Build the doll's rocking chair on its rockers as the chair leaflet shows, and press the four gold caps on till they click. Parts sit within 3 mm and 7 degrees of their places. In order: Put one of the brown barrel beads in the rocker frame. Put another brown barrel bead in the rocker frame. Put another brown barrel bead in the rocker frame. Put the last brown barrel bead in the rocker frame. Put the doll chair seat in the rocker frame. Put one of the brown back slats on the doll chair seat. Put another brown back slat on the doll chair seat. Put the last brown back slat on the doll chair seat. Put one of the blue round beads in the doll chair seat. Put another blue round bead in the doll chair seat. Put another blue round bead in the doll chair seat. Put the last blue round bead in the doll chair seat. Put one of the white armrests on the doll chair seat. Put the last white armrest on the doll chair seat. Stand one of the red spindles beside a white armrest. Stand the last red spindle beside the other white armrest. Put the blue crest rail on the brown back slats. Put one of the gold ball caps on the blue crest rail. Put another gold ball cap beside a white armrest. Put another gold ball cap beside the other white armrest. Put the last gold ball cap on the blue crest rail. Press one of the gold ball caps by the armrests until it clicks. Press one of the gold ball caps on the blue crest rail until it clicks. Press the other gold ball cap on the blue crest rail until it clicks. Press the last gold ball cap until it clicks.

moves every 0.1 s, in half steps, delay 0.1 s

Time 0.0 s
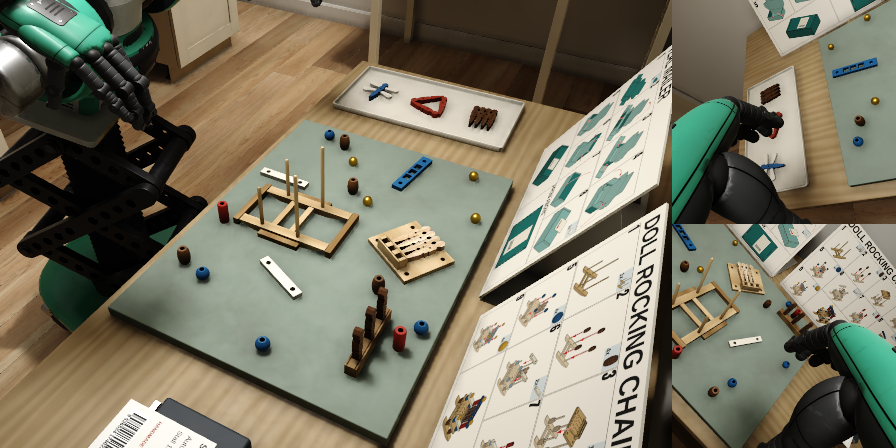C542 R431593407500600500599500484096t515488623i521606624m504606625r487607622l472604602e357612413 L477599506500600501401500517096t515512623i521394624m504394625r487393622l472396602e457568595

hold
Lm500502500
Li498500500m500519499r500511501l500502501
Li496500500m500544486r500542494l502524507
Li495500500m502554462r502563467l506554496
Lm502540457r503549448l507560468
Li498500500m502516470l505537455
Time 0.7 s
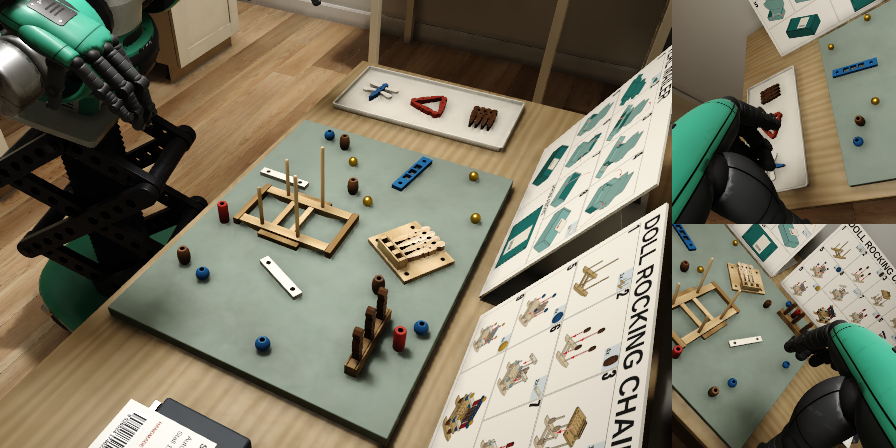C542 R431593407500600500599500484096t515488623i521606624m504606625r487607622l472604602e357612413 L477599506500600501401500517076t515512623i516395624m505448598r489451601l476439605e457568595

Ll501510466
Lm500501494l500500486
Lm500500495r500500498l500498495
Rm500498500 Lr500499496l500499497
Ri498500500m500481499r500489501l500498501
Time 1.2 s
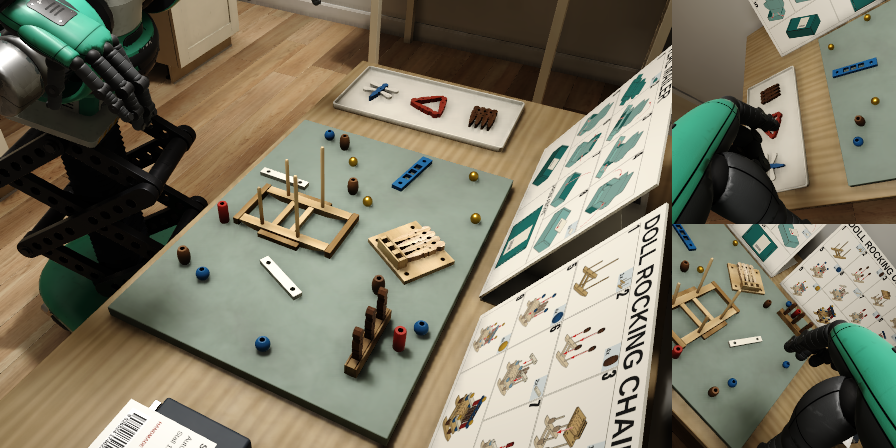C542 R431593407500600500599500484096t515488623i521606624m504606625r487607622l472604602e357612413 L477599506500600501401500517072t515512623i515394624m506456575r490460569l479461561e457568595

Ri496500500m500456485r500458494l502476507 Lr500500498
Ri495500500m502446462r502437467l506446496 Lr500500499
Rm502461457r503451448l507440468
Ri498500500m502484470r502479458l505463455
Rl501490466
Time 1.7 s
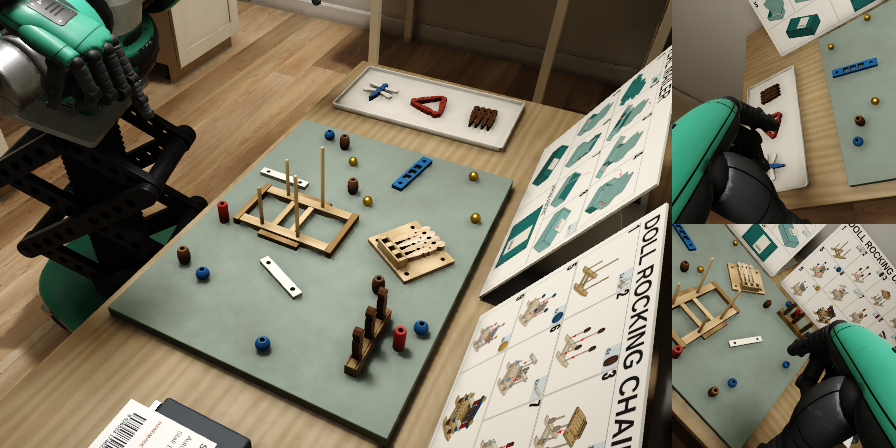C542 R431593407500600500599500484072t515488623i516604624m506545585r490540580l478541585e357612413 L477599506500600501401500517072t515512623i515394624m506456574r490460566l478461560e457568595

Rm500499494
Rm500500496r500500498l500502495
Rm500500497r500500498l500501497 B502498498
Rr500500498l501500498 B507491491
Rr500500498 B515482482
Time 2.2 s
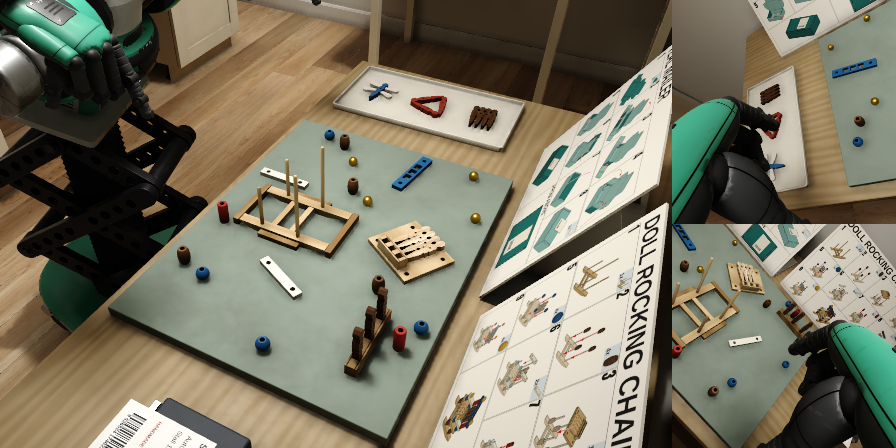C542 R431593407500600500599500483072t515488623i515606624m506544575r490540569l478539561e357612412 L477599505500600500402500518072t515512623i515394624m506456574r490460566l478461560e457568594

Rr500500498 B523472474
B529464467
R503504492r500501499 L503502492 B533457461
B536453456
B538452454
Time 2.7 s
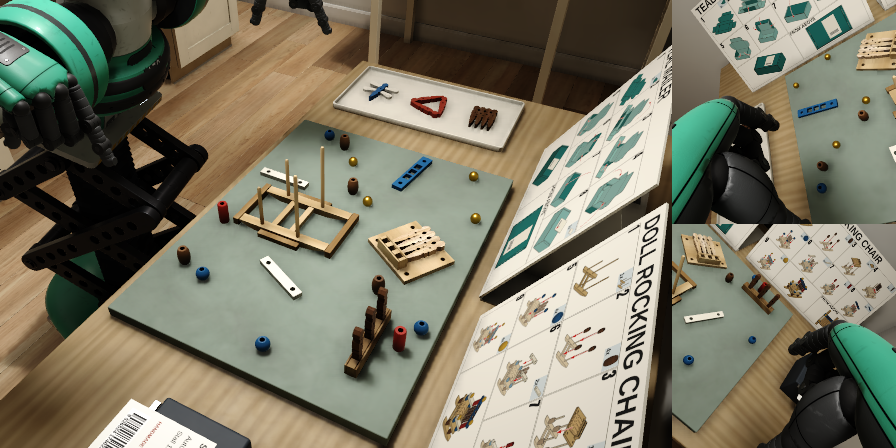C542 R425593378500600500596500471072t515488623i515606624m506544574r490540567l479539560e352612392 L483599469500600500405500530072t515512623i515394624m506456574r490460566l478461560e474568560

B538452454
B536454457
B533457461
B528464466
B523472472
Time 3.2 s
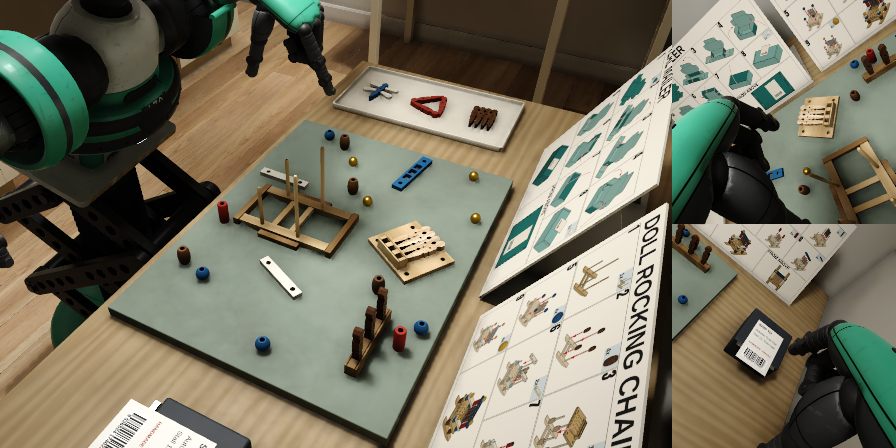C542 R413593344500600501590500457072t515488623i515606624m506544574r490540567l479539560e343612370 L484600427500600501410499543072t515512623i515394624m506456574r490460566l478461560e488568518

B516481481
B508490491
hold
hold
hold
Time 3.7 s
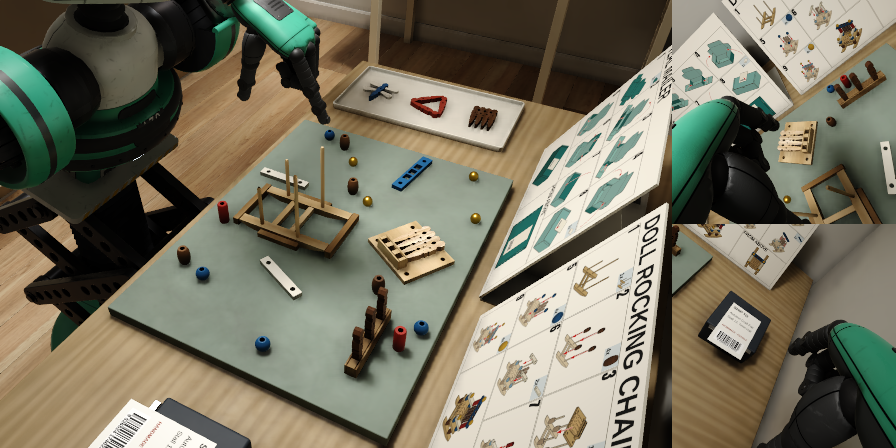C542 R409593338500600500589500454072t515488623i515606624m506544574r490540567l479539560e340612366 L483599418500600501411500546072t515512623i515394624m506456574r490460566l478461560e491568509

hold
hold
hold
hold
hold
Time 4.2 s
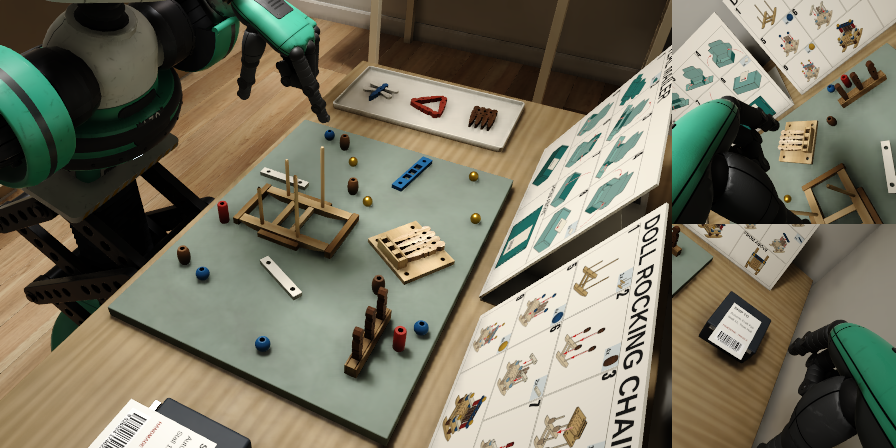C542 R409593338500600500589500454072t515488623i515606624m506544574r490540567l479539560e340612366 L483599418500600501411500546072t515512623i515394624m506456574r490460566l478461560e491568509

hold
hold
R516510513507496497500t500504501i500497501 L508508515495504503500t500496501i500503501
R535524525513490494500t500509502i500491502 L519518537489510506500t500491502i500509502
R557538541520484491500t500511501i500489501 L533530560480514509500t500489501i500511501
R571546551524482489500t500513500i500488500 L543538575476518513500t500487500i500512500
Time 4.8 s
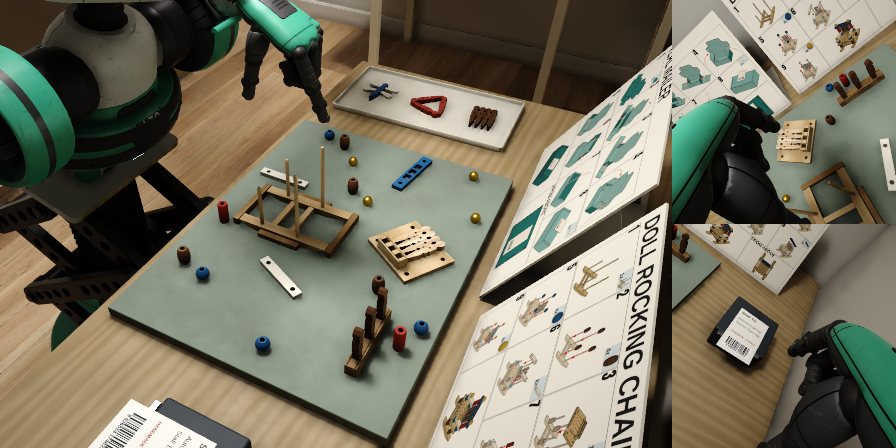C542 R413596341503600506591500458062t515494625i515599626m506544574r490540567l479539560e340613366 L485602422497600496414500550062t515506625i515401626m506456574r490460566l478461560e496573519

R578550556526480490500t500510500i500489500e507516497 L546544582475520516500t500490500i500511500e534580639
R580552557528480490500t500511500i500488500 L546544582477522519500t500489500i500512500e513582640
R581552555528480490500t500512500i500487500 L545544580477522519500t500488500i500513500
R579556554530480490500t500511500i500488500 L545544580477520519500t500489500i500512500
R579554554529478492500t500510500i500488500 L547546580479520519500t500490500i500512500
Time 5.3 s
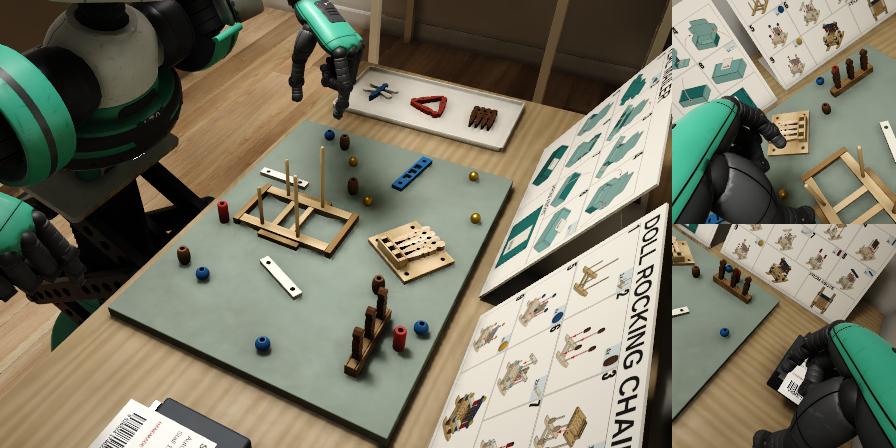C542 R433609356507595530597501475033t515513625i515579625m506544574r490540567l479539560e342615365 L496613441480595477424500565034t515487625i515421625m506456574r490460566l478461560e499595554

R579554554529478492500t500509500i500495500 L547546580479520521500t500491500i500505500
R581554555529480494500t500500499 L547546580481522521500t500496500
R580556557529480494500t500506498i500491498m500500499r500500499l500500499 L547544580481522521500t500495499i500509499m500500499r500500499l501500499
R583556555529480496500t500501500i500498500m501500500 L547544578482522524500t500499500i500502500m500500501r499500500l501500500
R579554552529480498500t500503500m500500501 L545544576482520524500t500494499i500505499m500500501
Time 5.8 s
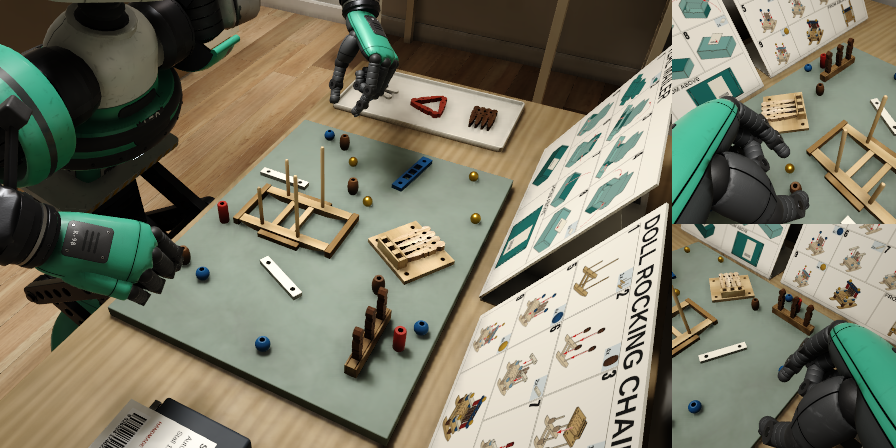C542 R453622372503584554600500494018t515522623i516567625m506544574r490540566l479539559e351612359 L506624461458584466437500578017t515477624i515433625m506456573r490460566l479461559e485609576

R566544544524484500500t500506499i500495499m500500499 L537536560485516518500t500499500i500498500r500500501
R548534532516490498500t501516497i502483496m500500497r500500497l500501498 L526526544490512513500
R526518516509496497500t500500501i500499500m499500500r500500501l500500501 L511514522
Ri499508502m500500502r500500501l500500501 L503504509
R500500500m500500502 L498498500500502500500r500500499
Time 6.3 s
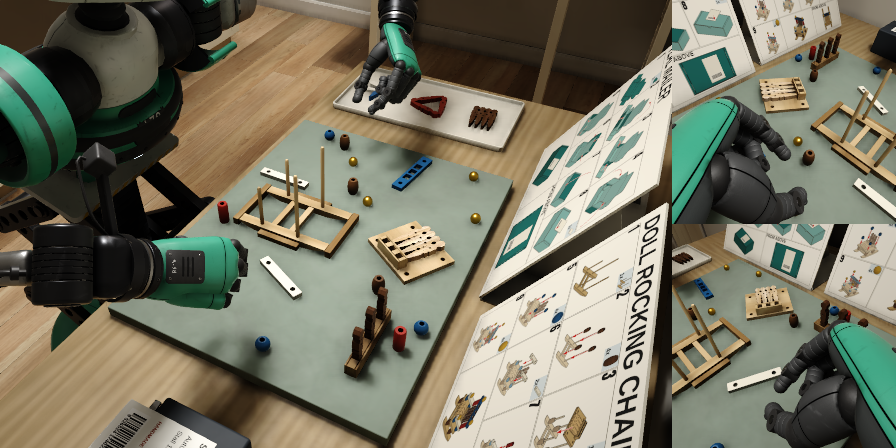C542 R465630380497575567600500504003t516532623i517558623m506544572r490540565l479539558e360610356 L513630472444574463446500584016t515475624i516432625m506456575r490460567l479461560e481612580

R498500500500500500500
L500500500500500500500
hold
L499504504503506496500
L497510506505514493500
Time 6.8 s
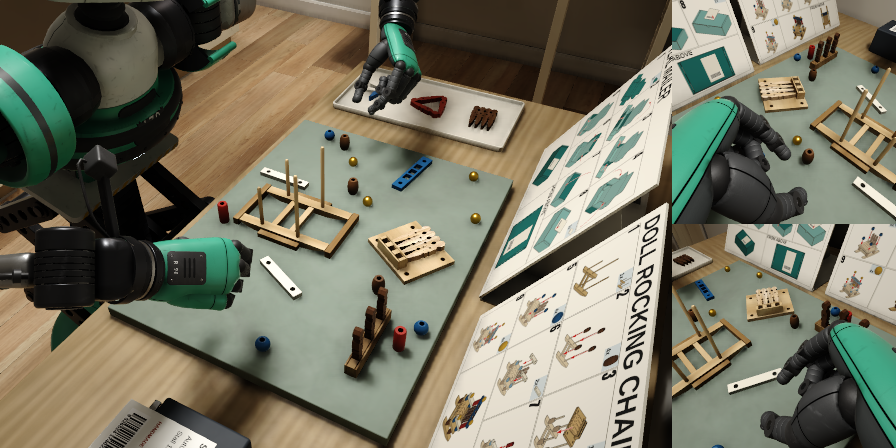C542 R465631380497574567600500504016t515525625i515569626m506544574r490540566l478539559e360610356 L513630472444574464446500584016t515475624i516431625m506456575r490460566l479461560e481612580

L495516509508524489500
L494522513508530487500
L494524515506534485500
L494524515506534485500
L492522515507534483500
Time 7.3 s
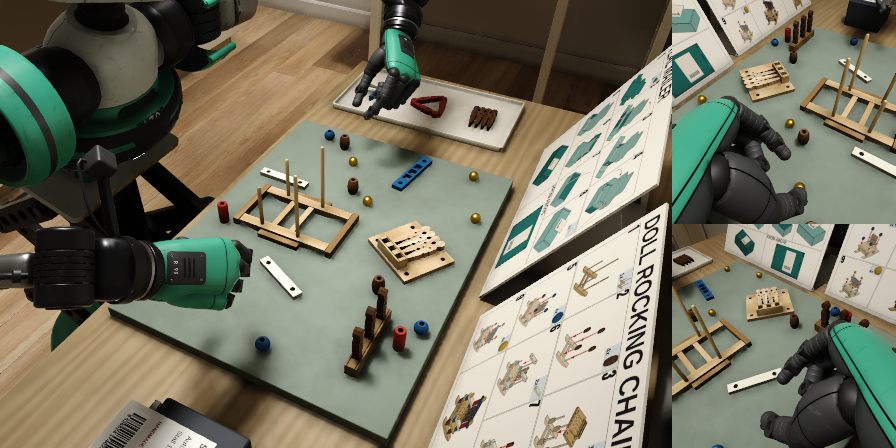C542 R465631380497574567600500504016t515525625i515569626m506544574r490540566l478539559e360610356 L512635476445581479465500594016t515475624i516431625m506456575r490460566l479461560e484612577

L492522515505534483500
L492522515503534482500
L492524515503532482500
L492524515501532482500
L492522515501532482500
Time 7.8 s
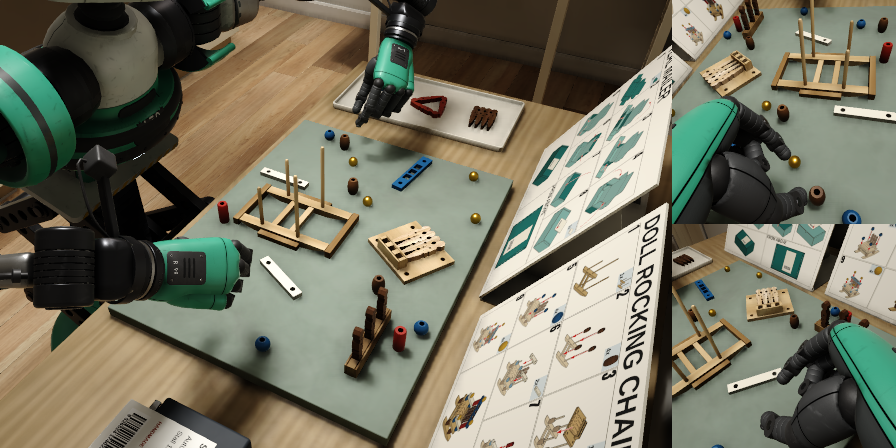C542 R465630380497574567600500504016t515525625i515569626m506544574r490540566l478539559e360610356 L510641480455589497493500600016t515475624i516431625m506456575r490460566l479461560e487613575

L494518513500528486500
L495512509500520490500
L497506506
L497502504500504498500
hold
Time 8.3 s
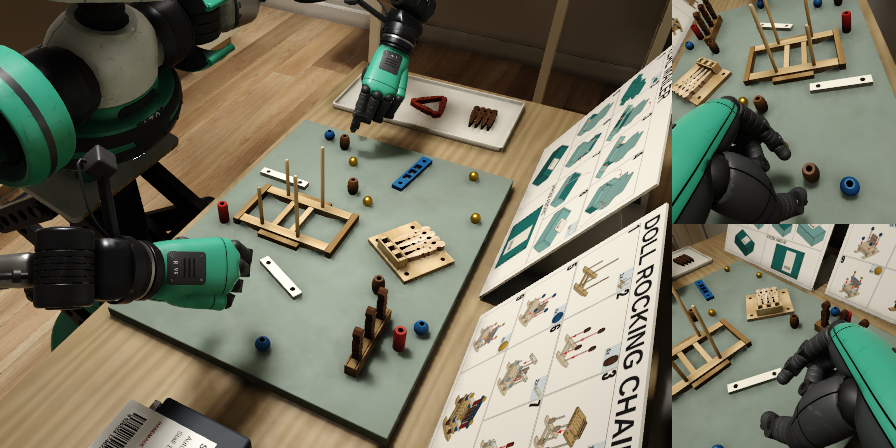C542 R465630380497574567600500504016t515525625i515569626m506544574r490540566l478539559e360610356 L509646483465594505514500599016t515475624i516431625m506456575r490460566l479461560e487614574

hold
L487518494
L473538490502498500500
L473550492
L483544495500500498500
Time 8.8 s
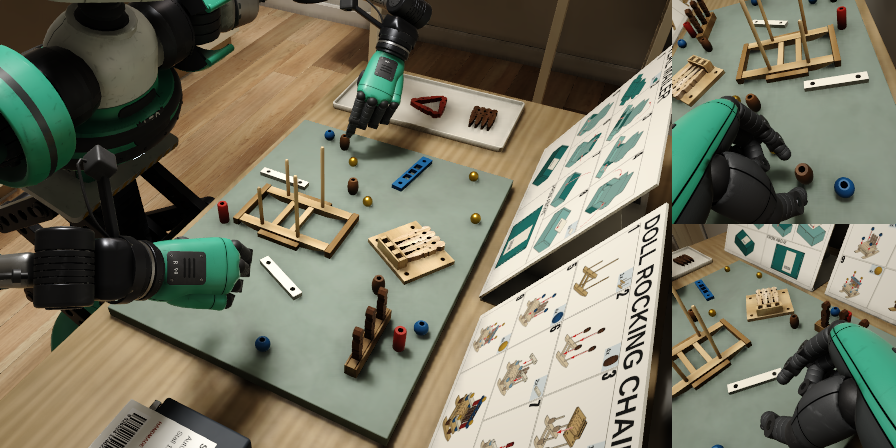C542 R465631380497574567600500504016t515525625i515569626m506544574r490540566l478539559e360610356 L506651482465594506514499599016t515475624i516431625m506456575r490460566l479461560e486615575

L492528499
hold
hold
hold
hold
Lt500498500i500501500
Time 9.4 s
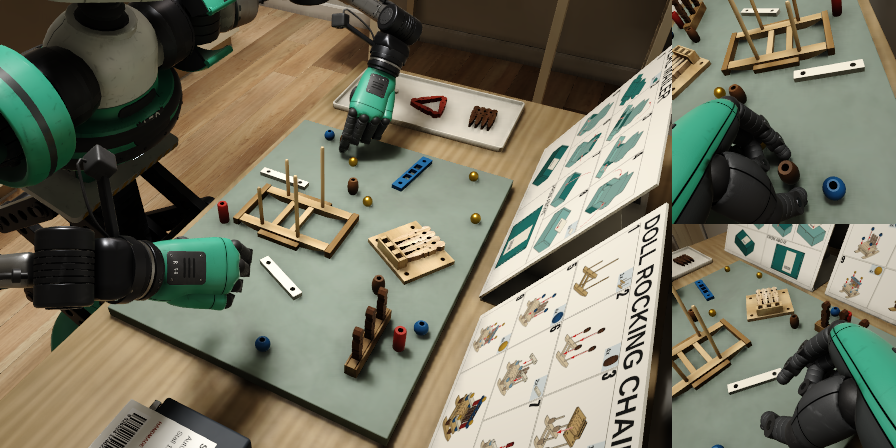C542 R465630380497574567600500504016t515525625i515569626m506544574r490540566l478539559e360610356 L505656482466594506514499599016t515475624i516432625m506456575r490460566l479461560e486615576

Lt500496500i500503500
Lt500496500
Lt499496500i499503500
Lt500496500i500503500
Li500504500
Lt500496500i500504500
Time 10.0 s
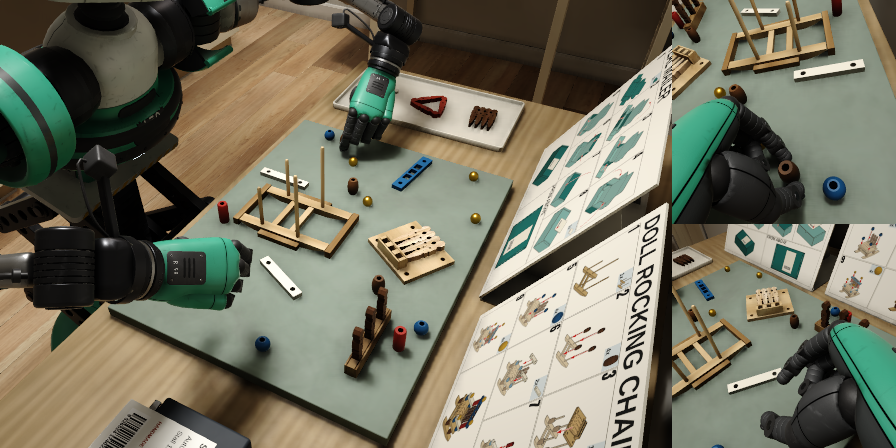C542 R465630380497574567600500504016t515525625i515569626m506544574r490540566l478539559e360610356 L505656482466594506514499599008t515469624i516436625m506456575r490460566l479461560e486615576

Lt500496500i500504500
Lt500499499i500502499
Lt501495498i501506498m500500498r500500499l500500498
Lt501490497i502510497m500500497r500500497l500500497
Lt501489497m500500497l501500497
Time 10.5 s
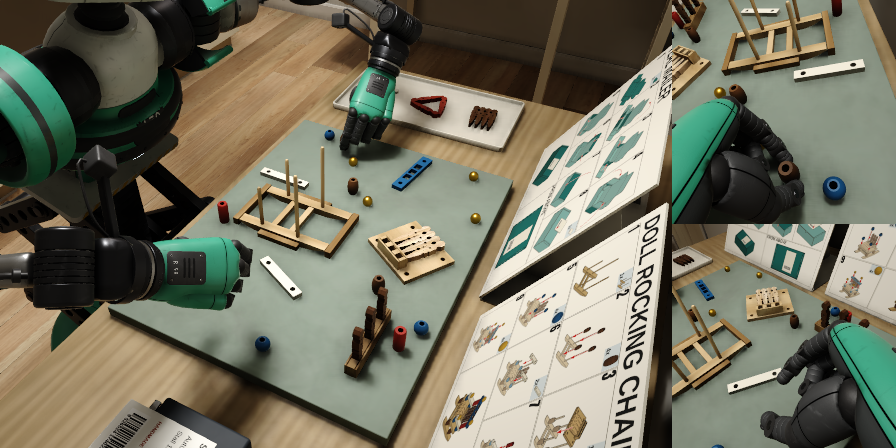C542 R465630380497574567600500504016t515525625i515569626m506544574r490540566l478539559e360610356 L505656482466594506514499599006t515468624i516438625m506456574r490460565l479461559e486615576

Li501509497m500500497r500500497l501499497
Li501510497m500500497r500500497
L500496500m500500497r500500497l500500498
L497482491500496500500m500500497r500500497l500500498
L495464479500492500500
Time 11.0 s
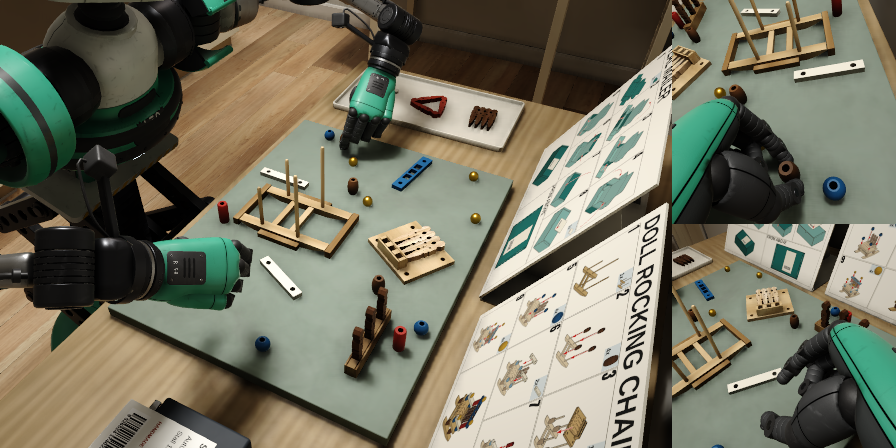C542 R465630380497574567600500504016t515525625i515569626m506544574r490540566l478539559e360610356 L504654481466594505513499599005t515467624i516439625m506456568r490460560l479460554e486615575

L490448456500486500500i501509497m500500497r500499497l500499498e517486484
L486440433500480500500
L482436418500474500500t500489497m500500497l500499498
L482436416500472500500m500500497r499499499
L482434418498472500500
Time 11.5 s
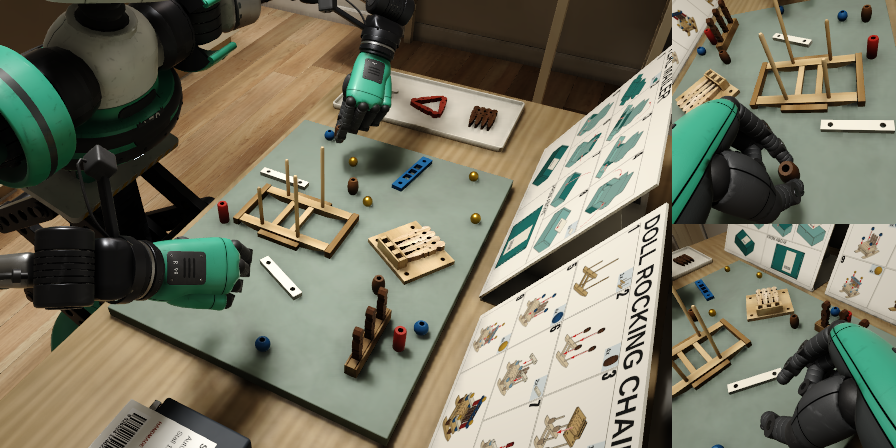C542 R465630380497574567600500504016t515525625i515569626m506544574r490540566l478539559e360610356 L501640465466594500495498600005t515467624i516439625m506456564r490459557l478459552e493612568

L482436420498472500500
L482436418498472500500t501490497m500499499r500499499l500499499
L482436418498474500500e532464436
L482436418500474500500e528458433
L483444425500474500500e522456437
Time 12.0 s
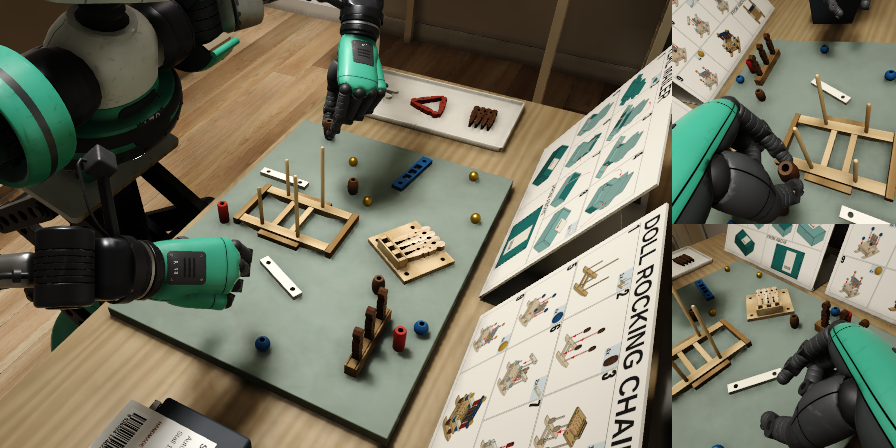C542 R465631380497574567600500504016t515525625i515569626m506544574r490540566l478539559e360610356 L497625446467594492475499597005t515467624i515439625m506455562r490458556l478458551e500606556

L486474447498480500500
L494508473498486500500
L499516492
L500508500
hold
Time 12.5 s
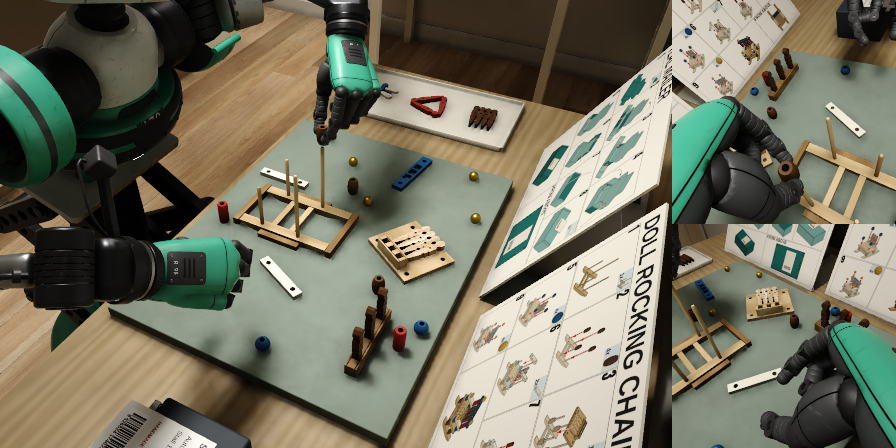C542 R466631380497574567600500504016t515525625i515569626m506544574r490540566l478539559e360610356 L495622436468594488462499593005t515467624i515439625m506455562r490458556l478458551e503601547

hold
L500500500
hold
L500502500502500502500
L498504498506500503500
L498506498508500503500
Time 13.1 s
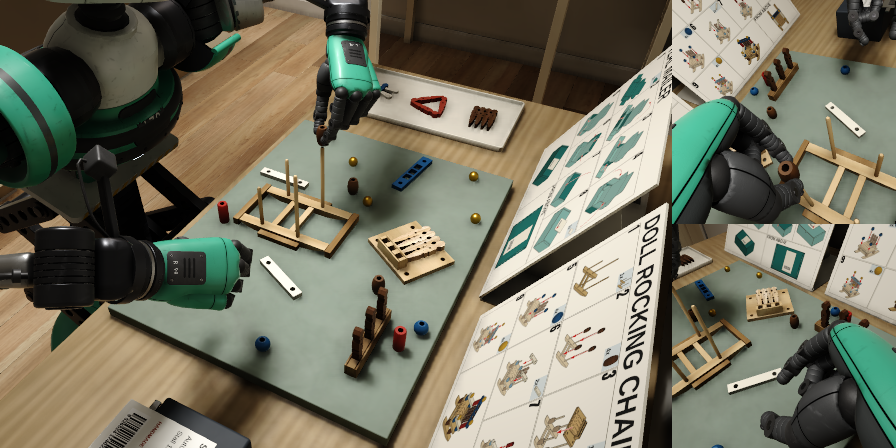C542 R465630380497574567600500504016t515525625i515569626m506544574r490540566l478539559e360610356 L495623436467594489462498593005t515467624i515439625m506455562r490458556l478458551e503601546

L500506498
L500506500
L500508500
hold
hold
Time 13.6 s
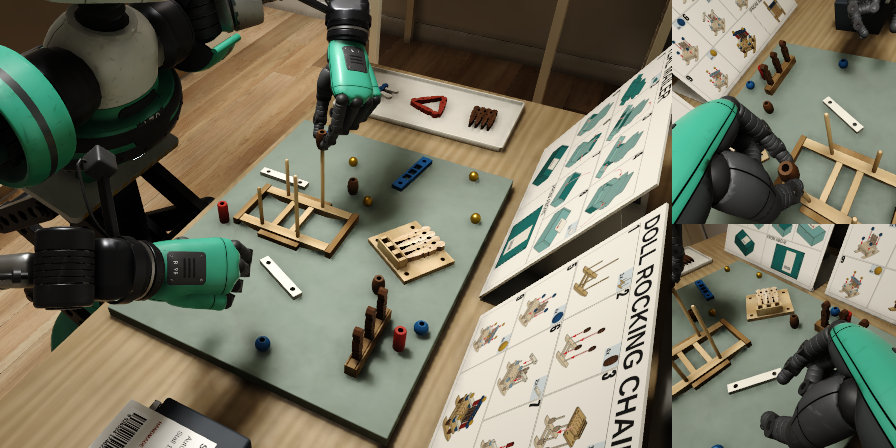C542 R465630380497574567600500504016t515525625i515569626m506544574r490540566l478539559e360610356 L495624436467594491462495593005t515467624i515439625m506455562r490458556l478458551e503601546

hold
L500522502
L500548500
L500574500
L500586500e499526510
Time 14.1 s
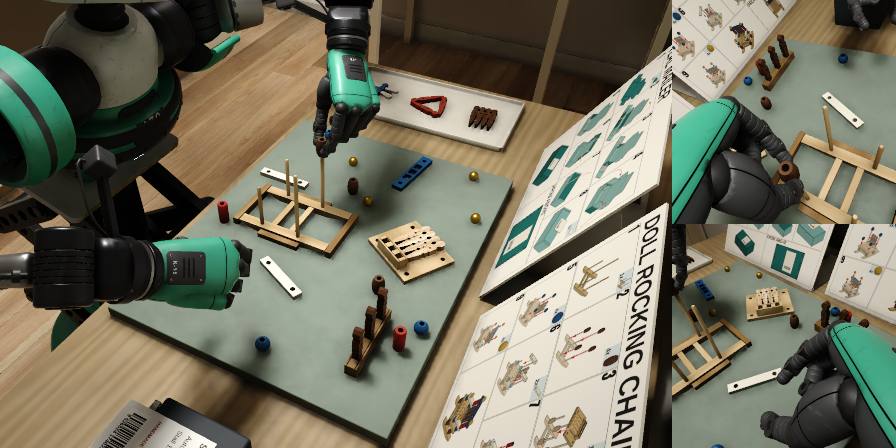C542 R465630380497574567600500504016t515525625i515569626m506544574r490540566l478539559e360610356 L495629436467594491462495593005t515467624i515439625m506455562r490458556l478458551e503603546

L500590500
L500586500
L500568500
L500544500
L500520500
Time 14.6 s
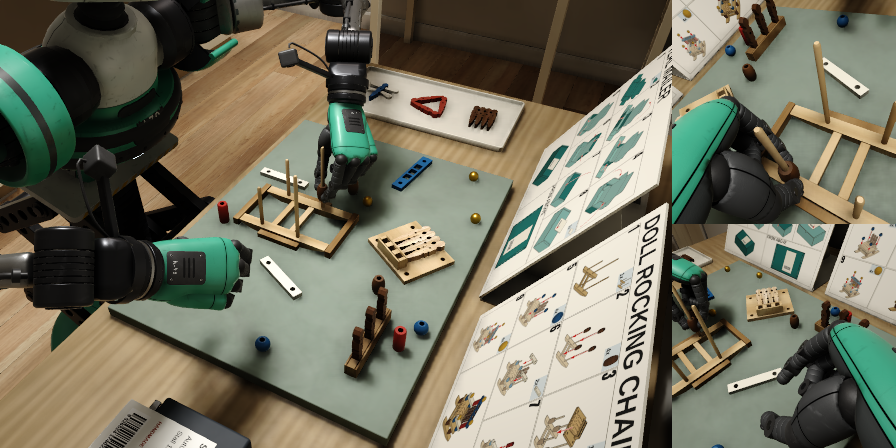C542 R465631380497574567600500504016t515525625i515569626m506544574r490540566l478539559e360610356 L495650436466594491463495593005t515467624i515439625m506455562r490458556l478458551e503611548

hold
hold
hold
R500498500 Lt500495499i501505499
Lt499500500i500501500
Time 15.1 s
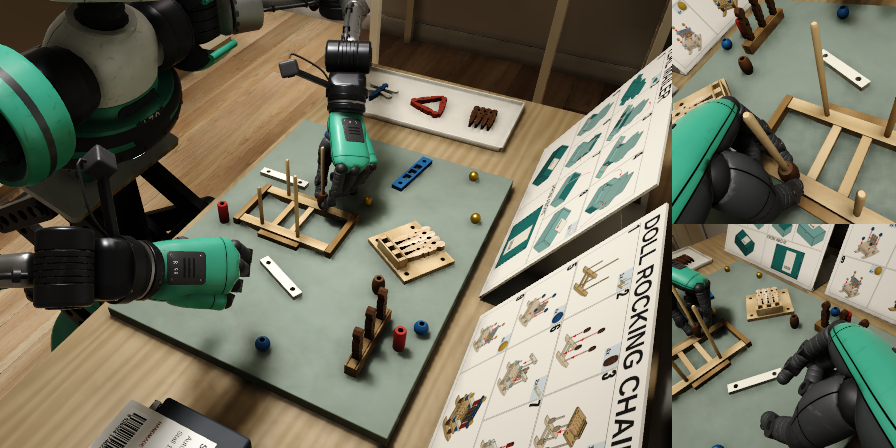C542 R465630380497574567600500504016t515525625i515569626m506544574r490540566l478539559e360610356 L495653436466594491463495593005t515467624i516439625m506455562r490458556l478458551e503612549

Lt500501500i500499500
R500498502 Lt500501500i500498500
Lt501502500i500498500
L500496500t501503500i500497500
L506478503t500506500i500495500m500501504r500500503l500502503
L511454506m500501506r500501504l500501503
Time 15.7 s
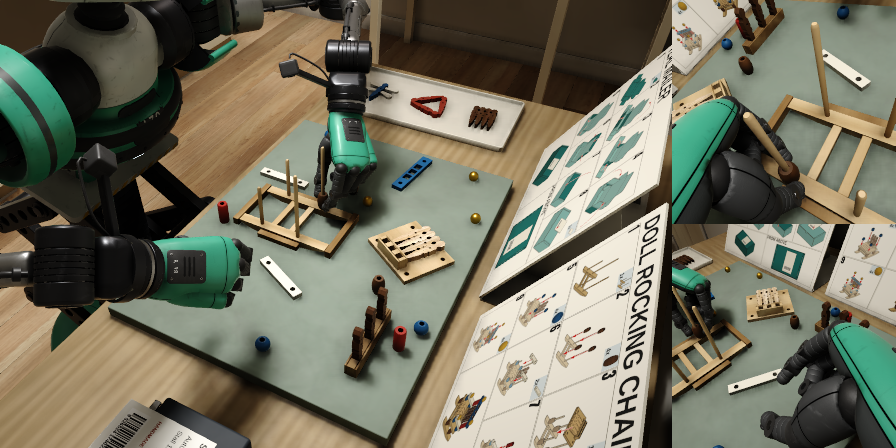C542 R465630381497574567600500504016t515525625i515569626m506544574r490540566l478539559e360610356 L495653436466594491462495593010t515470624i515435625m506455562r490458556l478458551e503612548

L511424508500494500500m500500506r500502507l501502506e497468504
L505402505498486500500m500500506l501501503e496456501
L502388502498482500500t500501500m500501505r500500504
L500384498498480500500m500501504r500500502l500500502
L504390484500480500500m500500502r500500502
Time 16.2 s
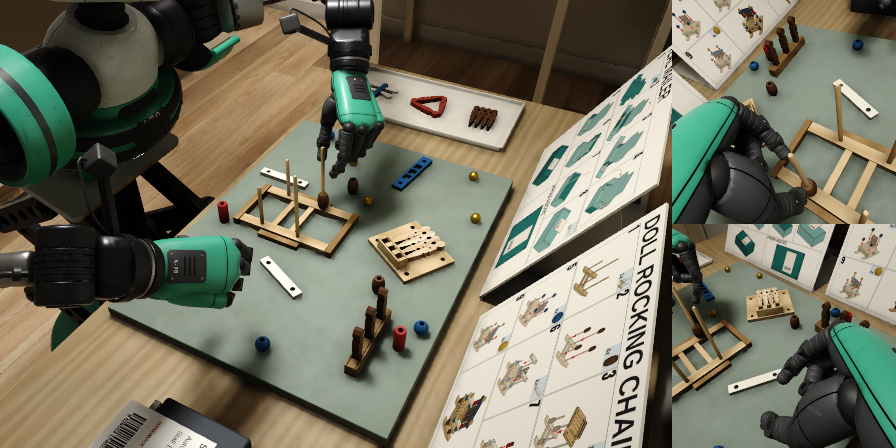C542 R465630381497574567600500504016t515525625i515569626m506544574r490540566l478539559e360610356 L497630437468594487454496589016t515475624i516431625m507457572r490460564l478460556e502602548

L515402466498480498500m500500502r500500502
L529448440498480500500l500500502e509462439
L541498417498480500500
L544542410500480500500l501500501
L544560412498480498500
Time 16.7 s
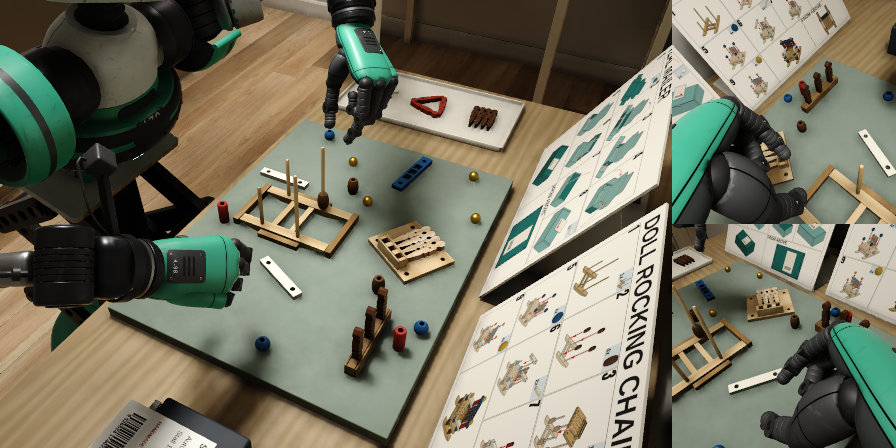C542 R465630381497574567600500504016t515525625i515569626m506544574r490540566l478539559e360610356 L504617423471594481439497579017t515475624i516431625m507457574r490460566l478460559e505595533

L541570415498480498500
L541574417498478498500
L536582425498478498500e502518436
L532588436496480497500e500520445
L520582461496484497500
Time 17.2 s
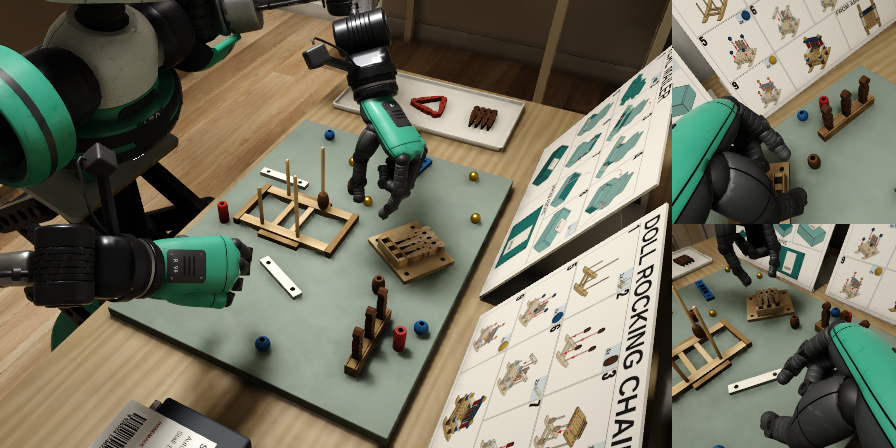C542 R465630380497574567600500504016t515525625i515569626m506544574r490540566l478539559e360610356 L514635402476594476426498567017t515475624i516431625m507457574r490459566l479460559e506599515

L509568481498488498500
L503538494498492498500
hold
hold
hold
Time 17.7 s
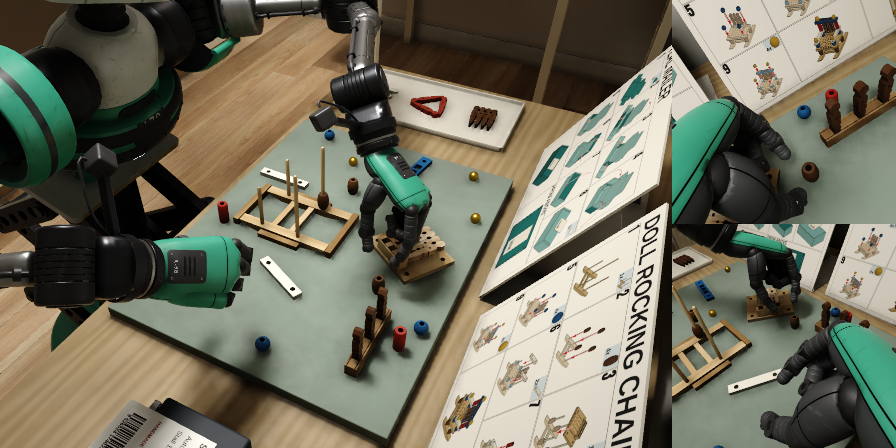C542 R465630381497574567600500504016t515525625i515569626m506544574r490540566l478539559e360610356 L516646398479594473421500561017t515475624i516431625m507457574r490459566l479460559e506602513

L496522485
L494540473502500500500
L494552473
L496544483
L499530494
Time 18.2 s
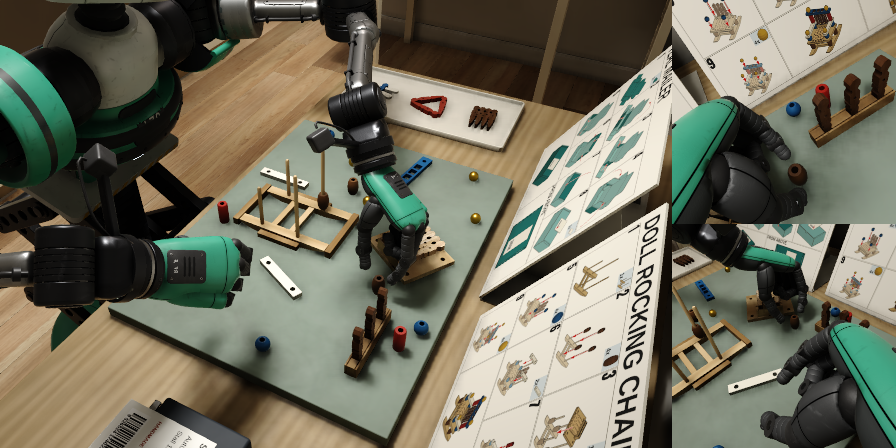C542 R465630380497574567600500504016t515525625i515569626m506544574r490540566l478539559e360610356 L515652394479594474421499561017t515475624i516431625m507457574r490459566l479460559e506605509

hold
hold
hold
Lt500497500i499502500
Lt500495500i499504500
Li500505500
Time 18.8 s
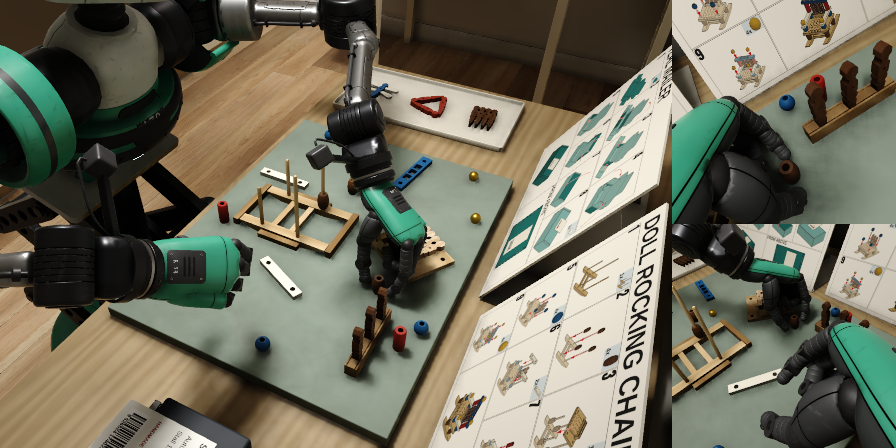C542 R465630381497574567600500504016t515525625i515569626m506544574r490540566l478539559e360610356 L515656393479594474421499561015t515474624i515432625m507457574r490459566l479460559e506607508

Lt500496500i500505500
Lt500496500i501505500
Lt500496500i501505500
Lt500501500i500502500
Lt500496499i500505499m500500499r500500499
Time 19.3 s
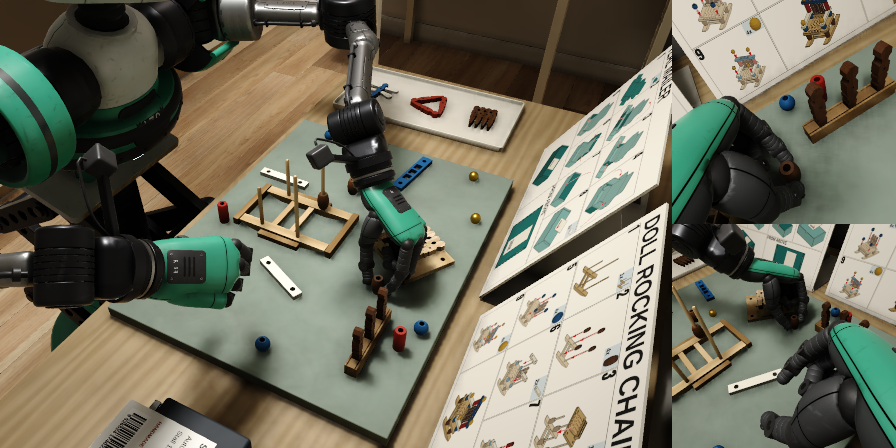C542 R465630381497574567600500504016t515525625i515569626m506544574r490540566l478539559e360610356 L515656393479594474421499561007t515469625i516438626m507457574r490459566l479460559e506607508

Lt501491497i501509497m500500497r500500497l500500498
Lt501488496i502511496
Lm500500497r500500497l501500497
Lt501489497m500500497r500500497
L498496502i501510497m500500497r500500497l501500498
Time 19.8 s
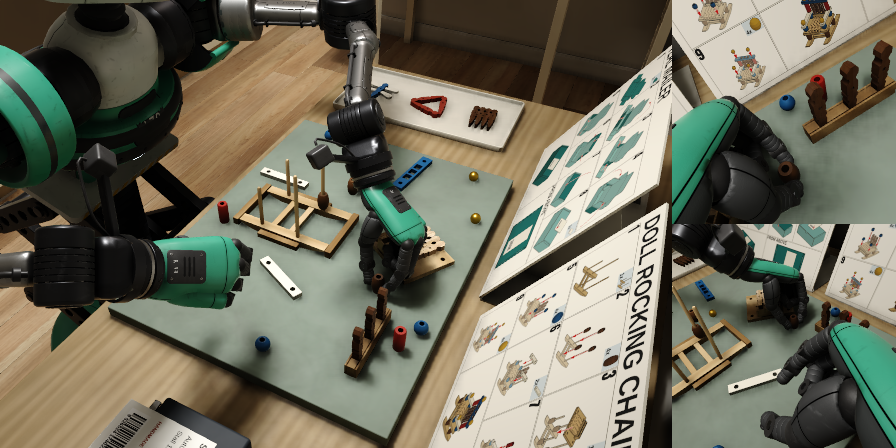C542 R465630381497574567600500504016t515525625i515569626m506544574r490540566l478539559e360610356 L515656393479594474421499561005t515468624i516440625m507457570r490460562l479460556e506607508

L493482505500496500500m500500497r500500497l500500498
L486464510500490500500e499474508
L472450522500480500500t502489497m500500497r500499497l500500498e498462514
L461446532500470500500e496458514
L454446539500464500500m500500497r500499498l500499498e494458511
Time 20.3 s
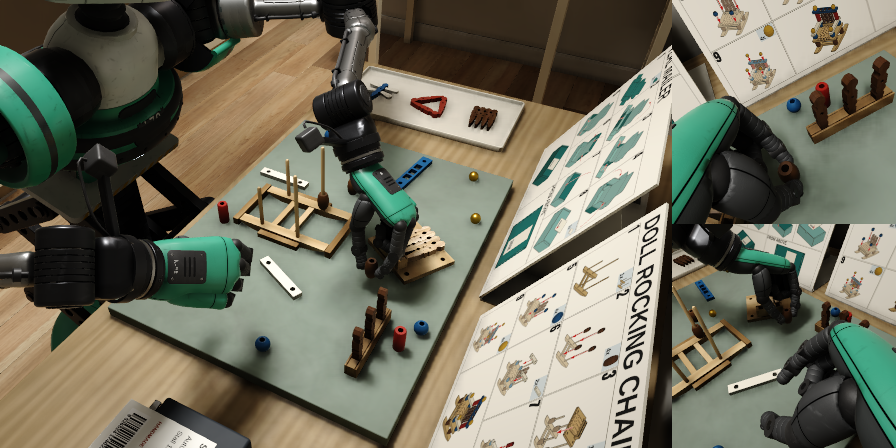C542 R465630381497574567600500504016t515525625i515569626m506544574r490540566l478539559e360610356 L510648397482594471414499550004t515467624i515439625m507456566r490459558l479460553e506601510

L451446541500462500500
L451446541500462500500
L452446539500462500500m500499498r499499499l500499499
L452446539502462500500
L450446539502462500500e482454483
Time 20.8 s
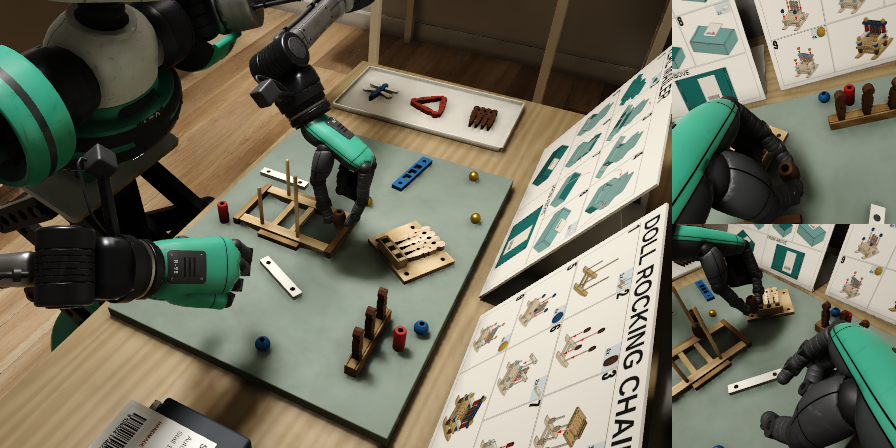C542 R466630381497574567600500504016t515525625i515569626m506544574r490540566l478539559e360610356 L500635406492594466403500523005t515467624i515439625m507456563r490458557l478459552e504593512

L452444539502462500500e479454481
L452444539500462500500e477456478
L452450539502462500500e477460478
L454450536500464500500e468446481
L466480525502472500500e472452486
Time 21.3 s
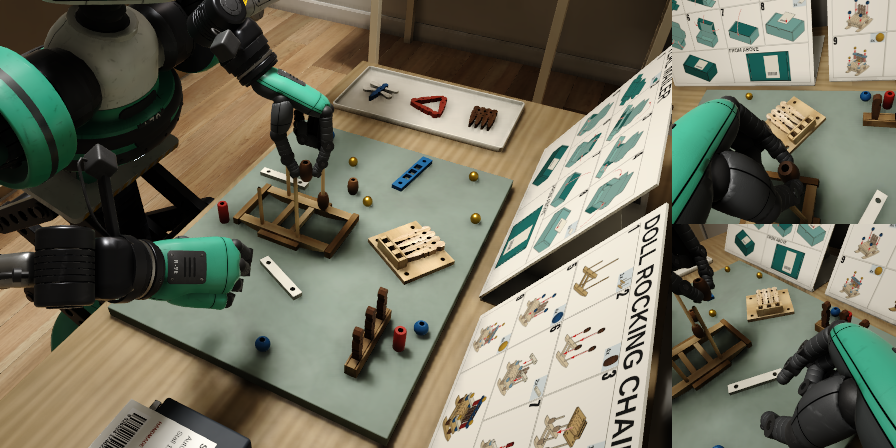C542 R466630380497574567600500504016t515525625i515569626m506544574r490540566l478539559e360611356 L489622416504594466401501489005t515467624i515439625m507455563r490458556l478458551e499582508

L482510513502482500500e484476487
L495518503e495496491
L500510500e500502498
hold
hold
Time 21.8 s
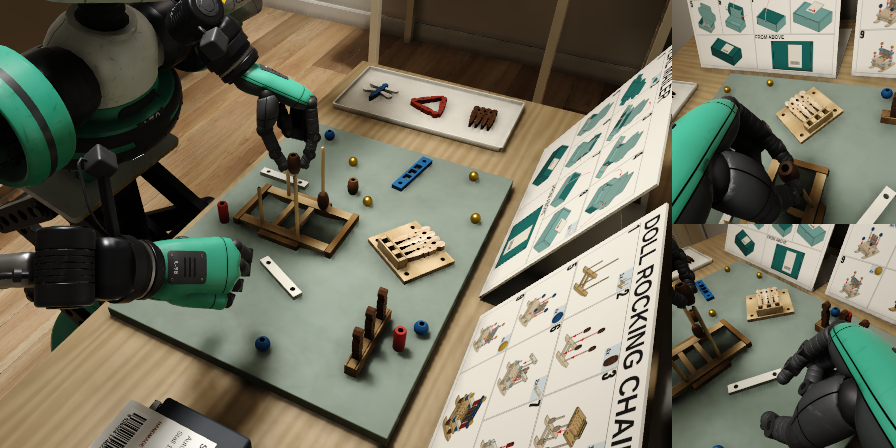C542 R466630380497574567600500504016t515525625i515569626m506544574r490540566l478539559e360610356 L486623419508594467402501479005t515467624i515439625m507455563r490458556l478458551e496576505

hold
hold
L502504500499500506500
L502506498497500508500
L502506500497500506500
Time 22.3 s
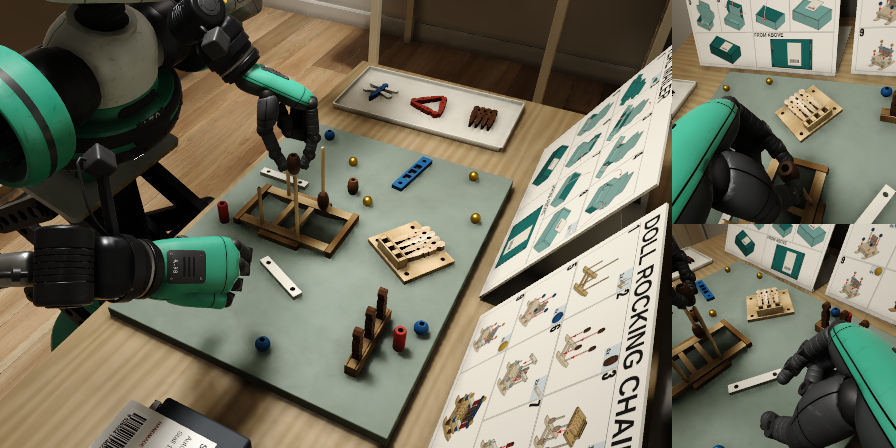C542 R465630381497574567600500504016t515525625i515569626m506544574r490540566l478539559e360610356 L486623419506594467402498479005t515467624i515439625m507455563r490458556l478458551e496577506

L500506500
L498508500
L498508500
hold
Lt503490498r500499499
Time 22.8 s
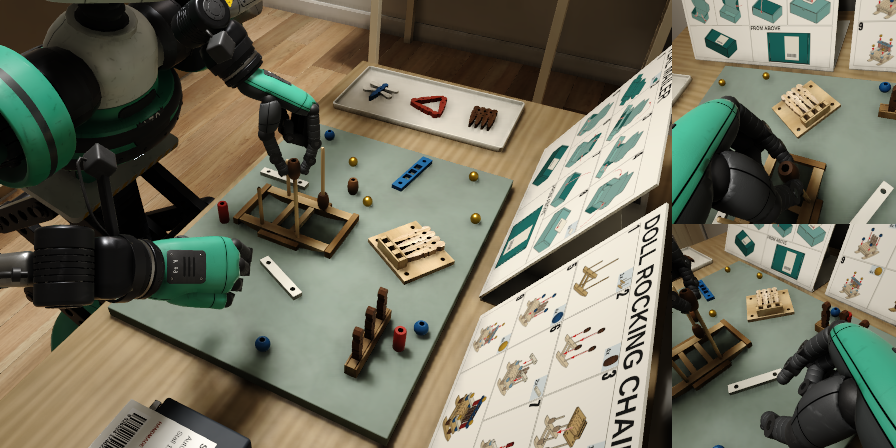C542 R465630381497574567600500504016t515525625i515569626m506544574r490540566l478539559e360610356 L485625419504594466402497479005t515467624i515439625m507455563r490458556l478458551e497578506

hold
L500500500
L500504500
L500522500
L500546500
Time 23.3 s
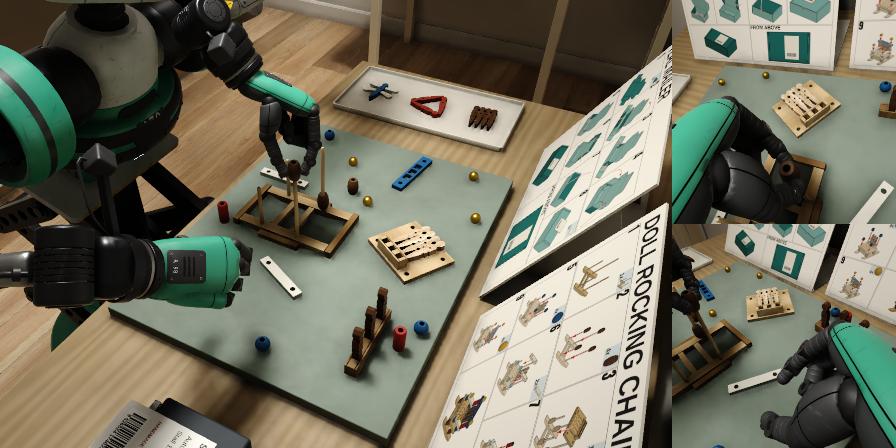C542 R465630381497574567600500504016t515525625i515569626m506544574r490540566l478539559e360610356 L486626419504594466402497479005t516467624i515439625m507455563r490457556l478458551e497578506

L500570500
L500584500e512530490
L498592500e510532485
L498588502e510530485
L500566502t501489497e504524486
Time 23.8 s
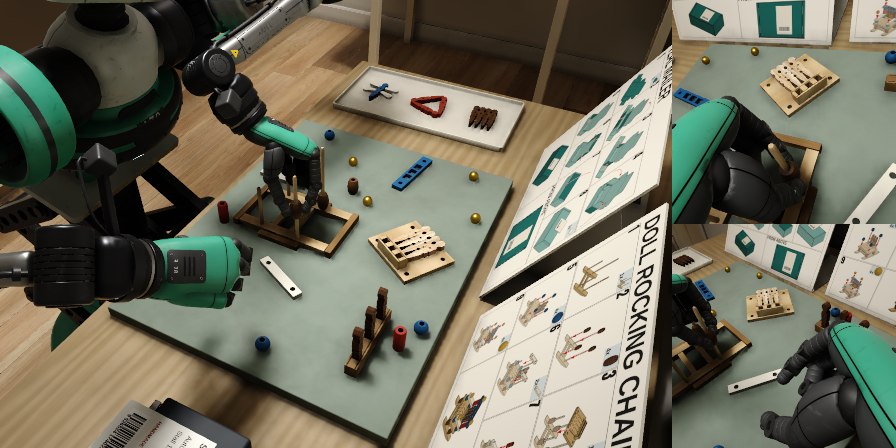C542 R465630381497574567600500504016t515525625i515569626m506544574r490540566l478539559e360610356 L485645419504594466402497479005t516467624i515439625m507455563r490457556l478458551e499585503

L500542500
L500520500
hold
hold
hold
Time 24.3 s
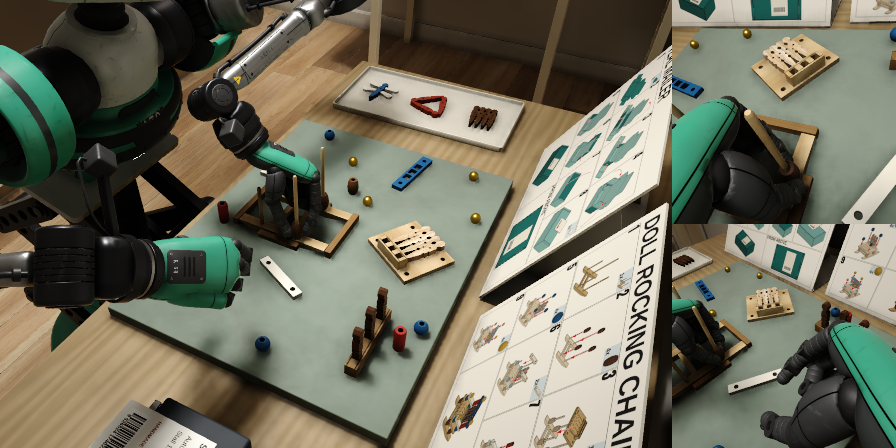C542 R465630381497574567600500504016t515525625i515569626m506544574r490540566l478539559e360610356 L485653419504594466402497479005t516467624i515439625m507455563r490457556l478458551e500589502

hold
hold
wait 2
R500500500 Lt500495498i501506498
Lt501500500i500501500
Lt500501500i500499500
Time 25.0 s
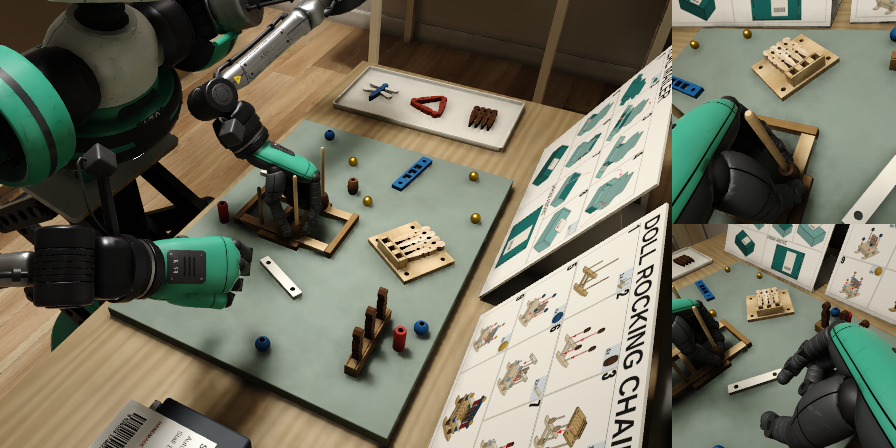C542 R466630380497574567600500504016t515525625i515569626m506544574r490540566l478539559e360610356 L486653419504594466402497479006t516468624i515439625m507455563r490457556l478458551e500589502

Lt500501500i500498500
Lt500502500i500498500
L498496502t500502500i500497500
R500500500 L497478508t500506500i500494500m500501504r500501504l500501501
L496454514m500501506l501502505
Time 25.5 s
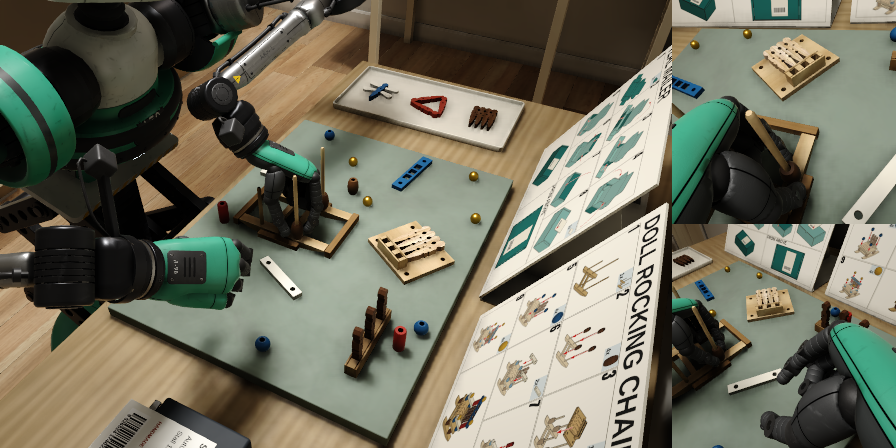C542 R466630380497574567600500504016t515525625i515569626m506544574r490540566l478539559e360610356 L485652419504594466402497479011t516471625i515435625m507456563r490457556l478458551e500589502

L498426514502498498500m499499507r500503504l500501504
L499406510506494501500t499501500m499500506r500501505l500501503e484456512
L504392511508494501500m500500502r500501505l500500502e480450513
L511392520508492501500m500500502r500500504e472436524
L526412544508492501500m500500502l501500502e478442551
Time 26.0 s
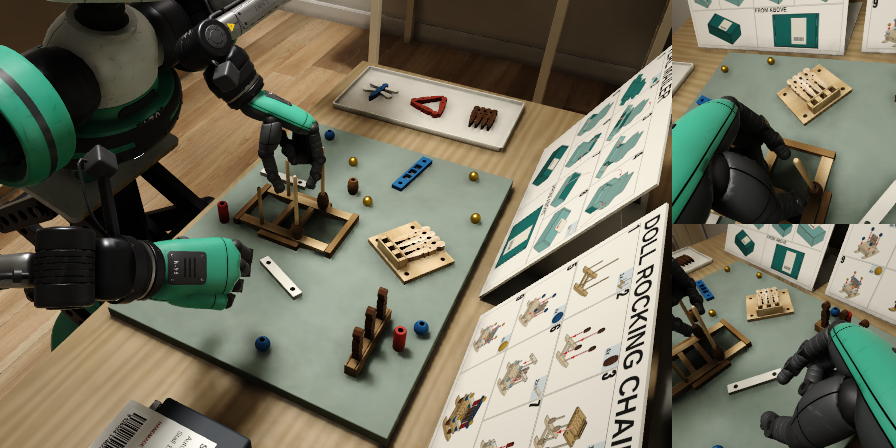C542 R466630380497574567600500504016t515525625i515569626m506544574r490540566l478539559e360610356 L486629423506595470403498475017t515476625i515431625m506456571r490460565l478460557e497577507

L542436569508492501500r500500501e480448576
L554472587510494501500m500500502r500500501l500500502e495476588
R500498502 L559498592508492501500e505502586
L554534587510492501500l500500501e515524577
L547560574510492501500m500500501
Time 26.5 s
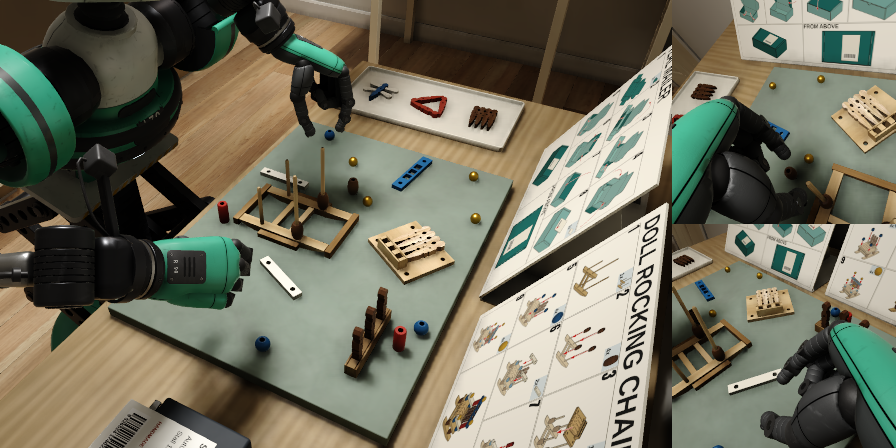C542 R465630381497574567600500504016t515525625i515569626m506544574r490540566l478539559e360610356 L498622441506597476405498468017t515476625i515431625m506456574r490460566l478460559e495572524

L535584552510492501500
L522596530508492499500
L510588514506492499500e514524486
L502566502506494501500
L498534500
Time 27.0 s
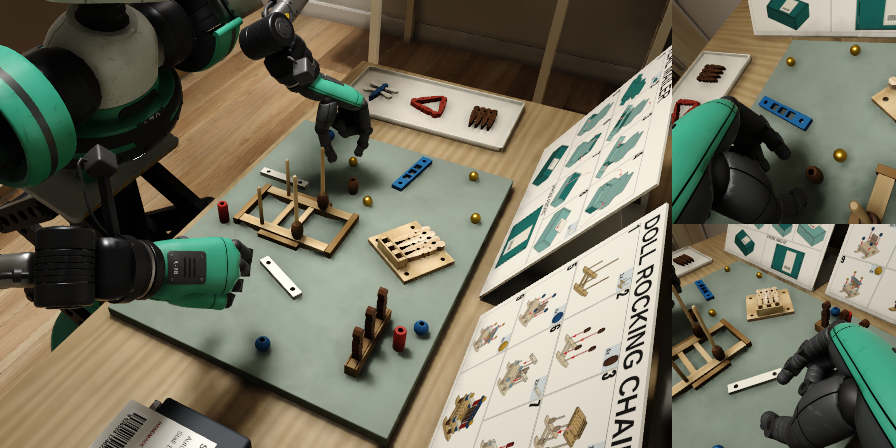C542 R465630381497574567600500504016t515525625i515569626m506544574r490540566l478539559e360610356 L504644451507598484407500462017t515475625i515431625m506457574r490460566l478460559e500581530

hold
hold
L500498500
L502502498
L511520494
L520540491
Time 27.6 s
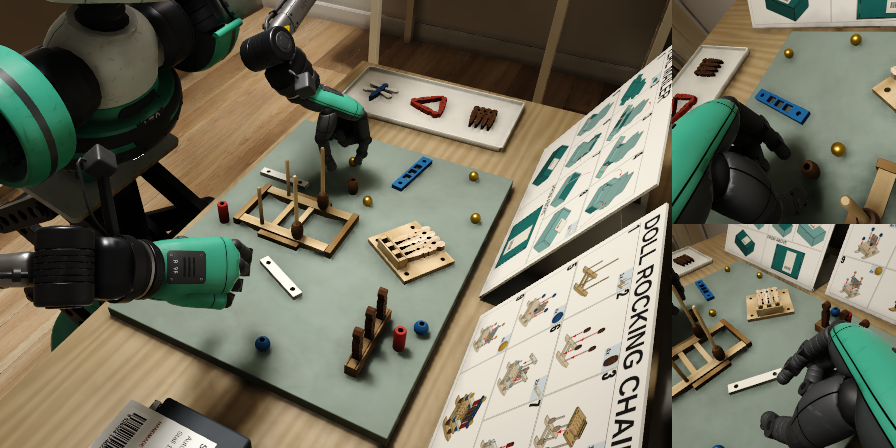C542 R465630381497574567600500504016t515525625i515569626m506544574r490540566l478539559e360610356 L504645451506599485408500462017t515475625i515431625m506457574r490460566l478460559e500581529

L519550493
L511546496
L504528499
hold
hold
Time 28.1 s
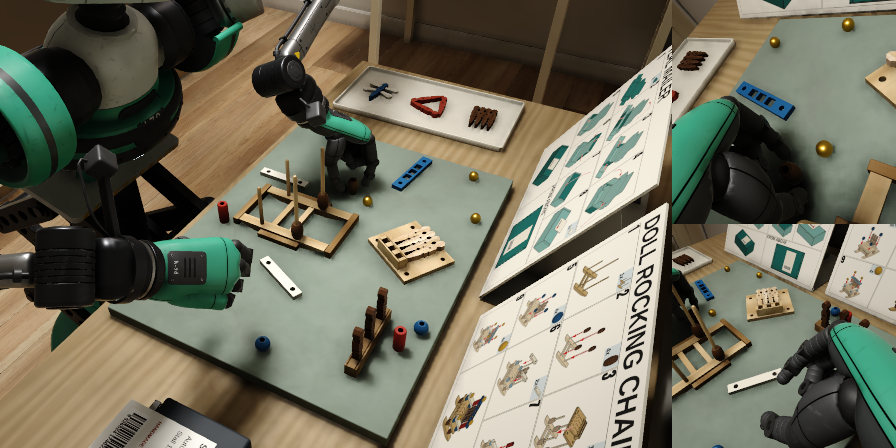C542 R466630381497574567600500504016t515525625i515569626m506544574r490540566l478539559e360610356 L507655449506599485408500462017t515475625i515431625m506457574r490460566l478460559e503586527

hold
Lt500494500i499505500
hold
Lt500495500i500505500
Lt500495500i501506500
Lt500495500i501506500
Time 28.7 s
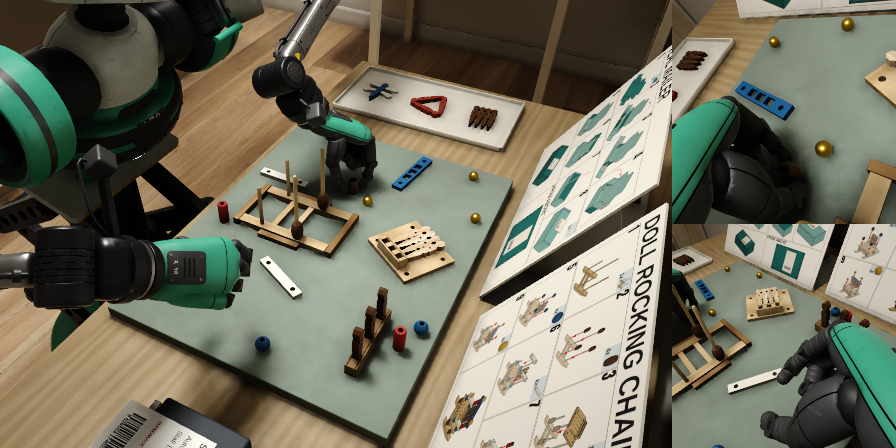C542 R465630381497574567600500504016t515525625i515569626m506544574r490540566l478539559e360610356 L507655449506599485408500462008t515470625i515436626m506457574r490460566l478460559e503586527

Lt500495500i501506500
Lt500497499i500504499
Lt501493497i501508497m500500498r500500498l501500499
Lt501488496i502512496m500500497r500500497l501500497
Li502511496m500500497r500500497
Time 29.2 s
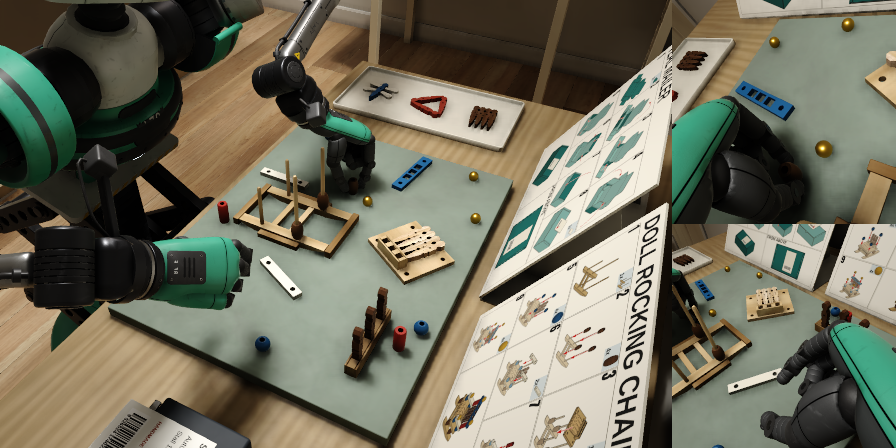C542 R465630381497574567600500504016t515525625i515569626m506544574r490540566l478539559e360610356 L508655449506599485408500462005t515468624i516440626m506456573r490460565l479460558e503586527

Lt501487496m500500497r500500497l501500498
Li501511496m500500497r500500497l501499498
L498488500m500500497r500500497l500500498
L498466500e493484505
L484442496t502488497m500500497r500499497l500500498e488470502
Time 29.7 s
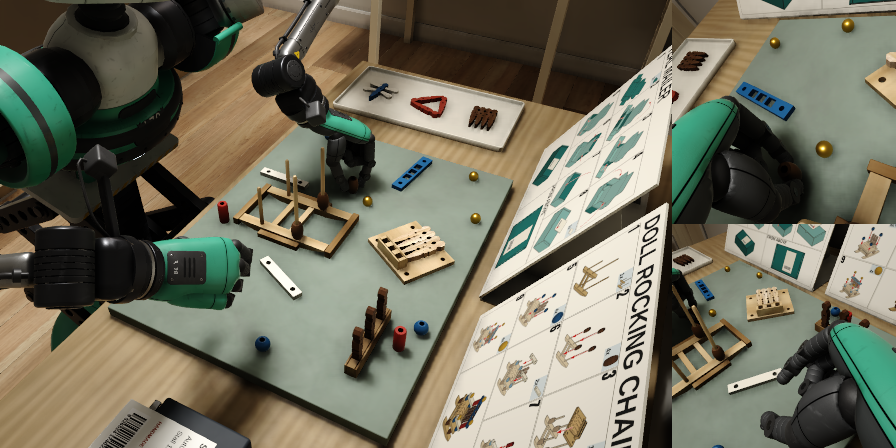C542 R465630381497574567600500504016t515525625i515569626m506544574r490540566l478539559e360610356 L507654449506599485408500462004t515467624i515439625m507456569r490460560l479460554e503586527

L459428492e483462491
L433426486m500500497r500499498l500499498e483462477
L418432483e473448466
L412438481m500500497r500499498l500499499e462434460
L408442480e460440458
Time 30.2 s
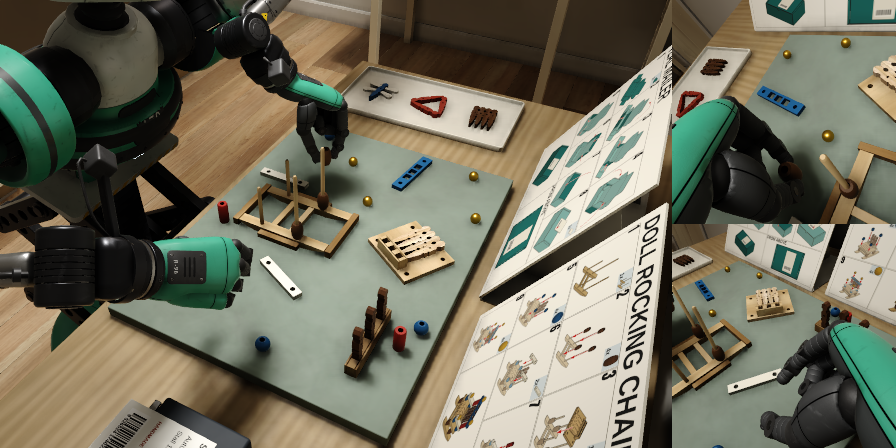C542 R466630381497574567600500504016t515525625i515569626m506544574r490540566l478539559e360610356 L492636446507599484408500462004t515467624i515439625m507456564r490459557l478459552e496573521

L425460485
L455494491m500499499r499498499l500499499
L481516495
L494514499
hold
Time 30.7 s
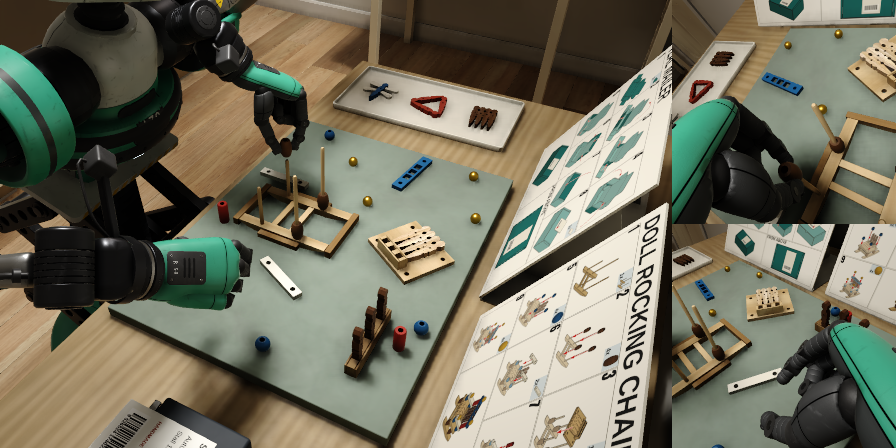C542 R466631381497574567600500504016t515525625i515569626m506544574r490540566l478539559e360610356 L481633444507599485408500462005t515467624i515439625m507455563r490457556l478458551e492568515

hold
hold
L502502500491500505500
L504506503484500510500
L504508503487500508500
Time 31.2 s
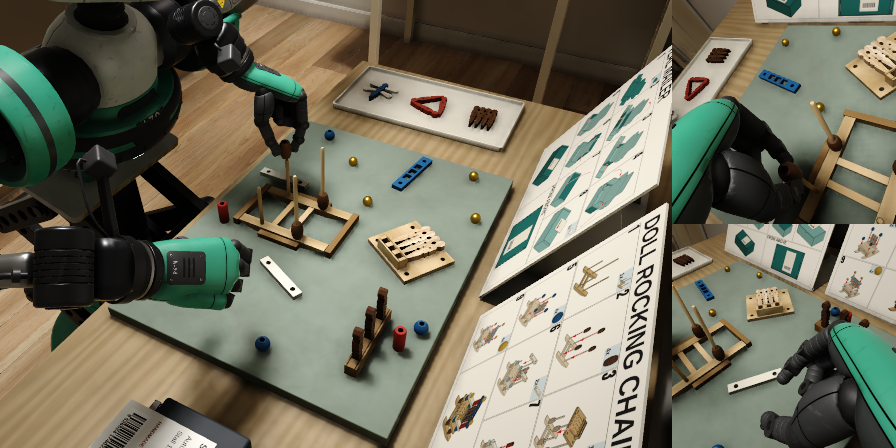C542 R465630380497574567600500504016t515525625i515569626m506544574r490540566l478539559e360610356 L481634444503598480408495462005t515467624i515439625m507455562r490457556l478458551e494570518

L502508502
L500508500
L498508500
hold
hold
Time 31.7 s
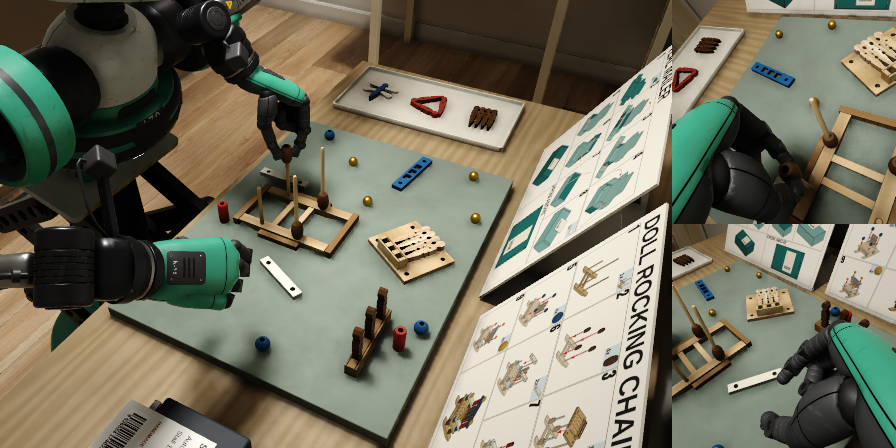C542 R465630380497574567600500504016t515525625i515569626m506544574r490540566l478539559e360610356 L481635444502597477408493462005t515467624i515439625m507455562r490457556l478458551e495571519

hold
hold
L500520500
L500542500
L500564500
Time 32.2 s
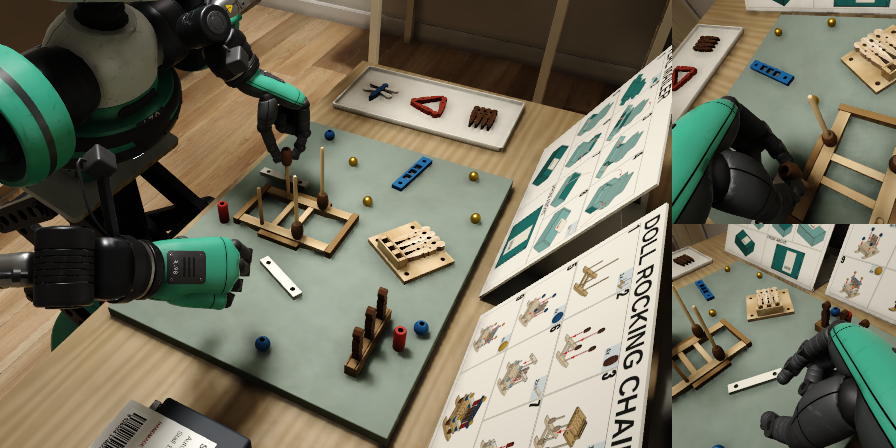C542 R465630381497574567600500504016t515525625i515569626m506544574r490540566l478539559e360610356 L481638444502597477408493462005t515467625i515439625m507455562r490457556l478458551e495572519

L500572500e510520477
L500562500
L500540502
L500518502
hold
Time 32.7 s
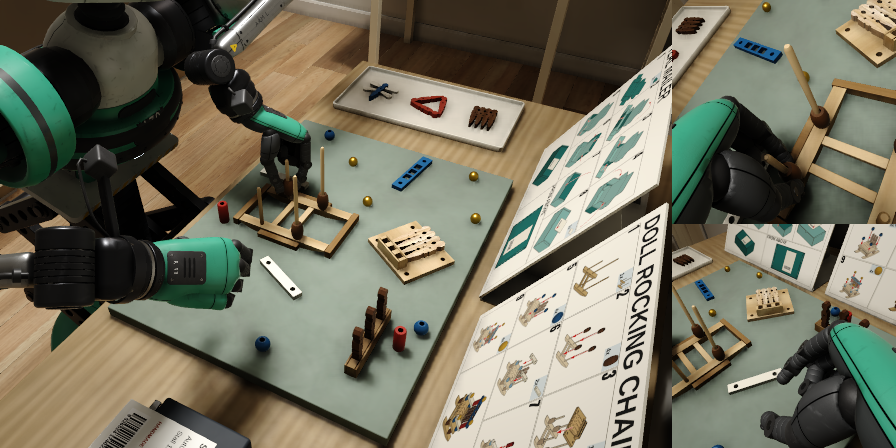C542 R465630380497574567600500504016t515525625i515569626m506544574r490540566l478539559e360610356 L481652444502597477408493462005t515467625i515440625m507455562r490457556l478458551e497576514

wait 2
R500498500 Lt501494498i501506498
Lt500501500i500501500
Li500499500
Lt500501500i500498500
L500500500t500502500i500498500
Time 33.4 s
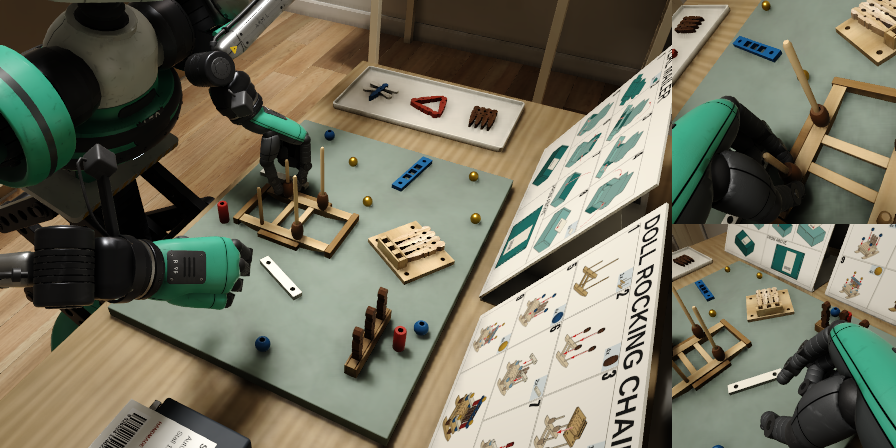C542 R465630380497574567600500504016t515525625i515569626m506544574r490540566l478539559e360610356 L481652444502597477408493462008t515469625i515438625m507455562r490457556l478458551e498577514

L500496500t500503500i500497500
L497478504t500507500i499494500m500501504r500502504l501502502
L497452508500502500500t500505500r500501504l500501502
L497426506500512498500m500501508r500502507l500501504
L494410501502524498500i500499500r500500504l500501503e485470544
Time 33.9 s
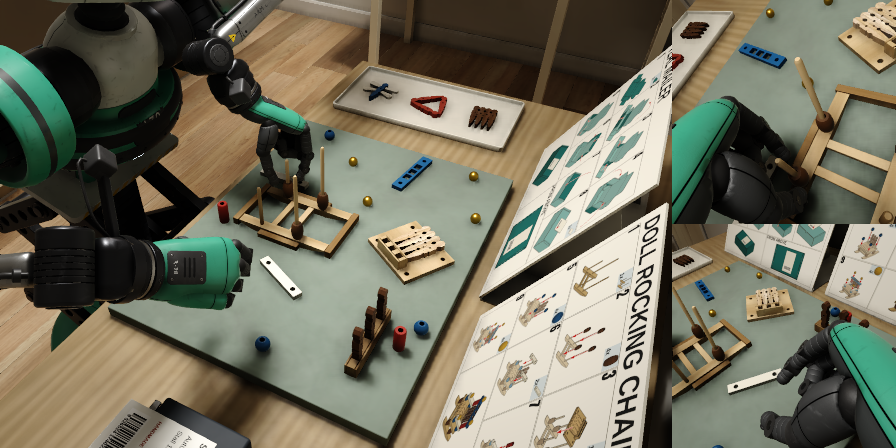C542 R466630380497574567600500504016t515525625i515569626m506544574r490540566l478539559e360610356 L481646445502597477407493463016t515475625i515431625m507456566r490458559l478459553e497575516

L485404490502534498500m499500505r500499503l501502505e480468537
L478416483502532498500r500500502l501501504
L482450485502520498500m500500502r500500502l501501503
Lm500500502
L500500498500502500500r500501501l500500501
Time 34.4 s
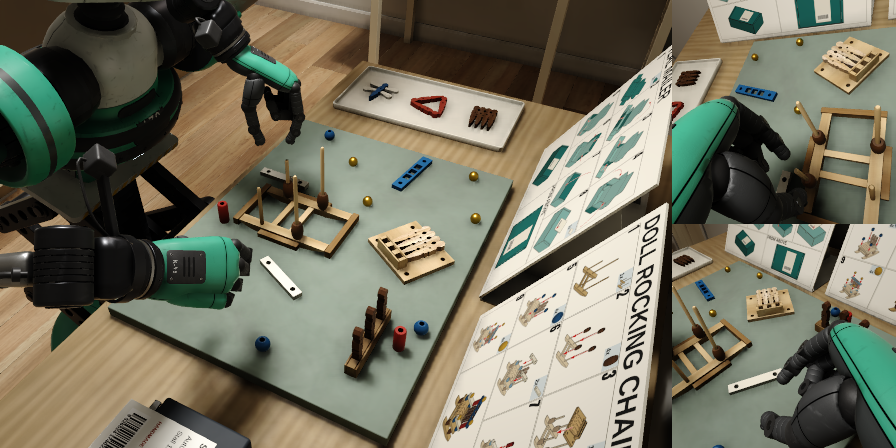C542 R465630380497574567600500504016t515525625i515569626m506544574r490540566l478539559e360610356 L477628442498598479401495484017t515476625i515431626m506457573r490459565l479461559e493569523

hold
Lr500501501
hold
hold
L486506488500506500500
L470512473500516498500
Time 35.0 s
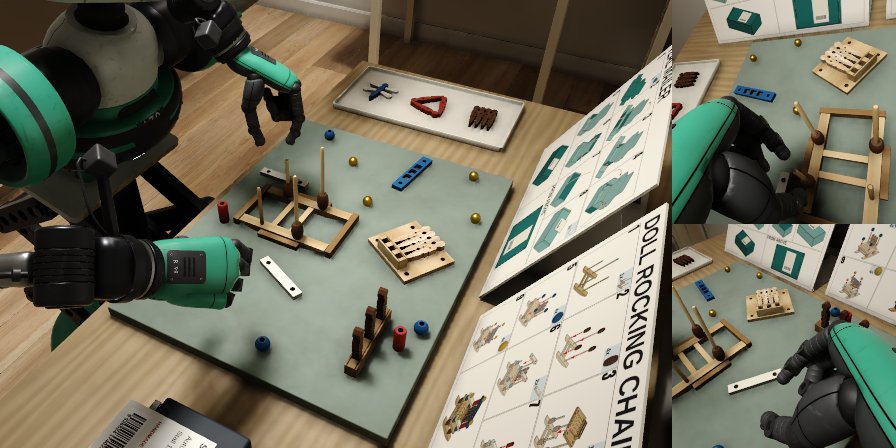C542 R466630381497574567600500504016t515525625i515569626m506544574r490540566l478539559e360610356 L477629441498598479401495486017t515476625i515431626m506457574r490460566l478461560e493569522

L450520454502526498500
L438526442502532498500
L433530437502536498500e483498427
L431530435501536496500
L431530437501536496500
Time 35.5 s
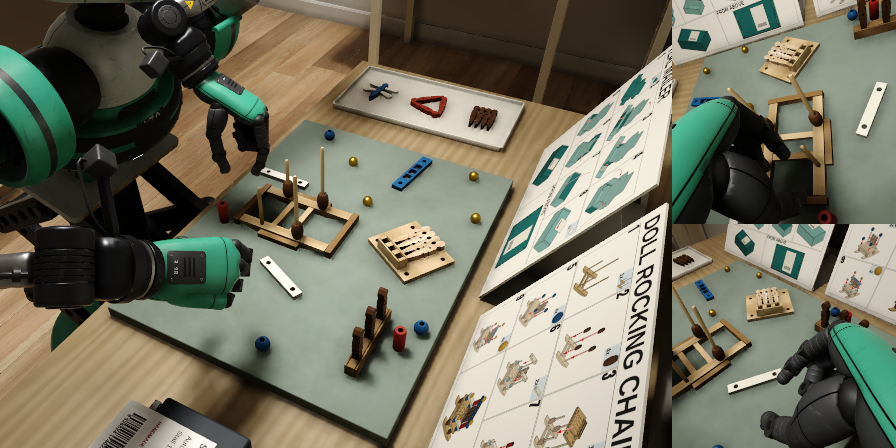C542 R465630380497574567600500504016t515525625i515569626m506544574r490540566l478539559e360610356 L463634429495598482401497510017t515476625i515431626m506457574r490460566l478461560e492569509

L431530437500536498500
L433530437500536498500
L434530439500536498500e473510437
L450532454498530498500
L470528473498522498500
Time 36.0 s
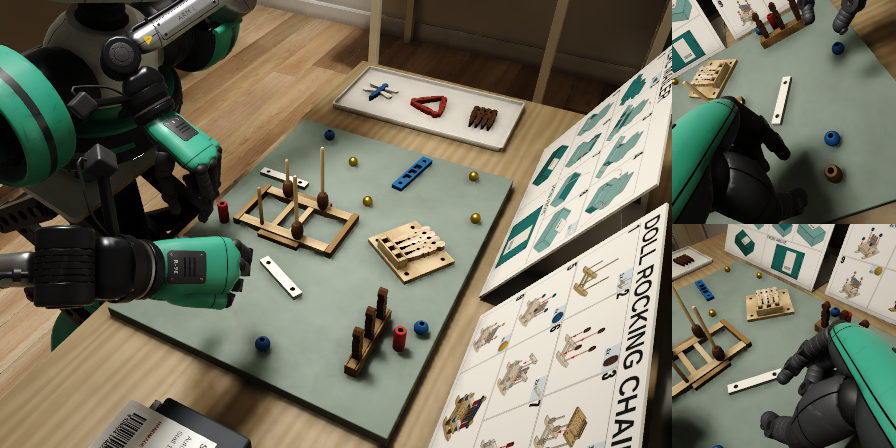C542 R466630380497574567600500504016t515525625i515569626m506544574r490540566l478539559e360610356 L446643414492599486408499540017t515476625i515431626m506457574r490460566l478461560e485571491

L490518488
L498506498
L500500500
hold
L500502498
L503520490e508524487
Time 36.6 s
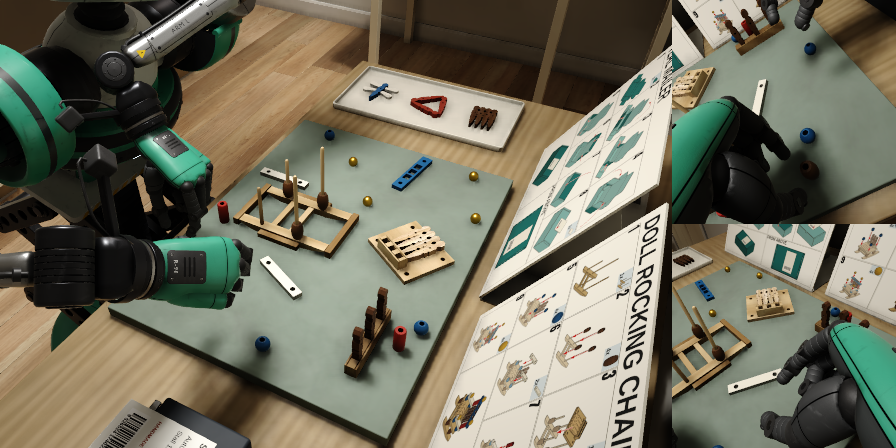C542 R465630381497574567600500504016t515525625i515569626m506544574r490540566l478539559e360610356 L444646411492599485411500546017t515476625i515431626m506457574r490460566l478461560e484573487

L505540481e514546474
L505550483e518556472
L504544488e517554478
L501528496e510534487
L500512500e503514494
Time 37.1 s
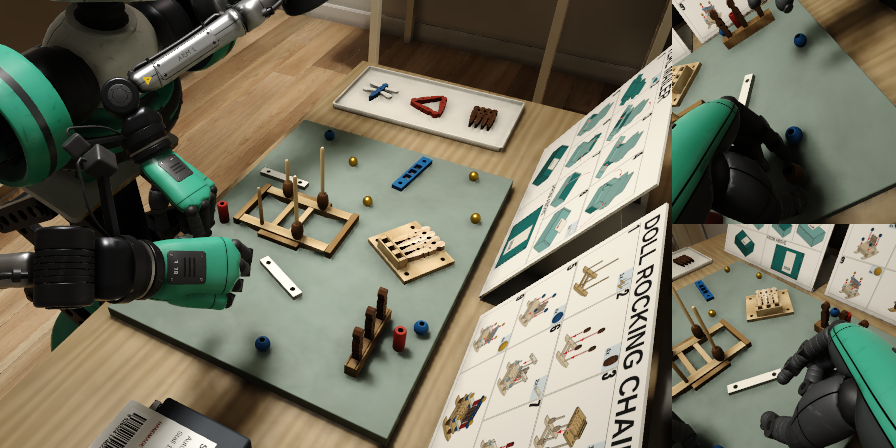C542 R465630380497574567600500504016t515525625i515569626m506544574r490540566l478539559e360610356 L444655408492599485411499546017t515476625i515431626m506457574r490460566l478461560e488584481

Le500500500
hold
Lt500496500i500503500
Lt500494500i500506500
Lt500494500
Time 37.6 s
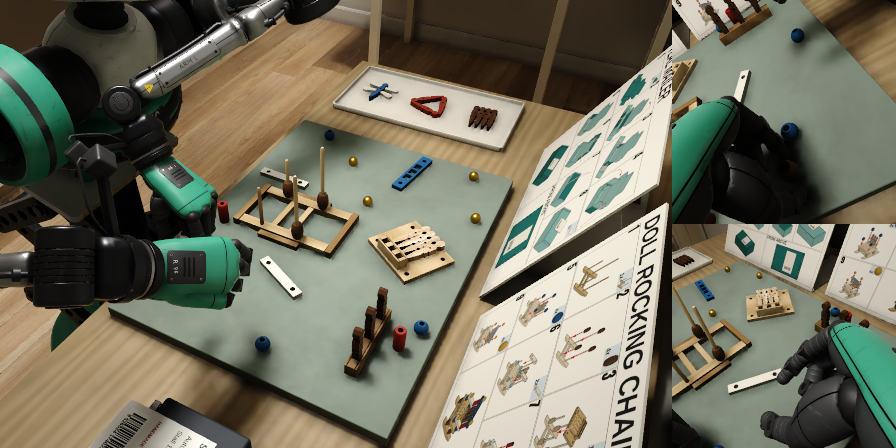C542 R465630380497574567600500504016t515525625i515569626m506544574r490540566l478539559e360610356 L444656408492599485411500546012t515472625i515433626m506457574r490460566l478461560e488584481

Lt500495500i500506500
Lt500495500i501506500
Lt500495500i501506500
Lt500497499i500504499
Lt501493497i501507497m500500499r500500499l501500499
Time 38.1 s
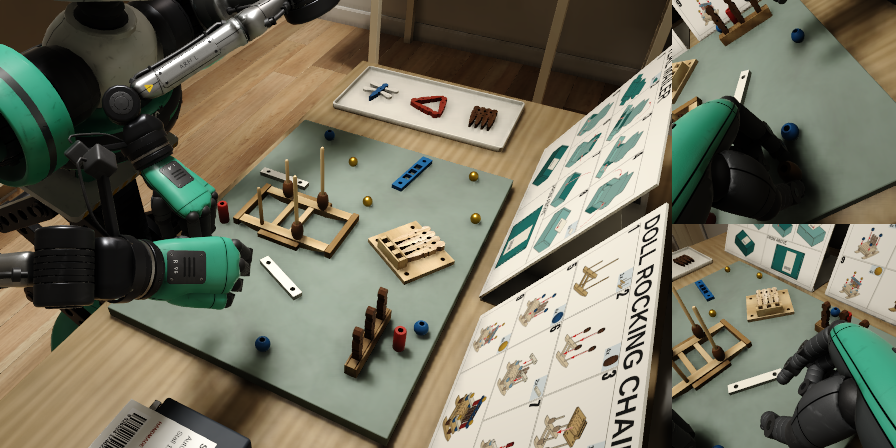C542 R465630380497574567600500504016t515525625i515569626m506544574r490540566l478539559e360610356 L444656408492599485411500546005t515468625i515439626m506457574r490460566l478461560e488584481

Lt501488496i502511496m500500497r500500497l501500497
Li502511496
Lm500500497r500500497l501500497
Lm500500497r500500497e502508498
L500496500m500500497l501499498e510520500
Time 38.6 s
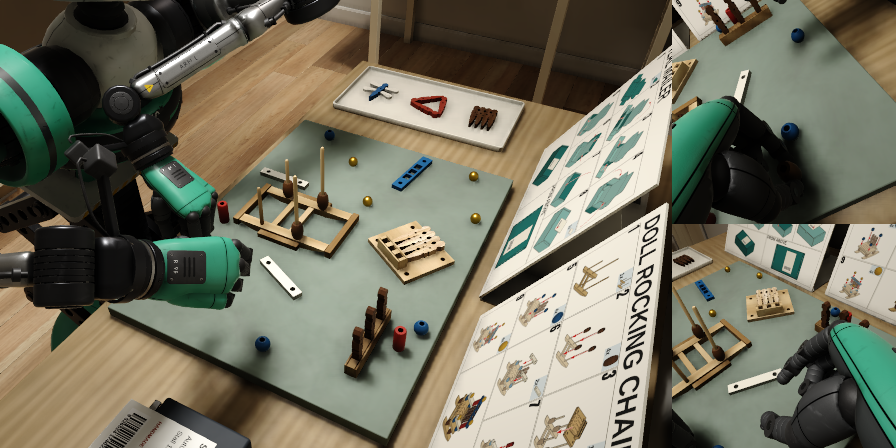C542 R465630380497574567600500504016t515525625i515569626m506544574r490540566l478539559e360610356 L444656408492599485411500546004t515467624i516440625m506456570r490460562l479461556e488585481

L500482500500498500500t502488497m500500497r500500497l500500498e510522500
L502462500500492500500e504506503
L511450508500480500500m500500497r500499497l500500498
L522444517500470500500e494468513
L536452528500466500500t502488496m500500497r500499498l500499498e498464524
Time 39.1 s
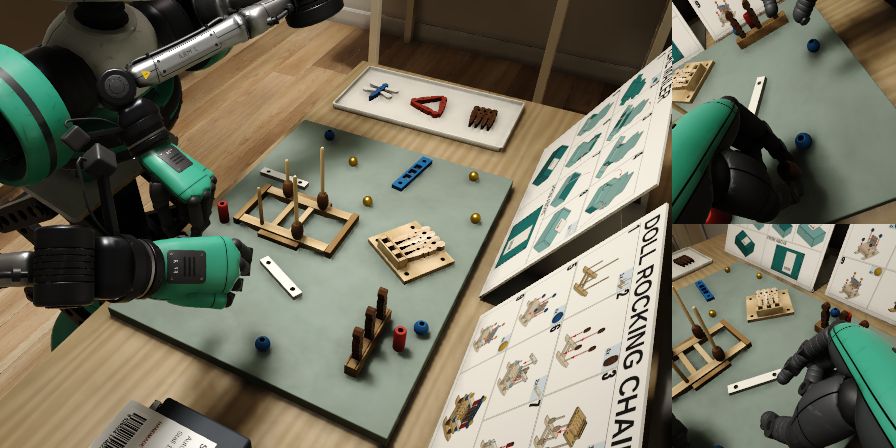C542 R465630380497574567600500504016t515525625i515569626m506544574r490540566l478539559e360610356 L446648409493599484407500538004t515467624i516440625m506456566r490459558l479461553e489586482

L548462534500464500500e506472529
L553468536500464500500e510482530
L553468538500464500500t502489497m500499499r500499499l500499499e507476533
L551470538502466498500e501468535
R500498500 L553470536502466498500e492454539
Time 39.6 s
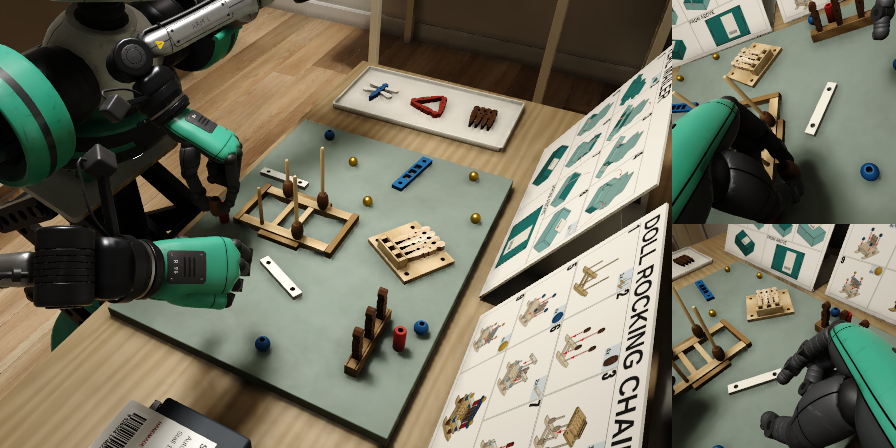C542 R465630381497574567600500504016t515525625i515569626m506544574r490540566l478539559e360610356 L460638418499599483400500504005t515467624i516439625m506455563r490458556l478459551e490578491

L553470536500464500500r499498499l500499500e494460540
L549470536500466500500e494466538
L538484528500474500500e494474527
L526496518502484500500e491480517
L513502508502492500500e493488507
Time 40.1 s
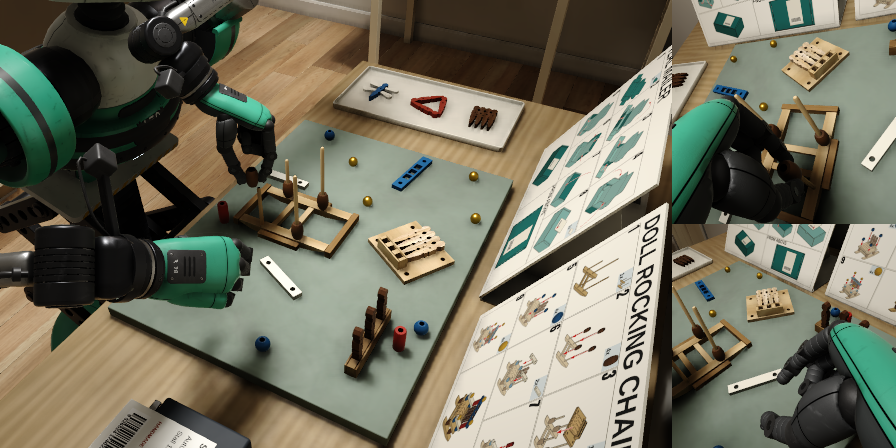C542 R466630381497574567600500504016t515525625i515569626m506544574r490540566l478539559e360610356 L471633426503599483402500479005t515467624i516439625m506455563r490457555l478458551e489569499

Le496496499
L498500500500500498500
hold
hold
L502504500493500507500
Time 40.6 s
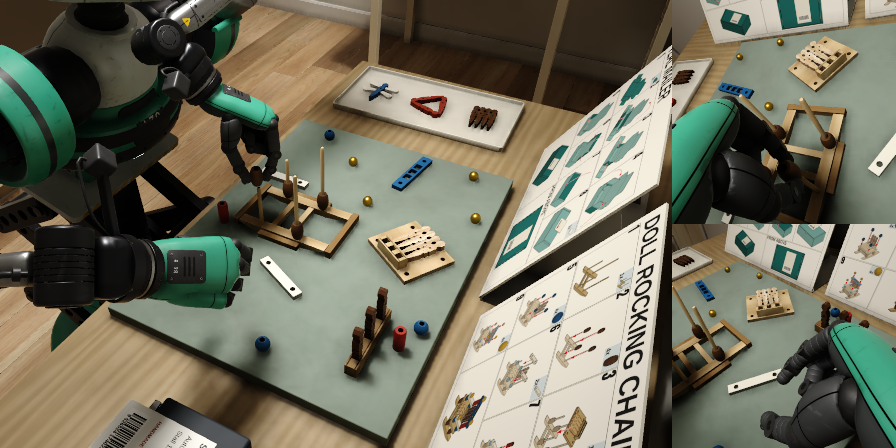C542 R465630380497574567600500504016t515525625i515569626m506544574r490540566l478539559e360610356 L471634426504599484402500478005t515467624i516439625m506455563r490457555l478458551e488569499

L502508502488500510500
L502508502491500509500
L500506502
L498508500
L500508500
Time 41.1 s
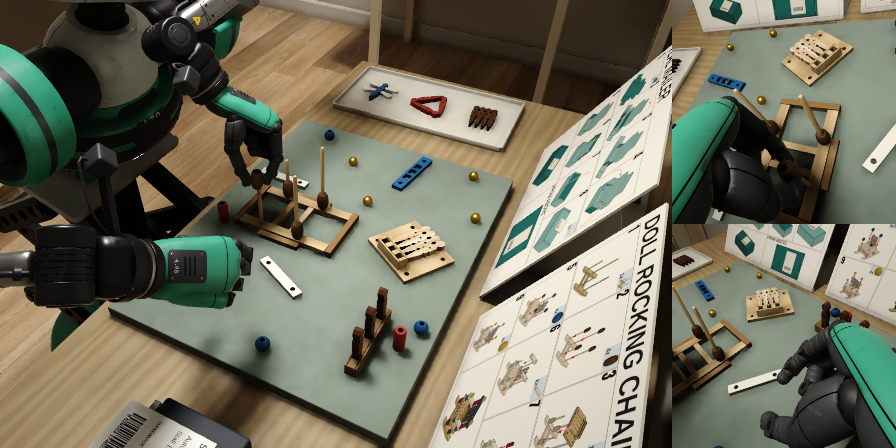C542 R466630381497574567600500504016t515525625i515569626m506544574r490540566l478539559e360610356 L471635426499598478403494478005t515467624i516439625m506455563r490457555l478458551e491571502

L500506500
hold
hold
hold
L500520500
L500542500
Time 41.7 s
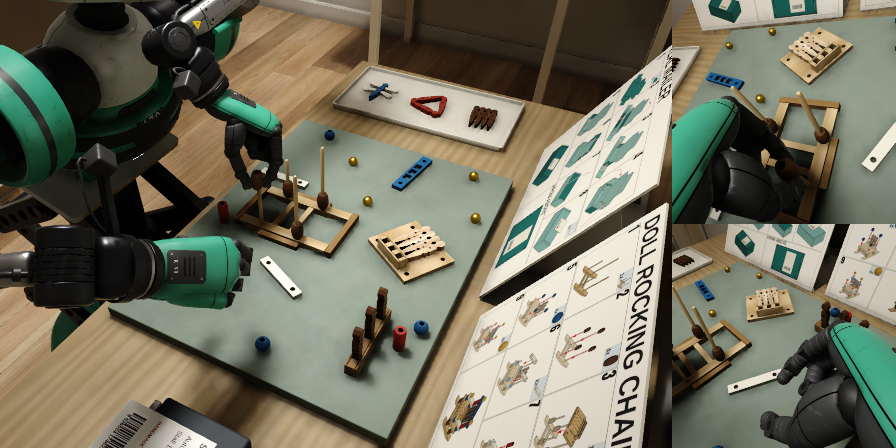C542 R466630380497574567600500504016t515525625i515569626m506544574r490540566l478539559e360610356 L471636426499598479403494478004t516466624i516440625m506455563r490457555l478458551e491571502

L500564500
L500574502t499495498
L500564502t498498499i500501500e505518483
L497542504t498497499i500503500
L497520504t499497499i500503499
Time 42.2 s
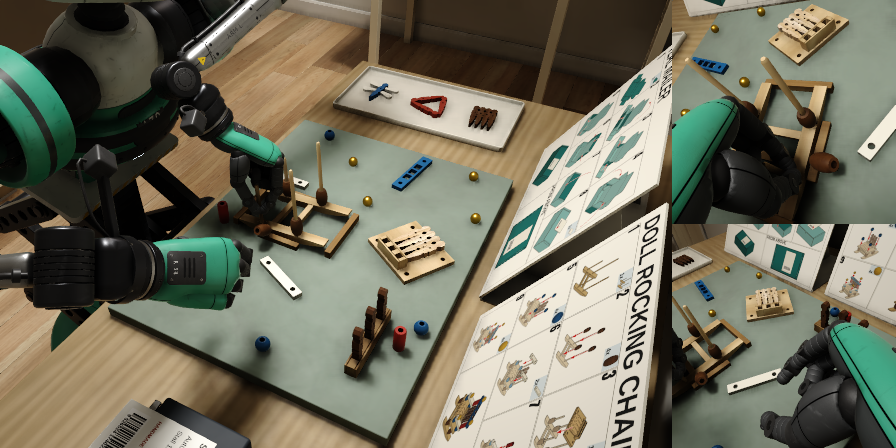C542 R466630380497574567600500504016t515525625i515569626m506544574r490540566l478539559e360610356 L471651426499598478403494479000t517459622i517448623m506455563r490457555l478458551e493576497

Lt499496499i500504499
Li501505499
hold
Lt499495498
Lt499494498i500506497
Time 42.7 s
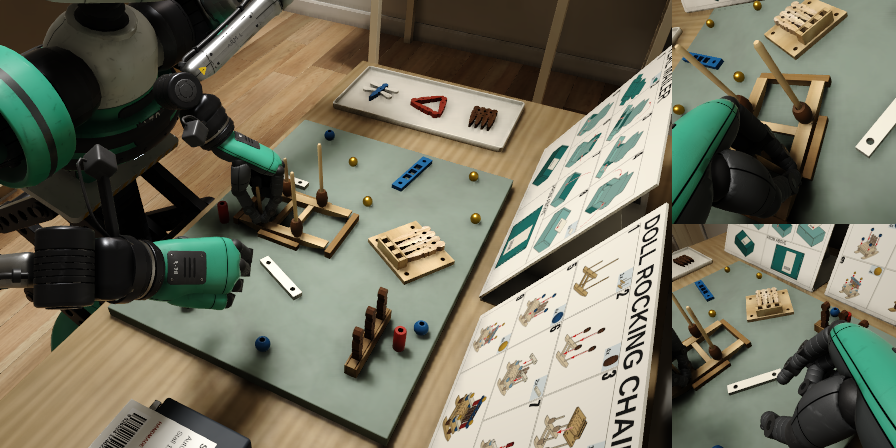C542 R466630380497574567600500504016t515525625i515569626m506544574r490540566l478539559e360610356 L471653426499598478403494478000t517459623i517448624m506455563r490457555l478458551e492577496

hold
Li501506498
L500498502500500500500
hold
hold
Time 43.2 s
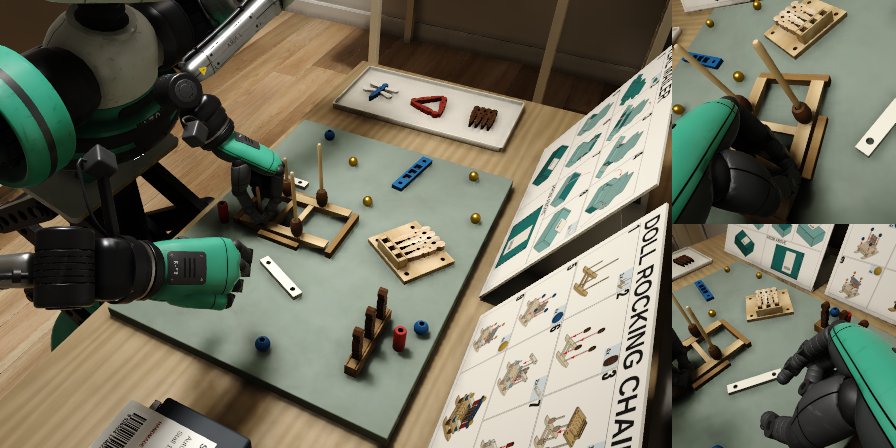C542 R466630380497574567600500504016t515525625i515569626m506544574r490540566l478539559e360610356 L471653425499598478403494478000t516459623i517448624m506455563r490457555l478458551e492577496

Lt500494498
L500500500
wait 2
L500498502
hold
L499498504t499497498i500503498m500500501r500501501l500501501
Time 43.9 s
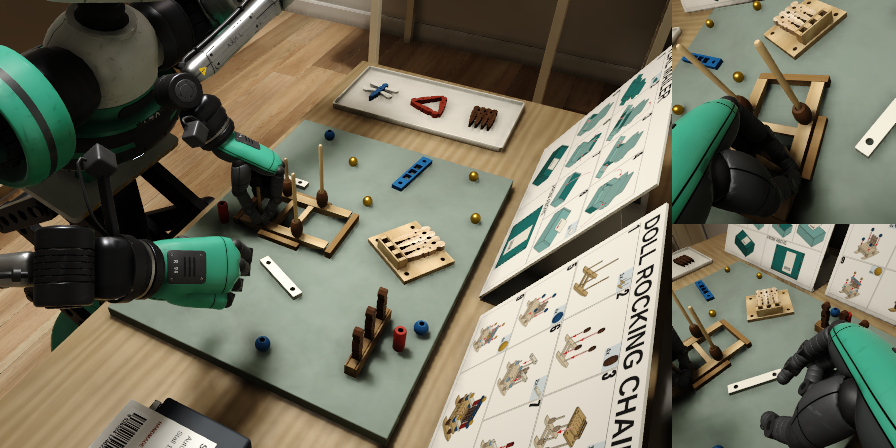C542 R466630380497574567600500504016t515525625i515569626m506544574r490540566l478539559e360610356 L471653425499598478403494478000t516459623i517448624m506455563r490457555l478458551e492577496

R500500502 L499500506t499506500i499494500m500499504l500500503
Lt499515501i498485501m500501508r501504506l501502506
Lt499517502i498482502m500501509r500502509l501502507
R498500500 L498500502i498487501
Lt500505501i499495501m500501503l501501503
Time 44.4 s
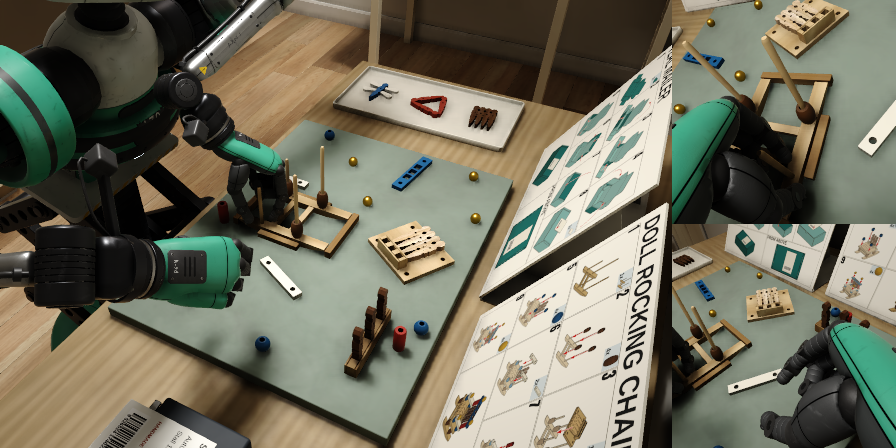C542 R466630381497574567600500504016t515525625i515569626m506544574r490540566l478539559e360610356 L471653426499598478403494478014t515474624i516432625m507456572r490460563l478460558e493577497

L498486502m500500502r500500502
L499462506
L499440508498508500500
L501428508492520499500t500499500
L506424511488530496500
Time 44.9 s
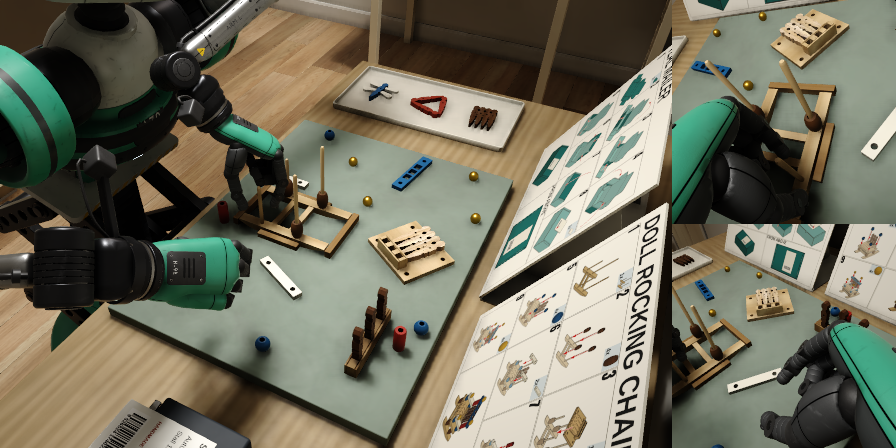C542 R465630380497574567600500504016t515525625i515569626m506544574r490540566l478539559e360610356 L471645427498597477402494482019t515477625i515429626m507456575r490460566l479461560e493575500

L513422518484534496500e513486591
L524430530484536498500e516498610
L536442542484536500500e519518628
L547460552484536500500e519544640
L552480556484536502500e512566647
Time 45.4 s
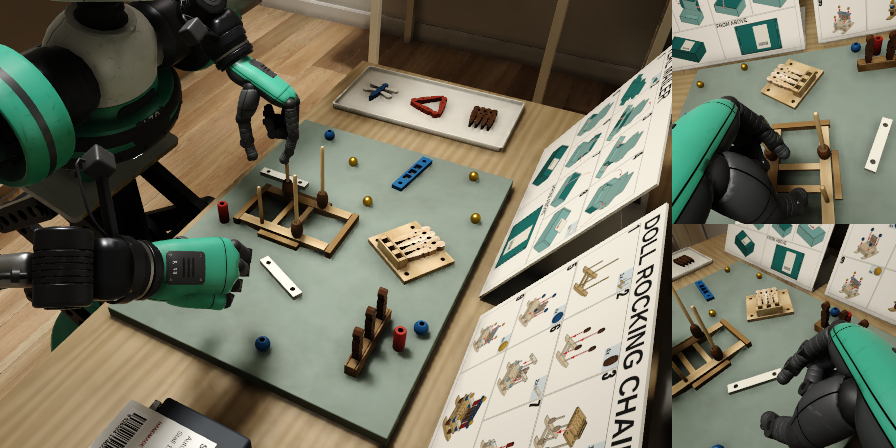C542 R465630380497574567600500504016t515525625i515569626m506544574r490540566l478539559e360610356 L476628433491594466401496513018t515476625i515429626m507456575r490460566l479461560e496573524

L556494559486536502500e498576649
L557502561485536504500
L557506563485536504500
L557508563485536506500
L557508561487536506500
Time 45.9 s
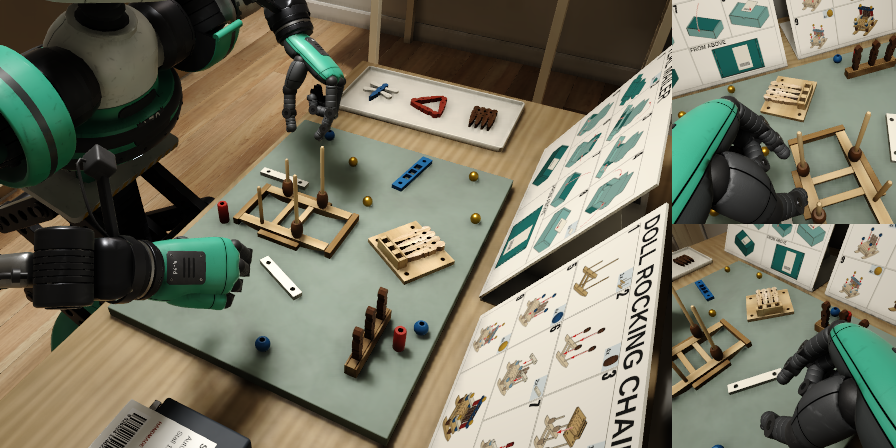C542 R465630380497574567600500504016t515525625i515569626m506544574r490540566l478539559e360610356 L490627448476588459410496544018t515476625i515429626m507456575r490460566l479461560e494593561

L560508560487536506500
L560508560487538506500
R500500500 L560508560487538508500
L558508559487538508500
L558510559489536508500
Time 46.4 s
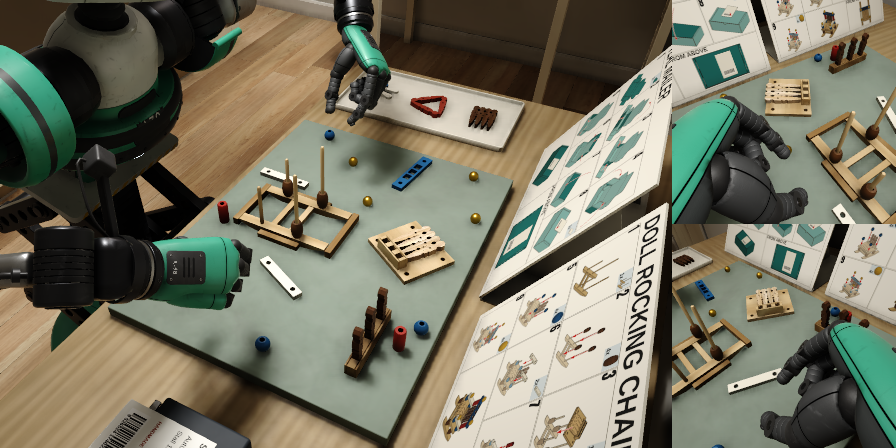C542 R465630380497574567600500504016t515525625i515569626m506544574r490540566l478539559e360610356 L505629464454579460432498573018t515476625i515429626m507456575r490460566l479461560e481608580

L549508552491532509500
L536504540493526507500
L521502523495518505500
L509500509498508502500
hold
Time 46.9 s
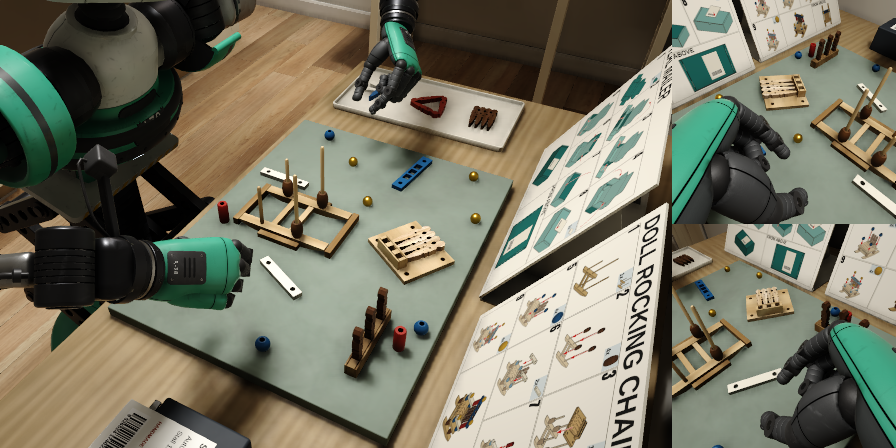C542 R465630380497574567600500504016t515525625i515569626m506544574r490540566l478539559e360610356 L513630473443574465447499585018t515476625i515429626m507456575r490460566l479461560e481610580

hold
hold
L500500500
hold
L500502500
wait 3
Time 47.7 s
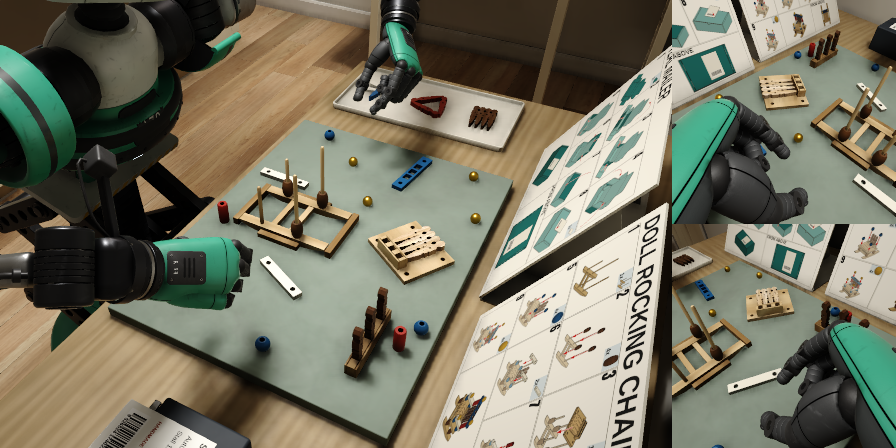C542 R465630380497574567600500504016t515525625i515569626m506544574r490540566l478539559e360610356 L514630473443574465447499585018t515476625i515429626m507456575r490460566l479461560e481610580

R500478500
R500456500
R500426500
R500414500
R500420500
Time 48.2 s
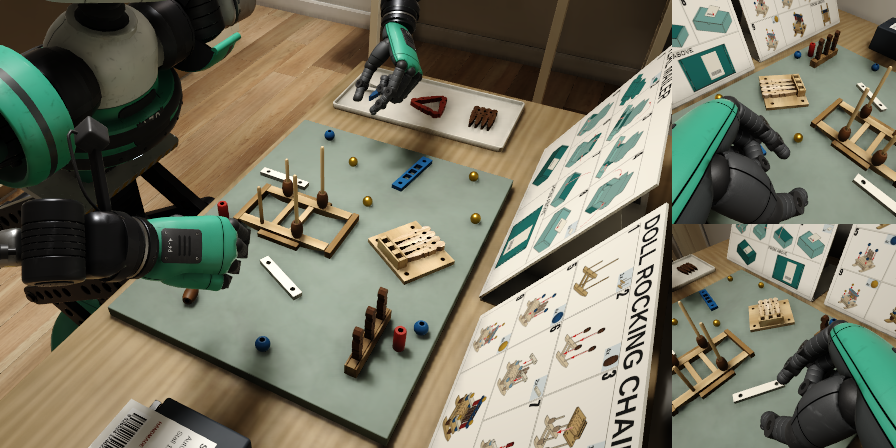C542 R465618380497575567600500504016t515525625i515569626m506544574r490540566l478539559e362608355 L514630473443574465447499584018t515476625i515429626m507456575r490460566l479461560e481610580

R500442502
R500470502
R500488500
hold
hold
hold
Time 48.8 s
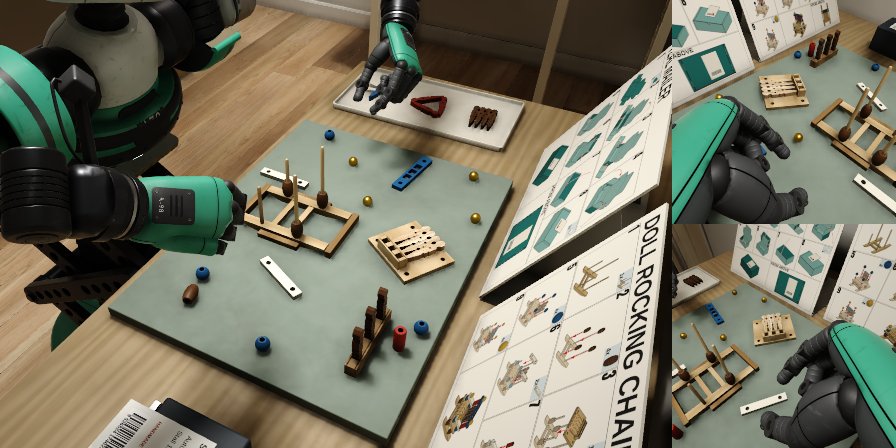C542 R465610380497574567600500504016t515525625i515569626m506544574r490540566l478539559e364606355 L514630473443574465447499584018t515476625i515429626m507456575r490460566l479461560e481610580

hold
R498498500500498500500e499492504
R498496500e499488504
R496492499500496500500e499486504
R496494499502496502500e504486503
R495490495500496502500e501482504
R493488493500496502500e497478506
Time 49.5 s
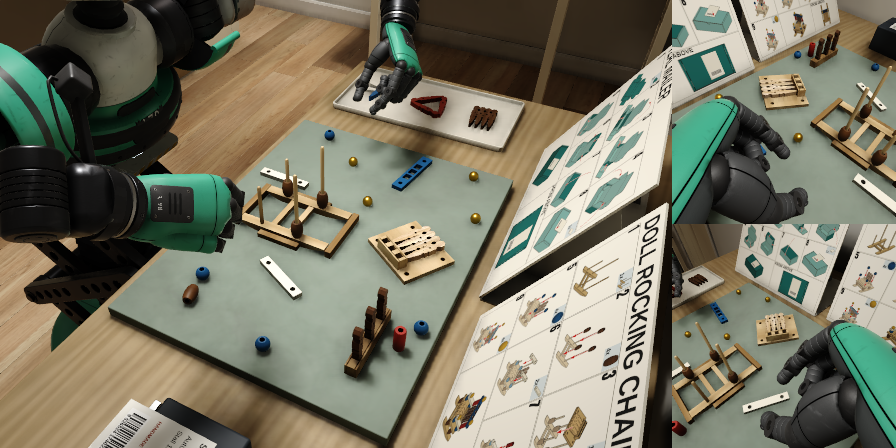C542 R465609380495574567600501507016t515525625i515569626m506544574r490540566l478539559e364602355 L514630473443574465447499584018t515476625i515429626m507456575r490460566l479461560e481609580

R489486490e495480505
R488484488e493478507
R486484486e489476508
R483484481e489478508
R481482481e486476510
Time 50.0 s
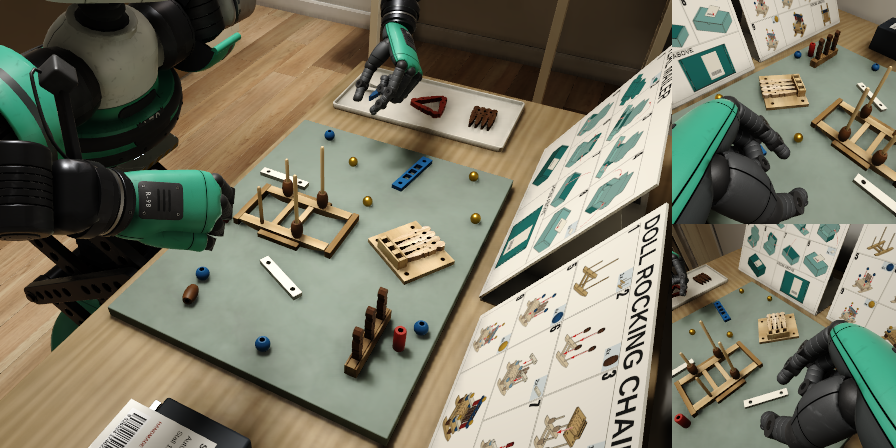C542 R462605377494574567600502508016t515525625i515569626m506544574r490540566l478539559e362596357 L514630473443574465447499585018t515476625i515429626m507456575r490460566l479461560e481610580

R481482479500502500500e486480510
R483484479500504498500e484484510
R483486481e487488508
R484488483500502498500e487488508
R488490488e489492506
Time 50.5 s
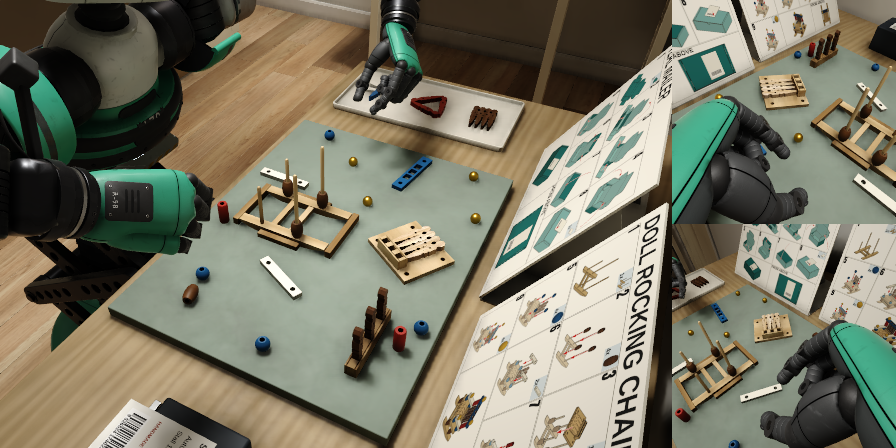C542 R458602372496574567600501506016t515525625i515569626m506544574r490540566l478539559e359593359 L514630473443574465447499585018t515476625i515429626m507456575r490460566l479461560e481610580

R493494493500502500500e493494505
R496498497
hold
R500498500
hold
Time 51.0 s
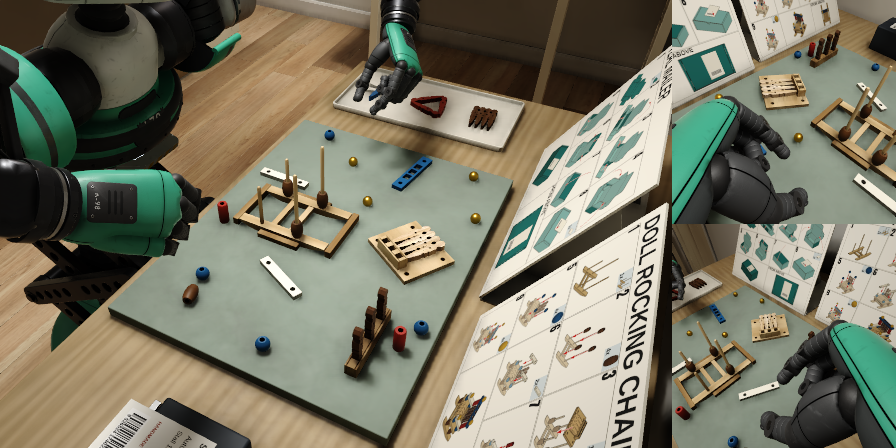C542 R456601370497574567600500504016t515525625i515569626m506544574r490540566l478539559e357592360 L514630473443574465447499584018t515476625i515429626m507456575r490460566l479461560e481610580

hold
L502500500
R503500496 L504500499 B498500500
R507500495 L507500495 B495500500
R511498494 L511500494 B493500501
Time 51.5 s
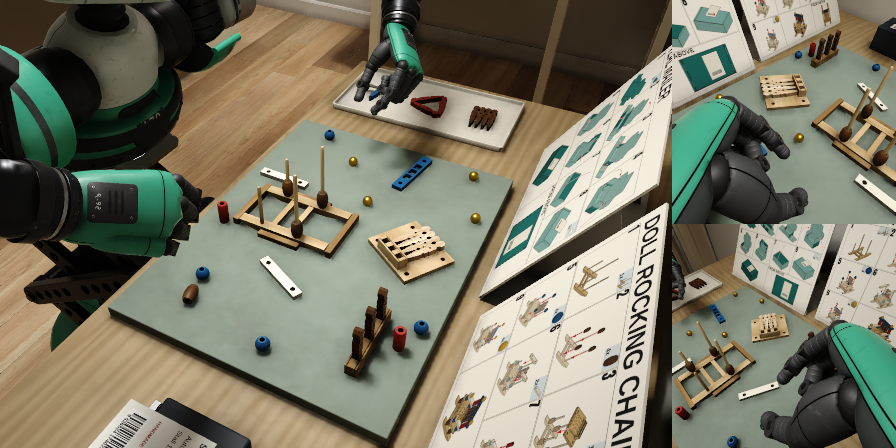C542 R456601370496574567600501505016t515525625i515569626m506544574r490540566l478539559e357591360 L514631473443574465447499584018t515476625i515429626m507456575r490460566l479461560e481610580

R511498492 L513498492 B491500501
R516500490 L518498489e516490486 B489500501
R520500487 L522500487e517488484 B487500500
R522498487 L524498486 B486500501
R522500485500502500500 L524498486500500500500 B485500501
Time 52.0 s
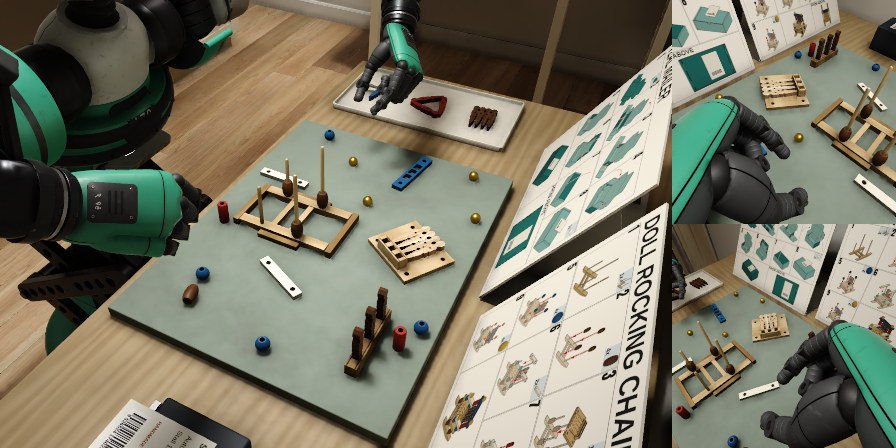C542 R456600370496574567600500505016t515525625i515569626m506544574r490540566l478539559e357586363 L514630473443574465446499584018t515476625i515429626m507456575r490460566l479461560e480608579

R525500484 L527500484 B484500501
R527498482 L529498484 B483500501
R527498482 L529498482 B483500501
R527498484 L529498482500502500500 B483500501
R527500484e529498496 L529500482 B484500501
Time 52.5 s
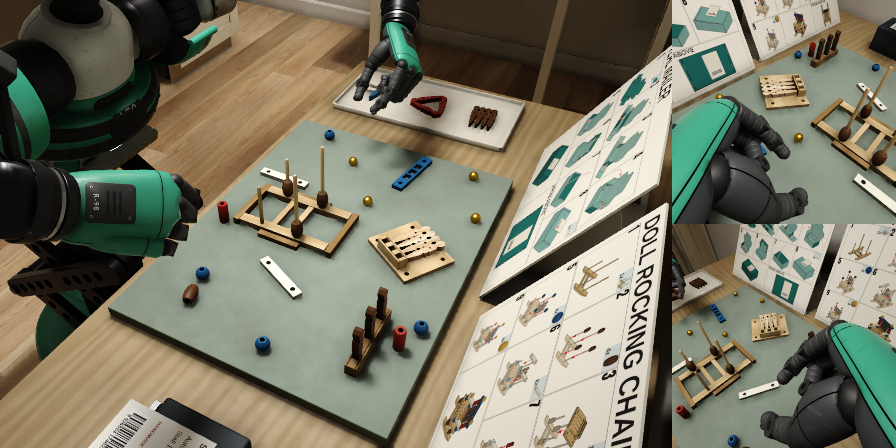C542 R456600370496574567600500505016t515525625i515569626m506544574r490540566l478539559e358582367 L514630473443574465446499584018t515476625i515429626m507456575r490460566l479461560e478607578

R525500484e527504494 L527500484 B484500502
R522500485498502500500e523504495 L524500486 B485500501
R520500487e523500497 L522500487 B486500501
R518498489e521502497 L520498489 B488500501
R516500490 L518498489 B490500501
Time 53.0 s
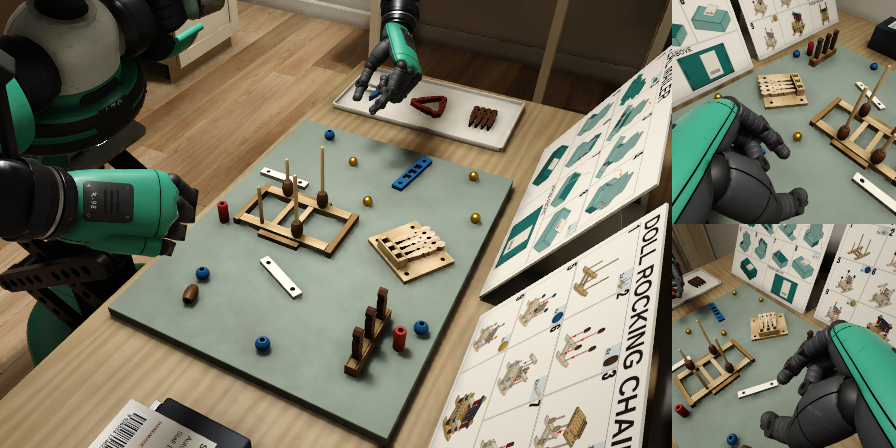C542 R455600370497575566600500505016t515525625i515569626m506544574r490540566l478539559e358581369 L513630474443574465447499585018t515476625i515429626m507456575r490460566l479461560e475606575

R513500492 L516500490 B492500500
R511502494 L511502494 B494500500
hold
L502498498
hold
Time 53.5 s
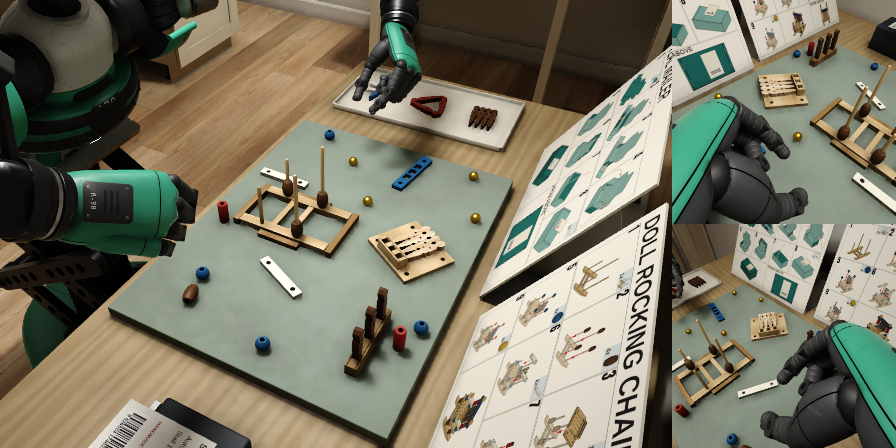C542 R455600370497575567600500505016t515525625i515569626m506544574r490540566l478539559e359581371 L513630473443574465447499585018t515476625i515429626m507456575r490460566l479461560e474605574

hold
R500498500
L498498502
hold
hold
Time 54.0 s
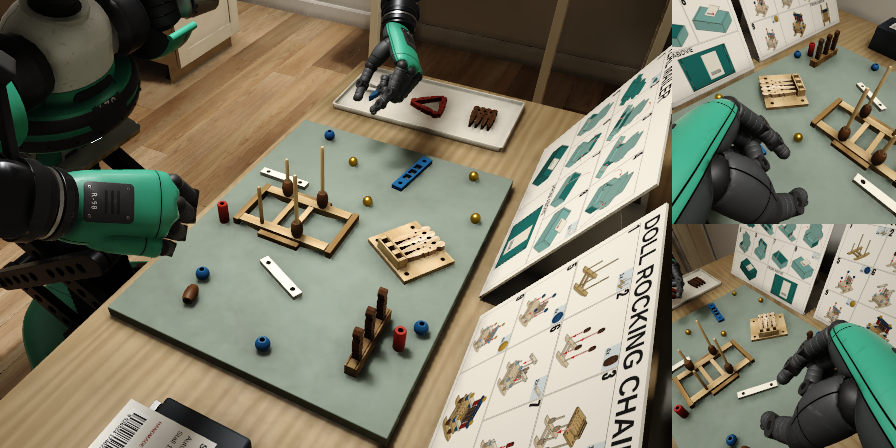C542 R456600370497575567600500505016t515525625i515569626m506544574r490540566l478539559e359581371 L513630473443574465447499585018t515476625i515429626m507456575r490460566l479461560e474605574

hold
R499506506492500499500
R496514514484502500500e480504499
R495524521474504498500e468510497
R494530525466504499500e464510499
R494534527462504498500
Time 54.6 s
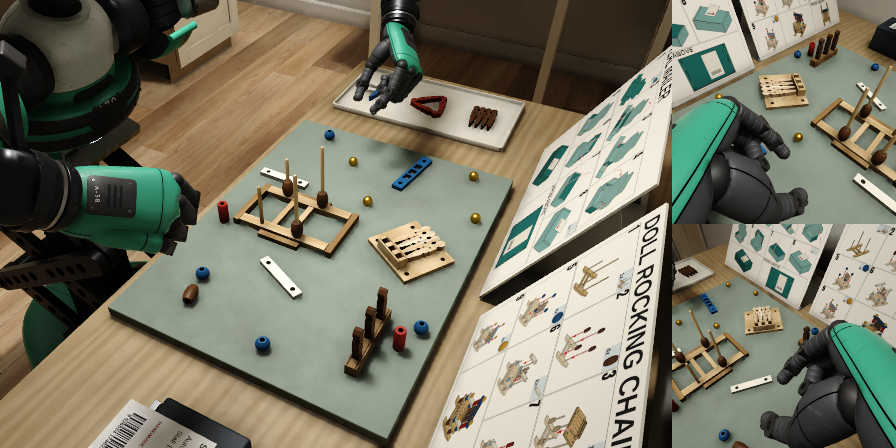C542 R455605373498583556600500503016t515525625i515569626m506544574r490540566l478539559e353582370 L514630473443574465447499585018t515476625i515429626m507456575r490460566l479461560e474605574

R494534529462504500500
R494536529464504501500
R496536530464504501500
R496536530464504499500
R495536532462504500500
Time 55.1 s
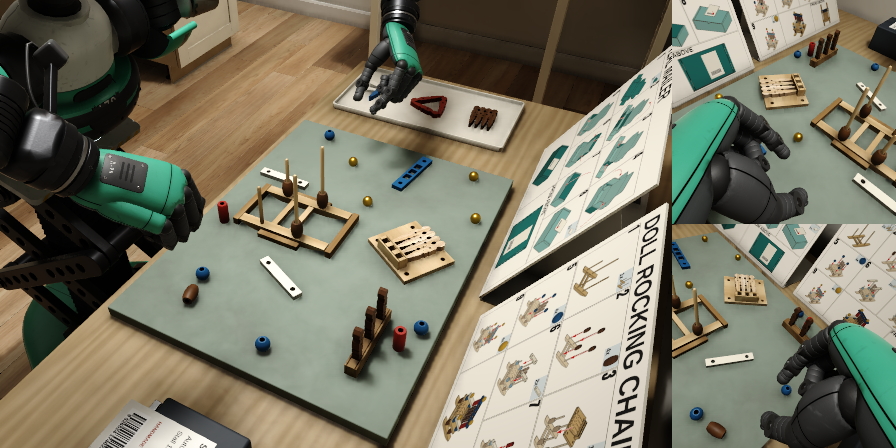C542 R454615378500596527600501499016t515525625i515569626m506544574r490540566l478539559e346582372 L514630473443574465447499585018t515476625i515429626m507456575r490460566l479461560e474605574

R495536532462504500500
R495538532462506500500
R496538530464506501500
R496538530463504503500e503450531
R496538530463504503500
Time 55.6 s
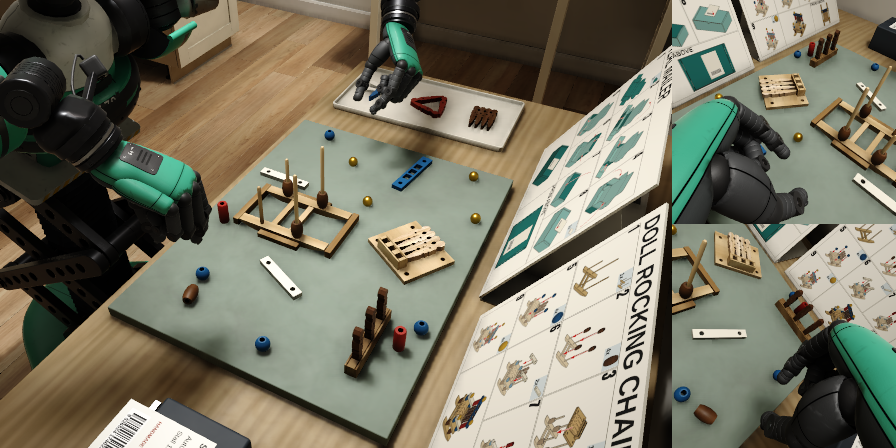C542 R453624384500600497600500495016t515525625i515569626m506544574r490540566l478539559e344577375 L513630473443574465447499585018t515476625i515429626m507456575r490460566l479461560e474605574

R496540530463504503500
R494538529463504503500
R494540529463504503500e543448535
R496540530463506503500e555462525
R496542530463506503500e566472518
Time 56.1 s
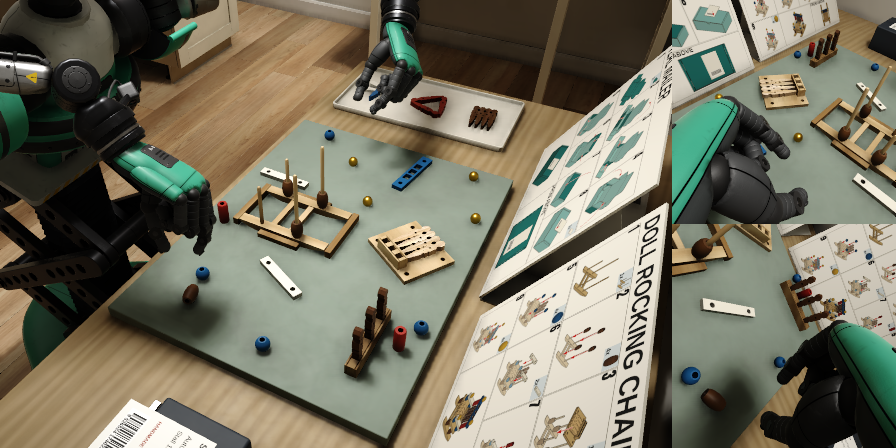C542 R451634390497594465600500491016t515525625i515569626m506544574r490540566l478539559e351562385 L513630473443574465447499585018t515476625i515429626m507456575r490460566l479461560e474606574

R496544528463504504500e578480518
R496542528463504504500e588488517
R496542528463506504500e600508505
R496542528465504503500e604538481
R497534520471504504500e590556469
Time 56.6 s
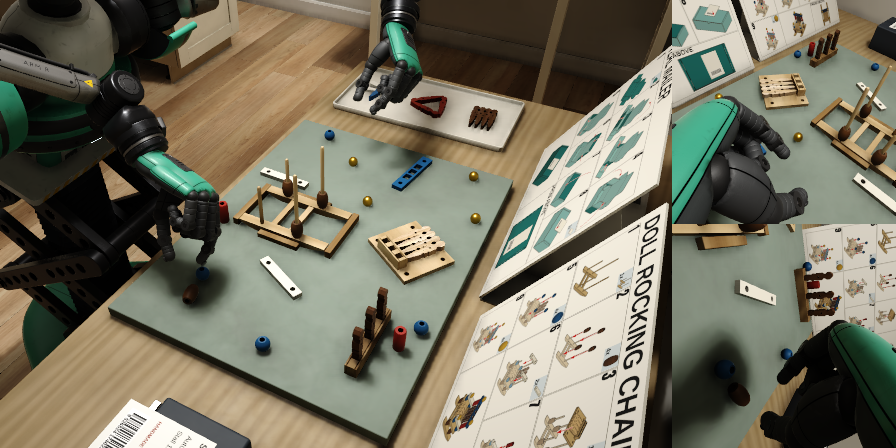C542 R450644396491577437599500487016t515525625i515569626m506544574r490540566l478539559e371558389 L513630473443574465447499585018t515476625i515429626m507456575r490460566l479461560e474606574

R496524514479504503500e565554471
R497512508e536534487
R499504504496500499500e513512494
Re502502498
hold
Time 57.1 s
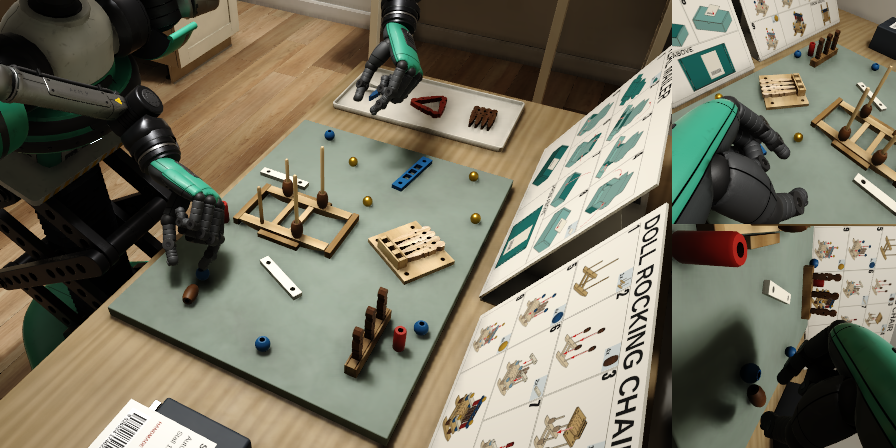C542 R449649399489566426599499485016t515525625i515569626m506544574r490540566l478539559e385568384 L514630473443574465447499585018t515476625i515429626m507456575r490460566l479461560e474605574

R499500496
R500504486e494518487
R502512476498502502500e493534469
R503524464e494548463
R506532462e493548465
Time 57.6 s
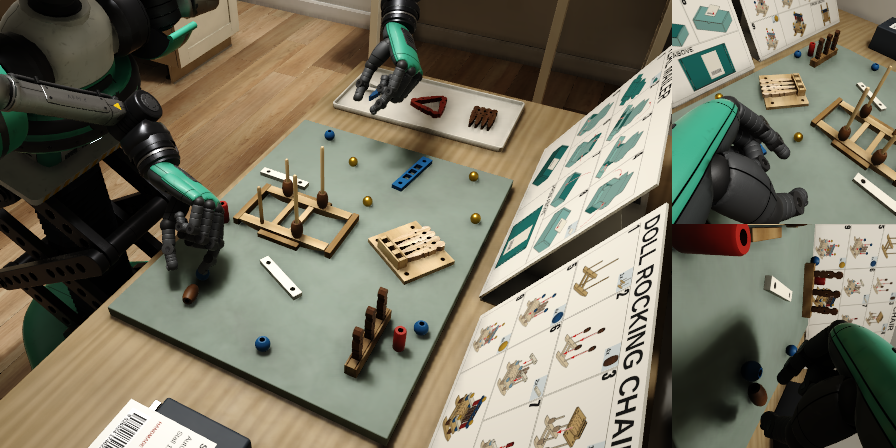C542 R450651396488565425599500484016t515525625i515569626m506544574r490540566l478539559e384574379 L513630473443574465447499585018t515476625i515429626m507456575r490460566l479461560e474605574

R502532472e498542475
R500528488e504532484
R501516496e505518493
Re501508496
hold
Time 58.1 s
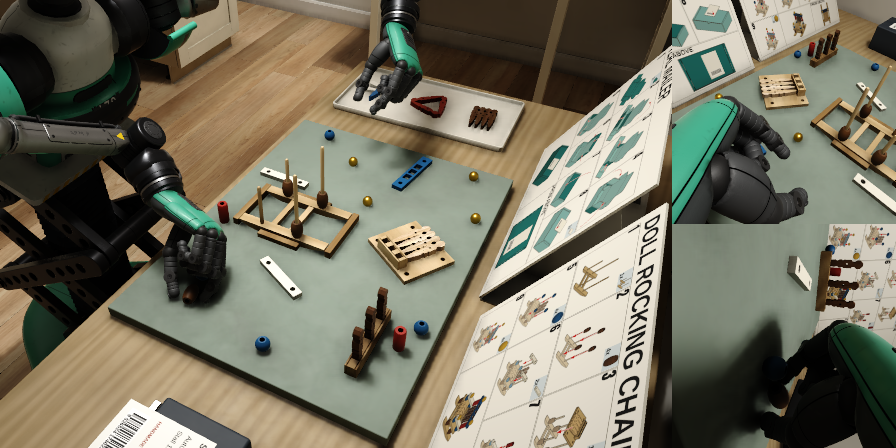C542 R450657391488565425599500484017t515524625i515568626m506544574r490540566l478539559e384580375 L514630473443574465447499585018t515476625i515429626m507456575r490460566l479461560e474605574

Ri500501500
Rt501505500i500497500
Rt500507500i500495500
Ri500494500
Rt501506500i501493500
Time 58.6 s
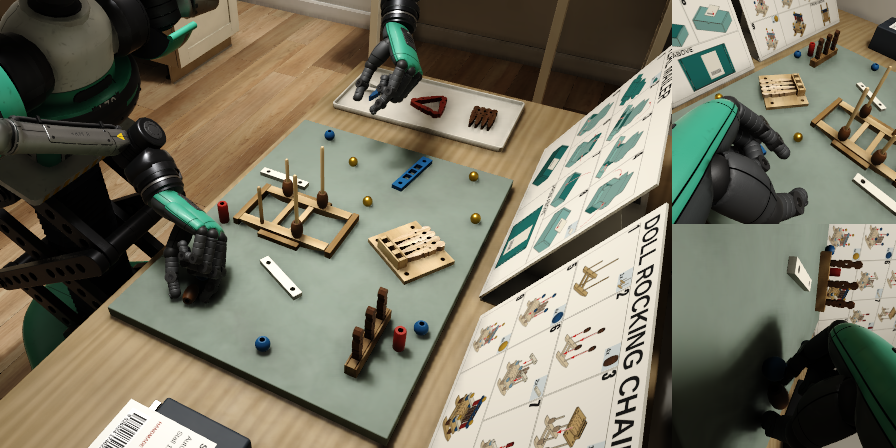C542 R451657391488565425599500484011t514528625i515567626m506544574r490540566l478539559e384580375 L513630473443574465447499585018t515476625i515429626m507456575r490460566l479461560e474605574

Rt501506500i501493500
Rt501506499i501492499
Rt500506500i501490499
Rt500504499i501493498
Rt501508497i502489496m500500498r500500499l501500499
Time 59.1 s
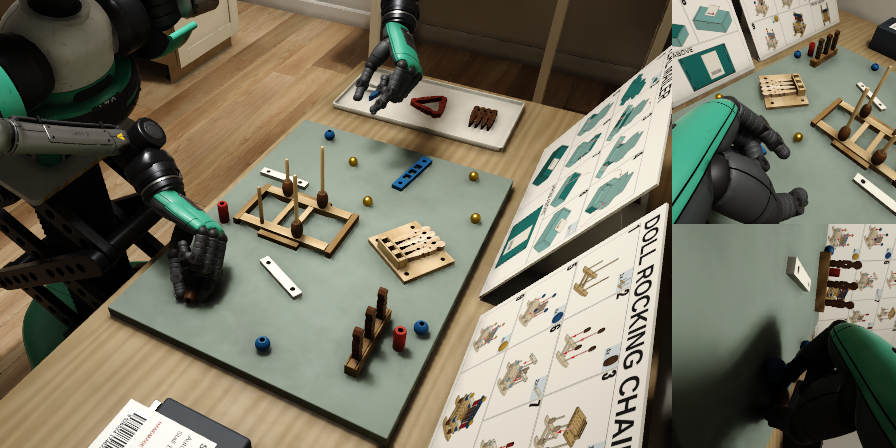C542 R451657391489565425599499485005t515533625i515563627m506544574r490540566l478539559e384580375 L514630473443574465447499585018t515476625i515429626m507456575r490460566l479461560e474605574

Rt502513496i503485495m500500497r500500497l501500497
Rt502513496i503485495m500500497
Rm500500497r500500497l501500497
R498500502m500500497r500500497
R499488504504500501500m500500497r500500497l500500498e487504492
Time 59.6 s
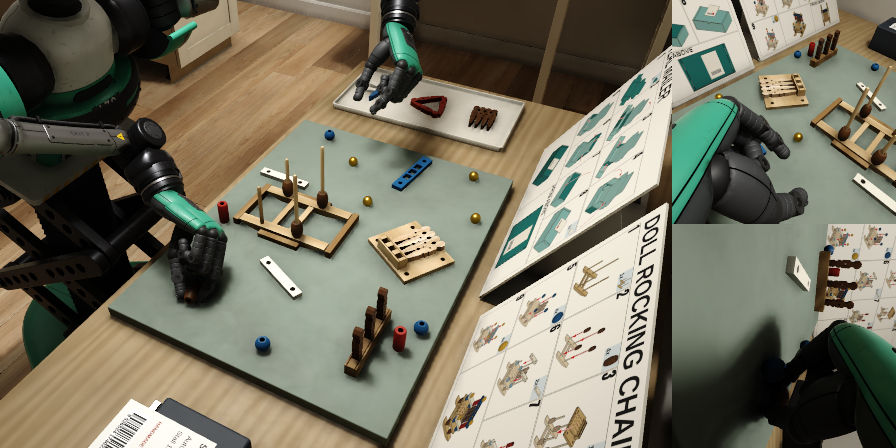C542 R451657391489565425599499484003t515535625i516562626m506544571r490540563l479539556e384580375 L514630473443574465447499585018t515476625i515429626m507456575r490460566l479461560e474605574

R503474509510500500500m500500497r500500497l500500498e475506488
R508470513521500497500t500510497i501487496m500500497r500500497l500500498
R511472520529500494500t500507498i500491498m500500497l500501498
R515476522535498493500t500506498i500492498r500501499
R517476523537498494500i501492498r500502500l500501500
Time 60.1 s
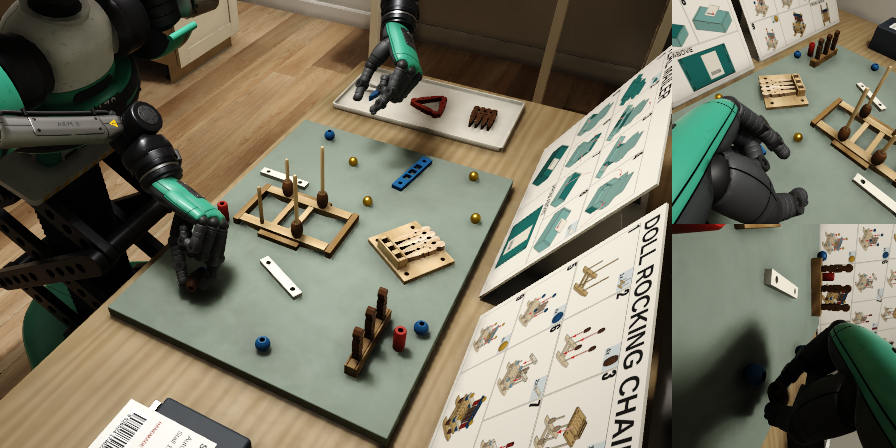C542 R452652394490574434599500484004t515534625i515561626m507544566r490540559l479540553e378581372 L513630473443574465447499585018t515476625i515429626m507456575r490460566l479461560e474605574

R515478522537498494500m500500501
R515478522537498494500l500500501
R515478522537498494500
R515478520537500494500
R515480520537500494500
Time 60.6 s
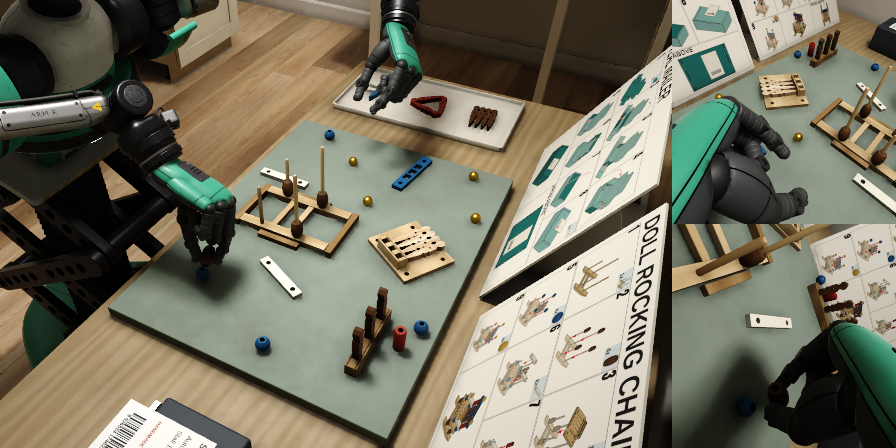C542 R457647402496593464599499486004t515533625i515561626m507544566r490541559l478540553e368585369 L514630473443574465447499585018t515476625i515429626m507456575r490460566l479461560e474605574

R515480520537498494500
R515482522537498494500
R515482522537498494500
R515482522537498494500
R515482520537498494500e485524492
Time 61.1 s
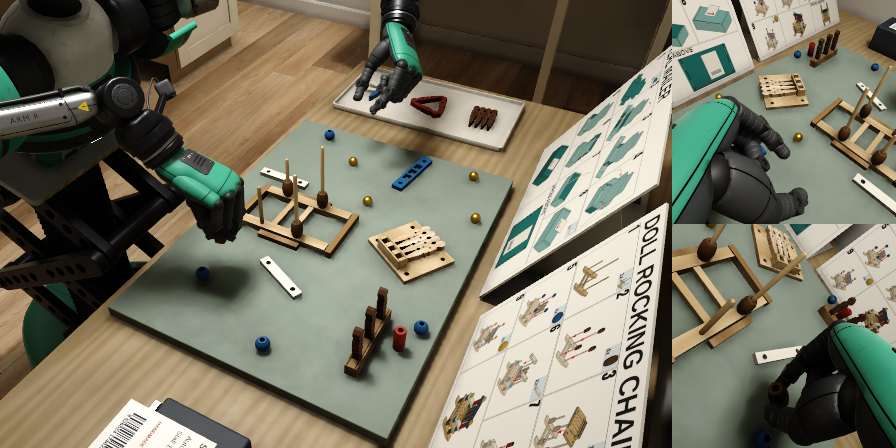C542 R460643408500600493599499487004t515533625i515561626m507544566r490541559l478540553e364588368 L514630473443574465447499585018t515476625i515429626m507456575r490460566l479461560e474605574

R513482520537500494500e487526492
R515482520537500494500
R515482522537498494500
R515484522537498494500
R515484522537498494500
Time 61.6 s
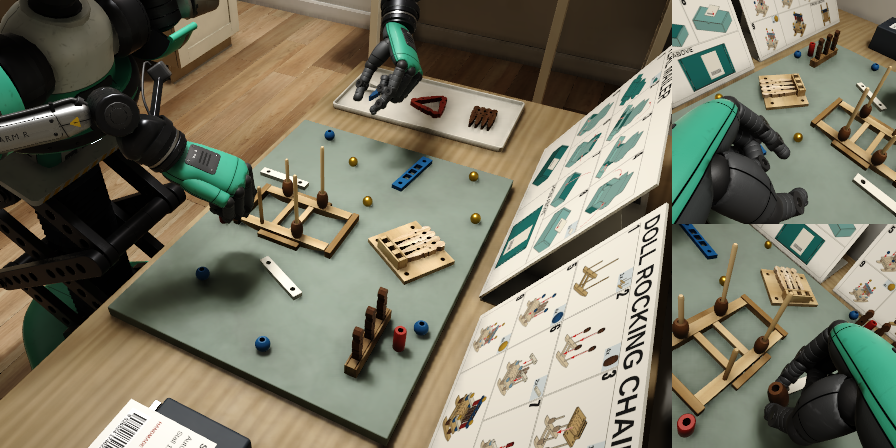C542 R465638415505597525599498487004t515533625i515561626m507544566r490541559l478540553e361593366 L514630473443574465447499585018t515476625i515429626m507456575r490460566l479461560e474606574

R515484520537500494500
R515486522537500494500
R515486522537500494500
R515486522537498494500
R515488522535498495500
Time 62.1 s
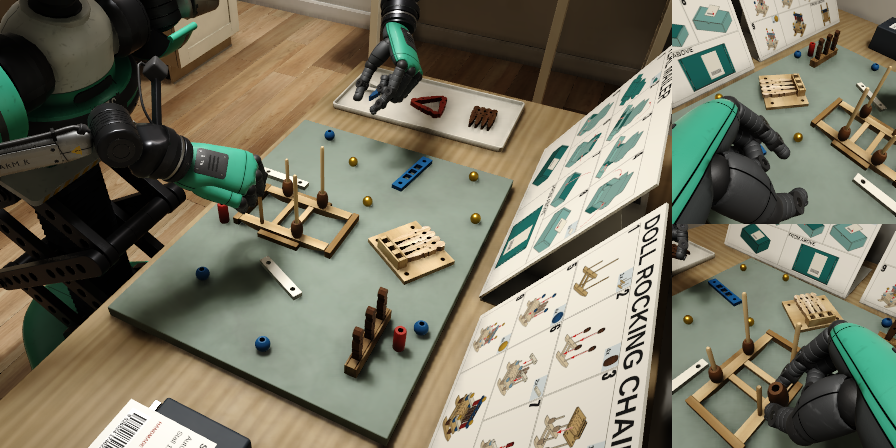C542 R469634422510583555599497487004t515533625i515561626m507544566r490541559l478540553e360597365 L514630473443574465447499585018t515476625i515429626m507456575r490460566l479461560e474606574

R511496518527500496500
R508504513519500497500
hold
hold
hold
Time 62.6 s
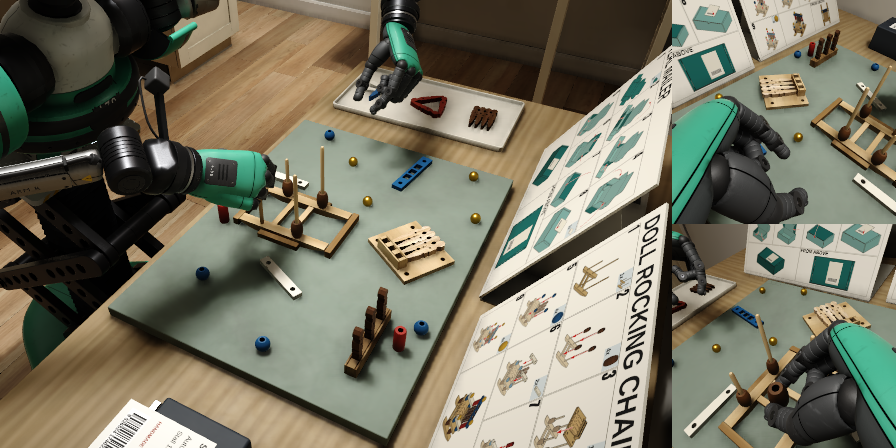C542 R471633427512569571599497487004t515533625i515561626m507544566r490541559l478540553e362600364 L514630473443574465447499585018t515476625i515429626m507456575r490460566l479461560e474606574

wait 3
R500498502
hold
hold
R498500500
hold
R500504500501500504500
R502508502501498508500
R502510502499498508500
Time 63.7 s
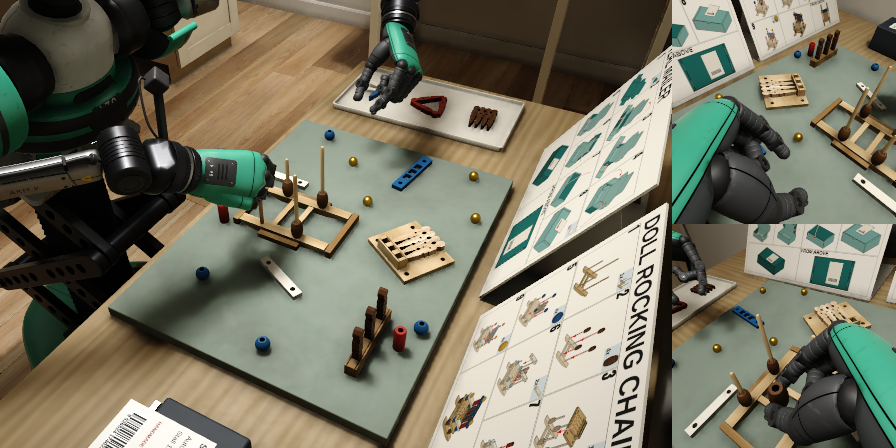C542 R471633427511569572599497487004t515533625i515561626m507544566r490541559l478540553e362600364 L513630473443574465447499585018t515476625i515429626m507456575r490460566l479461560e474606574

R500510500
R498508500
R498508500
hold
hold
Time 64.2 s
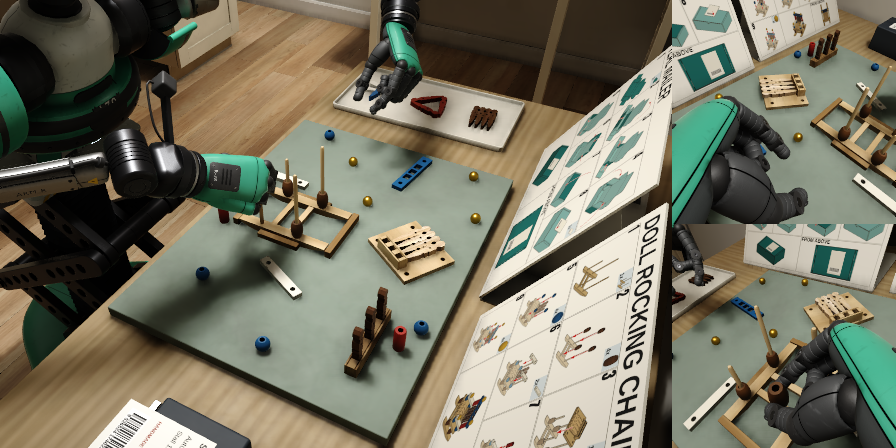C542 R471635427508570571599501488004t515533625i515561626m507544566r490541559l478540553e363600365 L513630473443574465447499585018t515476625i515429626m507456575r490460566l479461560e474606574

R500500502
hold
R500502500
R500520500
R500542500e504502499
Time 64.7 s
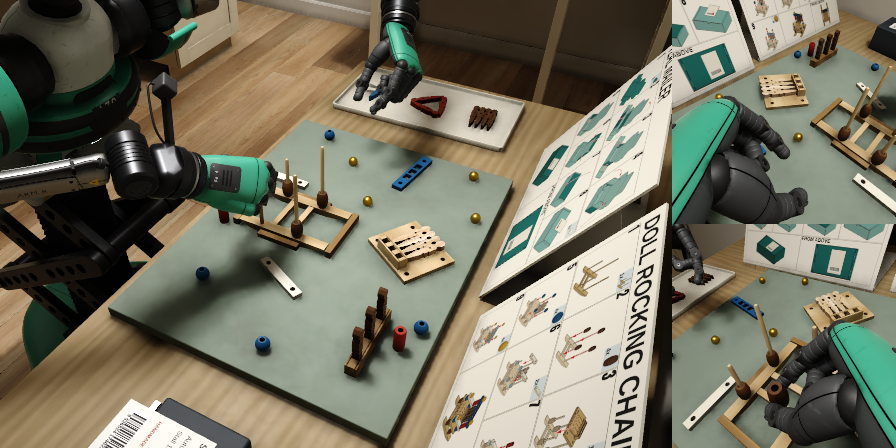C542 R471636427508570571599501488004t515533625i515561626m507544566r490541559l478540553e363600364 L514630473443574465447499585018t515476625i515429626m507456575r490460566l479461560e474606574

R498564502e506502499
R498570500
R498562500
R500542500
R500520502t501507498r499500501
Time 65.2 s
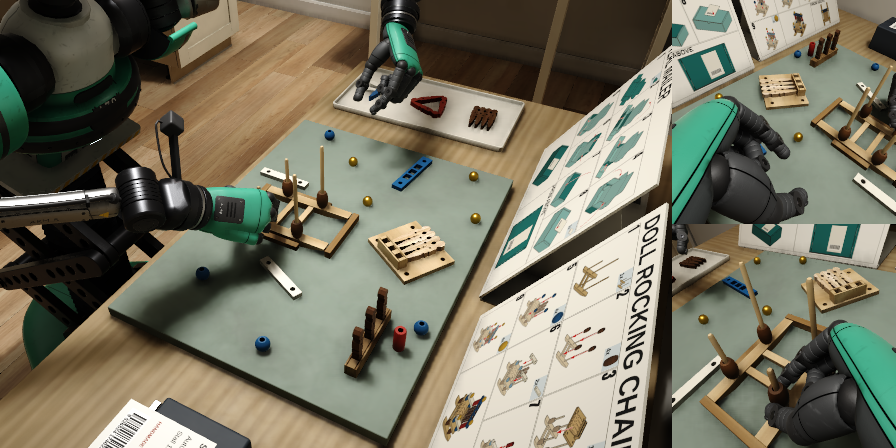C542 R471650427508570571599501488004t515533625i515561626m507544566r490541559l478540553e365602364 L514631473443574465447499585018t515476625i515429626m507456575r490460566l479461560e474606574

hold
hold
Rt501505499i501494499 L500498500
Rt500502500i500498500
Rt500499500i500501500
Rt500499500
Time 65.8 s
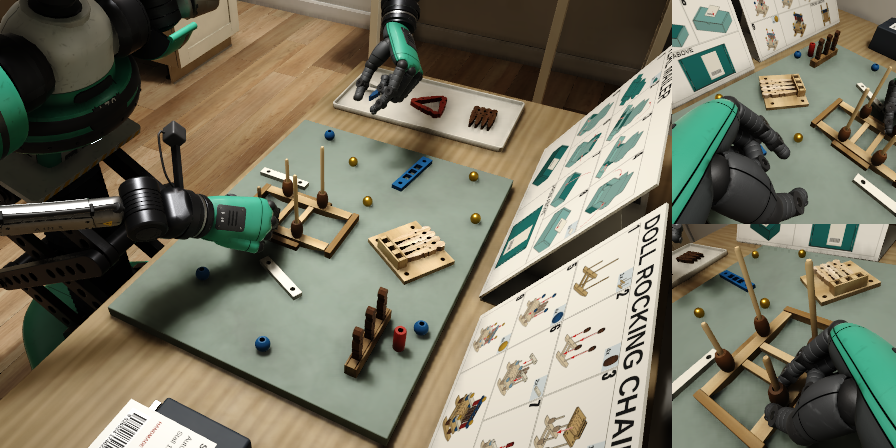C542 R471652427508570571599501488006t514533625i515563627m507544566r490541560l478540554e366602364 L514630473443574465447499585018t515476625i515429626m507456575r490460566l479461560e474606574

Rt500498500i500502500
R498498498t500497500
R496484485t500495500i499506499m500500501r500500501l500500501
R496470471t501493500i500507499m500500502r500499503l501499502
R497452455498496500500i500505499r501498503l501498503
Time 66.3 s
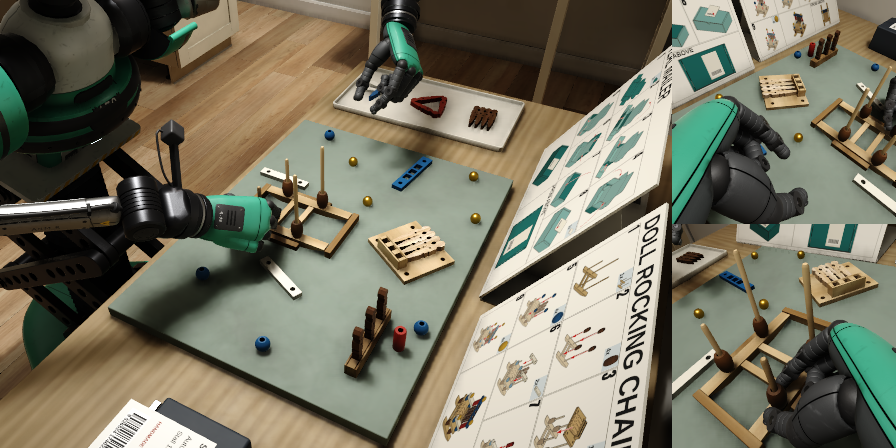C542 R471650425508570571599501488012t514528625i515567626m507544567r490541560l478540554e365603364 L514630473443574465447499585018t515476625i515429626m507456575r490460566l479461560e474606574

R494444445498492500500m500500502r500499503l501499503
R493446426496490499500t500499500m500500502r500500502
R491456414496490501500i500499500m500500502r500500502l500500502
R488460403496490501500m500500502r500500502
R488462403496488501500m500500502r500500502
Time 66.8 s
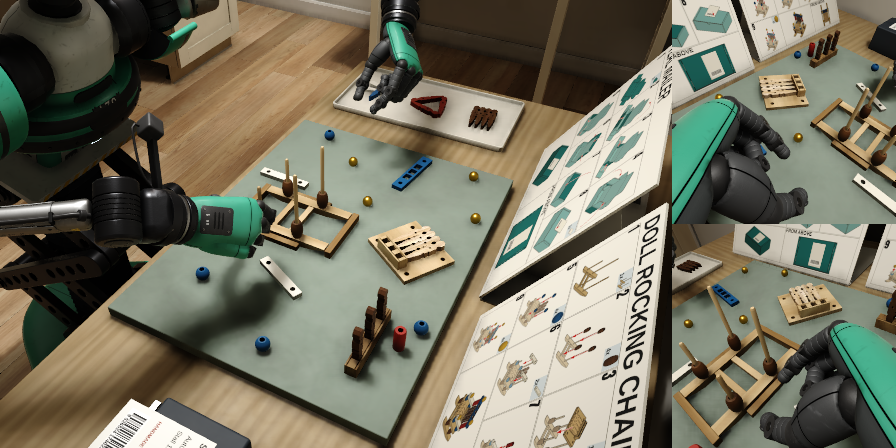C542 R469638408503572570600501495018t515524625i515570626m507544570r490540564l479539558e359603364 L514630473443574465447499585018t515476625i515429626m507456575r490460566l479461560e474606574

R490460403496488499500m500500502l500501501
R492462408496488499500m500500502
R491470426496490501500m499500502
R494480448496494501500
R496488473498496500500m500500502
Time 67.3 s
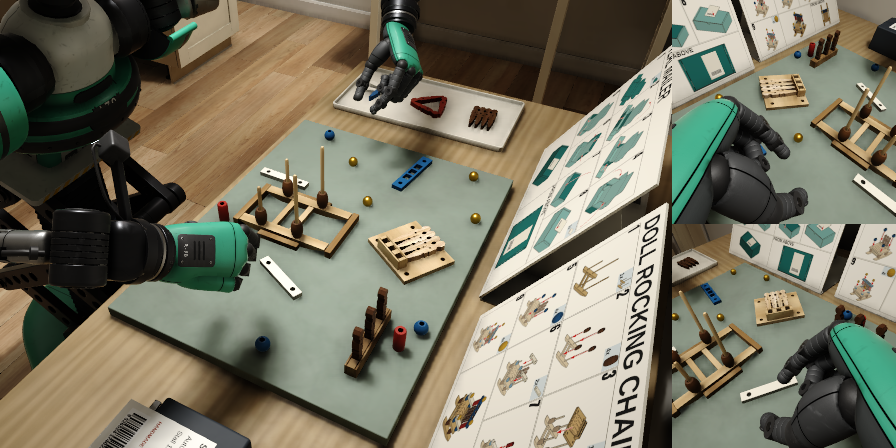C542 R467630386497574567600501504018t515524625i515569626m506544573r490540566l478539559e361602364 L514630473443574465447499585018t515476625i515429626m507456575r490460566l479461560e474606574

Rm500500501
R500500500
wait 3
L498498500
L498496500
hold
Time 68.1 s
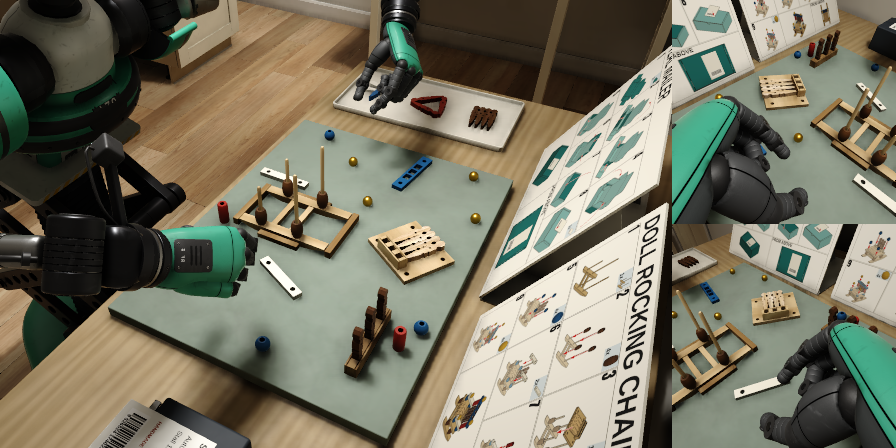C542 R467629383496574567600500505018t515524625i515569626m506543574r490540566l478539559e362602364 L514630473443574465447499585018t515476625i515429626m507456575r490460566l479461560e474606574

hold
hold
R500480500
R500458500
R500432500
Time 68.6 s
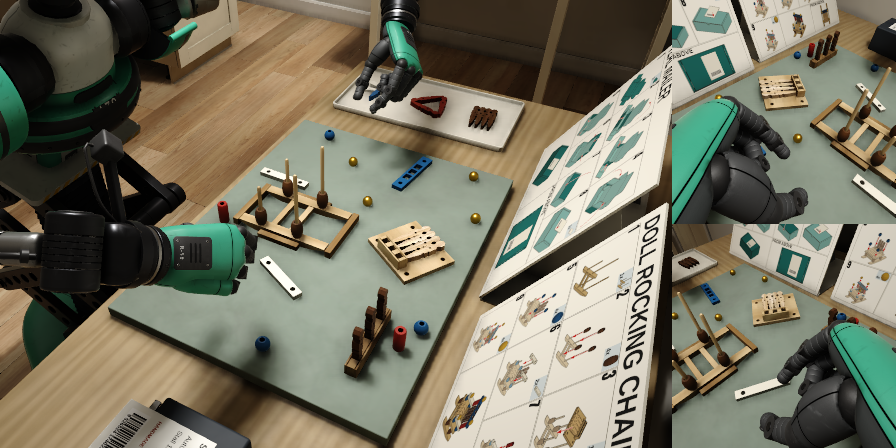C542 R467626383496574567600500505018t515524625i515569626m506543574r490540566l478539559e362602364 L513630473443574465447499585018t515476625i515429626m507456575r490460566l479461560e474606574

R498420500
R500426500
R500448502
R500474500
R500490500
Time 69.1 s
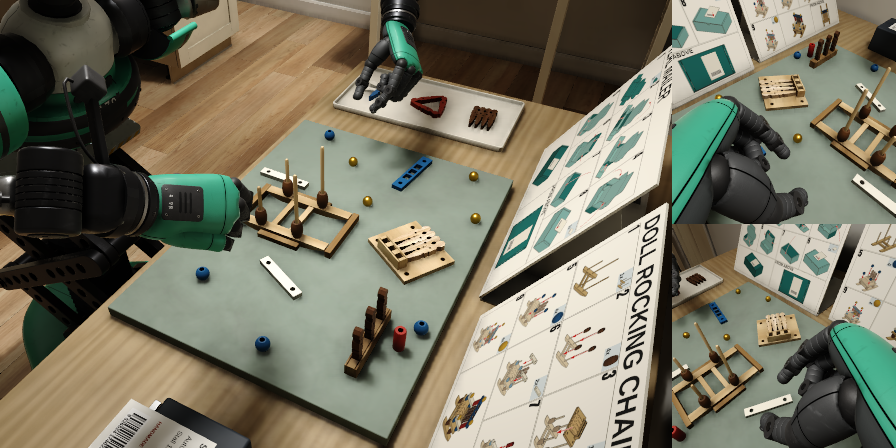C542 R467611383496574567600500505018t515524625i515569626m506543574r490540566l478539559e364596365 L513630473443574465447499585018t515476625i515429626m507456575r490460566l479461560e474606574

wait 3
R498500500
R497498495500502500500
R492498489498504502500
R489496482496506501500
R486496476496506501500
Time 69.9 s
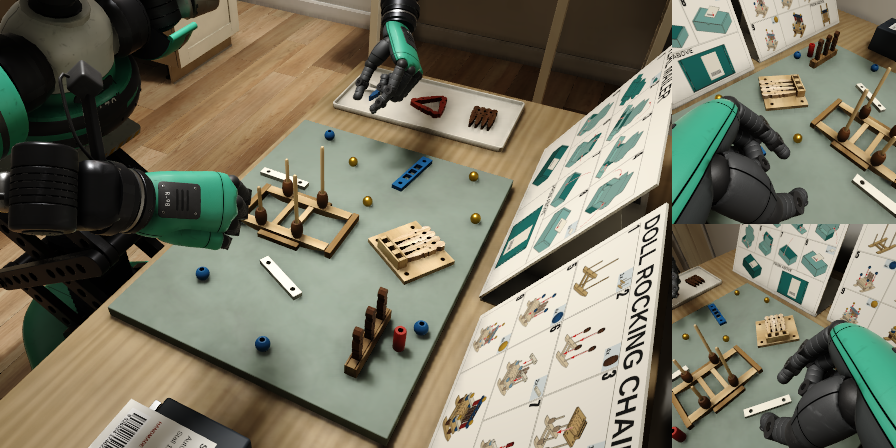C542 R466610382497575566600501504018t515524625i515569626m506543574r490540566l478539559e363596365 L513630473443574465447499585018t515476625i515429626m507456575r490460566l479461560e474606574

R480496469496508499500e477490503
R477496464494510499500e471488504
R472494459494512499500e469490503
R466496454494514501500e467494503
R463496450494514501500e467496503
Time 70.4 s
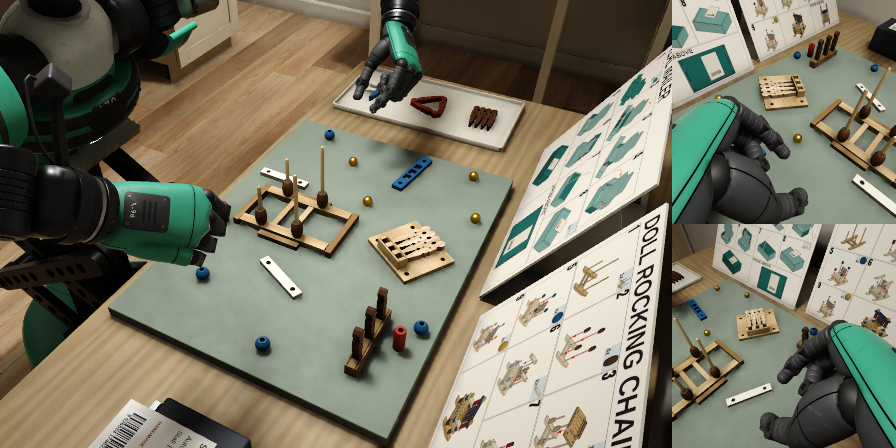C542 R461609374502578563600501496018t515524625i515569626m506543574r490540566l478539559e358594366 L513630473443574465447499585018t515476625i515429626m507456575r490460566l479461560e474605574

R459496447496514499500e463498504
R456500445496516499500e459502506
R452500444498518500500e454506507
R450506446500516500500e456510508
R451510450502516498500e456514508
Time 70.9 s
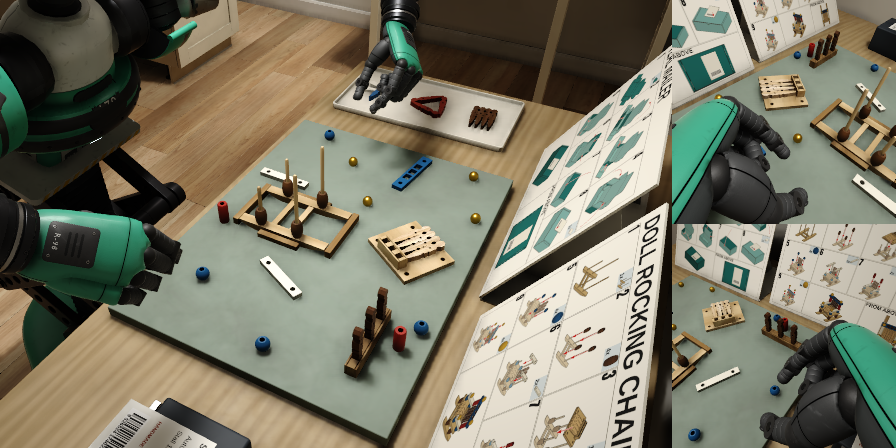C542 R450609359512580559598500480018t515524625i515569626m506543574r490540566l478539559e345595367 L513630473443574465447499585018t515476625i515429626m507456575r490460566l479461560e474605574

R453514452502516498500e461520506
R454520457505514497500e465524505
R457526463507512497500e469530503
R466528471509510497500e475534502
R473532480509506497500e482540501
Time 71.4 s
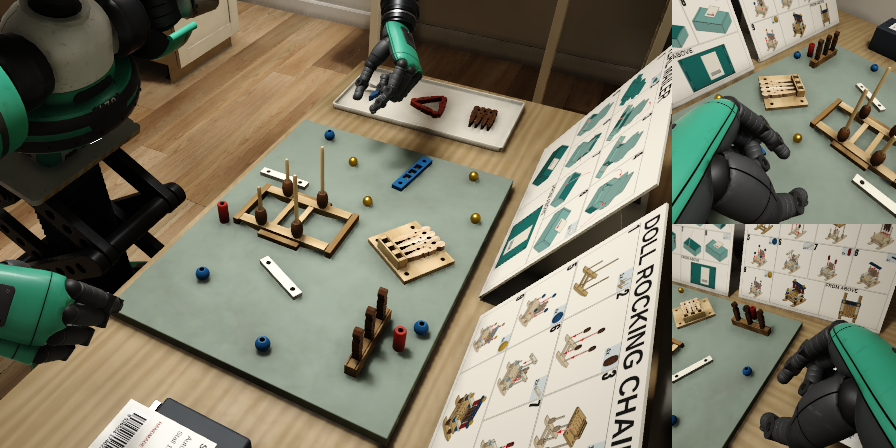C542 R440613348521577560595499469018t515524625i515569626m506543574r490540566l478539559e337600369 L513630473443574465447499585018t515476625i515429626m507456575r490460566l479461560e474605574

R484538487511504496500e490542500
R494538497511502496500
R503540505511500496500e500540498
R514538514510496498500
R525536522509492497500
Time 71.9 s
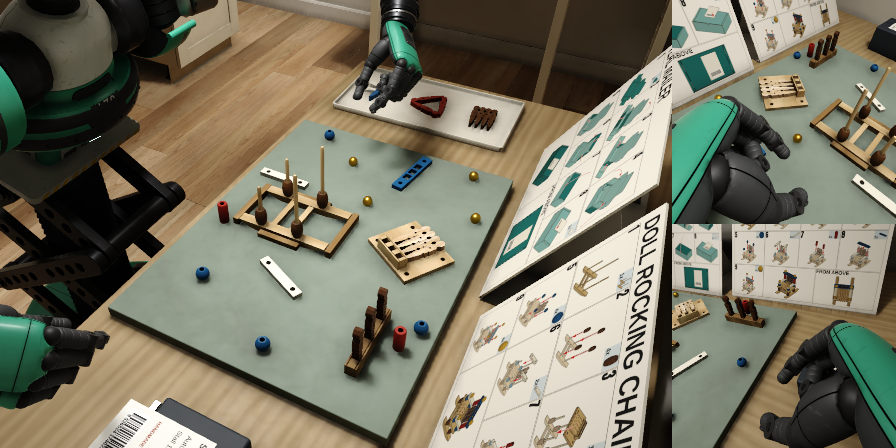C542 R437623346526570567594498465018t515524625i515569626m506543574r490540566l478539559e335611368 L513630473443574465447499585018t515476625i515429626m507456575r490460566l479461560e474605574

R532528531507490497500e528550492
R537526538507488497500e526522490 Le500502500
R544516545507486497500
R554496559505482493500
R562544574506478499500
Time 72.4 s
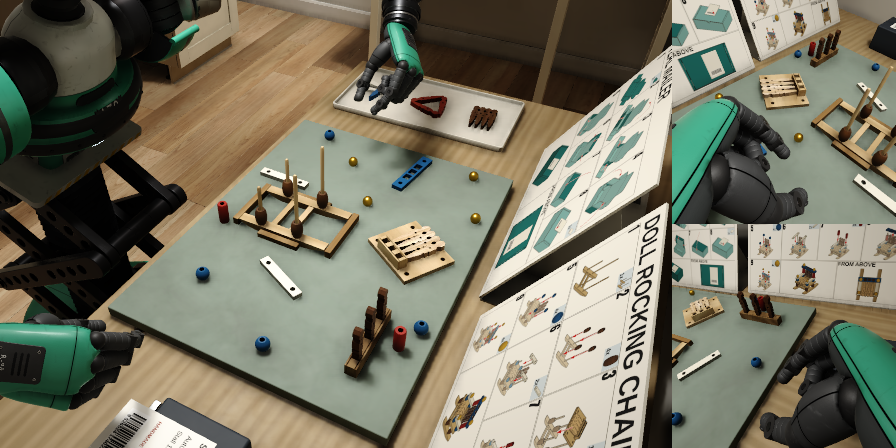C542 R443625351522567571596498472018t515524625i515569626m506543574r490540566l478539559e338608368 L514629473443574465447499585018t515476625i515429626m507456575r490460566l479461560e474605574

R577532580505474497500
R577524580502474498500
R557508565498480500500
R535492548494486499500
R531494547492486501500e533462497
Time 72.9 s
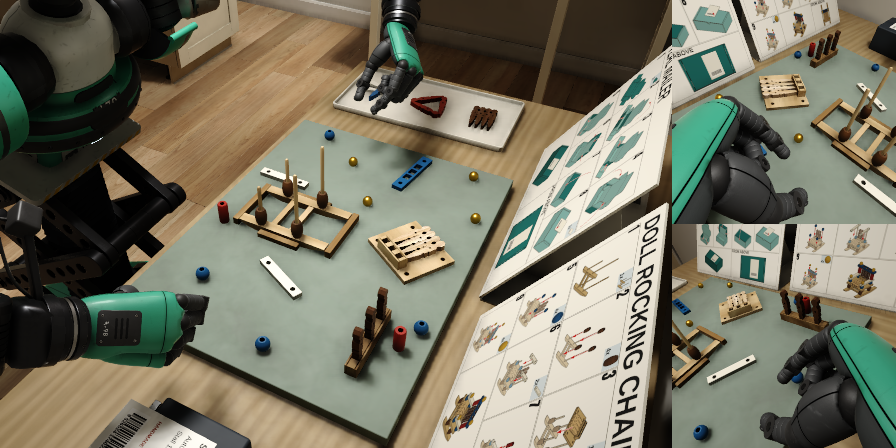C542 R458632369508566574600498491018t515524625i515569626m506543574r490540566l478539559e352608364 L514630473443574465447499585018t515476625i515429626m507456575r490460566l479461560e474606574

R530496543491488503500
R529494537492488501500
R521500534493490503500 L500504502
R518496527494492501500
R514494524494492501500
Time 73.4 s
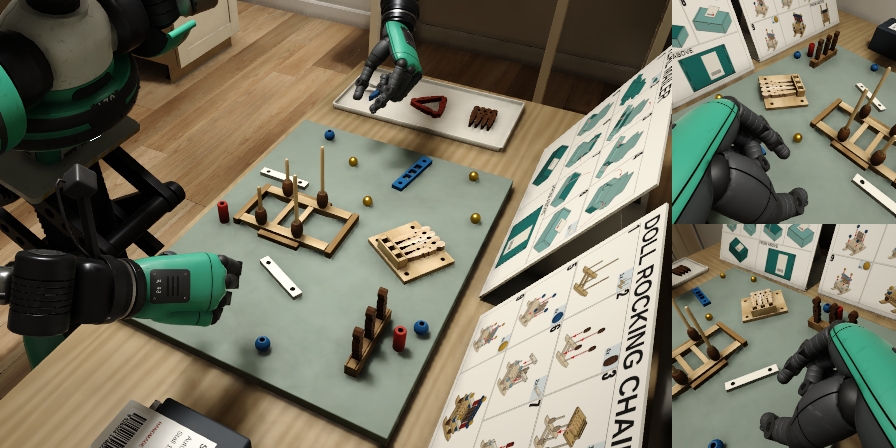C542 R464631378500571571600499501018t515524625i515569626m506543574r490540566l478539559e358602364 L513630473443574465447499585018t515476625i515429626m507456575r490460566l479461560e473605574

R511496520494494501500
R508496515494496501500
R505498509
R503498505498498500500
Re519628493
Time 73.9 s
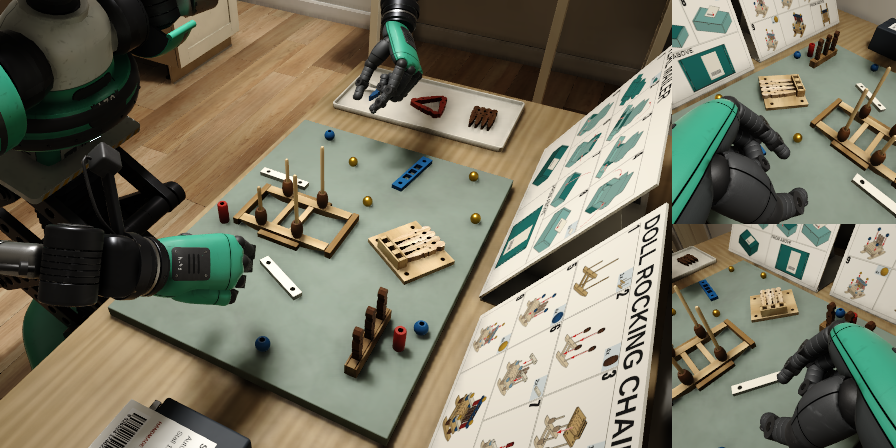C542 R466630382496574567600500506018t515524625i515569626m506543574r490540566l478539559e362600364 L513630473443574465447499585018t515476625i515429626m507456575r490460566l479461560e473605574

Re517628493
Re515628492
Re515628492
Re515628492
Re517628493
Re517628493
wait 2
L501502490502492498500t500503500i500497500
L503504480505484497500t500509500i500492500
L505508466505476493500t500514500i500487500
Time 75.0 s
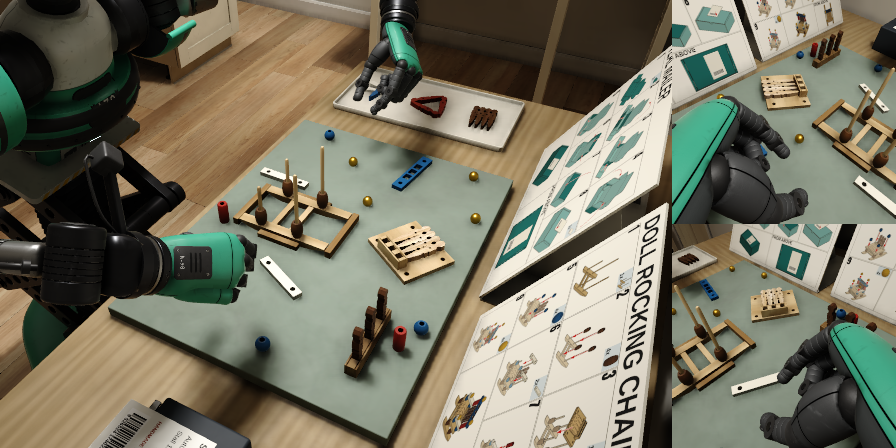C542 R466630382496574567600500506018t515524625i515569626m506543574r490540566l478539559e362600364 L514631471445575463442498582023t515479625i515426626m507456575r490460566l479461560e473605574

L504508458507470491500t500517500i500484500
L505510454509466491500t500517500i500483500
L505510454509464491500t500517500i500484499
L505510452509464491500t500517498i500486498
L505510452509466493500t500511498i500491498e510464471
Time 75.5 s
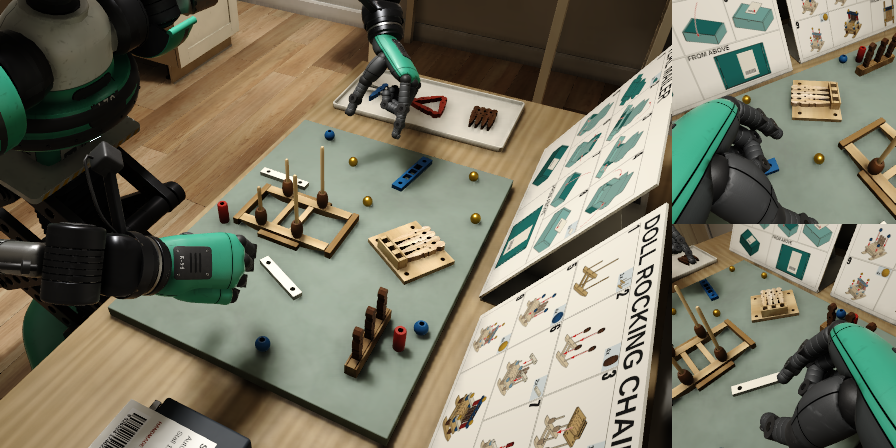C542 R466630382496574567600500506018t515524625i515569626m506543574r490540566l478539559e362600364 L516634460463582457422497562063t515506624i515399625m507456575r490460566l479461560e474600572

L507510453511466494500
L507510453511464494500
L506510450511464496500
L506510450511464496500
L507510453513464496500
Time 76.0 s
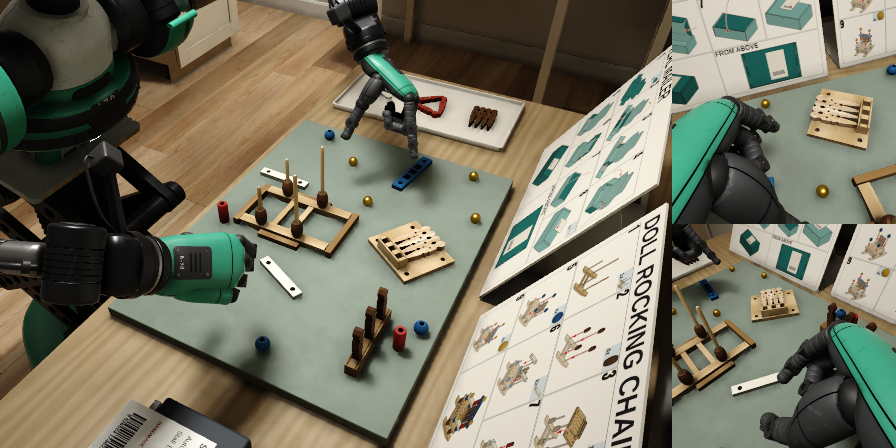C542 R466630382496574567600500506018t515524625i515569626m506543574r490540566l478539559e362600364 L518637448480588456407497536071t515511623i515396624m507456575r490460566l479461560e478591560

L509510453512464498500
L507510451512464498500
L507512451512464500500e505474412
L507512451512464500500e500474407
L507512451512464500500
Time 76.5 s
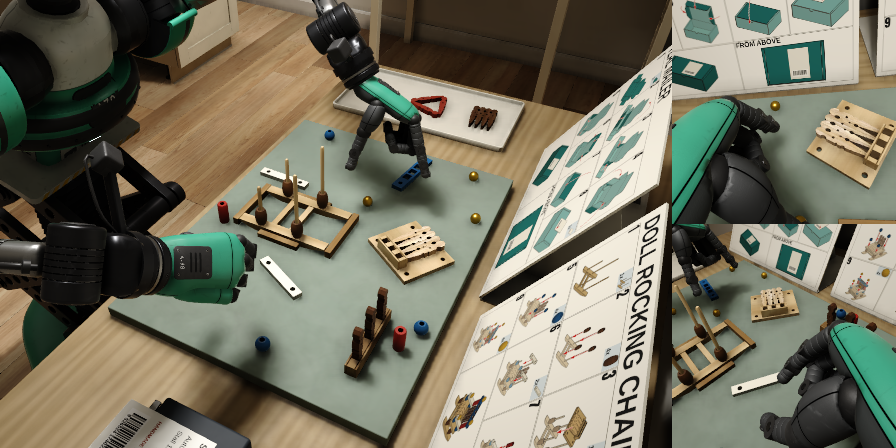C542 R466631382496574567600500506018t515524625i515569626m506543574r490540566l478539559e362600364 L521640436494593462400496505071t515511623i515396624m507456575r490460566l479461560e480585539

L507510451512466500500
L507514451512466502500
L509512451512464502500
L507512451512464504500
L507512451512466504500
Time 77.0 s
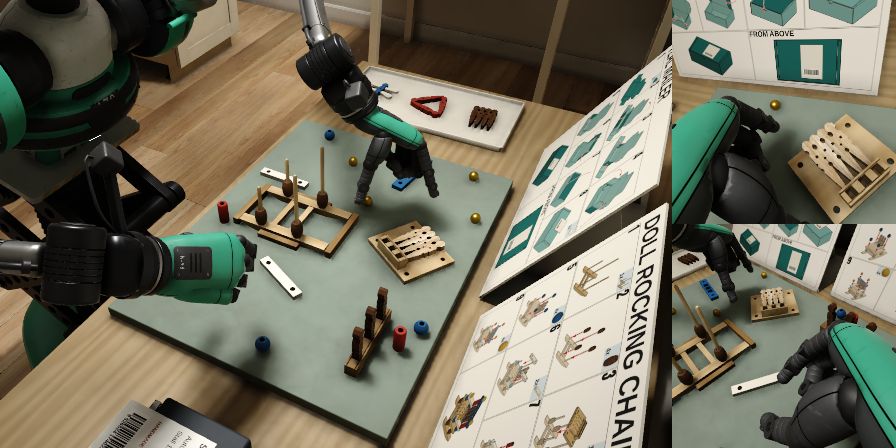C542 R466630382496574567600500506018t515524625i515569626m506543574r490540566l478539559e362600364 L524643423503596472404496473071t515511623i515396624m507456575r490460566l479461560e476585513

R498498502 L509512453512468504500
L508508461510472503500
L504506472506480503500
L502502488502488500500
L502500498500496500500
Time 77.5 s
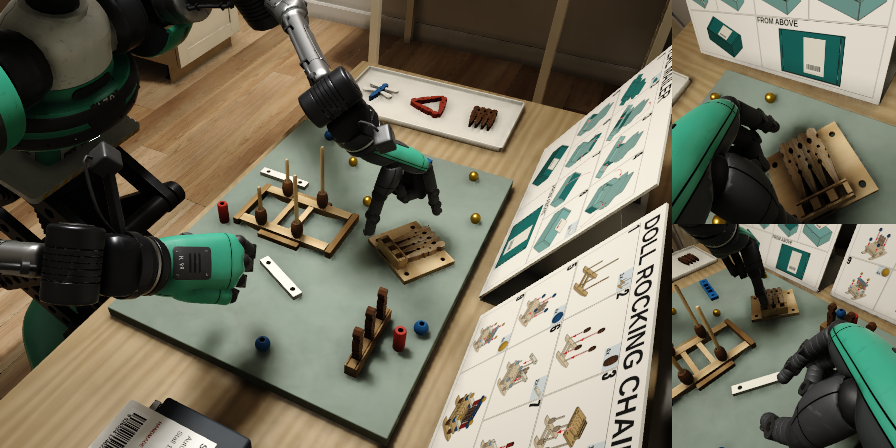C542 R466630382496574567600500506018t515524625i515569626m506543574r490540566l478539559e362600364 L525645415505598480411495454071t515511623i515396624m507456575r490460566l479461560e469592495

hold
hold
hold
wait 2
L509520495
L518540489e497544479
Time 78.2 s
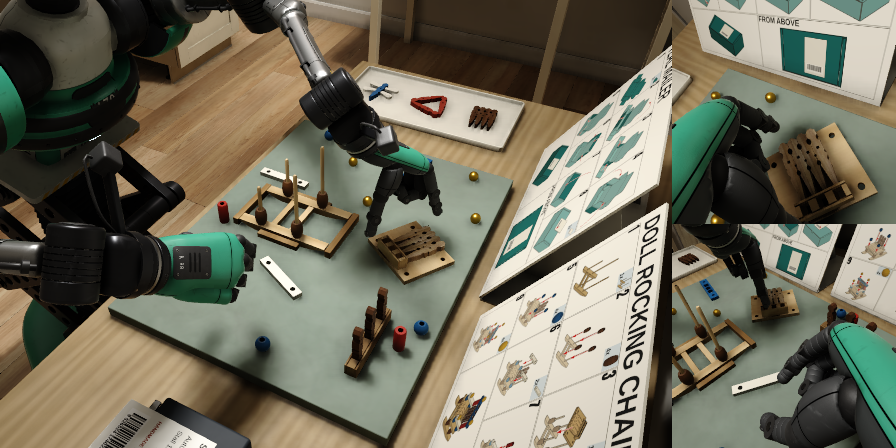C542 R466630383496574567600500506018t515524625i515569626m506543574r490540566l478539559e362600364 L526645415505598480411495454071t515511623i515396624m507456575r490460566l479461560e469594493

L518552489e499554480
L513546494e501544490
L506528499
hold
hold
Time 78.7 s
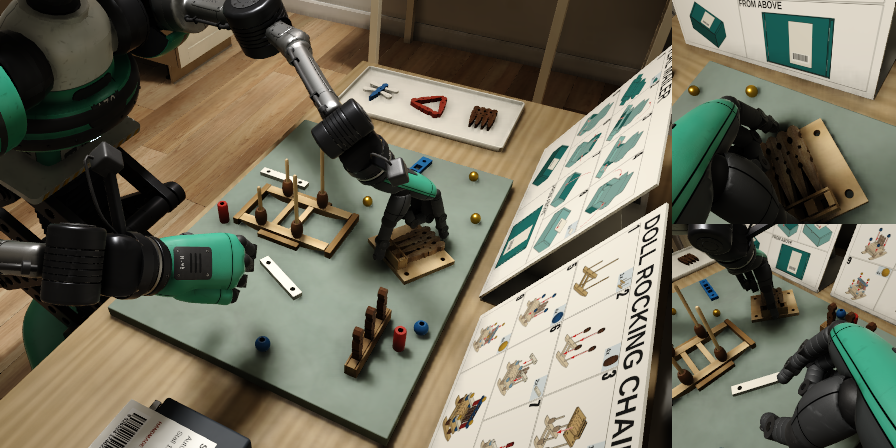C542 R466630382496574567600500506018t515524625i515569626m506543574r490540566l478539559e362600364 L529655413505598480411495454071t515511623i515396624m507456575r490460566l479461560e468603490

R500500500
Lt500494501i500502500
Lt500490501i500505501
Lt500491501i500505501
Lt500496501i500499500
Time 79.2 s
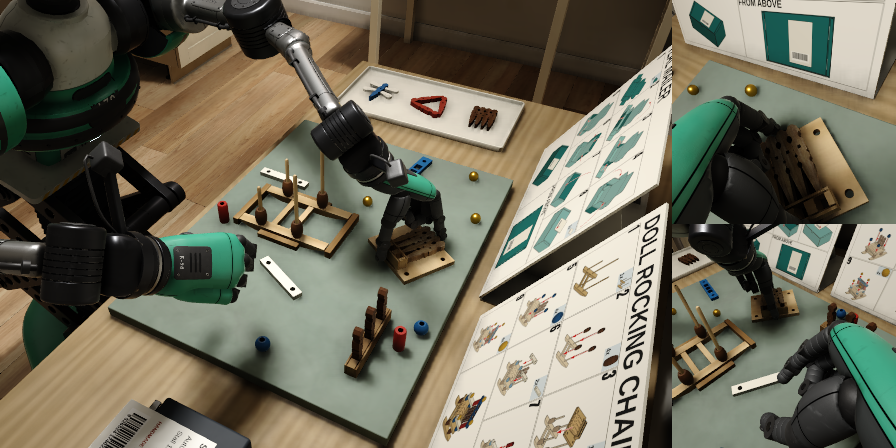C542 R466630382496574567600500506018t515524625i515569626m506543574r490540566l478539559e362600364 L529656413505598480411495454063t515506624i515401626m507456575r490460566l479461560e469603490

Lt500494501i500501500m500500499r500500499
Lt500490502i500505501m500500497r500500497l500500498
Lt500487502i500510502l501500497
Lm500500497r500500497
Lm500500497r500500497l501499497
L501490506500496500500m500500497r500500497e503506505
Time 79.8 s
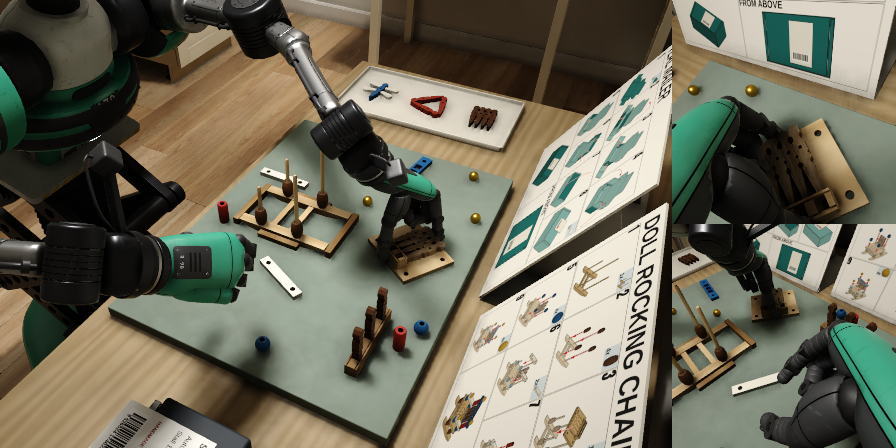C542 R466630383496574567600500506018t515524625i515569626m506543574r490540566l478539559e362600364 L529655413505598480411495454059t515504625i515403626m507456572r490460563l479461557e468603490

L502480514500490500500m500500497r500500497l500500498e507506507
L508480529500478500500m500500497r500499497l500500498e507506509
L508486542500468500500e509512509
L511494550500462500500t501487501m500500497r500499498l500499498
L510498552500460500500
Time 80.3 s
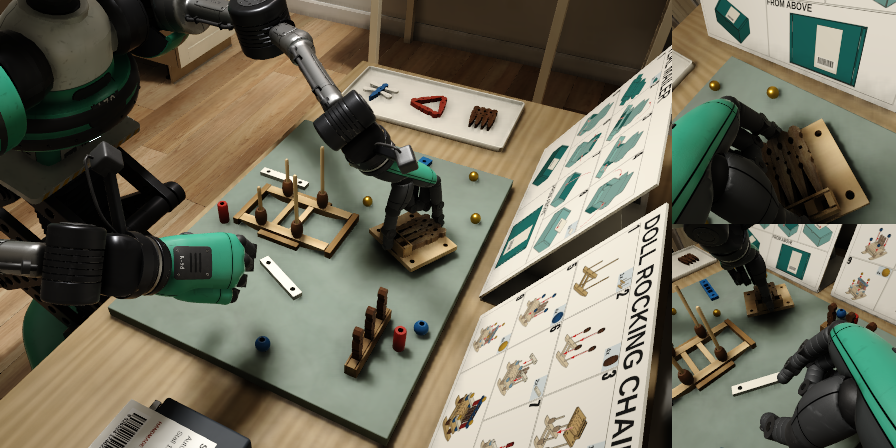C542 R466630382496574567600500506018t515524625i515569626m506543574r490540566l478539559e362600364 L530652418508598480418495442059t515504625i515403626m507456567r490459559l479460553e470604492

L510498552500460500500m500500497r500499498l500499498
L510498552500460500500
L510502542500468500500
L506510529500478500500m500499499r499498499l500499499
L502510516502488500500
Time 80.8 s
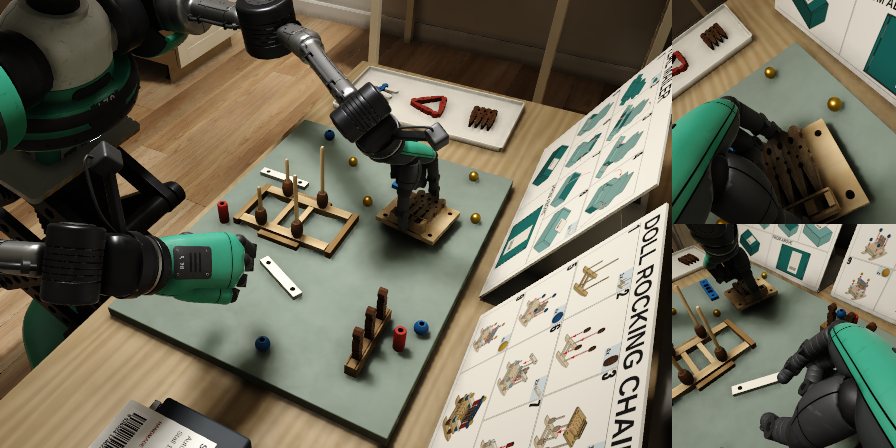C542 R466630383496574567600500506018t515524625i515569626m506543574r490540566l478539559e362600364 L533652431515598484443495418059t515503624i515403626m507456563r490458556l478459551e472606494

hold
hold
hold
L500504502502500500500
L500510502504498501500
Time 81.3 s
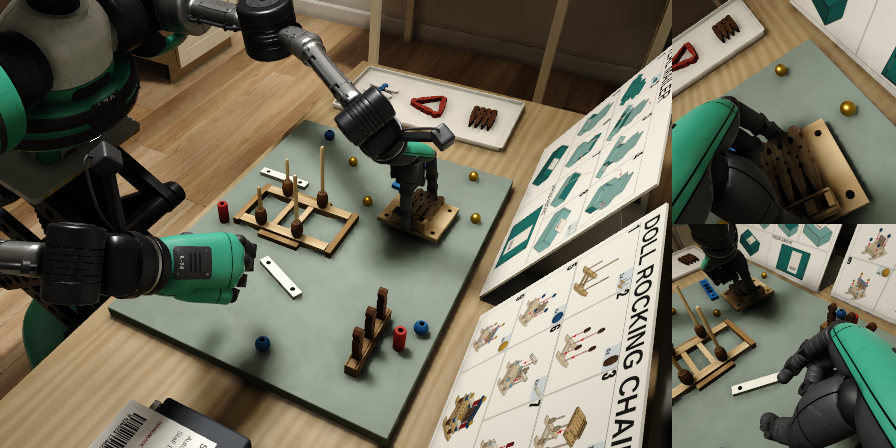C542 R466630382496574567600500506018t515524625i515569626m506543574r490540566l478539559e362600364 L533654433515598485446496416059t515503624i515403626m507455562r490457556l478458550e472606494

hold
L498502500
hold
hold
Lt500491501i500505501
R500502500 Lt500497501i500502501
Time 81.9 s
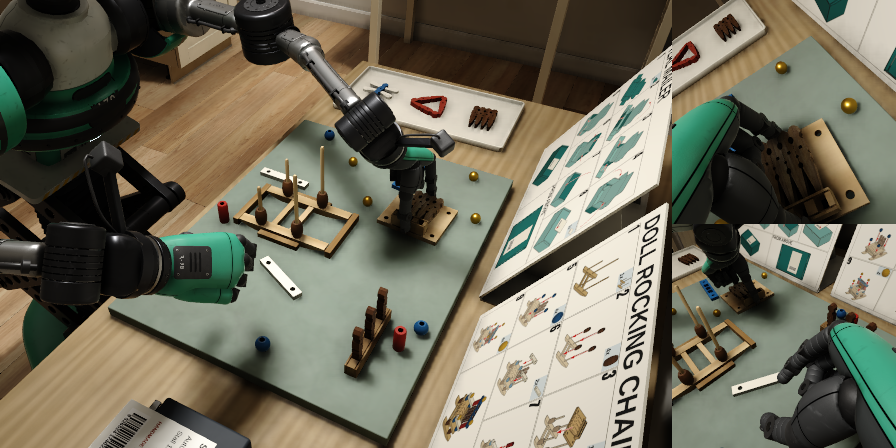C542 R466630383496574567600500506018t515524625i515569626m506543574r490540566l478539559e362600364 L533655433515598487447497415059t515503624i515403626m507455562r490457556l478458550e471607493

Lt500501500i500499500
Lt500501500i500498499
Lt500502500
L500496500t500502500i500498499
L500476502t500505499i500495499m500501502r500501501l500501501
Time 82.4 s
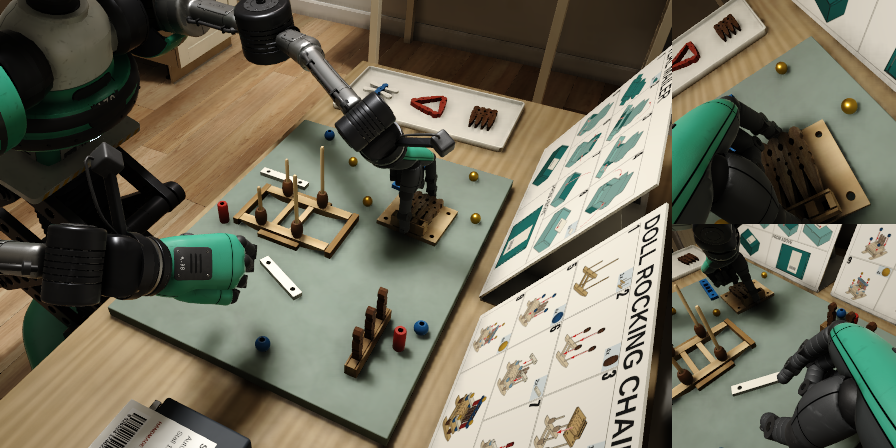C542 R466631382496574567600500506018t515524625i515569626m506543574r490540566l478539559e362600364 L533655433515598487447497415063t515507624i515403626m507455562r490457556l478458550e471607493

L499456504500502498500t500506499i500492498m500501506r500501502l501503503
L501458506502512500500t500504499i500492497m500502507r500502506l500501504e509470520
L501478506504524503500t500501500m500501507r500501504l501501503
L501492504504532503500i500498499m500500505r500501506l501501505
L502496502504534503500m500499504r500501505l501501504
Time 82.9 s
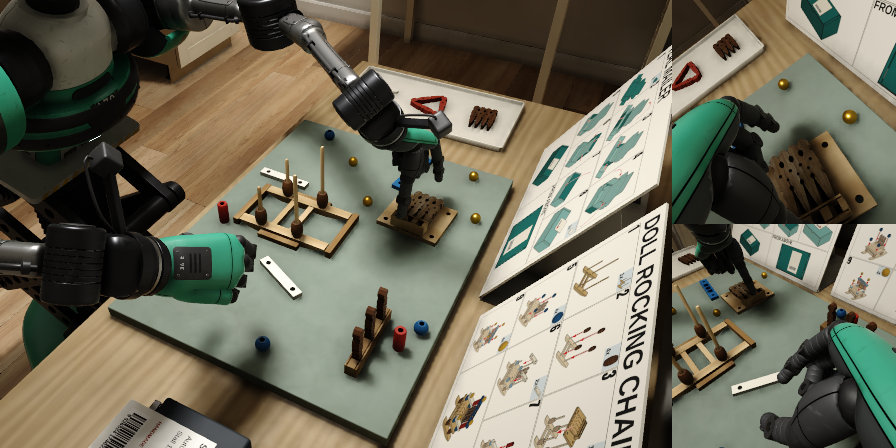C542 R466631382496574567600500506018t515524625i515569626m506543574r490540566l478539559e362600364 L533648434513598487436498423071t515512623i515395623m507457572r490459562l478461556e474602498

L502496500506538503500l500500504
L500496500506540503500r500500502l500500502
L500496502506540503500
L502496502506538501500
L502498500506538501500
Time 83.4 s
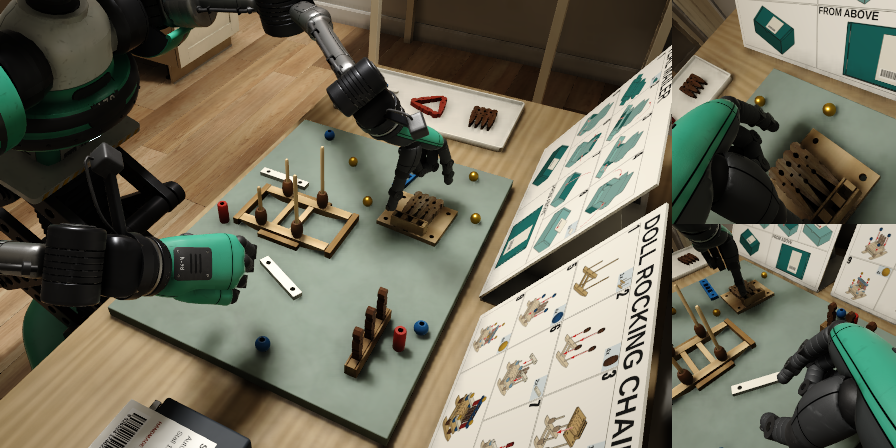C542 R466631382496574567600500506018t515524625i515569626m506543574r490540566l478539559e362600364 L534647434507599489416500446072t515512623i515395623m507456574r490460566l478461559e478601506

L500498500506540501500e511490534
L500496500504540501500
L502496502504540501500
L502496502506538501500
L500498502506538499500
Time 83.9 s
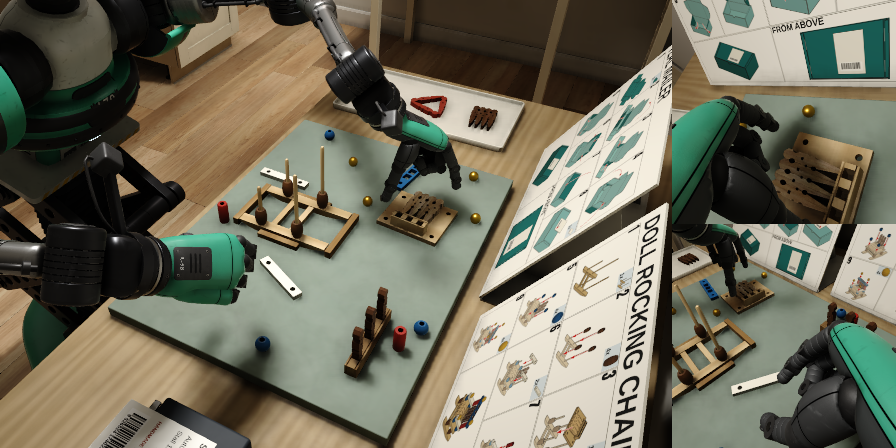C542 R466631382496574567600500506018t515524625i515569626m506543574r490540566l478539559e362600364 L534647435503600492402501478072t515512623i515395623m507456574r490460566l478461559e481599514

L498498500506540499500
L500498502504540499500
L500496502504540499500e506494529
L500496502505538497500
L500496500505538497500
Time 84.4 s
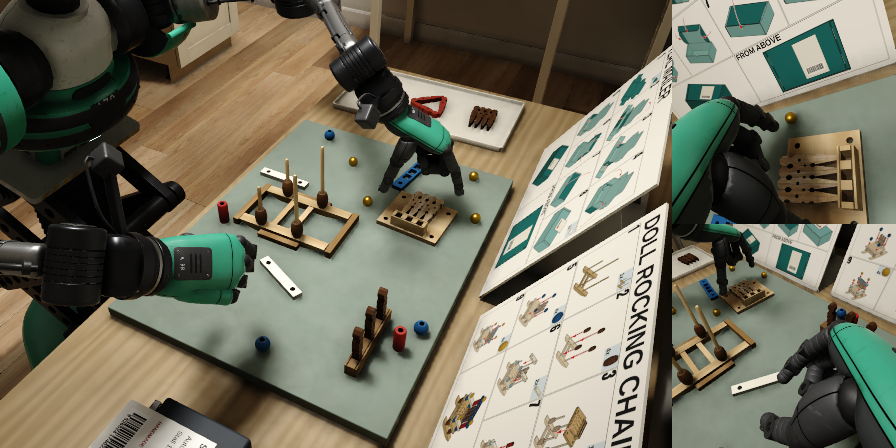C542 R466631383496574567600500506018t515524625i515569626m506543574r490540566l478539559e362600364 L534647435502600497401502513072t515512623i515395623m507456574r490460566l478461559e483599522

L500498502505538497500
L500498502505540497500
L500498502505540497500
L500498502505540497500
L500496502505540497500
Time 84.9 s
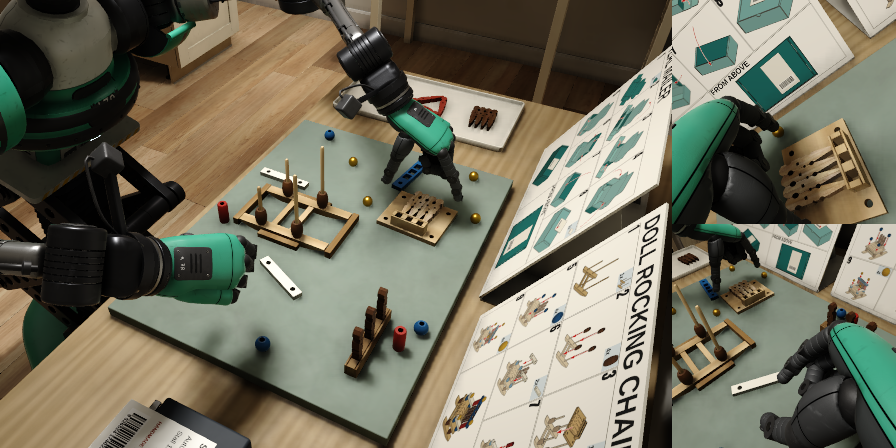C542 R466631383496574567600500506018t515524625i515569626m506543574r490540566l478539559e362600364 L534646435505600501413504549072t515512623i515395623m507456574r490460566l478461559e484601530

L500498502505538497500
L500498502503538496500e501502518
L500498502503540494500
L500496502503540494500
L498498502503540494500
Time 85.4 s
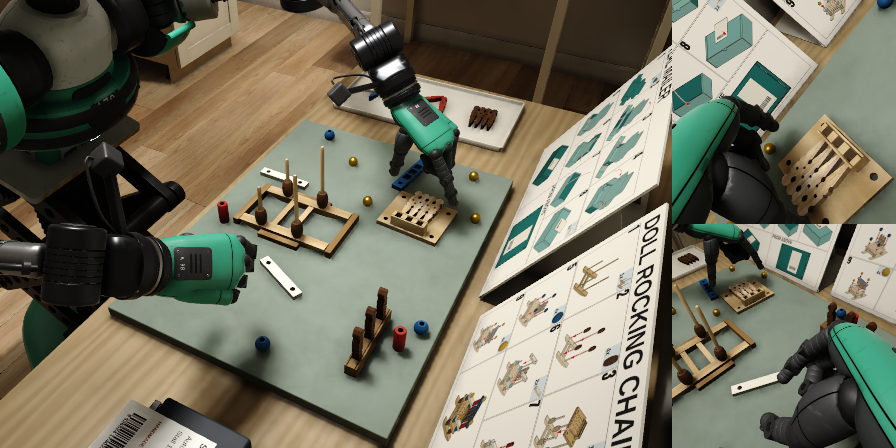C542 R466631383496574567600500506018t515524625i515569626m506543574r490540566l478539559e362600364 L534646436509600502435505576072t515512623i515395623m507456574r490460566l478461559e484602534

L499498504501538494500
L499498504501538494500
L500498502501540494500
L500498502501540494500
L499498504501540494500
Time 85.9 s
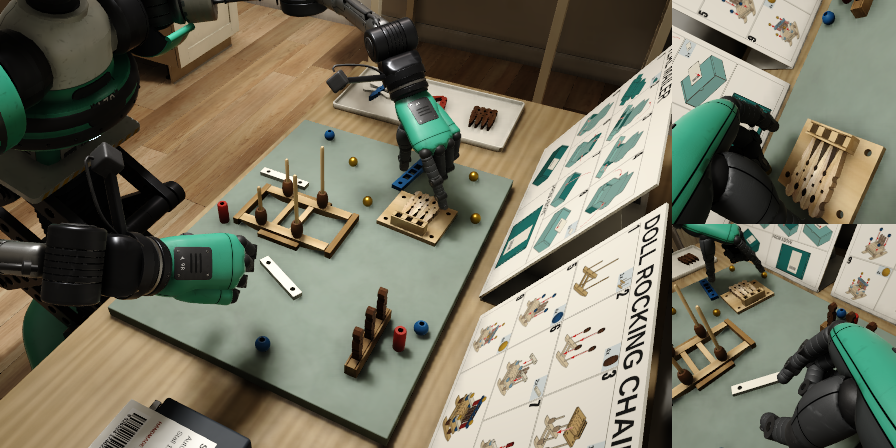C542 R466631383496574567600500506018t515524625i515569626m506543574r490540566l478539559e362600364 L534646436514599499462506592072t515512623i515395623m507456574r490460566l478461559e485605536

L499498504501540496500
L499496504501540496500
L499498504499540494500
L500498502499540494500e501508490
L499500504499540494500
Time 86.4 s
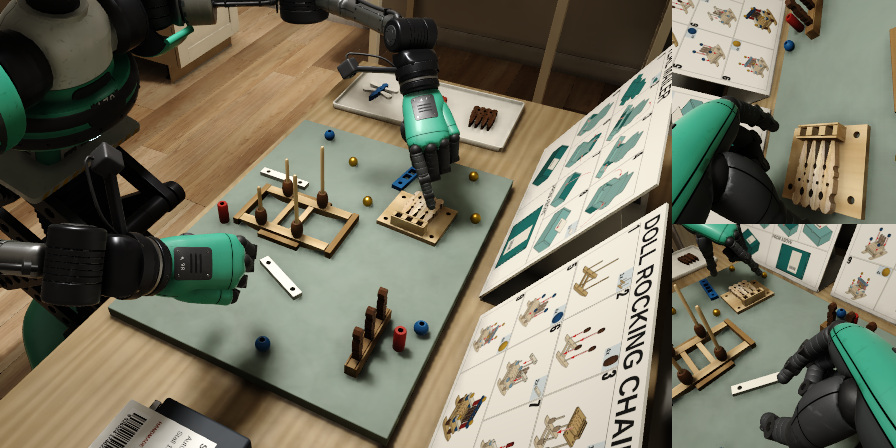C542 R466631382496574567600500506018t515524625i515569626m506543574r490540566l478539559e362600364 L534645437517598494496507600072t515512623i515395623m507456574r490460566l478461559e485609536

L500498502499540494500
L499498504499540496500
L499498504499538496500
L499498504497536495500
L500498502497534495500
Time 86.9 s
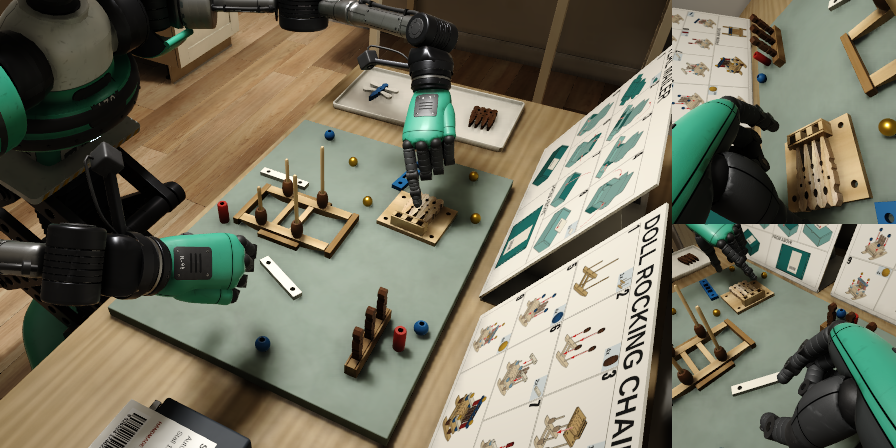C542 R466631382496574567600500506018t515524625i515569626m506543574r490540566l478539559e362600364 L534645437518597485533508594072t515512623i515395623m507456574r490460566l478461559e485612530

L500500502498528498500
L500500502498524498500
L500498502498520498500
L500498502498520498500
hold
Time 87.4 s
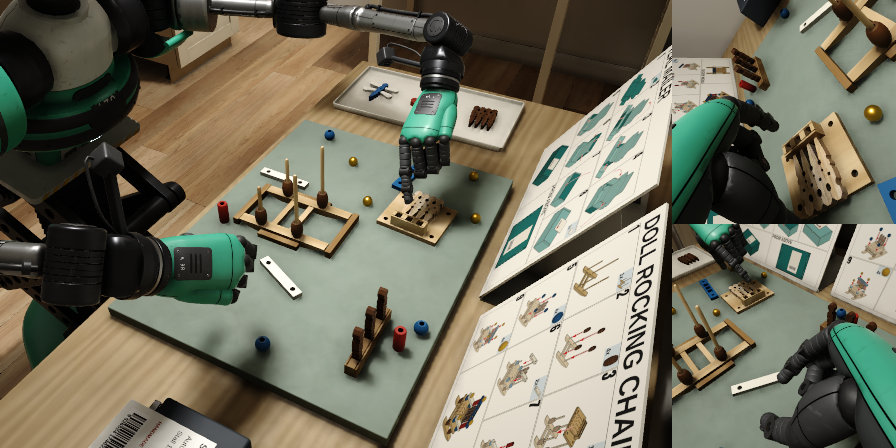C542 R466631382496574567600500506018t515524625i515569626m506543574r490540566l478539559e362600364 L534645437516597480551509585072t515512623i515395623m507456574r490460566l478461559e484612525

hold
hold
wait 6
L497510493
L496524485
L493538479
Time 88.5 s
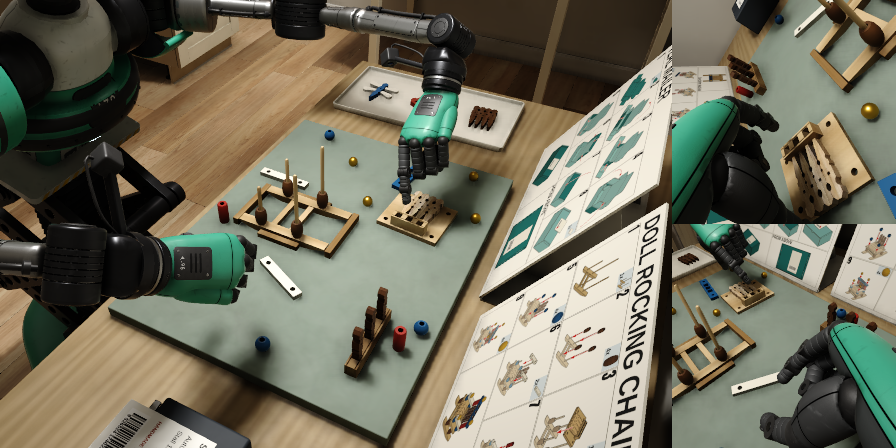C542 R466631383496574567600500506018t515524625i515569626m506543574r490540566l478539559e362600364 L534647436516597479554509583072t515512623i515395623m507456574r490460566l478461559e484613522

L493542479
L494540485e497512491
L497532493e499508496
Le500504500
hold
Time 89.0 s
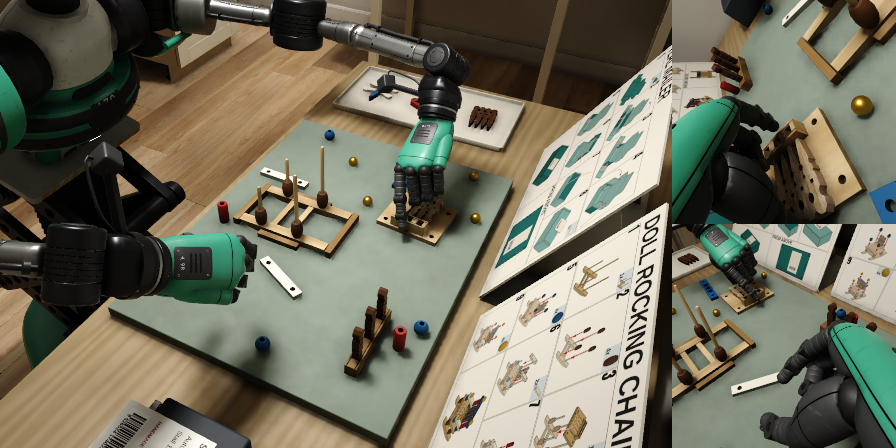C542 R466631382496574567600500506018t515524625i515569626m506543574r490540566l478539559e362600364 L533655433516597479554509583072t515512623i515395623m507456574r490460566l478461559e483616520

L500500500
hold
Lt500499501i500505502
Lt500496501i500511502
Lt500495501
Lt500494501i500504500
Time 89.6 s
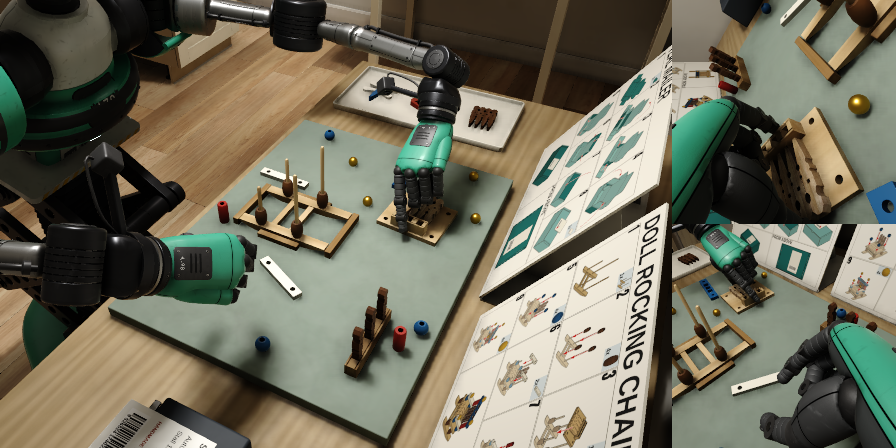C542 R466631383496574567600500506018t515524625i515569626m506543574r490540566l478539559e362600364 L533655433516597479554509583068t515511623i515400625m507456574r490460566l478461559e483616520

Lt500497501
L500498502500500502500t500493502i500505501m500500499r500500499l501500499
Lt500490503i500511502m500500497r500500497l501499498
Lt500489502i500514502l501500497
L500500500m500500497r500500497l501500497
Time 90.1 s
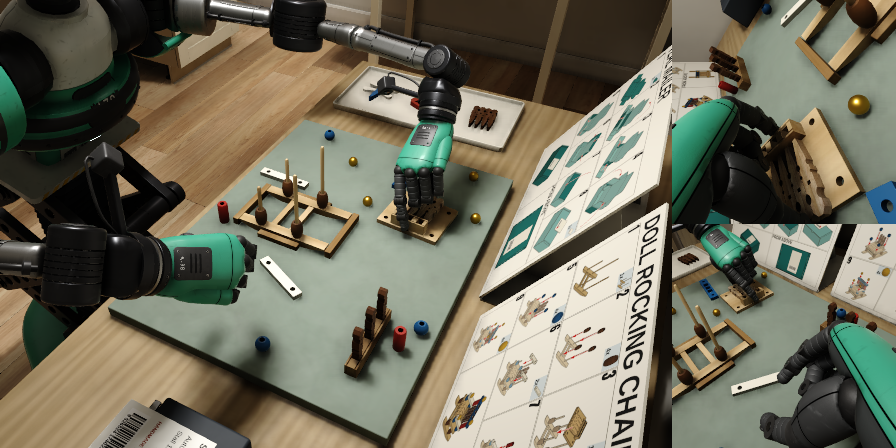C542 R466631382496574567600500506018t515524625i515569626m506543574r490540566l478539559e362600364 L533655433515597479554509583061t515506625i515405626m507456572r490460564l479461558e483616520

Li501511501m500500497r500500497l501500498
Lm500500497r500500497l501500498
L498484500500496500500t501489502m500500497r500500497l500500498
L498464500500492500500
L498446500500480498500m500500497r500499497l500499498
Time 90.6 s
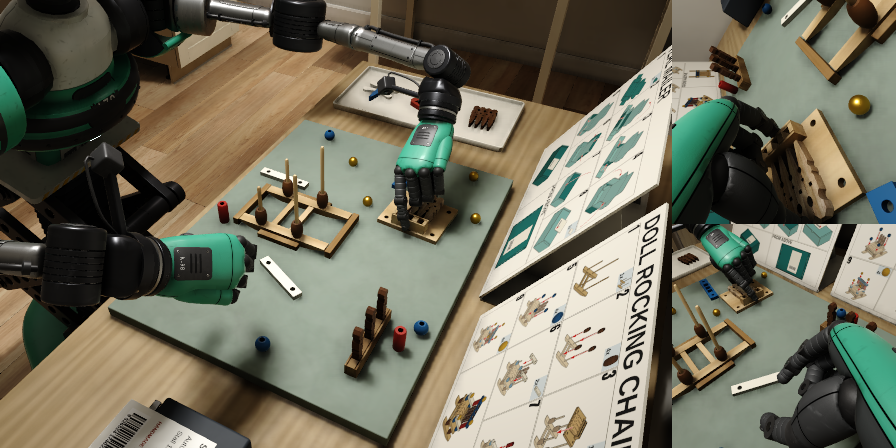C542 R466631382496574567600500506018t515524625i515569626m506543574r490540566l478539559e362600364 L533655433515597480554509584061t515507624i515407626m507456568r490460560l479461554e483616520

L498438500500468500500
L496434499498462500500m500500497r500499498l500499498
L496436499498460500500e504464543
L490436499500460500500
L484438500500460500500m500499499r500499499l500499499
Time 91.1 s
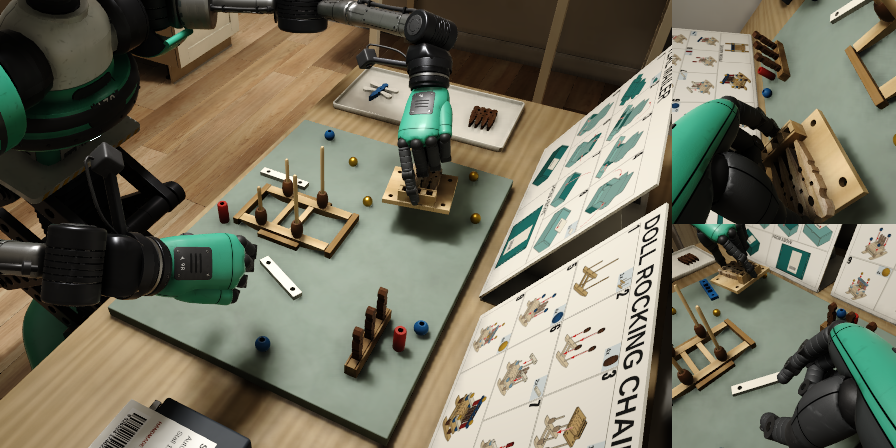C542 R466631383496574567600500506018t515524625i515569626m506543574r490540566l478539559e362600364 L532640433521597484530509595060t516507624i515407626m507456564r490459557l479460552e485610529

L476440498500460500500
L470444497500460500500
L460450496500460500500r499499499
L452458497500460500500
L444468498500460500500e492458515
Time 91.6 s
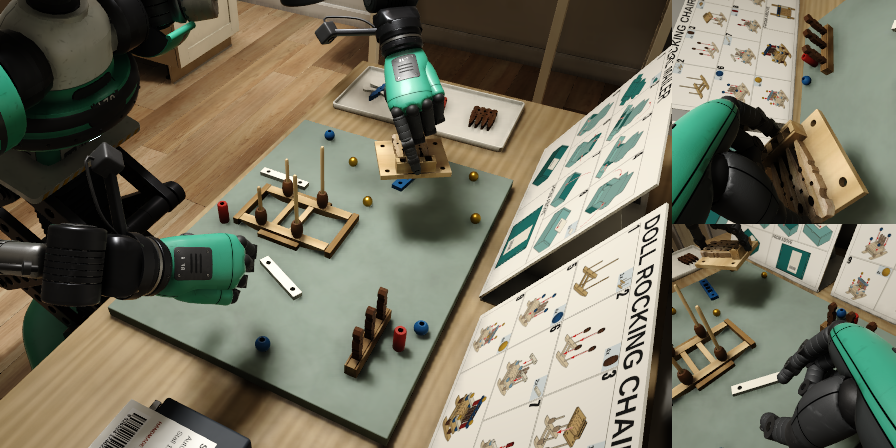C542 R466631382496574567600500506018t515524625i515569626m506543574r490540566l478539559e362600364 L526626433525597493495509600061t516507624i515407626m507455563r490458556l478459551e484600536

L442476497500460500500e491458509
L440484497500460500500e490462502
L438488495500460502500e491464493
L436492494500460502500e488462486
L436500496500460502500e489468478
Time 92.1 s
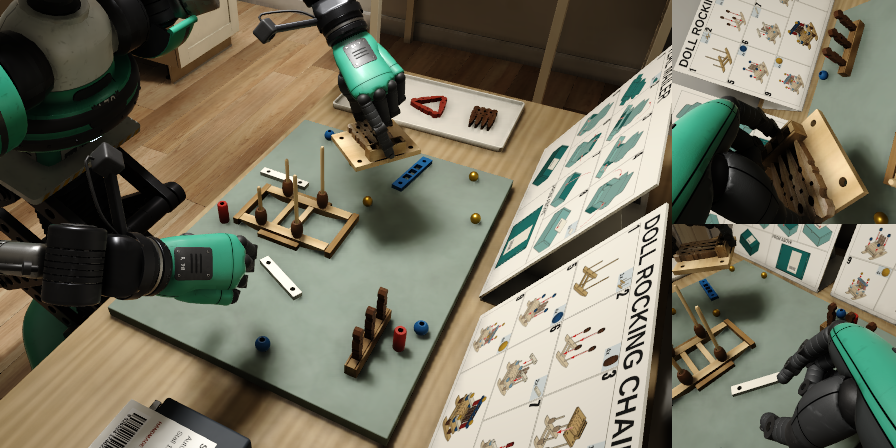C542 R467630382496574567600500506018t515524625i515569626m506543574r490540566l478539559e362600364 L512620432527596502462509592061t516507625i515407626m507455563r490457556l478459551e482590538

L436498494500460500500e489470468
L438498495500460500500
L438496495502460500500
L436496496502460500500
L436498496500460500500
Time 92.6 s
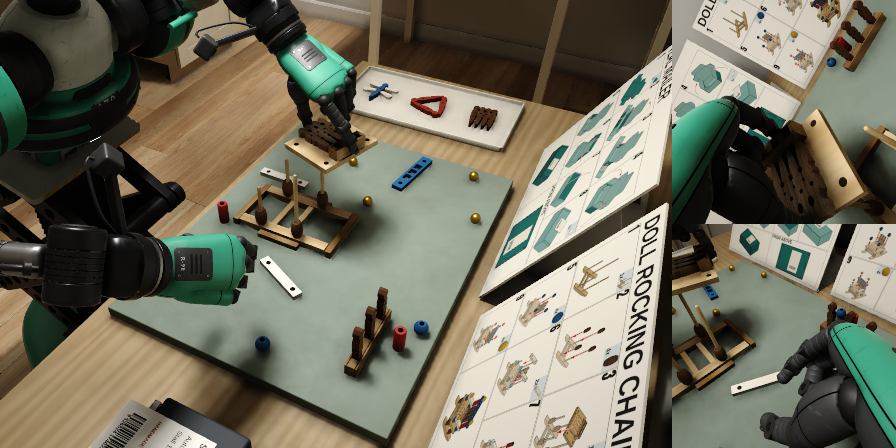C542 R466631382496574567600500506018t515524625i515569626m506543574r490540566l478539559e362600364 L495620431524596512430509571061t516507625i515407626m507455563r490457556l478459551e478581528

L438498497500460500500
L450504496500468500500
L464510499502478500500e485486467
L482510501
L494504501500496500500
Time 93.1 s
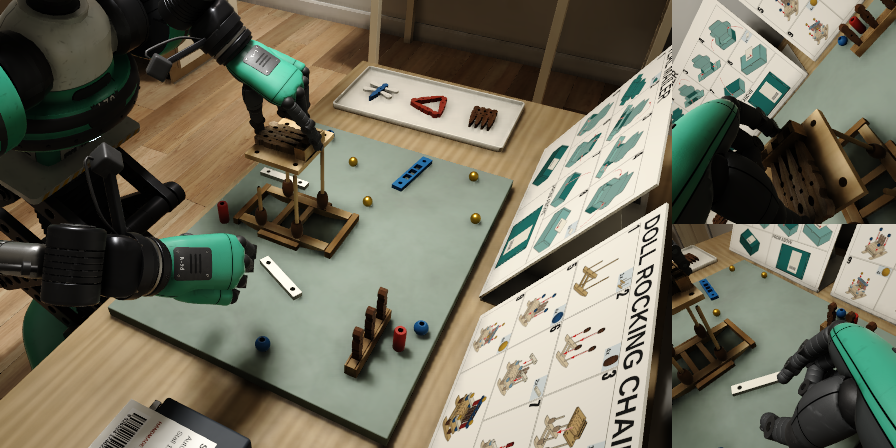C542 R466631382496574567600500506018t515524625i515569626m506543574r490540566l478539559e362600364 L482621431521596518413510549061t516507625i515407626m507455563r490457556l478459551e474577518

hold
hold
L504502501497502504500
L506506501493502505500
L506510501
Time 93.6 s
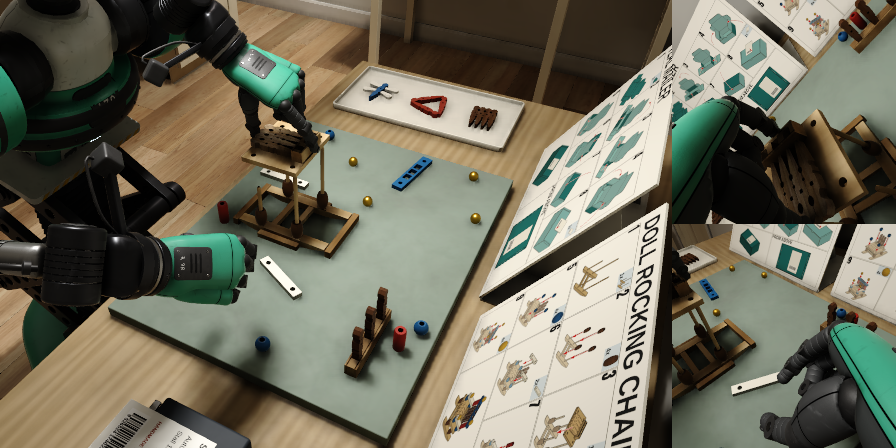C542 R466631382496574567600500506018t515524625i515569626m506543574r490540566l478539559e362600364 L482622431520596517413510549061t516507625i515407626m507455563r490457556l478459551e474577518

L502508500
L500506500
L500506500
hold
hold
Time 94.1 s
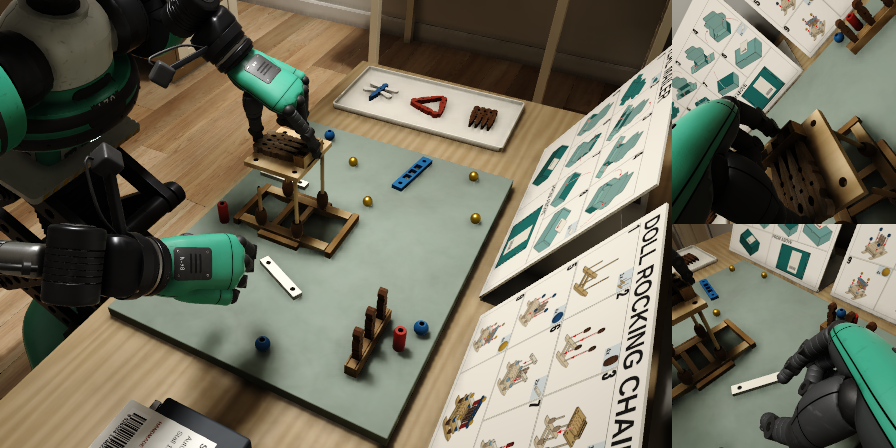C542 R466631382496574567600500506018t515524625i515569626m506543574r490540566l478539559e362600364 L483624431519597515413509549061t516507625i515407626m507455563r490457556l478459551e475579520

hold
L500518500
L500538500
L500546500
L500536500
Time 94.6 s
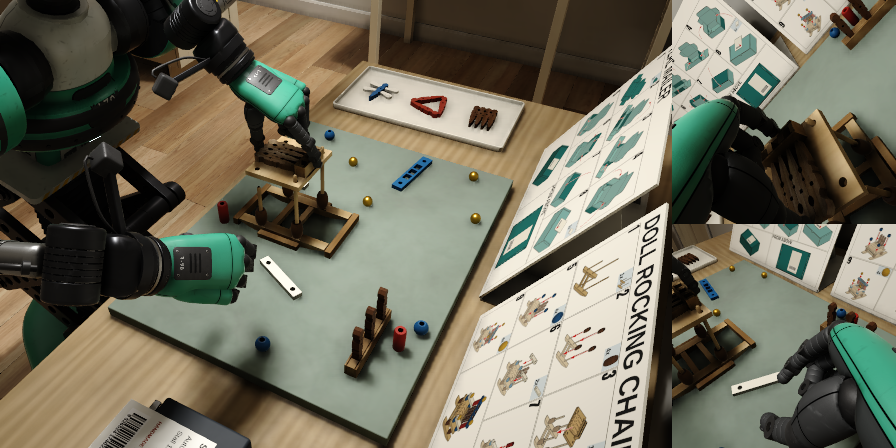C542 R466631382496574567600500506018t515524625i515569626m506543574r490540566l478539559e362600364 L483630431519597515413509549061t516507624i515407626m507455563r490457556l478459551e476581519

L498520500
L498506502
hold
hold
L500500500
L500502500502500500500
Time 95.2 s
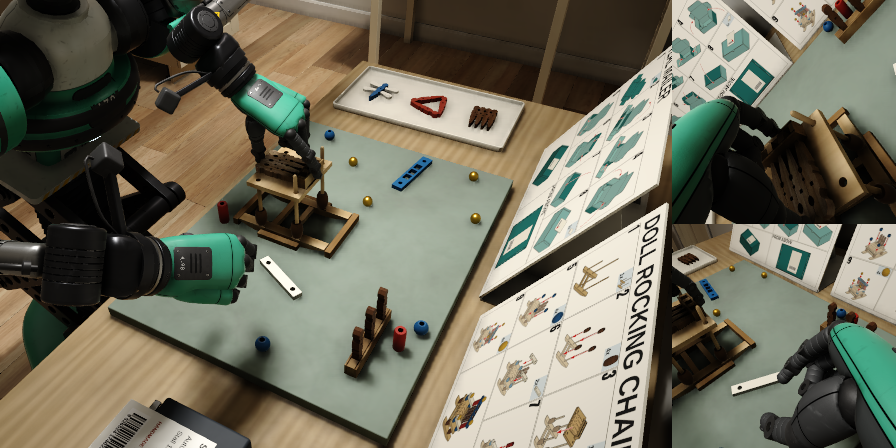C542 R466631382496574567600500506018t515524625i515569626m506543574r490540566l478539559e362600364 L483633431519597515413509549061t516507625i515407626m507455563r490457556l478459551e477583519

L498506500e498496500
L498506502
L500506502
L500506500
hold
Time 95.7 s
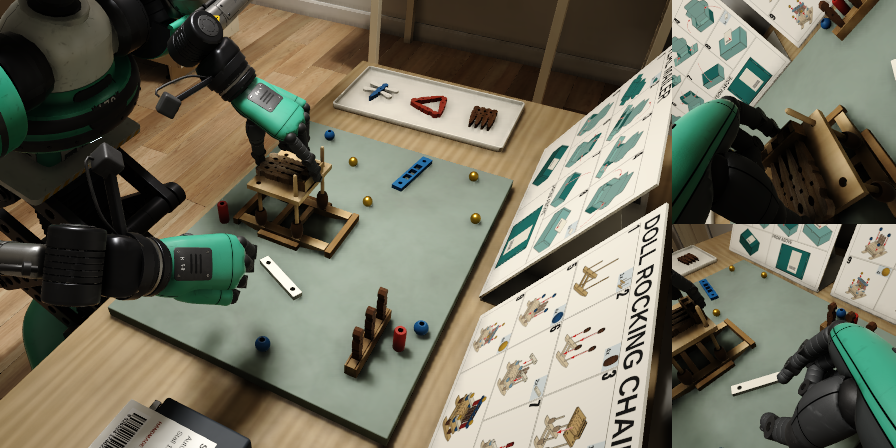C542 R466631382496574567600500506018t515524625i515569626m506543574r490540566l478539559e362601364 L483635431519597516413509549061t516507625i515407626m507455563r490457556l478459551e477582519

hold
hold
L500522502
L500544502
L500552500
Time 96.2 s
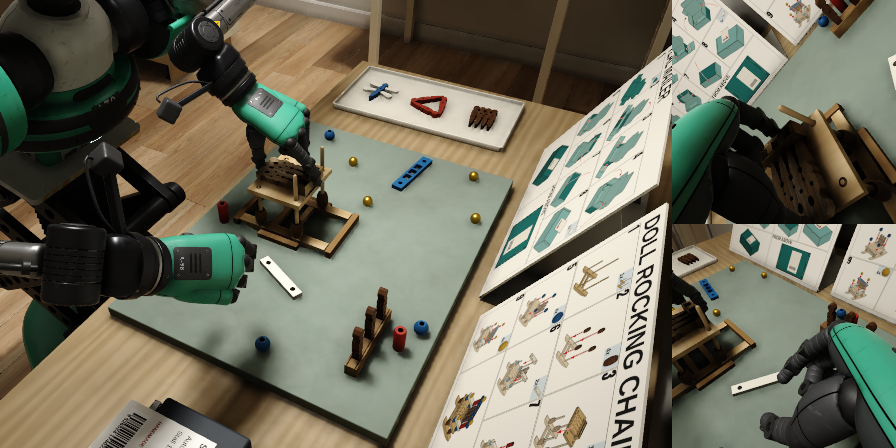C542 R466631382496574567600500506018t515524625i515569626m506543574r490540566l478539559e362601364 L483638431519597516413509549061t516507625i515407626m507455563r490457556l478459551e477583519

L500540500
L500522500
hold
L500500500
hold
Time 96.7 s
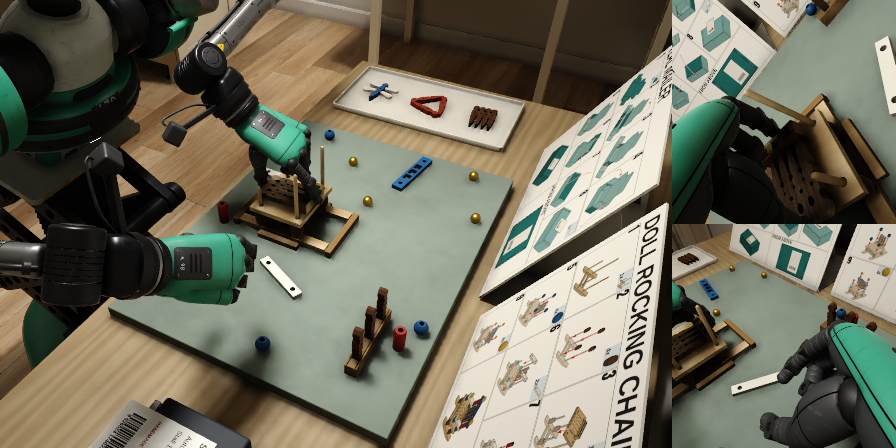C542 R466631382496574567600500506018t515524625i515569626m506543574r490540566l478539559e362601364 L483645431519597516413509549061t516507625i515407626m507455563r490457556l478459551e479587518

R502500500t500504500i500497500 Lt500493502i500508501
R513500492496506501500t500504499i500497499 Lt500498501i500503501
R529500482490512500500t501509498i501492498m500500498r500500498l500500499 Lt500499500i500499500
R547500471484522500500t500501500i500499500m500500501r500501500l501500500 Lt500501500i500499500
R562500465482528501500t500503500i500497500m500500499r500500499 Li500498500
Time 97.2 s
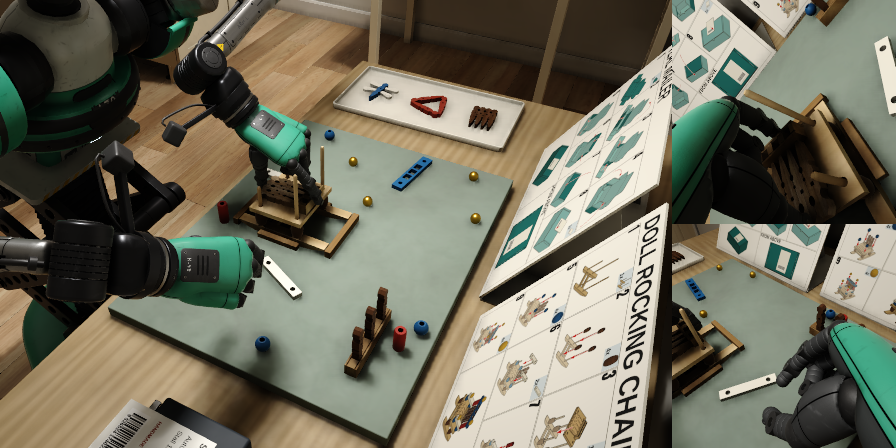C542 R472631379501578562600500498008t516530624i516564624m506543573r490540565l479539559e365599365 L483645431519597516413509549064t515509624i515405626m507455563r490457556l478459551e478587518

R568500462479530503500t500506499i500494499m500500497r500501498l500500498 Lt500502500i500498500
R571500460477530503500t499500500i500501500m500500501r500500501l500500501 L498498502t500503499i500497500
R571500458477530503500i499502501m500500502 L496480499e494486499
R571502458479532505500l500500501 L496458497t500501500i500496499m500501505r500502503l500501501e493476507
R573500460479532507500 L498438500491506505500t500499501i500496499m500502507r500502506l501502505
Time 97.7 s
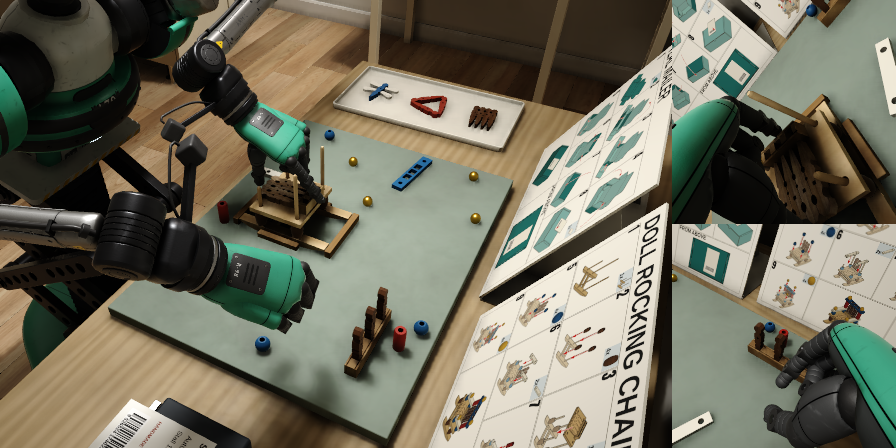C542 R490632368512588546596501472009t515530624i515565626m506543574r490540566l479539560e377592368 L482642431519597515413509549069t515512623i515400626m507455564r490458556l478459551e478585518

R570502462479530507500t500499500 L503438509484512512500m500502507r500501505l500501504
R559502471483524506500 L520450529477516517500m500500506r500500503l501501506
R542502478487518504500 L534470546477516521500r500500502
R522500487491512503500 L542484557474518522500m500499503r500500502l501501504
L542492559474518522500r500500502l500500502e504540618
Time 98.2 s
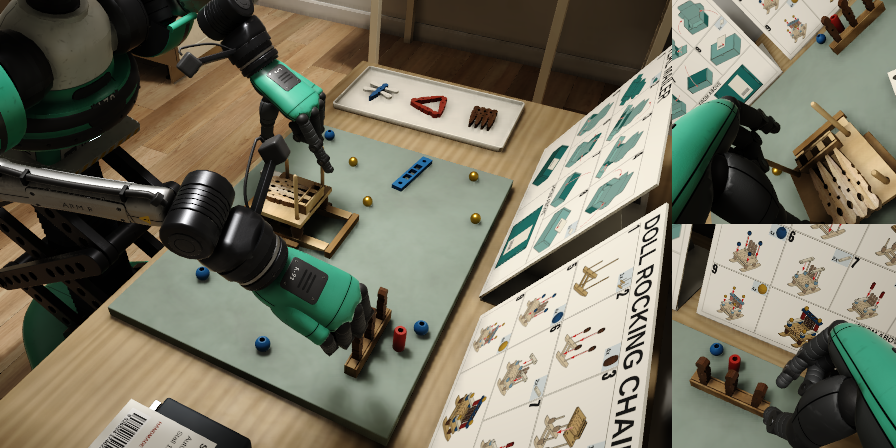C542 R503633361515593532590501456009t515529624i515565626m506543574r490540566l479539559e390588374 L486631436507600499418506557068t516510623i515397625m507457573r490459562l479461558e480586533

L543498561476518523500r500500502
L543500561476518523500r500500502
L546500560476518525500
L546498560478518525500r500500501
L546498560480518525500
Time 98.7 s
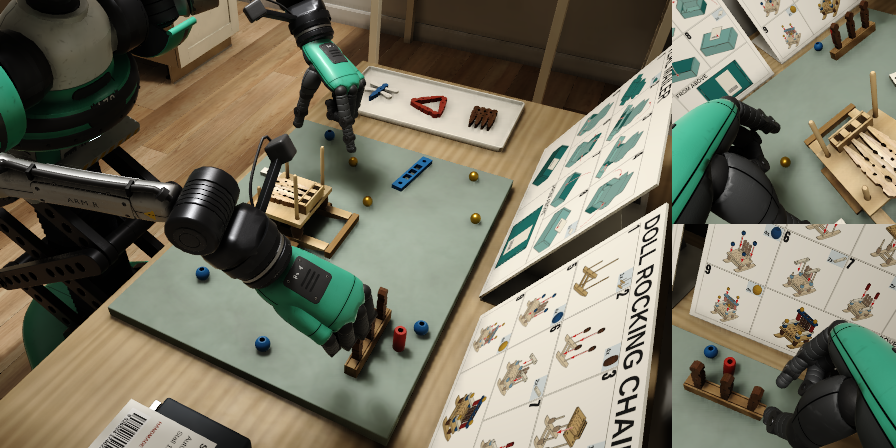C542 R503633361515594531589501454010t515529624i515565626m506543574r490540566l479539559e391587374 L498631452482596477428503570068t516510623i515397625m507456574r490459565l478461560e478600565

L546500560480518525500
L546500558480520527500
L546500558482520528500
L544500557482518528500
L540502555484518528500e497516508
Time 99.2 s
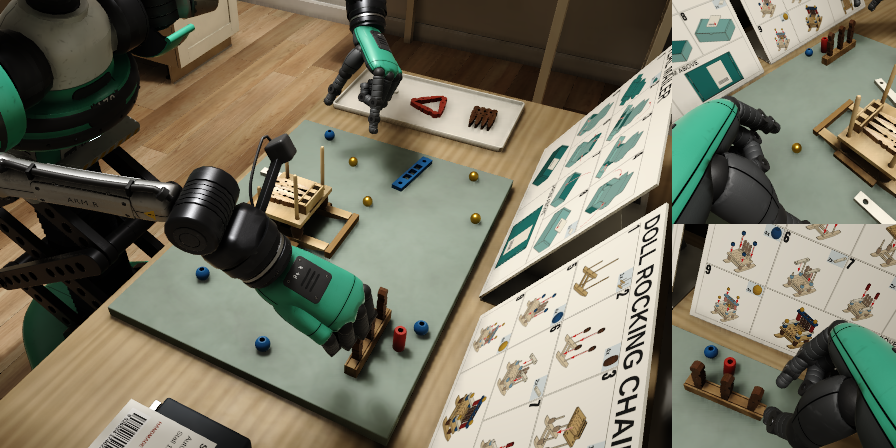C542 R503633361515594531589501454010t515529624i515565626m506543574r490540566l479539559e391587374 L507630465458585467439500579068t516510623i515397625m507456574r490459566l478461560e474607573

L534500546487516522500
L524500530491512517500
L512498514495506509500
L503498505
hold
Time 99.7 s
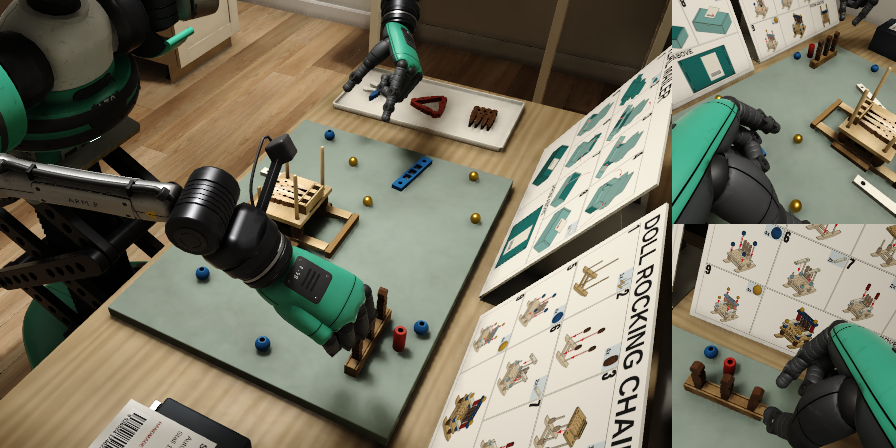C542 R503633361515594531589501454010t515529624i515565626m506543574r490540566l479539559e391587374 L514630473443574465447499585068t516510623i515397625m507456574r490459566l478461560e474611574

hold
R513518510 Lt499493501i500503501
R524536518 Lt499488501i500508501
R524548518 Lt500485501i500512501
R515542510 Lt500488500i500511500
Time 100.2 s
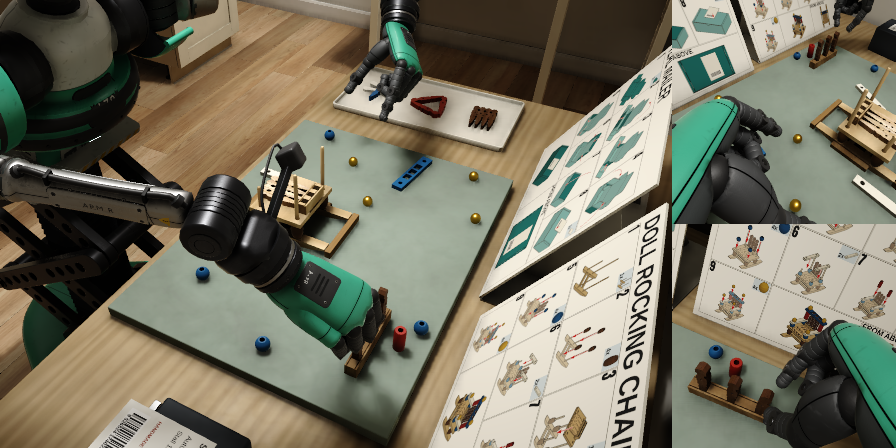C542 R507639363515594531589501454010t515529624i515565626m506543574r490540566l479539559e394589375 L513630473443574465447499585052t515498625i515406626m507456574r490459566l478461560e474611574

R505526505 Lt500489500i500509500
R500510502 Lt500487500i500509500
Lt500488500i500510500
Lt500490500i500509500
Rt500501501i500497500 Lt500492500i500511500
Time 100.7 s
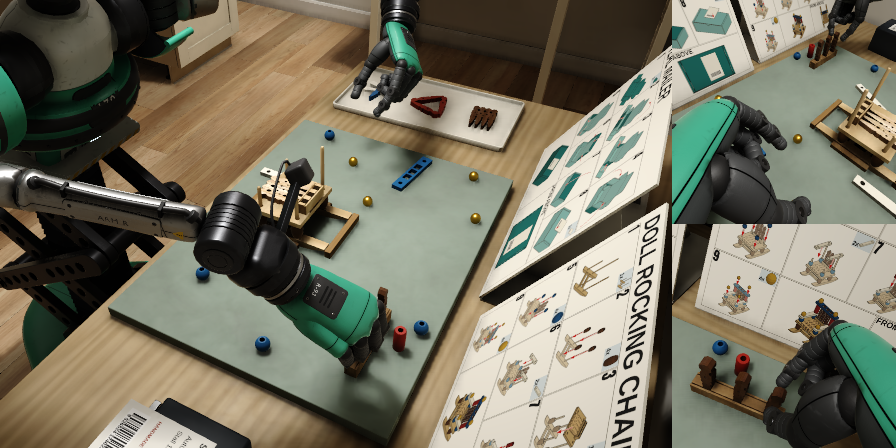C542 R507642364515594531589501454010t515529624i515565626m506543574r490540566l479539559e395590375 L513630473443574465447499585029t515482625i515420626m507456574r490459566l478461560e474611574

Rt501504500i501494500 Lt500500499i500504499
Rt501505500i501494500 Lt501494498i501509498m500500498r500500499l501500498
Rt500505500i501494500 Lt500498500i500504500m499500500r500500501l501500500
Rt500504500i501494500 Lt500498500i500504500r500501500
Rt500504500i501494500 Lt500495499i500506499m500500498r500500498l500500499
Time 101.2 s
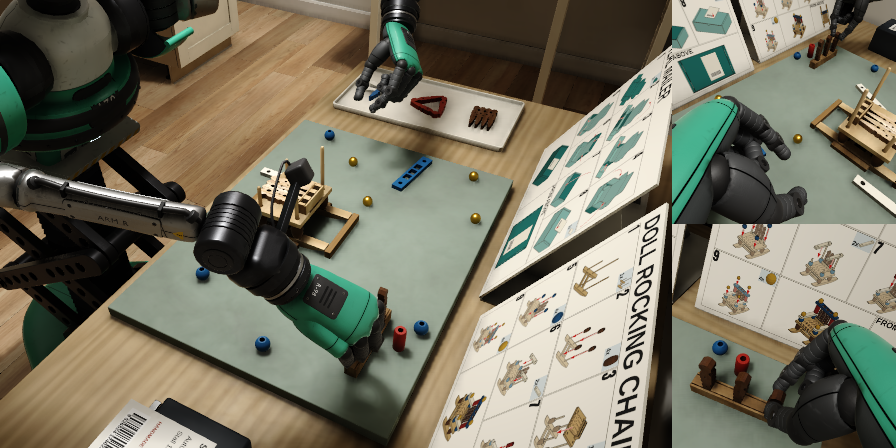C542 R507642364515594531589501454001t515534625i516557626m506543574r490540566l479539559e395590375 L513630473443574465447499585016t515475624i515431625m506456573r490460566l479461559e474611574

Rt500502499i500497499 Lt500501500i499500500m500500501r500500501l500500501
Rt501506498i501493497m500500499r500500499l500500499 Lr500500501l500500501
R500500500t501511496i502489495m500500497r500500497l500500497 Li500497501l500500501
Rt501512496i502488495l501500497 Li500499500
Rm500500497r500500497
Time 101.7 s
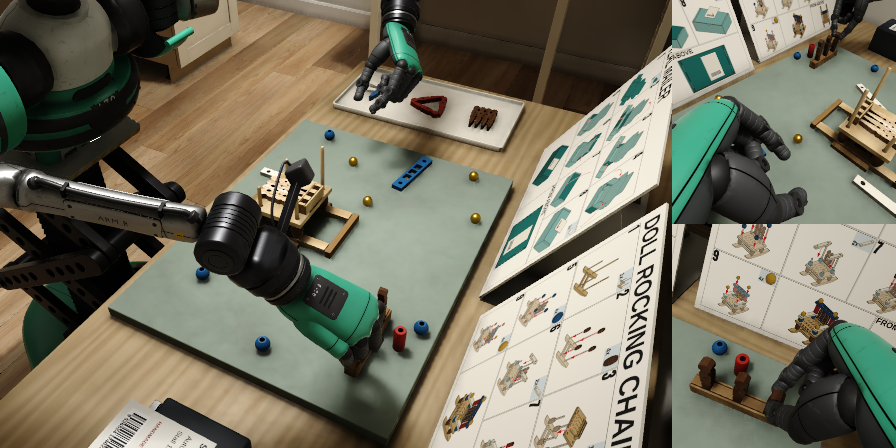C542 R507642364515594531589501454000t515536624i517555626m506543572r490540564l478539557e395590375 L513630473443574465447499585017t515476624i515431626m506457574r490460566l479461560e474611574

Rm500500497r500500497l501501498
Rm500500497r500500497l500500498
R500486500m500500497r500500497l500500498
R498468500m500500497r500500497l500500498
R497454504
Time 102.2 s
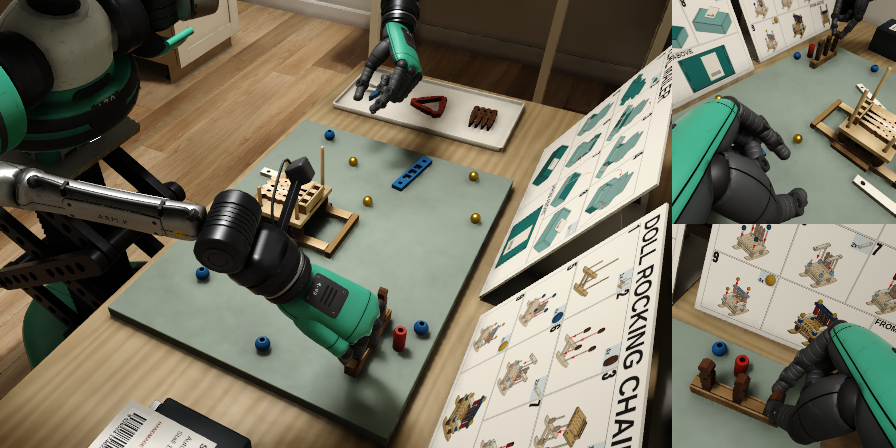C542 R508639364515594531589501454000t515536624i516555625m506544567r490540559l479540554e395589375 L514630473443574465447499585017t515476624i515431625m506457574r490460566l479461560e474611574

R497452510m500500497r500501498l500501498
R492458537
R483470570
R477476596m500501498r499501498l500501499
R474478605e467468501
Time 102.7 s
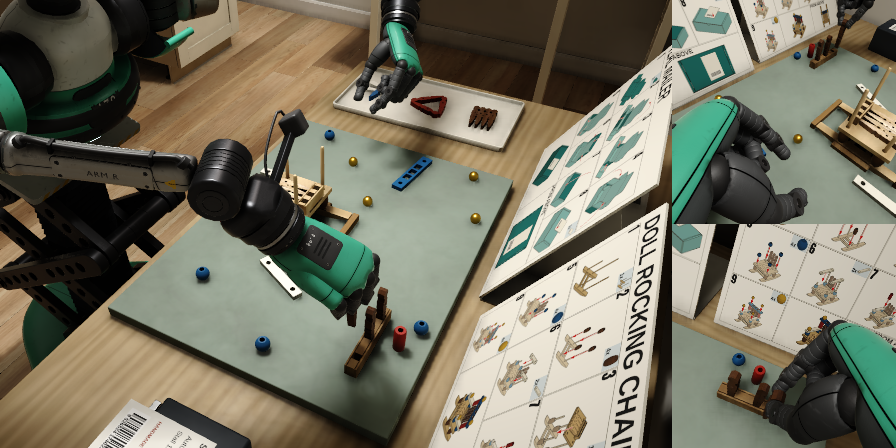C542 R505631373515594531589501454000t515536624i516555625m506544564r490541558l478541552e392584376 L514630473443574465447499585017t515476624i515431625m506457574r490460566l479461560e474611574

R473478609e474478500
R474478607r500502499e480486499
R476476608e487476508 L500500500
R476476608e495480509
R475478610e500480512
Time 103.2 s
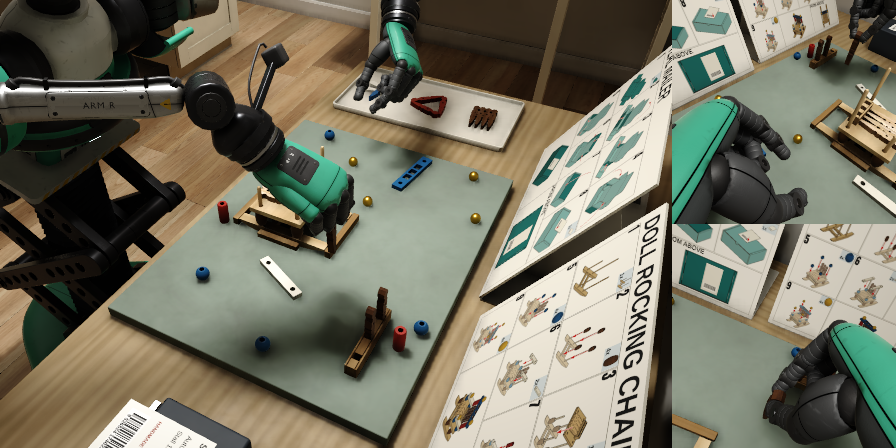C542 R498626400515594530589501454000t515536624i516555625m506545563r490543556l478542551e385577377 L513630473443574465447499585017t515476624i515431625m506457574r490460566l479461560e474610574

R474480605e505492507
R479488586502502500500e509494507
R485500560e509498505
R493504531e507498505
Re502498502
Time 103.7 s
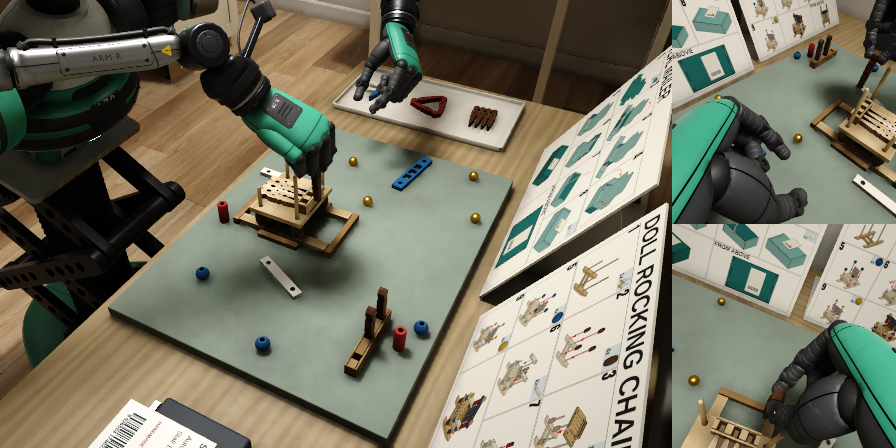C542 R493623422515594531588501453000t515536624i516555625m506545563r490543556l478542551e386574379 L513630473443574465447499585017t515476624i515431625m506457574r490460566l479461560e474611574

hold
R500498500500498500500
hold
hold
R489504506501504504500
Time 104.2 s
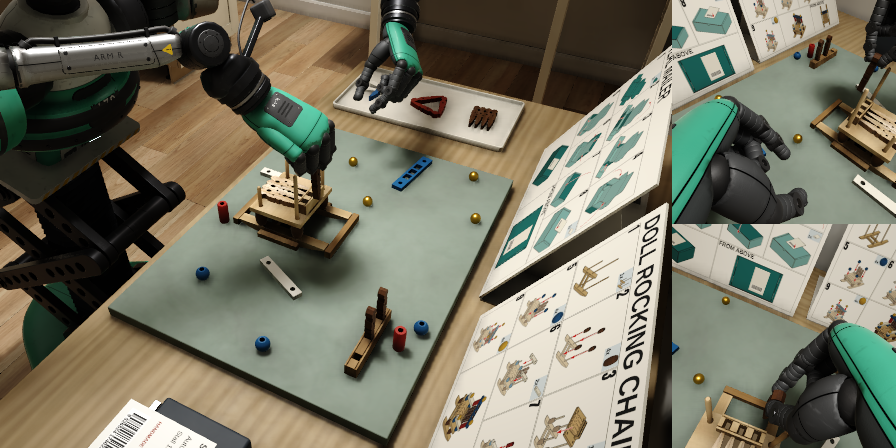C542 R493623422515594531589501454000t515536624i516555625m506545563r490543556l478542551e387573380 L513630473443574465447499585017t515476624i515431625m506457574r490460566l479461560e474611574

R478508513501508506500
R476508514
R482506509500504502500
R491504505
R498504502
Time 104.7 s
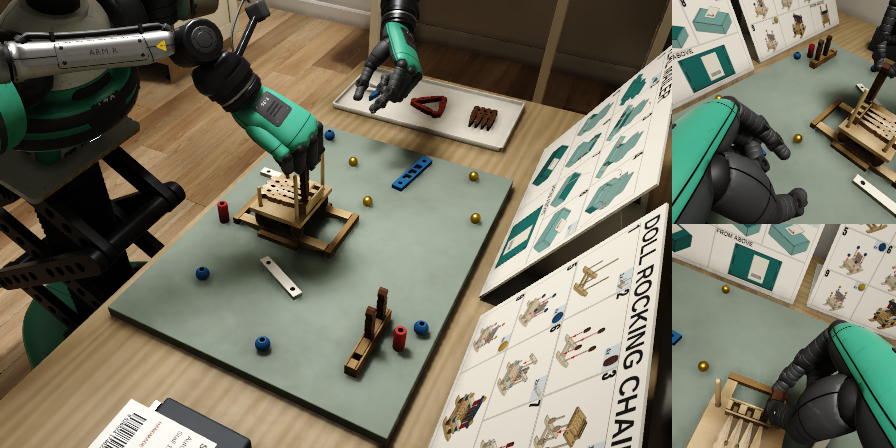C542 R489625424513594531586504450000t515536624i516555625m506545563r490543556l478542551e385572380 L513630473443574465447499585017t515476624i515431625m506457574r490460566l479461560e474611574

R500506500
R500506500
R498506500
R498506502
R500506502
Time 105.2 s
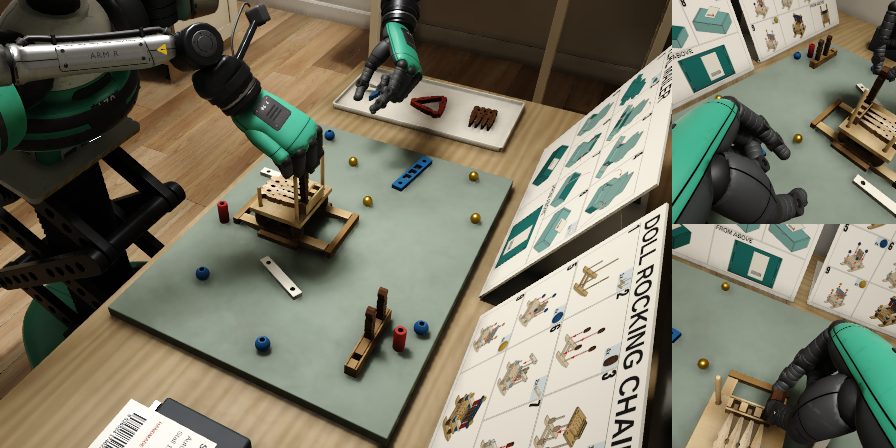C542 R489627424513594531586504450000t515536624i516555625m506545563r490543556l478542551e386572380 L513630473443574465447499585017t515476624i515431625m506457574r490460566l479461560e474611574

R500502500
hold
hold
R500506500e503510494
R500514500e505516491
R500518500e505518491
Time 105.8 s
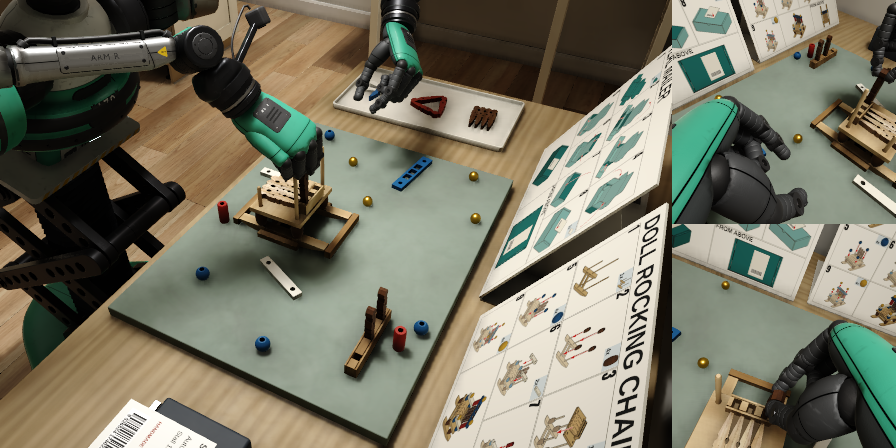C542 R489628424513594531586504450000t515536624i516555625m506545563r490543556l478542551e386574379 L513630473443574465447499585017t515476624i515431625m506457574r490460566l479461560e474610574

R500514500e505516493
R500510500
hold
Rt502511496
hold
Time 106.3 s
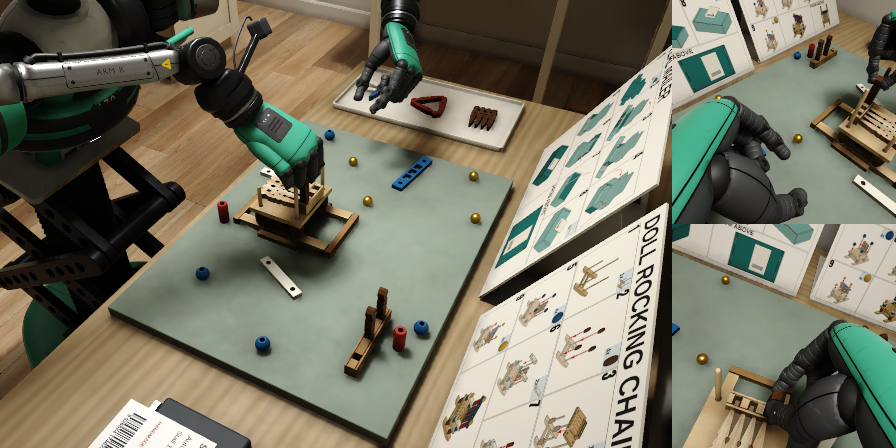C542 R489631424513594531586504450000t515536624i516555625m506545563r490543556l478542551e387576378 L513630473443574465447499585017t515476624i515431625m506457574r490460566l479461560e474611574

Rt502509497i501492497
Rt500503499i500497499
Rt500499500i500501500 L500498500
Rt500499500i500501500
Rt500498500i500502500
Rt500498500i500502500
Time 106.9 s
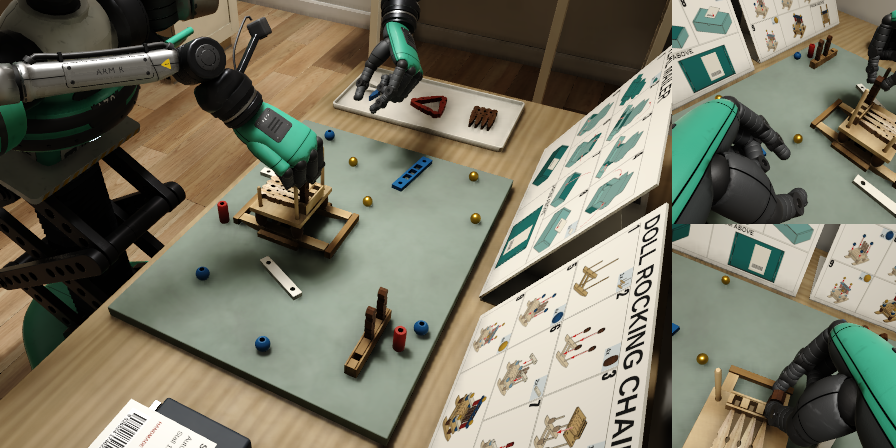C542 R489631424513594531586504450002t515534624i516557626m506545563r490543556l478542551e387576378 L514630473443574465447499585017t515476624i515431625m506457574r490460566l479461560e474611574

R498496500t500494500i499507500m500500502r500499501l500499501
R495478495t500496500m500500504r500499502l500500503
R494456485m500499504r500498506l500499504
R501444468m500497505r500499504l501497504
R511450451500498500500m500498505r500499507l501498504
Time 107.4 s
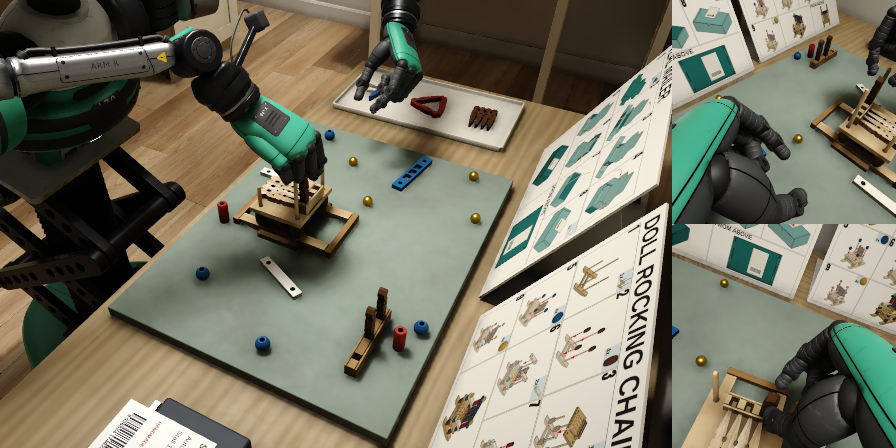C542 R488627423513594531586504450010t515529624i515564626m506544566r490542559l478541554e385575378 L514630473443574465447499585017t515476624i515431625m506457574r490460566l479461560e474611574

R523478427m500500503r500499505l501499504
R532510406500496498500m500500502r500499503
R536528394m500500502r500500502
R537530392498498498500m500500502r500500501l500500501
R537528392498498498500m500501502e516542486
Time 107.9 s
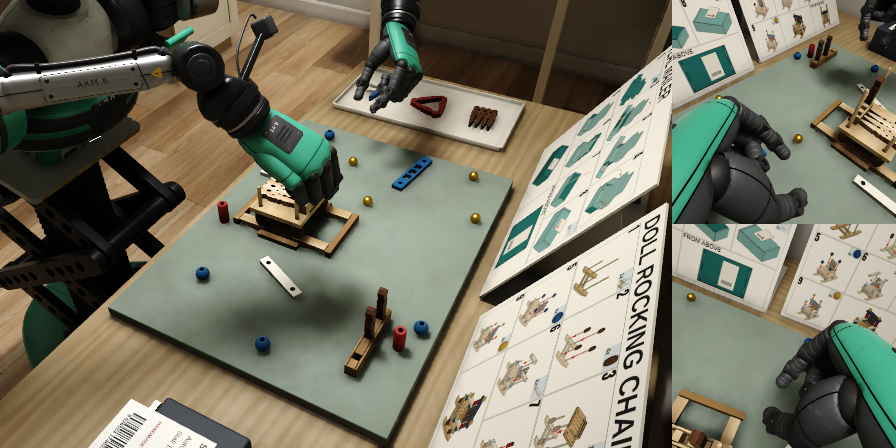C542 R495623404513594531588504452009t515529624i515565626m507542572r490540565l479539559e384580375 L514630473443574465447499585017t515476624i515431625m506457574r490460566l479461560e474611574

R536530394498496498500
R536530394
R536526398498498498500m500501501
R529522415
R521518439498498498500
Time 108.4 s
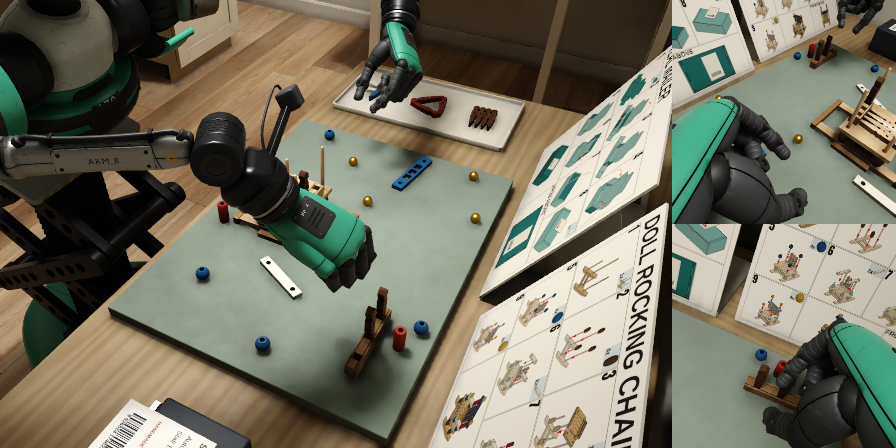C542 R504630377513594531589502454010t515529624i515565626m507543574r490540566l478539560e390589373 L514630473443574465447499585017t515476624i515431625m506457574r490460566l479461560e474611574

R511508467
hold
R500498500
hold
R502502502
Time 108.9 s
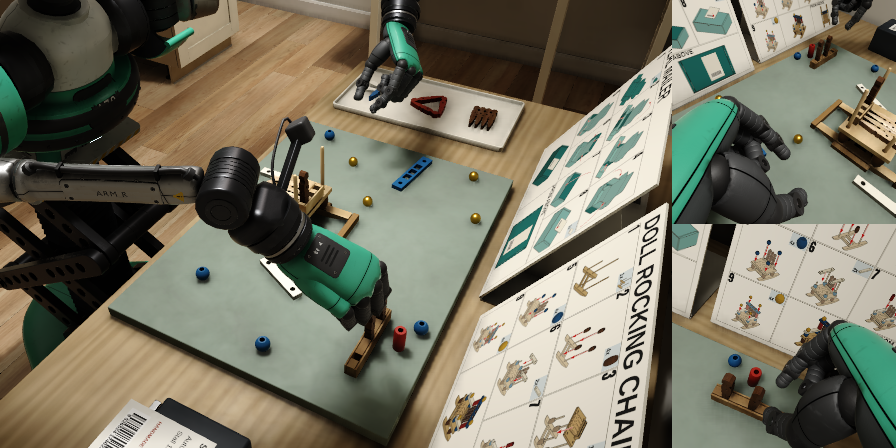C542 R507633369514594531589501455010t515529624i515565626m507544574r490540566l478539560e394592374 L514630473443574465447499585017t515476624i515431625m506457574r490460566l479461560e474611574

R513518508
R524534516498502500500
R522544515
R514542512500500500500
R503528505
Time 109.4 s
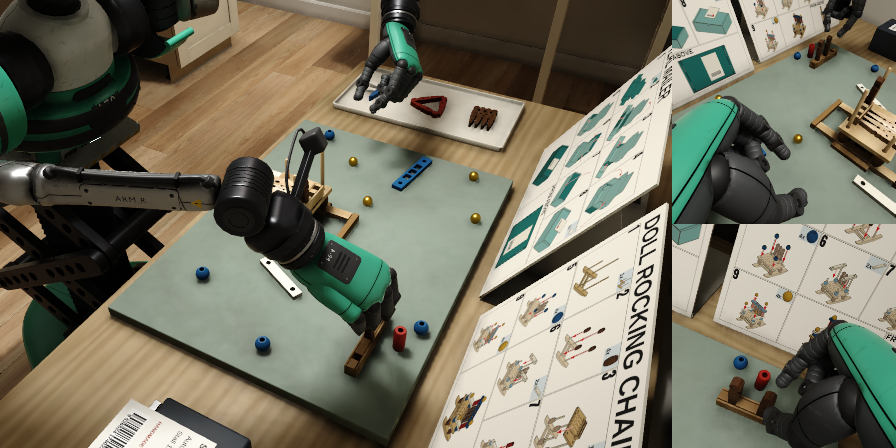C542 R511638371514594530589501455010t515529624i515565626m507544574r490540566l478539560e397594375 L514630473443574465447499585017t515476624i515431625m506457574r490460566l479461560e474611574

hold
hold
R500498500
hold
Rt500501501i500496500
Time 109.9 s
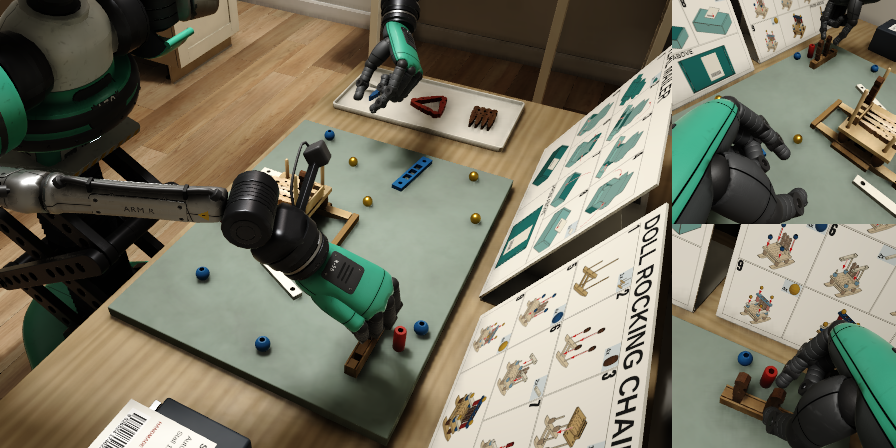C542 R512642372514594531589501455010t515529624i515565626m507544574r490540566l478539560e398595375 L514630473443574465447499585017t515476624i515431625m506457574r490460566l479461560e474611574

Rt500504501i501494500
Rt500504500i501494500
Rt500506500i501494500
Rt500506500i500494500
Rt500505500i501494500
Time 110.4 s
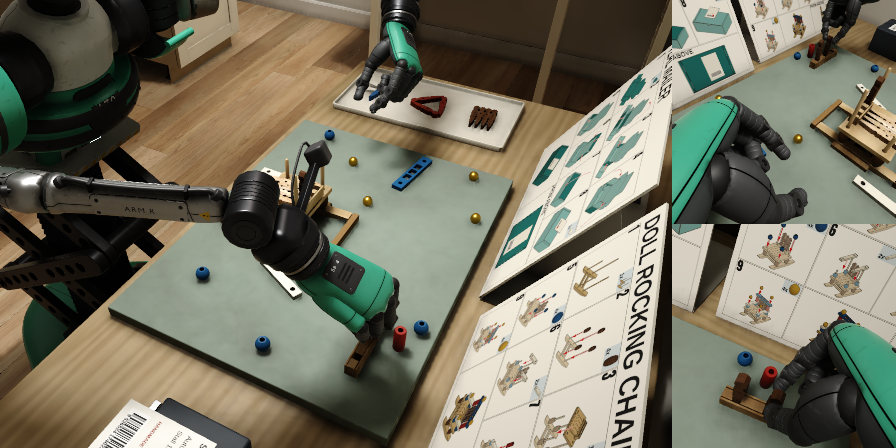C542 R512642372514594531589501455001t515534625i516557626m507544574r490540566l478539560e398595375 L514630473443574465447499585017t515476624i515431625m506457574r490460566l479461560e474611574

Rt500502499i500496499
Rt500506497i501492496m500500499r500500499l500500499
Rt501511496i502489495m500500497r500500497l501500497
Rt501514496i502489495
Rm500500497r500500497l501501497
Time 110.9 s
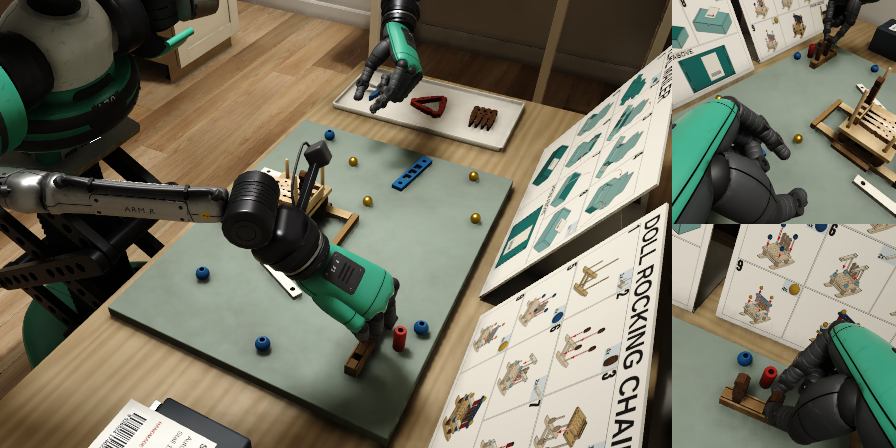C542 R512642372514594531589501455000t515535624i516555626m507544572r490540564l479539558e398595375 L514630473443574465447499585017t515476624i515431625m506457574r490460566l479461560e474611574

Rm500500497r500500497l501501497
R500496500i502488495m500500497r500500497
R500484500m500500497r500500497l500500498
R500468502
R497454504m500500497r500501497l500500498
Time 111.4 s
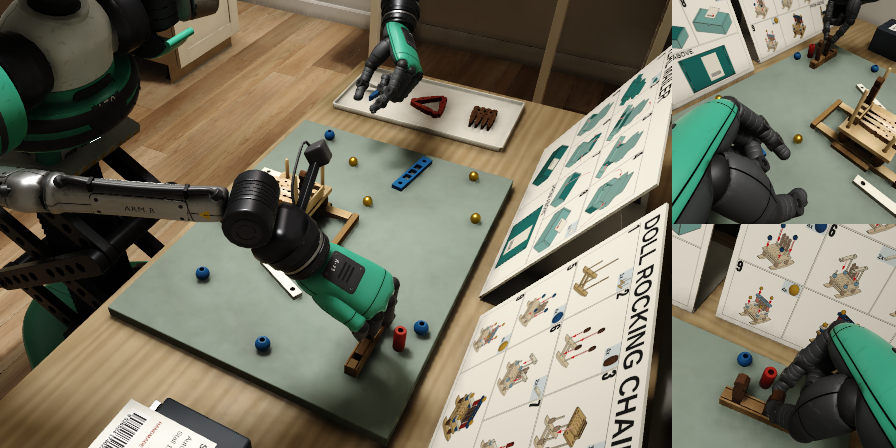C542 R512641372514594531589501455000t515536624i516555625m507544568r490540560l479540554e398595375 L514630473443574465447499585017t515476624i515431625m506457574r490460566l479461560e474611574

R494452511
R488460537m500500497l500501498
R482470566i502488496m500500497r499501499
R474476589
R471476601
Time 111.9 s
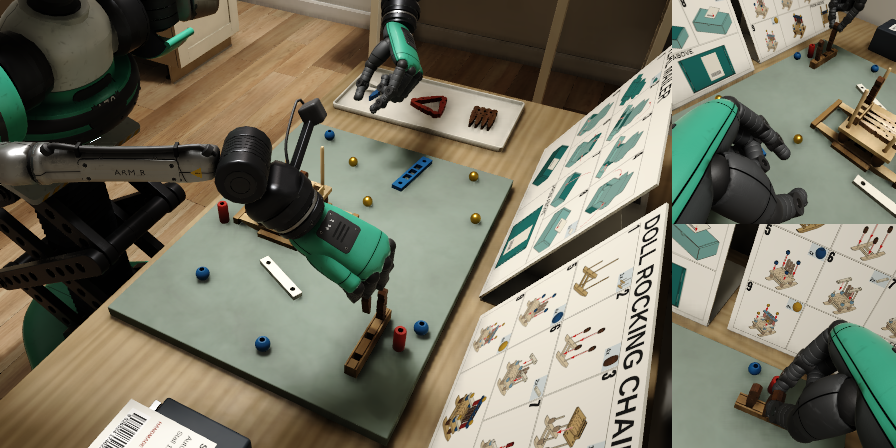C542 R509631381514594530589501455000t515536624i516556626m507544563r490541557l478541551e393587376 L514630473443574465447499585017t515476624i515431625m506457574r490460566l479461560e474611574

R470478603t502511496i502487495m500501499r500501499l500501500e479470503
R470478605e485472506
R470478603e489472508
R470476603
R470476603
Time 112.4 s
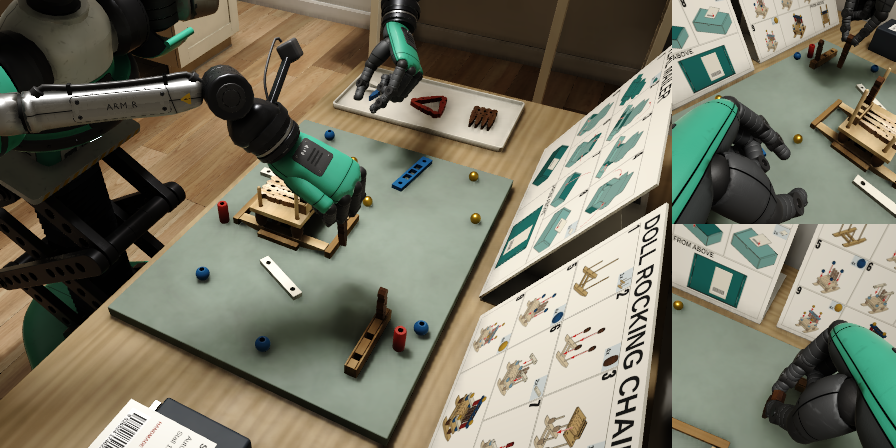C542 R502626404514594530589501454000t515536624i516555626m507545562r490542556l478542551e390581377 L514630473443574465447499585017t515476624i515431625m506457574r490460566l479461560e474611574

R471480599502500500500
R476490575
R484500550e507498505
R492504523500500500500
hold
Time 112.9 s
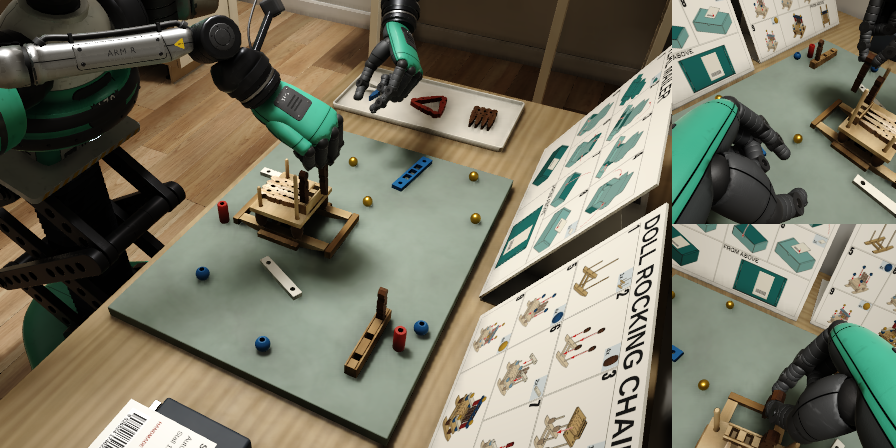C542 R495623425514594530589501454000t515536624i516555626m507545562r490542556l478542551e390575381 L513630473443574465447499585017t515476624i515431625m506457574r490460566l479461560e474611574

hold
hold
R489504506501504504500
R480508511501510508500
R478508513501508506500
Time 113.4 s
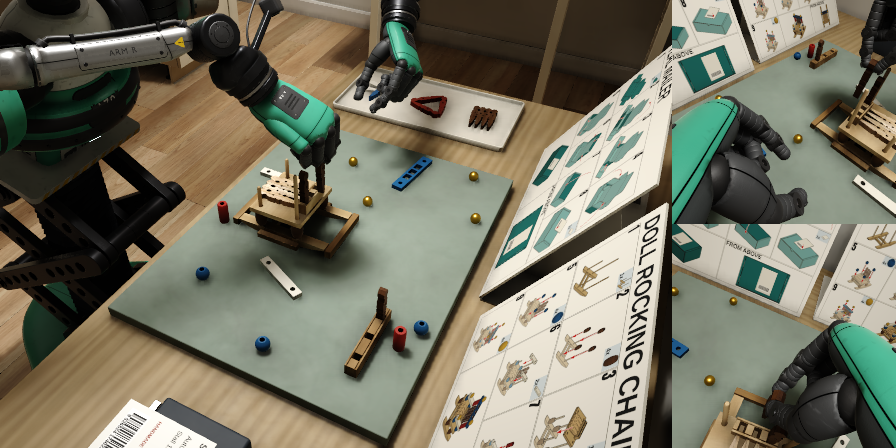C542 R494624427513594530588503452000t515536624i516555626m507545562r490542556l478542551e390575381 L514630473443574465447499585017t515476624i515431625m506457574r490460566l479461560e474611574

R482506511
R489506506
R496504501
R500504500
R500506500
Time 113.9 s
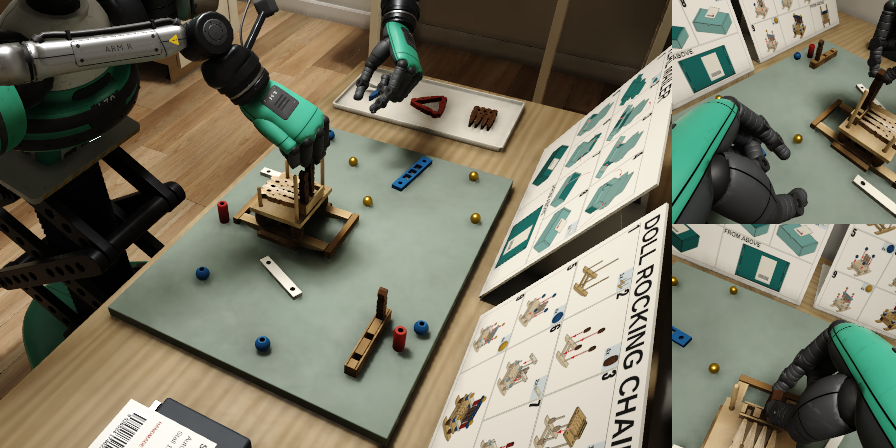C542 R491625428513594530587505450000t515536624i516555626m507545562r490542556l478542551e390574381 L514630473443574465447499585017t515476624i515431625m506457574r490460566l479461560e474611574

R500508500
R498508500
hold
R500502500
hold
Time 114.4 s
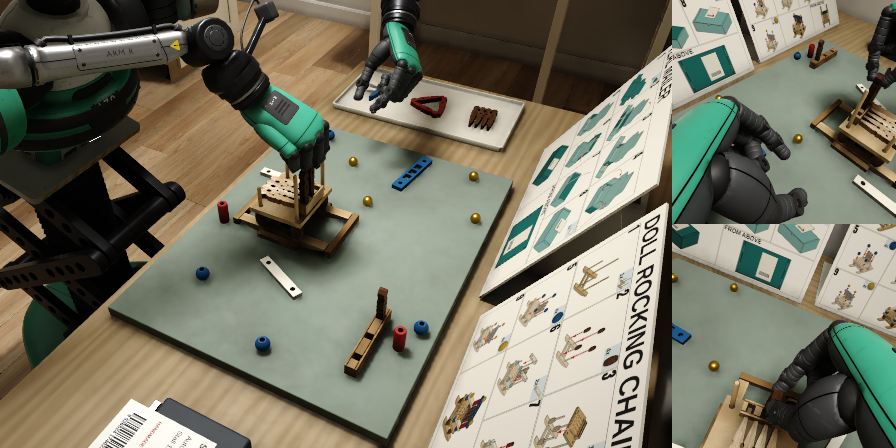C542 R491627428512595530587505450000t515536624i516555626m507545562r490542556l478542551e390574381 L514630473443574465447499585017t515476624i515431625m506457574r490460566l479461560e474611574

hold
hold
R498506500
R498514500
R500518500e503514492
R500514500e505518491
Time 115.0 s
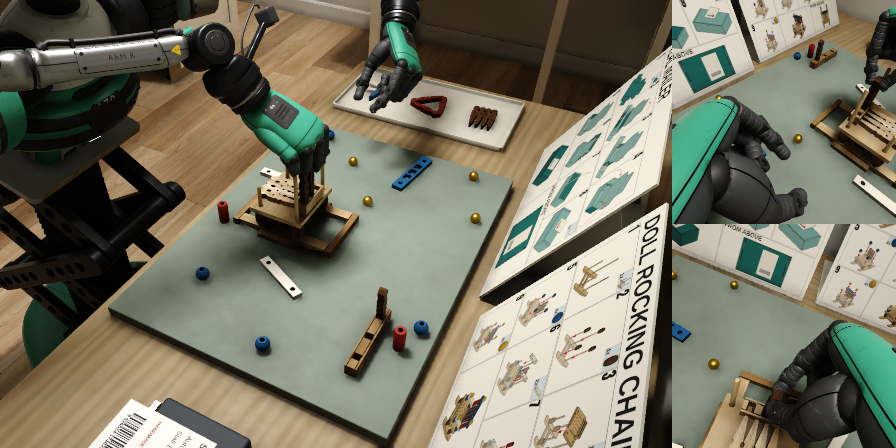C542 R491630428512595530587505450000t515536624i516555626m507545562r490542556l478542551e390575380 L514630473443574465447499585017t515476624i515431625m506457574r490460566l479461560e474611574

R500508500
hold
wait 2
Rt501509498i501491497
Rt500503499i500497499 L498500500
Rt500499500i500501500
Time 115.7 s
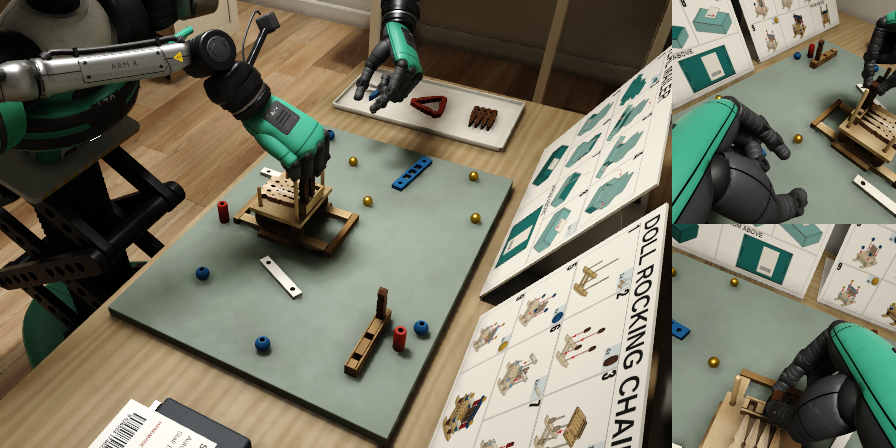C542 R491631428512594530587505450001t515535624i516556626m507545562r490542556l478542551e391577379 L513630473443574465447499585017t515476624i515431625m506457574r490460566l479461560e474610574

Rt500499500i500501500
R500500500t500498500i500502500
R500496500t500498500
R497480493t500495500i499507500m500500502r500499501l500499501
R492460485m500497504r500499504l500500503
R483456467507492497500m500499505l500499504
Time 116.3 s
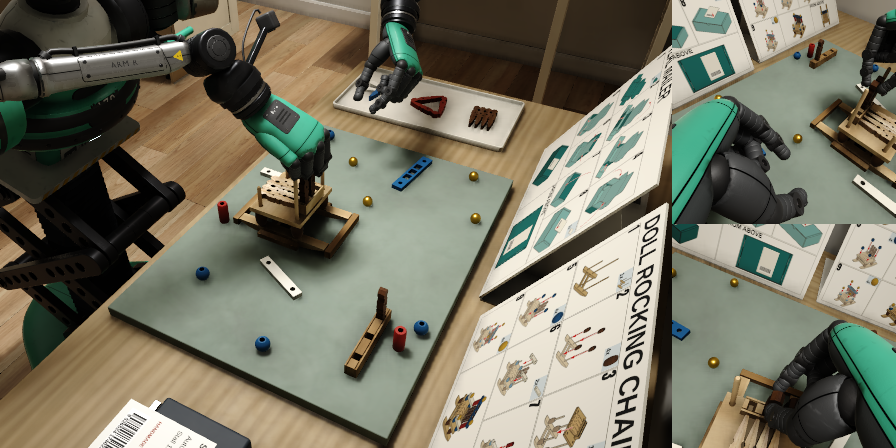C542 R491629428512595530587505450007t515531624i516561626m507545563r490542557l478541552e389576379 L513630473443574465447499585017t515476624i515431625m506457574r490460566l479461560e474610574

R473466451511482494500m499499508r500499507l501497504
R464490432516474490500l501498504
R458506419518470489500m500500505r500499504l501499504
R455516412520470491500m500500502r500500502e422578454 L500500500
R455516412521470493500m500500502e432576465
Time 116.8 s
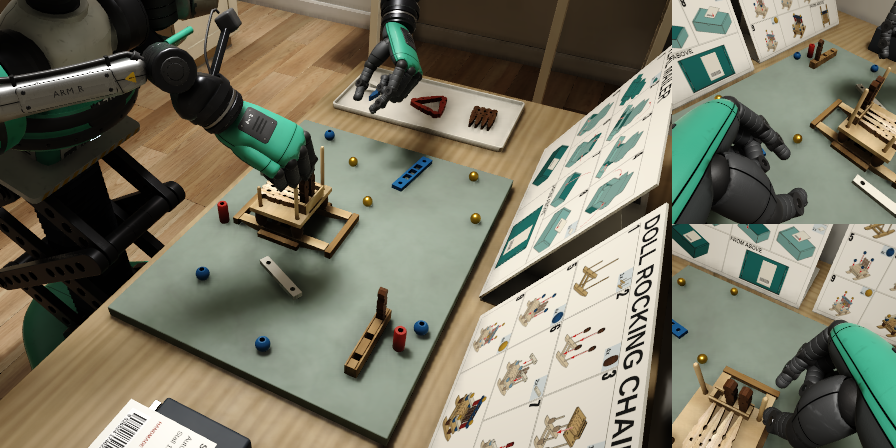C542 R483624413512589543595503468010t515529624i515565626m506543573r490540565l479539558e372589368 L513630473443574465447499585017t515476624i515431625m506457574r490460566l479461560e474610574

R455518412521470493500e441566477
R455516412521468493500e455548487
R454516414521468495500e471534492
R458514419519470497500e486520496
R465512434517474496500e498510498
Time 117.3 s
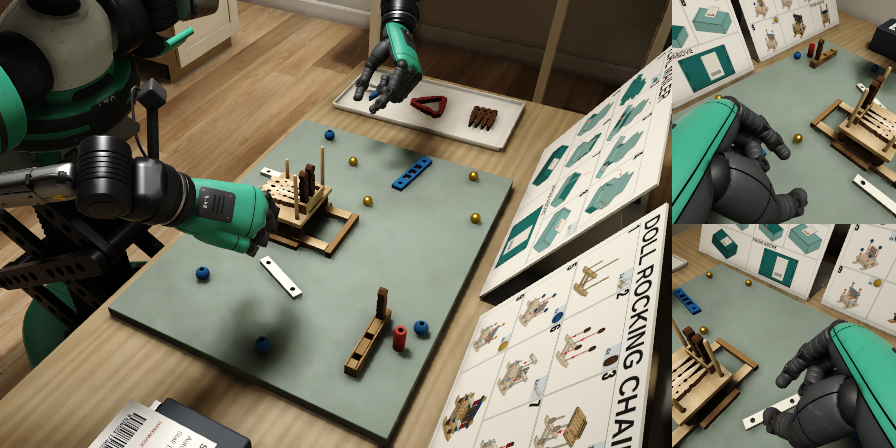C542 R472627394504580560600502491010t515529624i515565626m506543574r490540566l479539559e362599365 L513630473443574465447499585017t515476624i515431625m506457574r490460566l479461560e474611574

R475508454512482498500
R487504476506490499500
hold
hold
hold
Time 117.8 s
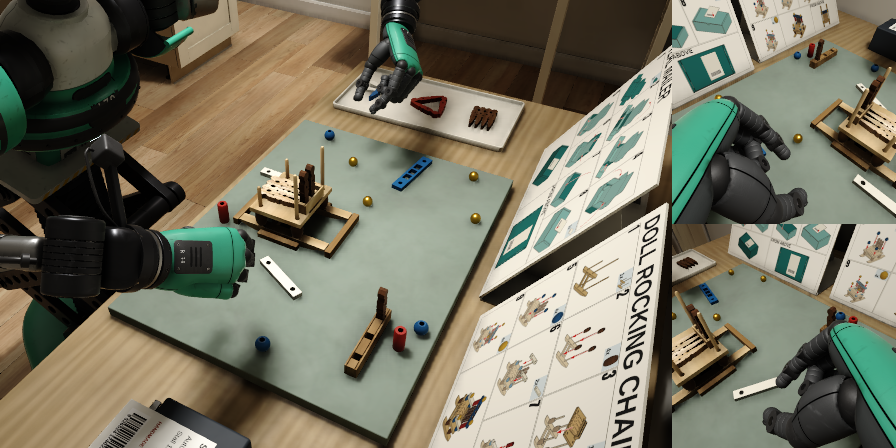C542 R467629383497574567600500505010t515529624i515565626m506543574r490540566l479539559e362601364 L513630473443574465447499585017t515476624i515431625m506457574r490460566l479461560e474611574

R500482502
R500460500
R500434500
R500420500
R500426500
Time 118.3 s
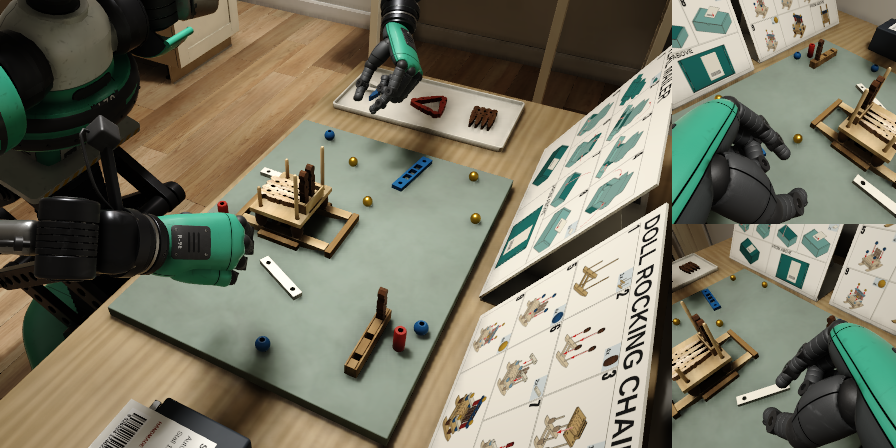C542 R467622383496574567600500505010t515529624i515565626m506543574r490540566l479539559e362599365 L513630473443574465447499585017t515476624i515431625m506457574r490460566l479461560e474611574

R500446502
R500472500
R500490500
hold
hold
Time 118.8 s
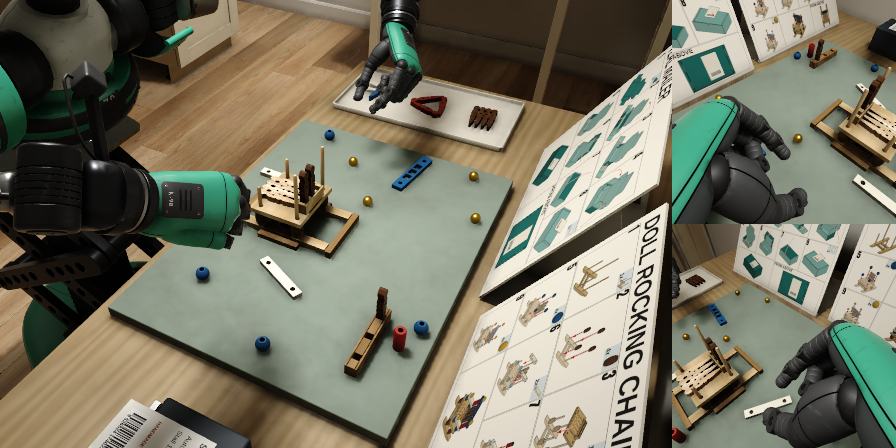C542 R467610383496574567600500505010t515529624i515565626m506543574r490540566l479539559e364595365 L513630473443574465447499585017t515476624i515431625m506457574r490460566l479461560e474611574

hold
R498500498
R495498491498502502500
R490496484498504502500
R485496478496506499500
R482496473496508499500e477490503
R479494466494510501500e475484504
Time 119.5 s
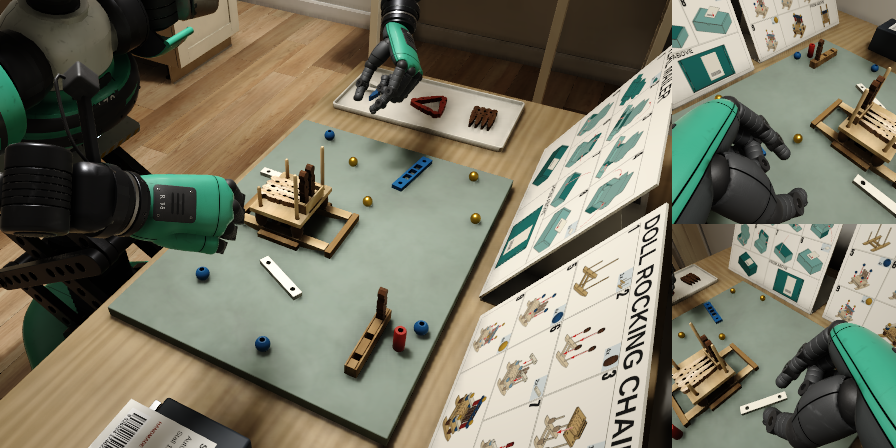C542 R465610380498575566600501503010t515529624i515565626m506543574r490540566l479539559e362595365 L513630473443574465447499585017t515476624i515431625m506457574r490460566l479461560e474610574

R473492462494510501500e473488504
R468496455494512501500e469494503
R465496450494514501500e467496503
R461496448494516499500e461496504
R455496447496516499500e459496506
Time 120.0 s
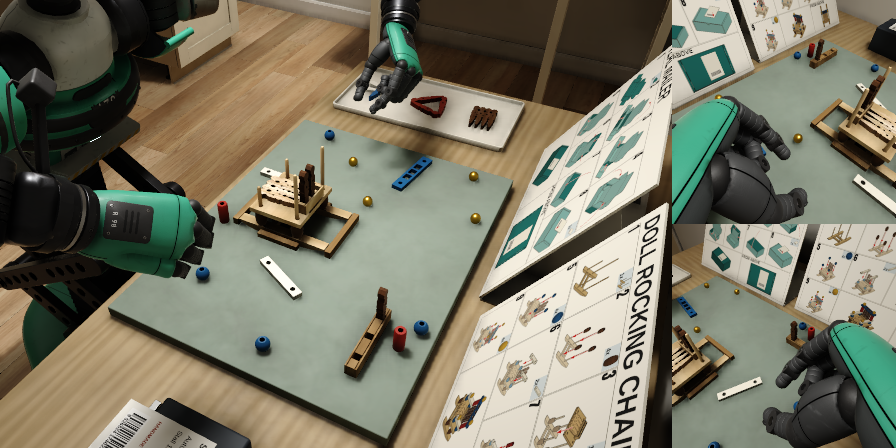C542 R459609370504579562600501492010t515529624i515565626m506543574r490540566l479539559e355593366 L513630473443574465447499585017t515476624i515431625m506457574r490460566l479461560e474611574

R452500444498516500500e459502506
R450504444498516500500e459508506
R450508446500516498500e457516506
R449512450502516498500e459520506
R450518456504516499500e461522506
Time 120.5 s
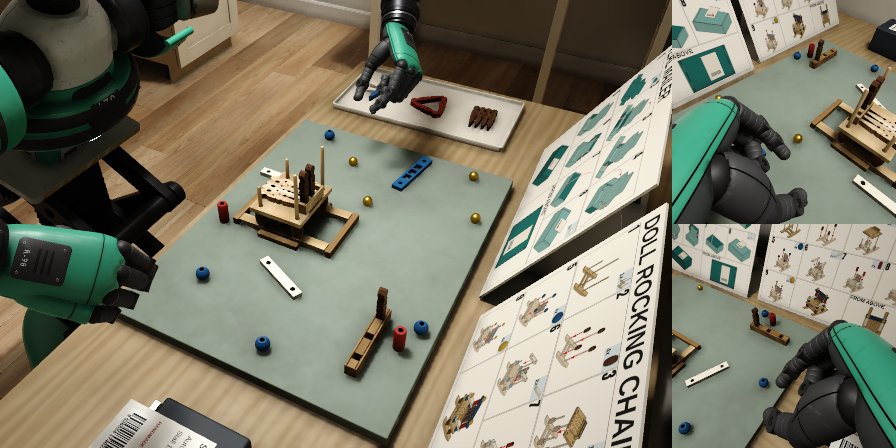C542 R447609355514580559597500477010t515529624i515565626m506543574r490540566l479539559e344594368 L513630473443574465447499585017t515476624i515431625m506457574r490460566l479461560e474611574

R455522461507514497500e465528505
R462528468507510497500e471534504
R469532475509508497500e477538503
R478536483509506495500e486540502
R489538492511504496500e492542501
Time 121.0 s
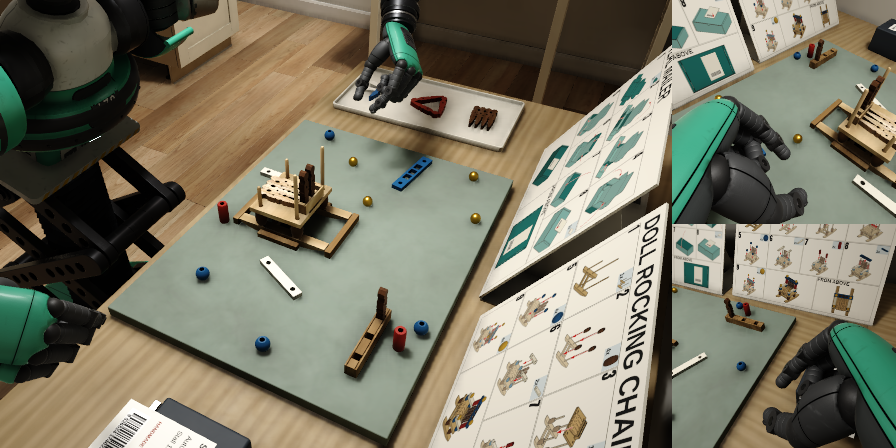C542 R436616345524575562594499466010t515529624i515565626m506543574r490540566l479539559e335605369 L513630473443574465447499585017t515476624i515431625m506457574r490460566l479461560e474610574

R500540502511500496500e498540498
R508540511510496498500
R519538521510494498500
R530532529509492497500
R537528536507488497500
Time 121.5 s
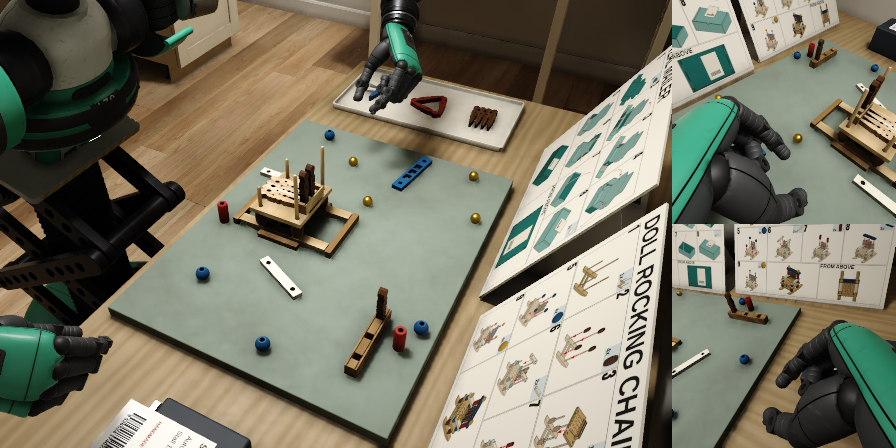C542 R437625347525569568594499467010t515529624i515565626m506543574r490540566l479539559e335608369 L513630473443574465447499585017t515476624i515431625m506457574r490460566l479461560e474610574

R542522541505486497500
R548518546505486497500
R549514550502486498500
R549508552500484498500
R546504554498484500500
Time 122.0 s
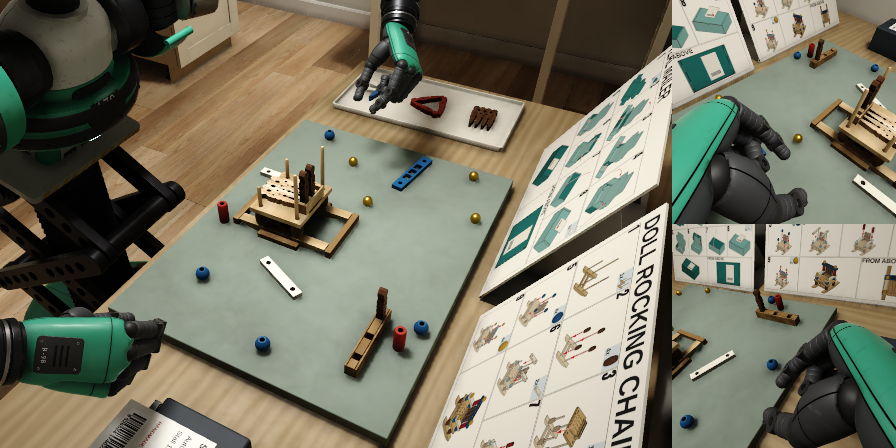C542 R448631358517565574598498478010t515529624i515565626m506543574r490540566l479539559e344595368 L513630473443574465447499585017t515476624i515431625m506457574r490460566l479461560e474610574

R545500551496484499500
R541498551494484501500
R535496548492484501500
R532494545492486501500
R528494541492488501500
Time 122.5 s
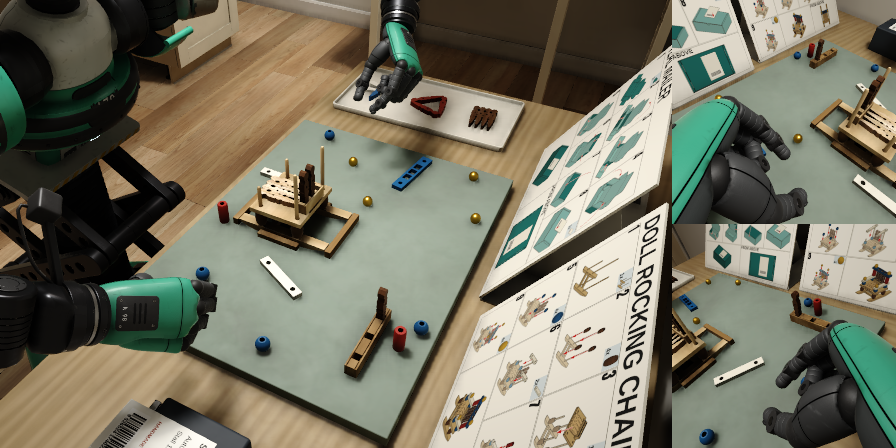C542 R460632372505568573600498495010t515529624i515565626m506543574r490540566l479539559e356591367 L513630473443574465447499585017t515476624i515431625m506457574r490460566l479461560e474610574

R525494536492490501500
R520496531494490501500
R516494527494492501500
R513496520494494501500
R510496516494496501500
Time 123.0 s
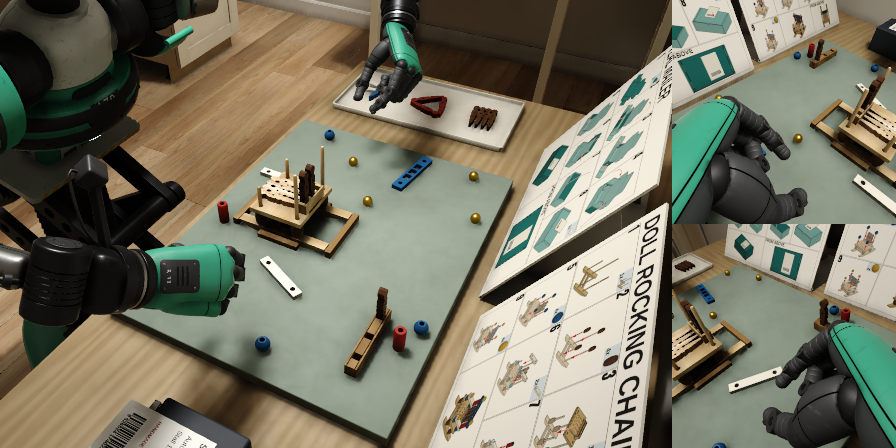C542 R465631380498573568600500504010t515529624i515565626m506543574r490540566l479539559e362588368 L513630473443574465447499585017t515476624i515431625m506457574r490460566l479461560e474610574

R506498511496496501500
R503498507
hold
hold
hold
hold
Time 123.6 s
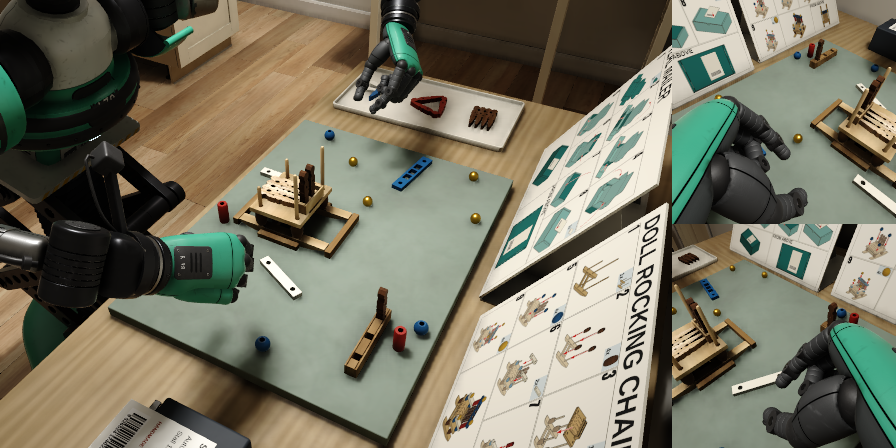C542 R466630382496575567600500506010t515529624i515565626m506543574r490540566l479539559e363587368 L513630473443574465447499585017t515476624i515431625m506457574r490460566l479461560e474610574

R498498498
R497498493
R495498491
R495500491
R495500495
hold
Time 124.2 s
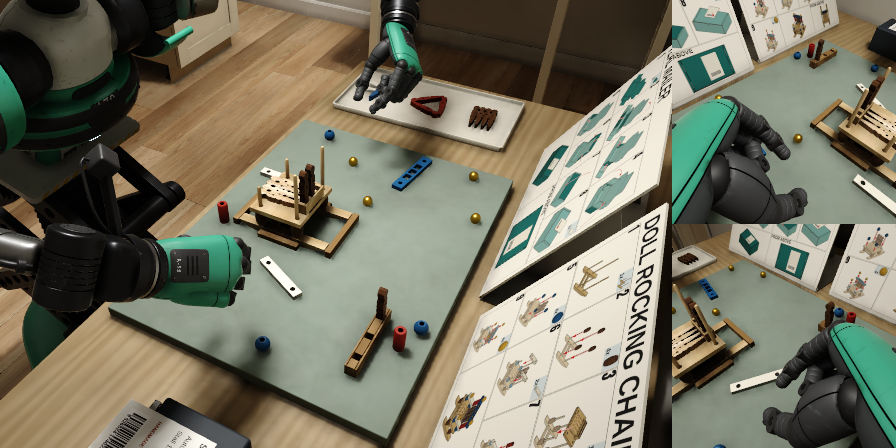C542 R466630381496574567600500506010t515529624i515565626m506543574r490540566l479539559e363587368 L513630473443574465447499585017t515476624i515431625m506457574r490460566l479461560e474610574

hold
R500498500
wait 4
R495500503 L496498501 B502500500
R491500505 L489498504 B504501500
R487500506 L485500508 B508501499
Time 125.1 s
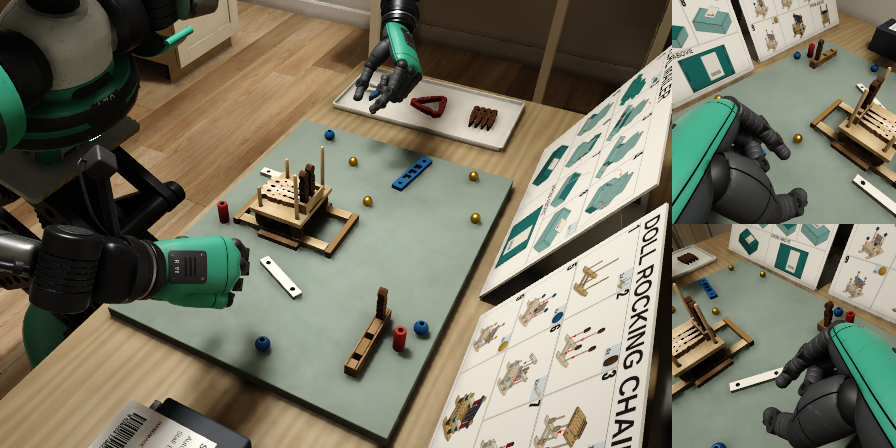C542 R465630381496575567600500506010t515529624i515565626m506543574r490540566l479539559e362587367 L513630473443574465447499585017t515476624i515431625m506457574r490460566l479461560e474610574

R482500509 L480502509 B511501499
R478498511 L478500511 B513501499
R476500511 L474500510 B514502499
R474498512500498500500 L472498512 B515502499
R474498512 L472498514 B515502499
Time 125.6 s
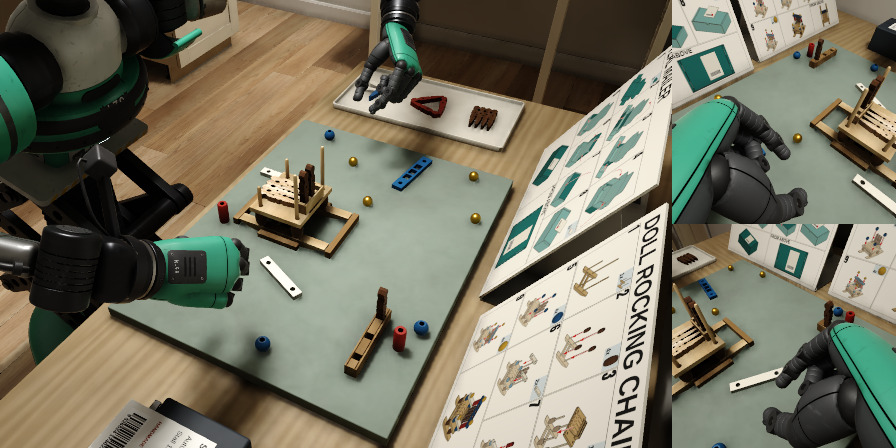C542 R465630381496575567600500505010t515529624i515565626m506543574r490540566l479539559e361588366 L513630473443574465447499585017t515476624i515431625m506457574r490460566l479461560e477611576

R476500511 L476500513 B514502499
R480500509 L478500509502500500500 B512502499
R483498507 L481498507 B509501499
R487498506 L487498506 B506501500
L493498503
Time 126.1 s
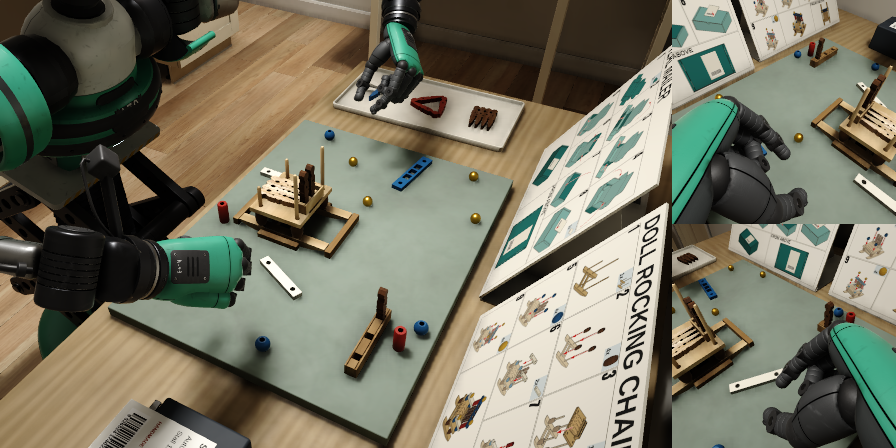C542 R466630381496575567600500506010t515529624i515565626m506543574r490540566l479539559e361591363 L514630473443574465447499585017t515476624i515431625m506457574r490460566l479461560e480611578

hold
hold
hold
L498500500
hold
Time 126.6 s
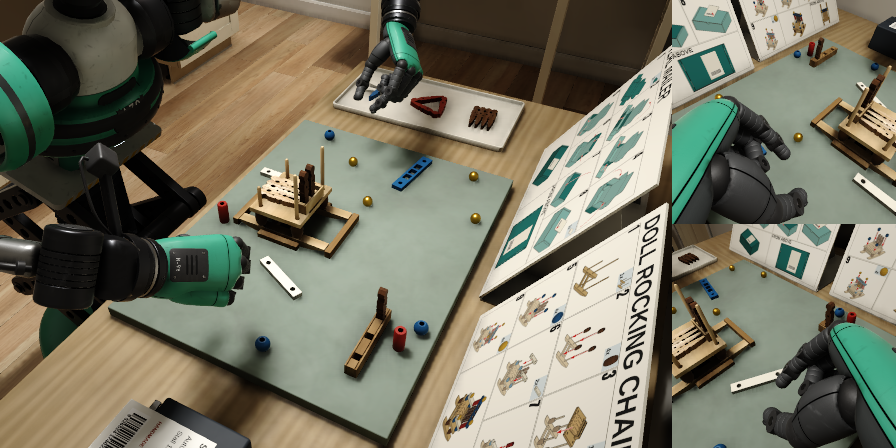C542 R465630381496575566600500506010t515529624i515565626m506543574r490540566l479539559e361591363 L514630473443574465447499585017t515476624i515431625m506457574r490460566l479461560e480611578

hold
hold
L499500478500496498500t500496500i500504500
L499500451503492494500
L500502421505486493500i500504500
L499502401507482491500
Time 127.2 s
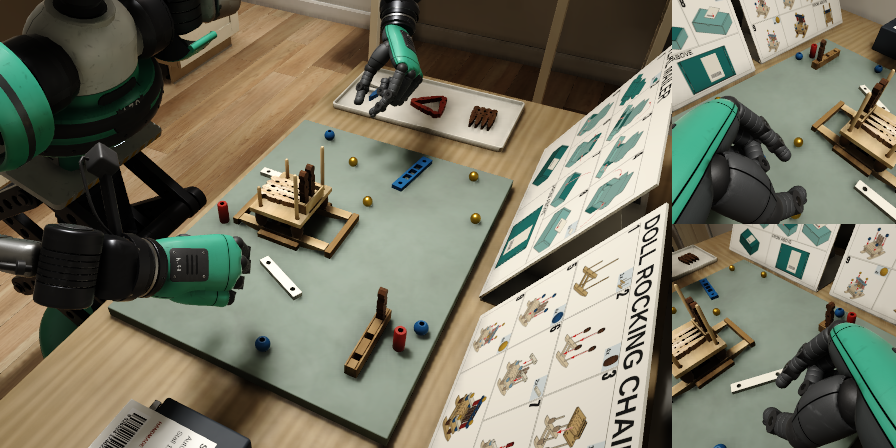C542 R465630381496575566600500506010t515529624i515565626m506543574r490540566l479539559e361591363 L513631469445576465445499583013t515473624i515433625m506457574r490460566l479461560e482611576

L498502391508480489500t500494499i500507498m500500498r500500498l500500498
L499502389508480487500t500501500i500501500m501500500r501500500l501500500e539474427
L500500391508480489500t500498499i500503499m500500499r500500499l501500500
L500500391508480489500t500501501i500497501m500500501r500500501l500500501
L499502389510480489500t500498500i500501500
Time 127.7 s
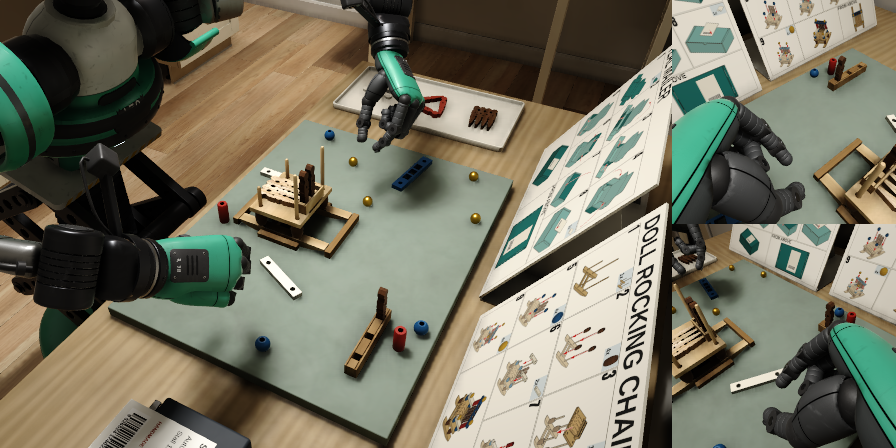C542 R465630381496575566600500506010t515529624i515565626m506543574r490540566l479539559e361591363 L514632440458583463431498573008t515470623i515438625m506457573r490460565l479461559e493605554

L499502389510478489500t501494499i501505499m500500498r500499498l500499498e522468394
L499504389510478489500t500501500i500499500m500500501r500500501l501500500e513464391
L501502389510480489500i499497501m500500501r500500501l500500501e503466385
L501502389509480491500t499504501e494470378
L499504389509478491500e485478374
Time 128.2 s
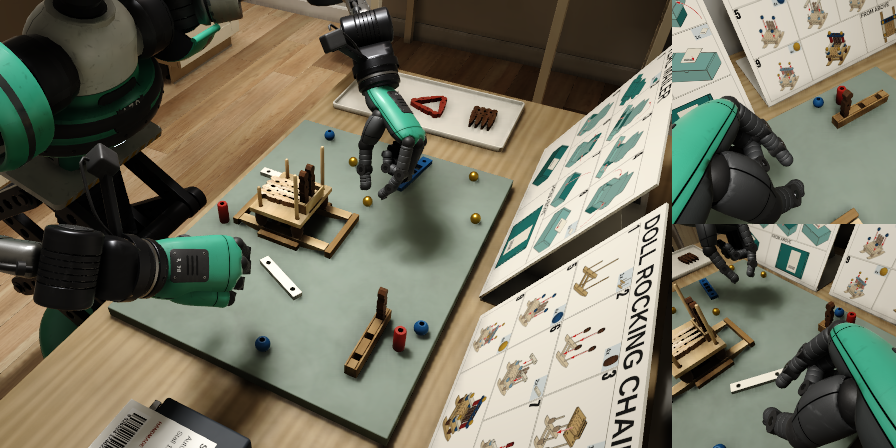C542 R465630381496575566600500506010t515529624i515565626m506543574r490540566l479539559e361591363 L514633415471589464421499561007t515469624i516437625m506457574r490460566l479461559e496598532

L501504389511478492500e471480370
L500502393511480492500e459484368
L499500413509484493500
L499500437505488495500
L503500466503492496500
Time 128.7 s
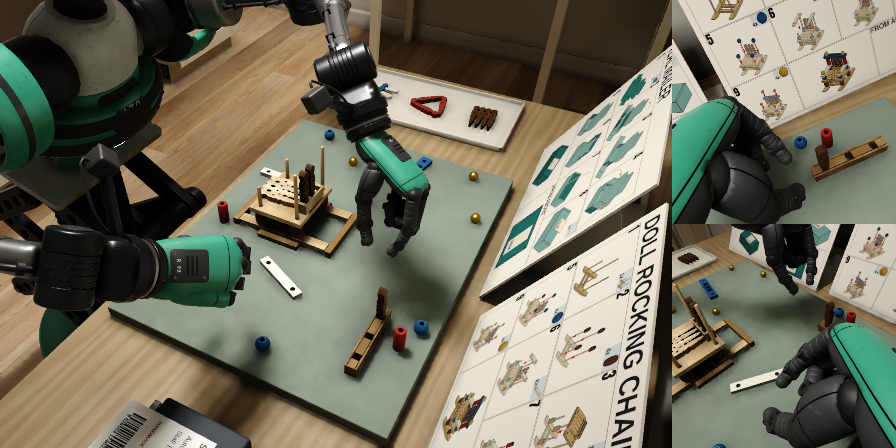C542 R465630381496575566600500506010t515529624i515565626m506543574r490540566l479539559e361591363 L514634388482593469412499548010t515471624i515436626m506457574r490460566l478461560e489594501

hold
hold
hold
hold
L500516484
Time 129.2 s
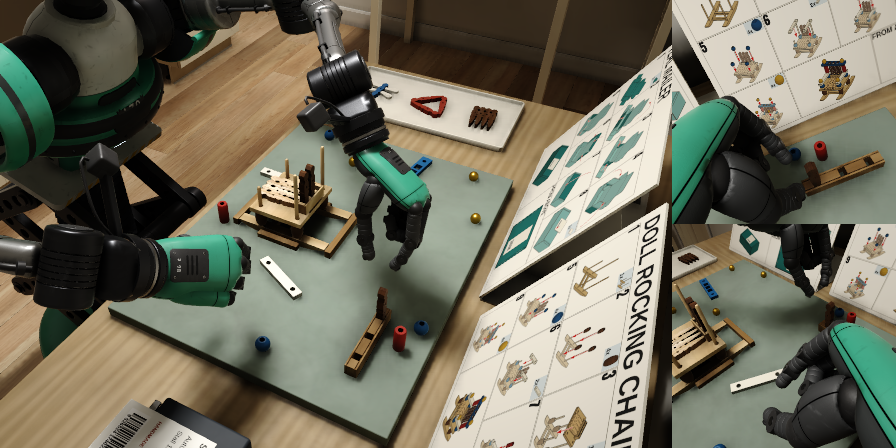C542 R465630381496575566600500506010t515529624i515565626m506543574r490540566l479539559e361591363 L514634384484594470411499545010t515471624i515436626m506457574r490460566l478461560e486595495

L501534470
L499548469
L501544480
L501528492
hold
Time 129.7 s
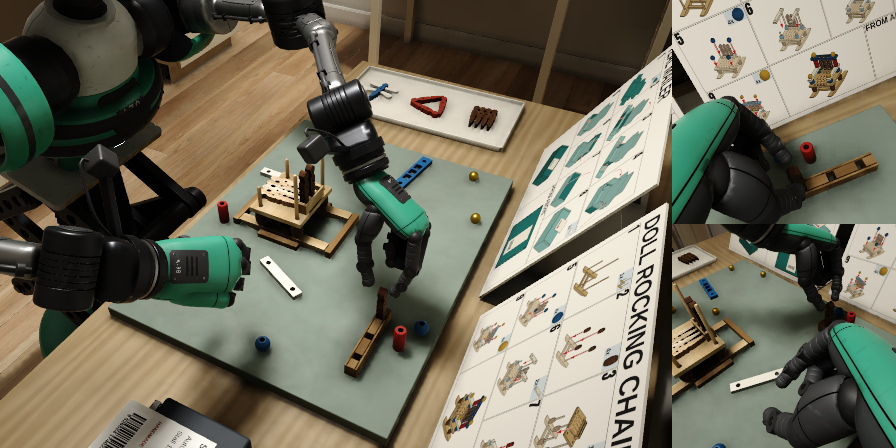C542 R465630381496575567600500506010t515529624i515565626m506543574r490540566l479539559e361591363 L515642379484594470411499545010t515471624i515436626m506457574r490460566l478461560e483599489

hold
hold
Lt500497500i500504500
Lt500495500i501506500
Lt500495500i501506500
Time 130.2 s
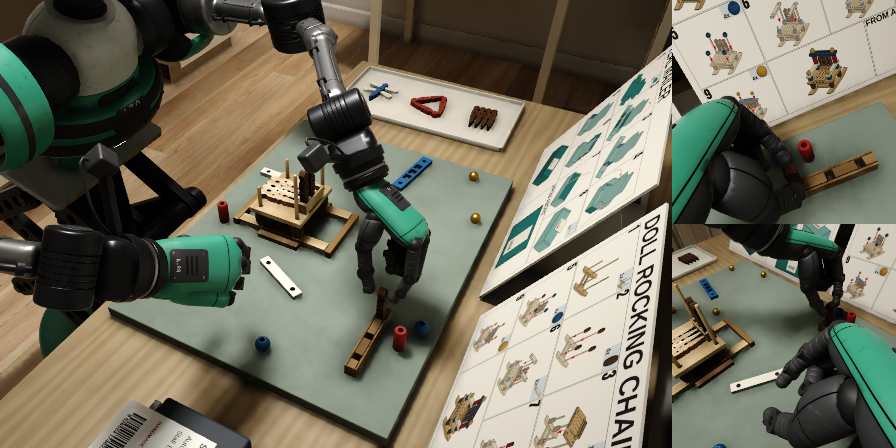C542 R465630381496575567600500506010t515529624i515565626m506543574r490540566l479539559e361591363 L515643378484594470411500545006t515469624i515439626m506457574r490460566l478461560e483600489

Lt500496500i501506500
Lt500496500i501506500
Lt500496500i501506499
Lt500498499i500504498
Lt501493498i501508497m500500498r500500498l501500498
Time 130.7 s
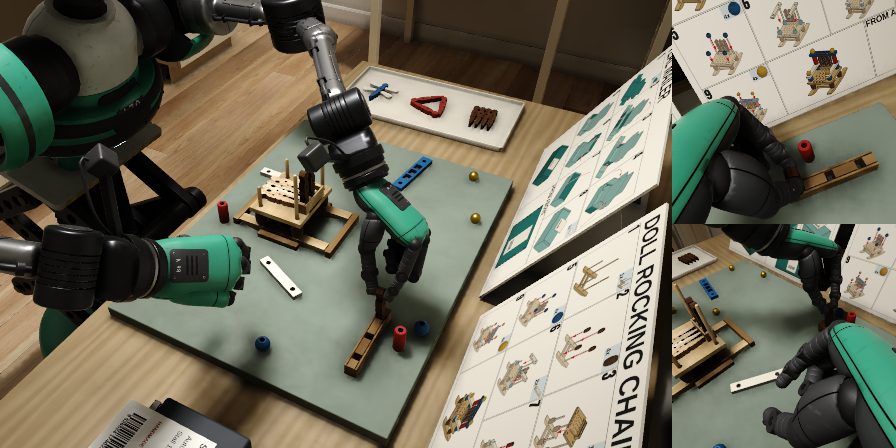C542 R465630381496575566600500506010t515529624i515565626m506543574r490540566l479539559e361591363 L515643378484594469411500545000t515466625i516444626m506457574r490460566l478461560e483600489

Lt501489496i502511496m500500497r500500497l501500497
Lt501488496i502511496m500500497r500500497
Lt501488496i502512496m500500497r500500497l501500497
Lm500500497r500500497
L498496500m500500497r500500497l500500498
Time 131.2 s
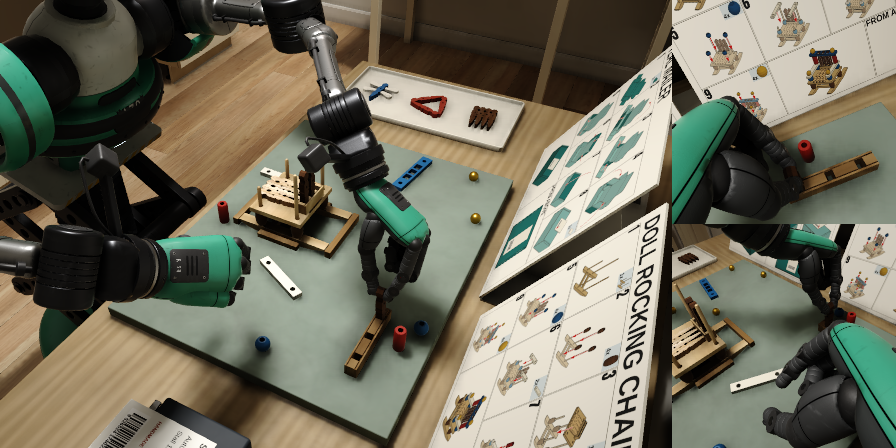C542 R465630381496575566600500506010t515529624i515565626m506543574r490540566l479539559e361591363 L515643378484594469411500545000t515464624i517445626m506456570r490460562l479461556e483600489

L498484500m500500497r500500497l500500498
L500468502e500498502
L499456504m500500497r500499497l500499498
L499454510
L489460533m500500497l500499498
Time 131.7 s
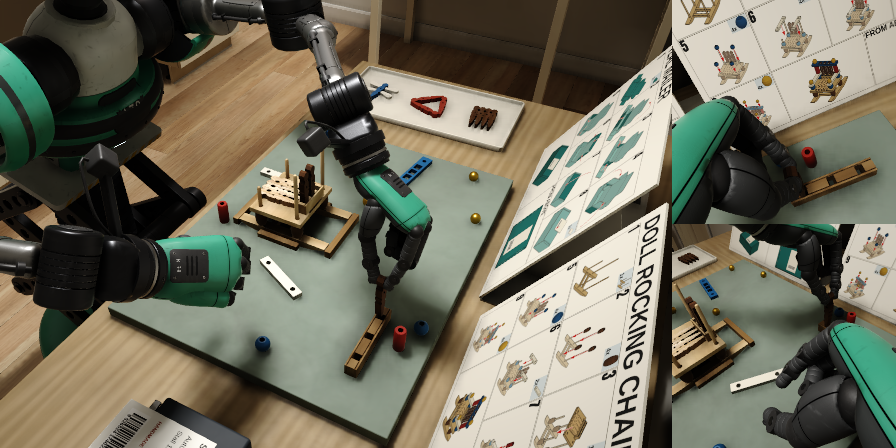C542 R465630381496575566600500506010t515529624i515565626m506543574r490540566l479539559e361592363 L514637379484594469411500545000t515464624i517445626m507456566r491459558l479460553e483600489

L479470559t502489497m500499498r499499499
L471476583
L468476594e536472596
L467476600502502500500m500499499r500499499l500499499
L465476600
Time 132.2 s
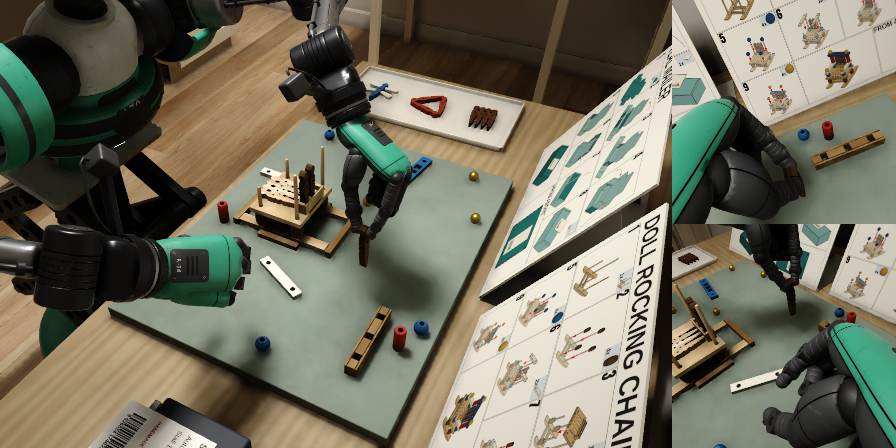C542 R465630381496575567600500506010t515529624i515565626m506543574r490540566l479539559e361591363 L508629399485594469411500545000t515464624i517445626m507455563r490458557l478459551e492592511

L465480598
L465480598
L465478598
L468480594e497488587
L475490573
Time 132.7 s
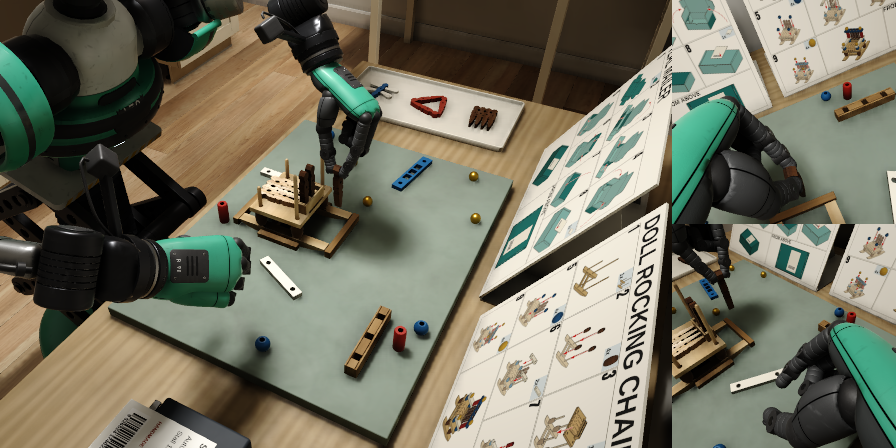C542 R465630381496574567600500506010t515529624i515565626m506543574r490540566l479539559e361591363 L500624421485594469411500545000t515464624i517445626m507455562r490458556l478458551e494591530

L483502548
L490506523
hold
hold
hold
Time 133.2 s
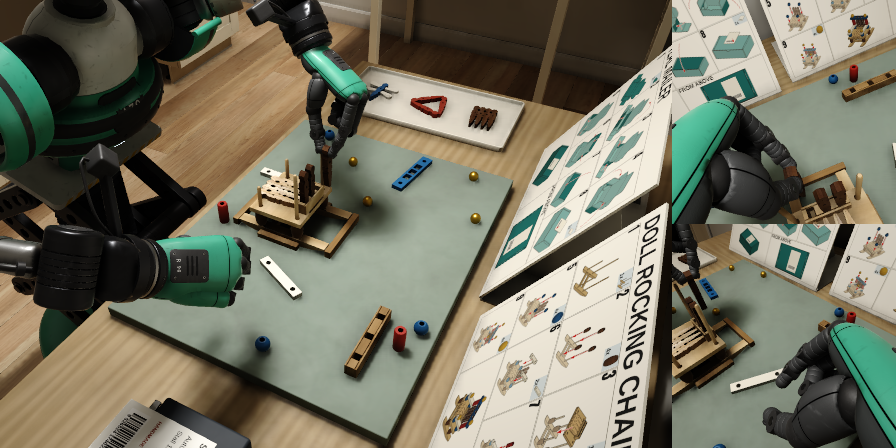C542 R465630381496575567600500506010t515529624i515565626m506543574r490540566l479539559e361591363 L497624429484594470411499545000t515464624i517445626m507455562r490458556l478458551e494590541

L489504508500488500500
L478508515498478502500
L476508514498482502500
L482504509t503489496r500499500
L491504505
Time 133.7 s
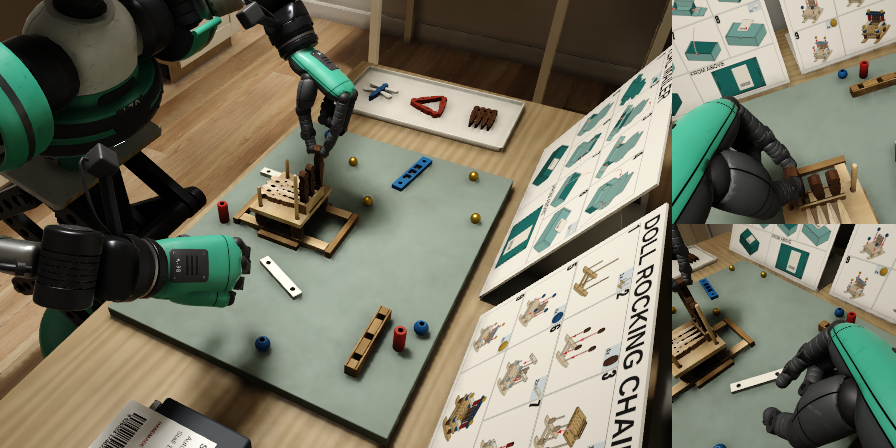C542 R465630381496575567600500506010t515529624i515565626m506543574r490540566l479539559e361591363 L494625431487594467407499536000t515464624i517445626m507454562r490458556l478458551e493590541

L496504501
L498506500
L498506500
L500508502
L500508502
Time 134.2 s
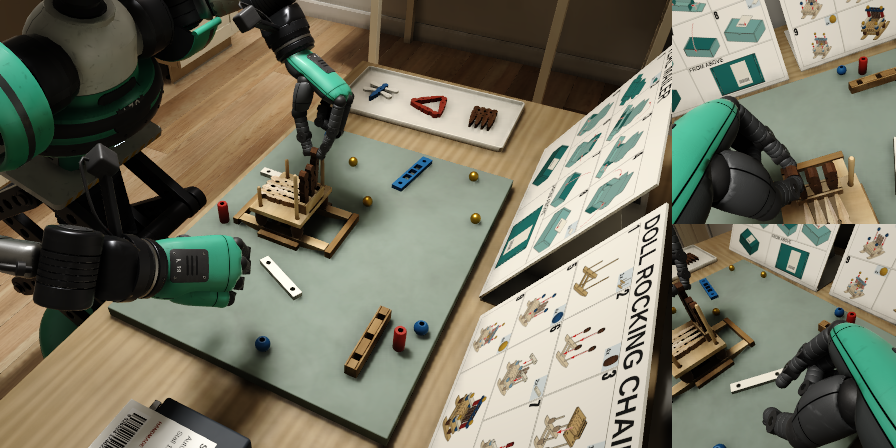C542 R465630381496575566600500506010t515529624i515565626m506543574r490540566l479539559e361591363 L493627432487594468407499536000t516464624i517445626m507454562r490457556l478458551e493590541

hold
L500504500
hold
hold
L500490500
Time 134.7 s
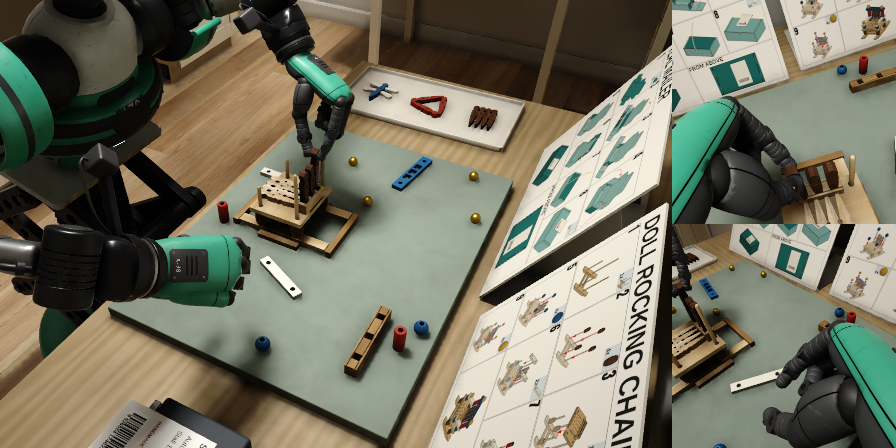C542 R465630381496575566600500506010t515529624i515565626m506543574r490540566l479539559e361591363 L493627432487594467407499536000t517464624i517445626m507454562r490457556l478458551e494590541

L502478498
L518478491
L533490485e498492488
L528498486e500496488
hold
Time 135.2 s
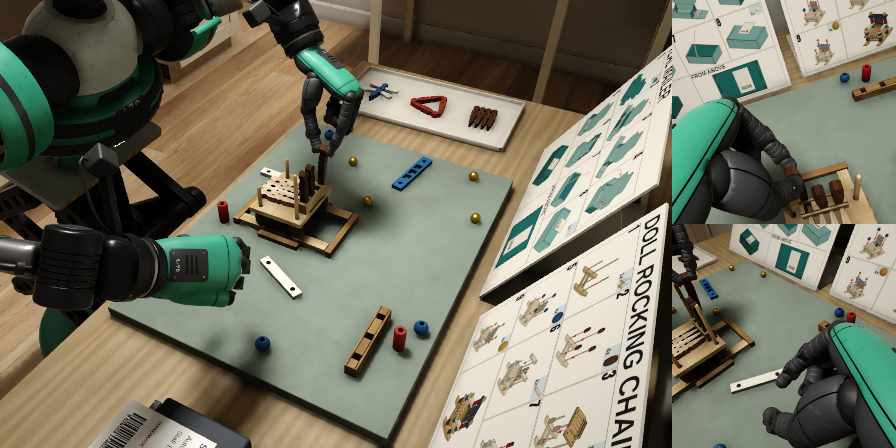C542 R465630381496575566600500506010t515529624i515565626m506543574r490540566l479539559e361591363 L497624430486594468407499536000t517464624i517445626m507454562r490457556l478458551e493589540

hold
Lt500489497
hold
hold
L487504508495508493500
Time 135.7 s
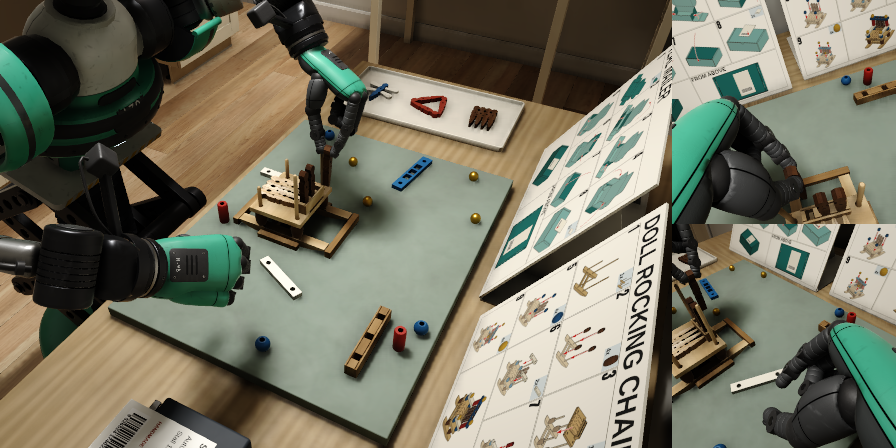C542 R465630381496575566600500506010t515529624i515565626m506543574r490540566l479539559e361591363 L498624429487594468407499536000t515464624i517445626m507455562r490457556l478458551e493589539

L473508516492516489500
L473508518494514489500
L480504513
L489504504500502500500
L496504499
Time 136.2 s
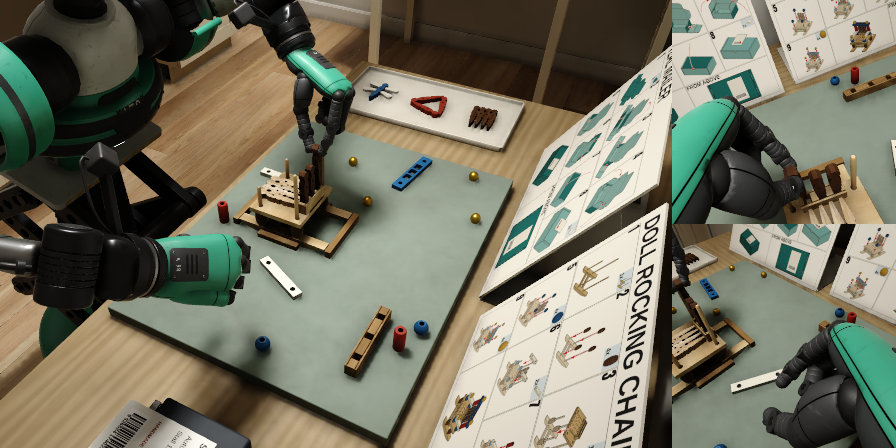C542 R465630381496575566600500506010t515529624i515565626m506543574r490540566l479539559e361591363 L493626432490593465410506543000t515464624i517445626m507455562r490457556l478458551e493591544

L500506500
L500506500
L500508502
L500508500
hold
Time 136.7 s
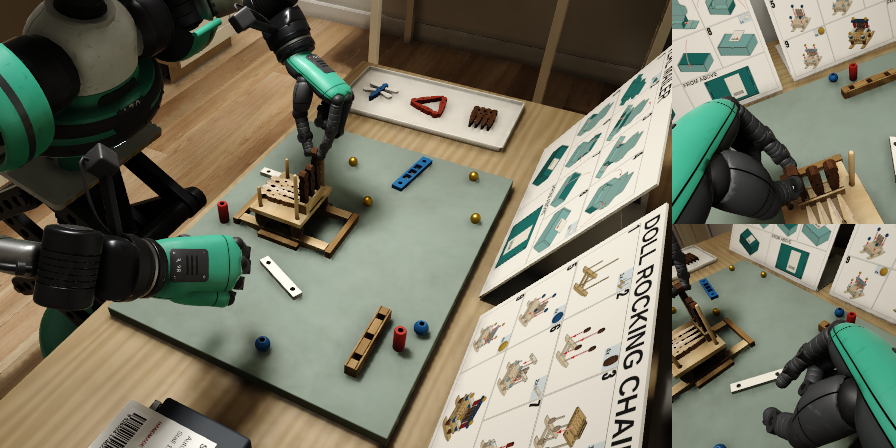C542 R465630381496575566600500506010t515529624i515565626m506543574r490540566l479539559e361591363 L493628432489593465410506543000t515464624i517445626m507454562r490457556l478458551e493592544

hold
hold
L500506502
L500514502
L500518500
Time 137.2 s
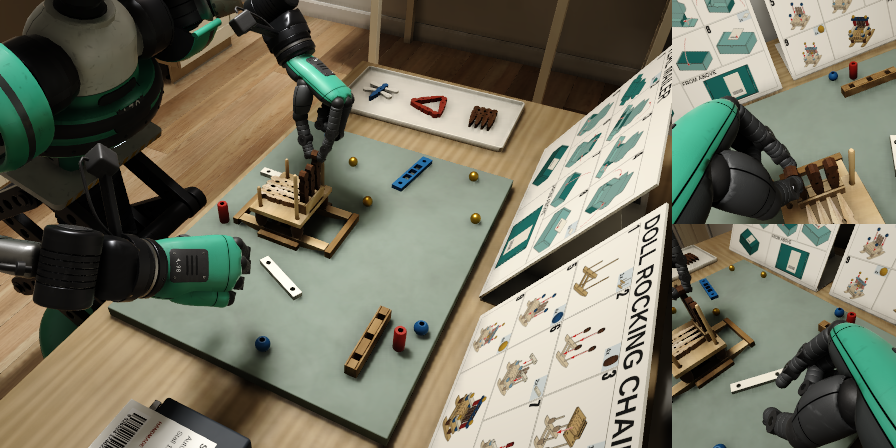C542 R465630381496575566600500506010t515529624i515565626m506543574r490540566l479539559e361591363 L493629432489593465410506543000t515464624i517445626m507455562r490457556l478458551e493592544

L500516500
hold
hold
L498500500
hold
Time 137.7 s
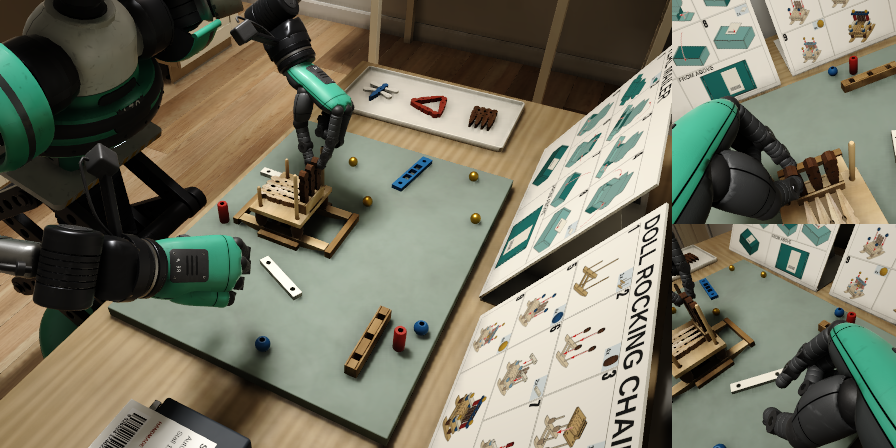C542 R465630381496575566600500506010t515529624i515565626m506543574r490540566l479539559e361591363 L493631432489593465410506543000t516464624i517445626m507455562r490457556l478458551e494594545

R500500500t500498500i500502500 Lt501492498i501509497
R503506492492502499500t500495500i500505500 Lt500497499i500503499
R508514485484506500500e500506498 Lt500501500i500499500
R515524480474510500500e500500500 Lt500501500i500499500
R518530474467512501500e502492502 Lt500502500i500498500
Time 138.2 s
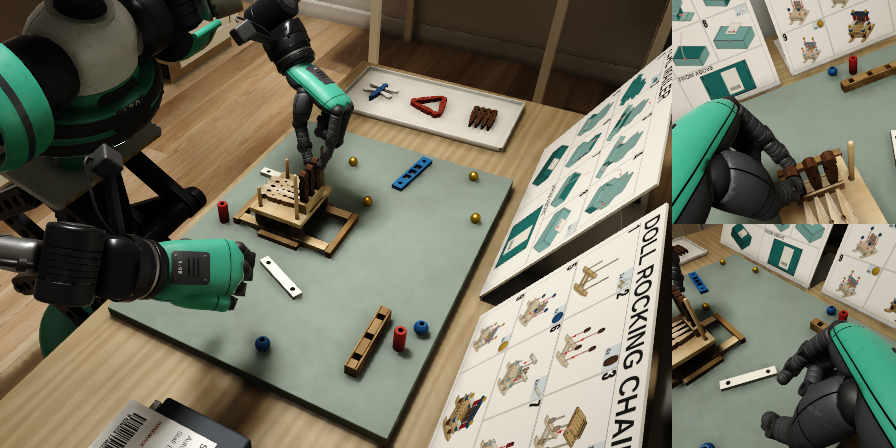C542 R467632379497579561600501503016t515524624i515569626m506543574r490540566l479539559e361592363 L493631432489593465410506543002t515466624i516443626m507454562r490457556l478458551e494594544

R521532471462512500500 Lt500502500i500498500
R521534469462514500500 L502496502t500505500i499493500m500500502r500501501l500501501
R523534471462514500500 L503478507t500509500i499489499m500502506r500500503
R520532473465512503500 L506462515500502500500t500506500i499491499m500501504r500501504l500501504e493484519
R518526476471510504500 L514458528495510503500m500501506r500503504
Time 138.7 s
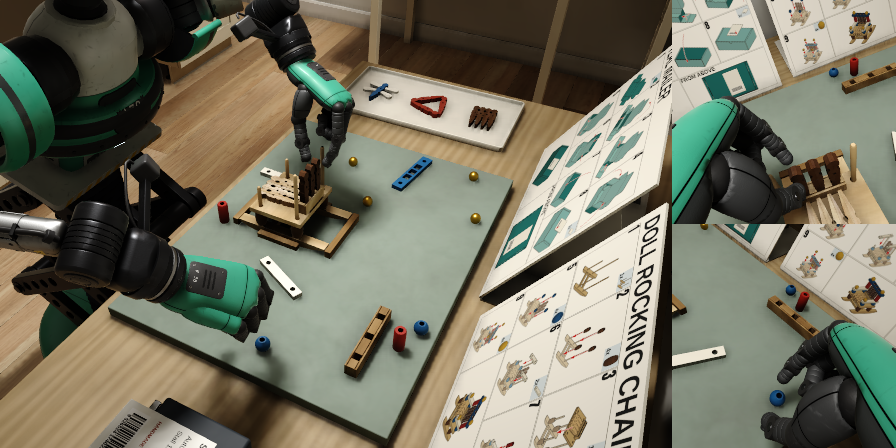C542 R473643369502595530600501491017t515524624i515569626m506543574r490540566l479539559e364585365 L493628433489593465410506544014t515474624i515433625m507456567r490458559l478460552e493593546

R513518484477508503500 L522466542491518507500i500499500m500499504r500502505l501501506
R507510493 L531488559488524512500r500500504l500500503
R502502498494502499500 L538504570486528514500m500500502r500499503l500500503
L543516577486532514500m499500502r500500502
L543516579488532514500l501501502
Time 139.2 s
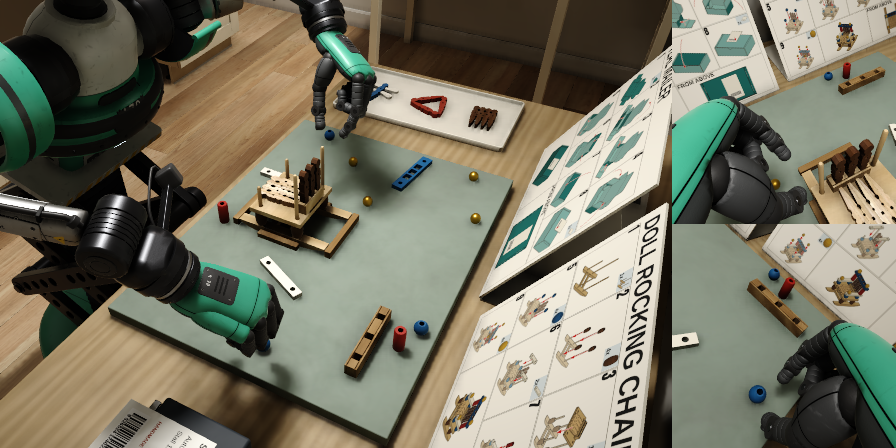C542 R474646366502598520599501487017t515524624i515569626m506543574r490540566l479539559e367582366 L500625446474588460419503559016t515474624i515432625m507456572r490459564l478460558e489599562

R500498500 L543516579488532514500m500500502r500501501
L541516577487532516500r500500501
L541518575489532517500e475516535
L540516573491530517500e485510518
L531512559492524513500e493512509
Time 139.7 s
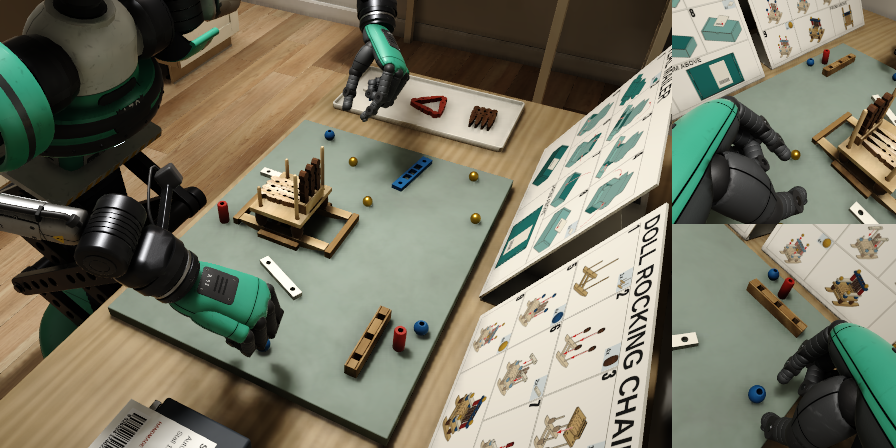C542 R475645366502598520599500487017t515524624i515569626m506543574r490540566l479539559e367581366 L511629467450578462440500580016t515474624i516432625m506456574r490460566l479461560e480608578

L520510541495518509500
L511504522497512506500
hold
hold
hold
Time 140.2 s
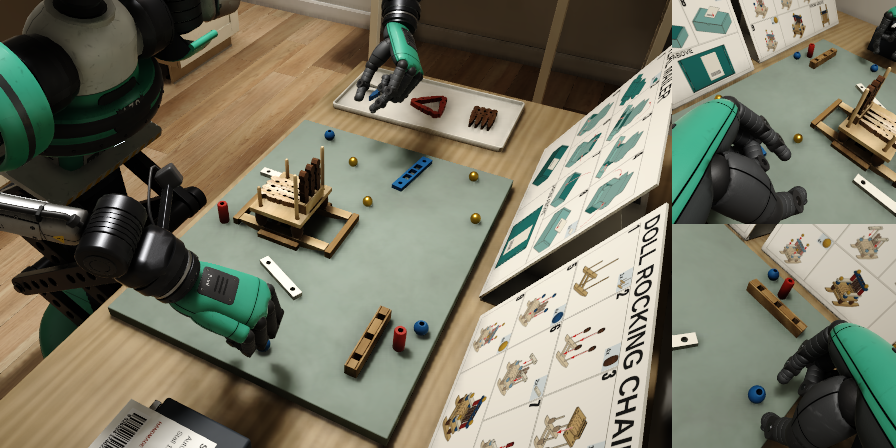C542 R475645366502598520599500487017t515524624i515569626m506543574r490540566l479539559e367581366 L514630473443574465447499585016t515474624i516432625m506456574r490460566l479461560e480610578

hold
hold
R501500504
R503500507
R505500509
R505500509
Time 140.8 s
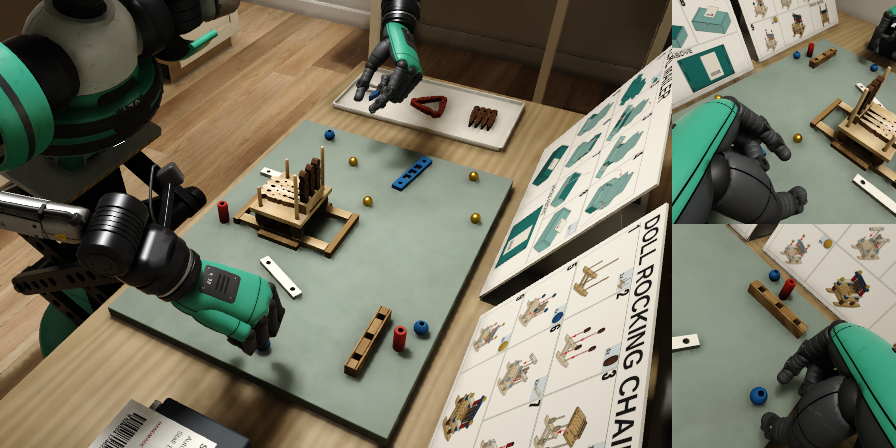C542 R475645367502598520599500487017t515524624i515569626m506543574r490540566l479539559e367581366 L513630473443574465447499585016t515474624i516432625m506456574r490460566l479461560e480610578

hold
hold
hold
R507520507
R514542514
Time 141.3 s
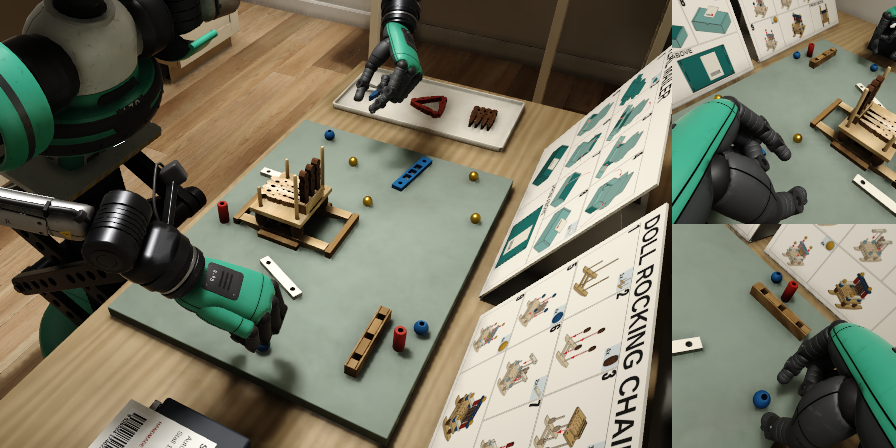C542 R476646368502598520599500487017t515524624i515569626m506543574r490540566l479539559e368580366 L513630473443574465447499585016t515474624i516432625m506456574r490460566l479461560e480610578

R516552517
R512544512
R505526507
hold
hold
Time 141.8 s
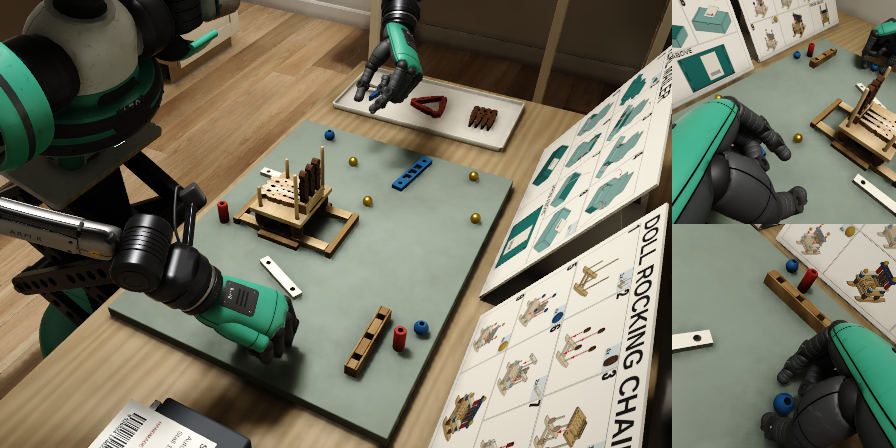C542 R479656371502598520599501487017t515524624i515569626m506543574r490540566l479539559e373581366 L514630473443574465447499585016t515474624i516432625m506456574r490460566l479461560e480610578

R500500500
hold
R498500498
Ri500501499
hold
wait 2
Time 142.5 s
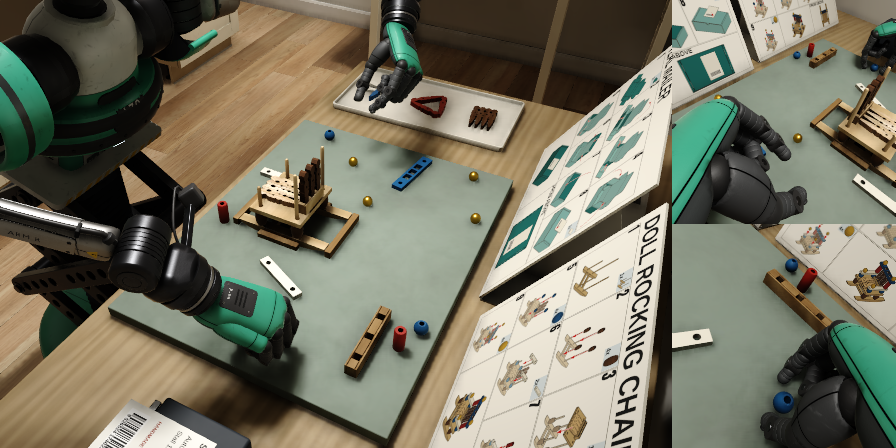C542 R478656371502598520599500487017t515524624i515570625m506543574r490540566l479539559e373581366 L514630473443574465447499585016t515474624i516432625m506456574r490460566l479461560e480610578

hold
R497500493t500505500i500497501
R494500489
R493500491t500505500i500496500
Rt500504500i500494500
Rt500504500i500494500
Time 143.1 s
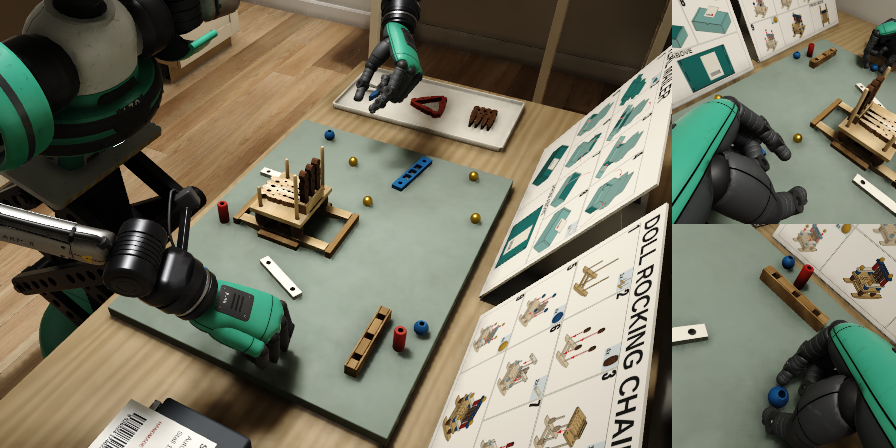C542 R477656369502598520599500487010t515529624i515566626m506543574r490540566l479539559e372582365 L513630473443574465447499585016t515474624i516432625m506456574r490460566l479461560e480610578

Rt499504500i500494500
Rt499505500i500493500
Rt500502499i500496499
Rt501506498i501492497m500500498r500500499l500501499
Rt501509497i502490496m500500497r500500497l501500497
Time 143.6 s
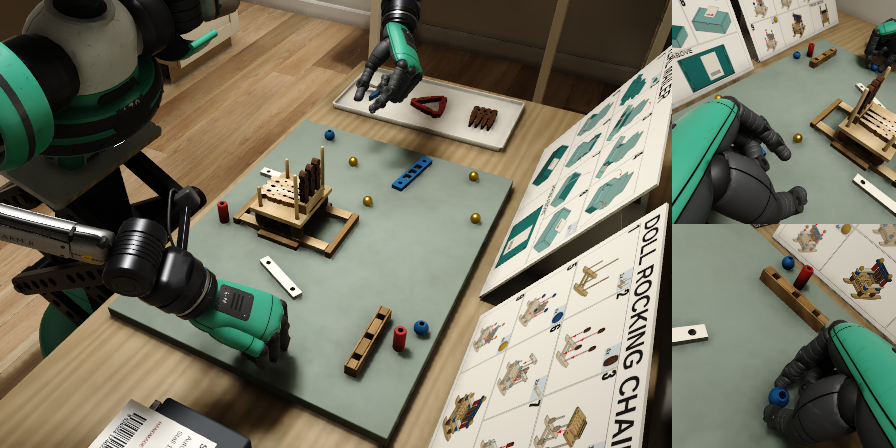C542 R477656369502598520599500487006t515531625i515562626m506543574r490540566l479539559e372582365 L514630473443574465447499585016t515474624i516432625m506456574r490460566l479461560e480610578

Rm500500497l501500497
Rm500500497r500500497l501501497
Rt501508498i501493498m500500497r500500497l501500498
R502498502t500505499i500496499m500500497l500500498
R502482510m500500497r500501498l500501498
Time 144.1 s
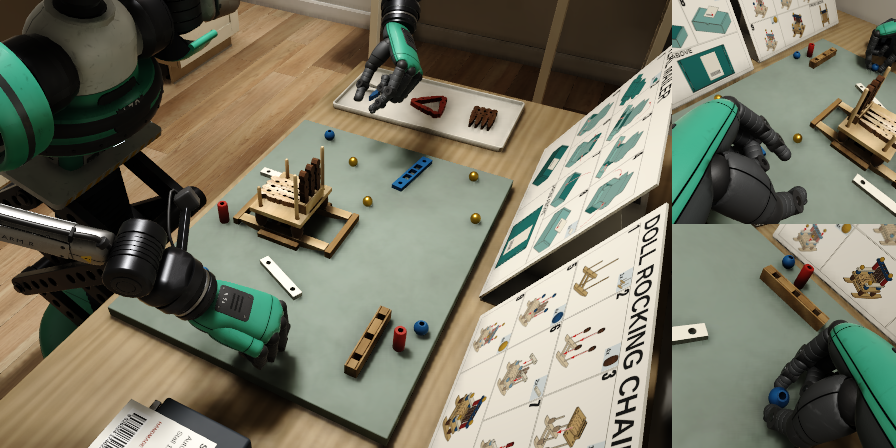C542 R477656369502598520599500487005t515532624i516561625m506543569r490540561l479539555e372582365 L513630473443574465447499585016t515474624i516432625m506456574r490460566l479461560e480610578

R504462525500502500500l500501499
R510444554500506500500t501506499l500501500
R514438579500508500500e514432539
R516436593500508500500e519424549
R518438594500508500500e517436545
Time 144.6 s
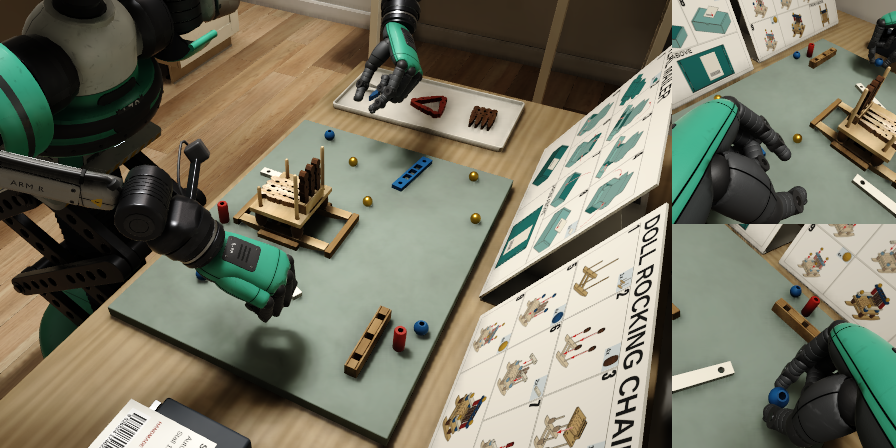C542 R480643384503598520598500482006t516532625i515561626m507544567r490541560l479541554e374570373 L513630473443574465447499585016t515474624i516432625m506456574r490460566l479461560e480610578

R518436594500508500500t500507498i501494499e515458533
R516436593502508500500i501493498e513476520
R516436593502510500500t500508498i501492498m500501499r500501499l500500499e516486513
R516438593500510500500t500509497i501491497m500501498r500501498e523492510
R518436592500510500500m500501498l500501498e529494508
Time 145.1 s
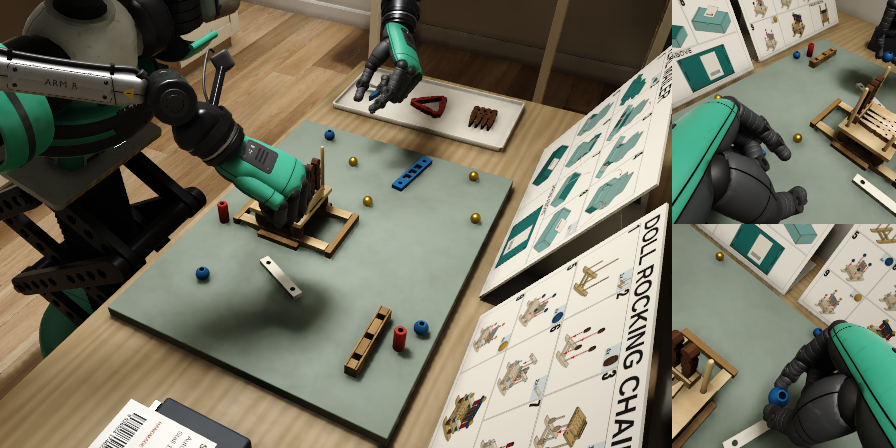C542 R484628408505598519597501474005t515532625i515561626m507544566r490542559l478541553e379562379 L513630473443574465447499585016t515474624i516432625m506456574r490460566l479461560e480610578

R515444587502508500500m500500498r499501498e535498507
R511472562502506500500m500500498r499501498e530504501
R505506533e524512491
R502518510e514512490
Rt500506498i501494498e503506494
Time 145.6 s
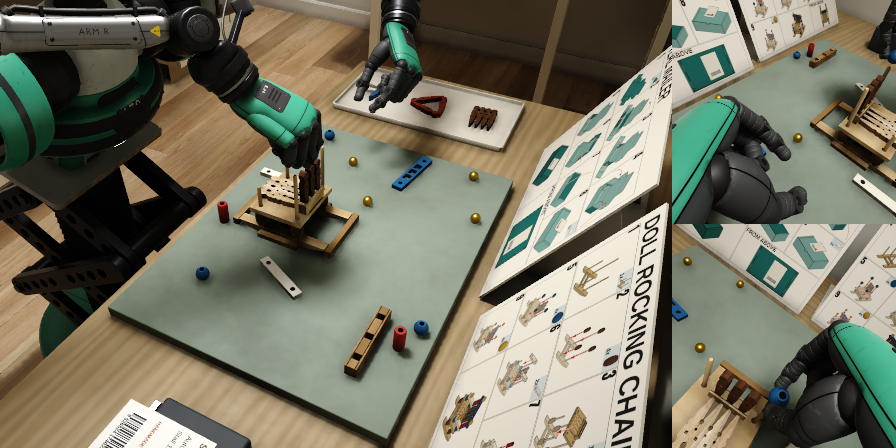C542 R487622421505598519595501470006t515532624i515561625m507545563r490543557l478542552e385563379 L514630473443574465447499585016t515474624i516432625m506456574r490460566l479461560e480610578

R500500500500500498500t500505499i501495499m500500502r500499501l501499501
Rm500499503r500499502l501499502
Rm500499503r500499503
R500500500502500502500m500500502l500499502
R502504500502502510500e519512495
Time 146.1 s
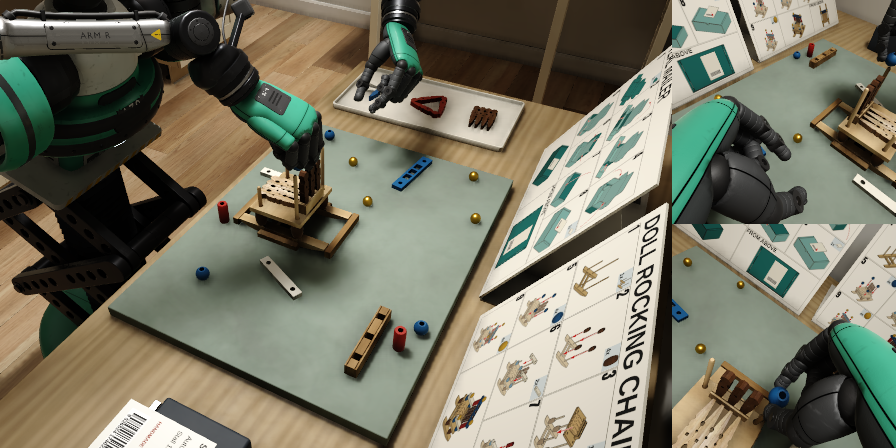C542 R487623421506598519595500470006t515532624i516562626m507544566r490542559l479541553e385563379 L513630473443574465447499585016t515474624i516432625m506456574r490460566l479461560e480610578

R506506501503500519500e532520491
R506506501504500515500e528522490
R502506500
R498508500e505516491
R498506500500500500500e506516489
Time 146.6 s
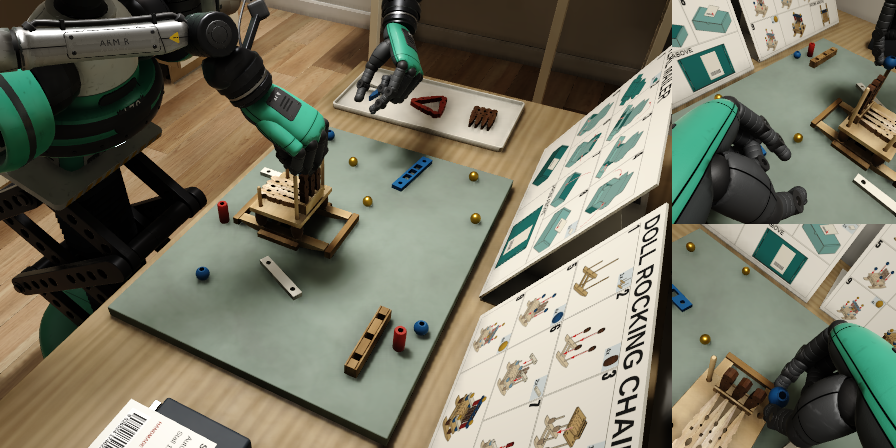C542 R487624422497598522595510470006t515532624i516562626m507544567r490541560l478540554e390567377 L514630473443574465447499585016t515474624i516432625m506456574r490460566l479461560e480610578

hold
hold
hold
hold
hold
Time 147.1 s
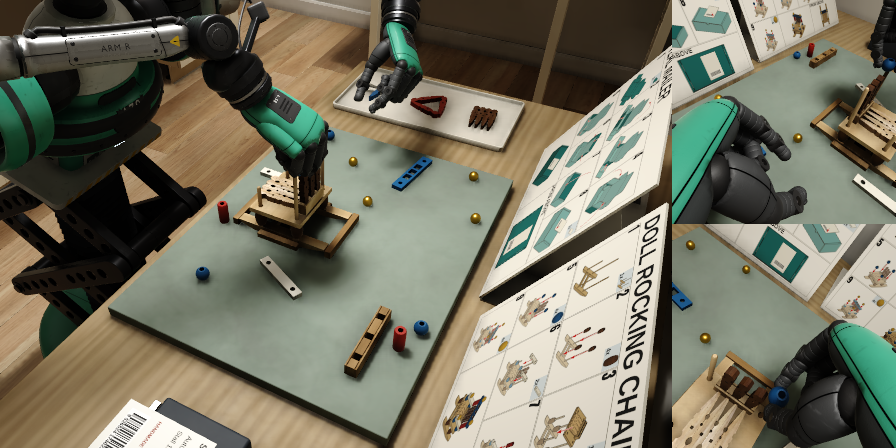C542 R487625422496598522595510470006t515532624i516562626m507544567r490541560l478540554e391569375 L514630473443574465447499585016t515474624i516432625m506456574r490460566l479461560e480610578

R500524502
R501550504
R503574507e522526489
R505580507i500497499m500500501r500500501e526536486
R503568505e522534487
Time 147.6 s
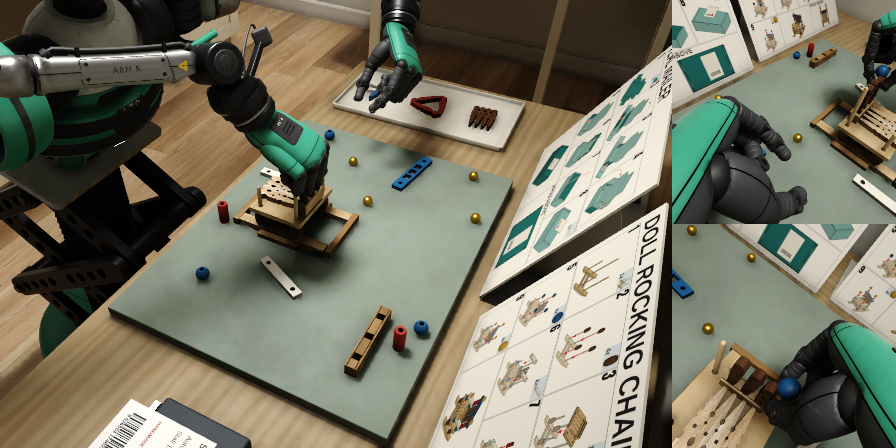C542 R488636422496598522595510470000t515536623i516557625m507544566r490541560l478540554e393571375 L513630473443574465447499585016t515474624i516432625m506456574r490460566l479461560e480610578

R501550504e516526490
R499526504t501502500i500498500e509516493
Rt501503500m500499500r500500499
Rt501504499i500497499m500499499r500500498l501501499
Rt501505499i500496499m500499498r500501498l501501498
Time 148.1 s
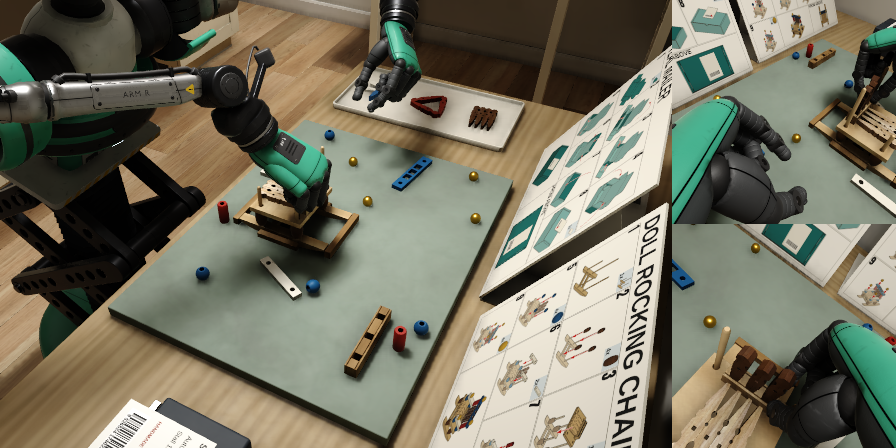C542 R489641423497597522595510470000t514536623i516555624m507545567r490541560l478540554e396576372 L513630473443574465447499585016t515474624i516432625m506456574r490460566l479461560e480610578

Ri501496499m500500497r500501498
Rr500501498l500501498
Rt502506499m500500497r500501498
Rr500501498
hold
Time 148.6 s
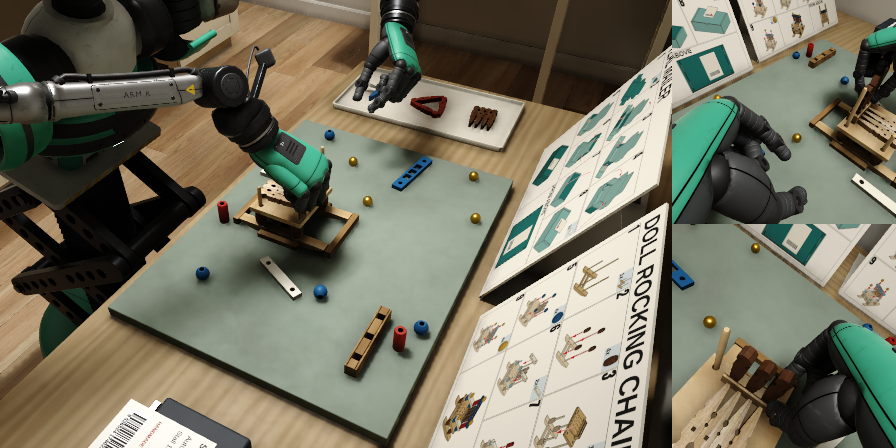C542 R489641422497597522595510470000t514535623i517554624m507546565r490543557l478542552e396577372 L513630473443574465447499585016t515474624i516432625m506456574r490460566l479461560e480610578

hold
hold
hold
hold
hold
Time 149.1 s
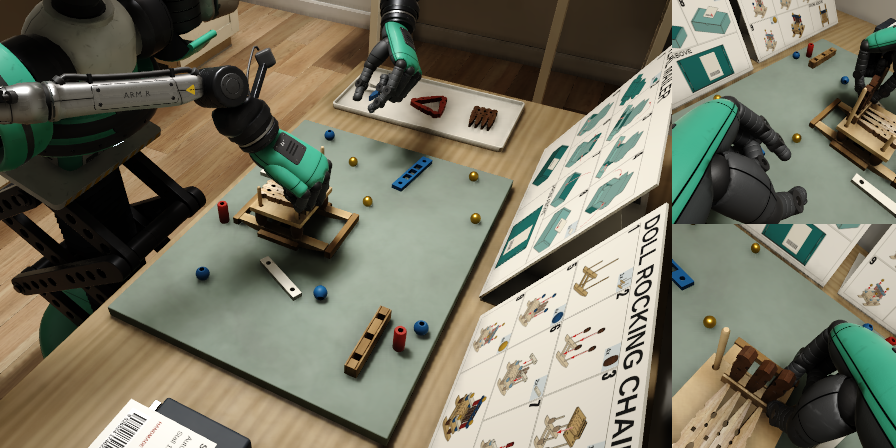C542 R489641422497597522595510470000t515535623i517554624m507546565r490543556l478542551e396577372 L513630473443574465447499585016t515474624i516432625m506456574r490460566l479461560e480610578

hold
hold
hold
hold
hold
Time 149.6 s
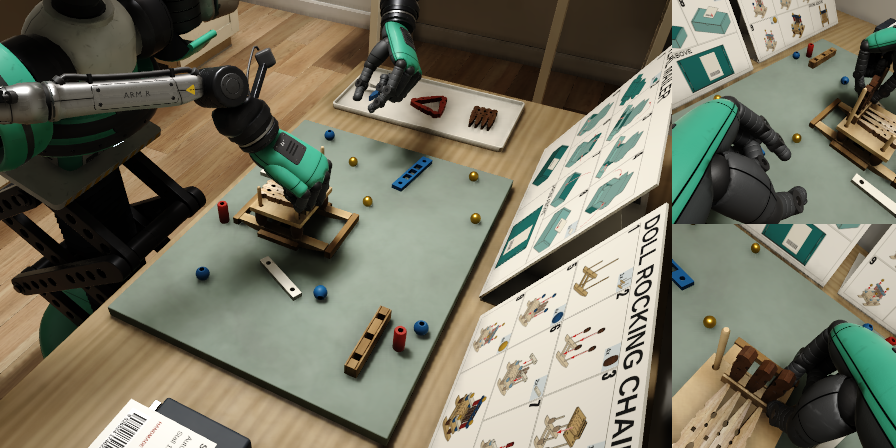C542 R489641422497597522595510470000t515535623i517554624m507546565r490543556l478542551e396577372 L513630473443574465447499585016t515474624i516432625m506456574r490460566l479461560e480610578

hold
R502502500500500500500
hold
R504502501
Rt501507498i500496498m500500499l500500499
hold
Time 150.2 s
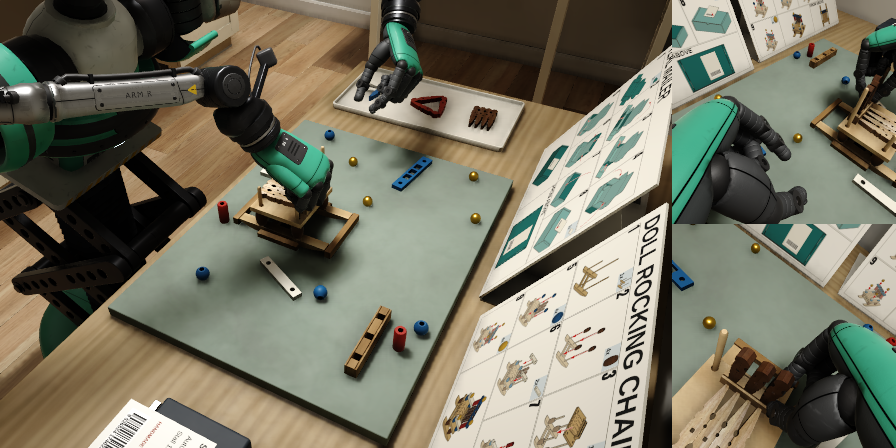C542 R489641422497597522595510470000t514536624i517554624m507545564r490543556l478542551e396577372 L513630473443574465447499585016t515474624i516432625m506456574r490460566l479461560e480610578

R500500500500500500500
hold
hold
hold
hold
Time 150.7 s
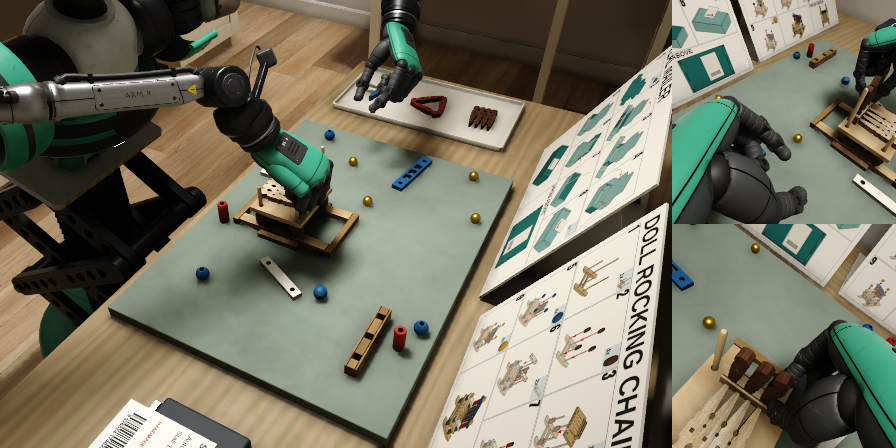C542 R489641422497597522595510470000t514536623i517553623m507546563r490543556l478542551e396576372 L513630473443574465447499585016t515474624i516432625m506456574r490460566l479461560e480610578

hold
hold
hold
R497512504
R495524505t502503499i500501500m500499501r500499501l500499501 L500498500
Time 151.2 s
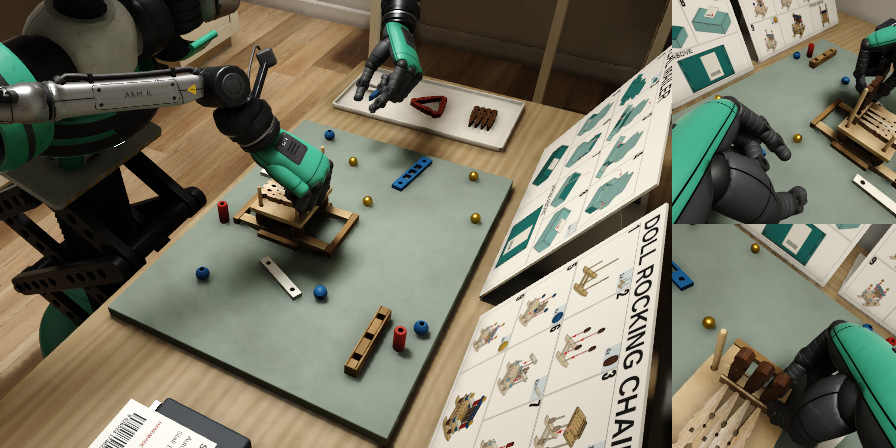C542 R489641422497597522595510470000t514536623i517552623m507546563r490543556l478542551e396576372 L513630473443574465447499585016t515474624i516432625m506456574r490460566l479461560e480610578

R495526505t501495501i499509502m500497504r500498503l501499503
R495526505t501489501i498516502m500498509r500497507l501498507
R497526506497502504500t501487502i498517503m500499506r500498508l501499505
R497520504t501484502i499512501m500500504
R496498501t502482503i500504500m499500504r500500502l500500502
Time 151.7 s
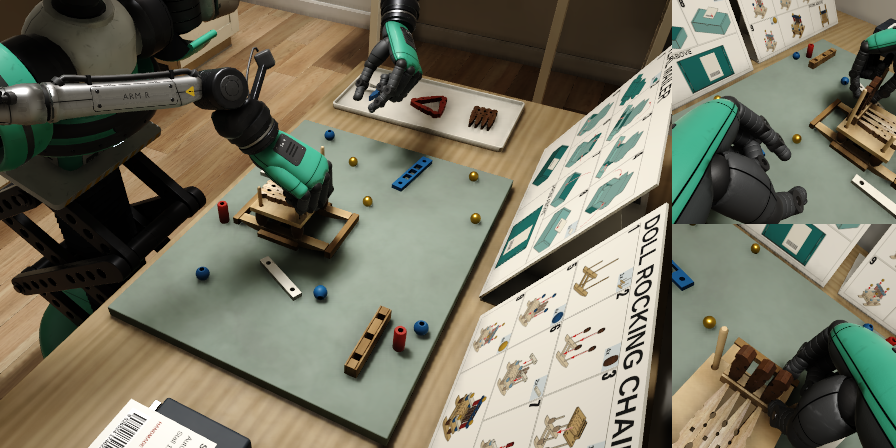C542 R489641422497597522595510470004t514536622i515566625m507544570r490540563l479540556e396576372 L513630473443574465447499585016t515474624i516432625m506456574r490460566l479461560e480610578

R494470497502498500500t502481504r500500502
R497426493509494493500t501490502r500500501l500500502
R496396489516488490500t500502500m500499502
R487390476522486489500t499506499e449520474
R478400456526484490500m500500501e442538467
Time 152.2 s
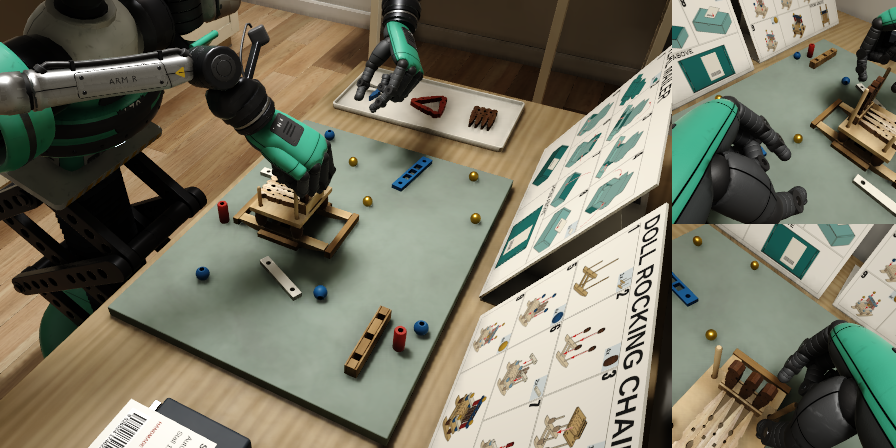C542 R488630422498596527596509474024t516518625i515571625m506544574r490540566l478540559e391576371 L514630473443574465447499585016t515474624i516432625m506456574r490460566l479461560e480610578

R464440430528482490500
R453486410528482490500m500500499
R448524401528482492500t500501500
R448544405527482494500
R449554409527482494500
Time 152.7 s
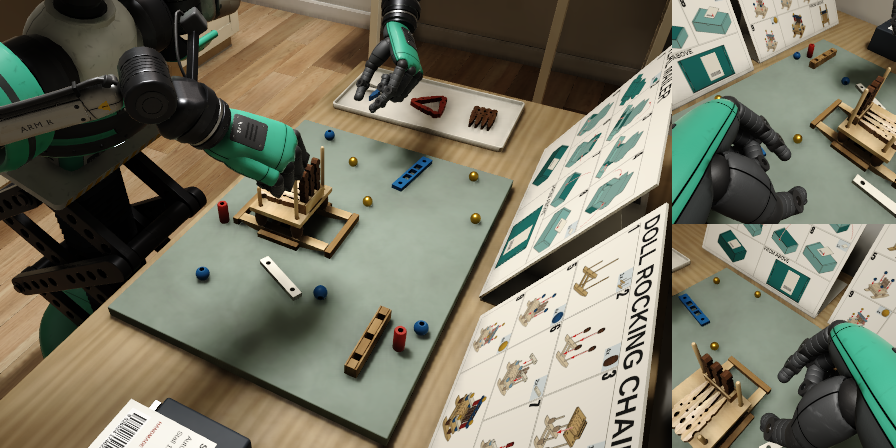C542 R479617405501587549599504490018t515523624i515571625m506543574r490540566l478540559e373590362 L514630473443574465447499585016t515474624i516432625m506456574r490460566l479461560e480610578

R453554412527484494500
R461544425521486495500
R470532445514488498500
R484516471508492499500
R493506491
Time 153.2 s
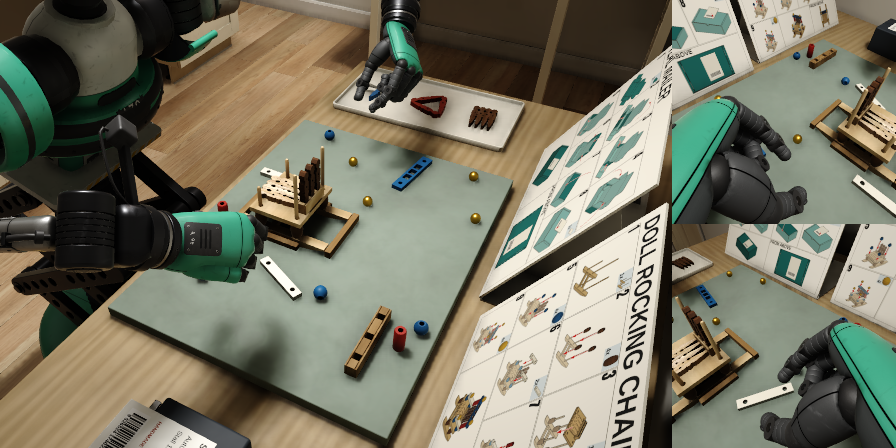C542 R469628386497575566600500504018t515524624i515570625m506543574r490540566l478540559e362602361 L513630473443574465447499585016t515474624i516432625m506456574r490460566l479461560e480610578

hold
R500500502
hold
R502500500t500502500i500498500
R508504503492502501500t500503500i500497500
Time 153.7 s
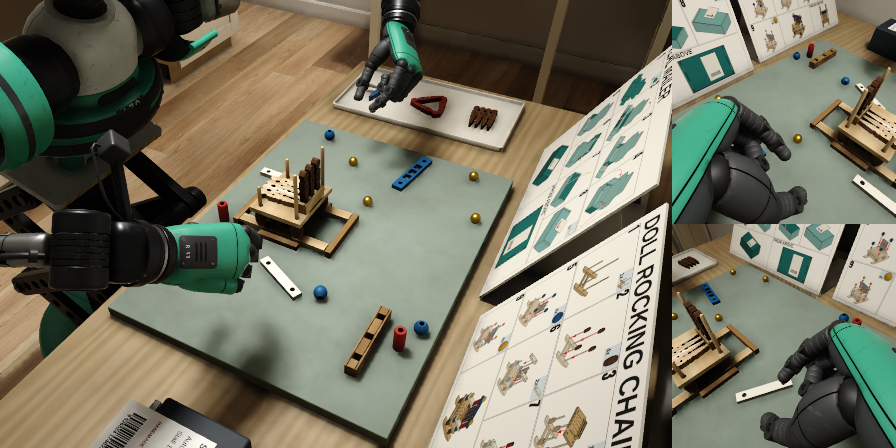C542 R468629385496574567600500505018t515524624i515570625m506543574r490540566l478540559e362603361 L514630473443574465447499585016t515474624i516432625m506456574r490460566l479461560e480610578

R515508508484502502500t500507499i500493499m500500497r500500498l501500498
R524510514471502504500t500501500i500499500m500501500r500501500l500499500
R530514517465502503500t500499500r500500501
R533514519461502502500m500500502r500500501e535482499
R533516519461502504500
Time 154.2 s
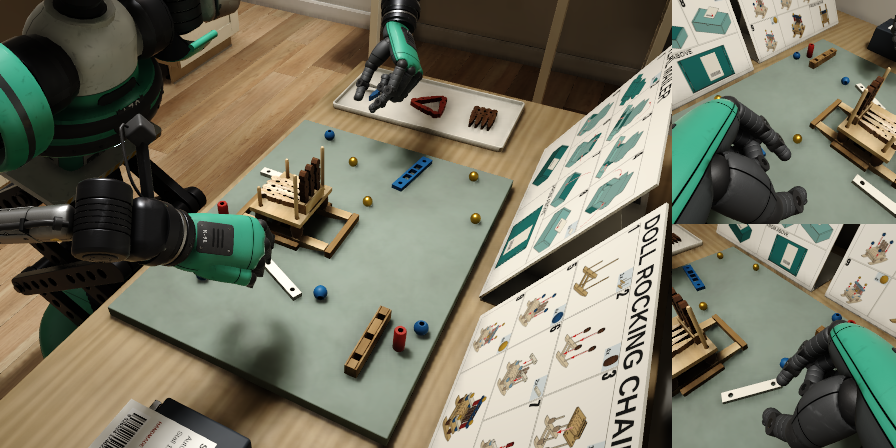C542 R472631386496585553600503504013t515527624i516567625m506544573r490540566l478539559e366600361 L513630473443574465447499585016t515474624i516432625m506456574r490460566l479461560e480610578

R533516519461502504500
R533516519463504504500
R533516519463504504500
R533518519461502504500
R533518519461502504500
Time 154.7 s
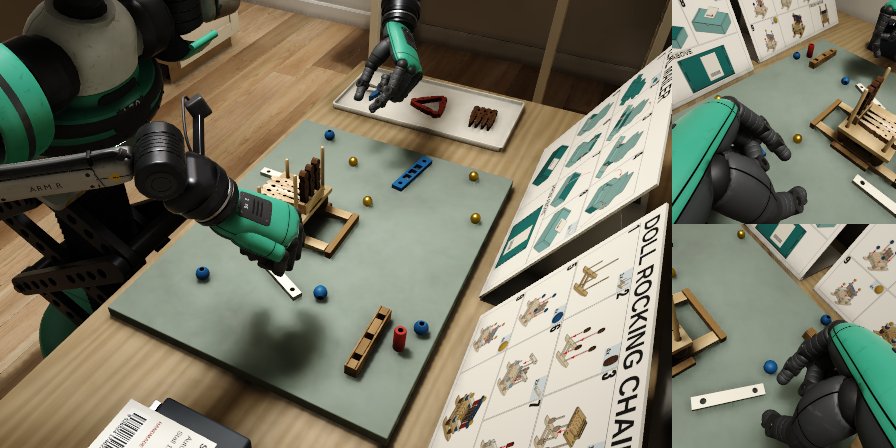C542 R481637390493598519600508499014t515526624i516568625m506543574r490540566l478539559e379591363 L513630473443574465447499585016t515474624i516432625m506456574r490460566l479461560e480610578

R533518519461502504500
R533518519463504506500
R533518519463504506500
R535518520463504506500
R533518519463502506500
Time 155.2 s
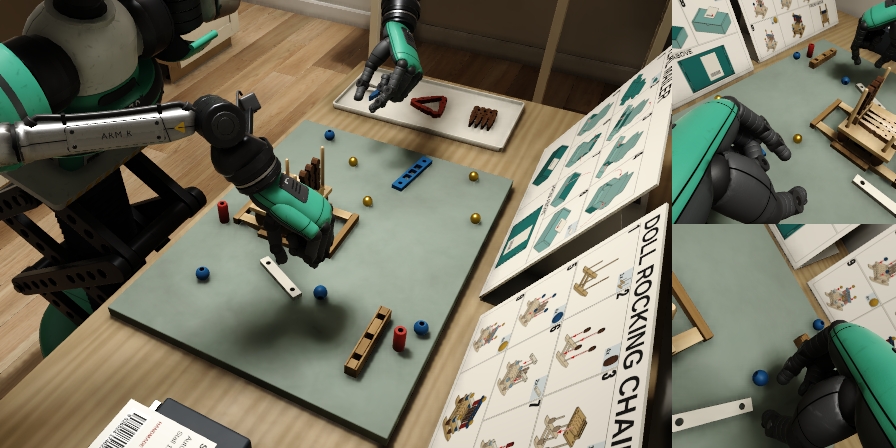C542 R489642393488599490599511494014t515526624i516568625m506543574r490540566l478539559e391583368 L514630473443574465447499585016t515474624i516432625m506456574r490460566l479461560e480610578

R526516514469502505500e560488531
R519512511477502505500e542502518
R509508505e523504510
hold
hold
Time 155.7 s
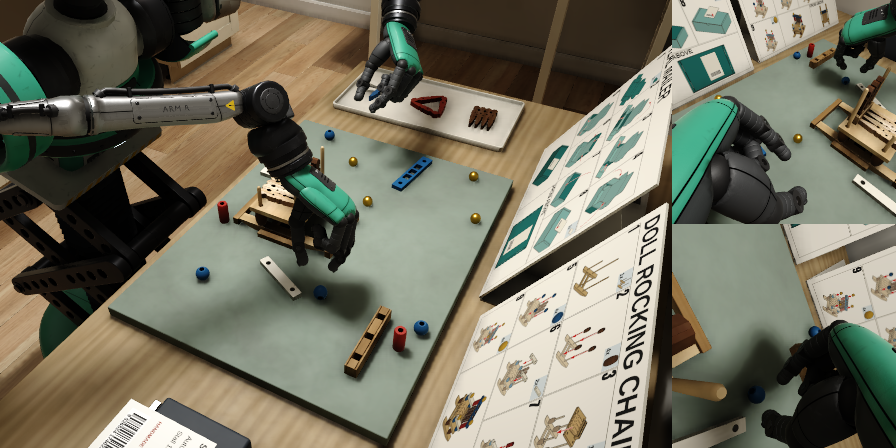C542 R495645396483593467598514489014t515526624i516568625m506543574r490540566l478539559e404579375 L514630473443574465447499585016t515474624i516432625m506456574r490460566l479461560e480610578

hold
R501522490500502500500e501520490
R503544482498504500500e508538485
R503554482e512538488
R501546490500502500500
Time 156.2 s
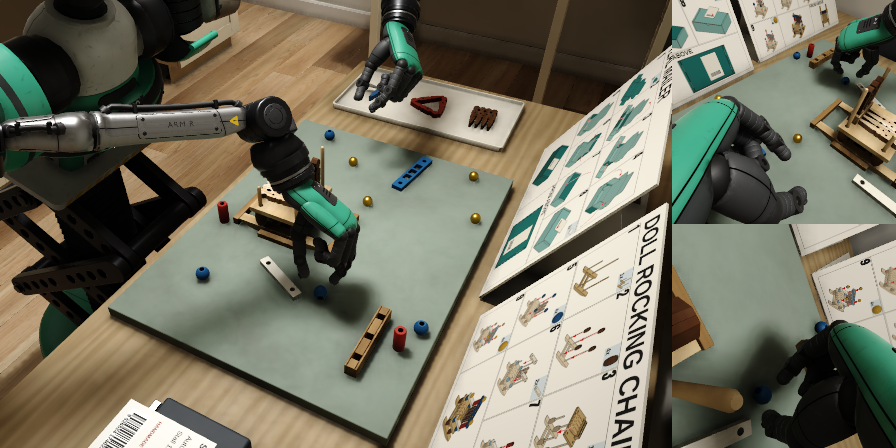C542 R495651393483593467598514487014t515526624i516568625m506543574r490540566l478539559e405583373 L514630473443574465447499585016t515474624i516432625m506456574r490460566l479461560e480610578

R500528498
hold
hold
Ri499500500
Rt500502500i500498500
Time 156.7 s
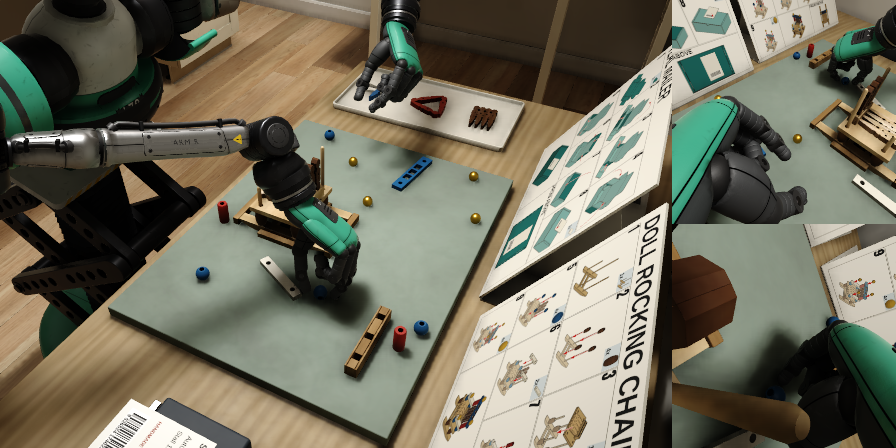C542 R496655393483593467598514487014t515526624i515568625m506543574r490540566l478539559e406586372 L513630473443574465447499585016t515474624i516432625m506456574r490460566l479461560e480610578

Rt500504500i500496500
hold
Rt500504500i501495500
Rt500503500i501494500
Rt500503500i501494500
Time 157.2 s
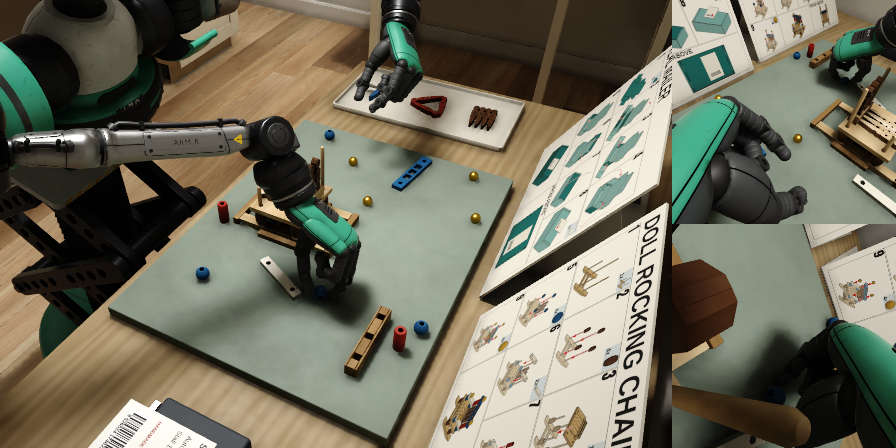C542 R496655393483593467598514487007t515531624i515565626m506543574r490540566l478539559e406586372 L514630473443574465447499585016t515474624i516432625m506456574r490460566l479461560e480610578

Rt500503500i501493499
Rt500503500i501492499
Rt500502499i501494498
Rt500507498i501491497m500500498r500500498l501501499
Rt501512496i502488496m500500497r500500497l501501497
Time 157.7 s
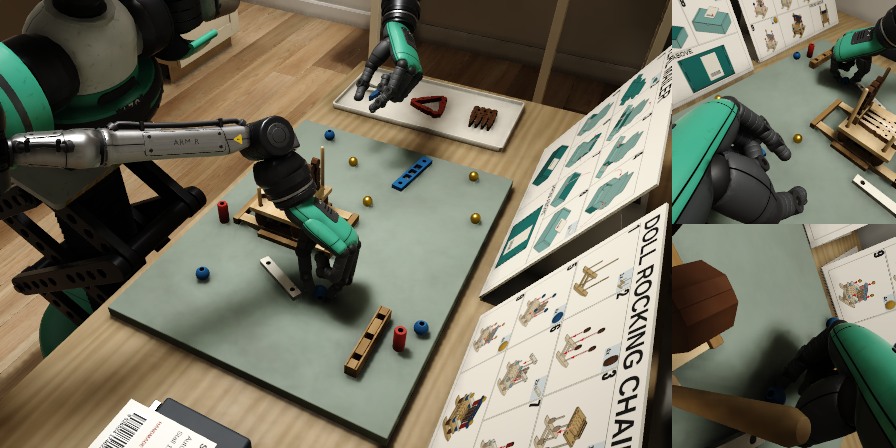C542 R496656393483593467598514487005t515532624i516561625m506543574r490540566l478539559e406586372 L514630473443574465447499585016t515474624i516432625m506456574r490460566l479461560e480610578

Rt501511497i501491497m500500497r500500497
Rt501509498i501492498m500500497r500500497l501500498
Rt501509497i501491497m500500497r500500497l500500498
R500498500t501506498i501494498m500500497r500500497l500500498
R497484504504502499500t501505499i501495499m500500497r500500497l500500498
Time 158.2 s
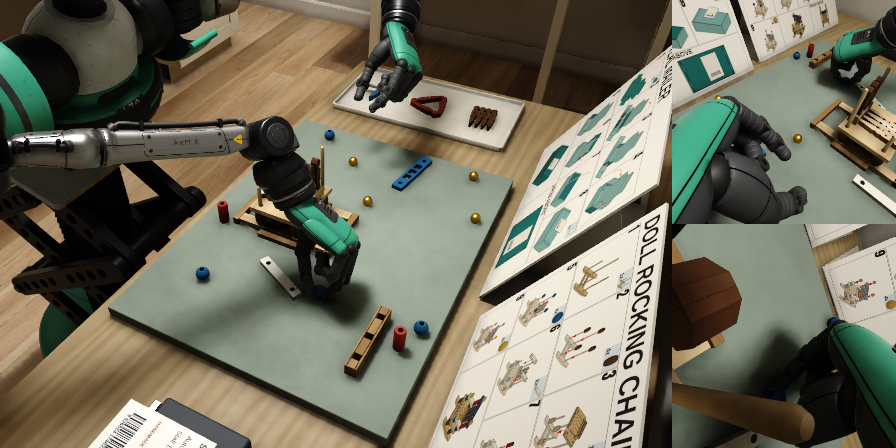C542 R496656393483593467598514487005t515532624i515561625m506544569r490540561l479540555e406586372 L514630473443574465447499585016t515474624i516432625m506456574r490460566l479461560e480610578

R497468508510504498500m500500497r500501498l500501498
R494458513523506497500l500501499
R491458517533508495500r499502500l500501500
R489460519539510494500
R487462520539510494500
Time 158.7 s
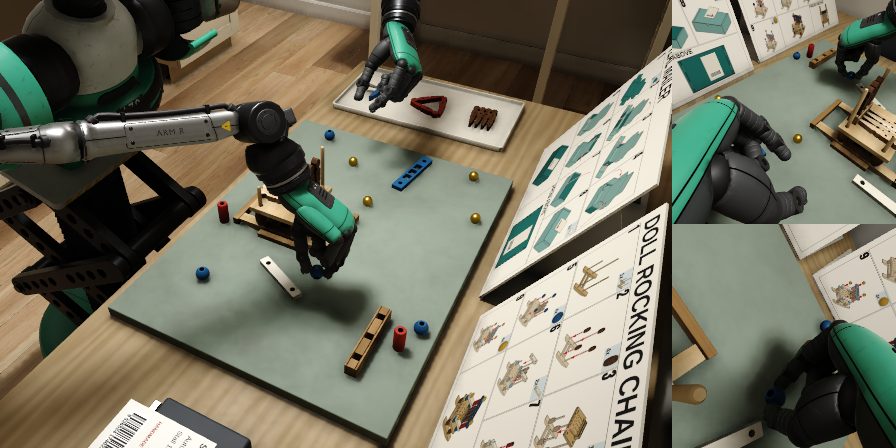C542 R494647397484598489598514484005t515532624i516562626m506544566r490542559l478541553e400586370 L514630473443574465447499585016t515474624i516432625m506456574r490460566l479461560e480610578

R487462520539510494500
R488464523540510492500
R488464523540512492500e467524481
R488466523540512492500e466522483
R487466520538510492500e468520485
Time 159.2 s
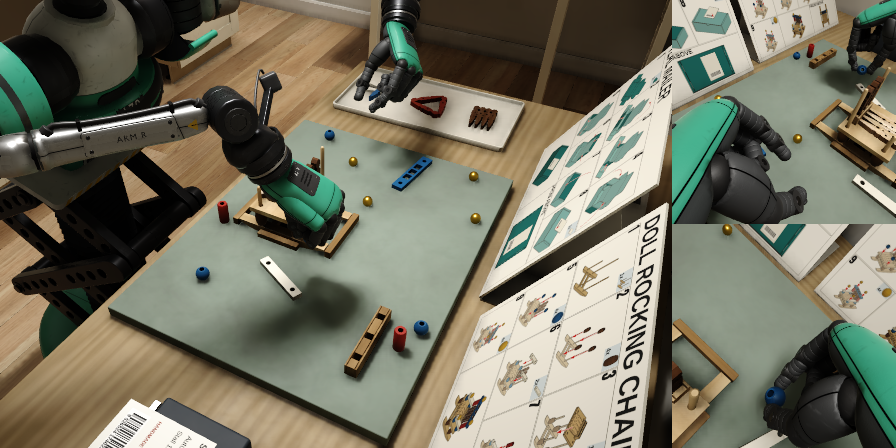C542 R492638403491597520597513480005t515532624i516562626m506544566r490542559l478541553e393588366 L513630473443574465447499585016t515474624i516432625m506456574r490460566l479461560e480610578

R489462521538510492500
R487464522540510492500
R486468524540510490500
R487468522538510490500
R487468522538512490500
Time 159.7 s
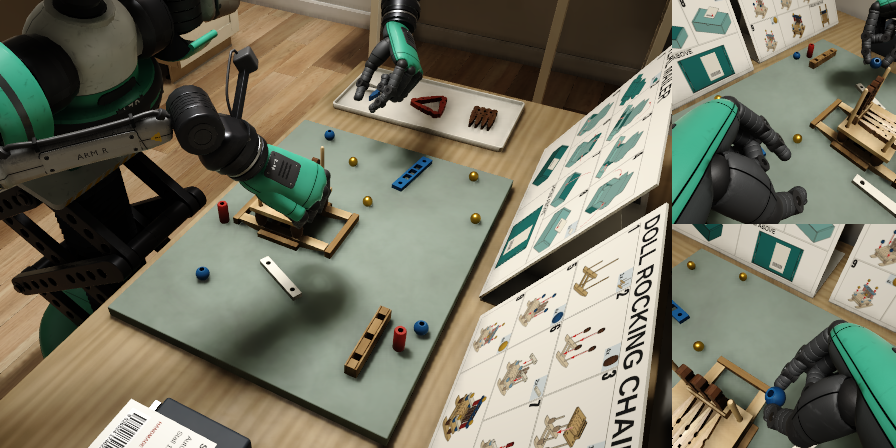C542 R489629410501585552596513476005t515532624i516562626m506544566r490542559l478541553e384593363 L514630473443574465447499585016t515474624i516432625m506456574r490460566l479461560e480610578

R487468522538510490500e462510494
R486468524538510490500
R488470525538510488500
R488478525538510488500
R492500515530508490500t501506498m500500501
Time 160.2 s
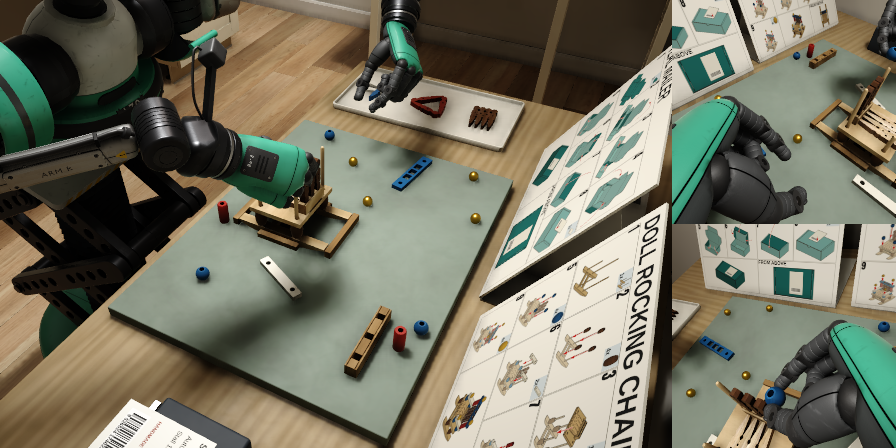C542 R486621417515563576595513471005t515532624i516562626m506544566r490542559l478541553e375596361 L514630473443574465447499585016t515474624i516432625m506456574r490460566l479461560e480610578

R495518505519506495500e482510499 Le500498500
R498520500e492500501
Rt501505499
hold
hold
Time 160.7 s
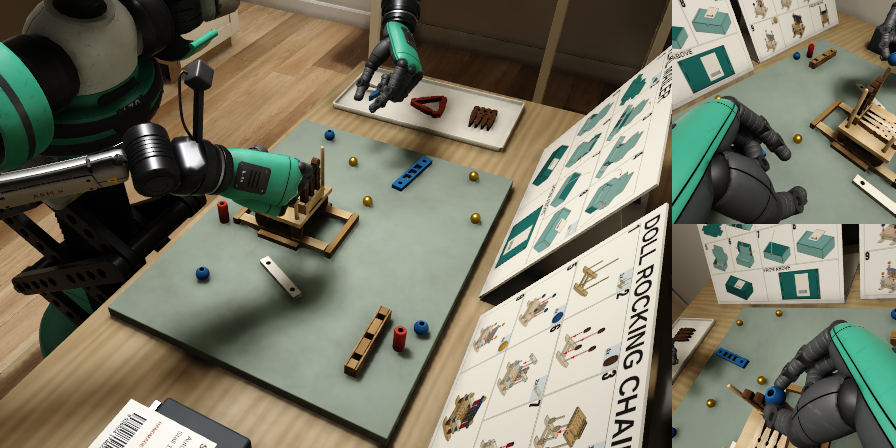C542 R485623419519553583594513469005t516532624i516562626m506544567r490542559l478541553e371599360 L514630473443574465447499585016t515474624i516432625m506456574r490460566l479461560e480609578

R500506498506500501500
R500510498510500500500
R500512498
R498508500
R498508500e500496498
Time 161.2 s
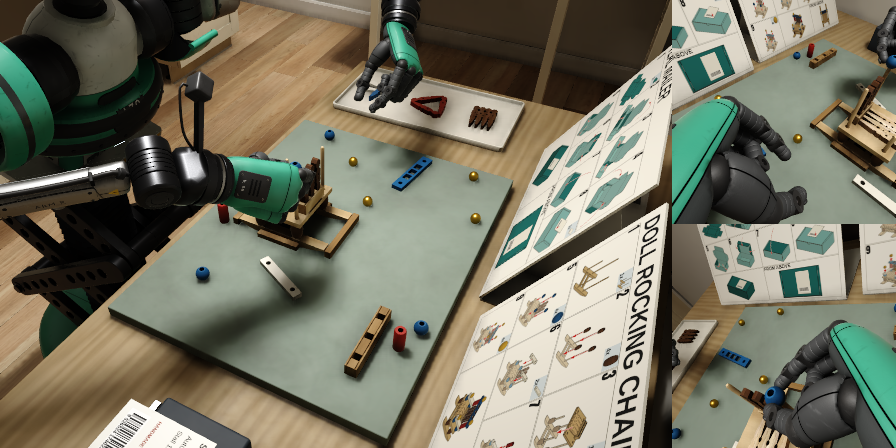C542 R486624418519549585594514470005t516532624i516562626m506544567r490542559l478541553e371600360 L514630473443574465447499585016t515474624i516432625m506456574r490460566l479461560e480610578

R500506500e500494500
R500504500e502494498
Re502498500
hold
hold
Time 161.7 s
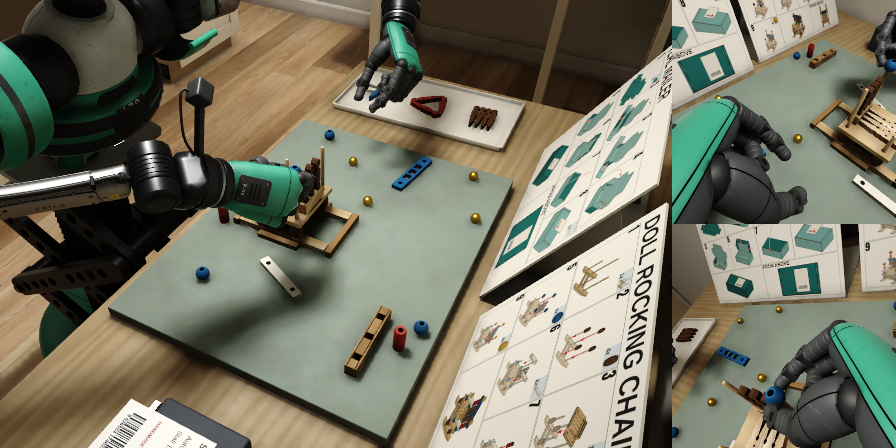C542 R485626418519549585594515470005t516532624i516562626m506544567r490542559l478541553e371599360 L514630473443574465447499585016t515474624i516432625m506456574r490460566l479461560e480609578

R500522500
R500546502
R500572502e505508497
R500580500e512508500
R500568500e512504500
R500546502t500507498e508500499
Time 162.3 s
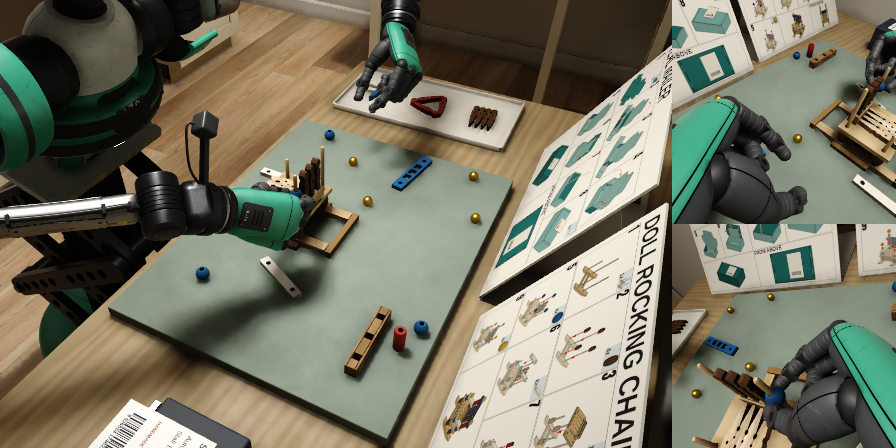C542 R486638418519549585594515470005t516532624i516562626m506544567r490542559l478541553e372601360 L513630473443574465447499585016t515474624i516432625m506456574r490460566l479461560e480610578

R498524502t500508498i500493498m500501499r500500499e508498501
Rt500505499i500495499
hold
Rm500500501r500500501
R500500500t501504499i501496499m500500501e498510498 L498500500t500502500i500498500e504514499
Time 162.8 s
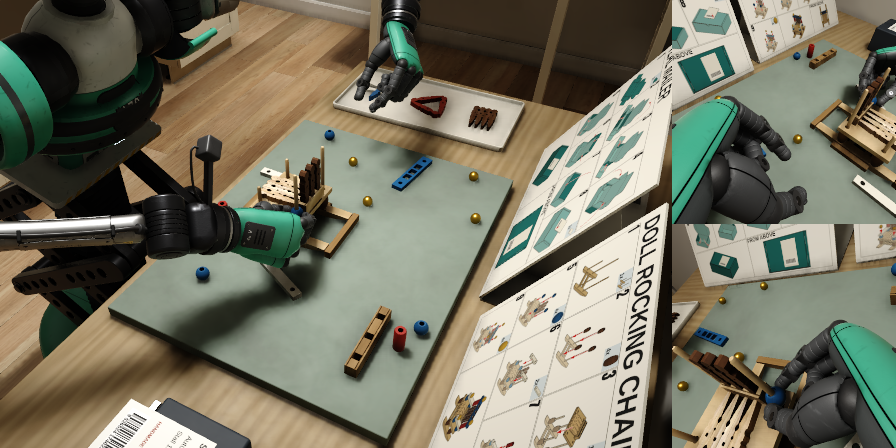C542 R486644418520549585594514470006t515533624i515562626m507545566r490542559l478541553e373601360 L513630473443574465447499585016t515474624i516432625m506456574r490460566l479461560e480609578

Rt500501500i500498500m500499500r500500499 L495504505505504495500
Rt500499500i500501500m500500499r500500499 L488512512508510489500m500501501
Rt500498500 L483510520509518479500i499500500
Rt500498500i500502500 L474520526512522475500
Rt500498500i500503500 L473524528514524474500
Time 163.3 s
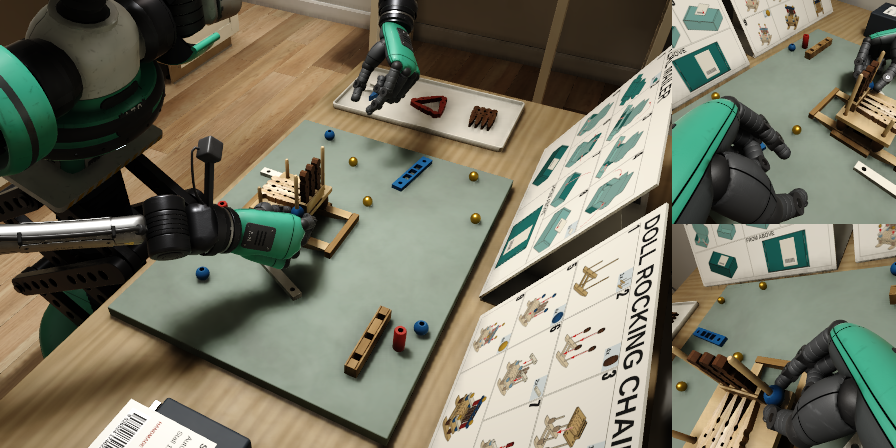C542 R486645418520549585594515470008t515531624i515563626m507544566r490542559l478541553e373603360 L512632475446580472453499588018t515476624i515430625m506457575r490460566l479461560e479611579

R498498498t500495500i500506500m500500502r500500501l500500501 L473526528512524474500
R496492483t500496500i500504499m500499505r500499504l501498503 L473524528510526471500
R489482466m500499505r500499505l500499504 L473524528510526471500
R481476451494494499500m500500505r500499505l500499504 L471524528508524471500
R473472439488486498500m500500502r500500502l500500502 L471526528506524471500
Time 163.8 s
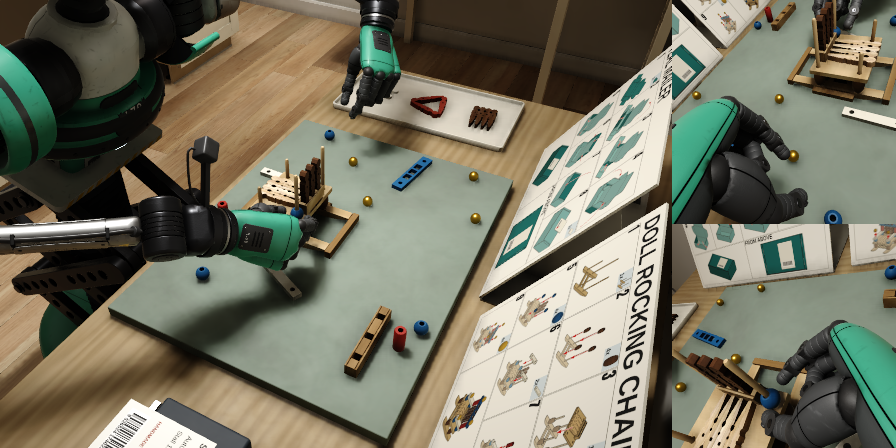C542 R485643415519549585594514470014t515526624i515568626m507543570r490541562l478539556e371603360 L506639483464593490473499596018t515476624i515430625m507457575r490460566l479461560e476611583

R465468434482478497500m500500502r500500502l501500502 L471526530506524471500
R462466432478476497500m500500502 L473524530506524473500
R460466431477474494500i500499500 L478520525504520476500
R460468431477472494500 L483514518501516482500
R462468433477472492500 L491508509
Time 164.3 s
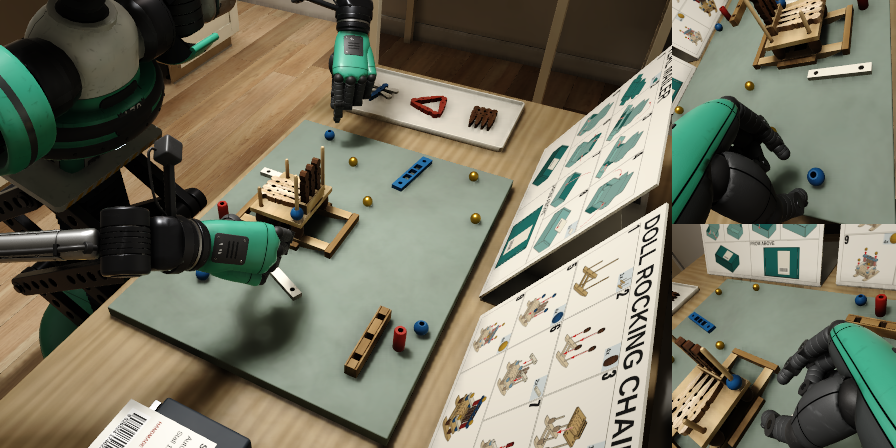C542 R476635399507562578599508485015t515526624i515568625m507543574r490540566l479539559e363605360 L500645491487599500492499600018t515476624i515430625m507457575r490460566l479461560e469611589

R463468436479474493500
R469474449483480493500
R477482464486486496500
R489492482492492499500
R497496493498496500500
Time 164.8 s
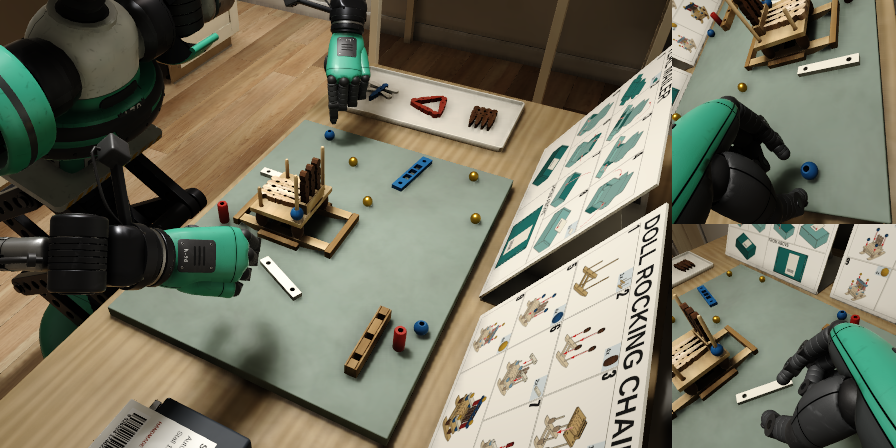C542 R467629383497574567600501504015t515526624i515568625m507544574r490540566l479539559e361604361 L499646492490600500496500600018t515476624i515430625m507457575r490460566l479461560e467611590

hold
R500500502
L498502498
L495520493500500498500
L490542486
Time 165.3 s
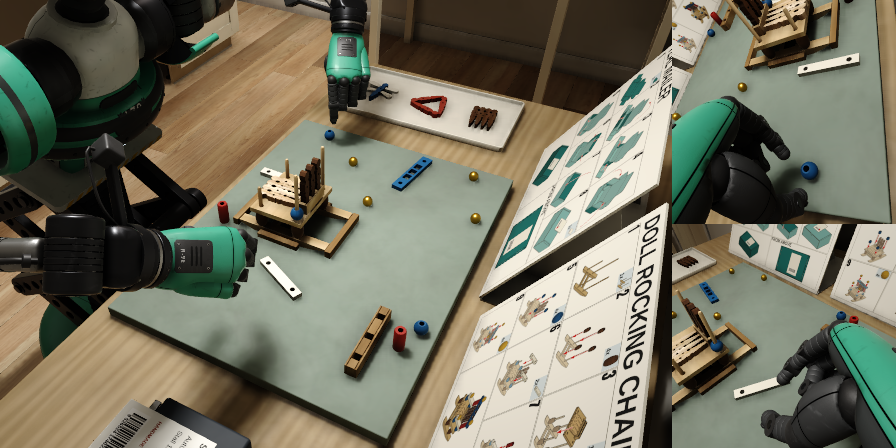C542 R467629383496574567600501505015t515526624i515568625m507544574r490540566l479539559e361604361 L499647492490600500496500600018t515476624i515430625m507457575r490460566l479461560e467611590

L490552486
L495546491
L498528498
L498510500
hold
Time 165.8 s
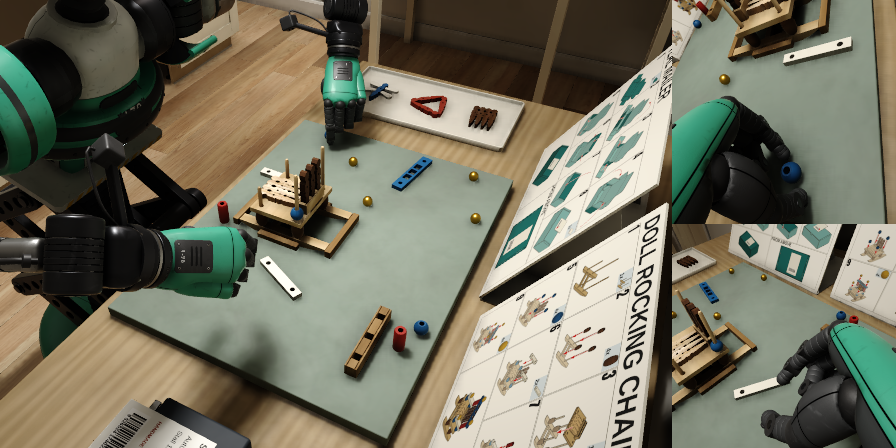C542 R467629383496574567600501505015t515526624i515568625m507544574r490540566l479539559e361604361 L497657490491600500496499600018t515476624i515430625m507457575r490460566l479461560e468613590

hold
Lt500497500i500502500
Lt500495500i500505500
Lt500495500
Lt500496500i501506500
Lt500496500i501505500
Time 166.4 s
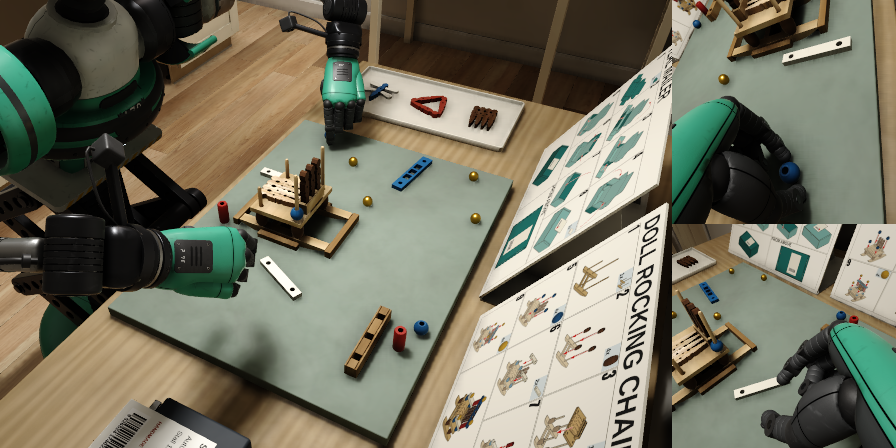C542 R467629383496574567600501505015t515526624i515568625m507544574r490540566l479539559e361604361 L497657490491600500496500600011t515471624i515434625m507457575r490460566l479461560e467613590

Lt500496500i501506500
Lt499496500i500506500
Lt500499500i500503499
Lt501495498i501507497m500500498r500500499l500500499
Lt501492497i501509497m500500497r500500497l501500497
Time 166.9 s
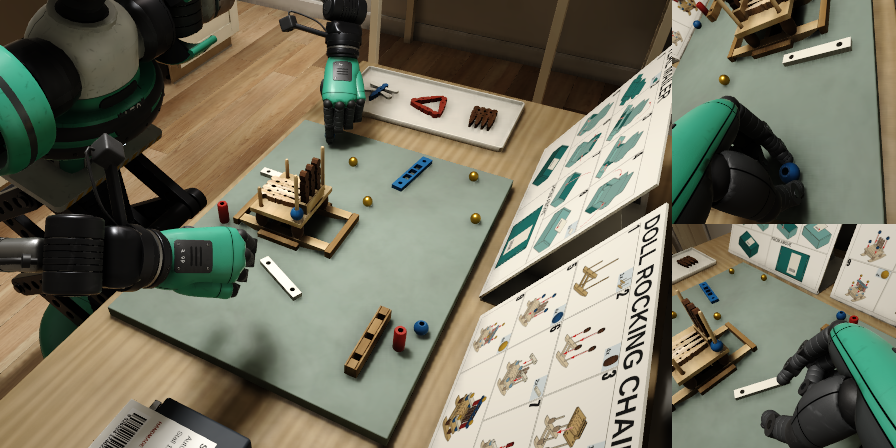C542 R467629383496574567600501505015t515526624i515568625m507544574r490540566l479539559e361604361 L497657490491600500496500600006t515469625i515438626m507457575r490460566l479461560e467613590

Lt501491497m500500497
Lm500500497r500500497l501500497
L500498498m500500497r500500497l500500497
L497486493500496500500m500500497
L494472483500490500500m500500497r500500497l500500498
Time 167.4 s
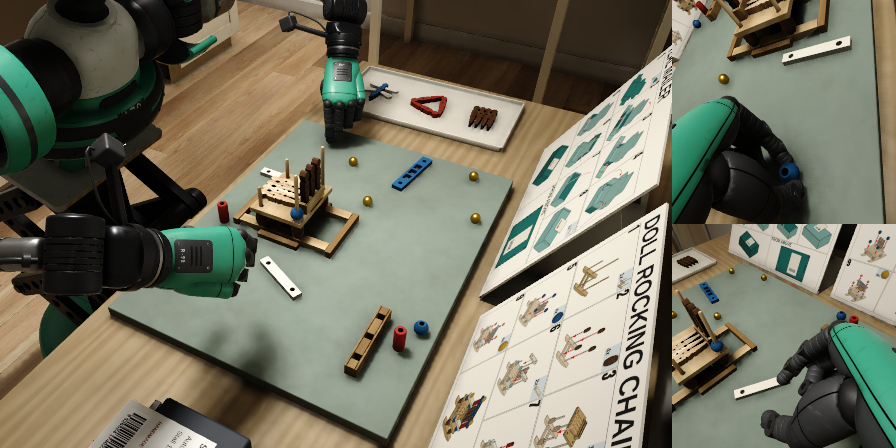C542 R467629383496574567600501505015t515526624i515568625m507544574r490540566l479539559e361604361 L497657490491600500496500600005t515468624i515439625m507457570r490460562l479461555e468613590

L487466466500478500500m500500497l500499498
L481468451500468500500m500500497r500499497l500499498
L478470444500462500500
L478472442500460500500m500500497l500499499e537488467
L478474442500460500500r499499499l500499499e543484458
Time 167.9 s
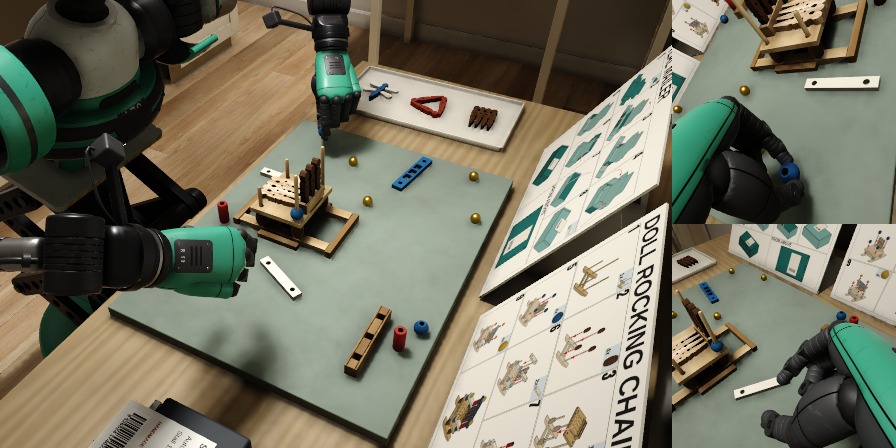C542 R467629383496574567600501505015t515526624i515568625m507544574r490540566l479539559e361604361 L494650480491600499476499597005t515468624i515439625m507456566r491459558l479460552e472612586

L478472442500460500500
L476472442498462500500t501492498m500499499r499499499l500499499
L477470440498462500500
L476472442500460500500
L478472442500460500500
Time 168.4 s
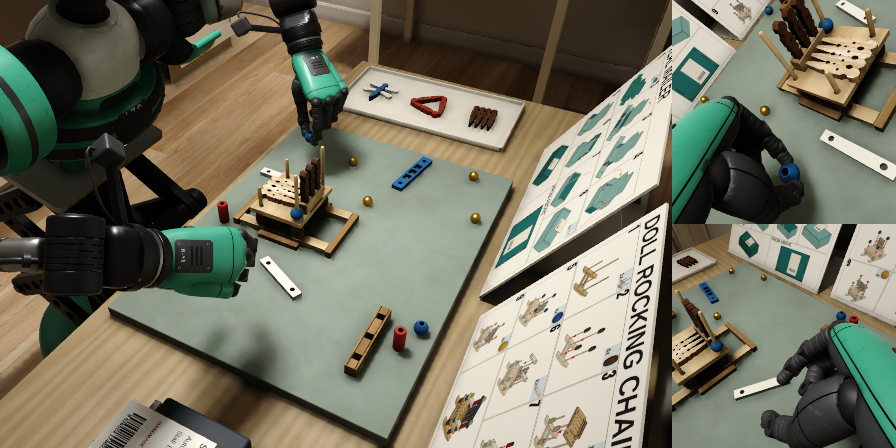C542 R467629383496574567600501505015t515526624i515568625m507544574r490540566l479539559e361604361 L489643466493600496445499583006t515468624i515439625m507456563r490458556l478458551e484608573

L478474442500460500500
L478472442500460500500
L476472442500462500500e525458399
L478474444498464500500e515456403
L483486455498470500500
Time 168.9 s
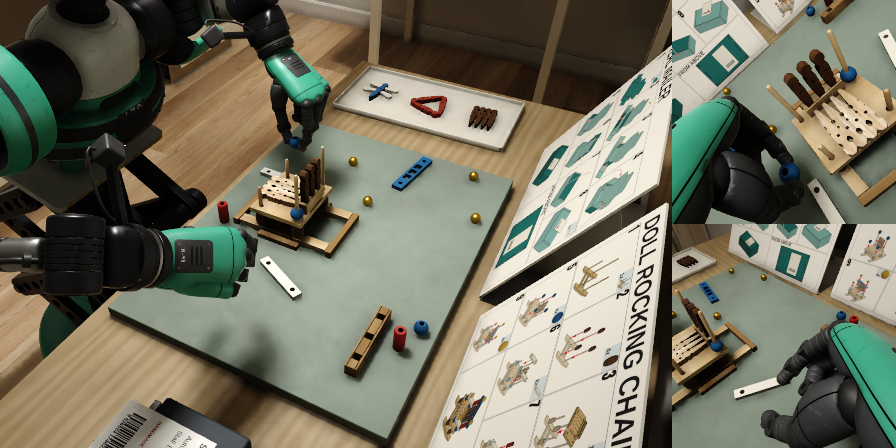C542 R467629383496574567600501505015t515526624i515568625m507544574r490540566l479539559e361604361 L483635449495600494418499557006t515468624i515439625m507455563r490458556l478458551e495597545

L488500470500480500500
L496502485
L499502496500498500500
hold
hold
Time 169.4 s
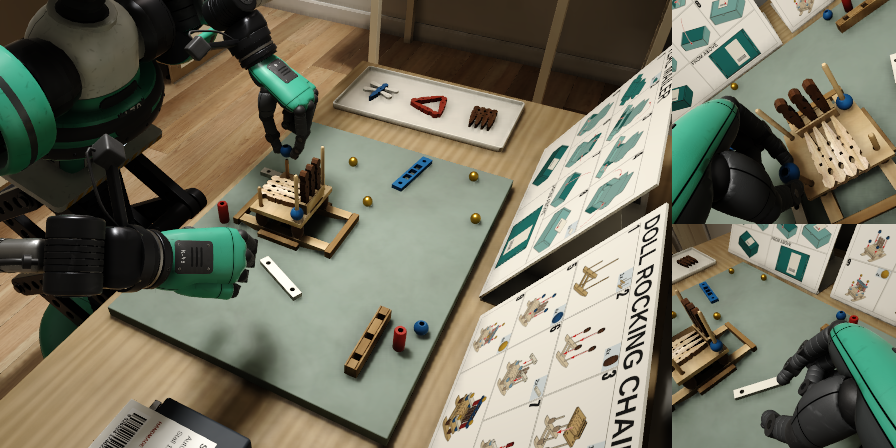C542 R467629383496574567600501505015t515526624i515568625m507544574r490540566l479539559e361604361 L481635444496600493411499546006t515468624i515439625m507455563r490458556l478458551e495595538

L502502500498500514500
L504506501496500524500
L504508501497500520500
L502508500
L498506500
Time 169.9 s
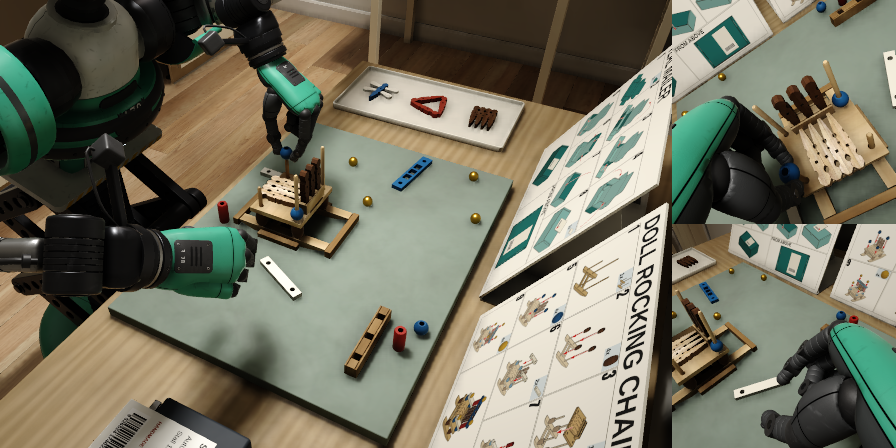C542 R467629383496574567600501505015t515526624i515568625m507544574r490540566l479539559e361604361 L481636444485599492412490546006t515468624i515439625m507455563r490458556l478458551e496598540

L498508500
hold
hold
hold
L500518500
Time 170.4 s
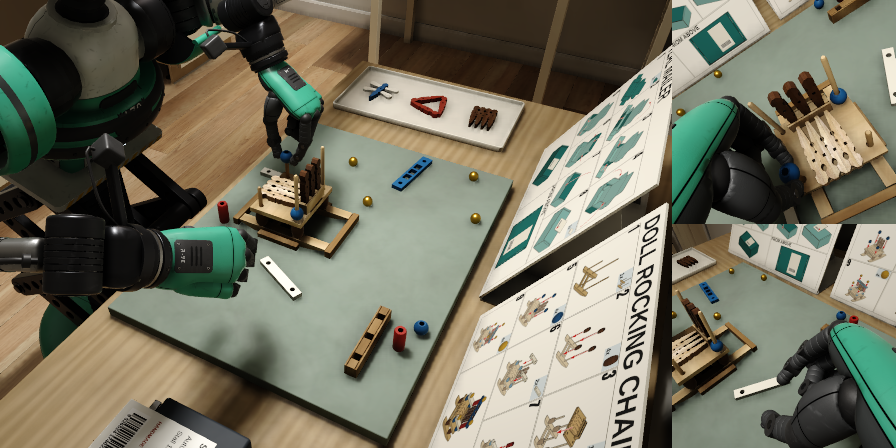C542 R467629383496574567600501505015t515526624i515568625m507544574r490540566l479539559e361604361 L481637444484598492412490547006t515468624i515439625m507455563r490458556l478458551e496598540

L500536500
L500542502
L500532500
L500518500
hold
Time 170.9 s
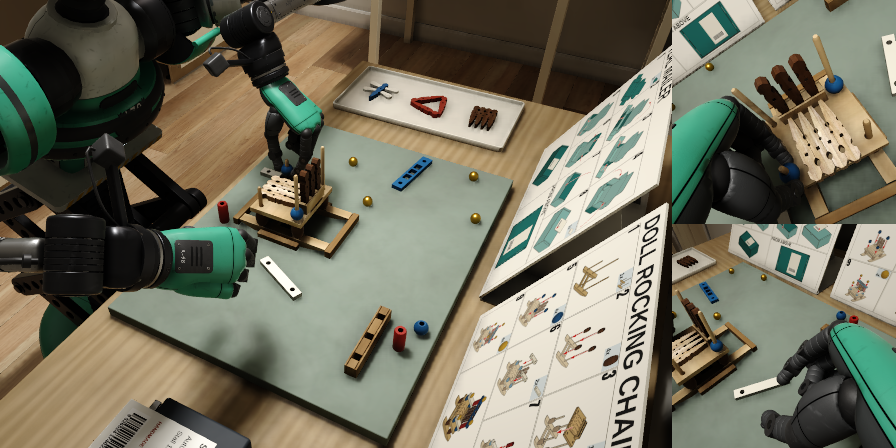C542 R467629383496574567600501505015t515526624i515568625m507544574r490540566l479539559e361604361 L481644444484598492412490547006t515468624i515439625m507455563r490458556l478458551e496602540

hold
hold
L500500500500500500500
hold
hold
hold
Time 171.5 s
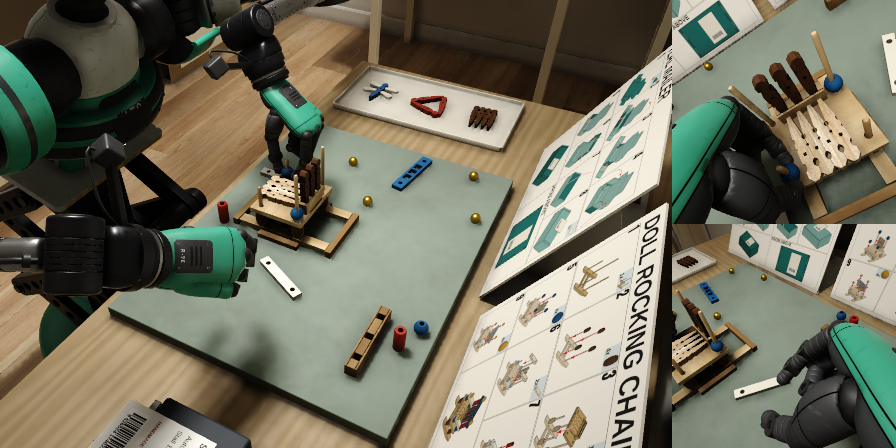C542 R467629383496574567600501505015t515526624i515568625m507544574r490540566l479539559e361604361 L481645444485598491412490547006t515468624i515439625m507455563r490458556l478458551e496602540

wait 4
R491494478 Lt501494499i501505499r500499499
R484490457 L498502502t500498500i500502500r500499500
R480486446 L498504502t500501500i500499500r500501500
R481488453 Li500498500r500501500
R488492472 L500504500t500502500i500498500
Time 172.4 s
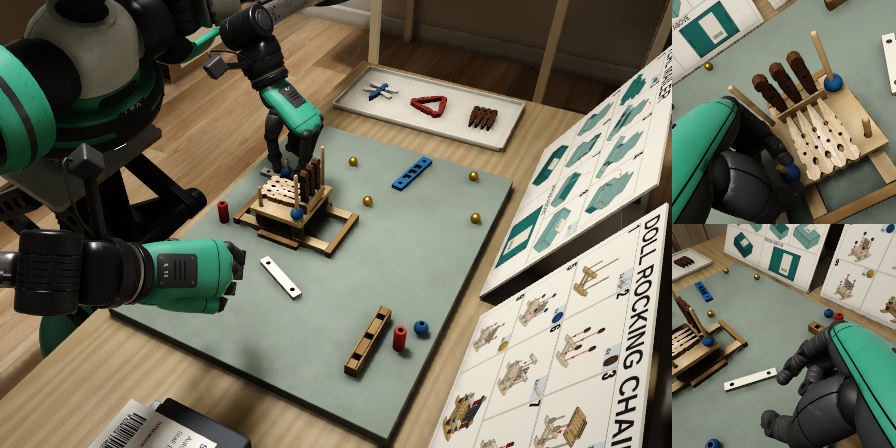C542 R463627374497574567600500505015t515526624i515568625m507544574r490540566l479539559e360604361 L481645444485598491412491547008t515470624i516439625m507455563r490458556l478458551e496602540

R496498489 L500500500t500502500i499497500
L500480502t500506500i499491500m500500502r500500502l500501501
R500500500 L498458502i499490500m500500504l500502504
L490440488500502498500i500494500m500501504r500501506l500501503
L477440468501506496500i500499500m499501507r500501504l501501505
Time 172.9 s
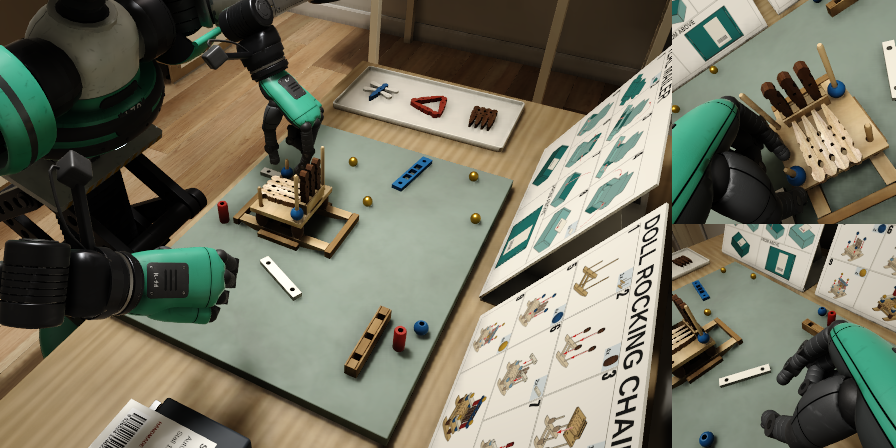C542 R463626373496574567600501505015t515526624i515568625m507544574r490540566l479539559e360604361 L480638443485599492412491547018t515476624i515429625m507456567r490459559l478460554e496599539

L456464441501508496500m499501507e497466427
L444496419501510494500m500500502r500500502l500500503
L435512407501510494500m500500502r500500502l500500502
L433514407501510494500m500500502r500500502
L433514409499508494500r500500502l501500501e471486395
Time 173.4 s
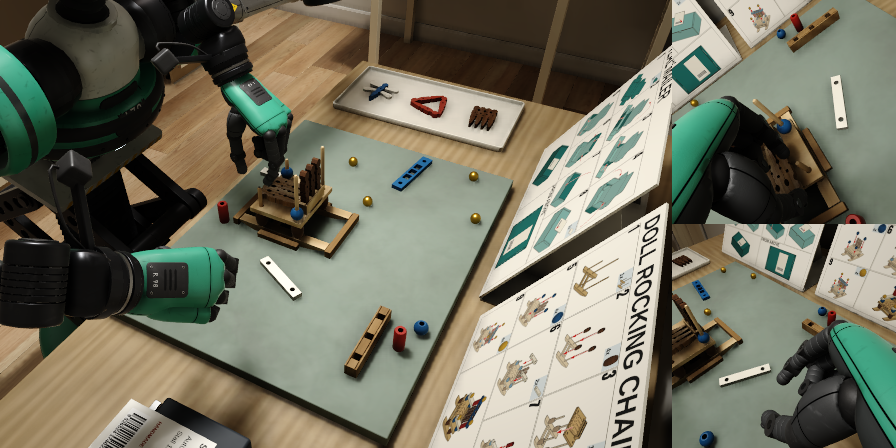C542 R463626373496574567600501505015t515526624i515568625m507544574r490540566l479539559e360604361 L468635426489599494415494553018t515476624i515429625m506457572r490460563l478460558e495594521

L433516409499508494500r500500502l501500501
L437522411497510493500m500499501r500500502
L442534418499510494500
L462544444499508496500
L480546473
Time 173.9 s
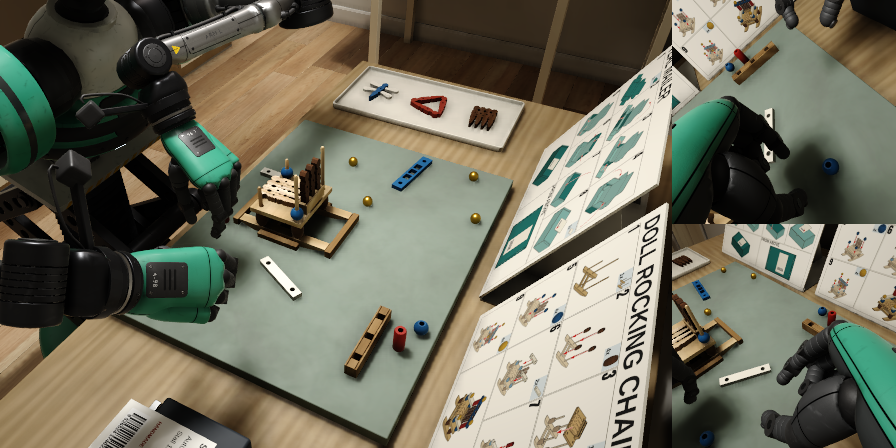C542 R463626372496574567600501505015t515526624i515568625m507544574r490540566l479539559e360604361 L452643404494600495420498560018t515476624i515429625m506457574r490460566l479460559e484594492

L495532493498502498500
hold
hold
hold
L503522490e500506498
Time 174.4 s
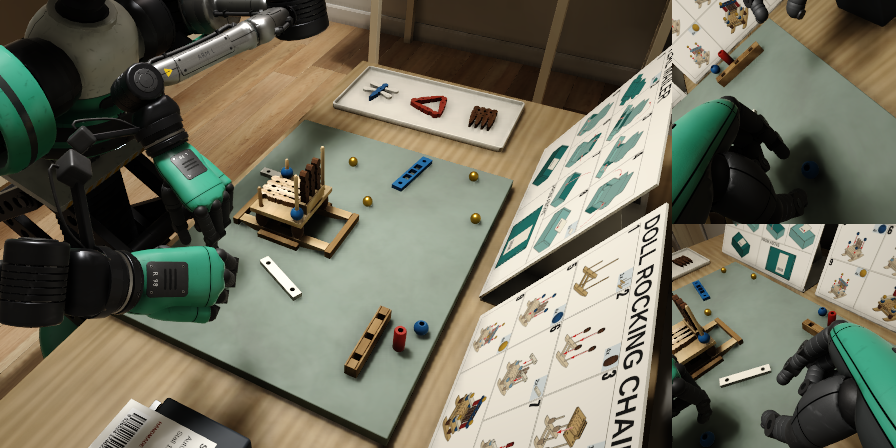C542 R463626373496574567600500505015t515526624i515568625m507544574r490540566l479539559e360604361 L451647403495600494421500561018t515476624i515429625m506456574r490460566l479460559e484596491

L507542483e497512491
L505552483
L503546490
L501528496
L500510500
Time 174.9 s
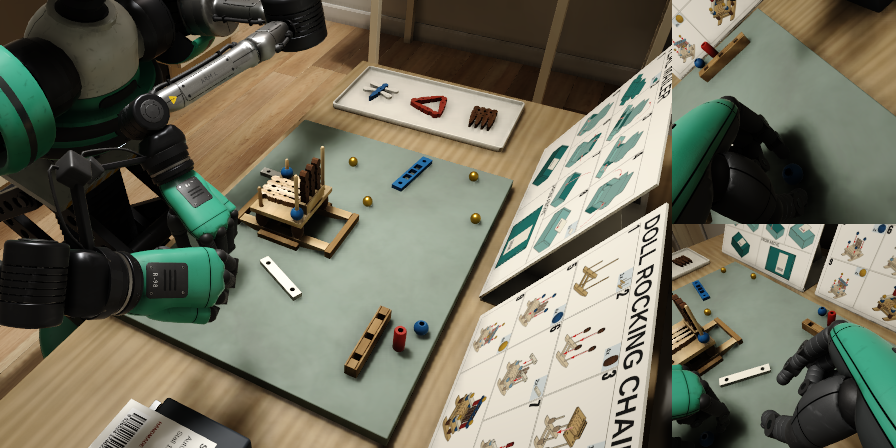C542 R463626373496574567600501505015t515526624i515568625m507544574r490540566l479539559e360604361 L452657400495600494421499561018t515476624i515429625m506456574r490460566l479460559e483600489

hold
hold
Lt500497500i500502500
Lt500495500i500505500
hold
Lt500496500i500505500
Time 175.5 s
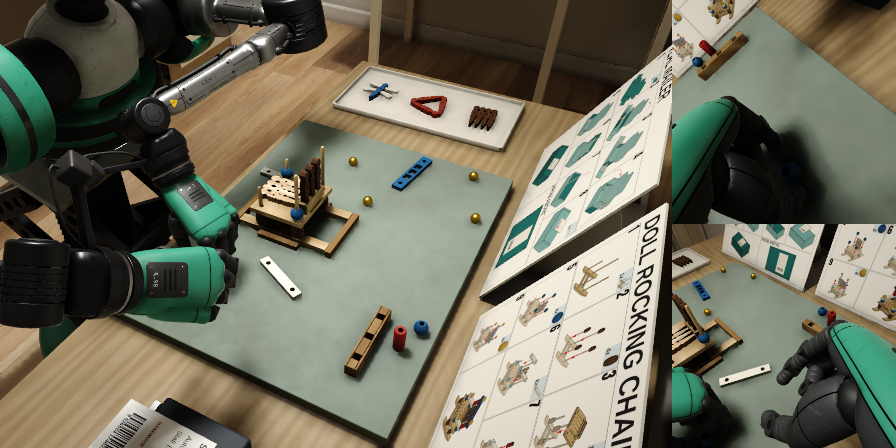C542 R463626373496574567600500505015t515526624i515568625m507544574r490540566l479539559e360604361 L452657400495600494421500561013t515472624i515432625m506456574r490460566l479460559e483600489

Lt500496500i500505500
Lt500496500i501505500
Lt500496500i501506500
Lt500496500i501506500
Lt500499499i500504499
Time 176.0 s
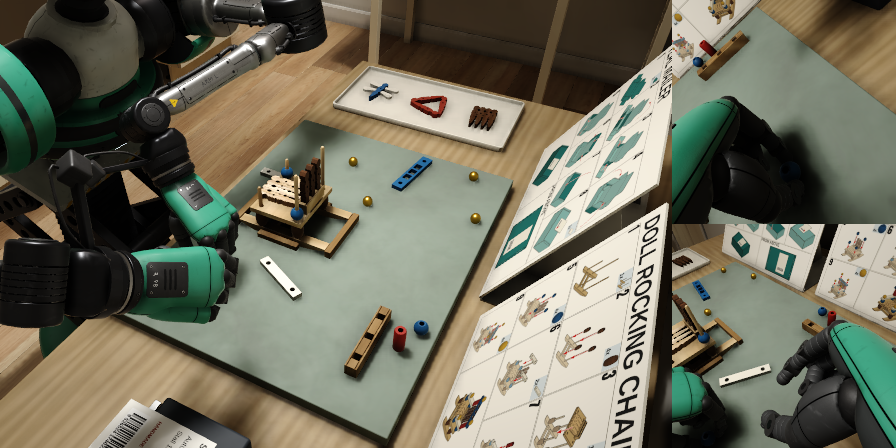C542 R463626373496574567600500505015t515526624i515568625m507544574r490540566l479539559e360604361 L452657400495600494421500561006t515468625i515437626m506456574r490460566l479460559e483600489

Lt501495498i501508497m500500498r500500498l500500499
Lt501492497i501509496m500500497r500500497l500500497
Lt501491498i501507498m500500497r500500497
L500496502t501490497i501507498m500500497r500500497l501500497
L507480509m500500497r500500497
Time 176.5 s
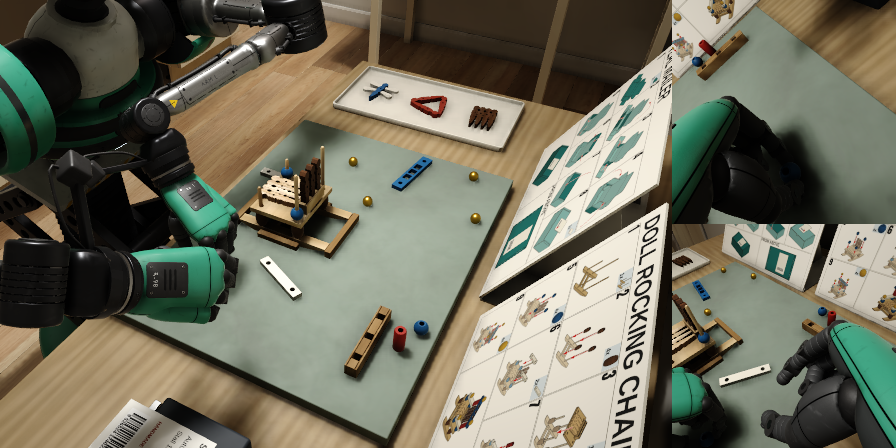C542 R463626373496574567600500505015t515526624i515568625m507544574r490540566l479539559e360604361 L452657400495600494421500561005t515468624i515439625m506456571r490460562l479460556e483600489

L515460520500496500500m500500497r500500497l501499498
L532444543500492500500t500492498m500500497r500500497l500500498
L545436563500488500500e529470563
L553432575500486500500m500500497r500499497l500500498e529468573
L553430577500486500500e525468577
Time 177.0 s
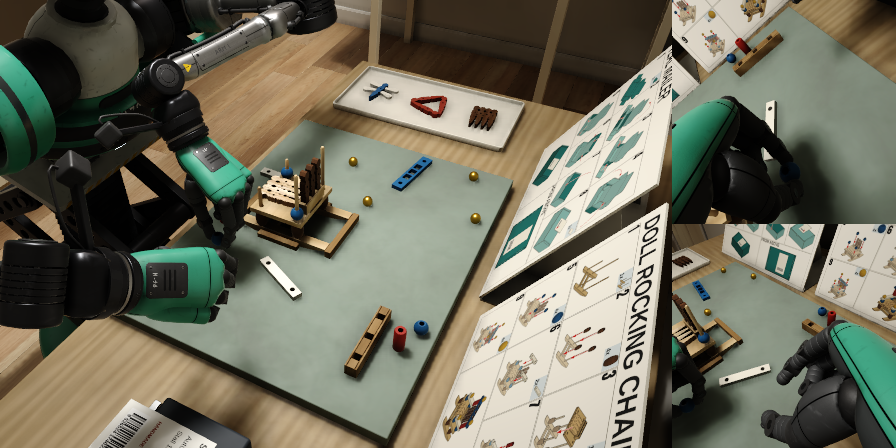C542 R463626373496574567600500505015t515526624i515568625m507544574r490540566l479539559e360604361 L461644411496600493416500555005t515467624i515439625m507456567r490460558l479460553e489594501

L553430575502486500500t501491498m500500497l500499498e521470578
L550438570502488500500
L537470552502490500500m500499498r500499499l500499499
L520504529502494500500
L508516511
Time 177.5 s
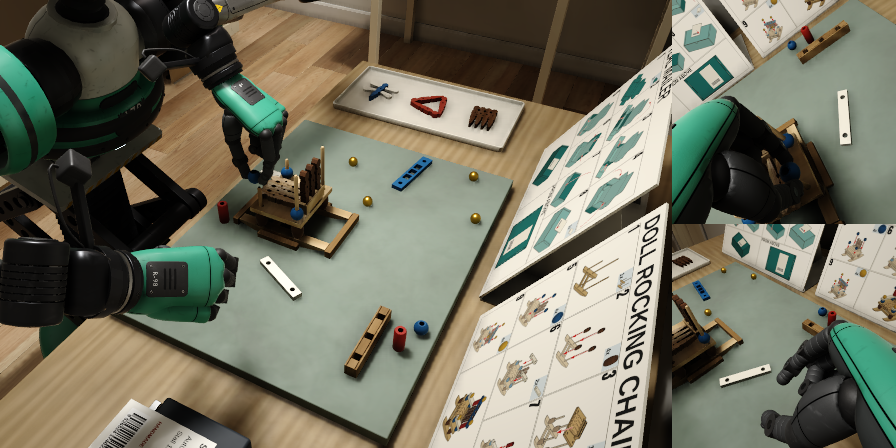C542 R463626373496574567600500505015t515526624i515568625m507544574r490540566l479539559e360604361 L471634426496600493412499547006t515467624i515438625m507455563r490458556l478459551e493591516

Lr499499499
hold
hold
L500498500495498503500
L502500502491498509500
L503500505486500514500
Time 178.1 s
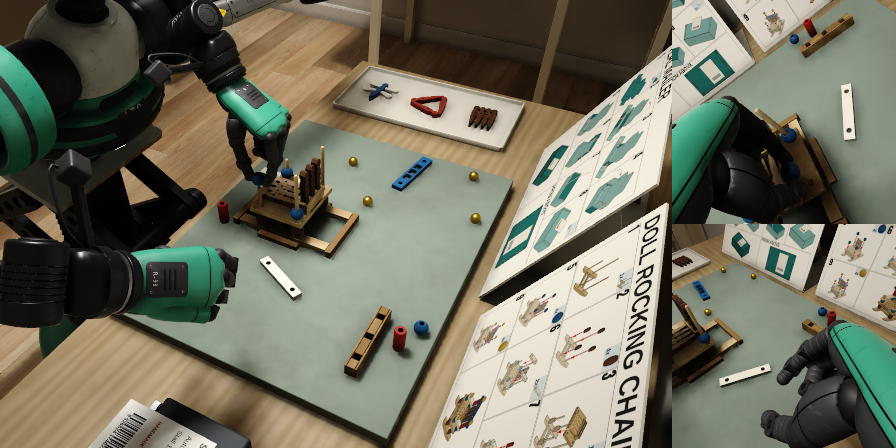C542 R463626373496574567600500505015t515526624i515568625m507544574r490540566l479539559e360604361 L471635426495600493411499546006t515467624i515438625m507455563r490457556l478459551e493592517

L503500505481500517500
L504500503483500518500
L502500502488500512500
hold
L500500500498500502500
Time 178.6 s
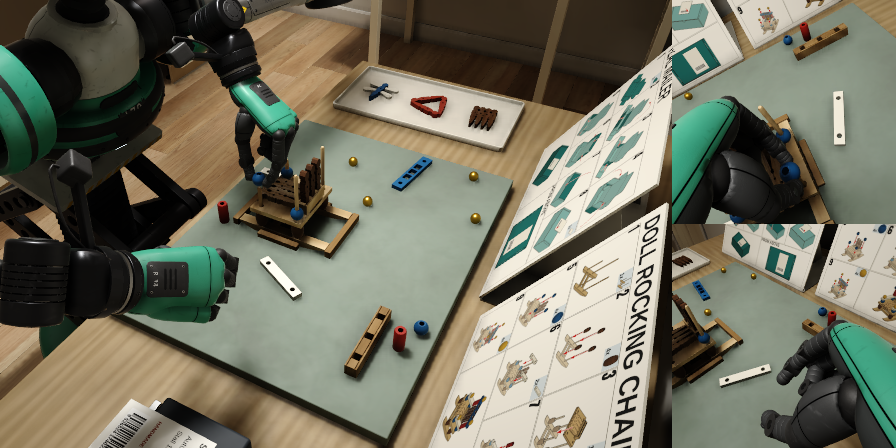C542 R463626373496574567600501505015t515526624i515568625m507544574r490540566l479539559e360604361 L472635426482596480412493547006t515467624i515438625m507455563r490457556l478459551e496598525

hold
hold
L500498500504500499500
L498498500509500495500
L496498497516500490500
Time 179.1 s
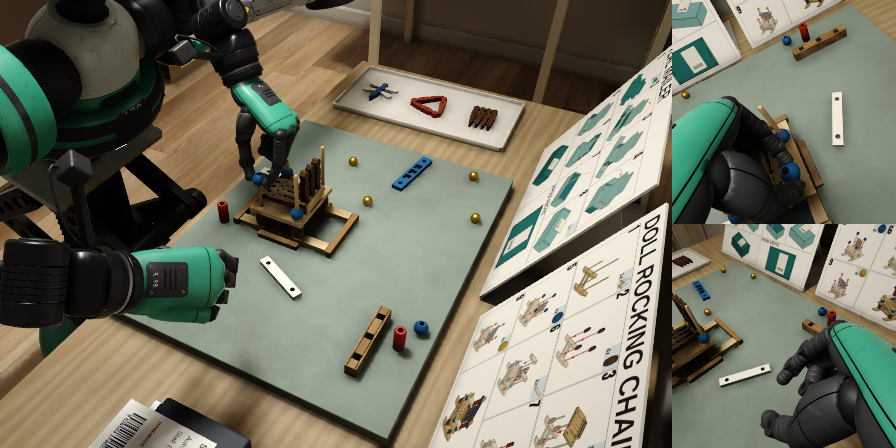C542 R463626373496574567600501505015t515526624i515568625m507544574r490540566l479539559e360604361 L472635426482597481412493547006t515467624i515438625m507455563r490457556l478459551e496597524

L494498497518502489500
L496496497516502488500e488474470
L498498498513500492500t502491497r500499500
hold
hold
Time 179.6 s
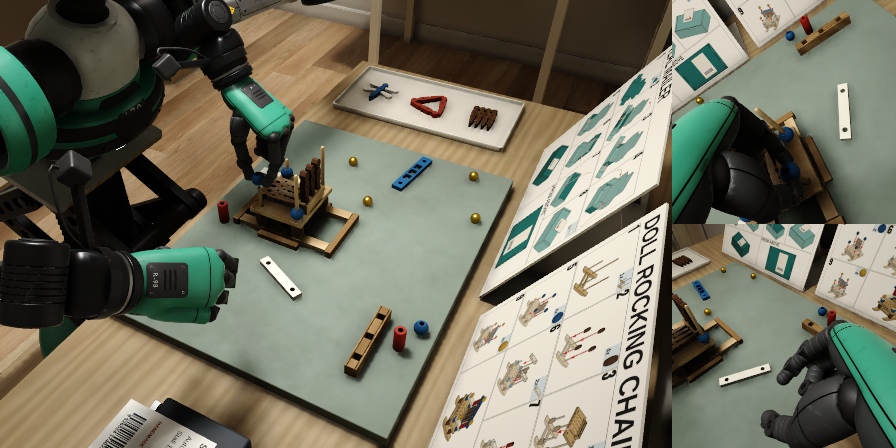C542 R463626373496574567600501505015t515526624i515568625m507544574r490540566l479539559e360605361 L471635426490599493412494546006t515467624i515438625m507455563r490457556l478459551e494593518

hold
L502504502499500506500
L504510503499500510500
L506512503499500508500
L502510502
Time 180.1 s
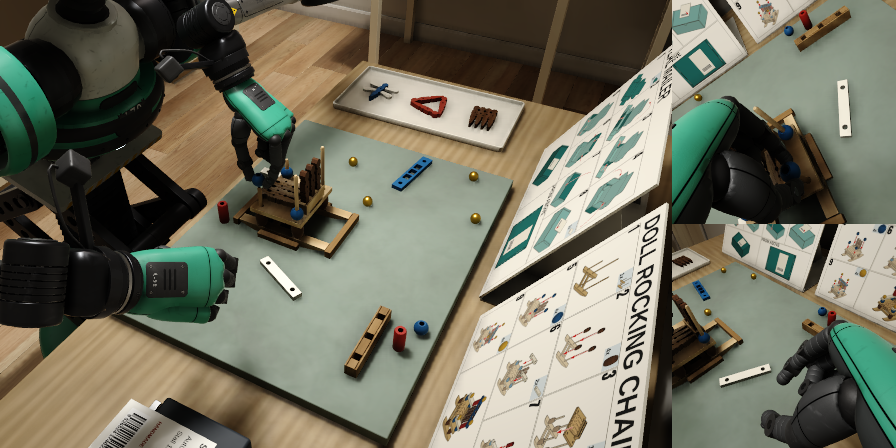C542 R463626373496574567600500505015t515526624i515568625m507544574r490540566l479539559e360605361 L472635426487599494412491546006t516467624i515438625m507455563r490457556l478459551e494594518

L500508500
L498506500
L500504500
hold
hold
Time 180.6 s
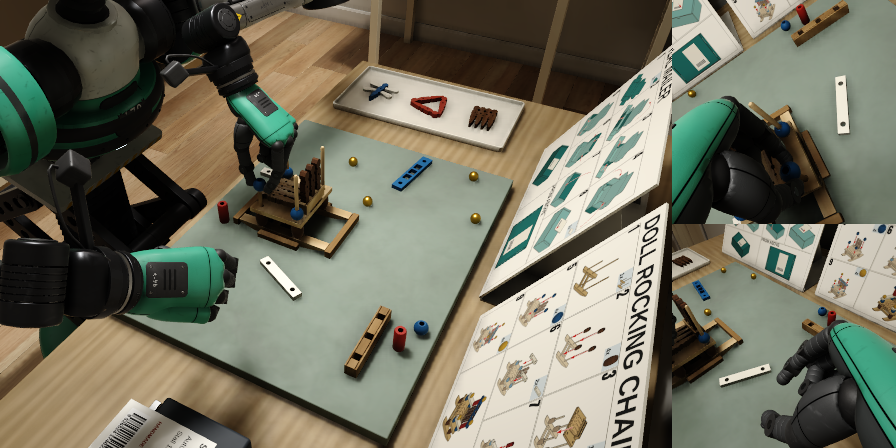C542 R463626373496574567600500505015t515526624i515568625m507544574r490540566l479539559e360605361 L472638426486599494412490546006t516467624i515438625m507455563r490457556l478459551e495595518

hold
L500518500
L500536500
L500544502
L502534502
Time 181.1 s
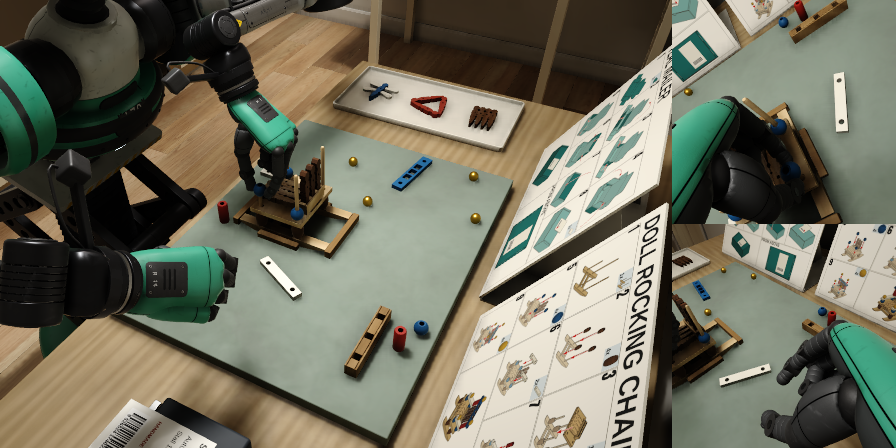C542 R463626373496574567600500505015t515526624i515568625m507544574r490540566l479539559e360605361 L472641426486599494412490546006t516467624i515438625m507455563r490457556l478459551e495597518

L500518500
L500506500
hold
Lt500491498
L500500500500500500500
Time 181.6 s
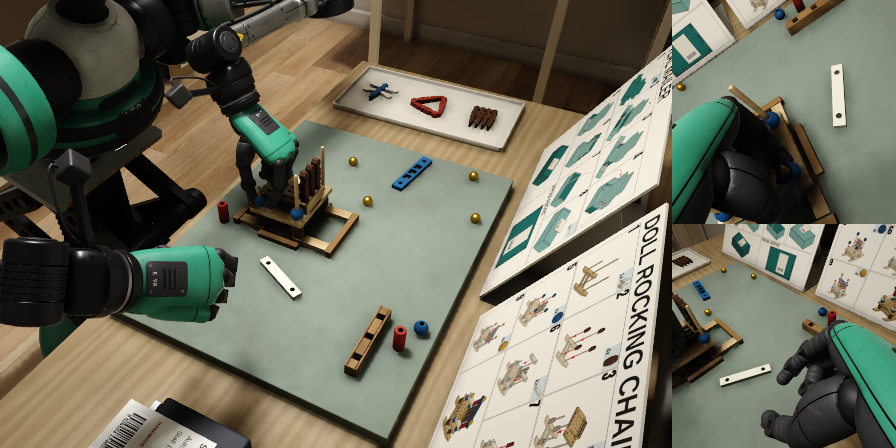C542 R463626373496574567600500505015t515526624i515568625m507544574r490540566l479539559e360604361 L472645426486599493412491546006t516468624i516439625m507455563r490457556l478459551e495599518

hold
hold
L500500500
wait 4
Li501506499
R500500500 L500502500t500496499i501503500
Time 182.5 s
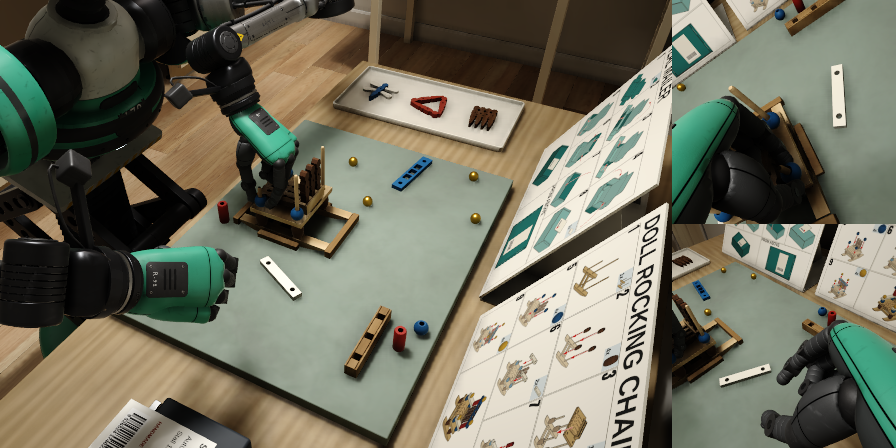C542 R463626373496574567600500505015t515526624i515568625m507544574r490540566l479539559e360605361 L472645426486599493412491546006t516468624i516439625m507455563r490457556l478459551e495599518

R500502500 L500504502t500501500i500500499
L500506502i500499500
Lt500501500i499498500
Lt500502500i499497501
L498502500t500503499i499495500
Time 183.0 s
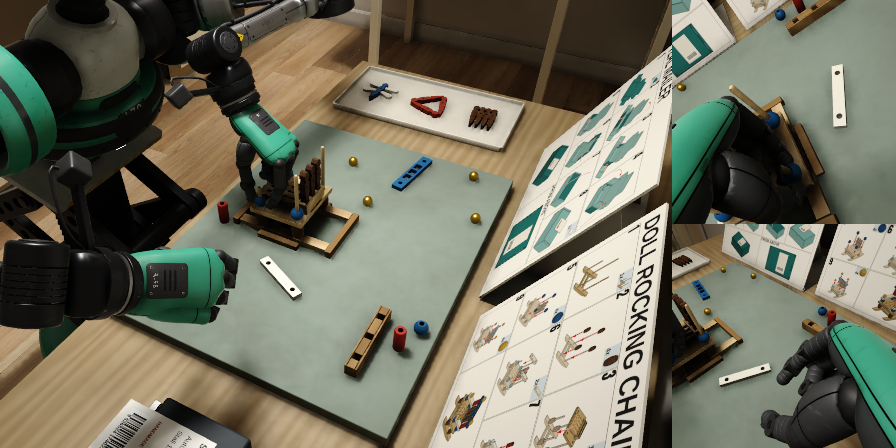C542 R463627373496574567600500505015t515526624i515568625m507544574r490540566l479539559e360605361 L472645426486599493412491546009t516471625i516439625m507455563r490457556l478459551e495599519

L500484502t500507500i500490501m500499503r500500503l501502502
L501460504t499505500i499488501m500501507r500502506l501502505
L504430503498498502500i499494500m500501504r500501503l501502505
L504412499496496501500i500499500m499502507r500502505
L518406487491496503500i500502500m499501505r500501504l500500502e490464500
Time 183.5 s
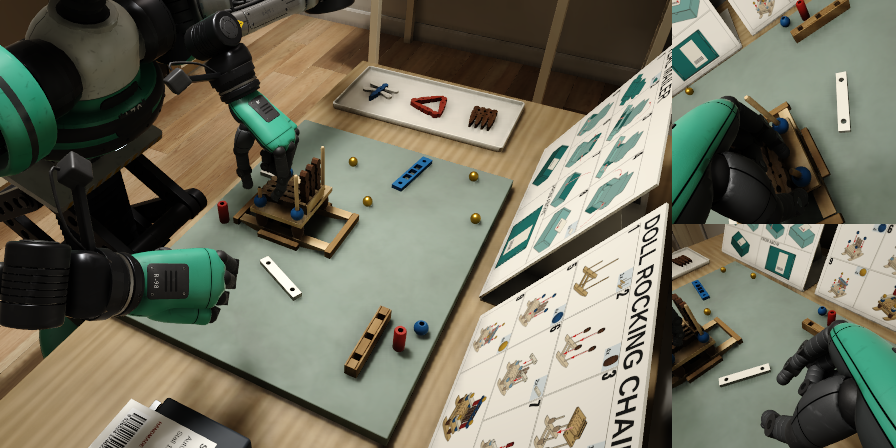C542 R463627373496574567600501505015t515526624i515568625m507544574r490540566l479539559e360605361 L472638427486599493412491546020t515476624i515428625m507456568r490458561l479461555e495596519

L534418473490494502500m500501504r500502503l500500502
L558452454488494502500t500499500m500500502r500500502
L573490442490494500500r500500502l500500502
L580524437490494500500m500499501
L578540439488492500500e502526474
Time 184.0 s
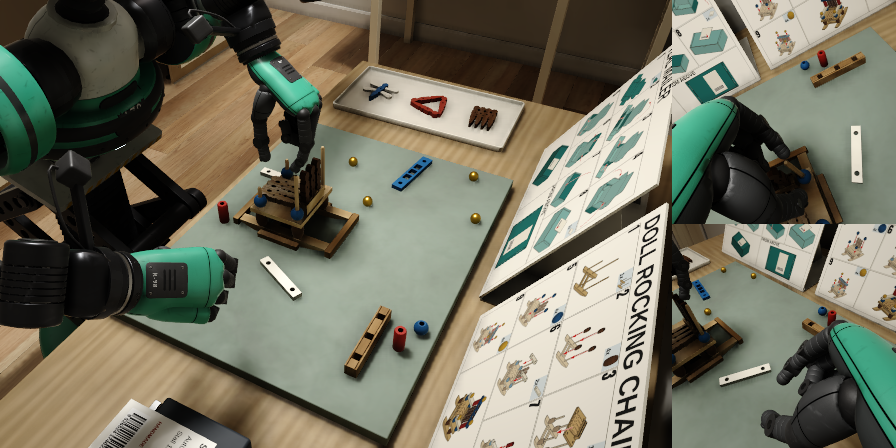C542 R463627373496574567600500505015t515526624i515568625m507544574r490540566l479539559e360604361 L483622418485597484410493542018t515476624i515430625m506457573r490460565l478461558e493592517

L576546441488492500500e502528476
L576546441488492500500e500532474
L576546439488494500500e497534467
L576548441488494500500e495534465
L576548441486494500500e492532458
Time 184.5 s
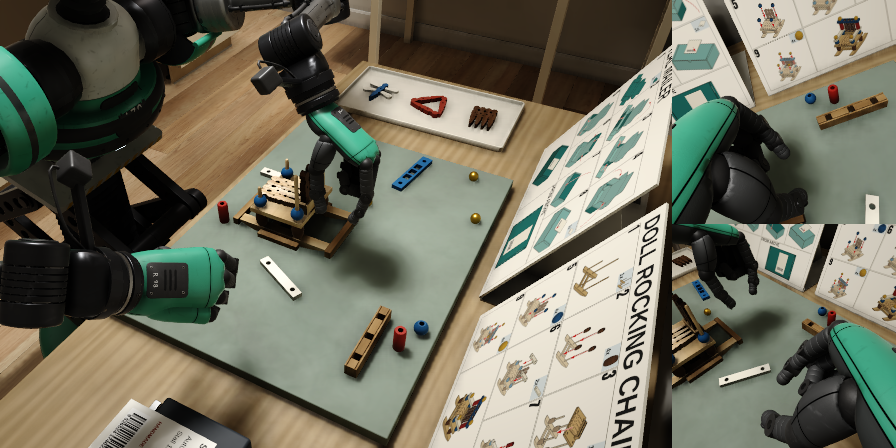C542 R463627373496574567600500505015t515526624i515568625m507544574r490540566l479539559e360605361 L504634400484595473407495537018t515476624i515430625m506456574r490460566l478461559e493601507

L578550441486492498500
L576548439486492498500
L571548442488492498500
L558538452490494499500
L544526466492496499500
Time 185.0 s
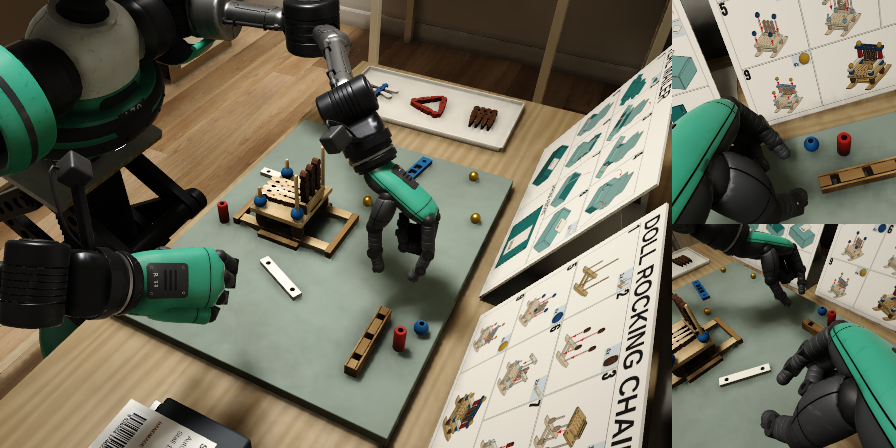C542 R463627373496574567600501505015t515526624i515568625m507544574r490540566l479539559e360605361 L523645385486592463405498532018t515476624i515430625m506456574r490460566l478461559e488609494

L523514481
hold
hold
hold
L501518482
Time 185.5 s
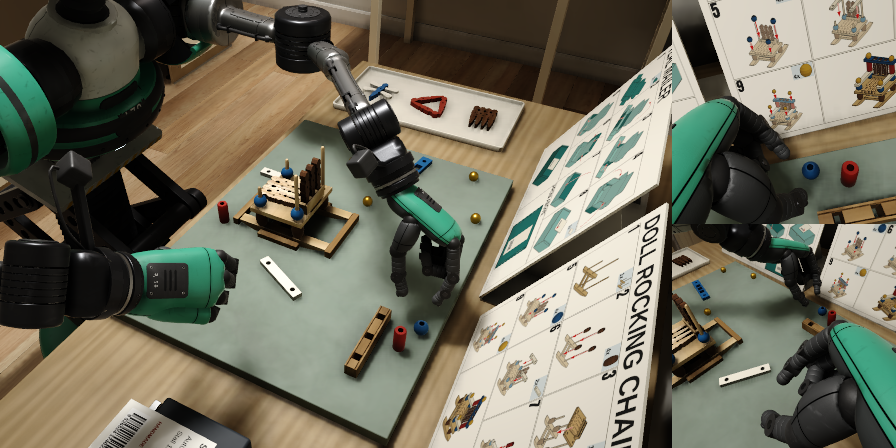C542 R463627373496574567600500505015t515526624i515568625m507544574r490540566l479539559e360604361 L527648381487591461405500531018t515476624i515430625m506456574r490460566l478461559e486611491

L503534466
L501546464
L503542478
L501528492
hold
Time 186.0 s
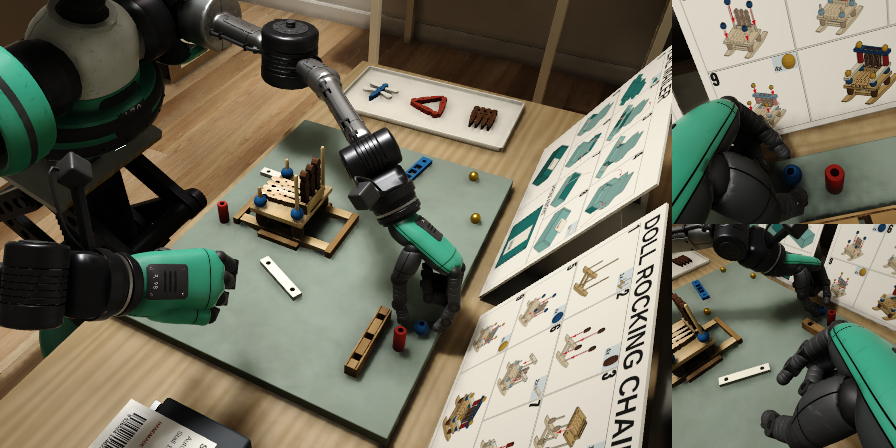C542 R463627372496574567600501505015t515526624i515568625m507544574r490540566l479539559e360605361 L528656376487591461405499531018t515476624i515430625m506456574r490460566l478461559e481614483

L500500500
hold
hold
Lt500497500i500503500
Lt500495500i500505500
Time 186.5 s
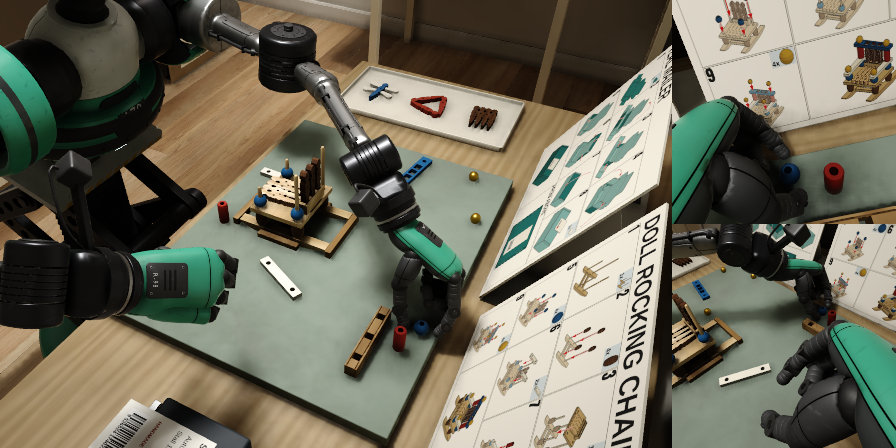C542 R463627373496574567600500505015t515526624i515568625m507544574r490540566l479539559e360604361 L528657375487591460405500531018t515476624i515430625m506456574r490460566l478461559e480615483

Li500505500
L500500500t500494500i500505500
Lt500494500i501505500
Lt500494500i501506500
Lt499494500i500506500
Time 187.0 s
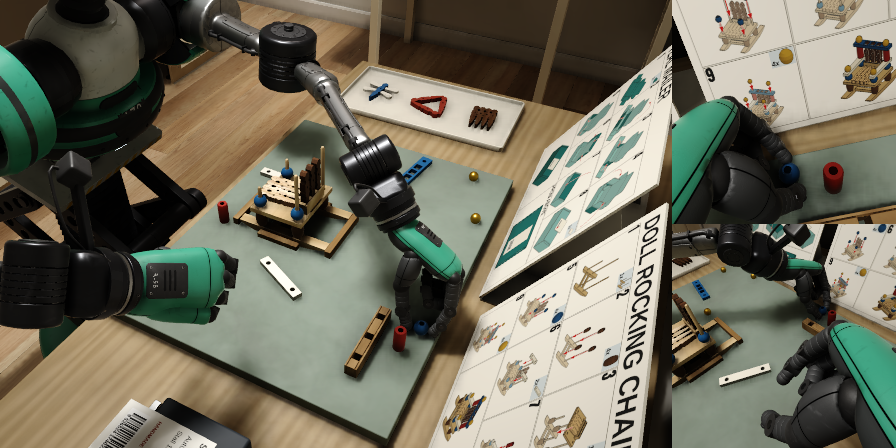C542 R463627373496574567600500505015t515526624i515568625m507544574r490540566l479539559e360605361 L528657375487591460405500531009t516470625i516437626m506456574r490460566l478461559e480615483

Lt500497499i500502499
Lt500493498i501505498m500500499r500500499
Lt500489496i501509497m500500497r500500497l501500497
Lt500490497i501507498
Lt500494498i501505498m500500497r500500497
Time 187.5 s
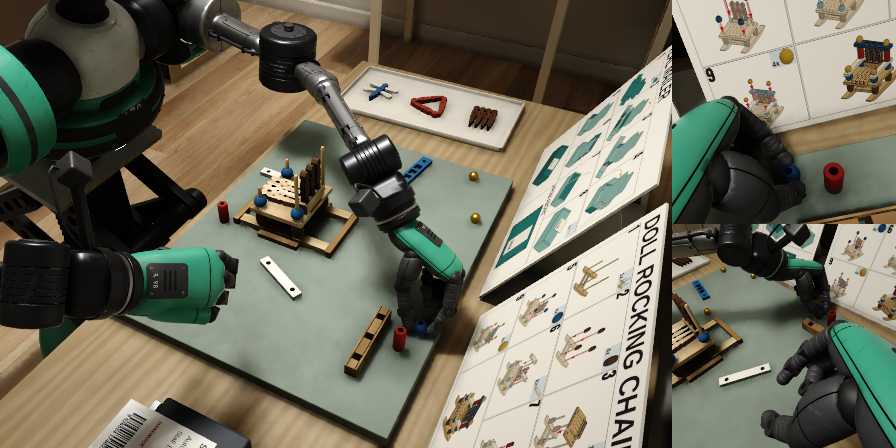C542 R463627373496574567600500505015t515526624i515568625m507544574r490540566l479539559e360605361 L528657375487591461405500531006t516468625i515439625m506456572r490460564l479461558e480615483

L500496502t500495499i501504499m500500497r500500497l500499498
L494482511m500500497
L486462526500502500500r500499498e534478544
L472448554500504500500e555470579
L458444579500506500500e561470604
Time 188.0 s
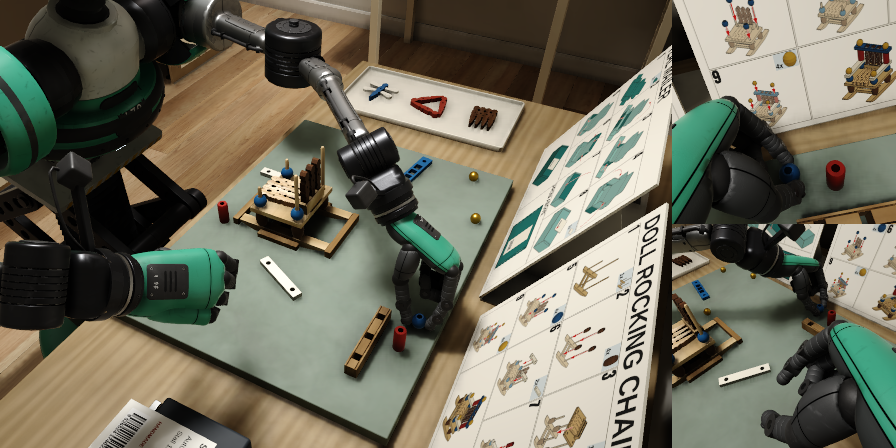C542 R463627372496574567600501505015t515526624i515568625m507544574r490540566l479539559e360605361 L526652379487591461405500532006t516468625i516439626m506456568r490459561l478460555e486612491

L449446593500508500500i501506498e554474611
L447446595500508502500t500494498i501507498m500500499l500499499e540476607
L447444593500508502500t500493498i501507498m500500498r500499499e529476602
L449446593502508502500t500491498i501508498m500500497r500499498l500499498e520478594
L449446593502510502500m500500497r500499497e513480591
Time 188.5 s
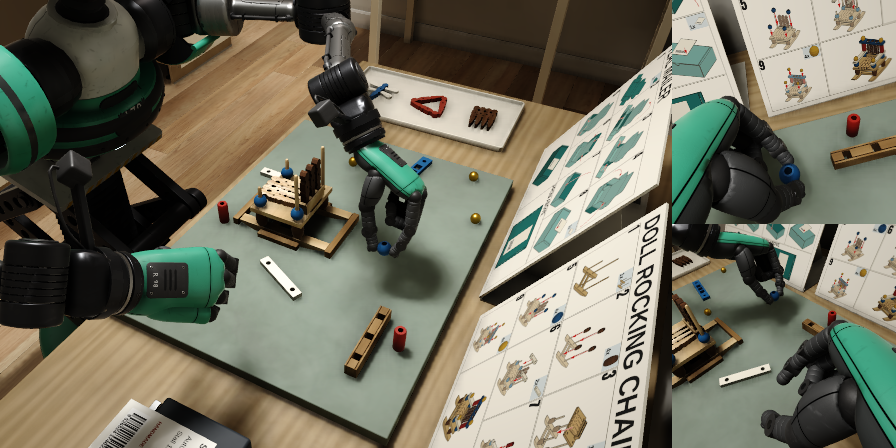C542 R463627373496574567600501505015t515526624i515568625m507544574r490540566l479539559e360605361 L514639401485591461407501537006t515469625i516439625m507456567r490458560l478459554e496606518

L449446593502510502500t501491497i501509497l500499498e507482590
L449446593502508502500m500499498r500499498e501482587
L449446593502508502500e495482584
L447444593502508500500
L450450588502508500500
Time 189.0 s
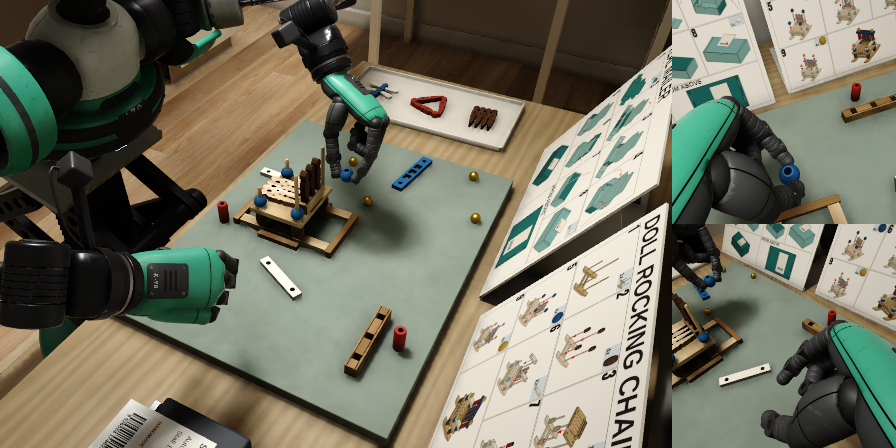C542 R463627373496574567600501505015t515526624i515568625m507544574r490540566l479539559e360605361 L503627423482591462409500542006t515469624i516440625m507455564r490457557l478458552e497602536

L464478563502508500500
L480508535
L494516513
Lt500493499i500505499
L500500500t500495499i500503499m500501502r500501501l501501501
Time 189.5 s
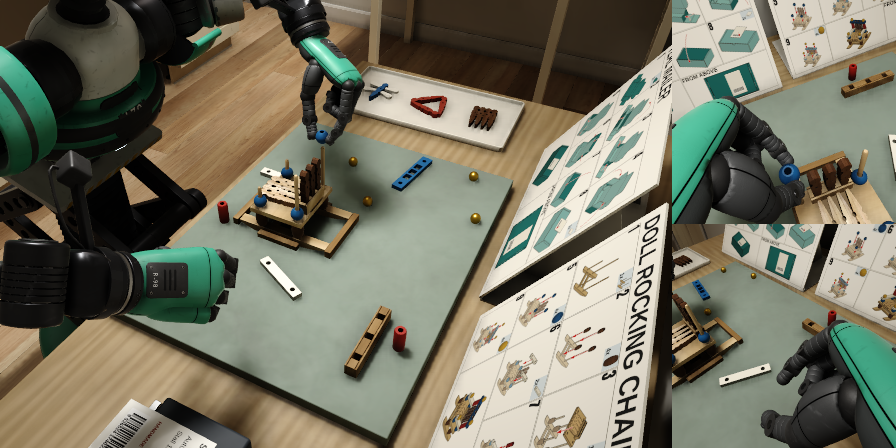C542 R463627373496574567600501505015t515526624i515568625m507544574r490540566l479539559e360605361 L495624437481591464411500546006t515469624i516440625m507455563r490457557l478458552e495602548

Lm500501503r500501502l501501502
L498500500500500502500i501505499m500501503r500501503l501501502
L500502498501500508500m500500502
L502506498502500512500
L502506498
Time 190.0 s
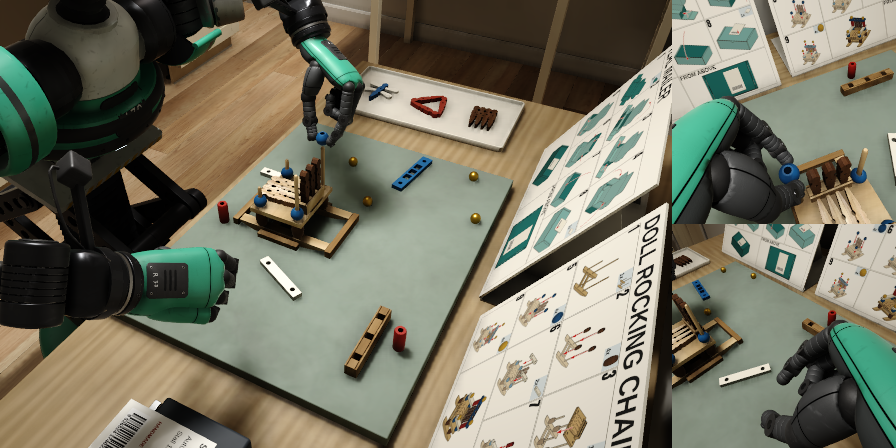C542 R463627373496574567600500505015t515526624i515568625m507544574r490540566l479539559e360605361 L495624436478591464411497546006t515468624i516439626m507456567r490458559l479459554e495602548

L502506500499500504500
L500508502
L500508502
hold
hold
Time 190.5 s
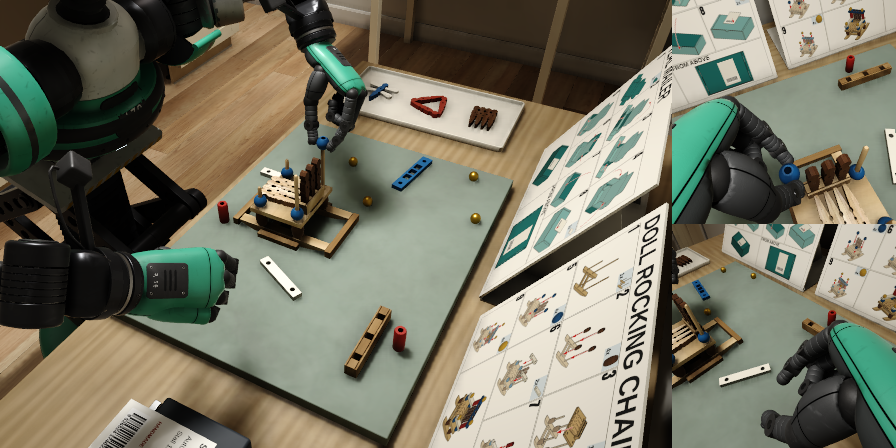C542 R463627373496574567600500505015t515526624i515568625m507544574r490540566l479539559e360605361 L495626436475590464412493546006t515468624i516439626m507456567r490458560l479459554e495604548

hold
L498524500
L500550500e499514508
L500574500
L500580502
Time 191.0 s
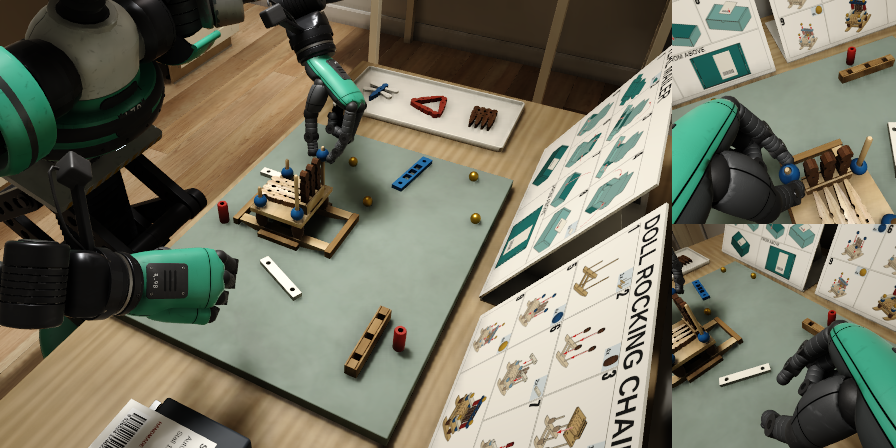C542 R463626373496574567600500505015t515526624i515568625m507544574r490540566l479539559e360604361 L495634436475590464412493546006t515469624i516439626m507456567r490458560l479459554e495606550

L500570502
L500546500
L500522500
hold
hold
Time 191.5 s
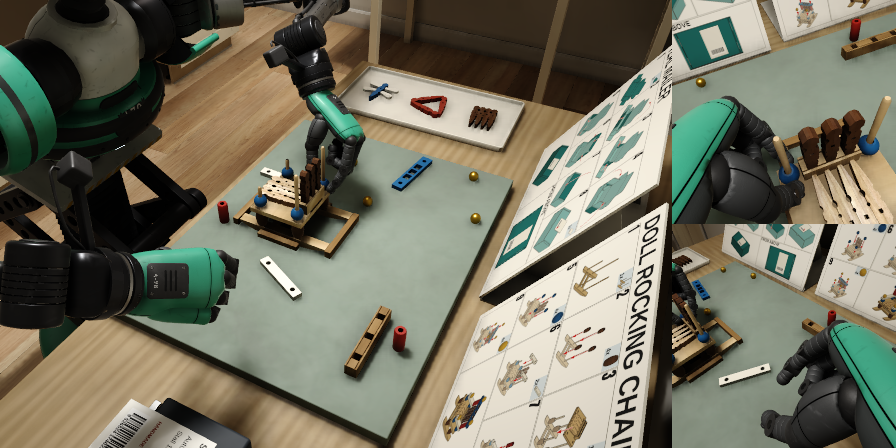C542 R463627373496574567600501505015t515526624i515568625m507544574r490540566l479539559e360604361 L495645436474590464412493546006t515469624i516439626m507456567r490458560l479459554e495611551

hold
hold
Rt500496501i499506501
Rt500484502i499518502
Rt499472500i499528500
Rt500469498i501527498
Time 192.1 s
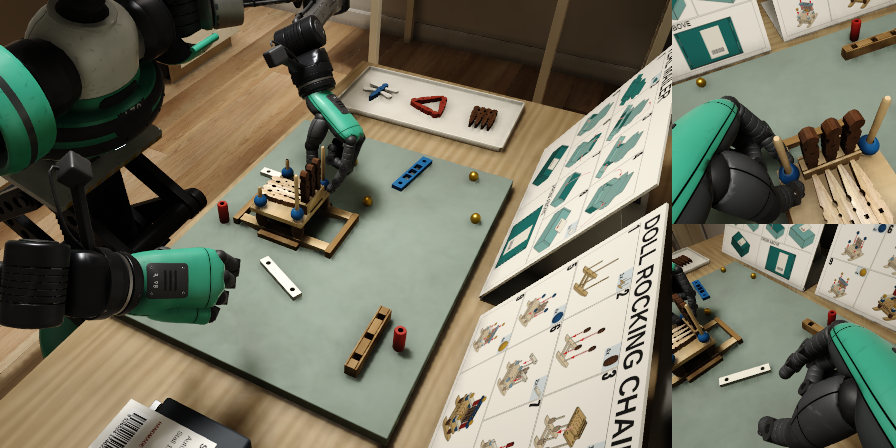C542 R463627373496574567600500505031t515516626i514581627m507544574r490540566l479539559e360604361 L495645436474590464412493546006t515469624i516439626m507456567r490458560l479459554e495611551

Rt500477497i501519497
hold
hold
hold
R503502507492498499500t500506501i500498500 Lt501496499m500500501r500500501l500500501
R506506513484494500500t500512502i500493501 L500500500t500498500i500502500
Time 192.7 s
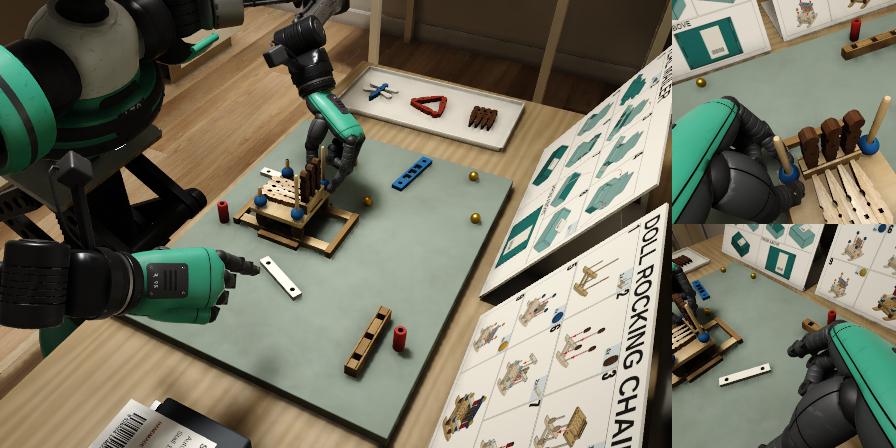C542 R463627373496574567600500505070t515488623i515603625m507544574r490540566l479539559e360604361 L495645436474590464412493546006t515469624i516439626m507456567r490458560l479459554e495611551

R511512522474488498500t500514500i500489500 Lt500501500i500499500m500500499r500500499l500500499
R512516528468486497500t500512496i500493499 Lt500501500i500499500m500500499r500500499l500500499
R514516530466484495500t500511490i500496497 Lt500502500i500498500
R514516530466486495500t501512484i500494490 L500496502t500502500i500497500
R514518530466486495500t501510486i501489482 L503480509t500505500i500495500m500500501r500500501
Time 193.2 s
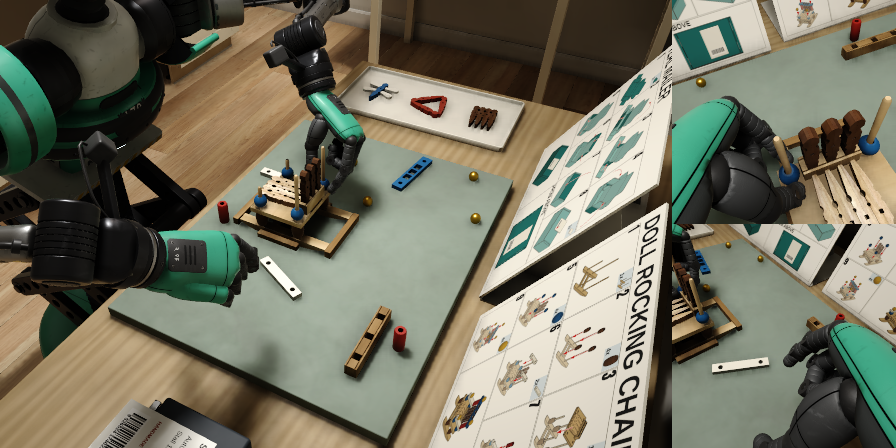C542 R465631377493587549599500514044t515507620i515590625m507544574r490540566l479539559e362602361 L495645436474590464412493546009t515470625i516437626m507456567r490458559l478459554e495611551

R511518532465484493500t501511492i501490485 L509462522500502500500m500500502r500501503l501501502
R511518532465484491500t501510497i501490492 L522458542494512501500t500502500i499497500r500502503l501501504
R511518532465484491500t500505499i501489498 L531466561489522504500m500500502r500502503l500501504
R511518532467486491500i500495500 L537476574485528508500m500500502r500500502l500500503
R511520532467486489500i501496500 L539480577485532508500m499500502r500500502l500500502e455506586
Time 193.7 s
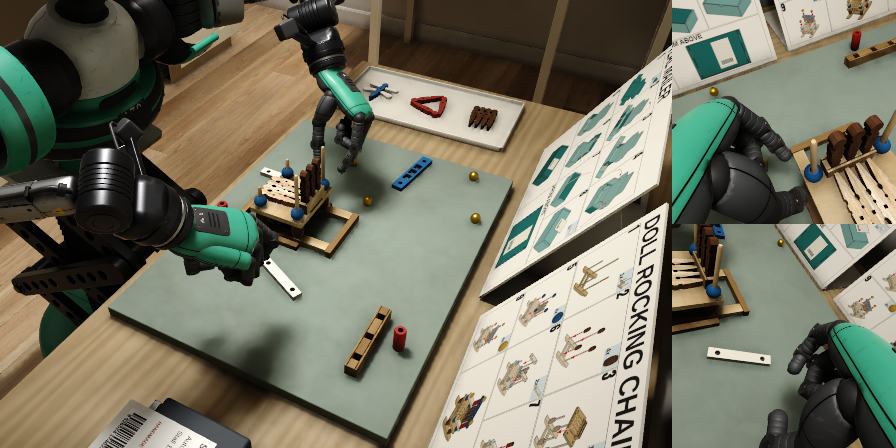C542 R469636384495599516596500529018t517523606i517570608m507544574r490540566l479539559e365599361 L500637446469588463417494555016t515475625i515432626m507456569r491460563l479461558e489612564

R512520530468486487500i500498500 L541482577482534509500m499500502e457508570
R510520530468484487500t500502500 L541480577484534510500m500500502r500500502
R510522530468484487500t500501500i500498500 L541482577484534510500m500500502
R512522530468486487500t501503499i501496499m500500498r500500498l500500499 L539482575484534510500m500500502
R510522530468486485500t501500500i500499500m499500500r500500501l500499500 L531484561486528510500m500500502
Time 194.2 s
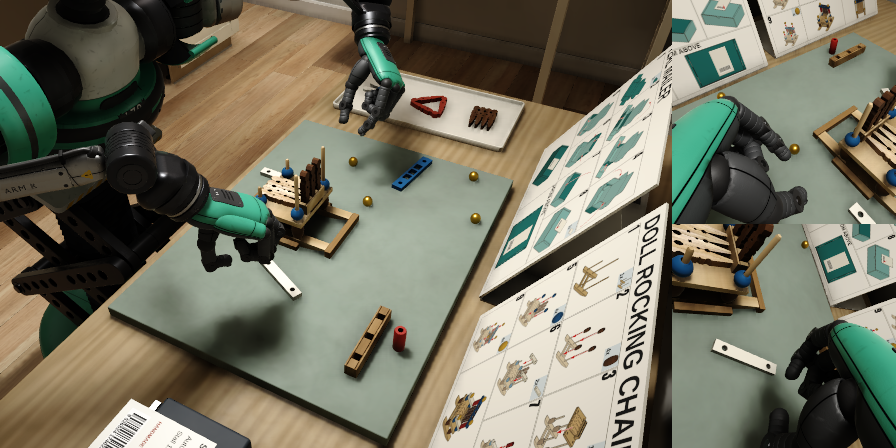C542 R471641390504599490592500540016t516524606i517567608m507544574r490540566l479539559e367598361 L509633463453580462434497575016t515474625i515432626m506456572r491460566l479461559e482613576

R510522530470486483500t501501500i500501500r500500501l500500501 L522488544491522509500m500500502
R510522530470484483500t500501501m500500501l500500501 L511494522
R510522528470484483500e514504498
R508522528470484481500 L500500500
R508522528470486481500
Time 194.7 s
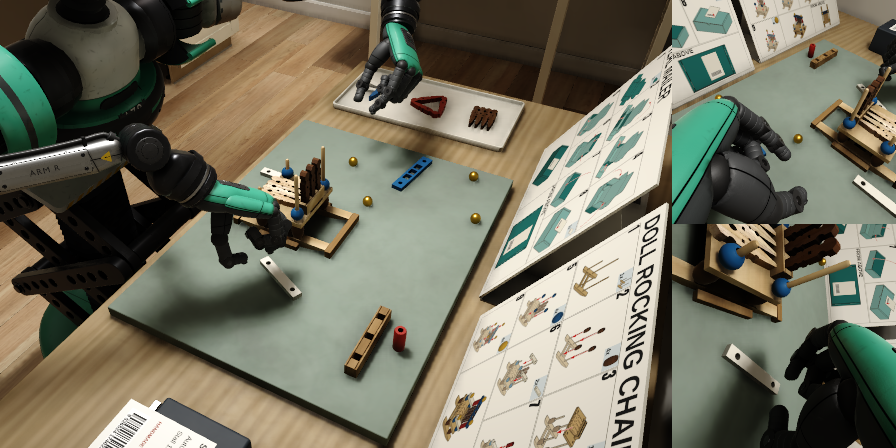C542 R475647397520592465586500551014t517526607i517567607m506544574r490540566l478539560e370597361 L514630473443574464446499584015t515474625i515432626m506457574r491460566l479461559e480615578

R507520523476488484500
R506512517484492487500
R503506509493496493500
R500502502496498497500
hold
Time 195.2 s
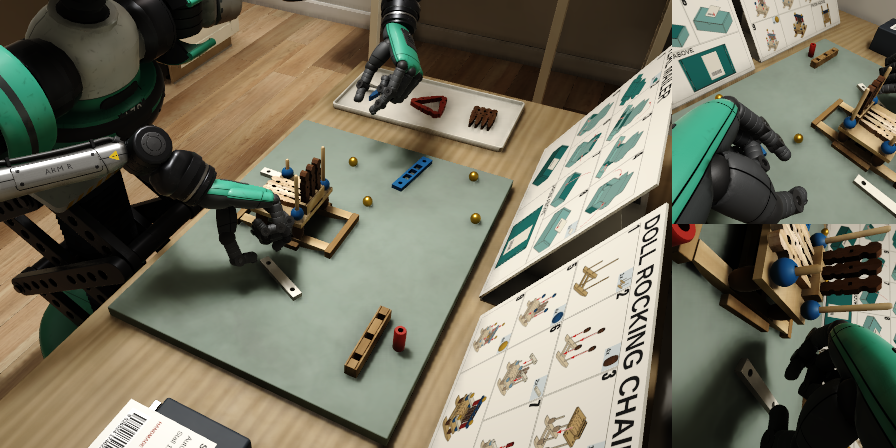C542 R477651401535581453581500559014t517527607i517567607m506544574r490540566l478539560e373598361 L514630473443574464446499584015t515474625i515432626m506456574r491460566l479461559e481615578

hold
R507508495
R516518490
R522530485
R524536486
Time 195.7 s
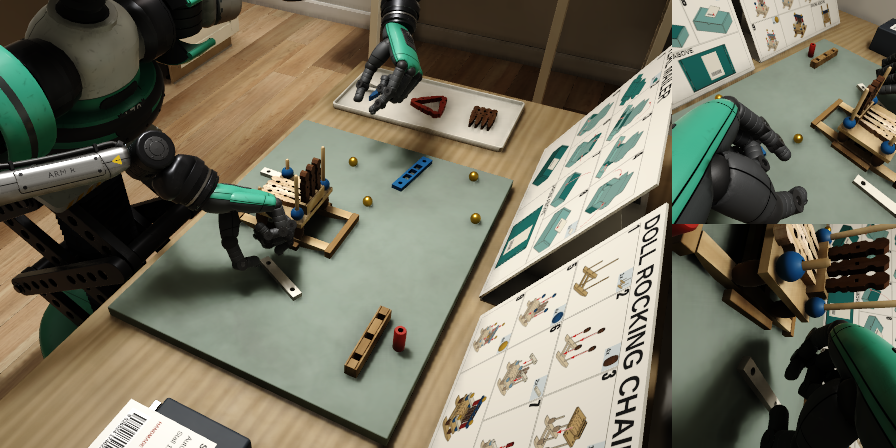C542 R478653400535581452581500559014t517527607i517567607m506544574r490540566l478539560e374598361 L513630473443574464446499584015t515474625i515432626m506456574r491460566l479461559e481615578

R516538488
R507530495
R502516500
hold
hold
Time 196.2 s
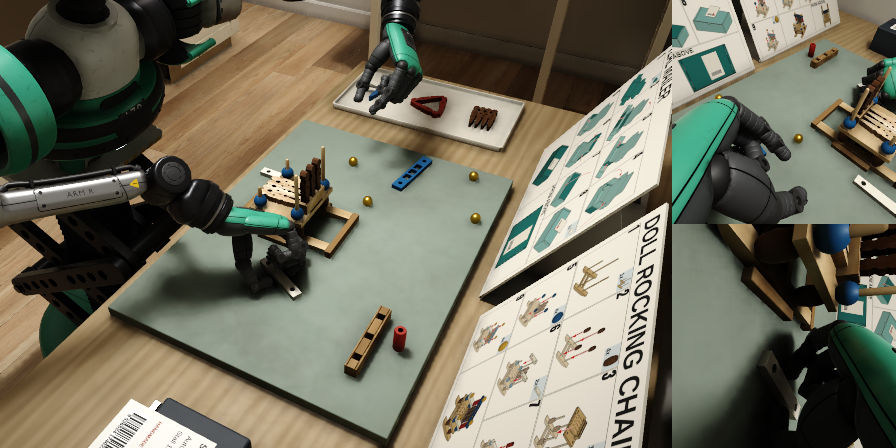C542 R482660398535581452581500559014t517527606i517567607m506544574r490540566l478539560e378599360 L513630473443574465446499584015t515474625i515432626m506456574r491460566l479461559e481615578

Ri500501501
Rt501503500i500498501
R500502500t501505500i500496501
Ri501495500
R498502500i501495500
Rt500502500i501495500
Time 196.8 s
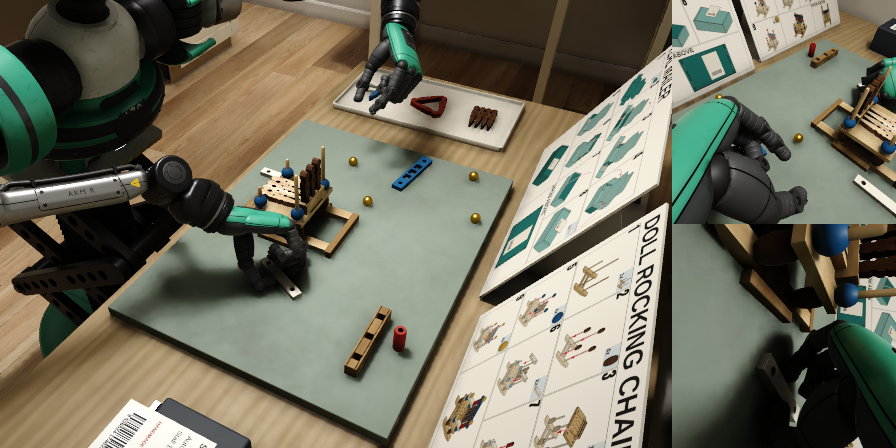C542 R482660398535581453581500559008t517531606i518564608m506544574r490540566l478539560e378599360 L514630473443574464446499584015t515474625i515432626m506456574r491460566l479461559e481615578

Ri500495500
R498502498t500502500i501495500
R498502498t500502500i501495500
Rt500503500i501494500
Rt500501499i500497498r500500499l501500499
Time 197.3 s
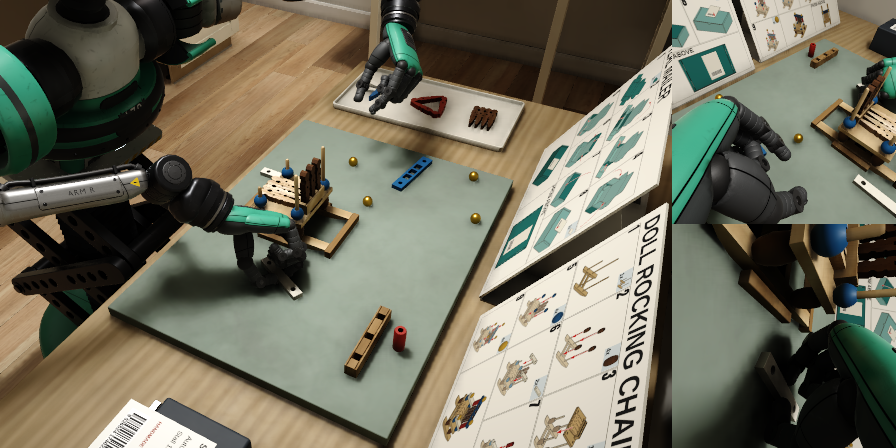C542 R482659399535581452581500559003t517533607i518560609m506544574r490540566l478539560e378599360 L514630473443574464446499584015t515474625i515432626m506456574r491460566l479461559e481615578

Rt501504497i501494496m500500497r500500497l501500497
Rt501507496i501492495
Rt501507496m500500497r500500497l501500497
Rt501508496i502491496m500500497r500500497l501500497
R498498500m500500497r500500497
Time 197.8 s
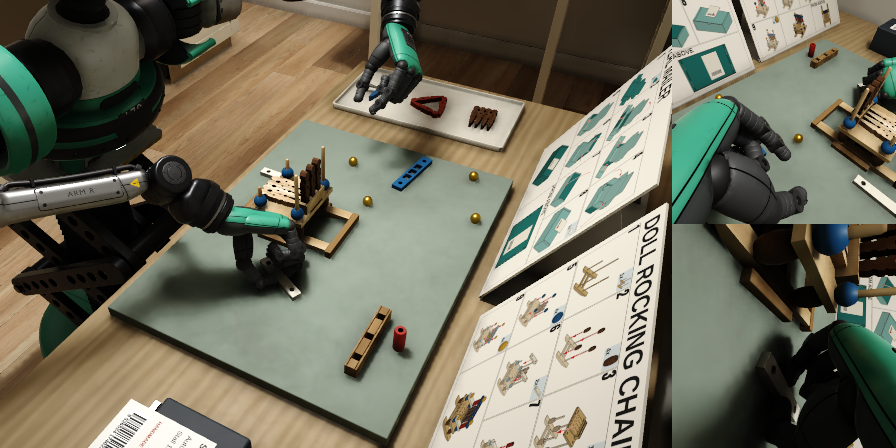C542 R482660398535581452581500559003t518534606i518560608m507544570r490540562l479539556e378599360 L514630473443574464446499584015t515474625i515432626m506456574r491460566l479461559e481615578

R498480500500498500500m500500497r500500497l500500498
R498456500500494500500m500500497r500500497l500500498
R498424500500488500500t500505498i500494497m500500497l500500498e473486502
R498406500500484500500t500503499i500496498m500500497r500501498l500501498
R499396504500482500500m500501498
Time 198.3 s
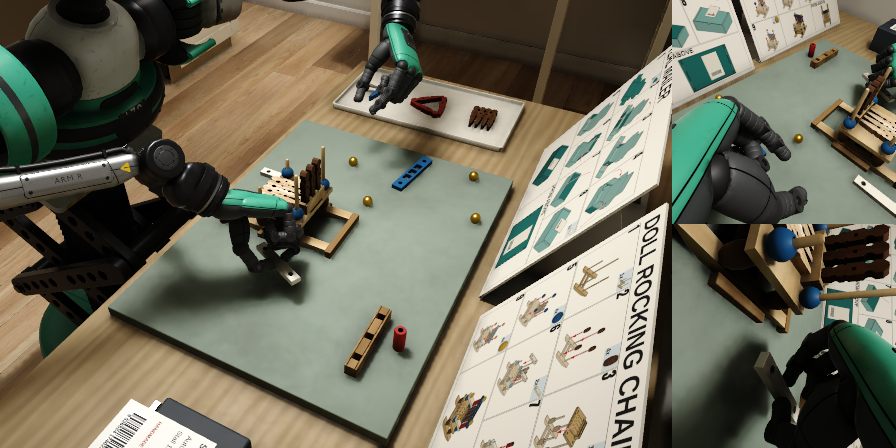C542 R482647398538581455576500565003t518533606i518559608m507544565r490540558l479540552e373596361 L513630473443574465446499584015t515474625i515432626m506456574r491460566l479461559e481615578

R502396512500480500500t500504498
R505406535500480500500t500503498r499502499l500501500
R510418556500480500500
R515442577500480500500e539464512
R519464590500480500500e551466514
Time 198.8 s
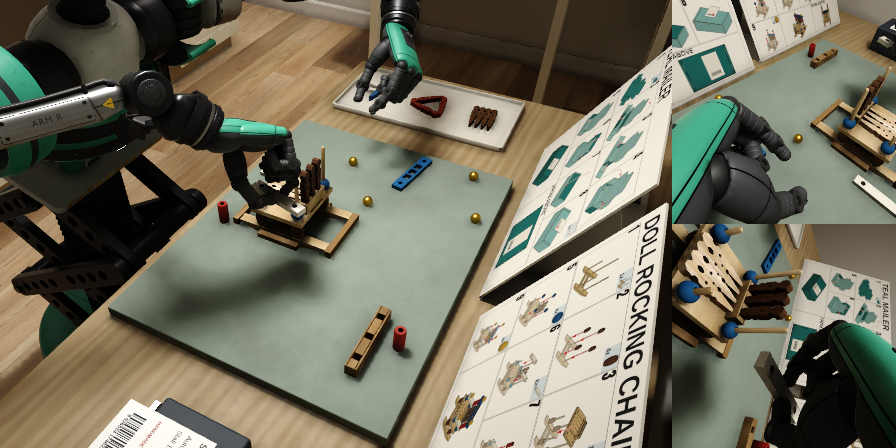C542 R483626407545581461565500576003t518533606i518559608m507545564r490542557l478541552e373589363 L513630473443574465446499584015t515474625i515432626m506456574r491460566l479461559e481615578

R520486598500480500500t500504498e558466519
R519498600500480500500e561470521
R519506600502480500500
R518504596502480498500
R511510573500484498500
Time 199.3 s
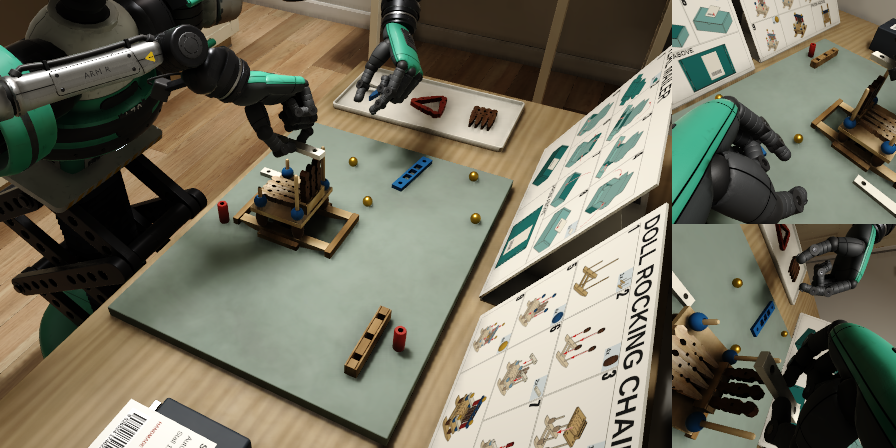C542 R488624432550581470551500586003t518533606i518559608m507545564r490542557l478541552e388581368 L514630473443574465446499584015t515474625i515432626m506456574r491460566l479461559e481615578

R507514548500490498500
R505512521
R501504506
hold
hold
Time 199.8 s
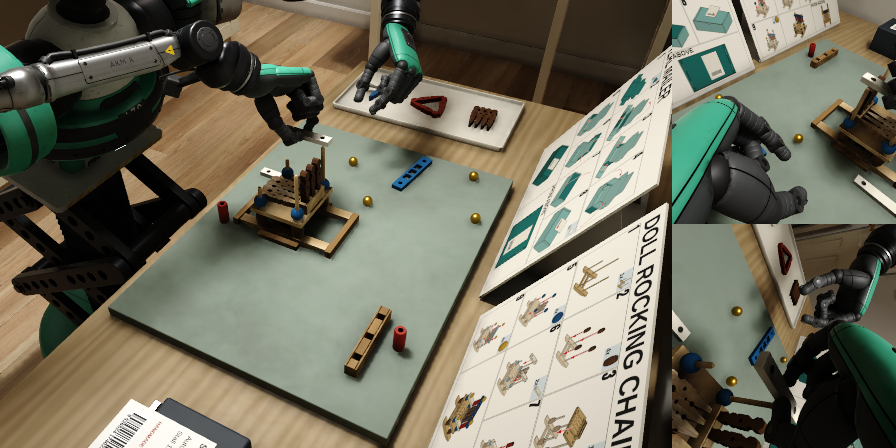C542 R490626440553581473546500589003t518533606i518559608m507545564r490542557l478541552e395578372 L514630473443574465446499584015t515474625i515432626m506456574r491460566l479461559e481615578

R500504500502498502500
R502508500503496505500
R502510500
R500506500
R498508500
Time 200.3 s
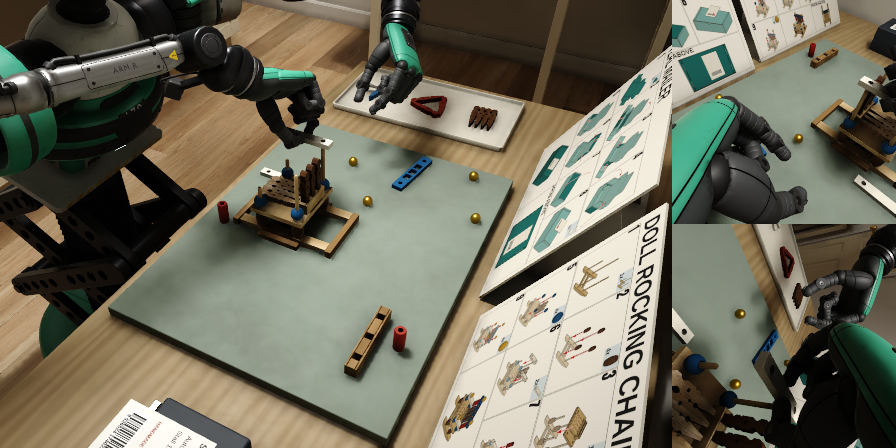C542 R490628441552582475544499590003t518533606i518559608m507545564r490542557l478541552e396579371 L514630473443574465446499584015t515474625i515432626m506456574r491460566l479461559e481615578

R498508500
hold
hold
hold
R500510500
R500522500
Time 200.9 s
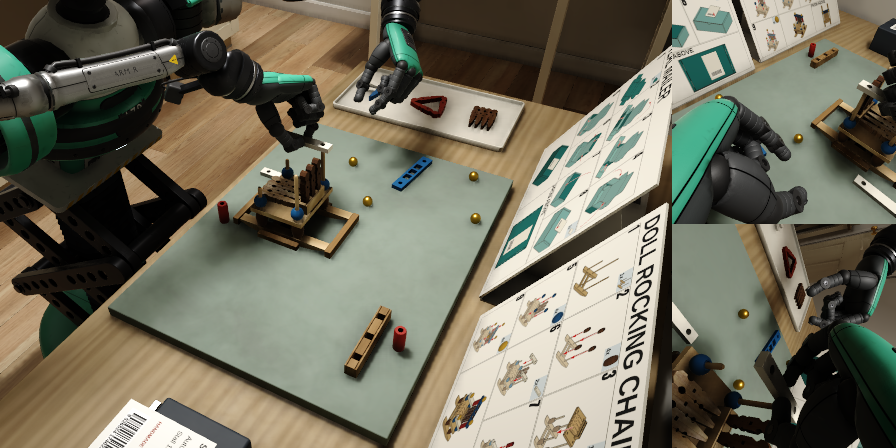C542 R490629441552582475544499590003t518533606i518559608m507545564r490542557l478541552e396579371 L514630473443574464446499584015t515474625i515432626m506456574r491460566l479461559e481615578

R500530502
R500528502
R498528500
R498524500
R498514500
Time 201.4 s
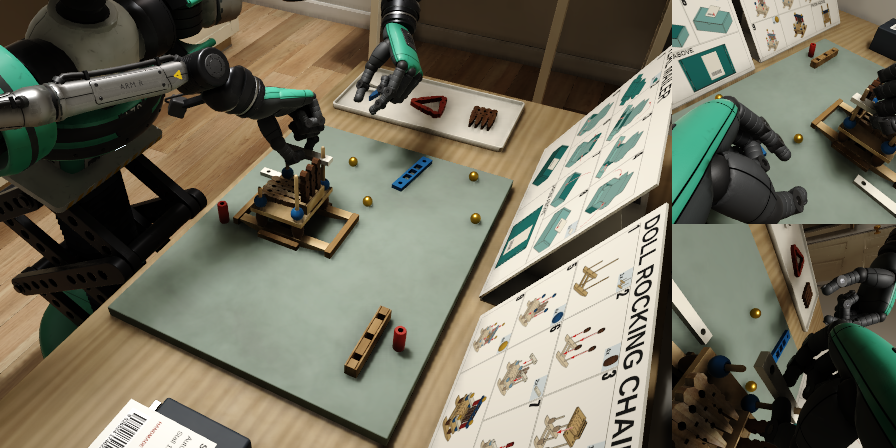C542 R490636441552582475544499590003t518533606i518559608m507545564r490542557l478541552e397581371 L514630473443574464446499584015t515474625i515432626m506456574r491460566l479461559e481615578

hold
R500500500
hold
R500500500
R500502500
R500506500e501510494
R500508500
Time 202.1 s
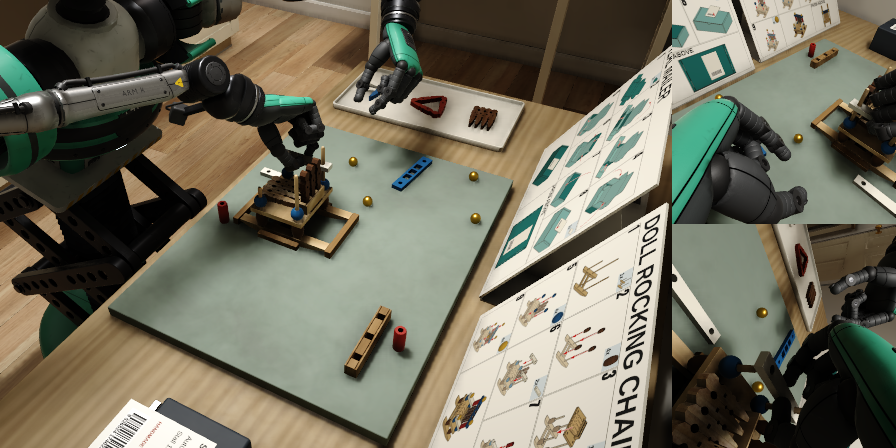C542 R490638441552582475544499590003t518533606i518559608m507545564r490542557l478541552e398581371 L514630473443574464446499584015t515474625i515432626m506456574r491460566l479461559e481615578

R500508500
R500506500500500498500
R500506500
R500504500
hold
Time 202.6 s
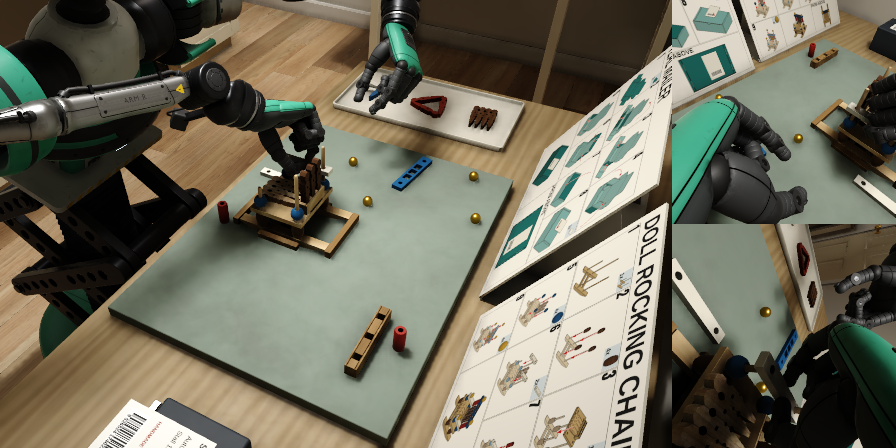C542 R490640440552582475544499590003t518533606i518559608m507545564r490542557l478541552e398583370 L514630473443574464446499584015t515474625i515432626m506456574r491460566l479461559e481615578

hold
hold
R500506500
R500514500
R500518500
R500514500
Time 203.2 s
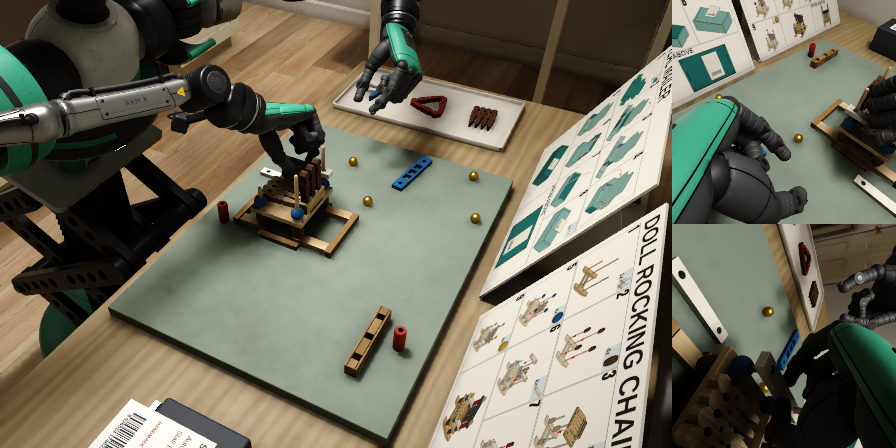C542 R490641440552582475544499590003t518533606i518559608m507545564r490542557l478541552e399584370 L513630473443574464446499584015t515474625i515432626m506456574r491460566l479461559e481615578

R500508502
hold
hold
hold
Lt500501500i500499500
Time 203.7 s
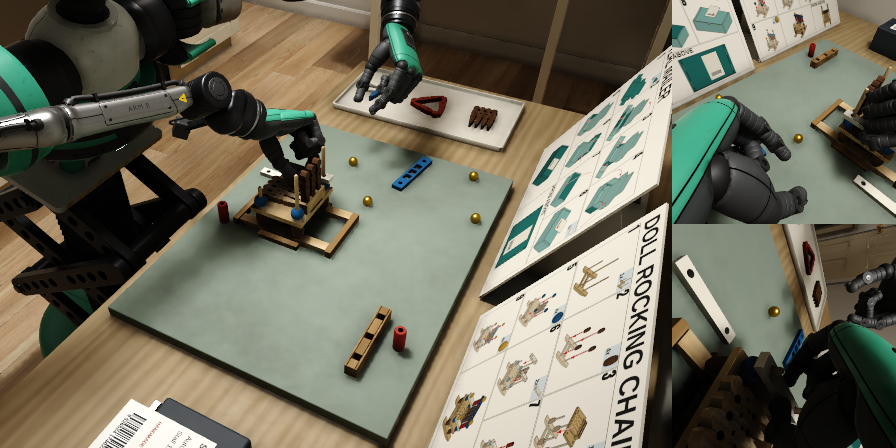C542 R490643441552582475544499590003t518533606i518559608m507545564r490542557l478541552e399584370 L514630473443574465446499584015t515474625i515432626m506456574r491460566l479461559e481615578

Lt499509501i499489501
Lt499522502i499476501
Lt500529500i500472499
Lt501528497i501476497
Li501486497
hold
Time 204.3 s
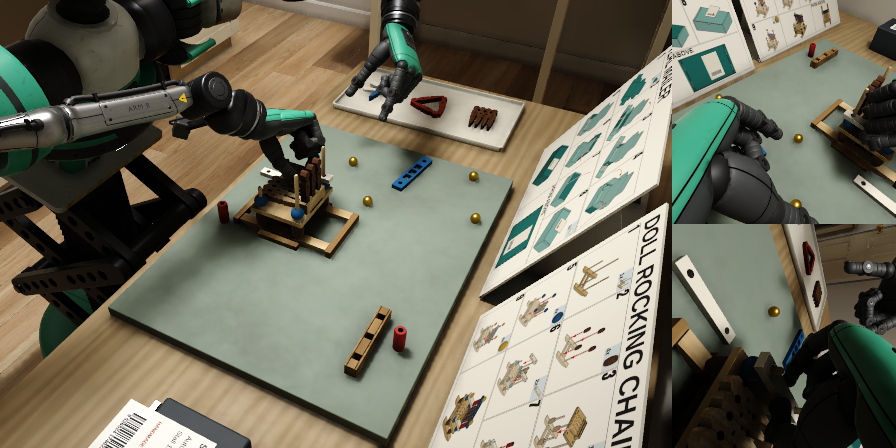C542 R490643441552582475544499590003t518533606i518559608m507545564r490542557l478541552e399584370 L514630473443574465446499584060t515504625i515401626m506456574r491460566l479461559e481615578

hold
hold
Rt500502499i500498499 L490504499503508494500t500491501i500504501
Rt500501500i500499500 L481508493506514489500t500486501i500509501
Rt500499500i500501500 L469512489509522483500t500486499i500512501
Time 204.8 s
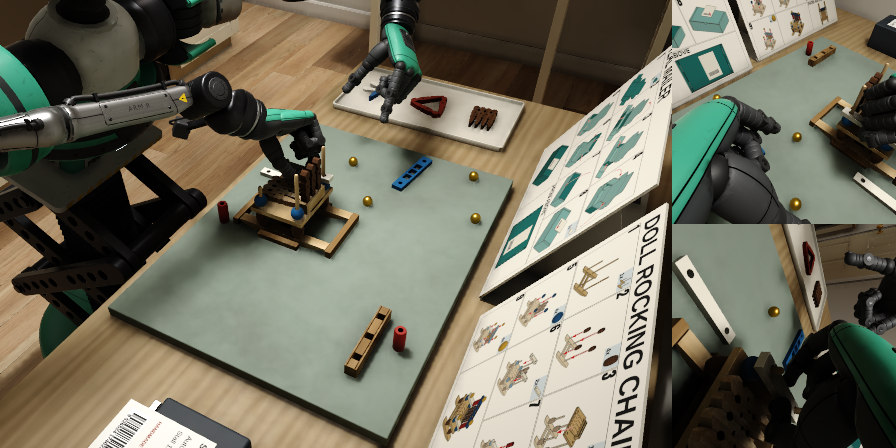C542 R490643441552582475544499590004t517533606i518560608m507545564r490542557l478541552e399584370 L512631472444577469450499587060t515504624i515401626m506456574r491460566l479461559e481615577

Rt500498500i500502500 L464514486511526479500t500489494i500509499
Rt500497501i500502500 L458516485512530475500t500488487i500510491
R498496500t500497501i500503500 L457518487510530475500t500489485i500511484
R487480506t500494500i499507500m500499503r500500502l500500502 L457518487508530475500t501490488i501510484
R478462511500502500500t500496499m500499506r500500504l500499504 L457518487508530475500t501488494i501509491e510492485
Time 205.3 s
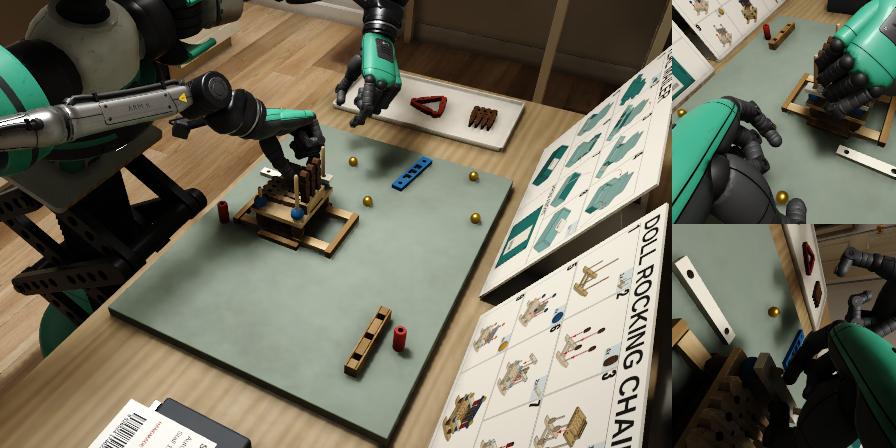C542 R490642441552582475544499590011t517528607i518564608m507544565r490542557l478541552e399584370 L502636470456589488473499596030t516484608i516421611m506456574r491460566l479461559e484615574

R482448509505508509500m500499507r500499503l500499503 L455516487506530475500t501492498i502510497
R491444503509516518500m500500506r500499502l501498503 L455518487504530474500t501496500i501506500
R496446489514520524500m500500504r500498504l501499504 L457520489502530474500t500501500i501505500
R495452477516524527500 L457520489502530474500t500501500i500503500
R492466462518524525500r500499503 L455518487500530474500t500500499
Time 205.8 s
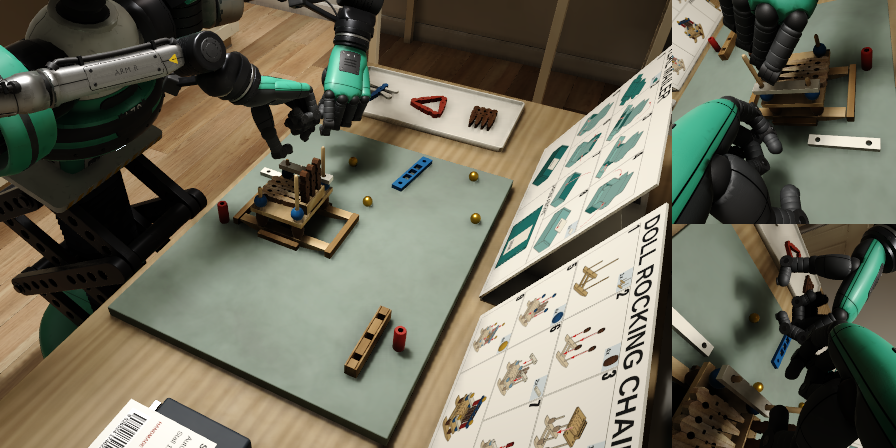C542 R486630440536590477556499583015t517526606i517568608m507543573r490540564l479539558e396578372 L492641468476597500499499600018t517477607i517432608m506456574r491460566l479461559e486614571

R487482452518524525500m500500501r500500502l500500501 L455518487498530473500
R486494445520524525500 L455518489496530473500t500497500i501503499m500500498r499500499l500500499
R486498445521524523500e479526481 L457520491496530475500t500498501i500500499m499500500r499500500l500500501
R484500445521524521500 L457520491496530475500t500499500i500501499m500500501
R484500445521524521500 L457520491494528475500t500499500i499499501m500500501l500500501
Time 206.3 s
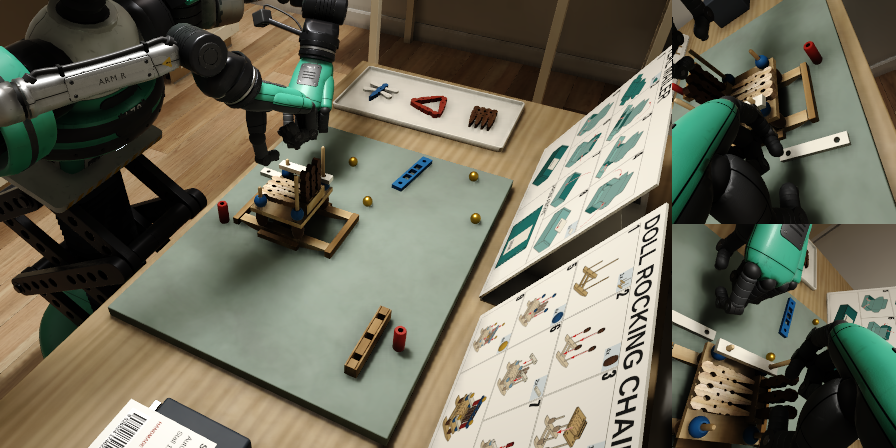C542 R482627428513599489572498569015t517526606i517568608m507543574r490540566l478539559e390583367 L482647465499600501526499597015t517475607i517433607m506456574r490460566l479461560e487615570

R484502443523524522500 L455520491492528474500t500499500
R484502443523524520500 L458520494489528476500
R484502443524524518500 L467516493491524480500
R484502445526524518500 L475512494494518487500
R484504443526524518500 L486506498497510493500
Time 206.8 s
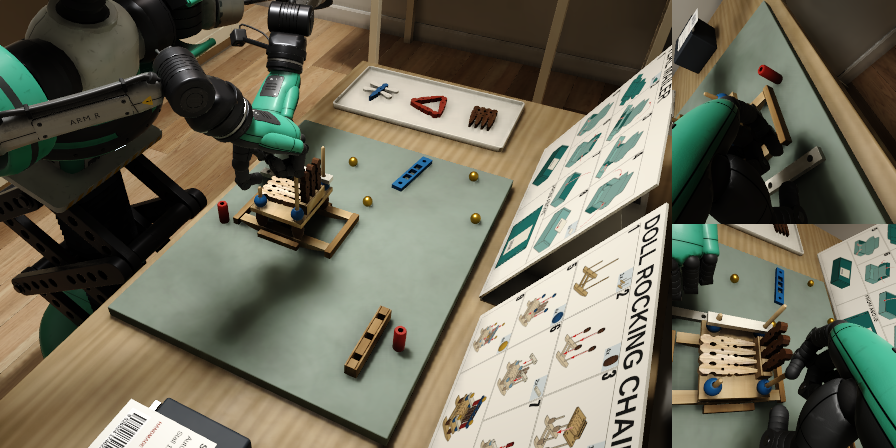C542 R478628415497600507584499554015t517526606i517568608m507543574r490540566l478539559e383587364 L474651463516598492545500589014t517474607i517433608m506456574r490460566l478461560e486616570

R482504443526524516500 L494502499498504498500
R482502443526524514500
R482502445528524512500
R482504445529524510500
R480504442529524510500
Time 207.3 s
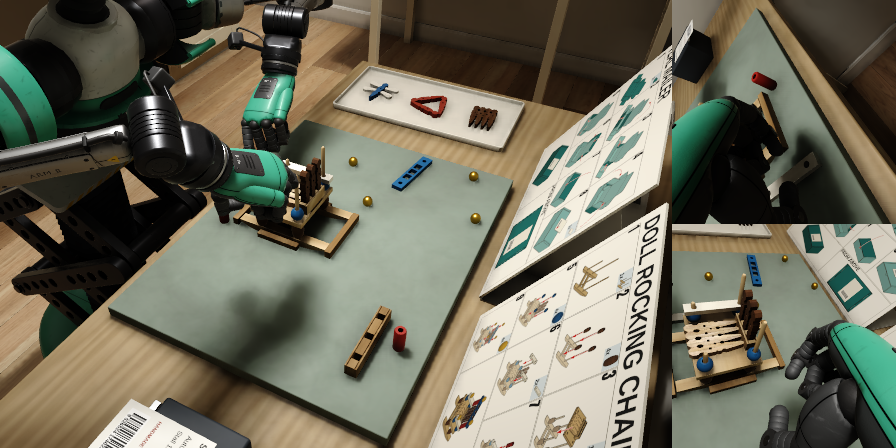C542 R473628402489594532594500534015t517526606i517568608m507543574r490540566l478539559e375594362 L473651463518598491548500588014t517474607i517433608m506456574r490460566l478461560e486617570

R480504442529524510500
R480504444529524508500
R480504444529524506500
R480504446530524504500
R483504455524520504500
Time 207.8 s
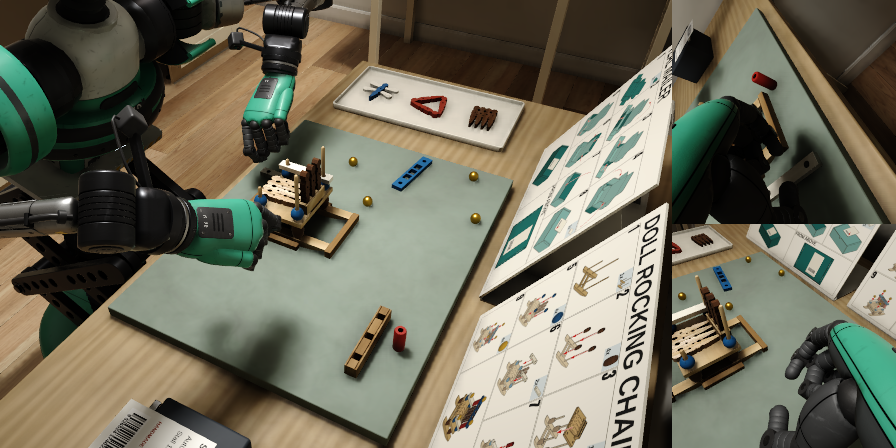C542 R469629389492581558599500514015t517526606i517568608m507543574r490540566l478539559e366600361 L473651463518598491547500588014t517474607i517433608m506456574r490460566l478461560e486617570

R487502468518514503500
R493500483
R497500493504502501500
hold
hold
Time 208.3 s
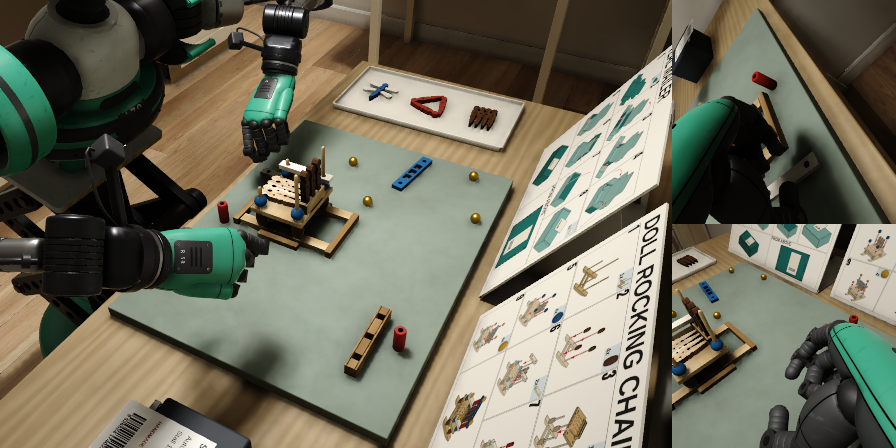C542 R467629383496574567600501505015t517526606i517568608m507543574r490540566l478539559e361604361 L473651463518598491547500588014t517474607i517433608m506456574r490460566l478461560e486617570

L499520494e503500496
L498542486
L500554486
L499546492
L498528498
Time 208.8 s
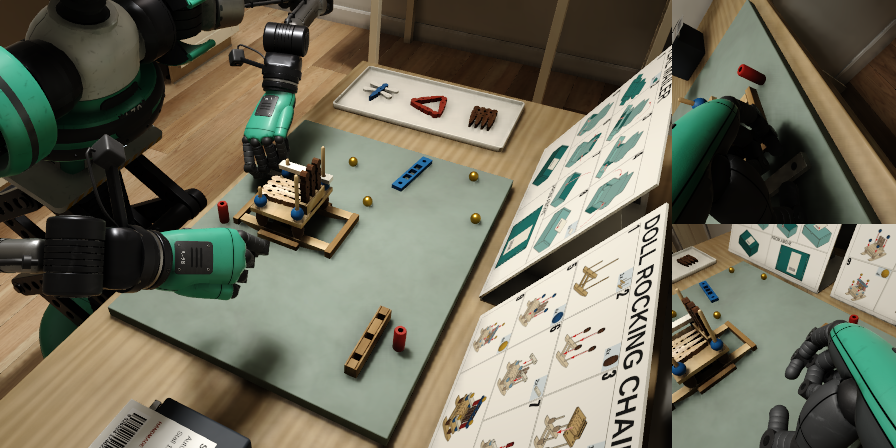C542 R467629383496574567600501505015t517526606i517568608m507543574r490540566l478539559e361604361 L473660460518598491547500588014t517474607i517433608m506456574r490460566l478461560e487619568

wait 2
Li500499500
Lt500497500i500502500
Lt501495500i501504501
hold
Lt500497500i500505501
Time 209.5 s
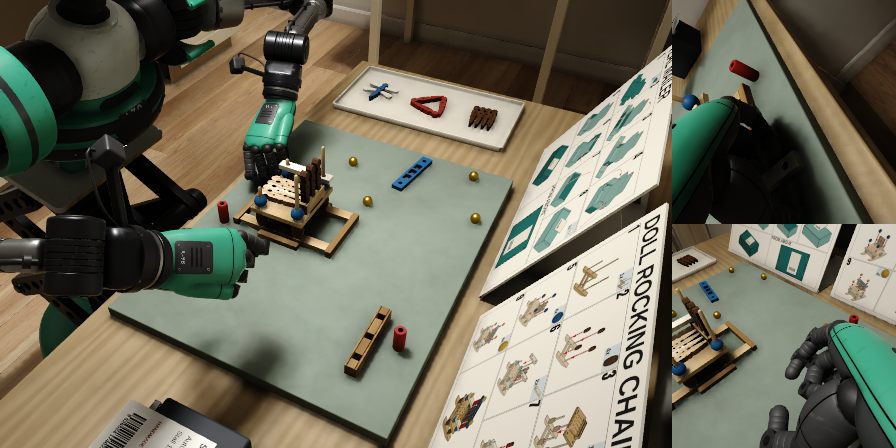C542 R467629383496574567600501505015t517526606i517568608m507543574r490540566l478539559e361604361 L472661460518598490547500588011t517471607i517434607m506456574r490460566l478461560e487620568

Lt500498500i500505500
Li501505500
L501504504t500498500i501505500
Lt500498500i501505500
Lt500497500i500505500
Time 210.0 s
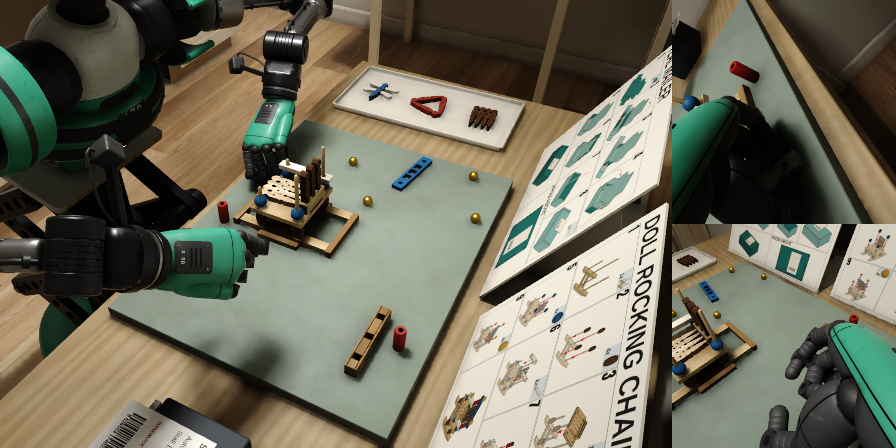C542 R467629383496574567600501505015t517526606i517568608m507543574r490540566l478539559e361604361 L472661460518598490547500588005t518467607i518439608m506457574r490460566l478461560e487620568

Lt500500499i500502499
Lt500498498i500504498m500500498r500499498l501500498
Lt501496497i501506497m500500497r500500497
Li501505498m500500497l501500497
Lt501495498i501506498m500500497r500500497
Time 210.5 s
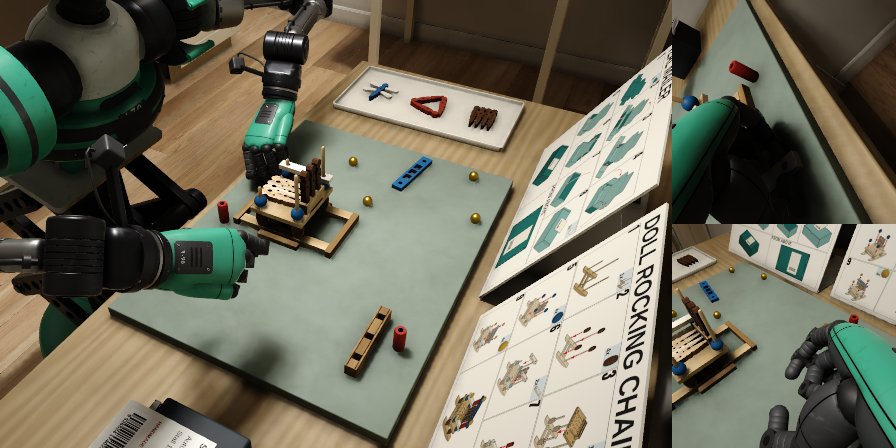C542 R467629383496574567600501505015t517526606i517568608m507543574r490540566l478539559e361604361 L472661460518598490547500588003t518466606i518440607m506456572r490460564l479461558e487620568

L502500502m500500497r500500497l501500498
L504490503500504500500m500500497r500500497l500500498
L509480505500508500500t500495498m500500497r500500497l500500498
L519480507500518500500t500496498m500500497l500500498
L529490510500526500500t500498499i501503499m500500497r500499497l500499498
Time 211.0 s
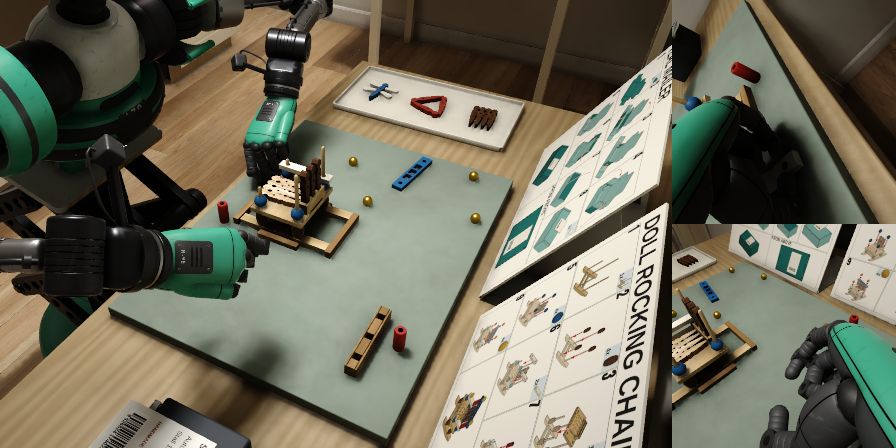C542 R467629383496574567600501505015t517526606i517568608m507543574r490540566l478539559e361604361 L473660460517598490550500587003t518466606i518440608m506456568r490460560l479460555e487619568

L532496513500532500500m500499498r500499499
L534498513500534500500m500499500r500498500
L534498513500534500500i500503499m500500501
L535498511500534500500l501500501
L533498511500534500500
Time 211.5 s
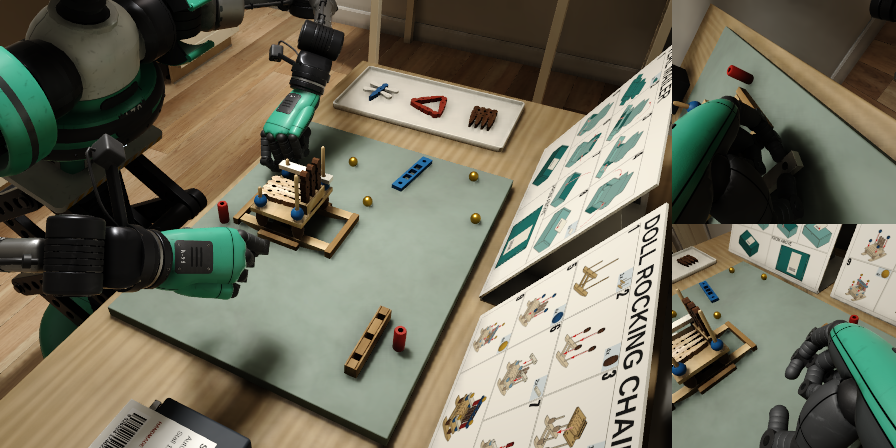C542 R467629383496574567600501505015t517526606i517568608m507543574r490540566l478539559e361604361 L482658463514598485573501569004t518467606i518441608m506456566r490458559l478459553e488621567

L531500511500532500500e509498483
L525504510500522498500
L515510506502514498500
L508510503
hold
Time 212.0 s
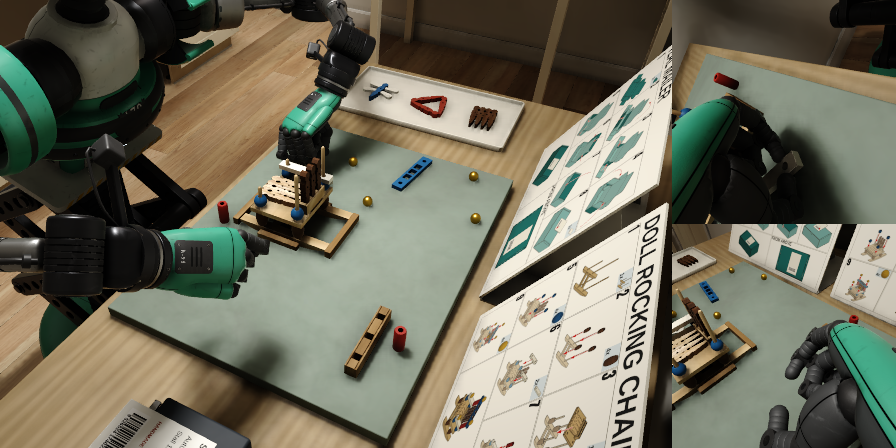C542 R467629383496574567600501505015t517526606i517568608m507543574r490540566l478539559e361604361 L488660465510598483585500552004t518467606i518441608m506456566r490458559l479459554e489621564

hold
hold
L498502502497498495500
L498504502493498491500
L497504504492498489500
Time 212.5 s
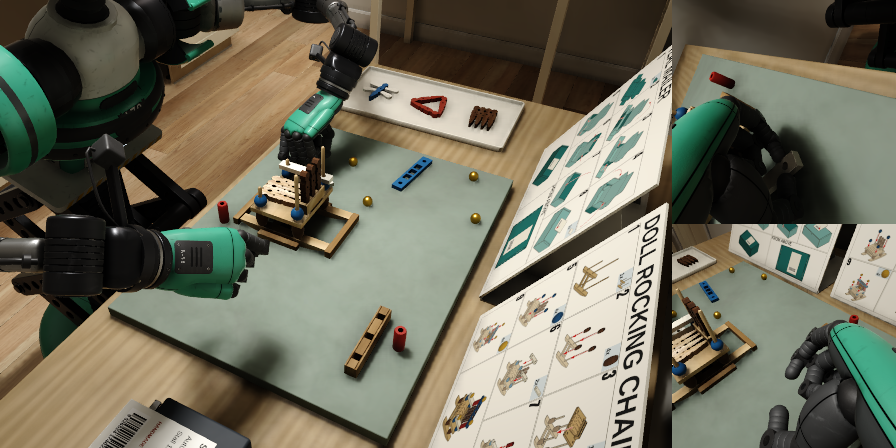C542 R467629383496574567600501505015t517526606i517568608m507543574r490540566l478539559e361604361 L488660465512598482585499553004t518467606i518441608m506456566r490458559l479459554e488621566

L497502504492498489500
hold
hold
hold
L500502500t500499500i500502499
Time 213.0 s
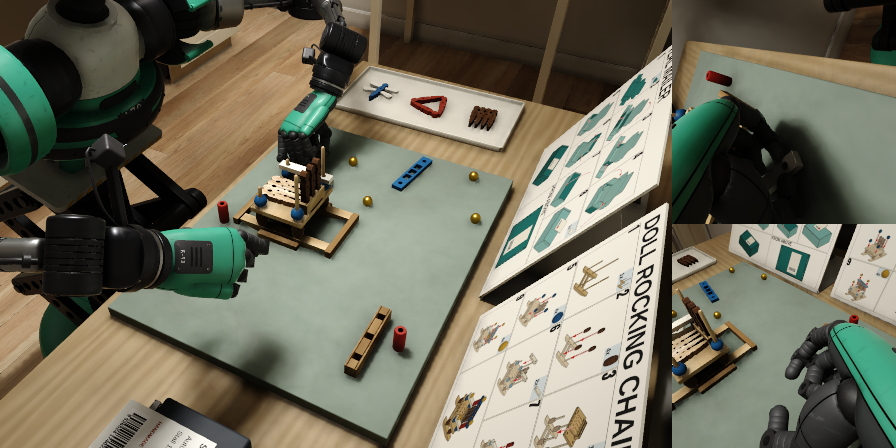C542 R467629383496574567600501505015t517526606i517568608m507543574r490540566l478539559e361604361 L488660466518596478584496554004t518467606i518441608m506456566r490458559l479459554e487621568

R500498502 Lt501500500i500501500
Lt500501500i500499500
Lt500502500i500498500
R500498500 Lt500503500i500497500
L500496500t500503500i500497500
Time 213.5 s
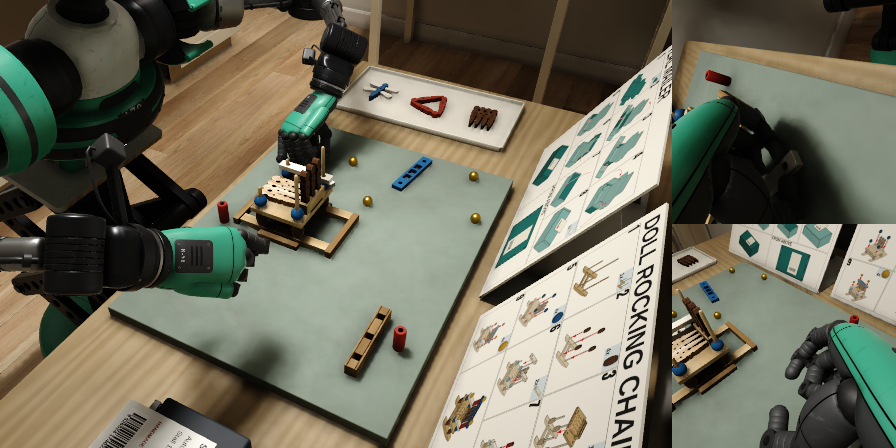C542 R467629383496574567600501505015t517526606i517568608m507543574r490540566l478539559e361604361 L488661466518596478584496554006t518469606i518439608m506456566r490458559l479459554e487621568

L500476500t499505500i499494500m500500503r500500502l500500502
L502456498498500500500m500500506r500502503
L504458499487500494500m500500506r500502504
L508474499475500488500m500500505r500502503l500500502
L510488500468502483500r500500502
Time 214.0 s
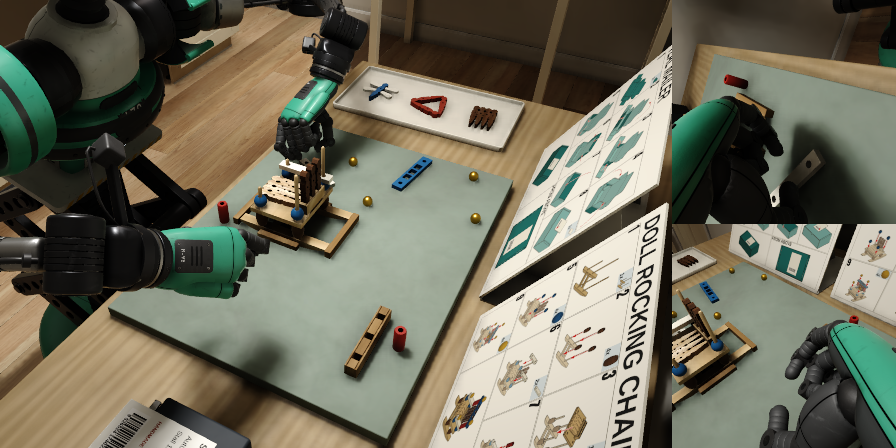C542 R467629383496574567600501505015t517526606i517568608m507543574r490540566l478539559e361603361 L489653465522593470584498554015t517474606i517432608m506456573r490460563l478460556e485619571

L510492500466502483500r500500502l500500502
L508496499472502486500
L506498499479502491500r500500502
L504500499489500494500l500501501
hold
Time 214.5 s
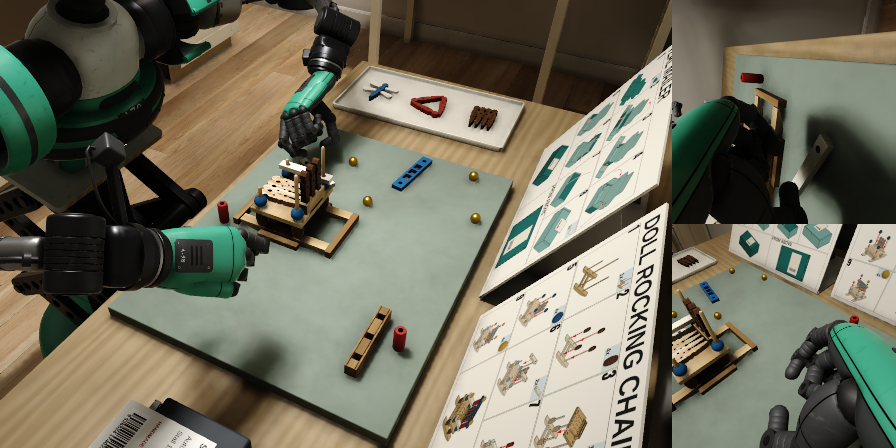C542 R467629383496574567600501505015t517526606i517568608m507543574r490540566l478539559e361603361 L491652464530582451585500553015t517474606i517432608m506456574r490460566l478460558e480619578

hold
Ll501501501
L498502498
L502516486500494500500
L506532475500490500500
L506544477500490500500
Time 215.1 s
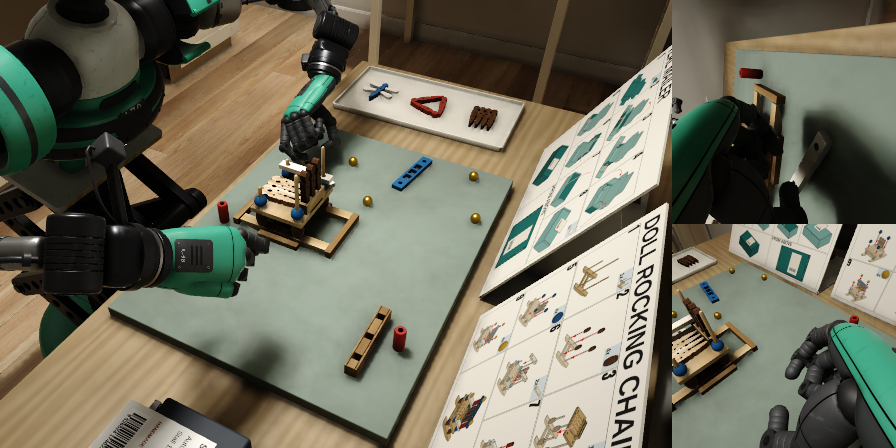C542 R467629383496574567600501505015t517526606i517568608m507543574r490540566l478539559e361603361 L492654462532581451583500555015t517474606i517432608m506456574r490460566l479461560e480620578

L502542484i500500499
L501526494
hold
L500502502
Li500500501
Lt500497500i500502501
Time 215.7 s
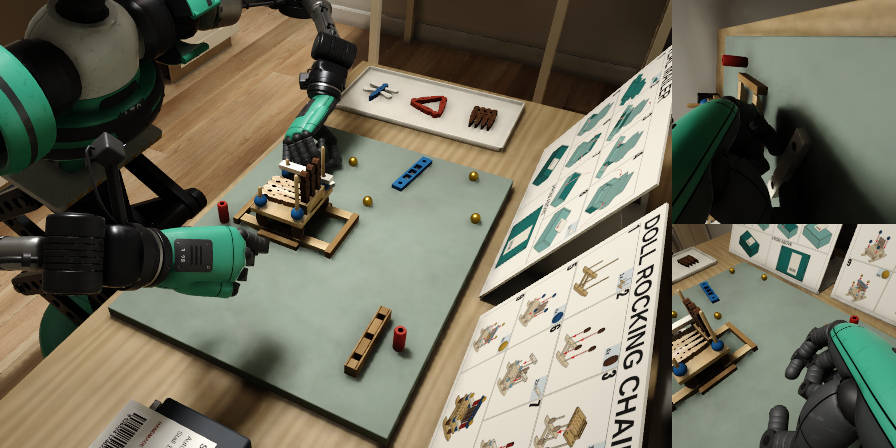C542 R467629383496574567600501505015t517526606i517568608m507543574r490540566l478539559e361603361 L493661459534581452581500558015t517474606i517432607m506456574r490460566l479461560e481623576

L500502502500500500500t501495500i501504500
Li501505500
hold
Li501505500
Lt500499500i501505500
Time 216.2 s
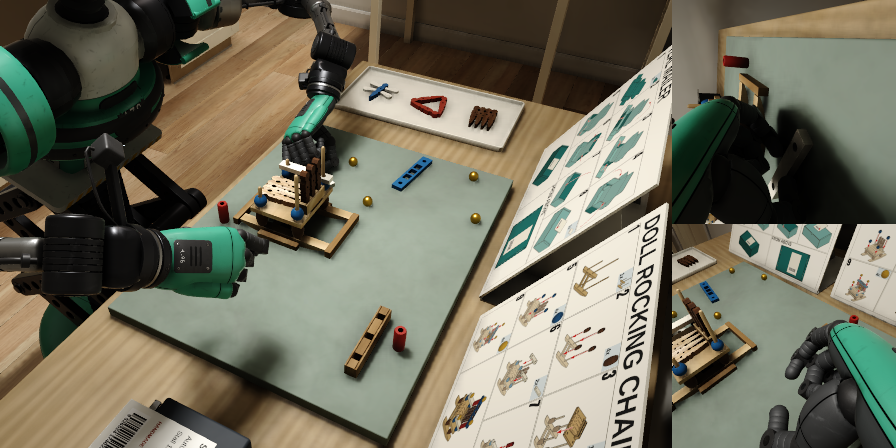C542 R466629383496574567600501505015t517526606i517568608m507543574r490540566l478539559e361603361 L492660459534581452581500558009t518469606i517434608m506456574r490460566l479461560e481623576

Lt500498500i501505500
Lt500498500i501506500
Lt500497500
Li501506499
Lt500498500i501506499
Lt500498500i501506499
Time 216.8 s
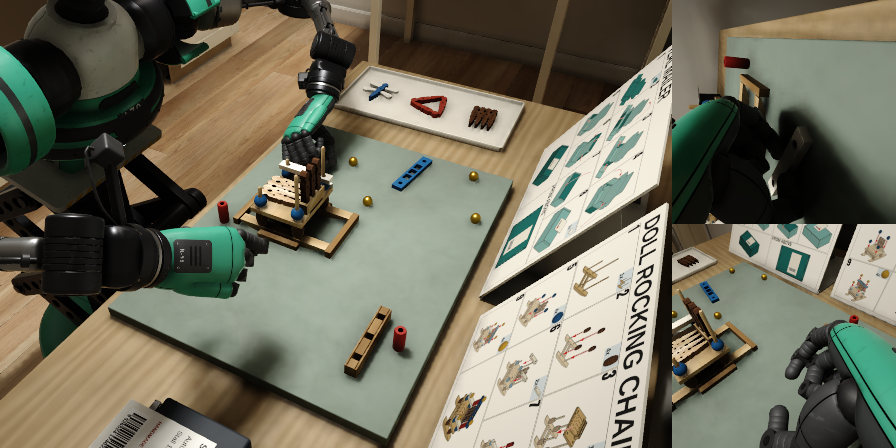C542 R466629383496574567600501505015t517526606i517568608m507543574r490540566l478539559e361603361 L492660459534581452581501558004t518466606i518437609m506456574r490460566l479461560e481623576

Lt500502499i500503498
Lt500498498i501506497m500500498r500499498l500499498
Lt501495497i502508496m500500497r500500497l500500497
Lt501493497m500500497r500500497l501500497
Li502508497m500500497r500500497l501500497
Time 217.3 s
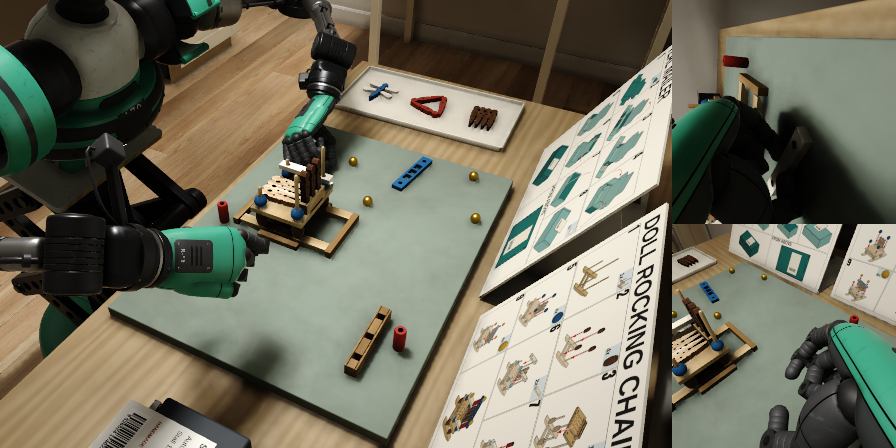C542 R467629383496574567600501505015t517526606i517568608m507543574r490540566l478539559e361603361 L493661459534581452581500558003t518465605i518439607m506456571r490460564l479461557e481623576

Lm500500497r500500497
L502500502m500500497r500500497l500500498
L502478502500498500500m500500497r500500497l500500498
L500450502500494500500t500494497i500509496m500500497l500500498e502478502
L498414500500486500500i500507497m500500497r500499497l500499498
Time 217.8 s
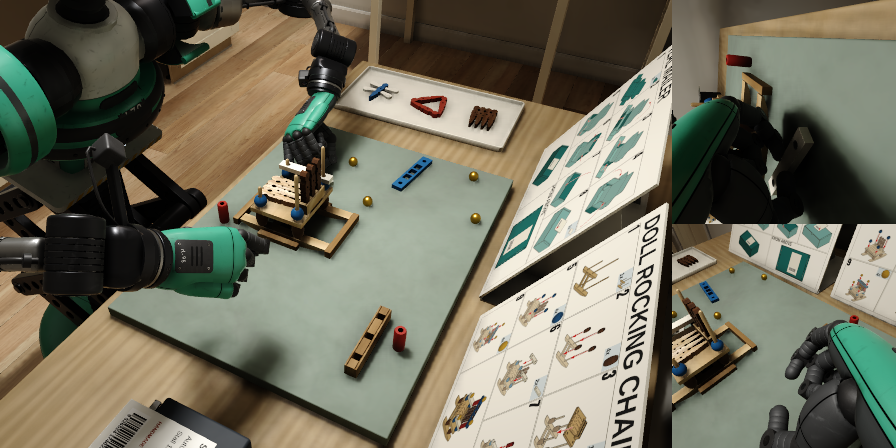C542 R467629383496574567600501505015t517526606i517568608m507543574r490540566l478539559e361604361 L493656460535581453580501560003t518465606i519440608m506456566r491460559l479461553e481621576

L495394495500480500500t500497498i500505498m500500497
L491386480500478498500t500497499i501504499m500499498l500499499
L487392464500478498500r499498499l500499499
L479410436500476500500m500499500r499498500l500499500e547468428
L472432415500476502500m500500501e553466407
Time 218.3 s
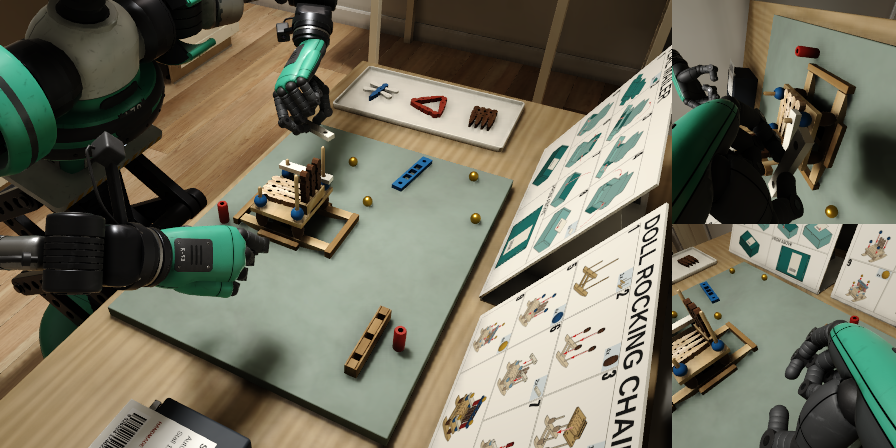C542 R467629383496574567600501505015t517526606i517568608m507543574r490540566l478539559e361604361 L491632455543581460569499572003t518466606i518440608m506455563r490458557l478459551e485615572

L467456398500476500500i500504498e551466388
L464476391500476500500t500495498i500505497r500499499e541464377
L463486387500478500500m500500499l500500499e529464373
Re500506500 L464492391498478500500t501494497i501506497e517468377
L473510423498482500500t501493496i501507496e507484412
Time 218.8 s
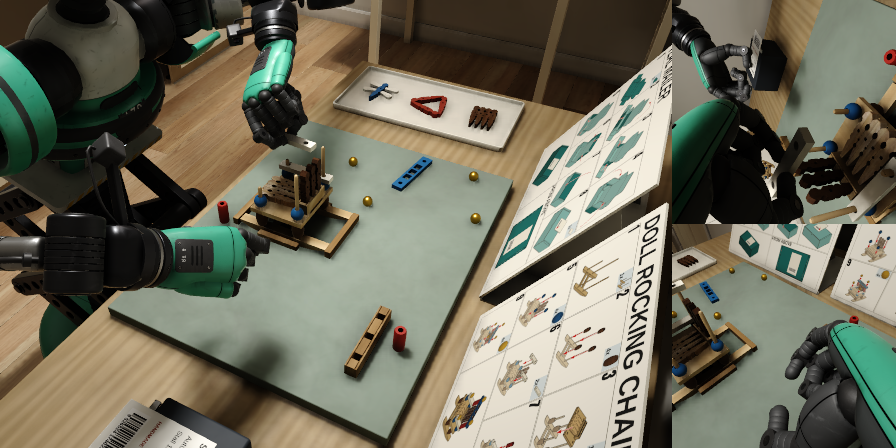C542 R467629383496574567600501505015t517526606i517568608m507543574r490540566l478539559e361604361 L482623426550582471551499586003t518466606i518440608m506455563r490457556l478459551e497604537

L486528457498488500500t501492496i502508496
L498524486
L500510498t500495498i501505497r500500499
Lt500497499i500503498
Lr499500500
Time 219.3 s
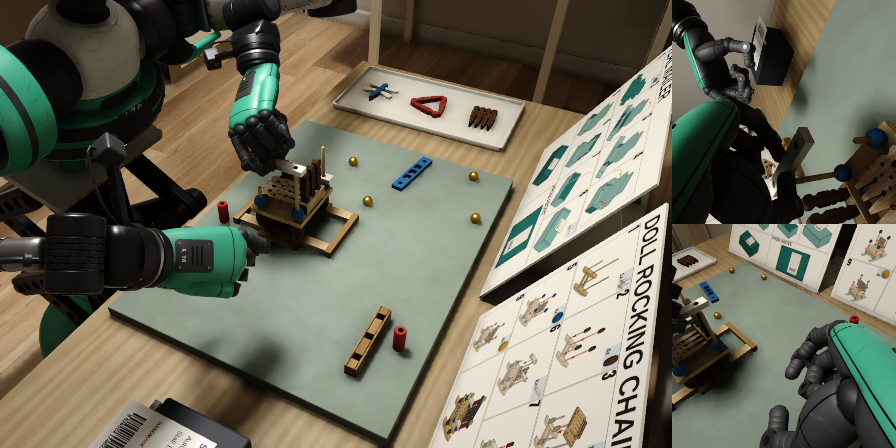C542 R467629383496574567600501505015t517526606i517568608m507543574r490540566l478539559e362605361 L481627421552581473546499589003t518466606i518440608m506455563r490457556l478459551e497605531

Lm500500501r500500501l501500501
L500504502498500500500
L500506502
L500508502498500502500
L500508502
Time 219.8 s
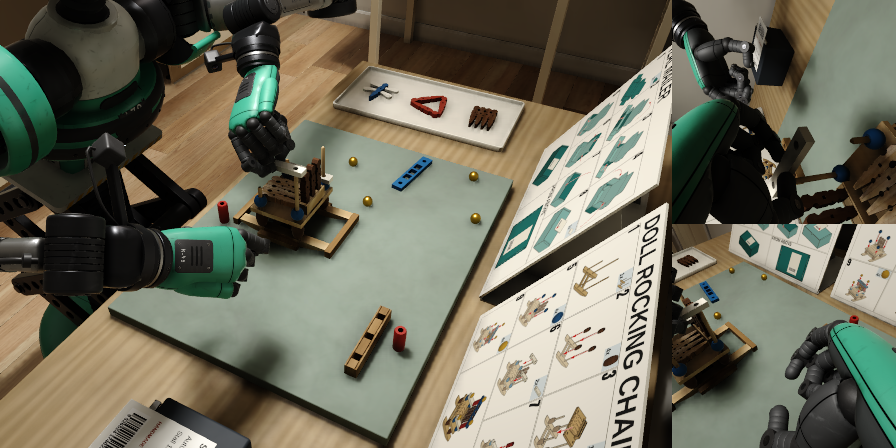C542 R467629383496574567600501505015t517526606i517568608m507543574r490540566l478539559e362605361 L481628421552581472546500589003t518466606i518440608m506455564r490457557l479459552e497605532

L500508500
L498506500
L498504500
hold
hold
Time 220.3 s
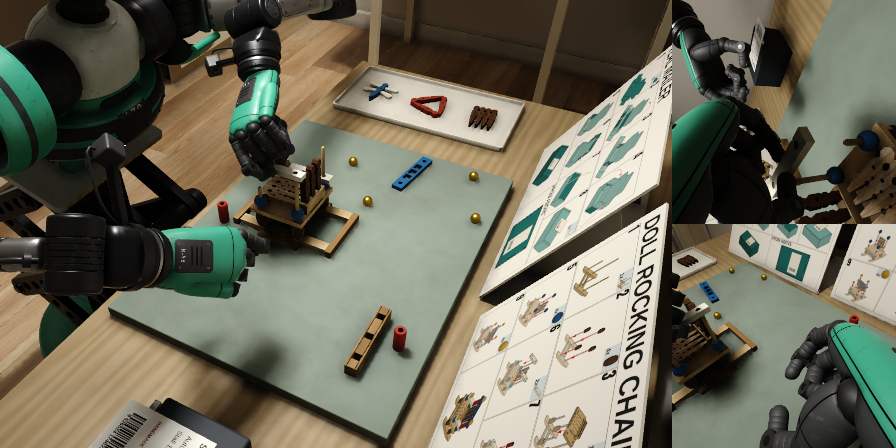C542 R467629383496574567600501505015t517526606i517568608m507543574r490540566l478539559e362605361 L480630421551581472547501588003t518466606i518440608m506455564r490457557l479459552e498606532

hold
L500510500
L500522500
L500530500
L500528500
L498528502
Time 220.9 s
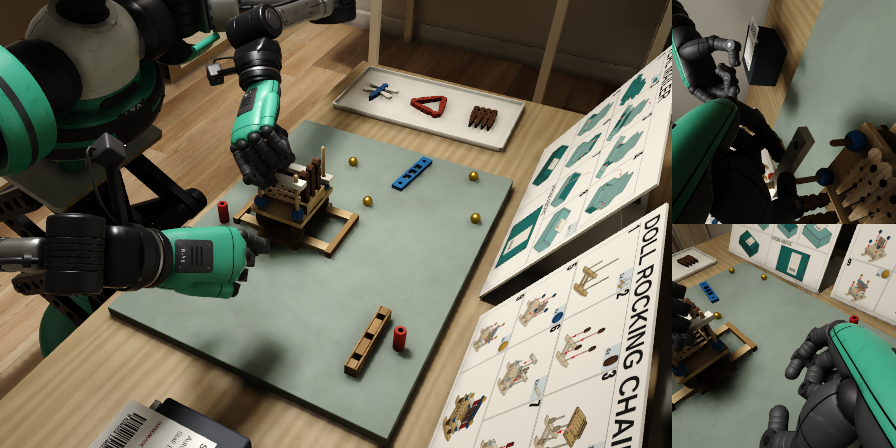C542 R467629383496574567600501505015t517526606i517568608m507543574r490540566l478539559e362605361 L481635421551581472547501588003t518466606i518440608m506455564r490457557l479459552e498609533

L498524502
L500516500
hold
hold
hold
L500500500507502505500
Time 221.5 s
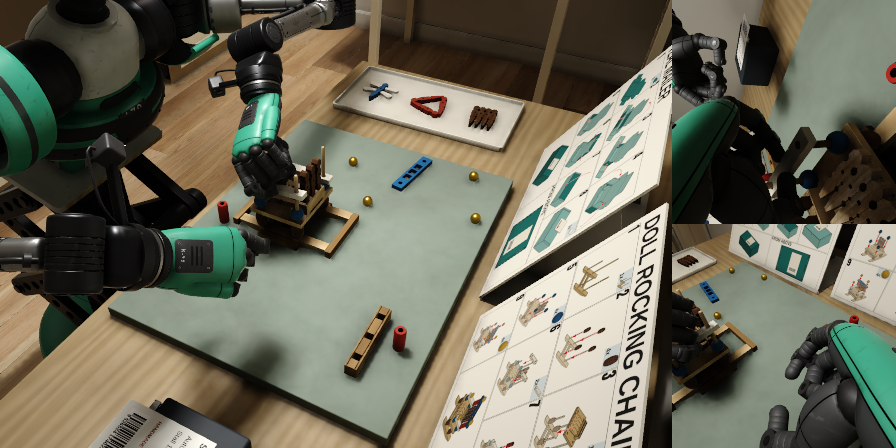C542 R467629383496574567600501505015t517526606i517568608m507543574r490540566l478539559e362605361 L480638421551581472547501588003t518466606i518440608m506455564r490457557l479459552e498611533

L500504500511502508500
L500506500509502507500
L500508500
L500508502
L500506500
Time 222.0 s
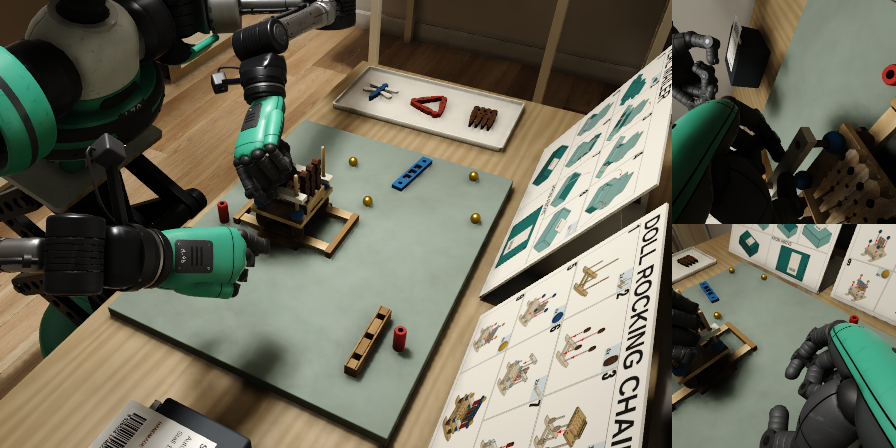C542 R467629383496574567600501505015t517526606i517568608m507543574r490540566l478539559e362605361 L480640421547585476548498588003t518466606i518440608m506455564r490457557l479459552e498611532

L500504500
hold
hold
hold
L500506502
L500512500
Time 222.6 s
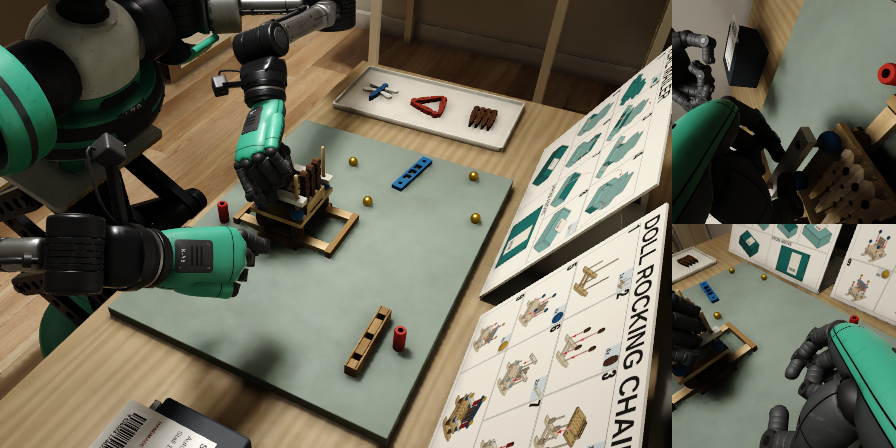C542 R467629383496574567600501505015t517526606i517568608m507543574r490540566l478539559e362605361 L480641421547585476548498588003t518466606i518440608m506455564r490457557l479459552e498611532

L498516500e500500502
L498516500
hold
hold
L500500500
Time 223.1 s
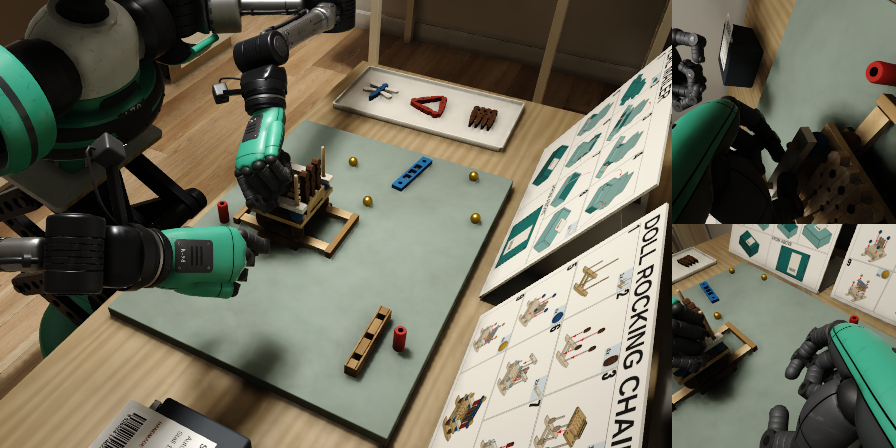C542 R467629383496574567600501505015t517526606i517568608m507543574r490540566l478539559e362605361 L480644421547585476548498588003t518466606i518440608m506455564r490457557l479459552e498612532

hold
Li500502499
R500500500 Lt500499500i500501500
R500502500 Lt500501500i500499500
Lt500502500i500499500
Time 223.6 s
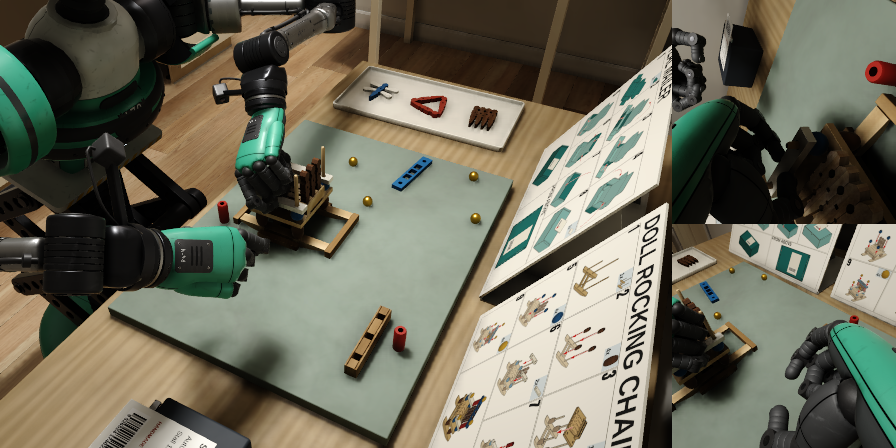C542 R467629383496574567600501505015t517526606i517568608m507543574r490540566l478539559e362605361 L480644421547585476548498588004t518466606i518439608m506455564r490457557l479459552e498612532

Lt500503501i500498500
Lt500503501i500497499
L498496502t500505500i500494500m500500502r500501501l500501501
L489482506t499505500i499495500m500501505r500502503l500501504
L478468513m500501507r500501503l500501503
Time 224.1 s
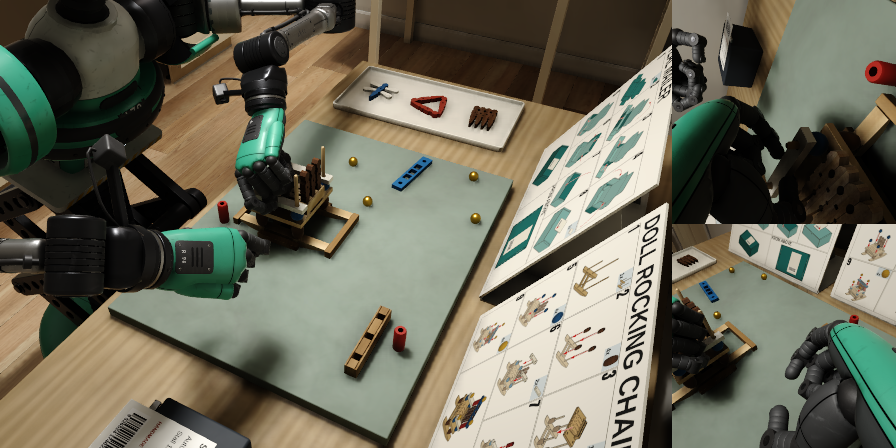C542 R467629383496574567600501505015t517526606i517568608m507543574r490540566l478539559e362605361 L480644421547585476548498588010t518470607i518435608m506455564r490457557l479459552e498612532

L472472514505504509500m500500506r500503504
L470486514509510518500m500500505r500501505l501502503
L472500512514512524500
L474508512516514527500r500499503l501501503
L474510510518514529500
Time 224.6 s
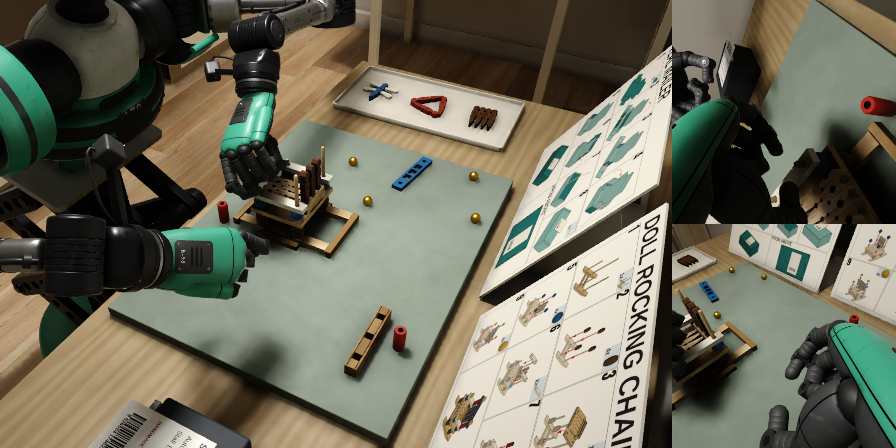C542 R467629383496574567600501505015t517526606i517568608m507543574r490540566l478539559e362605361 L473640424537590479552498585015t517474607i517432608m506456573r490460564l479462557e498610532

L474512510520516529500r500500501
L474512510520516527500l500499501
L474512510520514527500
L474512510520514527500
L472512510522514526500e498510471
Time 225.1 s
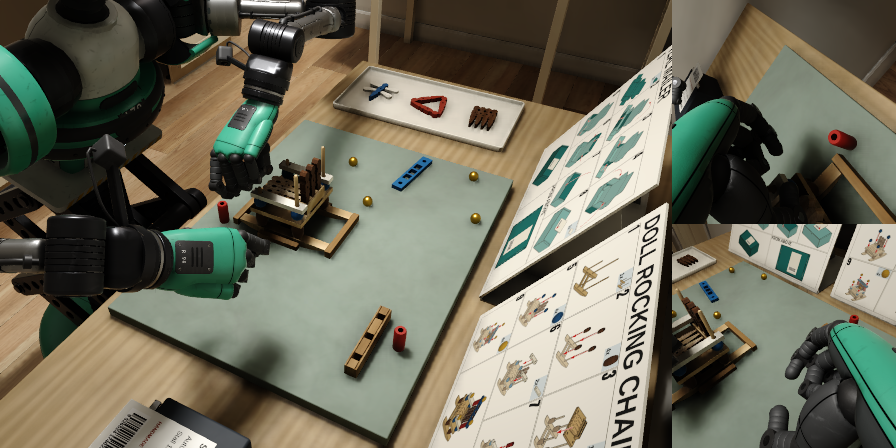C542 R467629383496574567600501505015t517526606i517568608m507543574r490540566l478539559e362605361 L465644428510599493564499577015t517474607i517432608m506456574r490460566l479461559e498615527

L474514508522516526500e499508469
L477516507523514524500
L487518504519512519500
L494516501514508514500
hold
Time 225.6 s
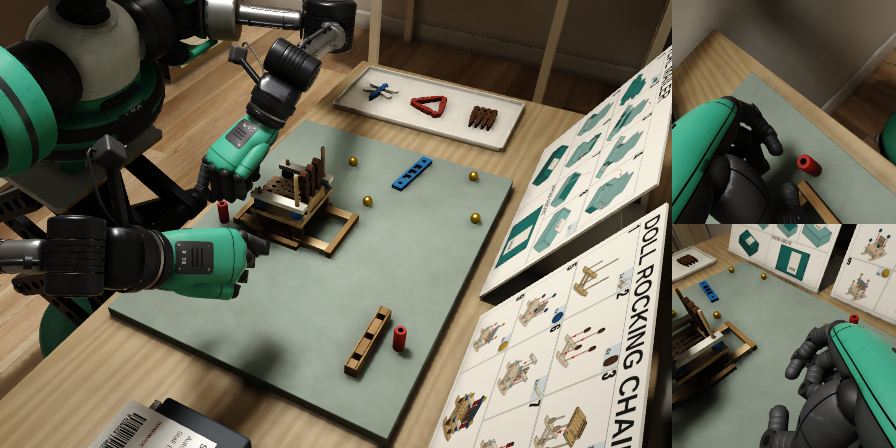C542 R467629383496574567600501505015t517526606i517568608m507543574r490540566l478539559e362605360 L459647430491599510573499569015t517474607i517432608m506456574r490460566l479461559e497617520

hold
hold
L488522500
L479542503
L479552503
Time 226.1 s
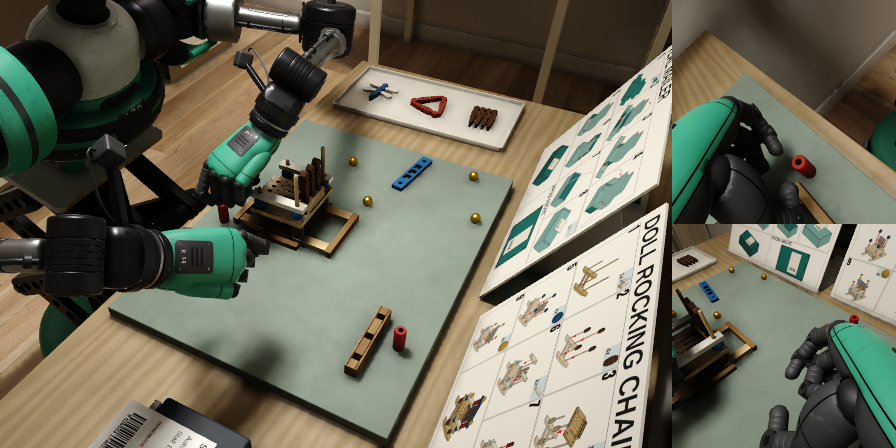C542 R467629383496574567600501505015t517526606i517568608m507543574r490540566l478539559e362605360 L458651430488598514574499567015t517474607i517432608m506456574r490460566l479461559e497621519

L488544502
L494528501
hold
L500500500
hold
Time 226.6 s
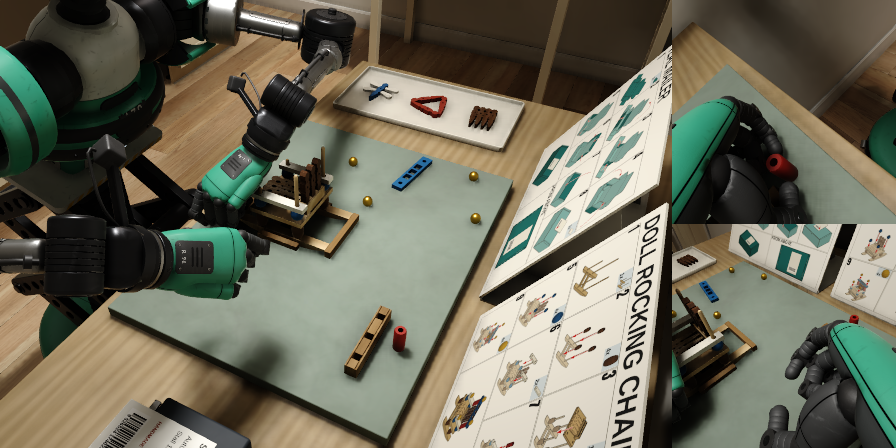C542 R467629383496574567600501505015t517526606i517568608m507543574r490540566l478539559e362605360 L455659431488598513574500568015t517474607i517432608m506456574r490460566l479461559e497624520

Lt500497500i500503500
Lt501495500i501505500
Li501505500
Li500505500
Lt500498500i500505500
Li501505500
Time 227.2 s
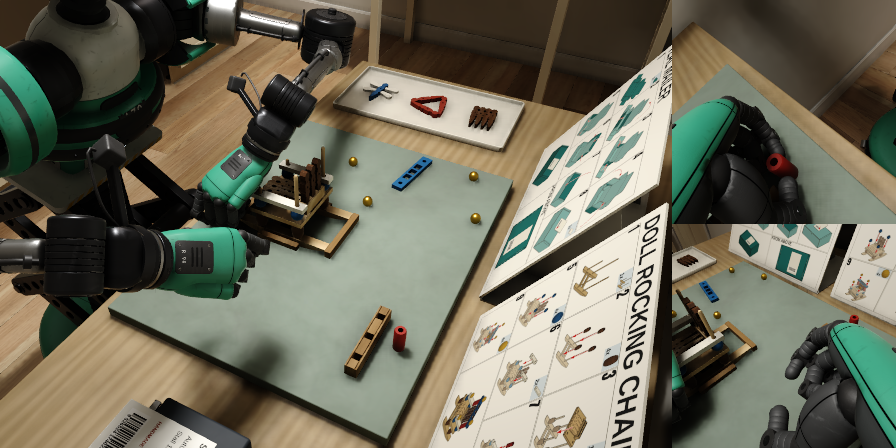C542 R467629383496574567600501505015t517526606i517568608m507543574r490540566l478539559e362605360 L455659431488598513574500568007t518469607i518438608m506456574r490460566l479461559e496624520

Lt500497500i501506500
Lt500500499i500501499
Lt500498498i500503498m500500499r500500499l500500499
Lt501495496i501505496m500500497r500500497l500500497
hold
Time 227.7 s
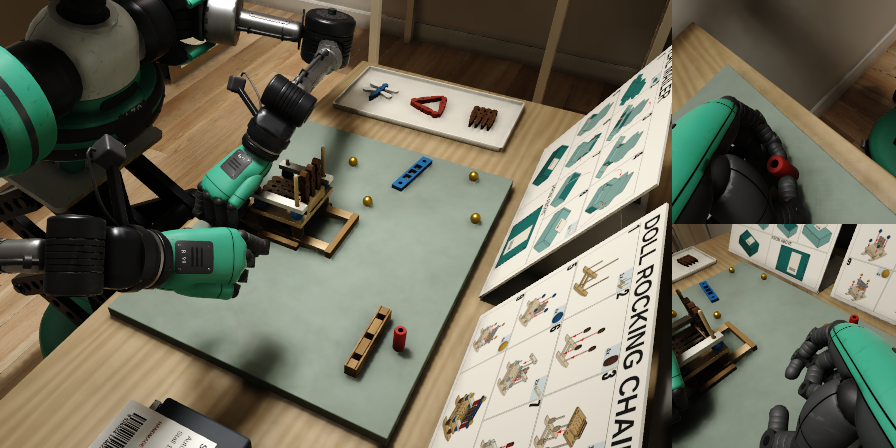C542 R467629383496574567600501505015t517526606i517568608m507543574r490540566l478539559e362605360 L455659431488598513574500567005t518469607i518442608m506456574r490460565l479461559e497624520

Lt500494498i501507497m500500497r500500497l501499497
L500498500m500500497r500500497
L500482500500496500500m500500497r500500497l501499498
L500464500500490500500m500500497r500500497l500500498
L500446502500480500500e504466513
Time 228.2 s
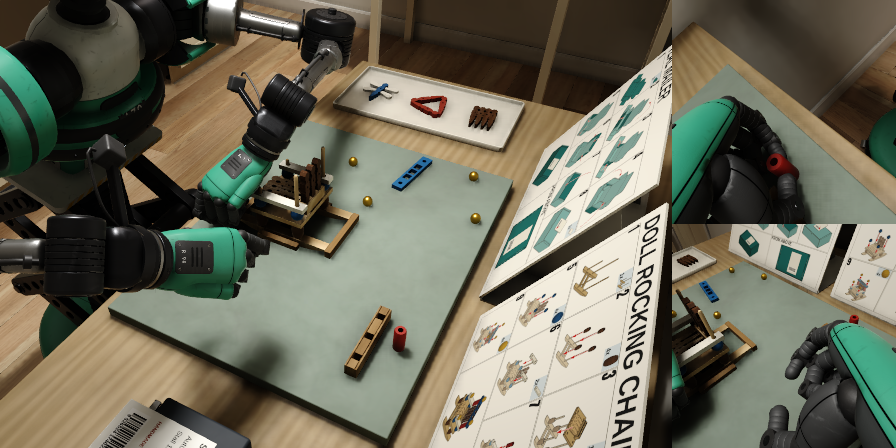C542 R467629383496574567600501505015t517526606i517568608m507543574r490540566l478539559e362605360 L455656431488598513573500569003t518467606i518442608m507456568r491460560l479460555e497622520

L500438502500470500500m500500497r500499497l500500498
L502434502500464500500
L506438501500462500500m500500497l500499498
L512438502500462500500m500499498r499499499
L520438503500462500500
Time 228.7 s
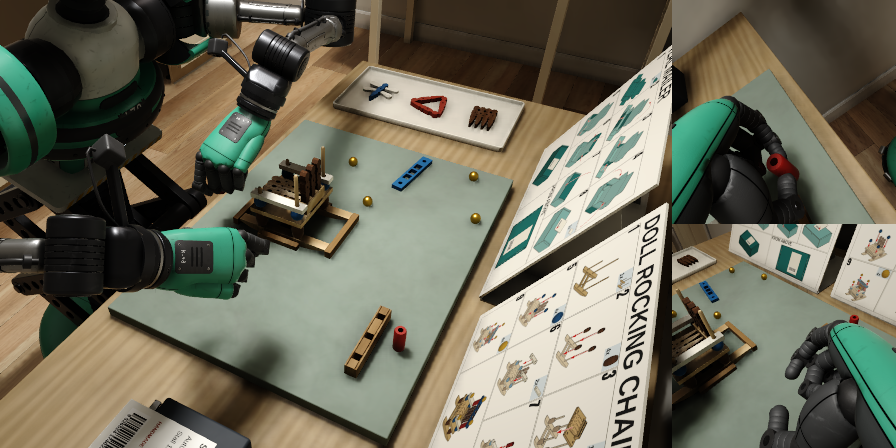C542 R467629383496574567600501505015t517526606i517568608m507543574r490540566l478539559e362605360 L456643431486598510554499584003t518467606i518442608m507456564r491459557l479459552e498615525

L527442506500464500500e500460528
L533446507500464500500r500498499
L539452508500464500500
L545460509500462500500
L553466510500462500500
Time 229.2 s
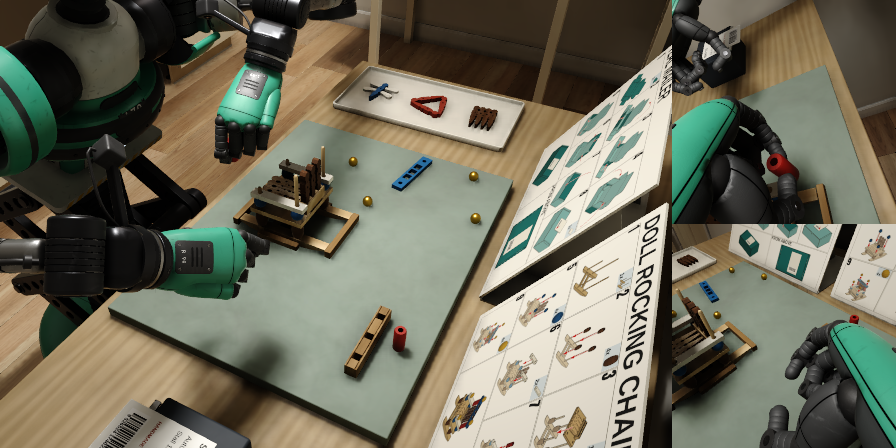C542 R467629383496574567600501505015t517526606i517568608m507543574r490540566l478539559e362605360 L464628432483598504520499598004t518467606i518442608m507455563r490457556l478459551e497604533

L555472510500462500500
L559476509500464500500
L559480509500464498500
L559482509500462498500e494480525
L559484511500462500500e493478521
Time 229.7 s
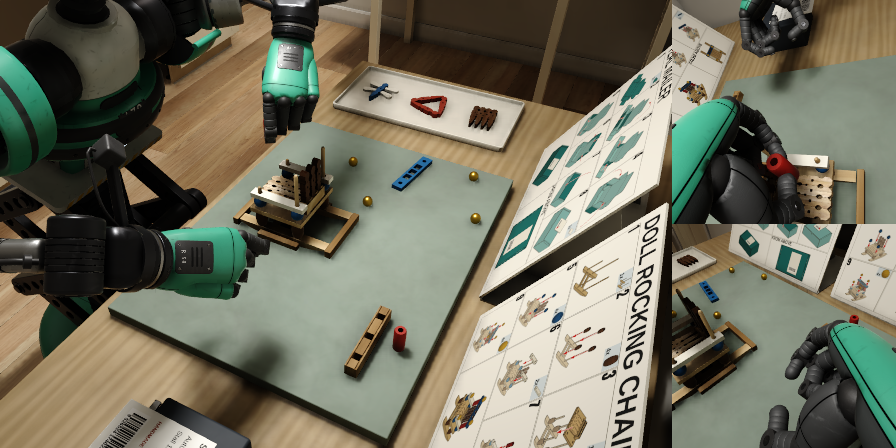C542 R467629383496574567600501505015t517526606i517568608m507543574r490540566l478539559e362605360 L478622434482598499491499600004t518467606i518442608m507455563r490457556l478459551e497601538

L559484511500462500500
L559486511500464500500
L549502509500464500500
L540518506500464498500
L522530503500472498500
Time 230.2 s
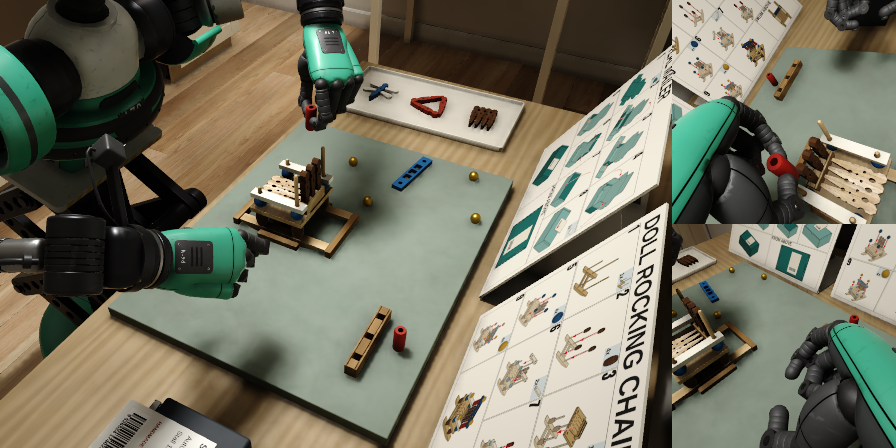C542 R467629383496574567600501505015t517526606i517568608m507543574r490540566l478539559e362605361 L492619436483598494459499591004t518467606i518442608m507455563r490457556l478459551e495598543

L508532501500484498500
L500522500500492500500t500495498i502508496l500499500
hold
hold
hold
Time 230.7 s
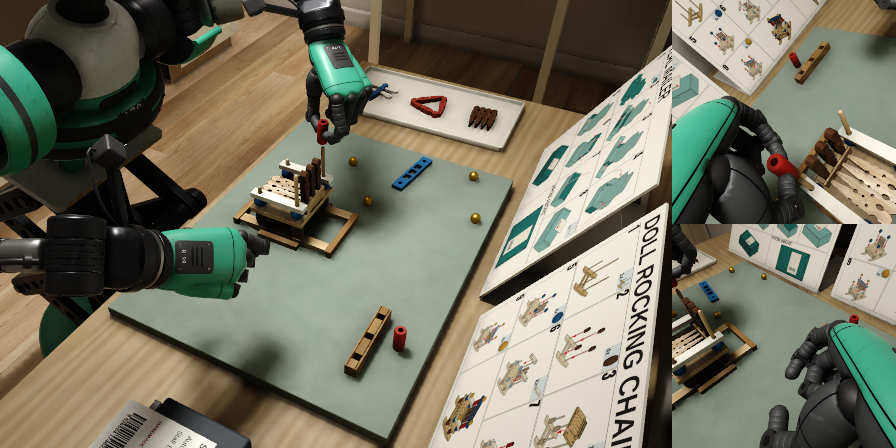C542 R467629383496574567600501505015t517526606i517568608m507543574r490540566l478539559e362605361 L495625436485598491446499584004t518467607i519442609m507455563r490457556l478458551e495599544

L498504500496500497500
L500508500491500495500
L500510500
L500508502
L500508500
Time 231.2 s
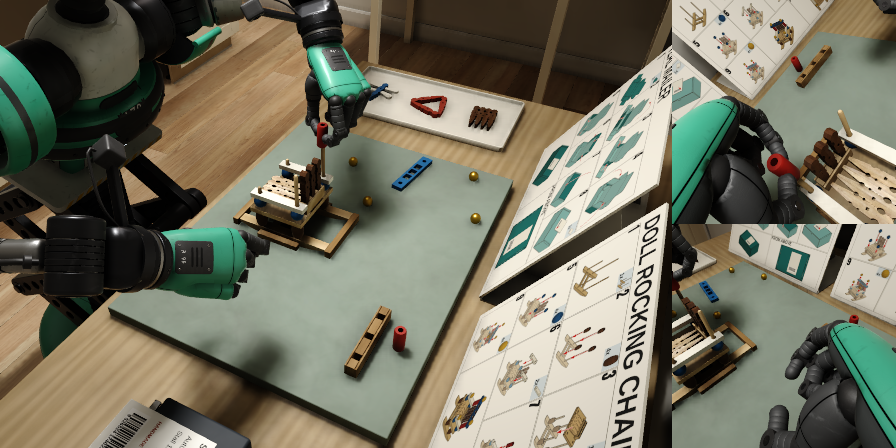C542 R467629383496574567600501505015t517526606i517568608m507543574r490540566l478539559e362605361 L495627436487598487446504584004t518467607i519442609m507455563r490457556l478458551e495601546

L500508500
hold
hold
hold
L498514500
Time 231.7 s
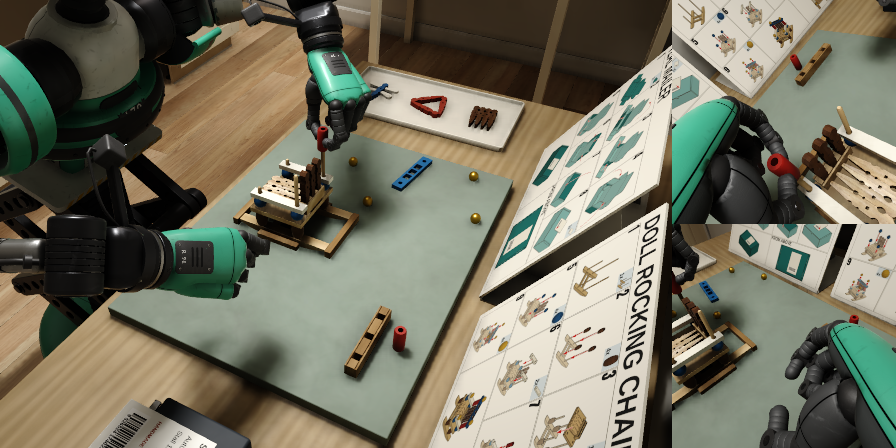C542 R467629383496574567600501505015t517526606i517568608m507543574r490540566l478539559e362605361 L496628436487598487446504584004t518467607i519442609m507455563r490457556l478458551e495601546

L498530500
L500548500e501514508
L500552500e501516508
L500546502e501516508
L500530502e499510504
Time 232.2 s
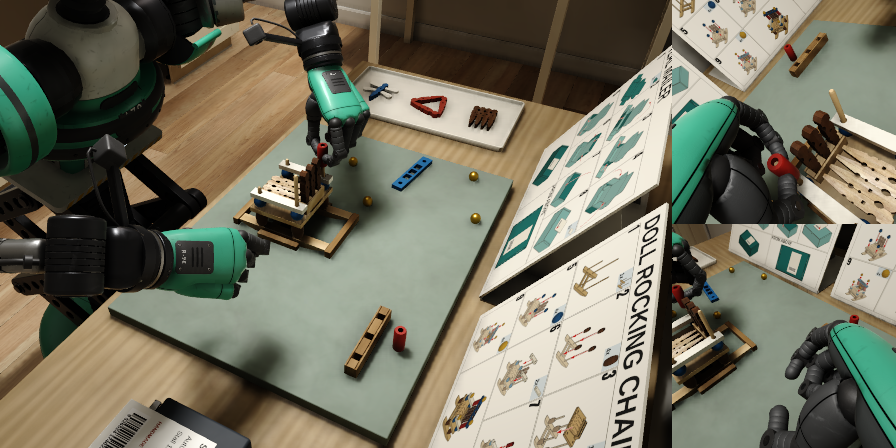C542 R467629383496574567600501505015t517526606i517568608m507543574r490540566l478539559e362605360 L495638436487598488446504584004t518467607i519442609m507455563r490457556l478458551e495605548

L500514500
hold
hold
hold
hold
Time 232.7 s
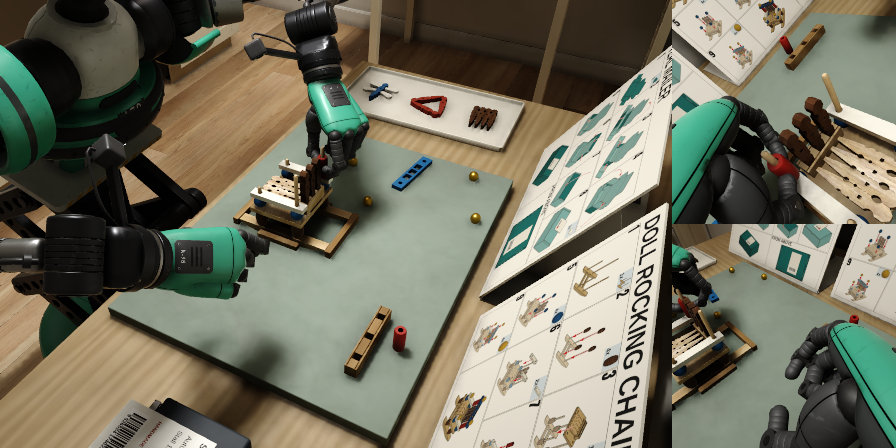C542 R467629383496574567600501505015t517526606i517568608m507543574r490540566l478539559e362604361 L495640436487598487446504584004t518467607i519442609m507455563r490457556l478458551e495605548

Rt500497504i499504505
Rt500488514i497515514
Rt502475517i498528515
Rt501470512i500530508
Rt498476503
Ri501508499
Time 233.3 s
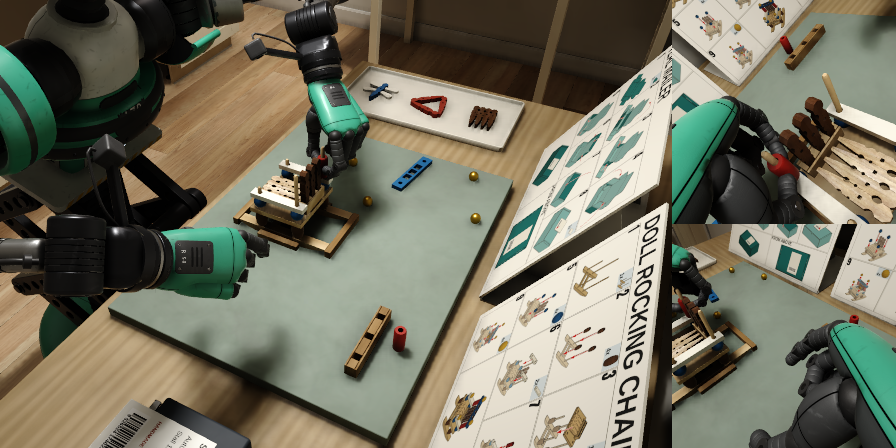C542 R467629383496574567600501505060t519497625i515602624m507543574r490540566l478539559e362604361 L495640436487598487446504584004t518467607i519442609m507455563r490457556l478458551e495605548

Rt497494499
hold
Rt499505501i500498500 Lt501496498i501507496
R509502497498508500500t500513502i500493502 Lt500498499i500503498
R519506495498516500500t500515501i500489501 Lt500501500i500499500
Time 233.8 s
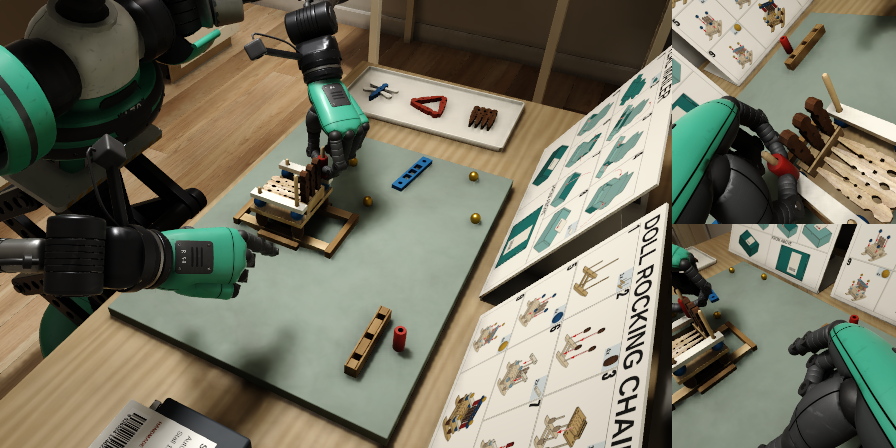C542 R467629383496574567600501505069t515489623i515605624m507543574r490540566l478539559e362604361 L495640436487598487446504584004t518467607i519442608m507455563r490457556l478458551e495605548

R530510490498526500500t500512500i500485501
R540514488496532499500t500509499i500488500 Lt500502501i500498500
R547516487496538499500t500511500i500488500 Lt500503500i500498500
R546516489496538499500t500514500i500488500 L500498500t500505501i500495500m500500501
R547516487496540501500t500513500i500488500 L502482502t499506499i499492499m500501505r500501502l500500503
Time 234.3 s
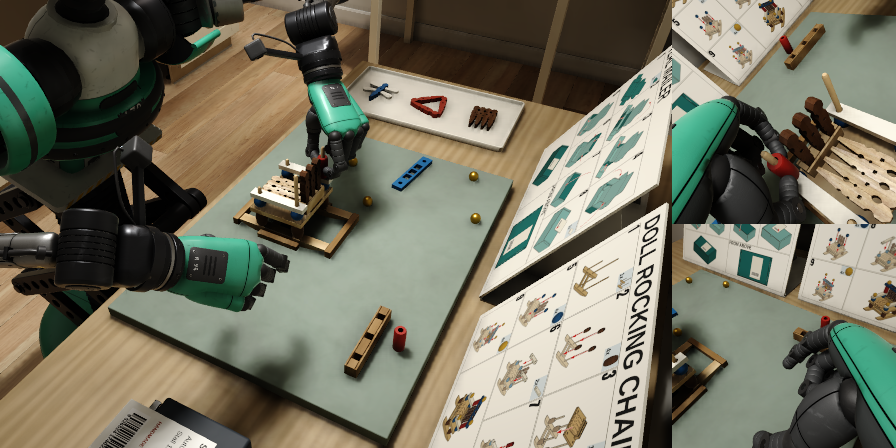C542 R477633380513576564598501479036t515512624i515583625m507543574r490540566l478539559e362604361 L495641436487598487446504584008t518470607i519439609m507455563r490457556l478458551e495605548

R547516487496540501500t500510500i500488500 L505460505t499503499m500502507r500502506l501502505
R548516487496540501500t500498500i500499500 L512442516495500507500i498497499m500501507r500502504l501503506
R548516489496538501500t500503499i500494499m500500499l501500499 L518438529491500517500m500500506r500502506l500501503
R548516489496538501500t500501500i500496500m499500500l501500500 L528458555486502526500r500501505l500500502
R548516489496538501500t500504500 L541486579483502532500l500500502
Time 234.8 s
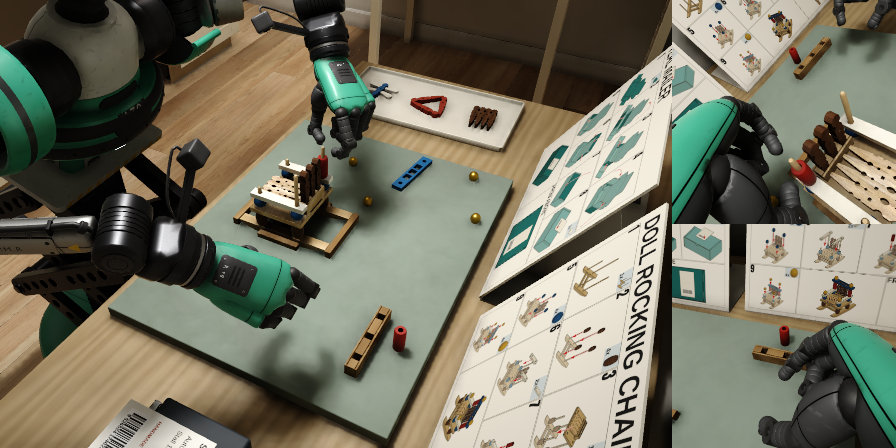C542 R488637377530578555587501451022t515521624i515573625m507543574r490540566l479539559e367600360 L497631439482597485446503584015t518474606i517432607m507457572r490459562l478460557e494604551

R548516491498540502500t500503500m500500501 L548504596483502534500l501501502
R548514491498540502500t500505499i500495499m501500500 L548508598483500534500r500500501e456526588
R548516489498540502500t499500500i500499500 L546508596483500534500
R549518485497540504500t500502500i500497500 L544508594483502534500
R551516485497540504500t500507499i500493498m500500498r500500498l500500498 L538506581486502528500
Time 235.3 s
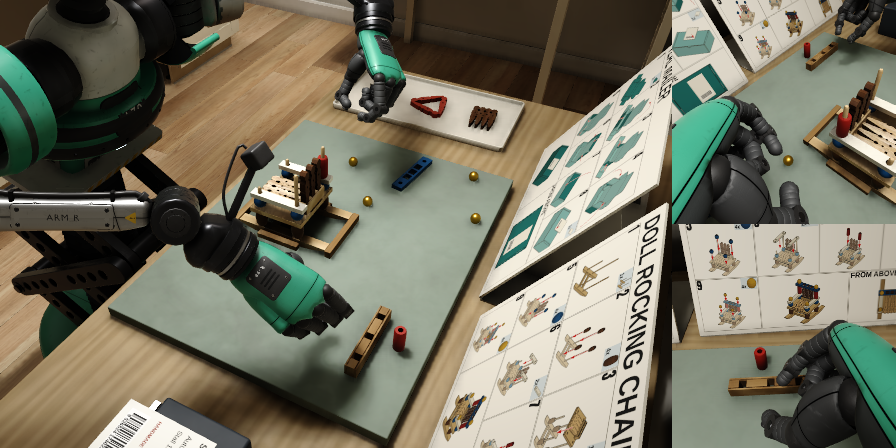C542 R502642373546580538563501423014t515526624i516567625m507543574r490540566l479539559e382591363 L509630463453583470446500584015t518474606i517432607m507457574r490460566l479461559e483612574

R550514489497540504500t500500501i499501500m499500500r500500501l500500501 L529506561489502521500m500500501
R542512492498534502500t500498501r500500501l500500501 L515502533494500511500
R529510492498526502500
R515506494
R507500497500506500500i500501500
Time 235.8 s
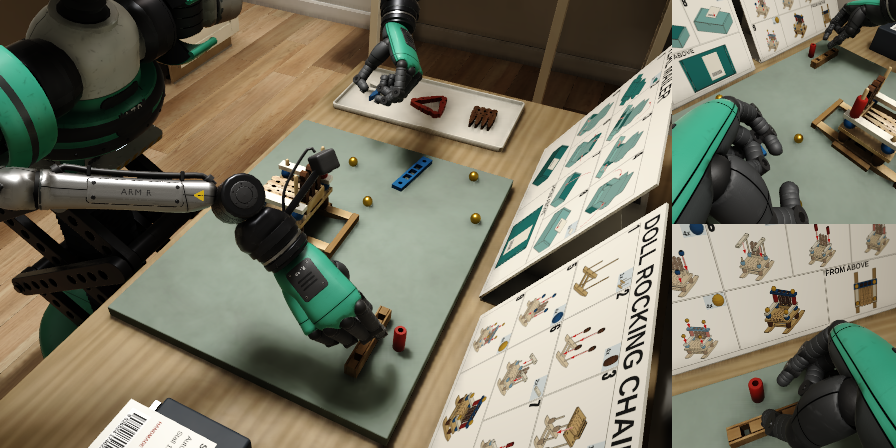C542 R513645370552582524540501409013t515526625i515567625m506543574r490540566l479539560e394588367 L514630473443574464446499584015t518474606i517432607m507457574r490460566l479461559e480614578

R500498500 L500500500
hold
hold
hold
R520512501
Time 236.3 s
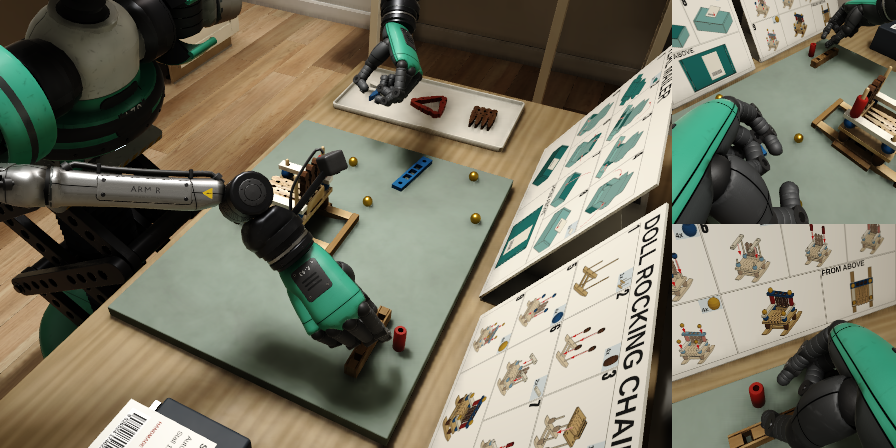C542 R513645370553582522538501408014t515526625i515568625m506543574r490540566l479539560e396588367 L514630473443574465446499584015t518474606i517432607m507457575r490460566l479461559e480614578

R540526504
R540540504
R526542502
R510528500
hold
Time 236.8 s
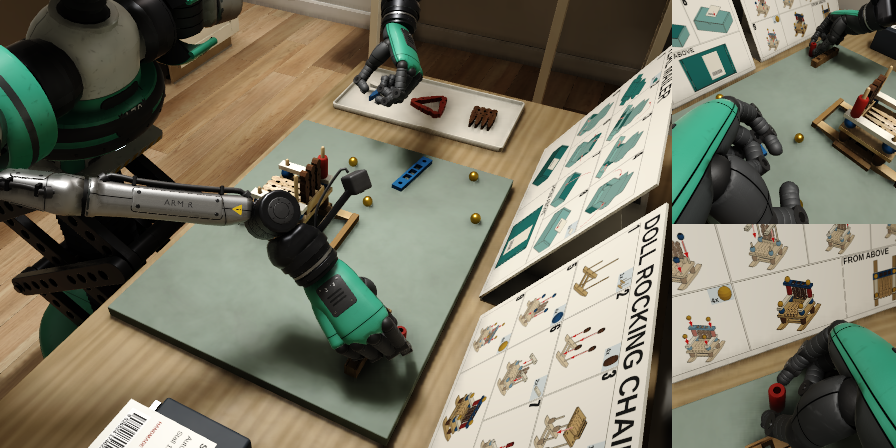C542 R521653371552582523538501408014t515526625i515568625m506543574r490540566l479539560e403591369 L514630473443574465446499584015t518474606i517432607m507457575r490460566l479461559e480614578

hold
hold
Rt500504500i500498500
Rt500507500i500495500
hold
Rt500506500i500495500
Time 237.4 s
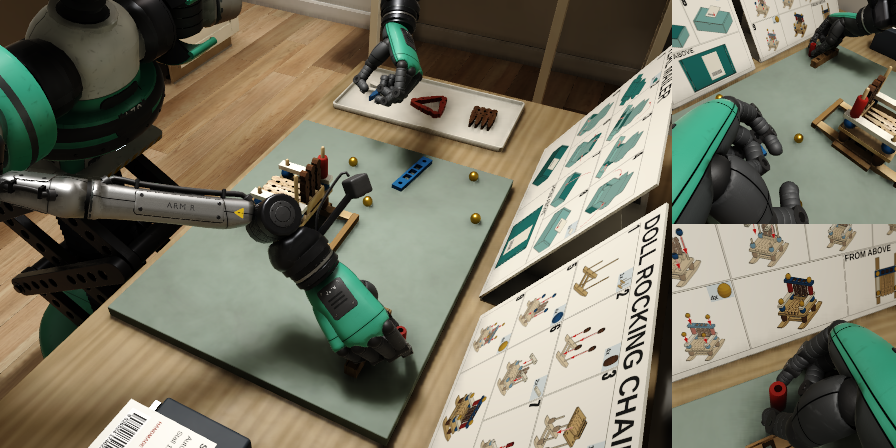C542 R521654371553582523538501408008t515531625i515565625m506543574r490540566l479539560e404591369 L514630473443574465446499584015t518474606i517432607m507457575r490460566l479461559e480614578

Rt500505500i501495500
Rt500506500i501495500
Rt500504499i500496499
Rt501508497i501493497m500500498r500500498l500500498
Rt501512495i502489496m500500497r500500497l501500497
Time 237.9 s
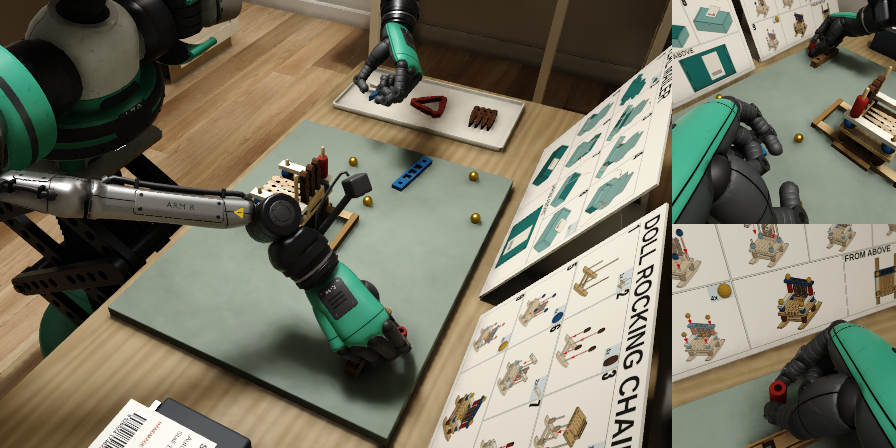C542 R521653371553582523538501408003t515534625i516561626m506543574r490540566l479539560e404591369 L513630473443574465446499584015t518474606i517432607m507457575r490460566l479461559e480614578

Rr500500497
Ri501489497m500500497r500500497l501501497
Rm500500497r500500497
R500496500i501488496m500500497r500500497l500500498
R500474500500496500500m500500497r500500497l500500498
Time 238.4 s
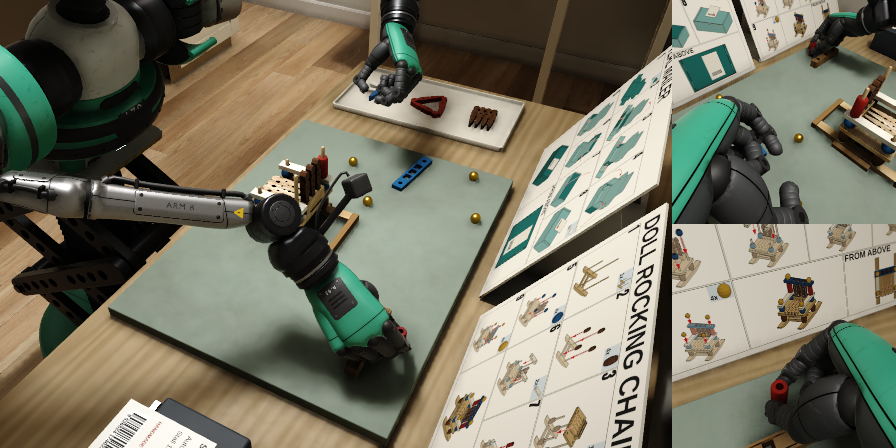C542 R521653371553582523538501408001t516536624i516561626m506543569r490540562l479540555e404591369 L513630473443574465446499584015t518474606i517432607m507457575r490460566l479461559e480614578

R498448502500490500500e483490495
R490418511500478500500m500500497r500501497l500501498
R480406523500468500500
R467406544500464500500m500500497l500501498
R454426562500462500500
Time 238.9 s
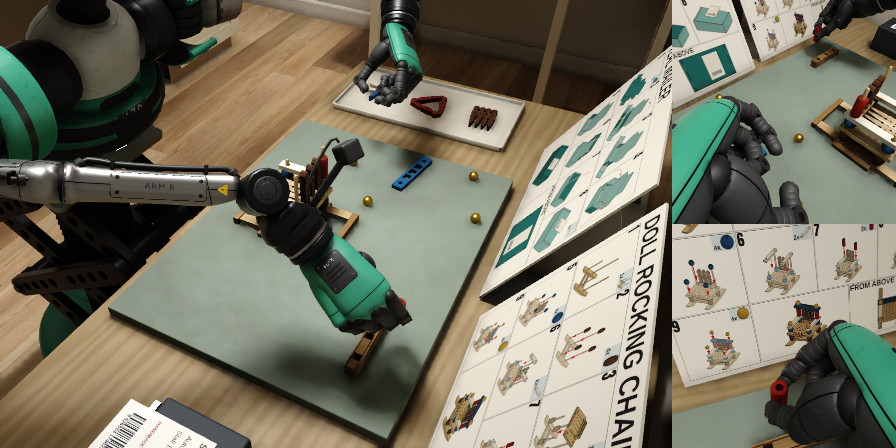C542 R518637374548582531553501415002t516535624i516560625m506544565r490541557l478541552e396586368 L514630473443574465446499584015t518474606i517432607m507457575r490460566l479461559e480614578

R446446579500462500500m500501498r500501499l500501499
R443460584500462500500
R440466588502462500500
R438468590502462502500r499502499e459508490
R438468590500462502500e463510490
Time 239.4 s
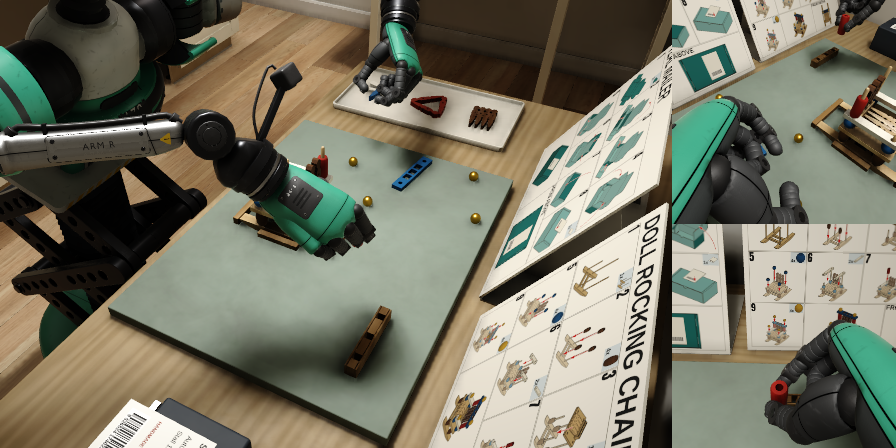C542 R505625392537582543575500434002t516535624i516560625m506545563r490542556l478542551e385585366 L514630473443574465446499584015t518474606i517432607m507457575r490460566l479461559e480614578

R438468590500462500500
R440468590502460500500
R442474586502462502500
R460496561502472502500
R479518533502482500500
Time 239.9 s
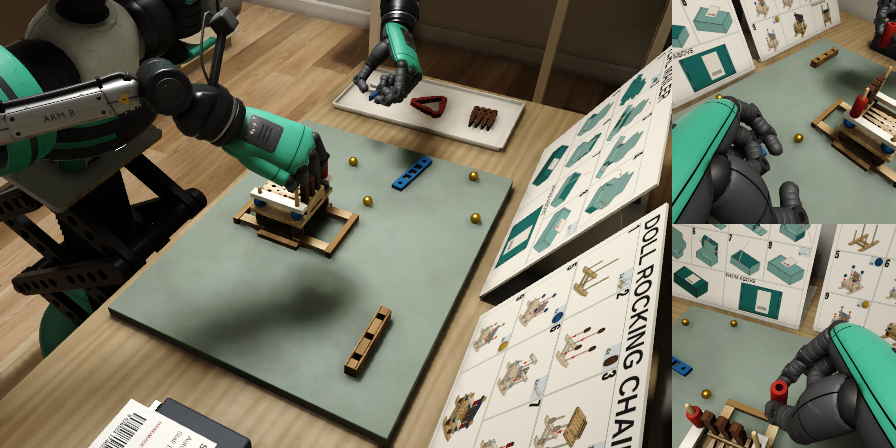C542 R488617417520582553594501465002t516535624i516560625m506545563r490543556l478542551e377587364 L513630473443574465446499584015t518474606i517432607m507457575r490460566l479461559e480614578

R492522511502490500500
hold
hold
hold
R497502504498500500500
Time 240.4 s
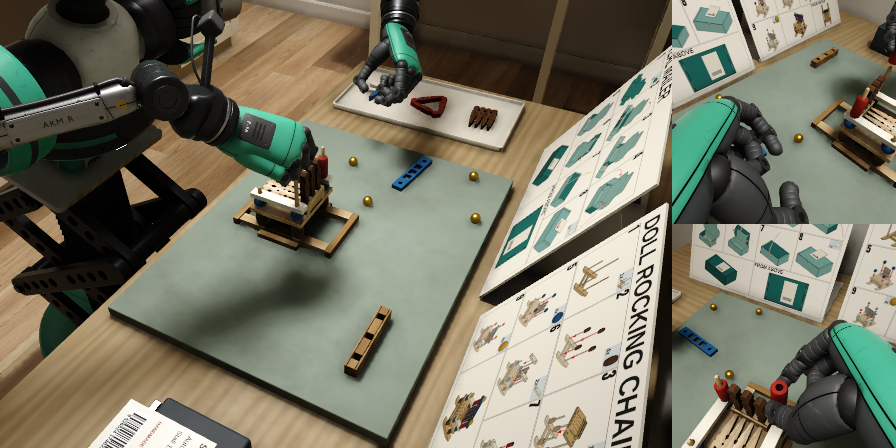C542 R486620419516582555595501470002t516535624i516560625m506545563r490543556l478542551e377588363 L513630473443574465446499584015t518474606i517432607m507457575r490460566l479461559e480614578

R497506504496500497500
R497508504
R500508500
R500508500
R500508500
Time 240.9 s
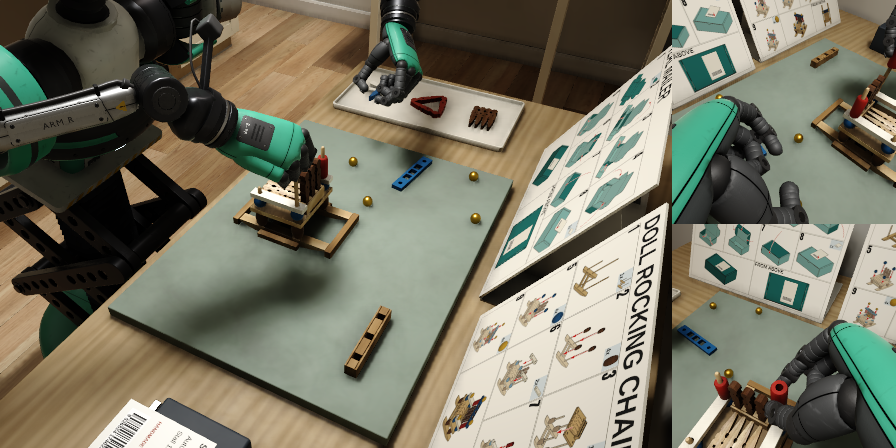C542 R486622420517582554595500470002t516535624i516560625m506545563r490543556l478542551e376588363 L513630473443574465446499584015t518474606i517432607m507457575r490460566l479461559e480614578

hold
R500502500
hold
hold
R498514500
R498532500
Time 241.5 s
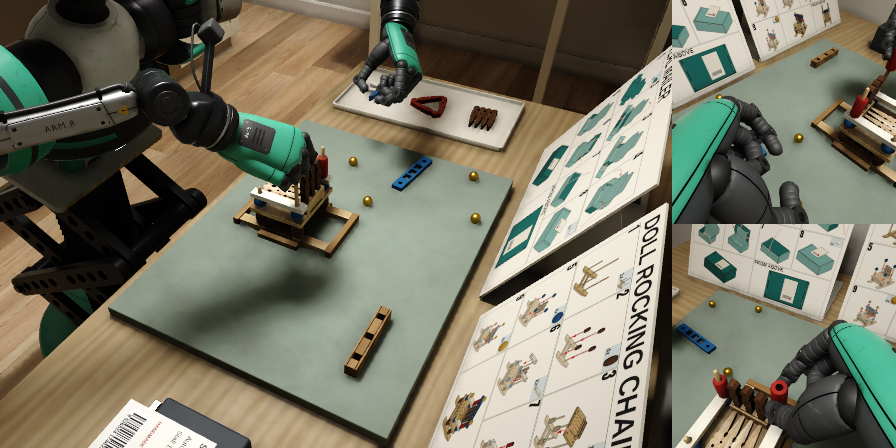C542 R486624420517583554595500470002t516535624i516560625m506545563r490543556l478542551e376588363 L513630473443574465446499584015t518474606i517432607m507457575r490460566l479461559e480614578

R500548500e501516494
R500554500e507520495
R500546500
R500530502
R500512502
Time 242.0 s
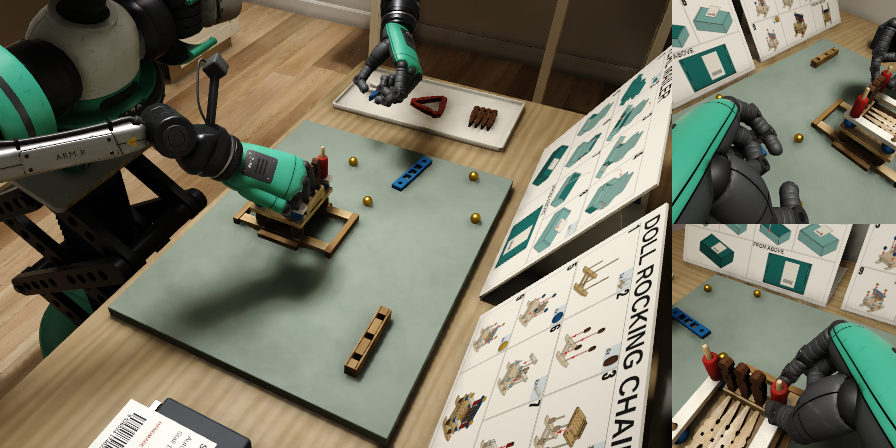C542 R486634420517582554595500470002t516535624i516560625m506545563r490543556l478542551e377592362 L514630473443574465446499584015t518474606i517432607m507457575r490460566l479461559e480614578

hold
hold
hold
Rt500506498i501494498 L503504496505498495500t500502500i500498500
Rt500501500i500499500 L507510493510494487500
Rt500499500i500501500 L514518488515490478500t499502500
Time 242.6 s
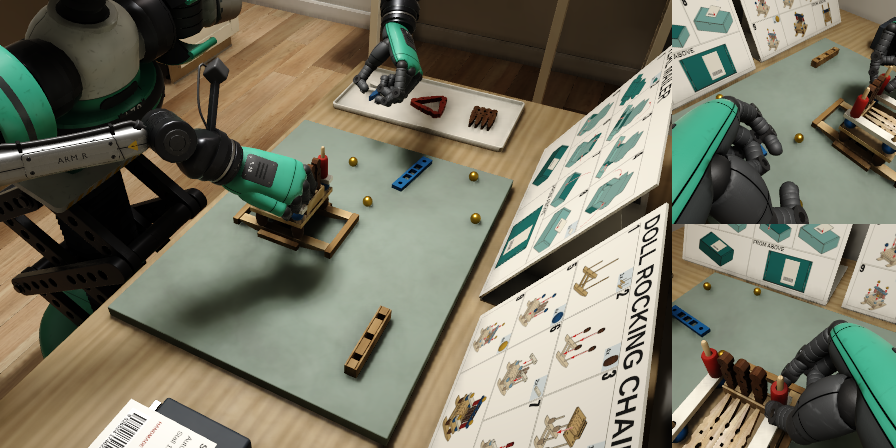C542 R486635420517582554595500470002t515535624i516560625m506545563r490543556l478542551e377592362 L514631473444575465446499584016t518475606i517431607m507457575r490460566l479461559e480614578

Rt500499500i500502500 L517524484518488472500
Rt500498500i500502500 L519526483521486471500
R498496498t500497500i499502500 L519526481523486471500
R496484489t500493500i499505500m500499504r500498504l501498502 L519526481525486471500
R493466479i500504500r500499503l501498503 L519526481525486471500
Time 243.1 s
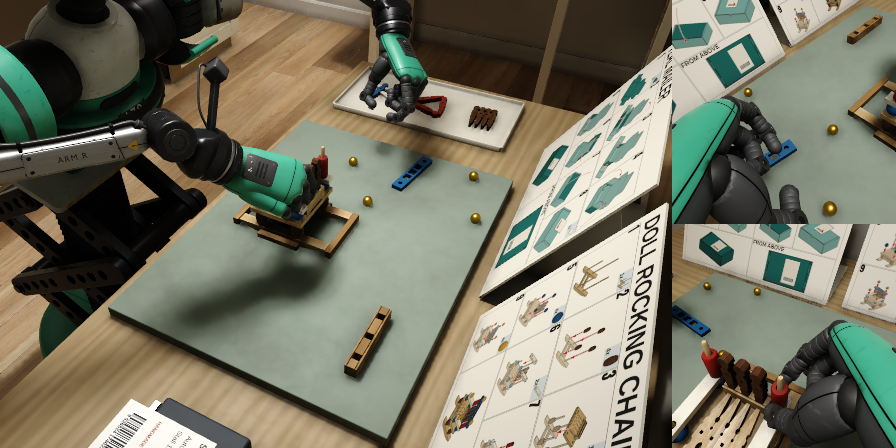C542 R486635420517582554595500470007t515532624i515563625m506545563r490543556l478542551e377592362 L519637469466590474437499578018t517477606i517430607m507457575r490460566l479461559e483613575

R490448470502494498500m500498505r500498507l501498506 L519526483525486471500
R485440463504486499500i500501500m500500506 L519528481525486471500e521488467
R472464443506480499500r500500504l500499503 L519528481526486474500e524486459
R461494425508478499500m500500503r500500502l500500502 L519528479526484474500e525488455
R453514412510476500500m500500502r500500502 L519528479528484476500
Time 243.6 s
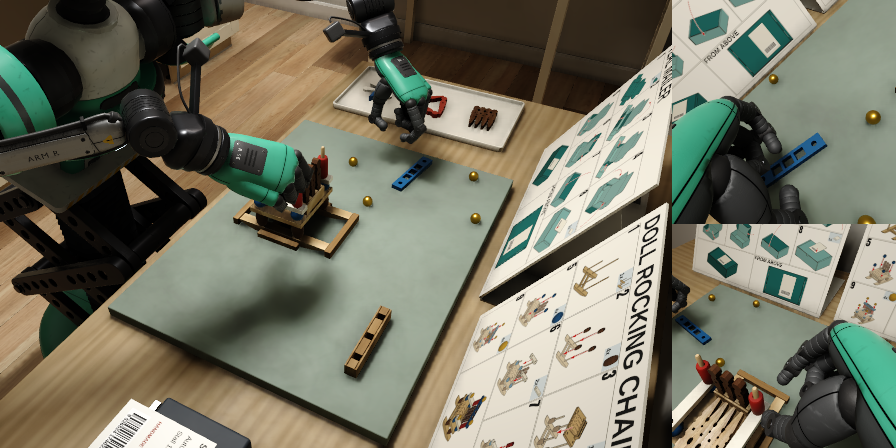C542 R481625409512581558598500480014t515526624i515568626m506543571r490541564l478539558e368598361 L526645465493600495427499568018t517477606i517430607m507457575r490460566l479461559e489610565

R451516410510476500500m500500502l501500502 L519526481528486476500
R453518412508474501500 L517522484523490481500
R456516418508476501500m500501502r500499501l500500501 L512516490516492486500
R464512434506480501500 L507510495
R475508454504486501500 L502504498503498496500
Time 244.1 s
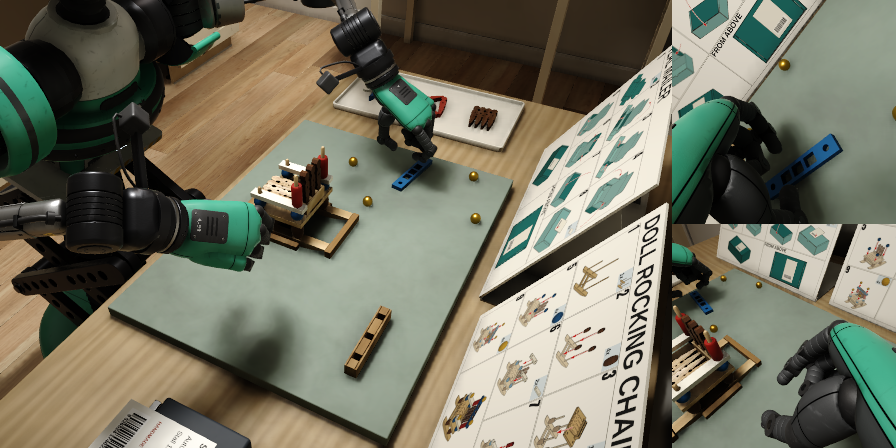C542 R470628390501576565600501498014t515526624i515568626m506543573r490540566l479539560e362604361 L530651462509599513421499561018t517477606i517430607m507457575r490460566l479461559e493609556

R487504476502492500500
R495502493
hold
hold
L506520499
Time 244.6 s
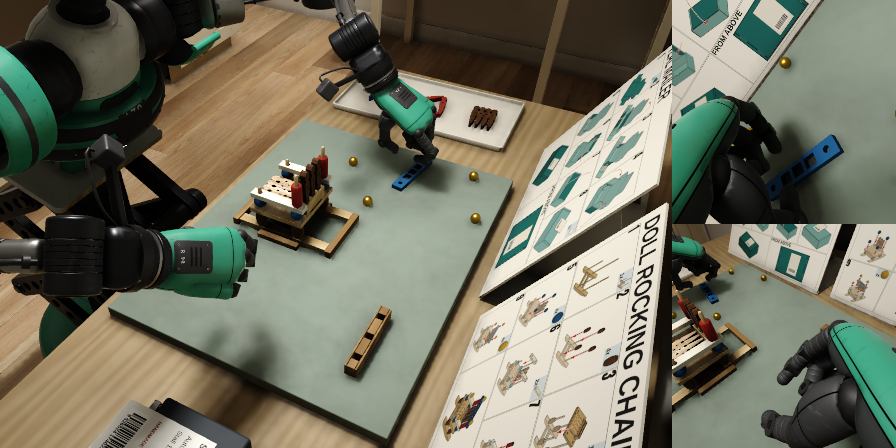C542 R467629383496574567600500505015t515526624i515568626m506544574r490540566l478539560e361605361 L530651461510598514420499560018t517477606i517430607m507457575r490460566l479461559e494609555

L515542496
L515554496
L509546497
L502526498
L500510500
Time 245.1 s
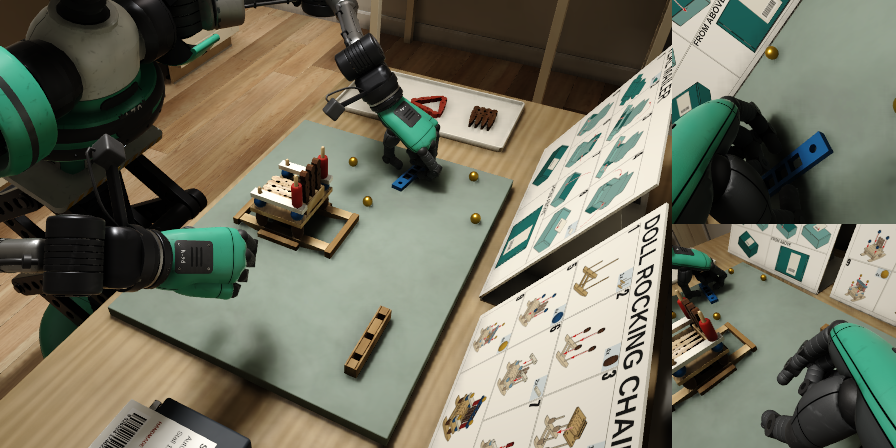C542 R467629383496574567600501505015t515526624i515568626m506544574r490540566l478539560e361605361 L533661461510598514420499560018t517477606i517430607m507457575r490460566l479461559e494613554

hold
hold
Lt501497500i500502501
Lt501495500i500504501
Li500504501
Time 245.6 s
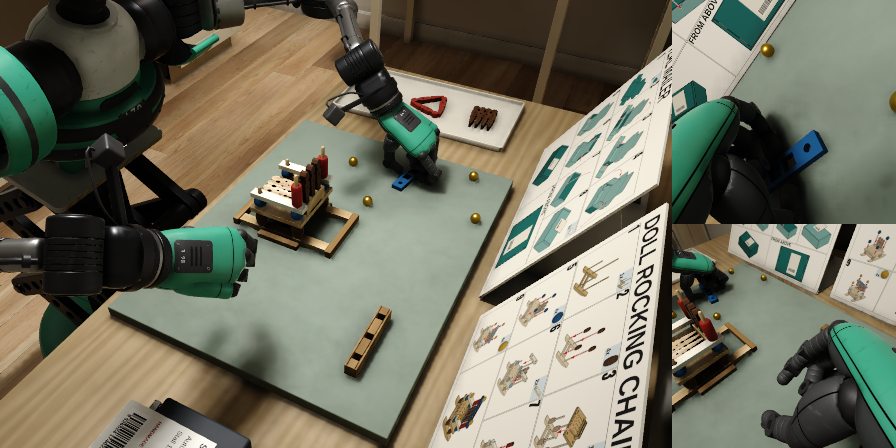C542 R467629383496574567600500505015t515526624i515568626m506544574r490540566l478539560e361605361 L533662460510598514420500560017t517475606i517431607m507457575r490460566l479461559e494613554

Lt500497500i500505500
Li501505500
Lt500498500i501505500
Lt500498500i500505500
Lt500497500i500505500
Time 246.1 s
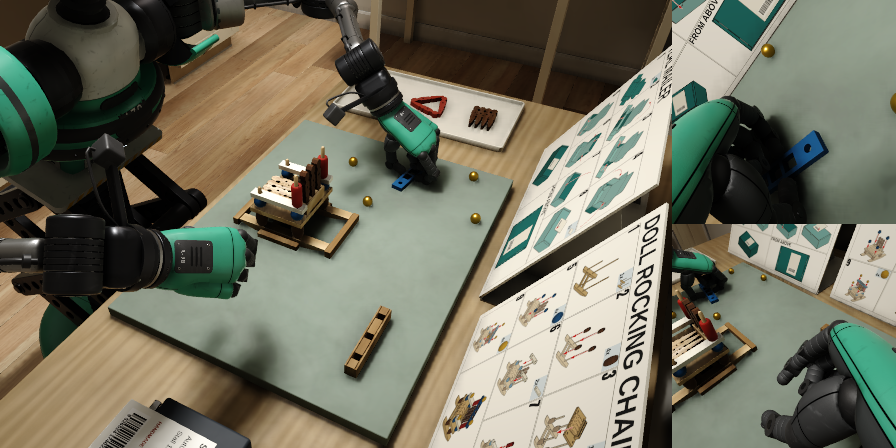C542 R467629383496574567600500505015t515526624i515568626m506544574r490540566l478539560e361605361 L533662460510598514420500560009t517470606i518436608m507457575r490460566l479461559e494613554

Lt500501500i500501500
Lt500499499i500502499m500500499r500500499
Lt501496498i501504498m500500497r500500497l500500498
Lt501495498i501505498
Lm500500497r500500497l501500497
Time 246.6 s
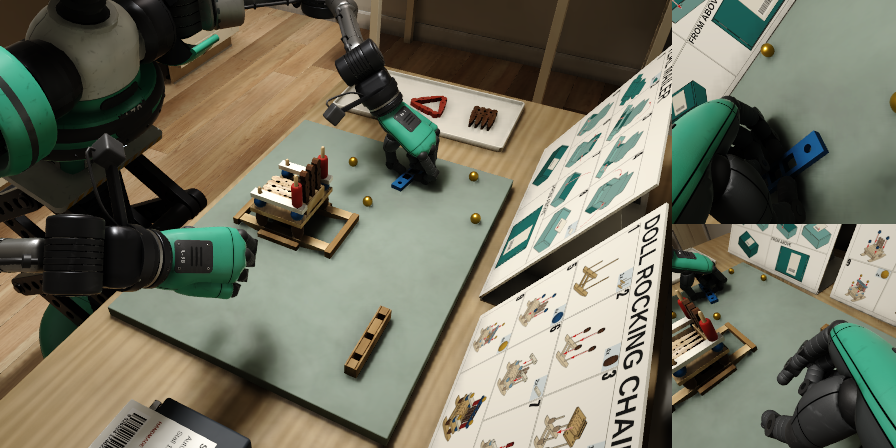C542 R467629383496574567600500505015t515526624i515568626m506544574r490540566l478539560e361605361 L533662460510598514420499560007t518469606i518438607m507457572r490460564l479461558e494613554

Lt500495498i501507498m500500497r500500497
L500496500m500500497r500500497l501499498
L498478500m500500497r500500497l500500498
L498452500m500500497r500500497l500500498e501476496
L491420493500496498500t500496498i501506497m500500497l500500498e501464490
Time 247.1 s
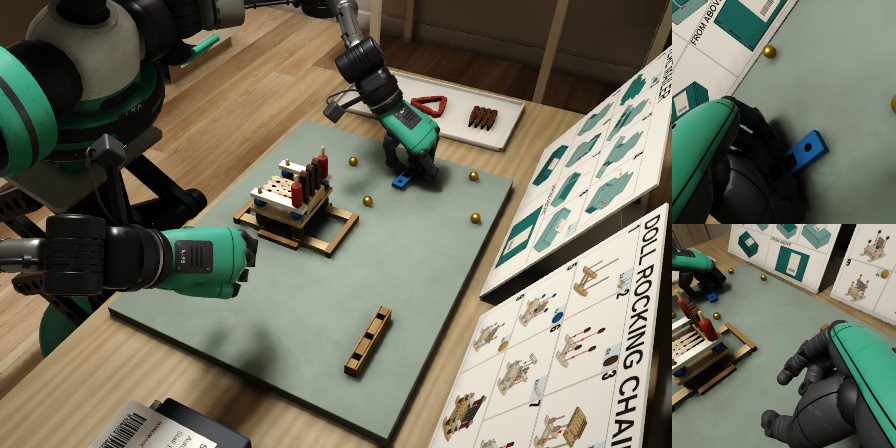C542 R467629383496574567600501505015t515526624i515568626m506544574r490540566l478539560e361605361 L533659460510598514420499560007t518469606i518438608m507457568r490460560l479460554e494613554

L480402485500494500500t500498499i501504498m500500497r500499498l500499498e503460478
L464400472500492500500i501503499m500499498r499498499l500499499e505458466
L449414460500492500500m500499500r499498500l500499500
L433434447500492500500m500500501l500500501
L424450438500492500500i500504498m500500502r500500501
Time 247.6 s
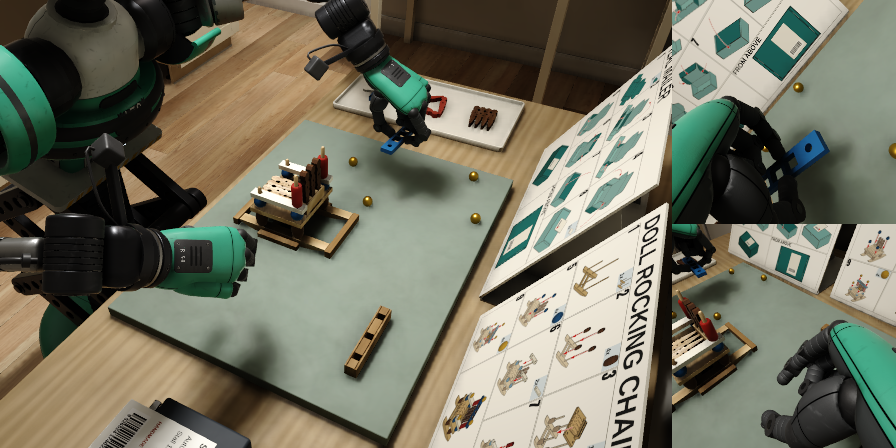C542 R467629383496574567600500505015t515526624i515568626m506544574r490540566l478539560e361604361 L525637454510598515417500556007t518469606i518438608m507456565r490458558l479459553e495603548

L419464435500492500500m500500501
L417468433500494500500t500497499i501505498r500499500e500470419
L415472433500494500500t500497498i501505497m500500498r500499499l500499499e494468416
L415472433502492502500t500496498i501506497r500499498e487464411
L415472433502492502500t500495498m500499498l500499498
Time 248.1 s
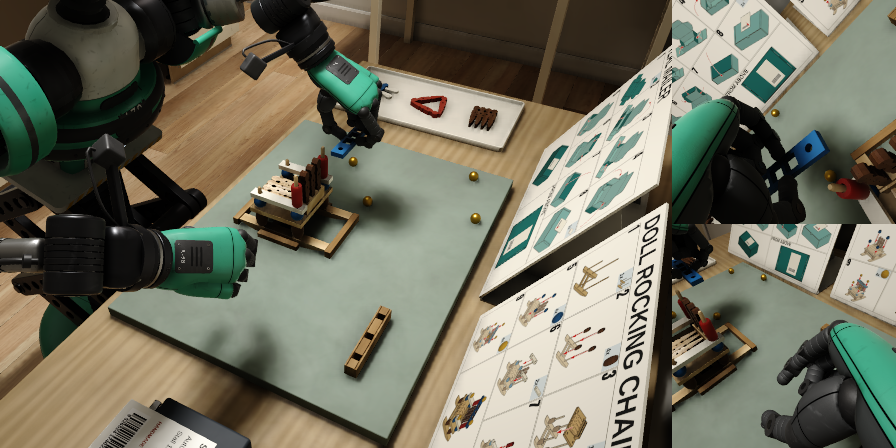C542 R467629383496574567600501505015t515526624i515568626m506544574r490540566l478539560e361605361 L502628436509598516413500549007t518469606i518438608m507456565r490458558l478459552e495594524

L420476437500492500500i501507497m500499498r500499498
L444498457t499497498i501505498
L471520477i501504498
L493522493500498502500t500498499m500501502r500501501l501500501
Lt500499499r500501502l501501502
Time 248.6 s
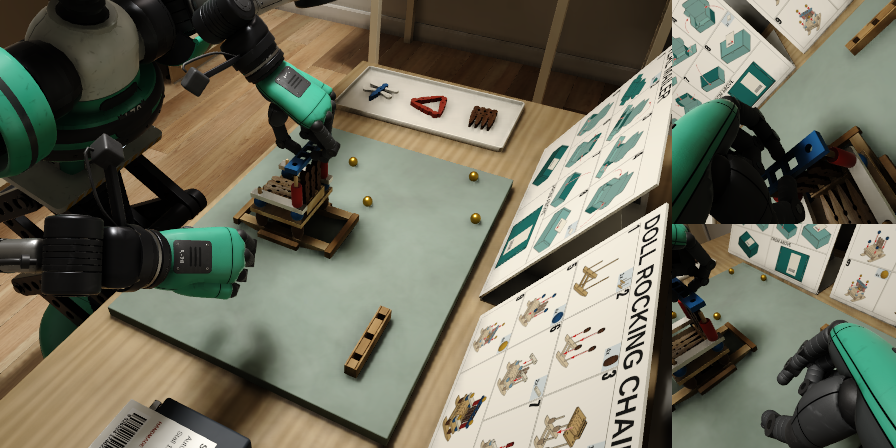C542 R467629383496574567600500505015t515526624i515568626m506544574r490540566l478539560e361605361 L490628426508598516411500546007t518469606i518438608m507455563r490457556l478458551e492592511

Lm500501503r500501503
hold
hold
R500500500 L500502500498502500500
L500504500498504502500
L500506500
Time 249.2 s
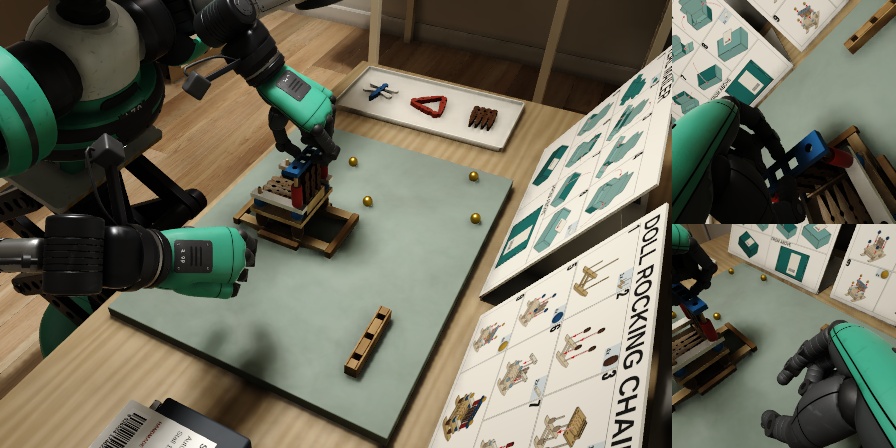C542 R467629383496574567600500505015t515526624i515568626m506544574r490540566l478539560e361605361 L490628426508598516411500546007t518469606i518438608m507456566r490458559l479459553e492592511

L500506500
L500508500
L500508502
hold
hold
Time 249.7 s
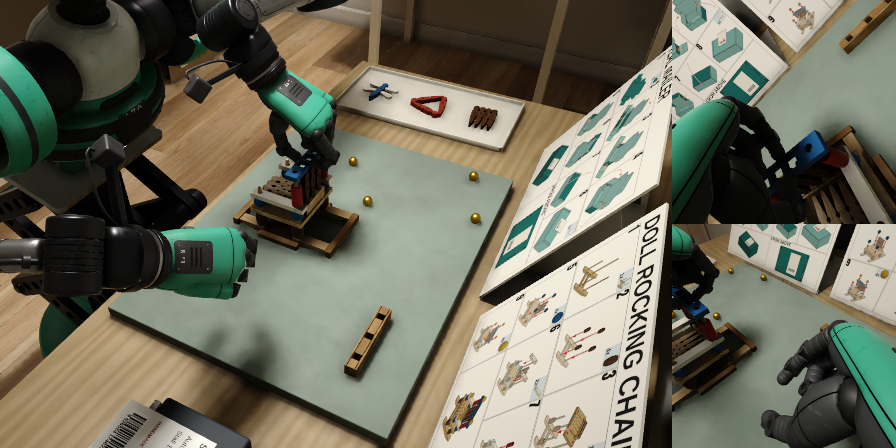C542 R467629383496574567600500505015t515526624i515568626m506544574r490540566l478539560e361605361 L490630426507599515412499547007t518469606i518438608m507456566r490458559l479459553e493593512

L500500500
hold
hold
L500504500
L500508500
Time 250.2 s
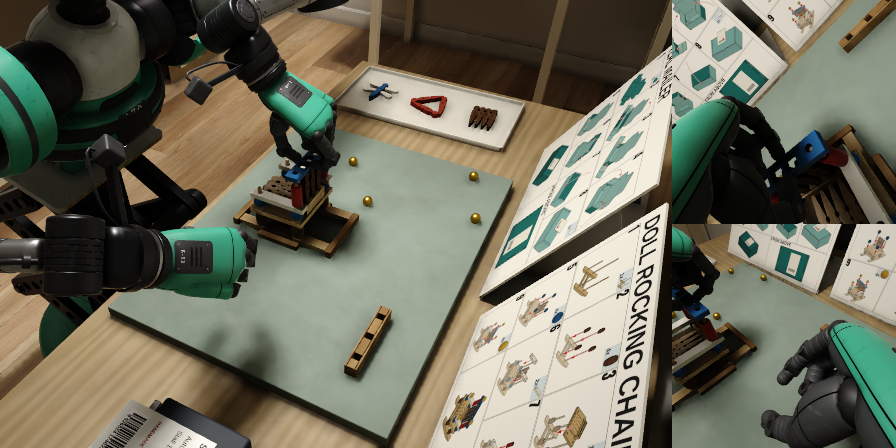C542 R467629383496574567600500505015t515526624i515568626m506544574r490540566l478539560e361605361 L490630426507599515412499547007t518469606i518438608m507456566r490458559l479459553e493594512

L498512500
L498512502
L500512502
L500510502
hold
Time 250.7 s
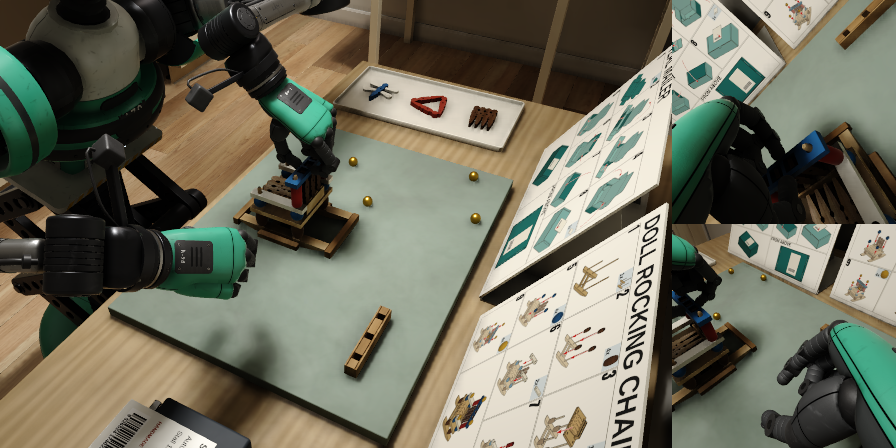C542 R467629383496574567600500505015t515526624i515568626m506544574r490540566l478539560e361605361 L490633426507599515412499547007t518469606i518438608m507456566r490458559l479459553e493595512

hold
hold
R500498500 Li500502499
Lt500499500i500501500
Lt500501500i500499500
Lt500502500i500498500
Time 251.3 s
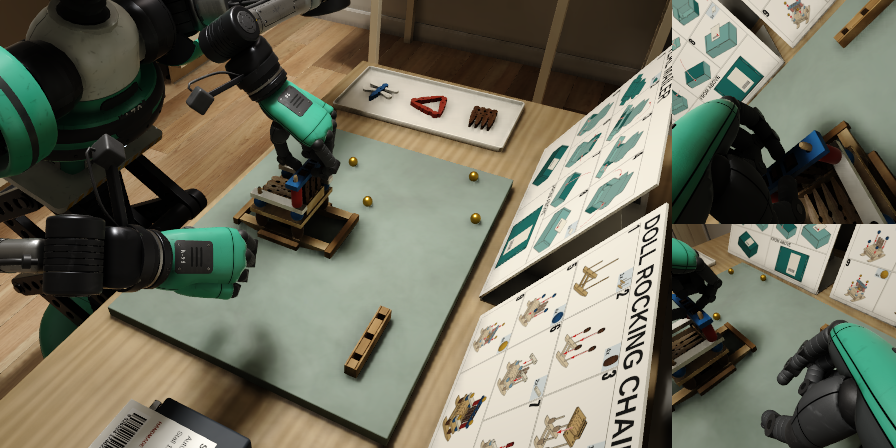C542 R467629383496574567600500505015t515526624i515568626m506544574r490540566l478539560e361605361 L490634426507599515412499547007t518469607i518437608m507456566r490458559l479459553e493595512

Lt500503500i500498500
L500496500t500503500i500497500
L498478498t499504500i499496500m500500502r500500502l500500502
L500460498500502500500m500500505r500502503l500501504
L524460518498508502500m500500506r500502504l500501504e503484533
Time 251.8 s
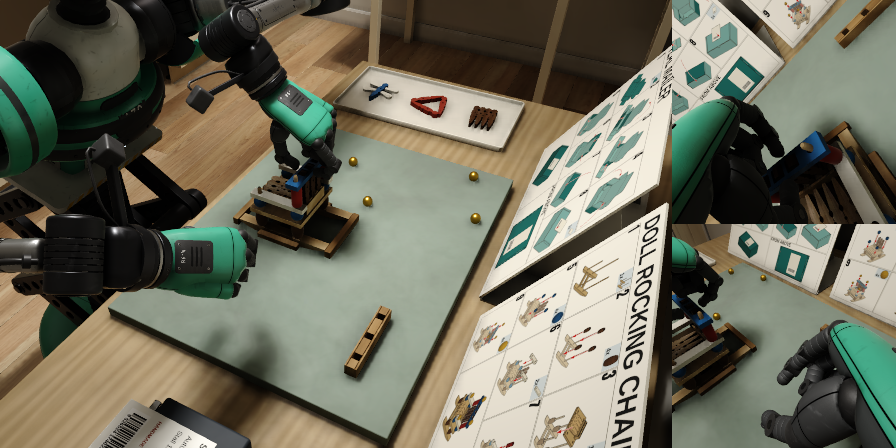C542 R467629383496574567600500505015t515526624i515568626m506544574r490540566l478539560e361605361 L490632426507599515412499547013t518473606i518434608m507456567r490458560l479459554e493595512

L552472542493514503500m500500505r500502503l500501504
R500498502 L576490562491518505500r500500502
L581512569491520507500r500500502
L576538562491522507500m500500501
L563562552491522505500r500500502l501500501
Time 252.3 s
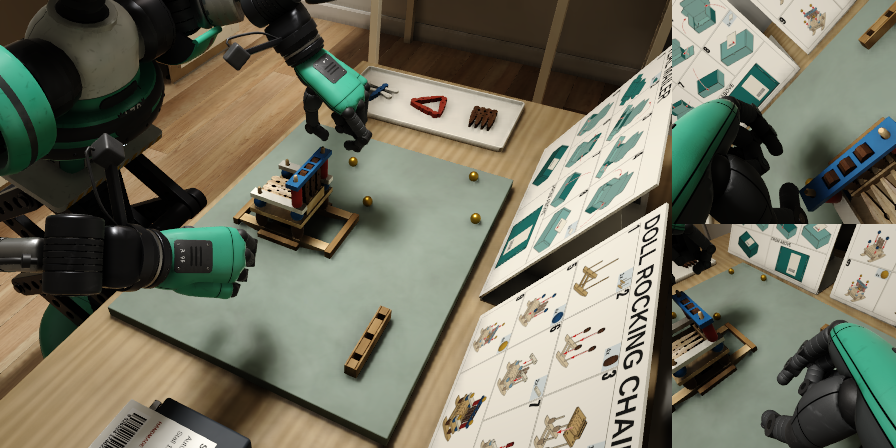C542 R467629383496574567600501505015t515526624i515568626m506544574r490540566l478539560e361604361 L503628436505599510418499557016t517475606i517432608m507456573r490460564l478461559e496597529

L543584537491522505500e498552577
L525594522493522507500e495548558
L511584510495518507500e496540538
L504560503495512503500
L498532500498506502500
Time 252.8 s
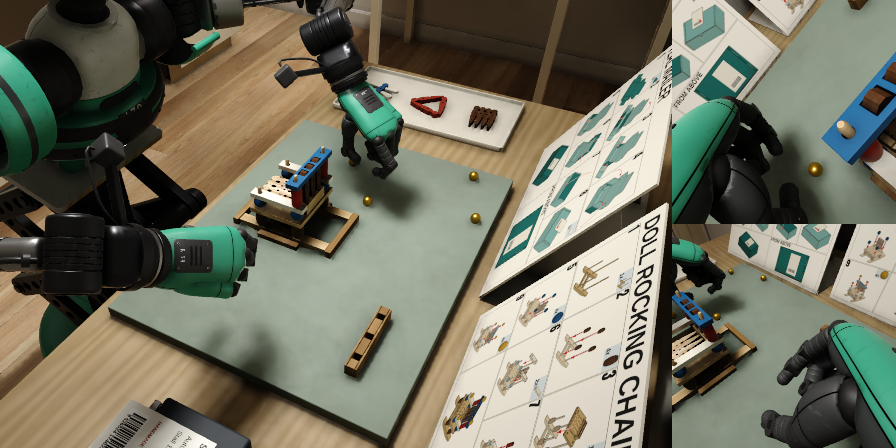C542 R467629383497574567600500505015t515526624i515568626m506544574r490540566l478539560e361605361 L513649444500600502431499573016t517475606i517432608m507456574r490460566l479461560e496611547

L498510500
hold
hold
L503520492
L506542485
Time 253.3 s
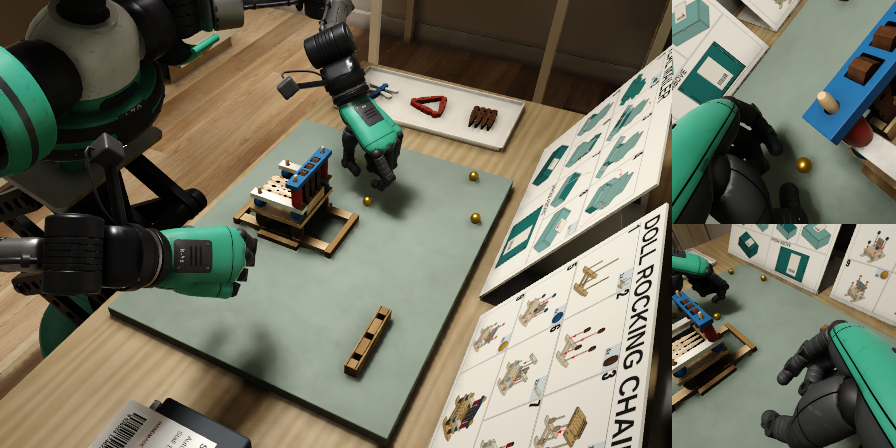C542 R467629383497574567600500505015t515526624i515568626m506544574r490540566l478539560e361605361 L512652444500600501432499574016t517475606i517432608m507456574r490460566l479461560e496612547

L504554486
L501546492
L500528498
L500510500
Li500499500
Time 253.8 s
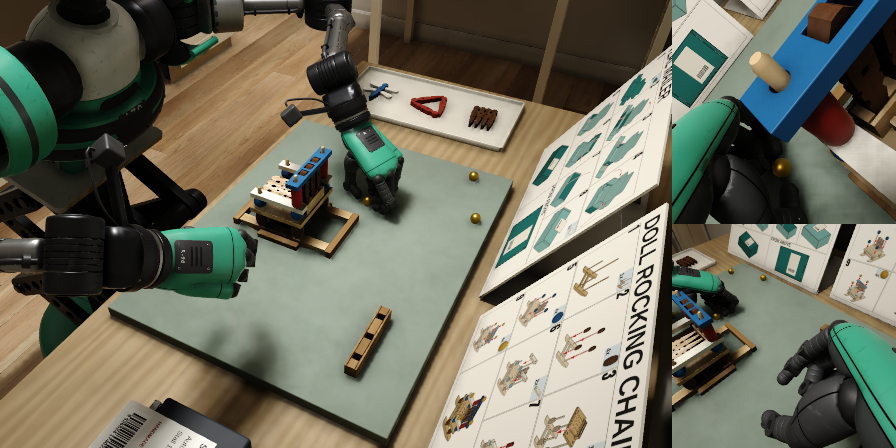C542 R467629383496574567600500505015t515526624i515568626m506544574r490540566l478539560e361605361 L513662442500600501432499574016t517475606i517432608m507456574r490460566l479461560e496616546

hold
Lt500497500i500503500
Lt501495500i501505500
hold
Lt500497500i500505501
Li500504501
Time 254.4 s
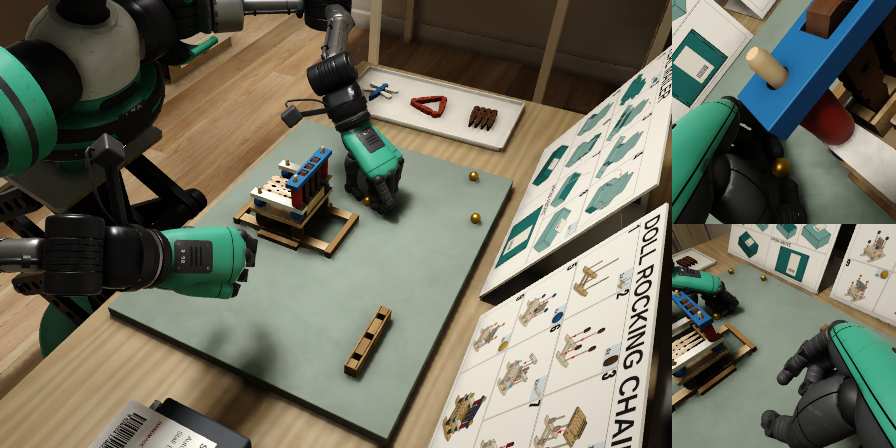C542 R467629383496574567600500505015t515526624i515568626m506544574r490540566l478539560e361605361 L513662442500600501432499574010t518471606i518436607m507456574r490460566l479461560e496616546

Lt500498500i500505500
Lt500497500i501505500
Lt500497500i501505500
Lt500501499i500501499
Lt500498498i500503498m500500498r500499498l500500498
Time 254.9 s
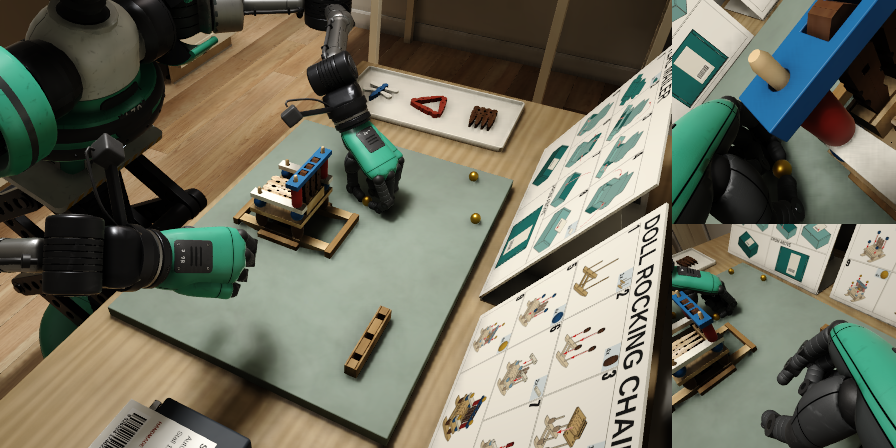C542 R467629383496574567600500505015t515526624i515568626m506544574r490540566l478539560e361605361 L513662442500600501432499574005t517468607i518441608m507456574r490460566l479461560e496616546

Lt501496498i501504498m500500497r500500497l500500497
Lm500500497r500500497
L500496500i501505499m500500497r500500497l501500497
L498478500t500496498m500500497r500500497
L500454500500496500500i500505498m500500497r500500497l501499498
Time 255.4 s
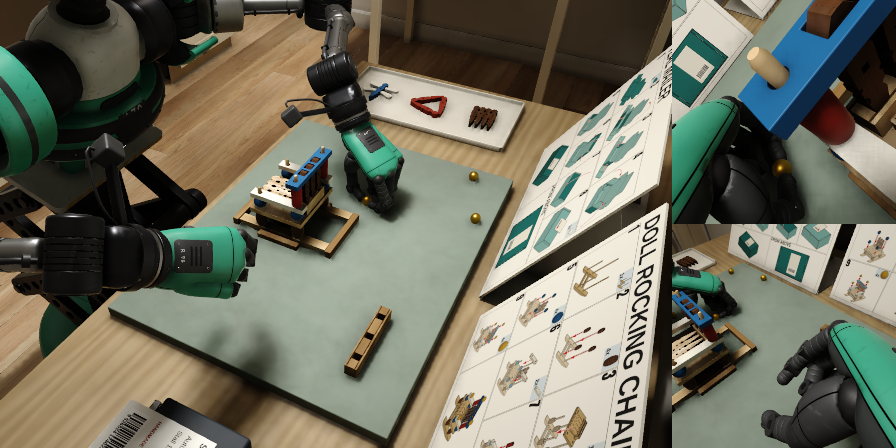C542 R467629383496574567600500505015t515526624i515568626m506544574r490540566l478539560e361605361 L513662442500600501432499574004t518467606i519441608m507456571r490460563l479461557e496616546

L500422500500490500500m500500497r500500497l500500498e501464492
L498402500500486500500e502456488
L491392495500484500500m500500497r500499497l500500498e501450478
L482398487500482500500e501452466
L466408471500482500500t500497499m500500497l500499498e500448447
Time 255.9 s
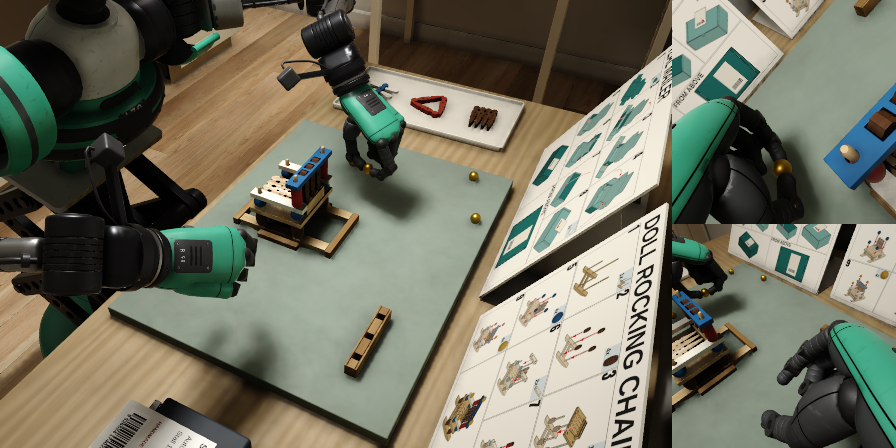C542 R467629383496574567600500505015t515526624i515568626m506544574r490540566l478539560e361604361 L512640441500600501425499566003t518467606i518441608m507456565r491460558l479460553e497605541

L446428455500482500500
L430454441500482500500m500499498r499499499l500499499
L423474434502482500500
L419488431502482500500
L421496435500484500500i501506497r500498499l500499499
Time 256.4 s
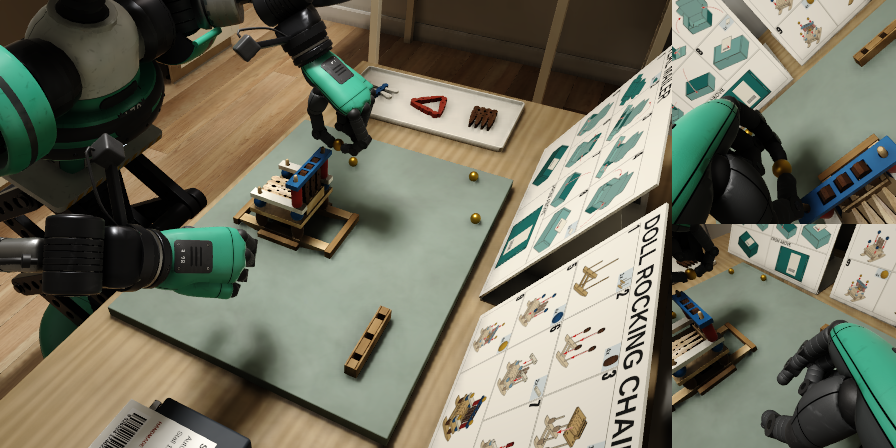C542 R467629383496574567600501505015t515526624i515568626m506544574r490540566l478539560e361604361 L499627430500600501416499555004t518467606i518441608m507455563r490459556l478459551e496597525

L439504450500488500500e482480435
L460510468500492500500e486488457
L482508485
hold
hold
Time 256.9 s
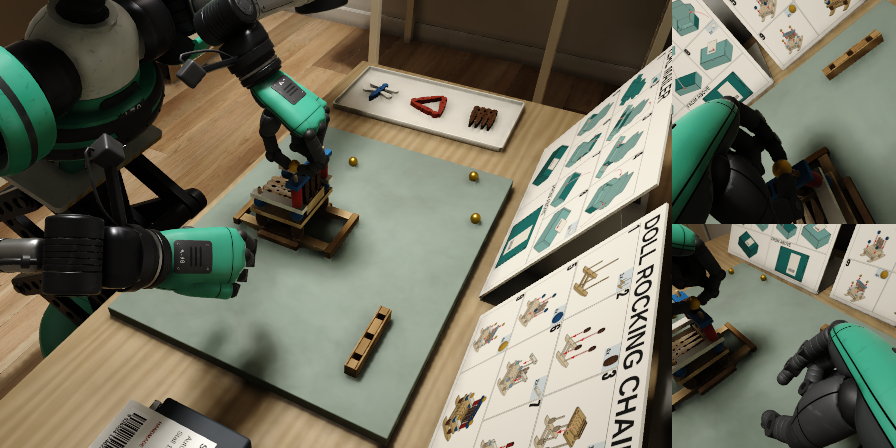C542 R467629383496574567600500505015t515526624i515568626m506544574r490540566l478539560e361604361 L486628419500600502411499546004t518467606i518441608m507455562r490457556l478458550e492594510

hold
L500504500
L502508500
L502508500
L500506502
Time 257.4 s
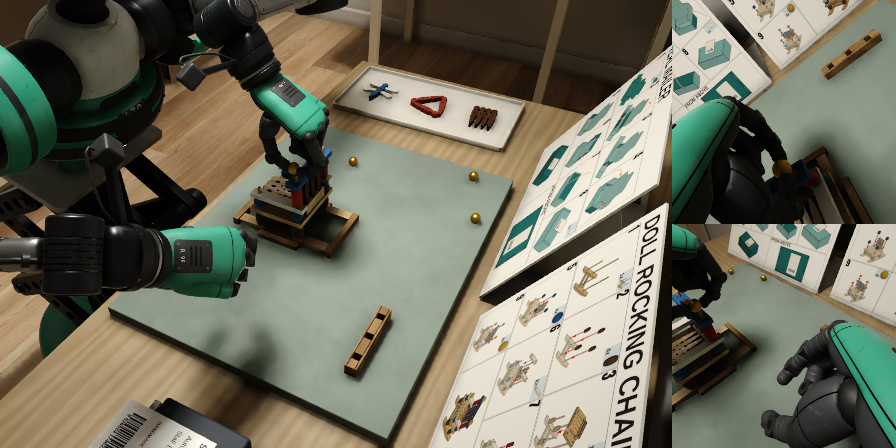C542 R467629383496574567600500505015t515526624i515568626m506544574r490540566l478539560e361604361 L486629419500600502411499546004t518467606i518441608m507455562r490457556l478458550e492594510

L498508502
L500508500
hold
L500500500
hold
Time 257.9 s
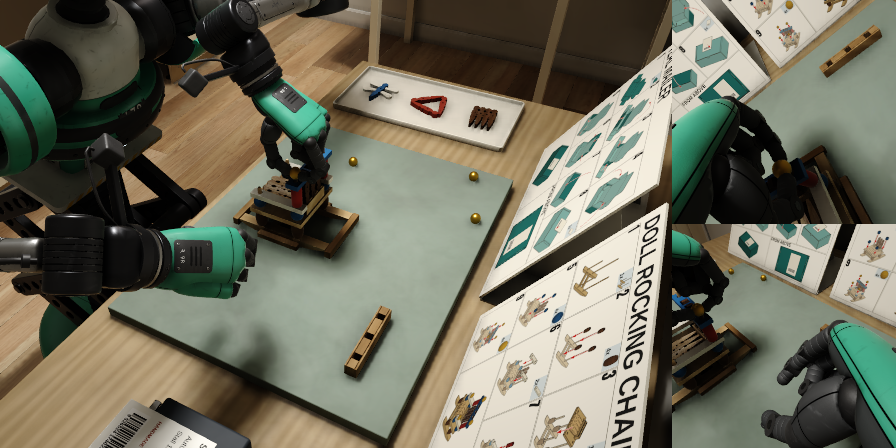C542 R467629383496574567600500505015t515526624i515568626m506544574r490540566l478539560e361604361 L486631419499600502411499546004t518467606i518441608m507455562r490457556l478458550e493595510

hold
L500504500
L500506500
L500506500
hold
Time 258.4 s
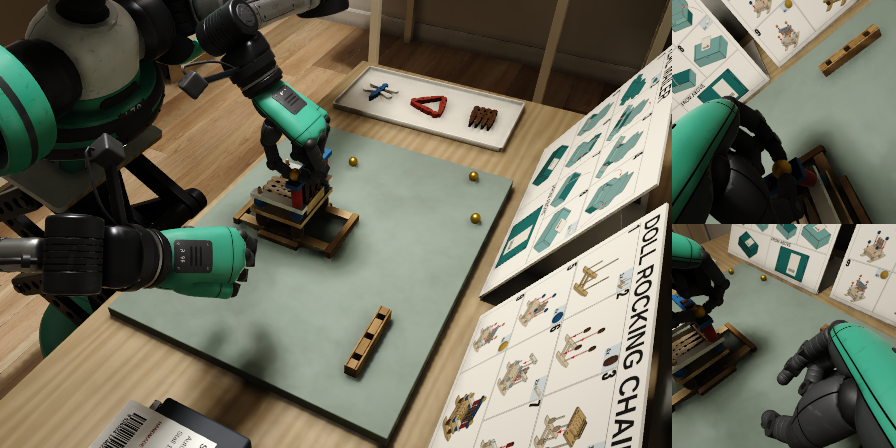C542 R467629383496574567600500505015t515526624i515568626m506544574r490540566l478539560e361604361 L486631419499600502411499547004t518467606i518441608m507455562r490457556l478458550e493596510

hold
hold
Lt500498499i501503498
R500500500 Lt501500500i500501500
Lt500501500i500499500
Lt500502500i500498500
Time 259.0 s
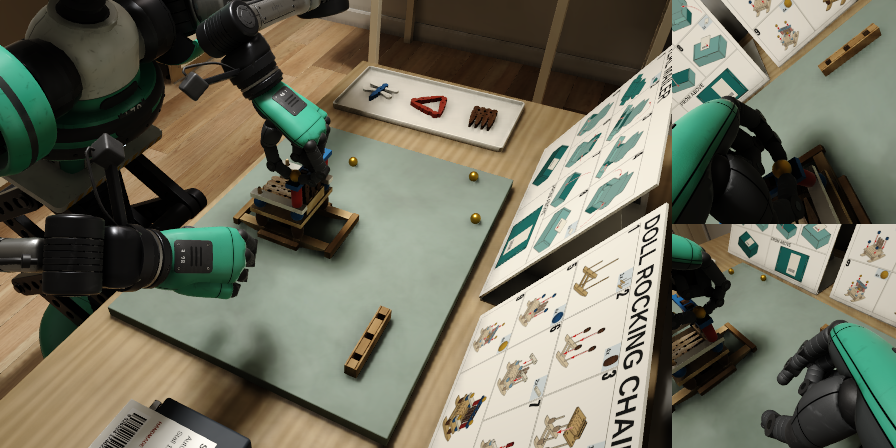C542 R467629383496574567600500505015t515526624i515568626m506544574r490540566l478539560e361604361 L486632419499600502411499547005t518468607i518440609m507455562r490457556l478458550e493596510

R500500502 Lt500503500
L500496500t500503500i500497499
L500478502t499507500i499492500m500501504r500502504l500501503
L502462502500502500500t499504500i499493500m500501506
L517460505502510498500m500500507r500502507l501502506
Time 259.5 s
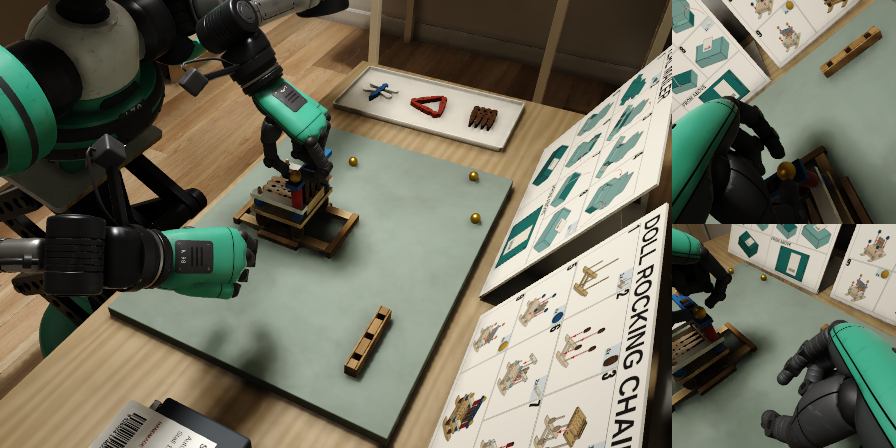C542 R467629383496574567600501505015t515526624i515568626m506544574r490540566l478539560e361604361 L486628419499600501412499547015t517475607i517433608m507456566r490459559l478459553e492594510

L537474508504520499500m500500506l500501503
R500500500 L561498513505528497500m499500505r500500504l501502503
L576522518503534496500m499500504r500500502l501501503
L586536519503536496500m500500502r500500502
L588536519503536496500r500500502e513528548
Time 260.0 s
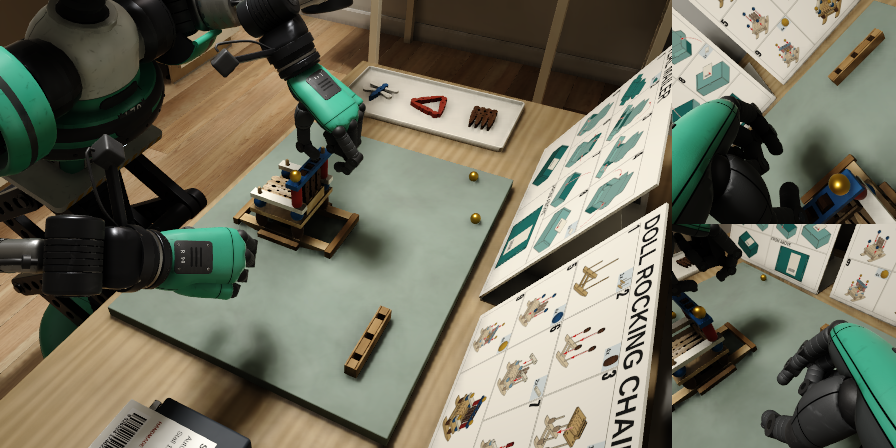C542 R467629383496574567600500505015t515526624i515568626m506544574r490540566l478539560e361605361 L501629422502600505426499567016t517474607i517431608m506456574r490460565l479461558e496599519

Re503502496 L586536519505536495500l500500501
L584534519503536494500
L584536519503536494500
L586534519503536494500
L584536521503536494500
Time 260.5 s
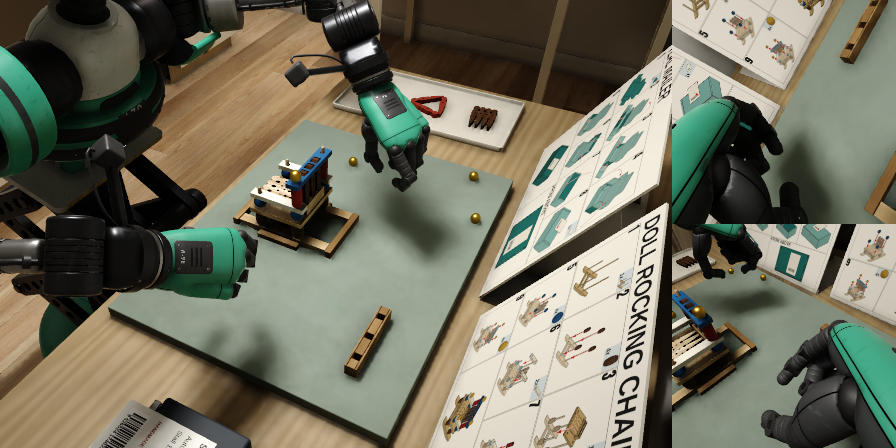C542 R467629383496574567600501505015t515526624i515568626m506544574r490540566l478539560e361605361 L521637426508600506448499585016t517474607i517431608m506456574r490459566l479461559e497605527

L584534521501536494500
L584534521501536494500
L584536519501536494500
L584536519501538492500
L580534518501536492500e498514473
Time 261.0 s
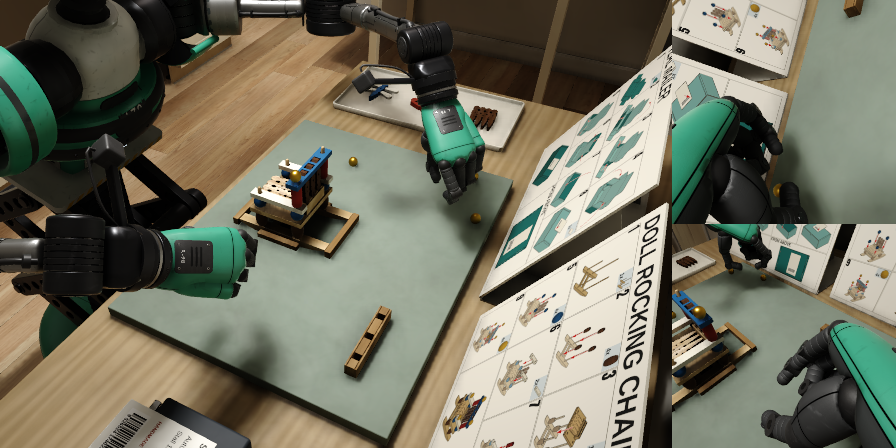C542 R467629383497574567600500505015t515526624i515568626m506544574r490540566l478539560e361605361 L543646431513599505477499597016t517474607i517431608m506456574r490459566l479461559e498612528

L564526516499528494500
L547520511499520496500
L523510508500512498500
L508502501
hold
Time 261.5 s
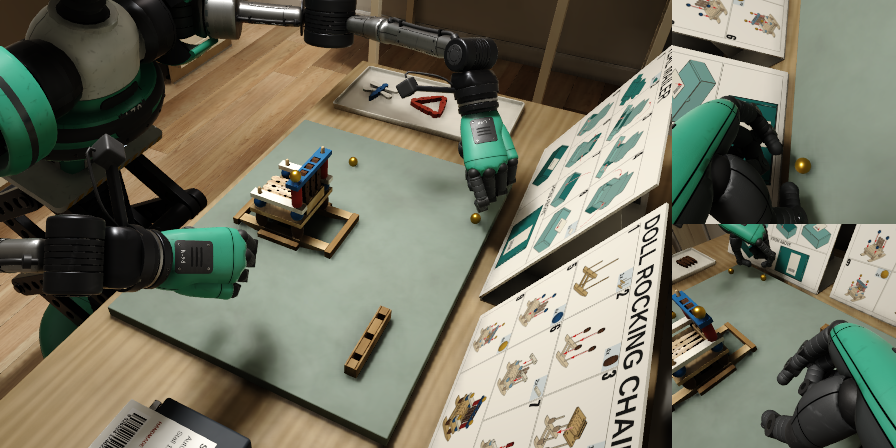C542 R467629383496574567600500505015t515526624i515568626m506544574r490540566l478539560e361605361 L556651433517599502496499600016t517474607i517431608m506456574r490459566l479461559e497615521

hold
L503520492
L506542487500500498500
L504554484
L503546490
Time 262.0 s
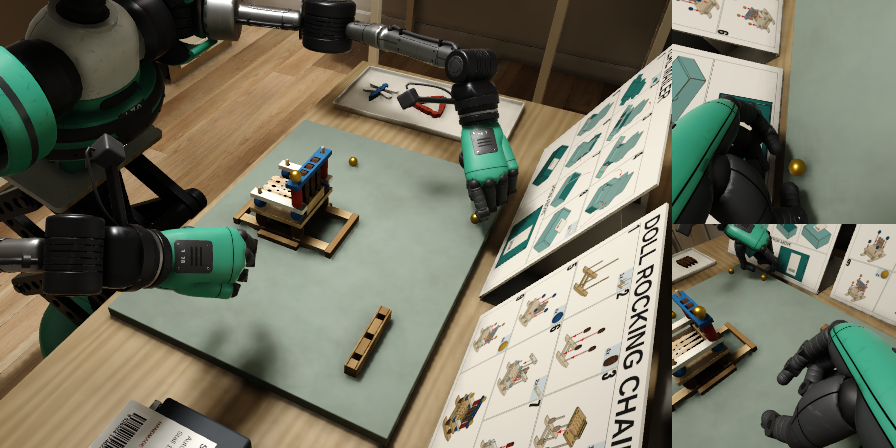C542 R467629383496574567600500505015t515526624i515568626m506544574r490540566l478539560e361605361 L556657431518598502496499600016t517474607i517431608m506456574r490459566l479461559e497616519

L501526496
hold
L500500502
hold
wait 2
Lt500495500i500505500
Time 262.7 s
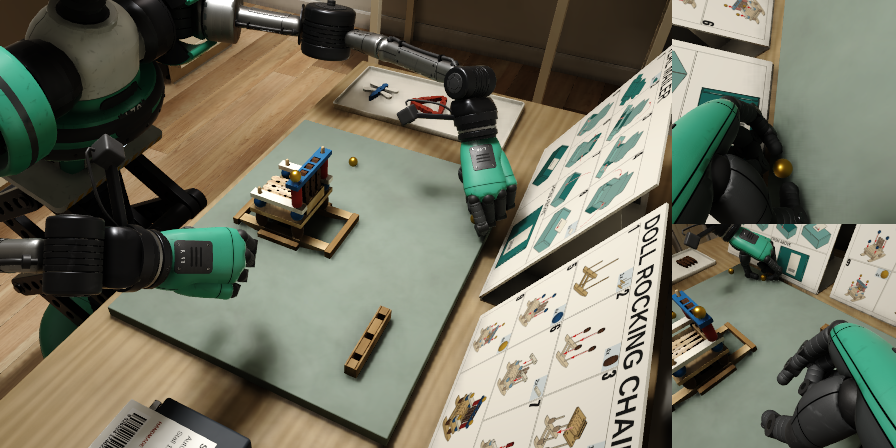C542 R467629383496574567600500505015t515526624i515568626m506544574r490540566l478539560e361605361 L557661431518598502496499600016t517474607i517431608m506456574r490459566l479461559e497619518

hold
Li500505500
Li500505500
Lt500499500i500505500
Lt500498500i500505500
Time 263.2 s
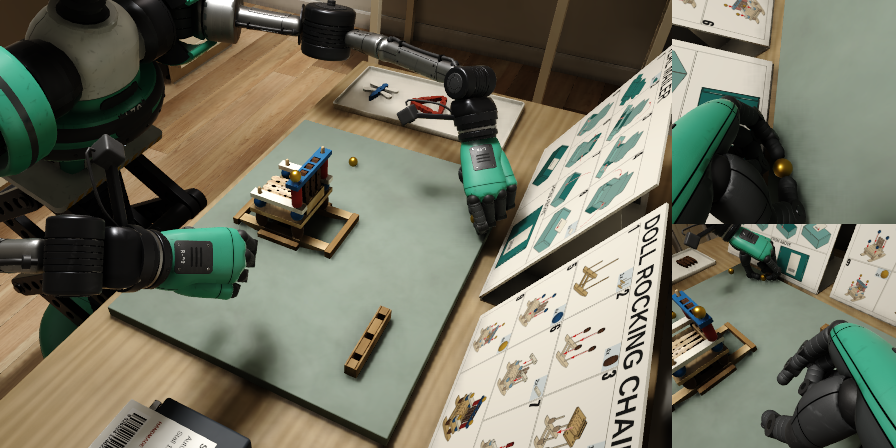C542 R467629383496574567600500505015t515526624i515568626m506544574r490540566l478539560e361605361 L557661431518598502496499600007t517469607i518438608m506456574r490459566l479461559e497619518

Lt500497500i500505500
Li500503500
Lt501499499i501502499r500500499
Lt501497497i501504497m500500497r500500497l500499498
Ll501500497
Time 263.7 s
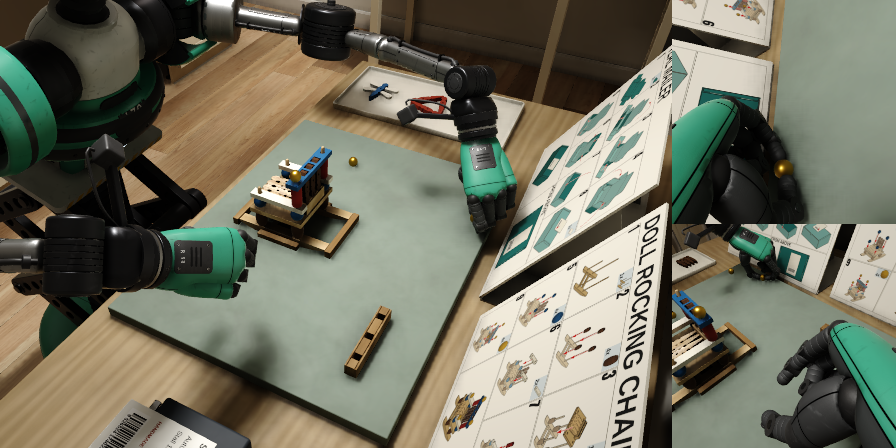C542 R467629383496574567600500505015t515526624i515568626m506544574r490540566l478539560e361605361 L557661431518598502496499600005t517468607i518441608m506456574r490459566l479461559e497619518

L500500500t500495498i500505498m500500497r500500497l501499497
L494490499t500496499m500500497r500500497l501499497
L482474499500502500500m500500497r500500497
L458458498500506500500t500497499m500500497r500500497l500500498
L428450495500512500500t500498499i500503499m500500497r500500497l500500498e506482541
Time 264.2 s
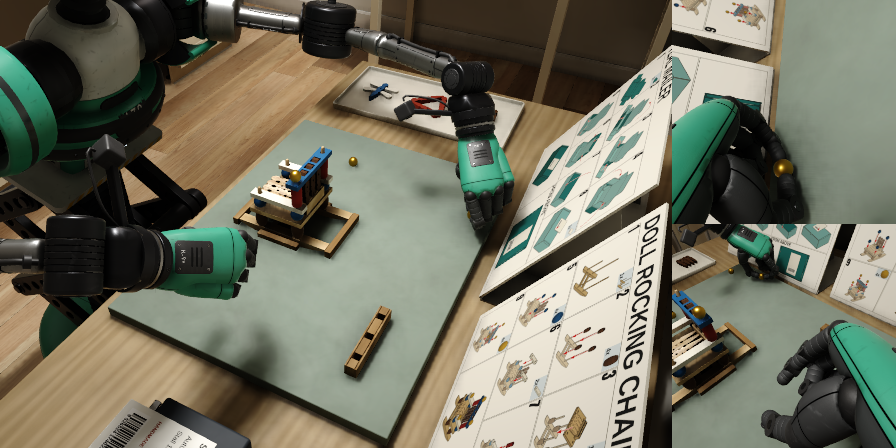C542 R467629383496574567600501505015t515526624i515568626m506544574r490540566l478539560e361605361 L553657430518598502498499600004t518467607i518441608m507456568r490459560l479460554e497618521

L408450494500514502500t500499499r499499499l500499499e503482549
L400450495500516502500m500499500e504482541
L398450493500516502500t500498499i501504498m500500501
L398450493500516500500
L400448493500516500500t500497498m500500499r500499499
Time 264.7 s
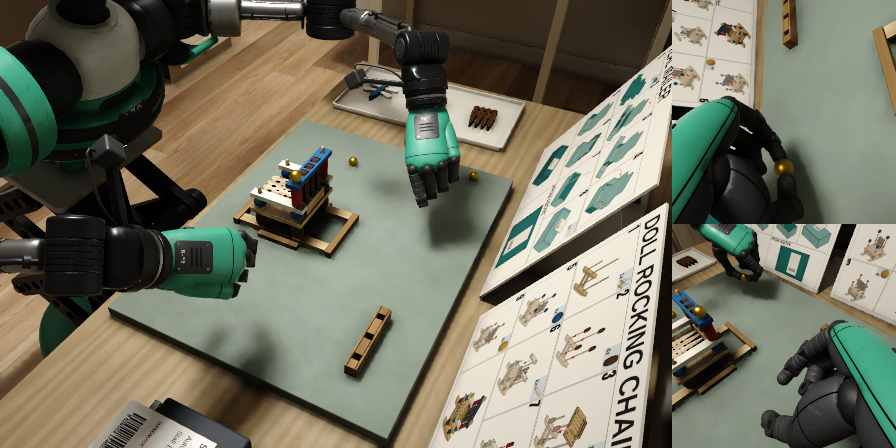C542 R467629383496574567600501505015t515526624i515568626m506544574r490540566l478539560e361605361 L531646429518598499509499600004t518467606i518441608m507456567r490459559l479459553e498615529

L400450495500516502500t500496498i501505497m500499498r500499498l500500499
L400450493500516502500m500500497l500500498e499478506
L400450493502516502500m500500498r500499498e498474500
L398450493502516500500m500500498l500499499e499474496
L398450493500516500500e498476488
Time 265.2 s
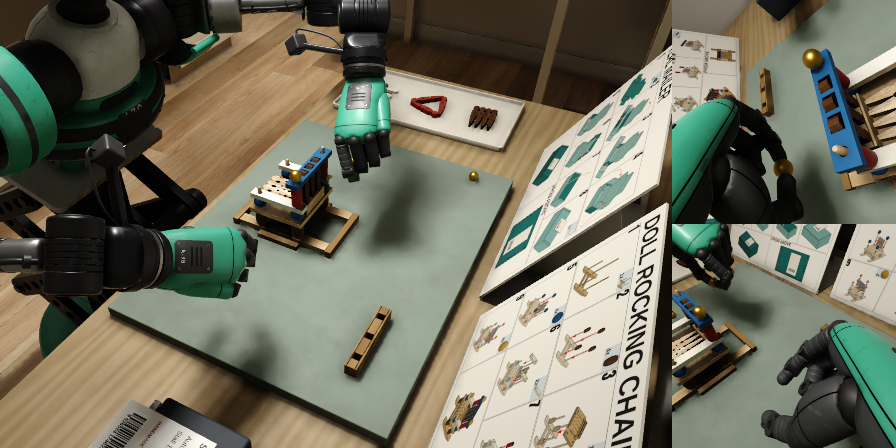C542 R467629383496574567600500505015t515526624i515568626m506544574r490540566l478539560e361605361 L503632427518598497524499597004t517467606i519441607m507456564r490457557l478459551e498608532

L400450493500516502500t500497499i500504499e498478486
L400448493500516502500i500505498m500500501e497474479
L400464495502516502500t500498499i500503499r500500501l501501501e498480475
L402478493500516500500t500499499m500500503r500501502l501501502e497484477
L422518494500514500500r500501502l501501502
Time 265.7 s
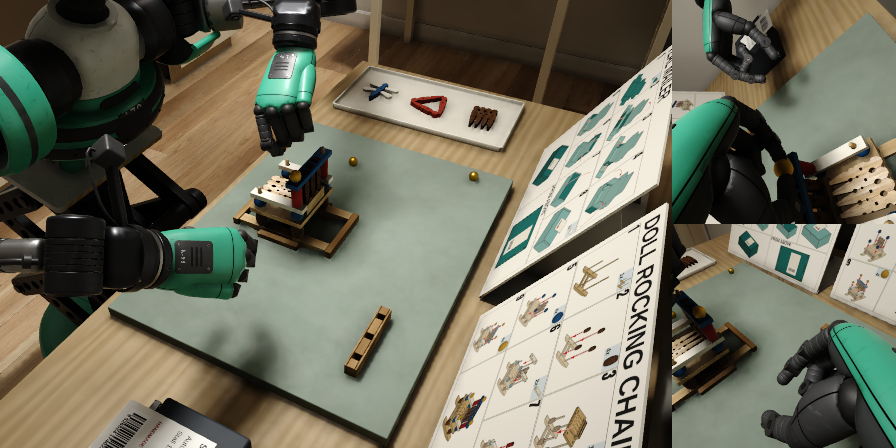C542 R467629383496574567600501505015t515526624i515568626m506544574r490540566l478539560e361605361 L480623426517598495536499593004t517467607i518441608m507455564r490457557l478459552e497604528

L456564497500514500500m500501503r500501502l500501502
L486588500500512502500
L500576502500510502500
L500548502
L498520500
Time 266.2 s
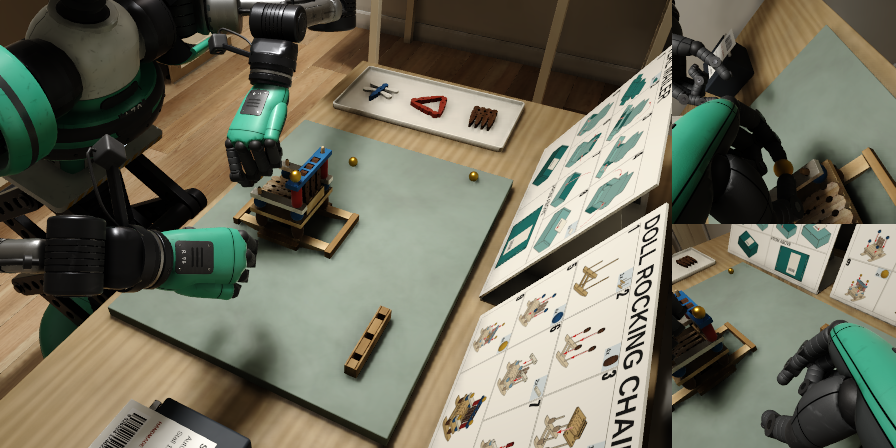C542 R467629383496574567600501505015t515526624i515568626m506544574r490540566l478539560e361605361 L472638425516598493546499589003t517467606i518441608m507457567r490459560l478460554e498611528

L500504500
hold
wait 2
L500502500
L500506500
L500508500
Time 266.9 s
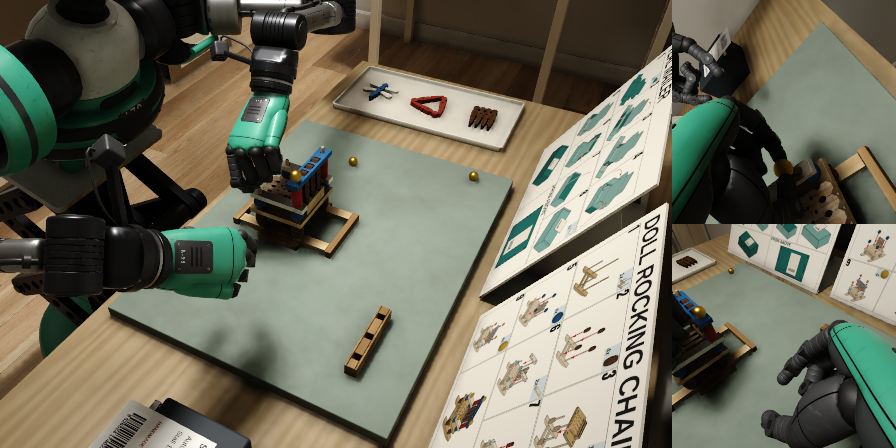C542 R467629383496574567600500505015t515526624i515568626m506544574r490540566l478539560e361605361 L472639425516598493546499589003t517467606i518441608m507457567r490459560l478460554e498612528

L500508500
L500508500
L500508500
hold
hold
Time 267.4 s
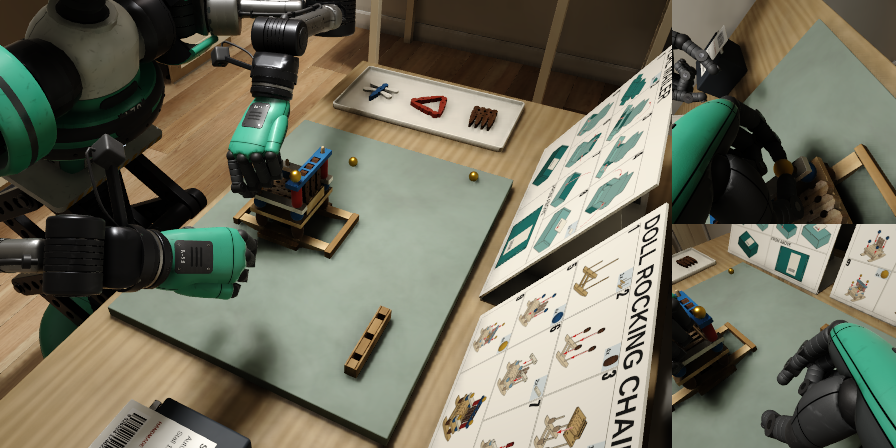C542 R467629383496574567600500505015t515526624i515568626m506544574r490540566l478539560e361605361 L472641425516598493546499589003t517467606i518441608m507457567r490459560l478460554e498613528

L500500502
hold
hold
L500502500
L500506500
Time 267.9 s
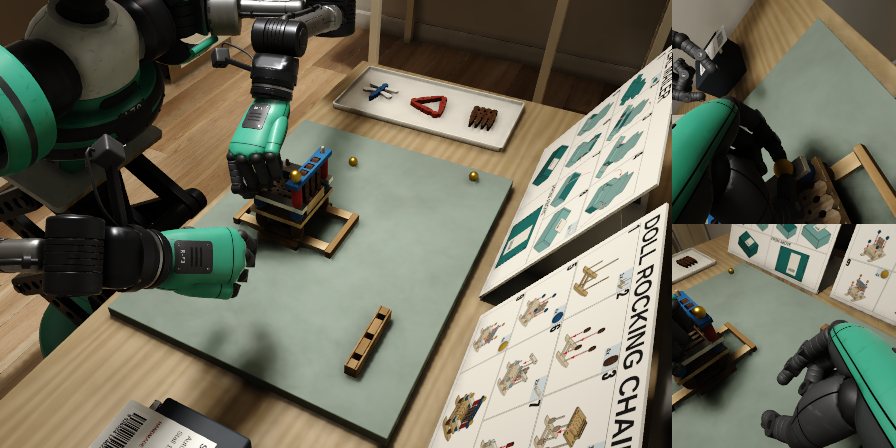C542 R467629383496574567600500505015t515526624i515568626m506544574r490540566l478539560e361605361 L472641425516598493546499589004t517467606i518441608m507457567r490459560l478460554e498613529

hold
L500502500
hold
hold
R500498500 Li500502499
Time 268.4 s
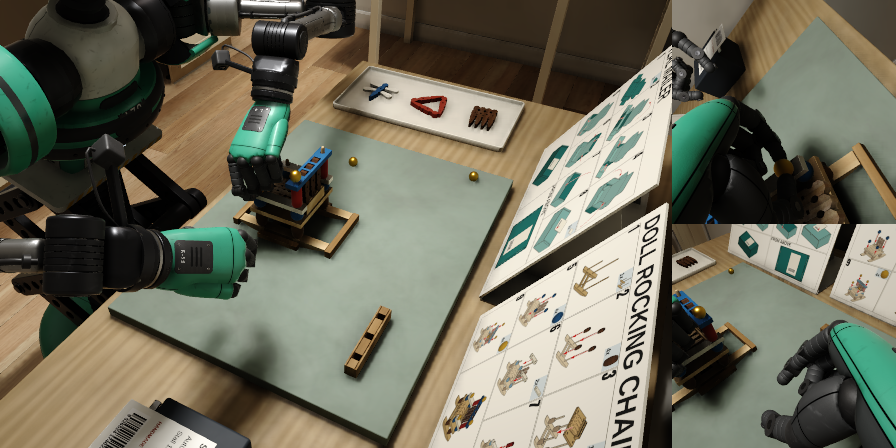C542 R467629383496574567600500505015t515526624i515568626m506544574r490540566l478539560e361605361 L472642425516598493546499589004t518467606i518441608m507457567r490459560l478460554e498614529

Lt499500500i500501500
Lt500501500i500499500
R500498500 Lt500502501i500498500
L500500500t500503500i500498500
L500496500t500503500i500497500e500492502
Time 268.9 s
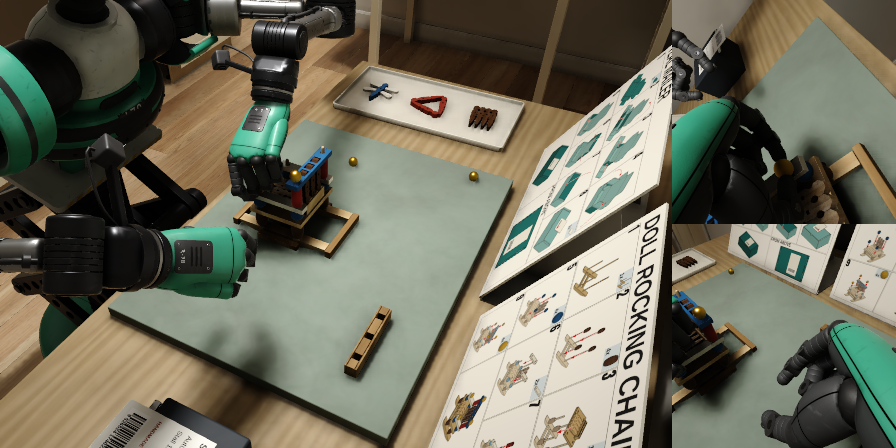C542 R467629383496574567600500505015t515526624i515568626m506544574r490540566l478539560e361605361 L472642425516598493546499589006t517468607i518439608m507457567r490459560l478460554e498614529

L496478501t500507500i499493499m500500503r500500502l500500502e500482500
L495458507t500505500m500500505r500501504l501501503
L511452524502506502500m500500505r500501505
L536458546503510505500t500500499r500501503l501501503
L559476566503514507500m500500502r500500502
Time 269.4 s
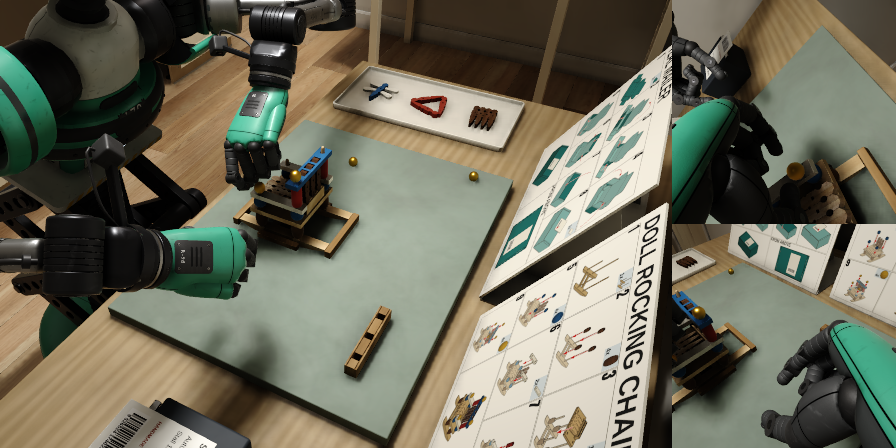C542 R467629383496574567600500505015t515526624i515568626m506544574r490540566l478539560e361605361 L472636427515599493547499588016t517475607i517432608m507457572r490459564l479461557e498610530

L571492580503516507500
L576500584505516507500r500500501
L576500586505516507500l500500501e491508561
L576500586507516507500
L576502584507516507500
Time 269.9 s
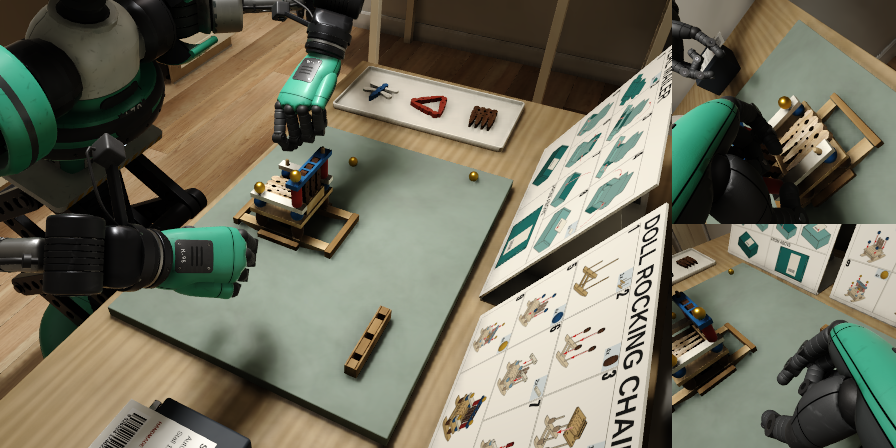C542 R467629383496574567600500505015t515526624i515568626m506544574r490540566l478539560e361605360 L491633448508599494559500580016t517475606i517432608m507457574r490460566l479461559e496614548

L575510582507516507500
L571528580507516505500
L559554566507516505500e490516525
L545578547507514505500e494520515
L526578526505512505500e495522505
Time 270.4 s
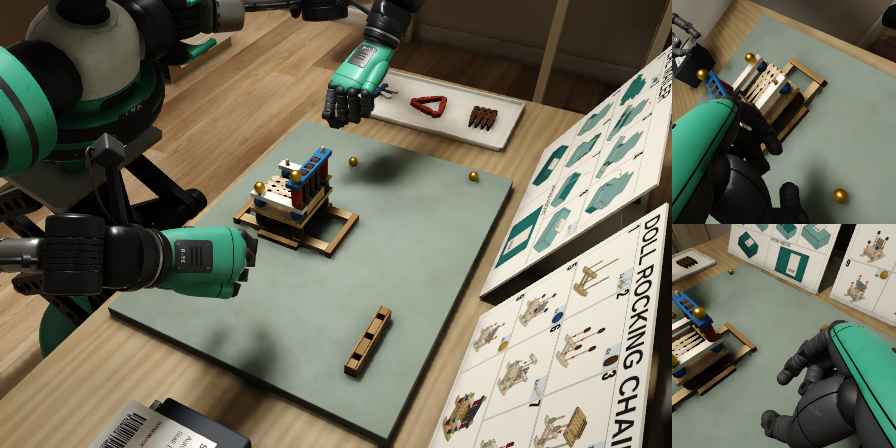C542 R467629383496574567600500505015t515526624i515568626m506544574r490540566l478539560e361605361 L507638466503600498569500572016t517475606i517432608m507457574r490460566l479461560e494617554

L513562510504510503500
L502532502
L498514500502502500500
hold
hold
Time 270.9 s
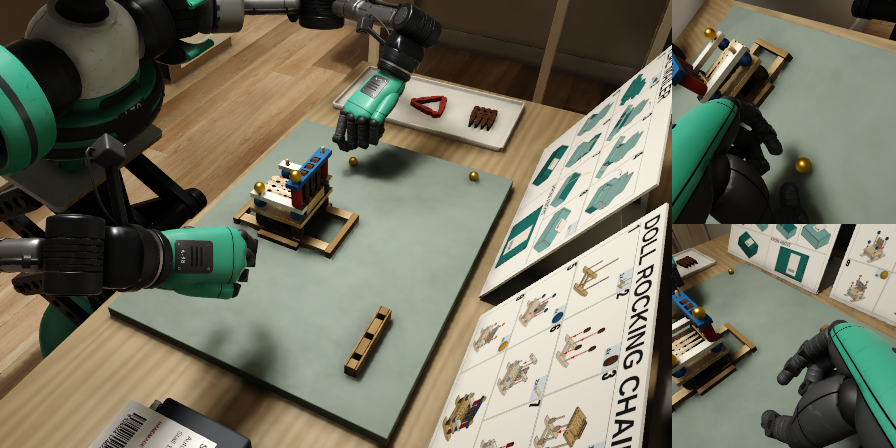C542 R467629383496574567600500505015t515526624i515568626m506544574r490540566l478539560e361604361 L511652470500600500574500567016t517475606i517432608m507457574r490460566l479461560e493621555

L492520497
L484542496
L484554496
L490546497
L496528497
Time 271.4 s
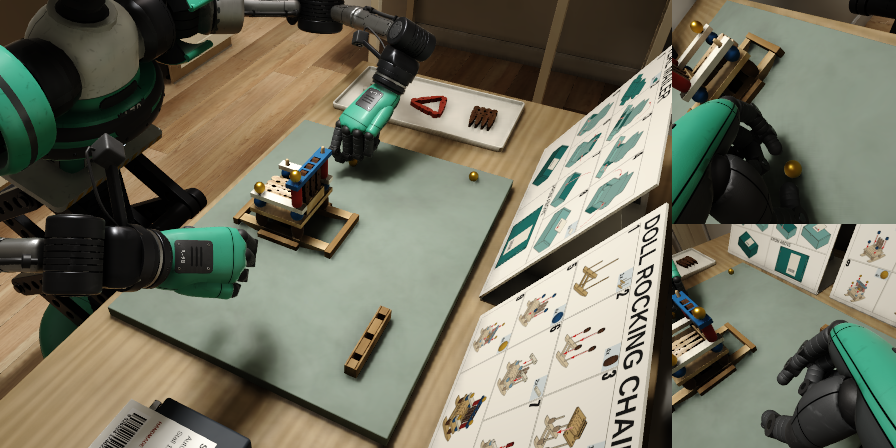C542 R467629383496574567600500505015t515526624i515568626m506544574r490540566l478539560e361604361 L508660469500600501574500567016t517475606i517432608m507457574r490460566l479461560e492625556

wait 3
Li500500501
hold
Lt500495501i500504501
Lt500495500i500505500
Lt500496500
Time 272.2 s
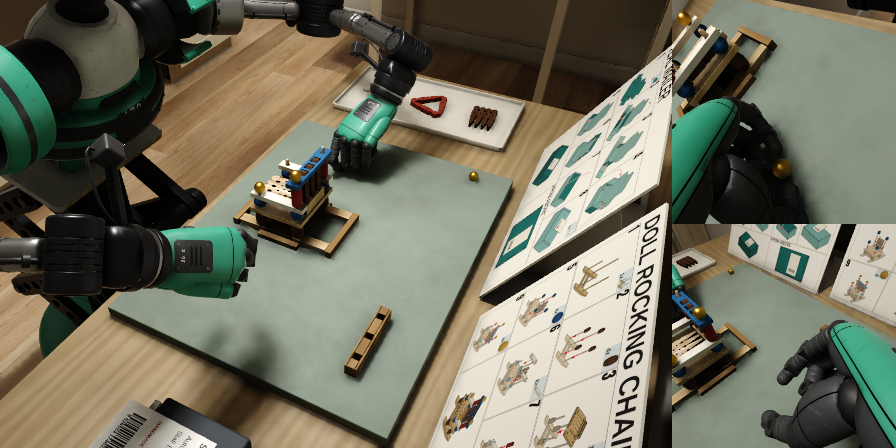C542 R467629383497574567600500505015t515526624i515568626m506544574r490540566l478539560e361604361 L508662468500600500574500567015t517474606i517432608m507457574r490460566l479461560e492625556

Lt500498500i501505500
Li501505500
Lt500498500
Lt500497500i500505500
Lt500500499i500501500
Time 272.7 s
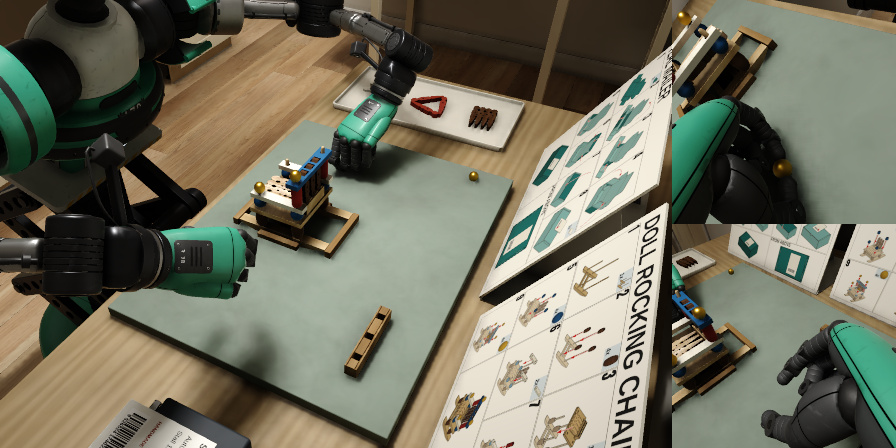C542 R467629383496574567600500505015t515526624i515568626m506544574r490540566l478539560e361604361 L508662468500600501574500567006t517469607i518439608m507457574r490460566l479461560e492625556

Lt500499499i500502499m500500499r500500499l500499499
Lt501497498i501504498m500500497r500500497l501500497
Ll501500497
Lt500496498i501505498m500500497r500500497l501500497
L500486502m500500497r500500497l501500497
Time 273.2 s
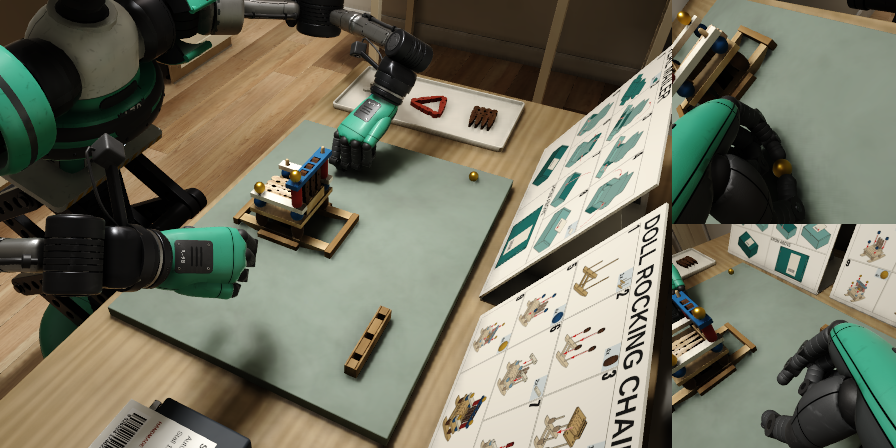C542 R467629383496574567600500505015t515526624i515568626m506544574r490540566l478539560e361604361 L508662468500600501574500567004t518468606i518440607m507457571r490460564l479461557e492625556

L498462500m500500497r500500497
L491430493m500500497r500500497l500500498e507472493
L478408483t500497499i501505498m500500497r500500497l500500498e511464483
L463404466e514466472
L445418449m500500497r500499498l500499498e514472460
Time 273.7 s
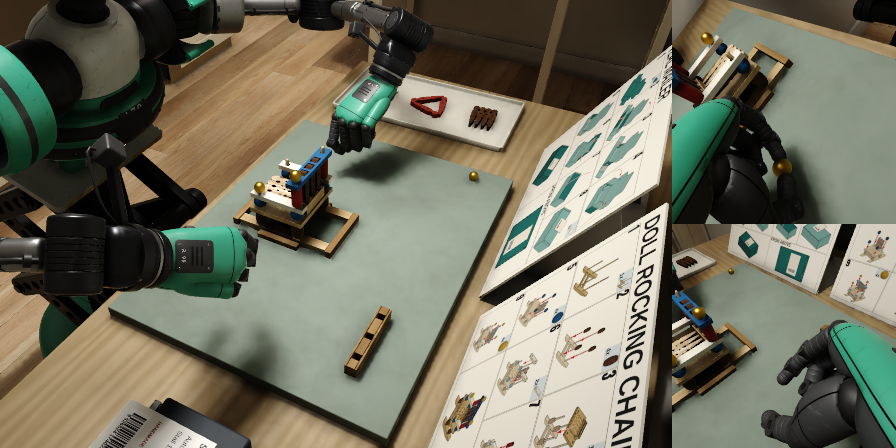C542 R467629383496574567600500505015t515526624i515568626m506544574r490540566l478539560e361605361 L506647466500600500574500567004t518467606i519441607m507457566r490460559l479461553e494619553

L429438435e515478452
L420452425e512480445
L416470425m500499499r499499499l500499499e511486441
L418476425e509486439
L436500442
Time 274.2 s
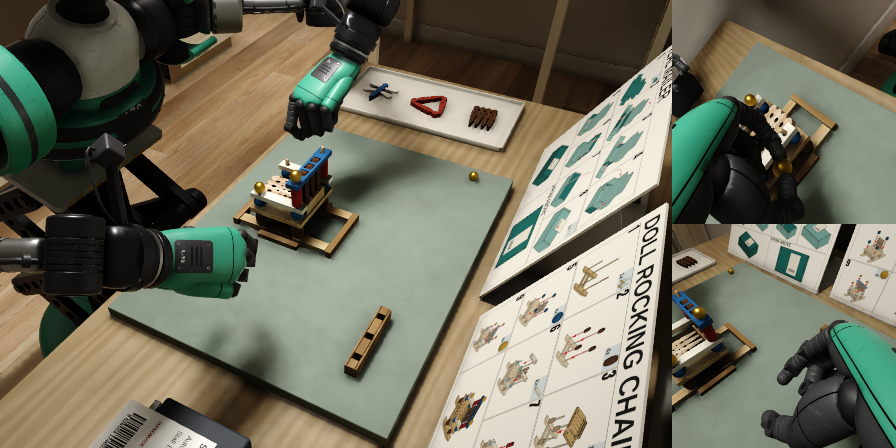C542 R467629383497574567600500505015t515526624i515568626m506544574r490540566l478539560e361604361 L487634449500600501574499567004t518467606i519441607m507456563r490459557l479459551e497614538

L466530469m500499499r500498499l500499500
L493538491
L502524502
hold
hold
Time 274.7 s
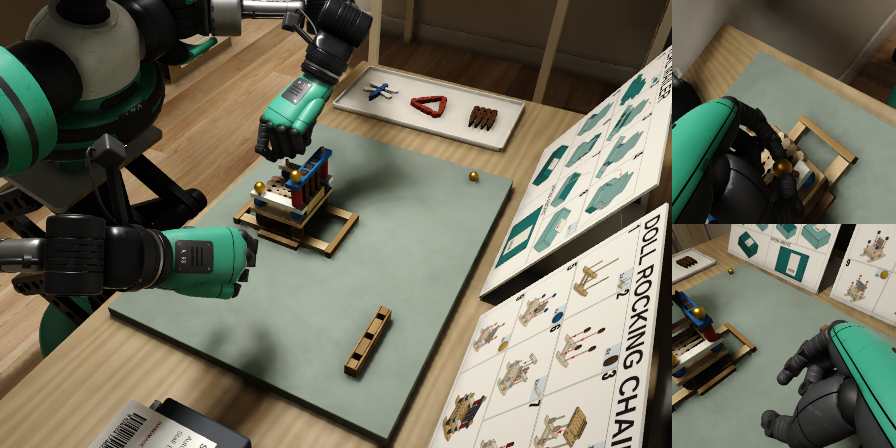C542 R467629383496574567600501505015t515526624i515568626m506544574r490540566l478539560e361605361 L481639443500600501574499567004t518467606i519441607m507455562r490457556l478458551e498616536

hold
L500504500
L502508500
L500508500
L500508500
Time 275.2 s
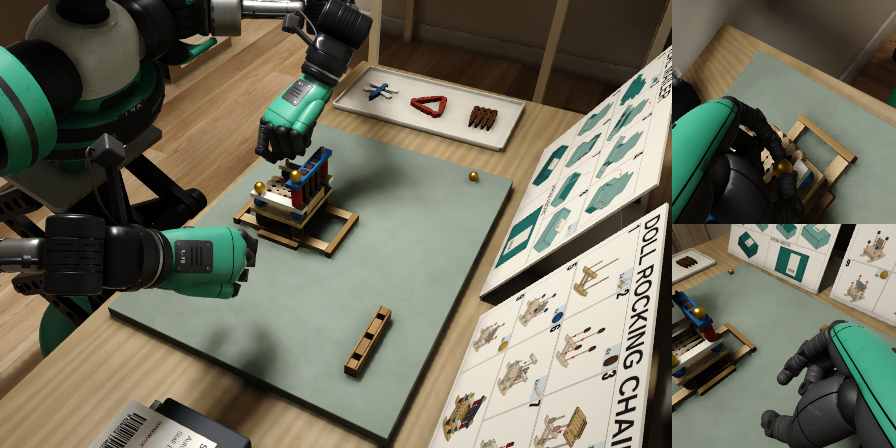C542 R467629383496574567600500505015t515526624i515568626m506544574r490540566l478539560e361605361 L481640443500600501574500567004t518467606i519441607m507455562r490457556l478458551e498617536

L500508502
L500508502
hold
hold
L500500500
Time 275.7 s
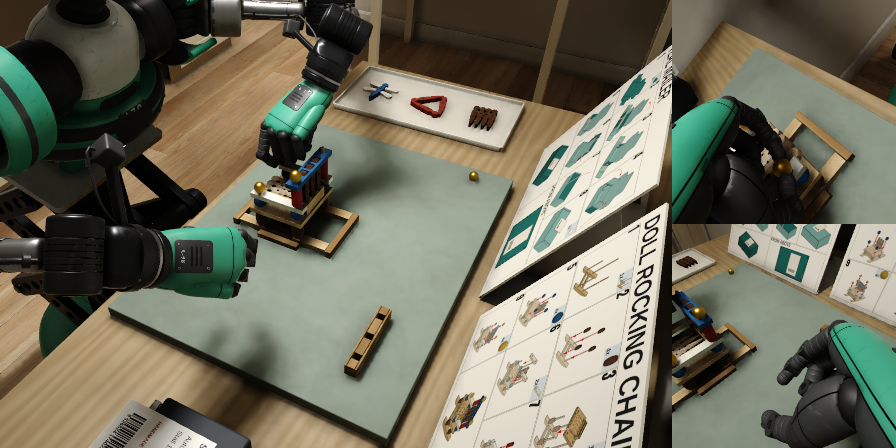C542 R467629383496574567600500505015t515526624i515568626m506544574r490540566l478539560e361605361 L481642443500600501574500567004t518467606i519441607m507455562r490457556l478458551e498618537

hold
hold
L500502500
L500506500
hold
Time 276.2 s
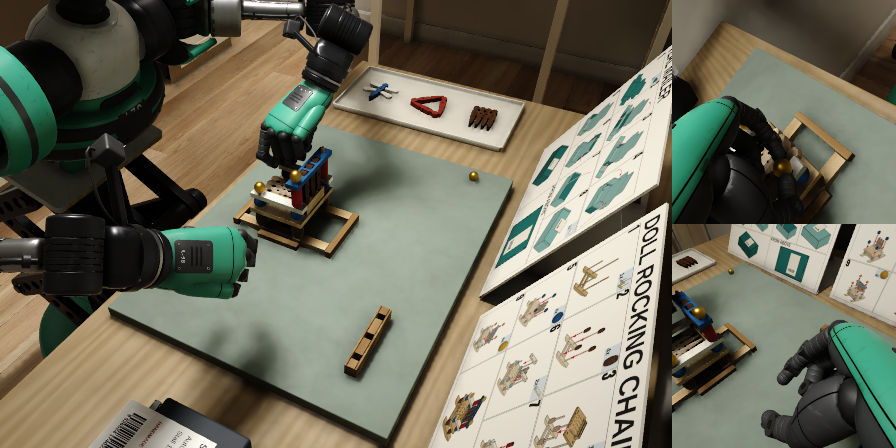C542 R467629383496574567600500505015t515526624i515568626m506544574r490540566l478539560e361605361 L481642443500600501574500567004t518467606i519441607m507455562r490457556l478458551e498618537

hold
hold
hold
hold
R500500502 Lt500499500i500501500
Lt500501500i500499500
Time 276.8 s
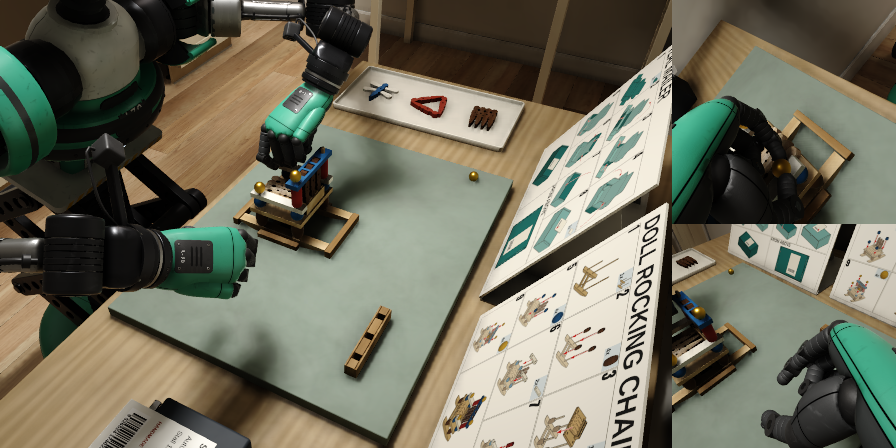C542 R467629383496574567600500505015t515526624i515568626m506544574r490540566l478539560e361605361 L481643443500600501574500567004t518467606i519441607m507455562r490457556l478458551e498618537

Lt500502500i500499500
R498500500 Lt500503500i500498499
L500496500t500503501i500498500
R500500500 L500478502t499505500i499494500m500501502r500501501l500501501
L500454502500498500500i499494500m500501506r500501502
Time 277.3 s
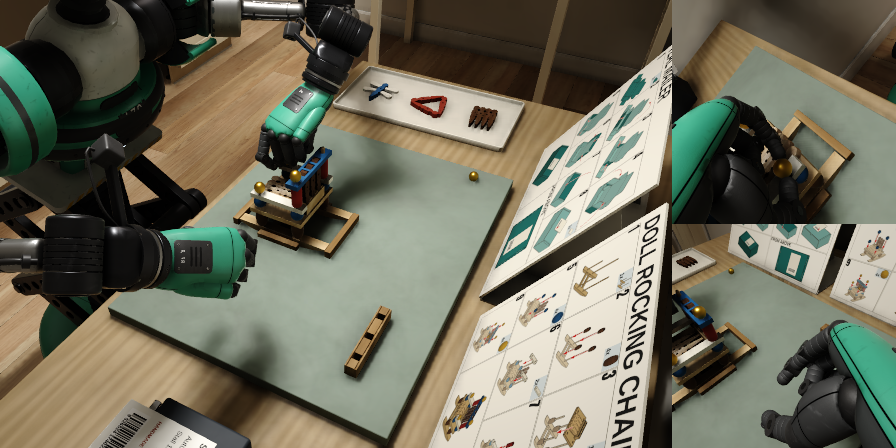C542 R467629383496574567600500505015t515526624i515568626m506544574r490540566l478539560e361605361 L481641443500600501574500567011t518472607i518436608m507455563r490457556l478459551e498618536

L504428501500488500500i499495500r500502506l501502505e500462498
L516416502500478500500t500501500m500500506r500501504l501501504
L549440511500470500500m499500506r500501507
L582480522500466500500l500500502
L601512525500464500500m500500503r500501503
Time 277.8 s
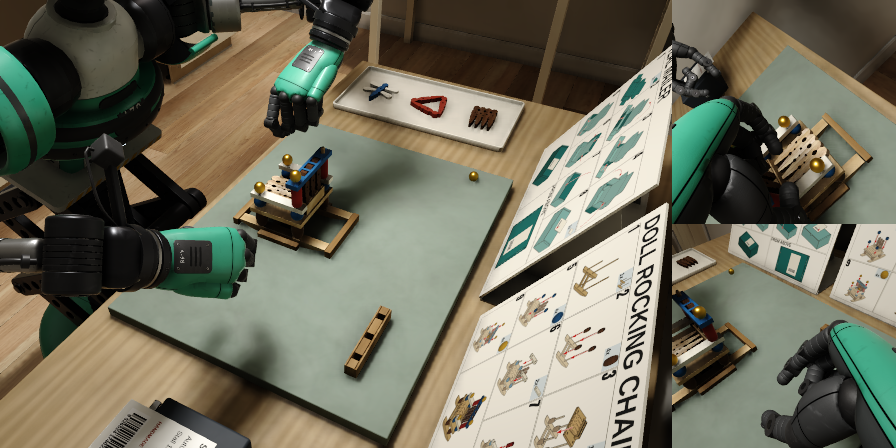C542 R467629383497574567600500505015t515526624i515568626m506544574r490540566l478539560e361604361 L487627445500600501562499578016t517474607i517432608m506456572r490459564l478460556e497611537

L603528526500464500500r500500501l500500502
L604536524500464500500r500500501e495508532
L602536524500464498500l500500502
L603536526500464498500
L603536526500464498500
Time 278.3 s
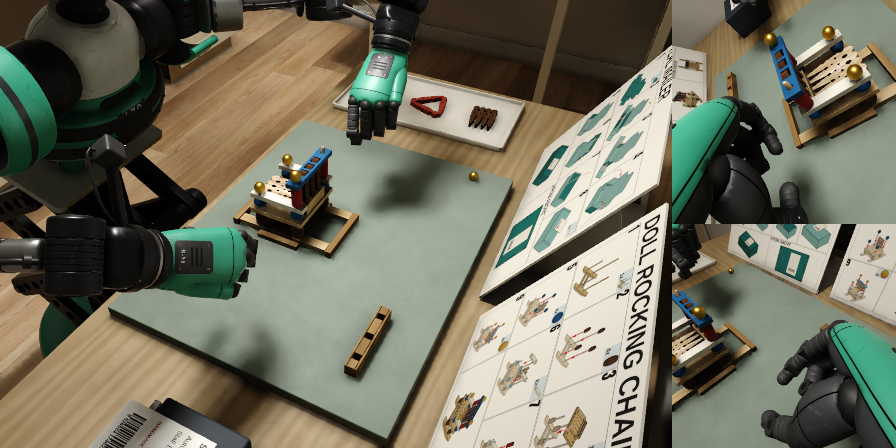C542 R467629383496574567600500505015t515526624i515568626m506544574r490540566l478539560e361605361 L514634451500600501534499594016t517475607i517432608m506456574r490460566l478460559e496613545

L603536526500464498500
L602536524500464498500l501501501
L602538524500464500500e500504498
L602536524500464500500e501502492
L602534524498464498500e504502484
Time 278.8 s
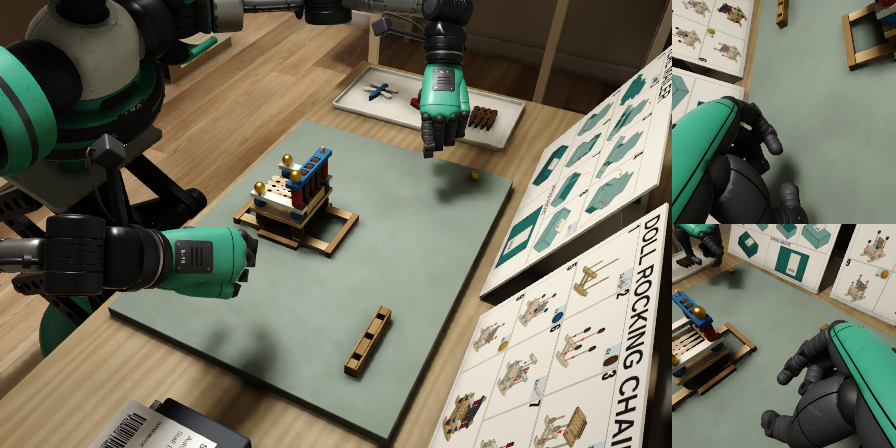C542 R467629383496574567600501505015t515526624i515568626m506544574r490540566l478539560e361605360 L543645458499600501500499600016t517475607i517432608m506456574r490460566l479461560e496615546

L598534523500466498500
L580528518500472498500
L559520511500480498500
L532510505
L510502501500496498500
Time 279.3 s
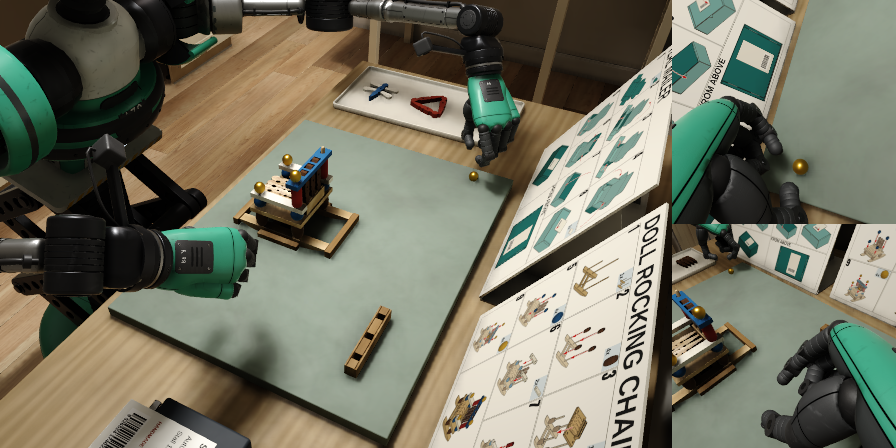C542 R467629383496574567600500505015t515526624i515568626m506544574r490540566l478539560e361605361 L561652462499600501479499598016t517475607i517432608m506456574r490460566l479461560e497616540

L500498500
hold
L498502498
L498522490
L496542483
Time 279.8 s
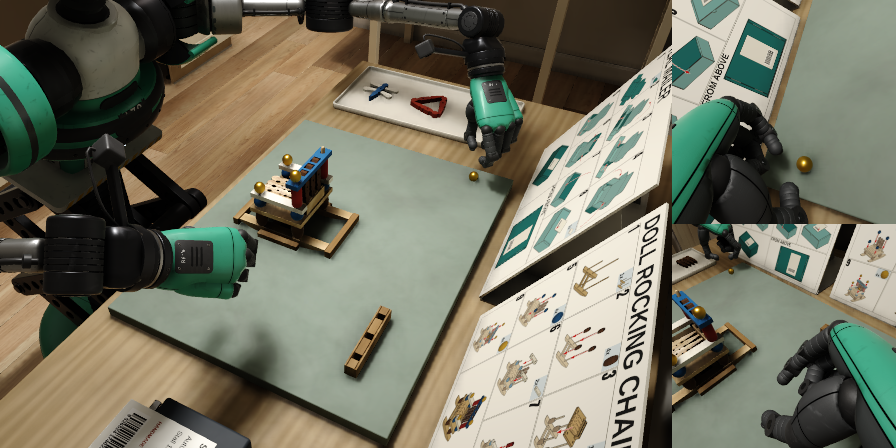C542 R467629383496574567600500505015t515526624i515568626m506544574r490540566l478539560e361605361 L561653461500600501478499598016t517475607i517432608m506456574r490460566l479461560e497617540

L496552483
L498546490
L499528496
hold
hold
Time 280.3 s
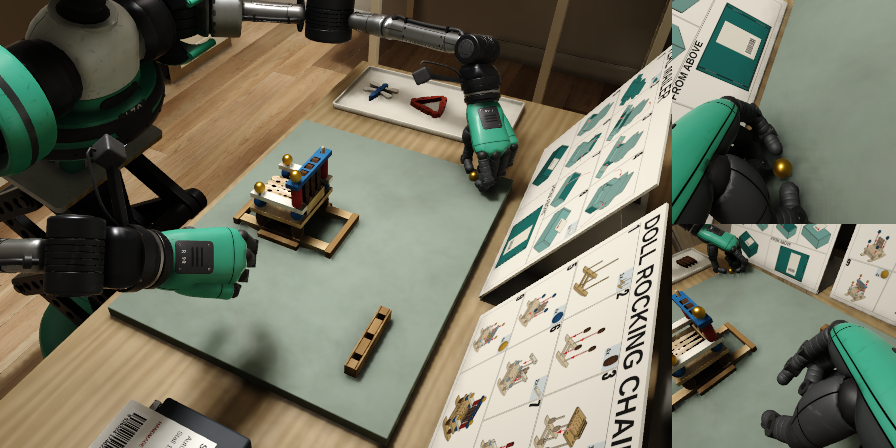C542 R467629383496574567600500505015t515526624i515568626m506544574r490540566l478539560e361605361 L561662458500600501479499598016t517475607i517432607m506456574r490460566l479461560e497620539

hold
Lt500497500i500502501
Lt500495500i500505501
Li500505500
Li500505500
Lt500498500i500505500
Li500505500
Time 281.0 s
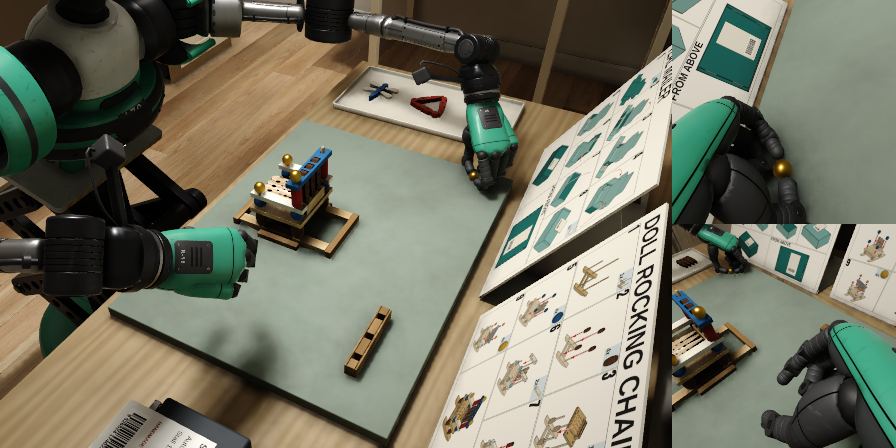C542 R467629383496574567600500505015t515526624i515568626m506544574r490540566l478539560e361605361 L561662458500600501479499598009t517470607i518436608m506456574r490460566l479461560e497621539

Lt500498500i500505500
Lt500497500i500505500
Lt500500499i500502499
Lt501498498i501503498m500500498r500500498l500499498
Lt501497497i501504497m500500497r500500497l501500497
Lt501495498i501505498m500500497r500500497l501500497
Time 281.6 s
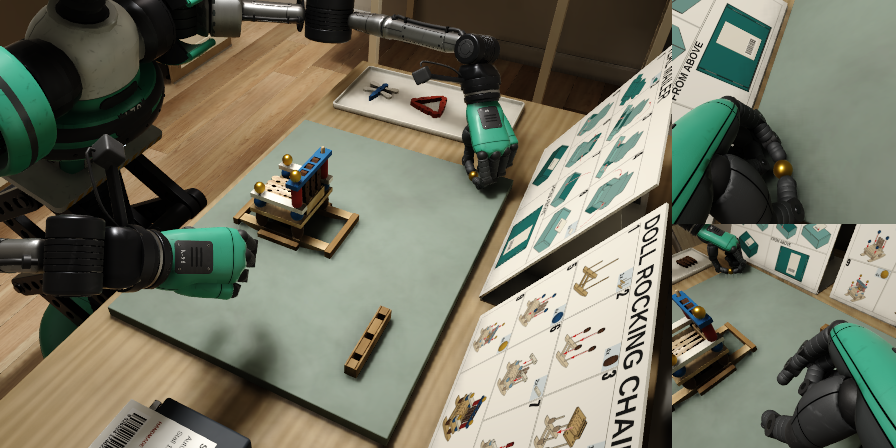C542 R467629383496574567600500505015t515526624i515568626m506544574r490540566l478539560e361605361 L561662458500600501479499598005t517469606i518441608m507456573r490460566l479461559e497621539

L496498499m500500497r500500497l501500497
L486482496498496500500m500500497r500500497
L471464490500488500500m500500497r500500497l500500498e498482526
L442448479500478500500m500500497r500500497l500500498e496470540
L417444471500470500500e491472549
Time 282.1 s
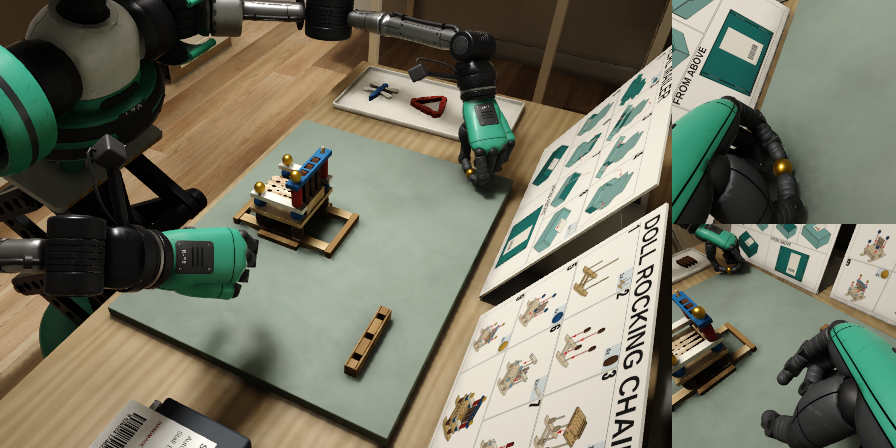C542 R467629383496574567600501505015t515526624i515568626m506544574r490540566l478539560e361605361 L557658457500600501473499596003t518467606i518441608m507456568r490460560l479461555e497618544

L402444467500464500500m500500497r500499497l500499498
L400446467500462500500
L400446465500462500500m500500497l500499498
L400446467500462502500m500499498r499499499l500499499
L400446467500464502500
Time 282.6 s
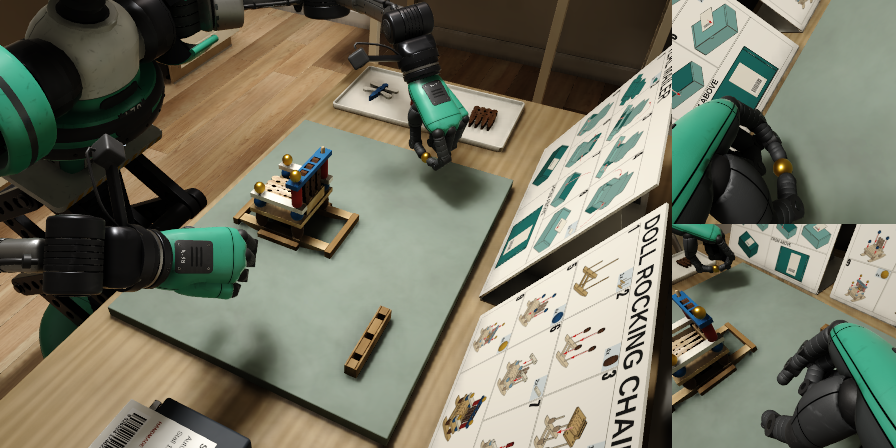C542 R467629383496574567600500505015t515526624i515568626m506544574r490540566l478539560e361605361 L533644449501600501445499583003t518467606i518441608m507456564r491459557l479460552e495611549

L400446465500464502500e505460468
L400446465500462502500r500499499l500499499
L400446465500462502500
L400446467500462502500
L406452468502464500500
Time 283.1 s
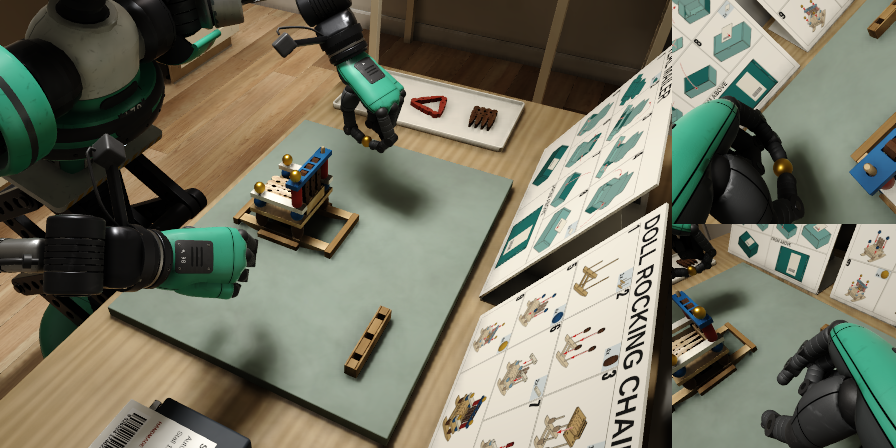C542 R467629383496574567600500505015t515526624i515568626m506544574r490540566l478539560e361605361 L507630441500600500421500561004t518467606i518441608m507455563r490458556l478458551e496601538

L431478477502472500500
L462508486502482500500
L488518496500492502500
L498508500
hold
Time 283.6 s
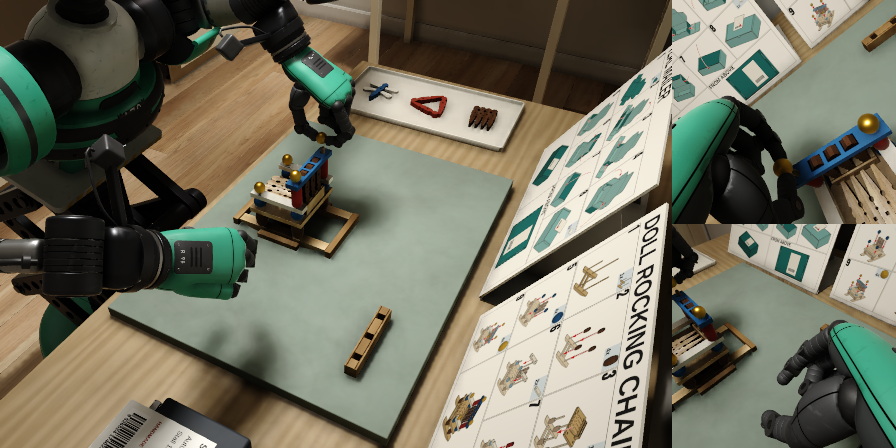C542 R467629383496574567600500505015t515526624i515568626m506544574r490540566l478539560e361605361 L495628436500600501411499546004t518467606i518441608m507455563r490458556l478458551e496597529

hold
L500504502
L500508502
L500510502
L500508502
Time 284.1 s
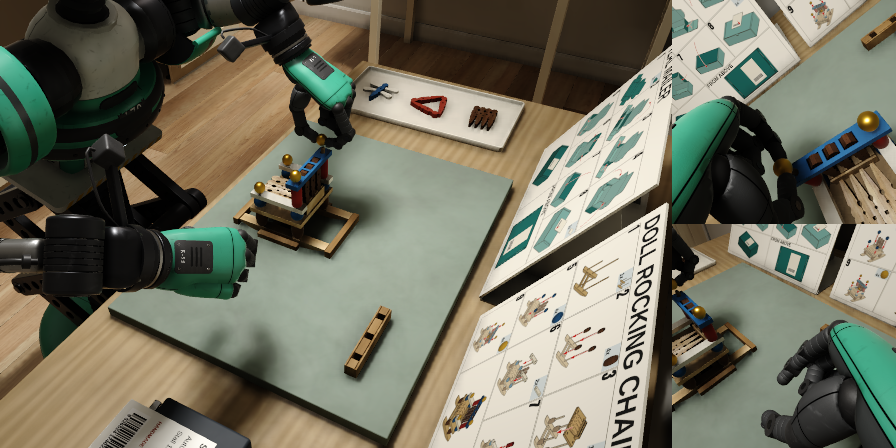C542 R467629383496574567600500505015t515526624i515568626m506544574r490540566l478539560e361605361 L495629437499600501411499546004t518467606i518441608m507455563r490458556l478458551e496598530

L500506500
L500506500e499496504
Lt499497499i501506497r500499500
hold
hold
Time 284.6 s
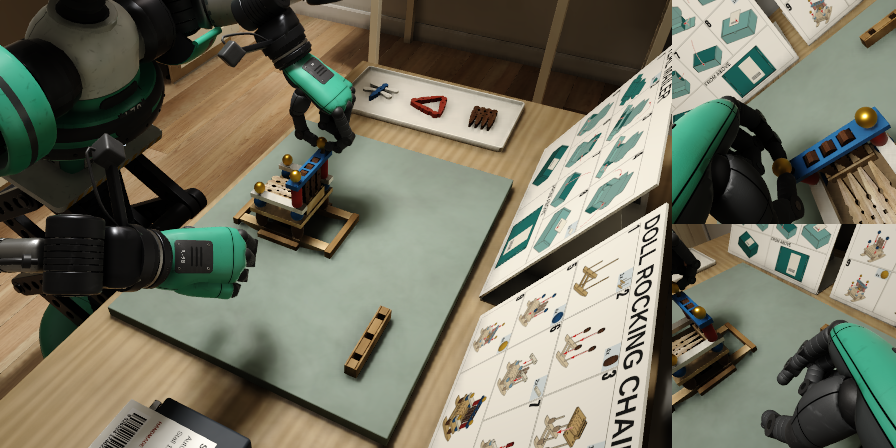C542 R467629383497574567600500505015t515526624i515568626m506544574r490540566l478539560e361605361 L495630437500600501411499547004t518467606i518441607m507455563r490457556l478458551e496598530

L500492500
L500484500
L500484500
hold
hold
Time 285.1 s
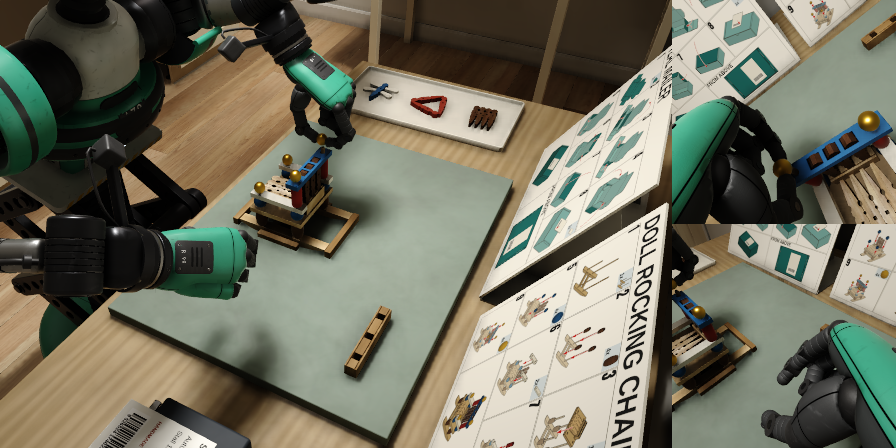C542 R467629383496574567600500505015t515526624i515568626m506544574r490540566l478539560e361605361 L495628437499600501411499546004t517467607i518441607m507455563r490457556l478458551e496597530

hold
L500502500
L500506500
L500508500
L500508500
L500508500
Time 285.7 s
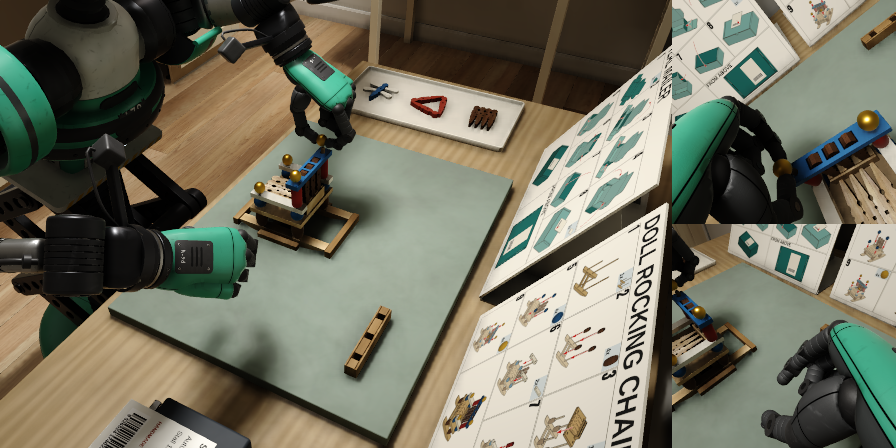C542 R467629383496574567600500505015t515526624i515568626m506544574r490540566l478539560e361605361 L495629437499600501411499546004t517467607i518441607m507455563r490457556l478458551e496598530

L500508500
hold
hold
hold
L498504500
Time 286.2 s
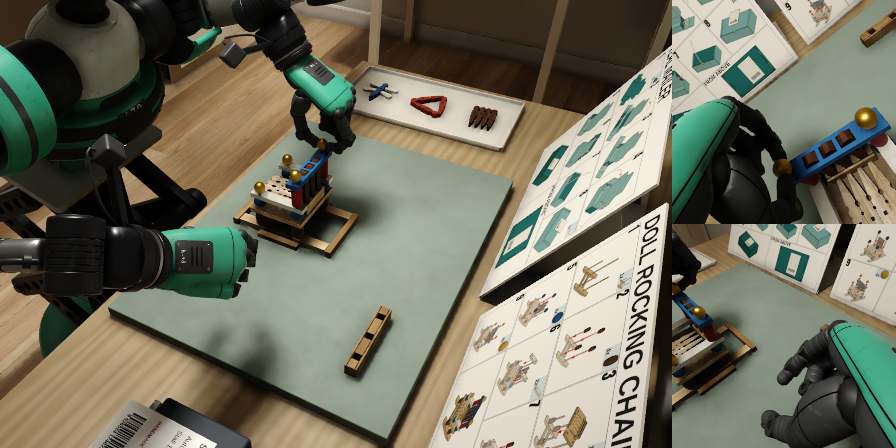C542 R467629383496574567600500505015t515526624i515568626m506544574r490540566l478539560e361605361 L495631437499600501411499546004t517467607i518441607m507455563r490457556l478458551e496598530

L498508500
hold
hold
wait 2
Rt508503500i500507501m500500502
Rt532517496i501527499m499502519r500498508l500500502
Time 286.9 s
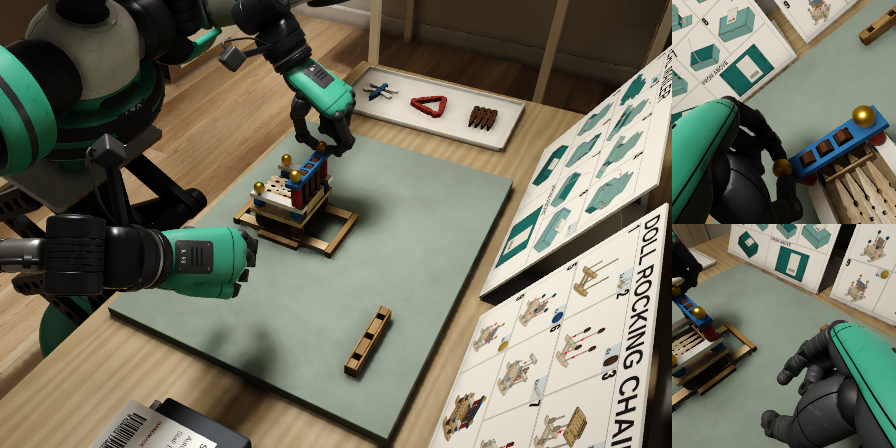C542 R467629383496574567600500505015t515526624i515568626m506544574r490540566l478539560e361605361 L495632437499600501411499546004t517467607i518441607m507455563r490457556l478458551e496599530

Rt548537482i504550489m497536548r498516541l499503521
Rt541553466i508560475m496589538r493563552l491531543
Rt513558457i509543477m499604502r493596525l484568532
Rt490544465i508524482r495581493l483578501
Rt493518484i504509491m502526481l488551482
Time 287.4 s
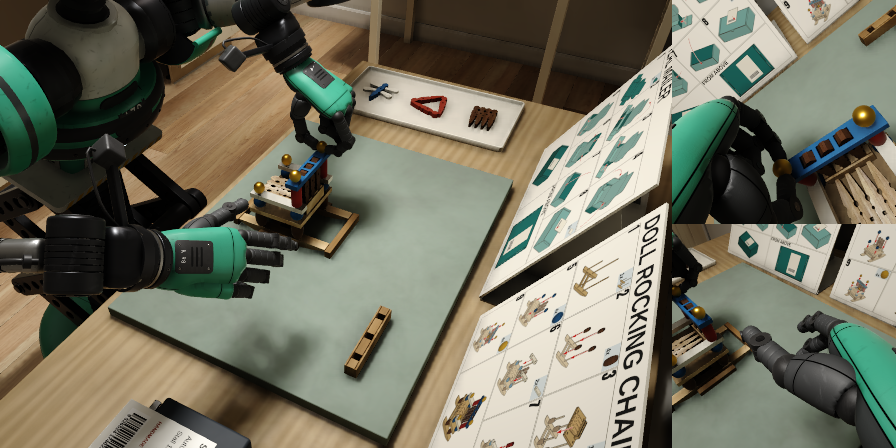C542 R467629383496574567600500505034t570590584i524638603m503640614r483617617l466588605e361605361 L495632437499600501411499546004t517467607i518441607m507455563r490457556l478458551e496599530

Rt496503498i500498502m501502497r500510492
Rt499489508i493472522m500470519r501488508l499501498
Rt490477513i490439530m500419515r503445515l504471515
Rt479464510i493418519m501404481r506411488l513432506
Rt468458498i498436504m502431452r506423457l516425474
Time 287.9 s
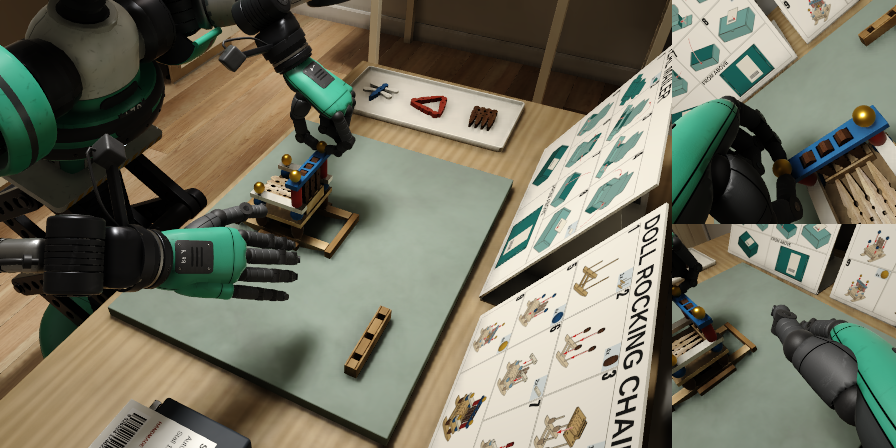C542 R467629383496574567600500505008t557590585i519613621m504613624r484616617l461613596e361605361 L495632437499600501411499546004t517467607i518441607m507455563r490457556l478458551e496599530

Rt472467493i501467497m502473459r504463449l510454456
Rt485482494l506487470 Lt502496498i501505498
Rt492492497i501496499m500499494l503499491
Rl501500496 Lt501497498i501504498
R500498510496498497500t497499498 Lt499499499i500502499
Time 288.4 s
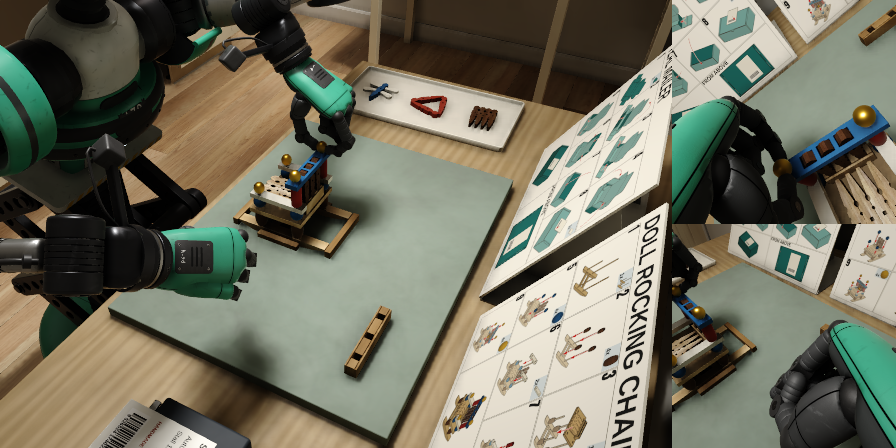C542 R467629383496574567600500505000t524545582i517550625m506543576r490540567l477538563e361605361 L495632437499600501411499546004t518467607i518441608m507455563r490457556l478458551e496599530

R501498522491494495500 L500500500t499500500i499500500
R504498541483490491500 Lt499501500i500499500
R506498555480486487500 Lt500503501i500499500
R507498564476484484500 Lt500503500i500498499
R506498566476482482500 Lt500505501i500496499
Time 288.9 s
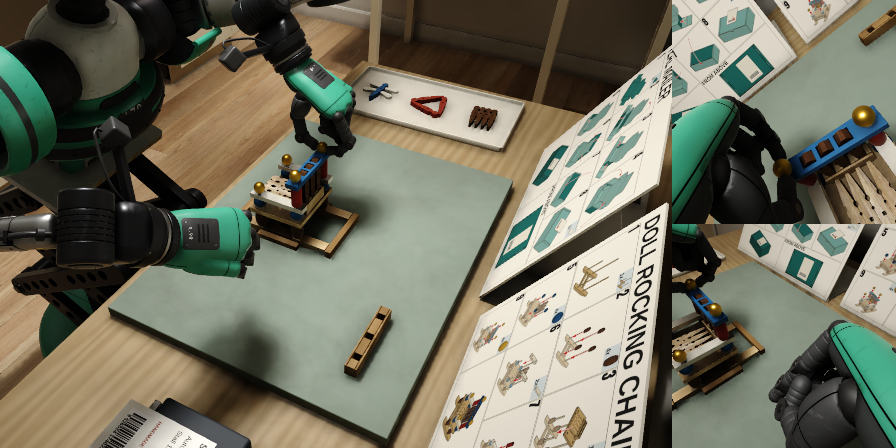C542 R468629392497582557599494513000t521544581i517548625m506543574r490540566l478538560e362603361 L495632437499600501411499546007t517469607i518439608m507455563r490457556l478458551e496599530

R506498566477482480500e507500497 L500482502t500505501i499493500m500501505r500502503l500502504
R506498566479484479500 L499460504t500503499m500501506r500502506l500501503
R504498565481484479500 L507460517493506503500t500501499m500500506r500500505l501502506
R504498565481484479500 L519478537482514509500m500500506r500500503l501501503
R506500566481484479500 L528496555476520514500m500501505r500500502l500500503
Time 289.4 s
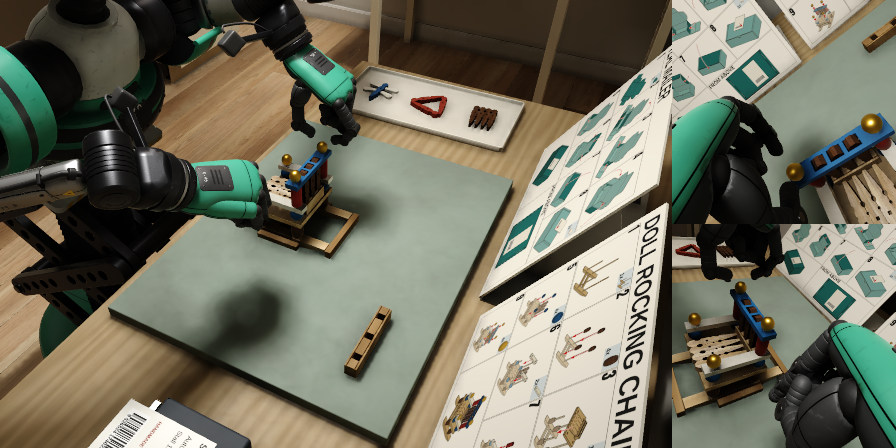C542 R469629406504591542594483528000t521544580i517548625m506543574r490540566l478538560e363603361 L496626438499600500412499548015t517474607i517432608m507456569r490459561l478460555e496597531

R506498568481484477500 L531506561473522518500r500500502l500500502e486546619
R504498565481484477500 L531508561473522518500r500500502e474542615
R503500563484484475500 L529508559473522520500m500500501r500500502l500500502
R502506551487486480500 L529510559475524520500
R503514535492492487500 L532512557476524523500r500501501l501500501
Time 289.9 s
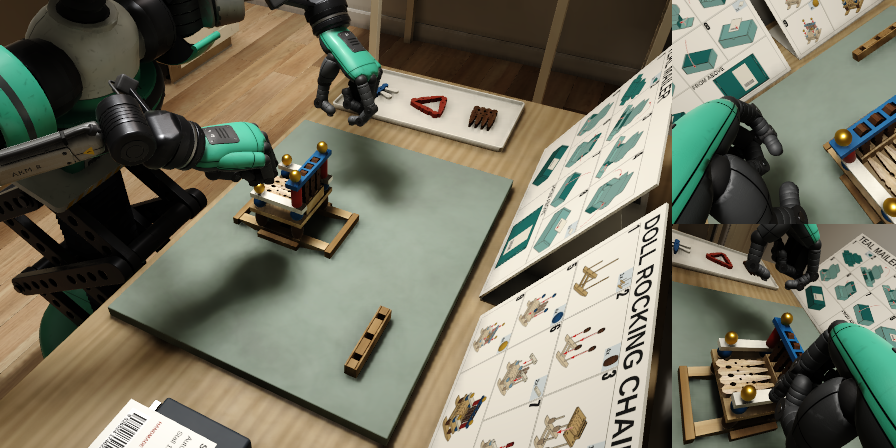C542 R471630423519594527583470546000t521544580i517548625m506543574r490540566l478538560e367599361 L503627452479595477424499565015t517474607i517432608m507457574r490459565l478460559e490610564

R502512516497496493500 L532510557478524523500r500501501
R501506506 L532510555478522525500
L530510557478522525500
L530510557480522525500
L527508549483520522500
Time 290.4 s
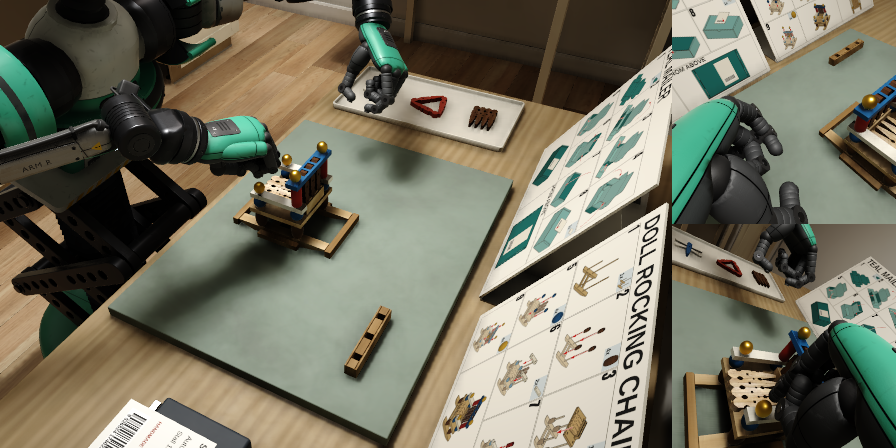C542 R472632427523594525581467549000t521544580i517548625m506543574r490540566l478538560e368599361 L509629465457584467437499578015t517474607i517432608m507457574r490460566l479461559e483615575

L521506536487516518500
L511504520492510511500
R498500500
hold
hold
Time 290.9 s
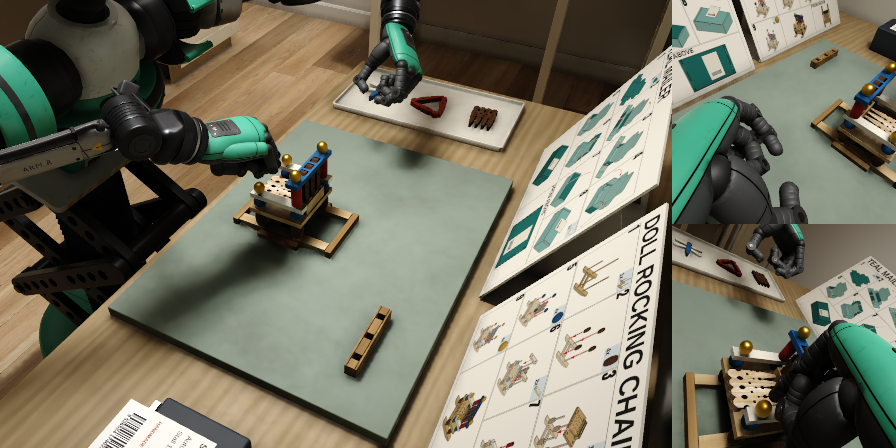C542 R472632427522594525581467549000t521544580i517548625m506543574r490540566l478538560e368599361 L513630473443574464446499584015t517474607i517432608m507457574r490460566l479461559e481617578

R500506500 L500500500
R500512498
R498514498
R498512500
R500512502
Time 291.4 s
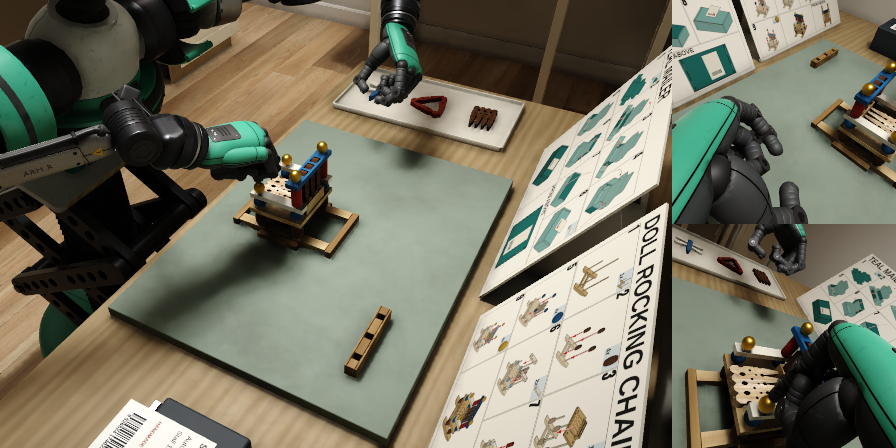C542 R471634426522594525581467549000t521544580i517548625m506543574r490540566l478538560e367600360 L514630473443574464446499584015t517474607i517432608m507457574r490460566l479461559e481617577

R500512502
R500516500498500502500
R500520500
hold
Ri499500500
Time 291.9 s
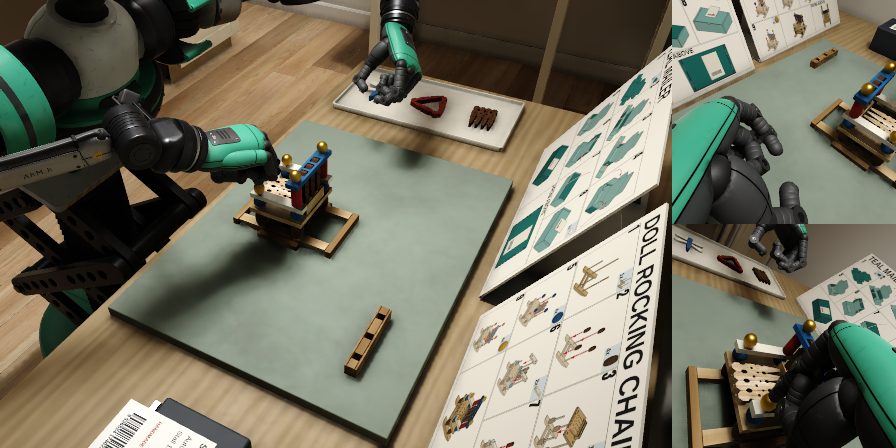C542 R471635426524594525581467549000t521544580i518548625m506543574r490540566l478538560e368600360 L513630473443574464446499584015t517474607i517432608m507457574r490460566l479461559e481617577

hold
hold
R500498500
R502476498
R515446492e516486502
R531426484e526482502
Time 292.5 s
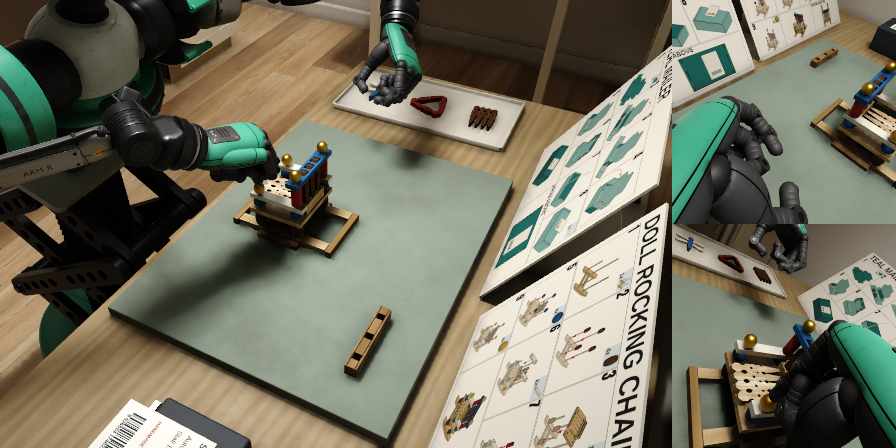C542 R472632426522594525581468549000t521544580i517548625m506543574r490540566l478538560e369599361 L514631473443574465446499584015t517474607i517432608m507457574r490460566l479461559e481617577

R553436474
R568460466
R559488471
R535508481
R513514492500500498500
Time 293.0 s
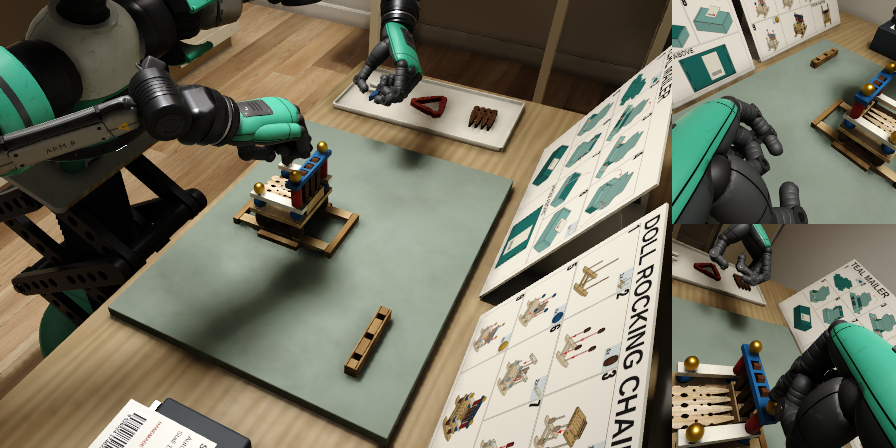C542 R484621420522594525581468550000t521544580i517548625m506543574r490540566l478538560e378595361 L514630473443574464446499584015t517474607i517432608m507457574r490460566l479461559e481618577

R502512498
R498512500
R500514500
R500516500 L500500500
R500520500i500499500
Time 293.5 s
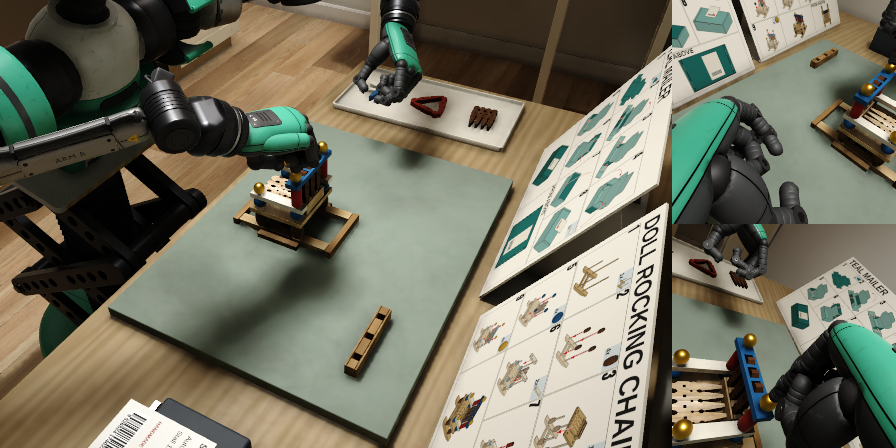C542 R486624419523594525580467550000t521544580i517548625m506543574r490540566l478538560e379596361 L513630473443574464446499584015t517474607i517432608m507457574r490460566l479461559e481617577

hold
hold
R500518500
hold
R500514500
R498494500
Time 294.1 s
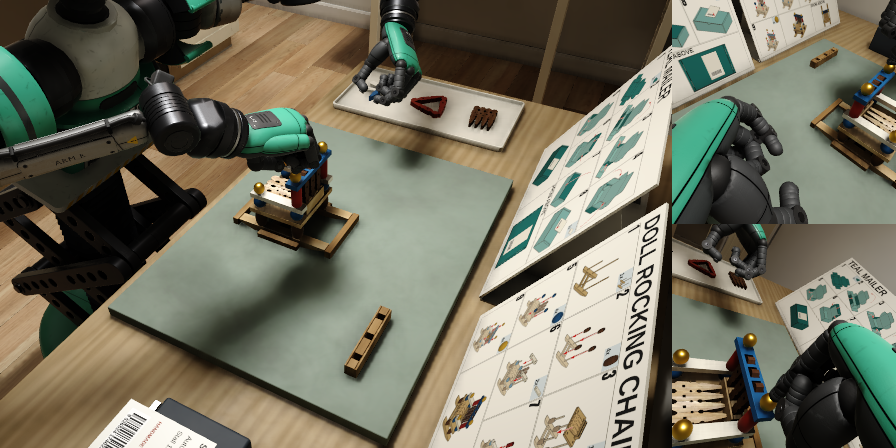C542 R486624419524594525580466549000t521544580i517549625m506543574r490540566l478538560e379596361 L513630473443574464446499584015t517474607i517432608m507457574r490460566l479461559e481618577

R501474504
R512458526i500498499
R525458550i500499500
R535484574500500500500i500501500
R542514581e567474522
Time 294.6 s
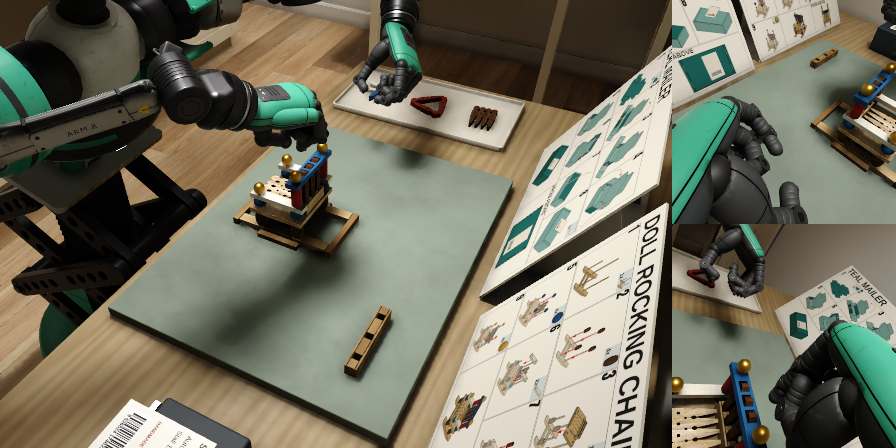C542 R489617426522594525581468550000t521544580i517547624m506543574r490540566l478538560e383591363 L513630473443574464446499584015t517474607i517432608m507457574r490460566l479461559e481618577

R533530564
R519530537
R506522515
R501516504
R498512500
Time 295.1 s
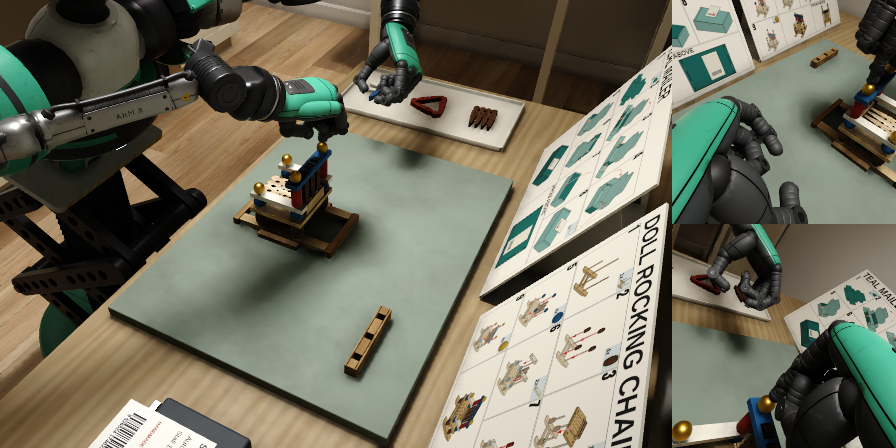C542 R495623437522594525581468549000t521544580i517548624m506543574r490540566l478538560e394588367 L513630473443574464446499584015t517474607i517432608m507457574r490460566l479461559e481617577

R498512500i499503501
R500516500i499503501
R500520500
Ri500502501
Ri500501501
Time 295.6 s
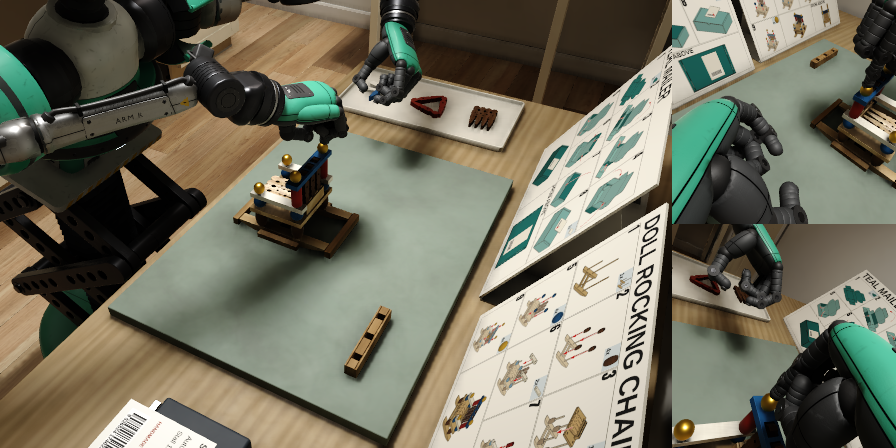C542 R495624437524594525580466549000t521544580i517551625m506543574r490540566l478538560e393588366 L513630473443574464446499584015t517474607i517432608m507457574r490460566l479461559e481617577

Ri500499500
Ri500496499
R500518498
R500522498i501495498
R500526498
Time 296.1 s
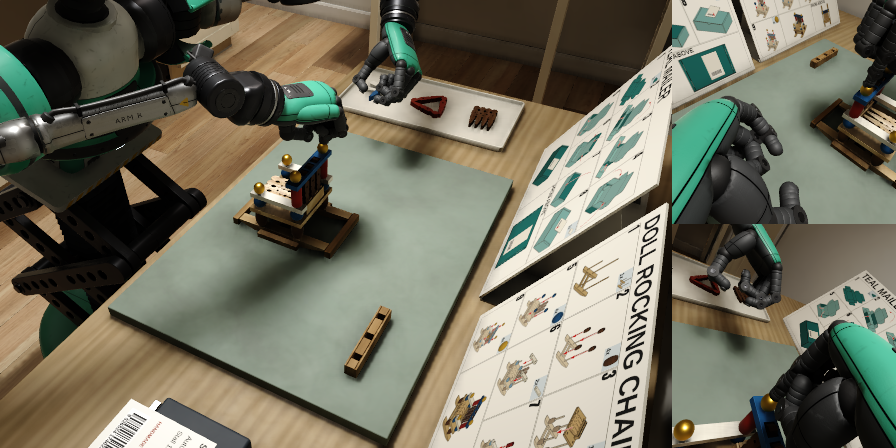C542 R495624437524594526580466549000t521544580i517549625m506543574r490540566l478538560e393588366 L513630473443574464446499584015t517474607i517432608m507457574r490460566l479461559e481617577

hold
Ri500498499
Ri500499500
hold
R498522498i500498499
R500506498i501495498
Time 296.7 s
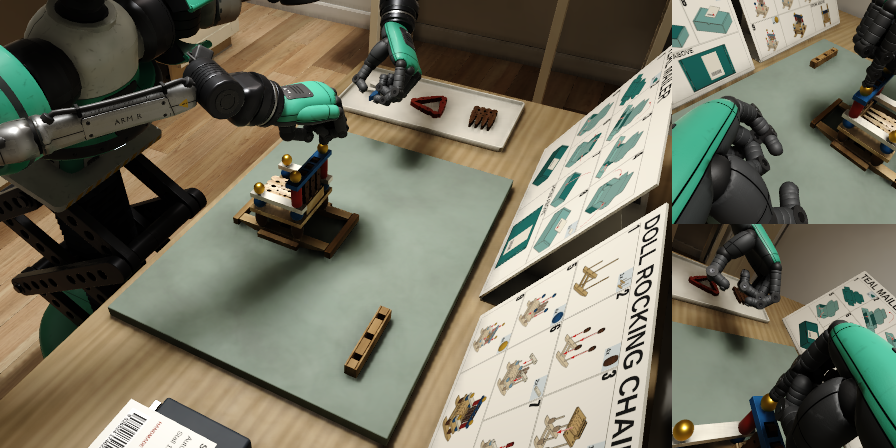C542 R495624437524594526580466549000t521544580i517549625m506543574r490540566l478538560e393588366 L513630473443574464446499584015t517474607i517432608m507457574r490460566l479461559e481617577

R498484500i501494498
R489458504i501493497
R476442511i501497499
R459480520i500501500
R445536528i499503501
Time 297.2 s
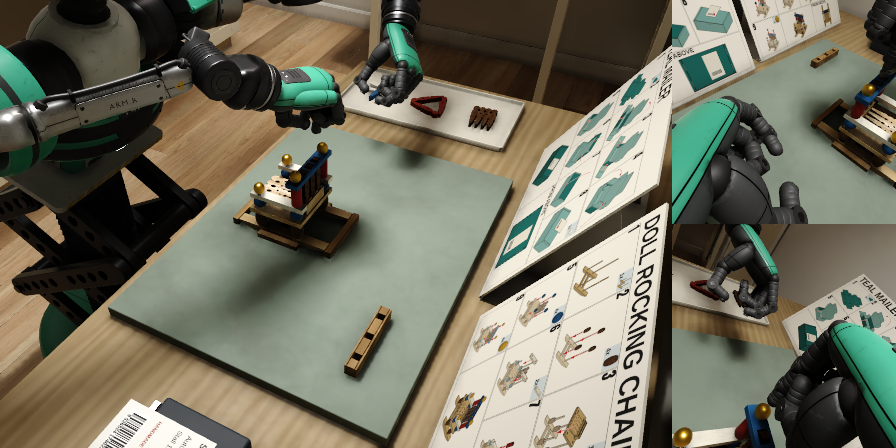C542 R493618438523594525581468549000t521544580i518543622m506543574r490540566l478538560e392586367 L514630473443574464446499584015t517474607i517432608m507457574r490460566l479461559e481617577

R443572530i499503501
R449572527i499503502
R467560517
R487544506
R498530502e503512494
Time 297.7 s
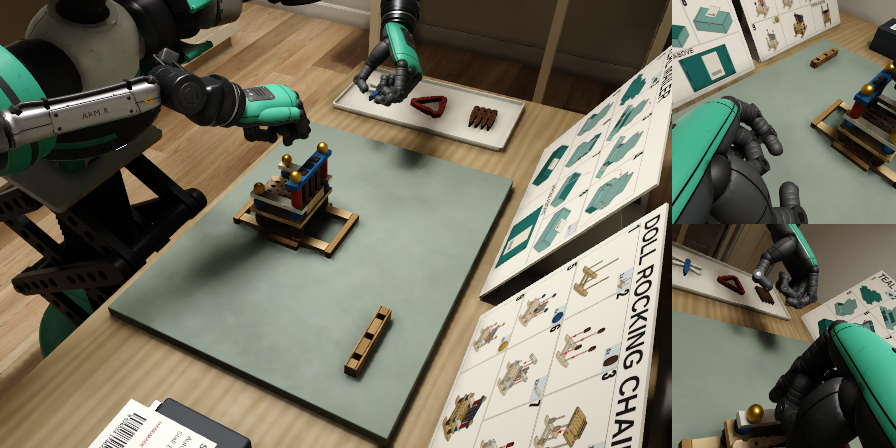C542 R481631444523594525581467549000t521544580i517548624m506543574r490540566l478538560e385586365 L513630473443574464446499584015t517474607i517432608m507457574r490460566l479461559e481617577

R502520500
R500516500
R500518500
R498522500i500502501
R500526498
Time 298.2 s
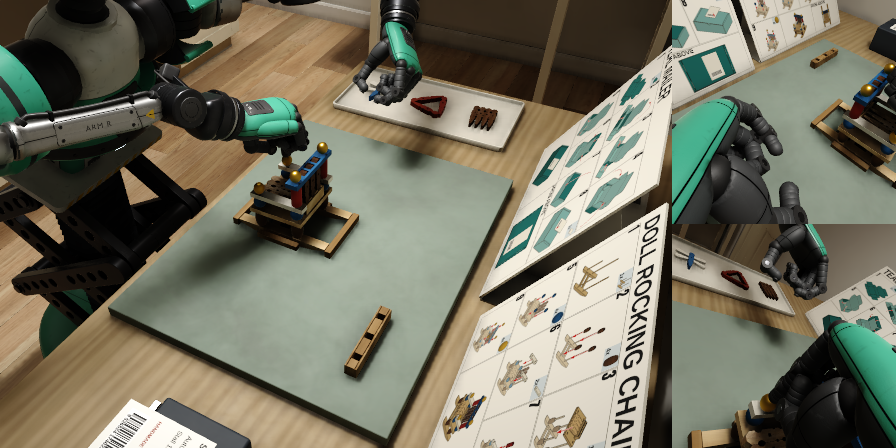C542 R481635444523594525580467549000t521544580i517547624m506543574r490540566l478538560e386587365 L513630473443574464446499584015t517474607i517432608m507457574r490460566l479461559e481617577

R500528498
hold
hold
hold
R502502500 Lt499506501i499495500
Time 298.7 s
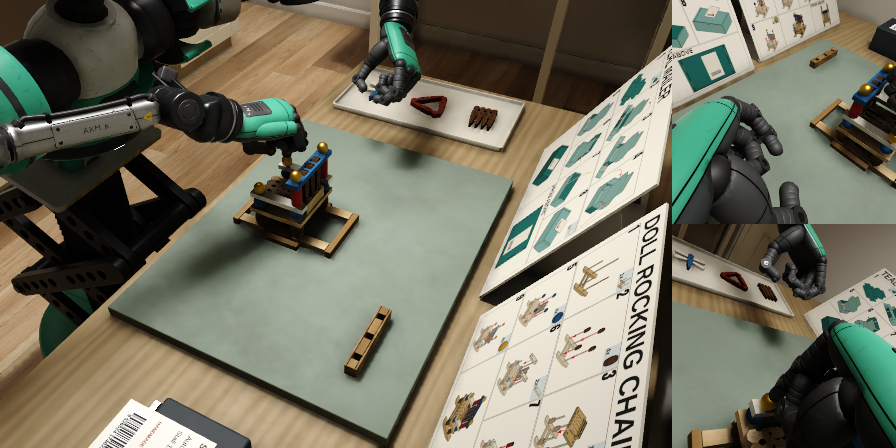C542 R480635444525593526580466549000t521544580i517549625m506543574r490540566l478538560e386588365 L513630473443574464446499584015t517474607i517432608m507457574r490460566l479461559e481617577

R501478496499500506500 Lt498509501i498489500
R499458478504506511500 Lt497513508i498485509
R493450454511512518500i500499500 Lt498514514i498484517
R484466429517516523500 Lt499517515i500488515
R479490410518516525500 Lt502511509
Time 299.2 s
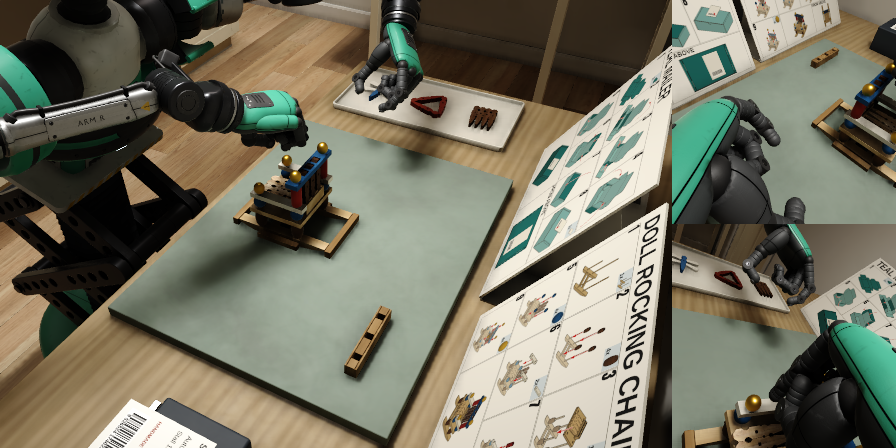C542 R479628438517594529586472543000t521544580i517548625m506543574r490540566l478538560e380589363 L514630473443574464446499584042t514491619i514411622m507457574r490460566l479461559e481617577

R479504398520516525500 Lt502506503i500496501
R479506398520516525500 Li500497500
R479504398521518523500 Lt500502500
R477506399521518523500 Lt499501500
R477508397523518522500
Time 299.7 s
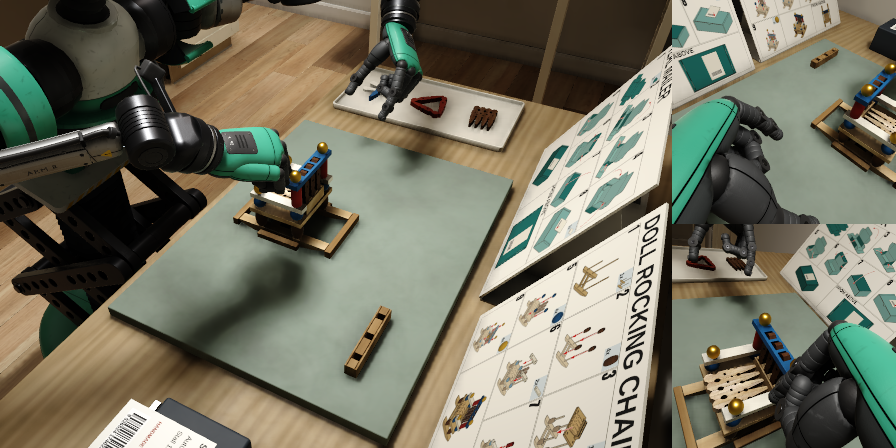C542 R474628413503590544595484525000t521544580i518547624m506543574r490540566l478538560e368598361 L513630473443574464446499584054t516501625i515406626m507457574r490460566l479461559e481617577

R477508397523518520500
R477506397525518520500e476528496
R479506402524516518500
R482506418520514515500
R487504441515510510500
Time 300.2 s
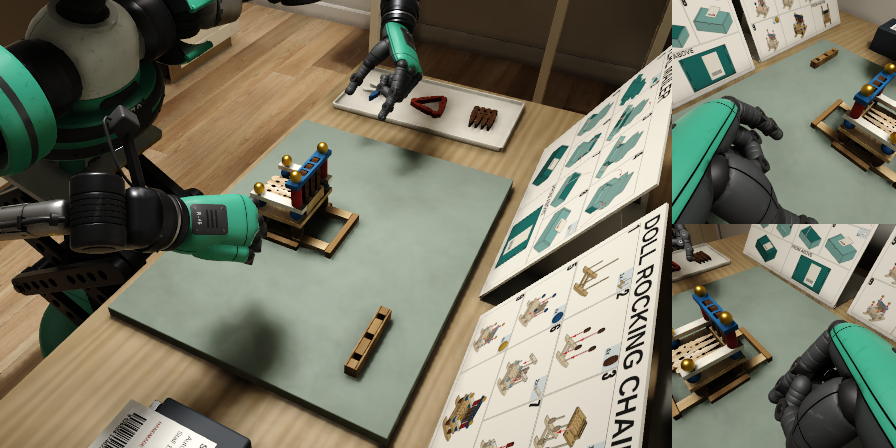C542 R468629389497578563600497508000t521544580i518547624m506543574r490540566l478538560e362604361 L513630473443574464446499584055t515501625i515406626m507457574r490460566l479461559e481617577

R492502471
R498500490504502503500
hold
R500500502
hold
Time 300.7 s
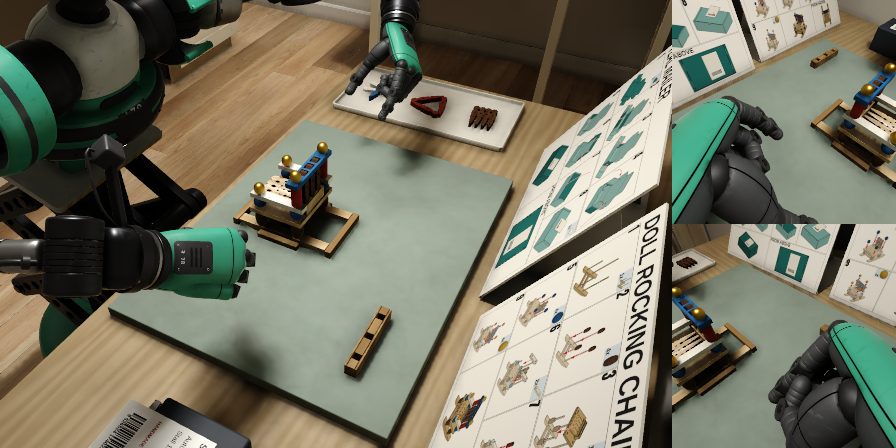C542 R467629383496574567600501505000t521544580i518547624m506543574r490540566l478538560e361604361 L513630473443574464446499584055t515501625i515406626m507457574r490460566l479461559e481617577

hold
Rt500500502i499504501m500500501
Rt500498516i498518504m500501511r500499505l500500501
Rt497482537i499537504m499511531r499501524l501498514
Rt495454540i502545501m498539546r497527549l499510538
Rt496450524i504539497m498559536r496554548l494543545
Rt498464506i503522497m499550517r498562526l494564525
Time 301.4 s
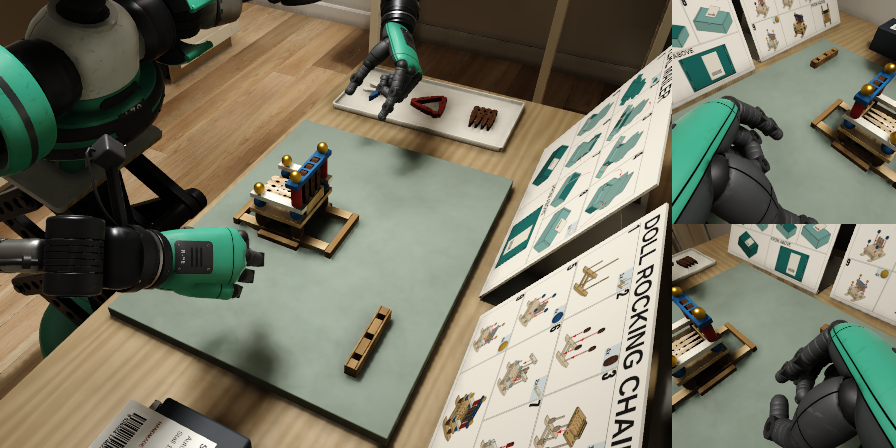C542 R467629383496574567600501505026t518526618i517578629m505556609r489543596l478536579e361604361 L513630473443574464446499584055t515501625i515406626m507457574r490460566l479461559e481617577

Rt499483498i503516496m500525502r500534506l496552503
Rm500508499r501515498l500523495
Rr501507499l500507497
Rr500506499l500504498
hold
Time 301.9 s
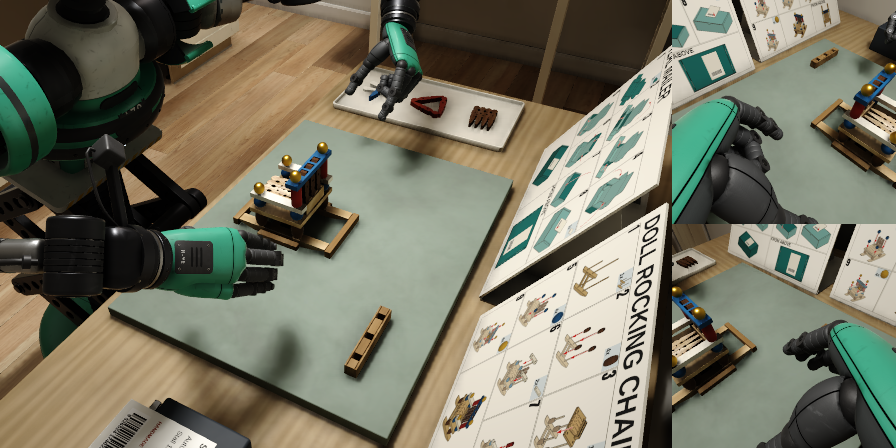C542 R467629383496574567600501505096t515488623i521603625m504606625r488605622l472602603e361604361 L513630473443574464446499584055t515501625i515406626m507457574r490460566l479461559e481617577

hold
hold
hold
hold
hold
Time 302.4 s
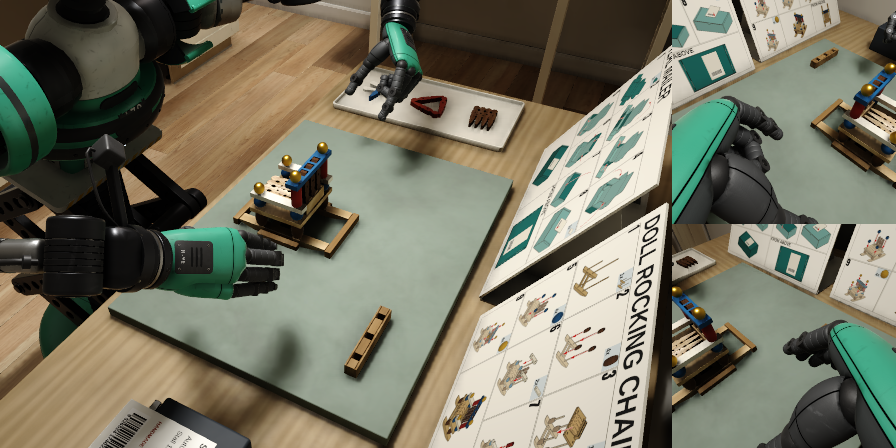C542 R467629383496574567600501505096t515488623i521603625m504606625r487606622l472605602e361604361 L513630473443574464446499584055t515501625i515406626m507457574r490460566l479461559e481617577

hold
hold
hold
hold
hold
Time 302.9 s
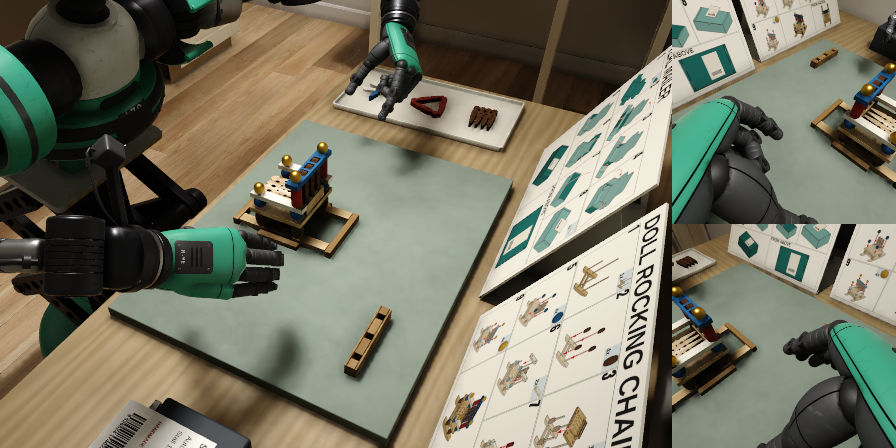C542 R467629383496574567600501505096t515488623i521603625m504606625r487606622l472605602e361604361 L513630473443574464446499584055t515501625i515406626m507457574r490460566l479461559e481617577

done
